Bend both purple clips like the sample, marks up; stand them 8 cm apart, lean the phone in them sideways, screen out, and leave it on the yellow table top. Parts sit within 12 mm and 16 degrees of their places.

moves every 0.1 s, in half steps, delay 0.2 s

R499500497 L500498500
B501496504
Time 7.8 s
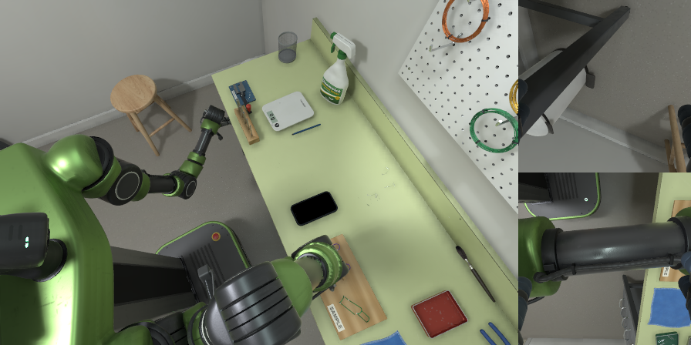C567 R478632235500600500588500547126t500425646i512574647m488574647e522655258 L424783438513588546414533461126t500575645i512426647m488426647e398737340

B503485516
B506471531
B510458545
B513448554
B515442561
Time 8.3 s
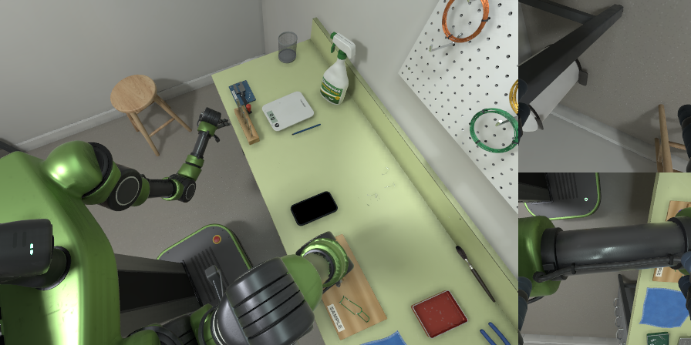C567 R486632234500600500584500554126t500425646i512574647m488574647e529656259 L416783432510588547417533455126t500575645i512426647m488426647e399737332

B515441563
L498500499 B514444560
B513450553
B510460543
B506473530
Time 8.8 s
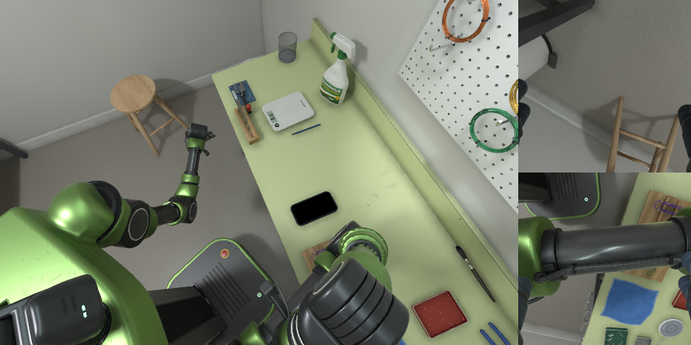C567 R511632232500600500571500571126t500425646i512574647m488574647e546655267 L399783410499588548429533438126t500575645i512426647m488426647e404737309

B503487514
hold
hold
hold
hold
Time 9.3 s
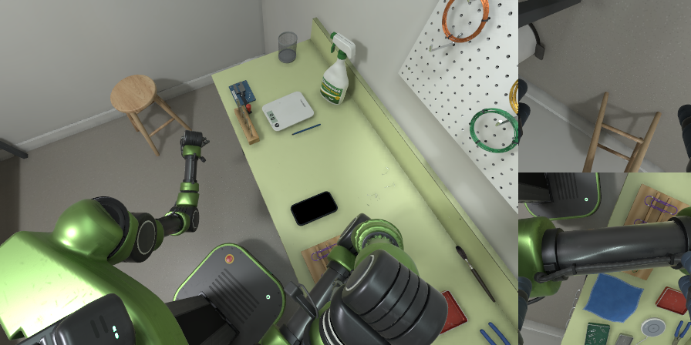C567 R516632234500600500567500575126t500425646i512574647m488574647e550655270 L395784405497588548433533434126t500575645i512426647m488426647e406737304

hold
hold
R499494497 L498494499
R499488497e500490500 L498486499e499488502
R499478497e500482500 L498478499e500478500
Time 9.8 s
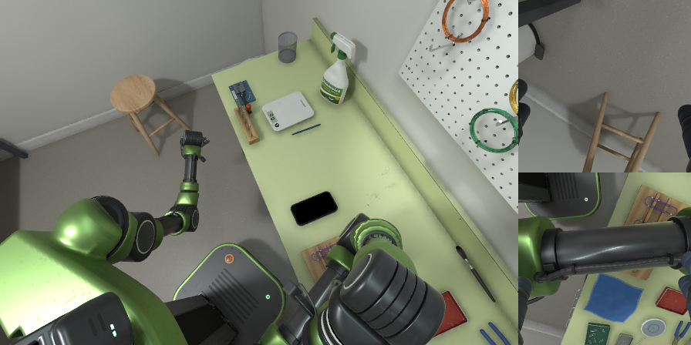C567 R517632233500600500567500575126t500425646i512574647m488574647e550655270 L395783405497588548433533434126t500575645i512426647m488426647e406737304

R499470497e500474500 L501468498e500468500
R499462497e500466500 L501460498e500460500
R499454497e500458500 L501452498e500452500
R499446497e500448500 L501444498e501446503
R499438497e500440500 L501436498e501442503
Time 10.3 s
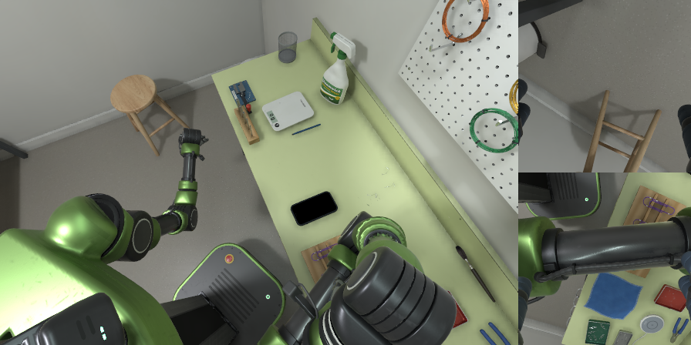C567 R516626233500600500567500575126t500425646i512574647m488574647e550649270 L395777405497588548433533434126t500575645i512426647m488426647e406731304

R500430496e500432500 L501428498e501442503
R502434496e500436500 L500432500e501442503
R502436496e500440500 L498436499e501442503
R501442498e500444500 L498440499e499442502
R499442497e500446500 L498440499e500442500
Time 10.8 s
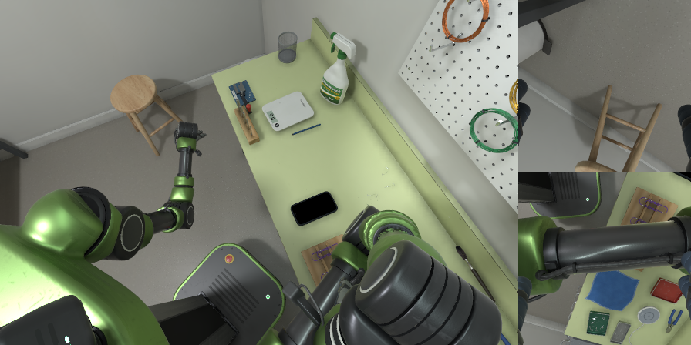C567 R517613233500600500567500575126t500425646i512574647m488574647e550637270 L395765405497588548433533434126t500575645i512426647m488426647e406720304

R499442497e500446500 L501440498e500442500
R499442497e500444500 L501440498e502442501
R499444497e500446500 L501442498e500442500
R499442497e500446500 L501442498e501442503
R499444497e500448500 L501442498e499442502
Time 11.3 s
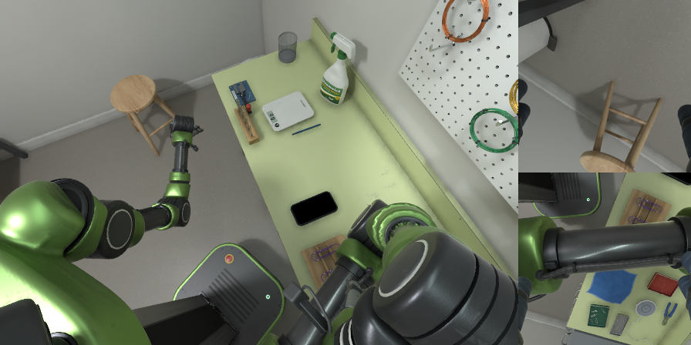C567 R517603233500600500567500575126t500425646i512574647m488574647e550628270 L395755405497588548433533434126t500575645i512426647m488426647e406711304

R499442497e500444500 L501440498e501442503
R500442496e500446500 L498440499e499442502
R500442496e500446500 L498442499e499442502
R500444496e500448500 L498442499e499442502
R501442498e500444500 L501440498e501442503
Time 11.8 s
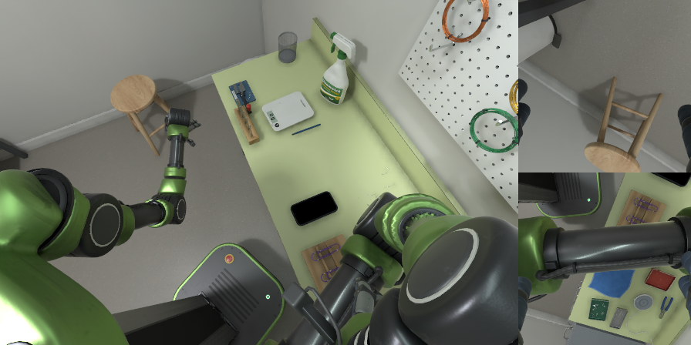C567 R516591233500600500567500575126t500425646i512574647m488574647e550614270 L395742405497588548433533434126t500575645i512426647m488426647e406697304

R501442498e500446500 L501440498e501442503
R501442498e500446500 L501440498e501442503
R499444497e500446500 L499442497e500442500
R500440496e500444500 L499440497e499442502
R500442496e500444500 L499440497e499442502
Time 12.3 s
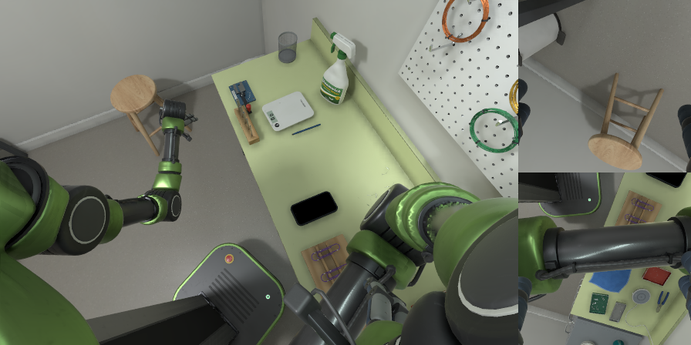C567 R517579234500600500567500575126t500425646i512574647m488574647e550603270 L395731405497588548433533434126t500575645i512426647m488426647e406686304

R500442496e500446500 L501440498e501442503
R499444497e500448500 L501442498e501442503
R499442497e500446500 L501440498e501442503
R499444497e500448500 L500442500e501442503
R499442497e500446500 L498440499e501442503
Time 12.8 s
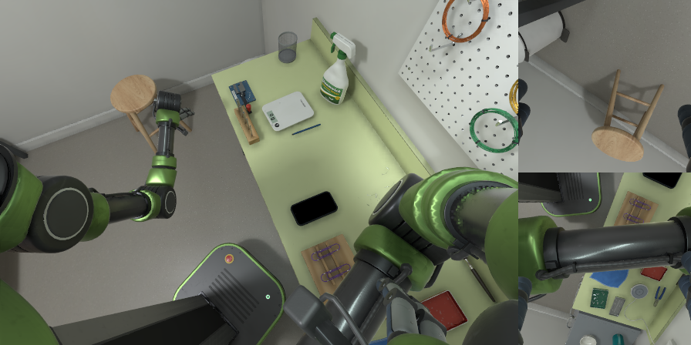C567 R517568234500600500567500575126t500425646i512574647m488574647e550592270 L395720405497588548433533434126t500575645i512426647m488426647e406675304

R500442496e500446500 L499440497e501442503
R500442496e500444500 L499440497e499442502
R500442496e500444500 L501440498e501442503
R500442496e500446500 L501442498e501442503
R499444497e500448500 L501444498e501442503
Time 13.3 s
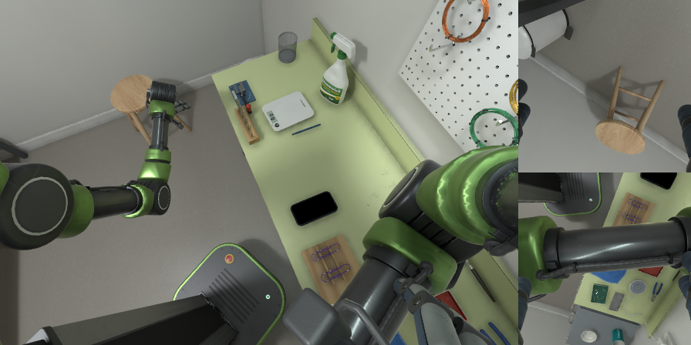C567 R517557233500600500567500575126t500425646i512574647m488574647e550580270 L395708405497588548433533434126t500575645i512426647m488426647e406664304

R499444497e500448500 L499444497e499442502
R499442497e500446500 L499440497e499442502
R500444496e500446500 L499442497e499442502
R500442496e500446500 L499440497e501442503
R500444496e500448500 L501442498e501442503
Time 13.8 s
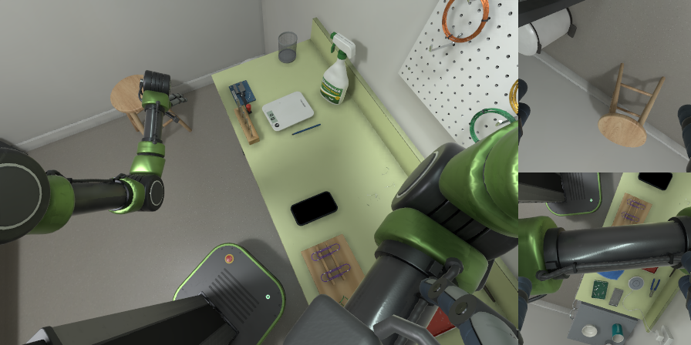C567 R516547234500600500567500575126t500425646i512574647m488574647e550572270 L395699405497588548433533434126t500575645i512426647m488426647e406655304

R499444497e500448500 L501442498e501442503
R499448497e500452500 L501448498e501442503
R499454497e498460499 L499454497e500442500
R502464496e501468498 L499462497e500452500
R502472496 L499470497e500466500
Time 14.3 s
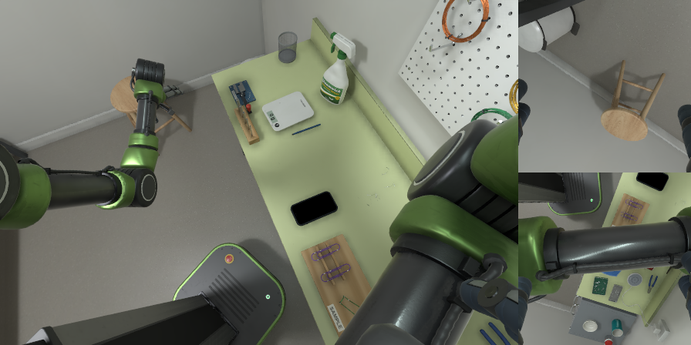C567 R516535234500600500567500575126t500425646i512574647m488574647e550559270 L395687405497588548433533434126t500575645i512426647m488426647e406641304

R500482496 L499480497e501480503
hold
R499494497
hold
L501496498
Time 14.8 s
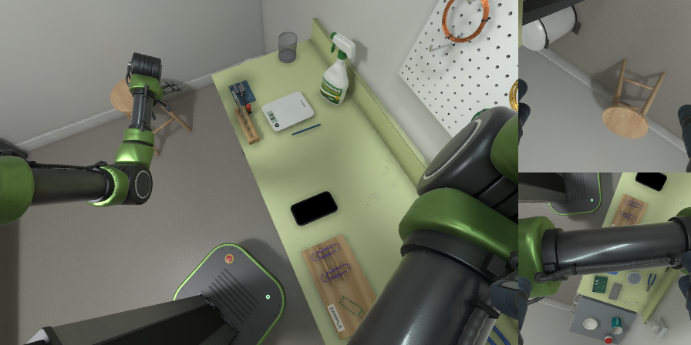C567 R517532234500600500567500575126t500425646i512574647m488574647e550556270 L395684405497588548433533434126t500575645i512426647m488426647e406637304

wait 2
R509504495488488502500 L510502491504496500500
R517508494480476503500 L519508484506494500500
R525514497471466503500 L528514479509492499500
R530514499466462504500 L531514478511490500500
R533516503466462504500 L531514476512490498500
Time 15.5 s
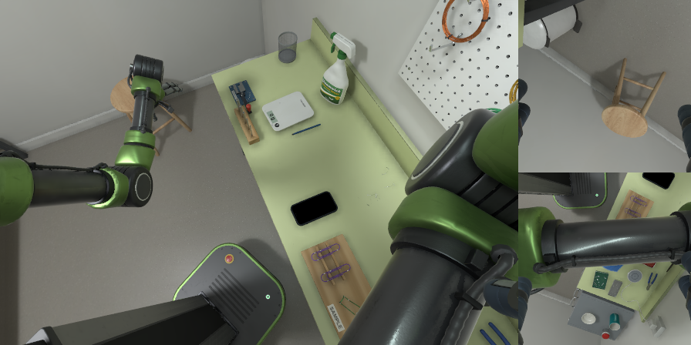C567 R518533233499600493561506579126t500425646i512574647m488574647e548558271 L397684404496587549434534433126t500575645i512426647m488426647e406637302

R535516505466462504500 L530512473512490498500
R536516506467462502500 L532512470512490498500
R539518511465460501500 L534512469512490498500
R542520515465460501500 L534510469512490498500
R542522519465460501500 L534510469512490498500
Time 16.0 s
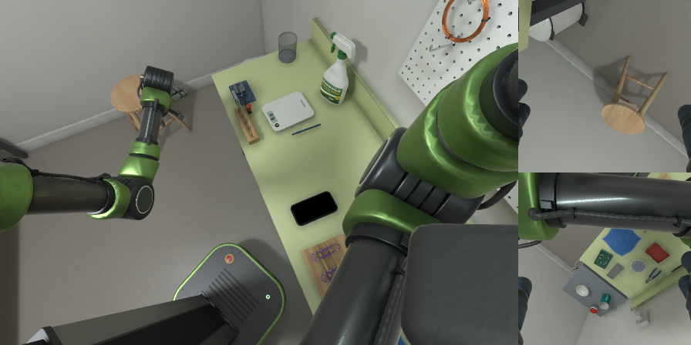C567 R525536234501596471539526588126t500425646i512574647m488574647e539571275 L403687399493583555439540432126t500575645i512426647m488426647e407639296

R544524524466460499500 L535510467512490498500
R545526527466462499500 L536510465512490498500
R546528531466462499500 L535508462512490496500
R547532534466462499500 L535506460512490496500
R548536537467460497500 L536506459510490496500
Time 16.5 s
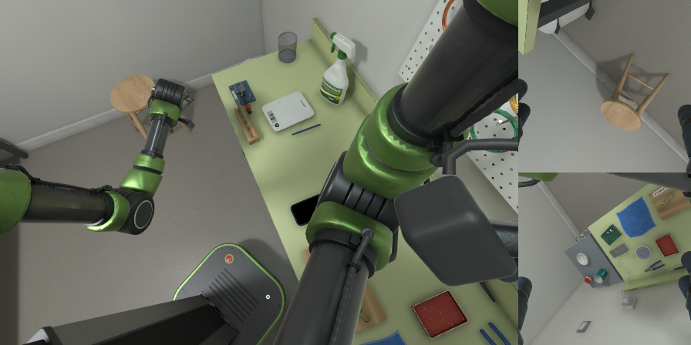C567 R534541239512585449513550586126t500425646i512574647m488574647e526588276 L411690393489578561445547431126t500575645i512426647m488426647e407641286

R549540539467460497500 L536504459512488496500
R549546544467460497500 L538504455513488494500
R550552546467460497500 L540504454513490494500
R551558549467460497500 L540502449513490494500
R553564550467460495500 L541500447513490494500
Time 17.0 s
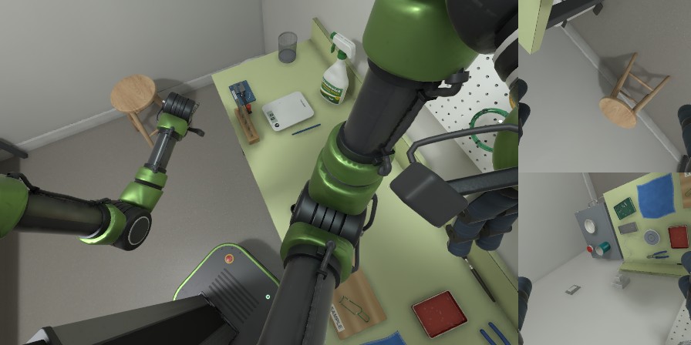C567 R544549247529571436492569572126t500425646i512574647m488574647e517603271 L418691385486573567452554431126t500575645i512426647m488426647e406642278

R553572550467462495500 L541498446514490493500
R554578548468462494500 L543496442515490491500
R557586545468460494500 L546494441515490491500
R561594542468460494500 L546492434515488489500
R563602536469460492500 L549490432515490489500
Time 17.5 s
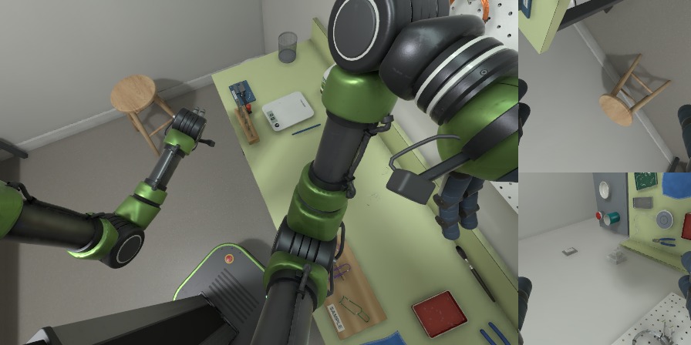C567 R555561256546556431480582553126t500425646i512574647m488574647e510615262 L425691376485568572458561433126t500575645i512426647m488426647e403642271

R567608531469460492500 L550488430516490487500
R571614522470460490500 L552486426515490484500
R575618513470460490500 L552484424516490483500
R578620504470458488500 L553480422516492483500
R579620496472458489500 L556478421515494480500
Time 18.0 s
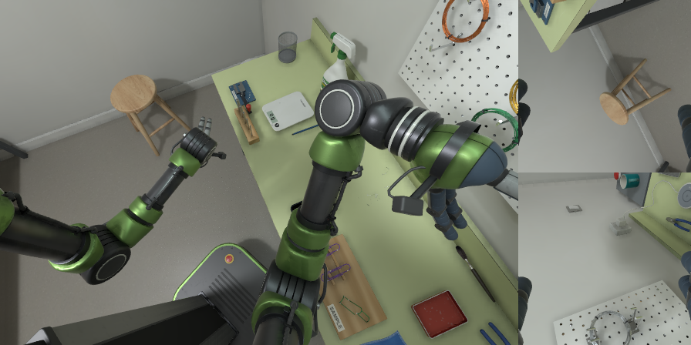C567 R570583263569536437474593525126t500425646i512574647m488574647e502632239 L436688361485561578470572438126t500575645i512426647m488426647e395641262

R580616489473456491500 L558476422513494479500
R580612485473456491500 L559476423513494477500
R578606484474456494500 L559476424512496475500
R573600484476456497500 L560476425511496474500
R567594488476454501500 L560478427509498473500
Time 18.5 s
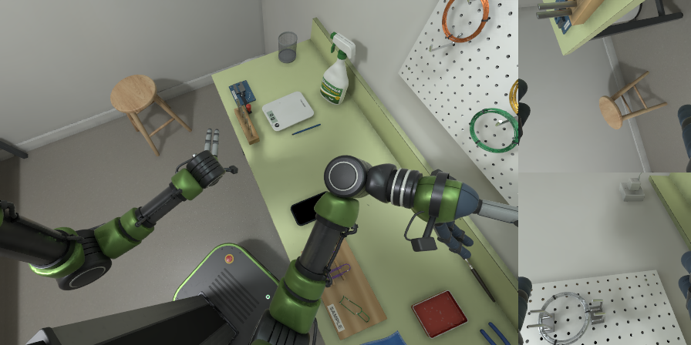C567 R586605262586520454477597499126t500425646i512574647m488574647e495640216 L448684346489555583483581444126t500575645i512426647m488426647e386639261

R562588491477454504500 L561478430509498473500
R553586496475454507500 L559480433507500473500
R548584500477454510500 L559482435504500474500
R539582505475456514500 L556482436502500473500
R531582508476456516500 L556484436502500475500
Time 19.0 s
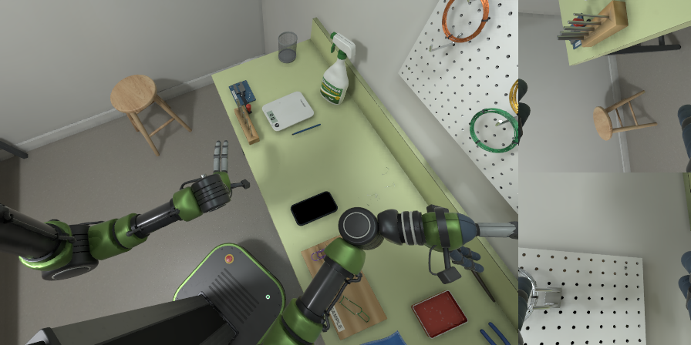C567 R598621261596516476479595478126t500425646i512574647m488574647e490642204 L459680334496551586498586449126t500575645i512426647m488426647e381638264

R523582512477458521500 L555484438500500474500
R516582513476458523500 L555486438498500473500
R510582513475460524500 L553488439497500475500
R506580513475462524500 L551488439497502475500
R499580513474464526500 L548490440495502474500
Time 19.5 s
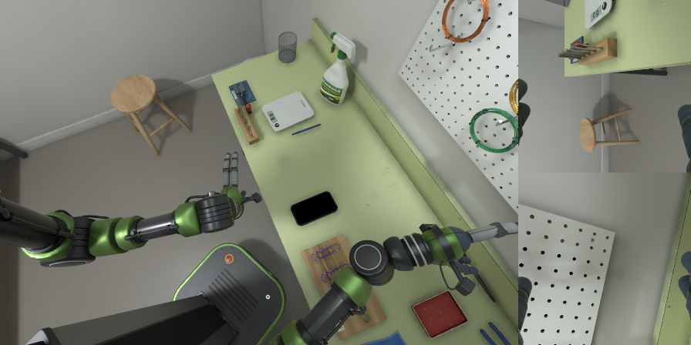C567 R604639265596527503477586455126t500425646i512574647m488574647e483642197 L471677321506551586514585449126t500575645i512426647m488426647e380639271

R495580513475464529500 L548490440495502476500
R491578511475464529500 L547490442493500475500
R487578510475464529500 L546492439492500477500
R482576508473466530500 L544492440492500477500
R477576504473468530500 L544492438492502477500
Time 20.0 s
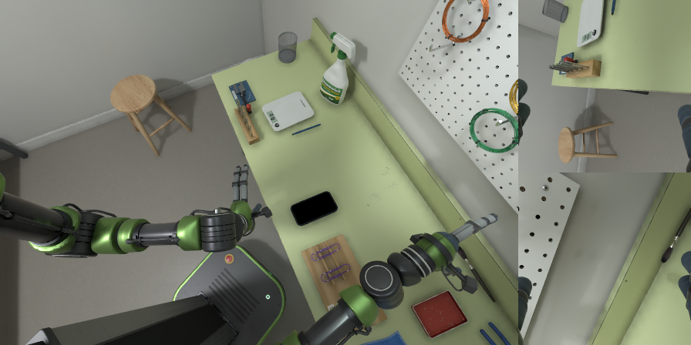C567 R604655268587546519476572435126t500425646i512574647m488574647e481641196 L481675309514552584528579446126t500575645i512426647m488426647e382639275

R473576498472468532500 L542492439491502479500
R470574494472470532500 L542492439489502478500
R466570493472470532500 L540494439489502480500
R463566489472470532500 L541494437489502480500
R460562486472470532500 L539494436487502480500
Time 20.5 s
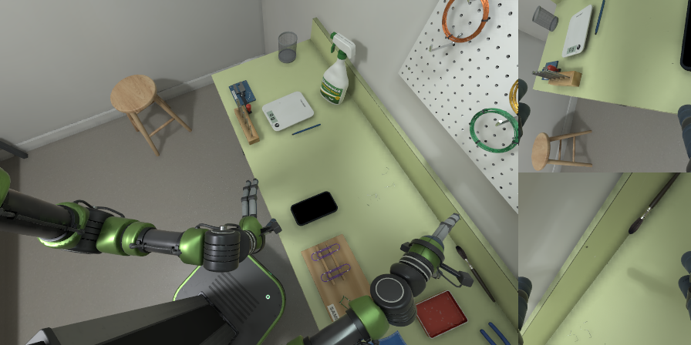C567 R599669268572565525478556420126t500425646i512574647m488574647e481641197 L489674299522554581537572442126t500575645i512426647m488426647e385640277

R458558481472470532500 L537492435487502480500
R455554478472470532500 L535492434486502481500
R452548474470470531500 L535492434486502481500
R449544471470468531500 L535494434486502481500
R451538467470468531500 L533494434486502481500
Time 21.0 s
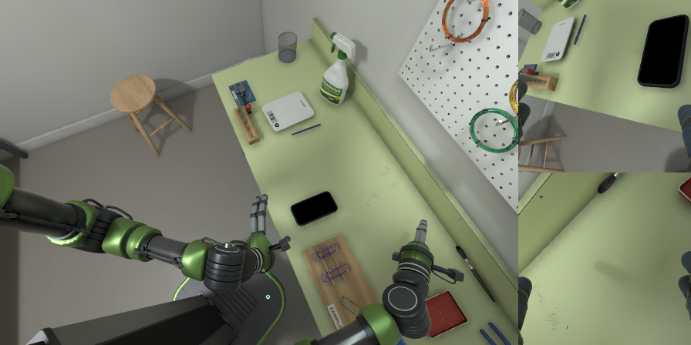C567 R590683265549584523487533406126t500425646i512574647m488574647e483642198 L498673285531558575546560435126t500575645i512426647m488426647e391641278

R450534463472470532500 L531494433483502482500
R449528460472470532500 L531492433483502482500
R449522456471470534500 L530492430483502484500
R448516453470468531500 L528492431483502484500
R449510451470468531500 L527492429483502484500
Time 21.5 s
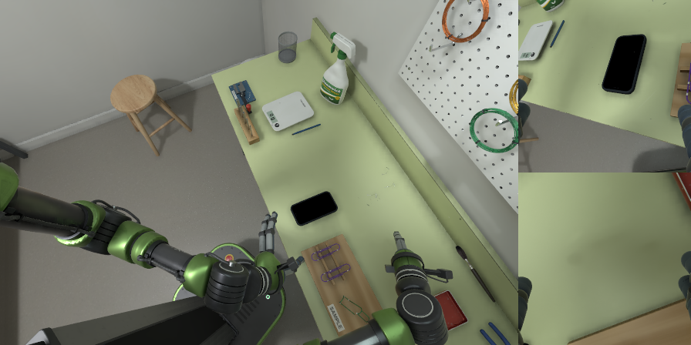C567 R580690258526596513503513401126t500425646i512574647m488574647e486642200 L505672272539561569552547429126t500575645i512426647m488426647e395641278

R449506449472468532500 L527490429483502484500
R450498447472468532500 L525490428483502484500
R453492444472468532500 L525490428480502485500
R452486442472468532500 L523490427480502485500
R456482443475470531500 L521490431479504487500
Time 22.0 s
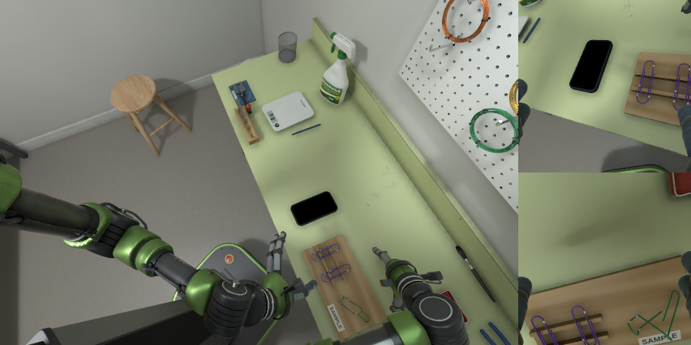C567 R570692248504600498524497403126t500425646i512574647m488574647e491642202 L511670258546565561555533424126t500575645i512426647m488426647e400642276

R468484457482478523500 L515492448
L508496469491502494500
R491494490495494507500 L501498487
hold
hold
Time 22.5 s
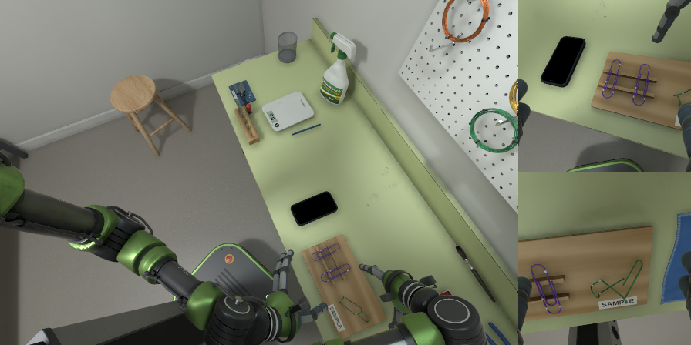C567 R564689240491599486537491408126t500425646i512574647m488574647e494641203 L514669248550567555556523420126t500575645i512426647m488426647e403642275

hold
hold
hold
R496498500 L496498500
R494498500 L494498500
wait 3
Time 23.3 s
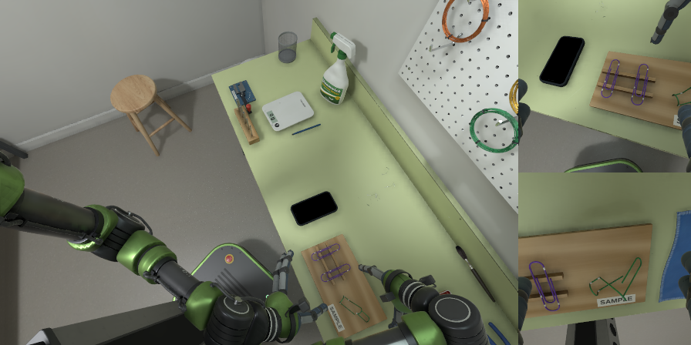C567 R564689240491599486538490408126t500425646i512574647m488574647e495641203 L514669248550567554556523420126t500575645i512426647m488426647e403642275

hold
Lt500495500i500486494m500486494
Lt500483504i500479488m500479488
Lt500467507i500480488m500480488
Lt500467505i500483488m500483488
Lt500467501i500487490m500487490
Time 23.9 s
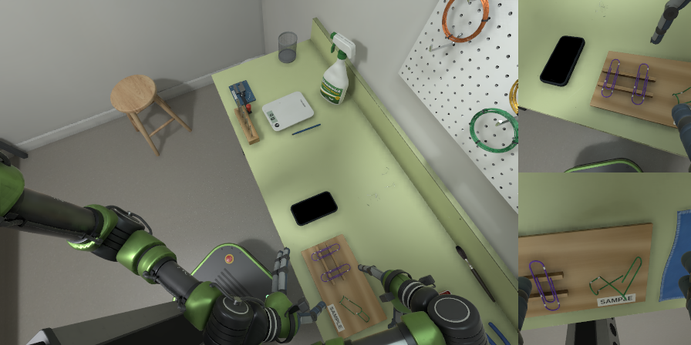C567 R564689240491599486538490408126t500425646i512574647m488574647e495641203 L514669248550567554556523420126t500566648i512412640m488412640e402642275

Lt500467497
Lt500468494
Lt500469491
Lt500471487
Lt500473484
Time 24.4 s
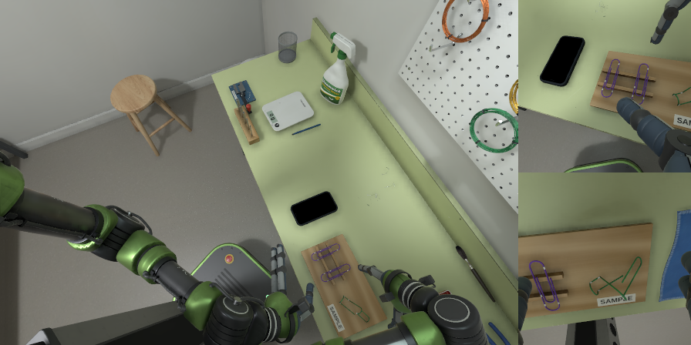C567 R564689240491599486538490408126t500425646i512574647m488574647e495641203 L514669248550567554556523420096t500511647i512398629m488398629e402642275

Lt500475482
Lt500480482
Lt500487484
Lt500493488
Rt500504499i500498499m500498499
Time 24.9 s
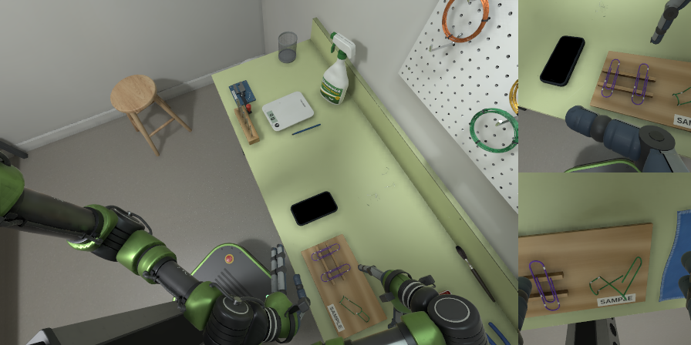C567 R564689240491599486538490408126t500425646i512574647m488574647e495641203 L514669248550567554556523420063t500477625i512398629m488398629e402642275

Ri500491502m500491502
Rt500506500i500477506m500477506
Rt500505500i500477505m500477505
Ri500477504m500477504
Ri500477501m500477501
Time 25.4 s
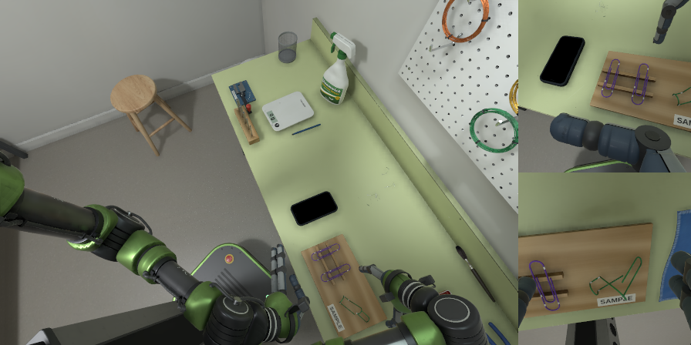C567 R564689240491599486538490408108t500431645i512557651m488557651e495641203 L514669248550567554556523420058t500473616i512398629m488398629e402642275

Ri500477500m500477500
Ri500477498m500477498
Ri500478496m500478496
Ri500478495m500478495
Ri500479493m500479493
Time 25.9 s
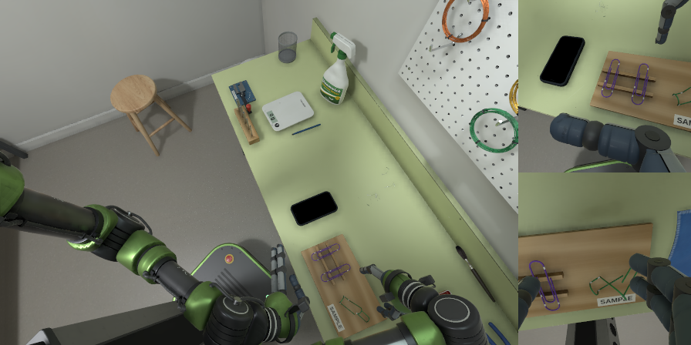C567 R564689240491599486538490408074t500433645i512524651m488524651e495641203 L514669248550567554556523420058t500473616i512398629m488398629e402642275

Ri500480492m500480492
Ri500480491m500480491
Ri500481489m500481489
Ri500483488m500483488
R498496499i500488490m500488490
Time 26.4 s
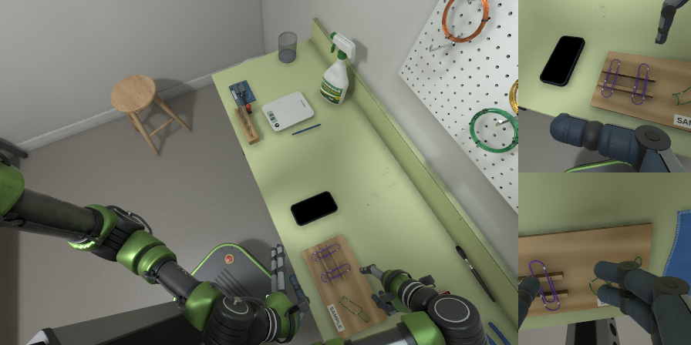C567 R564689240491599486538490408044t500433645i512494639m488494639e495641203 L514669248550567554556523420058t500473616i512398629m488398629e402642275

R498488499i500492491m500492491e500490500 L496490500e500490500
R497476501i500495492m500495492e500478500 L496476500e500478500
R497466501i500497493m500497493e500468500 L498466499e500468500
R497468501i500497493m500497493e500468500 L498468499e500468500
Ri500498493m500498493
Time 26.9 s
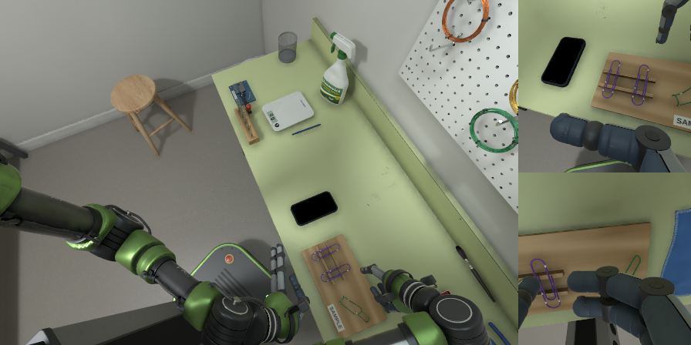C567 R564687240491599486538490408030t500433645i512481625m488481625e495639203 L514666248550567554556523420058t500473616i512398629m488398629e402639275

Ri500498493m500498493
Ri500498493m500498493
Ri500499493m500499493
Ri500499493m500499493
Ri500499493m500499493
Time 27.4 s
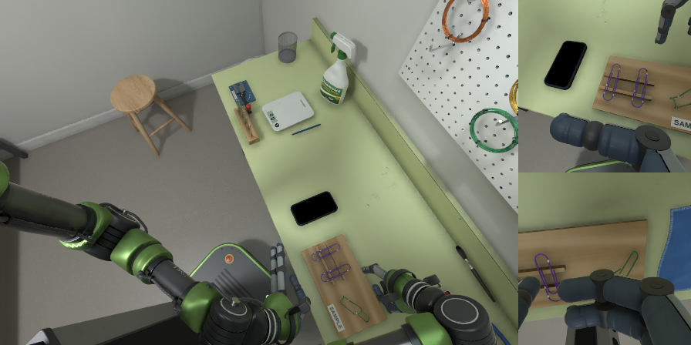C567 R564684240491599486538490408027t500433645i512478615m488478615e495636203 L514664248550567554556523420058t500473616i512398629m488398629e402637275

R496498498i500500493m500500493
R496500500499500502500i500500493m500500493 L503514499
R489506506494500510500i500500493m500500493 L513550499
R484514513491500518500i500501493m500501493 L526588500
R481522516489500521500i500501493m500501493 L536614502
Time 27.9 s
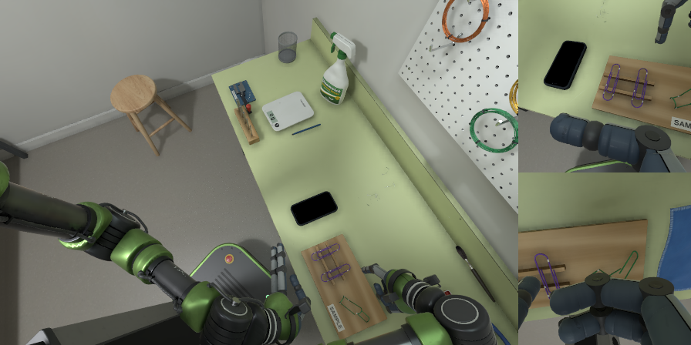C567 R563684240489598485538490408027t500433645i512477604m488477604e495636203 L515666248550567554556523420058t500473616i512398629m488398629e403637275

R481528514491500522500 L540626501
R482536512492500520500 L540628501
R485540509493500517500 L539628501
R488538508495500511500 L539626501
R491534505 L534614501
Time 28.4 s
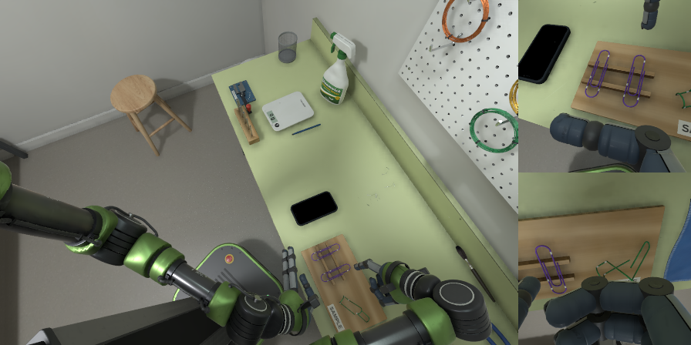C567 R560690243476595479540490409028t500433645i512478597m488478597e500635206 L523690248550567555556523421058t500473616i512398629m488398629e409637272

R495530502498500504500 L526590500
R496524500 L515558500
L507530499
R497506501
hold
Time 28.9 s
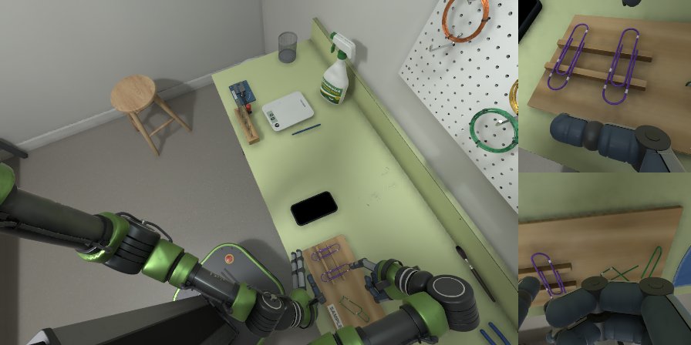C567 R559696243472593477540490409028t500433645i512478597m488478597e502635207 L528707248550567555556523420058t500473616i512398629m488398629e417636268

hold
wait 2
R498518499500502500500 L507518505500502500500
R497538497 L514534508
R497544497 L516538509
R498536499 L513528505
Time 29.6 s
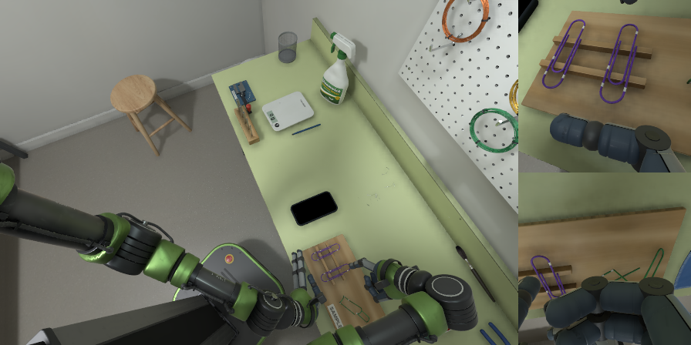C567 R559698243472593477540490409028t500433645i512478597m488478597e502635207 L529709249551567554556523420058t500473616i512398629m488398629e419635267

R498526499 L509518504
R498520499501500498500 L507512503
L512508507
L520504508
R498502499 L526502511
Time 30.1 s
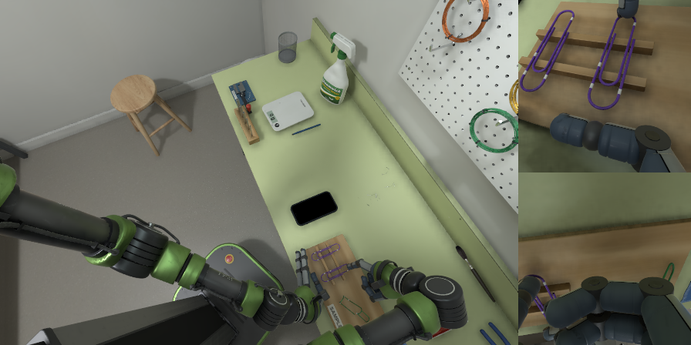C567 R559705243472593478539490409028t500433645i512478597m488478597e503635207 L532714250551567554555523420058t500473616i512398629m488398629e423634266

R498498499 L528500511
R494484498498500504500 L520500508
R491468494497500507500 L513498505
R479464489495500511500 L503496503
R465470486495500513500
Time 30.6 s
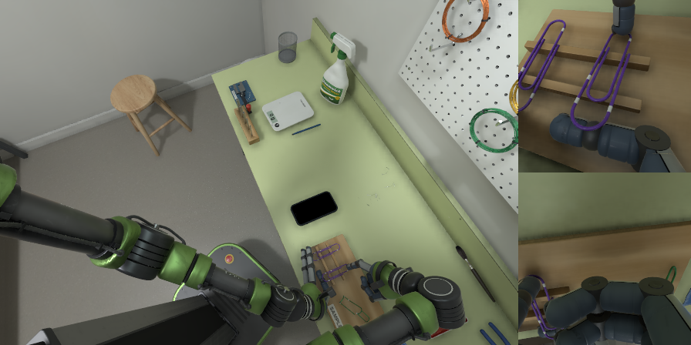C567 R559704243472593477539490409028t500433645i512478597m488478597e503635207 L536714251551567554555523420058t500473615i512398629m488398629e427633265

R453486483494500515500
R453502483495500513500
R460516486495500511500
R474526489 L498498499
R485526494
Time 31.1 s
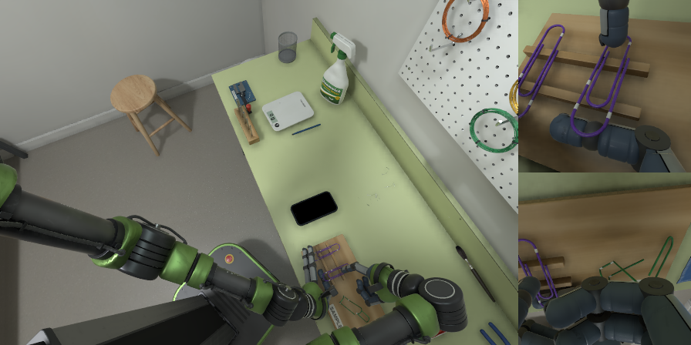C567 R552701240464590474540490409028t500433645i512478597m488478597e500636206 L537714252551567554555523420058t500473615i512398629m488398629e427633265

R493524497
R495520496
R496522494
R493524491t500500501
R491526490 L500496500501502498500t500499499
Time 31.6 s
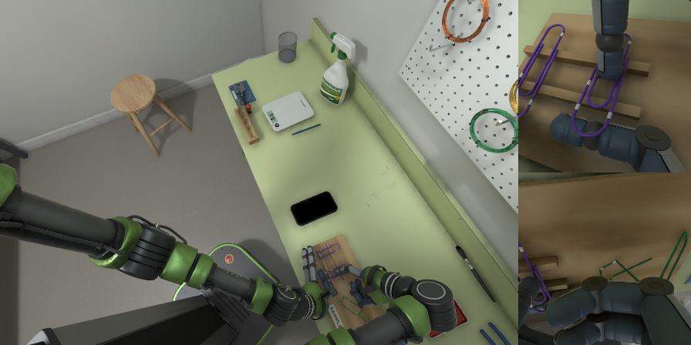C567 R550705239461589474540491409028t500433645i512478597m488478597e500635206 L537714252551567554555523420059t500473616i512398629m488398629e427633265

R490524492t500501502 L503490499502502494500t500499498
R491520494t500504503 L504482500503500493500t500498497
Rt500507503 L506474500504500491500t500498496
R491518496491500496500t500509503 L506468500503500493500t500497496
Rt500512503 L507464503503500493500
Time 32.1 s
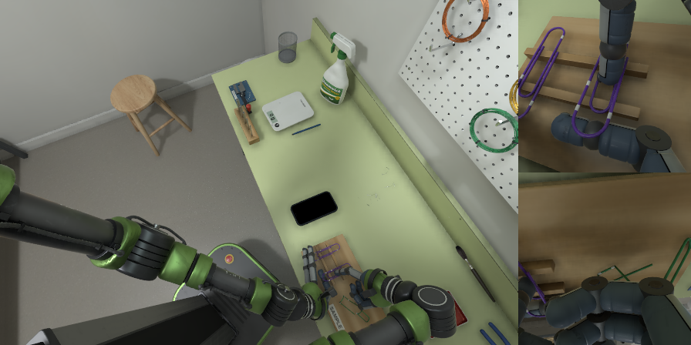C567 R550706238461589478540495409031t500430645i512478597m488478597e501635205 L537713252553565554555522420058t500473616i512398629m488398629e426634265

Rt500513502 L511460505503500493500t500498498
Rt500514501 L513460505503500493500t500499500
Rt500514501 L515462506503500493500t500500501
L519464508503500493500t500501502
Rt500509503 L520464508501500492500t500502502
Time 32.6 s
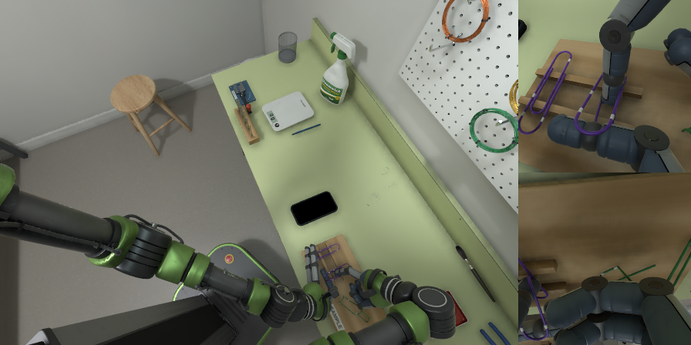C567 R550707239460589479540496408026t500435645i512478597m488478597e500636205 L539706253556561556556521420057t500472615i512398629m488398629e425634266

Rt500504504 L524466510501500492500t500502501
L526468511503500493500
Rt500502504 L528472511503500493500t500500499
Rt500499503 L529474509503500493500t500499498
Rt500495501 L530478510t500498497
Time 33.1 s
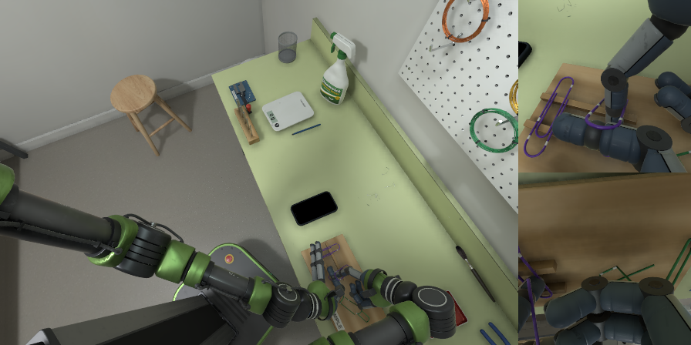C567 R550706238461589478540495408024t500437647i512478597m488478597e500636205 L543700254560557557558519421060t500474617i512398629m488398629e425634266

Rt500493498 L530480510502500494500t500497497
Rt500493496 L524486510
Rt500496495 Lt500499502
Rt500499496 Lt500502505
Rt500506499 Lt500504509
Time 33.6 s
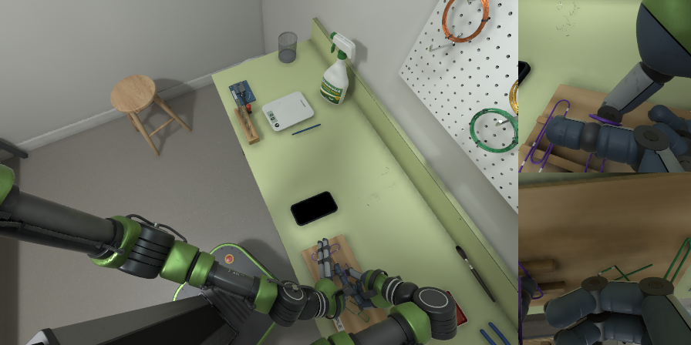C567 R550706238460589479539495408034t500427644i512478597m488478597e500636205 L548696256562553558558518421056t500471612i512398629m488398629e428633265

Rt500516503 Lt500507509
Rt500523507 Lt500508508
Rt500516507 Lt500507504
Rt500508507 Lt500505500
Rt500508506 Lt500502496
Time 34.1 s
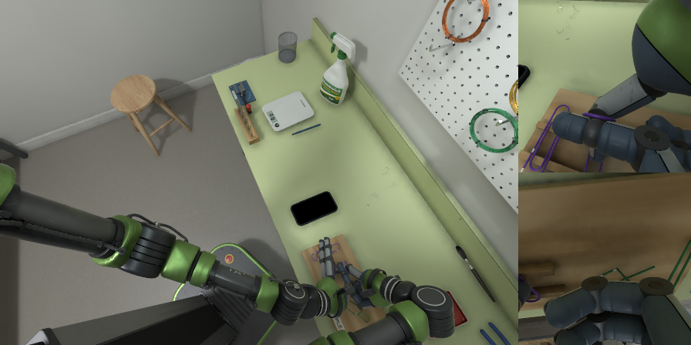C567 R550707239461589478539495408031t500430642i512478597m488478597e500636205 L549695256562553558558518421060t500475620i512398629m488398629e428633265

Rt500508506 Lt500498493
Rt500511506 Lt500493491
Rt500514506 Lt500490492
Rt500518505 Lt500489496
Rt500519503 Lt500496502
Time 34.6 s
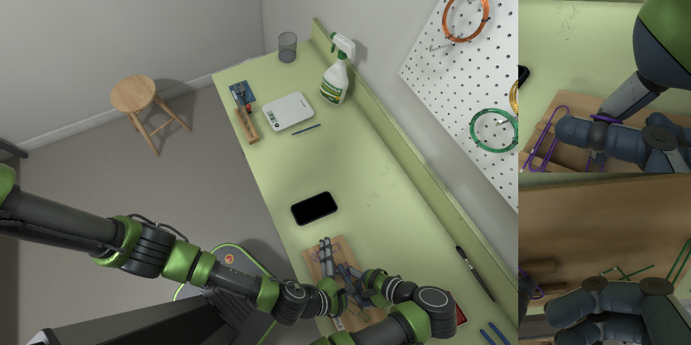C567 R550706239460589479539496408031t500430646i512478597m488478597e501635205 L549695256562553558558518421059t500474612i512398629m488398629e428633265

R490518494t500512501 L496502498t500503505
R492512499t500507499 L490504498499500502500t500506506
R494504504t500506498 L483506495498500504500t500505504
R498496510t500507498 L474506494
R499490513t500507500 L467500491498500506500
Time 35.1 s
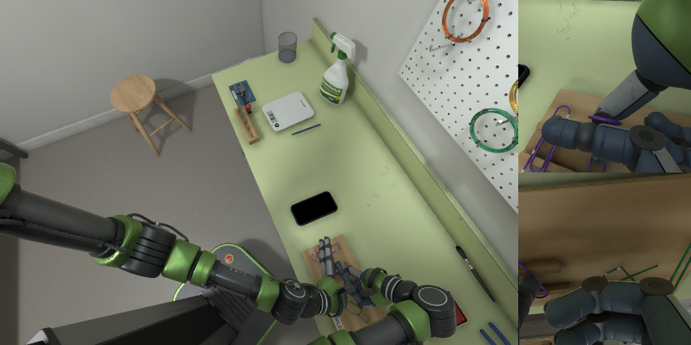C567 R550706239460589478540495408028t500433645i512478597m488478597e500636206 L548696256562554558558518421056t500471614i512398629m488398629e427634266

R501488513t500505502 L459494490498500506500
R500484511t500501504 L452486485497500507500
R503478508498500495500t500503505 L444480484497500507500
R506470507501500492500 L440472484497500507500
R509458506503500488500t500496502 L436468487497500507500
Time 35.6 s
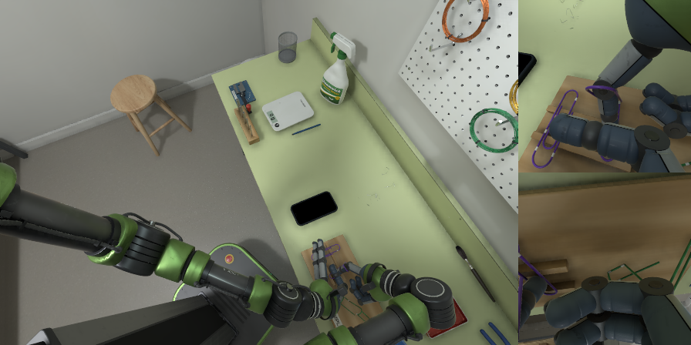C567 R550705241462589474540491409022t500439646i512478597m488478597e501636206 L542696254559557557557519420058t500473616i512398629m488398629e421635267

R511450505507500483500t500488498 L434462493498500506500
R509442504510500476500t500481493 L431456500498500504500
R506436502513500468500t500486492 L431452506
R501434503514500460500t500492493 L435452512
R499432502515500457500t500495494 L443456512
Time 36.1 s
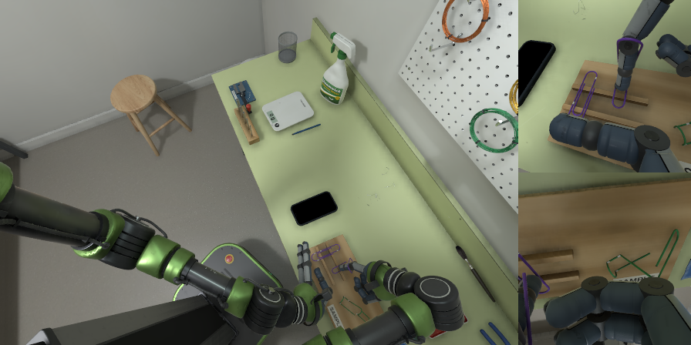C567 R553696242471593478539490408034t500427645i512478597m488478597e495636204 L529689253557561556556520420058t500473616i512398629m488398629e409637272

R497432501517500453500t500504498 L450462512
R498436499517500457500t500515503 L462472508
R498446499515500463500t500526507 L476482505
R498460499511500472500t500518507
R498476499t500508506
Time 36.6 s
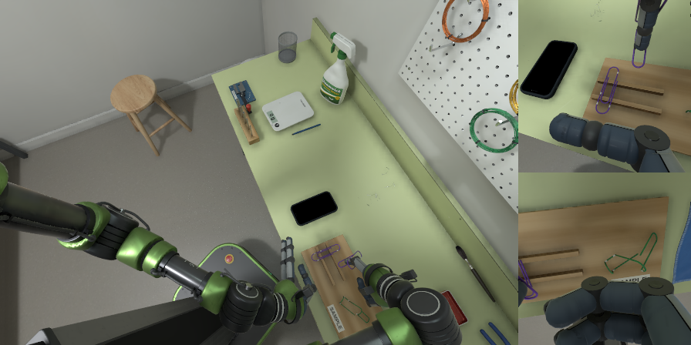C567 R554683243500599488536489407031t500430641i512478597m488478597e481636198 L519681255557561555556520420058t500473616i512398629m488398629e400637276

Rt500508506
Rt500502504
Rt500491500
Rt500476493
Rt500476491
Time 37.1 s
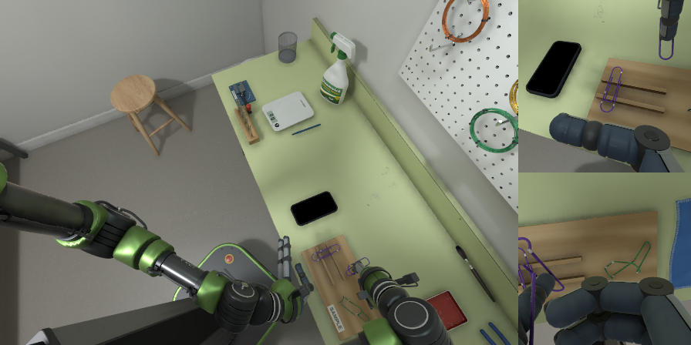C567 R554679243509599492535489407015t500447650i512478597m488478597e477636196 L519681255557561556557520420058t500473616i512398629m488398629e400637276

Rt500486492
Rt500493493
Lt500508509i500503502m500503502
Rt500507499 Lt500521521i500510508m500510508
Rt500519505 Lt500522520i500515511m500515511
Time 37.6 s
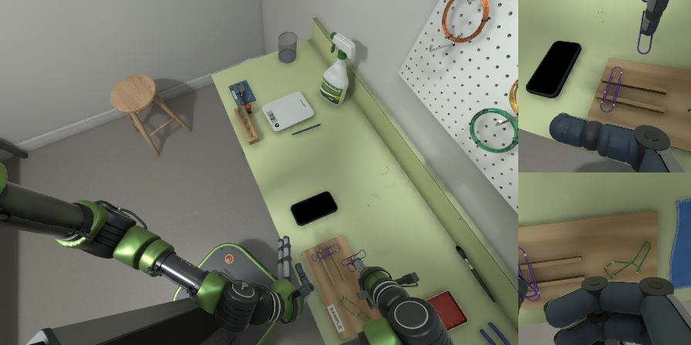C567 R554680243509599492535489407038t500423641i512478597m488478597e477636196 L519681255557561556557520420058t500473616i512398629m488398629e400637276

Rt500524508 Lt500524518i500509506m500509506
Rt500514507 Lt500524512i500516510m500516510
Rt500508506 Lt500523509i500521510m500521510
Rt500506505 Lt500520505i500522509m500522509
Rt500498503 Li500516506m500516506
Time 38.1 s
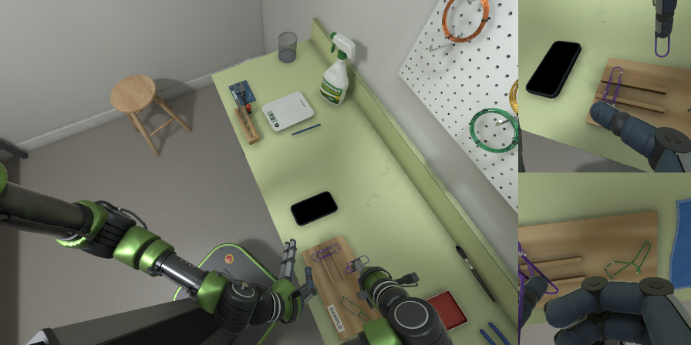C567 R554680243509599492535489407018t500443647i512478597m488478597e477636196 L519681255557561556557520420067t500504642i512420645m488420645e400637276

Rt500485498
Rt500474491
Rt500484493
Rt500492493
Rt500493493
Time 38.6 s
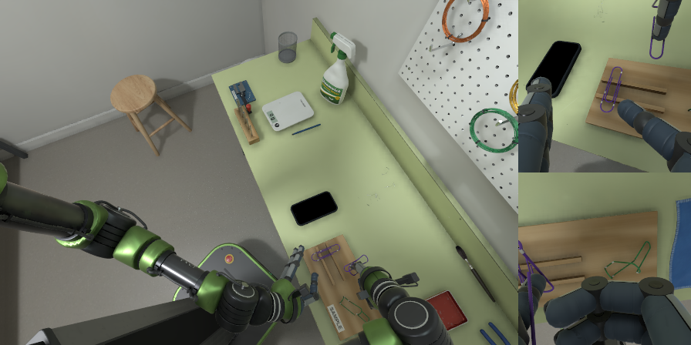C567 R554680243509599492535489407033t500428646i512478597m488478597e477636196 L519681255557561556557520420060t500520645i512444655m488444655e400637276

Rt500497495
Rt500508499
Rt500520505
Rt500523508
Rt500511507
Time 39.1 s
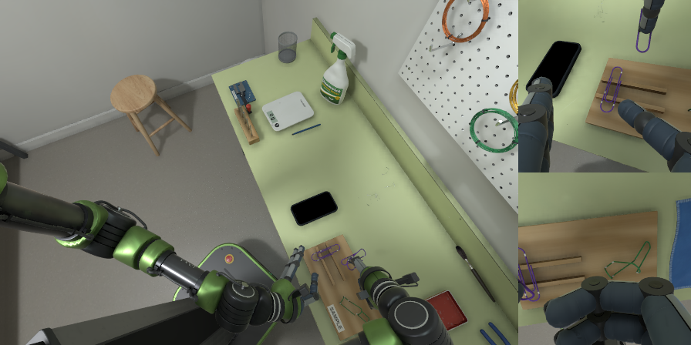C567 R554680243509599492535489407035t500426640i512478597m488478597e477636196 L519681255557561556557520420060t500520645i512444655m488444655e400637276

Rt500508506
Rt500507505
Rt500499503
Rt500487498
Rt500475492
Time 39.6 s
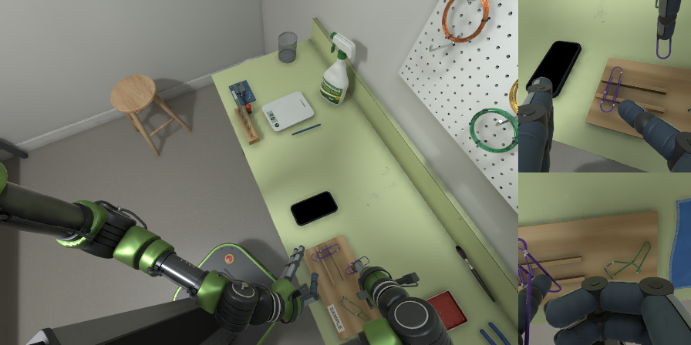C567 R554680243509599492535489407016t500445650i512478597m488478597e477636196 L519681255557561556557520420060t500520645i512444655m488444655e400637276

Rt500480492
Rt500489493
Rt500493493
Rt500498495
Rt500508500
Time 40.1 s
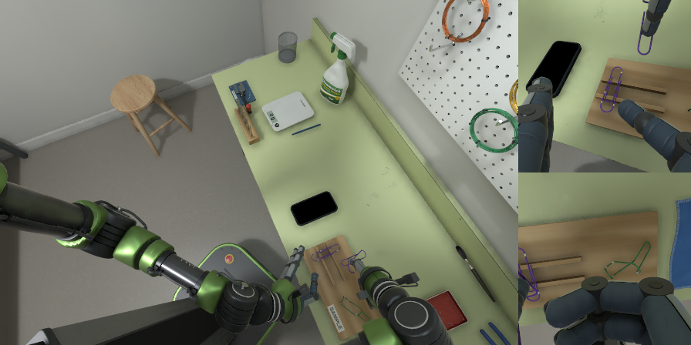C567 R554680243509599492535489407038t500423643i512478597m488478597e477636196 L519681255557561556557520420060t500520645i512444655m488444655e400637276

Rt500521506
Rt500523508
Rt500515507
Rt500508506
Rt500506505
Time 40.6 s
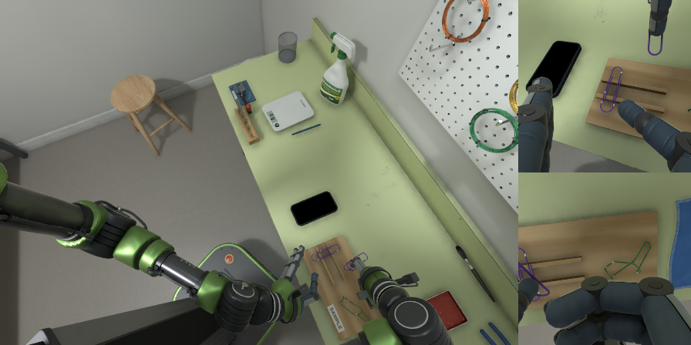C567 R554680243509599492535489407024t500437644i512478597m488478597e477636196 L519681255557561556557520420059t500520645i512444655m488444655e400637276

Rt500498503
Rt500485497
Rt500474491
Rt500483492
Rt500492493
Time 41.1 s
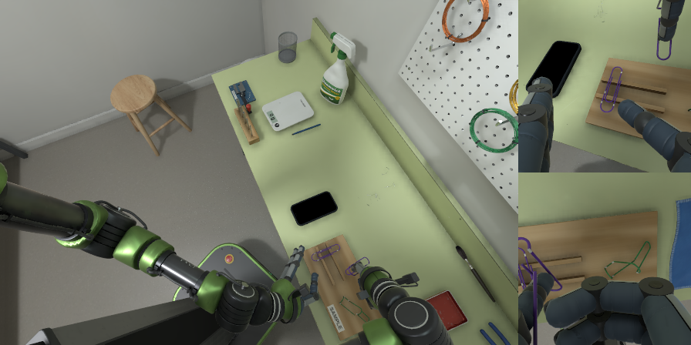C567 R554680243509599492535489407020t500441650i512478597m488478597e477636196 L519681255557561556557520420059t500520645i512444655m488444655e400637276

Rt500495494
Rt500501496
Rt500511501
Rt500521507
Rt500515508
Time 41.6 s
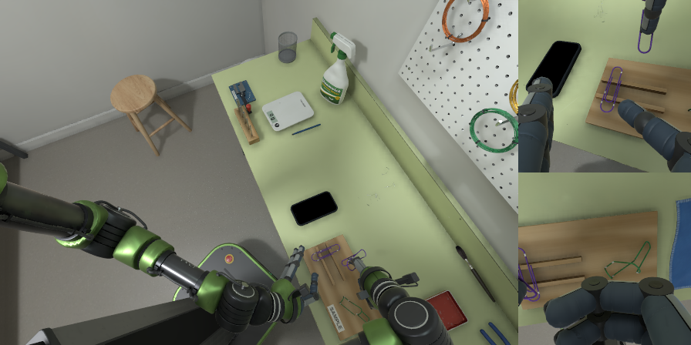C567 R554680243509599492535489407038t500423640i512478597m488478597e477636196 L519681255557561556557520420059t500520645i512444655m488444655e400637276

Rt500508507
Rt500508506
Rt500503504
Rt500493500
Rt500482495
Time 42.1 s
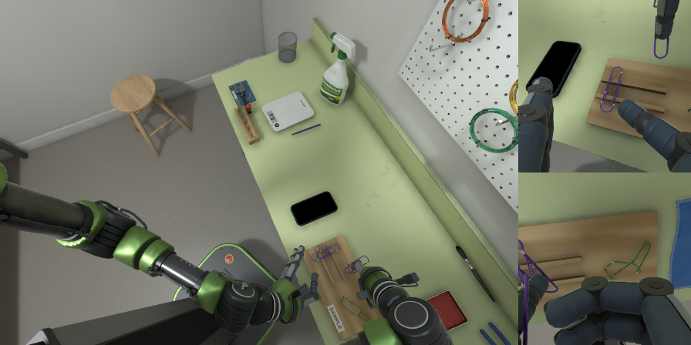C567 R554680243509599492535489407019t500443649i512478597m488478597e477636196 L519681255557561556557520420059t500520645i512444655m488444655e400637276

Rt500483493
Rt500492494
Rt500492493
Rt500495493
Rt500501496
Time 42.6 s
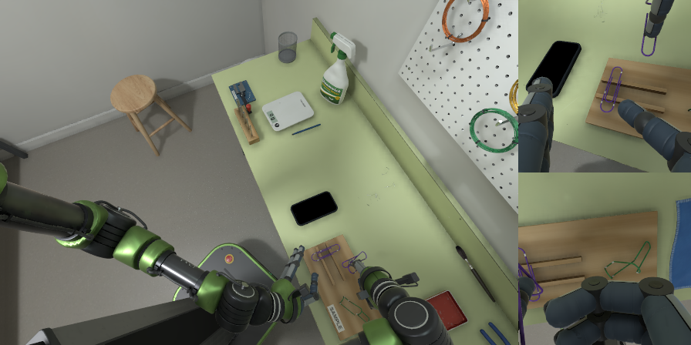C567 R554680243509599492535489407034t500427644i512478597m488478597e477636196 L519681255557561556557520420059t500520645i512444655m488444655e400637276

Rt500511501
Rt500520507
Rt500509507
Rt500515506i500506515m500506515 L497496501t500499500i500490496m500490496
R497494503504500502500t500518501i500556548m500555548 L508472512492508499500i500493492m500493492
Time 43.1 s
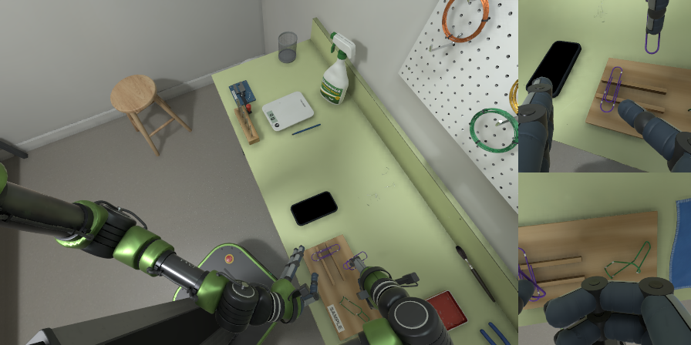C567 R554680243509599492535489407028t500433642i512478597m488478597e477636196 L519681255557561556557520420059t500520645i512444655m488444655e400637276

R496486509510500506500t500511500i500575548m500575548 L520438525483520495500i500495492m500495492
R496480516516500509500t500495500i500573534m500573533 L527406541475528488500t500499500i500498493m500498493
R494474521520500510500t500484500i500551508 L527386552474532479500i500498495m500498495
R493472527521500511500t500482499i500527499m500527499 L518378563475530471500i500506498m500506498
R491468533525500512500t500486498 L508376570477528465500i500510499m500510499
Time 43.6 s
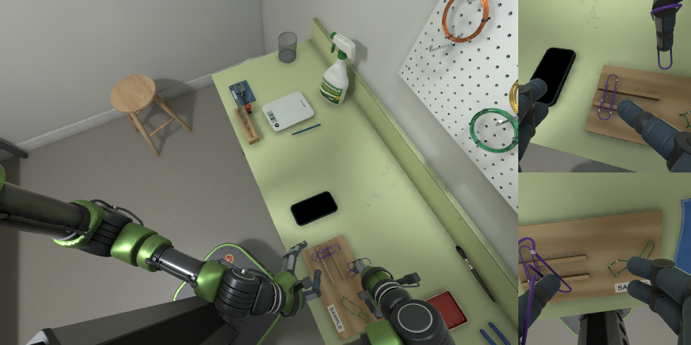C567 R554678244506600496535494407072t500450647i512539648m488539648e478636197 L521674258562563547550514415062t500520645i512441648m488441648e397636277

R488462540529500514500t500490498 L497384576480524459500i500511500m500511500
R487456549533500514500t500494498 L487392581483520456500i500512500m500512500
R486448557535500514500 L480410582484516455500i500512500m500512500
R484442565539500516500 L476428581483514452500i500512500m500512500
R484438571540500518500t500501500 L479452573480514453500i500512500m500512500
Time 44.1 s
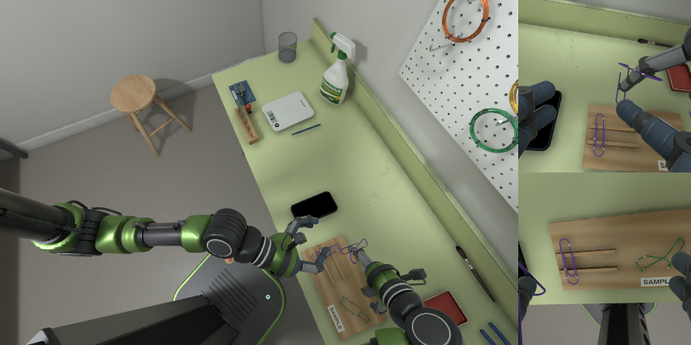C567 R552671253497599516534516407120t500428645i512566647m488565647e481636198 L523650273583552523533489406049t500519645i512453647m488453647e385635272

R484434576542500519500t500502501 L485470563480514453500i500512500m500512500
R485434574540500518500t500503501 L493486553480514453500i500512500m500512500
R486436572538500518500t500503501 L502496544480514453500i500512500m500512500
R486440566534500516500t500503501 L508498538478514452500i500512500m500512500
R488444562532500517500 L512498535478512452500t500498500i500501500m500501500
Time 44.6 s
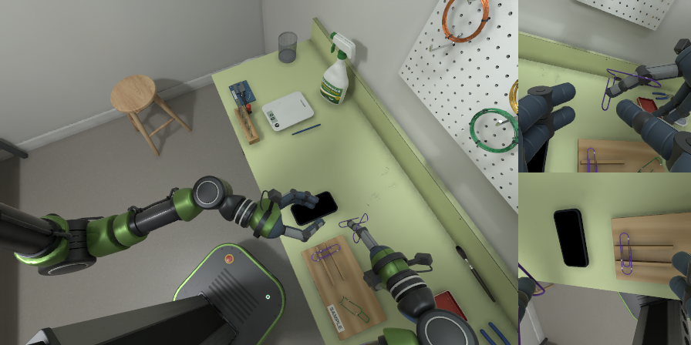C567 R549659268486590541531543415119t500430645i512566647m488566647e484637199 L521642285596527508516469406032t500519645i512470647m488470647e384634266

R488446556528500516500t500502501 L514494534480510453500t500490496i500506498m500506498
R490450552524500514500t500502500 L515490536480508453500t500500501i500505500m500505500
R491454548523500512500 L517486539480506453500t500494498i500508498m500508498
R493458545521500511500 L515482543480502453500t500506502i500499501m500499501
R494460543520500510500 L515478547480498453500t500504501i500501501m500501501
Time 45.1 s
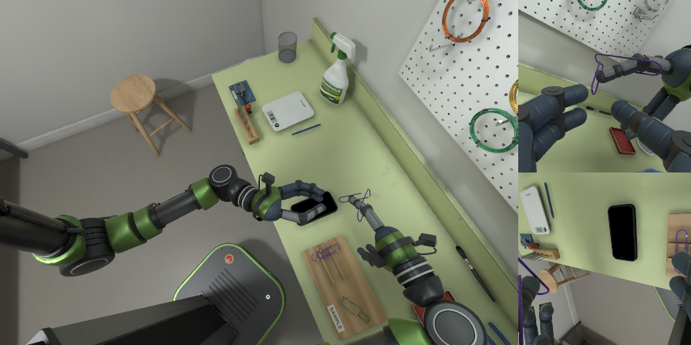C567 R547649279478580556526561425116t500433646i512566647m488566647e487637201 L523641291600499499498455411018t500513643i512479646m488479646e393636268

R493462538517500511500 L515476549482496454500i500500501m500500501
R495470528514500508500t500499500 L510480539486496464500
R496482516 L505486524
hold
Rt500499500
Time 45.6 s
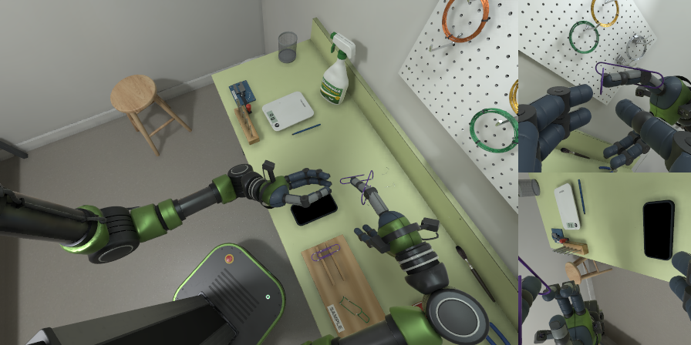C567 R546641288472569566521572433115t500434646i512566647m488566647e490637202 L527636301595467501482446417020t500519645i512481647m488481647e406637275

hold
hold
hold
L513492501503498499500
R498498499 L526486500507496499500
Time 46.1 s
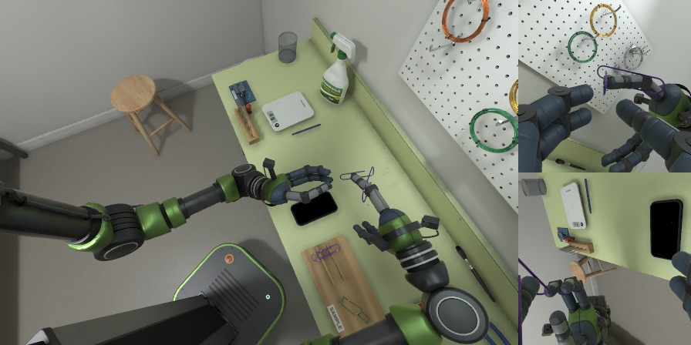C567 R546640288472569567520573434116t500432646i512566647m488566647e490637202 L527636301594465502481446418020t500519645i512482647m488482647e407637275

L532482500508496497500
L533482498
L530486499
Rt500501500 L528486500
L522490500
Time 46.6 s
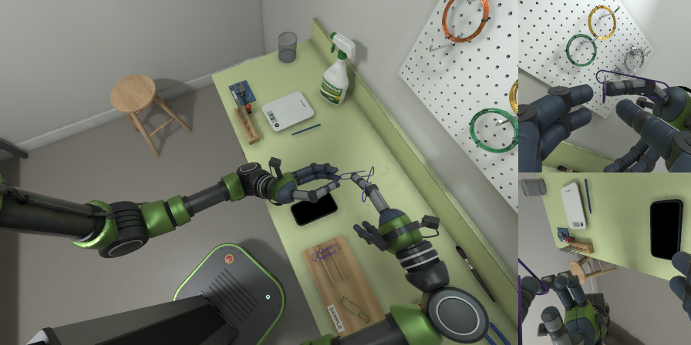C567 R546640288472569567520573434116t500432646i512566647m488566647e490637202 L531634302593464502482449416020t500519645i512482647m488482647e410636277

L515492500
hold
L503496499
hold
hold
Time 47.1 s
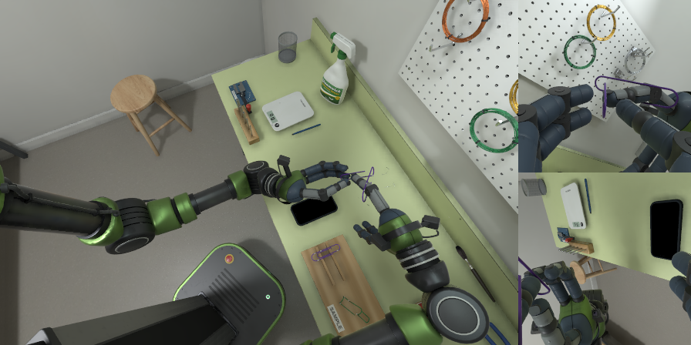C567 R546640288472569567520573434115t500433646i512566647m488566647e490637202 L536632302593464502482449416020t500519645i512482647m488482647e413636278

Lt500493501i500505501m500505501
Lt500492500i500507499m500507499
Rt500499499 Lt500492499i500507499m500507499
Lt500492498i500508498m500508498
Li500508498m500508498
Li500507498m500507498
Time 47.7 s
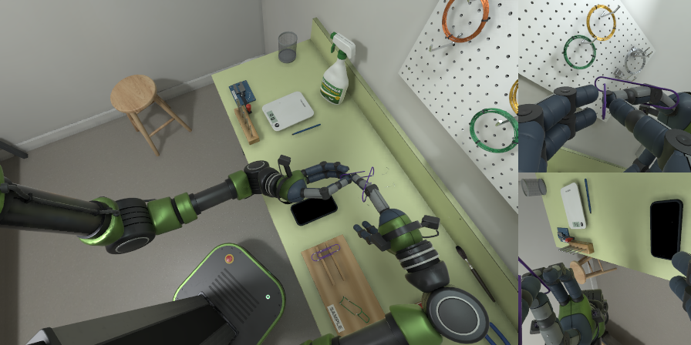C567 R546640288472569567520573434115t500433646i512566647m488566647e490637202 L536632302593464502482449416008t500512646i512487646m488487646e413636278

hold
Lt500499500i500504499
Lt500498500i500505499m500504499
Rt500500501 Lt500497500i500507498m500505499
Lt500496499i500508497m500506498
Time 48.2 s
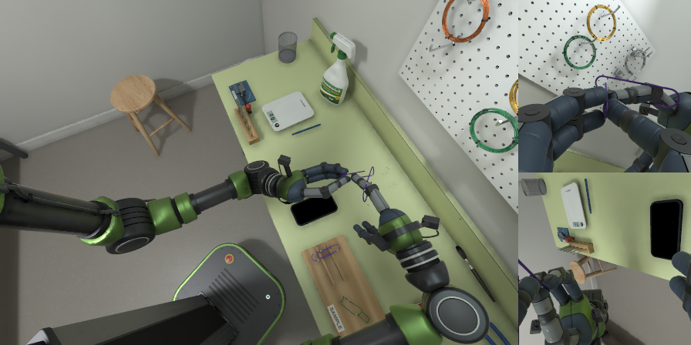C567 R546640288472568567520573434116t500433645i512566647m488566647e490637202 L536632302593464502482449416000t500507644i512494645m488494645e413636278

Lt500495498m500506498
Lt500494497
Lt500493496i500505497m500505497
R498498499
R502490490t500499500
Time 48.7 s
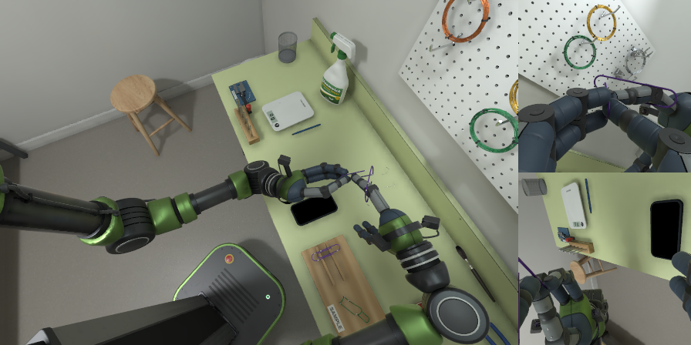C567 R546640288472568567520573435116t500433646i512566647m488566647e490637202 L536632302593464502482449416000t500507645i512496645m488496645e413636278

R506480479 Lt500501500i500499500m500499500
R510472470
R514466465 Lt500499500i500498500
R517462459
R522458455 Lt500496500
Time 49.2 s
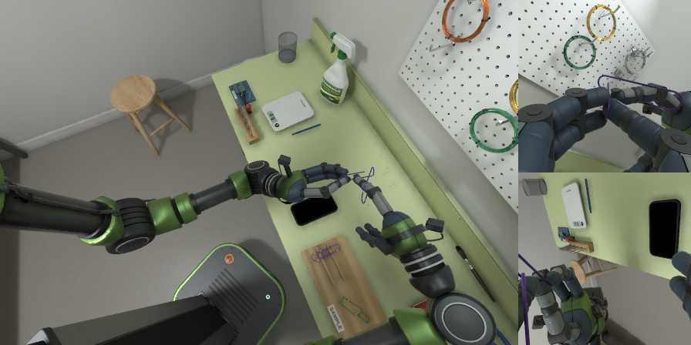C567 R547638286472568567520573434116t500432646i512566647m488566647e491637202 L536632302593464502482449416000t500507644i512495644m488495644e413636278

R531452450t500501500 Lt500496499i500502500m500502500
R541446447
R548446450499500497500 L498496499502500501500
R551452460499500493500 L497494503
R543480489496500483500 L496484509506500500500
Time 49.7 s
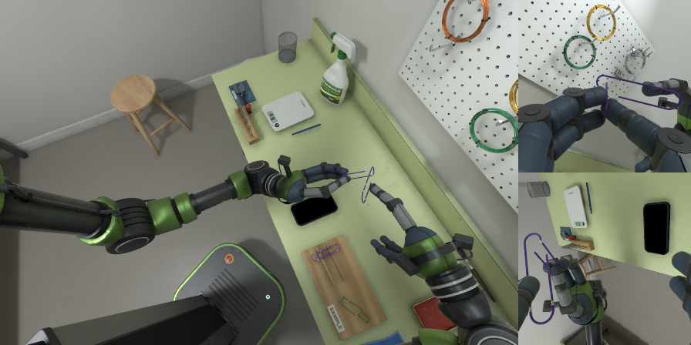C567 R553629276472568567520573435116t500433646i512566647m488566647e497636203 L536632302593464502482449416000t500506645i512494645m488494645e413636278

R531512524494502472500 L495476517510502502500
R518540551492502462500 L495468522513502501500
R508558566490500455500 L496464526516502502500
R500566569489500452500 L496464526518502503500
R496568568487498452500 L497466524520502504500
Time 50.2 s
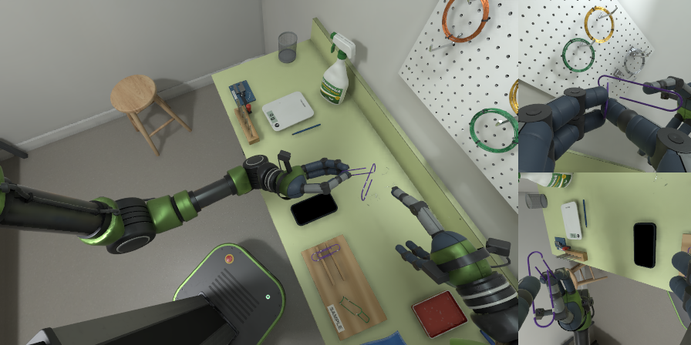C567 R560627276481573566529568433115t500433646i512566647m488566647e501635205 L536629304594465500482453414000t500506645i512494645m488494645e413636279

R494566562487496452500 L497470523520502504500
R492566557485494451500 L498472521522500505500
R488564551485492451500 L499476519522498505500
R486562546485490451500 L499480519524498505500
R483558541485488453500 L500484517523498507500
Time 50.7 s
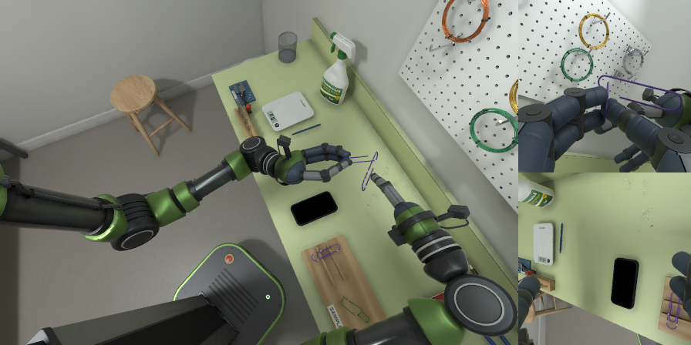C567 R561642290507581558551547428115t500433646i512566647m488566647e495636205 L536622309594468494482466408000t500506645i512494645m488494645e415636281

R481556537484488455500 L500486517523498507500
R480554533484488455500 L502488516525498508500
R479552530484486455500 L502490516525496508500
R478550528484484455500 L502492516525496508500
R477546525484482455500 L503496514524496510500
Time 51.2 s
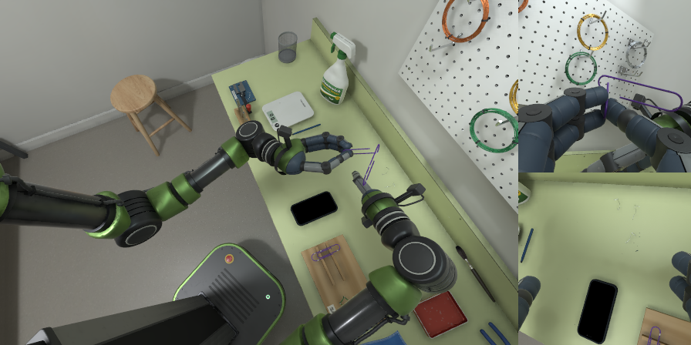C567 R559654298529582550567520429115t500433646i512566647m488566647e491637204 L536620312596473491485480403000t500506645i512494645m488494645e416635283

R476544523484482455500 L503498514524496510500
R475542518483482456500 L504500512524496510500
R476540516483480456500 L503502514525496508500
R474536515483480456500 L503502514525496508500
R475534514483480456500 L503506514524496510500
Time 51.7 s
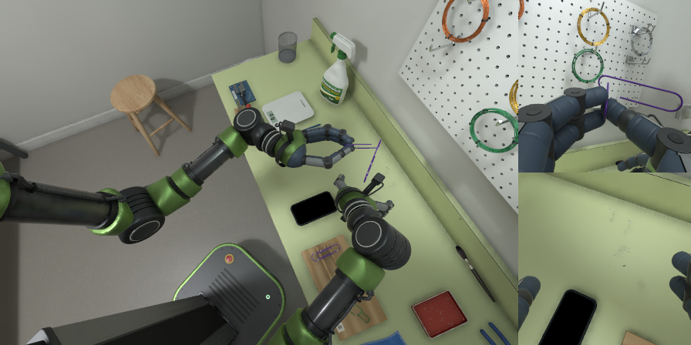C567 R555663303548575546577490437115t500433646i512566647m488566647e487637201 L537619315598481489488495401000t500506645i512494645m488494645e418635285

R473532513483478456500 L504506512524496510500
R472528510485478457500 L504508512523496512500
R472526510485478457500 L504510512524496510500
R471524508484478459500 L504512512523496512500
R473522508483478461500 L504512510524498510500
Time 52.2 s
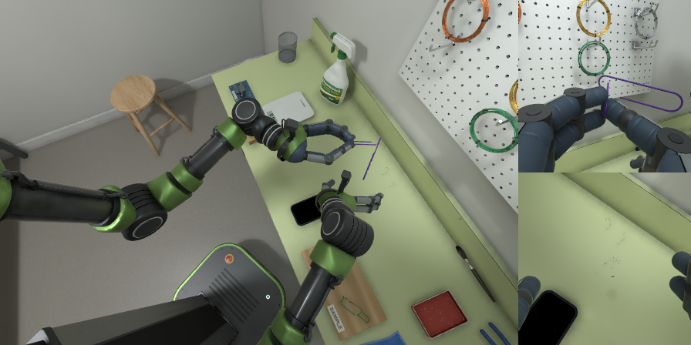C567 R551670306562564545577460451115t500433646i512566647m488566647e485637198 L538621318599489490491511401000t500506645i512494645m488494645e419635286

R481514505488484471500 L501508507518498509500
R488508504494490483500 L500504504
hold
hold
hold
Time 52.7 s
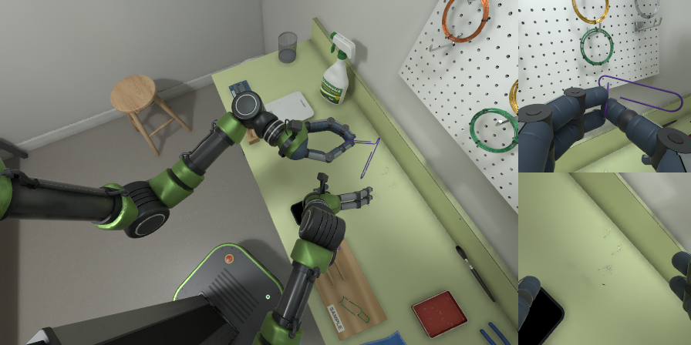C567 R547673307569554548572441463115t500433646i512566647m488566647e485637196 L539623320599496490491523403000t500506645i512494645m488494645e420634287

hold
R499498497
hold
L500500496
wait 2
L499498497
L498498499501500498500
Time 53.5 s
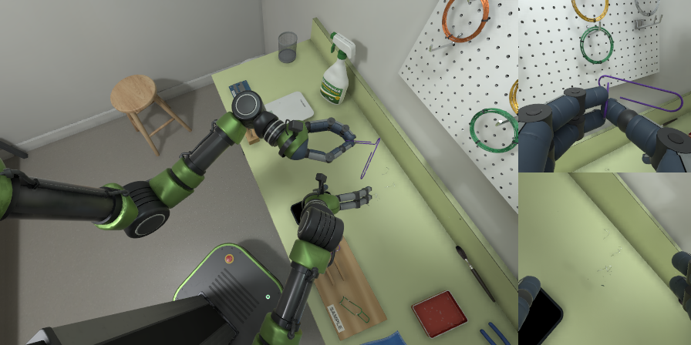C567 R547673307569554548572441464115t500433646i512566647m488566647e485637196 L539623320599496490491523403000t500506645i512494645m488494645e420634287

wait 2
R488504502496492488500 L499504502507500503500
R481510503491484475500 L500510504514498508500
R472514506486478464500 L501514509520498510500
R469514507486476460500 L503518510521498511500
R467514506487476458500 L503520510523498512500
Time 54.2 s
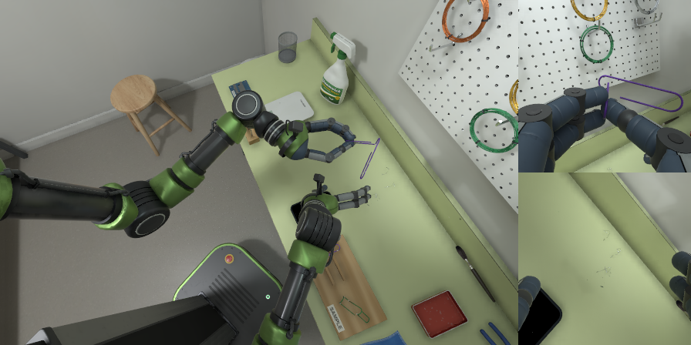C567 R545674308570550550569435469115t500433646i512566647m488566647e484636194 L539624321600498490491527404000t500506645i512494645m488494645e420634288

R467512506489474459500 L501522509523498513500
R465510505489474459500 L501524509523498513500
R464508505487474458500 L499524508523498513500
R463506507489474459500 L499526508523498513500
R463506507489474459500 L497526507524498514500
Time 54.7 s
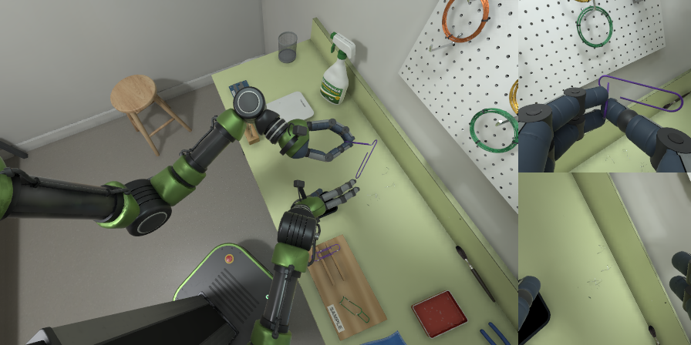C567 R539676309573535559552416486115t500433646i512566647m488566647e484636191 L540629323599508492490540409000t500506645i512494645m488494645e422634288

R461506506489472459500 L497528507524500516500
R459506505489472459500 L497530507522500515500
R457504504491472458500 L496532505522500515500
R455504504493472458500 L494534504521500517500
R454504503493472458500 L492534503521500517500
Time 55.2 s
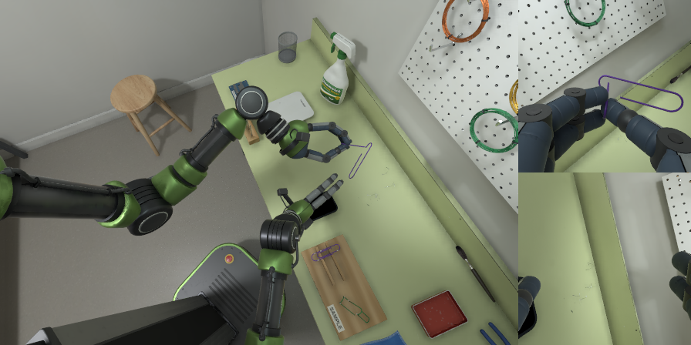C567 R532677311569520570527404500115t500433646i512566647m488566647e485636188 L540635325598518495486553416000t500506645i512494645m488494645e422634289

R452504502492470460500 L492536503521500517500
R450504501492470460500 L490538503520502519500
R450504501492470460500 L488540502520502519500
R448504501493470458500 L487542501520502519500
R446506500495470459500 L486542498520502521500
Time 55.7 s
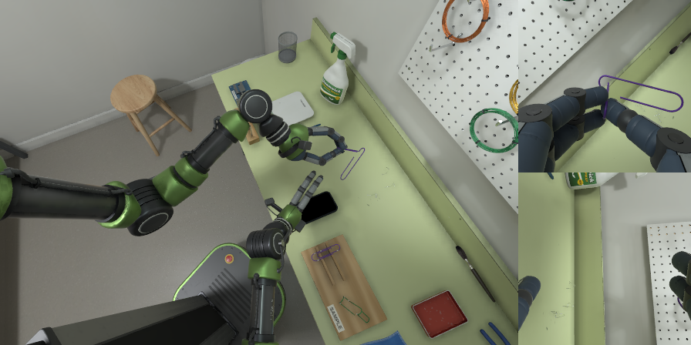C567 R524678312559507580502400507115t500433646i512566647m488566647e486635185 L539642326596529497479561424000t500506645i512494645m488494645e423634288

R444508499495468459500 L482544497520504521500
R441508498496468462500 L480546496519504523500
R439510495496468462500 L478548495519504523500
R438510494496468462500 L476550495520504525500
R437512492496466462500 L474552494520504525500
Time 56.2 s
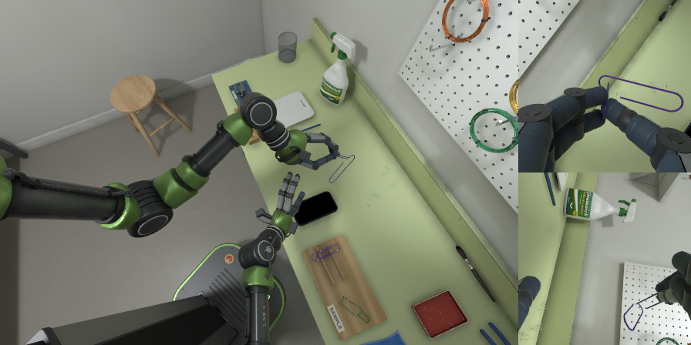C567 R512679312539496592470405508115t500433646i512566647m488566647e488635182 L535652326590543500468568434000t500506645i512494645m488494645e423634287

R435514489496466462500 L471552492518506525500
R434518486498466462500 L467554491517506526500
R432520486498466462500 L464556488517506528500
R431522483498464462500 L460558486517506528500
R430524480497464464500 L457558485516506530500
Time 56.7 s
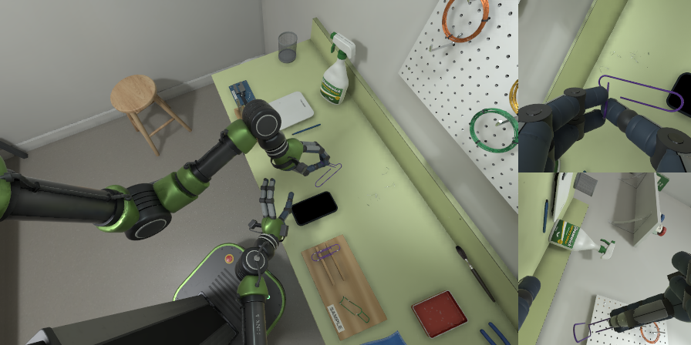C567 R499682311516491598446416501115t500433646i512566647m488566647e489634179 L530663325582558504454569444000t500506645i512494645m488494645e422634285

R432528477497462464500 L453560483518506531500
R431532472496462466500 L448560483517506533500
R433536469496462466500 L443562481516506535500
R433540464495462465500 L437562479515508536500
R431544461494462467500 L431564479515508536500
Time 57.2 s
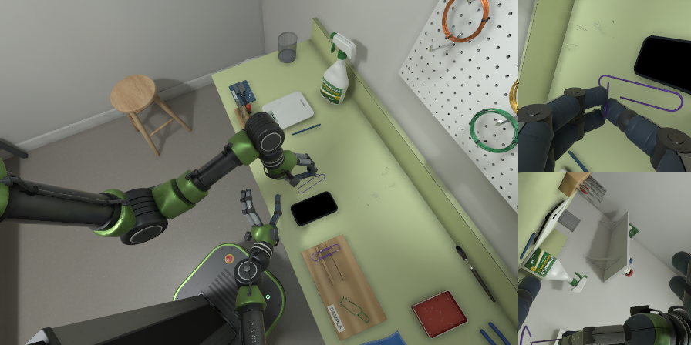C567 R485687307489492599428431487115t500433646i512566647m488566647e491634177 L521675322568573508438563454000t500506645i512494645m488494645e419635282

R433548458494460467500 L425564476515508538500
R436552455493460469500 L417566475516508541500
R442552453492462471500 L417560475514508540500
R457540463494472478500 L437544481511506531500
hold
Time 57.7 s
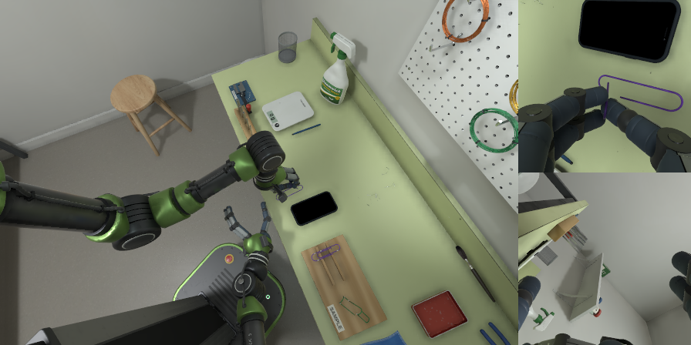C567 R472696299463501593421447469115t500433646i512566647m488566647e492633175 L507688318548587513421550464000t500506645i512494645m488494645e415636279

hold
hold
hold
hold
L496512498499498502500
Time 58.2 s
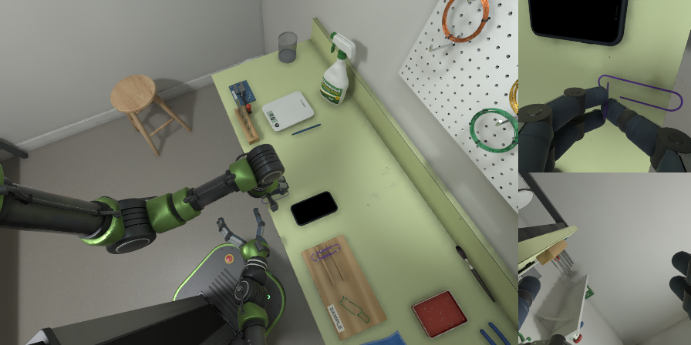C567 R468701296455506589420453463115t500433646i512566647m488566647e492633175 L500693316539591516416542467000t500506645i512494645m488494645e414636278

L494524498496496505500
L493530497495496507500
L494530498496496505500
L494524498
L496518498497498501500
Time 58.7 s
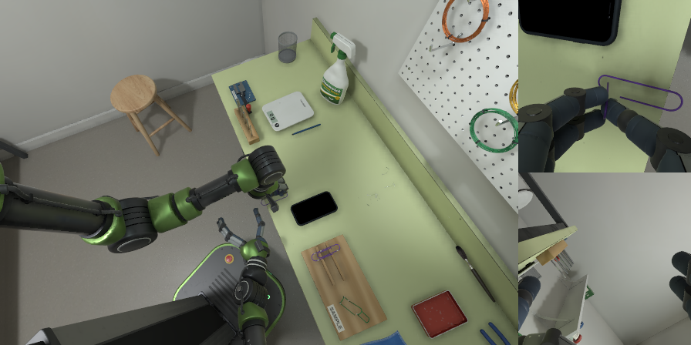C567 R468700296455506589420453463115t500433646i512566647m488566647e492633175 L499697316537592515415539465000t500506645i512494645m488494645e415636279

L496512498
L498508499
hold
hold
Lt500502499i500503498m500503498
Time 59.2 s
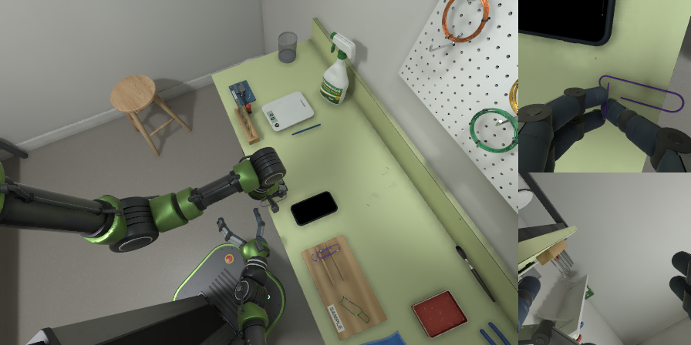C567 R467700295455506589420453463115t500433646i512566647m488566647e492633175 L499699316536592514415538463000t500505644i512494645m488494645e416636279

Li500504497m500504497
Lt500503499i500505497
Li500505498m500504498
Lt500499500i500503499m500502499
Lt500499500i500501500m500501500
Lt500499500i500498500m500498500
Lt500502500i500496500m500497500
Lt500503500i500495500m500496500
Lt500505501i500495501m500495501
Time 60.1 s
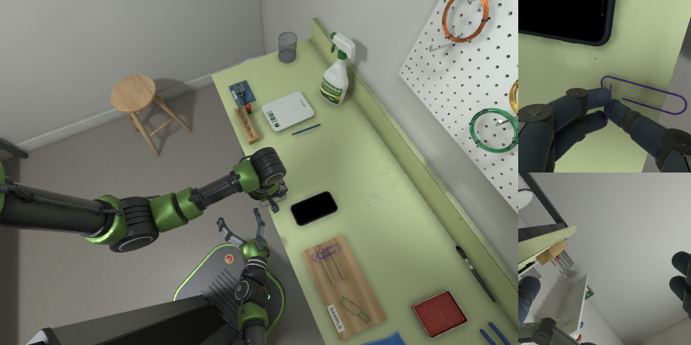C567 R468700296455506589420453463115t500433646i512566647m488566647e492633175 L499700316536592514415538463000t500508644i512496644m488496644e416636279

Lt500514501i500486502m500485502
Lt500520502i500478503m500478503
Lt500518501i500480502m500480502
Li500486501
Lt500505500
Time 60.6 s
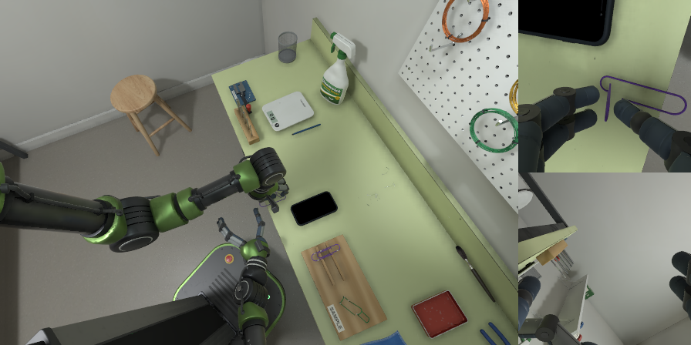C567 R468700296455506589420453463115t500433646i512566647m488566647e492633175 L499700316536592514415538463020t500520645i512483645m488483645e416636279

Lm500497500
Lt500501500
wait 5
L497498497505504493500t500492500i500508500m500508500
L495498496509508489500t500488500i500511500m500511500
L495498496509508489500t500488500i500511500m500511500
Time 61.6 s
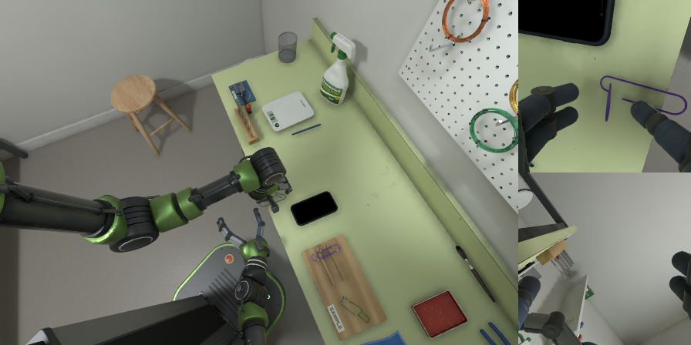C567 R468700296455506589420453463115t500433646i512566647m488566647e492633175 L499700316536592514415538463045t500532645i512469646m488469646e415636279

L495498496508506490500t500497499i500502500m500502500
Lt500493498i500506499m500506499
L498500499t500498500i500501500m500501500
Lt500493498i500505499m500505499
Lt500501501i500501501m500501501
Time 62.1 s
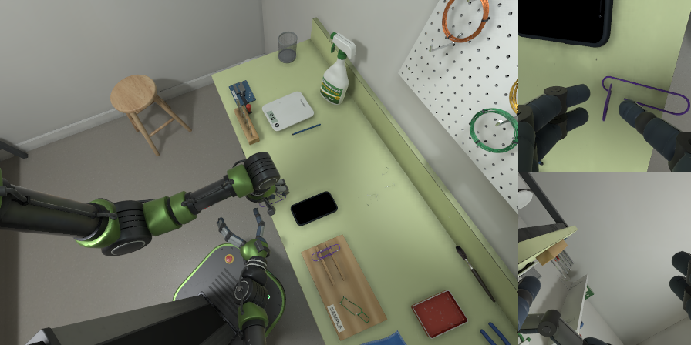C567 R467700296455506589420453463115t500433646i512566647m488566647e492633175 L499700315542589517416545469022t500519644i512480646m488480646e411636277

Lt500497499i500503499m500503499
Lt500503502i500500501m500500501
Lt500495502i500505501m500505501
Lt500494501i500506500m500506500
Lt500492499i500507499m500507499
Lt500492498i500508498m500508498
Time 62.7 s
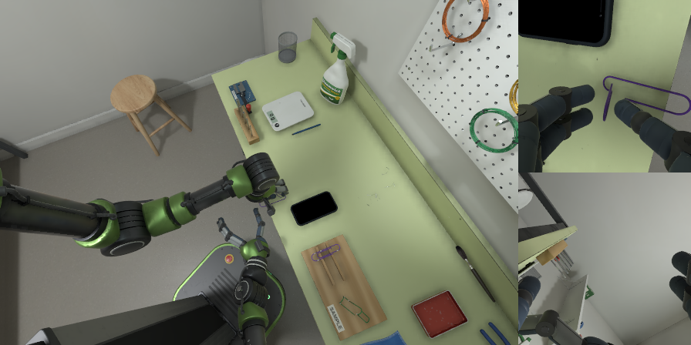C567 R468700296455506589420453463115t500433646i512566647m488566647e492633175 L499700316542589517416546469017t500517645i512483647m488483647e411636277

Li500508498m500508498
hold
hold
Lt500498500i500503499m500503499
Lt500497500i500504499m500504499
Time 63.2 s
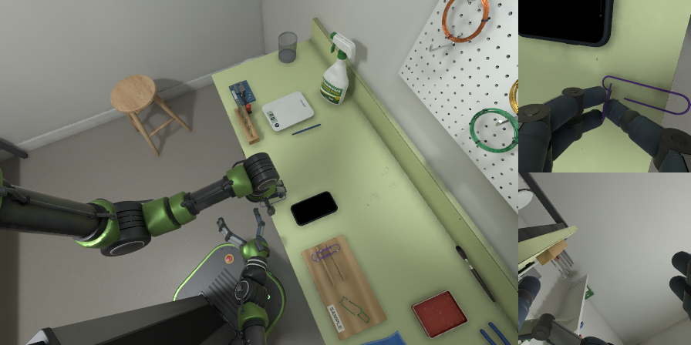C567 R468700296455506589420453463115t500433646i512566647m488566647e492633175 L499700316542589517416546469000t500507644i512494645m488494645e411636277

Lt500496499i500505498m500505498
Lt500495499i500506498m500506498
Lt500495497i500506497m500506497
Lm500506497
Lt500495496
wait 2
L500496500502498496500
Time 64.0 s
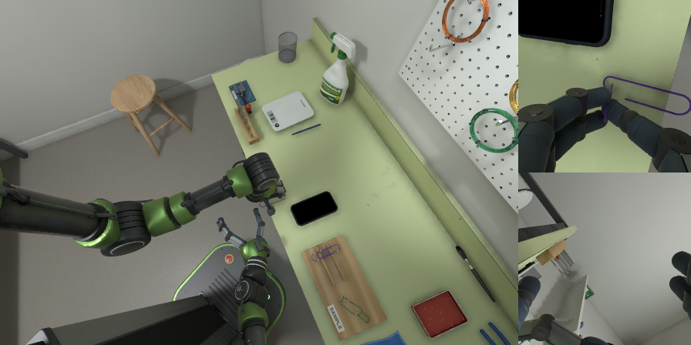C567 R468700296455506589420453463115t500433646i512566647m488566647e492633175 L499700316542589517416546469000t500506643i512496644m488496644e411636277

L500492500502498494500
L502496501
L501502498502498496500
L501506498
L499506497
L498504499
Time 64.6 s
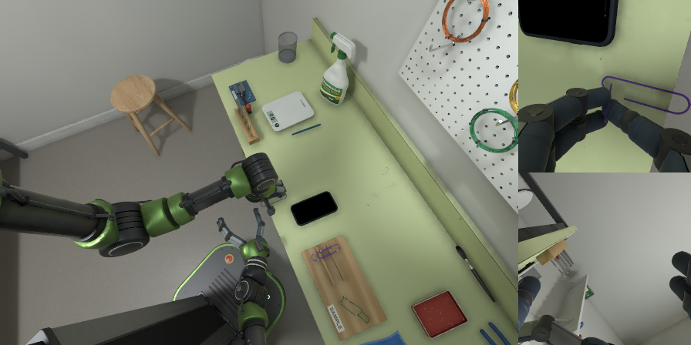C567 R467700296455506589420453463115t500433646i512566647m488566647e492633175 L499699316544588518418548469000t500506643i512497644m488496644e410636276

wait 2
Lt500500501i500499500m500499500
Li500499500m500499500
Lt500501500
Lt500502500i500499500m500499500
Lt500503500i500498500m500498500
Lt500505500i500496500m500496500
Lt500514501i500484501m500485501
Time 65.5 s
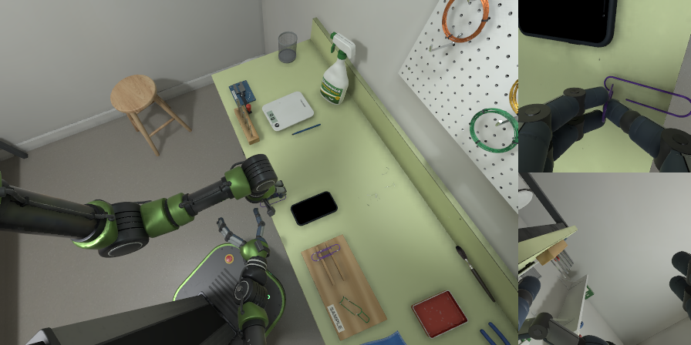C567 R467700296455506589420453463115t500433646i512566647m488566647e492633175 L499700316544588518418548468000t500508644i512494644m488494644e410636276

Lt500522501i500477502m500477502
hold
Li500487501
Lm500494500
Lt500502500m500497500
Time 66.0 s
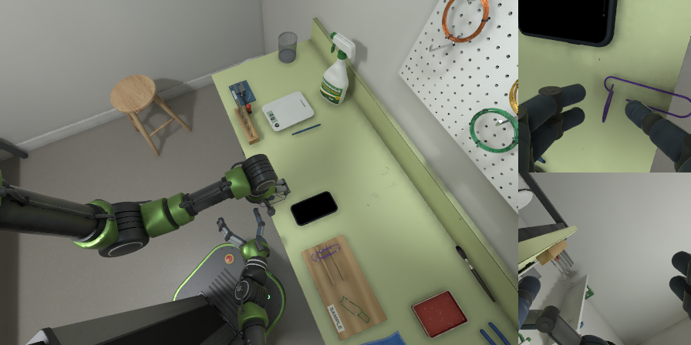C567 R468700296455506589420453463115t500433646i512566647m488566647e492633175 L499700316544588518418548468039t500529645i512473646m488473646e410636276

hold
Li500499500
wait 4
L499496497499502502500t500492500i500508500m500508500
L499496497498502506500t500489500i500511500m500511500
L499494497t500489500i500511500m500511500
Lt500498500i500502500m500502500
Lt500493498i500505499m500505499
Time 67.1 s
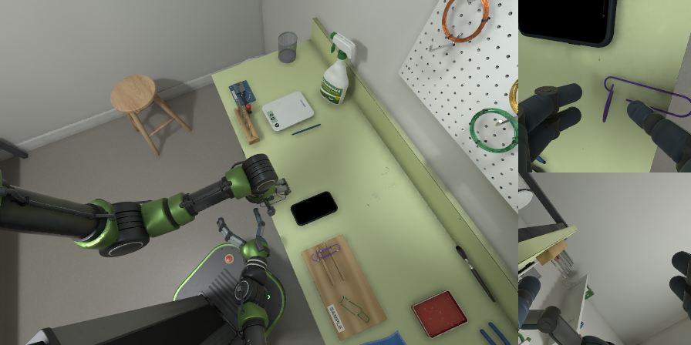C567 R467700296455506589420453463115t500433646i512566647m488566647e492633175 L499700315543588518417547469031t500524645i512476646m488476646e411636277

Lt500499500i500501500m500501500
Lt500493499i500505499m500505499
Lt500500502i500502501m500501501
L498500499t500495502i500505501m500505501
Lt500494500i500506500m500506500
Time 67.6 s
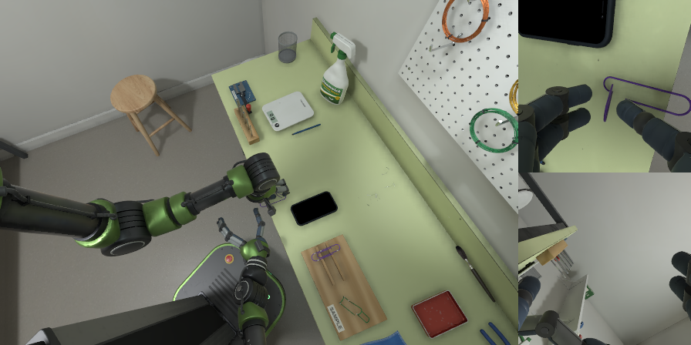C567 R468700296455506589420453463115t500433646i512566647m488566647e492633175 L499700315542589517417546469019t500518644i512482646m488482646e411636277

Lt500491499i500507499m500507499
Lt500491498i500508498m500508498
Li500508498m500508498
Li500507498m500507498
Li500505499m500505499
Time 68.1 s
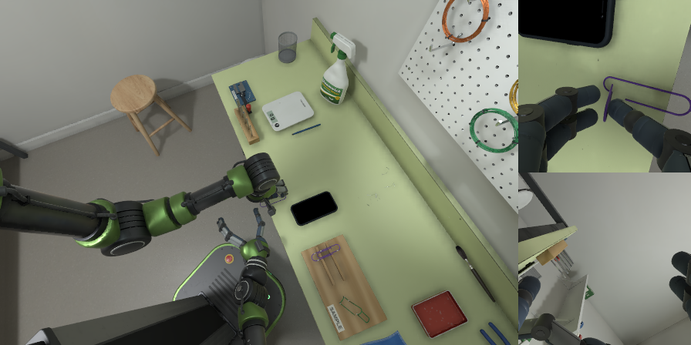C567 R468700296455506589420453463115t500433646i512566647m488566647e492633175 L499700315542589517417546469002t500509644i512490646m488489646e411636277

Lt500499500
Lt500498500i500504499m500504499
Lt500497500i500505499m500505499
Lt500496499i500506498m500507498
Li500506498m500507498
Lt500495498i500506497
Lm500506497
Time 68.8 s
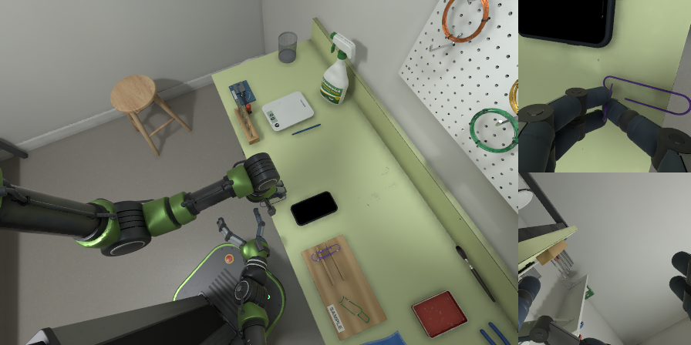C567 R468700296455506589420453463115t500433646i512566647m488566647e492633175 L499700315542589517417546469000t500507645i512496645m488496645e411636277

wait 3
L498496499502500496500
L499492502502500494500
L499496502
L499502502502498496500
L498506499
L498506499
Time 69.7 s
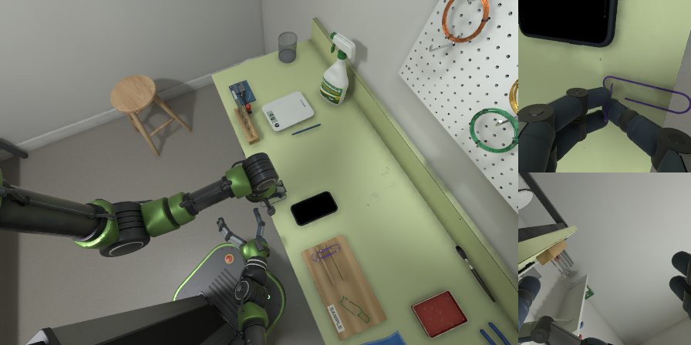C567 R468700296455506589420453463115t500433646i512566647m488566647e492633175 L499699316544588518418547469000t500507645i512496644m488497644e410636277

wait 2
Lt500500499i500499500m500499500
Lt500500499i500499500m500499500
Lt500501500
Lt500502501i500499500m500499500
Lt500504501i500498500m500498500
Lt500505501i500496500m500496500
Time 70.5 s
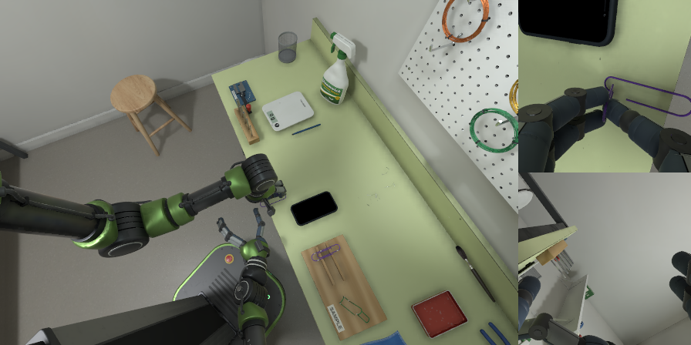C567 R467700296455506589420453463115t500433646i512566647m488566647e492633175 L499700316545588518418548468000t500508645i512495645m488495645e410636276

Lt500514500i500486501m500486501
Lt500520500i500478501m500478501
Lt500519500i500479501m500479501
Li500486501
Li500493501
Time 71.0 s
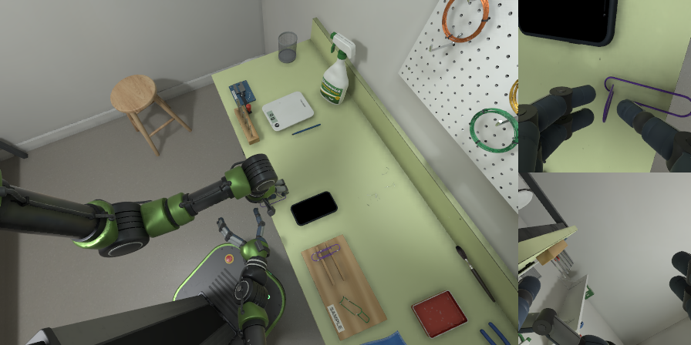C567 R468700296455506589420453463115t500433646i512566647m488566647e492633175 L499700316544588518418548468033t500526645i512476646m488476646e410636276

hold
hold
Li500499500
Lm500499501
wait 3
L489496528499506497500
L481492553498512495500
L483492553496524490500
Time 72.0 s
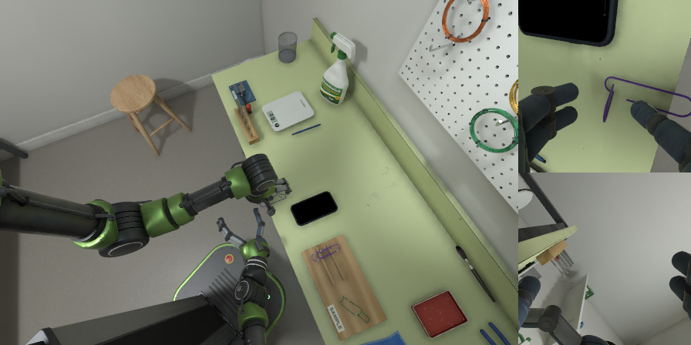C567 R468700296455506589420453463115t500433646i512566647m488566647e492633175 L499700316545588518418548469046t500532645i512469647m488469647e410636276

L493494534494534487500
L503496514494544483500
L507498505492548482500
R499500497 L510498502492548482500
L511498500492548482500
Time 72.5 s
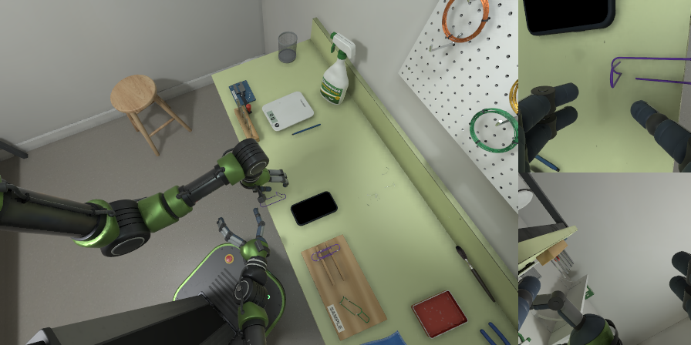C567 R467700296455506589420453463115t500433646i512566647m488566647e492633175 L498699323555584503418555485046t500532645i512469647m488469647e410636277

L508498501492548482500
L508498501493550480500
L507498503493550480500
L507498503493548480500
L507498503492548482500
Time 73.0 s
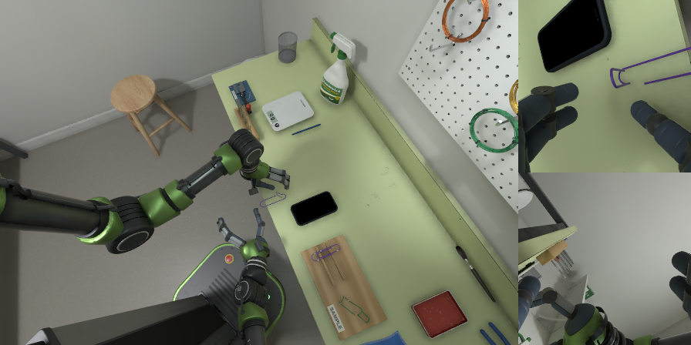C567 R468701295455506589420453463115t500433646i512566647m488566647e492633175 L501699323562575479424565509046t500532645i512469647m488469647e412636280

L507498503490548481500
L507498503492550482500
L507498503492550482500
L507498505492550482500
L507498505492548482500
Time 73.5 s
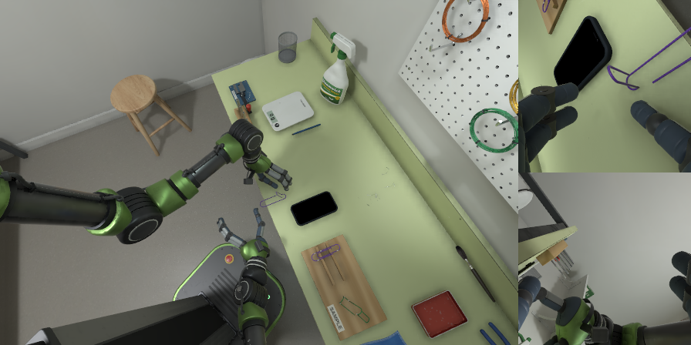C567 R468701295455506589420453463115t500433646i512566647m488566647e492633175 L502699323560566454439575528046t500532645i512469647m488469647e417635286

L507500505490548481500
L507500505493548480500
L506498507493548480500
L507498505493548480500
L506500507492548482500
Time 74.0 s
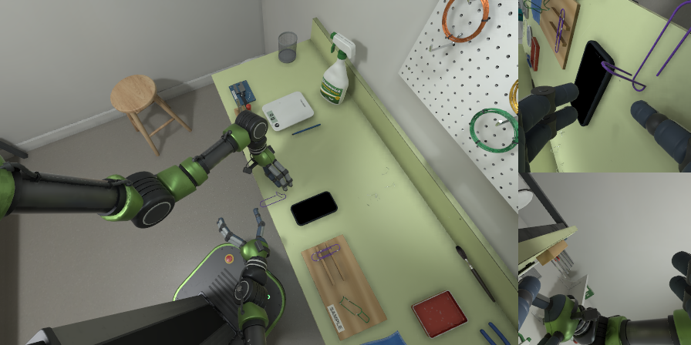C567 R468701295455506589420453463115t500433646i512566647m488566647e492633175 L504698324550556434459582539046t500532645i512469647m488469647e423633293

L507500503492546482500
L510504487494534487500
R500498504 L512508466497522492500
R504496532500508500500 L515514448
R510494560500516500500 L515514441
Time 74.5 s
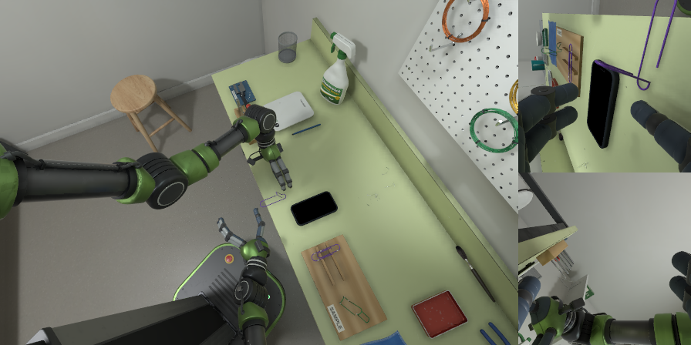C567 R468701296455506589420453463115t500433646i512566647m488566647e492633175 L505699322534547419482588543046t500532645i512469647m488469647e432628302

R510498565500518500500 L510518448
R509506553500514500500 L506522464
R505514530500510500500 L502524479
R503516514 L499526491
R500514504 L500522496
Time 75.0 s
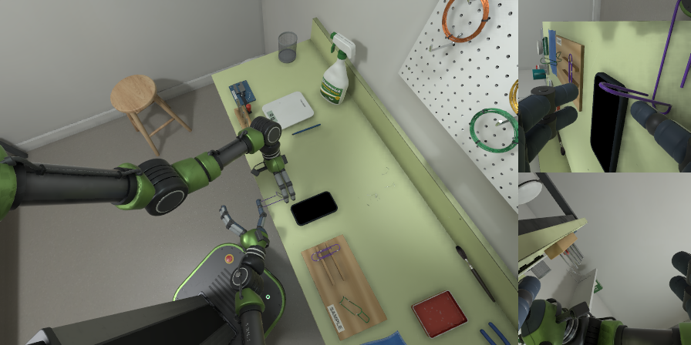C567 R470701306463506593417452470115t500433646i512566647m488566647e491635183 L507703314532547418483588544046t500532645i512469647m488469647e432629299

L499520497
Lt500505501
L498514495t500507501
R500502500 Lt500509502
Lt500511502
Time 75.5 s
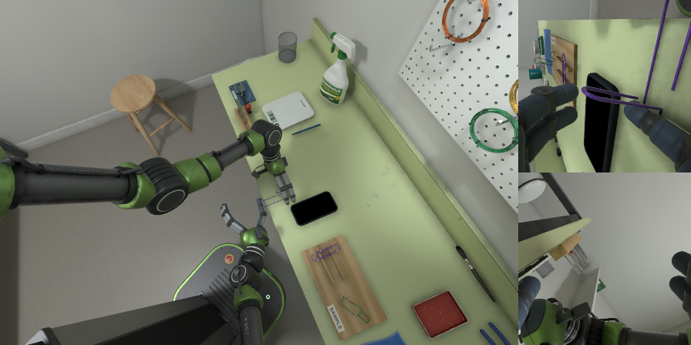C567 R470703306464506593417453471115t500433646i512566647m488566647e490635185 L507705314532549419482587545040t500525644i512469647m488469647e433628299

Lt500513502
Lt500515502
Lt500516502
Lt500518502
R503500499 Lt500519501
Lt500520501
Lt500521501
R502500501 Lt500522501
Lt500523501
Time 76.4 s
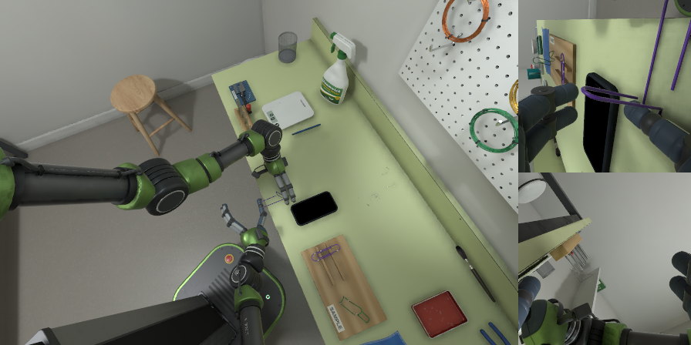C567 R470703306464506593417453471115t500433646i512566647m488566647e490635185 L508705314532549419482587545040t500526644i512469647m488469647e433629299

Lt500524501
Lt500525501
Lt500526501
Lt500527501
R502504501 Lt500528501
R504512502500502500500 Lt500529501
R507526505500504500500 Lt500530501
R507536505501506492500
R506546502504504480500t500498499 Lt500531501
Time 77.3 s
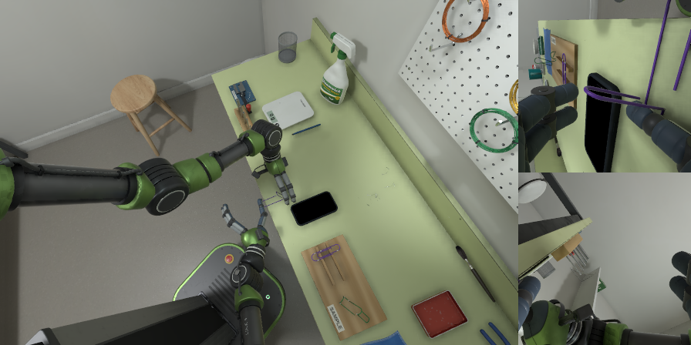C567 R470704306465505593417453471114t500435646i512566647m488566647e490636187 L508705314532548419483588545042t500528644i512469647m488469647e433628299

R502552501506500470500t500493498 Lt500531501
R504556500508496464500t500489497 Lt500532500
R506556500509494463500t500485496
R510552502509492463500t500481495 Lt500532500
R510544502505492472500t500477494 Lt500533500
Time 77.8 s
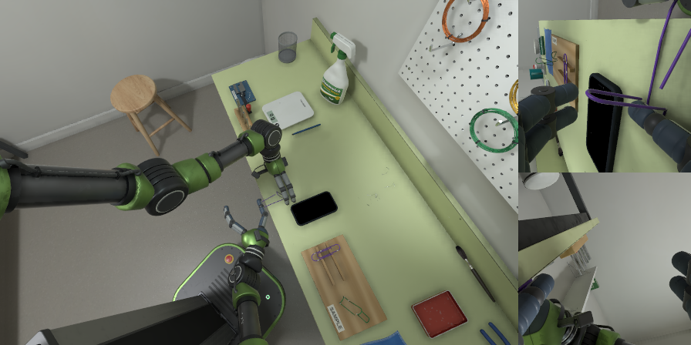C567 R471710307468508594407476471102t500446648i512566647m488566647e488636196 L508704313533548419483588545044t500530645i512469647m488469647e434628299

R510534502502494486500t500475493
Rt500472492 Lt500533499
Rt500471490 Lt500534499
Rt500469489
Rt500468488
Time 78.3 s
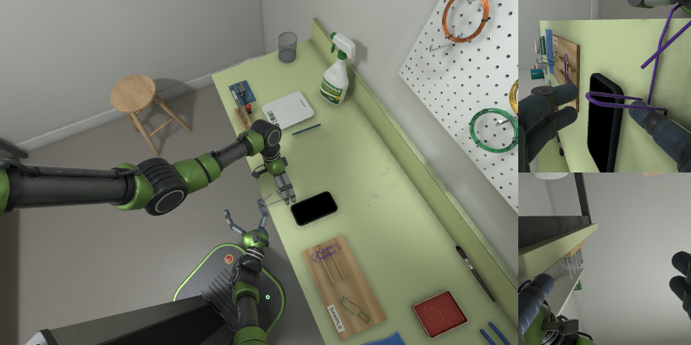C567 R470714306468510594405494468105t500444648i512566647m488566647e486637203 L508704313533548418484588545044t500530645i512469647m488469647e434628300

Rt500467487
Rt500466486
Rt500465485
Rt500465484
Rt500465484
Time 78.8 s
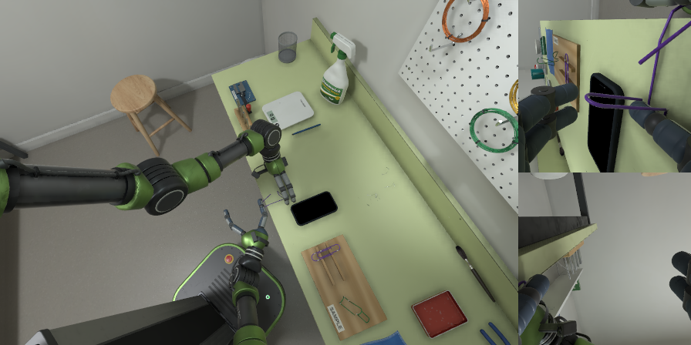C567 R470714307467510594406494468109t500440647i512566647m488566647e486637203 L508704313533547418484588544045t500530645i512469647m488469647e434628300

hold
hold
Rt500466485 Lt500534499
Rt500466484
hold
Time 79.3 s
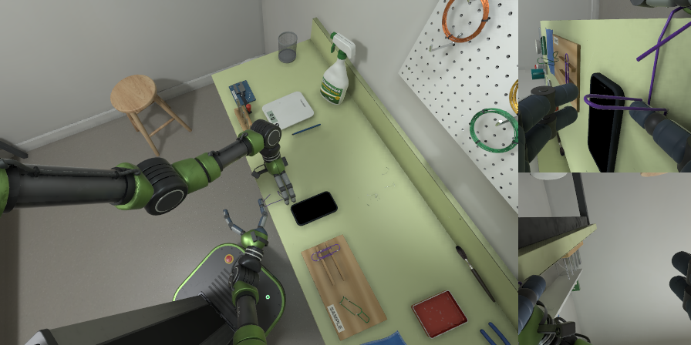C567 R469714307467510594406494468111t500437647i512566647m488566647e486637203 L508704313533547418484588544045t500530645i512469647m488469647e434628300

hold
R511508494494494515500
R496498483494488521500 Lt500534498
R480488475492482525500t500467484
R470480466491480527500
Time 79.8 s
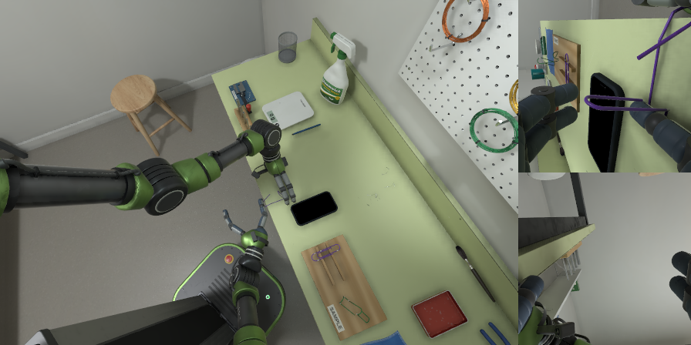C567 R469714306464510593407491465116t500432645i512566647m488566647e487637201 L508704313533547418484588544045t500531646i512469647m488469647e434628300

R478474469487488532500t500478488
R492472482484498539500t500486492
R507472499484506545500t500495497
R519476512483512547500t500501501
R536496523487518538500t500506503
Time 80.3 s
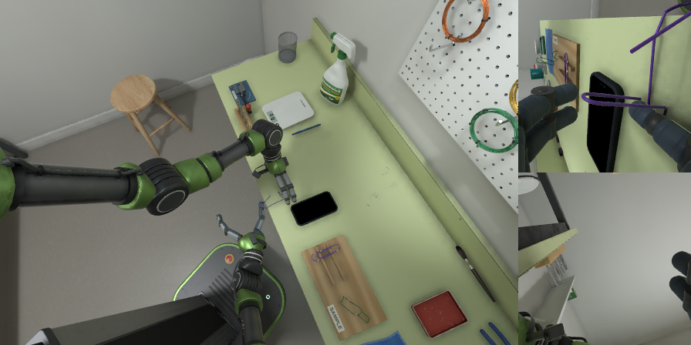C567 R465709302455508589414469460126t500411636i512566647m488566647e490636189 L508704313533548418483588545045t500530645i512469647m488469647e433629299

R552520532492524525500t500509504
R550534531499522502500t500509503
R537536521506514481500t500504501
R523534512508504464500t500495498
R513532510510498459500t500487497
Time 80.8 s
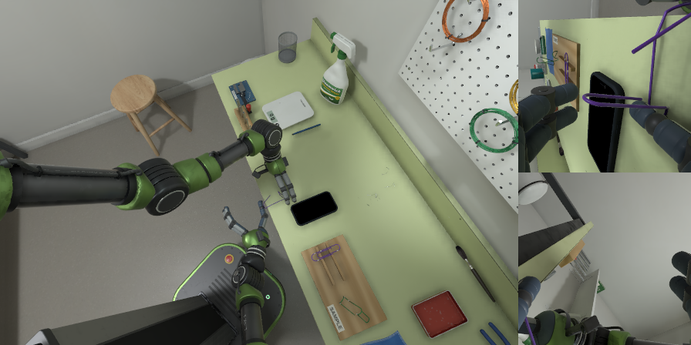C567 R471711306466506594414458472109t500440647i512566647m488566647e488636193 L508704313533548419484588545045t500531645i512469647m488469647e434628299

R510528508512494455500t500482495
R510526508512492455500t500478494
R510520508510494465500t500475493
R510512508t500472492
R510506508504496491500t500470491
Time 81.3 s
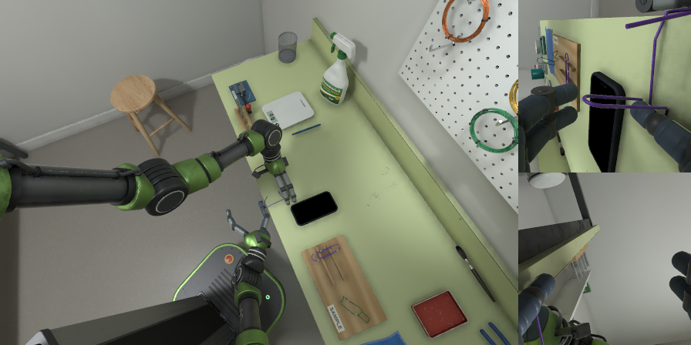C567 R472716306467510594406484469103t500446648i512566647m488566647e487637200 L508704313533548419484588545046t500532645i512469647m488469647e433628299

R510502508t500469489
Rt500470488
Rt500470487
Rt500471487
R514498508t500471487
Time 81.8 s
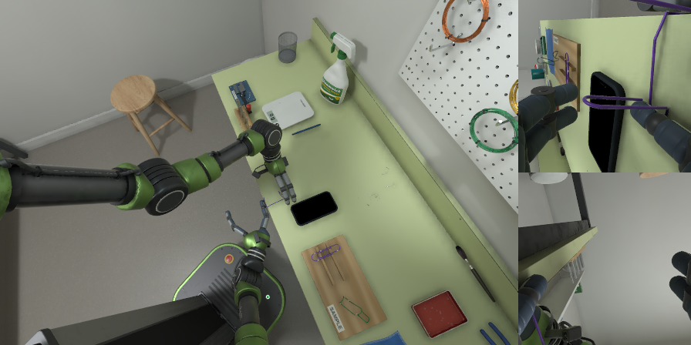C567 R471717306466511594406491467111t500438647i512566647m488566647e486637204 L508704313533547418484588545046t500532645i512469647m488469647e433628299

Rt500470486
Rt500470486
hold
L496514494
Rt500471486 L501502487
L505498483
L506498485
L506498491t500525499
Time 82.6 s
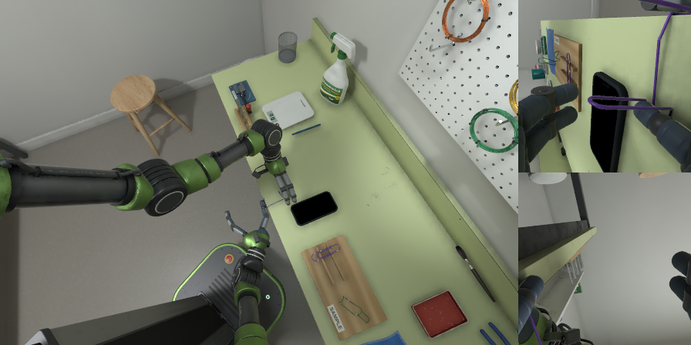C567 R470717306466511594406491467113t500436646i512566647m488566647e486637204 L508702313533548418484588545053t500538646i512469647m488469647e433629298

Rt500471486 L503496503t500521499
L491494533t500516499
L474492569t500512499
Rt500470486 L445488573t500507499
L412486546t500502500
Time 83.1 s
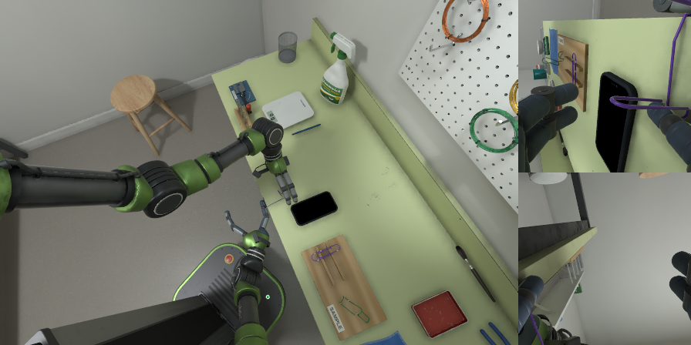C567 R471717306466511594406491467112t500436646i512566647m488566647e486637204 L508700315533547418483588544063t500549647i512469647m488469647e433629299

L384486503t500496500
Rt500468485 L372486470t500485500
L389490449t500482500
L419498439t500485499
Rt500469485 L463504437t500491499
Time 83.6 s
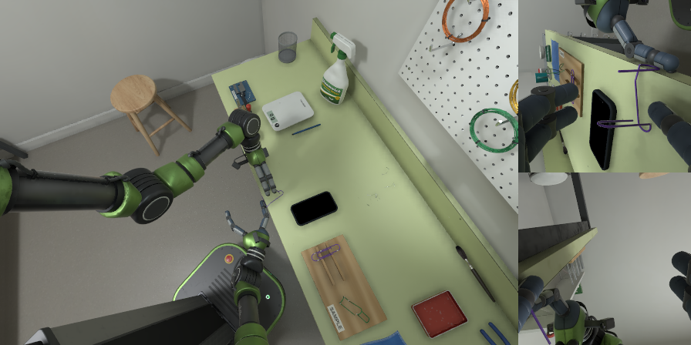C567 R470717306467511594406490467113t500436646i512566647m488566647e486637204 L489697319533547418483588544059t500545646i512469647m488469647e423632295

L500510437
Rt500468485 L524508451
L534504469
L537500489
L536498502
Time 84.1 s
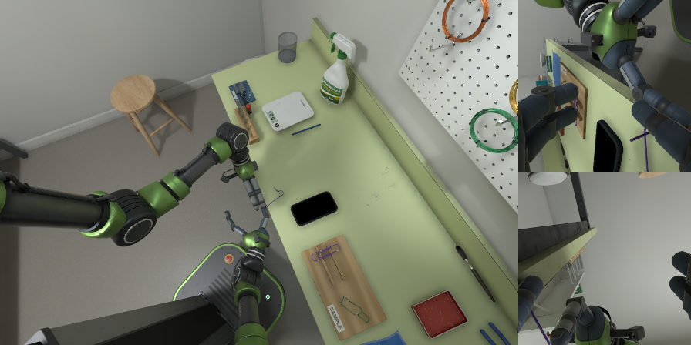C567 R470717306466511593406490467114t500435646i512566647m488566647e486637204 L485698307533547418483588544047t500533645i512469647m488469647e413636283

L537500511
L535502514
L538506518
Rt500470485 L540510518
L540516518
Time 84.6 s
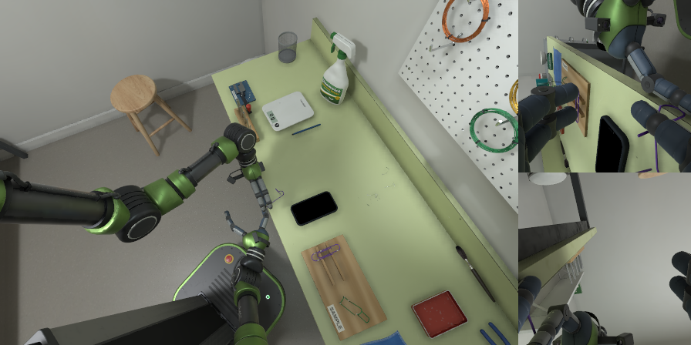C567 R470717306466511593406490467115t500434646i512566647m488566647e486637204 L489698307532547418482588543046t500531645i512469647m488469647e417635286

Rt500471485 L536522519
L532526517t500503501
L528530516t500504501
L524532514t500506501
Rt500471486 L519534512t500508501
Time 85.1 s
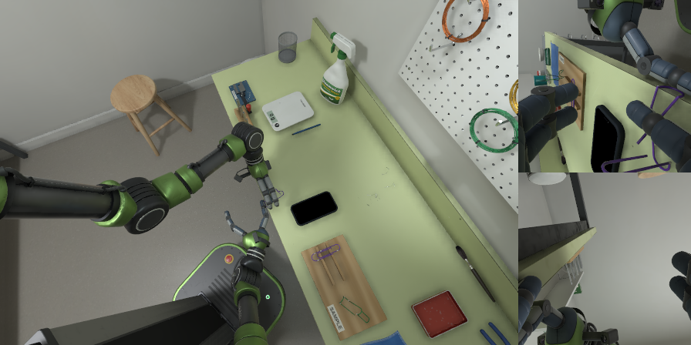C567 R470717306466511593406490467114t500434646i512566647m488566647e486637204 L494701309532547418482588543041t500527645i512469647m488469647e422633291

L514534512t500510501
L511530511t500512502
L508524507t500515502
L507520505t500519503
Rt500472486 Lt500523503
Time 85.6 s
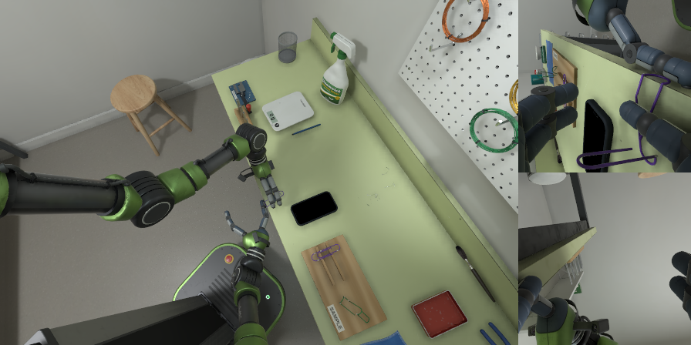C567 R470717306466511593406490467114t500434646i512566647m488566647e486636204 L496705311532547418482588544034t500520643i512469647m488469647e425632294

Lt500526503
L506508500t500529503
L507496499t500531503
L509484495t500533503
L507476494t500533502
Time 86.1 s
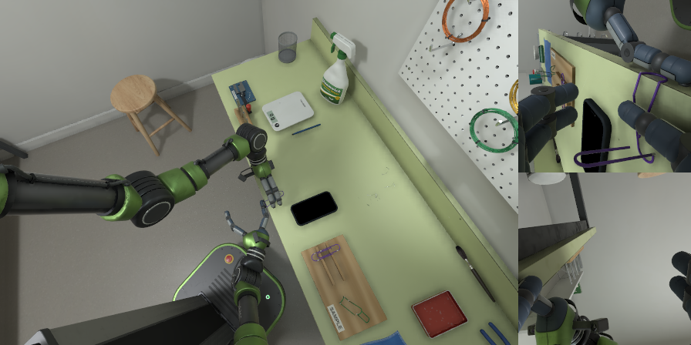C567 R470717306466511593406490467114t500435646i512566647m488566647e486637204 L496705311532548418482588544037t500523644i512469647m488469647e425632293

R507492488501494503500 L504476510t500531501
R489486463500484506500 L503480536
R472476446497476512500 L522484557t500520499
R465470438494472519500 L552490564t500515499
R468456452491478529500t500486493 L565496542t500510499
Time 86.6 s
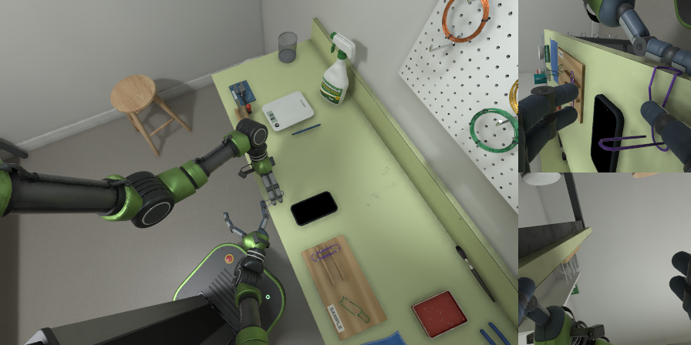C567 R468716303460510591409487461126t500421641i512566647m488566647e487637198 L498700315532547418483588543058t500544647i512469647m488469647e425632294

R474444472486486535500t500498499 L560500507t500504500
R494436493483498541500t500518510 L558498485t500500499
R514432512483510541500t500523511 L553500470t500496500
R534446516488518536500t500521509 L544502466t500493500
R546466514492524525500 L534502469t500490500
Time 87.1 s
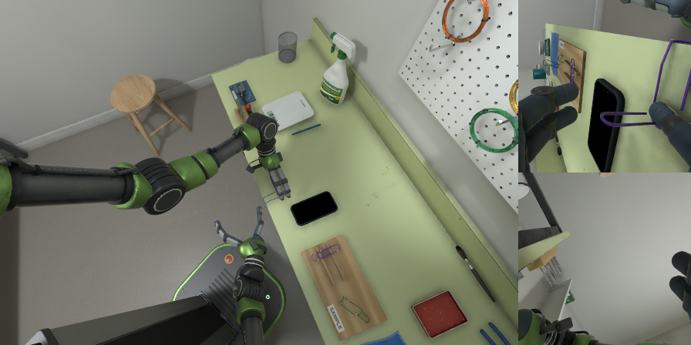C567 R464705297452508587417464457126t500421641i512566647m488566647e491635181 L504700314531546417478588541062t500548646i512469647m488469647e432629299

R543486506496520516500 L521500476t500488500
R529494503497514507500 L509498482t500487499
L500496485t500486499
L483500484
L471500486t500497500
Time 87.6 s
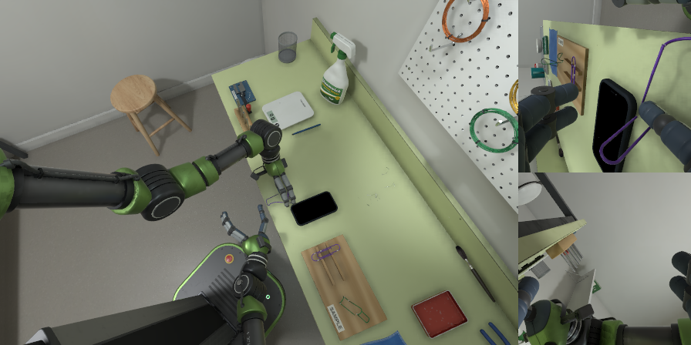C567 R471701300461506592418453469116t500432645i512566647m488566647e491634178 L508701310532547418481588543049t500534645i512469647m488469647e430631295

L468498487
L471498491t500501501
L480500492
L487500495
L494502498
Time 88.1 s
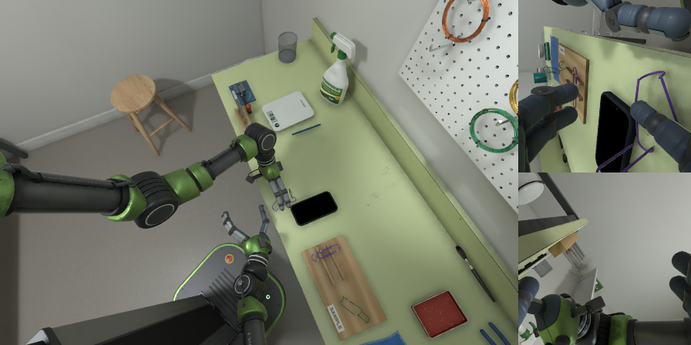C567 R471701299462506592418453469116t500432645i512566647m488566647e491634178 L502701308532547418483588544046t500532646i512469647m488469647e425633292

L498508499
L504514502
L506520500
L504524500
L503524499
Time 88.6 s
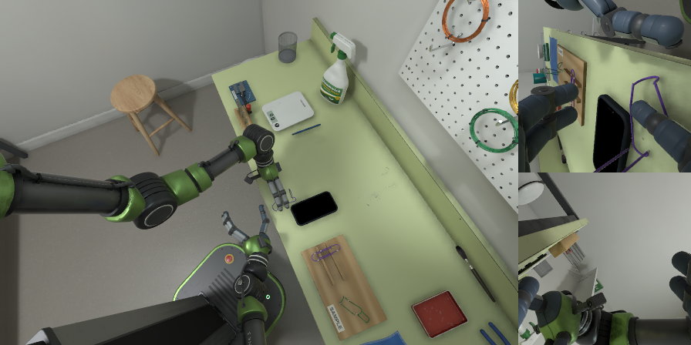C567 R471701300462506592418453469116t500432645i512566647m488566647e491634178 L502702308532547418483588544046t500532646i512469647m488469647e425633292

L500522500t500501500
Lt500505500
Lt500509501
L500512496t500512502
Lt500515502
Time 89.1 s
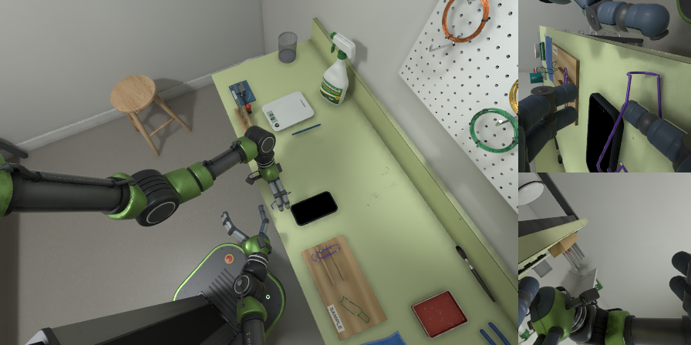C567 R471701299462506592418453469116t500432645i512566647m488566647e491634178 L503705308532548419482588545037t500523644i512469647m488469647e427632293

R500500500 Lt500517502
Lt500519502
Lt500520502
R504500495497506507500 Lt500522502
R508500486491516518500 Lt500524502
R512500477483524526500 Lt500525502
R512500470479528530500 Lt500527502
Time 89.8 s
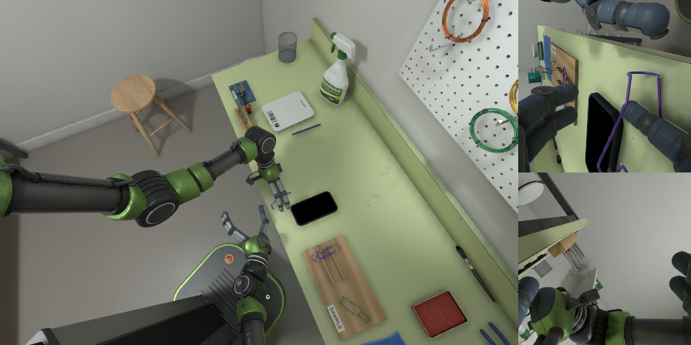C567 R471701299463506593418451470116t500432645i512566647m488566647e492634177 L503705308532549419482587545038t500524644i512469647m488469647e427632293

R512500470478530532500 Lt500528502
R512502470478530532500 Lt500529501
R510502476479528530500 Lt500530501
R508502480483522526500 Lt500530500
R505502487489514517500 Lt500531500
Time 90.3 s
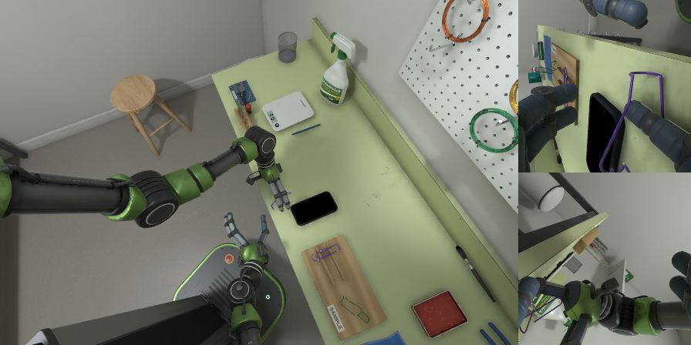C567 R474701293480512597426433493116t500432645i512566647m488566647e497632173 L503705308532549419482587545041t500527645i512469647m488469647e427632293

Lt500532500
Lt500532500
Lt500533500
Lt500534499
hold
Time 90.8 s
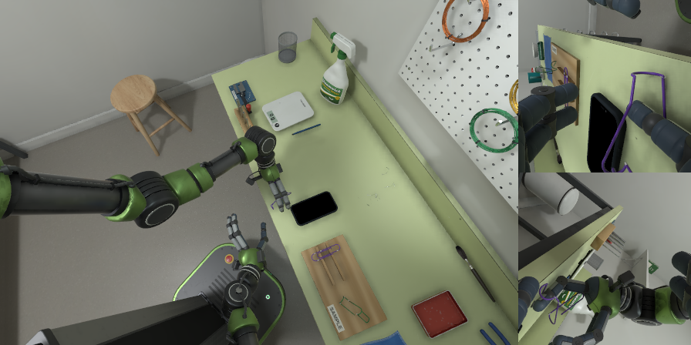C567 R475701291486517598432426503116t500432645i512566647m488566647e499631171 L503704308532549419482587545043t500529645i512469647m488469647e427632293

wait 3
R502502505 Lt500533499
Lt500534499
hold
hold
L498514499498502499500
L499510497502500501500
L500506496506500502500
L500506494509500504500
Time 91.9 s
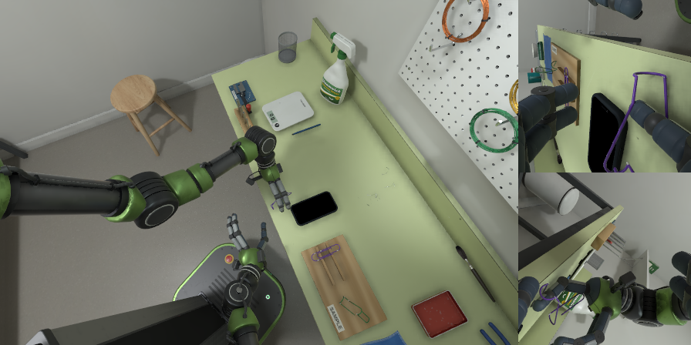C567 R475701291486517598432426503116t500432645i512566647m488566647e499631172 L503704307532550420482587546046t500532646i512469647m488469647e426632292

L500506496509502504500
L499508497507502503500t500527498
L498508499t500525498
Lt500524498
L497508501502500501500t500522498
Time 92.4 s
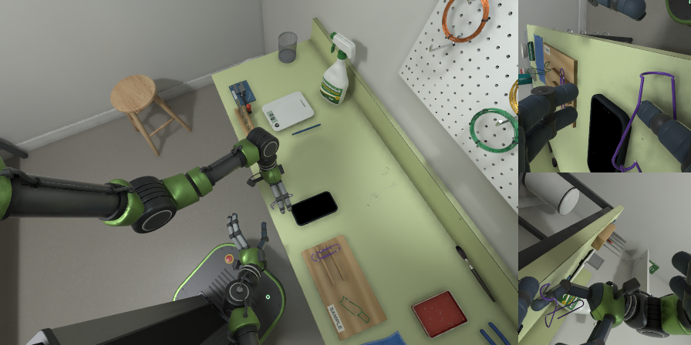C567 R475701291486517598433426503116t500432645i512566647m488566647e499631171 L504703306531555423480583552051t500537646i512469647m488469647e425633290

Lt500521498
L496506500t500519499
Lt500518499
R499500502 Lt500516500
L495506502t500515500
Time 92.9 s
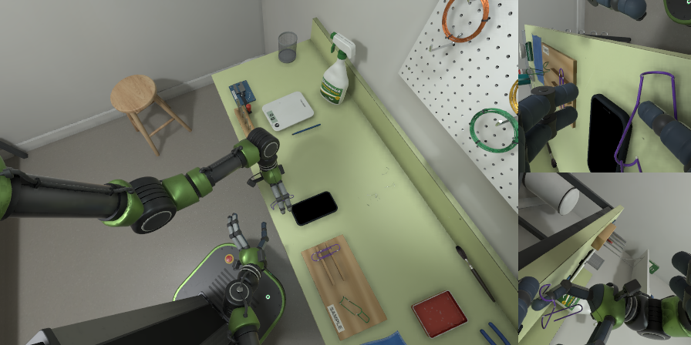C567 R475701291486517598433426503116t500432645i512566647m488566647e499631172 L504703306530556423480583552053t500539646i512469647m488469647e425633290

L495504502t500514500
Lt500512500
Lt500511501
L496502500t500509501
Lt500508501
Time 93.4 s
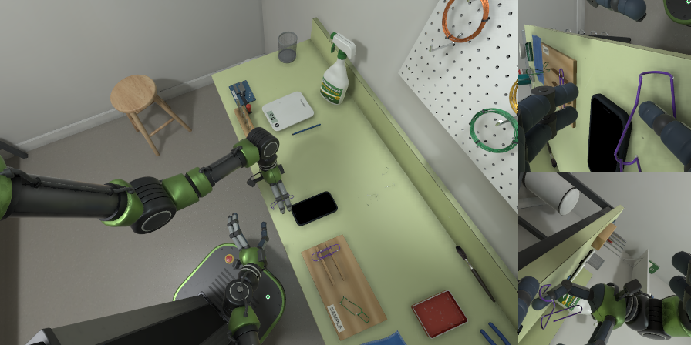C567 R475701292486517598433426503116t500432645i512566647m488566647e499631172 L504703306530556423480583552053t500539646i512469647m488469647e425633290

Lt500507501
L498502499t500505500
Lt500504500
Lt500503500
L496500498t500502500
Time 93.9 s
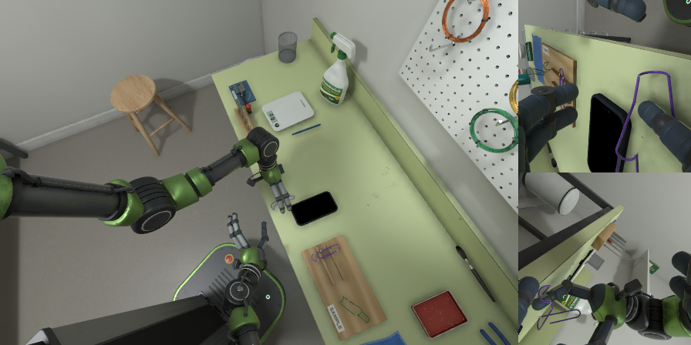C567 R475701292486517598433426503116t500432645i512566647m488566647e499631172 L503703307530556423480583552053t500539646i512469647m488469647e425633290

Lt500501500
Lt500499500
Lt500498500
Lt500497500
Lt500496500
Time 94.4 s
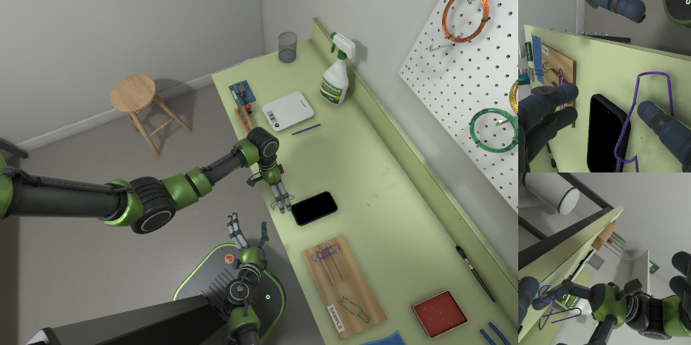C567 R475701292486517598433426503116t500432645i512566647m488566647e499631172 L503703307530556423479583552052t500538646i512469647m488469647e424633289

Lt500496499
hold
hold
L500498500t500499500
L500496500
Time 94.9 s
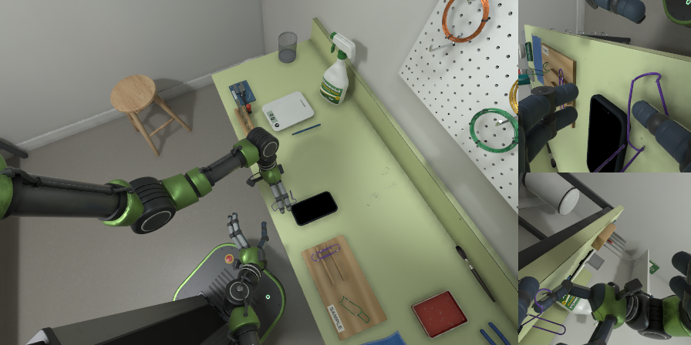C567 R475701292486517598433426503116t500432645i512566647m488566647e499631172 L503703307530556423479583552047t500533645i512469647m488469647e424633289

hold
L498494499
L497494503
L494492509
L491492516
L488490525
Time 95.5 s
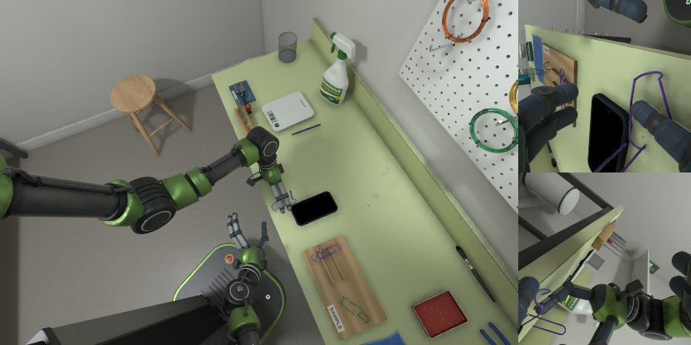C567 R475701292486517598433426503116t500432645i512566647m488566647e499631172 L503702307530556423479583552046t500532646i512469647m488469647e424633289

L482488538
L478486549
L475484552500498500500
L472480549500494500500
L468476526499484502500
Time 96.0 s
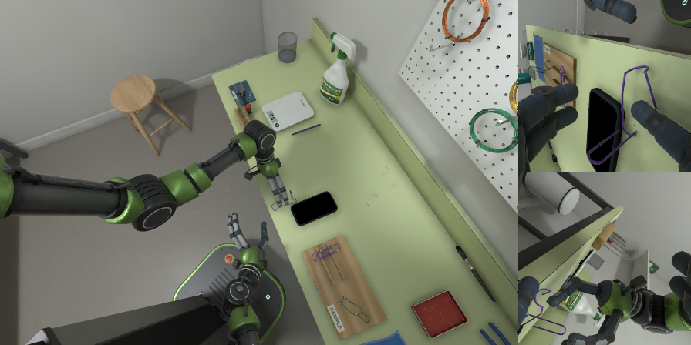C567 R475701292486517598433426503116t500432645i512566647m488566647e499631172 L501700314531556423479583552046t500532646i512469647m488469647e425633292

L465470501498474504500
L467466480499464508500
L472462469501458509500
L479464468500454511500
L487466469500454511500
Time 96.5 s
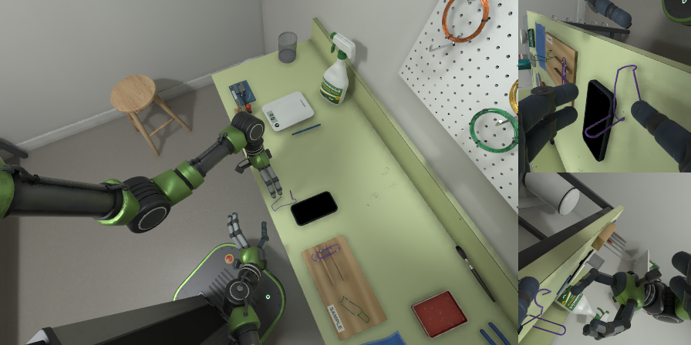C567 R475701292486517598433426503116t500432645i512566647m488566647e499631172 L495696317538556427472583549046t500532646i512469647m488469647e419634289

L495470474503454510500
L502472479503454510500
L504474484503454510500
L509476489503452510500
L512480492502452512500
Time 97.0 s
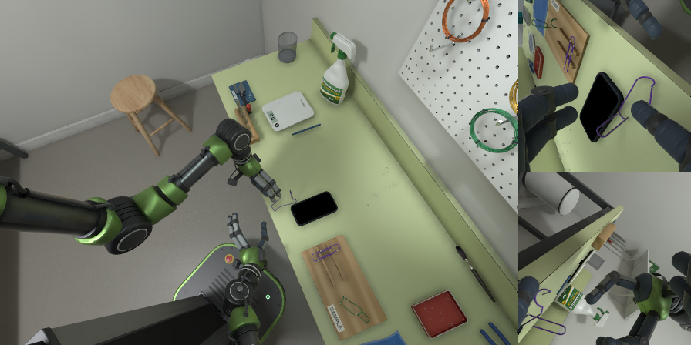C567 R475701292486517598433426503116t500432645i512566647m488566647e499631172 L494689312556561444451579537046t500532646i512469647m488469647e408637277

L514484497500452511500
L518488499500454511500
L519490501498454510500
L520494504498454510500
L519498506497454512500
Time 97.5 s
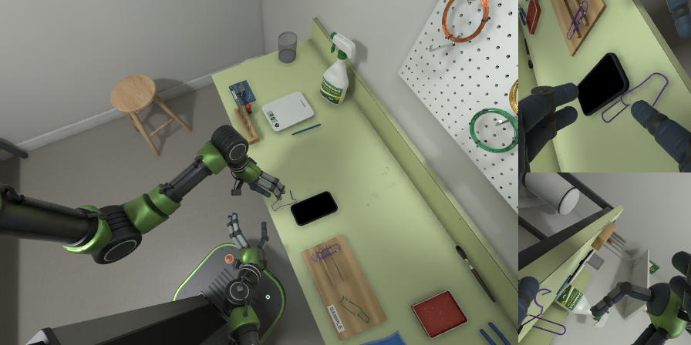C567 R475701292486517598433426503116t500432645i512566647m488566647e499631172 L497686311566566465436574519046t500532646i512469647m488469647e404637273

L519502506497454514500
L521506506494454515500
L521510506493456517500
L521514506491456516500
L519516506491458518500
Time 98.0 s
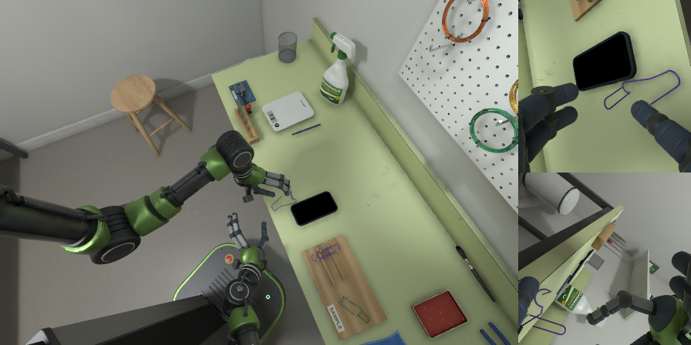C567 R475701292486517598433426503116t500432645i512566647m488566647e499631172 L501686313568572484427568495046t500532646i512469647m488469647e405637274

L517520505490458520500
L516522504488460523500
L514522502488462523500
L510516502491472518500
L504510500
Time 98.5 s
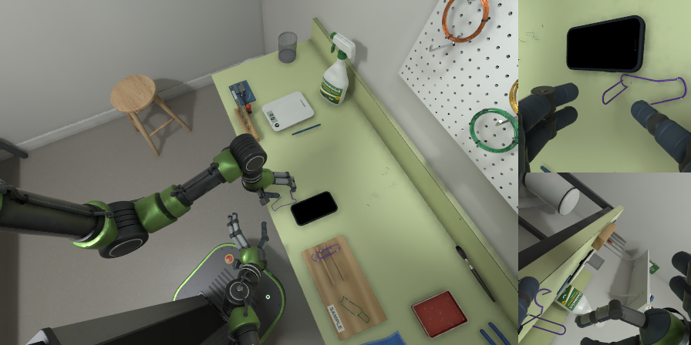C567 R475701292486517598433426503116t500432645i512566647m488566647e499631172 L505690315560580498424557469046t500532646i512469647m488469647e411636278

hold
hold
hold
hold
L507502505491504511500t500496500i500504500m500505500
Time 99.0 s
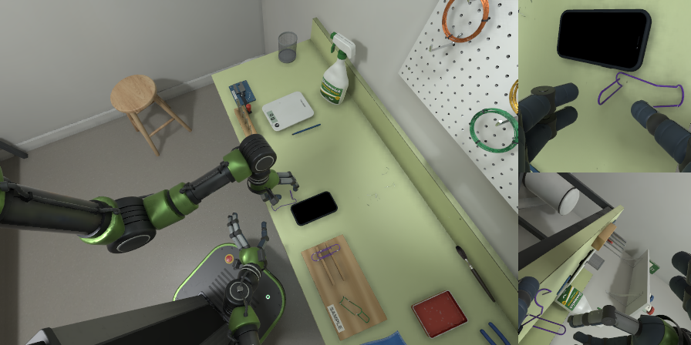C567 R475701292486517598433426503116t500432645i512566647m488566647e499631172 L506692315555583501424551460046t500532646i512469647m488469647e413636279

L513506510485506522500t500488500i500512500m500513500
L519512512481506525500t500488500i500512500
L519518508485504520500t500498499i500502499m500503499
L516522502t500493498i500506498m500506498
L513524499t500498499i500502499m500502499
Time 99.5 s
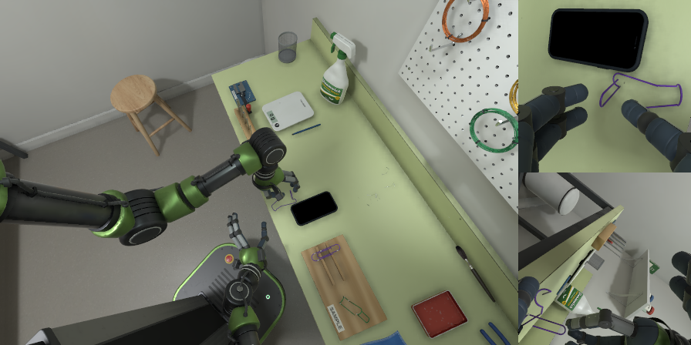C567 R475701292486517598433426503116t500432645i512566647m488566647e499631172 L508693316547588493418540459026t500522646i512479647m488479647e420635283

L508522497t500491498i500507499m500507499
L507518499t500489497i500509498m500509498
L505512498500500500500t500487496i500510498m500511497
Lt500503502i500498501m500499501
Li500495502m500494502
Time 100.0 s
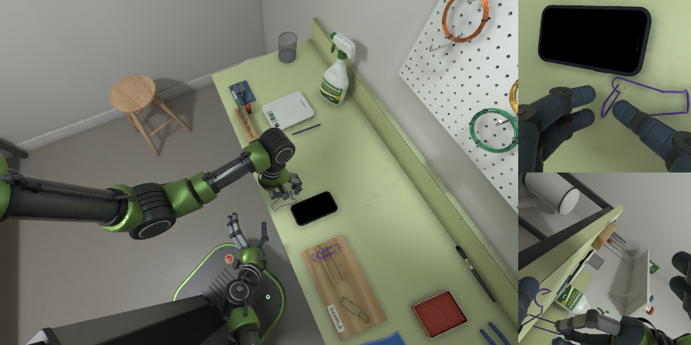C567 R475701292486517598433426503116t500432645i512566647m488566647e499631172 L510698316544589491417537459007t500511642i512487644m488488644e426633286

Lt500509504
hold
hold
Lt500493501i500505501m500505501
Lt500492500i500506500m500506500
Lt500491499i500507499m500507499
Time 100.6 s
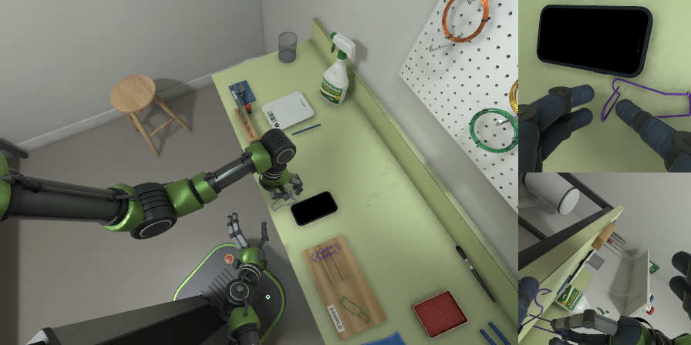C567 R475701292486517598433426503116t500432645i512566647m488566647e499631172 L510699316544590491417536459019t500518646i512482646m488482646e426633286

Lt500492498i500508498m500508498
Li500508498m500508498
hold
Li500504499m500504499
Lt500498499i500504499m500504499
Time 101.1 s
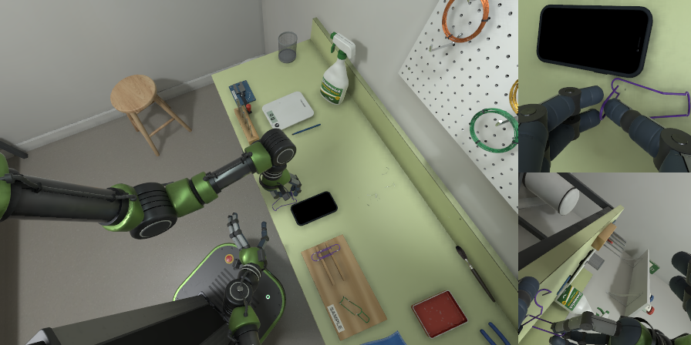C567 R475701292486517598433426503116t500432645i512566647m488566647e499631172 L510699316544590491417536459000t500507645i512493645m488493645e426633286

Li500506498m500506498
Lt500497498i500507497m500507497
Lt500496498i500508497m500507496
Lt500495498
Lt500493498
hold
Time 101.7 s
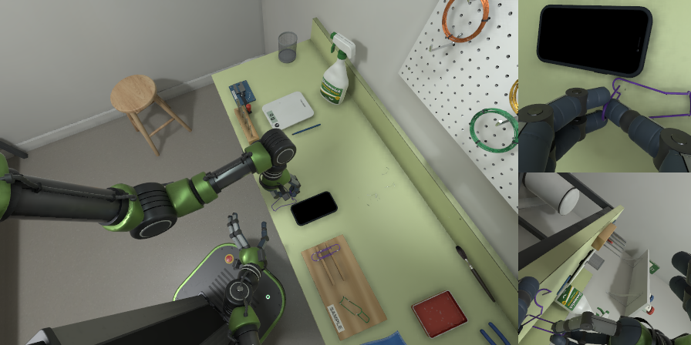C567 R475701292486517598433426503116t500432645i512566647m488566647e499631172 L510699316544590491417536459000t500507644i512497644m488497644e426633286

L498498499
L498492499
L496486500502500501500
L487482499511500500500
L477484499520498499500
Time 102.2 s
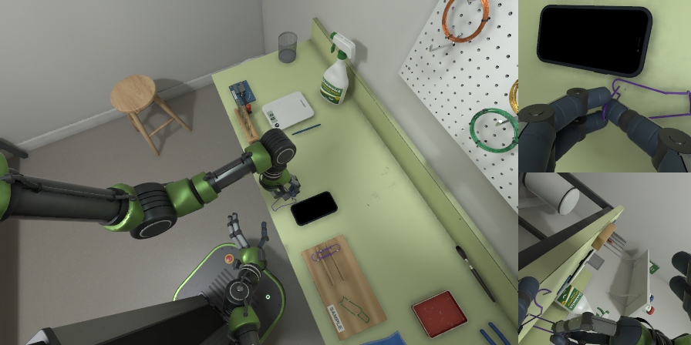C567 R475701292486517598433426503116t500432645i512566647m488566647e499631172 L510698316544590491417536459000t500507645i512497645m488497644e426633286

L467488497529498497500
L462490498534498496500
L458492496538498496500
L460494497538498496500
L466500499531498498500
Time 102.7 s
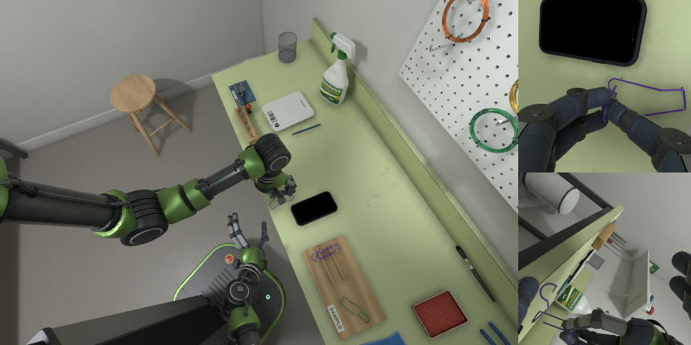C567 R475701292486517598433426503116t500432645i512566647m488566647e499631172 L506696316544590505417543464000t500506645i512497645m488497644e417636280

L477506499520498497500
L485510500512498498500
L494510500
hold
hold
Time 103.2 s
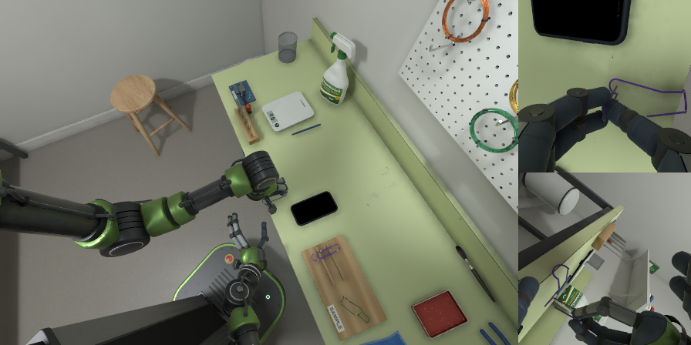C567 R475701292486517598433426503116t500432645i512566647m488566647e499631172 L500696317546587520418550471000t500506645i512497645m488497644e410636276

hold
hold
L500504500498500506500
L503508499494500509500
L504510500494498510500
L504512502494498509500
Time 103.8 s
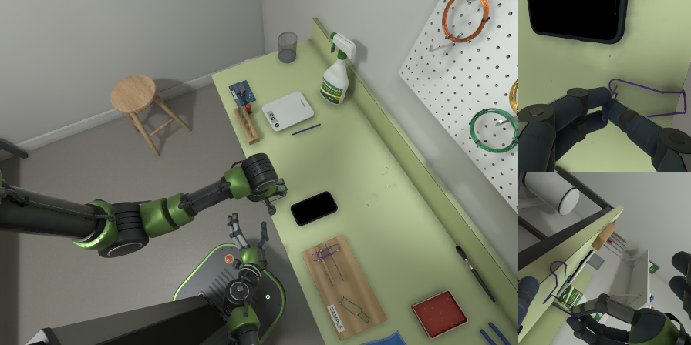C567 R475701292486517598433426503116t500432645i512566647m488566647e499631172 L500697317545587521418549471000t500506645i512497645m488497644e411636277

L502508501
L500506500497500503500
hold
hold
hold
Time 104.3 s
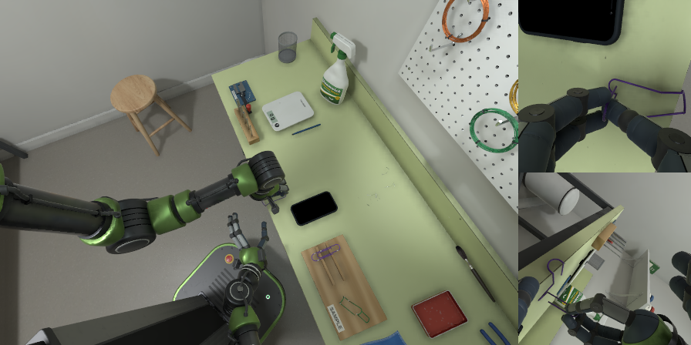C567 R475701292486517598433426503116t500432645i512566647m488566647e499631172 L501699317540590518416544468000t500506645i512497644m488496644e414636278

Lt500500499i500499500m500500501
Lt500500499i500499500m500500501
Lt500501500m500499500
Lt500502500i500499500m500499499
Lt500503501i500498500m500497499
Lt500505501i500496500m500496500
L498500499t500515501i500486501m500485502
Lt500522500i500478501m500477502
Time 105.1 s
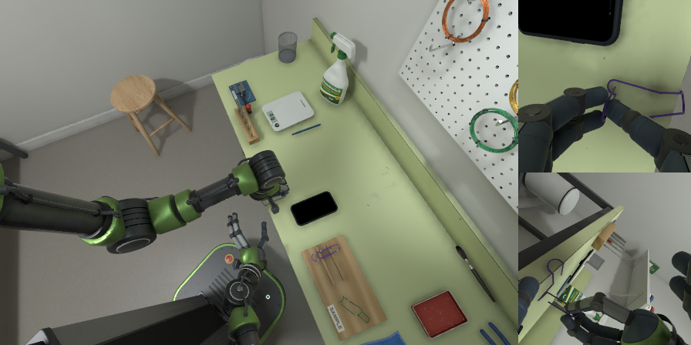C567 R475701292486517598433426503116t500432645i512566647m488566647e499631172 L501699317540590517416544468000t500510645i512493645m488493644e415636278

Lt500520500i500479501
Lt500512500i500485501
hold
Lm500497500
hold
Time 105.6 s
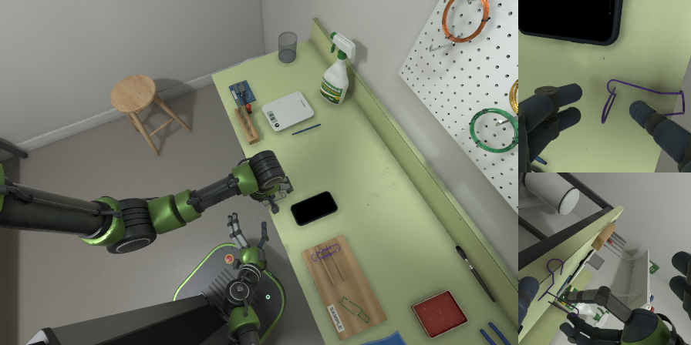C567 R475701292486517598433426503116t500432645i512566647m488566647e499631172 L501699317540590517416544468043t500531645i512471646m488471646e414636278

Lm500499501
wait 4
L486494524501504498500
L476492544500512496500
L475492541497524492500
L482494523494534487500
L488496502493542484500
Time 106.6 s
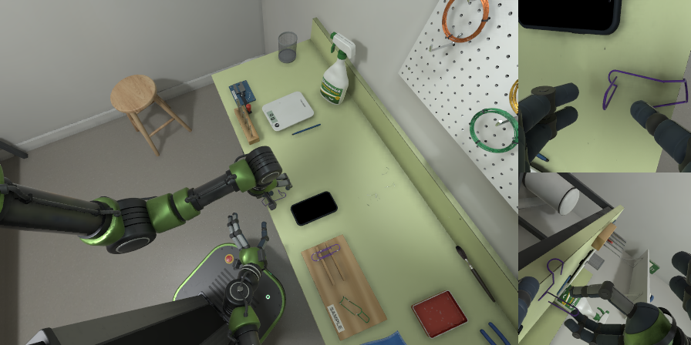C567 R475701292486517598433426503116t500432645i512566647m488566647e499631172 L499699321543589515415545472046t500532645i512469647m488469647e413636278

L493498491492546484500
L496498488492548482500
L496498488492548482500
L494498489492548482500
L494498489492548482500
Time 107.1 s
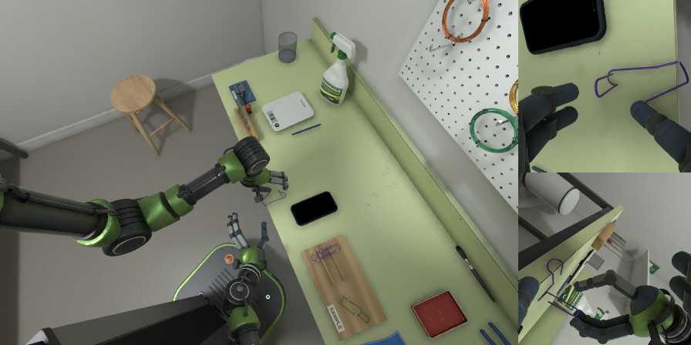C567 R475701292486517598433426503116t500432645i512566647m488566647e499631172 L498698320554584495416554496046t500532645i512469647m488469647e410636278

L494498489492548482500
L494498489492548482500
L493498491492548484500
L493498491492548484500
L493500491492548484500
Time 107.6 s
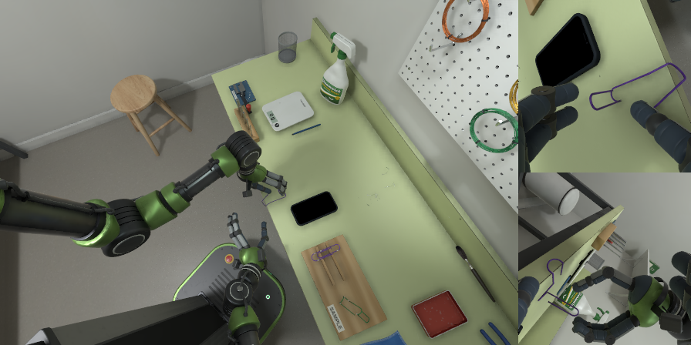C567 R475701292486517598433426503116t500432645i512566647m488566647e499631172 L497698318558576472425564518046t500532645i512469647m488469647e410636278

L493500491492548482500
L493498491492548482500
L493498491492548482500
L492498493492548482500
L492500493492548482500
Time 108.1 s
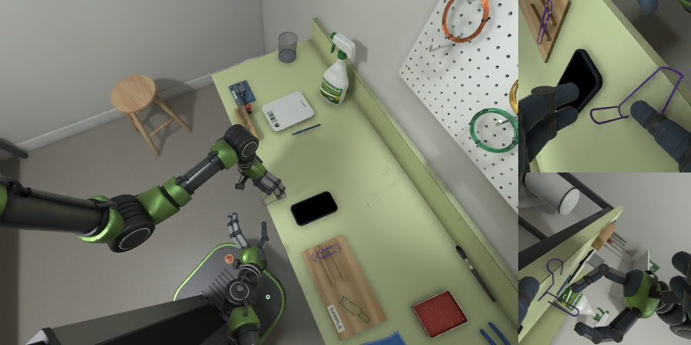C567 R475701292486517598433426503116t500432645i512566647m488566647e499631172 L496698316554567449443573536046t500532645i512469647m488469647e412636281

L493500495492548482500
L491500494492548482500
L493498495492548482500
L492500493492546484500
L499504482494538487500
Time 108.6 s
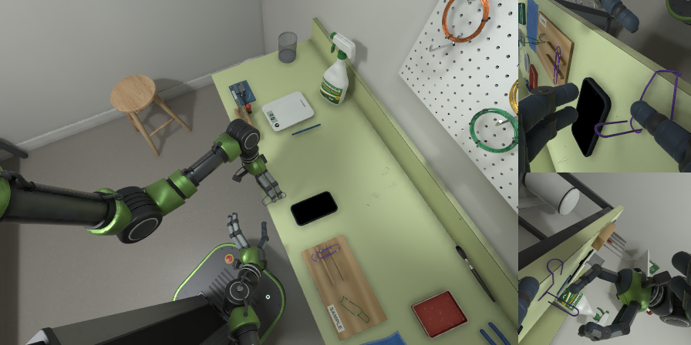C567 R475701292486517598433426503116t500432645i512566647m488566647e499631172 L494698314541558430466581547046t500532645i512469647m488469647e417635286

L505510472496528490500
L510514465
L512516466
L509520473
L505520483
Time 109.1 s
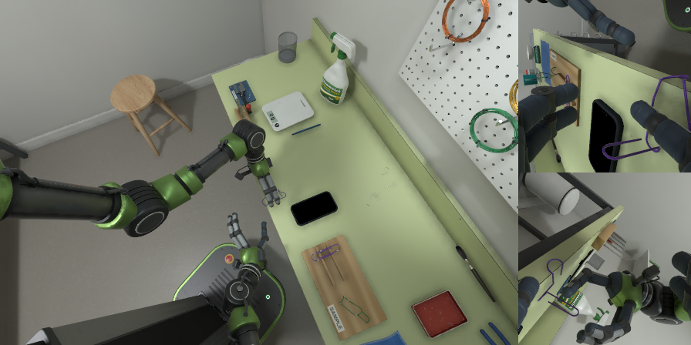C567 R475701292486517598433426503116t500432645i512566647m488566647e499631172 L495699309531553421481585550046t500532645i512469647m488469647e419634288

L501520492
L501520498
L502520501
L501520503
L502520501t500504501
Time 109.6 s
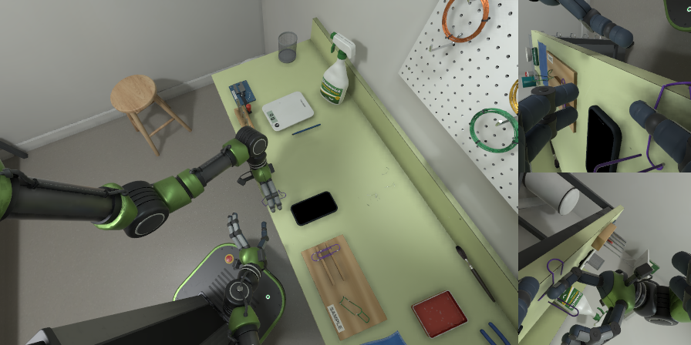C567 R475701292486517598433426503116t500432645i512566647m488566647e499631172 L496703308531553421481585549042t500529645i512469647m488469647e420634288

L502520501t500508502
L501518498t500512502
R500500500 L501516498t500515503
L502514496t500519503
Lt500522504
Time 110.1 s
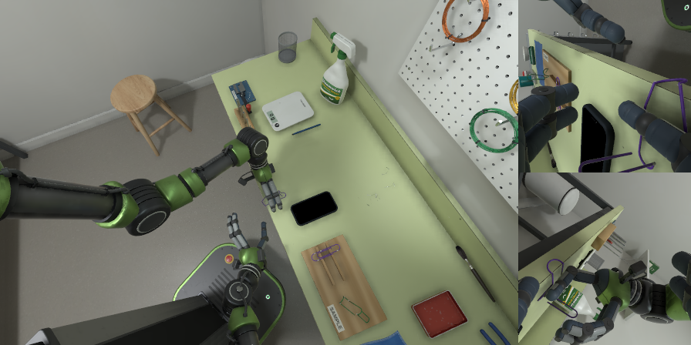C567 R475701292486517598432426503116t500432645i512566647m488566647e499631172 L496705308531554422481584550034t500520643i512469647m488469647e421634289

Lt500525504
Lt500527504
Lt500530504
Lt500532503
Lt500534503
Lt500536502
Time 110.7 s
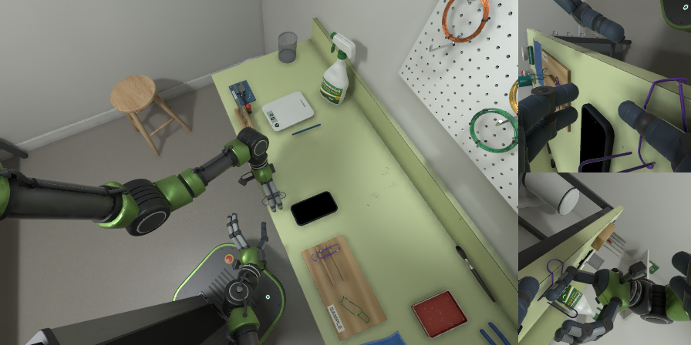C567 R475701292486517598432426503116t500432645i512566647m488566647e499631172 L496705308531554422480584550035t500521643i512469647m488469647e421634289

Lt500537501
Lt500539501
Lt500539500
Lt500539500
Lt500539499
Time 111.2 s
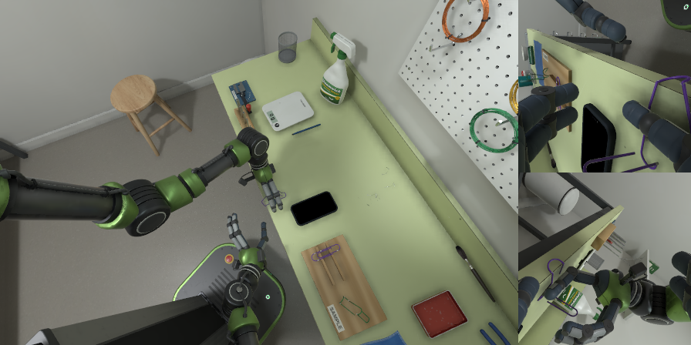C567 R475701291486517598432426503116t500432645i512566647m488566647e499631172 L497705308531554422480584551039t500525644i512469647m488469647e421634289

hold
hold
hold
R492504514506490491500 L497520501
R481508525511480483500 L499520502
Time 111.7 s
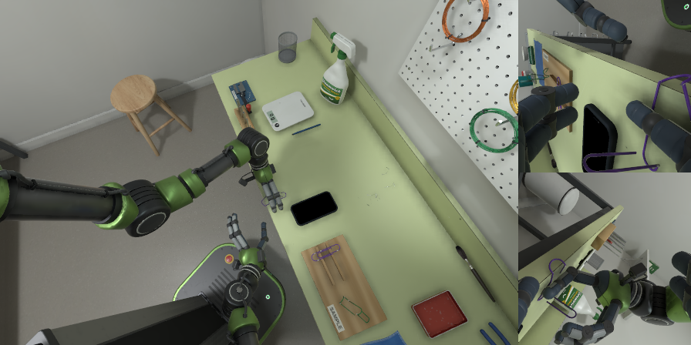C567 R475701291486517598432426503116t500432645i512566647m488566647e499631172 L497704308531554422480584551042t500528645i512469647m488469647e421634289

R472510536516472476500 L499522502
R469512539517468474500 L501522503
R469514539518468473500
R471514540519466473500
R473516539519466473500
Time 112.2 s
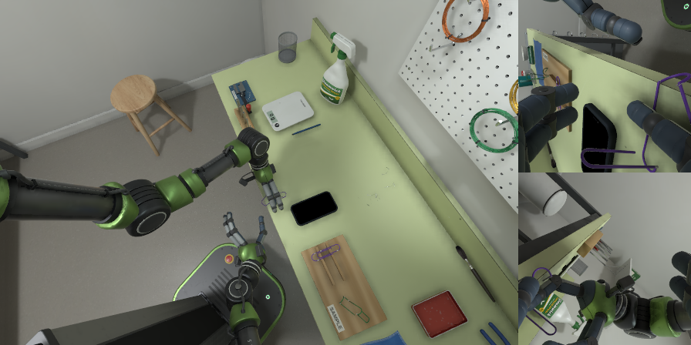C567 R471702296474511596425436486116t500432645i512566647m488566647e495633177 L497705308531554422480584551043t500529645i512469647m488469647e422634289

R479516537517470474500
R488516530512480481500
R499516523505492487500
R506514517
R509512515501504498500
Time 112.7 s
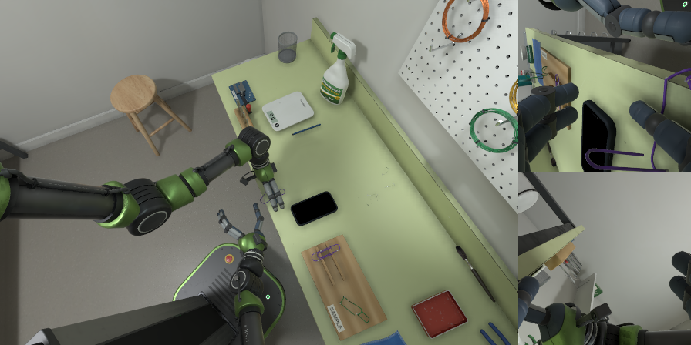C567 R466705303457506590420451465116t500432645i512566647m488566647e490635185 L498705309532555423481584551045t500531645i512469647m488469647e422634289

hold
hold
hold
hold
R500494511500502500500
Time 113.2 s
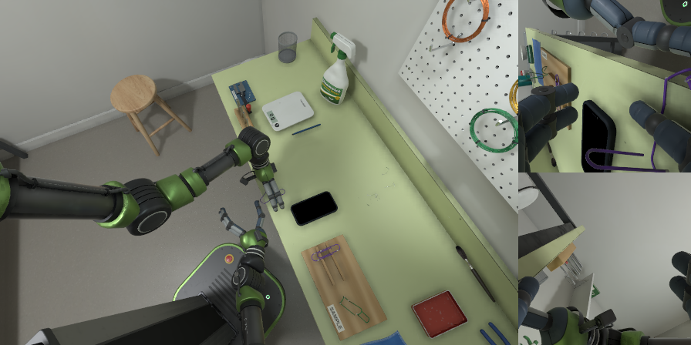C567 R467707305458506591419453466116t500432645i512566647m488566647e490636188 L498705309531555423481584551045t500531645i512469647m488469647e422634289

R501490520
R502490522500504500500
R506498517500506500500
R513508516499508497500
R518518514500510494500
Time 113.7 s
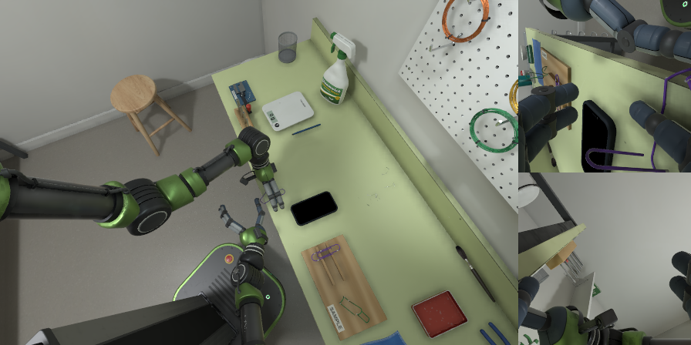C567 R467706307460505592418453467116t500432645i512566647m488566647e489636189 L498705309532555423481584551045t500531645i512469647m488469647e422634289

R518524514503510488500
R515528510505506483500
R510528508507502477500t500491498
R507528503506500474500t500487497
R506520502506500481500t500484496
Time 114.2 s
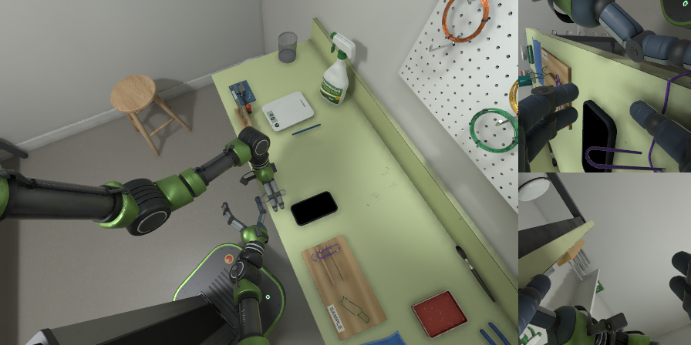C567 R469709309465506593413460470105t500444648i512566647m488566647e488636195 L498705309532555422481584551045t500531645i512469647m488469647e422634289

R506514500503500488500t500481496
Rt500480495
Rt500478494
Rt500477492
Rt500476492
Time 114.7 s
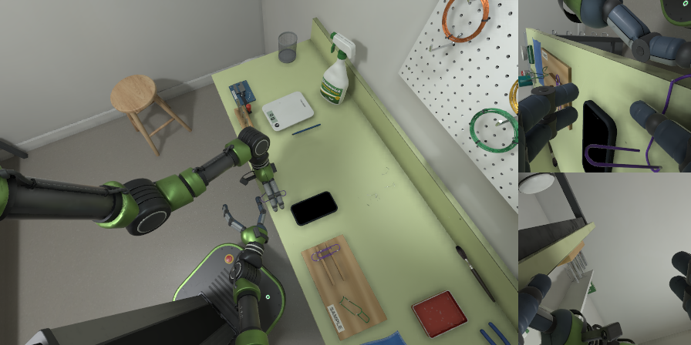C567 R469712309465507593410469468107t500441648i512566647m488566647e487637198 L498705309532555422482584551045t500531645i512469647m488469647e422634289

Rt500475491
Rt500474490
R512504503500502500500t500473489
R516510502501500492500t500472488
R520516499505500483500t500471487
R524522499505500476500t500470487
R526522500506500474500t500469486
R526516504509500473500t500469486
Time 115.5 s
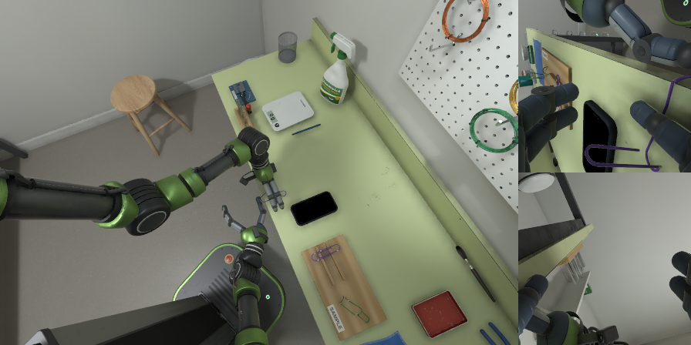C567 R469714308464509593409475467110t500438647i512566647m488566647e487637200 L498705309532554422482584551045t500531645i512469647m488469647e422634289

R524512505509500473500
Rt500472487
Rt500471487
Rt500470487
hold
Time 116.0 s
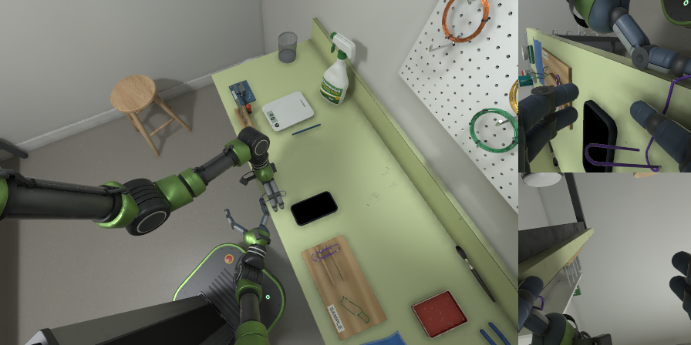C567 R470717308463511592407489465113t500436645i512566647m488566647e485637205 L498705309532554422482584551045t500531645i512469647m488469647e422634289

Rt500469486 Lt500533499
Rt500468486
Rt500467485
hold
Rt500466484
hold
R516496509
R509500506
R497502501
R489504495503500499500
R485502490501494503500t500470484
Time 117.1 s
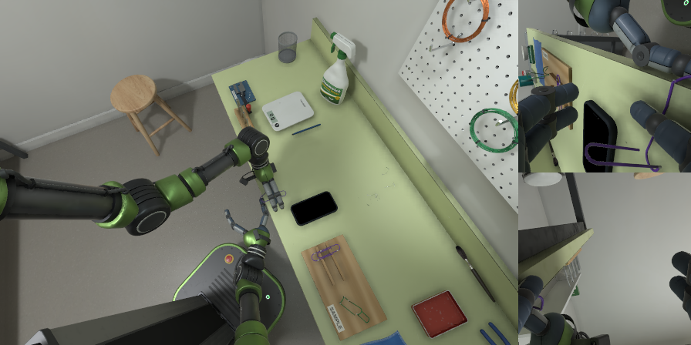C567 R470717308464511593407489465115t500434646i512566647m488566647e485636206 L498704309532554422482584551045t500531645i512469647m488469647e422634289

R484498485500490504500t500475486
R483490482498488506500t500480488
R487478488498490506500t500486492
R491464496498494506500t500493496
R498454506497500507500t500500499
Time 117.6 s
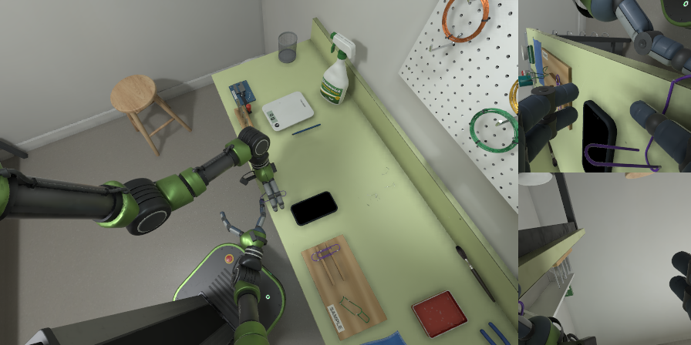C567 R465716306458510590410488459126t500414638i512566647m488566647e486637202 L498705309532555422481584551045t500531645i512469647m488469647e422634289

R503446514499504508500t500505503
R510444523501510507500t500507503
R516448530503512503500t500509505
R521456534504514500500t500512505
R524464536505514498500t500512505
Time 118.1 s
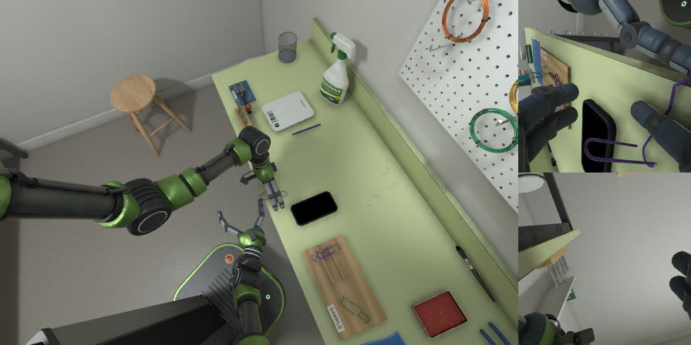C567 R465710306458510590411478461126t500417639i512566647m488566647e489636193 L498704309531556423481583552046t500533646i512469647m488469647e422634289

R525474534t500512504
R522480531507506492500t500509503 Lt500530498
Rt500506502 Lt500528498
hold
Rt500499500 Lt500526499
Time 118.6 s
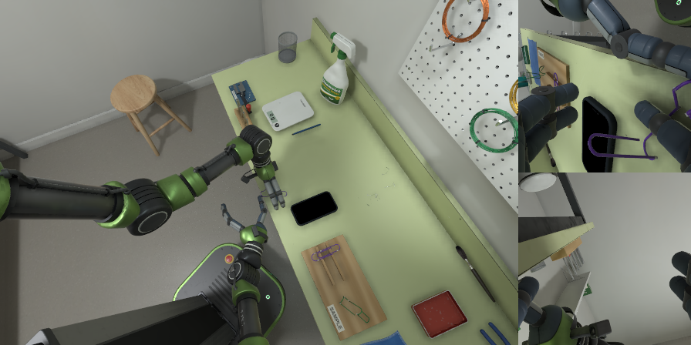C567 R469708309465510593409474469113t500435646i512566647m488566647e489636193 L499704310530558424481582555049t500535646i512469647m488469647e422634289

Rt500497500
Rt500496499 Lt500525499
Rt500495499
R500482517t500494499 Lt500524499
R498488514t500493498 Lt500523499
R496494509t500492498
R494500504t500491498 Lt500522500
R493504497t500491498
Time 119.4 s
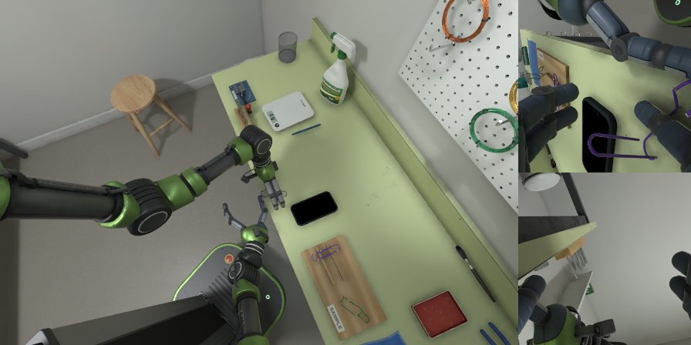C567 R470708309466510594408474470111t500437647i512566647m488566647e488636194 L499704310530558424482582555049t500535646i512469647m488469647e422634289

R492508493505494493500t500491497 Lt500521500
R493510486504492495500 Lt500521500
R494508483502492494500 Lt500521500
R494506483502492496500
Rt500499499
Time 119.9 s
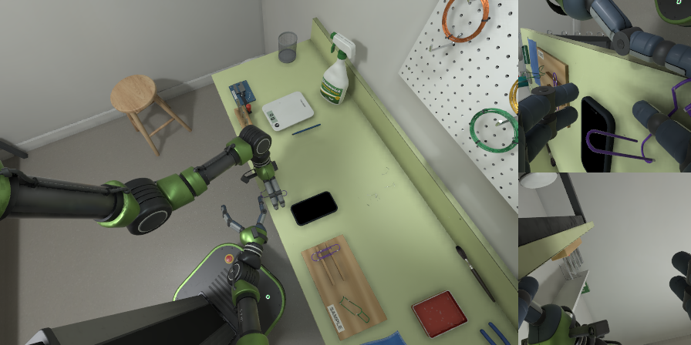C567 R468709308464509593408477467118t500430645i512566647m488566647e488636195 L498704310531557424482582554047t500533646i512469647m488469647e422634289

Rt500504501
R499502497t500505502
Lt500521500
hold
hold
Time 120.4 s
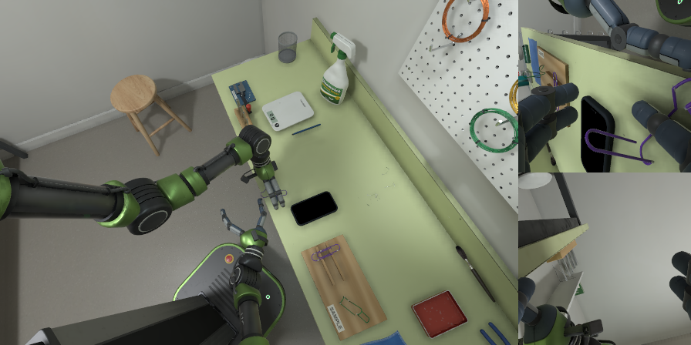C567 R468710306461509592409478464118t500431645i512566647m488566647e488636194 L498704310531557424481582554047t500533646i512469647m488469647e422634289

Rt500501500
Lt500521501
R499498497
hold
hold
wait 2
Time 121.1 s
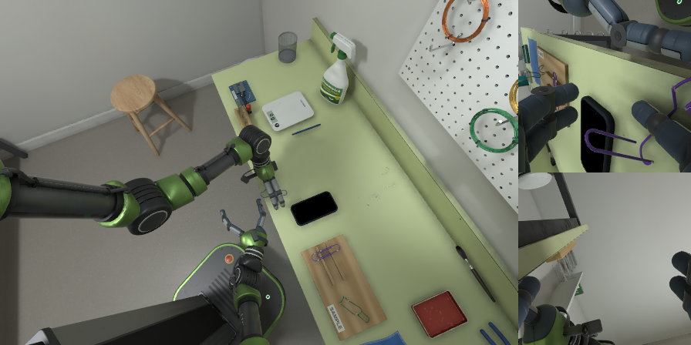C567 R467710305461509592409479464115t500433645i512566647m488566647e489636194 L498704310531557424481582554047t500533645i512469647m488469647e422634289

R493494495500496500500 L493518491t500520501
R489488491500492500500 L496512498
R484480491500490500500 L498504499
R485472494500492500500 L501498498
R488464502 L502492494
R492460510 L500488494
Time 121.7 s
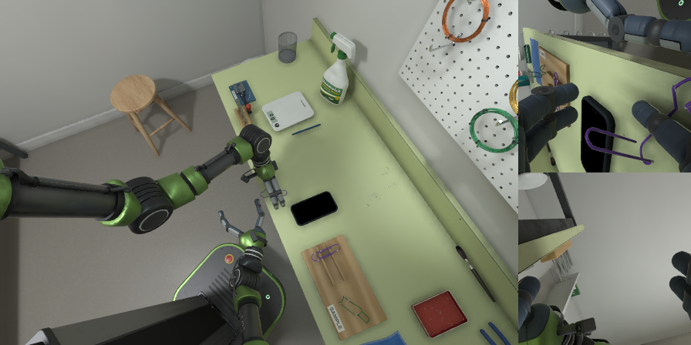C567 R466708304458509590411479461115t500433645i512566647m488566647e490636190 L499704311531556423481583552048t500534646i512469647m488469647e423633290

R498464516501502498500 L500488494t500515500
R502468522503506497500 L501492498t500511500
R508476529502510494500 L498494506t500507500
R511482531502512494500 L497496512496500498500t500503500
R517490528502512496500 L498498516t500500499
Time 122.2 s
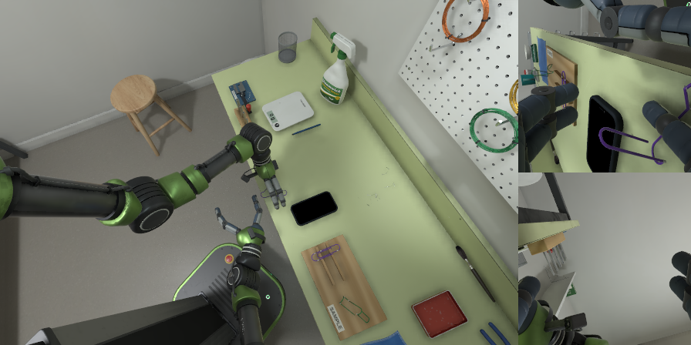C567 R465701307458509591410480461115t500433645i512566647m488566647e490636188 L499702310531553421481585550058t500544647i512469647m488469647e423633290

R519494523501510498500 L497502518496500498500t500496499
R517500516 L498504514t500494499
R513500510 L499506508t500490499
R509502504 L499508502t500491500
R504500502 L500510500t500493500
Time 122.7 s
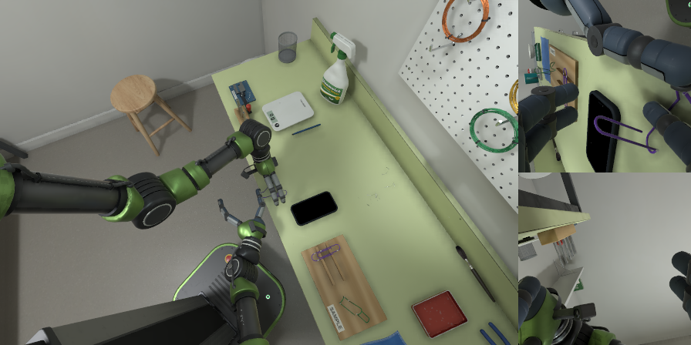C567 R469700312465509593408482467115t500433645i512566647m488566647e489636191 L499702313532551420481586548055t500541646i512469647m488469647e424633293

L500512500t500496500
L500512500
L500512500
L498510499
hold
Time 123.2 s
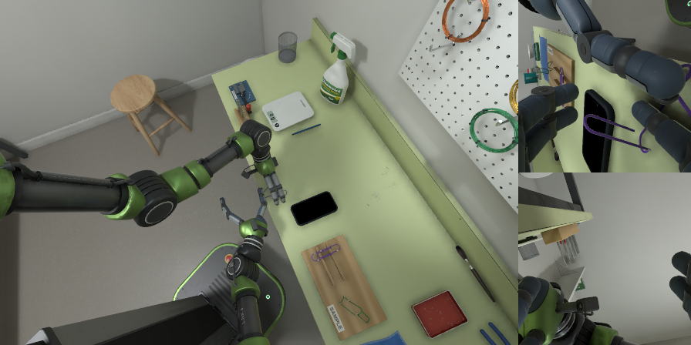C567 R469700313465509593407482467115t500433645i512566647m488566647e489636191 L499704313532551420481586548046t500533646i512469647m488469647e425632293

hold
L499504497t500503500
Lt500504500
hold
Lt500505501
Lt500506501
L500504496502500501500
L498506495506500502500t500507501
hold
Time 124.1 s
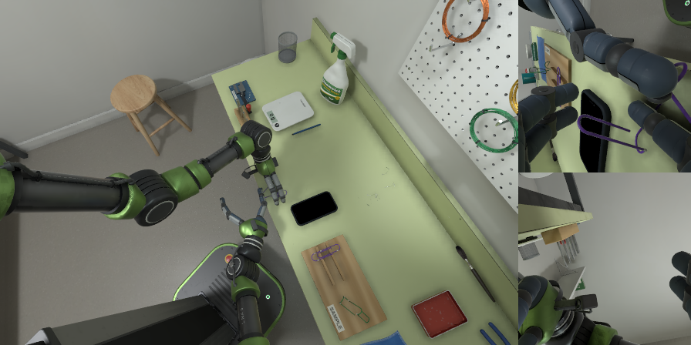C567 R469700313465509593407482467115t500433645i512566647m488566647e489636191 L499704314531552421481585549043t500530645i512469647m488469647e425632293

L496506494506500502500t500508501
L492506493
L488506493t500509501
L484506491t500510501
L484506491
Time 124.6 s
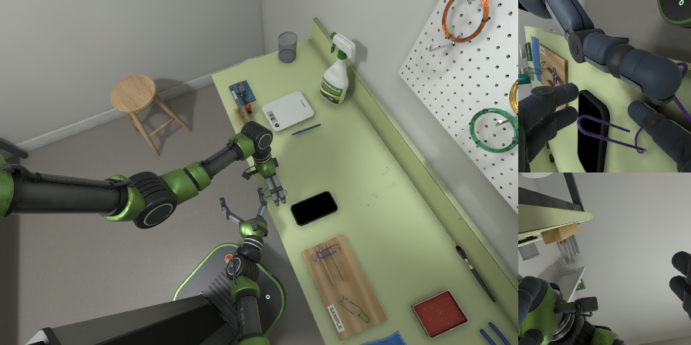C567 R469700313465509593407482467115t500433645i512566647m488566647e489636191 L499705313531555423480583552043t500529645i512469647m488469647e425633292

L486506492t500511501
hold
Lt500512501
hold
Lt500513501
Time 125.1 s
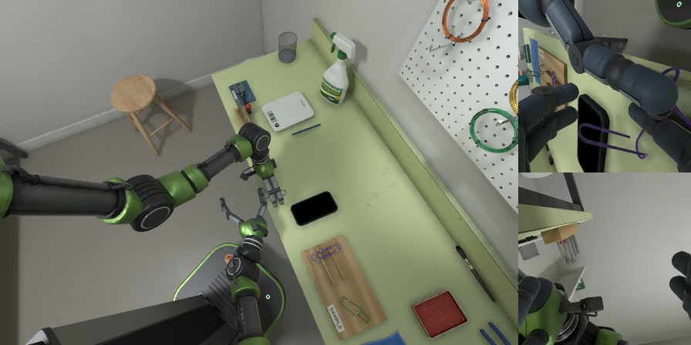C567 R469700313465509593407482467115t500433645i512566647m488566647e489636191 L497705313531556423480583553044t500530645i512469647m488469647e423633291

hold
hold
Lt500514502
hold
hold
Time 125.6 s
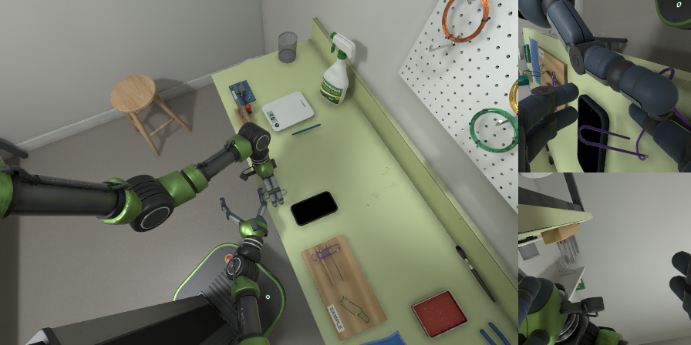C567 R469700313465509593407482467115t500433645i512566647m488566647e489636191 L497705313531556423480583552044t500530645i512469647m488469647e423633291

Lt500515501
Lt500516501
hold
Lt500517501
Lt500518501
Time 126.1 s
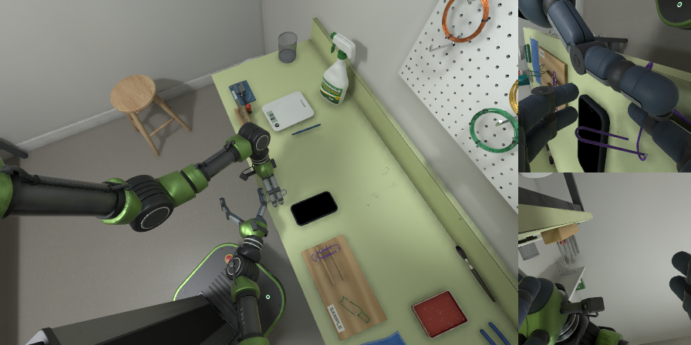C567 R469700313465509593407482467115t500433645i512566647m488566647e489636191 L497704313531556423480583552043t500529645i512469647m488469647e423633291

hold
Lt500519501
Lt500519501
Lt500519501
Lt500519501
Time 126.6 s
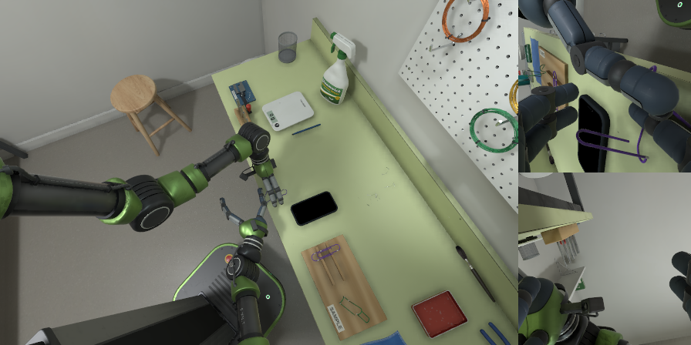C567 R469700313465509593407482467115t500433645i512566647m488566647e489636191 L497704312531556423480583552044t500530645i512469647m488469647e423633291

hold
hold
L491510496t500518501
L489510495
L488512493
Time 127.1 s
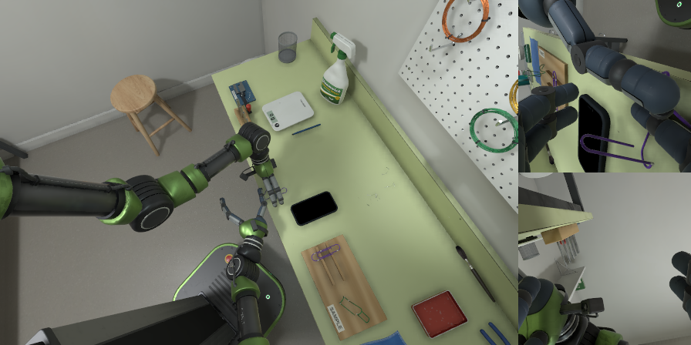C567 R469700312465509593407482467115t500433645i512566647m488566647e489636191 L497704313531556423480583553046t500532645i512469647m488469647e423633291

L488512493
L488512493t500519501
hold
L488512493t500520501
hold
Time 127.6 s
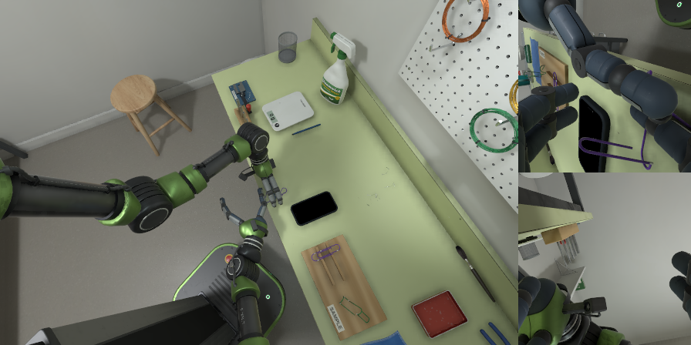C567 R469700313465509593407482467115t500433645i512566647m488566647e489636191 L497704312531556423481583553045t500531645i512469647m488469647e422634290

hold
hold
hold
hold
R496500498 Lt500521501
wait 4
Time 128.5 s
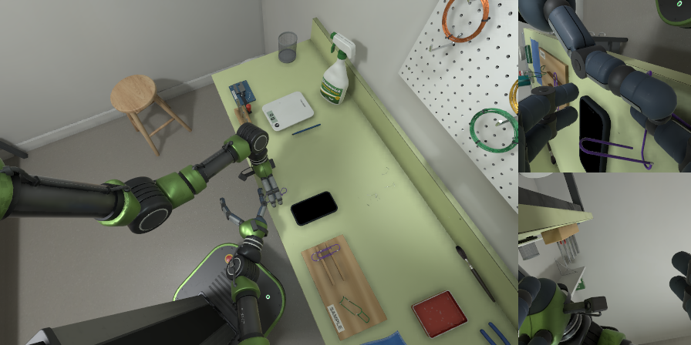C567 R469700312465509593407482467115t500433645i512566647m488566647e489636191 L497704312531556423481583553046t500532645i512469647m488469647e422634290

R489498495 L494504493500498504500
R479498489500496500500 L499498493504498506500t500521501
R471498480500492500500 L502494490510500508500t500521501
R471500471500486500500 L505492489515500510500
R475502466500484500500 L505492489520500510500t500517500
R478504463500482500500 L504494491521500511500t500513500
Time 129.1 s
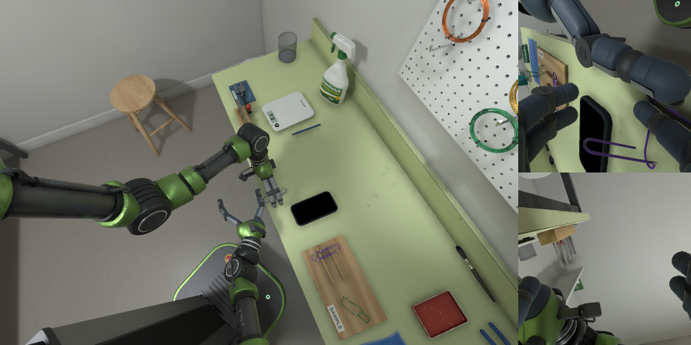C567 R466700311463509592408482465115t500433645i512566647m488566647e490636189 L497703311530559425479581555051t500537647i512469647m488469647e421634288

R482506465500484500500 L503498493519500508500t500509500
R487506469500488500500 L502502494515500506500t500505500
R492504477500492500500 L502506496509500504500t500502500
L501508498t500499499
L497508497t500497499
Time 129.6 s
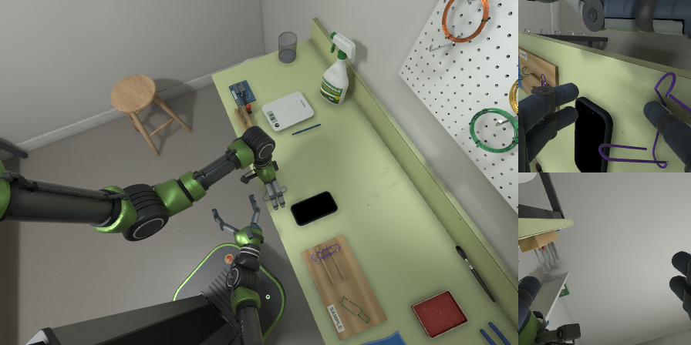C567 R463701305454509588412482456115t500433645i512566647m488566647e491635186 L498702310527569432475573564058t500544647i512469647m488469647e420635286

L495506496t500496499
L490504494t500495500
L488500493t500495500
L485500494t500495500
L487498495t500495500
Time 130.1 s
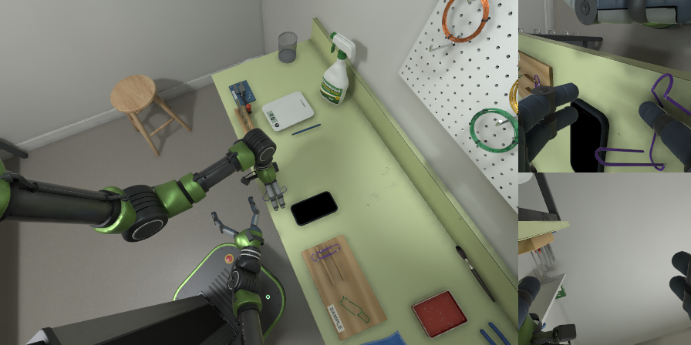C567 R462701303452509587413481455115t500433645i512566647m488566647e491635185 L497704310526571434474571566052t500538646i512469647m488469647e419635285

L487500495
L489500495
L487500495
L489500495
L491498496
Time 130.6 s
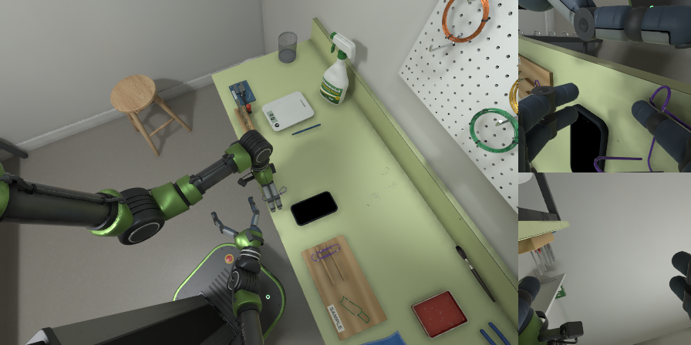C567 R462701303452509587413482455115t500433645i512566647m488566647e491635185 L495704309526570434474571566046t500533646i512469647m488469647e417635283

hold
hold
L499500497
hold
hold
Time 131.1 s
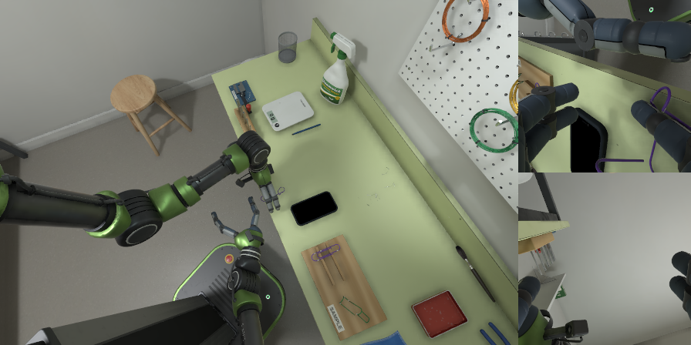C567 R462701303452509587413482455115t500433645i512566647m488566647e491635185 L494704308526570434474571566046t500532646i512469647m488469647e416636283

hold
L496500498
L493500495
L491498494
L491498494
L498496499
L505496504
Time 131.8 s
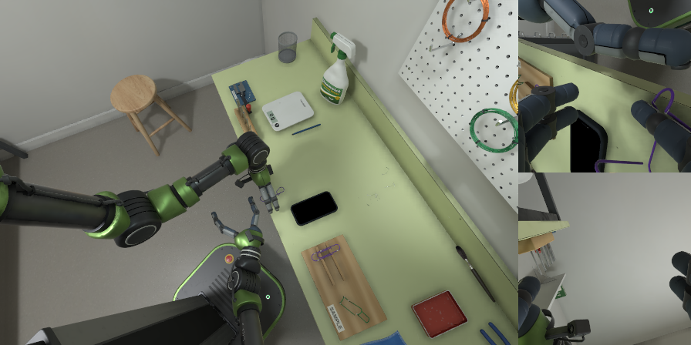C567 R462701303452509587413482455115t500433645i512566647m488566647e491635185 L493704308526570434474571566046t500532646i512469647m488469647e415636282

L514494512496500498500
L520492519489500495500
L523492524481500492500
L520494525476500490500
L515496521476500490500
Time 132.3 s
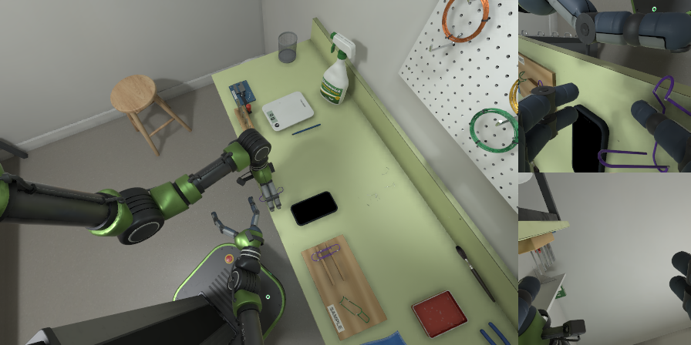C567 R462701303452509587413482455115t500433645i512566647m488566647e491635185 L496703310527567431476574562046t500532646i512469647m488469647e419635285

L508498516478500491500
L504500510485498494500
hold
hold
hold
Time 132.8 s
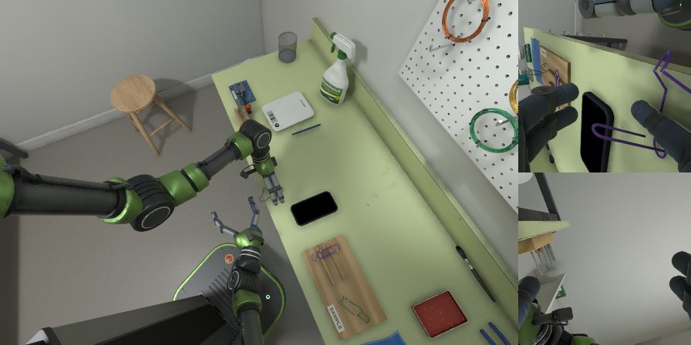C567 R462701303452509587413482455115t500433645i512566647m488566647e491635185 L498702313530556423479583552046t500532646i512469647m488469647e423633291

hold
R505496504503504499500 L498502499498500499500
R512494513504508500500 L499504502496500498500
R518494520508514501500 L499508502
R522494526509518504500 L499508502496500498500
R526498528511518505500 L498508499
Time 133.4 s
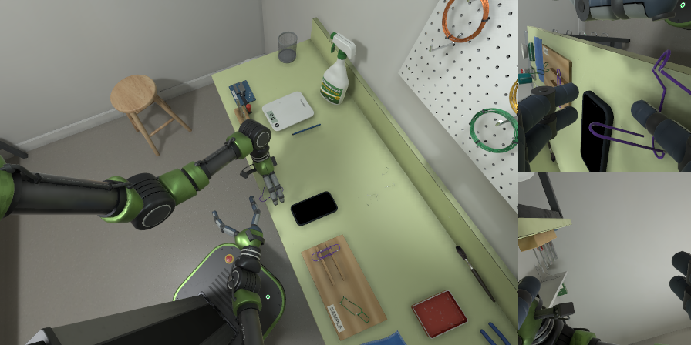C567 R464700305455508589411482457115t500433645i512566647m488566647e491635186 L498703314531554422480584550046t500532646i512469647m488469647e424633292

R527500524511518505500 L498508499
R525502519512512503500
R521504511 L498506499
R517506507 L498506499t500501500
R511508505 L498508499t500502500
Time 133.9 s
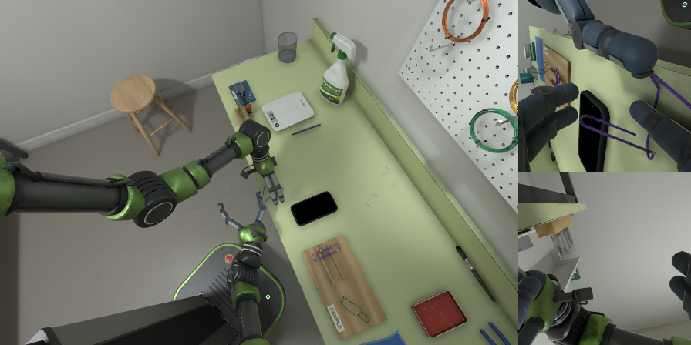C567 R469700309464500593408483465115t500433645i512566647m488566647e489636193 L498704314531553421480585549044t500530646i512469647m488469647e424633293

R506506502502500501500 Lt500504500
L499508497
Lt500507501
L499508497t500508501
Lt500510501
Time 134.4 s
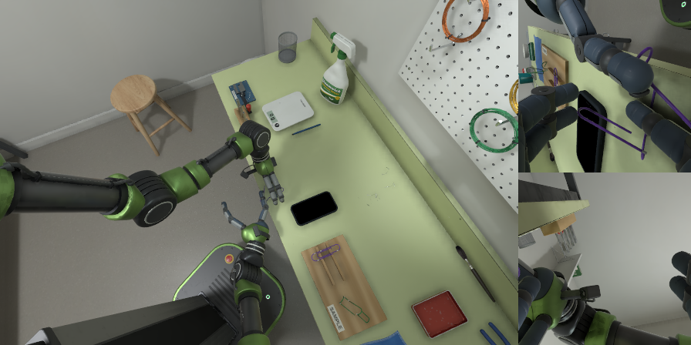C567 R470701310465499594408483465115t500433645i512566647m488566647e488636194 L498705314531553421480585550041t500527644i512469647m488469647e425632293

Lt500511501
Lt500512502
Lt500514502
Lt500515502
Lt500516502
Lt500517502
Lt500518502
Lt500519502
R501498498 Lt500520502
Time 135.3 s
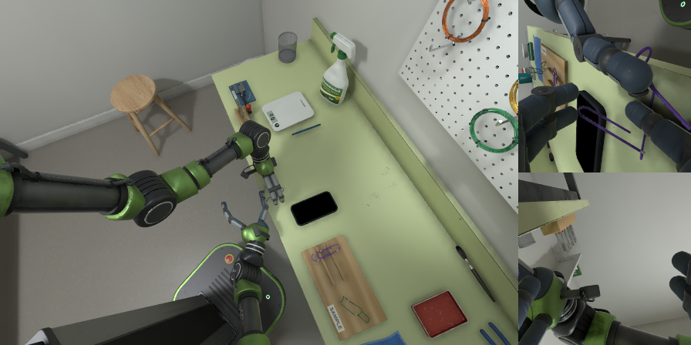C567 R470701310465498594408483465115t500433645i512566647m488566647e488636195 L498705314531554422480584550041t500527644i512469647m488469647e425632293

Lt500521502
Lt500521502
Lt500522502
Lt500523502
hold
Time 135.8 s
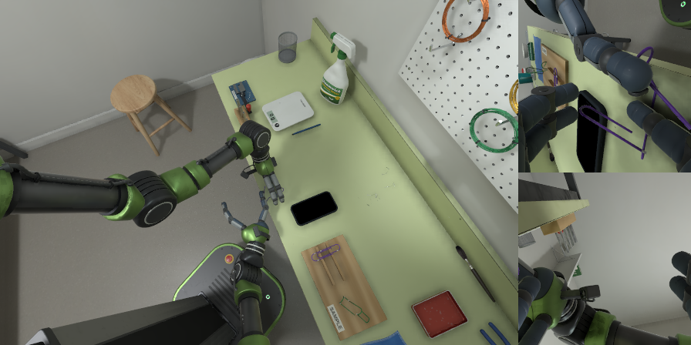C567 R471701310465499594408483465115t500433645i512566647m488566647e488636194 L498705314531554422480584550043t500529645i512469647m488469647e425632293

Lt500523501
Lt500524501
hold
L497510501t500525501
L497512503t500525500
hold
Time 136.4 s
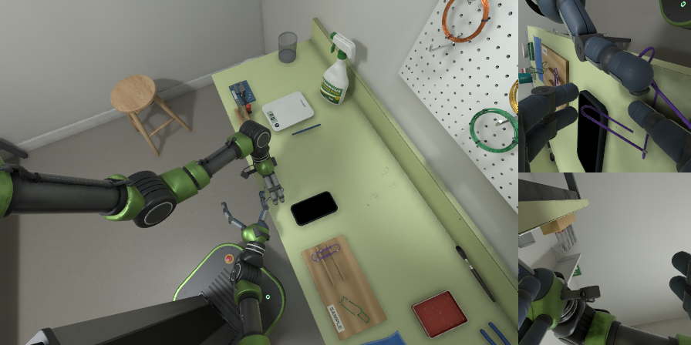C567 R471701310465498594408483465115t500433645i512566647m488566647e488636194 L498704314531554422480584550044t500530646i512469647m488469647e425632293

L497512503t500526500
L497512503
Lt500527500
hold
Lt500528500
Lt500529499
hold
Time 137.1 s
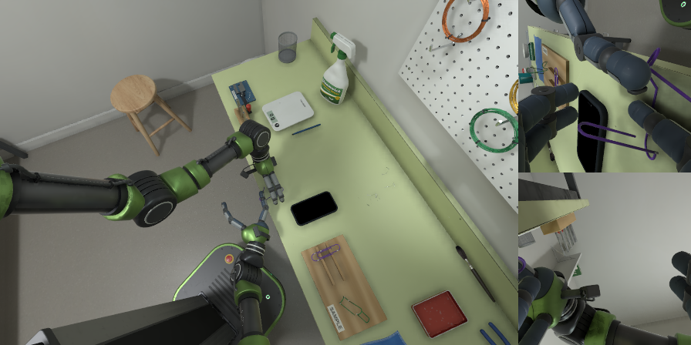C567 R471701310465498594408483465115t500433645i512566647m488566647e488636194 L498704314531553421480585550044t500530645i512469647m488469647e425632293

hold
Lt500530499
R501502503
R500502504 Lt500530499
hold
Lt500531499
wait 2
R501506503 Lt500532499
R501510503
R503514503
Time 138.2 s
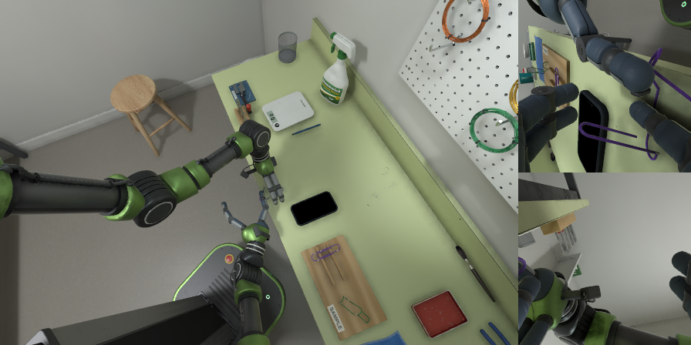C567 R471701310465498594408483465115t500433645i512566647m488566647e488636195 L498704314531553421480585550045t500531645i512469647m488469647e425632293

R503516503
R502516505
R502516505 Lt500532499
R500516504
R497518503 Lt500532499
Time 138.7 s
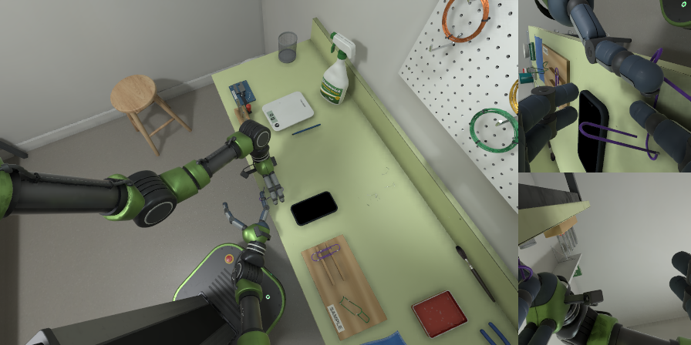C567 R471703310465498594408484465116t500433645i512566647m488566647e487637198 L498704314531553421480585550045t500531645i512469647m488469647e425632293

R494518504497500501500
R490518504495500502500 Lt500532499
R490516504
R488516504t500506502
R490514503495498502500t500509503
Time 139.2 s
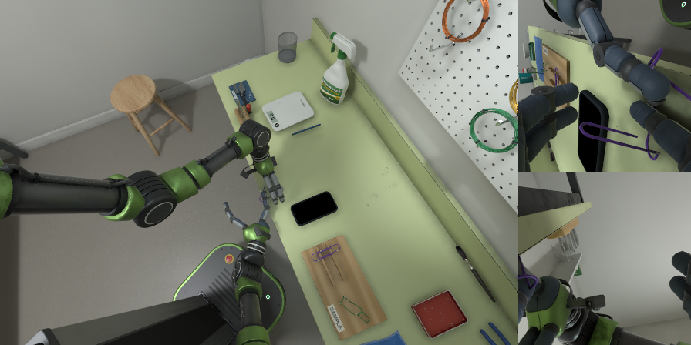C567 R471705311466498594407485466121t500428644i512566647m488566647e487637201 L498704314531554422480584550045t500531645i512469647m488469647e425632293

Rt500511504
Rt500514505
Rt500515505
Rt500517505 Lt500533499
Rt500518505
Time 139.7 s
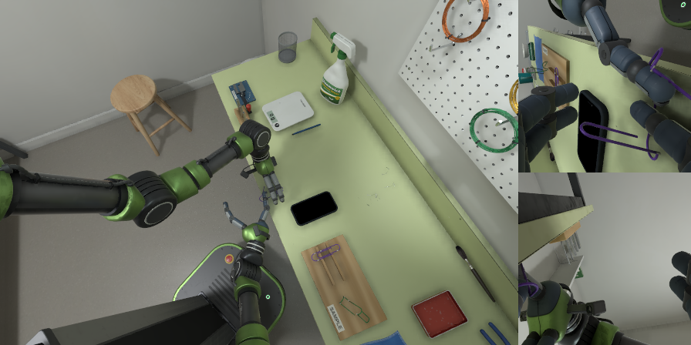C567 R471707311466500594407485467123t500425643i512566647m488566647e486637202 L498704314531554422480584550045t500531645i512469647m488469647e425632293

Rt500519505
R497504501498496504500t500520505 Lt500532498
R504504500500496504500t500521505
R512502498t500522505
R515500500t500521505
R515498500t500519504 L497514503
R513494499
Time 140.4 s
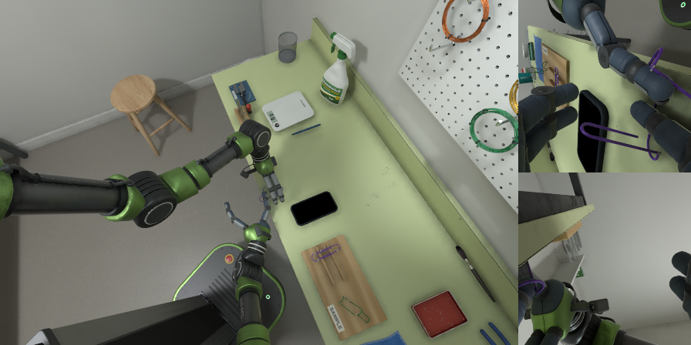C567 R472707311466499594407485466117t500431645i512566647m488566647e487637201 L498704314531554422480584550046t500532646i512469647m488469647e425632293

R511490500t500513502
R506486500t500509501
R502482501t500504501
R498480499t500501500
R494480498t500495499
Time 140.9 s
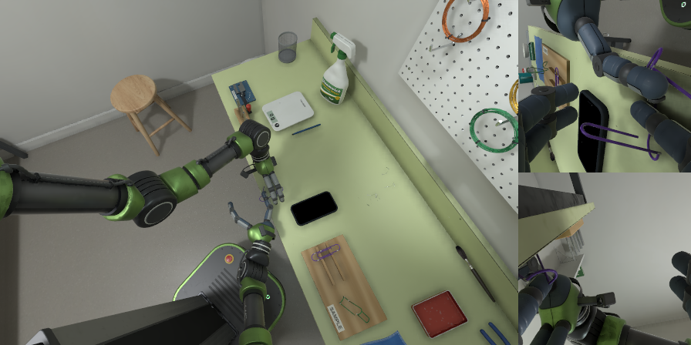C567 R475705311465499594408483465103t500446648i512566647m488566647e487637198 L498704314531554422480584550046t500532645i512469647m488469647e425632293

R489482500t500489498
R485488500t500488498
R481494499t500491498
R479500498
R481504499t500498499
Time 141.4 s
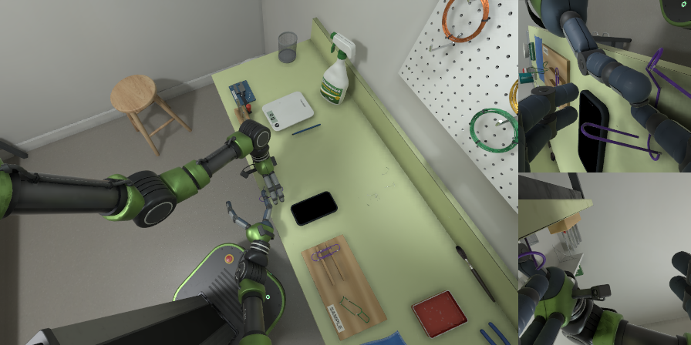C567 R474701310465499594408483465111t500438647i512566647m488566647e488636194 L498704314531553422480584550046t500532645i512469647m488469647e425632293

hold
R493504501
hold
hold
hold
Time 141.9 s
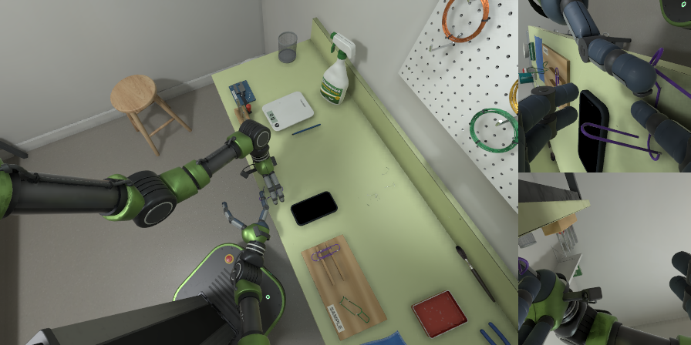C567 R471702310465499594408483465115t500433646i512566647m488566647e488636195 L498704314531554422480584550046t500532645i512469647m488469647e425632293

R498504504
R498506504
R498508506
R498508504
R498508504
hold
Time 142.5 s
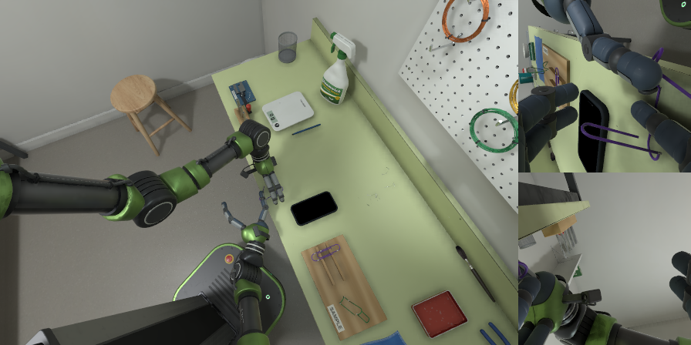C567 R470702310465499594408483465116t500433646i512566647m488566647e488637196 L498704314531554422480584550046t500532645i512469647m488469647e425632293

hold
R501504503
hold
hold
hold
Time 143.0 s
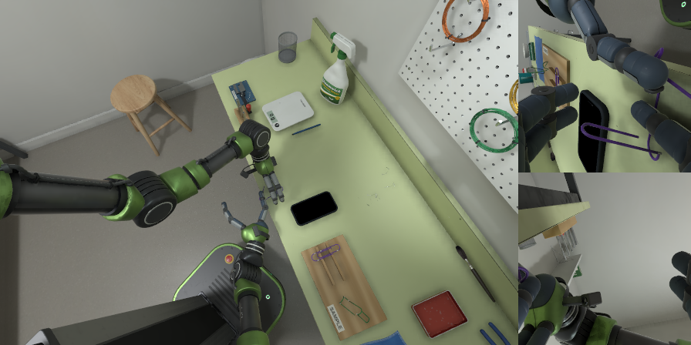C567 R470703310465499594408483465115t500433646i512566647m488566647e488637197 L498704314531554422480584550046t500532645i512469647m488469647e425632293

R499506502t500499500
R498510504
R498512504
R498516504
R499516502
R499518502
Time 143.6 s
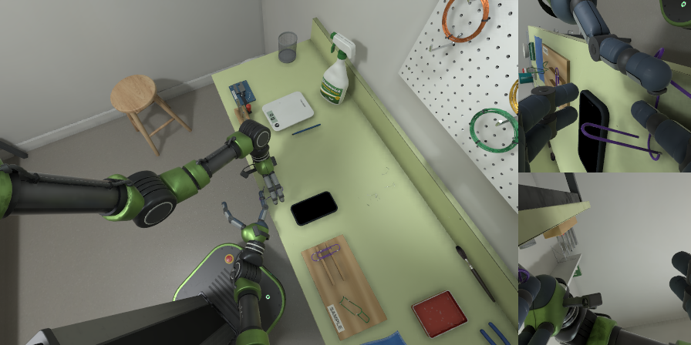C567 R470704311465498594408484465115t500433646i512566647m488566647e487637199 L498704314531554422480584550046t500532645i512469647m488469647e425632293

R499518502
Rt500499499
hold
Rt500499499 Lt500530499
hold
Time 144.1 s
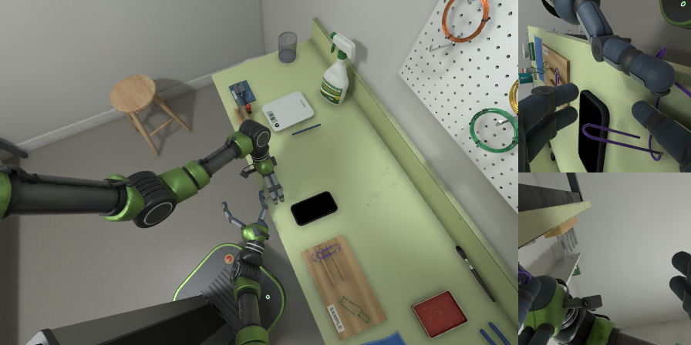C567 R470704311465498594407486466116t500433645i512566647m488566647e487637200 L498704314531554422480584550047t500533645i512469647m488469647e425632293

hold
R503500499t500504502
R507492499t500506503
R513484499
R518480499t500506502
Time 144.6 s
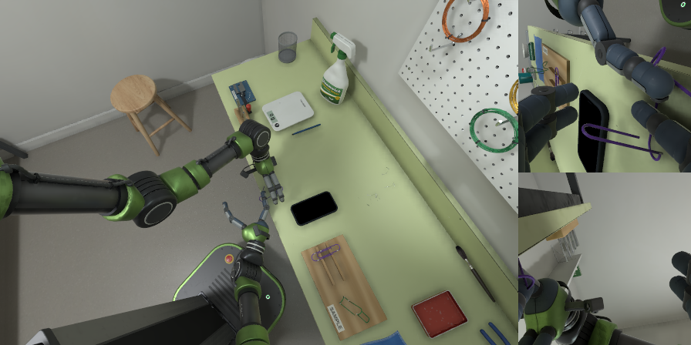C567 R470705311465499594407485465120t500428643i512566647m488566647e487637200 L498704314531554422480584550046t500533646i512469647m488469647e425632293

R523480492497500501500t500505501 L497510503
R529484482492500499500t500501500 L497504503t500530499
R534490470487500499500t500499500 L497498503
R539496462483502500500 L497494503
R544502462482502501500t500498500 L496494500t500526498
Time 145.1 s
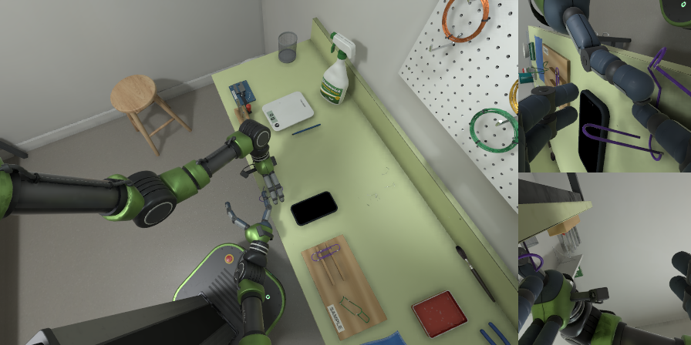C567 R475702309465501594408483465113t500435646i512566647m488566647e488636191 L498704314531553421480585550048t500534646i512469647m488469647e425633293

R544508466482504501500 L494494498t500520498
R542512476483502500500 L495494496500500500500t500517499
R536514486486500498500 L494494493504502502500t500513499
R526512493490496498500 L492498488506504502500t500508500
R519510497 L486500481507508503500t500504500
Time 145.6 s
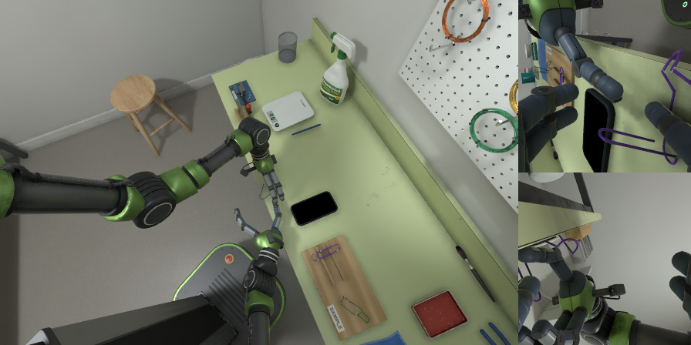C567 R483703303466512593407479469116t500433646i512566647m488566647e487635181 L498701315531554422480584550060t500546646i512469647m488469647e424633292

R510506497498496499500 L482502475509510504500t500499500
R505504498 L479504472509512504500t500496500
R502502501 L479506472511510505500t500493500
R498502504 L483504478511510505500t500491500
R493502517 L485504483t500489500
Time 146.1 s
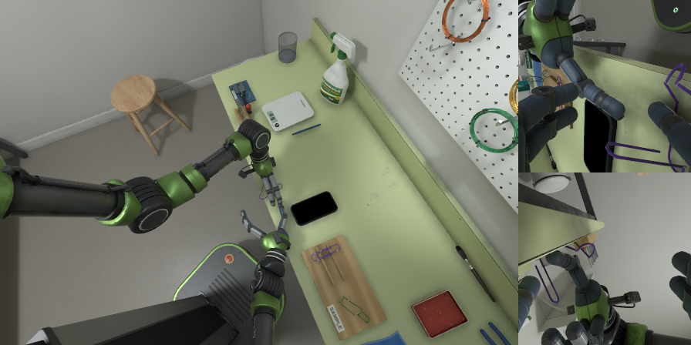C567 R486705302464515592408478467116t500433646i512566647m488566647e485635181 L495701311526559423482581556060t500546646i512469647m488469647e421634288

R487504532 L489504489t500490499
R483506543
R480508548
R480508548
R483508543
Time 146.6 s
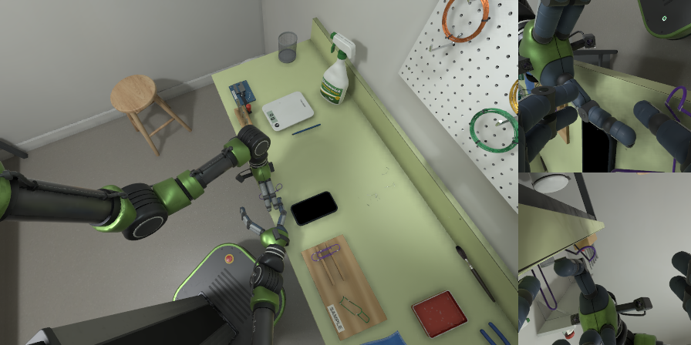C567 R485705307464515592408478467116t500433646i512566647m488566647e486636187 L493702309522562425482578559047t500533645i512469647m488469647e419635286

R486506529
hold
hold
hold
hold
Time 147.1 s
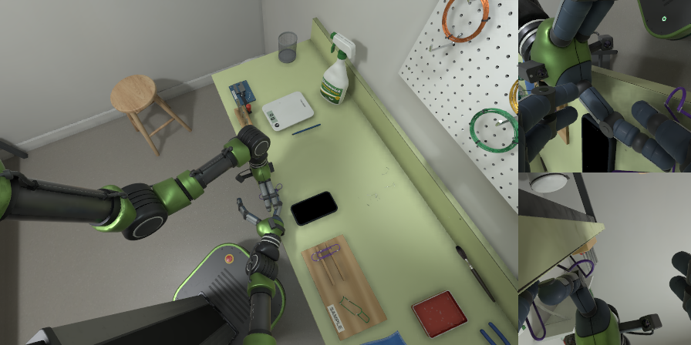C567 R482707314464515592408479467116t500433646i512566647m488566647e487636193 L493702309522562425482578559047t500533645i512469647m488469647e419635286

hold
hold
hold
R499498497
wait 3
L494488515496496498500
L490478535491492496500
L490472556487490495500
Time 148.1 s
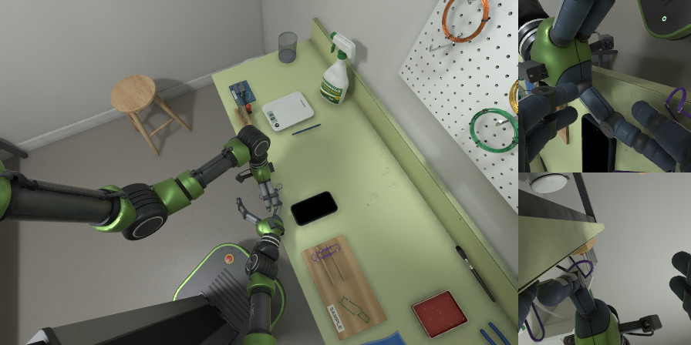C567 R482707314464515592408479467116t500433646i512566647m488566647e487636193 L493702309522562425482579559047t500533645i512469647m488469647e419635286

L496474569485488494500
L506478576485488494500
R499498497499500502500 L515484575485488494500
R495494491500504506500 L530488564485490494500
R491488485499508513500 L544494550485490494500
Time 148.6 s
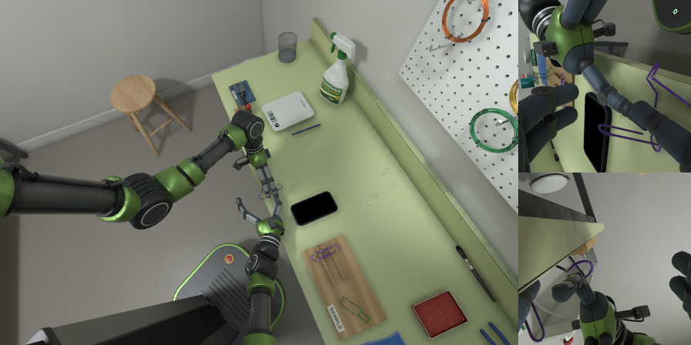C567 R482707314464515592408478467116t500433646i512566647m488566647e487636193 L493697322530553421481585550047t500533645i512469647m488469647e423632294

R485482483500512522500 L554502526491492496500
R482476486500516528500 L554508505494492498500
R480474492500518532500 L545510486
R478474495501520535500 L532510474
R478482500500518532500 L518510471
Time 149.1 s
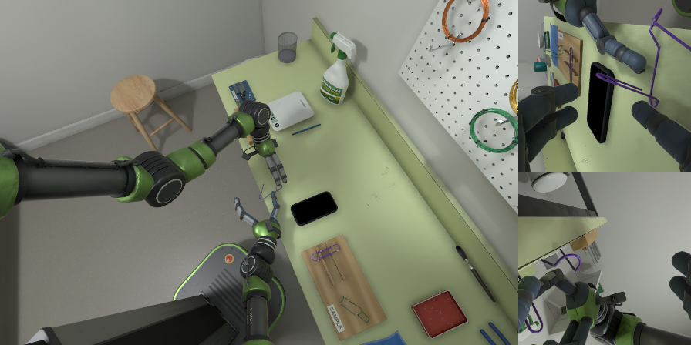C567 R480703312470511595410466475116t500433646i512566647m488566647e488636189 L503698327536547419481588543047t500533645i512469647m488469647e431628304

R481488503501516530500 L509512473
R487494506499514523500 L503512482
R491496505501510518500 L500510489
R494498504500506511500 L498506495
hold
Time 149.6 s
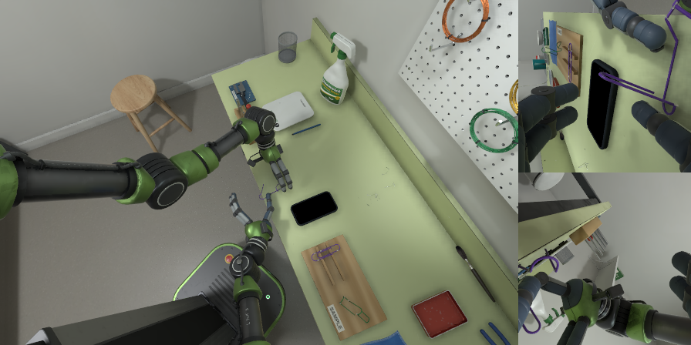C567 R477701312478506597415450484116t500433646i512566647m488566647e489636188 L505700323537547420481588543047t500533645i512469647m488469647e432628302

hold
L498500499
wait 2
L496504498
L494508498
L494512498
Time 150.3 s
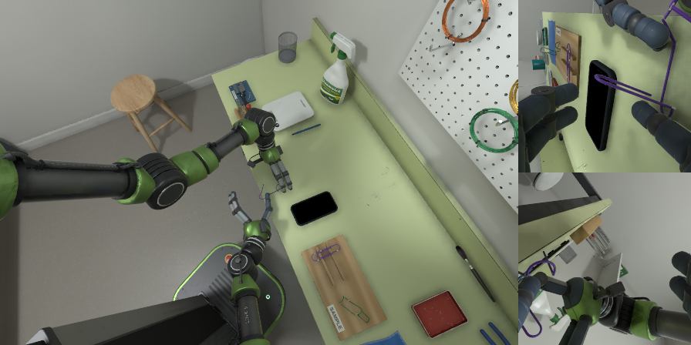C567 R477701313480505598417447486116t500433646i512566647m488566647e489636189 L505701323537547420481588543047t500533645i512469647m488469647e432628302

L494512498
R496500500501500498500 L496512498
R493502501502500496500t500500499 L499512497
L499510497
Lt500503501
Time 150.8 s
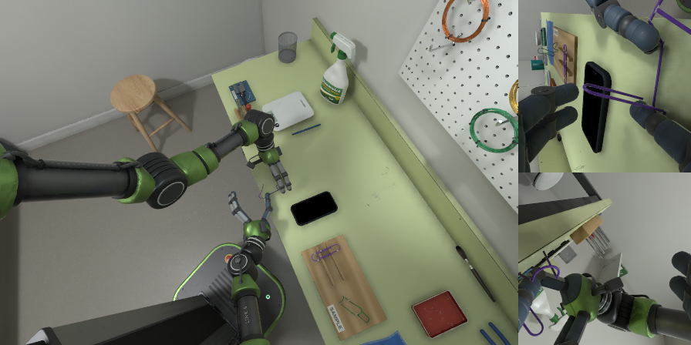C567 R476701313480505598416448485116t500433646i512566647m488566647e489636190 L504703323537547420481588543043t500530645i512469647m488469647e432628302

Lt500505502
Lt500507502
R498500499500500500500 Lt500508502
Lt500509502
Lt500510501
Rt500501501 Lt500510501
R498502499 Lt500511501
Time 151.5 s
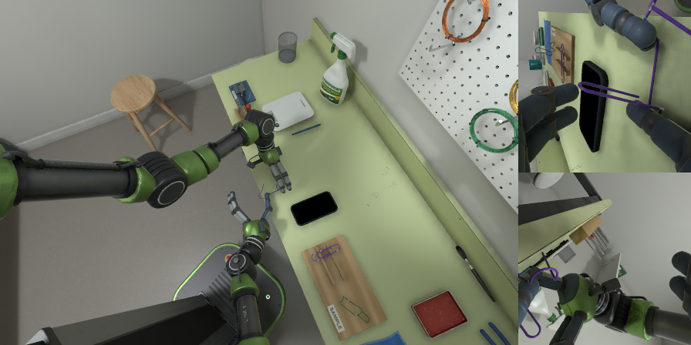C567 R476701313480505598415449485116t500432645i512566647m488566647e489636190 L504703323537548420480588544042t500528645i512469647m488469647e432628303

R498506499t500502501 Lt500511501
R494508498 L498506495t500511501
R492510499t500502500 L498508495t500512501
R490514498500500500500 L498510495t500513501
R488518497500498496500
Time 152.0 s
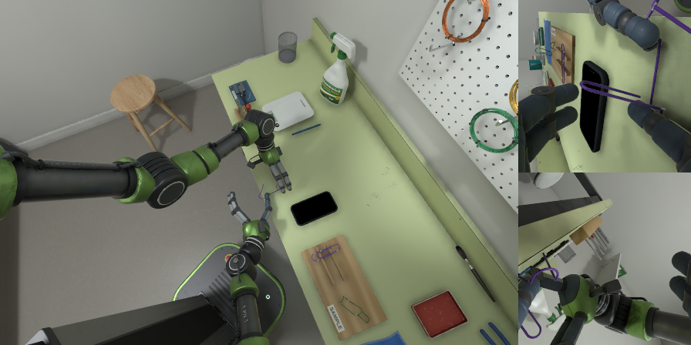C567 R476702313480505598415449485116t500432646i512566647m488566647e489636191 L504703323537548420480588544043t500529645i512469647m488469647e432628303

R484526496500496483500 Lt500515501
R481534494502496468500 Lt500516501
R479540494503494460500t500503501 L496510494t500517501
R479542494504494458500 Lt500518501
R483536495501494470500
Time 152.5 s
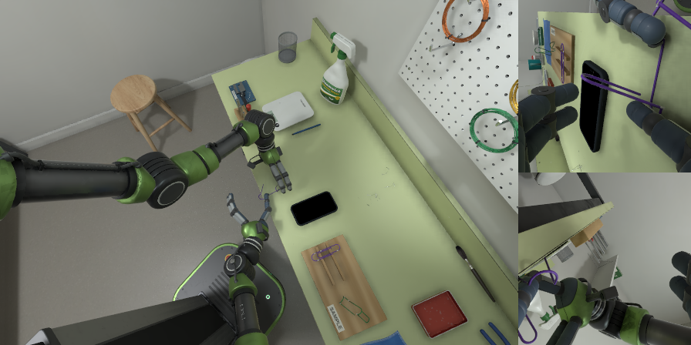C567 R474705313480506598409461484117t500432645i512566647m488566647e488636196 L505703323536548420480588544042t500528645i512469647m488469647e432628303

Rt500505502 Lt500519502
R491520496 Lt500520502
Rt500508503
Rt500509503 L495512496t500520501
Rt500510503 Lt500520501
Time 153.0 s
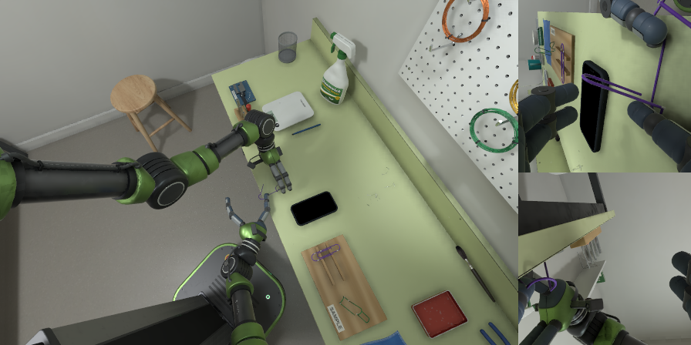C567 R472708313480507598404481481120t500428644i512566647m488566647e486637201 L505703323537548421480587544043t500529645i512469647m488469647e432628303

Rt500511503 Lt500521501
hold
Rt500512503 Lt500522501
R492516499495498513500t500512503
R490518498494498515500t500513503 Lt500523501
R487524499494498509500t500513503 Lt500523500
R486532498496496500500t500513503 Lt500523500
R489534500499496491500t500509502
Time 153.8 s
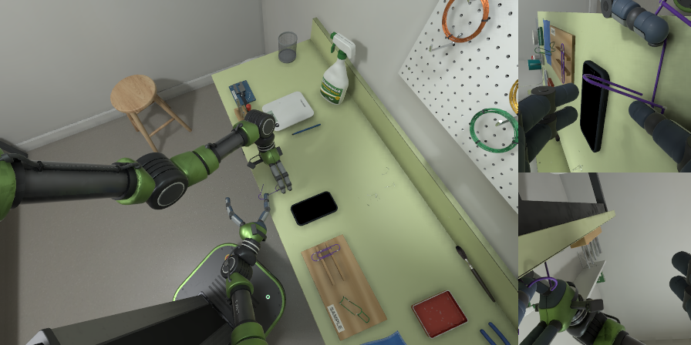C567 R472708313480507598404481482118t500431645i512566647m488566647e486637202 L505703323537549421480587544045t500531646i512469647m488469647e432628303

R491536501500496485500t500502501 L495510496t500517500
R496534500499496482500t500498500
R496532500497496486500t500496500 L495512496t500516500
R497528501t500494499 Lt500515500
Rt500493499 Lt500514501
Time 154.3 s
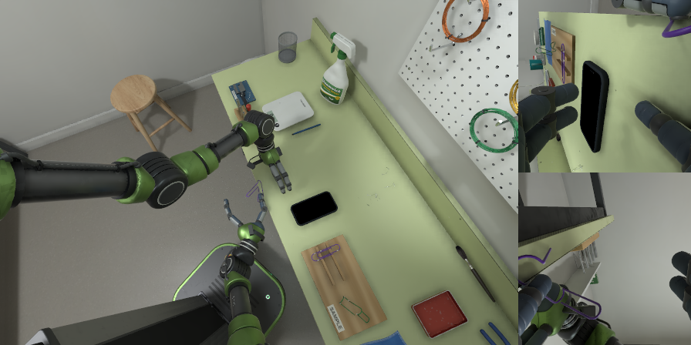C567 R470712313480508598402493480106t500442648i512566647m488566647e483636210 L504703323537548420481588544050t500536646i512469647m488469647e432628303

R501522503493498506500t500491498 Lt500513501
Rt500490498
Rt500490497 Lt500512501
Rt500488497
Rt500487496 Lt500512501
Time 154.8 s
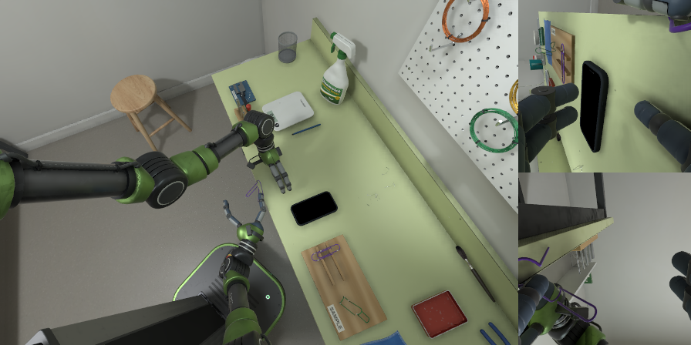C567 R470713313480508598402499480109t500440647i512566647m488566647e481636213 L504703323537548420481588544049t500535646i512469647m488469647e432628303

Rt500486496 Lt500511501
L496508494t500502501i500504500m500505500
Rt500485495 L495498496t500489500i500505500m500506500
Rt500484495 L496484498t500488500i500505500
Rt500483494 L499468502497498501500t500494499i500505500m500506499
R509518499t500482494 L497456507494496500500t500495499i500505500m500505500
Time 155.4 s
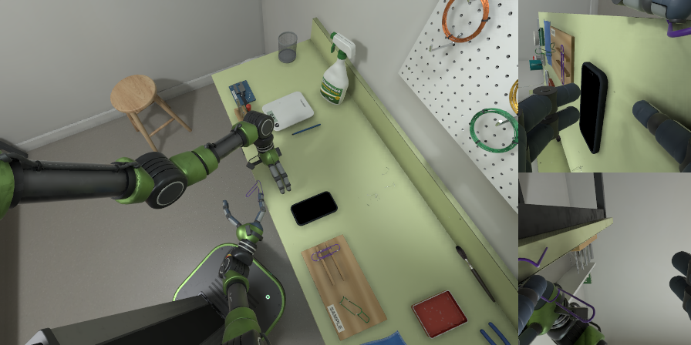C567 R469713313480508598402500480110t500438647i512566647m488566647e481636213 L504704322537547420481588543041t500531646i512473647m488473647e432628302

L489446511488488497500t500497499i500501500m500502499
Rt500481493 L479436515480480496500t500492498i500503499m500504499
Rt500480493 L466430521474474496500t500498500i500502500m500502500
L450432527470468494500t500494499i500506499m500506499
Rt500479492 L432442531468466494500t500500501i500501500m500501500
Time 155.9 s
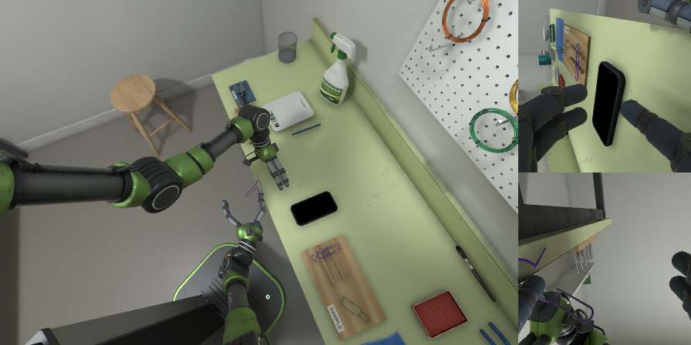C567 R469713313479508598402499479112t500437646i512566647m488566647e481636213 L502693324543542420479591536026t500521645i512477646m488478646e426630300

Rt500479492 L417456533469462492500t500502501m500499501
Rt500478492 L406478531471460491500
Rt500478492 L400498529475460492500
Rt500477491 L399520520478460491500m500499500
L402536512478458491500
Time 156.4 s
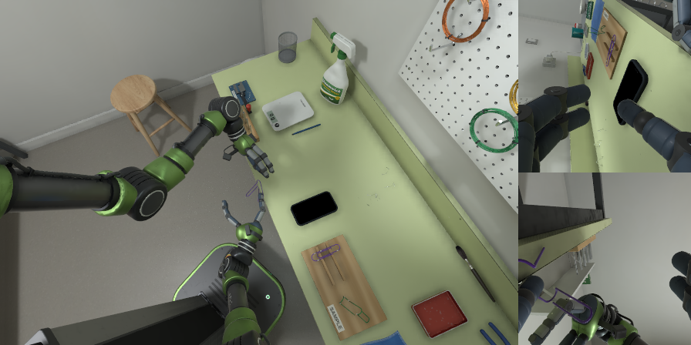C567 R469713313479508597402499479113t500436646i512566647m488566647e481636213 L489684329562525425478596514025t500521645i512479646m488480647e417633296

L411552501479458489500
Rt500477490 L422560490477458488500
L435566480477460488500
Rt500476490 L448568473475460488500
Rt500476490 L462566467475460488500
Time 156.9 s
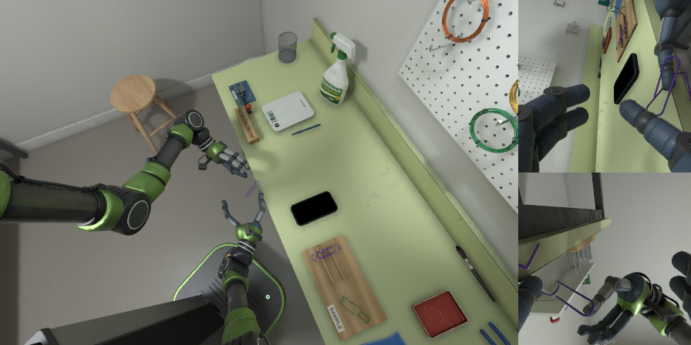C567 R468713313479508597402499479114t500435646i512566647m488566647e481636213 L469691331583508445485598492026t500522646i512479646m488479647e407636286

L474562463475462488500
L485556462472464489500
Rt500476490 L496548466474468489500
Rt500476489 L507534473480476492500
L519520480487484495500
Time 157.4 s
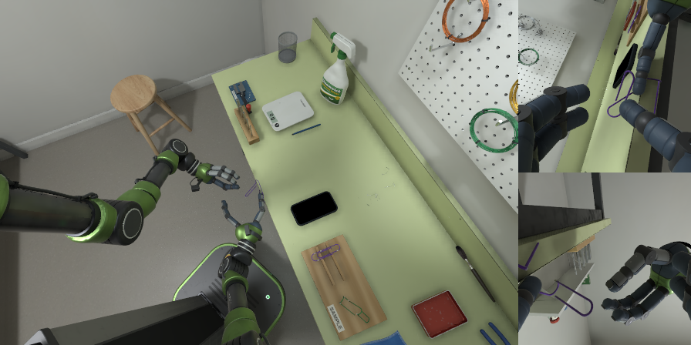C567 R468713313479508597402499479115t500434646i512566647m488566647e481636213 L462702325595493469498596472026t500522646i512479646m488479647e405636280

Rt500475489 L527510487
L530502490
Rt500475489 L524500495
L516500498
hold
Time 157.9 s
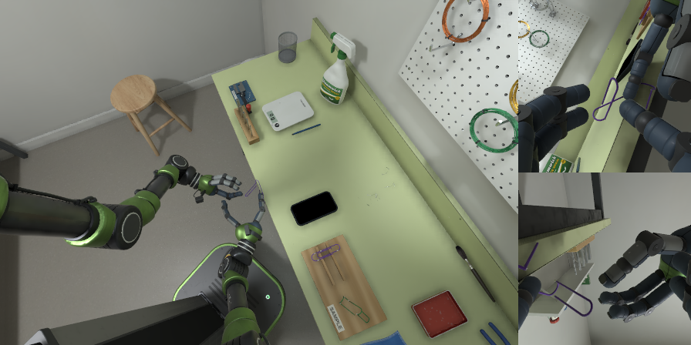C567 R468713313479508597402499479115t500434646i512566647m488566647e481636213 L465705322597487478504594465026t500522646i512479646m488479647e405637278

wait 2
Rt500475489
hold
L506502502
L509504506
Rt500474489 L510506506
Rt500474489
Rt500474488
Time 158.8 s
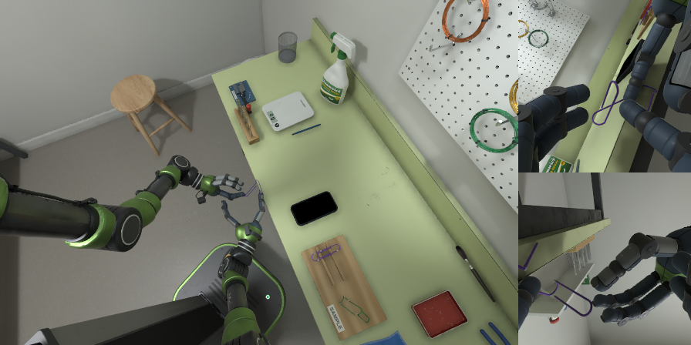C567 R468713313479508597402499479115t500433646i512566647m488566647e481636213 L466705322597487478504594465026t500522646i512479646m488479647e405637279

hold
hold
L514508502489500495500t500498499m500502499
L525514502480500490500t500494498i500503499m500505498
L532512502479500489500t500498499i500501500m500502499
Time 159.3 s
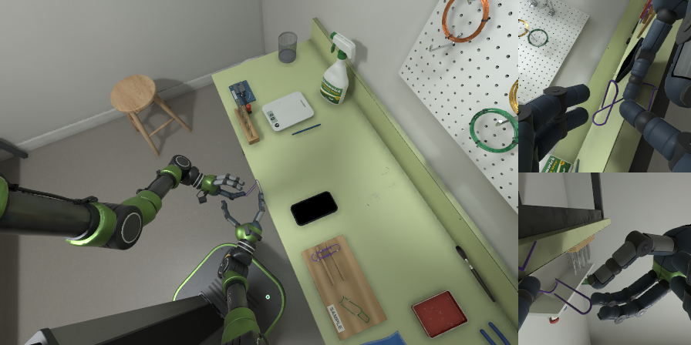C567 R468713313479508597402499479116t500433646i512566647m488566647e481636213 L467706322597487478505593464026t500522646i512479646m488479647e405636280

L532508500483498493500t500494498i500504499m500504499
L531502498t500491497i500507498m500507498
L530500495t500490497i500508498m500508498
L525498497t500505502i500499501m500497501
Rt500474487 L520500497
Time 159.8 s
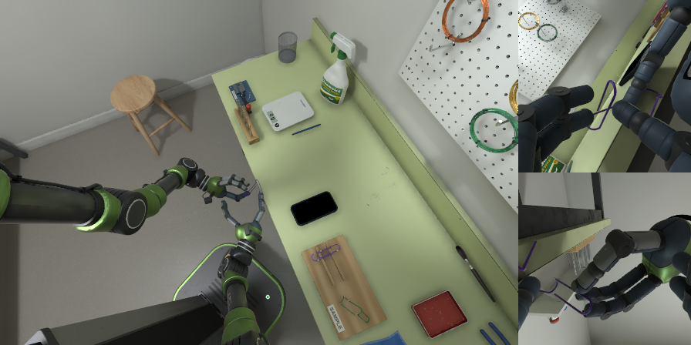C567 R468713313479508597402500479115t500433646i512566647m488566647e481636213 L472707322596480481510589455009t500512642i512485644m488487644e407636287

Li500495502
Lm500497501
Lm500499501
hold
Rt500474488
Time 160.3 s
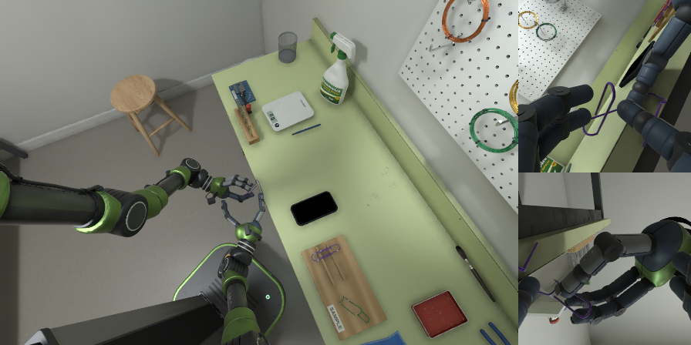C567 R468713313479508597402499479116t500433645i512566647m488566647e481636213 L474706321596480481510589455022t500520645i512481646m488481647e407636287

hold
Lt500493501i500505501m500505501
hold
Lt500493500i500505500m500506500
Lt500492499i500507499m500508499
Li500508499m500508498
Li500507499m500507498
Lt500497499
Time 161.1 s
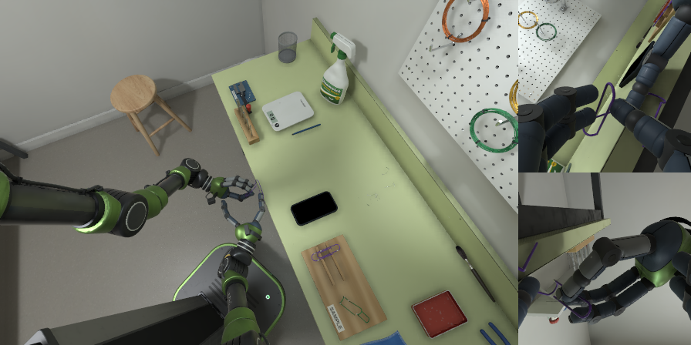C567 R468713313479508597402499479116t500433645i512566647m488566647e481636213 L474706321596480481510589455006t500511646i512488647m488488647e407636287

Rt500474489 Lt500497499i500506498m500503499
Lt500495499i500508497m500505499
Lt500494498i500510496m500507498
L506502502t500493497i500510495m500508498
Lt500493496m500508497
Lt500492495i500510495
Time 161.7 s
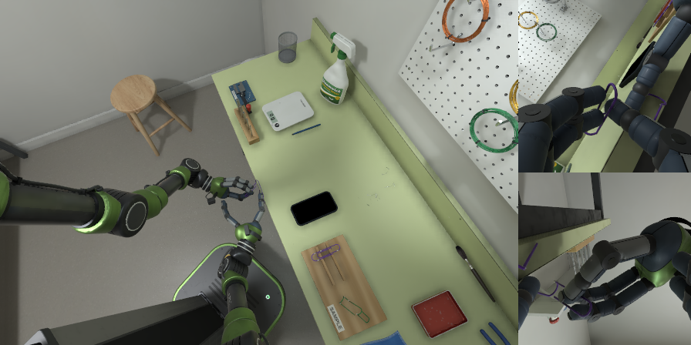C567 R468713313479508597402500479116t500433646i512566647m488566647e481636213 L474706321596479481510589455000t500508645i512493645m488494646e407636287

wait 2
R512512496
R505506493
R502500486494500510500
R499496476494498510500t500477488
R499492461495494511500t500480489 Lt500498501i500508497m500498500
R499488448495488511500t500483491 Lt500497501m500497500
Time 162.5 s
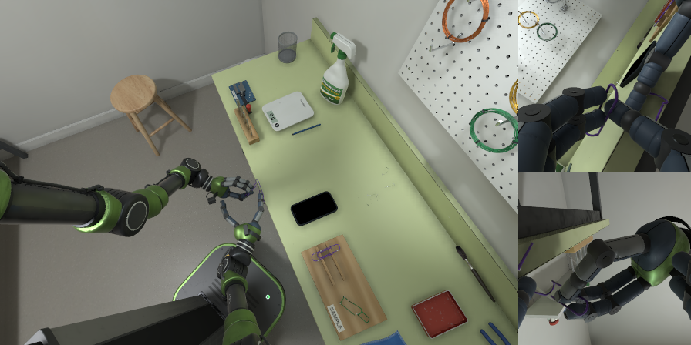C567 R467712313478509597402498478120t500428645i512566647m488566647e482636210 L474706322596479481510589455000t500508644i512493645m488495646e407636287

R507484436498484510500t500488493 Lt500495500i500508497m500495500
R513480430499484508500t500493496 L498498499t500490497i500505498m500498500
R520484428500486506500t500498499 L494492498t500486494i500503499
R520484439500488504500t500513506 L495486496t500487494i500503499m500502500
R517490457t500518508 L493480495
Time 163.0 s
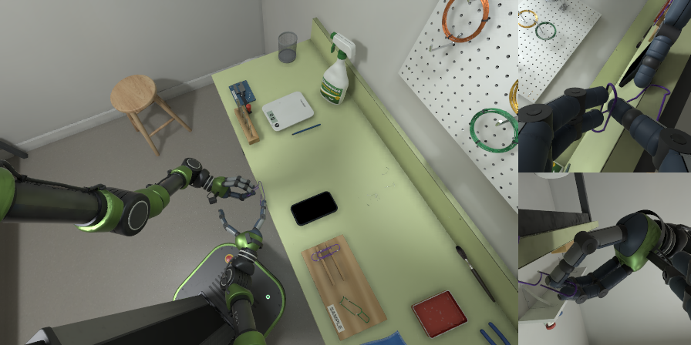C567 R467710302469510594405492469126t500413637i512566647m488566647e490636192 L475706322596480481509589454000t500510647i512494645m488492645e407636286

R510494476500496500500t500517507 L495474496t500502499m500503500
R505498489 L494466498t500506500i500502499m500506499
L495462496t500507500i500502500m500508498
L494462498t500506500m500508497
L497468497
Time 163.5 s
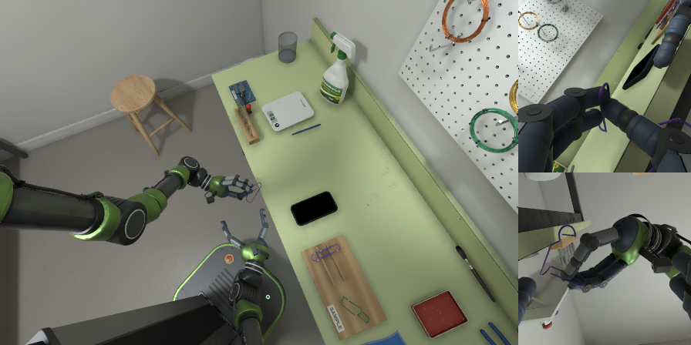C567 R470708296464510593407491465117t500432645i512566647m488566647e492635185 L474702321596480481509589455000t500508645i512495645m488494646e406637279

Lt500499501m500499500
Lt500494501m500494501
L498496499
Lt500496500m500494501
Lm500496501
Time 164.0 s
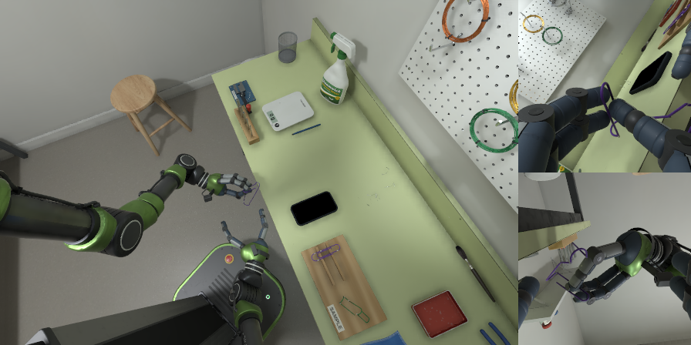C567 R470708296464510593407491465116t500432645i512566647m488566647e492635185 L474697321596480481509589455000t500510646i512495645m488496645e405637275

hold
Lt500499500m500501501
Lt500498500m500502500
Lt500497500
Lm500502499
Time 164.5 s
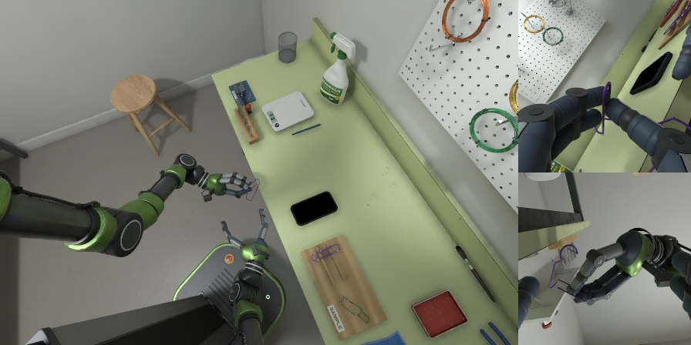C567 R470708296464510593407491465116t500432645i512566647m488566647e492635185 L473697321596480481509589455000t500508646i512495645m488491646e405637275

Lt500498498i500500498m500505497
Lt500499497m500507496
Lt500502498i500500498m500509495
Lt500502498i500502498m500510495
Lt500500498i500503499
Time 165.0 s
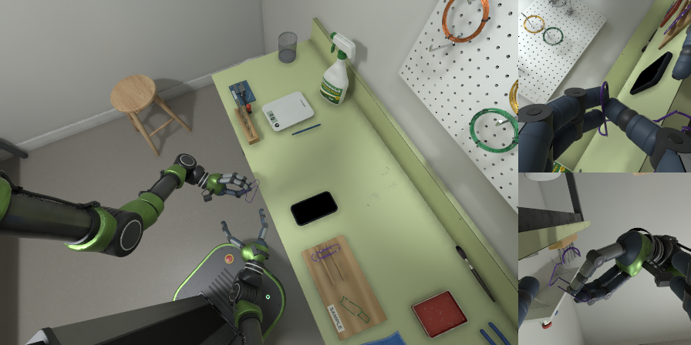C567 R470708296464510593407491465116t500432645i512566647m488566647e492635186 L473697321596480481509589455000t500507645i512494644m488495644e405637276

Lt500496497i500504499m500506498
Lt500492498i500504501m500502501
hold
hold
Li500499499m500497500
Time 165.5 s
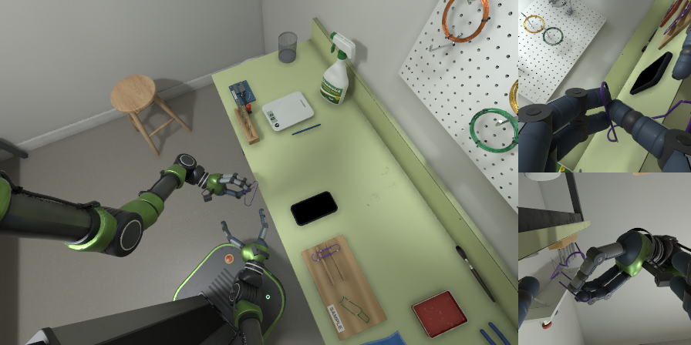C567 R470708296464510593407491465116t500432645i512566647m488566647e492635186 L473697321596480481509589455000t500509644i512496644m488498644e405637276

Li500497499m500496500
Li500496500m500495500
Li500498499m500497499
Li500501499m500501499
Li500504498m500505498
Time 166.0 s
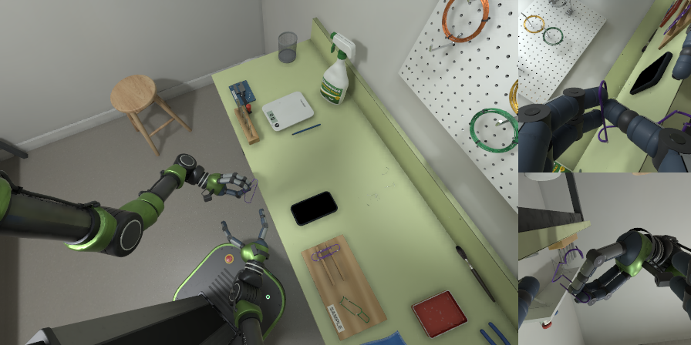C567 R470708296464510593407491465116t500432645i512566647m488566647e492635186 L473697321596480481509589455000t500505643i512493645m488493645e405637276

hold
hold
L499498497i500503500m500503500
L495496496i500505500m500505500
L496496494
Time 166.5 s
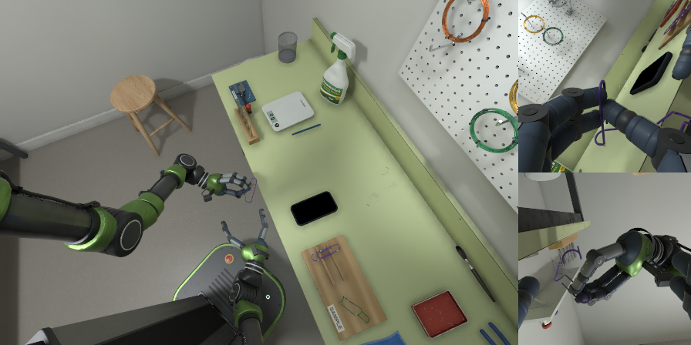C567 R470708296464510593407491465116t500432645i512566647m488566647e492635186 L473697321596480481509589455000t500504643i512493644m488493644e405637275

Li500505500m500506499
Li500506499m500507498
Li500506498m500507496
Li500506497m500506497
hold
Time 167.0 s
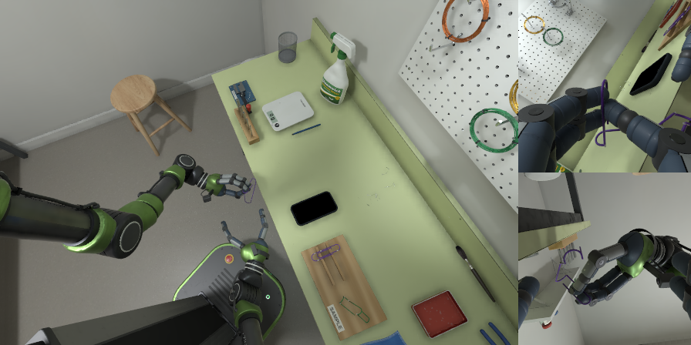C567 R470708296464510593407491465116t500432645i512566647m488566647e492635186 L473697320596480481509589455000t500506644i512495646m488495646e405637275

hold
R503488503 L501486498
R507478509 L503474497
R509470515503502499500 L508464497500504500500
R510468517 L512462496503508499500
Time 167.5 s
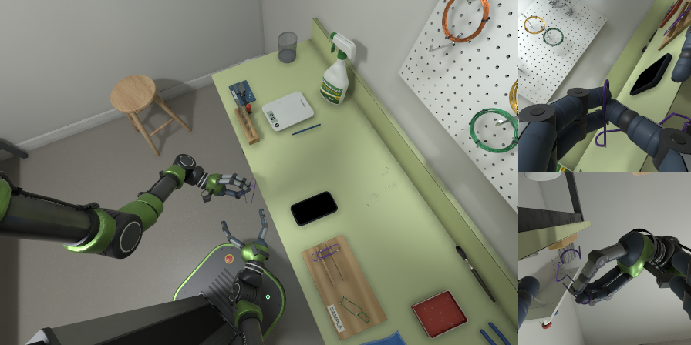C567 R470708296464510593407491465116t500432645i512566647m488566647e492635185 L473696320596480481509589455000t500506644i512497645m488496645e404637273

R510466517 L520466499505520498500
R512466518503502499500 L525472502507534499500
R512466518 L533478505508544497500
R512466518503502499500 L535480505510548497500
R509472515 L537480504510550497500
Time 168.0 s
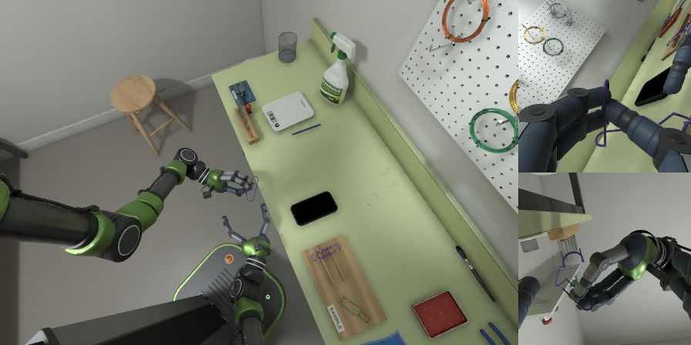C567 R472701299465509593406492466116t500432645i512566647m488566647e492635182 L476690320593480469505590456000t500506644i512497645m488496645e406637278

R506478511 L535480503510550497500
R504486506 L536478502510550497500
L536480502512550498500
L532482502510544497500
L525486502507534499500
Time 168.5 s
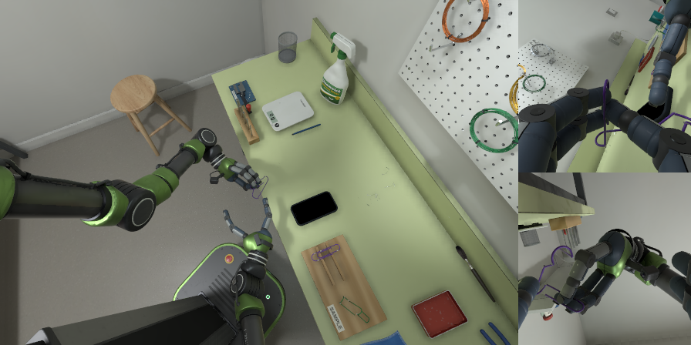C567 R474697302466509594406492467116t500432645i512566647m488566647e492634181 L483686320577481439493592462000t500506644i512497645m488496645e414634295

L515490500505522498500
L507494499
hold
hold
hold
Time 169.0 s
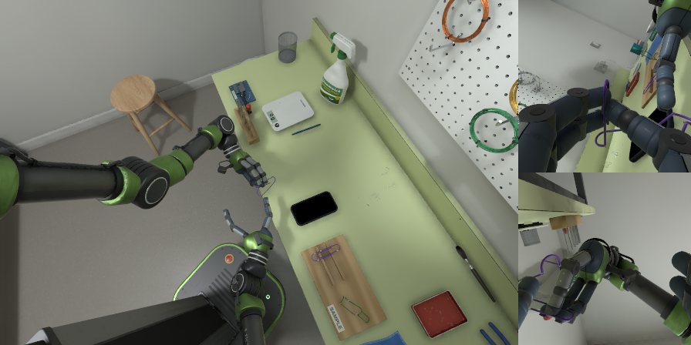C567 R474697302466508594406492467116t500432645i512566647m488566647e492634181 L487684320564483425487594468000t500506644i512497645m488496645e420631303

hold
hold
hold
R501498498
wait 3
R499500497
R499510497e499510502 L499510497e500510500
R499526497e499528502 L499526497e500526500
R499544497e501544503 L498544499e501542503
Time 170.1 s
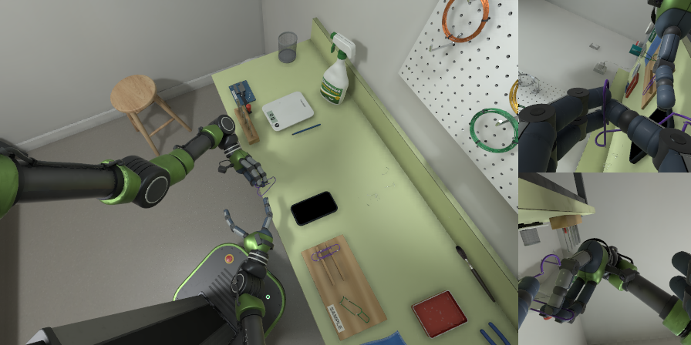C567 R474697302466508594406492467116t500432645i512566647m488566647e492635181 L487684320564483425487594468000t500506644i512497645m488496645e420631303

R499554497e499554502 L500554500e501552503
R499554497e500558500 L500554500e500558500
R500544500e500548500 L501542498e499550497
L499524497
hold
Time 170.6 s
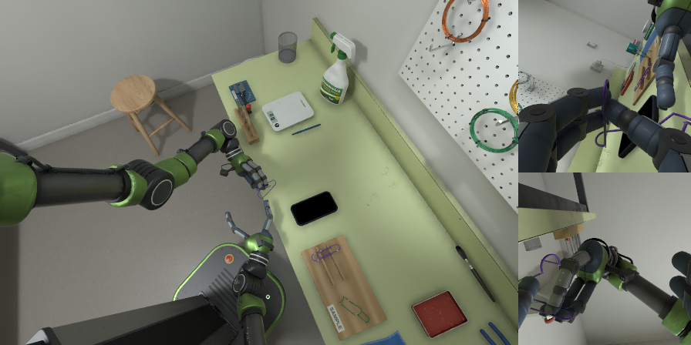C567 R474705302466508594406492467116t500432645i512566647m488566647e492642181 L487692320564483425487594468000t500506644i512497645m488496645e420638303

R499502497
hold
hold
L499506502
L500512504
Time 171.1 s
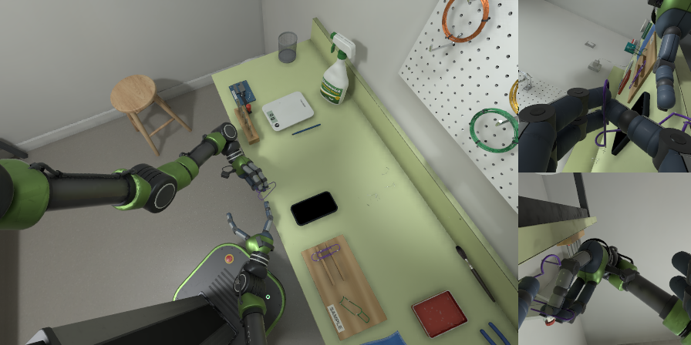C567 R474708302466508594406492467116t500432645i512566647m488566647e492646180 L487695320564483425487594468000t500506644i512497645m488496645e420642303

L500516504
L500516504
L499514502
L500512500
L499508497
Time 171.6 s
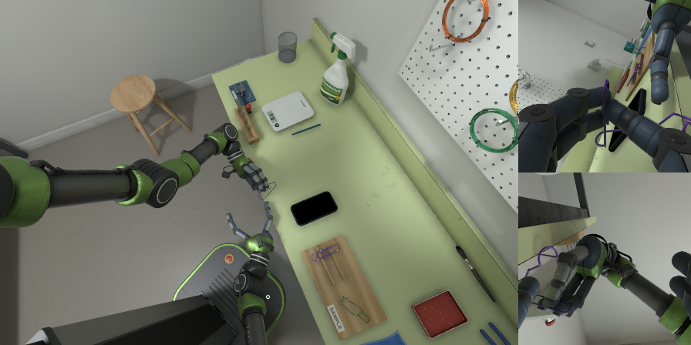C567 R474708302466508594406492467116t500432645i512566647m488566647e492646180 L487698321564483425487594468000t500506644i512497645m488496645e421640306

L501506498
hold
hold
hold
L498500499
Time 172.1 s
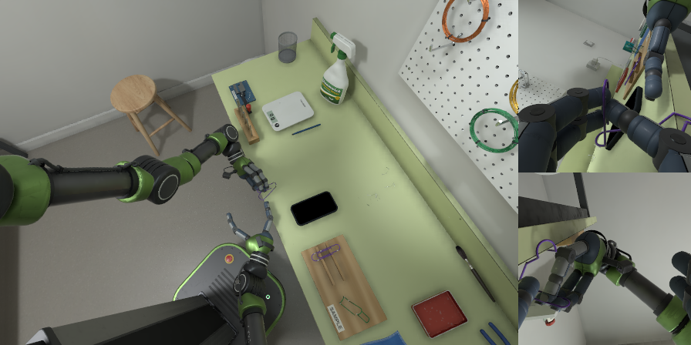C567 R474708302466508594406492467116t500432645i512566647m488566647e492646180 L487699321564483425487594468000t500506644i512496645m488496645e422640308

hold
hold
R495500511502502501500
R490502524
R488504534
R489504539
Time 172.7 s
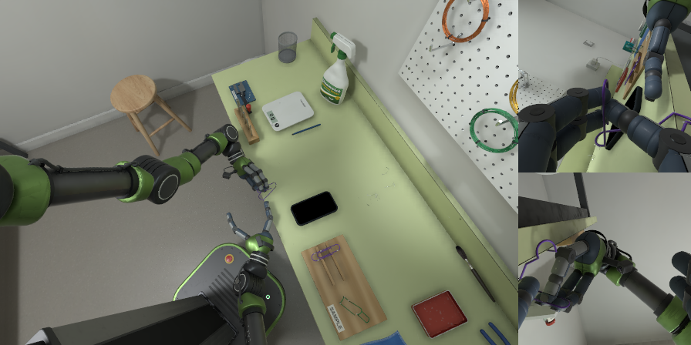C567 R474708303467508594406492467116t500432645i512566647m488566647e491646182 L487699321564483425487594468000t500506644i512496645m488496645e422640308

R488504540
R489504539
R489504539
R490502535
R491502533
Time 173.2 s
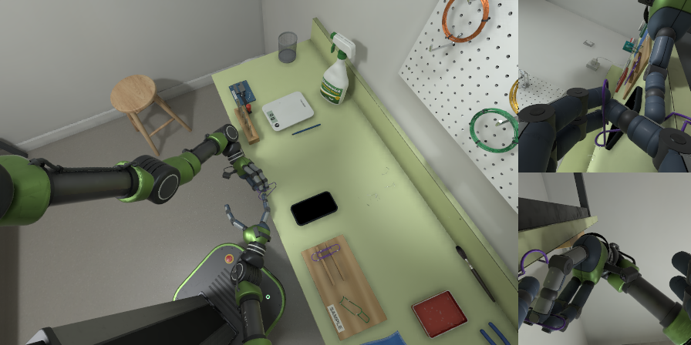C567 R471709311467507594406492468116t500432645i512566647m488566647e489647190 L487699321564483425487594468000t500506644i512496645m488496645e422640308

R492502531
R491502529
R492502525
hold
R497502507
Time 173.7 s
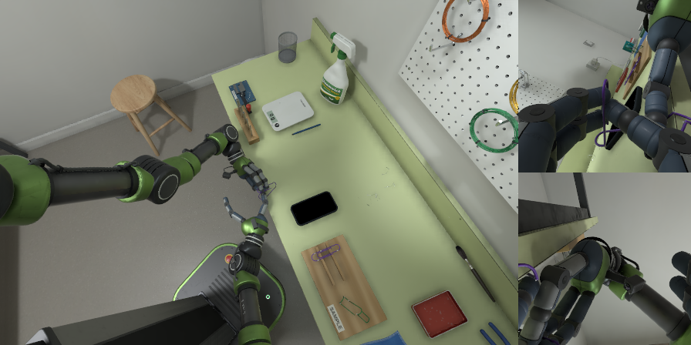C567 R470710318467507594406492468116t500432645i512566647m488566647e488648196 L487699321564483425487594468000t500506644i512496645m488496645e422640308

R498506504
R499510502
R500514500
R499518497t500501500
R500522496
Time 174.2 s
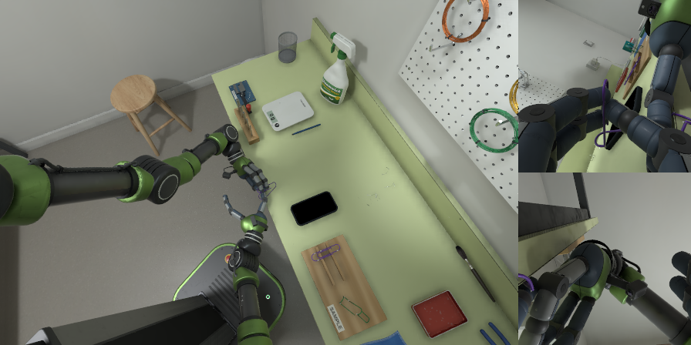C567 R469711319467507594406492468116t500432645i512566647m488566647e487648198 L487699321564483425487594468000t500506644i512496645m488496645e422640308

R500526496
R500530496
R500530496t500499500
R500530494
Rt500498500
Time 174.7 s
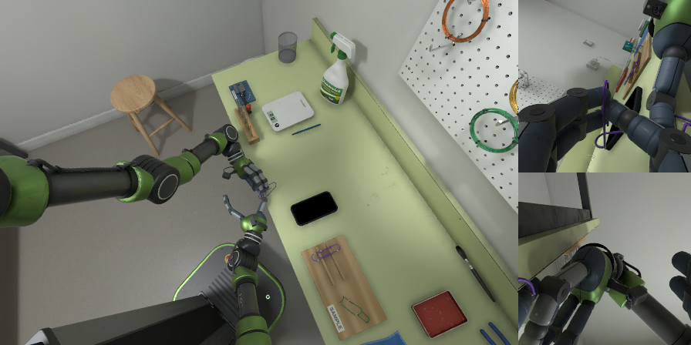C567 R469712319468508595405497469114t500434646i512566647m488566647e487648201 L487699321564483425487594469000t500506644i512496645m488496645e422639308

hold
hold
hold
Rt500498499 Lt500501500i500492502m500494501
Rt500497499 Lt500501500i500495500m500495500
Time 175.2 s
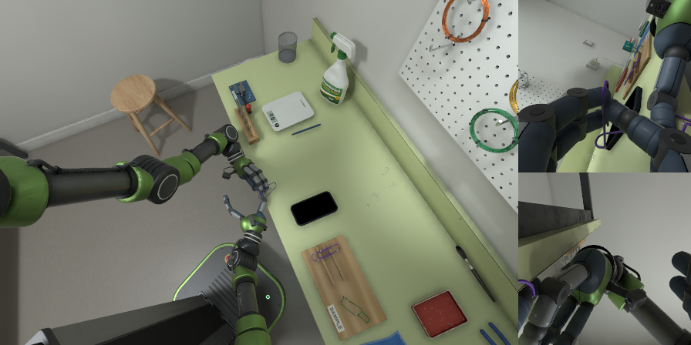C567 R469712319469508595405500469115t500434646i512566647m488566647e486648202 L487699321564484425487594469000t500506644i512496645m488496645e422639308

Lt500499500
Lt500499500i500495499m500495499
Li500493501m500494500
Li500492502m500493501
Li500491502m500492502
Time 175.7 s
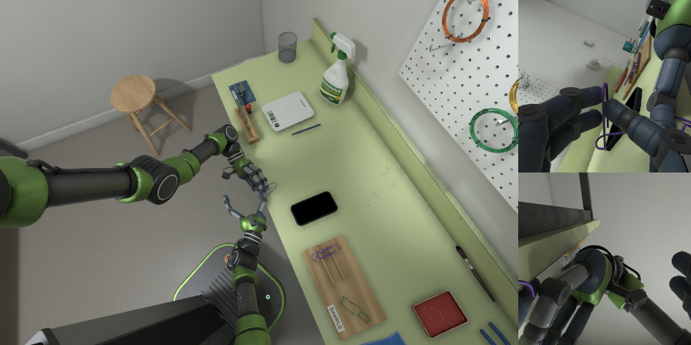C567 R469712320469508595405500469116t500433646i512566647m488566647e486648202 L487699321564483425487594468000t500507644i512489645m488490645e422640308

Li500492501m500492501
Li500492501m500492501
Li500492501m500493501
Li500492501m500492501
Li500492500m500492500
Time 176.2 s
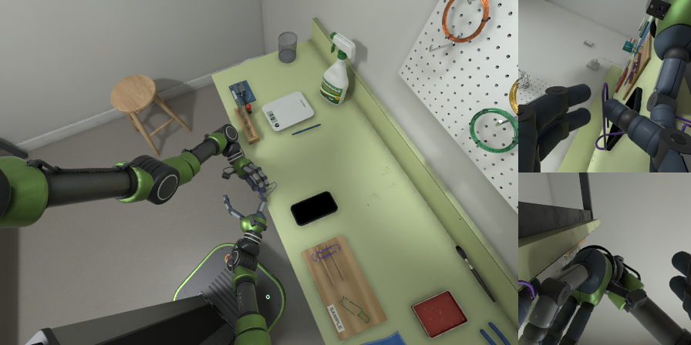C567 R469712320469508595405500469116t500433646i512566647m488566647e486648202 L487699321564483425487594468012t500507644i512477647m488479646e422640308

Rt500497499
Lm500497500
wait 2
L503502503
hold
Rt500498499
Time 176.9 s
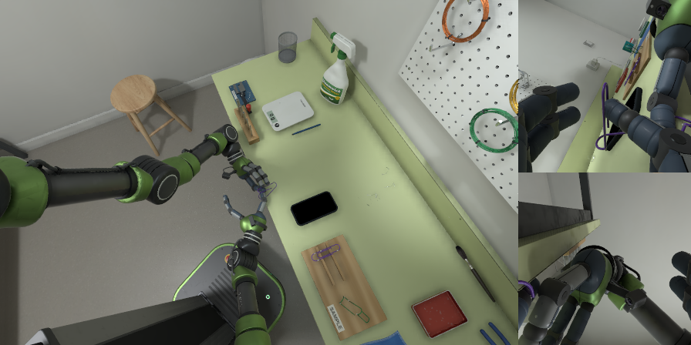C567 R469712320469508595405500469116t500433646i512566647m488566647e486648202 L487699321564483425487594468019t500507644i512470647m488471647e422640308

hold
hold
L500504504
L498506506
L497510507
L494510509
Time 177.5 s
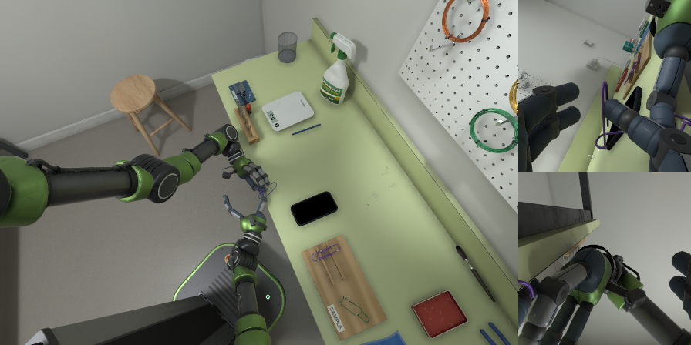C567 R469712320469508595405500469116t500433645i512566647m488566647e486648202 L487700321564483425487594469019t500507644i512470647m488471647e423639309

L493508512
L489504517
L488500525m500499500
L485494531501500503500m500498500
L490488530507502503500
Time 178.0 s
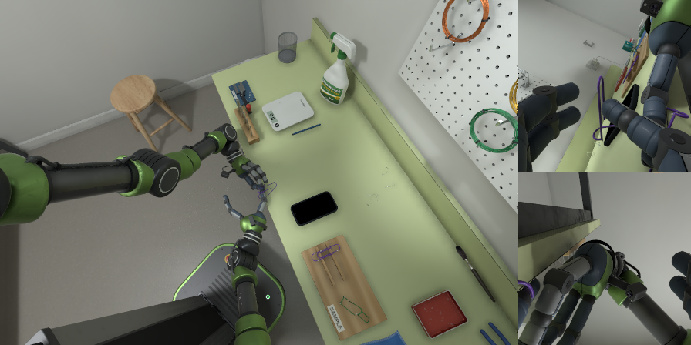C567 R469712320469508595405500469116t500433645i512566647m488566647e486648202 L485701324564483425487594468019t500506644i512470647m488471647e423637313

L494480526517504505500i500499499
L501472518530508506500
L507468509540510508500
L512464503546510510500
L516464502549510511500
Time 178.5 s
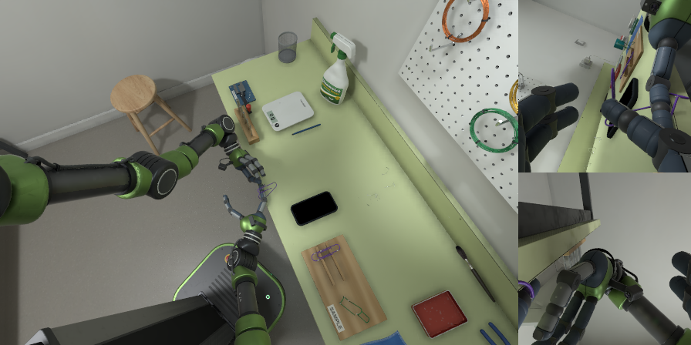C567 R469712320469508595405500469116t500433645i512566647m488566647e486648202 L484697328562496421484597482020t500506644i512469647m488470647e421640308

L523466503549512511500
L532470506550512509500
L542474508548512509500
L547476511548512509500
Rt500497500 L546480510544510509500
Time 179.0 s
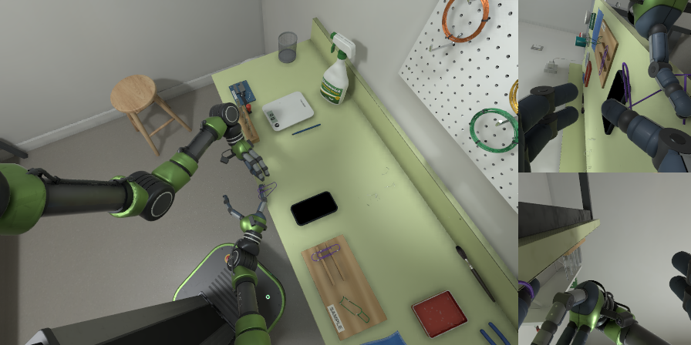C567 R469712320469508595405500469116t500433645i512566647m488566647e486648202 L488692329555527421476596516020t500506644i512469646m488470647e419644298

L539484509536508508500
L526490506524504505500
L514496503
hold
Rt500498499
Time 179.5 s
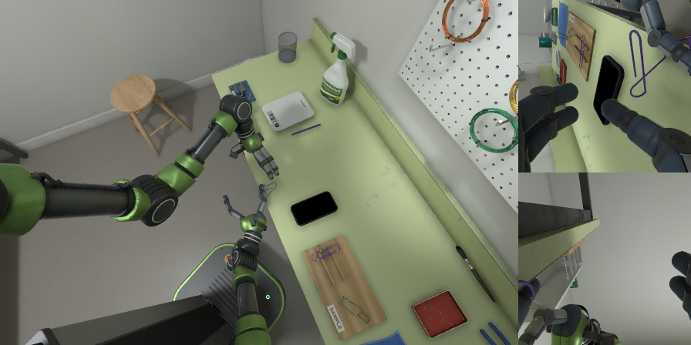C567 R469712319469508595405500469116t500432646i512566647m488566647e486648202 L494689330549547426473588539020t500506644i512469646m488470647e421644296

hold
hold
L504502495t500523502i500503500m500503500
Rt500498499 L506502490t500526502i500501500m500499500
R503526493 L509502484t500523501i500500501
L509502482i500499500
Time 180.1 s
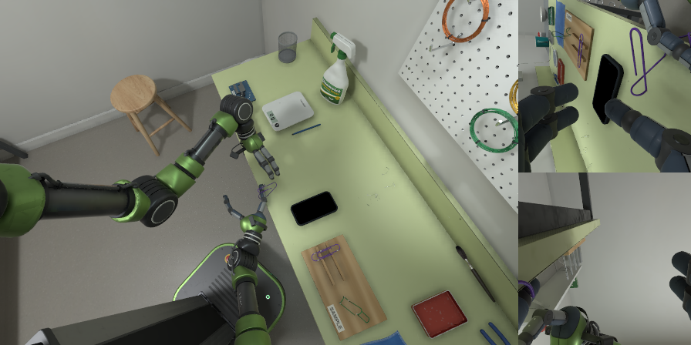C567 R469712320469508595405500469116t500433646i512566647m488566647e486648202 L495689330549547427473588539034t500521646i512470647m488471647e421644295

R503528493 L509502482
L509502482
L509502482
L509502482
R503528493 L509502482
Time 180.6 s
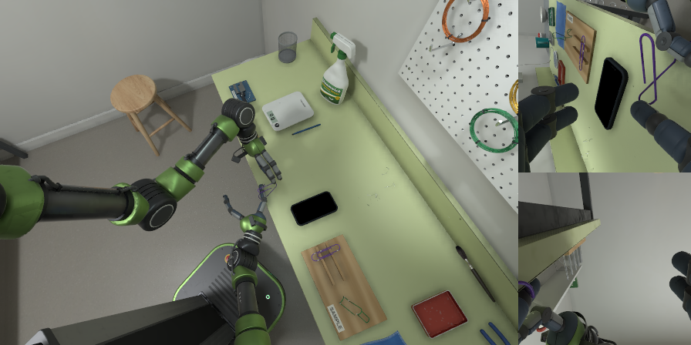C567 R469712320469508595405500469116t500433646i512566647m488566647e486648202 L496689326549547427473588539046t500532646i512469647m488469647e420645293

L509502482
L509502482
L509504484
L506506485
L503508486
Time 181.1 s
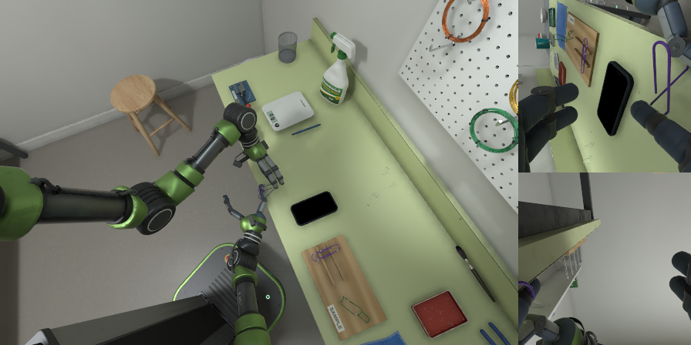C567 R469713320469508595405501469115t500433646i512566647m488566647e486648203 L498689322549547427473588539046t500532646i512469647m488469647e419645291

Rt500497499 L503512488
L503516493
L503518499
L505520504
L507520509
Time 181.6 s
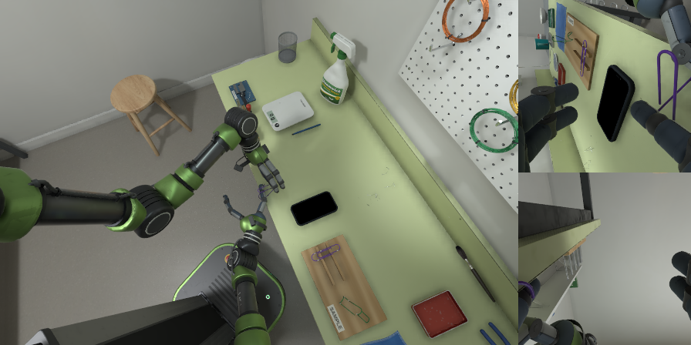C567 R469713320469508595405501469116t500433645i512566647m488566647e486648203 L498691319549547427473588539046t500532646i512469647m488469647e418645290

L508522512
L510522513
Rt500497499 L509524515500500500500t500502500
L509526515t500505501
L510526513t500506501
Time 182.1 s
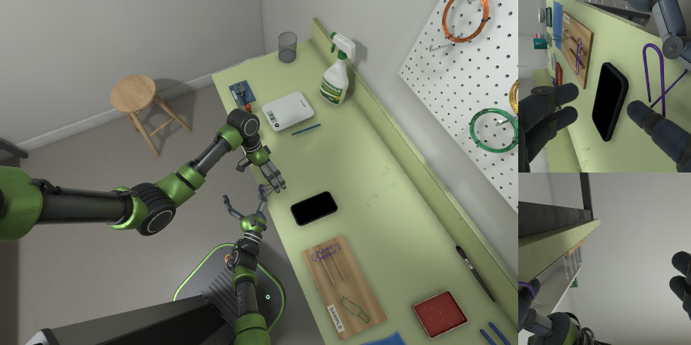C567 R469713320469508595405500469116t500433645i512566647m488566647e486648203 L499695321549547427474588539042t500528645i512469647m488469647e420645291

L511526511t500507501
R501528492 L511526509t500508501
L510526506t500508501
L510528506t500509501
L510530506t500510501
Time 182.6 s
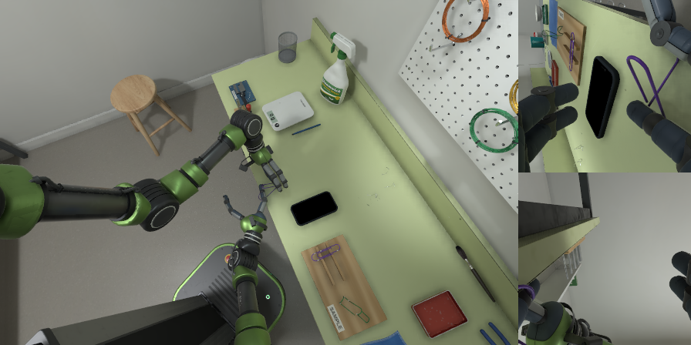C567 R469713320468506595405500468116t500433645i512566647m488566647e486648203 L501698323549548427474588540042t500528645i512469647m488469647e422644294

L509532504t500511501
L506532502
L504532502t500512502
Rt500497500 L502530501
L500530500t500512502
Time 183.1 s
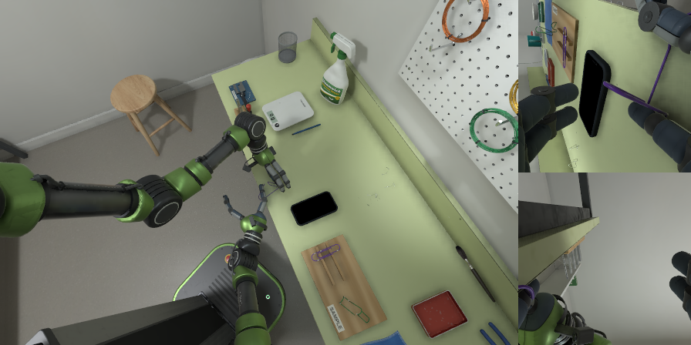C567 R469713320468506595405500468116t500433645i512566647m488566647e486648203 L503703324549548427474588540044t500530645i512469647m488469647e424643296

L498528499t500512501
Rt500498500 L499528497t500515501
Lt500518502
Lt500521502
Rt500499500 Lt500523503
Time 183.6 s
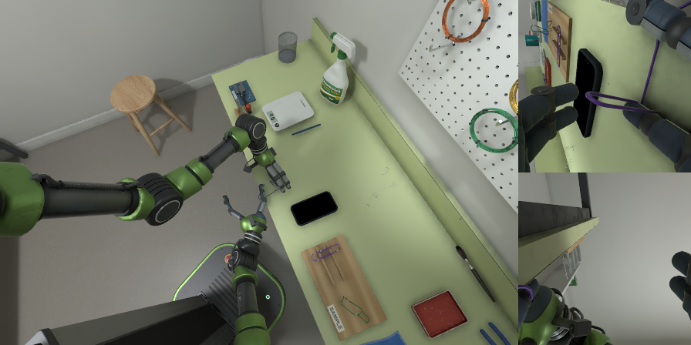C567 R469713319468506595405500468117t500432646i512566647m488566647e486648203 L503705324549548427474588540038t500524644i512469647m488469647e425643296

Lt500525503
Rt500500499 Lt500526502
Lt500528502
Lt500530502
Lt500531502
Lt500533502
Rt500501500 L500514496t500535501
L500508496t500536501
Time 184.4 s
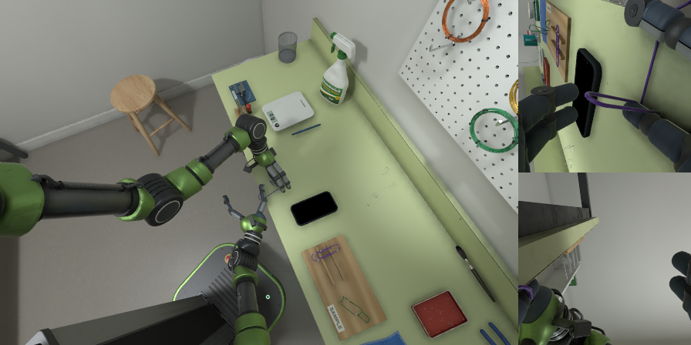C567 R469712320468506595405500468117t500432645i512566647m488566647e486648203 L503705324549549427474587541039t500524644i512469647m488469647e425643296

L500502494t500536500
L500502494t500536500
Rt500501501 L500504494t500534499
L499510493
L499520493
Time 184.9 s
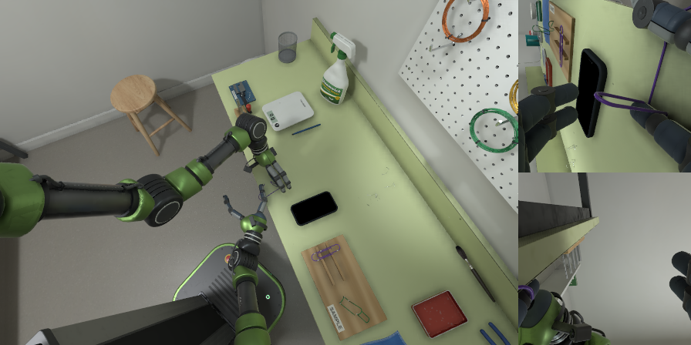C567 R469712320468506595405500468116t500433645i512566647m488566647e486648203 L504703324549548427474588540047t500532645i512469647m488469647e425643296

R503526493 L498528495t500527499
R503520493 L497534497t500526499
R503512493 L497540497t500525499
R502504494 L498538495
R502498494
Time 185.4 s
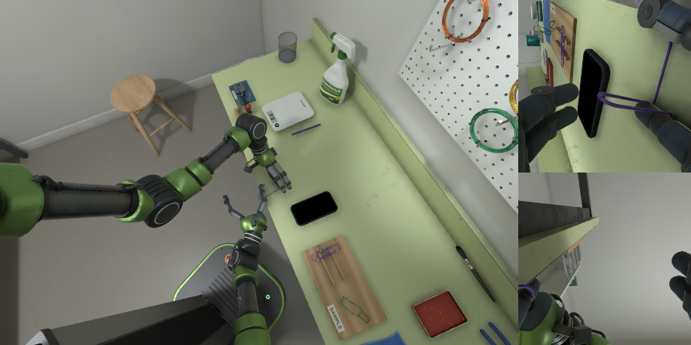C567 R469712319468507594405499468116t500433645i512566647m488566647e486648202 L504703323549548427474588541047t500533646i512469647m488469647e425643296

R502490496
R502484496 Lt500533500
R502480494 Lt500534500
R503476493 Lt500535500
R507480483 Lt500536500
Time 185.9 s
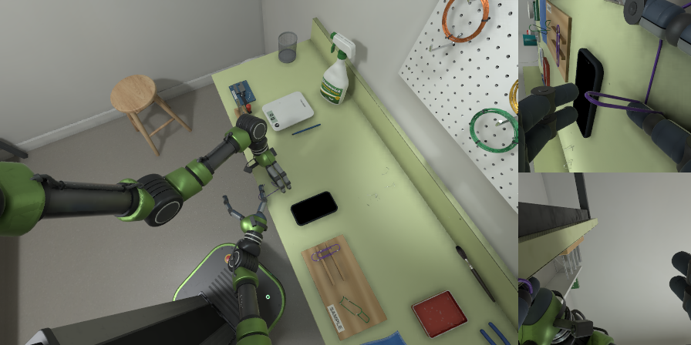C567 R469710319467508594406494467116t500433646i512566647m488566647e487648198 L504705324549549428473587541042t500528645i512469647m488469647e425643296

R509486473498500504500
R512492460
R512498449500500504500 Lt500537499
R513502442500500504500
R513504441500500504500
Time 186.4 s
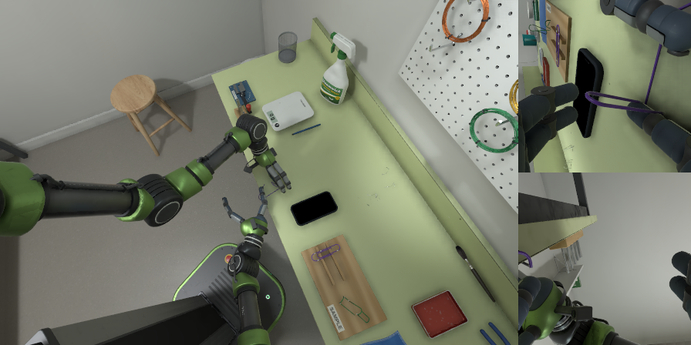C567 R470707314467508594406492468115t500433646i512566647m488566647e489647190 L504705324548549428473587541042t500528645i512469647m488469647e425643296

R513502447
R511502457498500504500
R509502473
R505502487
hold
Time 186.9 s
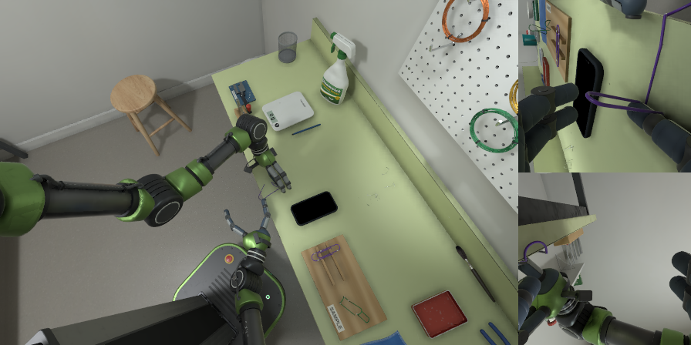C567 R472707304467507594406490468115t500433646i512566647m488566647e492646182 L504705324548549428473587541042t500528645i512469647m488469647e425643296

hold
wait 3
R503504503
R503506503
hold
hold
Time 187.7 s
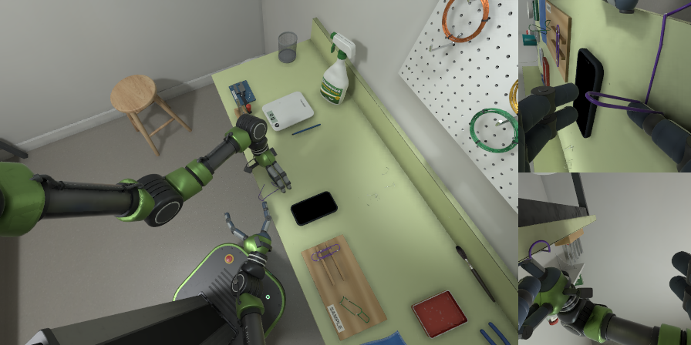C567 R473707302467507594406489468115t500433646i512566647m488566647e492646181 L504705324548549428473587541042t500528645i512469647m488469647e425643296

R503502503
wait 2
R492506503498498504500
R483510504499496508500
R478516511497494512500
R482518518497496512500
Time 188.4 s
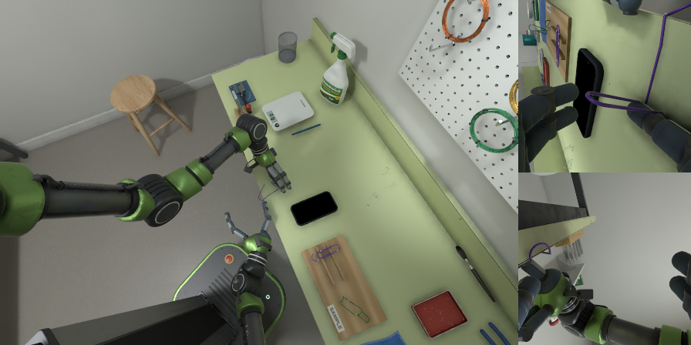C567 R472708302466507594406487467115t500433646i512566647m488566647e492646182 L504705324549549428473587541042t500528645i512469647m488469647e425643296

R486516529
R489512532
R494506532
R495504528497502501500
R496502526
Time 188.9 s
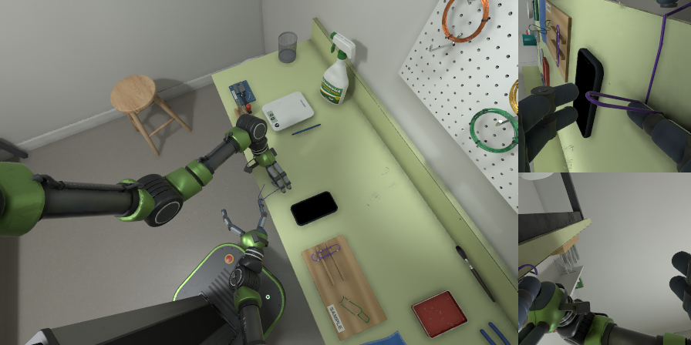C567 R468710306464506593408482466115t500433646i512566647m488566647e491647186 L504705324549549428473587541042t500528645i512469647m488469647e425643296

R497502524
R497502523500502500500
R495502522t500499500
R495500522
R495500517t500499500
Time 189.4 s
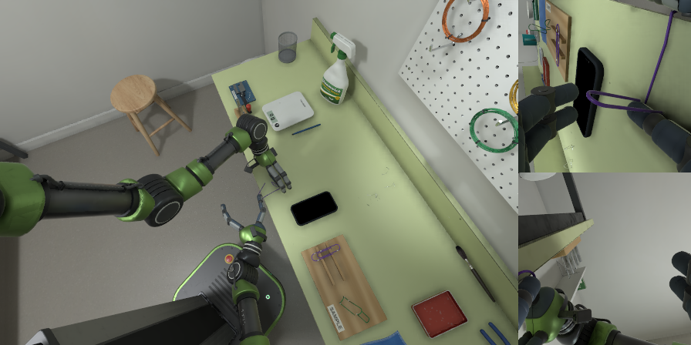C567 R468711311466506594407482467115t500433646i512566647m488566647e489647191 L504705324549549428473587541042t500528644i512469647m488469647e425643296

R497500512499498502500
R498500506
R496500500500494506500
R491500494498492510500t500499499
R489500491497490512500
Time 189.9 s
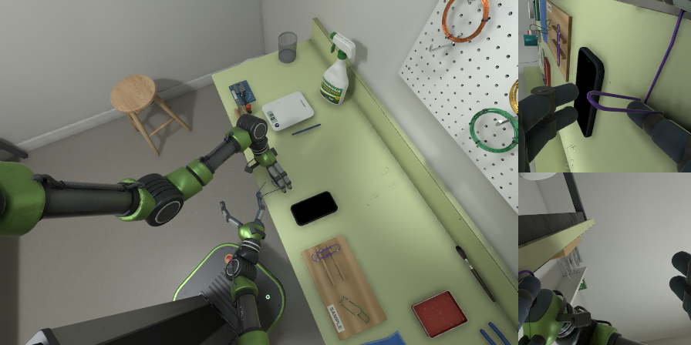C567 R467711312466506594407481468116t500433646i512566647m488566647e489647193 L504705324549549427474587541042t500528644i512469647m488469647e425643296

R486502492496490509500
R490502494497492507500
Rt500502501
hold
hold
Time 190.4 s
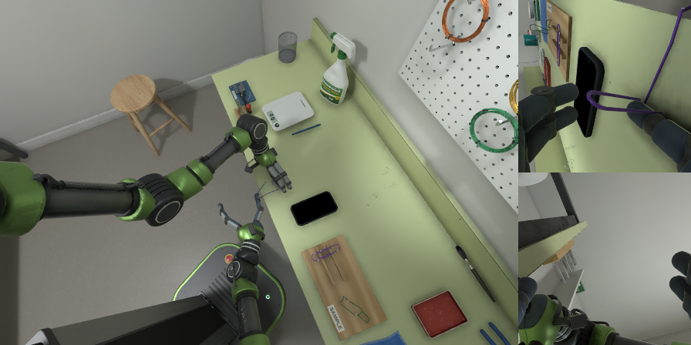C567 R465710311461506592410476464119t500430644i512566647m488566647e490647191 L504705324549549427474587541042t500528644i512469647m488469647e425643296

Rt500505502
hold
Rt500506502
R501500498t500507502
R505500493
R507498488t500508502
R506498485t500508502
R499498487497498501500t500508502
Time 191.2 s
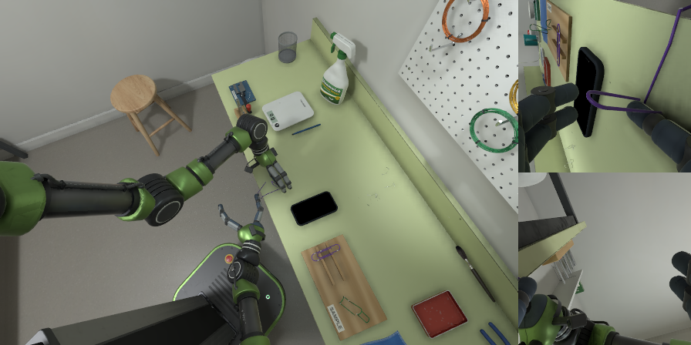C567 R465710310461506592410475463118t500430645i512566647m488566647e490647190 L504705324549549427474587541042t500528644i512469647m488469647e425643296

R490498492497494503500
R487498506496496505500t500508502
R484500517495496507500
R486500524496500505500t500512503
R486502529
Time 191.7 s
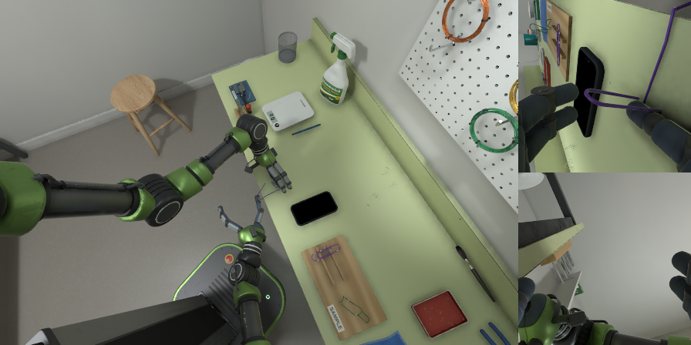C567 R465710309459507591411473462120t500429644i512566647m488566647e490647188 L504705324549549428474587541042t500528644i512469647m488469647e425643296

R496504526499504497500t500512504
R506508522500506494500t500507502
R515512517502510490500t500496499
R519514516505510489500t500493498
R521516513503508488500t500493498
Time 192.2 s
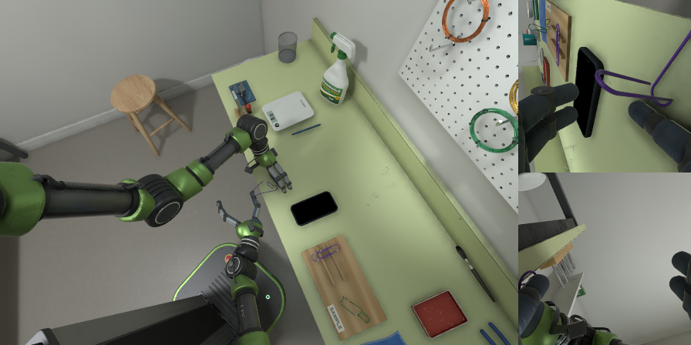C567 R464710314461507592410474464108t500441648i512566647m488566647e489647192 L504705324549549428474587541044t500530645i512469647m488469647e425643296

R523518513503504488500t500491498
R527520513502502490500t500486497
R529520514502500490500t500481496
R529522514502498490500t500476494
R529522514501498492500t500471492
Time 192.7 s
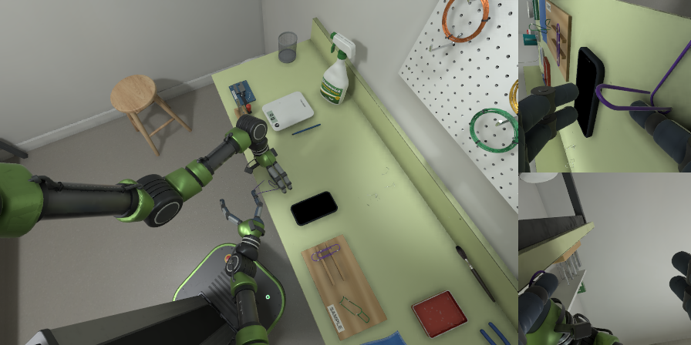C567 R467713315466508594407484468098t500451649i512566647m488566647e488648196 L504704324549549428474587542045t500531645i512469647m488469647e425643296

R529522514500496494500t500466490
R528524511500498496500t500463488
R525524508t500461486
R527520509t500459485
R527518509t500457483
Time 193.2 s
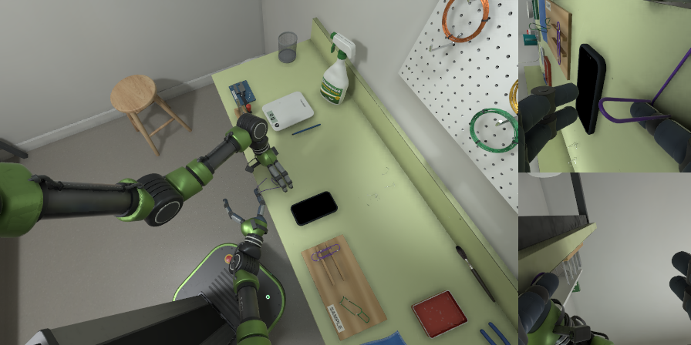C567 R469715316467509594406493467100t500449649i512566647m488566647e487648200 L505704324549549428476587543046t500532645i512469647m488469647e425643296

R526516511
Rt500458483
R505504504499500502500t500458482 L507506505499500502500
hold
Rt500458482
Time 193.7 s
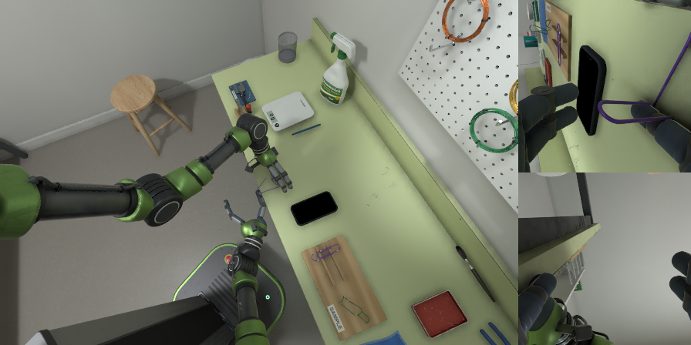C567 R469716315469509595405495470102t500446649i512566647m488566647e487648201 L505704324549549428476587544047t500533645i512469647m488469647e426643296

R513502510498498504500 Lt500529498
Rt500462484 Lt500526498
Rt500463483 L500512504t500524499
Rt500462483 L500506504t500523499
L499500508498500499500t500521499
L496494520496504500500t500518499
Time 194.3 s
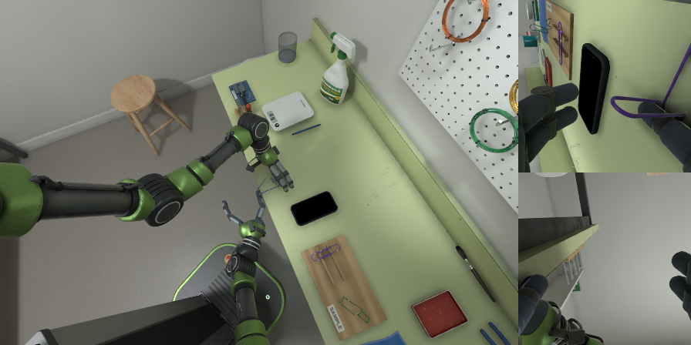C567 R468715315469509594405495469109t500439647i512566647m488566647e487648200 L506702324549550428476587544053t500539646i512469647m488469647e426643296

L491494533495508502500t500515499
L482494549492512503500t500511499
L472496558491516505500t500506499
L457496552492520503500t500502499
L446496532494522504500t500498500
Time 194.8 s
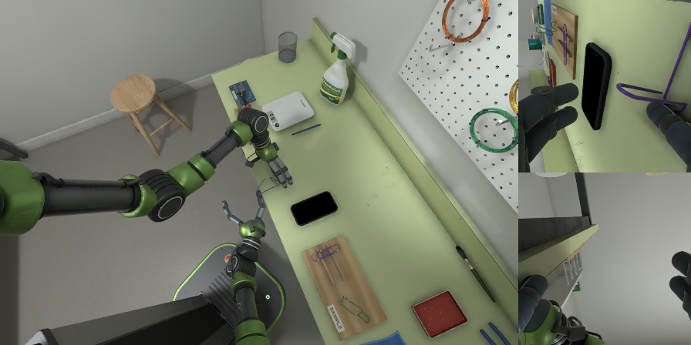C567 R468716315469510594405496469110t500439647i512566647m488566647e487648200 L504700329546547425478588542062t500548647i512469647m488469647e428641302

L445498503497520503500t500494500
L452500480499514502500t500487500
L465502469500510500500t500486500
L475504466500508500500t500489499
L487504478
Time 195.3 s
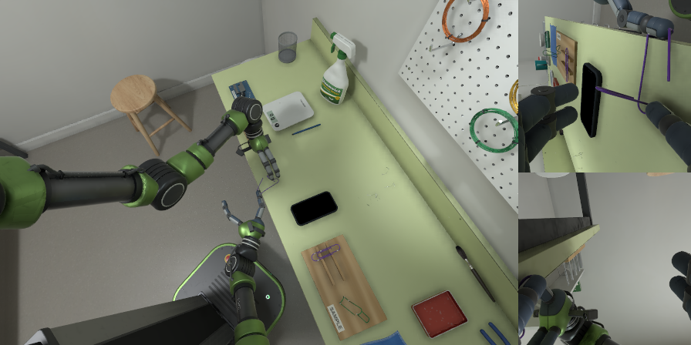C567 R467716315469510595405496470111t500438647i512566647m488566647e487648200 L493699332536546418482589542055t500541646i512469647m488469647e426641302

Rt500465483 L494504487
hold
hold
hold
hold
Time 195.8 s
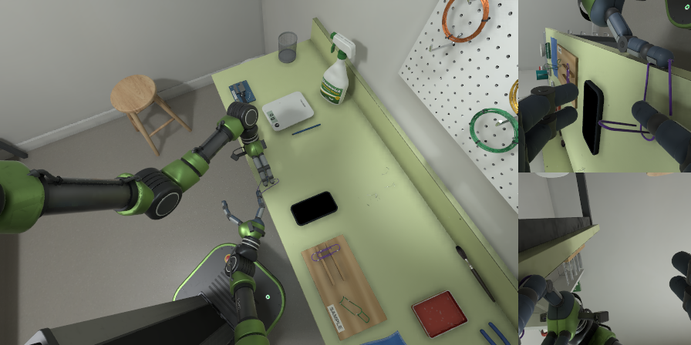C567 R467716315469510595405496470111t500438647i512566647m488566647e487648200 L490699328533546418483589543047t500533645i512469647m488469647e424642300

hold
L508504501
L508506501
hold
Rt500465483
L506504502
hold
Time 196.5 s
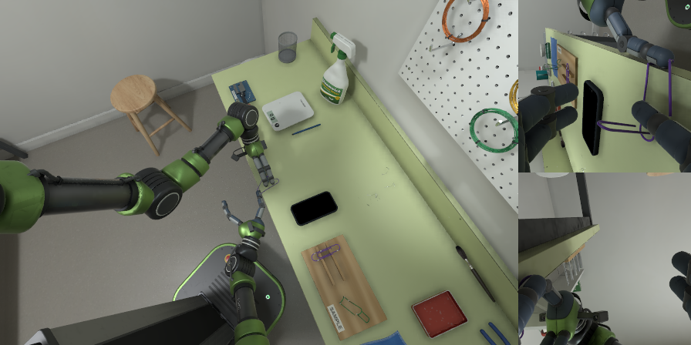C567 R468716315469510595405496470110t500438647i512566647m488566647e487648200 L491700328533546418483589543047t500533645i512469647m488469647e424642300

hold
L503496503500498500500
L498490504503496499500
L486490507506488491500
L475496509511478483500
L463502511514470476500
L459506509518466473500
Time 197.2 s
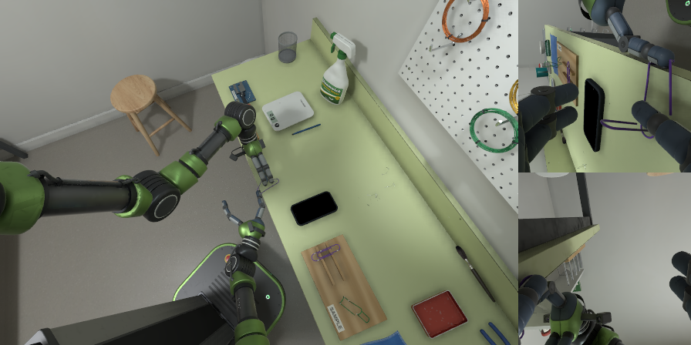C567 R468716315469510595405496470110t500439647i512566647m488566647e487648200 L489698329539547421485588544047t500533645i512469647m488469647e421644297

L460510508520464471500
L465516507519464473500
Rt500464483 L474522505518466477500
L482526501514470482500
L494526500509478489500
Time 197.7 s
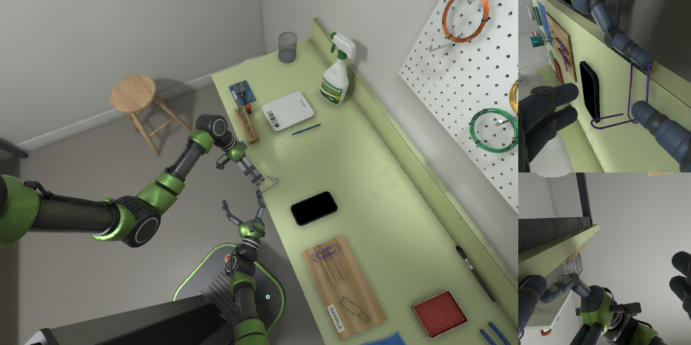C567 R468716315469510595405496470110t500438647i512566647m488566647e487648200 L482700331562546437489585552047t500533645i512469647m488469647e410647284

L503524499505488493500
hold
L506510500
hold
hold
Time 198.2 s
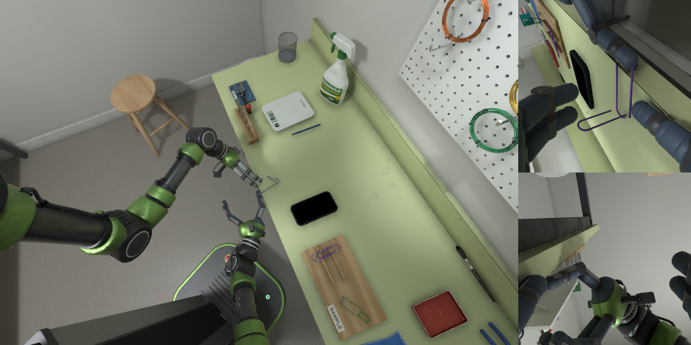C567 R468716315469510595405496470110t500438647i512566647m488566647e487648200 L480704331572544447489583555047t500533645i512469647m488469647e405648275

hold
L512502498
L517502494
L525500493500506500500
L527500496500512500500
L528498500500516500500
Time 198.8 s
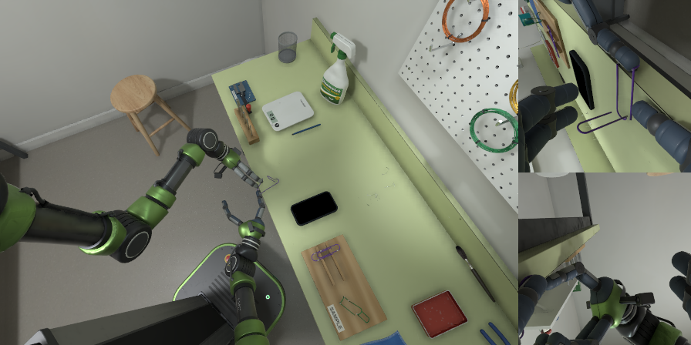C567 R468716315469510595405496470110t500438647i512566647m488566647e487648200 L482704329572544447490583555047t500533645i512469647m488469647e405648275

L528498500499518502500
L527498498499518502500
L526500493499520502500
L523502490500522500500
L522504487500522500500
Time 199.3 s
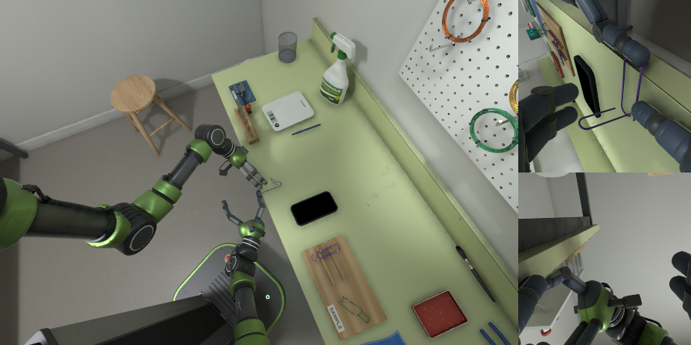C567 R468716315469510595405496470110t500438647i512566647m488566647e487648200 L486703329565545439496583556047t500532645i512469647m488469647e408648281

L521508485500520500500t500499501
L520510482498518499500
L518512482498516499500t500498501
L516510483498514499500
L510510487497510501500t500496500
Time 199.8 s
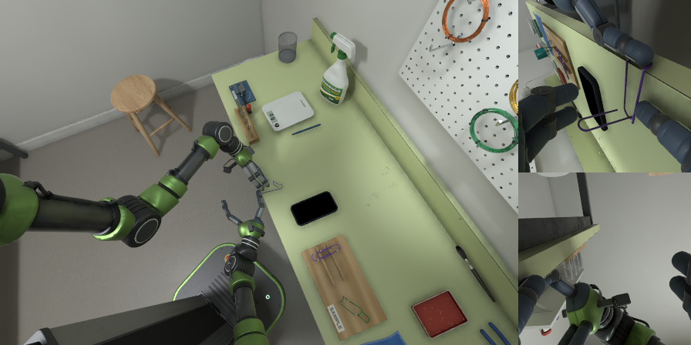C567 R467716315470510595405496470111t500437647i512566647m488566647e487648200 L488704327558545432502582557049t500535646i512469647m488469647e411647284

Lt500497500
Rt500466483 L502504501
L499502508t500498500
L498498516496502505500
L495492524494504509500
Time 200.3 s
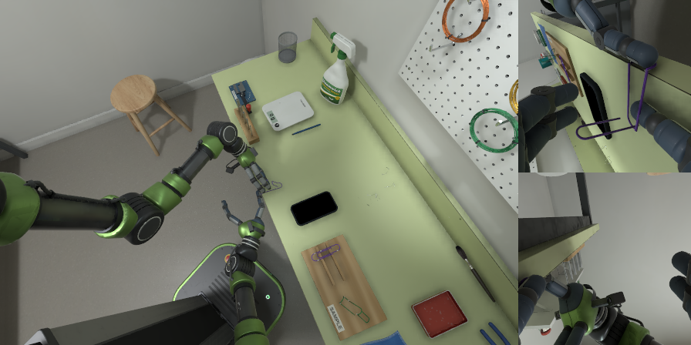C567 R468716315469509595405496469110t500439647i512566647m488566647e487648200 L489704326554545429506583556045t500531646i512469647m488469647e412647286

L499482523491508518500t500499500
Rt500464483 L503474520488510525500
Rt500463483 L511470511489512528500
L513472501489512526500t500497499
L512480498492508519500
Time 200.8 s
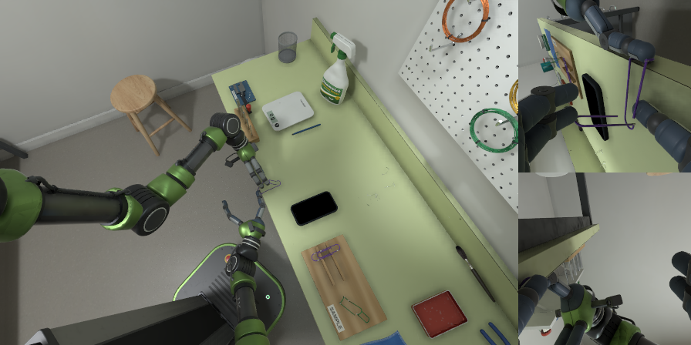C567 R468716315469510595405496469109t500440647i512566647m488566647e487648200 L488701329545546423499586551050t500535647i512469647m488468647e417645292

Lt500496499i500501500m500501500
L505496498498502506500t500493498i500503499m500504499
Lt500489498i500506499m500507499
Lt500488497i500507498m500508498
L502502501t500500501i500497500m500498500
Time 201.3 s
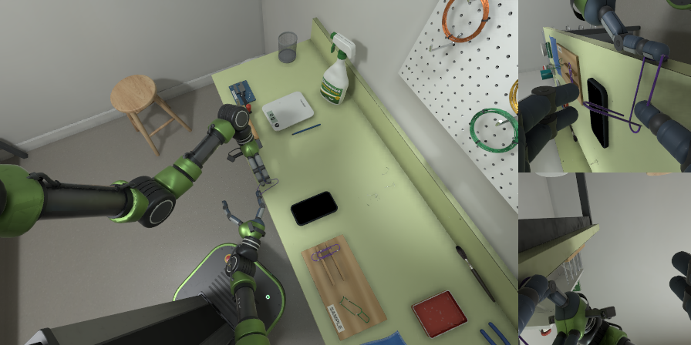C567 R468716315469510595405496469109t500440647i512566647m488566647e487648200 L489698328539546420494587548044t500532645i512471646m488471646e420644295

Lt500505501i500495501
Lm500494501
hold
L503508497502494494500
L500512494504490491500
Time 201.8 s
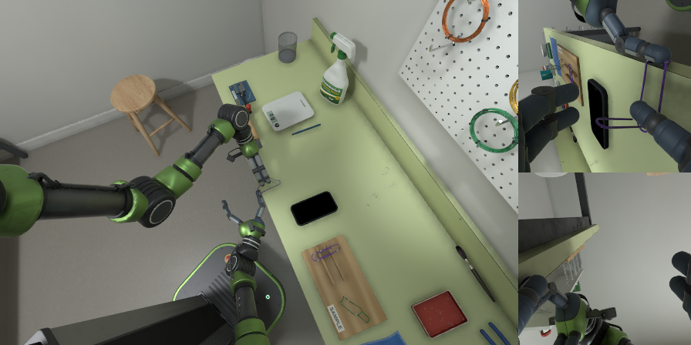C567 R468716315469510594405495469110t500439647i512566647m488566647e487648200 L488698328539546420494588548045t500532645i512469646m488470646e420644295

L497520490506490485500
L497522492508492486500
L500524494506496490500
L504526495
L506528496t500504501
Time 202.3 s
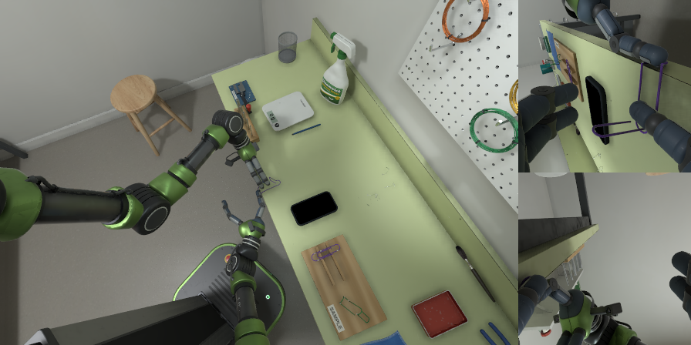C567 R468716315469509594405495469110t500439647i512566647m488566647e487648200 L488701327546546424498586551044t500530645i512469647m488469646e416646291

L507530494
L507530494t500509502
L507532492t500513502
L507532492t500515503
L505530493t500517503
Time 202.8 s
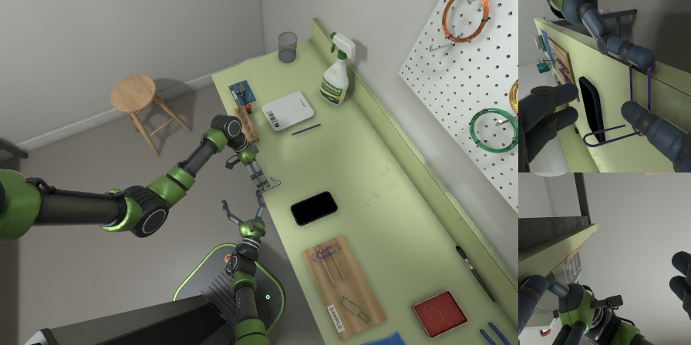C567 R468715315468509594405496468110t500439647i512566647m488566647e487648200 L488704327547547426499585553037t500523644i512469647m488469646e415646290

L504524495496502500500t500519503
L502520494t500520502
L502510494t500522502
L503498497t500523502
L504486502491502505500t500524502
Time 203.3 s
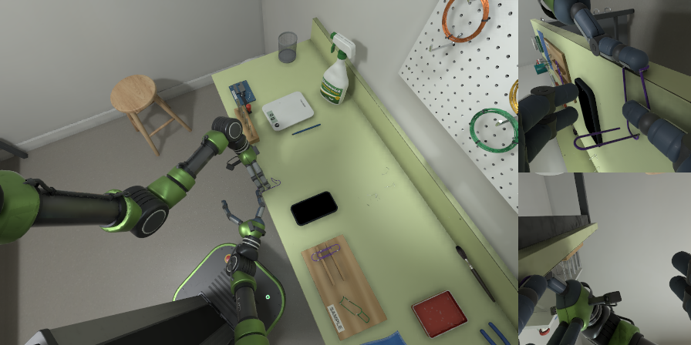C567 R467715315468509594405496468110t500439647i512566647m488566647e487648201 L488706327547548426499584554038t500524644i512469647m488469646e415646290

L503476510490502509500t500523501
L508474527488504519500t500520500
L513474542485506526500
L521480549485508533500t500510500
L522482552486508533500t500506500
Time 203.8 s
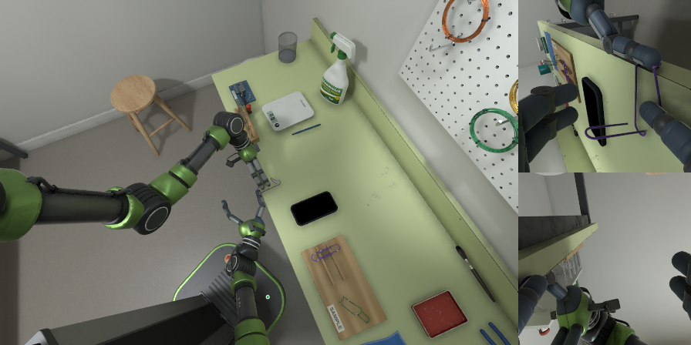C567 R467715316468509594405496468110t500439647i512566647m488566647e487648200 L489701328542547422494587549055t500541646i512469647m488469646e418645294

L520490536489506526500t500500501
Lt500488500
Lt500486499
Lt500487499
hold
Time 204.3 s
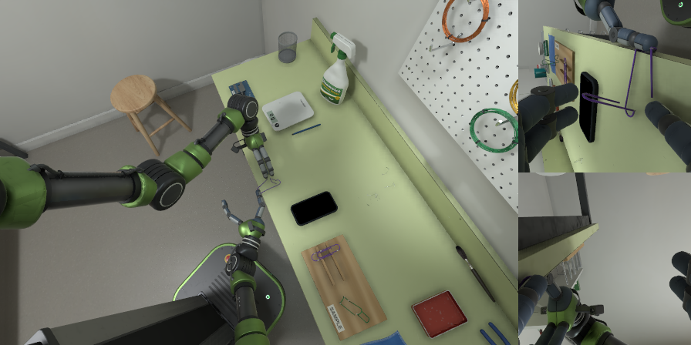C567 R467715316469509594405496469110t500439647i512566647m488566647e487648200 L491699335533547418483588544053t500539646i512469647m488469646e427640305

hold
L541502506
L571502507
L577506492
L559510472
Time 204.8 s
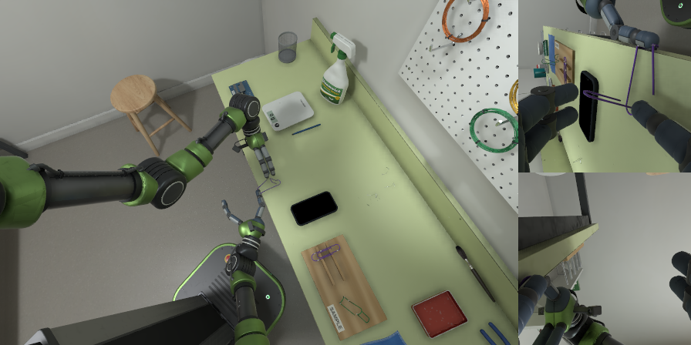C567 R467715316469509594405496469110t500439647i512566647m488566647e487648200 L493699335532547418482588544046t500532646i512469647m488469646e428639306

L538514453
L526516446
L518520456
L513522468
L508524481
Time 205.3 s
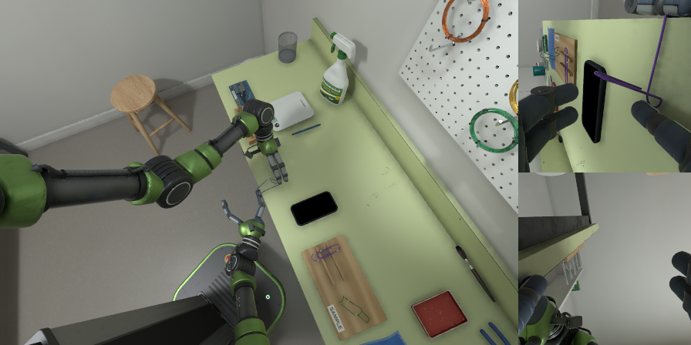C567 R467715316469509594405496469110t500439647i512566647m488566647e487648200 L503701328532547418482588544046t500532646i512469647m488469646e432638304

L504526491
L503526497
L503526499
L503526499
R519504506 L503526497t500506501
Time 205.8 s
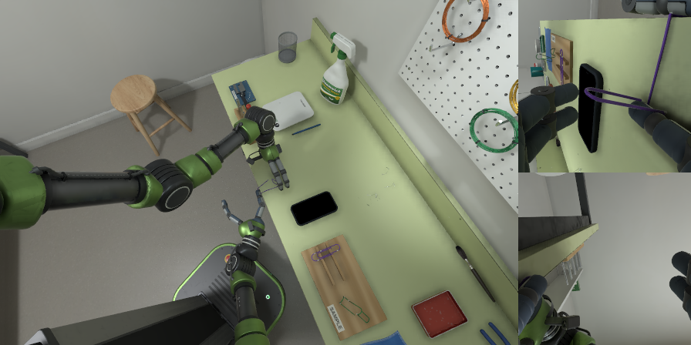C567 R467715316469509594405496469110t500439647i512566647m488566647e487648201 L503704326533547418483588544041t500527645i512469647m488469646e432638304

R514502503 Lt500510502
R509500499 Lt500513502
R504498495 Lt500515502
R505496489 Lt500517502
R504494484 Lt500519502
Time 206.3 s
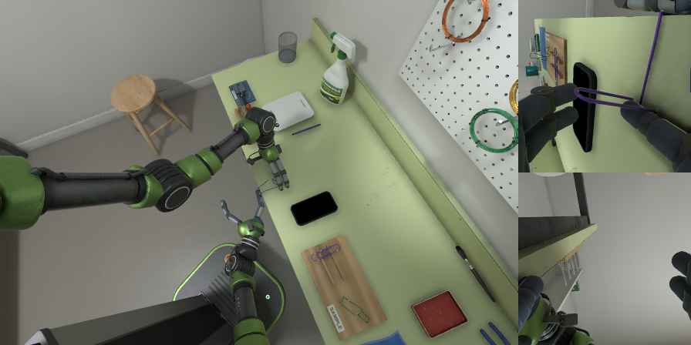C567 R466715316468509594405496468114t500434646i512566647m488566647e487648200 L503705326533550419481587546036t500523644i512469647m488469646e432638304

R503494477 Lt500521502
R499494476t500476487 L502518494t500523502
R497496475t500479488 Lt500525502
R493500480t500484491 Lt500526501
R488502487t500489494 Lt500527501
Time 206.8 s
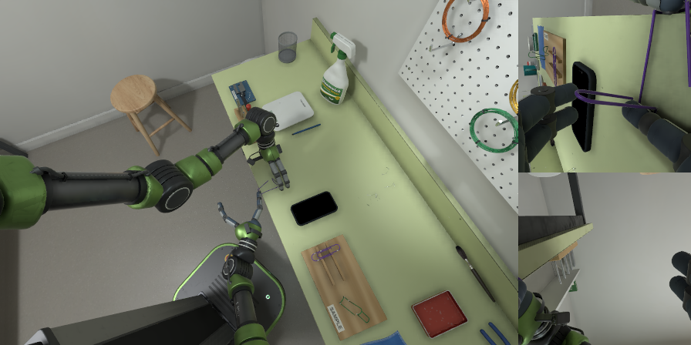C567 R464714312467509594406494467126t500419641i512566647m488566647e488648197 L503705326532550420481586546038t500524644i512469647m488469646e432639303

Rt500495497 Lt500529501
R495502496t500500499 Lt500530501
Rt500506503 Lt500531501
Rt500512506 Lt500532501
Rt500516508 Lt500534500
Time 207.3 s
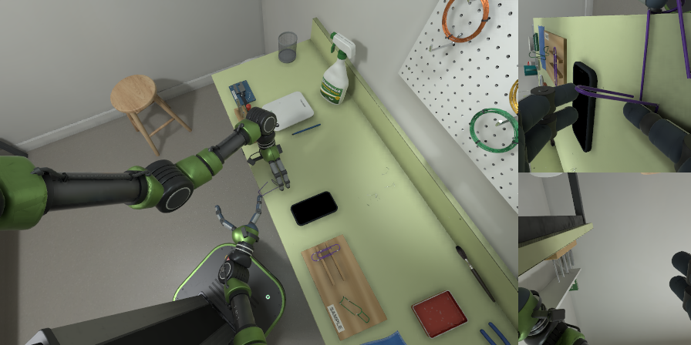C567 R462714310468509594405495469126t500413637i512566647m488566647e489648196 L503705326532550420481587546039t500525644i512469647m488469646e432639303

Rt500515506 Lt500535500
Lt500536500
Lt500537500
Lt500537500
Lt500538500
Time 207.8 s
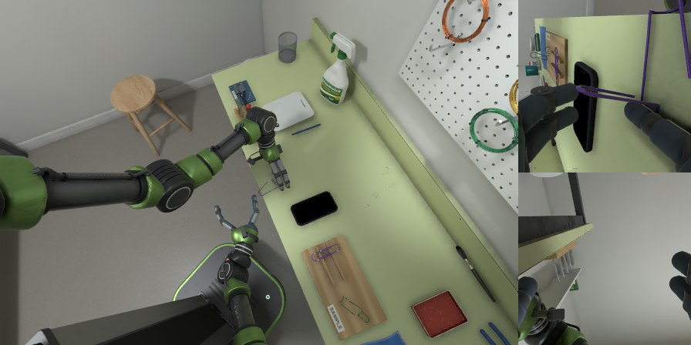C567 R462714310468509594405494469116t500432645i512566647m488566647e489648196 L503705326532549419481587545040t500526644i512469647m488469646e432639303

hold
R501500503t500501500 Lt500539500
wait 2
L500514496
L502504496
L502496496t500538499
L503490497
L502488496498496499500
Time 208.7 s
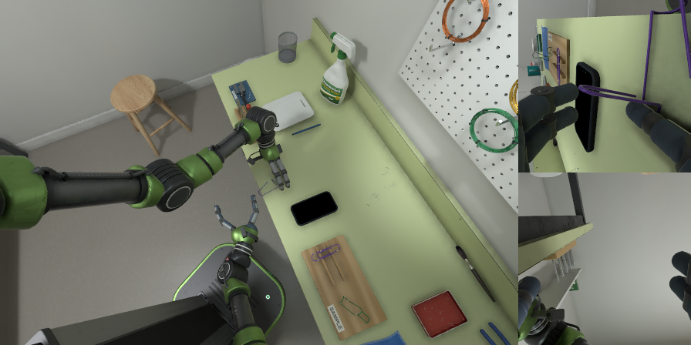C567 R462713311468509594405494469115t500433645i512566647m488566647e489648196 L504704326532548418482588544044t500530646i512469647m488469646e432639303

L500490496498492499500
L497498492500488500500t500525498
R500498500499498502500 L496506494500486500500t500521498
R504496502498486506500 L493516495500488500500t500517499
R507494503495476511500 L493524495t500514499
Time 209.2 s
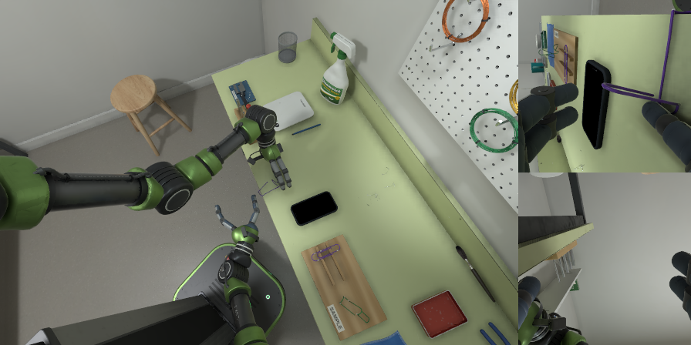C567 R462714311468509594405494469115t500433645i512566647m488566647e489648196 L505701325536547419480588543057t500544646i512469647m488469646e430640301

R509496506495480513500 L493528495t500512499
R506496513494488515500 L494534493t500512500
R501498524495500513500 L493536491t500513500
R500498532495506511500 L491538490t500515501
R504502532497508507500 L492534488t500517501
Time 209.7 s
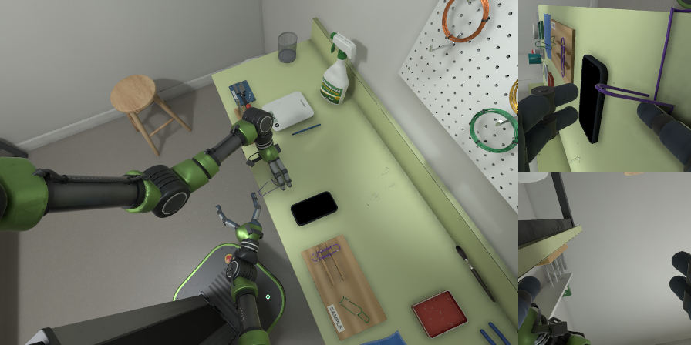C567 R463713312458509590410486459115t500433645i512566647m488566647e489648194 L504703326539548422478588543049t500535645i512469647m488469646e429640301

R512504524499510502500
R517506516502510496500 L495524485t500524502
R521506513502508494500 Lt500526502
R522508509502506494500 Lt500527502
R525506508502502494500t500496499 Lt500528502
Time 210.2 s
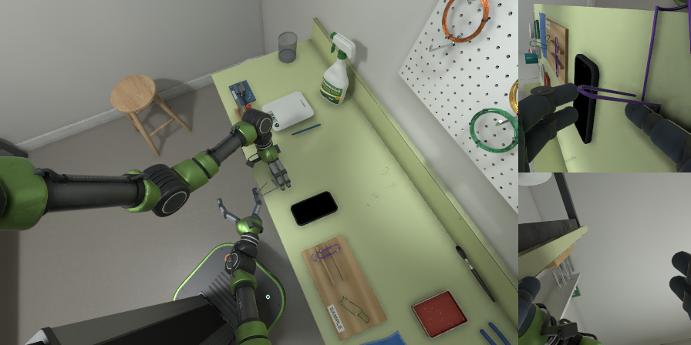C567 R464713317462509592408483464115t500434646i512566647m488566647e488648198 L504705326539549422478587544040t500527644i512469647m488469646e429640301

R526506506500502494500t500492499 Lt500529502
R526506506500500494500t500487497 Lt500530502
R523508507502500494500t500482496 Lt500532502
R523508507502500494500t500478494
Rt500474493 Lt500533501
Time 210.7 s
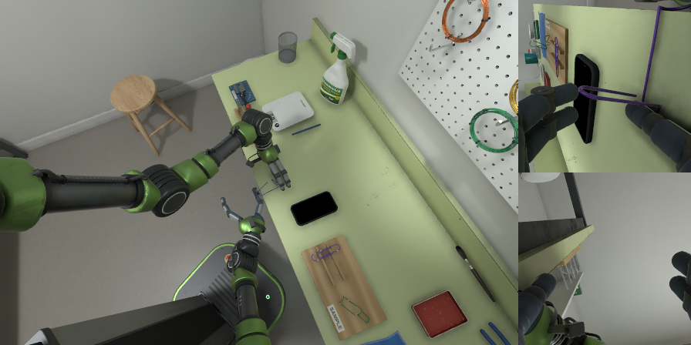C567 R467714318465510593407487466101t500447649i512566647m488566647e487648199 L504705326540549422479587545041t500527644i512469647m488469646e429640301

Rt500472492
Rt500469490 Lt500533500
Rt500467489 Lt500534500
R518502503t500466487 Lt500535500
Rt500464486
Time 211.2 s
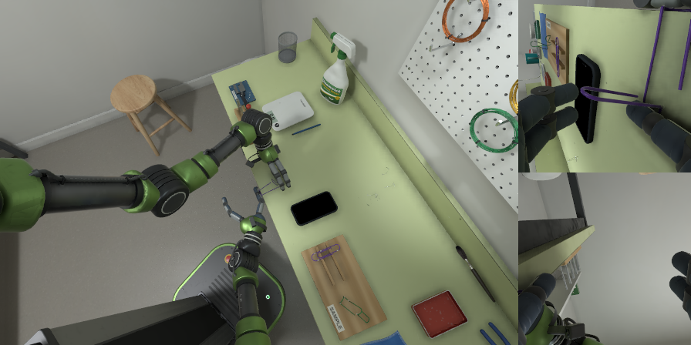C567 R467715318465510593407491465103t500446649i512566647m488566647e487648201 L504705326540549422479587544042t500528645i512469647m488469646e429640301

Rt500463484 Lt500536499
Rt500463484
Rt500464484 Lt500537499
R524502503
R526502504t500465484
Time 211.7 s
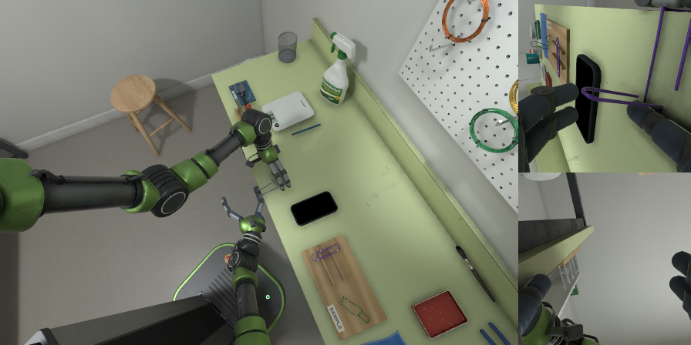C567 R467715318464510593407491465107t500441648i512566647m488566647e486648201 L504704326540549422480587544043t500529645i512469647m488469646e429640301

R528502505
R530502506 L494526487
Rt500464484 L496514488
L500502489
L500500489
L500500494
Rt500462483 L498500499494502504500t500528498
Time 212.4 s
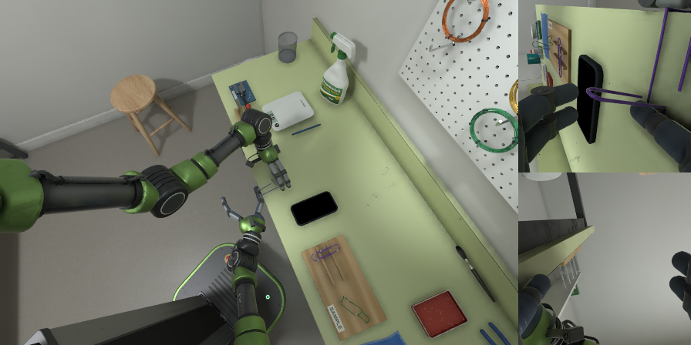C567 R467715319465510593406491466107t500442648i512566647m488566647e486648201 L504703325540548422480588544049t500535646i512469647m488469646e429641300

L495496511497506503500t500525498
L483494541500512504500t500521498
L470492568507514503500t500517498
L459494563516512493500t500512499
L449500540521508480500t500507500
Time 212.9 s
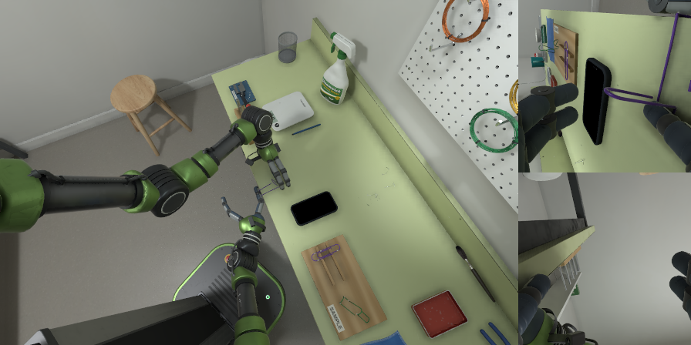C567 R467715319465510593406491466107t500441648i512566647m488566647e486648201 L502700327536548420481588544060t500546646i512469647m488469646e431639303

R529502503t500462483 L447504509522504468500t500497501
Rt500461482 L445506491520502461500t500492501
L453508483516500461500t500489500
L464508483514500467500t500486499
Rt500463482 L479506489507500477500t500487499
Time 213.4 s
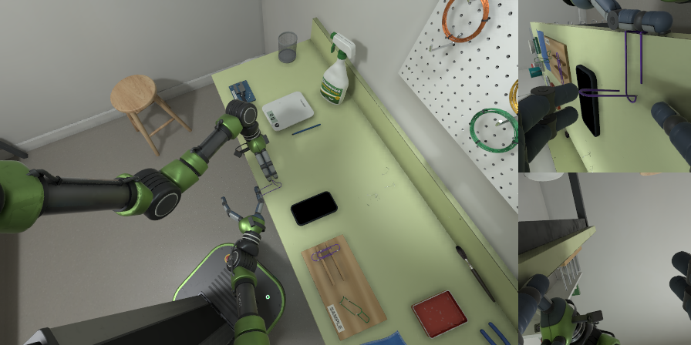C567 R467715319466510593406491466108t500440648i512566647m488566647e486648201 L492700333541552425497583556062t500548647i512469647m488469646e419644295

L491506494
Lt500495500
hold
hold
hold
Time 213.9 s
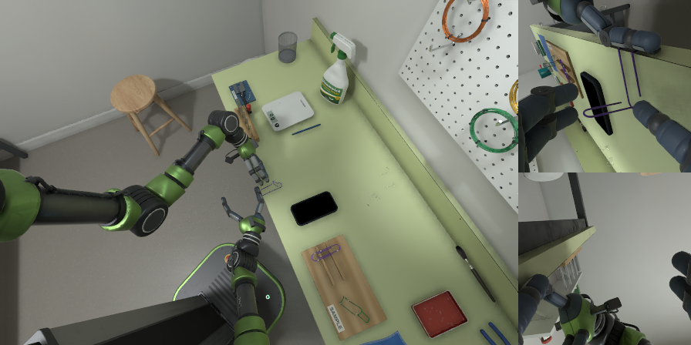C567 R467715318466510593406491467108t500440648i512566647m488566647e487648201 L488701331548549427508580559047t500533646i512469647m488469646e415646290

hold
hold
hold
hold
Rt500463483
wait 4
Rt500464483
hold
hold
hold
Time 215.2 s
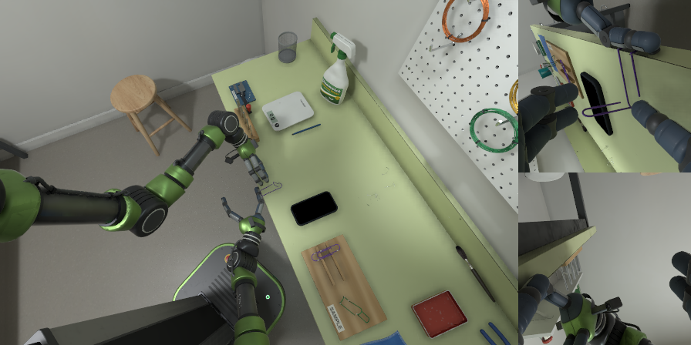C567 R467715318466511593406491467108t500441648i512566647m488566647e487648201 L488701331548549427508580559047t500533646i512469647m488469646e415646290

hold
hold
hold
hold
hold
Rt500464483
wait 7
R509498499 L524498510495500517500
R489496491 L545496516491498533500
R469494481 L567492521485500543500
R460494471500494504500 L573494517479500546500
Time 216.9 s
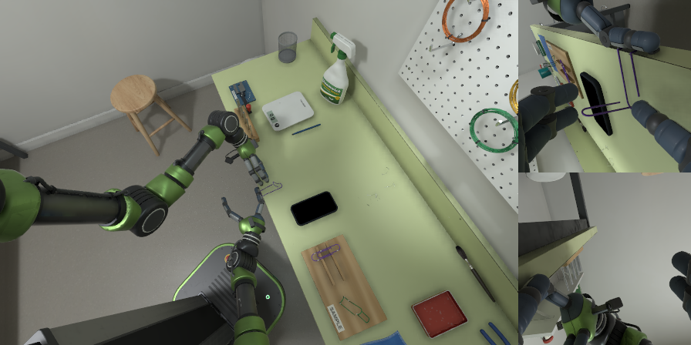C567 R467715318467511594406491467109t500440648i512566647m488566647e487648201 L488701331547549427507581559047t500533646i512469647m488469646e415646290

R463492463499486508500 L566496501480500539500
R471488460497478512500t500484491 L555498481482500529500
R481478462494474519500t500493497 L539502462487500516500
R488468465489476526500t500503502 L530504447491500507500
R496454477486486533500t500519510 L518506445493500501500
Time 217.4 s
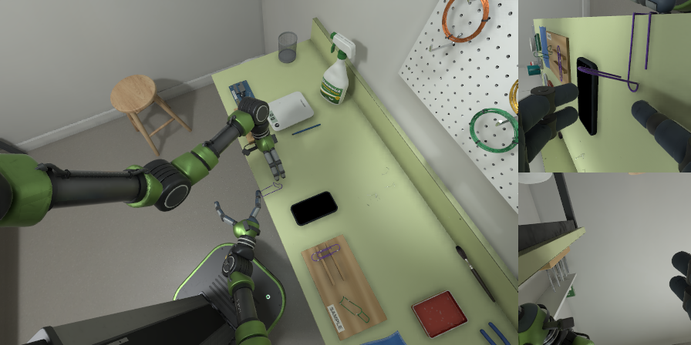C567 R460714314460509591409487461126t500410635i512566647m488566647e488648197 L501700333534551421484586548047t500533646i512469647m488469646e430639304

R505442489485496537500t500523511 L510508448
R516438504485508537500t500520509 L499506461496500498500
R527442513486516535500t500511504 L487502473
R536458512489520526500 L479500483
R539476509492522519500 L473498487
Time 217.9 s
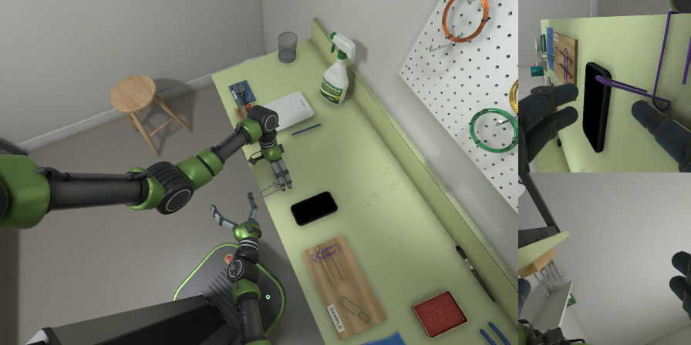C567 R460705310452507587418462458119t500430645i512566647m488566647e491646184 L505702323532547418482588544047t500533646i512469647m488469646e431640301

R531490504 L472498489
L473500487
R507500499 L477498488
R501500498502502501500 L480500490
L485500494
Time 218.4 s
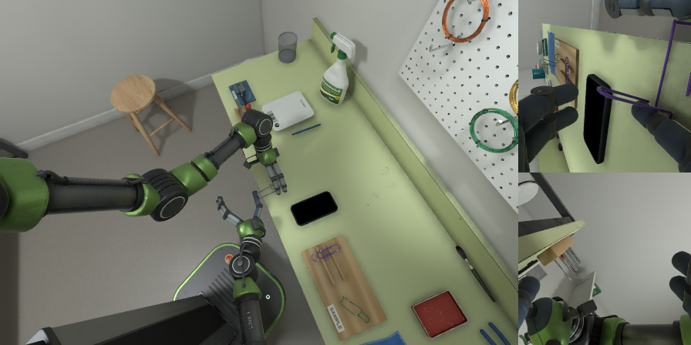C567 R466701312461506592418452468116t500433645i512566647m488566647e491646182 L500701321532547418482588543047t500533646i512469647m488469646e426642297

L493502497
L500508500
L504516500
L506522500
L504524500
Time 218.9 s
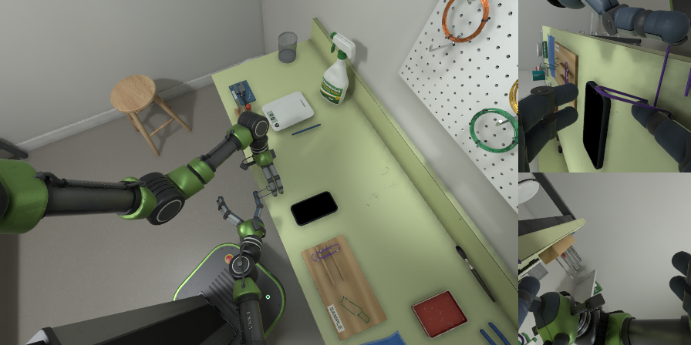C567 R467701312461505592418452468116t500433645i512566647m488566647e491646183 L498702320532547418482588543047t500533646i512469647m488469646e426643297

L502522501
L501522498
Lt500507501
L500518496t500510501
R502500501 Lt500512501
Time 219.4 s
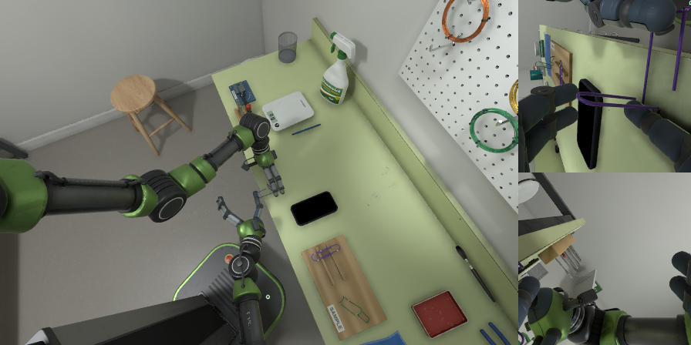C567 R466701312461505592418452468116t500433645i512566647m488566647e491646183 L499705321532548418482588544039t500525645i512469647m488469646e427642298

Lt500514501
Lt500516501
Lt500518501
R502502501 Lt500519501
R503506497 Lt500521501
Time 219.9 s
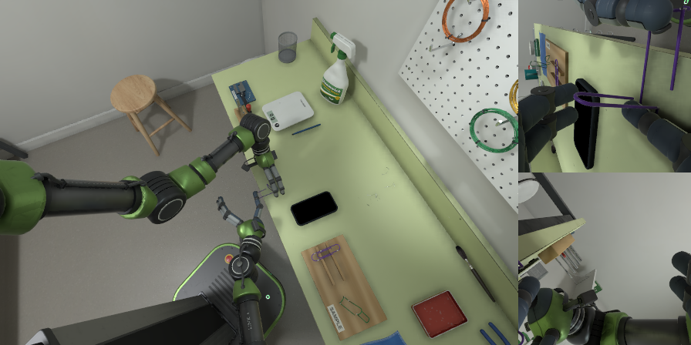C567 R466701312461505592418452468116t500433645i512566647m488566647e491646183 L499705321532550420481587546038t500524644i512469647m488469646e427642297

R505514493500498500500 Lt500522501
R505522493 Lt500524501
R504530495498498499500 Lt500525501
R503534499501498492500 L497516497t500526501
R500538500504498484500 L495518496t500527501
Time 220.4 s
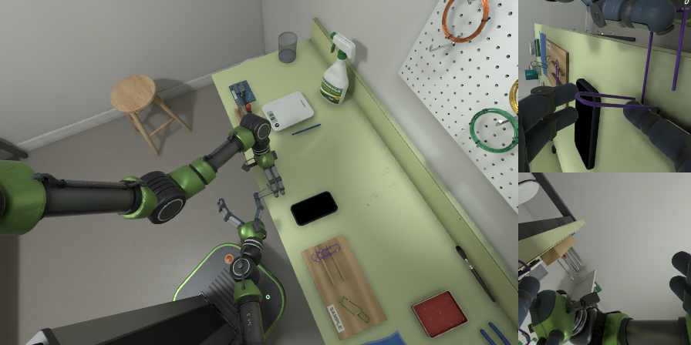C567 R467703311460505592418452467115t500433646i512566647m488566647e491646183 L499705320532550419481587546039t500525644i512469647m488469646e427642297

R498542499506498474500 L493518495t500528501
R496544498508498469500t500496499 L491518496t500529501
R498546499510498465500t500493498 L489518495t500530501
R497548501510498465500t500490498 L487520495t500531501
R501546503509498467500t500488497 L485520494t500532500
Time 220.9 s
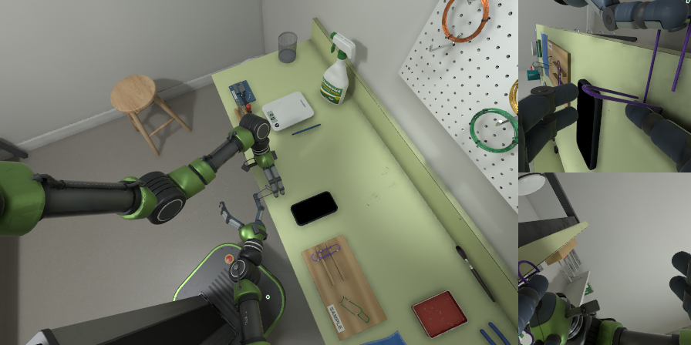C567 R467708310462507592411471465108t500441647i512566647m488566647e490647188 L499705320533549419482587545041t500527644i512469647m488469646e426642297

R503544503508498469500t500485496 Lt500533500
R505542504506496468500t500483495 L484520491t500534500
R509540506506496470500t500481494 Lt500534500
R510536506503496476500t500479494 Lt500535500
R511532505502498484500t500478493 L488522493t500535500
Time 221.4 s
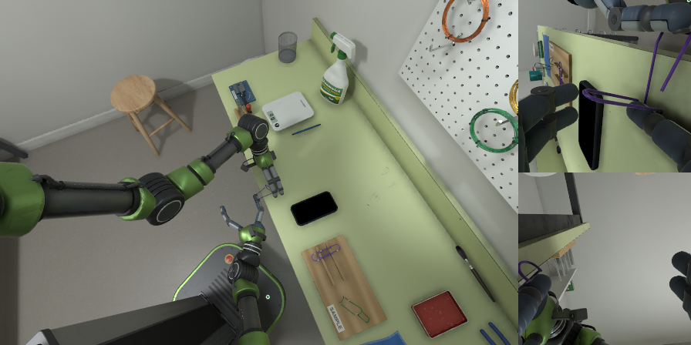C567 R466714311463509593407500463107t500442648i512566647m488566647e488648195 L498705320533548419484588545042t500528644i512469647m488469646e426643297

R513528501499498493500t500478493 Lt500536500
Rt500479492
Rt500480492
Rt500480492
Rt500481492
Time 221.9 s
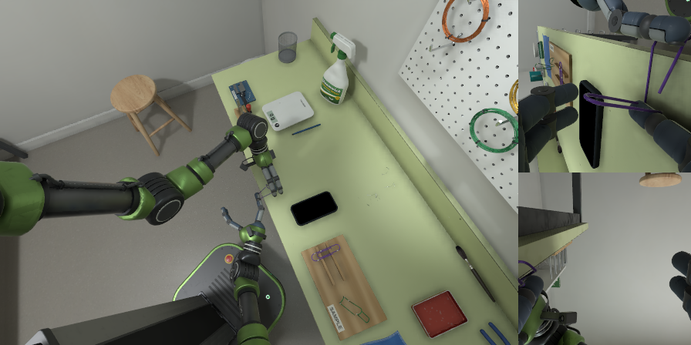C567 R466716311463510592408512462114t500435646i512566647m488566647e487648199 L498704321533549419485587546044t500530645i512469647m488469646e425643297

Rt500482492
hold
Rt500482492
hold
R515522500493500506500
R517524500496500500500
R520526499497500497500
R520528499498500495500
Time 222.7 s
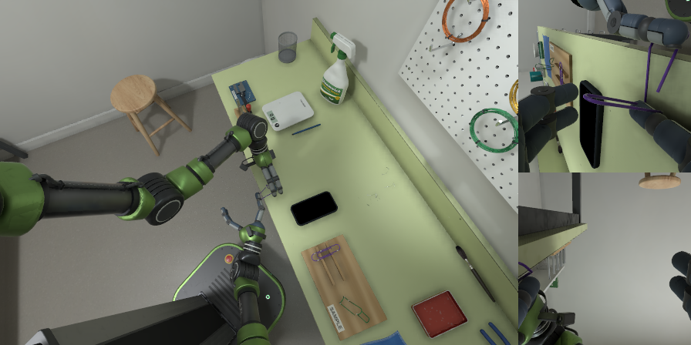C567 R466716311463511592409515462115t500433645i512566647m488566647e487648200 L498704321533548419485587546044t500531645i512469647m488469646e425643297

R519524501t500481493
hold
hold
hold
Rt500480492
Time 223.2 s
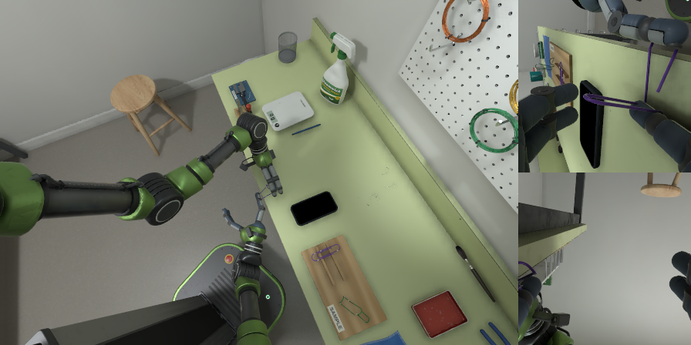C567 R467718311463511592411523461114t500434646i512566647m488566647e486648202 L498704321533548419485587546045t500531645i512469647m488469646e425643297

hold
R517518500494502510500t500479492
R519520501493502506500 L488526487
R521522502496500500500
R523524503497500497500t500479491
R523526503498500495500
hold
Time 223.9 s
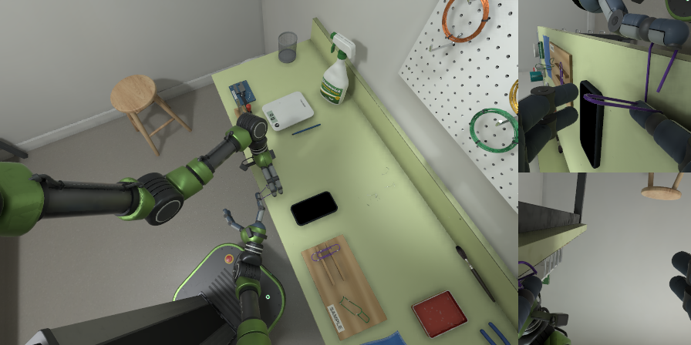C567 R467718311463512592412527461115t500434646i512566647m488566647e486648203 L498704321533548419485587546045t500531645i512469647m488469646e425643297

Rt500479491
Rt500479491
Rt500480491
hold
hold
R521520502493502506500
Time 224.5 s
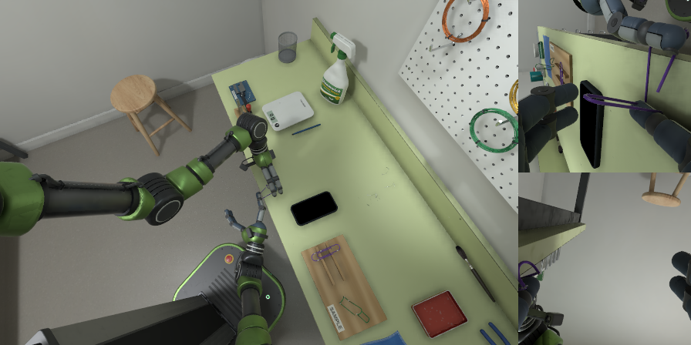C567 R468719311463512592414533461116t500432646i512566647m488566647e485648206 L498704321533548419485587546045t500531645i512469647m488469646e425643297

R523522503494502500500
R524524503495502496500
R524524503495502496500t500481491
R523522503496502500500
hold
hold
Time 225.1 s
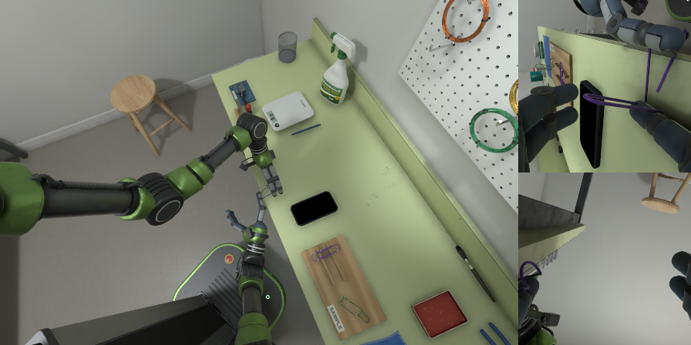C567 R469720311463513592418541461117t500432645i512566647m488566647e485647210 L498704321533548419485587546045t500531645i512469647m488469646e425643297

hold
Rt500482493
hold
R517512500492504514500
R506494496488504525500t500483493
R492472488484504539500
R480458481480502550500
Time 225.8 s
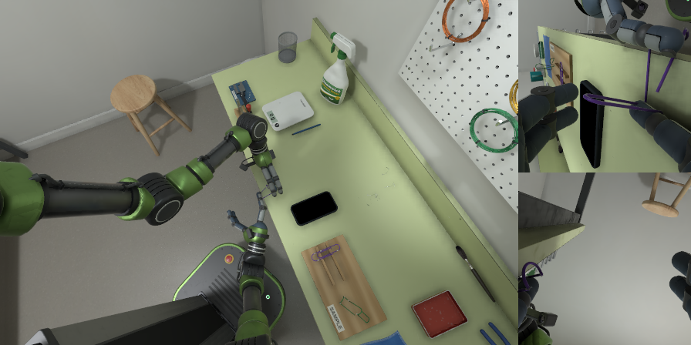C567 R469721311463513592418543461117t500432645i512566647m488566647e485647209 L498704321533548419485587546045t500531645i512469647m488469646e425643297

R469452475480502555500t500487495
R467454474483500553500t500499500
R472462478484500550500t500513506
R485472483487498549500t500516507
R496478490487498549500t500514505
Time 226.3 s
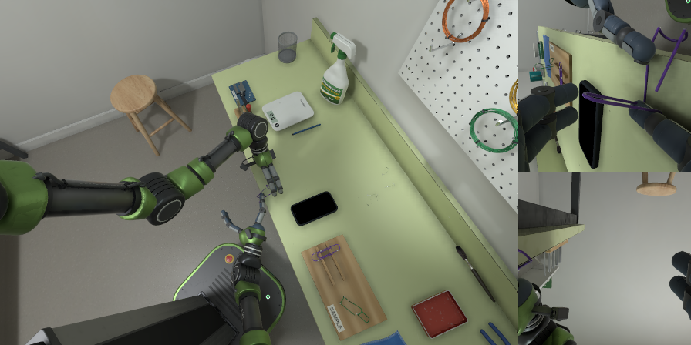C567 R465713308461512591409512460126t500417639i512566647m488566647e490647191 L498704321533548419484587546044t500530645i512469647m488469646e425643296

R504482495488498547500
R509482499486500546500
R513484499486500546500
R515486500487500542500
R513490501490500530500
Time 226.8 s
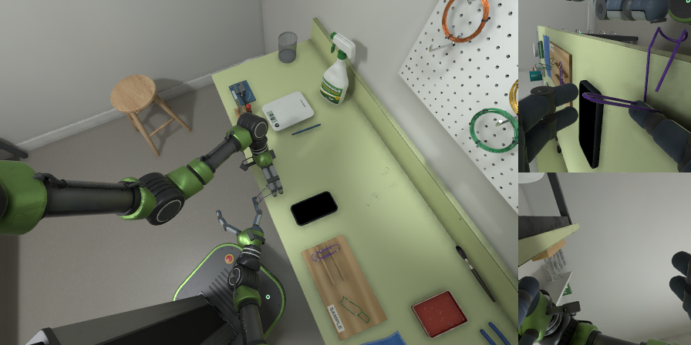C567 R464709306457508590411478459116t500433645i512566647m488566647e491646184 L498704321533548419484587546044t500530645i512469647m488469646e425643296

hold
R502498501497500507500
R500500500
hold
hold
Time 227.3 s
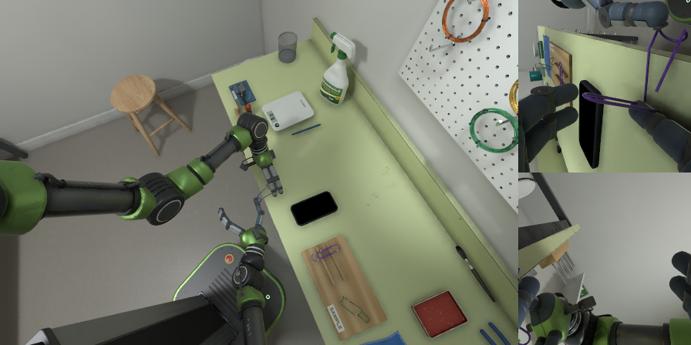C567 R466707306456505590416462461116t500433645i512566647m488566647e491646182 L498704321533548419484587546044t500530645i512469647m488469646e425643296

hold
hold
hold
R498502499
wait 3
L486524486
L483524484
R503502503500498500500 L481524484
R507508505 L479524483
R510514506 L480524479
R514522508500498500500 L481524477
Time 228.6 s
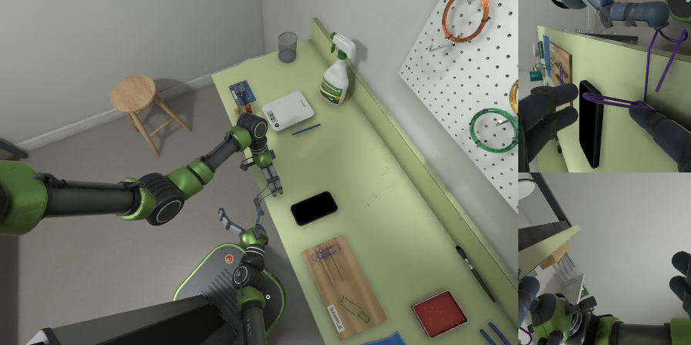C567 R467708306456505589416462461116t500433645i512566647m488566647e491646182 L497704321533548419484587546044t500530645i512469647m488469646e425643296

R514524508501498498500 L483526474
R513526505502498496500 L483526472
R507526503502498490500t500491498 L483526472
R504528502503498486500t500487497 L483528472
R500526500506496481500t500483496
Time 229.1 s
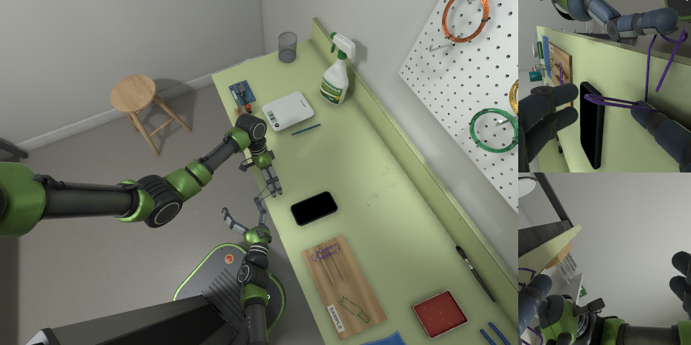C567 R469710307455505589415466459104t500444648i512566647m488566647e489646185 L497704320534549420485587547046t500532645i512469647m488469646e424643295

R498526499506496479500t500480495 Lt500532499
R499526497508496480500t500478494 L483528472
R499524497508496480500t500477493
R501524498508496480500t500476492 Lt500531499
R503524499506496479500t500475491 L483530472
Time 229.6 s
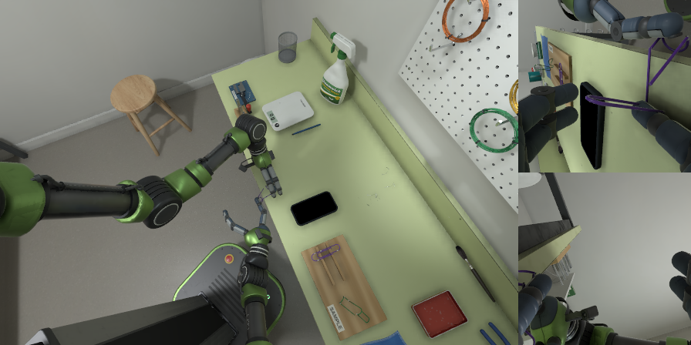C567 R469714307455507589412483457107t500442648i512566647m488566647e489647189 L497704320534550420485587548047t500533645i512469647m488469646e424644295

R504524500506496479500t500475491 L484530470
R507522499506498479500t500475491 Lt500530500
R509522499508498480500t500474490 Lt500529500
R511522500508498481500t500474489 L484530470
Rt500474489 Lt500528500
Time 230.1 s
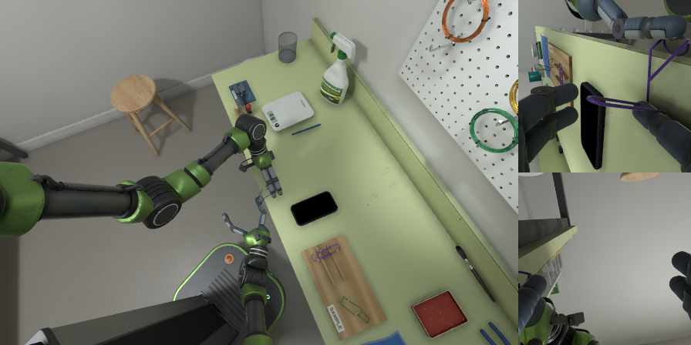C567 R468717306454509589411502454111t500438647i512566647m488566647e488648194 L497704320534550420485587548047t500533645i512469647m488469646e424644294

R512514503500500496500t500473488
Rt500472488
R512508503t500472488 Lt500527501
Rt500471487
Lt500526501
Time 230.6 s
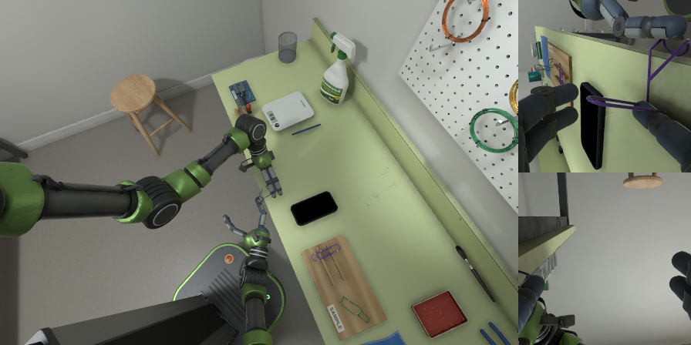C567 R468719306454510588412510453112t500436647i512566647m488566647e487648196 L497704320534550420485586548047t500533645i512469647m488469646e424644294

Rt500470486
Lt500525501
hold
R514506502
R513504501 Lt500524501
R503500499 L488530476t500524502
R491492494t500471486 L493530484
R481486488 L496528488t500524502
R474484483 L500524489
R477484482t500484492 L502522490
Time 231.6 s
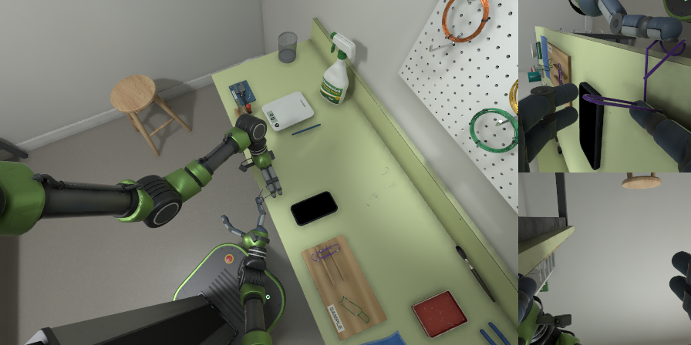C567 R465718306454510588412509453125t500423642i512566647m488566647e488648194 L497704320533549420484587547043t500529645i512469647m488469646e424643295

R483482482t500493496 L502522490t500529501
R499472491494500515500t500502501 L502522490
R516460498488502525500t500512507 Lt500531501
R539448505482506534500t500520510 Lt500532500
R560444511481512536500t500519509
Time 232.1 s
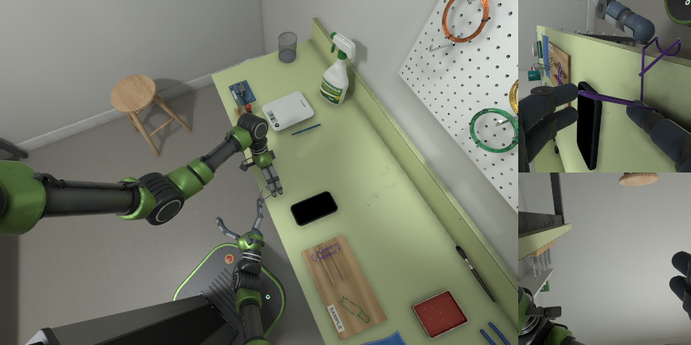C567 R463713303454510588411502454126t500413637i512566647m488566647e490647188 L497705321533549419482587545042t500528645i512469647m488469646e425643296

R570454529479518530500t500514505 Lt500533500
R571470544478518523500 Lt500534500
R550492546483514515500 Lt500535499
R526508537
R507518525 Lt500536499
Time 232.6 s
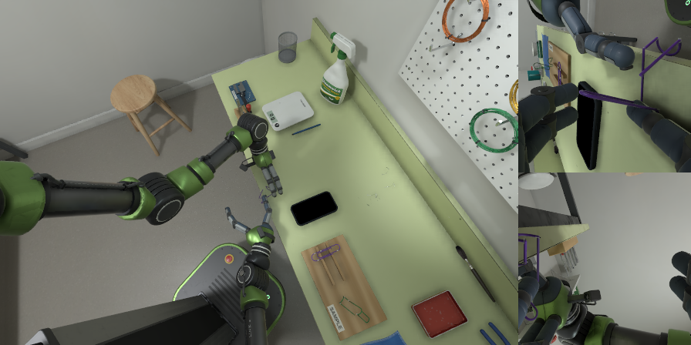C567 R474705308460514591409480463116t500432645i512566647m488566647e490646180 L497705321533549419482587545042t500528645i512469647m488469646e426643297

R500520515 Lt500537499
R498520510
R498516506
hold
hold
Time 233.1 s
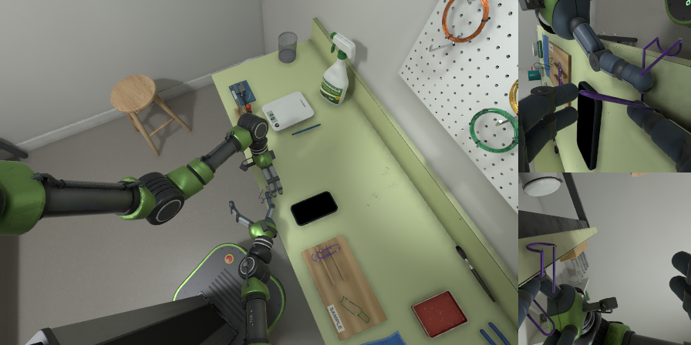C567 R475708312462515591409478466116t500433645i512566647m488566647e488647186 L497704320533549419482587545042t500529645i512469647m488469646e426643297

hold
R502506501
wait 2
L504508491
L503498493
L505494493
L505498498
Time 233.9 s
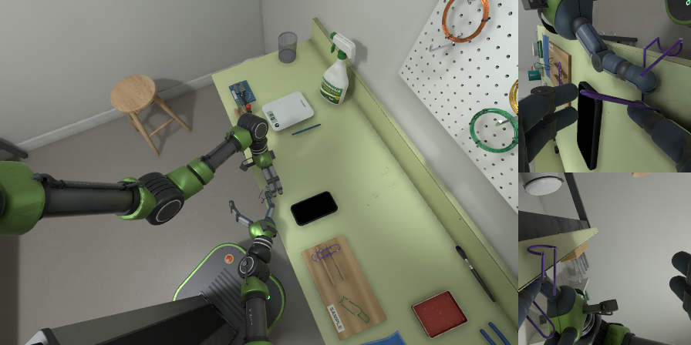C567 R475709312462515591408479466115t500434645i512566647m488566647e488647186 L497704320533549419482587545043t500530645i512469647m488469646e426643297

Rt500498501 L509496506498498499500t500529498
Rt500498500 L509494515498494499500t500525498
L499492534498482499500t500523498
Rt500498500 L485490552500468500500t500518498
Rt500497499 L474490554501458503500t500514498
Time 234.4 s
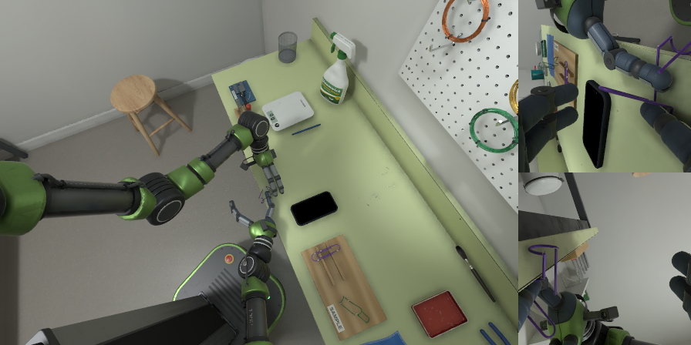C567 R476709312462515591408479466115t500434646i512566647m488566647e488647186 L499701321534547419481588544057t500543647i512469647m488469646e426643297

L471490544502452505500t500509499
L474490522503450510500t500497500
Rt500496499 L481490505504450512500t500491500
Rt500496499 L486490492505450515500t500484500
Rt500496498 L487490488506450517500t500484500
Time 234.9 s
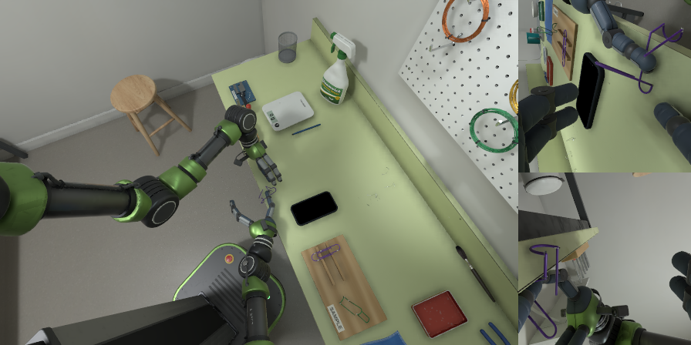C567 R476709313462515591408479466114t500434646i512566647m488566647e488647186 L495699329552549430469587538067t500553646i512469647m488469646e420644294

Rt500496498 L488492487506450517500t500488500
Rt500496498 L488492487504452517500
L486492486504452517500t500496500
L486492488504452517500
Rt500496499 L487492488504452517500
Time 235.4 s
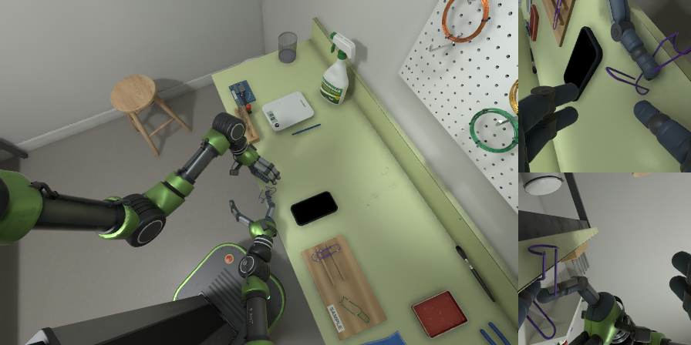C567 R475709313462515591409479466115t500433645i512566647m488566647e488647186 L493698328566558452448581527048t500534646i512469647m488469646e412647283

L489492489505450515500
L487492488507450516500
L487492488506450517500
L487492490506452517500
L487492490504452517500
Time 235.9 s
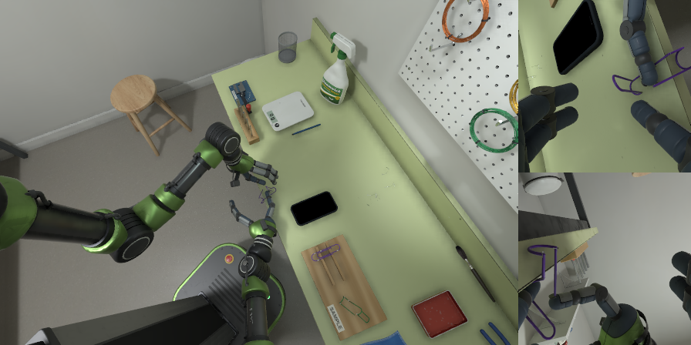C567 R475709313462515591409479466116t500433645i512566647m488566647e488647186 L491696326571568480432573507046t500532646i512469647m488469646e404648273

L487492490504452517500
L487492490504450517500
L486492492504450517500
L487492490504450517500
L486492492506452517500
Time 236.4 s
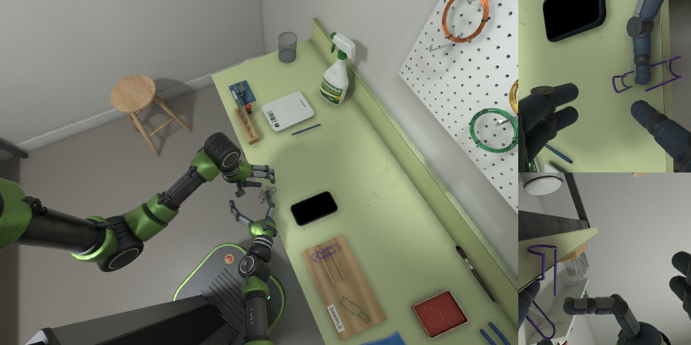C567 R475709313462515591409479466116t500433645i512566647m488566647e488647186 L488695325565576505425565485046t500532646i512469647m488469646e399648270

L487492490506452517500
L487494490506452517500
L492496484505456515500
L506500470503466510500
L519504458501480507500
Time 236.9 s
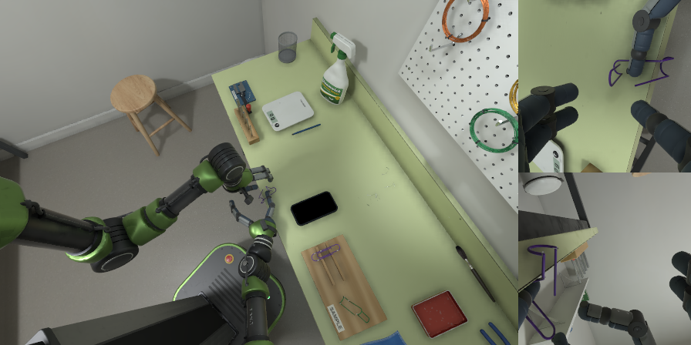C567 R475709313462515591409479466116t500433645i512566647m488566647e488647186 L485693324550582527427557463046t500532646i512469647m488469646e398648270

L519504463
hold
L506502490
hold
L501500498
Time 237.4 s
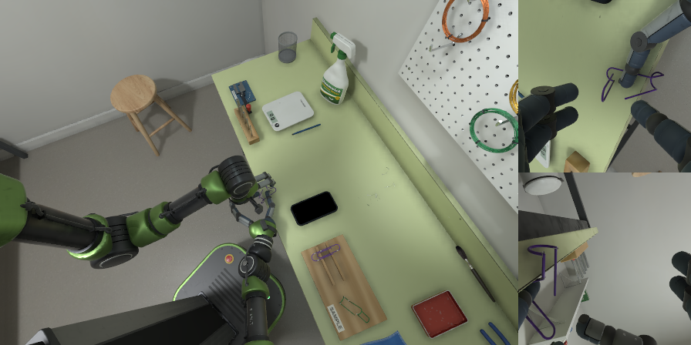C567 R475709313462515591409479466116t500433645i512566647m488566647e488647186 L487694318543584534429554455046t500532646i512469647m488469646e398648271

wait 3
L498498499
L496496498
L494496498
Rt500496499
hold
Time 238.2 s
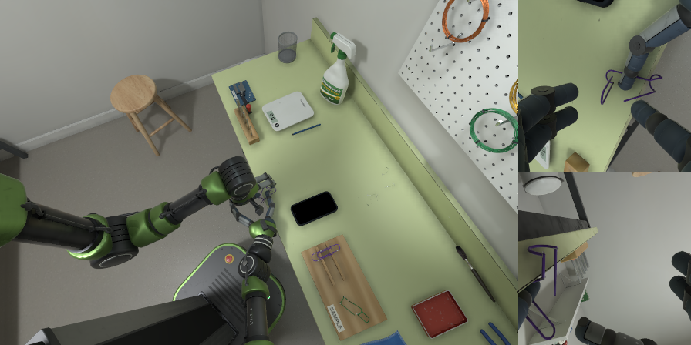C567 R475709313462515591409479466116t500433645i512566647m488566647e488647186 L487694318543584533429554455046t500532646i512469647m488469646e398648271

hold
L509510506t500498500i500502500m500501500
L515522510t500489500i500510500m500510500
L518530514t500487500i500512500m500512500
L518530514t500492499i500508500m500508500
L513526510t500495498i500504499m500504499
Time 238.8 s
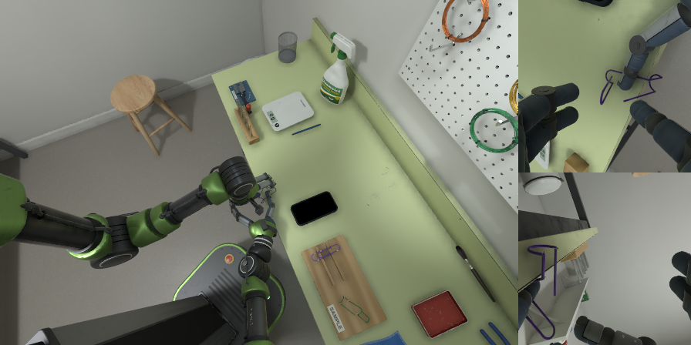C567 R475709313462515591409479466116t500433646i512566647m488566647e488647186 L488695319543584533429554455037t500527646i512473647m488473647e400648272

L510520508t500498500i500503500m500503500
L507512505t500495499i500503499m500503499
Lt500491497i500507498m500507498
Lt500500501i500501500m500501500
Lt500498500i500502500m500502500
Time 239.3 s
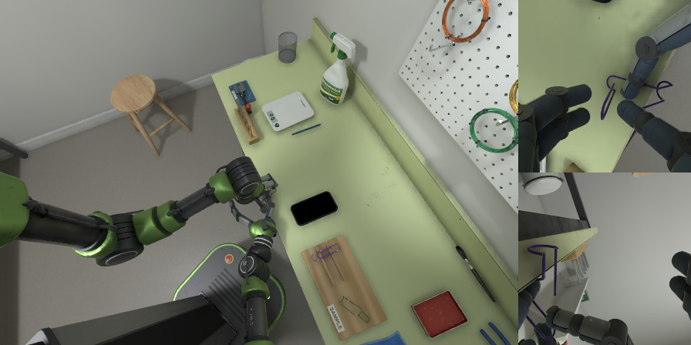C567 R475709313462515591409479466116t500433646i512566647m488566647e488647186 L491700320543584533429554455020t500518645i512481646m488481646e402648273

Lt500505502i500498501m500498501
Li500499501m500499501
Lt500493501i500505501m500505501
Lt500493500i500506500m500506500
Lt500492499i500507499m500507499
Lt500493498i500508498m500508498
Lt500495499i500508498m500508498
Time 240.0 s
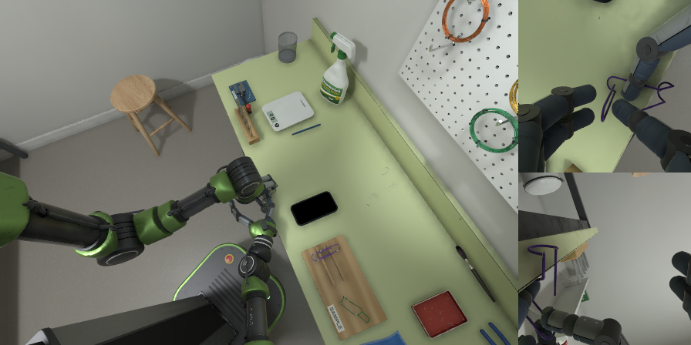C567 R475709313462515591409479466116t500433646i512566647m488566647e488647186 L491700320543584533429554455008t500512646i512487646m488487646e402648273

hold
Lt500497500
Lt500497499i500503499m500504499
Lt500496499i500504499m500506498
Lt500495498i500505498m500507497
Li500506498m500508497
Lt500495497m500508496
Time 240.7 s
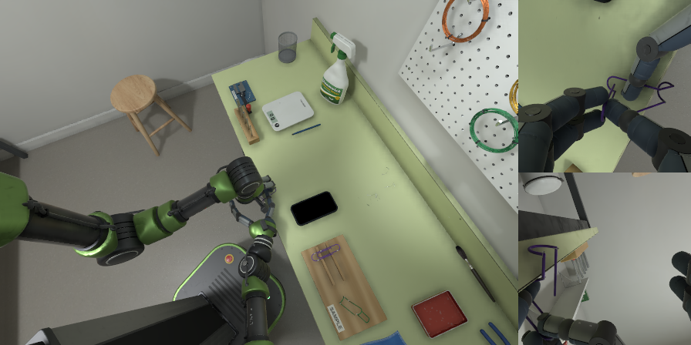C567 R475709313462515591409479466116t500433646i512566647m488566647e488647186 L491700321543584533429554455000t500506645i512495645m488495645e402648273

Li500506497m500509496
hold
hold
R500498496
R500492496
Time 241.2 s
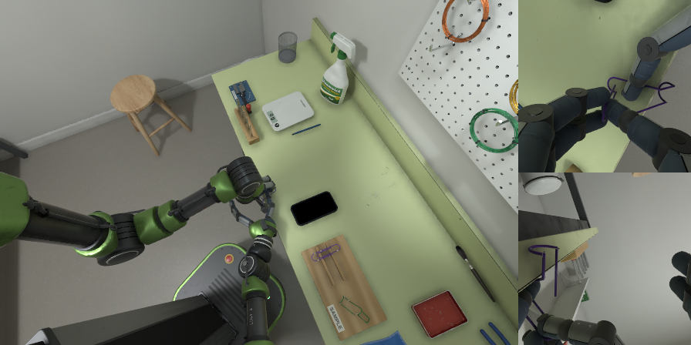C567 R475709313462515591409479466116t500433646i512566647m488566647e488647186 L491700321543584533429554455000t500506644i512496644m488496644e402648273

R500486494
R504482491
R507480483t500500499
R511480474t500503501 L499498497t500499500i500499500m500498500
R514480465 L497494497m500497500
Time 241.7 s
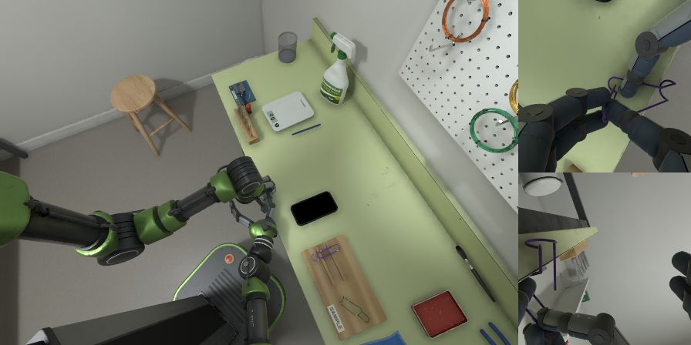C567 R476706312462515591409477466119t500430644i512566647m488566647e489646183 L491700321543584533429554455000t500506644i512496644m488497644e402648273

R514480460 L495488496503500499500i500498500m500496500
R506476453 L493476495505498493500t500498500
R498472447 L493464495508498490500t500497500i500502500m500501500
R493470448499502502500 L494454498510496485500t500497500i500504500m500503500
R495468455498504504500 L497450503512496481500
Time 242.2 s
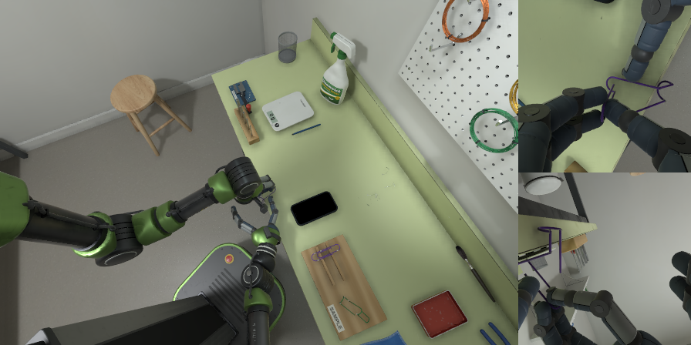C567 R478702304462515591409477466116t500433646i512566647m488566647e489644174 L490697320545582535431557456000t500506645i512493645m488493644e400648272

R510472485495510511500 L504454517508496480500
R530476516494518521500 L509460532506498479500
R548478546492524531500 L518464546502502479500
R559478563491526537500 L523468555502504479500
R563476569492526540500 L532466560501508481500t500500498i500501498m500502499
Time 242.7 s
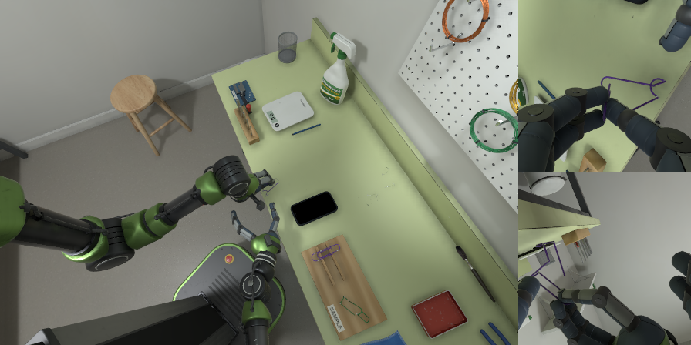C567 R481697302468515594409468474116t500433646i512566647m488566647e489643169 L491688324554574540439567458000t500506645i512495646m488494645e396647270

R562472570496524542500 L535466562500512483500m500503498
R564472567497524544500 L540464561502516486500t500502498i500500499m500504498
R565472563499524545500 L542464560502518486500t500500497i500501498m500505497
R567472559501522546500 L545464559503522488500t500498498i500502498
R566472555503522546500 L547462556503524488500t500496499i500503498m500503499
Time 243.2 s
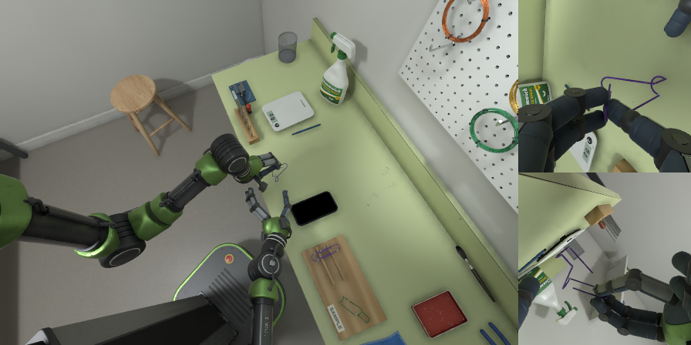C567 R493693314479511597417445489116t500433646i512566647m488566647e486645177 L498682335564568536444573462000t500508644i512495644m488496644e402648272

R566474550503520546500 L547462554502528490500
R566474546505520547500 L549462550502530490500
R565478542505520547500 L548462546502532490500
R563482536505518547500 L547462543502532490500
R563484532505518547500 L548464537501534492500
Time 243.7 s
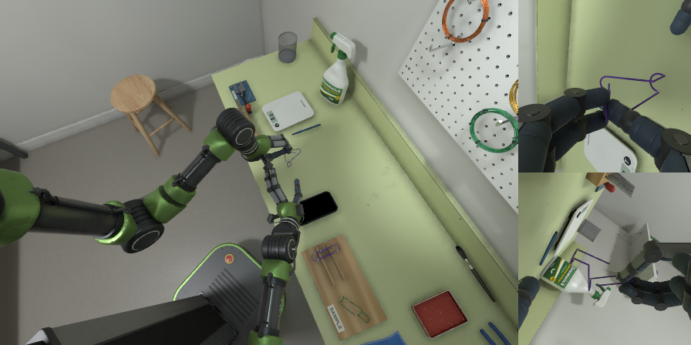C567 R506688325491505599437422498116t500433646i512566647m488566647e484647187 L508675345574562524444578473000t500507643i512496643m488497644e412647280

R560488528505516547500 L547466534501534492500
R557490523505516547500 L546470530501534492500
R556492521505516547500 L544472524499534491500
R553494517505516547500 L542476519499534491500
R550496514504514549500 L542478515500534489500
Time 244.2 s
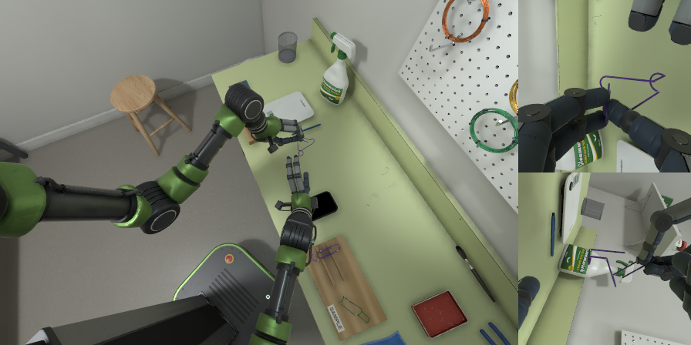C567 R520685332503500600468405501116t500433646i512566647m488566647e485648197 L518668353582557505444582487000t500507644i512495643m488497644e424644293

R549498511506514550500 L539480511500534489500
R546498508506514550500 L537484509498532488500
R545500507506512548500 L535488505498532488500
R542500504506512548500 L533494503499530487500
R542500502506510548500 L533498498497528486500
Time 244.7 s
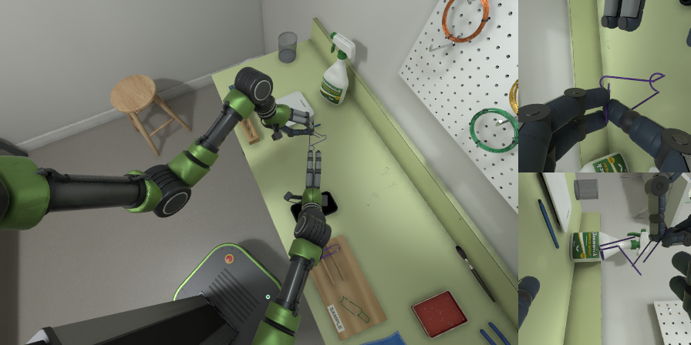C567 R530685334513500599502400499116t500433646i512566647m488566647e488648202 L527665355585551485448586499000t500507644i512495643m488497644e431640302

R539500499506510548500 L530502495497526486500
R538498496506510548500 L529506492495524485500
R536498495508510549500 L525510491495522485500
R535498493508510549500 L524518488496520483500
R535498493510510549500 L523522486496518483500
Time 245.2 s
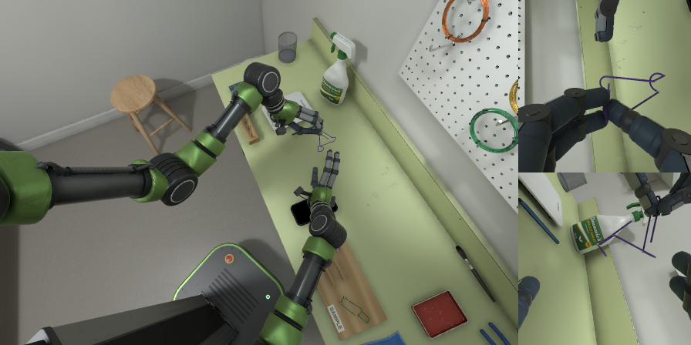C567 R538685334520500598534406494116t500433646i512566647m488566647e490648206 L533666354585542468457590505000t500507644i512495643m488497644e435636307

R534496490511510548500 L522528483496514483500
R535494488511510548500 L518532482494512483500
R534494486511510548500 L515538480493510484500
R532494485513508548500 L513544477492508484500
R533492483515508549500 L510550476492504484500
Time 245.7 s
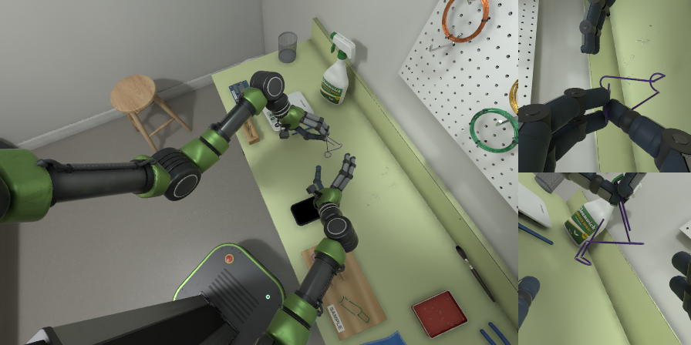C567 R545685333527502596561423484116t500433646i512566647m488566647e493647208 L537671351585531458468595506000t500507644i512495643m488497644e437635309

R531492482514508545500 L508552475493502484500
R522492487511506532500 L503540482496500490500
R512494492
L500508496
hold
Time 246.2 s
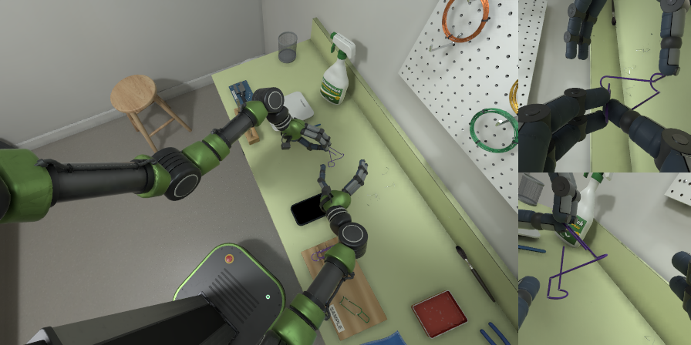C567 R551684330531502595579443476116t500433646i512566647m488566647e494647209 L539679347587522455477597502000t500507644i512495643m488497644e437635309

hold
hold
hold
L499498497
R499498497 L499496497
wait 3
L499500497
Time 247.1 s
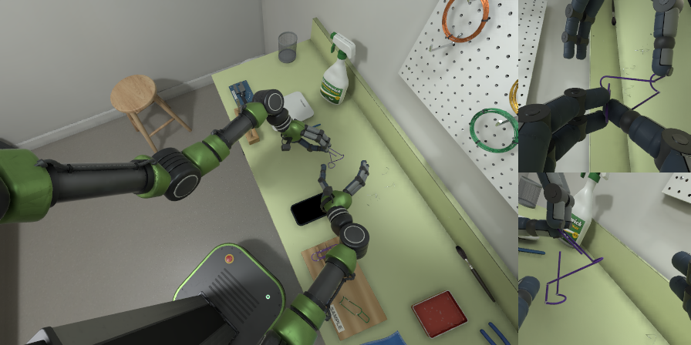C567 R551684330531502595579444475116t500433646i512566647m488566647e494647209 L539680347587521455477597502000t500507644i512495643m488497644e437635309

R498508499e502510501 L499508497e502510501
R498524499e502526501 L499524497e502526501
R498542499e502544501 L499542497e501542503
R498552499e502554501 L498552499e501552503
R498550499e500554500 L498550499e501552503
R499536497e500540500 L498536499e501540503
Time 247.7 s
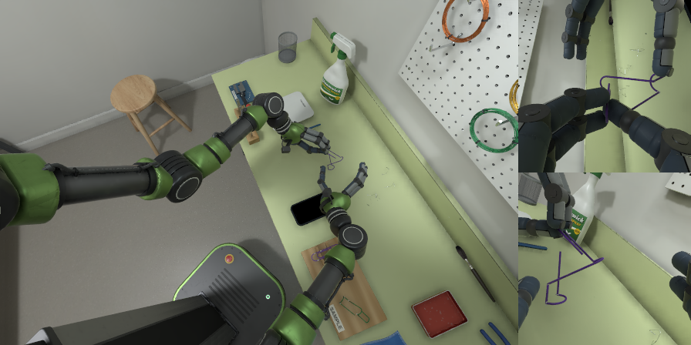C567 R551689330531502595579444475116t500433646i512566647m488566647e494652209 L539685346587522455477597502000t500507644i512495643m488497644e437640309

hold
hold
hold
hold
R500500504 L496518500509502493500
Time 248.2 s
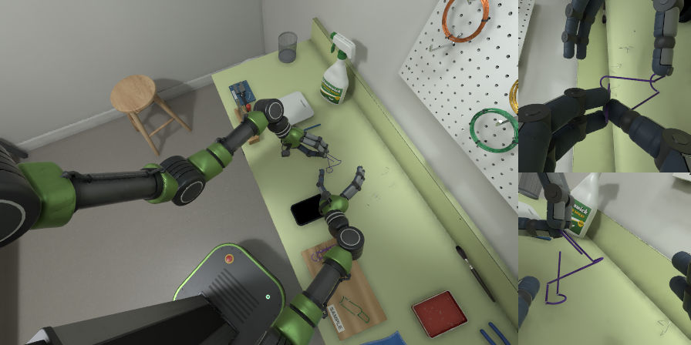C567 R551694330531502595579444475116t500433646i512566647m488566647e494658209 L539690346587521455477597502000t500507644i512495643m488497644e437646308

R501500507502502501500 L495532502520506489500
R500500506 L493536501520506489500
L493528501
L490520503
L490514504500502500500
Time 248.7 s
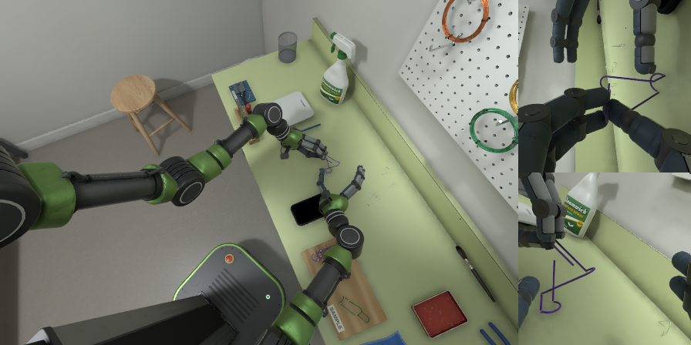C567 R551694331532501595579444474116t500433646i512566647m488566647e495657210 L538695347587521455482598511000t500507644i512495643m488497644e436646308

L486512507497502501500
L485512509495504502500t500499501i500501501m500498501
L485510511t500498502i500503501
L485510509495504502500t500496501i500505500m500497501
L486510507i500505500m500498501
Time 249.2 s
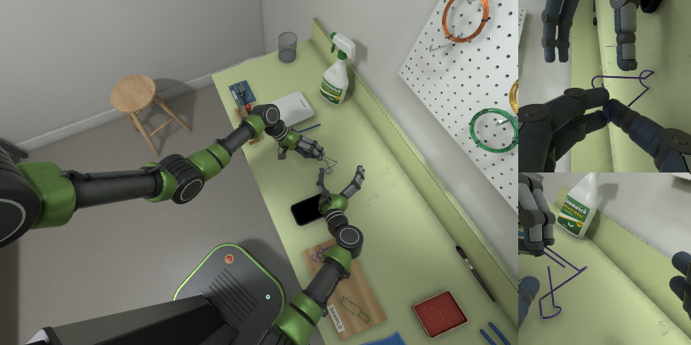C567 R551694331532501595579444474116t500433646i512566647m488566647e495657210 L536697349586520453482598510000t500507645i512495644m488495645e436645310

L489508506t500495499i500505499m500499500
L492504503499502502500t500495497i500505498m500501500
hold
hold
L498500499
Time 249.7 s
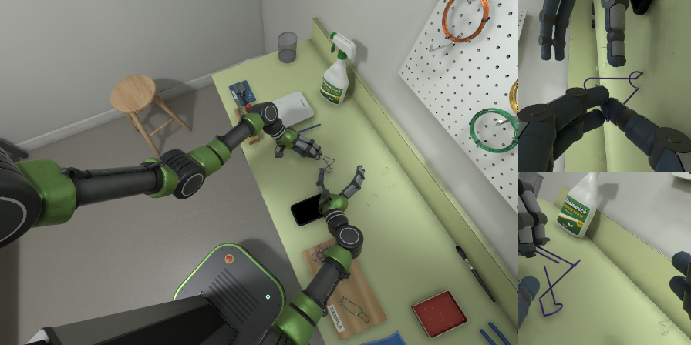C567 R551694331532501595579444474116t500433646i512566647m488566647e495657210 L534699350585520451482598508000t500506646i512495646m488494645e437644312

hold
hold
R511494522500496500500
R520492542500492500500
R523492555500490500500
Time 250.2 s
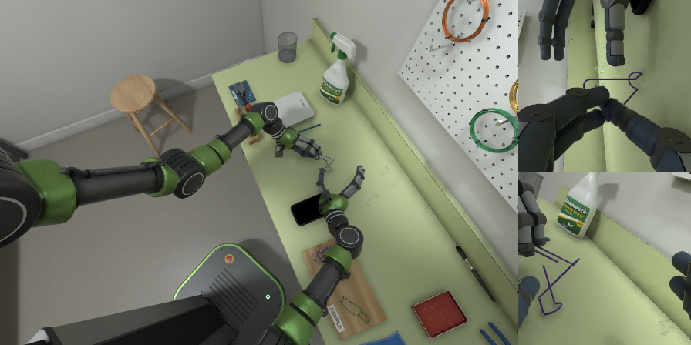C567 R551694331532501595579444474116t500433646i512566647m488566647e495657210 L534699350585521451481598508000t500506645i512495646m488494645e437643313

R519494553
R512496546
R508498540
R503498529
R499498519
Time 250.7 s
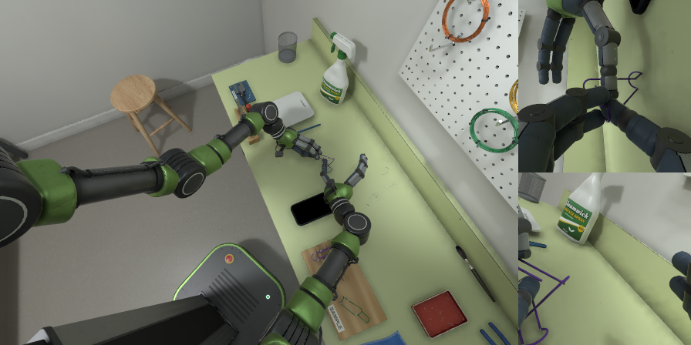C567 R555693341527501596580444478116t500433646i512566647m488566647e502655220 L534699350585521451481598508000t500506645i512495646m488494645e437643313

R495496511
hold
R497496503 Lt500501498i500499498m500503498
Li500498499m500505497
Lt500501498i500497499m500506497
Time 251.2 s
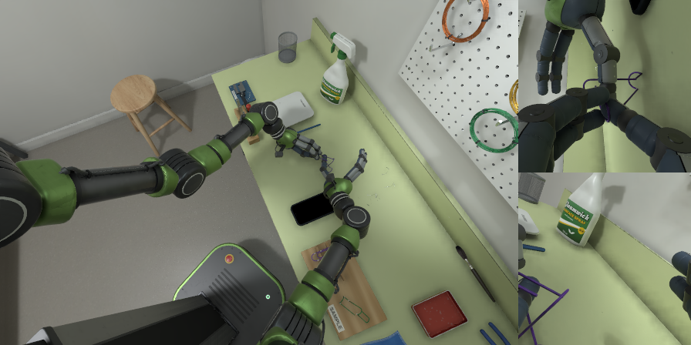C567 R555693344527501596580444478116t500433646i512566647m488566647e503654222 L534699350585521451481598508000t500506645i512495645m488494645e437643313

Rt500501500 Lt500499498i500499499m500506497
Lt500497499i500502499
Lt500495499i500504499m500504499
Lt500499501i500502500m500499501
Li500500501
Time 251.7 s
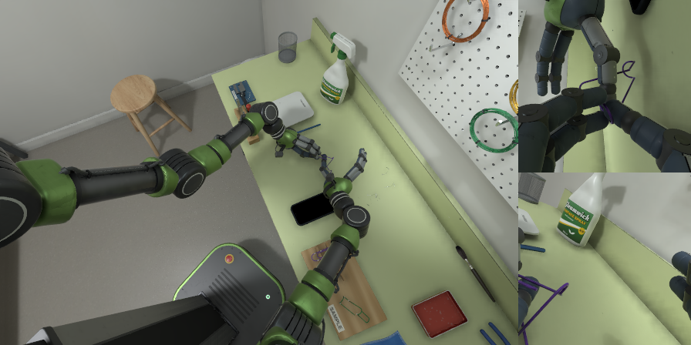C567 R555693344527501596580444478116t500432645i512566647m488566647e504654222 L534699350585521451481598509000t500507643i512494644m488497643e437643313

Lt500502499i500498500m500500499
Rt500501500 Lt500503499i500497500m500499499
Lt500504499i500496499m500497499
Rt500501500 Lt500505500i500495500m500496500
Lt500508501i500492501m500489502
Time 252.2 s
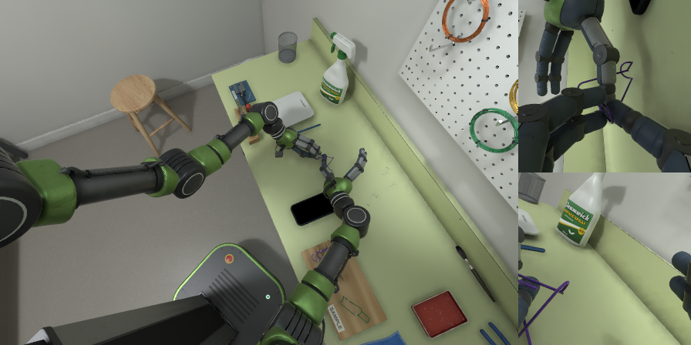C567 R555693344527501596580444478115t500433645i512566647m488566647e504654222 L534699350585521451481598509000t500510643i512492644m488495643e437643313

Rt500499500 Lt500507502i500492502m500489503
Rt500499500 Lt500506502i500493502m500490503
hold
Lm500497501
Lt500501500
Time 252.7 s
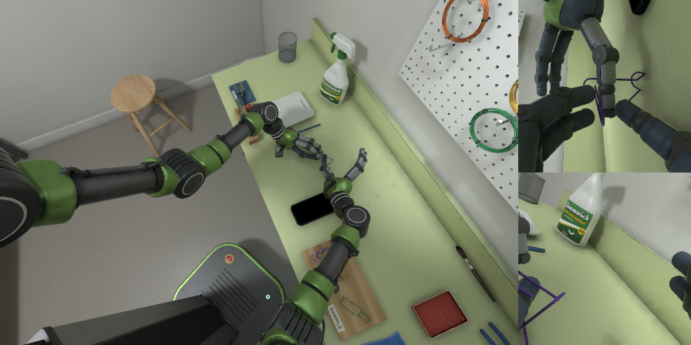C567 R555693344527501596580444478116t500433645i512566647m488566647e504654222 L534699350585521451481598509019t500519645i512482646m488483646e437643313

Lt500501500m500499500
hold
Lm500499500
Li500499500
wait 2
L488494504
L476490512
L462482519
R496498498498500499500 L455474525
R492500503494500500500 L453470524
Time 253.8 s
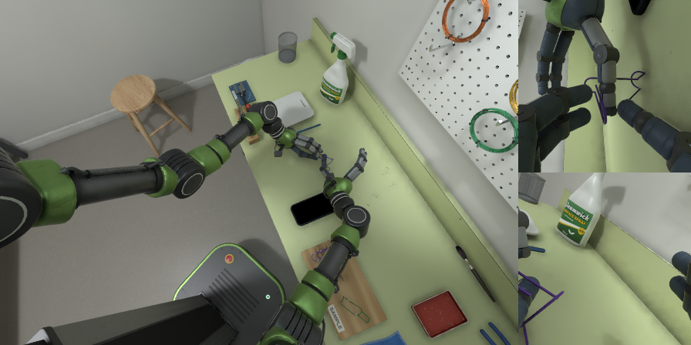C567 R555693344527501596580444478116t500433645i512566647m488566647e504654222 L532699351585521451481598509022t500520645i512481646m488481646e436644312

R488502508487502499500 L457468521
R485504511483504500500 L471476514
R484506513479506498500 L484484508
R483508515477508497500
R484508513477510497500
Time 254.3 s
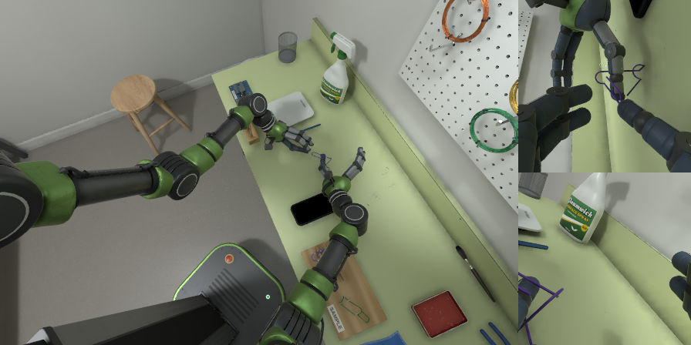C567 R554693345528506596580443481116t500433645i512566647m488566647e503654222 L525694355585521451481598509022t500520645i512481646m488481646e432646312

R484510513477510497500 L498498499
R483512510477512497500
R485512509479512498500
R486512507482512497500
R489508506486510497500
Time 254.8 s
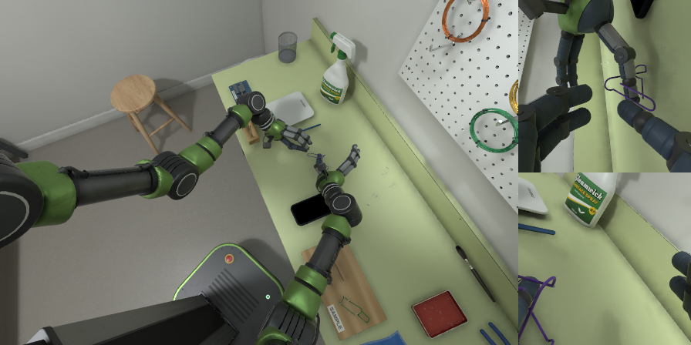C567 R550696348534522591578439485116t500433645i512566647m488566647e500655223 L524693356585521451481598509022t500520645i512481646m488481646e432646312

R492506503488508497500
R493504501
R496504498
hold
hold
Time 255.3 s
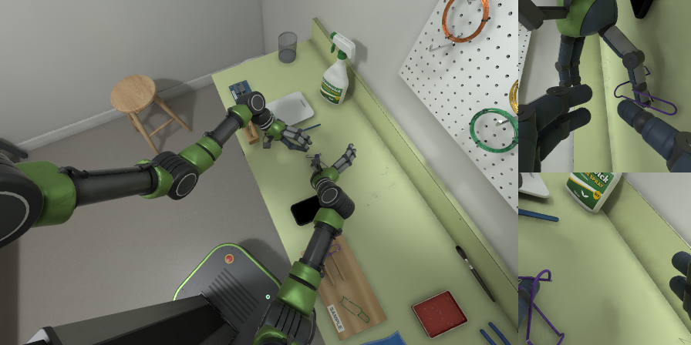C567 R549698349540529587576436486116t500433645i512566647m488566647e499654224 L524693356585521451481598509022t500520645i512481646m488481646e432646312

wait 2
R494498498
R493498495
R489496489
R488494482
R485490474
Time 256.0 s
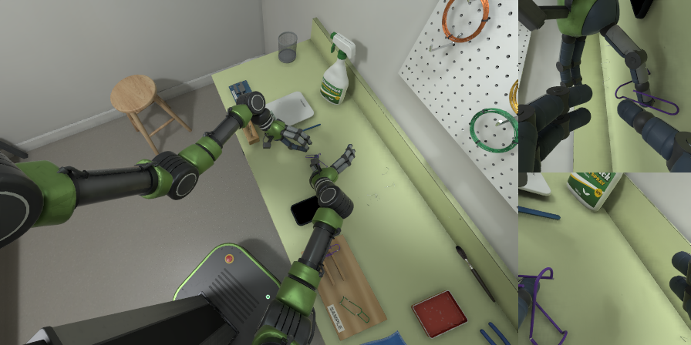C567 R548699349540529587576436486116t500433645i512566647m488566647e499655223 L524693356585521451481598509022t500520645i512481646m488481646e432646312

R483488467
R482482460
R482478454
R484476455
R486478460
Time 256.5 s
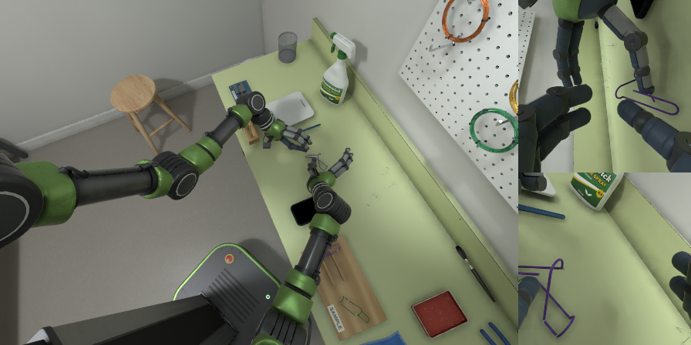C567 R545697344540529587576436486116t500433645i512566647m488566647e495656216 L524693356585521451481598509022t500520645i512481646m488481646e432646312

R492484473
hold
hold
hold
hold
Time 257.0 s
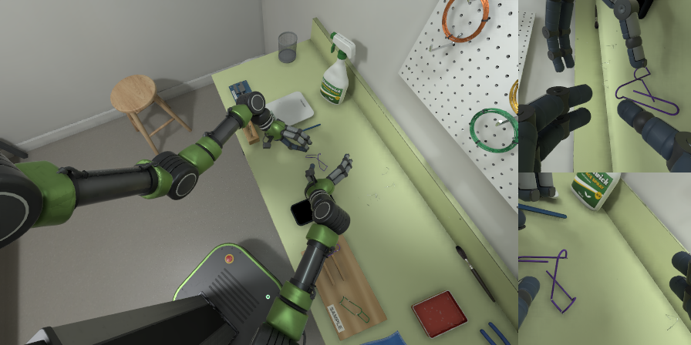C567 R543694338540529587576436486116t500433645i512566647m488566647e493657211 L524693356585521451481598509022t500520645i512481646m488481646e432646312

R502500490504516502500 L519494512t500509500i500491500m500491500
R504502480510530502500 L537492526t500512500i500488500m500488500
R506504474514542503500 L553492530
R506506474517546505500 L556496523
R506506474517548505500 L552504504
R504506474517548505500 L548510489
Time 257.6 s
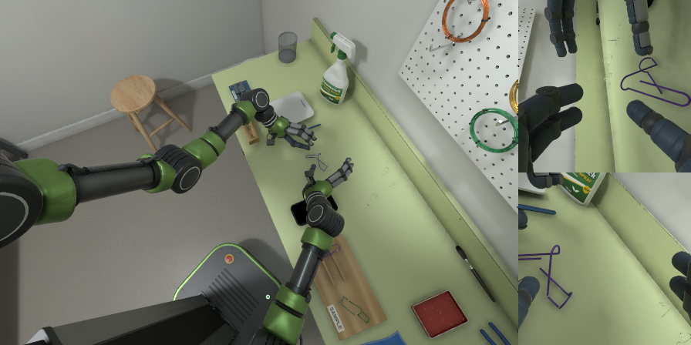C567 R544694335553526581573438472116t500433645i512566647m488566647e490658207 L530693359585520451481598508043t500531646i512470646m488470647e437640319

R502506475517548505500 L541514478
R502506479517546505500 L535512473
R512506496514536503500 L526508478
R523508513510524502500 L516506483
R533510526
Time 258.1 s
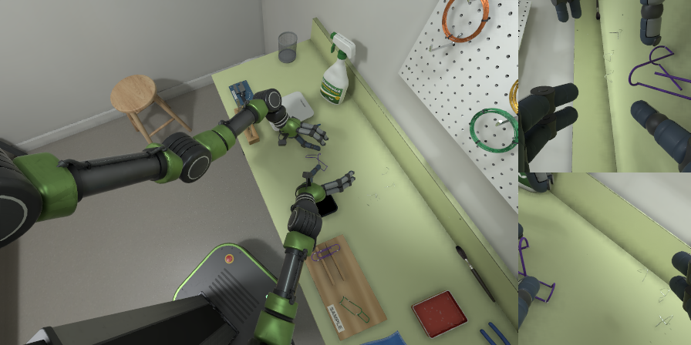C567 R546696330575520563562445444116t500433645i512566647m488566647e488658205 L539695357585520451481598509046t500532646i512469646m488469646e443636320

R534514529
R527514524
R517512516
hold
hold
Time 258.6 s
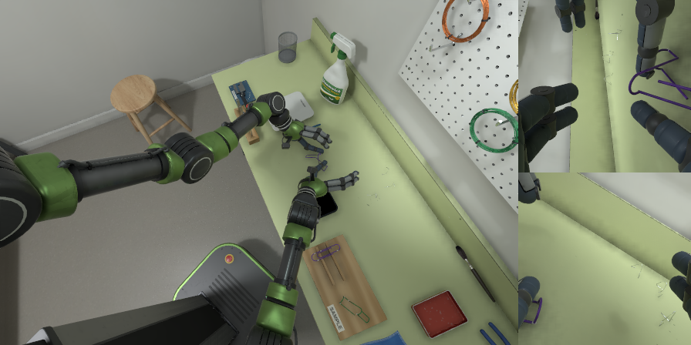C567 R552698335580518557557447437116t500433645i512566647m488566647e491657212 L540696356585521451481598509046t500532646i512469646m488469646e444636320

hold
hold
R498504499 L499496497
R498508499 L501494498
R498514499
R499516497
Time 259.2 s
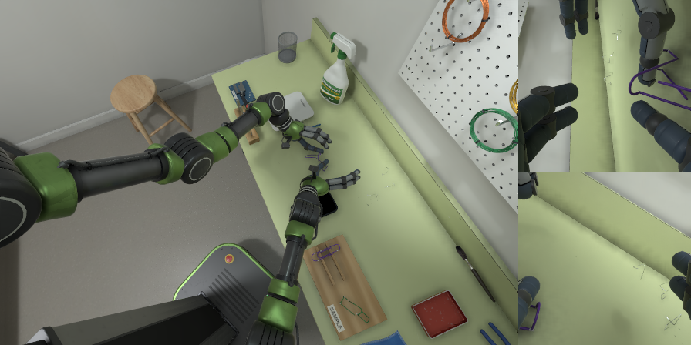C567 R553699336580519557557447437116t500433645i512566647m488566647e491657213 L540695356585521451481598509046t500532646i512469646m488469646e443637320

R499522497 L499496497
R499528497
R499530497 L497498492
R500532496 L494498487
R500532496497502501500 L493498484
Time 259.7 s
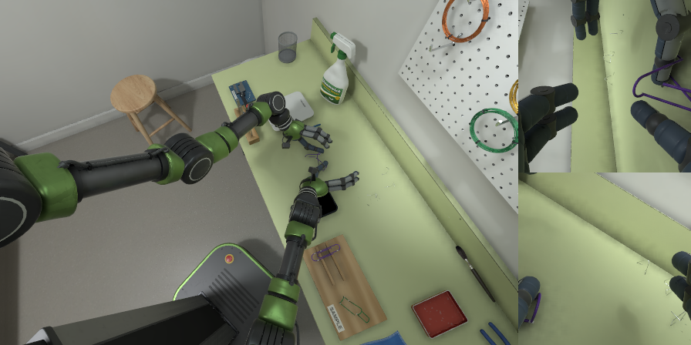C567 R553703336580518557557448437114t500435646i512566647m488566647e492657215 L540695356585521451481598509046t500532646i512469646m488469646e443637319

Rt500495499 L492496482
Rt500492498 L493496480
R503524493t500489497 L493496475
Rt500487497 L492496473
Rt500485496 L490496472
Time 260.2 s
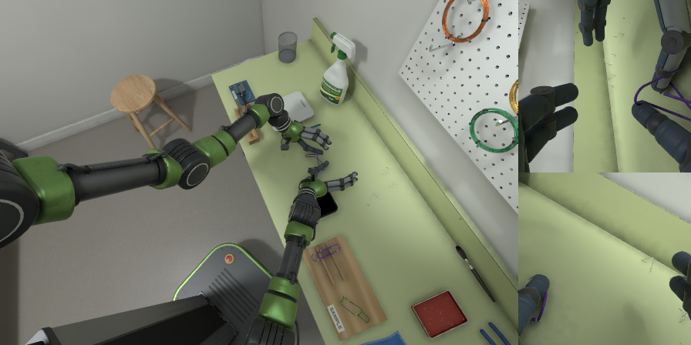C567 R552704336579518558558451435107t500441648i512566647m488566647e492657215 L539694354585521452482598509047t500533646i512469646m488469646e441640316

Rt500483495 L492496471
Rt500482495 L492496471
Rt500481494
Rt500481493
Rt500481493 L499504487t500502501
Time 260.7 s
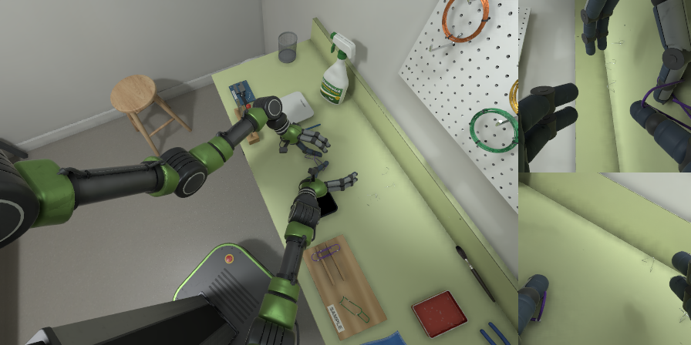C567 R552704336579518558558451436109t500440648i512566647m488566647e492657215 L538693351585521452482598510045t500531645i512469646m488469646e439643313

Rt500480492 Lt500504501
Rt500480492 Lt500505501
Rt500479492 L499506491t500506501
Rt500479492 Lt500507501
Rt500478492 Lt500508501
Rt500478491
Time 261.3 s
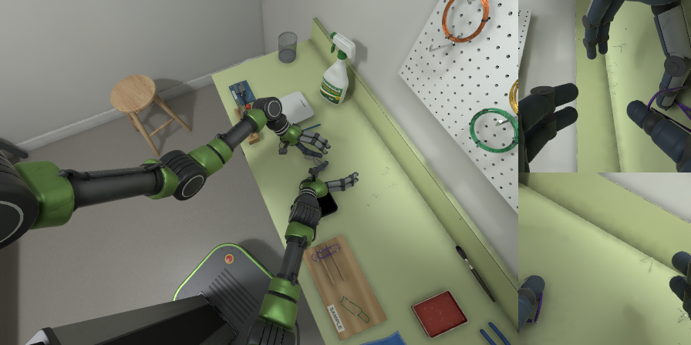C567 R552704336580518558558451435112t500436646i512566647m488566647e492657215 L538692349585521451481598510043t500529645i512469646m488469646e438643312

Rt500477491 L501508498t500509501
Rt500477491 L504512506t500509501
Rt500477490 L506514511t500510501
Rt500477490 L507514516t500510501
R500522494t500477490 L508508523t500508501
R500518494t500477490 L508504527
R500510494t500477490 L505500526t500502500
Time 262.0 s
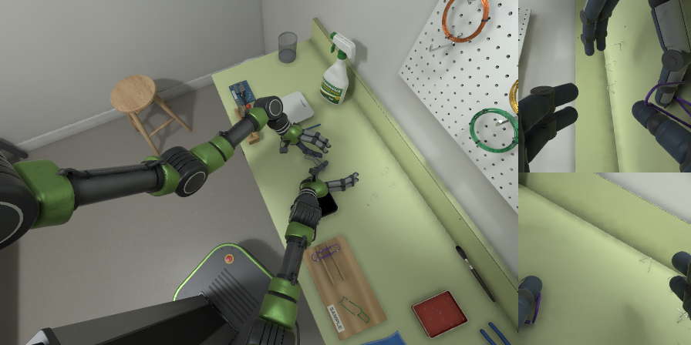C567 R553704336580517558558451435114t500434646i512566647m488566647e492657215 L539693351585521451481598509050t500536646i512469646m488469646e440641315

R499502493 L502498516t500495499
R497494492 Lt500493499
R497488492t500483492
R496482494t500488495
R494476498t500494497
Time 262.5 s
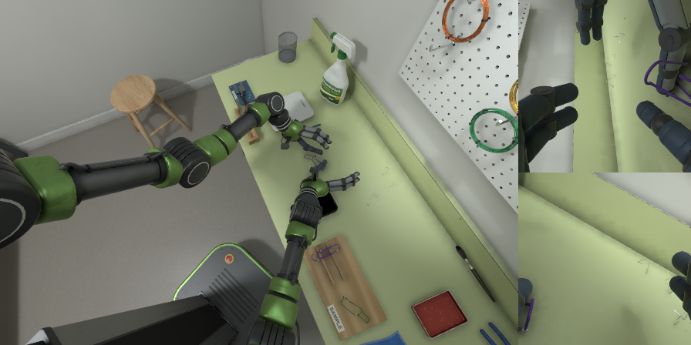C567 R553702336580518557557450435126t500423642i512566647m488566647e492657214 L539694355585521451481598509048t500534645i512469646m488469646e442638318

R494464500t500500501
R495456502t500510505
R496464500t500516507
Rt500515506
R498490499
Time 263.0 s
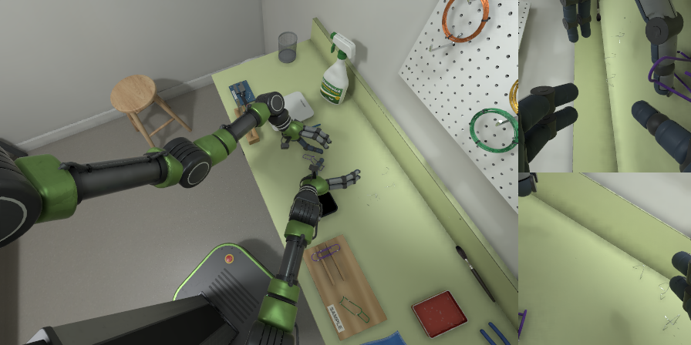C567 R552697336580519557557448437126t500420641i512566647m488566647e491657213 L539694355585521451481598508047t500533645i512469646m488469646e442639318

hold
hold
Rt500501500
L496498500499500502500
L483490510494500509500
L466482519488500519500
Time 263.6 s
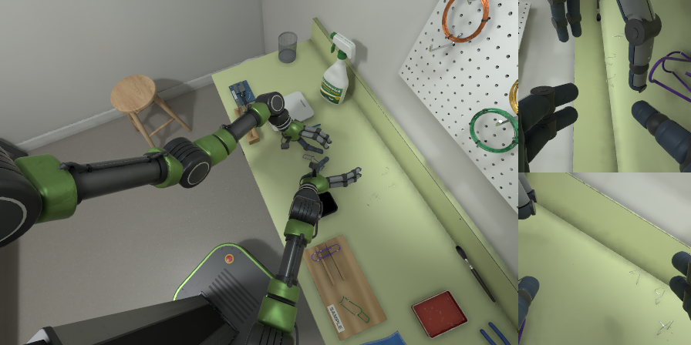C567 R552695336580519557557447437116t500432646i512566647m488566647e491657213 L540694355585521451481598509047t500533645i512469646m488469646e442639318

L454478518483500526500
L448478507482498527500
L445484491482498527500
L446488478483498526500
L456492476485500522500
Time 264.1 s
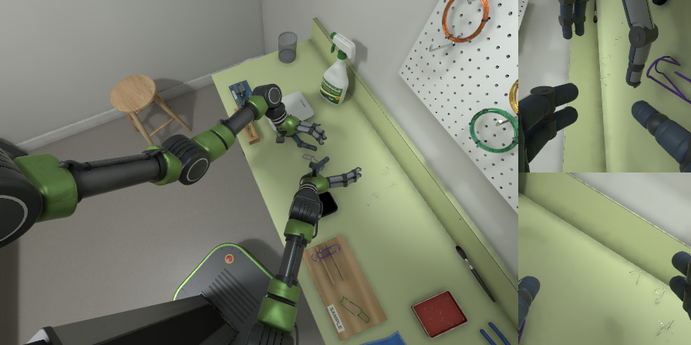C567 R552695336580519557557447437116t500433646i512566647m488566647e491657213 L533691357582527450468595500047t500533645i512469646m488469646e440639319

L466496478487500516500
hold
L489498491
L495498496
hold
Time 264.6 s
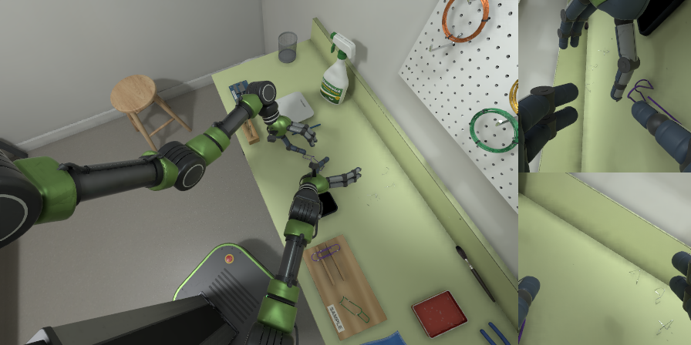C567 R552695336580519557557447437116t500433646i512566647m488566647e491657213 L525690354579533448457590492047t500533645i512469646m488469646e437641317

hold
R498504499501496498500 L505492483515502500500
R496508498503492499500 L512484466528504500500
R496512498503490497500 L518480451539506501500
R494512498503490497500 L521478448541506499500
R494512498503488497500 L522486455533504498500
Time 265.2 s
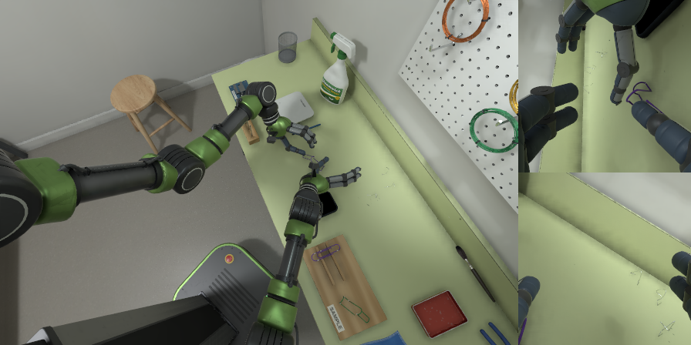C567 R552696336579518559558448438116t500433646i512566647m488566647e491657212 L526689351578537449456590499047t500533645i512469646m488469646e436645311

R496512500504488495500 L523498464522502498500
R496514500504488495500 L521506476
R496514500503490497500 L518510483
R496518500
R496526498501496498500
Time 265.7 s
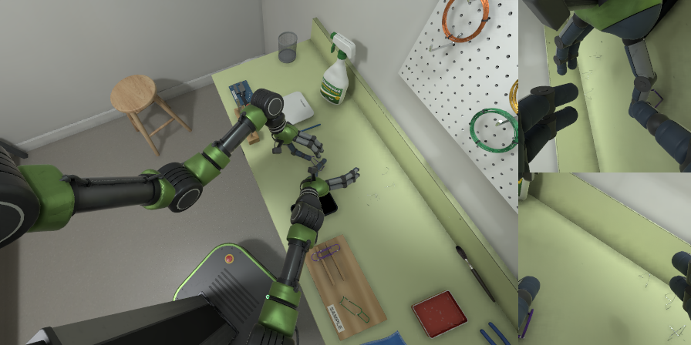C567 R551698336575515565561447441116t500433646i512566647m488566647e491657212 L530688344577546455457589516047t500533645i512469646m488469646e435648304

R498532499
R499532497
R501532498 L502504501
R499532497 L506508502
R500530496 L509514506
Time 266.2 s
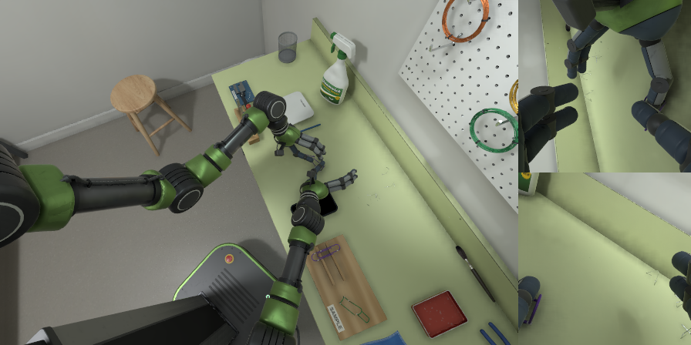C567 R551703337573513567562447442114t500434646i512566647m488566647e492657213 L531689343577546455457589517047t500533645i512469646m488469646e435648304

Rt500495499 L512516507
R502526494t500493498 L511516509502500501500
Rt500491498 L511512511
Rt500489497 L510510513
Rt500488497 L509510515
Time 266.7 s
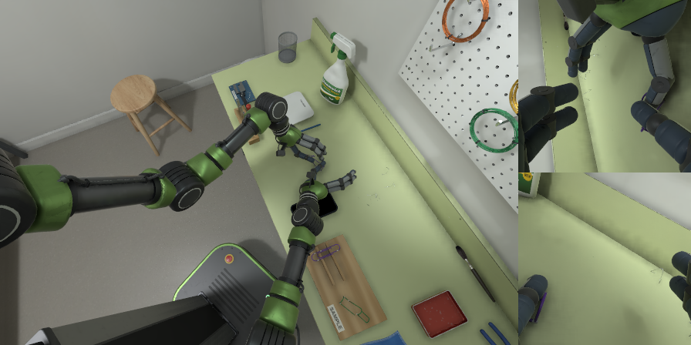C567 R550704337573513567563450441109t500439647i512566647m488566647e492657214 L533691344577545455457589517045t500531645i512469646m488469646e437647306

Rt500487496 L509510515t500504501
Rt500487496 L509508515
Rt500486495 Lt500504501
Rt500485495 Lt500505501
Rt500485494
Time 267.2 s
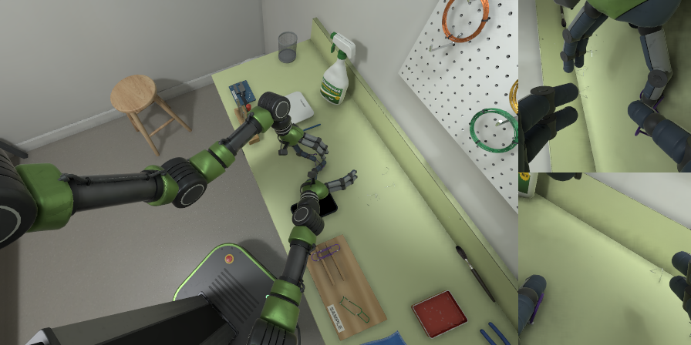C567 R551704337573513567563450440111t500438647i512566647m488566647e492657215 L535693346577546455457589517044t500530645i512469646m488469646e439645308

Rt500484494
Rt500484494
Rt500484494
hold
hold
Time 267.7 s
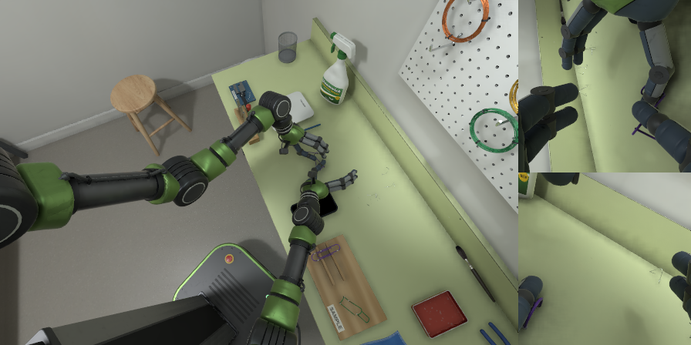C567 R551704337574512567563451440114t500435646i512566647m488566647e492657215 L535693347577546455457589517047t500533646i512469646m488469646e439645308

Rt500484494 L490494494
L479486487
L475474488t500500499
L476462495t500499499
R498526495488490497500t500484494 L490468509t500498500
R501526498487482499500 L504480523
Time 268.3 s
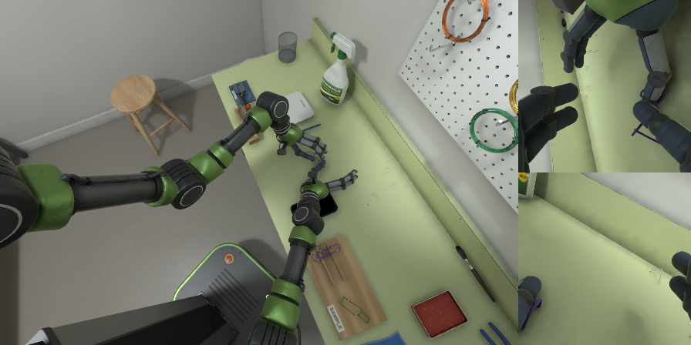C567 R551704337574512567563451440114t500434646i512566647m488566647e492657215 L532691346577546456457588517048t500534645i512469646m488469646e436647306

R504524502485476500500t500483494 L514492534
R506524502485472500500 L519498538
R506522502485472500500 L519498538
R504522502485472500500t500483493 L520498536
R500522500 L513498527
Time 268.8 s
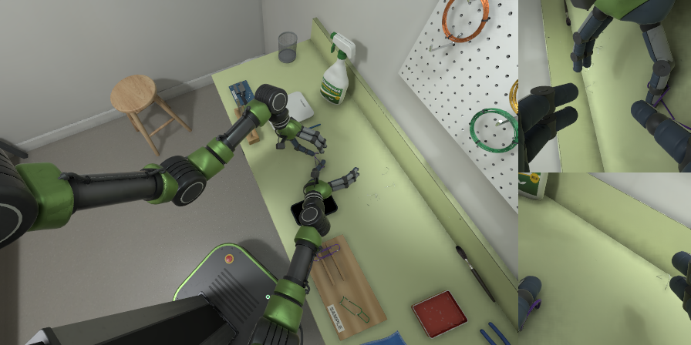C567 R553704339566515574570451448114t500434646i512566647m488566647e494657215 L533687350577546455457589517046t500532646i512469646m488469646e439644311

Rt500482493
Rt500482493 L502500505500500500500
hold
L500500500
R492524493490496498500t500481493
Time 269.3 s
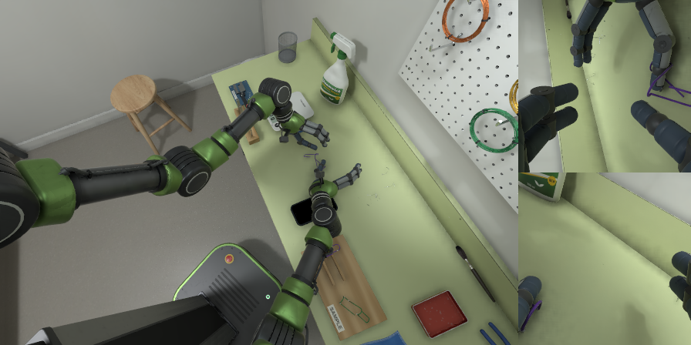C567 R554704340558518579575451456114t500434646i512566647m488566647e496656216 L535687355577546455457589517046t500532646i512469646m488469646e441641313

hold
hold
hold
Rt500481492
hold
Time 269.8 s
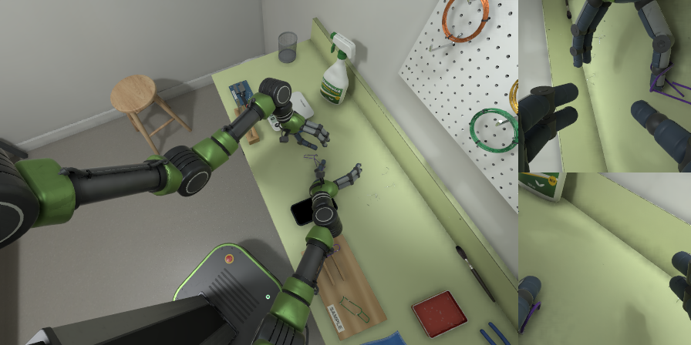C567 R554704340558518580575451456115t500434646i512566647m488566647e496656217 L536687354577546455457589517046t500532646i512469646m488469646e441641313

L499502502
hold
Rt500480492
hold
hold
R492518493491496496500
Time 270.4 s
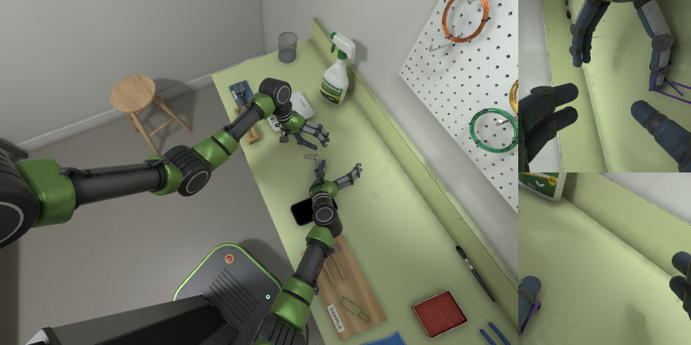C567 R554704340558518580576451456115t500434646i512566647m488566647e496656217 L536688355577546455457589517046t500532646i512469646m488469646e442641314

R491514494491494496500
R491510494491492496500
R491506494491492496500
R491496494t500482492
R492486493493498497500
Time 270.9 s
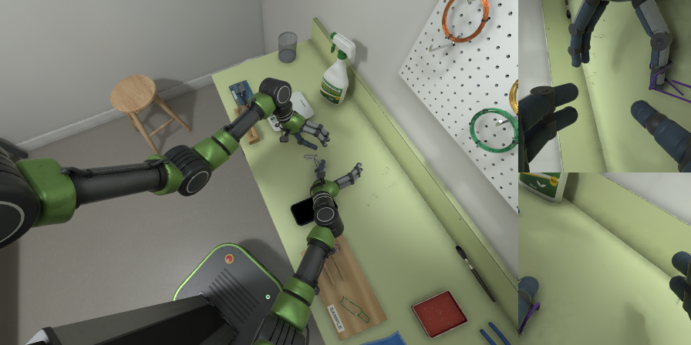C567 R554703340556519581576450458119t500430645i512566647m488566647e496656216 L536688355577546455457589517046t500532646i512469646m488469646e442641314

R491478494493502497500t500488494
R491470494495504496500t500493497
R494458498t500500499
R496452498t500512505
R496462498t500515507
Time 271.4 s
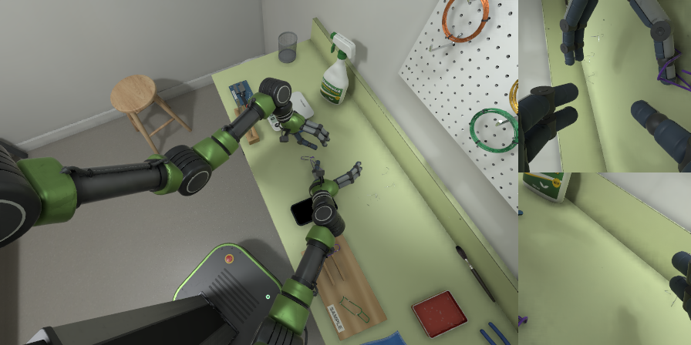C567 R553699339557520580575448459126t500416639i512566647m488566647e494657214 L536688355577546455457589517046t500532646i512469646m488469646e441641313

Rt500513506
Rt500508503
hold
hold
hold
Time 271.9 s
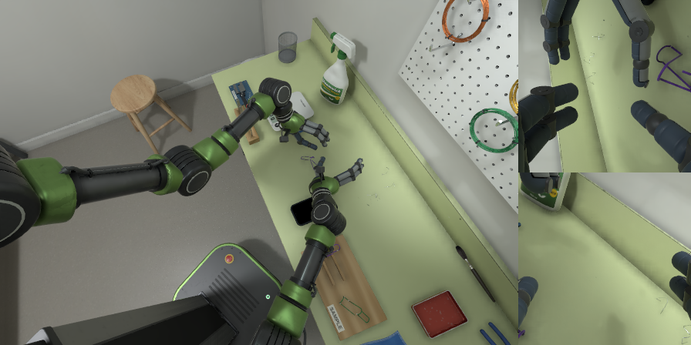C567 R553694339557520579575448459116t500432645i512566647m488566647e494657213 L536688355577546455457589517046t500532646i512469646m488469646e441641313

hold
R501490498e503490503 L499490497e503488503
R501474498e503474503 L499474497e503472503
R501454498e503458503 L499454497e503454503
R498438499e501446503 L499438497e503444503
R498430499e501442503 L498430499e503440503
R498432499e501442503 L498432499e503440503
R499438497e501442503 L498438499e503440503
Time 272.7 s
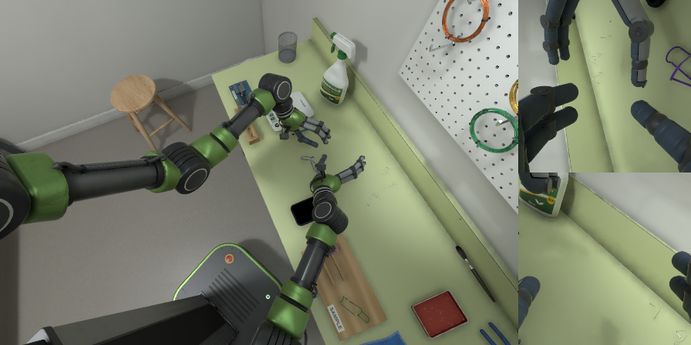C567 R553689339557520579575448459116t500433645i512566647m488566647e494652213 L536682355577546455457589517046t500532646i512469646m488469646e441636313

R499442497e501442503 L499440497e503440503
R499446497e503442503 L499444497e503440503
R499456497e502442505 L499456497e503440503
R498472499
hold
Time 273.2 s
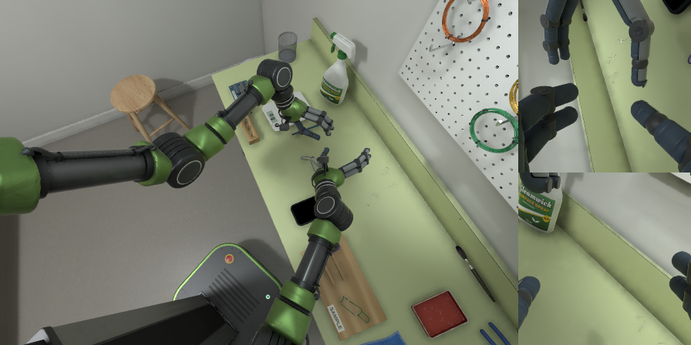C567 R553676339557520579575448459116t500433645i512566647m488566647e493641213 L536670355577546455457589517046t500532646i512469646m488469646e441625313

hold
hold
hold
R511512483495504507500 L509502478494486500500t500505500i500495500m500495500
R525526469488510514500 L520508456488472497500t500513500i500487500m500487500
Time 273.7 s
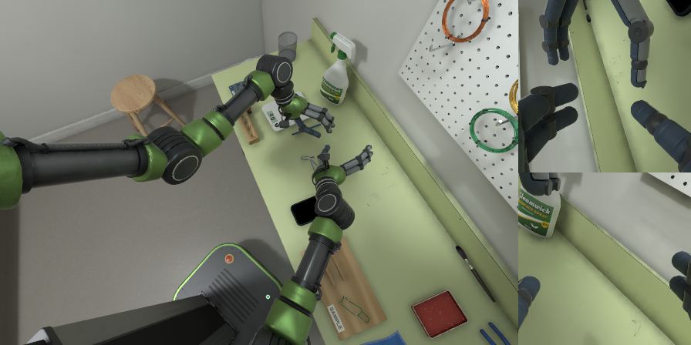C567 R553673340557520579575448459116t500433645i512566647m488566647e494636213 L536667355577546455457589517046t500532646i512469646m488469646e441620313

R534536458484514519500 L529514438484460498500t500521500i500479500m500479500
R538538453482516523500 L530512432482454497500t500526500i500474500m500474500
R535538450482516523500 L528510431479452498500t500527499i500472500m500476500
R536536448483518526500 L523508434477452497500t500522500i500479500m500479500
R533532446483518526500 L518506434477452499500t500513500
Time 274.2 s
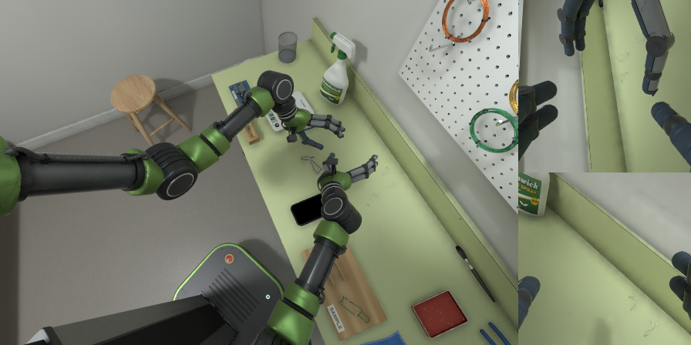C567 R559680332560535572578453458116t500433645i512566647m488566647e494636212 L541669345586542471456590498100t500559646i512442647m488443647e437626303

R531528446483520526500 L514504434477454499500t500508500i500492500m500490500
R527524444483520526500 L511500435476454501500
R524520441482520527500 L507498436476454501500i500497500m500497500
R520516439484522528500 L505496435476454501500
R518510438484522530500 L500494435476454501500
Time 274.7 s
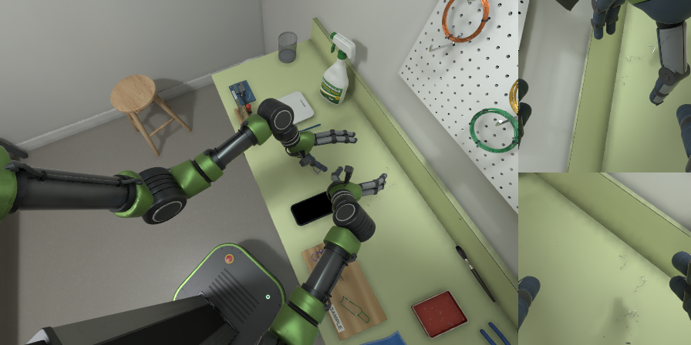C567 R564686323561551561579461453116t500433645i512566647m488566647e494636211 L544670335592539491460588473126t500575646i512426647m488426647e431631294

R515508437484524530500 L498492435476454501500
R511502435485524531500 L494492435477454504500
R507500434485524533500 L492490434477454504500
R504494432485524533500 L488488433477454504500
R500490431485526533500 L485486431476454501500
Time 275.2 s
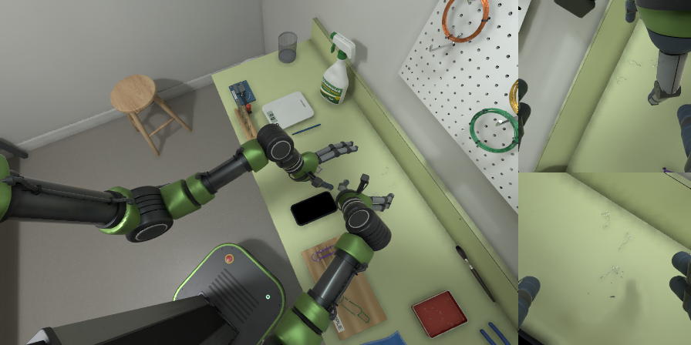C567 R568688309556570544578473444116t500433645i512566647m488566647e494636209 L544669321590542516473580446126t500575646i512426647m488426647e422635283

R496488429485526533500 L482486428476454501500
R493484428484526534500 L478486426476454501500
R489482426484526534500 L475486423476454501500
R483480424484526534500 L470488421476454501500
R481482423484526534500 L466488419477454499500
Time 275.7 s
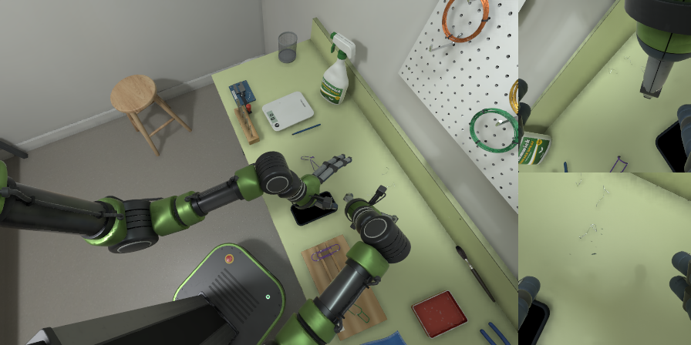C567 R567686295544586527573484433116t500433645i512566647m488566647e494636207 L541667308581547536491569428126t500575646i512426647m488426647e415636277

R478482420484526534500 L458490416477454497500
R477484419482526534500 L454490412476454497500
R477486419482528534500 L446492409474456494500
R476490421481528531500 L441494407474456494500
R476494421481528531500 L433500404473458493500
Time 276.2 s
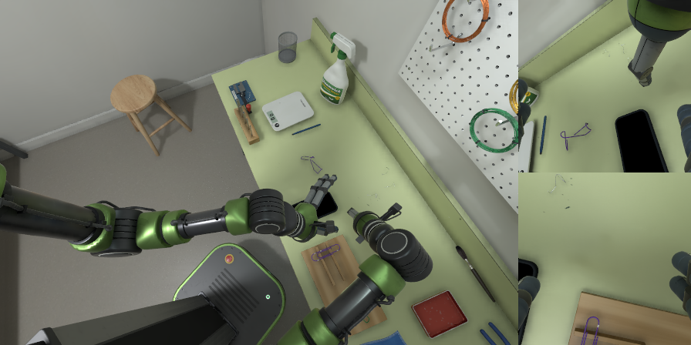C567 R563684279526596511562492422116t500433645i512566647m488566647e492637205 L533665292567553551516557420126t500575646i512426647m488426647e407637274

R475502419479526530500 L425504403471458491500
R475508419478526532500 L415506401468460489500
R475516417478528532500 L408510402466462488500
R477522417476528531500 L399514403462466487500
R480526423478528528500 L400516410464468488500
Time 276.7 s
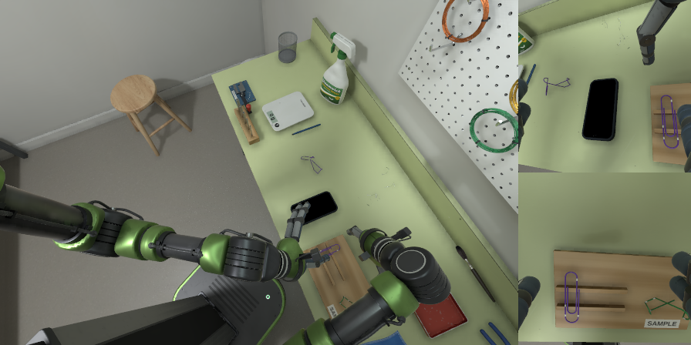C567 R558684264508600497550493414116t500433645i512566647m488566647e491637204 L520665275556559557540542418126t500575646i512426647m488426647e399637275

R486520445484520519500 L425512435471478491500
R491512468 L455508462
R494506487496504505500
hold
hold
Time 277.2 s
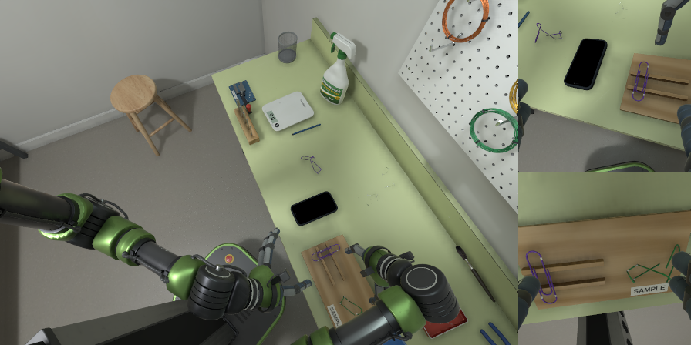C567 R555688252491599486538490408116t500433645i512566647m488566647e491637203 L505668261551567554555523420126t500575646i512426647m488426647e389635281

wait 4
L496498498
hold
hold
hold
Lt500498500i500493497m500493497
Lt500495500i500480489m500481490
Lt500480505i500479488m500479488
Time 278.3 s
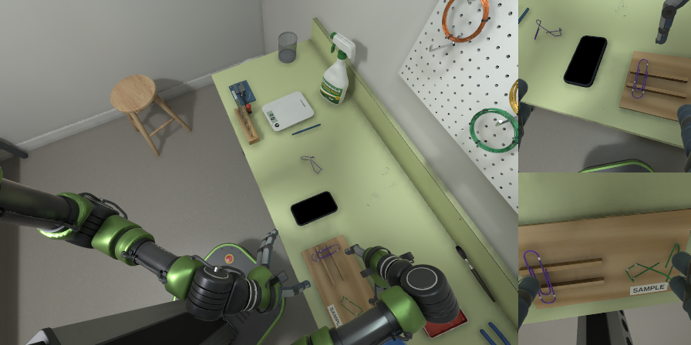C567 R555688252491598485538490408116t500433645i512566647m488566647e491637203 L505668261551567554555523420126t500575646i512426647m488426647e389635281

Lt500467506i500480487m500480487
Lt500467504i500485488m500484488
Lt500467501i500490492
Lt500467496
Lt500468493
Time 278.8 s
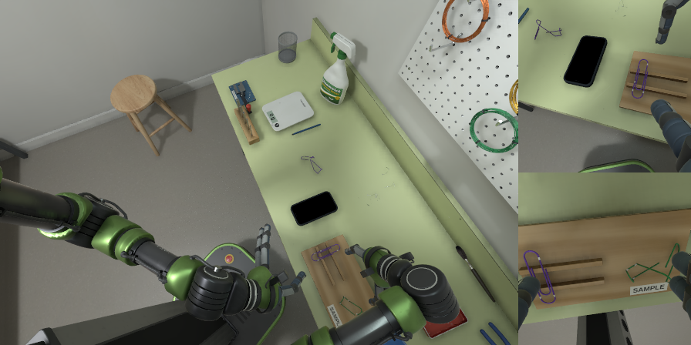C567 R555688252491598485538490408116t500433645i512566647m488566647e491637203 L505668261551567554555523420125t500542652i512400631m488400631e389635281

Lt500470490
Lt500471486
Lt500473484
Lt500476481
Lt500482482
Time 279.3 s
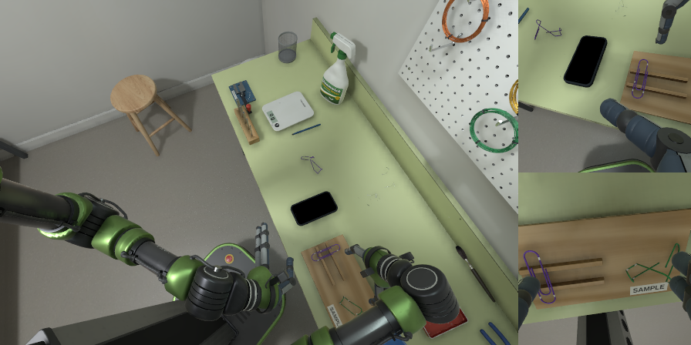C567 R555688252491598485538490408116t500433645i512566647m488566647e491637203 L505668261551567554555522420083t500496640i512396628m488396628e389635281

Lt500488484
Ri500493500m500493500
Ri500482503m500480503
Ri500478503m500478503
Ri500478502m500478502
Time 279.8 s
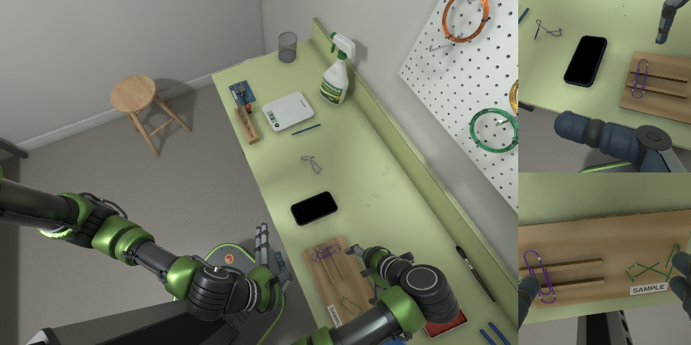C567 R555688252491598485538490408112t500433645i512563647m488562647e491637203 L505668261551567554555522420060t500473617i512396628m488396628e389635281

Ri500478500m500478500
Ri500478498m500478498
Ri500478497m500478497
Ri500479495m500479495
Ri500479494m500480494
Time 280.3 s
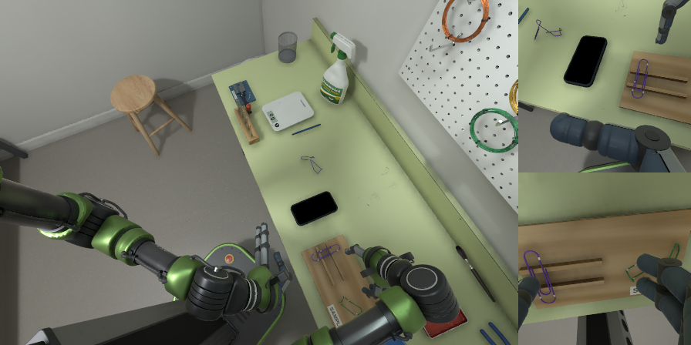C567 R555688252491598485538490408080t500433645i512530649m488529649e491637203 L505668261551567554555522420060t500473616i512396628m488396628e389635281

Ri500480492m500480492
Ri500481491m500481491
Ri500482490m500482490
Ri500483489m500483489
Ri500484488m500484488
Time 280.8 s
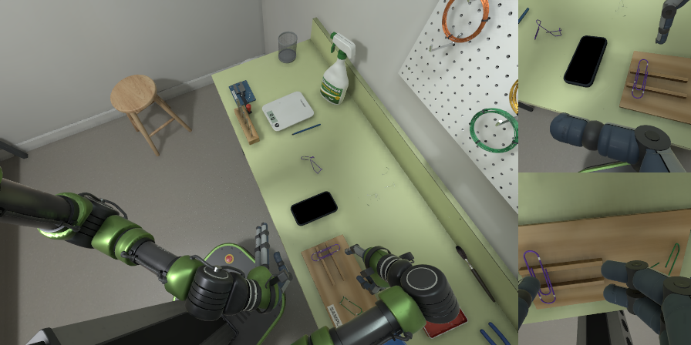C567 R555688252491598485538490408053t500433645i512503640m488503640e491637203 L505668261551567554555522420060t500473616i512396628m488396628e389635281

Ri500486488m500487488
R498498499499500502500i500490489m500491489 L501506498
R497498507496500509500i500494491m500495491 L515536500
R495498517493500517500i500497492m500497492 L531570504
R495504524491500522500i500498493m500498493 L543600505
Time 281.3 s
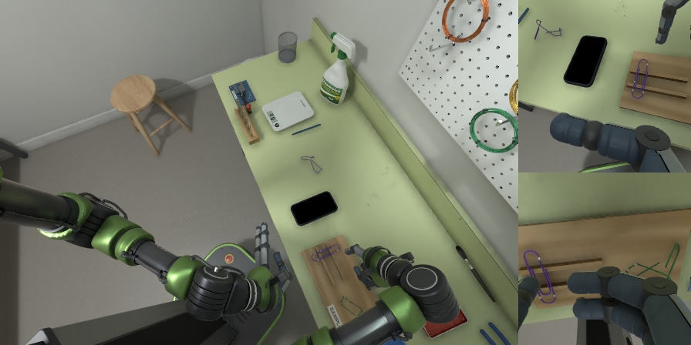C567 R555688252490598485538490408030t500433645i512480622m488480622e492637203 L505669261551567554555522420060t500473616i512396628m488396628e389635281

R494510526490502524500i500499493m500498493 L549612507
R495518522492502520500i500499493m500499493 L550616505
R495526517493500517500i500500493m500499493 L550618505
R495530513495500513500i500500493m500500493 L547616506
R494530509i500500493m500500493 L545608505
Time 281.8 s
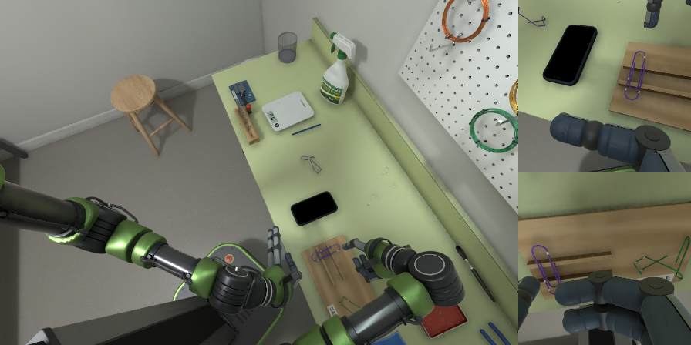C567 R554690257477595480539490408027t500433645i512477611m488477611e500636208 L514688262551567554556523420060t500473616i512396628m488396628e397637277

R496528505i500500493m500500493 L535586505
R497524501499500502500i500501493m500501493 L524560503
R497516501i500501493m500501493 L513532501
hold
L500504500
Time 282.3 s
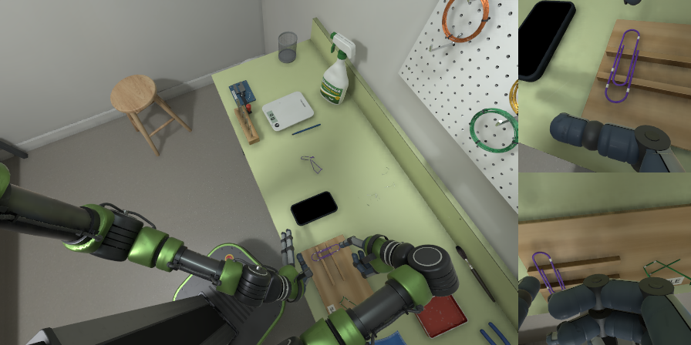C567 R553696258472593478540490409028t500433645i512478601m488478601e502635210 L522706263551567554555523420060t500473616i512396628m488396628e406637273

R498500499
hold
hold
R496520498500502500500 L506518502500502500500
R497538497 L512532507
R495542496 L514536508
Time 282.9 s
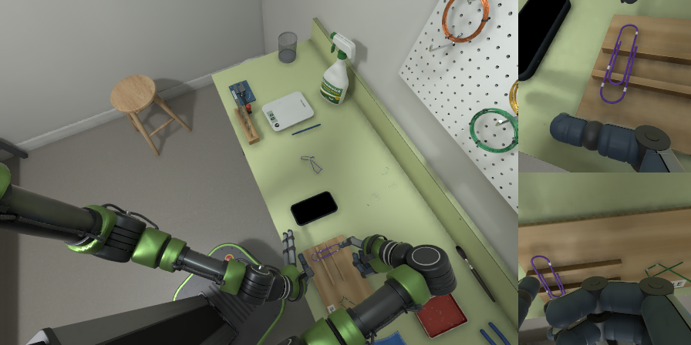C567 R553697258472593478540490409028t500433645i512478597m488478597e502635210 L522707263551567554555523420060t500473616i512396628m488396628e407637273

R498534499500502500500 L513528505500502500500
R498526499 L510518502
R498522499 L509512504
L513508505
L519506508
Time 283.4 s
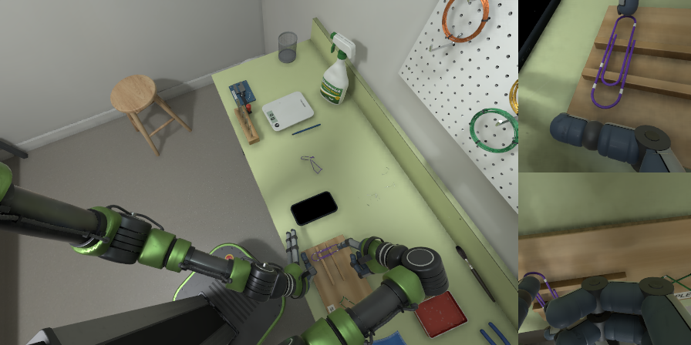C567 R553704258471593478538490408028t500433645i512478597m488478597e503635210 L525713264552567553554523419060t500473616i512396628m488396628e411637272

L526502511
R498496499 L528500511
R494482498499500502500 L520498508
R491468494498500506500 L513496505
R479464489495500511500 L504496502t500500499
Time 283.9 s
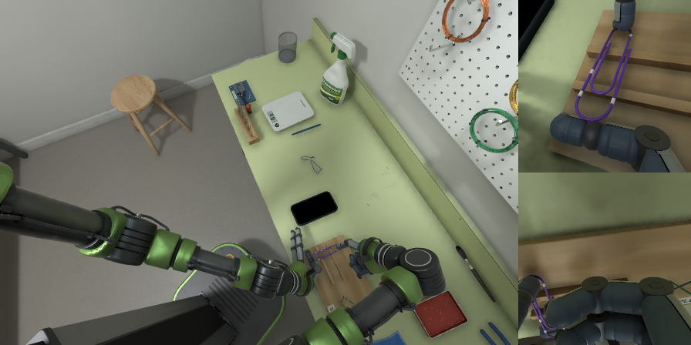C567 R553705258471593478538490408028t500433645i512478597m488478597e503635210 L529714266552567553554523419060t500473616i512396628m488396628e416636271

R465470486495500513500 L500496500
R454488481494500515500
R451502482494500515500
R460516486 Lt500500501
R473524491
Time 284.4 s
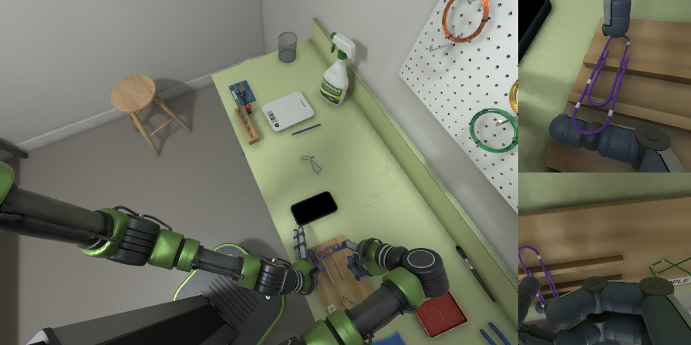C567 R548700255465590475539490408028t500433645i512478597m488478597e501636209 L531714266552567553554523419059t500473615i512396628m488396628e416636271

R485526494
R493524497
R495522496
R496522494
R495524491 Lt500500499
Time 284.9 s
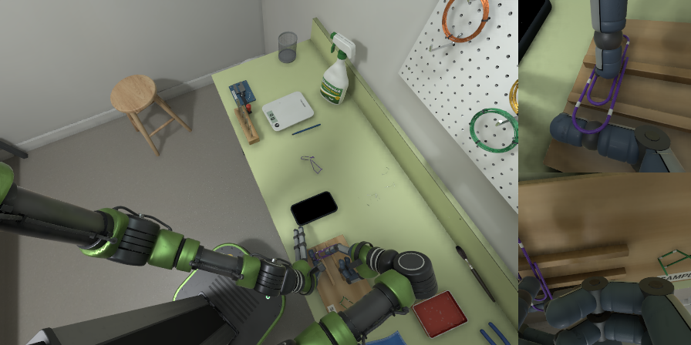C567 R544704254461589474539490409028t500433645i512478597m488478597e500636208 L531714266552567553554523419060t500473616i512396628m488396628e416636271

R491526490498500499500 L500494500t500500498
R490524492t500503501 L503488499502500496500t500499496
Rt500505502 L503482499503500493500t500498495
Rt500508503 L504474500504500491500t500498495
Rt500510504 L506468500504500491500t500497497
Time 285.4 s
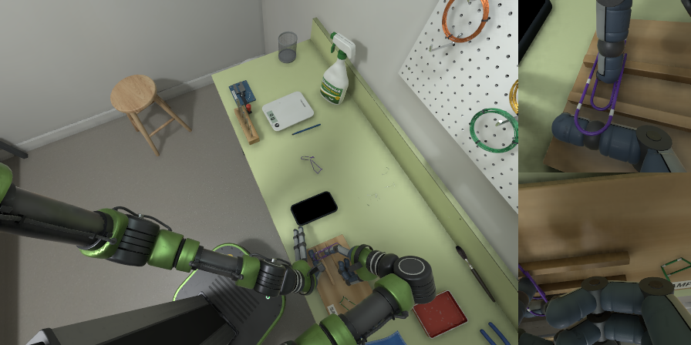C567 R544706253460589477539494408031t500431644i512478597m488478597e500636208 L531713266552566554554523419060t500474615i512396628m488396628e416636271

Rt500512505 L510464502501500492500t500497499
Rt500513505 L512462503501500492500t500497501
Rt500514505 L513460505503500493500t500499502
Rt500514504 L515460506503500493500t500500502
Rt500514503 L519462508503500493500t500501502
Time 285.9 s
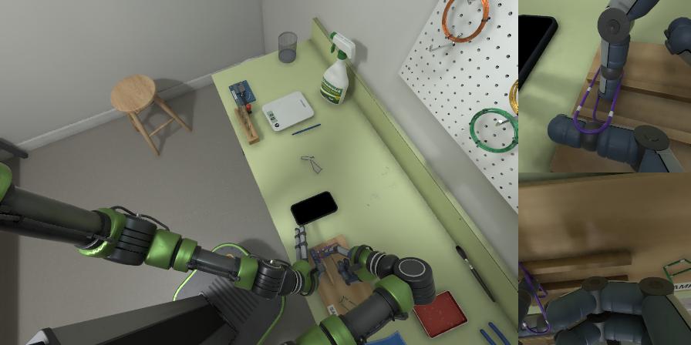C567 R544706253460589479539496408029t500433646i512478597m488478597e500636208 L533707267556562555556520420058t500472615i512396628m488396628e414636271

Rt500513501 L522464509503500493500t500502500
L525466508503500493500t500502497
Rt500511500 L527468509503500493500t500501494
Rt500509500 L529470509503500493500t500500493
Rt500504501 L529472509503500493500t500498494
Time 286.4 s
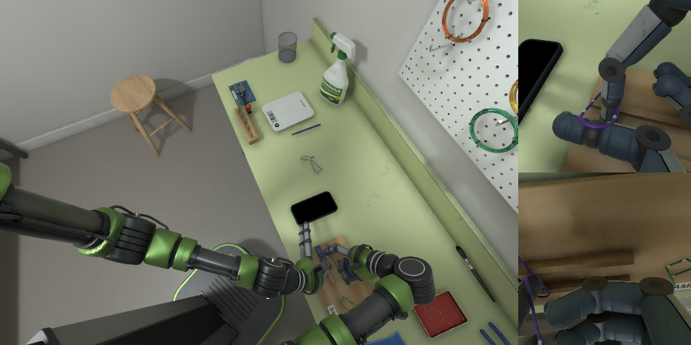C567 R543706254460589479539496408025t500436646i512478597m488478597e500636208 L536701269559558556557520420061t500475617i512396628m488396628e415636271

Rt500498502 L530476510502500494500t500498499
Rt500498503 L530480510502500494500t500497505
Rt500500503 Lt500497507
Rt500499503 L515492506t500499508
Rt500496501 Lt500503510
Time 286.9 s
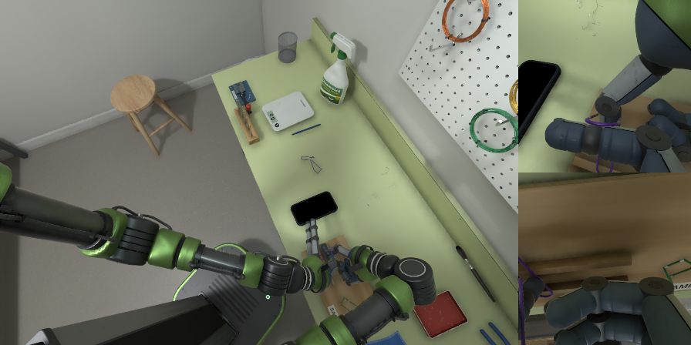C567 R544706253460589479539495408025t500436646i512478597m488478597e500636208 L542696270562554557557519420058t500471612i512396628m488396628e417636271

Rt500494500 L505498504498500499500t500506509
Rt500493498 Lt500508507
Rt500492496
Rt500494495 L501500503
Rt500496495 Lt500504503
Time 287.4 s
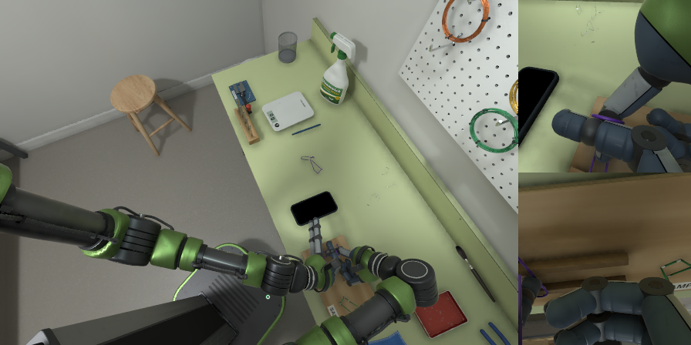C567 R544706253460589479538496408028t500433647i512478597m488478597e500636208 L543695270563553557558518420060t500474622i512396628m488396628e418636271

Rt500499496 Lt500504504
Rt500503500 Lt500505505
Rt500508504 Lt500506505
Rt500508507
R493508497 L499502497
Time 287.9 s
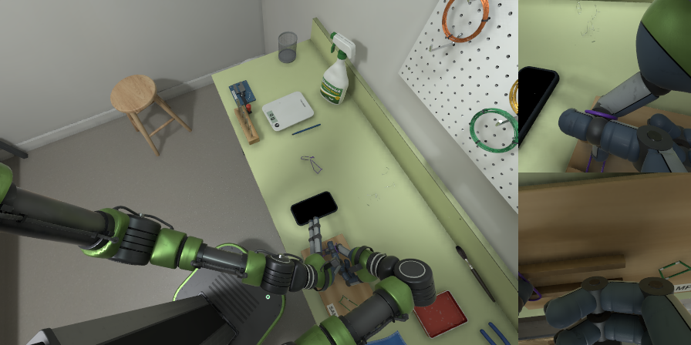C567 R544707253460589479538495408032t500429641i512478597m488478597e500636208 L543695271563553557558518420063t500477623i512396628m488396628e417636271

R496502498t500508506 L497506492499500502500
R498498499t500510506 L489508489498500504500
R501492503t500512505 L483508484498500506500t500504504
R503490503t500514504 L471502482497500507500t500504503
R502492501t500513501 L463496479497500507500
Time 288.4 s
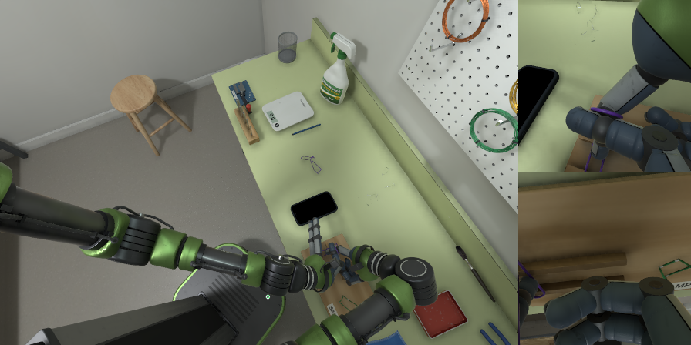C567 R544706253460589478538495408030t500431647i512478597m488478597e500636208 L542696270562553557558518420068t500481626i512396628m488396628e417636271

R504486500495498496500t500500497 L455490478496500509500
R506476502497500492500t500492493 L449482477496500509500
R509464504500500489500t500492493 L440474482497500507500
R510454506503500486500t500488492 L434466486497500507500
R511446505506500481500t500486494 L429460495
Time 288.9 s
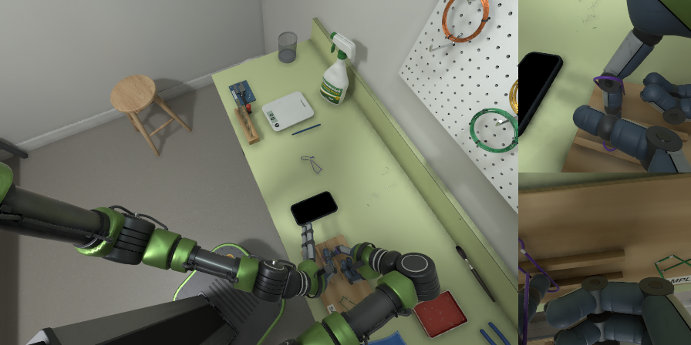C567 R545703254462589475539491408022t500439647i512478597m488478597e501636208 L536695266559558556557519420072t500485629i512396628m488396628e412637272

R507442503509500473500t500487498 L428454503
R506438502512500466500t500503505 L430450508
R500436500516500461500t500507507 L433450512
R500434500517500457500t500508506 L441454513
R498434499516500455500t500510506 L450462512
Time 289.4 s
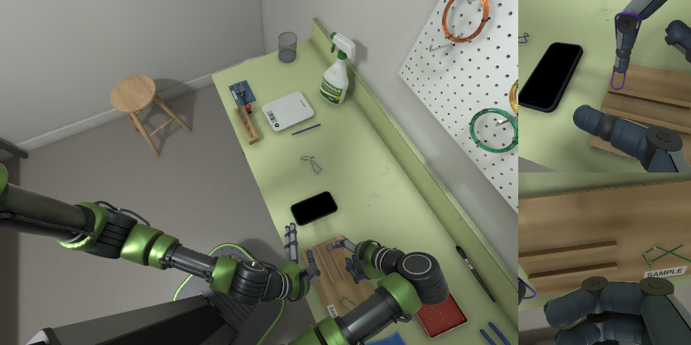C567 R548692255477595480537490408036t500426642i512478597m488478597e493637204 L521686265558561555556520419072t500485629i512396628m488396628e397637276

R498440499515500458500t500513506 L467472508
R498450499512500464500t500514504 L479484504
R500464500510500476500t500509500
Rt500493494
Rt500492494
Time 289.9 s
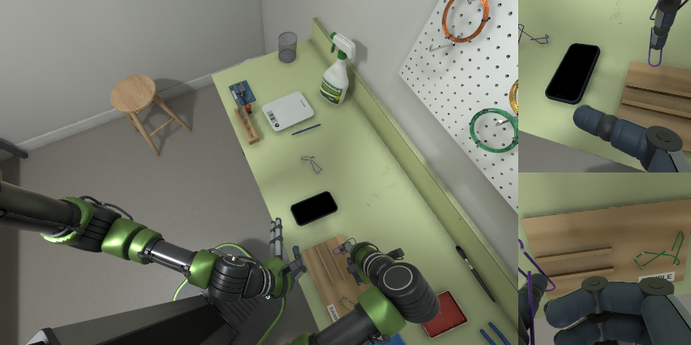C567 R549681255504599490535489407019t500443650i512478597m488478597e481637197 L514680267557561555556520420072t500485629i512396628m488396628e390636279

Rt500492493
R498498499501500498500t500487492
Rt500484493
Rt500484496
Rt500501504
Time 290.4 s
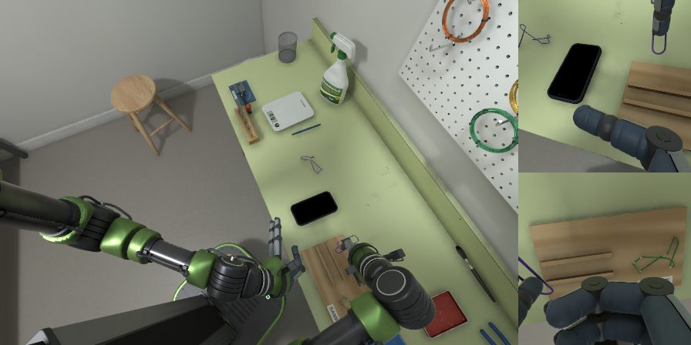C567 R549679255508599492534490407030t500432641i512478597m488478597e480637196 L513680267557561555556520420072t500485629i512396628m488396628e390636279

R498500499t500507507
Rt500508507
Rt500509506 Lt500510510i500505504m500504504
Rt500516506 Lt500523515i500512509m500512509
Rt500518504 Lt500524513i500519514m500519514
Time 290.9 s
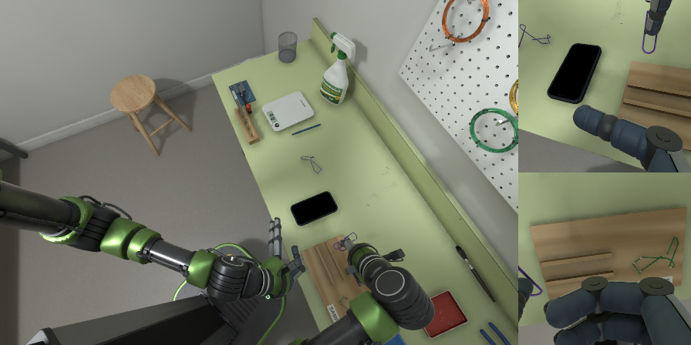C567 R549679255508599492534490407033t500429645i512478597m488478597e480637196 L513680267557561555556520420072t500485630i512396628m488396628e390636279

Rt500514501 Lt500521508i500518512
Rt500499496 Lt500518503i500521511m500521511
Rt500492493 Lt500513502i500522510m500522510
Rt500489493 Lt500508501i500522508m500522509
Rt500482492 Li500523507m500523507
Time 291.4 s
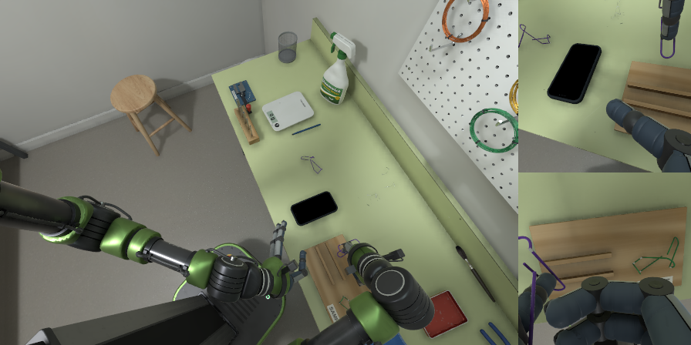C567 R549679255508599492534490407015t500446649i512478597m488478597e480637196 L513680267557561555556520420079t500513645i512417643m488416642e390636279

Rt500477492 Li500523505m500523505
Rt500486497 Li500523503m500523504
Rt500501504 Li500520502m500520502
Rt500507507 Li500516500m500516500
Rt500508507 Li500512499
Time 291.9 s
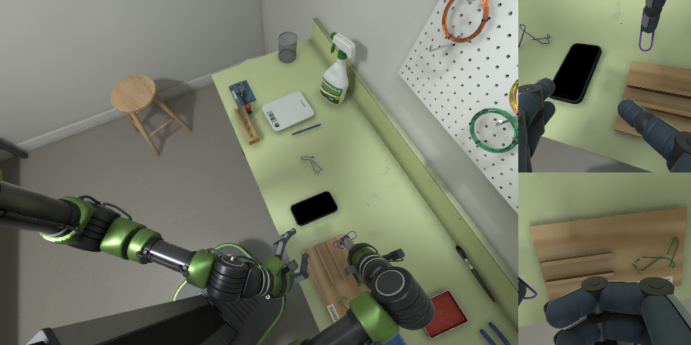C567 R549679255508599492534490407041t500420639i512478597m488478597e480637196 L513680267557561555556520420050t500520646i512454653m488453654e390636279

Rt500511507 Li500508498m500508498
Rt500519507 Li500507498m500507498
Rt500521504 Li500507498m500507498
Rt500509500 Li500507497m500507497
Rt500492494 Li500506497m500507497
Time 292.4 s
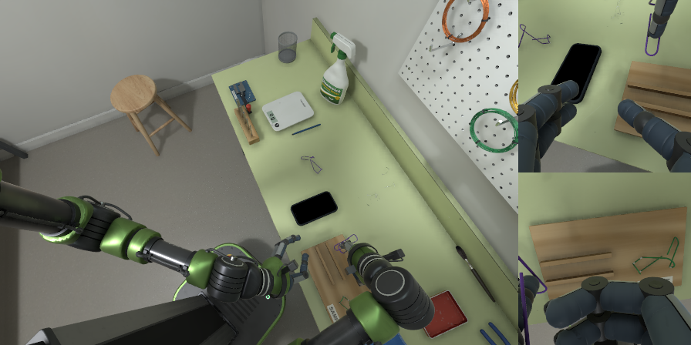C567 R549679255508599492534490407023t500438650i512478597m488478597e480637196 L513680267557561555556520420034t500520646i512470652m488469652e390636279

Rt500492493 Li500506497m500506497
Rt500491493 Li500505497m500506497
Rt500486492
Rt500481493
Rt500487498 Lm500501499
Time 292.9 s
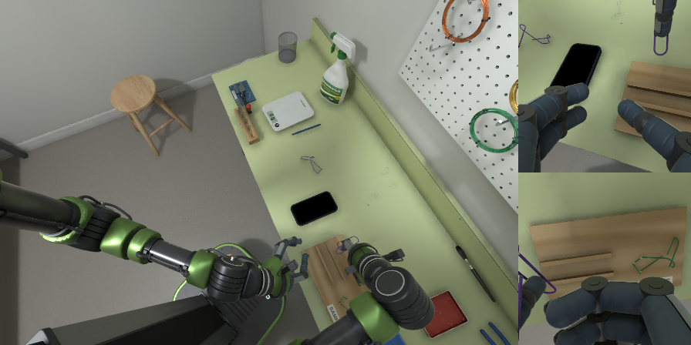C567 R549679255508599492534490407023t500438644i512478597m488478597e480637196 L513680267557561555556520420025t500520646i512479648m488478648e390636279

Rt500503505
Rt500507507
Rt500508507
Rt500510506
Rt500515506
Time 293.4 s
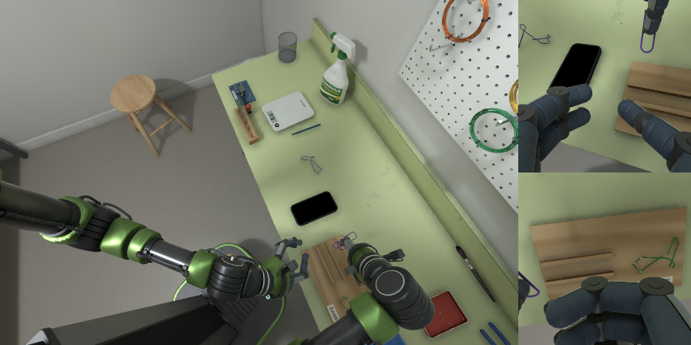C567 R549679255508599492534490407033t500428644i512478597m488478597e480637196 L513680267557561555556520420023t500520646i512481647m488480647e390636279

Rt500516503
Rt500509499
Rt500493494
Rt500492493
Rt500488493
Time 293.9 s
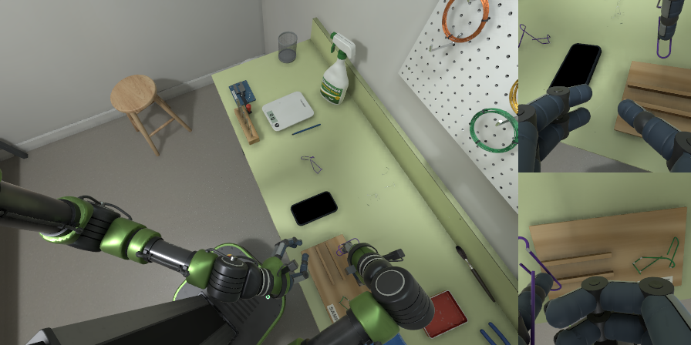C567 R549679255508599492534490407016t500445649i512478597m488478597e480637196 L513680267557561555556520420023t500520646i512481647m488480647e390636279

Rt500484492
Rt500481494
Rt500491500
Rt500507507
Rt500507507
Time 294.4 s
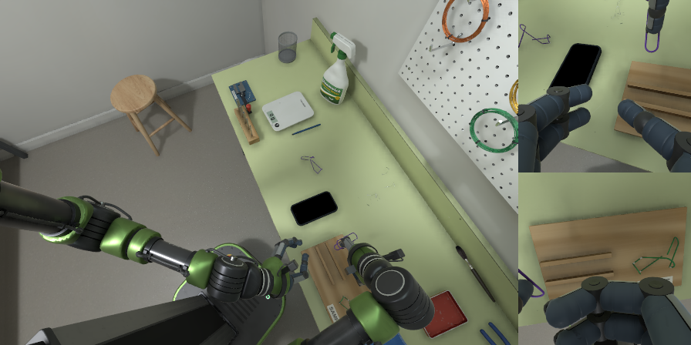C567 R549679255508599492534490407036t500426639i512478597m488478597e480637196 L513680267557561555556520420023t500520646i512481647m488480647e390636279

Rt500509507
Rt500515506
Rt500519505
Rt500515501
Rt500500496
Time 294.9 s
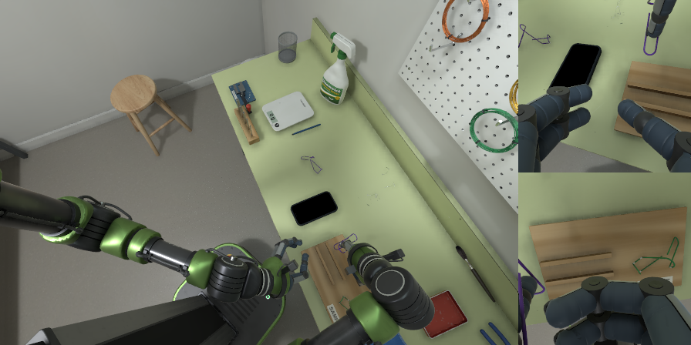C567 R549679255508599492534490407026t500435649i512478597m488478597e480637196 L513680267557561555556520420023t500520646i512481647m488480647e390636279

Rt500492493
Rt500489493
Rt500482492
Rt500478492
Rt500485497
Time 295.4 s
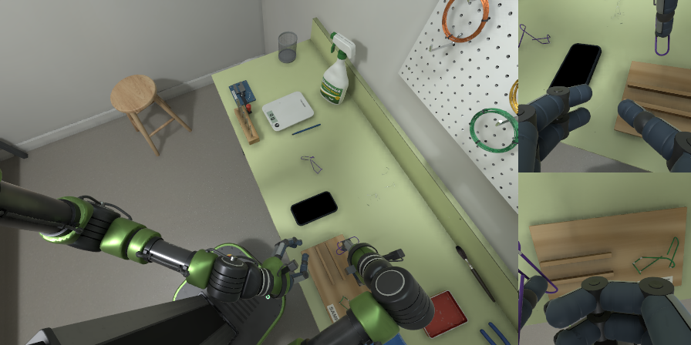C567 R549679255508599492534490407024t500437643i512478597m488478597e480637196 L513680267557561555556520420023t500520646i512481647m488480647e390636279

Rt500501504
R497496501t500526509i500513524m500513524 L502494501500502500500t500499500i500501500
R495480511507500505500t500536507i500569550m500569550 L519466506491510496500t500496499i500503499m500503499
R494462526514502508500t500525504i500581546m500581546 L539432516485520490500t500499500i500501500m500501500
R495446535521502511500t500506502i500576527m500576527 L546404530478526480500t500496499i500503499m500503499
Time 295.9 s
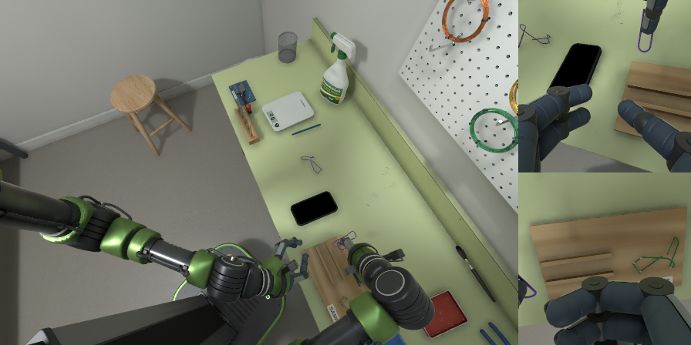C567 R549679255508599492534490407031t500434645i512482608m488482608e480637196 L514680267558561555555520419022t500520646i512481647m488480647e390636279

R492440540524502514500t500493501i500539503m500539503 L544390541479528472500t500501500i500500501m500500501
R494438543528502516500t500489500i500518498m500518498 L529386557479526466500
R493438545530502516500t500489499 L513388568482524460500
R495436545532500517500t500489498 L495398576483520456500
R494436547534498518500t500491498 L482410577484516455500i500500499
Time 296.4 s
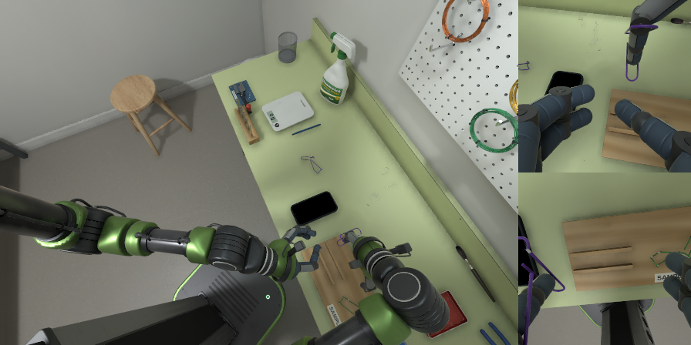C567 R548670262501600505533504406100t500445648i512561648m488561647e483637198 L521664273571559538544504410019t500518645i512482647m488482647e388636276

R496436548536496517500t500493498 L475428572484514455500
R496438546536496517500t500495499 L474446563482514454500
R497442544536496517500 L478462549482514454500
R496446542536498517500t500498499 L486474540482514454500
R498452538534498516500 L494482530481514456500
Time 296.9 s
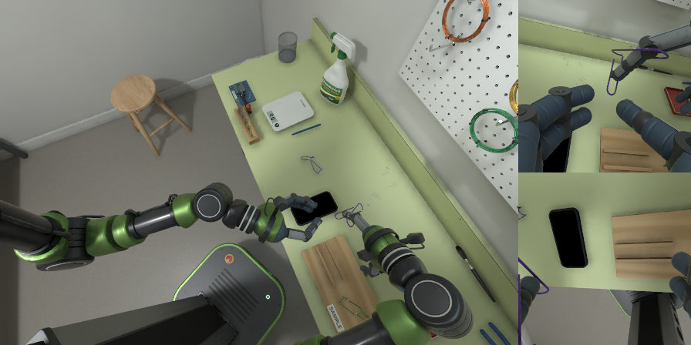C567 R547657273488595529532531411117t500431645i512565647m488565647e488637201 L519647288590538520529480407020t500519645i512482646m488482647e381634266

R497456533533498515500 L502488522481514456500
R498462532529500514500t500501500 L510488519481514456500
R497466529527500513500 L515488517481514456500
R496470526526502511500t500502501 L518486518481512456500
R497470523524502510500 L520482521481512456500
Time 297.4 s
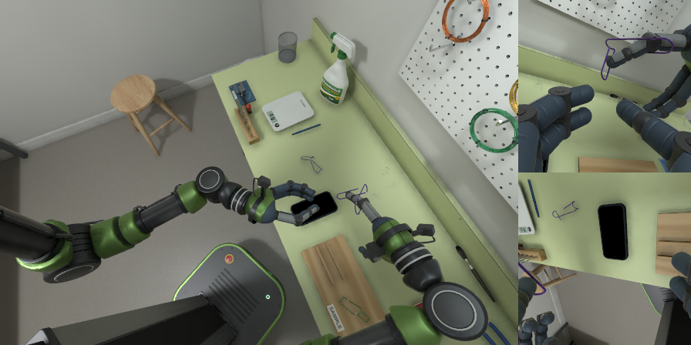C567 R547648281479585549529553420118t500430645i512565647m488565647e491637202 L519644293599511507511462408020t500519645i512482646m488482647e387635265

R496472520524502510500t500502501 L523478524480508453500
R497474518521502511500 L524474527482508454500
R497476518520502510500 L524472531482504454500
R498478516518502509500t500501500 L523470533483502456500
R497484512514502508500 L517478526487500469500
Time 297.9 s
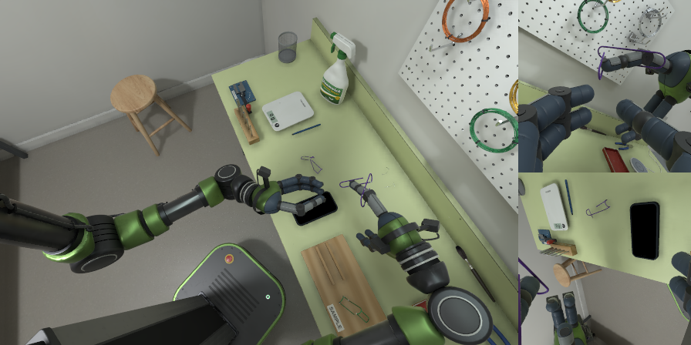C567 R546642286473574562523567430116t500433646i512565647m488565647e491637202 L524639297598481500491450414020t500519645i512482646m488482647e400637271

L509486515492500482500
hold
hold
hold
R498498499t500499499
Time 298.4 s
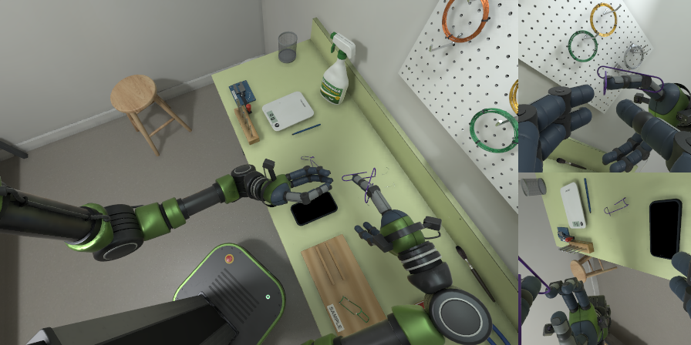C567 R546640288471568567520573435115t500434646i512565647m488565647e491637202 L527636301594465502482446418020t500519645i512482646m488482647e406637275

L501498498
L513490499504498500500
Rt500499500 L529484499509498499500
L535480499509498499500
L535482499506498500500
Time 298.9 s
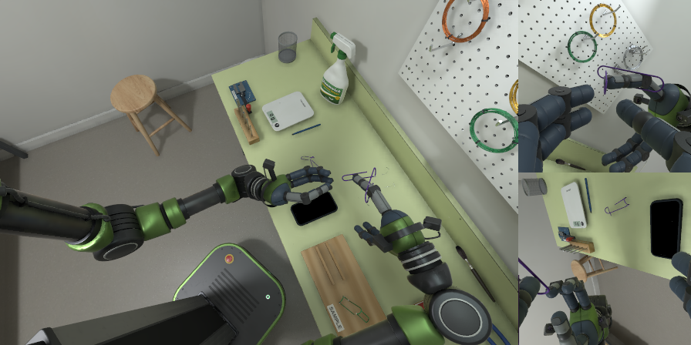C567 R546640288471568567520573435115t500433645i512565647m488565647e491637202 L527636301594465502482447417020t500519645i512482646m488482647e406637275

L532484500
L528486500
L523488501
L516492498
L509494499
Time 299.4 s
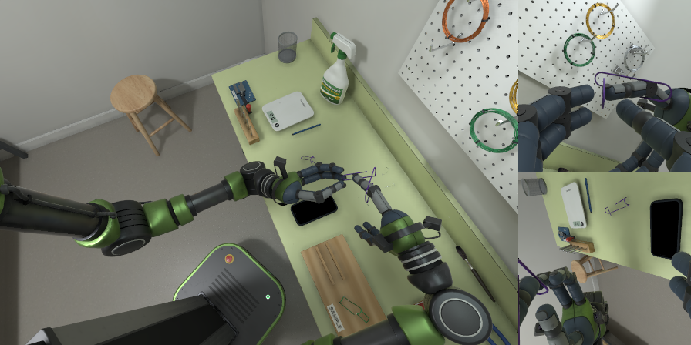C567 R546640288471568567520573435116t500432645i512565647m488565647e491637202 L535632301594465502483450415020t500519645i512482646m488482647e412637278

hold
Rt500501501 L500498500
hold
hold
hold
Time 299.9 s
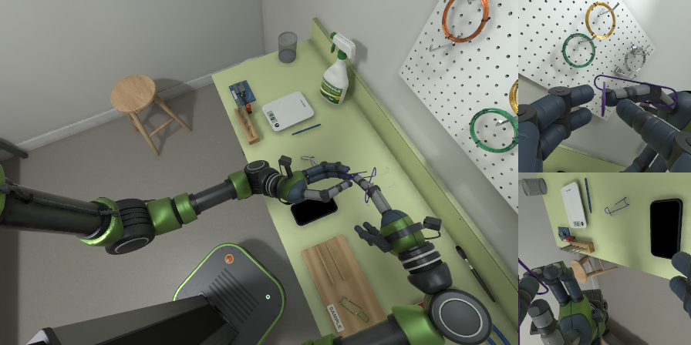C567 R546640288471568567520573435116t500433646i512565647m488565647e491637202 L537631301594465502483450415020t500519645i512482646m488482647e413637278

hold
Lt500493501i500506500m500508499
Rt500500499
Lt500492500i500506500m500508499
Lt500491498i500507499m500508498
Li500508498m500507498
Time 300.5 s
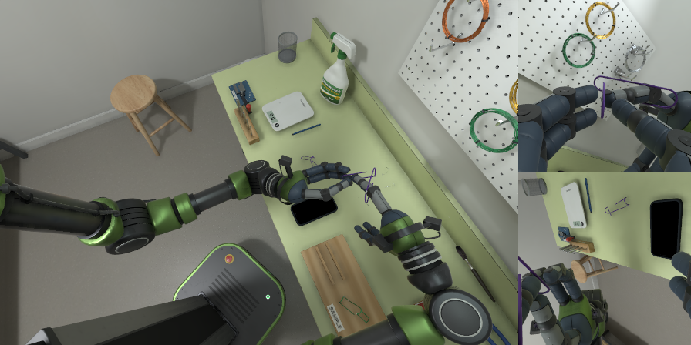C567 R546640288471568567520573435115t500433646i512565647m488565647e491637202 L537631301594465502483450415010t500514646i512487646m488488646e413637278

Rt500499500 Li500507498
Lm500504499
Li500504499m500505498
Lt500498500i500506498m500506498
Li500507497m500507497
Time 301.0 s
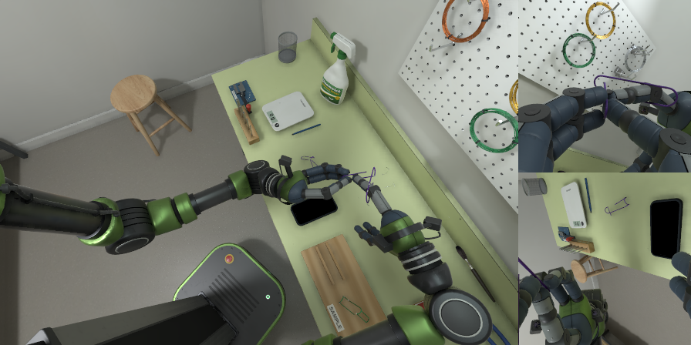C567 R546640288471568567520573435115t500433645i512565647m488565647e491637202 L537631301594465502483450415000t500507644i512494645m488494645e413637278

Lt500497499i500508497m500508497
Lt500496498i500507497
Lt500494497i500507497m500506497
hold
R498498499
R502490490
R506482481
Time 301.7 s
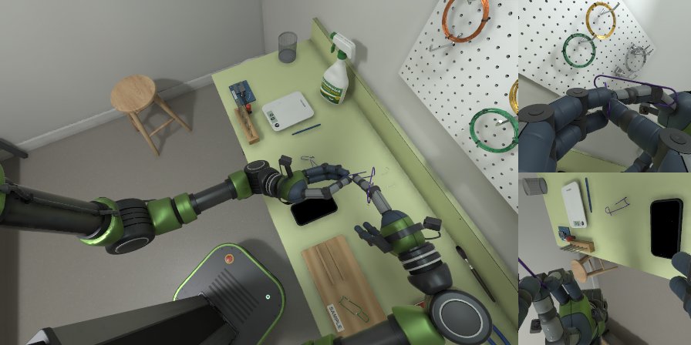C567 R546640288471568567520573435115t500433645i512565647m488565647e491637202 L537631301594465502483450415000t500507645i512497644m488497644e413637278

R510472470t500499500 Lt500499499i500499500m500498500
R514468465 Lt500498499i500497500m500497500
R517462459 Lt500497499i500496501m500496501
R522458455 Lt500496499i500497500
R531454450t500501500 Lt500496499i500499500m500501500
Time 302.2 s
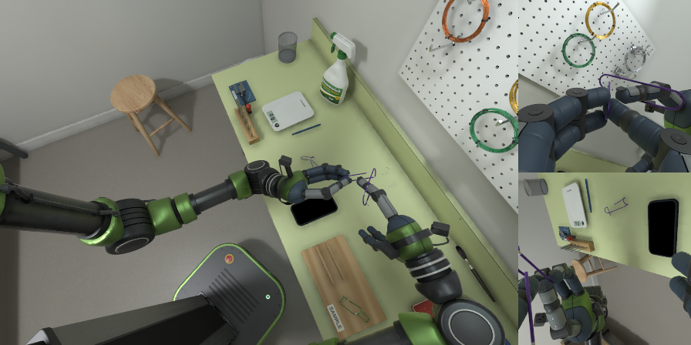C567 R548636283471568567520573435116t500432645i512565647m488565647e492637202 L537631301594465502483450415000t500507644i512495644m488494644e413637278

R541450447 L498498499i500502499m500504499
R549450449499500497500 L497496501503500499500
R550454456499500493500 L498490506
R537478478497500481500 L496478516508498497500
R520502504497498471500 L494464526512498496500
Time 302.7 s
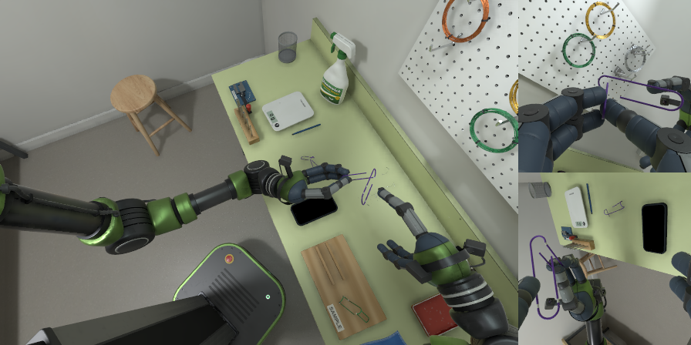C567 R556627274472568567520573435115t500433645i512565647m488565647e500636204 L537631301594465501483451415000t500505644i512493645m488494645e413637278

R500526526494498461500 L490454535517498494500t500502500i500504499
R489540539493498454500 L488450540521498496500t500503500i500506499m500505498
R483546543492496451500 L488452540524496495500t500504499m500506497
R482548540492496449500 L488454540523496496500t500501499i500506499m500507497
R481548537490494451500 L489458537525496497500t500498499i500504499
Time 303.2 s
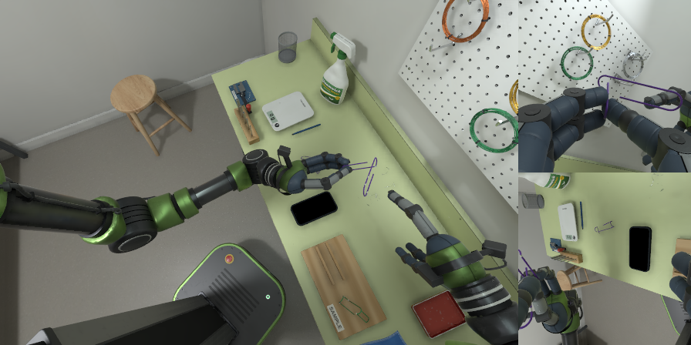C567 R559630276487575565536565433115t500433645i512565647m488565647e498636204 L536624307593462499483459410000t500508645i512496644m488496644e414636280

R482548534490494451500 L488462534524496499500t500494499i500501499m500503498
R481548531488492450500 L487468532525496502500
R480548529487492452500 L488472530525496502500
R479546524487492452500 L489476528526496504500t500497500i500498500m500497502
R478546521486490454500 L490482524526496504500t500496499i500497500m500496502
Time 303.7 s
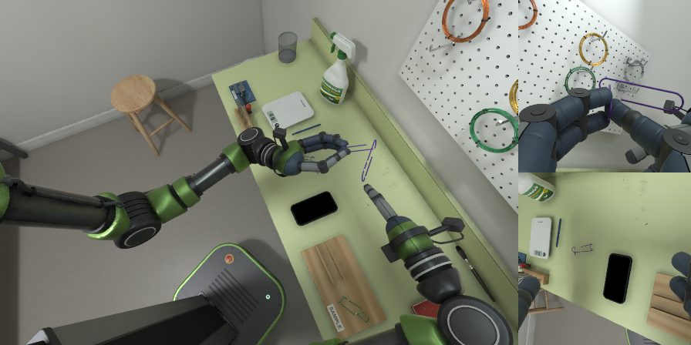C567 R556640283510580559557544431115t500433645i512565647m488565647e489637202 L534617314592462495485475404000t500508644i512497644m488497643e416636282

R478544517485488453500 L489486521526496506500t500495499m500496503
R480542513485488453500 L490490520525496508500t500495498i500499499m500498501
R480540511485488453500 L491494518525496508500i500501499m500501500
R481540510484486455500 L491498518527496509500i500504498m500505497
R481538505482486454500 L491502516526496511500
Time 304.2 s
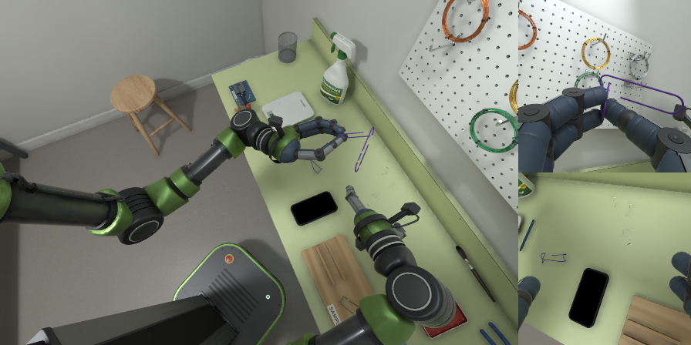C567 R553649287532579552572516432115t500433645i512565647m488565647e482637197 L532614318594467491488492401000t500504644i512493644m488492646e416636284

R481536503481486456500 L492506514526496511500
R482534501481484456500 L492510514523496512500
R482530501483484456500 L493510512523496512500t500503500i500503500m500503499
R483530500483482456500 L494514510523496513500t500504500i500505500m500505498
R483526500483482456500 L495516511523496513500t500504500m500506498
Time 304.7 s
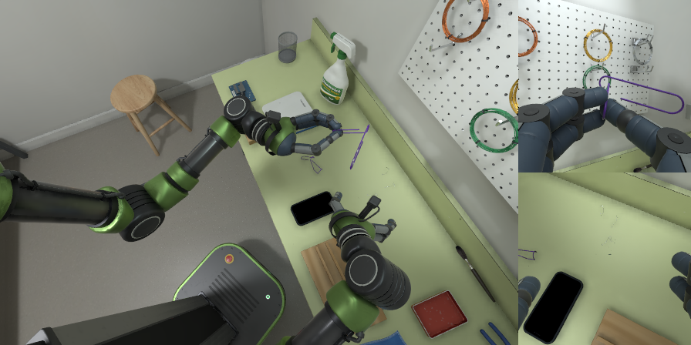C567 R550656288551572547578485440115t500433645i512565647m488565647e478636191 L531615322596475489490508401000t500505644i512494644m488494645e417635286

R483526500481482456500 L496518509523496513500i500505500m500506498
R483522500481482456500 L494520509523496513500t500498500i500503500
R484520498481482456500 L495524507522498515500t500495500i500501500m500502499
R484518498484482459500 L495524507520498515500
R488512497489486469500 L496518505
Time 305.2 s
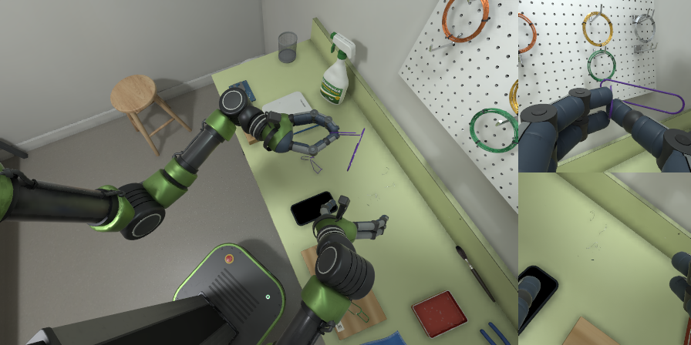C567 R548661288564562546576457451115t500433645i512565647m488565647e476635186 L530619324598484488492521403000t500510645i512498645m488498644e417635287

L497510503509498506500
hold
hold
hold
hold
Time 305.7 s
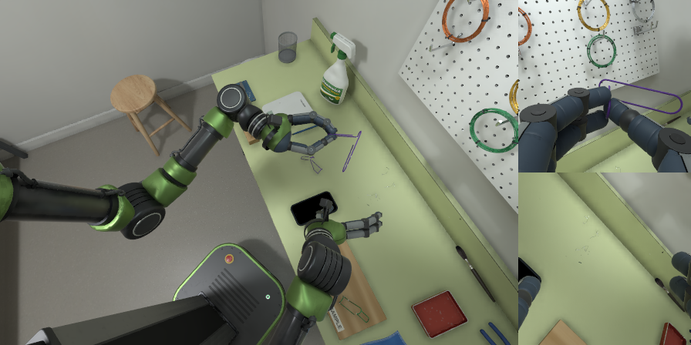C567 R546663288571552547570440462115t500433645i512565647m488565647e475634181 L530622325599492488491529405000t500508645i512497645m488497644e417635287

R494502500494494487500 L496508498505500504500
R487506499489488474500 L496518500511500509500
R483510500485482464500 L495526502516500513500
R480510501484478459500 L495530502519498516500
R480510503485478457500 L495532502519498516500
R480508503485478457500 L495534502519498516500
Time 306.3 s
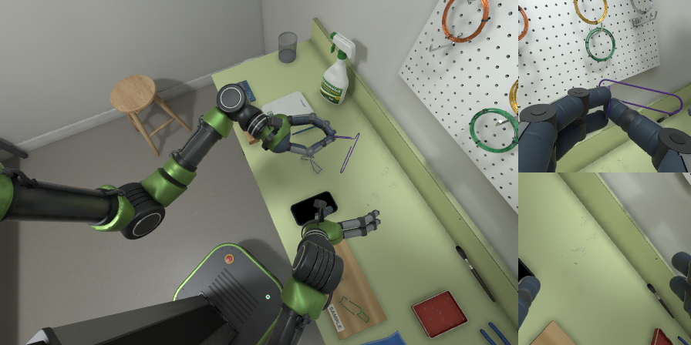C567 R545664288574546549564429470115t500433645i512565647m488565647e476634178 L529625325599497488490534407000t500508645i512497645m488497644e417635287

R477508504485476457500 L493536501519500516500
R476504505487476458500 L493538501518500518500
R474504507487476458500 L493538501518500518500
R471502508487474458500 L493540501518500518500
R468502509489474459500 L492540499518500518500
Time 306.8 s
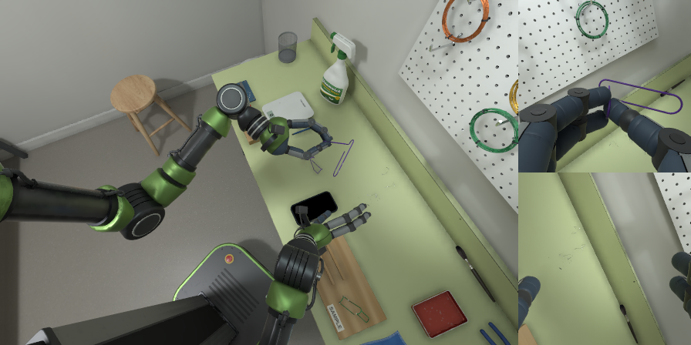C567 R541665290576529558544411486115t500433645i512565647m488565647e478633173 L528633326599510489486545412000t500508645i512497645m488497644e417635287

R468502509489474457500 L490542498518500520500
R465504512491474458500 L491542496518502520500
R461504510491472458500 L491542496516502519500
R459504511491472459500 L489542495516502519500
R456504512491472459500 L489544495516502519500
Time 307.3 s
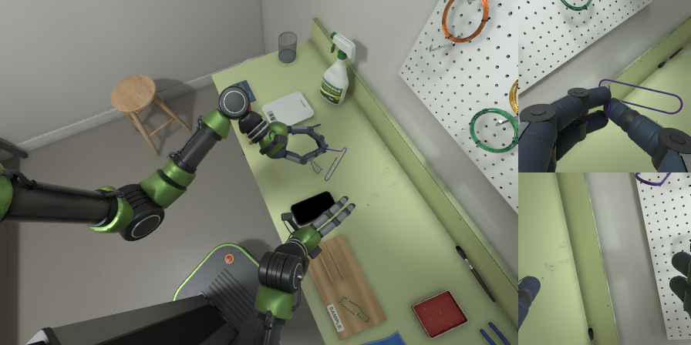C567 R535666292571512569518402499115t500433645i512565647m488565647e480632169 L527641326597524491479553418000t500508645i512497645m488497644e417635286

R454504514491470459500 L487546495517502522500
R449506514491470459500 L485546494517502522500
R447508513492468460500 L485546494517504522500
R445510512494468461500 L483546493517504522500
R442512511494468461500 L484548491517504522500
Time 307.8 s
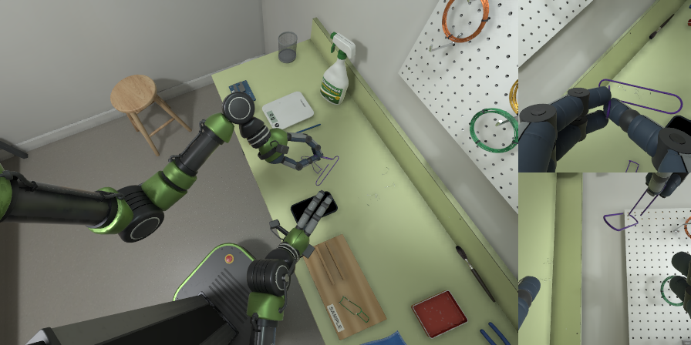C567 R527666295560500580493400506115t500433645i512565647m488565647e483631167 L525650325593536493471558424000t500508645i512497645m488497644e416636285

R440514510494468461500 L482548491517504522500
R435516510494468461500 L480548490516504524500
R433520510493466463500 L479548489516506524500
R430524508493466463500 L479550489516506524500
R429526506495464464500 L477550488516506524500
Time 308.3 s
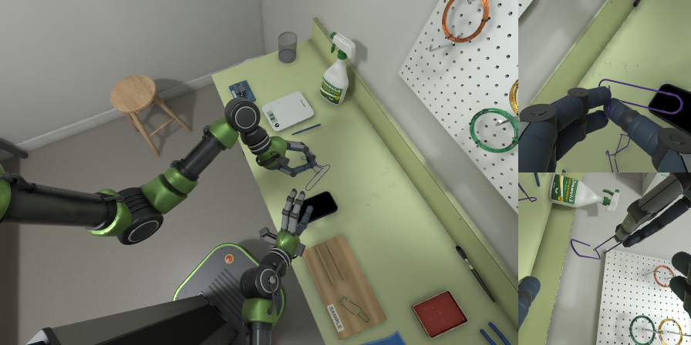C567 R516669297540491591465406506115t500433645i512565647m488565647e486630166 L522660324586550495460561431000t500508645i512497645m488497644e416636284

R428530503495464464500 L475550488517506526500
R426532502495464465500 L473550487517506526500
R425536500495462465500 L472550484517506526500
R423540499495462465500 L469550485517508526500
R422546494495462465500 L469548485518508529500
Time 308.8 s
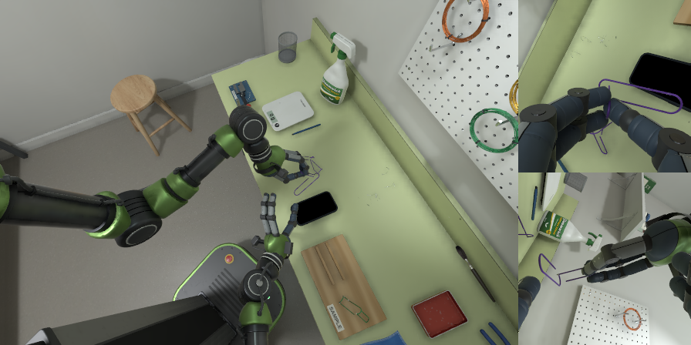C567 R502674299515488598443418498115t500433645i512565647m488565647e490630166 L517670322576564498448560440000t500508645i512497645m488497644e416636282

R422548494495462465500 L467548485518508529500
R421554492494462467500 L464548483520508530500
R422556490494460467500 L462548482520508532500
R424560486492460467500 L460548482521510532500
R426564485492460467500 L457548483523510533500
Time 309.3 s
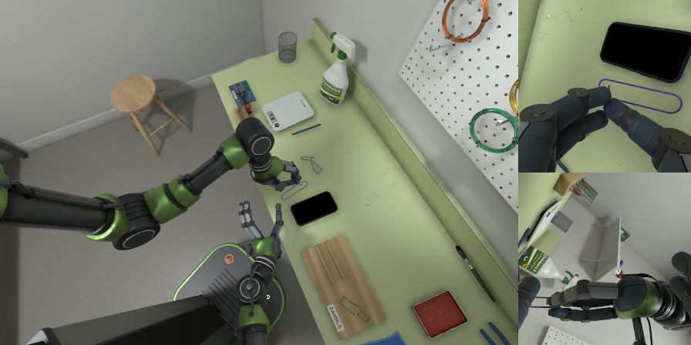C567 R485684298484492598427434483115t500433645i512565647m488565647e492631169 L510681319561579504432555452000t500508645i512497645m488497644e415636280

R429570484491462468500 L454546481523510533500
R432570486493464469500 L456542482523510533500
R451552489494474478500 L466530488518508525500
R471530492496484488500 L479516494
hold
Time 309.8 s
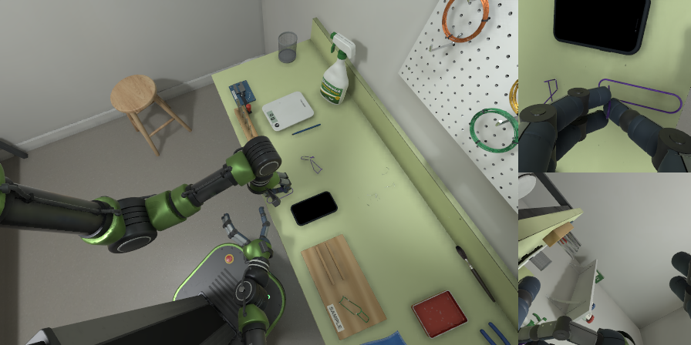C567 R470697296459503591421450466115t500433645i512565647m488565647e492633173 L502691316543589513418545464000t500508645i512497645m488497644e414636278

hold
R498500499
hold
hold
L502512501490498503500
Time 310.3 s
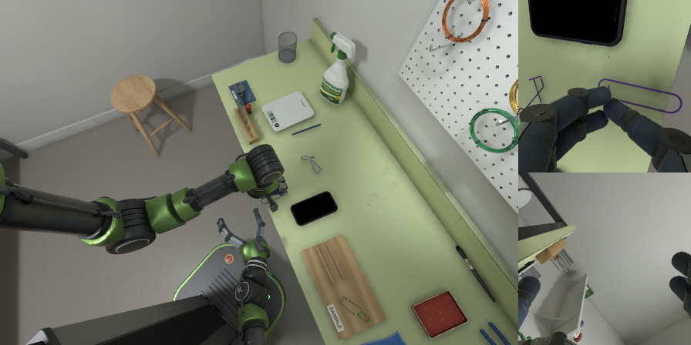C567 R468700295455506589421452463115t500433645i512565647m488565647e492633174 L500692316540590516416543467000t500508645i512497645m488497644e414636278

L503522503481498503500
L504530506479496504500
L504528506479498504500
L503524503486498503500
L501518503
L498512499
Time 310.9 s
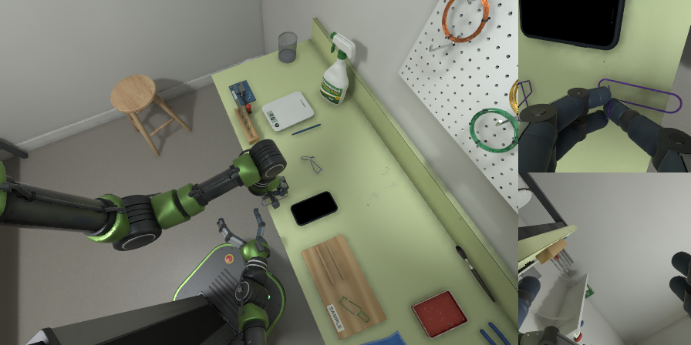C567 R468700295455506589421452463115t500433645i512565647m488565647e492633174 L501697316537593506415536461000t500508645i512497645m488497644e418636281

L498508499
L498504499
hold
hold
Lt500499499i500499499m500499500
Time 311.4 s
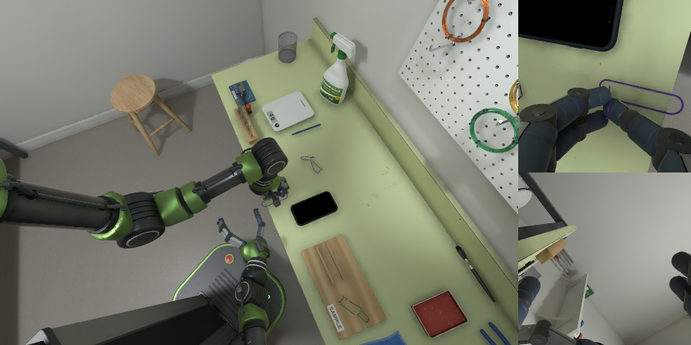C567 R468700295455505589421452463115t500433645i512565647m488565647e492633174 L501699317537593504415535460000t500507645i512496645m488497644e419636281

Li500500499m500499500
Lt500501500i500499500
Lt500503501i500498501m500499500
Lt500504501i500497501m500497500
Lt500505500i500496500m500496500
Lt500512500i500487500m500486501
Lt500519500i500479501m500478502
Lt500519500i500478501m500479502
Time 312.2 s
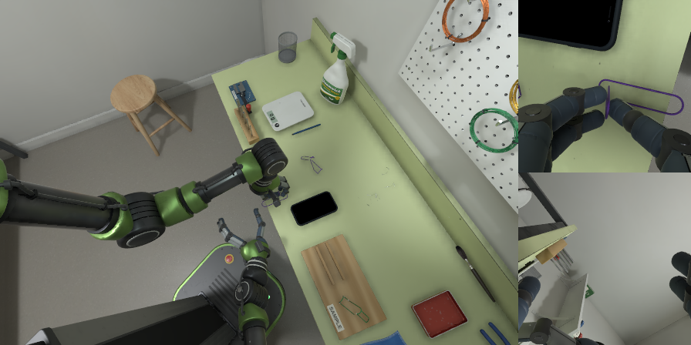C567 R468700295455505589421452463115t500433645i512565647m488565647e492633174 L501699317537593504415535460002t500512645i512492646m488492644e419636281

hold
Lm500493500
hold
Lm500498500
hold
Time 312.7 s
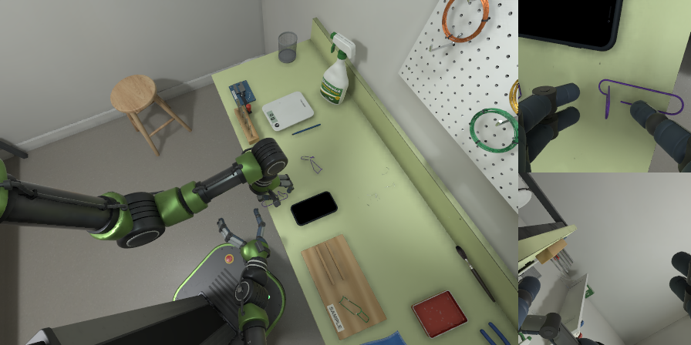C567 R468700295455505589421452463115t500433645i512565647m488565647e492633174 L501699317537593504415535460045t500532645i512469647m488470646e419636281

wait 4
L489496528499504497500
L480492550498510495500
L483492552498522488500
L493494534496532483500
L503496514496540479500
L507496503495542476500
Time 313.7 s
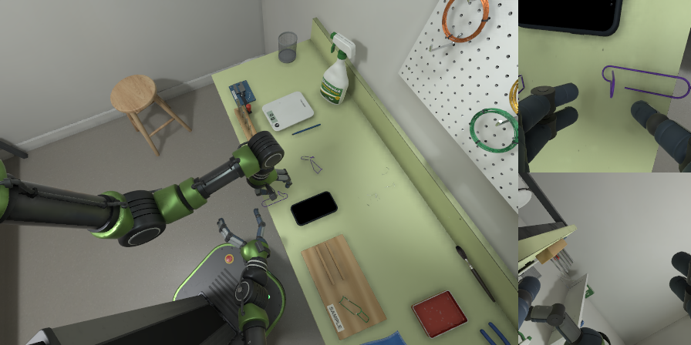C567 R468700295455506589421452463115t500433645i512565647m488565647e492633174 L499699323540592501414538466046t500532645i512469647m488469646e419635283

L509498499495544476500
L509498499495544476500
L508498501495546476500
L508498501495546476500
L506498500495546476500
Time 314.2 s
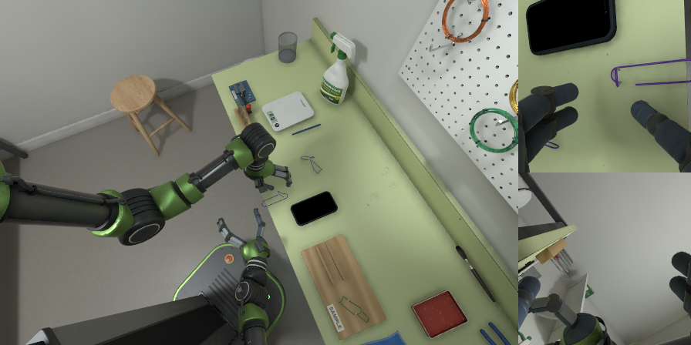C567 R468700295455505589421452463115t500433645i512565647m488565647e492633174 L501698323552584484414550489046t500532645i512469647m488469646e418635284

L506498500495544476500
L506500500495544476500
L506500500495544476500
L506500502495544476500
L506498502495544476500
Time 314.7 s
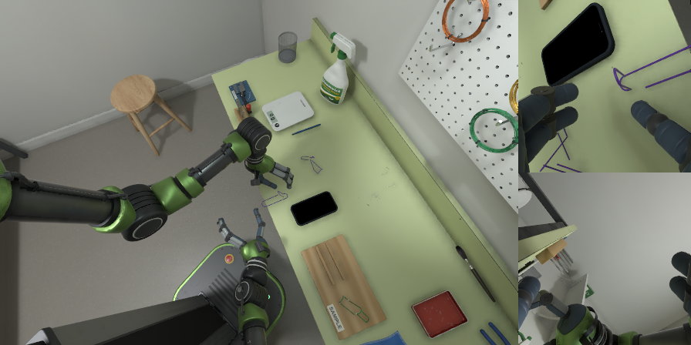C567 R468700295455506589421452463115t500433645i512565647m488565647e492633174 L503698323556574463424564512046t500532645i512469647m488469646e420635287

L506500502495544476500
L506500502495546476500
L505500504495546474500
L505500504495546476500
L505500504495544476500
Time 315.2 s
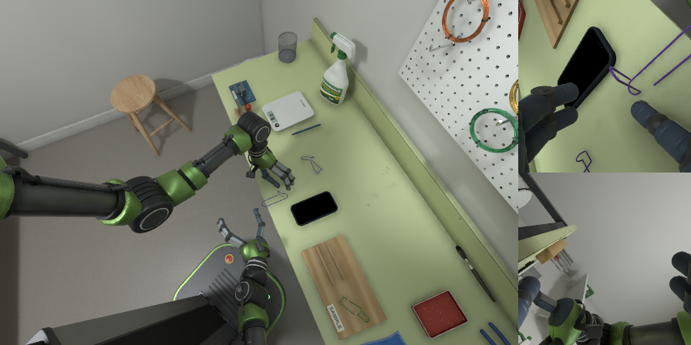C567 R468700295455506589421452463115t500433645i512565647m488565647e492633174 L504698323553563444442576530046t500532645i512469647m488469646e423633292

L505500504495544476500
L504500506495544476500
L505500504495544476500
L506502500496540479500
L508504490497534481500
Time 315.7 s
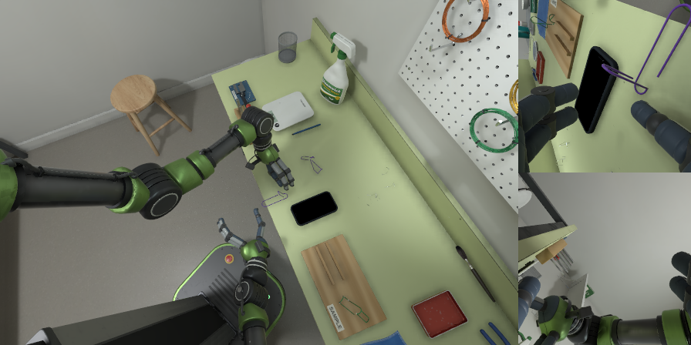C567 R468700295455506589421452463115t500433645i512565647m488565647e492633174 L505698324543552426466585541046t500532645i512469647m488469646e430630300

L511506472499522487500
L512510455
L514510445
L513510442
L505508455
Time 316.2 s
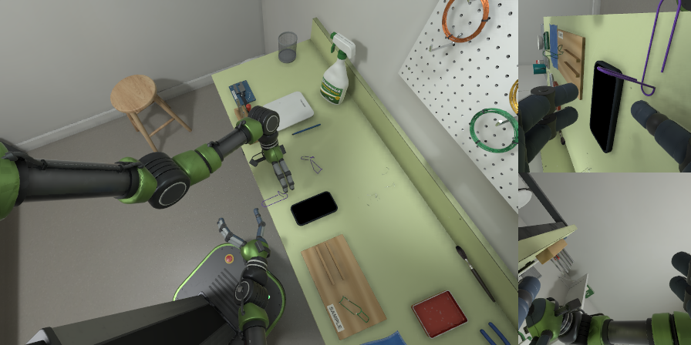C567 R468700295455506589421452463115t500433645i512565647m488565647e492633174 L507699320533547418482588544046t500532645i512469647m488469646e433629300

L497506471
L493502486
R500498504500502500500 L492500493
R508492533498508504500 L495504496
R516488562496516509500 L499506497
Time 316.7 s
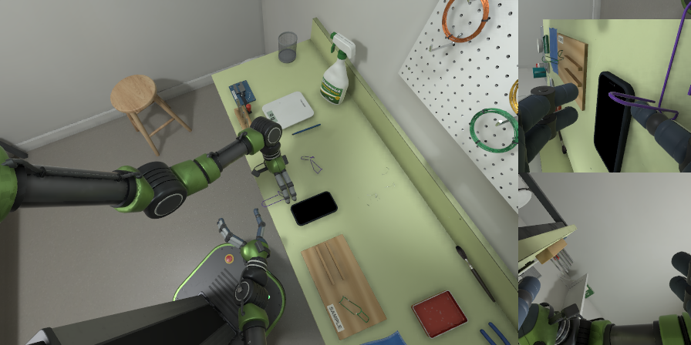C567 R468700295455505589421452463115t500433645i512565647m488565647e492633174 L508701313533547418483588544046t500532645i512469647m488469646e431630297

R517492570495518511500 L502514501
R513500557496516509500 L504518502
R508510533 L504524502
R504514517 L502524501
R503514503 L500522500
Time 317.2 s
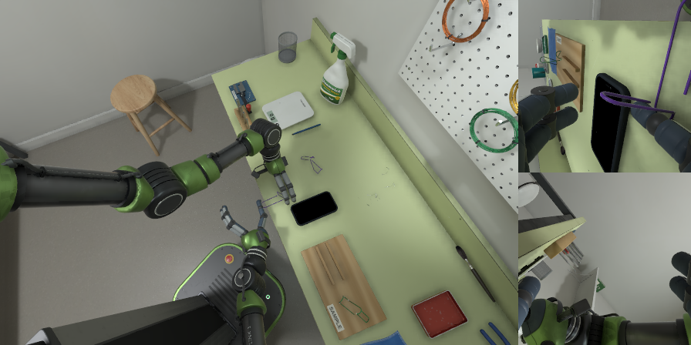C567 R471699305463505593420447471115t500433645i512565647m488565647e490635181 L508703313533547418483588544046t500532645i512469647m488469646e432630298

R500510500 L499520497
L500518496t500507501
Lt500509502
Lt500511502
Lt500514502
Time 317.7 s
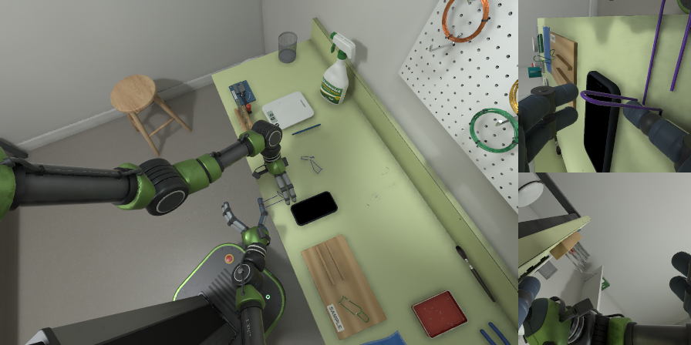C567 R471701306464505593420447472115t500433645i512565647m488565647e490635184 L508705314533549420482587546038t500524644i512469647m488469646e433629299

R502500501 Lt500516502
Lt500517502
Lt500519502
Lt500521502
L500512496t500522501
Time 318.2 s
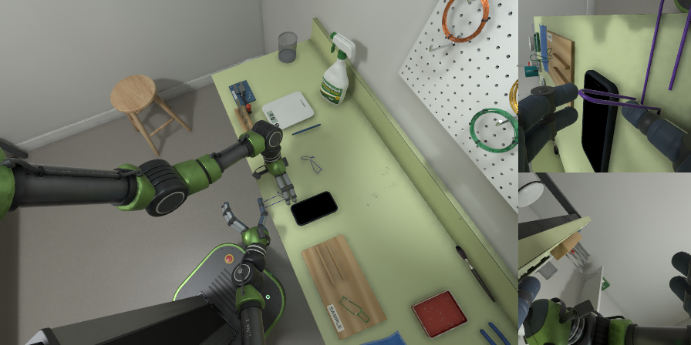C567 R471701306464505593420447472115t500433645i512565647m488565647e490635184 L508705314533550420481587546038t500524644i512469647m488469646e433629299

L502512496t500523501
L502514496t500525501
L502514496t500526501
L502514496494502498500t500527501
Lt500528501
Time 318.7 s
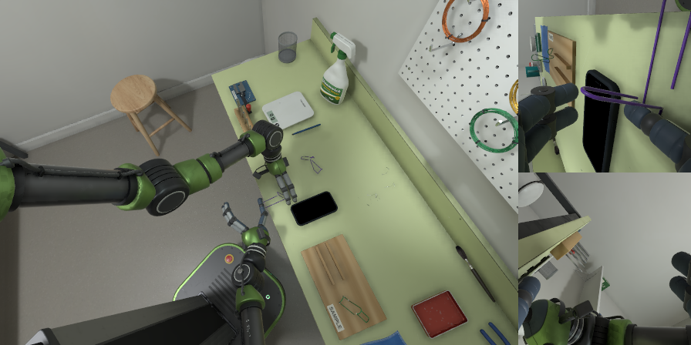C567 R471701306464505593420447472115t500433645i512565647m488565647e490635183 L509705314533549420481587546040t500526644i512469647m488469646e434629299

Lt500529501
Lt500530501
Lt500531501
Lt500532501
R499504502500496500500 Lt500533501
R500512504500494500500 Lt500534500
R511534511 Lt500535500
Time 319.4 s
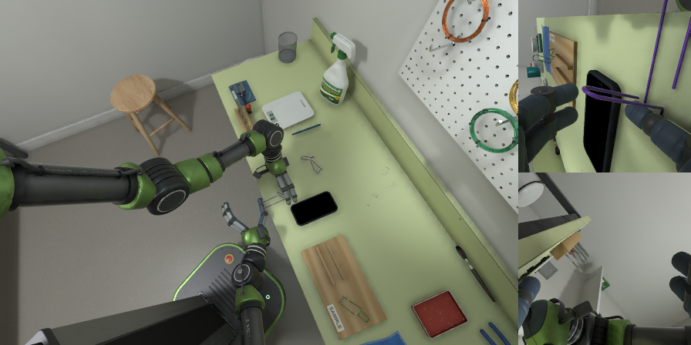C567 R471701306464505593420447472115t500433645i512565647m488565647e490635183 L509705314533549419481587545041t500527644i512469647m488469646e434629299

R522554515500500500500 Lt500536500
R522556515503502488500 L503518499t500537500
R511556505505500476500t500495499 L504518500
R503554499508496469500t500486497 L506520500t500536499
R501552498511494468500t500479495
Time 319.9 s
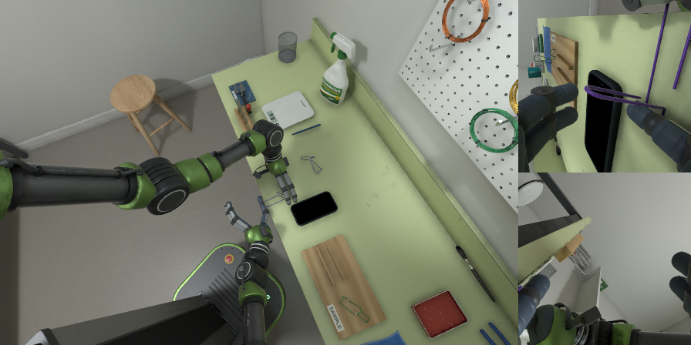C567 R473706308464505593417452470101t500447649i512565647m488565647e488636190 L509704313533549419482587545043t500529645i512469647m488469646e435628300

R503550499510492470500t500475493
R504548500510492470500t500471491 L506522500
R507548499511490472500t500469490
R511546500511490474500t500466488
R512540498508490486500t500465487
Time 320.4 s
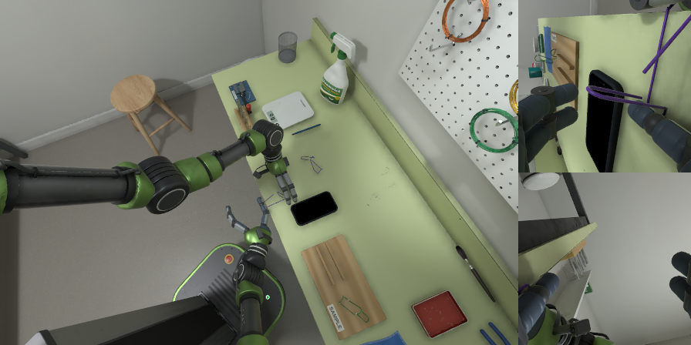C567 R472712308465510593407481467100t500448649i512565647m488565647e487637199 L509704314533548419482588545043t500529645i512469647m488469646e436627301

R512530498t500464486
Rt500463485
R518520499498494514500t500464484
Rt500464484
hold
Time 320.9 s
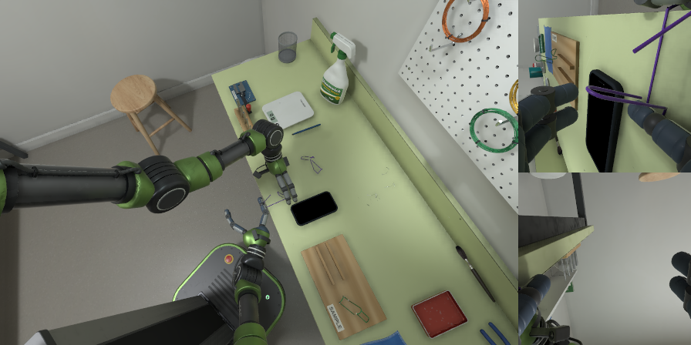C567 R470715308464511593407499464108t500441647i512565647m488565647e486637205 L509704314533548419482588545043t500529645i512469647m488469646e436627301

Rt500465484
Rt500465484
R521516502495498517500t500464484
R511508500493500523500
R498496499490500530500t500464483
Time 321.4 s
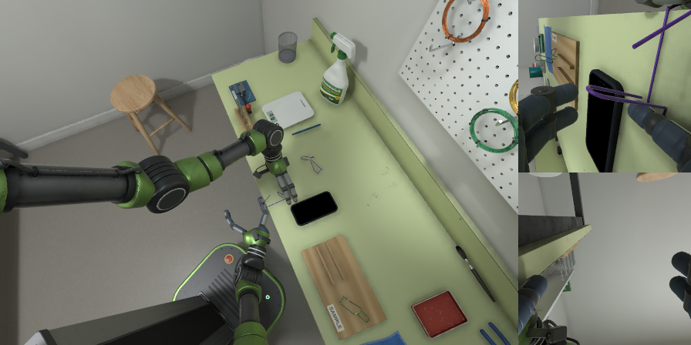C567 R470715308463510592407499463109t500439647i512565647m488565647e486637206 L509704314533548419482588545043t500529645i512469647m488469646e436627301

R487482495485494542500t500465483
R483470489485488548500 L504520500
R489466485483488552500
R495466485484492550500t500480489
R505470489483500547500t500487492
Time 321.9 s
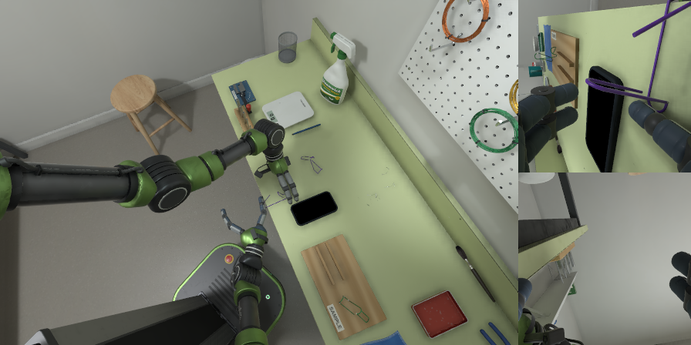C567 R467711307458509591410481461126t500421641i512565647m488565647e488637195 L510704314533548419482588545044t500531645i512469647m488469646e436628301

R513476494485504543500t500493496
R520482499485508537500t500499499
R524488499488510530500t500503501
R520494499492508520500t500506503
Rt500507503
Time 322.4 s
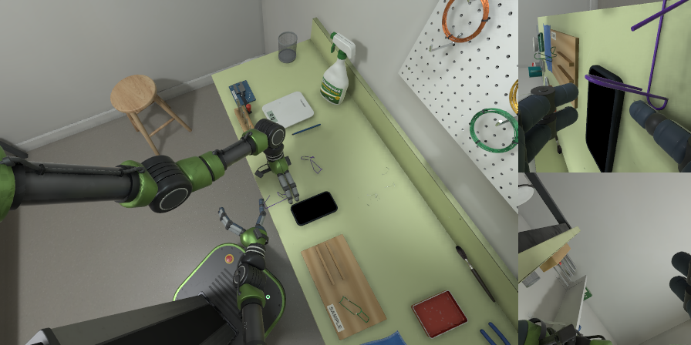C567 R467706306456505590420453463126t500415638i512565647m488565647e489636187 L510704314533548419483588545045t500531645i512469647m488469646e435628300

Rt500508503
R504500502t500509503
Rt500509504
Rt500507503
Rt500505502
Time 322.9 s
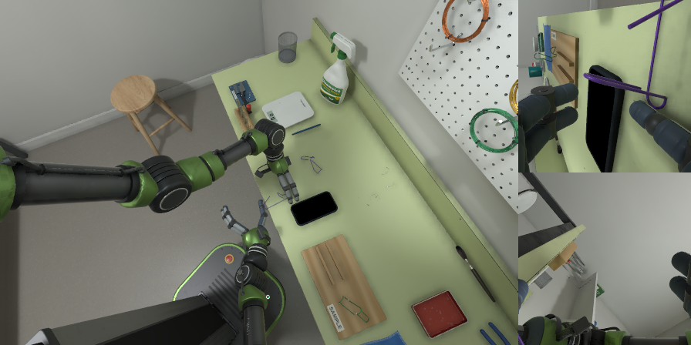C567 R469705306458505591422447467122t500427643i512565647m488565647e489636186 L510704314533548419483588545045t500531645i512469647m488469646e435628300

hold
R501504503
R503504503
hold
hold
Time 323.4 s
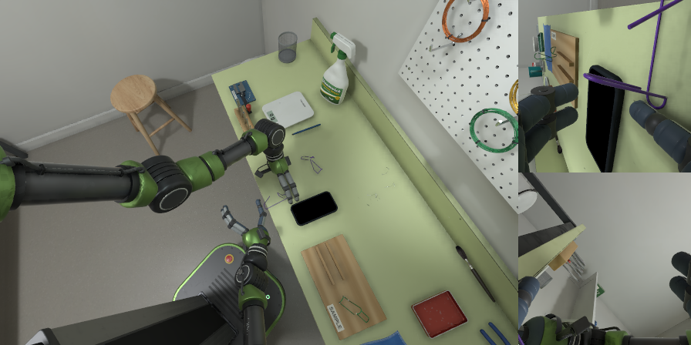C567 R469705306458505591422447467116t500432645i512565647m488565647e489636186 L510704314533548419483588545045t500531645i512469647m488469646e435628300

hold
L495506496
L495494496
L493488495
L491488494
L487496495t500526498
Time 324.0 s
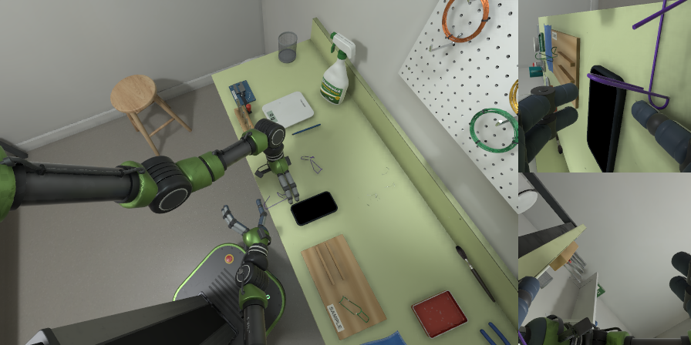C567 R470705306458505591422446467116t500433645i512565647m488565647e489636186 L511703314533548419483588544050t500536646i512469647m488469646e434628299

L483504493t500521498
L483514493t500516499
L486520492t500513499
L486526492t500511500
L487530490t500510500
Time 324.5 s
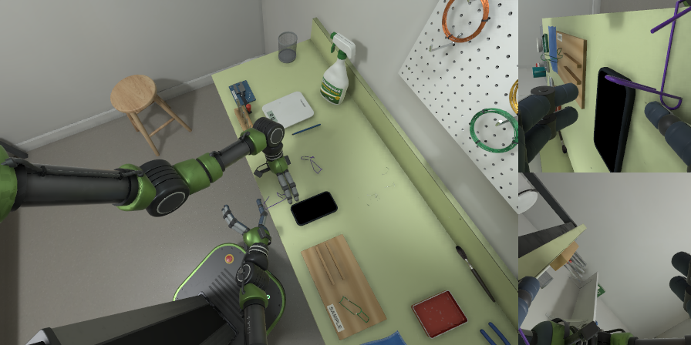C567 R470705306458505591422446467116t500433645i512565647m488565647e489636186 L510701313533547419483588544058t500544646i512469647m488469646e433629298

L487532488t500509500
L488530487t500511500
L489526485t500512501
L491522485
hold
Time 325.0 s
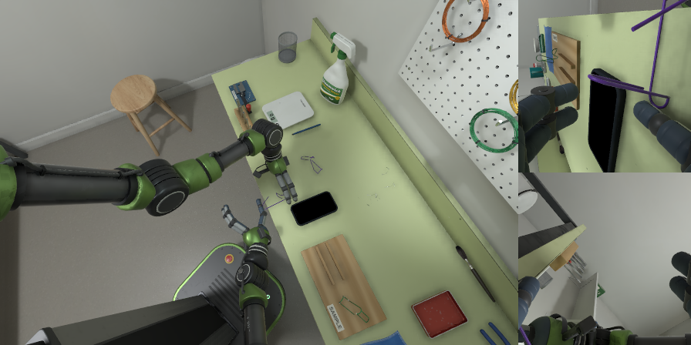C567 R469706306458505591422446467116t500433645i512565647m488565647e489636186 L509704314534548419484588545046t500532645i512469647m488469646e433629299

hold
Lt500518502
Lt500519502
Lt500520502
hold
Lt500521502
R500498496
Lt500522502
hold
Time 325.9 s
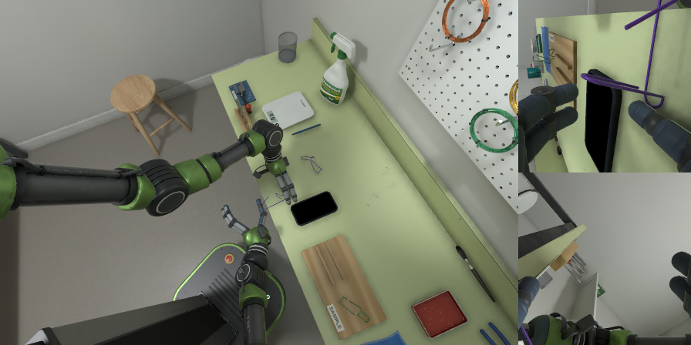C567 R469706306458505591422446467116t500433645i512565647m488565647e489636186 L509705314533549420483587546044t500530645i512469647m488469646e433629298

Lt500523501
hold
Lt500524501
hold
R498502499 Lt500525501
R493508497500502500500
R491516496
R491524494 Lt500526501
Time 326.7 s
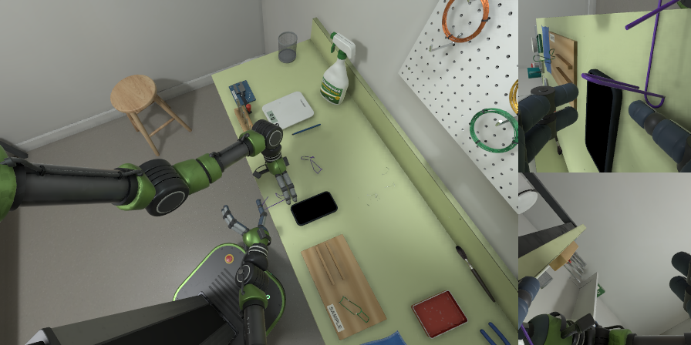C567 R469706306458505591422446467116t500433645i512565647m488565647e489636186 L509705314533549419483587546044t500530645i512469647m488469646e433629298

R496530498
R505532504500504500500 Lt500527500
R511526509500508500500
R518516509500510500500 Lt500527500
R515504510500510500500 Lt500527500
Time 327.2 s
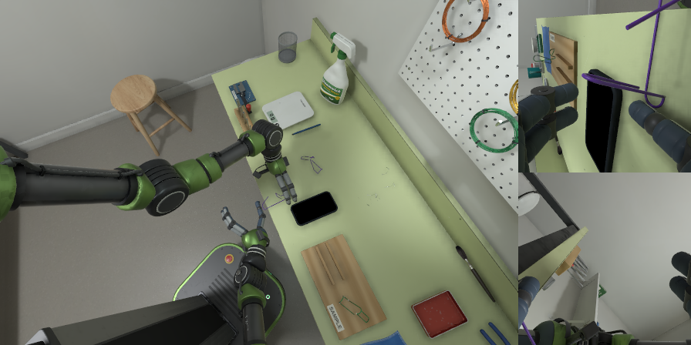C567 R469711306460505591422446468116t500433645i512565647m488565647e489636191 L509705314533549419483587546044t500530645i512469647m488469646e433629299

R512498507 Lt500528500
R506494502 L496514490
L500508496
L504498500t500528500
L504486500t500528500
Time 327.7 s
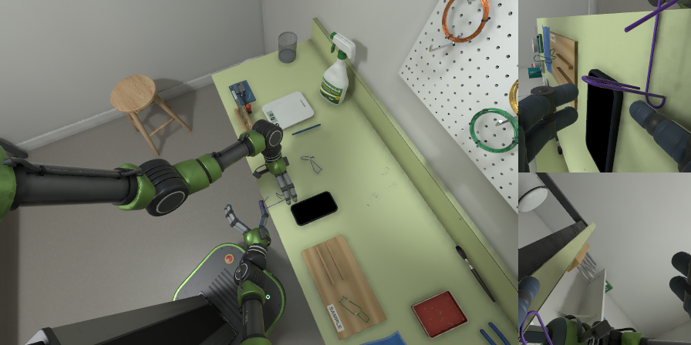C567 R471711307464505593420447472116t500433645i512565647m488565647e488637192 L509704314533549419483587546045t500531645i512469647m488469646e433629299

L504478502
L501472503
L493476501t500517499
L487484499t500510499
L482494497t500502500
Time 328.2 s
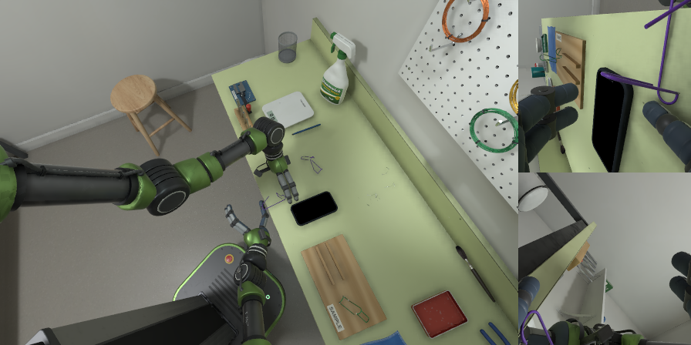C567 R471711307464505593420446472116t500433645i512565647m488565647e488637192 L510700314533548418482588544062t500548647i512469647m488469646e433629298

L480502496t500496500
L480510496t500491500
L486516497t500485500
R500500500 L490516498t500484499
Lt500487499
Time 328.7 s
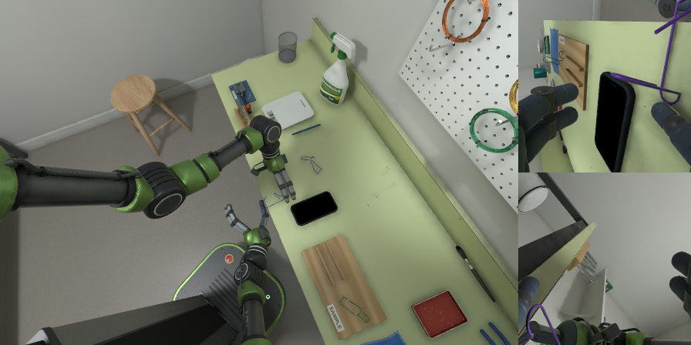C567 R471711307464505593420446472116t500433645i512565647m488565647e488637192 L507700314533547418483588544061t500547646i512469647m488469646e430630297

hold
hold
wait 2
L495502496
L491504494
L488506493
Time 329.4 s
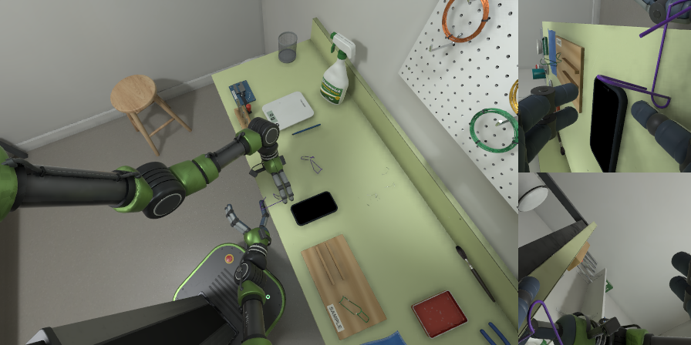C567 R471711307464505593420446472116t500433645i512565647m488565647e488637192 L506702314533547418483588544046t500532645i512469647m488469646e430630297

L488506493
L490508494
L493512495
L497512497
L499512497
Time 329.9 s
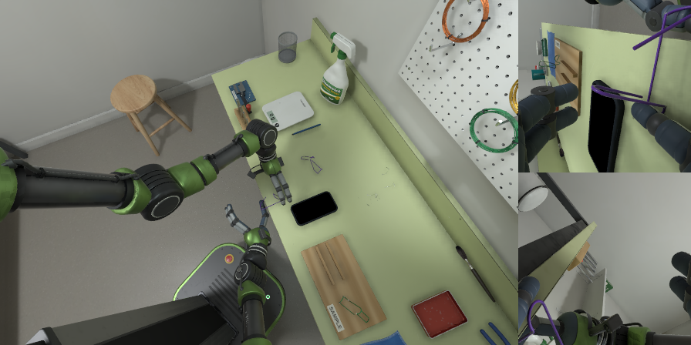C567 R471711307464505593420446472116t500433645i512565647m488565647e488637192 L504703313533547418483588544046t500532645i512469647m488469646e429631296

L499510497
Lt500503501
Lt500505501
Lt500507501
Lt500508502
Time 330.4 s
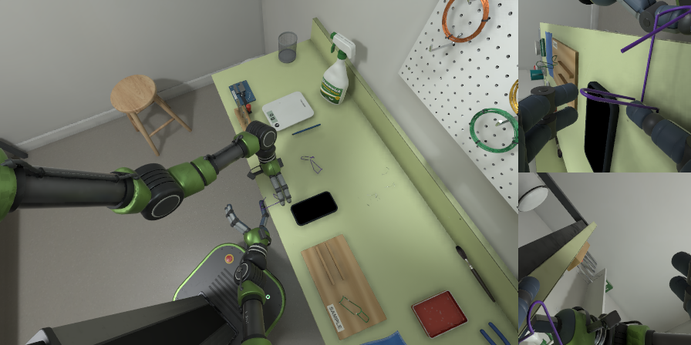C567 R471711307464505593420446472116t500433645i512565647m488565647e488637192 L504705313533548419482588544041t500527644i512469647m488469646e429631296

Lt500509502
Lt500510502
R498504499 L503504497t500511502
R498508499 L508504497t500512501
R499508497 L512506498t500513501
R497506497500498500500 L516506498t500514501
R493502495500496500500 L518506499t500515502
R490498492500494500500 L518506499t500516502
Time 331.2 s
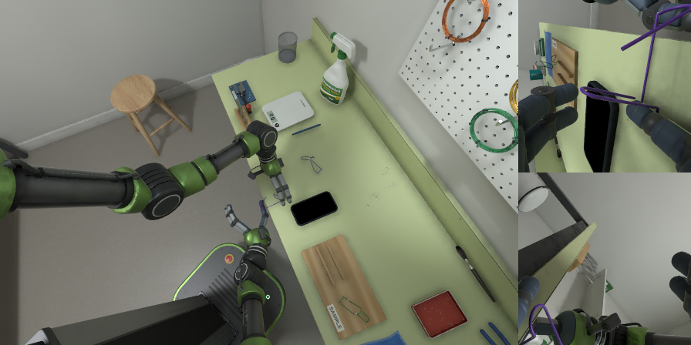C567 R471712307464505593420447472116t500433645i512565647m488565647e488637193 L505705313533548418482588544041t500528645i512469647m488469646e431630297

R489490491500492500500 L513506499t500516502
R487484490500492500500 L510506497t500515501
R491476494 Lt500516501
R497474497
R504472502500502500500 L503506497t500516501
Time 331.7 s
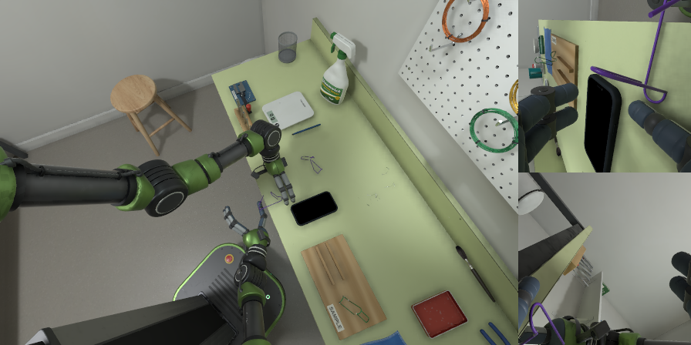C567 R469711306460505592421447469116t500433645i512565647m488565647e489636190 L507705313533548419482588544044t500530645i512469647m488469646e433629298

R507478503500504500500 Lt500517501
R507484505
Lt500517501
Lt500517501
Lt500518501
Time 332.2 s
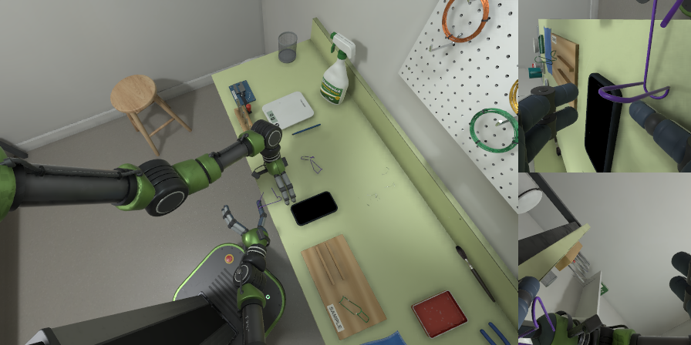C567 R469707306461505592421447470116t500433645i512565647m488565647e489636187 L508704313533548419482588544045t500531645i512469647m488469646e433629299

hold
hold
hold
Lt500519501
hold
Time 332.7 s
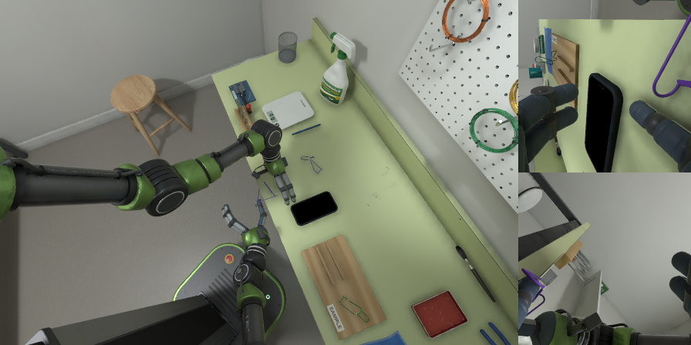C567 R470706306461505592421447470116t500433645i512565647m488565647e489636187 L508704313533548419482588544045t500531645i512469647m488469646e433629299

R502500501
hold
Lt500520501
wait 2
L504492500t500497501i500508500m500508500
L506476500t500490500i500512500m500512500
L505462504497498501500t500488500
L500454506496492505500t500494498i500502499m500502499
L487460510492482510500t500489497i500507498m500506498
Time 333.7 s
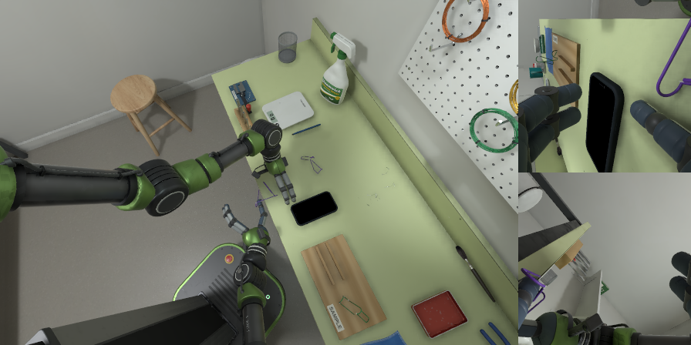C567 R470707307461505592421446470116t500433645i512565647m488565647e489636187 L508703314533548418482588544034t500527646i512476647m488477646e432630298

L479472515487472516500t500497499i500502500m500501500
L473480519485466522500t500492498i500506499m500506499
L471486523481462525500t500491497i500508498m500508498
L471488525482460527500t500501501i500500501m500499501
L469488524481460527500t500505502i500497501m500498501
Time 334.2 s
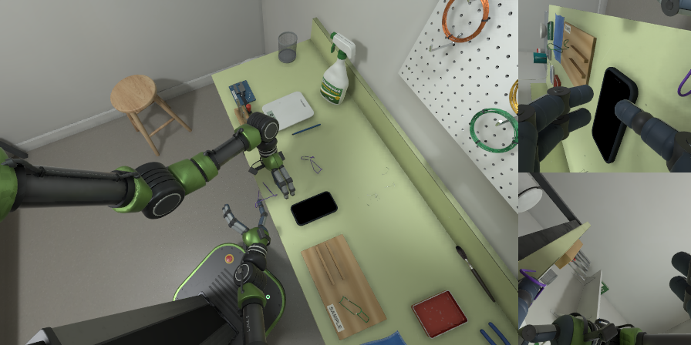C567 R470706307461505592421447470116t500433645i512565647m488565647e489636187 L506696316541546421468588534017t500516644i512483646m488482645e429631297

L467488523482460527500t500507503i500495502m500496502
L466488525483460526500
L466488525483460526500
L466490525483460526500
L465498523481460527500
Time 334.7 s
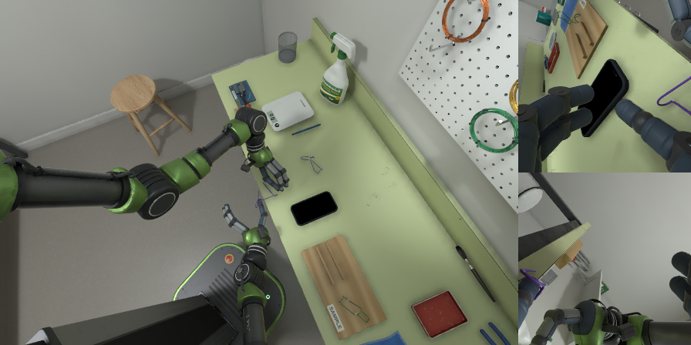C567 R470706307461505592421446470116t500433645i512565647m488565647e489636187 L500694322554545429446583512020t500519645i512482647m488482646e424632297

L466504521481460527500
L465510518481460527500
L463512517482460527500
L463514517483460526500
L461516517483460526500
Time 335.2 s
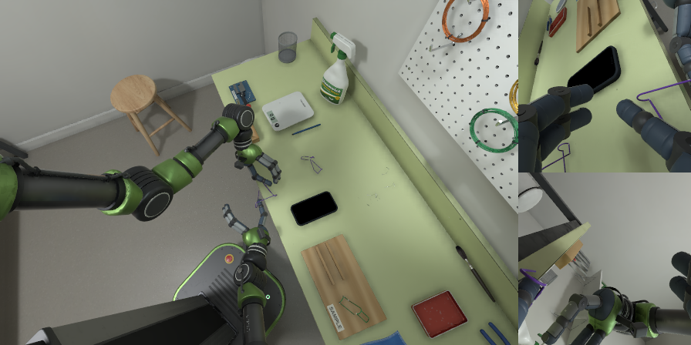C567 R470706307461505592421446470116t500433645i512565647m488565647e489636187 L494694327564547439432572485021t500519645i512482647m488482646e420633296

L461516517483460526500
L461518517482460527500
L462524513482460527500
L465528507483462526500
L470530505485466522500
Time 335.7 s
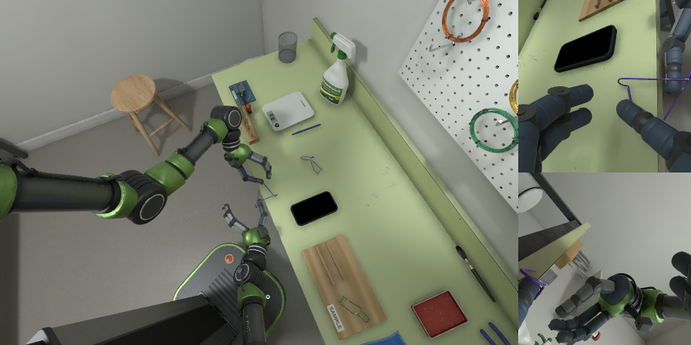C567 R470706307461505592421446470116t500433645i512565647m488565647e489636187 L487697330569552451428558460021t500519645i512482647m488482646e417634294

L477524504489474517500
L487516501491484511500
L492508499
hold
hold
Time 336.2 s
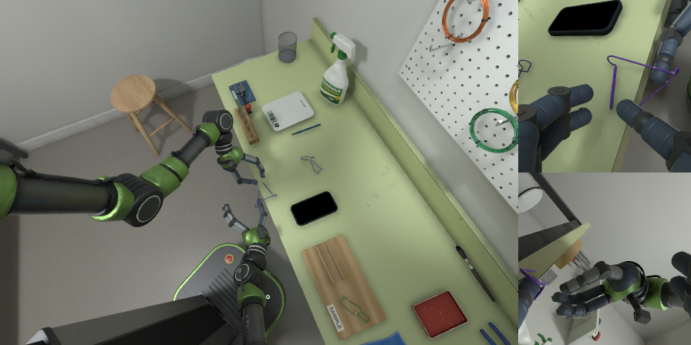C567 R470706307461505592421446470116t500433645i512565647m488565647e489636187 L482703332571558460432542440021t500519645i512482647m488482646e415634293

hold
hold
hold
L501498498
L503498499
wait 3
L502500490511492505500
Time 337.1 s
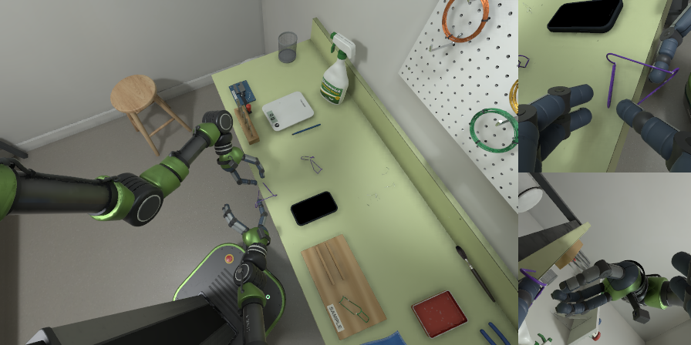C567 R470706307461505592421446470116t500433645i512565647m488565647e489636187 L482703332571558460432541439021t500519645i512482647m488482646e415634293

L505502483520486510500
L508502475526480515500
L510500476530478516500
L510500476530478516500
L510502476530478516500
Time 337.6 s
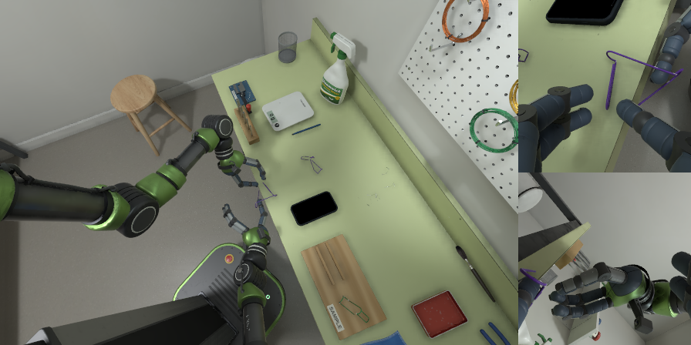C567 R470706307461505592421446470116t500433645i512565647m488565647e489636187 L483704330570565471434543439021t500519645i512482647m488482646e413636287

L508502480524482514500
L507500483520486510500
L504498491512492507500
L500500494507496503500
hold
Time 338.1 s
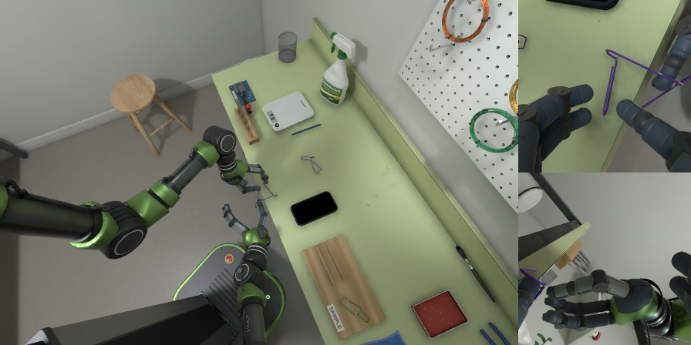C567 R470706307461505592421446470116t500433645i512565647m488565647e489636187 L484704326565576493437548438021t500519645i512482647m488482646e406637276

L499500497
hold
L499498497
Lt500494501i500497500m500497500
Lt500493500
Lt500492500
Lt500492499
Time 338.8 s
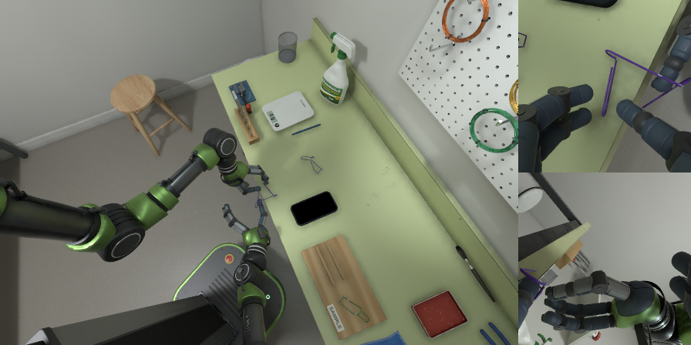C567 R470706307461505592421446470116t500433645i512565647m488565647e489636187 L485705326564576495437548439019t500517646i512481647m488481646e405637275

hold
hold
hold
hold
hold
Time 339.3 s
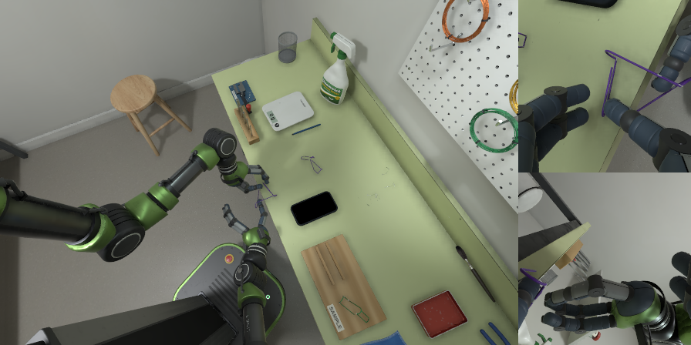C567 R470706307461505592421446470116t500433645i512565647m488565647e489636187 L485704326564576494437548439012t500508645i512479647m488479646e405637275

hold
L499510497
L499522497
L500528500
L501528503
L505520504
L506514507
L508508507
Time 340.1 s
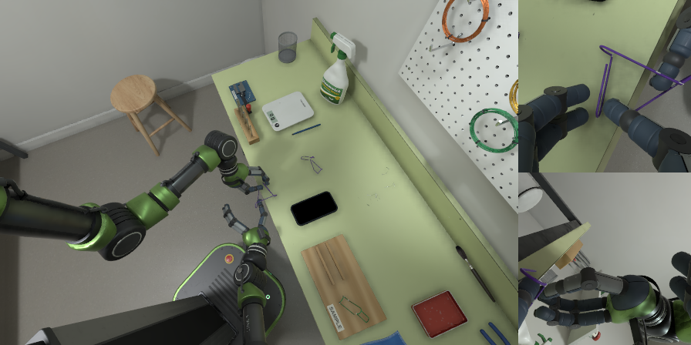C567 R470706307461505592421446470116t500433645i512565647m488565647e489636187 L485709326564576494437548439012t500508645i512479647m488479646e406637276

L508506507t500501500
Lt500503501
Lt500505502
Lt500508503
Lt500510504
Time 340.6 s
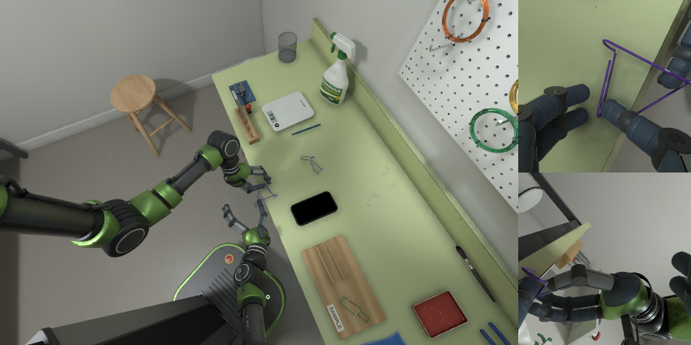C567 R470706307461505592421447470116t500433645i512565647m488565647e489636187 L486710328565576494438549439009t500505644i512479647m488479646e408637278

Lt500512505
hold
Lt500510504i500506500m500505501
Lt500509503m500506500
Lt500507503i500506500m500506500
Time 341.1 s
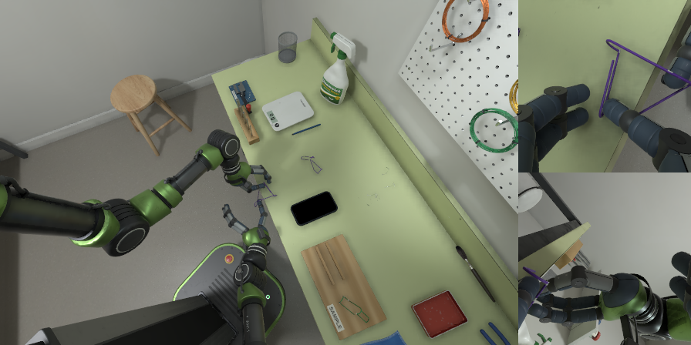C567 R470706307461505592421447470116t500433645i512565647m488565647e489636187 L486709328565576495438549439011t500507645i512479647m488479647e408637278

Lt500506503i500507499m500508499
Lt500505502i500508498m500508498
Lt500504502i500508499m500508499
Lt500504501i500507498m500508498
Li500507498m500507498
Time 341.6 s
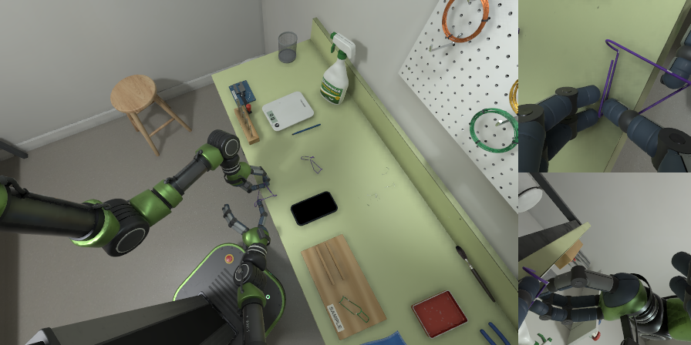C567 R470706307461505592421447470116t500433645i512565647m488565647e489636187 L486710328565576495438549439000t500506645i512490645m488490646e408637278

Li500508498m500509497
Lt500503501i500508498m500509496
Lt500502501i500508498m500510496
Lt500500501i500509496m500510495
Lt500498501i500510495
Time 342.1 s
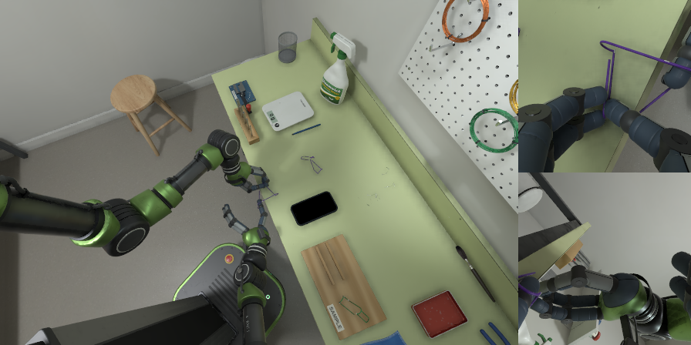C567 R470706307461505592421446470116t500433645i512565647m488565647e489636187 L486709328565576495438549439000t500508644i512494645m488495645e408637278

Lt500497500
hold
R501498498
R506498485500502500500
R512496470
R516496455 L500504496
R519496447500502500500 L500500496
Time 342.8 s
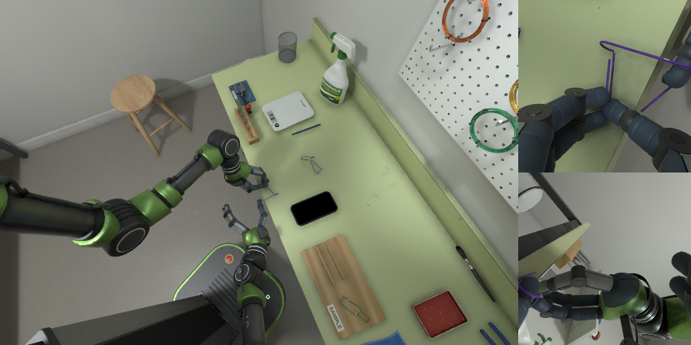C567 R470706306462505592421447470116t500433645i512565647m488565647e489636186 L486709328565576495438549439000t500508645i512495645m488496644e408637278

R518502445 L500494496
R515508448 L500488496
R511518457 L499482497
R508524469502500501500 L501478498i500506497m500497501
R504522480 Li500505498m500494503
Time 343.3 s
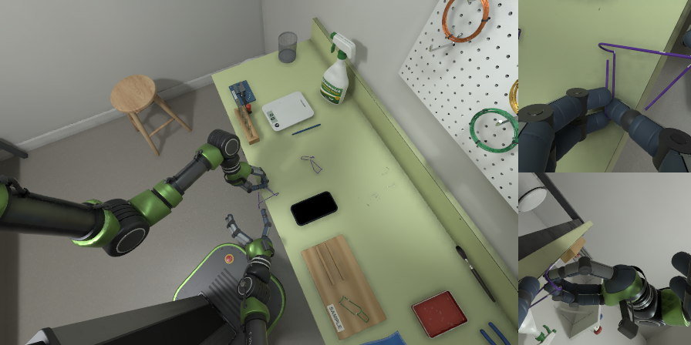C567 R474707296463506593421446471116t500433645i512565647m488565647e490634178 L486708328564576494437548439000t500510646i512498643m488498643e408637278

Lm500492503
Lt500496499
L498498499t500497499m500500499
Lm500506497
hold
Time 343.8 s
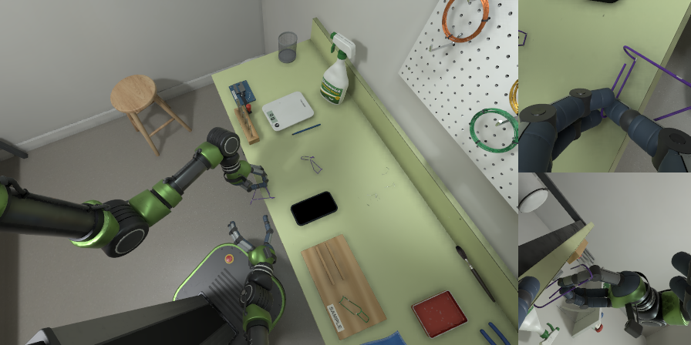C567 R475710293463505593421446471116t500433645i512565647m488565647e490634178 L487706328564576494437548439000t500508646i512500643m488490646e407637277

hold
hold
Lm500506498
Lm500507498
hold
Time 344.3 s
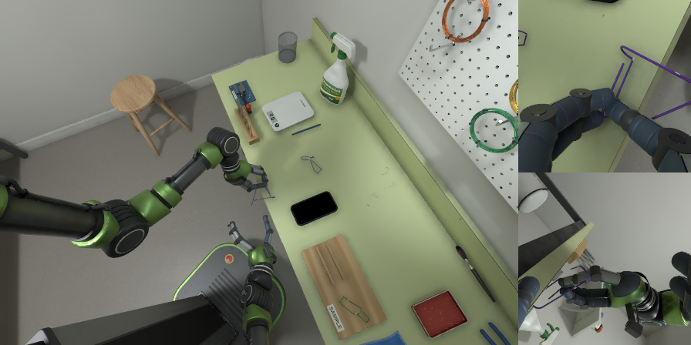C567 R475710293463505593421446471116t500433645i512565647m488565647e490634178 L487706328564576494437548439000t500508646i512500643m488493645e407637277

Lt500497499m500507498
Lm500507498
Lt500497499
hold
hold
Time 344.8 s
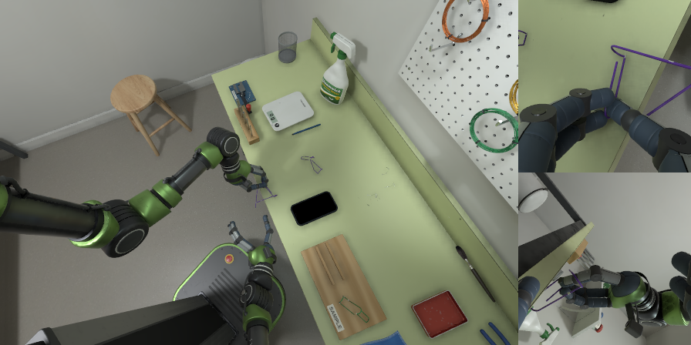C567 R475710293463505593421446471116t500433645i512565647m488565647e490634178 L487706328564576494437548439000t500510646i512499643m488497645e407637277

L511496505
L525494508
L534492512
L540490512
L542488508
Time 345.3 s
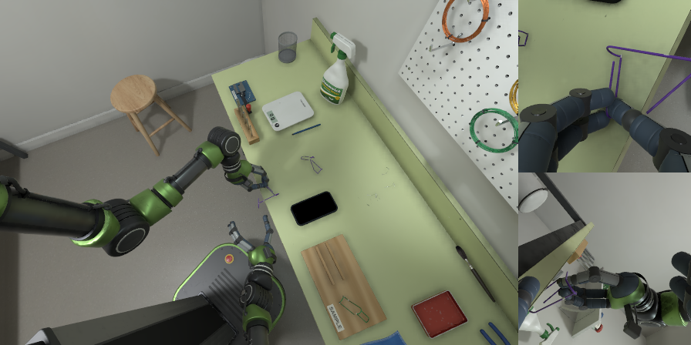C567 R475710293463505593421446471116t500433645i512565647m488565647e490634178 L489706329564576495437548439000t500510647i512499643m488498644e409637279

L543482506
L537478500
L528476494
L521476491
L513480490
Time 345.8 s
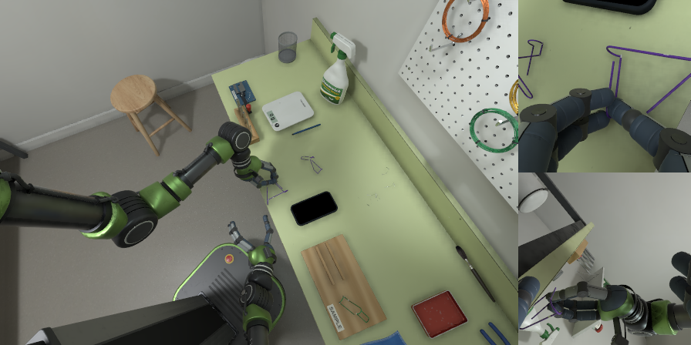C567 R475710293463505593421446471116t500433645i512565647m488565647e490634178 L497703330564576495437548439000t500510647i512499643m488498644e413636283

hold
hold
hold
hold
L500494496511500505500
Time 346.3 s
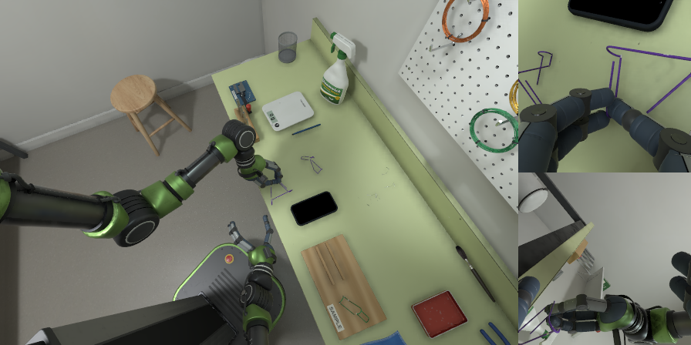C567 R475710293463505593421446471116t500433645i512565647m488565647e490634178 L499700329564576495437548439000t500510647i512499643m488498644e413636283

L499490491524502510500
L499484487533504514500
L500482485537504515500
L500482485540504514500
L500484485540504514500
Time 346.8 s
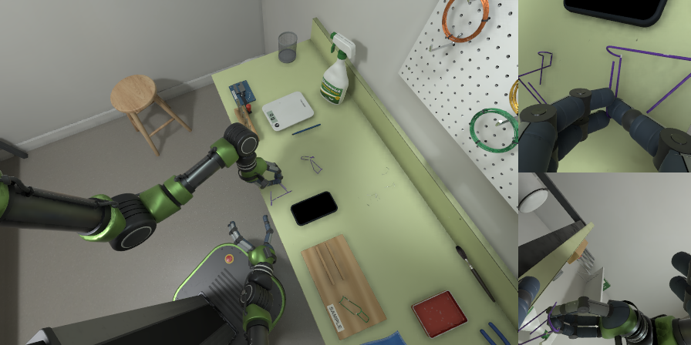C567 R475710293463505593421446471116t500433645i512565647m488565647e490634178 L499699328560580505433553447000t500510647i512499643m488498644e411637280

L500486485540506514500
L499486482540506514500
L499486482540506514500
L499486480540504514500
L501488481537504515500
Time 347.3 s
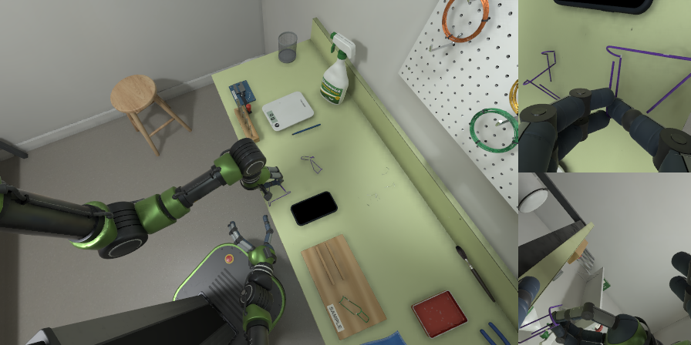C567 R475710293463505593421446471116t500433645i512565647m488565647e490634178 L499696325552582525426558465000t500510647i512499643m488498644e408637276

L501490481537504515500
L501490481537504515500
L499492480540504514500
L499496480540504514500
L500498478540506514500
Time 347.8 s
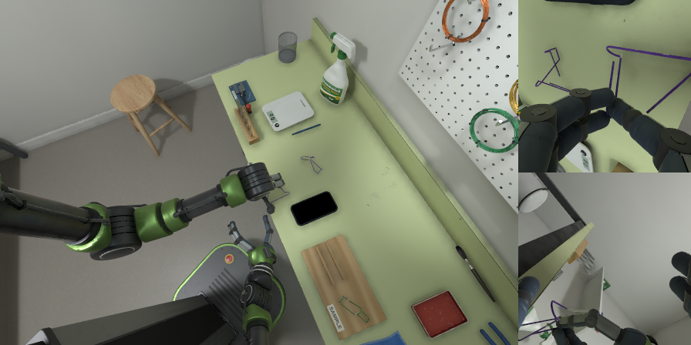C567 R475710293463505593421446471116t500433645i512565647m488565647e490634178 L499694323545579542420557480000t500510647i512499643m488498644e406637275

L500500478540506514500
L500502478540506514500
L500504478539504516500
L501504477537504515500
L501504477538504513500
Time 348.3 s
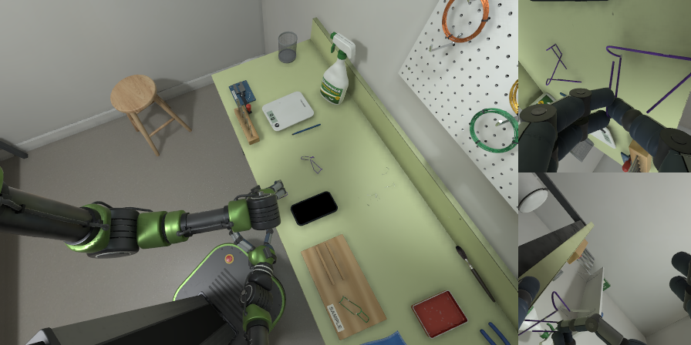C567 R475710293463505593421446471116t500433645i512565647m488565647e490634178 L499694319540569561415552498000t500510647i512499643m488498644e406637274

L500506478538506513500
L498508478540506514500
L499508480537504515500
L499506482530504512500
L499504487520502508500
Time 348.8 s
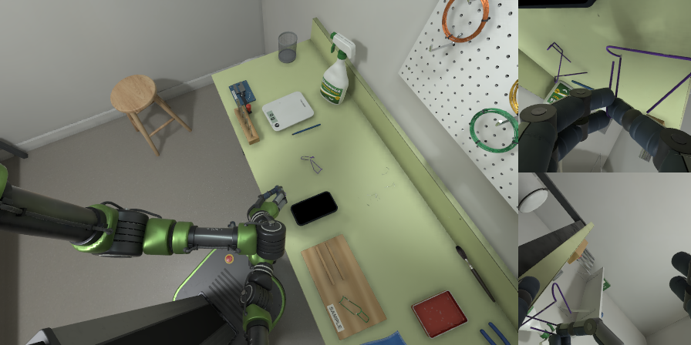C567 R475710293463505593421446471116t500433645i512565647m488565647e490634178 L499695316536555576410542513000t500510647i512499643m488498644e410637274

hold
hold
L498500499502500501500
L498500499
hold
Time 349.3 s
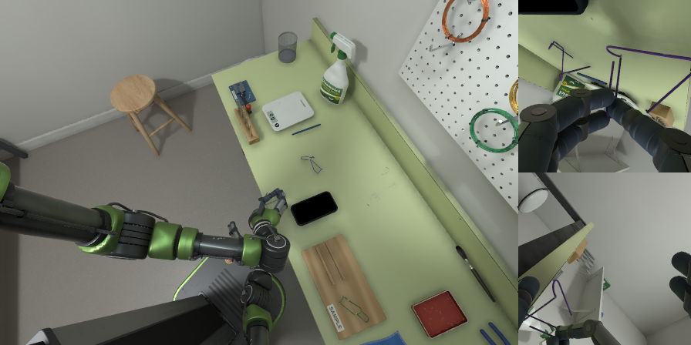C567 R475710293463505593421446471116t500433645i512565647m488565647e490634178 L499696314535547581408536518000t500510647i512499643m488498644e414636273

hold
L501506498504500502500
L503510499506500502500
L504514500507502505500
L504514500
L504512500503500503500
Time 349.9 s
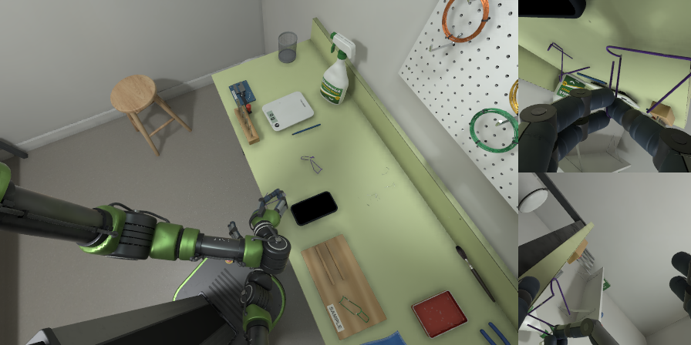C567 R475710293463505593421446471116t500433645i512565647m488565647e490634178 L500697314534546582408534519000t500510647i512499643m488498644e416636273

L504510500502500501500
hold
L502504501
hold
hold
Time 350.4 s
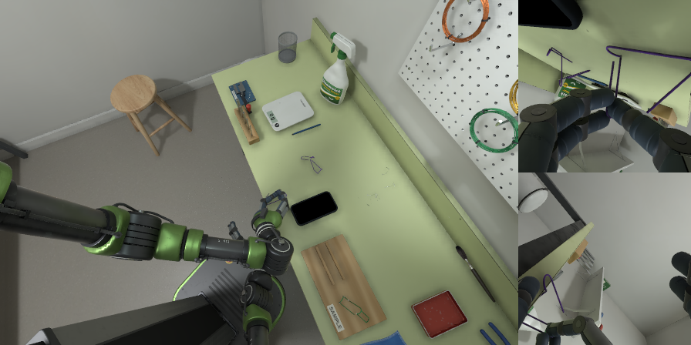C567 R475710293463505593421446471116t500433645i512565647m488565647e490634178 L501699314534545583408533520000t500510647i512499643m488498644e418636272

hold
Lt500507499i500491503m500492502
Lt500505498i500493502m500495500
Lt500505498i500493502
Lt500507500i500493501m500495500
Lt500505501i500494501m500493501
Lt500503501i500494501m500493501
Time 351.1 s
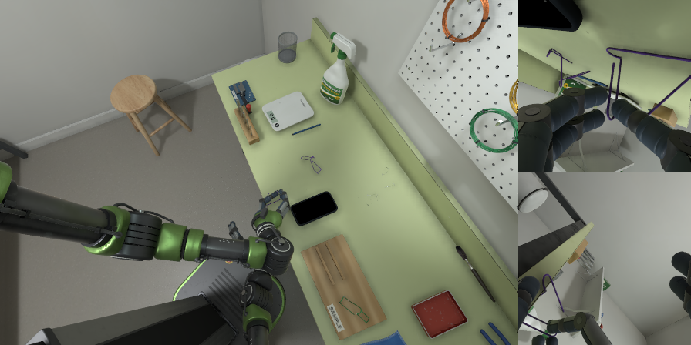C567 R475710293463505593421446471116t500433645i512565647m488565647e490634178 L501699314534545583408533520006t500515645i512493645m488493645e419636272

Li500493500m500493501
Li500493501m500493501
Li500493501m500493501
Li500494501
hold
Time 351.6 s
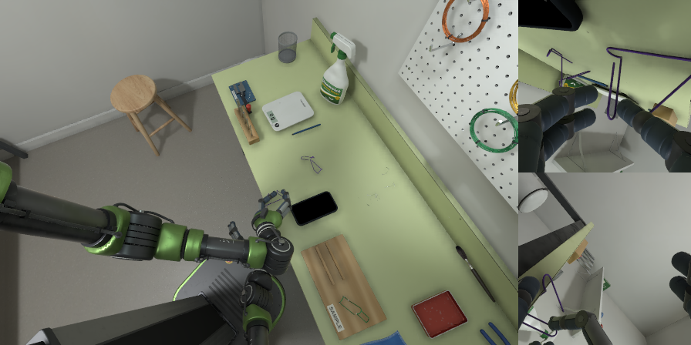C567 R475710293463505593421446471116t500433645i512565647m488565647e490634178 L501699314534545583408533520019t500519646i512483646m488483646e419636272

Li500498500m500498500
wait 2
L495490491t500509500i500494500m500493500
L492480482t500513500i500490500m500490500
L490472477
L488468476498502499500
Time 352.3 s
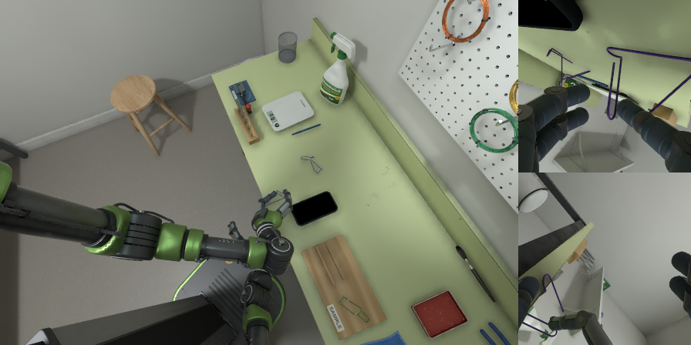C567 R475710293463505593421446471116t500433645i512565647m488565647e490634178 L501699313534545583408533520029t500523646i512477647m488476647e418636272

L491470479493510501500
L495474485487518501500
L501476492478528500500
L503478497474536500500
L504478502472540500500
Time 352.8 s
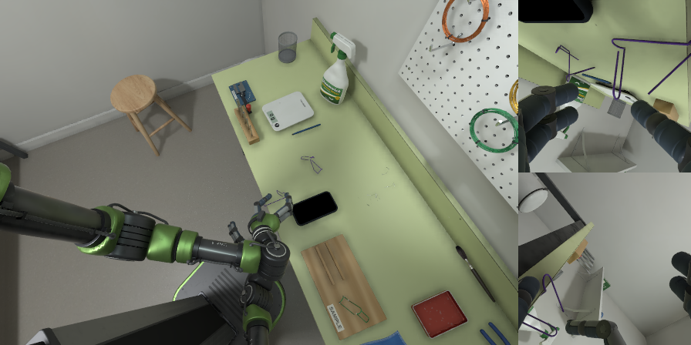C567 R475710293463505593421446471116t500433645i512565647m488565647e490634178 L499693309538549578409533524046t500532646i512469647m488469647e411637273

L504478502470540499500
L504478502470540499500
L504476500470540501500
L506476502470542501500
L506476502470542501500
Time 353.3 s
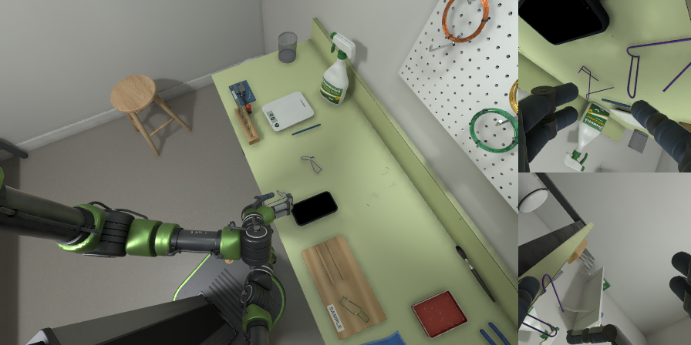C567 R475710293463505593421446471116t500433645i512565647m488565647e490634178 L501690309556562555417540539046t500532646i512469647m488469647e398637274

L505478504470542499500
L507480505472540500500
L506486507472540500500
L507492509470540499500
L509496510470542499500
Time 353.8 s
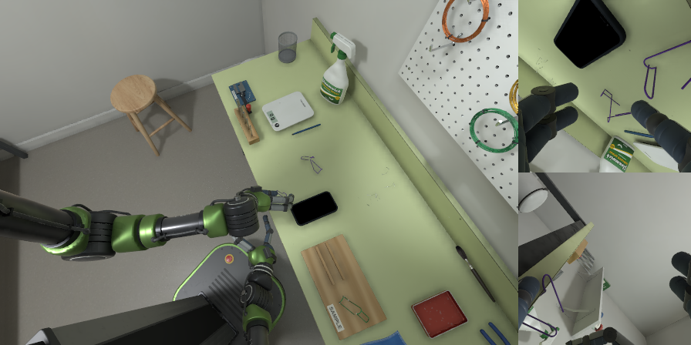C567 R475710293463505593421446471116t500433645i512565647m488565647e490634178 L502686309566571524430549552046t500532646i512469647m488469647e393636272

L510496513470542501500
L510498513470542501500
L508498512470540501500
L510500513470540499500
L509500515470540499500
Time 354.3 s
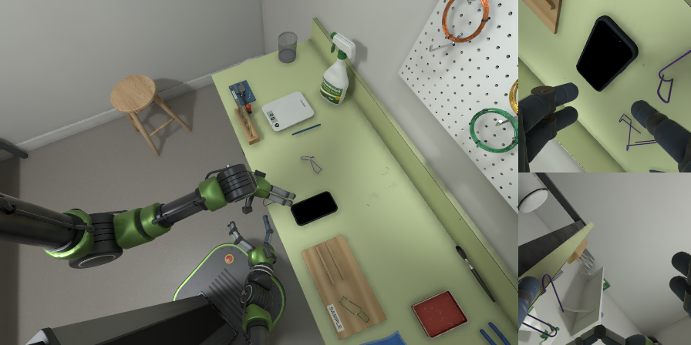C567 R475710293463505593421446471116t500433645i512565647m488565647e490634178 L504686310568573493443559558046t500532646i512469647m488469647e397637271

L509500515470542501500
L511500515470542501500
L511500515471542501500
L511500515471540501500
L511500515470540501500
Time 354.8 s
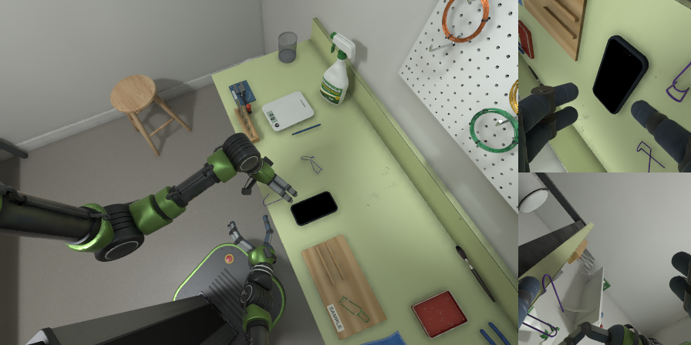C567 R475710293463505593421446471116t500433645i512565647m488565647e490634178 L506686312562568460459571557046t500532646i512469647m488469647e407637276

L511502515470540501500
L513502516470542501500
L513504516472540500500
L510514513476534501500
R495496502 L506530507480526501500
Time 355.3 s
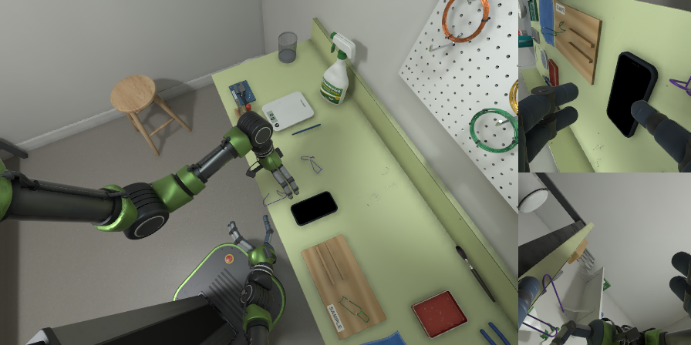C567 R475710293463505593421446471116t500433645i512565647m488565647e490634178 L509686314546557432474582551046t500532646i512469647m488469647e421634288

R484486528501498498500 L499550497
R470476557502498496500 L495566491494508500500
R467478575502498494500 L491566490
R471486572 L490556492
R483494553500500496500 L491540494
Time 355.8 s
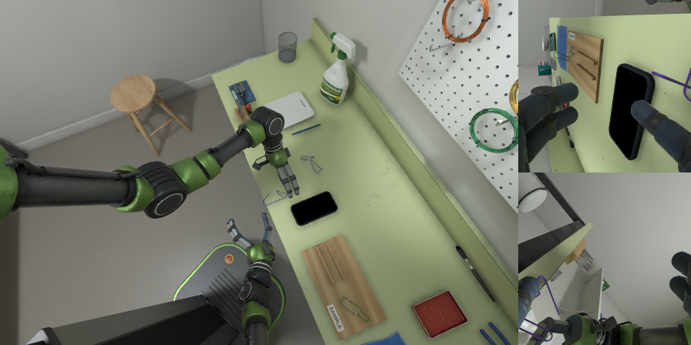C567 R472708298462505592420447470116t500433645i512565647m488565647e490635182 L509694315533547418482588543046t500532646i512469647m488469647e432630298

R493496534499502497500 L493526495
L495514496
hold
L497502497
hold
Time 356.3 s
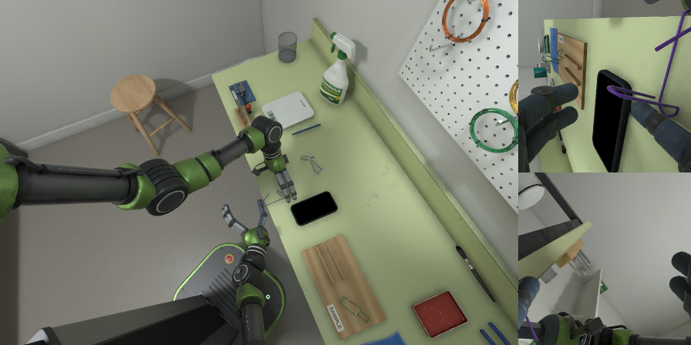C567 R470707307463506593419449470116t500433645i512565647m488565647e489636188 L508701314533547418483588543046t500532646i512469647m488469647e432629298

hold
hold
L499506497
L497512497
L495516496
L497518497
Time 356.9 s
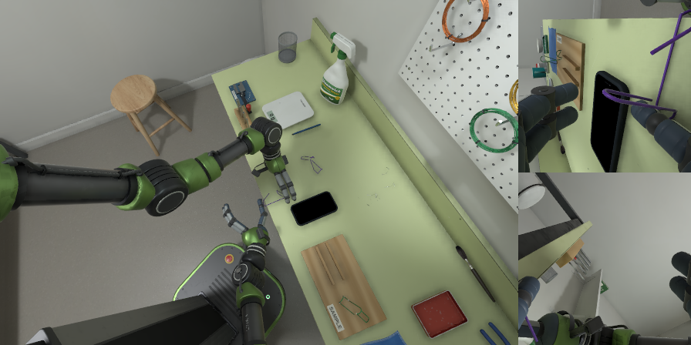C567 R470707307463506593419449471116t500433645i512565647m488565647e489636188 L508703314533547418482588543046t500532646i512469647m488469647e432629298

L497518497
L497518497
R500500500 L497516497
Lt500507501
Lt500510501
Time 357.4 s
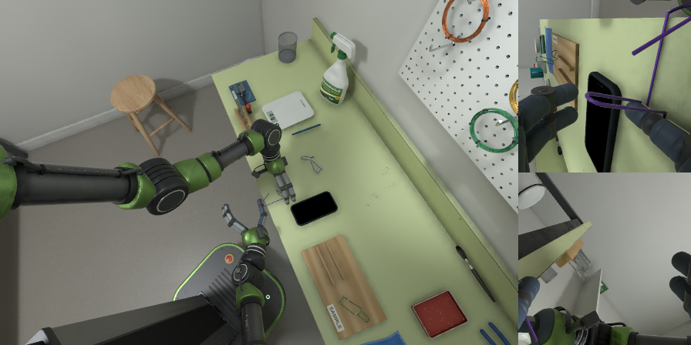C567 R470707307463506593419449471116t500433645i512565647m488565647e489636188 L508705314533548419482588544039t500525644i512469647m488469647e433629299

Lt500512502
Lt500514502
Lt500516502
Lt500517502
Lt500519502
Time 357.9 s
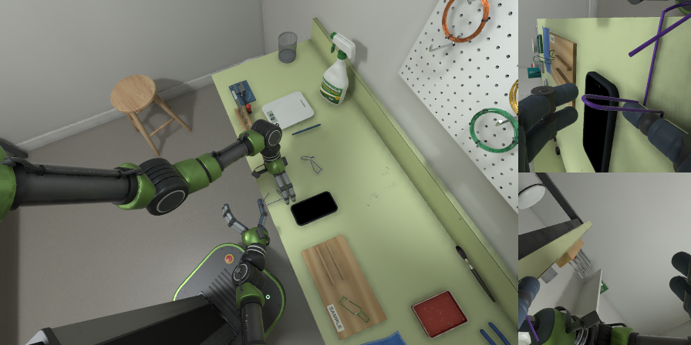C567 R470707307463506593419449471116t500433645i512565647m488565647e489636188 L508705314533549419482587545038t500524644i512469647m488469647e433629299

R505502504500504500500 Lt500520502
R511504509501506498500 Lt500521502
R522514515501506498500 Lt500523501
R532522517502504496500 Lt500523501
R528528511503502486500 Lt500524501
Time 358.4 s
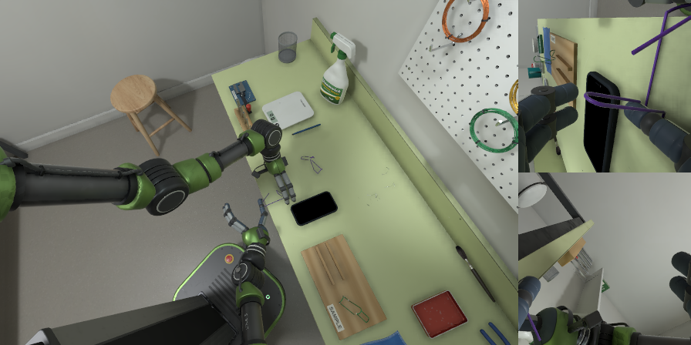C567 R471707308465505593418450472112t500436646i512565647m488565647e489636190 L508705314533548419482587545040t500527645i512469647m488469647e433629299

R517528507507500473500t500490497 Lt500523501
R507530505511496463500t500481495 Lt500523501
R503530503513492458500t500475494
R503530503513492458500t500471492 Lt500523501
R505530504512492460500t500467491
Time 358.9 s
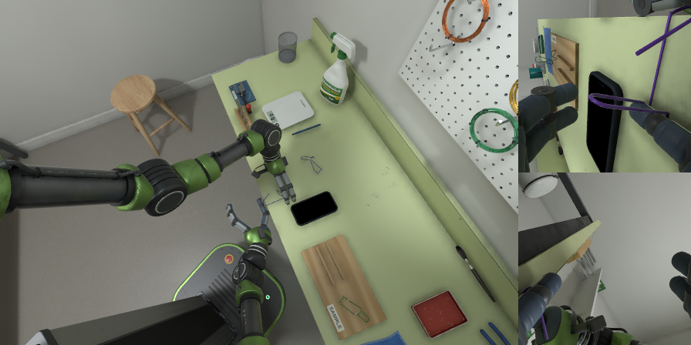C567 R473711308467508594411464472097t500452649i512565647m488565647e488637194 L508704314533548419483587545044t500530645i512469647m488469647e433629299

R509524506509492471500t500464489
R514516508t500462487 Lt500524501
Rt500462486
R519506508t500462485
Rt500462483 Lt500524501
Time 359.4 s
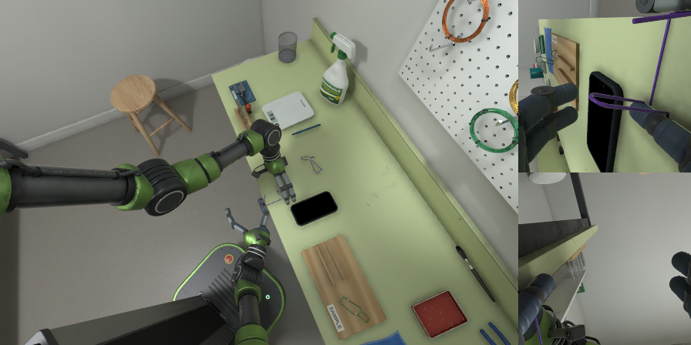C567 R471715308466510594406488467105t500443648i512565647m488565647e486637203 L508704314534548419484588545045t500531645i512469647m488469647e433629299

Rt500462483
Lt500525501
Rt500463483 Lt500525500
L497516497
Rt500463483 L497502497
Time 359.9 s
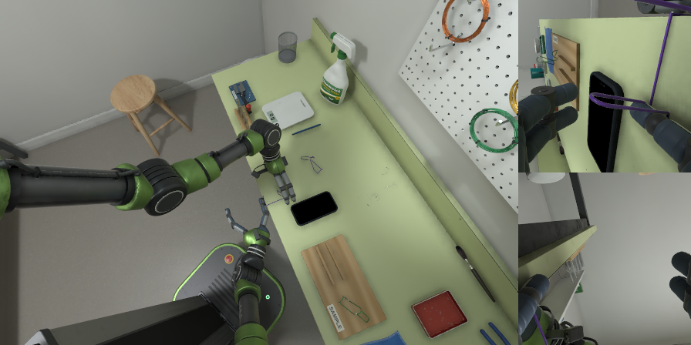C567 R471715308466510593406489467108t500440648i512565647m488565647e486637203 L508704314534548419484588545045t500531645i512469647m488469647e433629299

R519504506 L499486497t500525500
R517502505 L500474500t500524500
R516502504 L499468508
R516502504 L492474536t500514499
R514502503 L479480563t500505500
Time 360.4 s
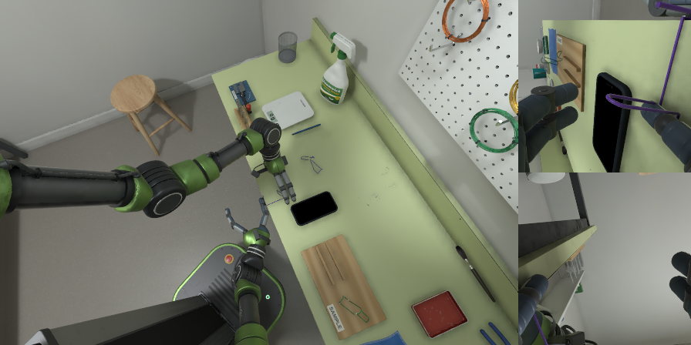C567 R471715308466510593406489467109t500439648i512565647m488565647e486637203 L507700314533547418483588544061t500547646i512469647m488469647e432630298

L455486568499502502500t500497500
Rt500465483 L431490554t500487501
L403492517t500482500
L386494484t500484499
L385496458t500489499
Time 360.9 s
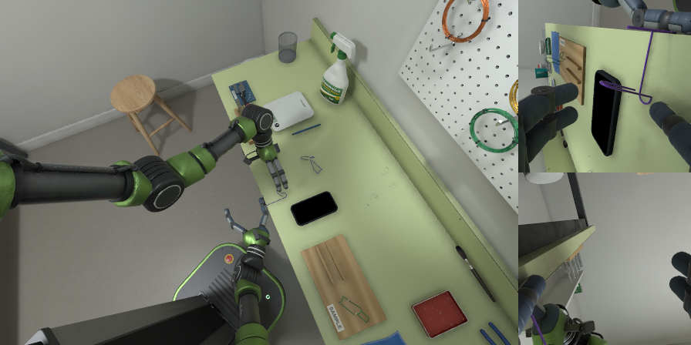C567 R470715308465510593407488466111t500437647i512565647m488565647e486637203 L500697323533547418483588544060t500546646i512469647m488469647e430629301

L402500443
R518502503 L446506437
L488510439
L521510448
L533508462
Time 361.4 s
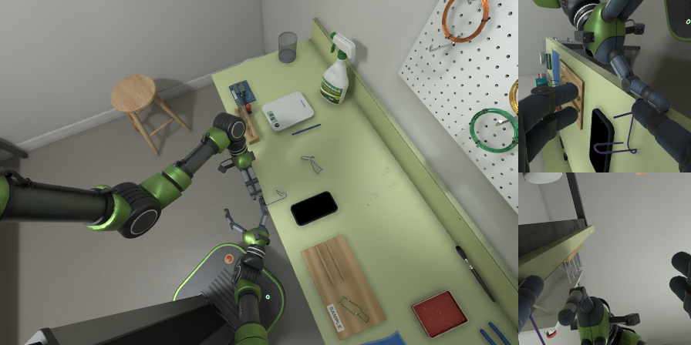C567 R470715308464509593407488466113t500436647i512565647m488565647e486637203 L481697314533547418483588544047t500533646i512469647m488469647e414636286

L536504480
L536500495
L536498508
L536500512
L533504514
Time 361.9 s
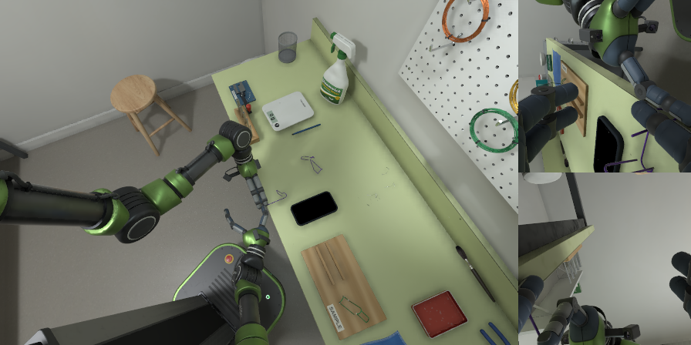C567 R470715308464509593407488466113t500436647i512565647m488565647e486637203 L487697309532547418483588544046t500532646i512469647m488469647e415636286

Rt500468484 L538506518501500498500
L538512518
L538518518
L534522516t500502500
L530526516
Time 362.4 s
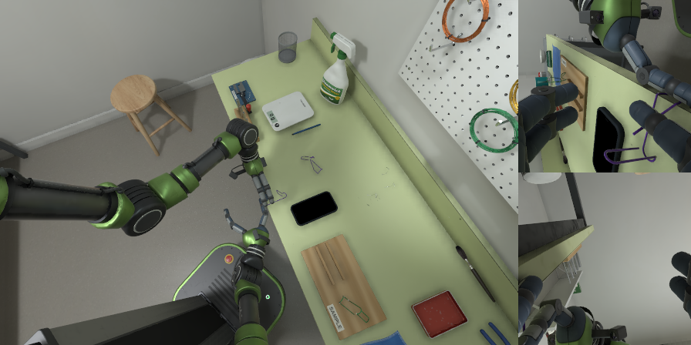C567 R470715308464509593407488465113t500435646i512565647m488565647e486637203 L491698311532547418482588543044t500530645i512469647m488469647e420634290

L526530515t500505501
L523532513
L519534512t500508501
L515532510t500511502
L510526508t500513502
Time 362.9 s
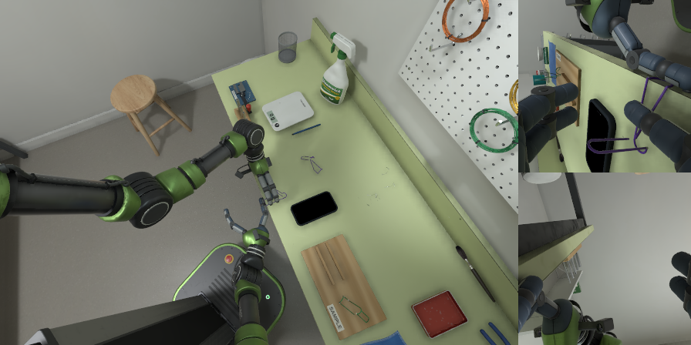C567 R470715308464509593407488465113t500435646i512565647m488565647e486637203 L495703313532547418482588543039t500525644i512469647m488469647e424633294

L508520507t500515502
Rt500468484 Lt500517502
L505508504t500518502
L506498500t500520502
L505486498t500521502
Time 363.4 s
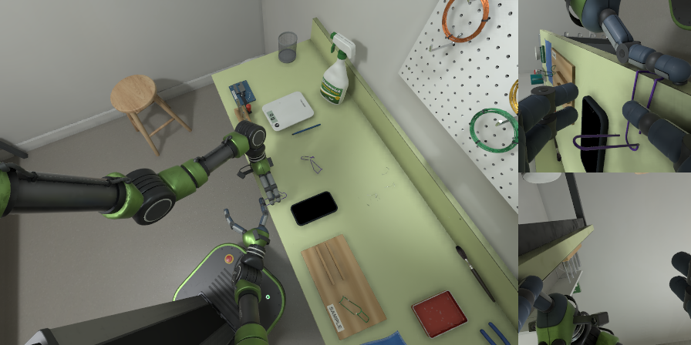C567 R470715308464509593407488465113t500435646i512565647m488565647e486637203 L495705314532548418483588544039t500525644i512469647m488469647e425632295

L506476496t500521502
L506472496t500519501
L506472496
Rt500467484 L505476498t500509500
L505484498t500502500
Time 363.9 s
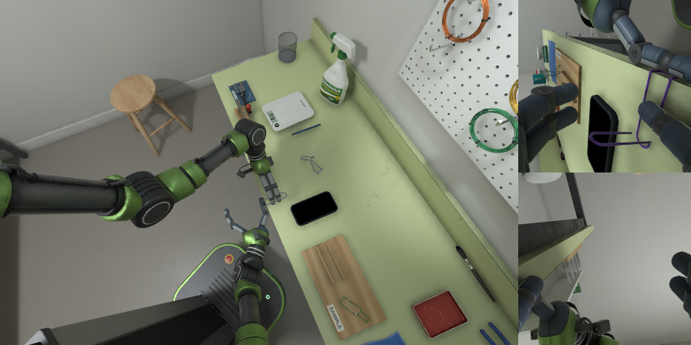C567 R470715308464509593407488465113t500436646i512565647m488565647e486637203 L496700313532547418483588544057t500543646i512469647m488469647e423633293

Lt500492500
Lt500487499
Lt500487499
hold
hold
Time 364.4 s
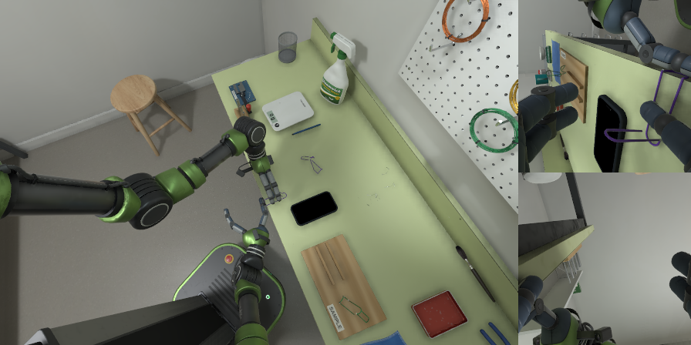C567 R470715308464509593407488465113t500435646i512565647m488565647e486637203 L496698313532547418483588544050t500536646i512469647m488469647e423633292

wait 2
L506502502
L510504502
hold
L508504501
hold
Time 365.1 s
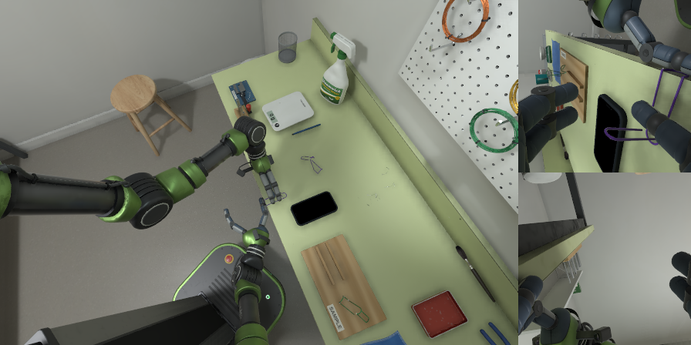C567 R470715308464509593407488465113t500435646i512565647m488565647e486637203 L496698313532547418483588544047t500533645i512469647m488469647e423633293

hold
R506500502 L511502537504502502500
R492496499 L520500568506504502500
R479494489498492504500 L546500573
R471490480497482507500 L565504548503504503500
R473478472496480516500t500478487 L562506506
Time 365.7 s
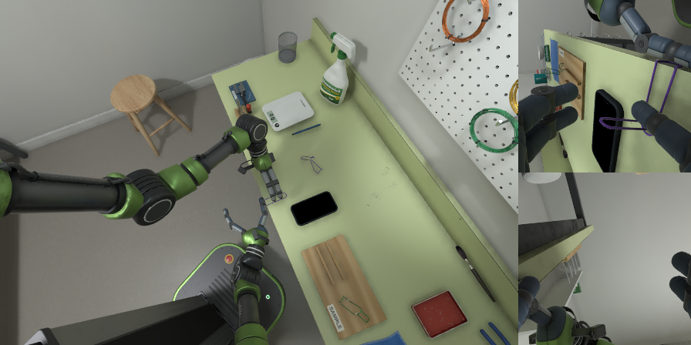C567 R468715308464509593407487465120t500428644i512565647m488565647e486637202 L498699319531548418484588545046t500533645i512469647m488469647e428631299

R477462465492482525500t500485491 L544506470
R491444464490490530500t500494496 L527508448
R502434468489500532500t500502501 L515508441
R512440481492514529500t500517509 L506506448
R516456492497526524500t500522511 L497504464
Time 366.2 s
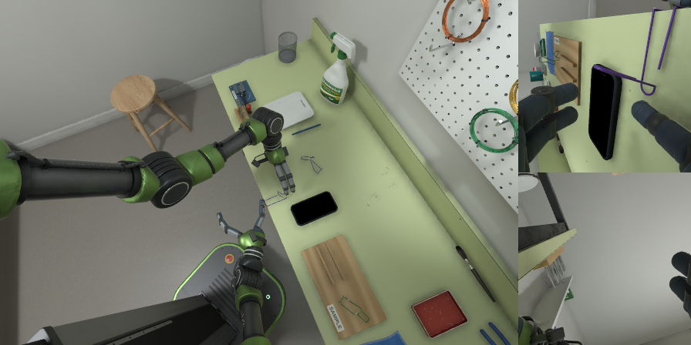C567 R464709303453508588414474457126t500407634i512565647m488565647e490636188 L508700318529549418483587546046t500533645i512469647m488469647e434628300

R517478500498524516500t500520509 L487502478
R516496502 L480500485
Rt500506502 L477500488
L473500487
L472498489
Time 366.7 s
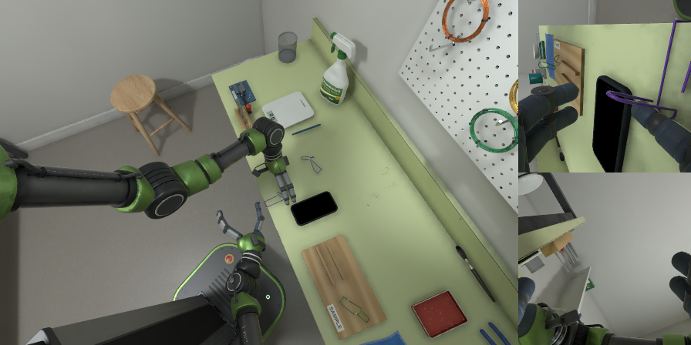C567 R467702302463505593414461468117t500431645i512565647m488565647e492635183 L507701312530550418483587546046t500532645i512469647m488469647e430631296

L474498489
L478500491
L483500493
L490504494
L497506497
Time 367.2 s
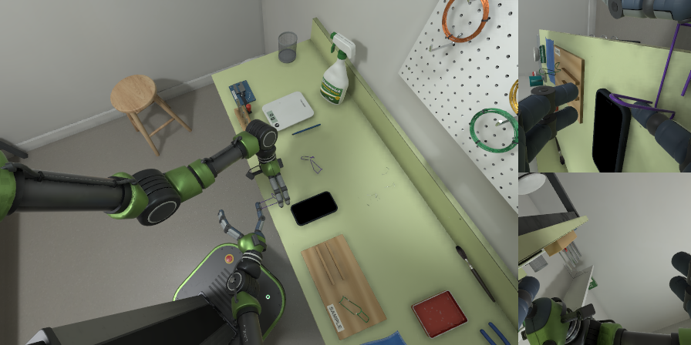C567 R468703302464505593414461469116t500432645i512565647m488565647e492635184 L502701310530550418483587546046t500532645i512469647m488469647e426632293

L501512498
L504516502
L504522502
L500524500
L498522499
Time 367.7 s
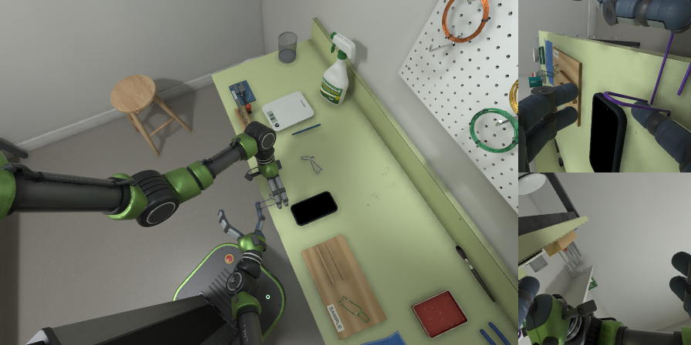C567 R468703302464505593414461469116t500432645i512565647m488565647e492635184 L502703310530549418483587546046t500532645i512469647m488469647e427632294

L497520497
Lt500506502
Lt500509502
Lt500511502
Lt500514502
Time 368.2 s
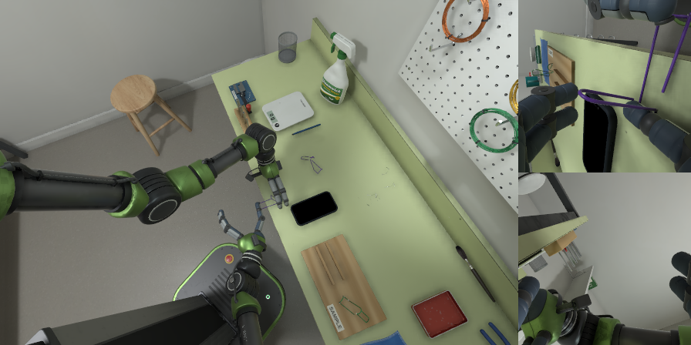C567 R467703302464505593414461468116t500432645i512565647m488565647e492635184 L502705311530550419483586547039t500525644i512469647m488469647e428632294

R500500500 Lt500515502
Lt500517502
R501502498 Lt500519502
R502504496500502500500 Lt500520502
R503510493 Lt500522502
R506520496 L496512494t500523502
R510528497500502500500 Lt500524502
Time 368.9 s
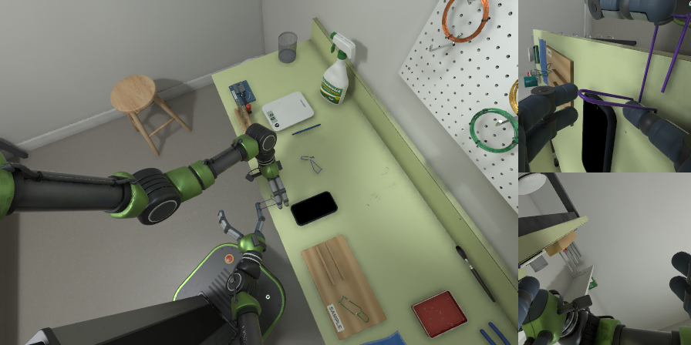C567 R468703301464505593413461469116t500432645i512565647m488565647e492635184 L502705311530551419483586548039t500525644i512469647m488469647e428632294

R510530502 L494514493t500526502
R509528504 L493516491t500527502
R506532502500500496500 L491516490t500528502
R504536502500498489500t500494498 L492516488t500529502
R502536501502498486500t500491498 L490518487t500530501
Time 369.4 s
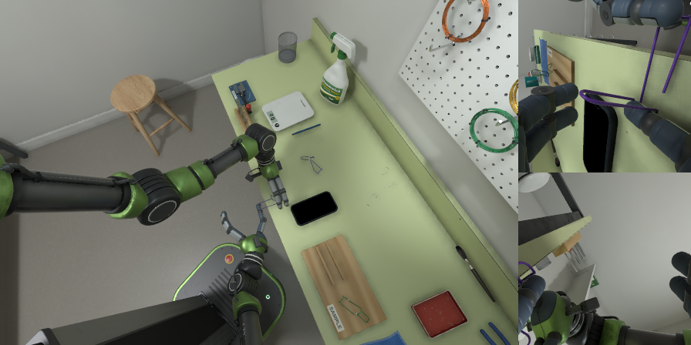C567 R469707302466504594412464470109t500439647i512565647m488565647e491636188 L502705311530551419483586548040t500526644i512469647m488469647e428632294

R502534501502496484500t500489497 L489518485t500531501
R502534501502496484500t500487496 Lt500532501
R503532503502496484500t500485496 L487518484t500533501
R506532502502496484500t500483495 L487520484t500534501
R507528503504498484500t500481494 L485520483t500534500
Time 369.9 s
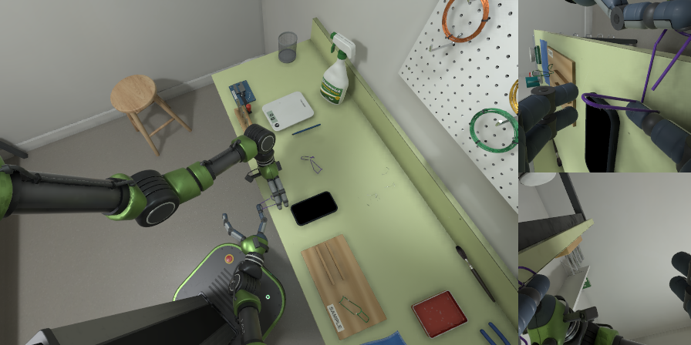C567 R469712302465506594408478467107t500442647i512565647m488565647e489637194 L502705310530551419484586548042t500528645i512469647m488469647e427632294

R512526503504498484500t500480494 Lt500535500
R511522505504498484500t500480493 L483522482t500535499
R509516504502498490500t500479493 Lt500535499
Rt500479492 Lt500535499
Rt500477492 Lt500535499
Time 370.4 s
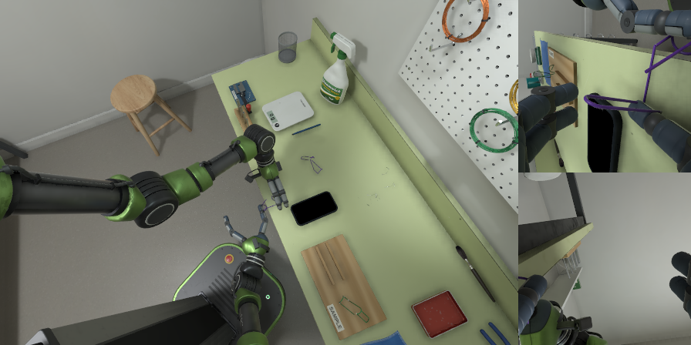C567 R470716302465508593406491466109t500439647i512565647m488565647e487637201 L502704310530551419485586549044t500530645i512469647m488469647e426632293

Rt500477491
Rt500476491
Rt500475490
L484526487493498506500
Rt500474489
Rt500473489
Rt500473488
Rt500472488
hold
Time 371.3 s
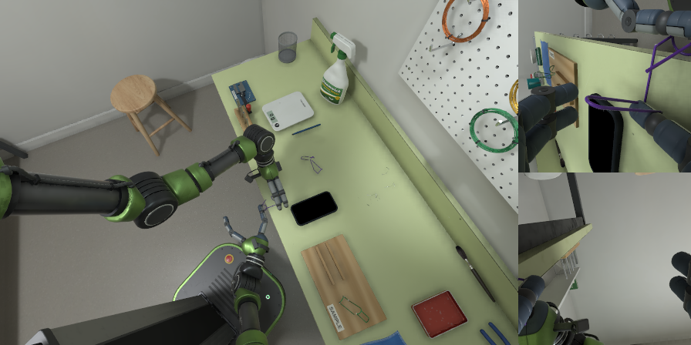C567 R469716301464508593407492465112t500436646i512565647m488565647e486637202 L502704309531551419486586549044t500530645i512469647m488469647e426632293

Rt500472487
Rt500471487
hold
Rt500471486
Rt500470486
hold
Rt500470486
Rt500469485
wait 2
Rt500468485
hold
L484526485
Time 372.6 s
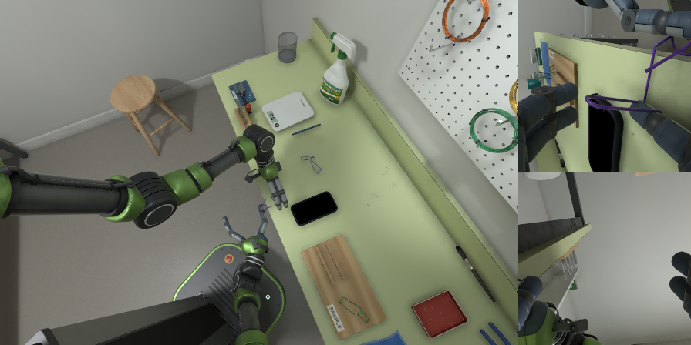C567 R469716301464508593407492465114t500435646i512565647m488565647e486637202 L502704309530551419486586549045t500531645i512469647m488469647e426632293

hold
Rt500469484
hold
hold
hold
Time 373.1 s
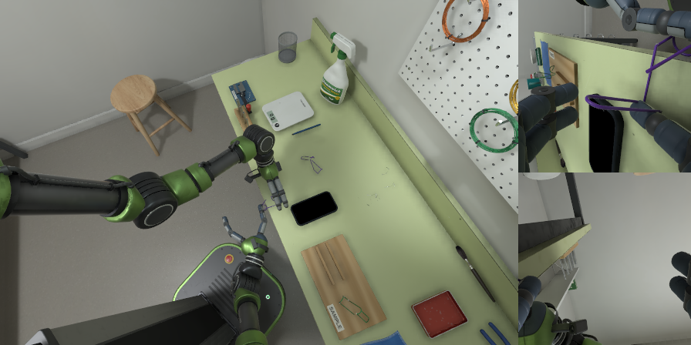C567 R469716301464508593407492465114t500434646i512565647m488565647e486637202 L502704309531551419486586549045t500531645i512469647m488469647e426632293

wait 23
Rt500468484
hold
hold
hold
hold
hold
hold
hold
hold
hold
hold
hold
Rt500469484
hold
hold
hold
hold
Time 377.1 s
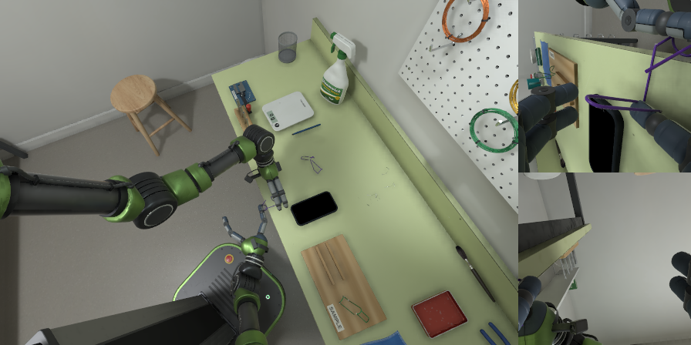C567 R469716301465508593407492465114t500434646i512565647m488565647e486637201 L501704309531551420486586549045t500531645i512469647m488469647e426633293

hold
hold
hold
hold
hold
hold
hold
Rt500468484
hold
hold
hold
hold
hold
hold
hold
hold
hold
Rt500469484
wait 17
Rt500468484
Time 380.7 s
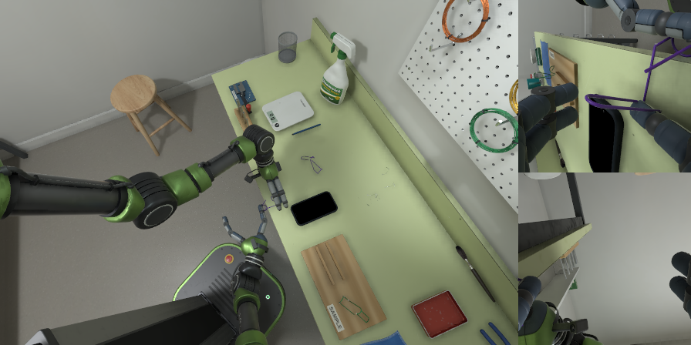C567 R469716301465508593407492465114t500434646i512565647m488565647e486637201 L501704309531551420486586549045t500531645i512469647m488469647e426633293

hold
hold
hold
hold
Rt500469484
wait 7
L486526488
hold
hold
hold
Rt500470485
hold
hold
hold
R504498502 L491526490
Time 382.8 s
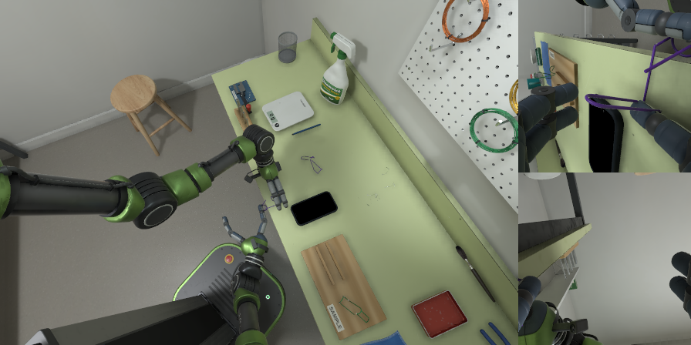C567 R469716301465508593407492465115t500434646i512565647m488565647e486637201 L501704309531551419486586549045t500531645i512469647m488469647e426633293

R493492497 L496526494
R480486492 L499524497
R475482488 L501522498
R477482488t500482490 L501522498
R484482485499498502500t500493496 L502522496
R507474477497488503500t500503501
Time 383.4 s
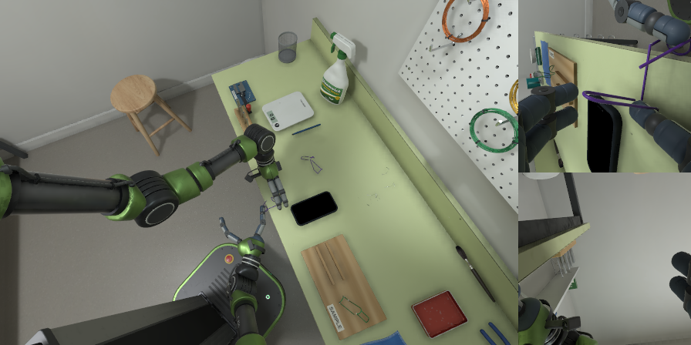C567 R465714300465508593406491466126t500414638i512565647m488565647e488637199 L502704310530551419485586548044t500530645i512469647m488469647e427632293

R531462472494480504500t500514507 L502520496
R557456478491488511500t500522510
R569454489487504516500t500520509
R572464514485520516500t500514506
R564480534485528511500
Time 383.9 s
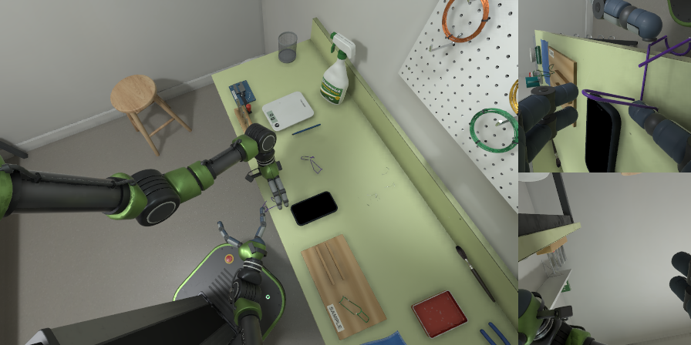C567 R468708296458509590410487459126t500422641i512565647m488565647e491635182 L502704310530551419483586548044t500530645i512469647m488469647e427632294

R544498541486524507500
R524514538492516503500t500502501
R508522527
R503524519
R501520513
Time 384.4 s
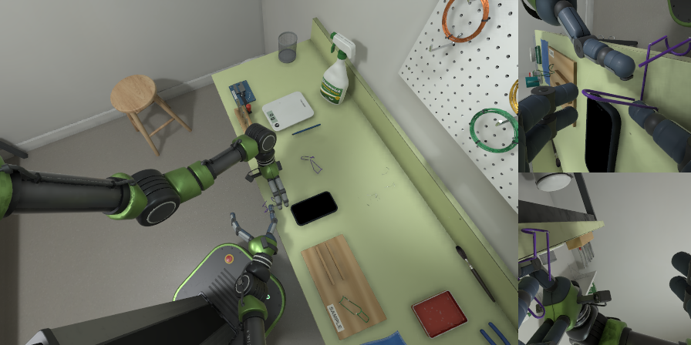C567 R478705301470515594406478474116t500432645i512565647m488565647e490635183 L502704310530550419483586547044t500530645i512469647m488469647e428632294

R501516507
R500510504
R501506503
hold
hold
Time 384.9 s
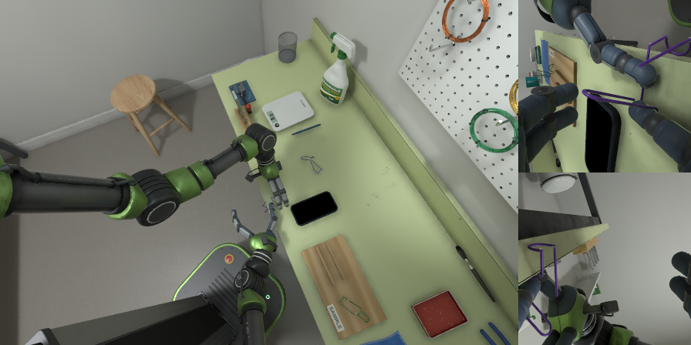C567 R478708303471515595406478475115t500433646i512566647m488565647e490636186 L502704310530550419483586547044t500530645i512469647m488469647e428632294

L502504496
Rt500499499 L503488497
L503474497
L502466505
L498470532496494498500t500525498
L491476555496486498500t500516498
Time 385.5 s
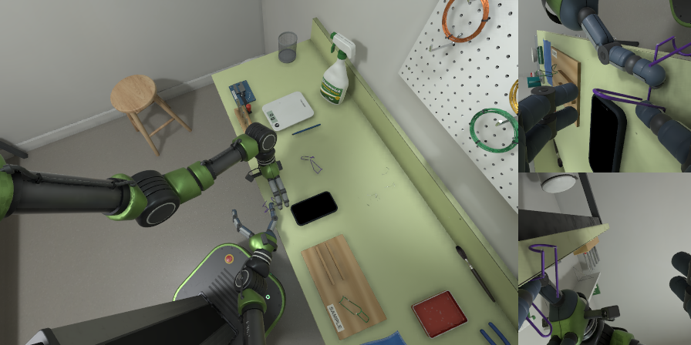C567 R478708303471515595406478475114t500434645i512565647m488565647e490636186 L502701309530550419483587547057t500543646i512469647m488469647e427632293

L486484555497476501500t500507499
Rt500497500 L483488541500466506500t500490501
L484488517503458510500t500480501
R499502497499500502500 L484490502506454513500t500477500
Rt500497499 L486490492507454516500t500482499
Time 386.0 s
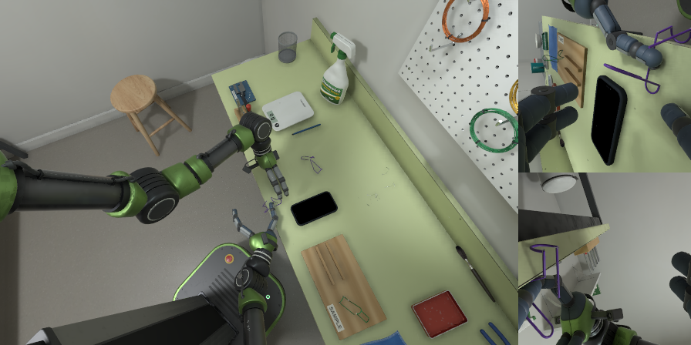C567 R478709304471515595406479475115t500434646i512566647m488565647e490636186 L501697318540549423476587543068t500554646i512469647m488469647e423633293

L487492490507452516500
L487492490507452516500
L487494490507452516500
L487494490506452517500
L487494490506452517500
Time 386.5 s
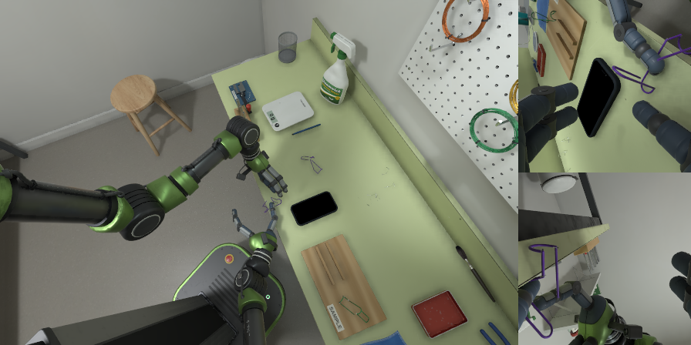C567 R478708304471515595406478475115t500433646i512565647m488565647e490636186 L499696317556557441454582535047t500533645i512469647m488469647e414636283

L486492492507452516500
L486492492507454516500
L486492492507454516500
L486494492507454516500
L486494492507452516500
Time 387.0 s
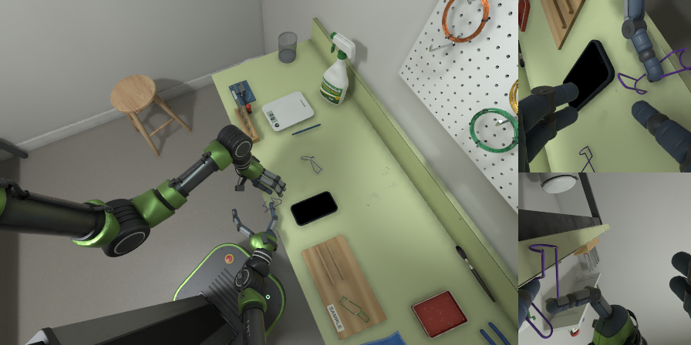C567 R478708303471515595406478475115t500433646i512566647m488565647e490636186 L496695316565567463436574521047t500533645i512469647m488469647e407637276

L485494494507452516500
L485494494507452516500
L485494494507452516500
L485494494507452516500
L485494494507452516500
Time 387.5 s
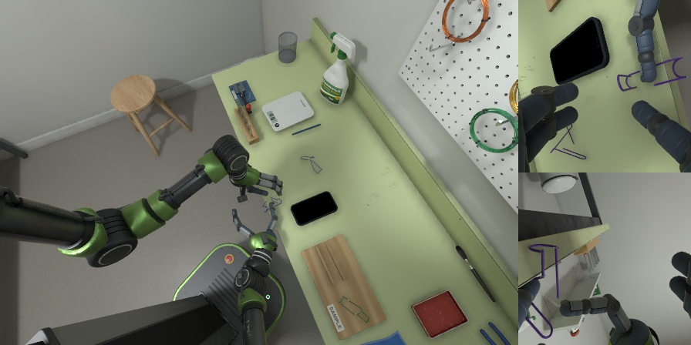C567 R478708303471515595406478475116t500433646i512566647m488565647e490636186 L494694316565575488425566501047t500533645i512469647m488469647e401637271

L483494495506452517500
L484494496506454517500
L486494492507454516500
L491496485506458513500
L500500468504468510500
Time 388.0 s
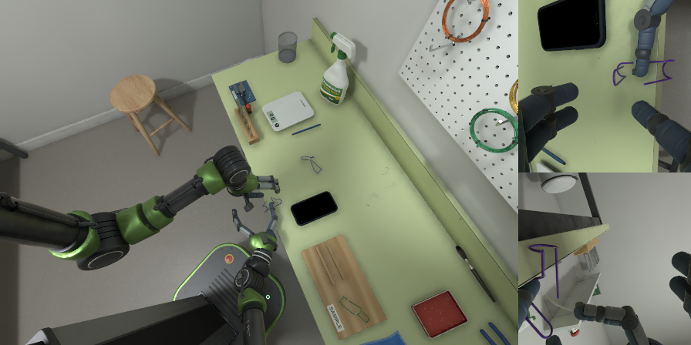C567 R478708303471515595406478475116t500433645i512566647m488565647e490636186 L491693316556582511421557479047t500533645i512469647m488469647e398637270

L512504455
L512506460
hold
hold
hold
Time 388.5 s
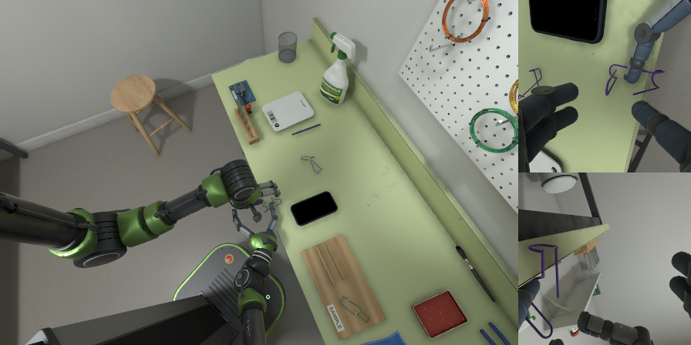C567 R478709303471515595406478475116t500433645i512566647m488565647e490636186 L491693310549584522422554467047t500533645i512469647m488469647e398637271

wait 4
L496498498
hold
hold
L496498498
hold
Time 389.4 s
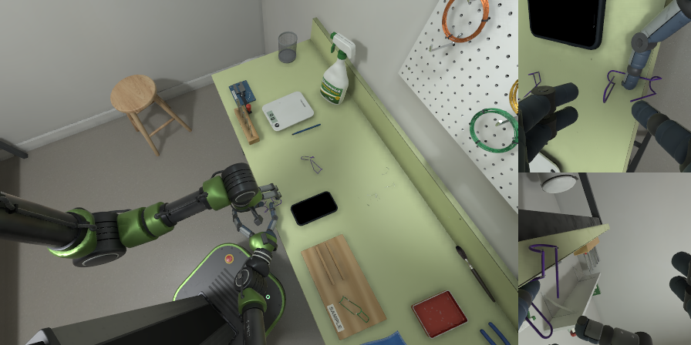C567 R478709303471515595406478475116t500433645i512566647m488565647e490636186 L491693309549584522422554467047t500533645i512469647m488469647e397637271

hold
hold
L507504503496500509500t500495500i500506500m500505500
L514510508491500516500t500488500i500513500m500512500
L520516510491500518500m500512500
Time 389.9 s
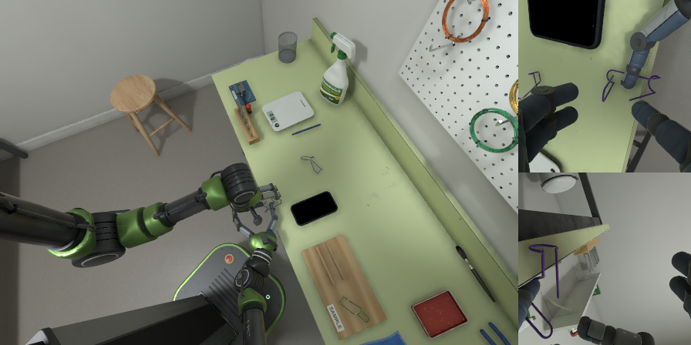C567 R478709303471515595406478475116t500433645i512565647m488565647e490636186 L491693309548585522422553466045t500532645i512470647m488470647e398637271

L518520509t500499500i500502500m500501500
L515524506t500494498i500505498m500505498
L511524505t500499500i500502500m500501500
L509520504t500492498i500507498m500507498
L506516502t500489497i500509498m500509498
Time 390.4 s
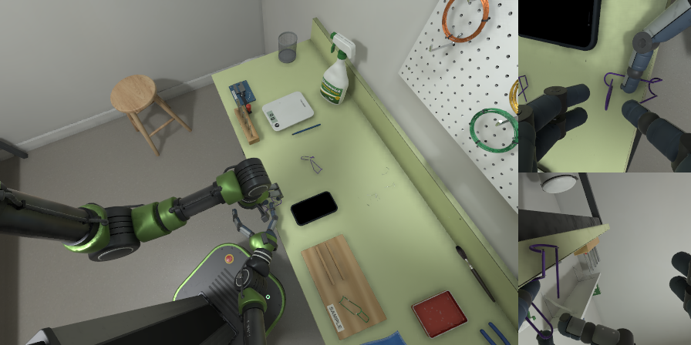C567 R478709304471515595406478475115t500433645i512566647m488565647e490636186 L494697311541589518418545464024t500521644i512481646m488480646e406637274

Lt500499501i500500501m500501501
L502504501t500500501i500501500m500500501
Lt500505503i500496502m500497502
hold
Lt500502501
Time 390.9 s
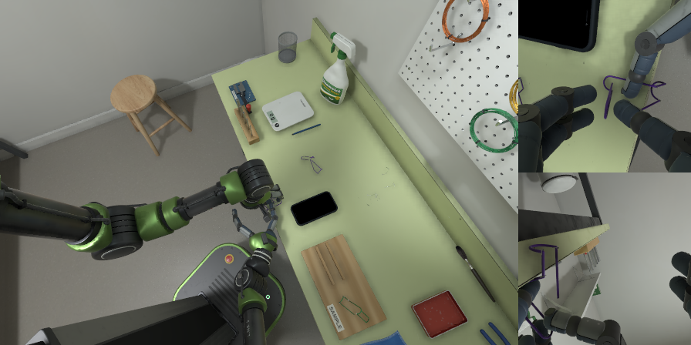C567 R478709304471515595406478475115t500433645i512566647m488565647e490636186 L495699311541589518418545464016t500517645i512485646m488483646e407637275

Li500499500
Lt500492500i500505501m500505501
Li500508499m500507499
Lt500491499m500508498
Lt500492498i500509497m500509497
Li500507498m500508498
Lt500495499
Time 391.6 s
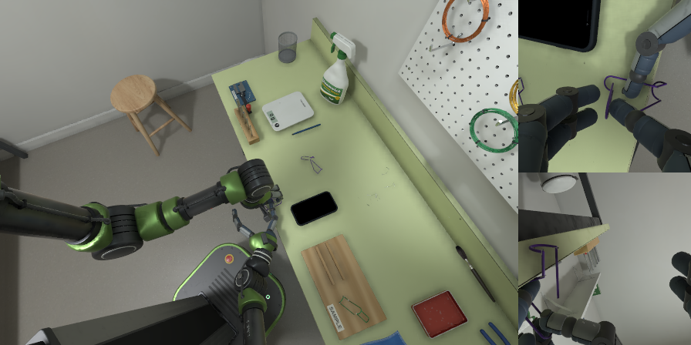C567 R478709303471515595406478475115t500433645i512566647m488565647e490636186 L495699311541589518418545464005t500511645i512489646m488489646e407637275

Lt500494498i500503499
Lt500492498m500501500
Lt500491497i500502499
Lt500491496i500503498m500502499
Li500504498
Lt500493495i500505497m500503498
Lt500495496i500506497m500504498
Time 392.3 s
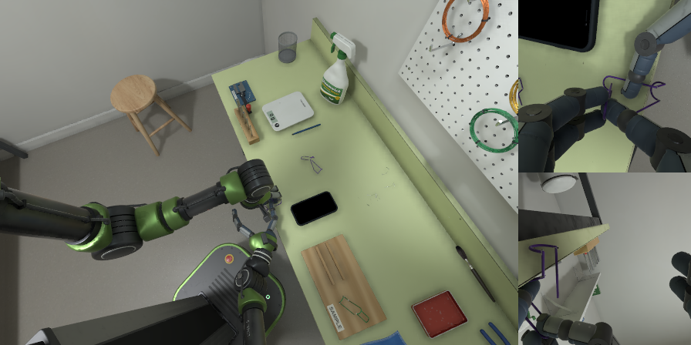C567 R478708304471515595406479475115t500433645i512566647m488565647e490636186 L495699311541589518418545464000t500505644i512495644m488495645e407637275

Lt500496496i500507497m500505497
Lt500497497
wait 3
L496496498
hold
hold
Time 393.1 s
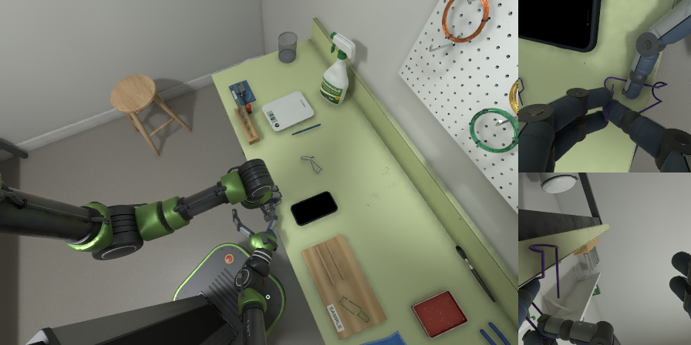C567 R478709304471515595406478475115t500433645i512566647m488565647e490636186 L495699311541589518418545464000t500507643i512497644m488497643e407637275

hold
R500496496
R500490496
R500484494
R501480492
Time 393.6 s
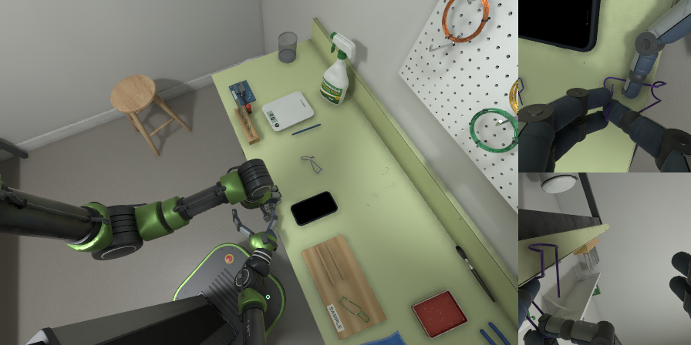C567 R478708303471515594406478475116t500433645i512566647m488565647e490636185 L495699311541589518418545464000t500507643i512497644m488497643e407637275

R504480484
R505480476t500501500 L497498497
R507482466 L495494496
R503480460500502500500t500502501 L495488496501498498500
R495478455499504497500 L493476495505498493500
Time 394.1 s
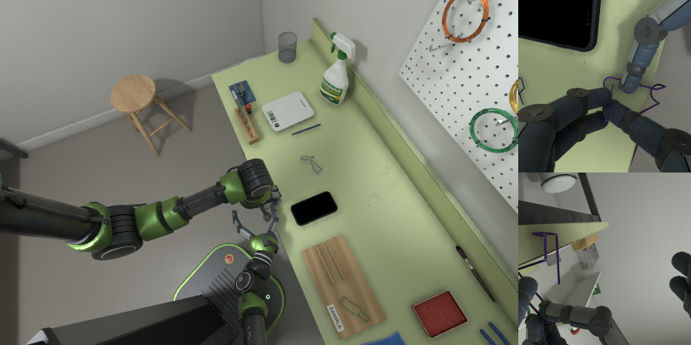C567 R479705300471515594406478475117t500432645i512566647m488565647e491635180 L495699311541589518418545464000t500507643i512497644m488497643e406637275

R485472453 L493466497507496488500
R478470454499506497500 L496454498509498482500
R478466463497508501500 L503448503508500480500
R489462491497510512500 L524446514503508477500
R504460523497512524500 L543450528495516474500
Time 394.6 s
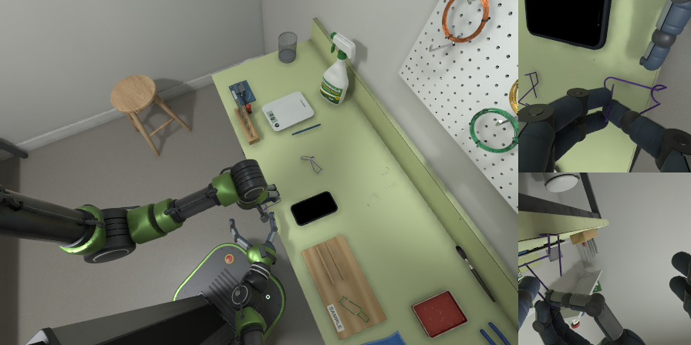C567 R477699292474517595405478478115t500433646i512566647m488565647e497632172 L495692311548585523423553465000t500507643i512497644m488497643e401637273

R520458547497514535500 L558454538492524473500
R531456556498514542500 L560458544491528475500
R539458553498516547500 L554462543492528477500
R542460545500518548500 L546464540493528480500
R543462537503520546500 L537468537495528481500
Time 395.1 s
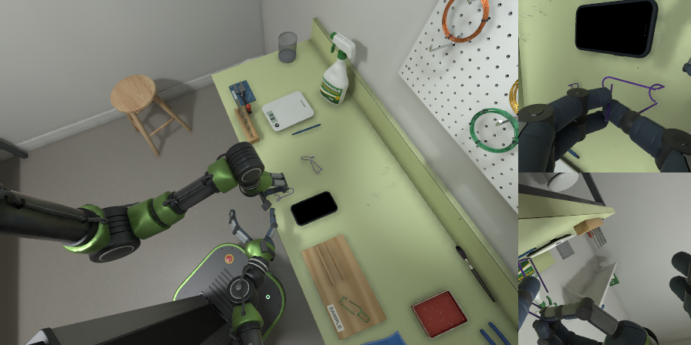C567 R481692299480514597410457487115t500433646i512566647m488565647e494632171 L505683317564576511428564473000t500507643i512497644m488497643e406637275

R544464531505520547500 L530472532496528483500
R542470524505520547500 L526474528496528483500
R542474519505520547500 L521478523497526486500
R539478516505518547500 L517480522496526488500
R537482511505518547500 L514482519496524488500
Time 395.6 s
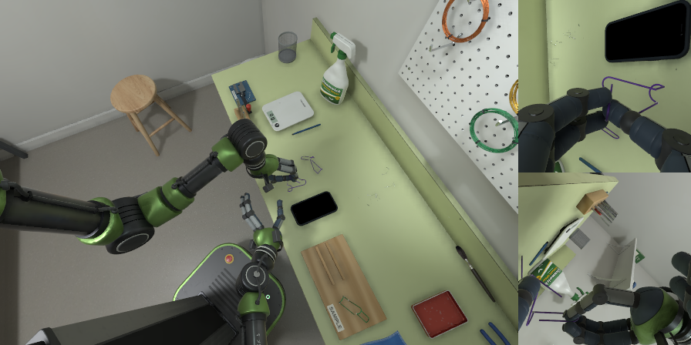C567 R490685305490507599428431497115t500433646i512566647m488565647e489633172 L512678323573569495432571484000t500507643i512497644m488497643e413636280

R534486507505518547500 L510484517496524488500
R532488506505518547500 L509486515498524488500
R528492505503518546500 L508488512498524488500
R526492504505516547500 L506488511498524488500
R523494503505516547500 L505490509498524488500
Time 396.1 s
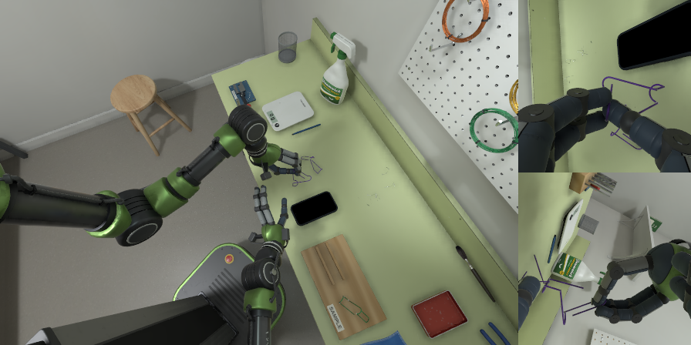C567 R496683307500503600451413502115t500433646i512566647m488565647e486633172 L514675326576563483435576493000t500507643i512497644m488497643e416636283

R521494502506516548500 L505490509498522488500
R516496502506514548500 L504490506498522488500
R514496502506514548500 L502492505496522488500
R514496503506512548500 L502494505496522488500
R512494503508512549500 L502494505496522488500
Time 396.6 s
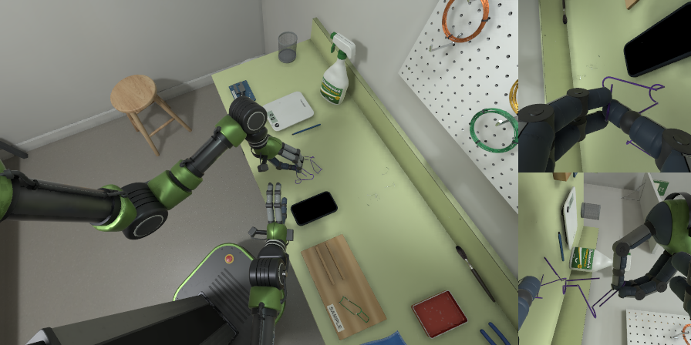C567 R501682308510501600481402503115t500433646i512566647m488565647e484633173 L515673328577557470441581501000t500507643i512497644m488497643e419635287

R511494505511512548500 L503494503497522486500
R511492505513512548500 L504494502497522486500
R513490505514512546500 L504492502497520486500
R515488506515512547500 L504492502497520486500
R517486507515512547500 L501494503498520484500
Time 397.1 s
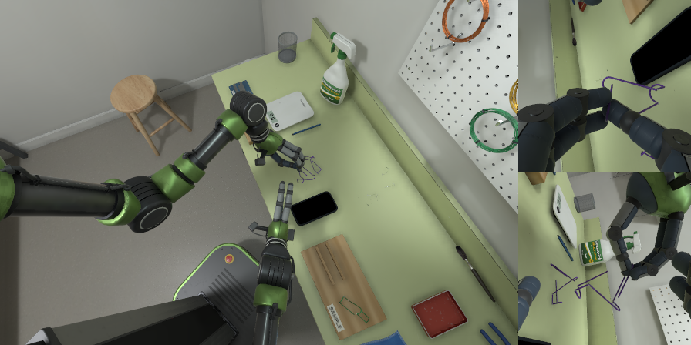C567 R504681309519499598517402495115t500433646i512566647m488565647e482633174 L516672328576548456450586508000t500507643i512497644m488497643e422634291

R519484506518514546500 L503494503498520484500
R523482507519514544500 L503494503497520481500
R527482507521516543500 L505492504497518481500
R535480505522518541500 L503492503497518480500
R542480504524520542500 L505490504497516480500
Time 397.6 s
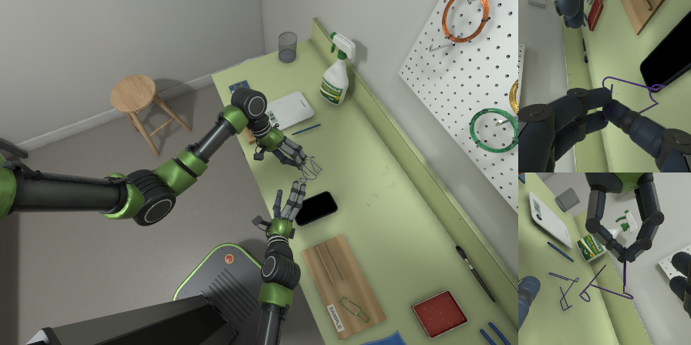C567 R508678310528495596543411483115t500433646i512566647m488565647e481633176 L517671329574540446460591512000t500507643i512497644m488497643e423633294

R549478502525522540500 L506490507498516478500
R556480501525524538500 L506490507498516478500
R564484498524526536500 L507490509499514476500
R566488497521528532500 L507490509499512476500
R552492495517522522500 L506492507499508482500
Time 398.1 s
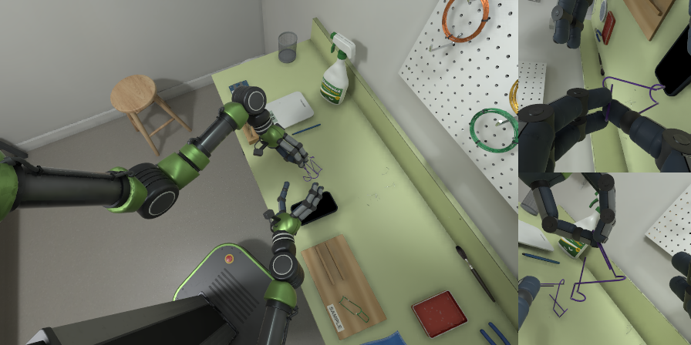C567 R519674311545490589562432461115t500433646i512566647m488565647e480634179 L519669330572527436477596514000t500507643i512497644m488497643e426631298

hold
hold
L498498499
hold
R498498499
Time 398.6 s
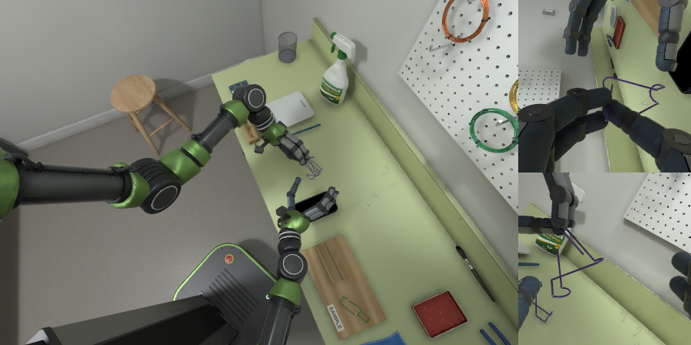C567 R526673311554488583564441450115t500433646i512566647m488565647e480635181 L519668331571521433485598515000t500507643i512497644m488497643e427631300

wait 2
R498502499 L499502497
R499514497e500516500 L499514497e503514503
R499532497e500534500 L499532497e503532503
R499552497e501550503 L498552499e503548503
R499568497e502558505 L500566500e503554503
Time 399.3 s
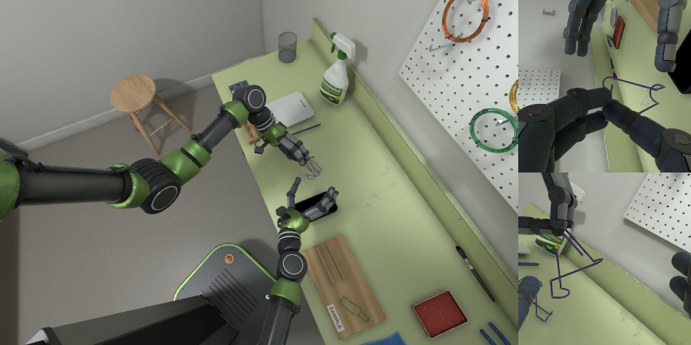C567 R526675311554488583564441450115t500433646i512566647m488565647e480636181 L519670331571521433485598514000t500507643i512497644m488497643e427632300

R500568500e502558505 L500566500e503556503
R498564499e500558504 L500562500e503556503
R498554499e500558500 L499554497e501556503
R499554497e500558500 L499554497e502556501
R499548497e499556497 L499548497e500556500
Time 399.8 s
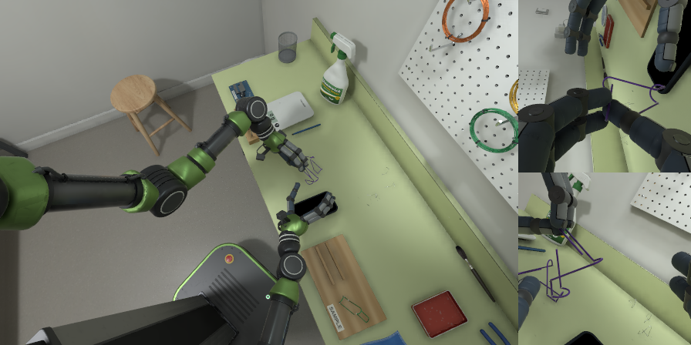C567 R526686311555488583564441450115t500433646i512566647m488565647e480645182 L519681331571521433485598514000t500507643i512497644m488497643e427641300

R499536497e498550495 L498534499e500550500
L498518499
hold
hold
hold
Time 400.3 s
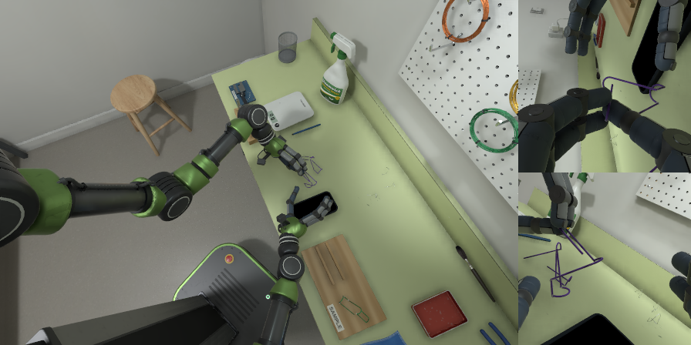C567 R526694310555488583564441450115t500433646i512565647m488565647e480655181 L519689331571521433485598515000t500507643i512497644m488497643e427651300

hold
R501500507 L499516502497502503500
R501500513499502502500 L498532504493502506500
R501500513 L498536504493502506500
L499530502
L497518503
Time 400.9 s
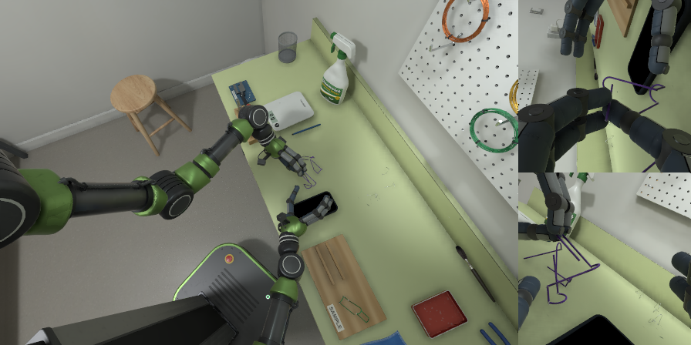C567 R526694312555489583564442450115t500433646i512566647m488565647e480656182 L519692332571521432483598513000t500507643i512497644m488497643e427651301

L494512504
L491510507
L488510508
L488510508
L488510508
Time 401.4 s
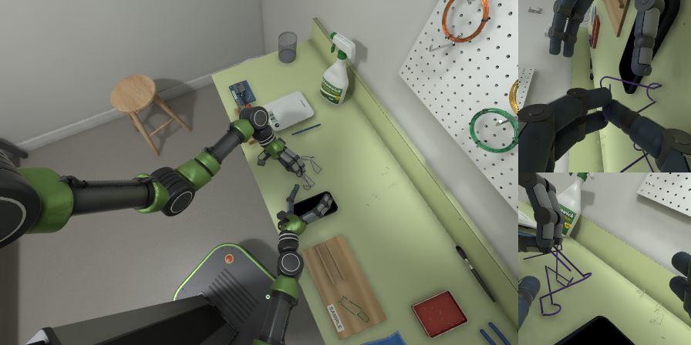C567 R526694312555489583564442450115t500433646i512566647m488565647e481656182 L518695333570521432482598511000t500507643i512497644m488497643e429650303

L488508508
L491506507
hold
hold
hold
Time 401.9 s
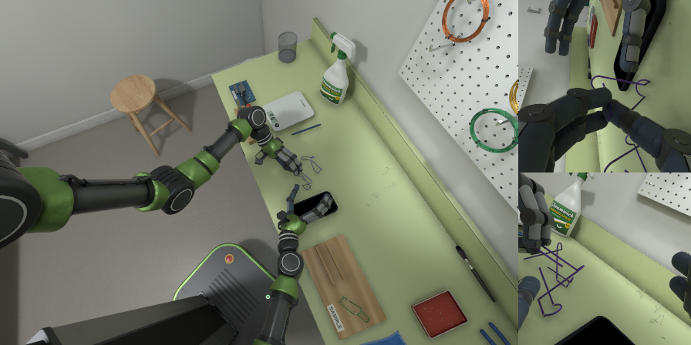C567 R526694312555489583564442450115t500433646i512566647m488565647e481656182 L516697335570521432482598511000t500507643i512497644m488497643e428650304

hold
R512494518
R526488537
R532486548
R531490547
R523494539
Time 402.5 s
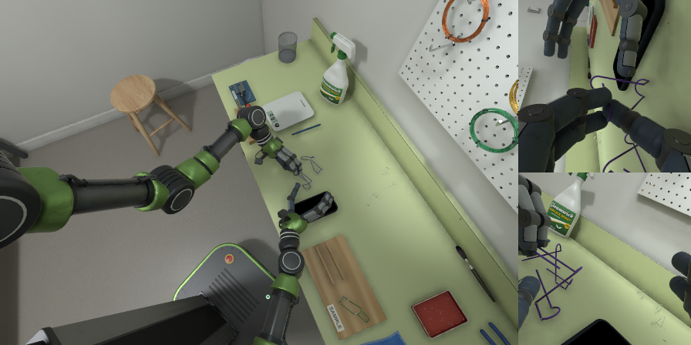C567 R528693316555489583564442450115t500433646i512565647m488565647e482657186 L516697335570521432482598511000t500507643i512497644m488497643e428650304

R517494533
R511492520
hold
hold
R500496500
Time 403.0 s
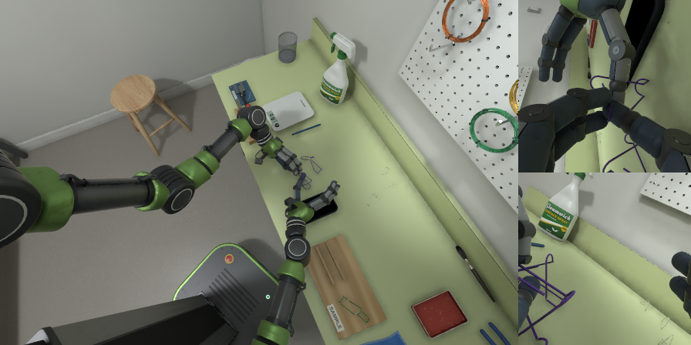C567 R532692322555489583564442450115t500433646i512565647m488565647e484658192 L516697335570521432482598511000t500507643i512497644m488497643e428650304

hold
hold
hold
Lt500499501i500499501m500499501
Li500499500m500500501
Lt500501500m500499500
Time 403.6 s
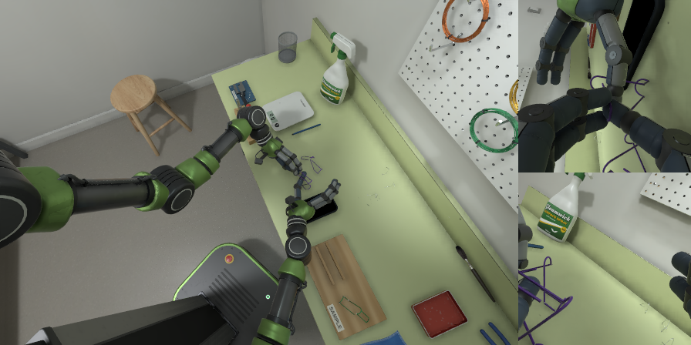C567 R533692323555489583564442450116t500433646i512566647m488565647e484658192 L516697335570521432482598511000t500507643i512497644m488497643e428650304

Rt500500499 Lt500502499i500499499m500499499
Lt500503499i500498500m500497499
Lt500504499i500496500m500496500
Lt500510501i500489502m500490502
Li500488502m500489503
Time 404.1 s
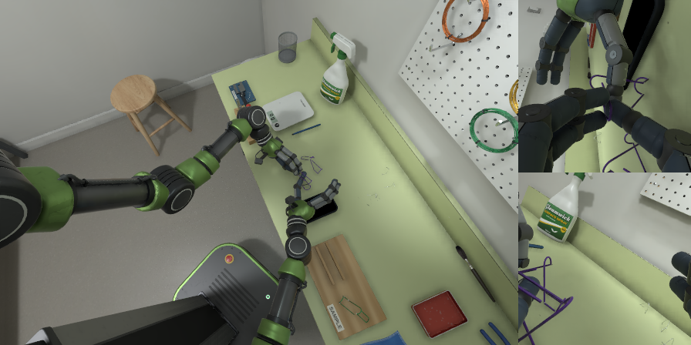C567 R533692323555489583564442450115t500433645i512566647m488565647e484658192 L516697335570521432482598511000t500510643i512495644m488494643e428650304

Rt500500501 Lt500507502i500490502
Lm500494502
Li500497501
Lt500501501m500498501
hold
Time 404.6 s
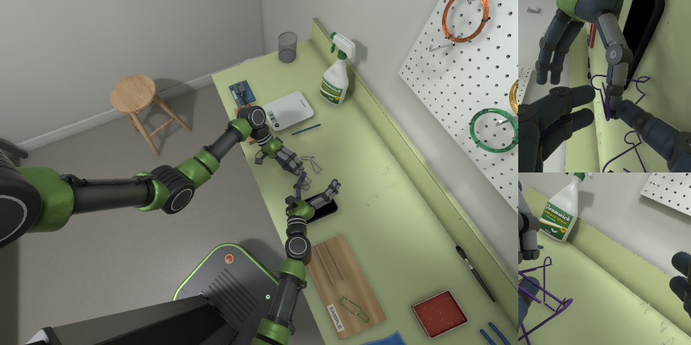C567 R533692323555489583564442450116t500433646i512566647m488565647e484658192 L516697335570521432482598511020t500520645i512483646m488483646e428650304

Lm500499500
Li500499500
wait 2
L488496502
L478494506
L469490511
R498500499 L467486512
R494502504496500500500 L469472513
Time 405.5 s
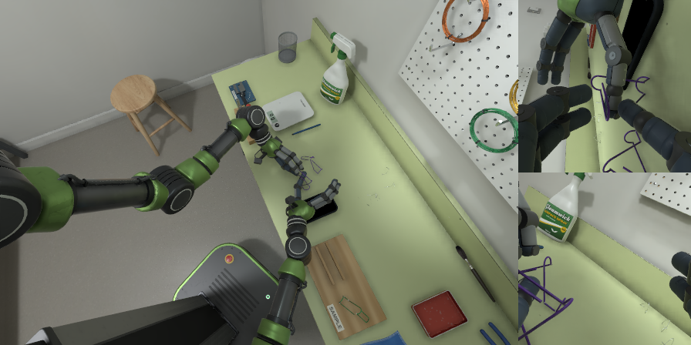C567 R533692323555489583564442450116t500433646i512566647m488565647e484658192 L515697335570521432482598511022t500520646i512481646m488481647e428650304

R489504511491500501500 L471458512
R487506516487500501500 L477452510
R486506518483500500500 L480454507
R486508518483500500500 L486468503
R487510516483502500500
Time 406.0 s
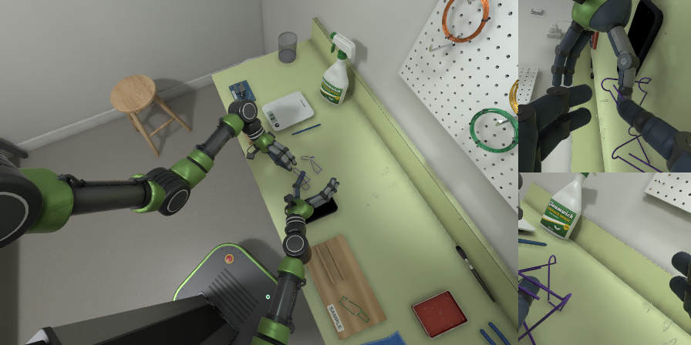C567 R531693325555493583564440452115t500433646i512565647m488565647e484658193 L509691338570521432482598512022t500520646i512481646m488481647e424651303

R487512516483502500500
R488514514483504500500 L498496499
R488514513483504500500
R490514509485504500500
R493510506487504499500
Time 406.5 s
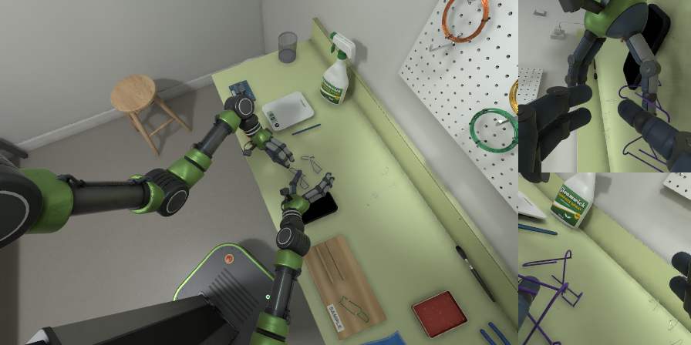C567 R529695328556503583563434459115t500433646i512566647m488565647e485658196 L508688339570521432482598511022t500520646i512481646m488481647e424651303

R496508505491504501500
R497506503494502500500
R497504501496502500500
R498504499
hold
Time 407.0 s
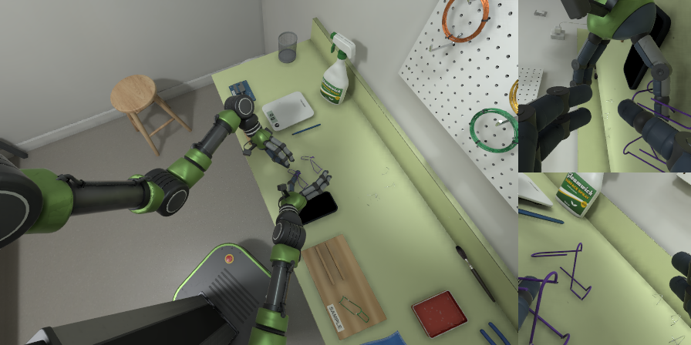C567 R528698330558509581562431463115t500433646i512566647m488565647e486658197 L508688339570521432482598511022t500520646i512481646m488481647e424651303

R501504498498500499500
hold
hold
hold
hold
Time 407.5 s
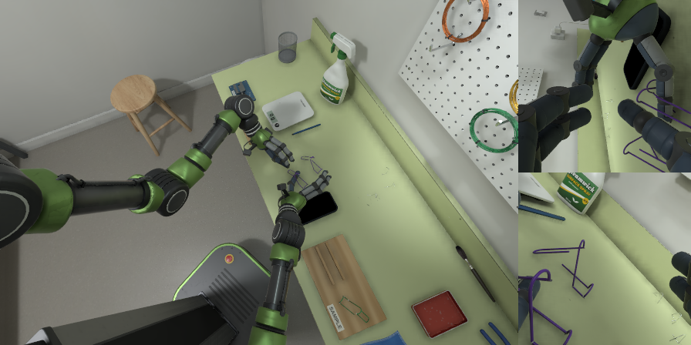C567 R528699330558510581562431463115t500433646i512565647m488565647e486658198 L508688339570521432482598511022t500520646i512481646m488481647e424651303

R493498491
R488496482
R482494471
R478492463
R478492459
R482496458
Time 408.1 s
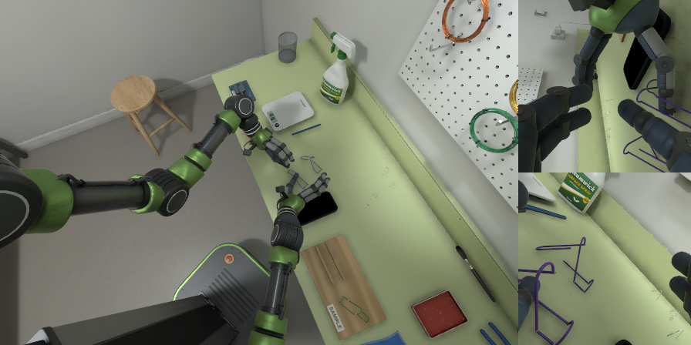C567 R526698327558510581562431464115t500433646i512566647m488565647e486658195 L508688339570521432482598511022t500520646i512481646m488481647e424651303

R489498463
R496502468
R504504474
R510504480
R513504490
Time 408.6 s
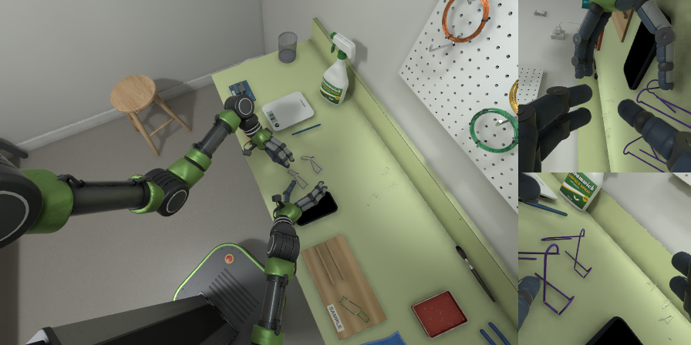C567 R524698320558510581562430464115t500433646i512566647m488565647e484657187 L508688339570521432482598511022t500520646i512481646m488481647e424651303

R510502496
R509502499
R509500504
R507500503
R507500505
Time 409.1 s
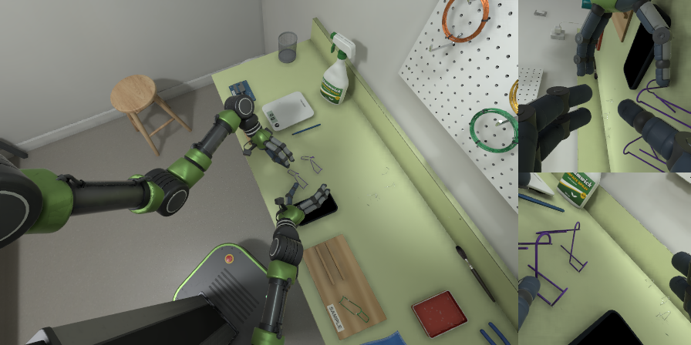C567 R526699319558510581562431464115t500433646i512566647m488565647e483657187 L508688339570521432482598511022t500520646i512481646m488481647e424651303

hold
hold
hold
hold
hold
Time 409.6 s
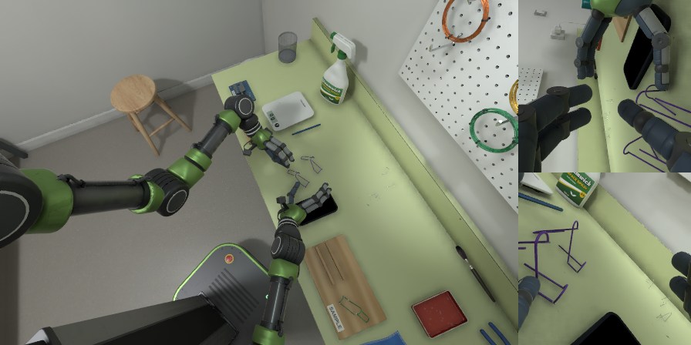C567 R527699320558510581562431464115t500433646i512565647m488565647e483657188 L508688339570521432482598511022t500520646i512481646m488481647e424651303

R494492489 L498498499502502501500t500508500i500492500m500492500
R489486480 L494498498504504502500t500516500i500484500m500483500
R485472474 L486498497514510502500t500524500i500476500m500476500
R483460472 L477500497523518503500t500527500i500472500m500472500
R483450472 L469498496531524504500t500528500i500471500m500471500
R486444471 L464498498537528504500t500527500i500473500m500472500
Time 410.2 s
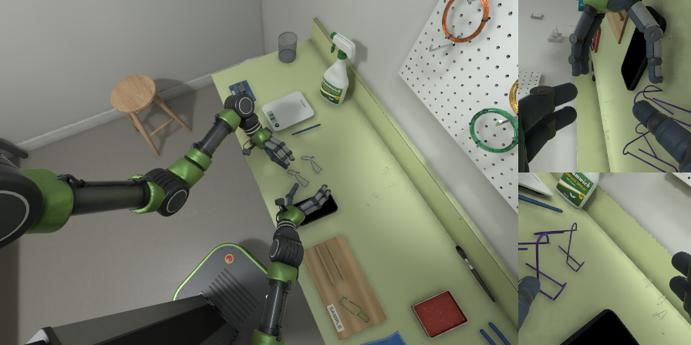C567 R525696317558510581562431464115t500433646i512566647m488565647e483657184 L506688339567525430482597518065t500542646i512460647m488460647e424652303

R488444471 L462496498539530505500t500521500i500480500m500479500
R489446469 L461496499542532504500t500513500i500487500m500486500
R489446469 L461494499542532504500t500509499i500491499m500491499
R489448468 L460492499542532504500
R489448468 L460490499542532504500
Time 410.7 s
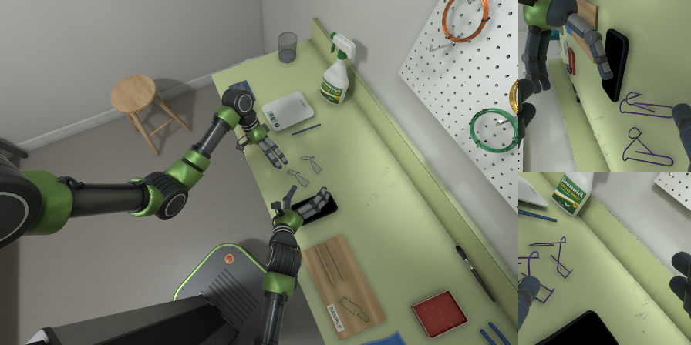C567 R523685311558510581562431464115t500433646i512566647m488565647e481655177 L499688339552546427486588545126t500572646i512429647m488428647e423653300

R489450468 L460488499542532504500
R491456475 L460486497542530504500i500499500
R493466480 L460486497542530504500
R496478488 L460484497542530504500
L460484497541530506500
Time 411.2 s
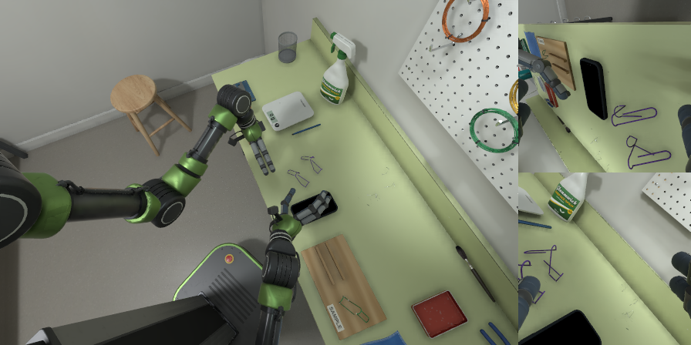C567 R521677306558510581562431464115t500433646i512566647m488565647e480653171 L491687339537565433495573568126t500575645i512426646m488426647e421654297

L460482497541530506500
R499498497 L463482496541530506500
L463480496542532504500
L465480495542532504500
L465480495541530506500
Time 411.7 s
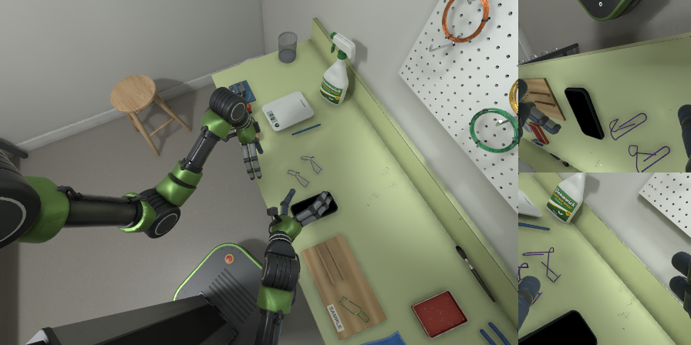C567 R521675305558510581562431464115t500433646i512566647m488565647e480653170 L484684339522583448509551585126t500575645i512426646m488426647e418656290

L467480495541530506500
L469482496541530506500
L474482496541530506500
L476484495540530508500
L480486496540530508500
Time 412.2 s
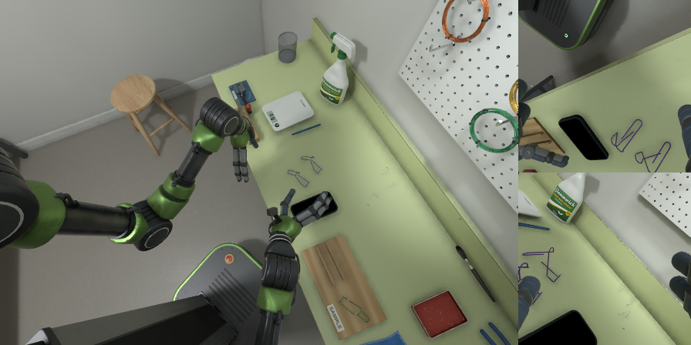C567 R521675305558510581562431464115t500433646i512566647m488565647e480653170 L476680339509596472528524593126t500575645i512426647m488426647e411658281

L484492496539530509500
L488496497537530509500
L493496497529522508500
L496498498
hold
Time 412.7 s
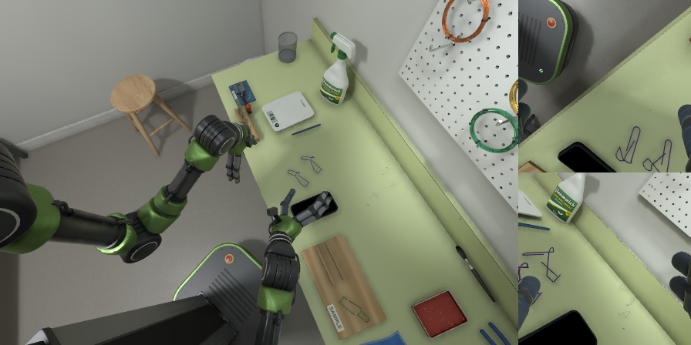C567 R521675305558510581562431464115t500433646i512566647m488565647e480653170 L473679339501600495544504590126t500575645i512426647m488426647e406658275

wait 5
L499500497
hold
hold
B500501497
B500503489
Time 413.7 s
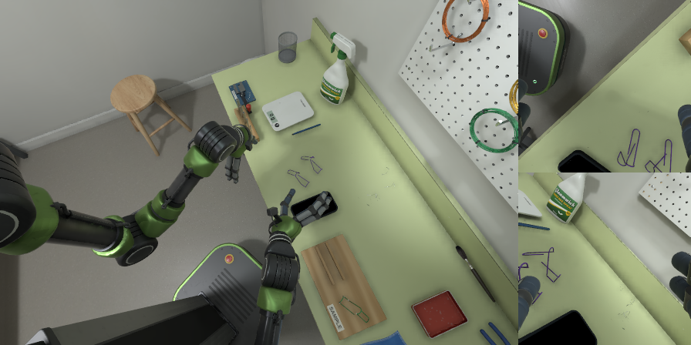C567 R521675305558510581562431464115t500433646i512565647m488565647e480653170 L473679339500600500547500588126t500575645i512426647m488426647e404658273

B500505477
B501508464
B501511453
B501513443
B502515435
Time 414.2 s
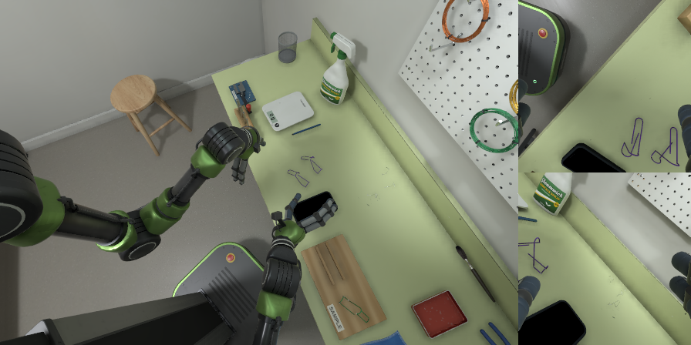C567 R526675298566510574558431457115t500433646i512566647m488565647e472653168 L483679336500600500556500583126t500575645i512426647m488426647e407658278

B502516428
B502517424
B502517422
B503518422
B502517424
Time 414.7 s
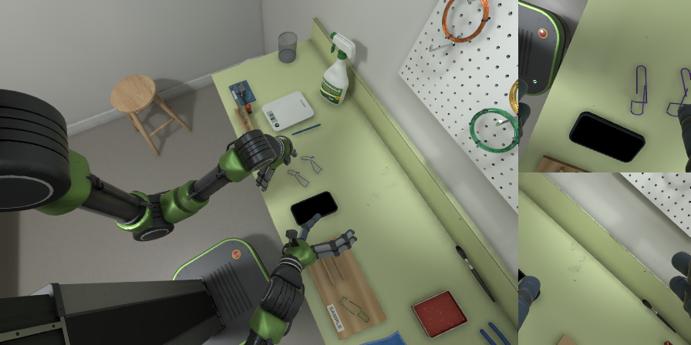C567 R538675278583510554545431444115t500433646i512566647m488565647e451653166 L505679326500600500576500565126t500575645i512426647m488426647e417658290

B502516428
B502515434
B502514441
B501511451
B501508462
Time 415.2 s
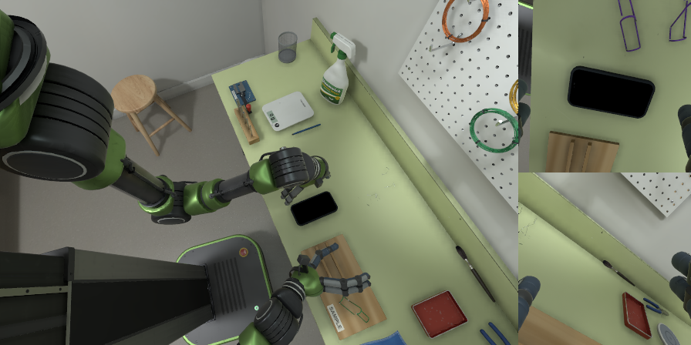C567 R543675257594510533530431435115t500433646i512566647m488565647e434653169 L523679312500600500589500546126t500575645i512426647m488426647e428658297

B500506474
B500503486
hold
hold
hold
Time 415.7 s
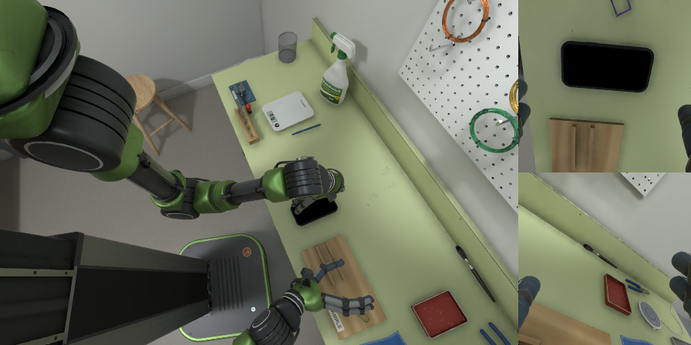C567 R544675248597510523523431432115t500433646i512566647m488565647e425653172 L530679304500600500593500536126t500575645i512426647m488426647e435658300

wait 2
Lt500502499i500498499m500498499
Lt500510495i500490495m500490495
Lt500520488i500480489m500480489
Lt500524483i500475484m500475484
Lt500519486i500480486m500480486
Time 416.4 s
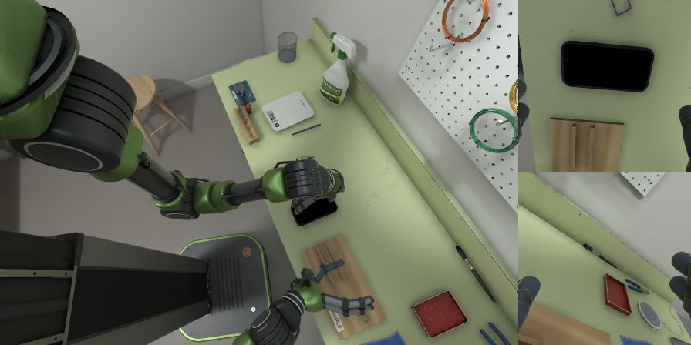C567 R544675248597510523523431432115t500433646i512566647m488565647e425653172 L530679304500600500593500536126t500580643i512421644m488422644e435658300

hold
Lt500505496
hold
Lt500499500i500501500m500501500
L497522501t500494503i500505503m500506503
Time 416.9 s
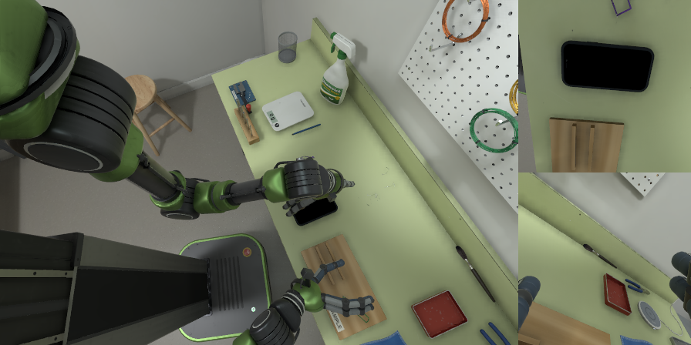C567 R544675248597510523523431432115t500433646i512566647m488565647e425653172 L530679304500600500593500536126t500603627i512398629m488399629e435658300

L499560502i500506504m500506504
L498594504t500495503i500504502m500504502
L498610506500498500500t500499501i500504502m500503502
L498598506i500501501m500501501
L498574504
L497546501
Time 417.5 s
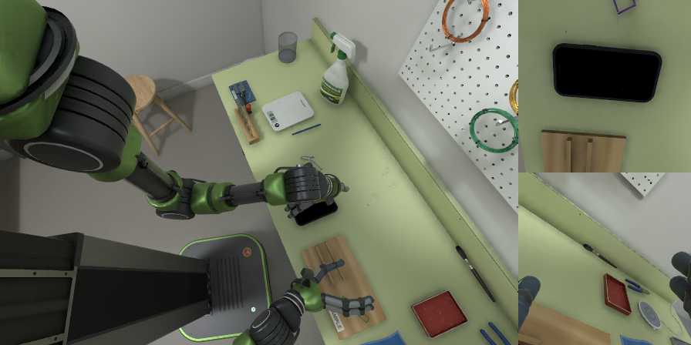C567 R544675248597510523523431432115t500433646i512566647m488565647e425653172 L530691305499600500593501536126t500595632i512405633m488405633e431658300

hold
hold
hold
hold
hold
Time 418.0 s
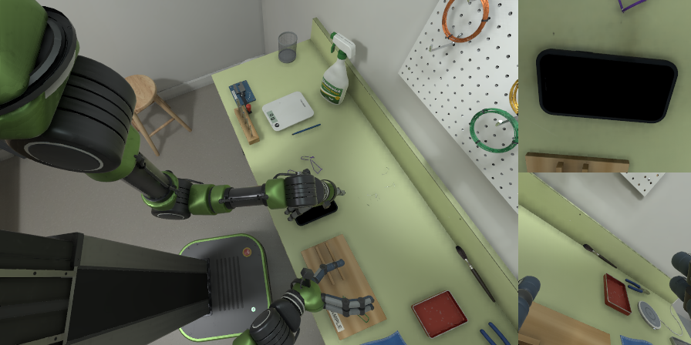C567 R544675248597510523523431432115t500433646i512566647m488565647e425653172 L530701305500600500593500537126t500596632i512405633m488405634e428658300

hold
L500498500
hold
hold
L500498500
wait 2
L498502499
L498520499
L498540499
L500550500
L500548500
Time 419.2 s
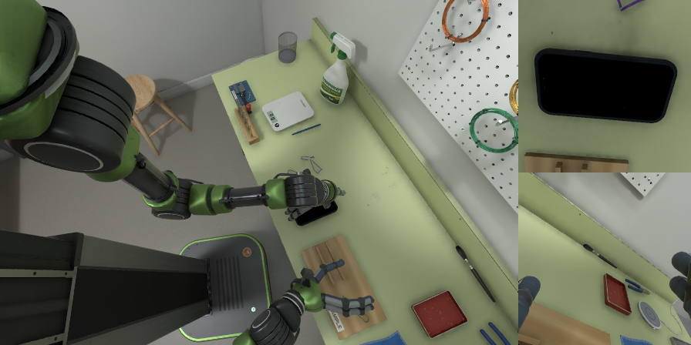C567 R544675248597510523523431432115t500433646i512566647m488565647e425653172 L530702305500600500593500537126t500596632i512405633m488405634e428658300

L498538499
L498530499
L498520499
L498514499
L498508499
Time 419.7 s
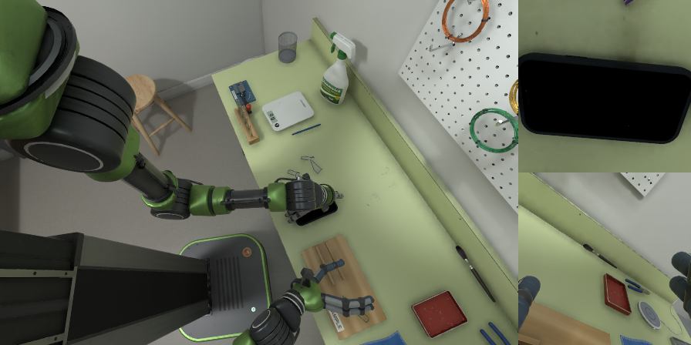C567 R544675248597510523523431432115t500433646i512566647m488565647e425653172 L530710305500600500593500537126t500596632i512405633m488406634e428658300

hold
hold
hold
Lt500497502i500503501m500503501
Lt500496503i500504502m500504502
Li500504502
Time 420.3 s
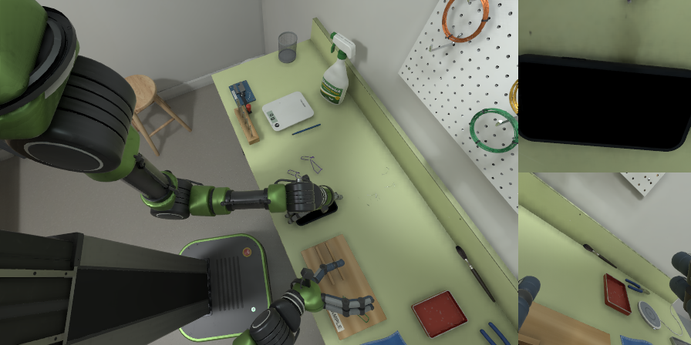C567 R544675248597510523523431432115t500433646i512566647m488565647e425653172 L530712305500600500593500537126t500596632i512405633m488406634e428658300

Lt500496502i500504503m500504503
Lt500493505i500504503m500505504
Li500506504m500505504
Li500506504m500506504
Lt500495504i500506504m500506504
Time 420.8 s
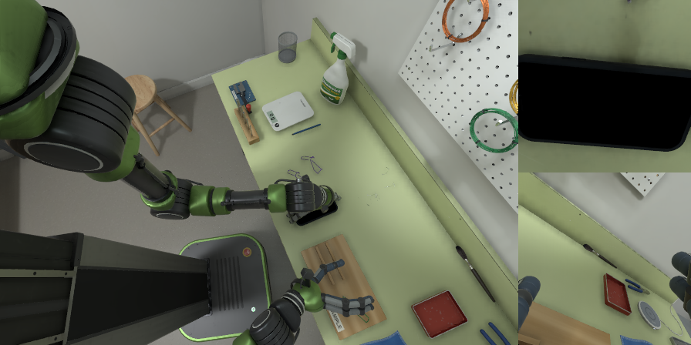C567 R544675248597510523523431432115t500433646i512566647m488565647e425653172 L530712305500600500593500537126t500587638i512412638m488412638e428658300

Lt500494504m500506504
Lt500494504i500504503m500505503
Lt500496502i500501500m500502501
Lt500489505i500507503m500508503
Lt500480507i500513505m500514505
Lt500474509i500518507m500519507
Lt500475508m500519507
Li500518507m500520507
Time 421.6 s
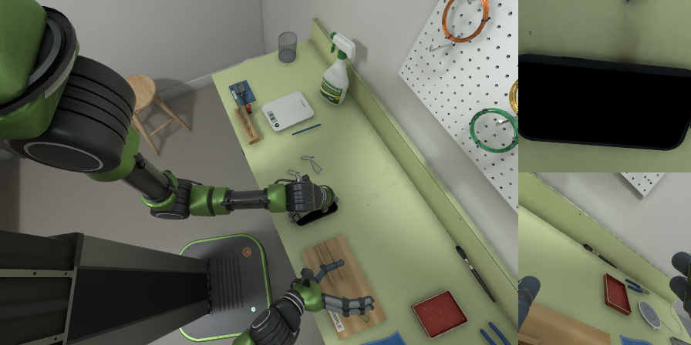C567 R544675248597510523523431432115t500433646i512566647m488565647e425653172 L530711305500600500593500537126t500581642i512417641m488417641e428658300

hold
Lt500477508
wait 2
L497490501
L497478501
L498456499
L500438500
L498430506505498504500
L498432514511496509500
L498442525524492516500
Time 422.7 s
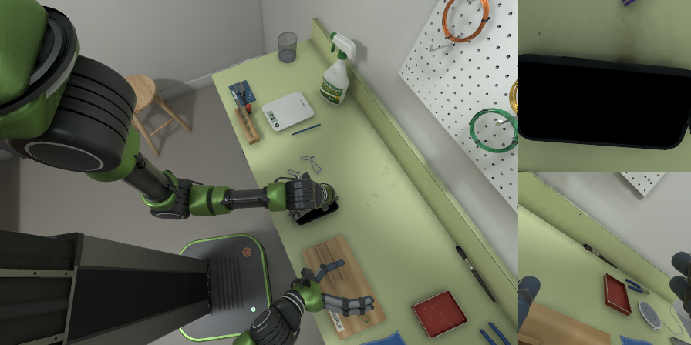C567 R544675248597510523523431432115t500433646i512566647m488565647e425653172 L530705305500600500593500537126t500581642i512418641m488418641e429658300

L499454534533488520500
L497464540538486524500
L498466542539484527500
L498466542539484527500
L498468542539484527500
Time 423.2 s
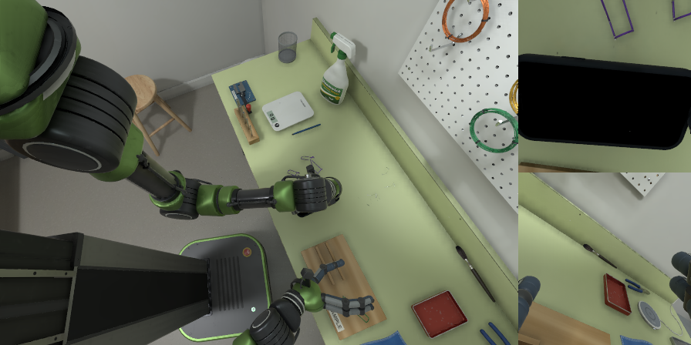C567 R544675248597510523523431432115t500433646i512566647m488565647e425653172 L530696311488598517590504543126t500581642i512418641m488418641e438658300

L498468542540486525500
L497470544541486527500
L497474544541484527500t500478508i500518507m500521508
L497482544541484527500
L497490544541484525500
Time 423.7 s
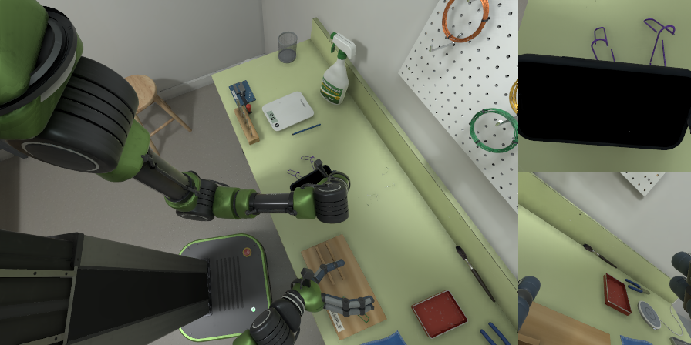C567 R544675248597510523523431432115t500433646i512565647m488565647e425653172 L529690321468586540584506554126t500581642i512418641m488418641e449657298

L497496544541486525500
L497500544539486527500
L497502544539486527500
L495502545539486527500
L495502543540486525500
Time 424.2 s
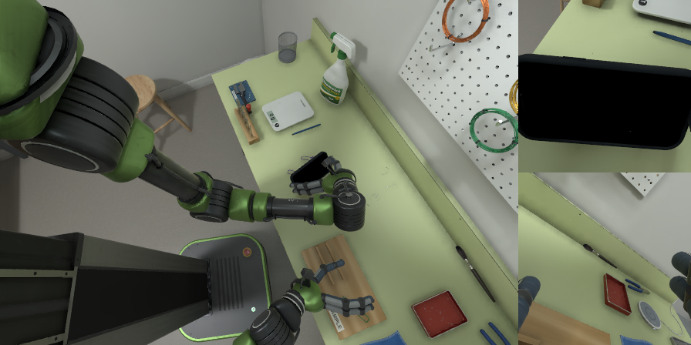C567 R544675248597510523523431432115t500433646i512566647m488565647e425653172 L529688329451568555578505563126t500582642i512418642m488418642e457656297

L496502537533488520500
L498500527524492514500
L498500516514494508500
L499498508507498505500
hold
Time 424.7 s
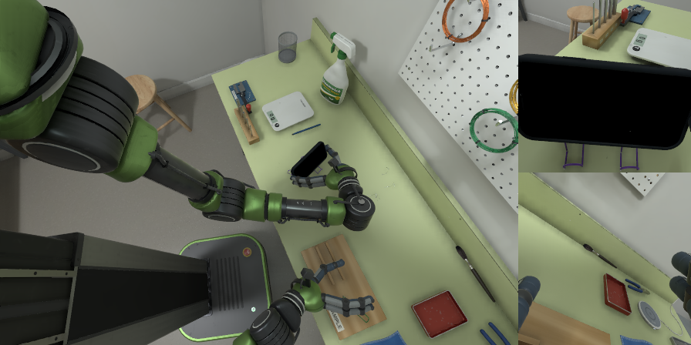C567 R544675248597510523523431432115t500433646i512566647m488565647e425653172 L528688338436543564571500571126t500582642i512418642m488418642e466653297

hold
L498498499
hold
L498502499
L498518499502496501500
L499538497502494501500
L499552497502492501500
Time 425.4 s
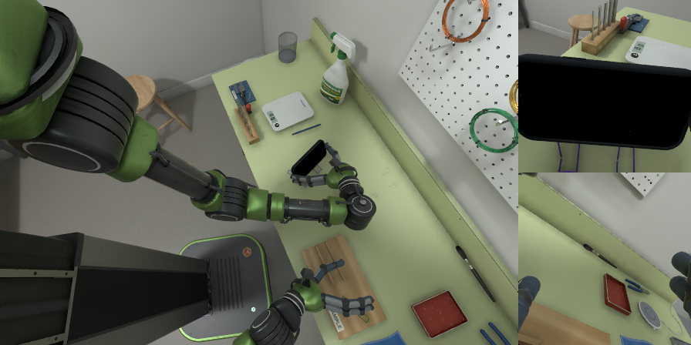C567 R544675248597510523523431432115t500433646i512566647m488565647e425653172 L528688338435541564570500571126t500582642i512418642m488418642e467653297

L500556496502492501500
L500548496
L502538494
L502528494
L502522494
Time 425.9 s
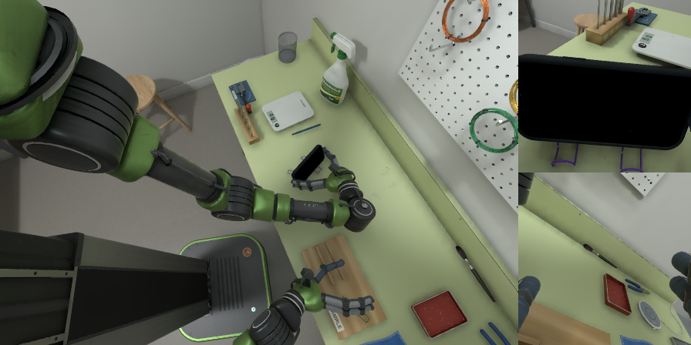C567 R544675248597510523523431432115t500433646i512565647m488565647e425653172 L528698338432539562567500574126t500582642i512418642m488418642e472651297

L502518496
L502514496
L501510498
L501508498
L498506499
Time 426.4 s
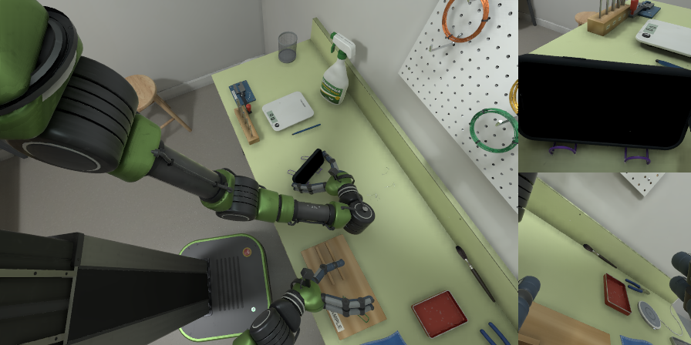C567 R544675248597510523523431432115t500433646i512566647m488565647e425653172 L529702337432540561567500574126t500582642i512418642m488418642e475650297

hold
L498502499
hold
hold
hold
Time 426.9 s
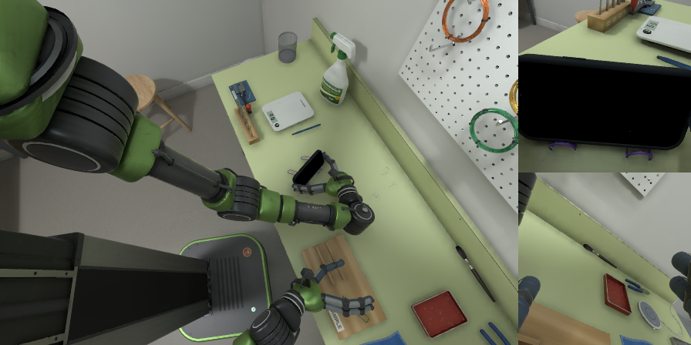C567 R544675248597510523523431432115t500433646i512566647m488565647e425653172 L529704337432540561567500574126t500582642i512418642m488418642e475649296

hold
hold
L498500499
L498502499
hold
L500504500
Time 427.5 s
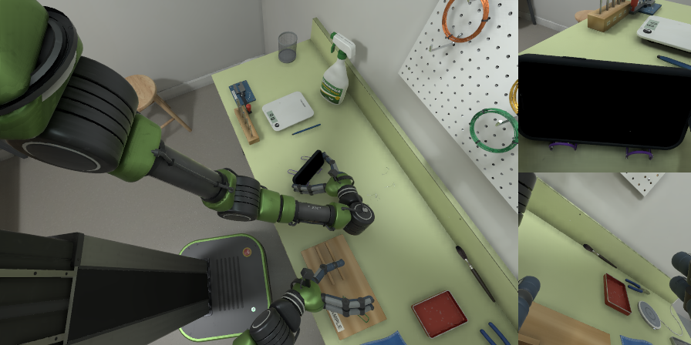C567 R544675248597510523523431432115t500433646i512566647m488565647e425653172 L529704337432540561567500574126t500582642i512418642m488418642e475649296

L498498499
hold
hold
hold
hold
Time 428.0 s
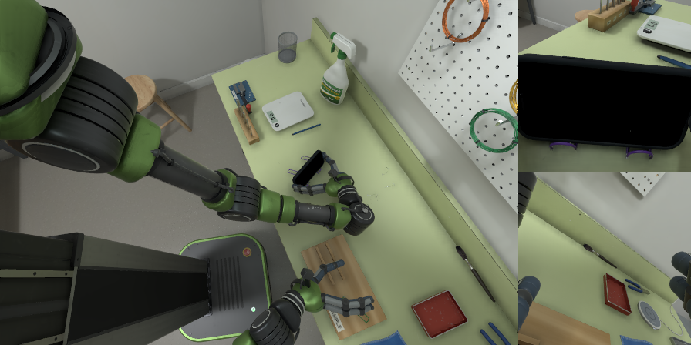C567 R544675248597510523523431432115t500433646i512566647m488565647e425653172 L529704337432540561567500574126t500582642i512418642m488418642e475649296

hold
Lt500486506i500511505m500514506
L499500502t500497501i500502501m500503501
Lt500501499i500499499m500499499
Lt500502498i500498498m500497498
Lt500503498i500497497m500497497
Lt500506496i500495496m500495496
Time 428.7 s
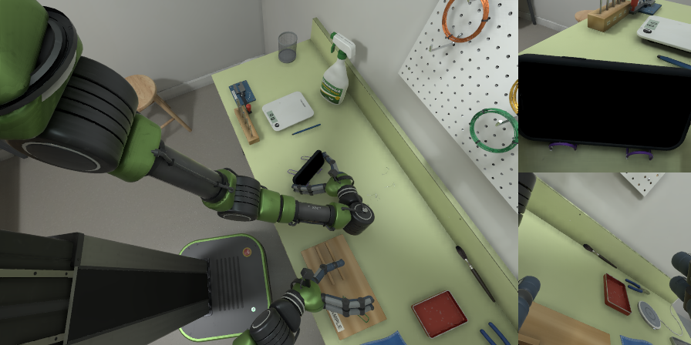C567 R544675248597510523523431432115t500433646i512566647m488565647e425653172 L529704337432540561567500574126t500584640i512416640m488416641e475649296

L498498499t500513491i500486491m500488492
Lt500512492i500489493
hold
hold
hold
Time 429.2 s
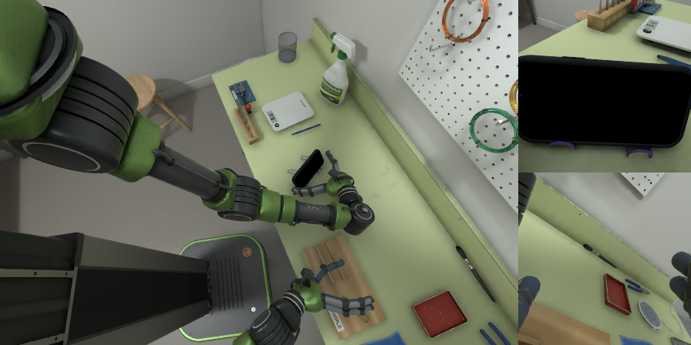C567 R544675248597510523523431432115t500433646i512566647m488565647e425653172 L529704337432540561567500574126t500596632i512405633m488405633e475649296

Li500498499
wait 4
L507494494
L514490486
L522484479
L526478474
L535458467
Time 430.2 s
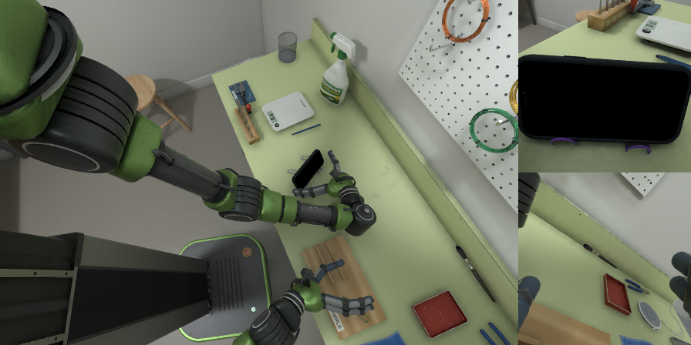C567 R544675248597510523523431432115t500433646i512566647m488565647e425653172 L531703335432540561567500574126t500598631i512403632m488404632e477648296

L544434460
L551416454
L554406451
L546416456
L536434465
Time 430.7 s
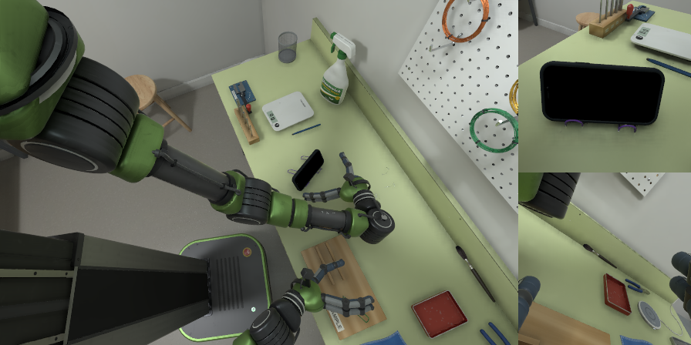C567 R544675248597510523523431432115t500433646i512566647m488565647e425653172 L539691327432540561567500574126t500598631i512403632m488404632e483645293

L522458479
hold
hold
hold
hold
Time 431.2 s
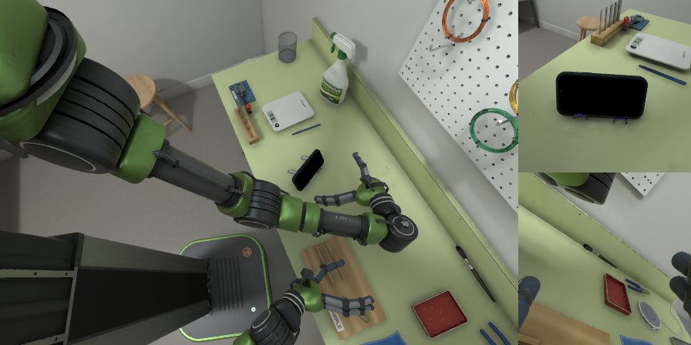C567 R544675248597510523523431432115t500433646i512566647m488565647e425653172 L544682323432540561567500574126t500598631i512403632m488404632e487642291

hold
hold
hold
hold
hold
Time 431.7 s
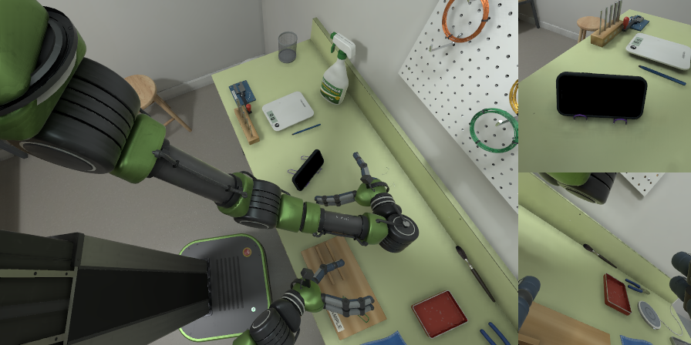C567 R544675248597510523523431432115t500433646i512566647m488565647e425653172 L544682323432540561567500574126t500598631i512403632m488404632e487642290

hold
hold
hold
hold
hold
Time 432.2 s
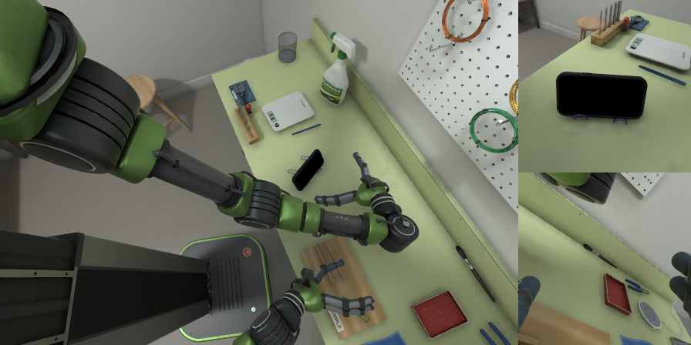C567 R544675248597510523523431432115t500433646i512566647m488565647e425653172 L544682323432540561567500574126t500598631i512403632m488404632e488642290

done
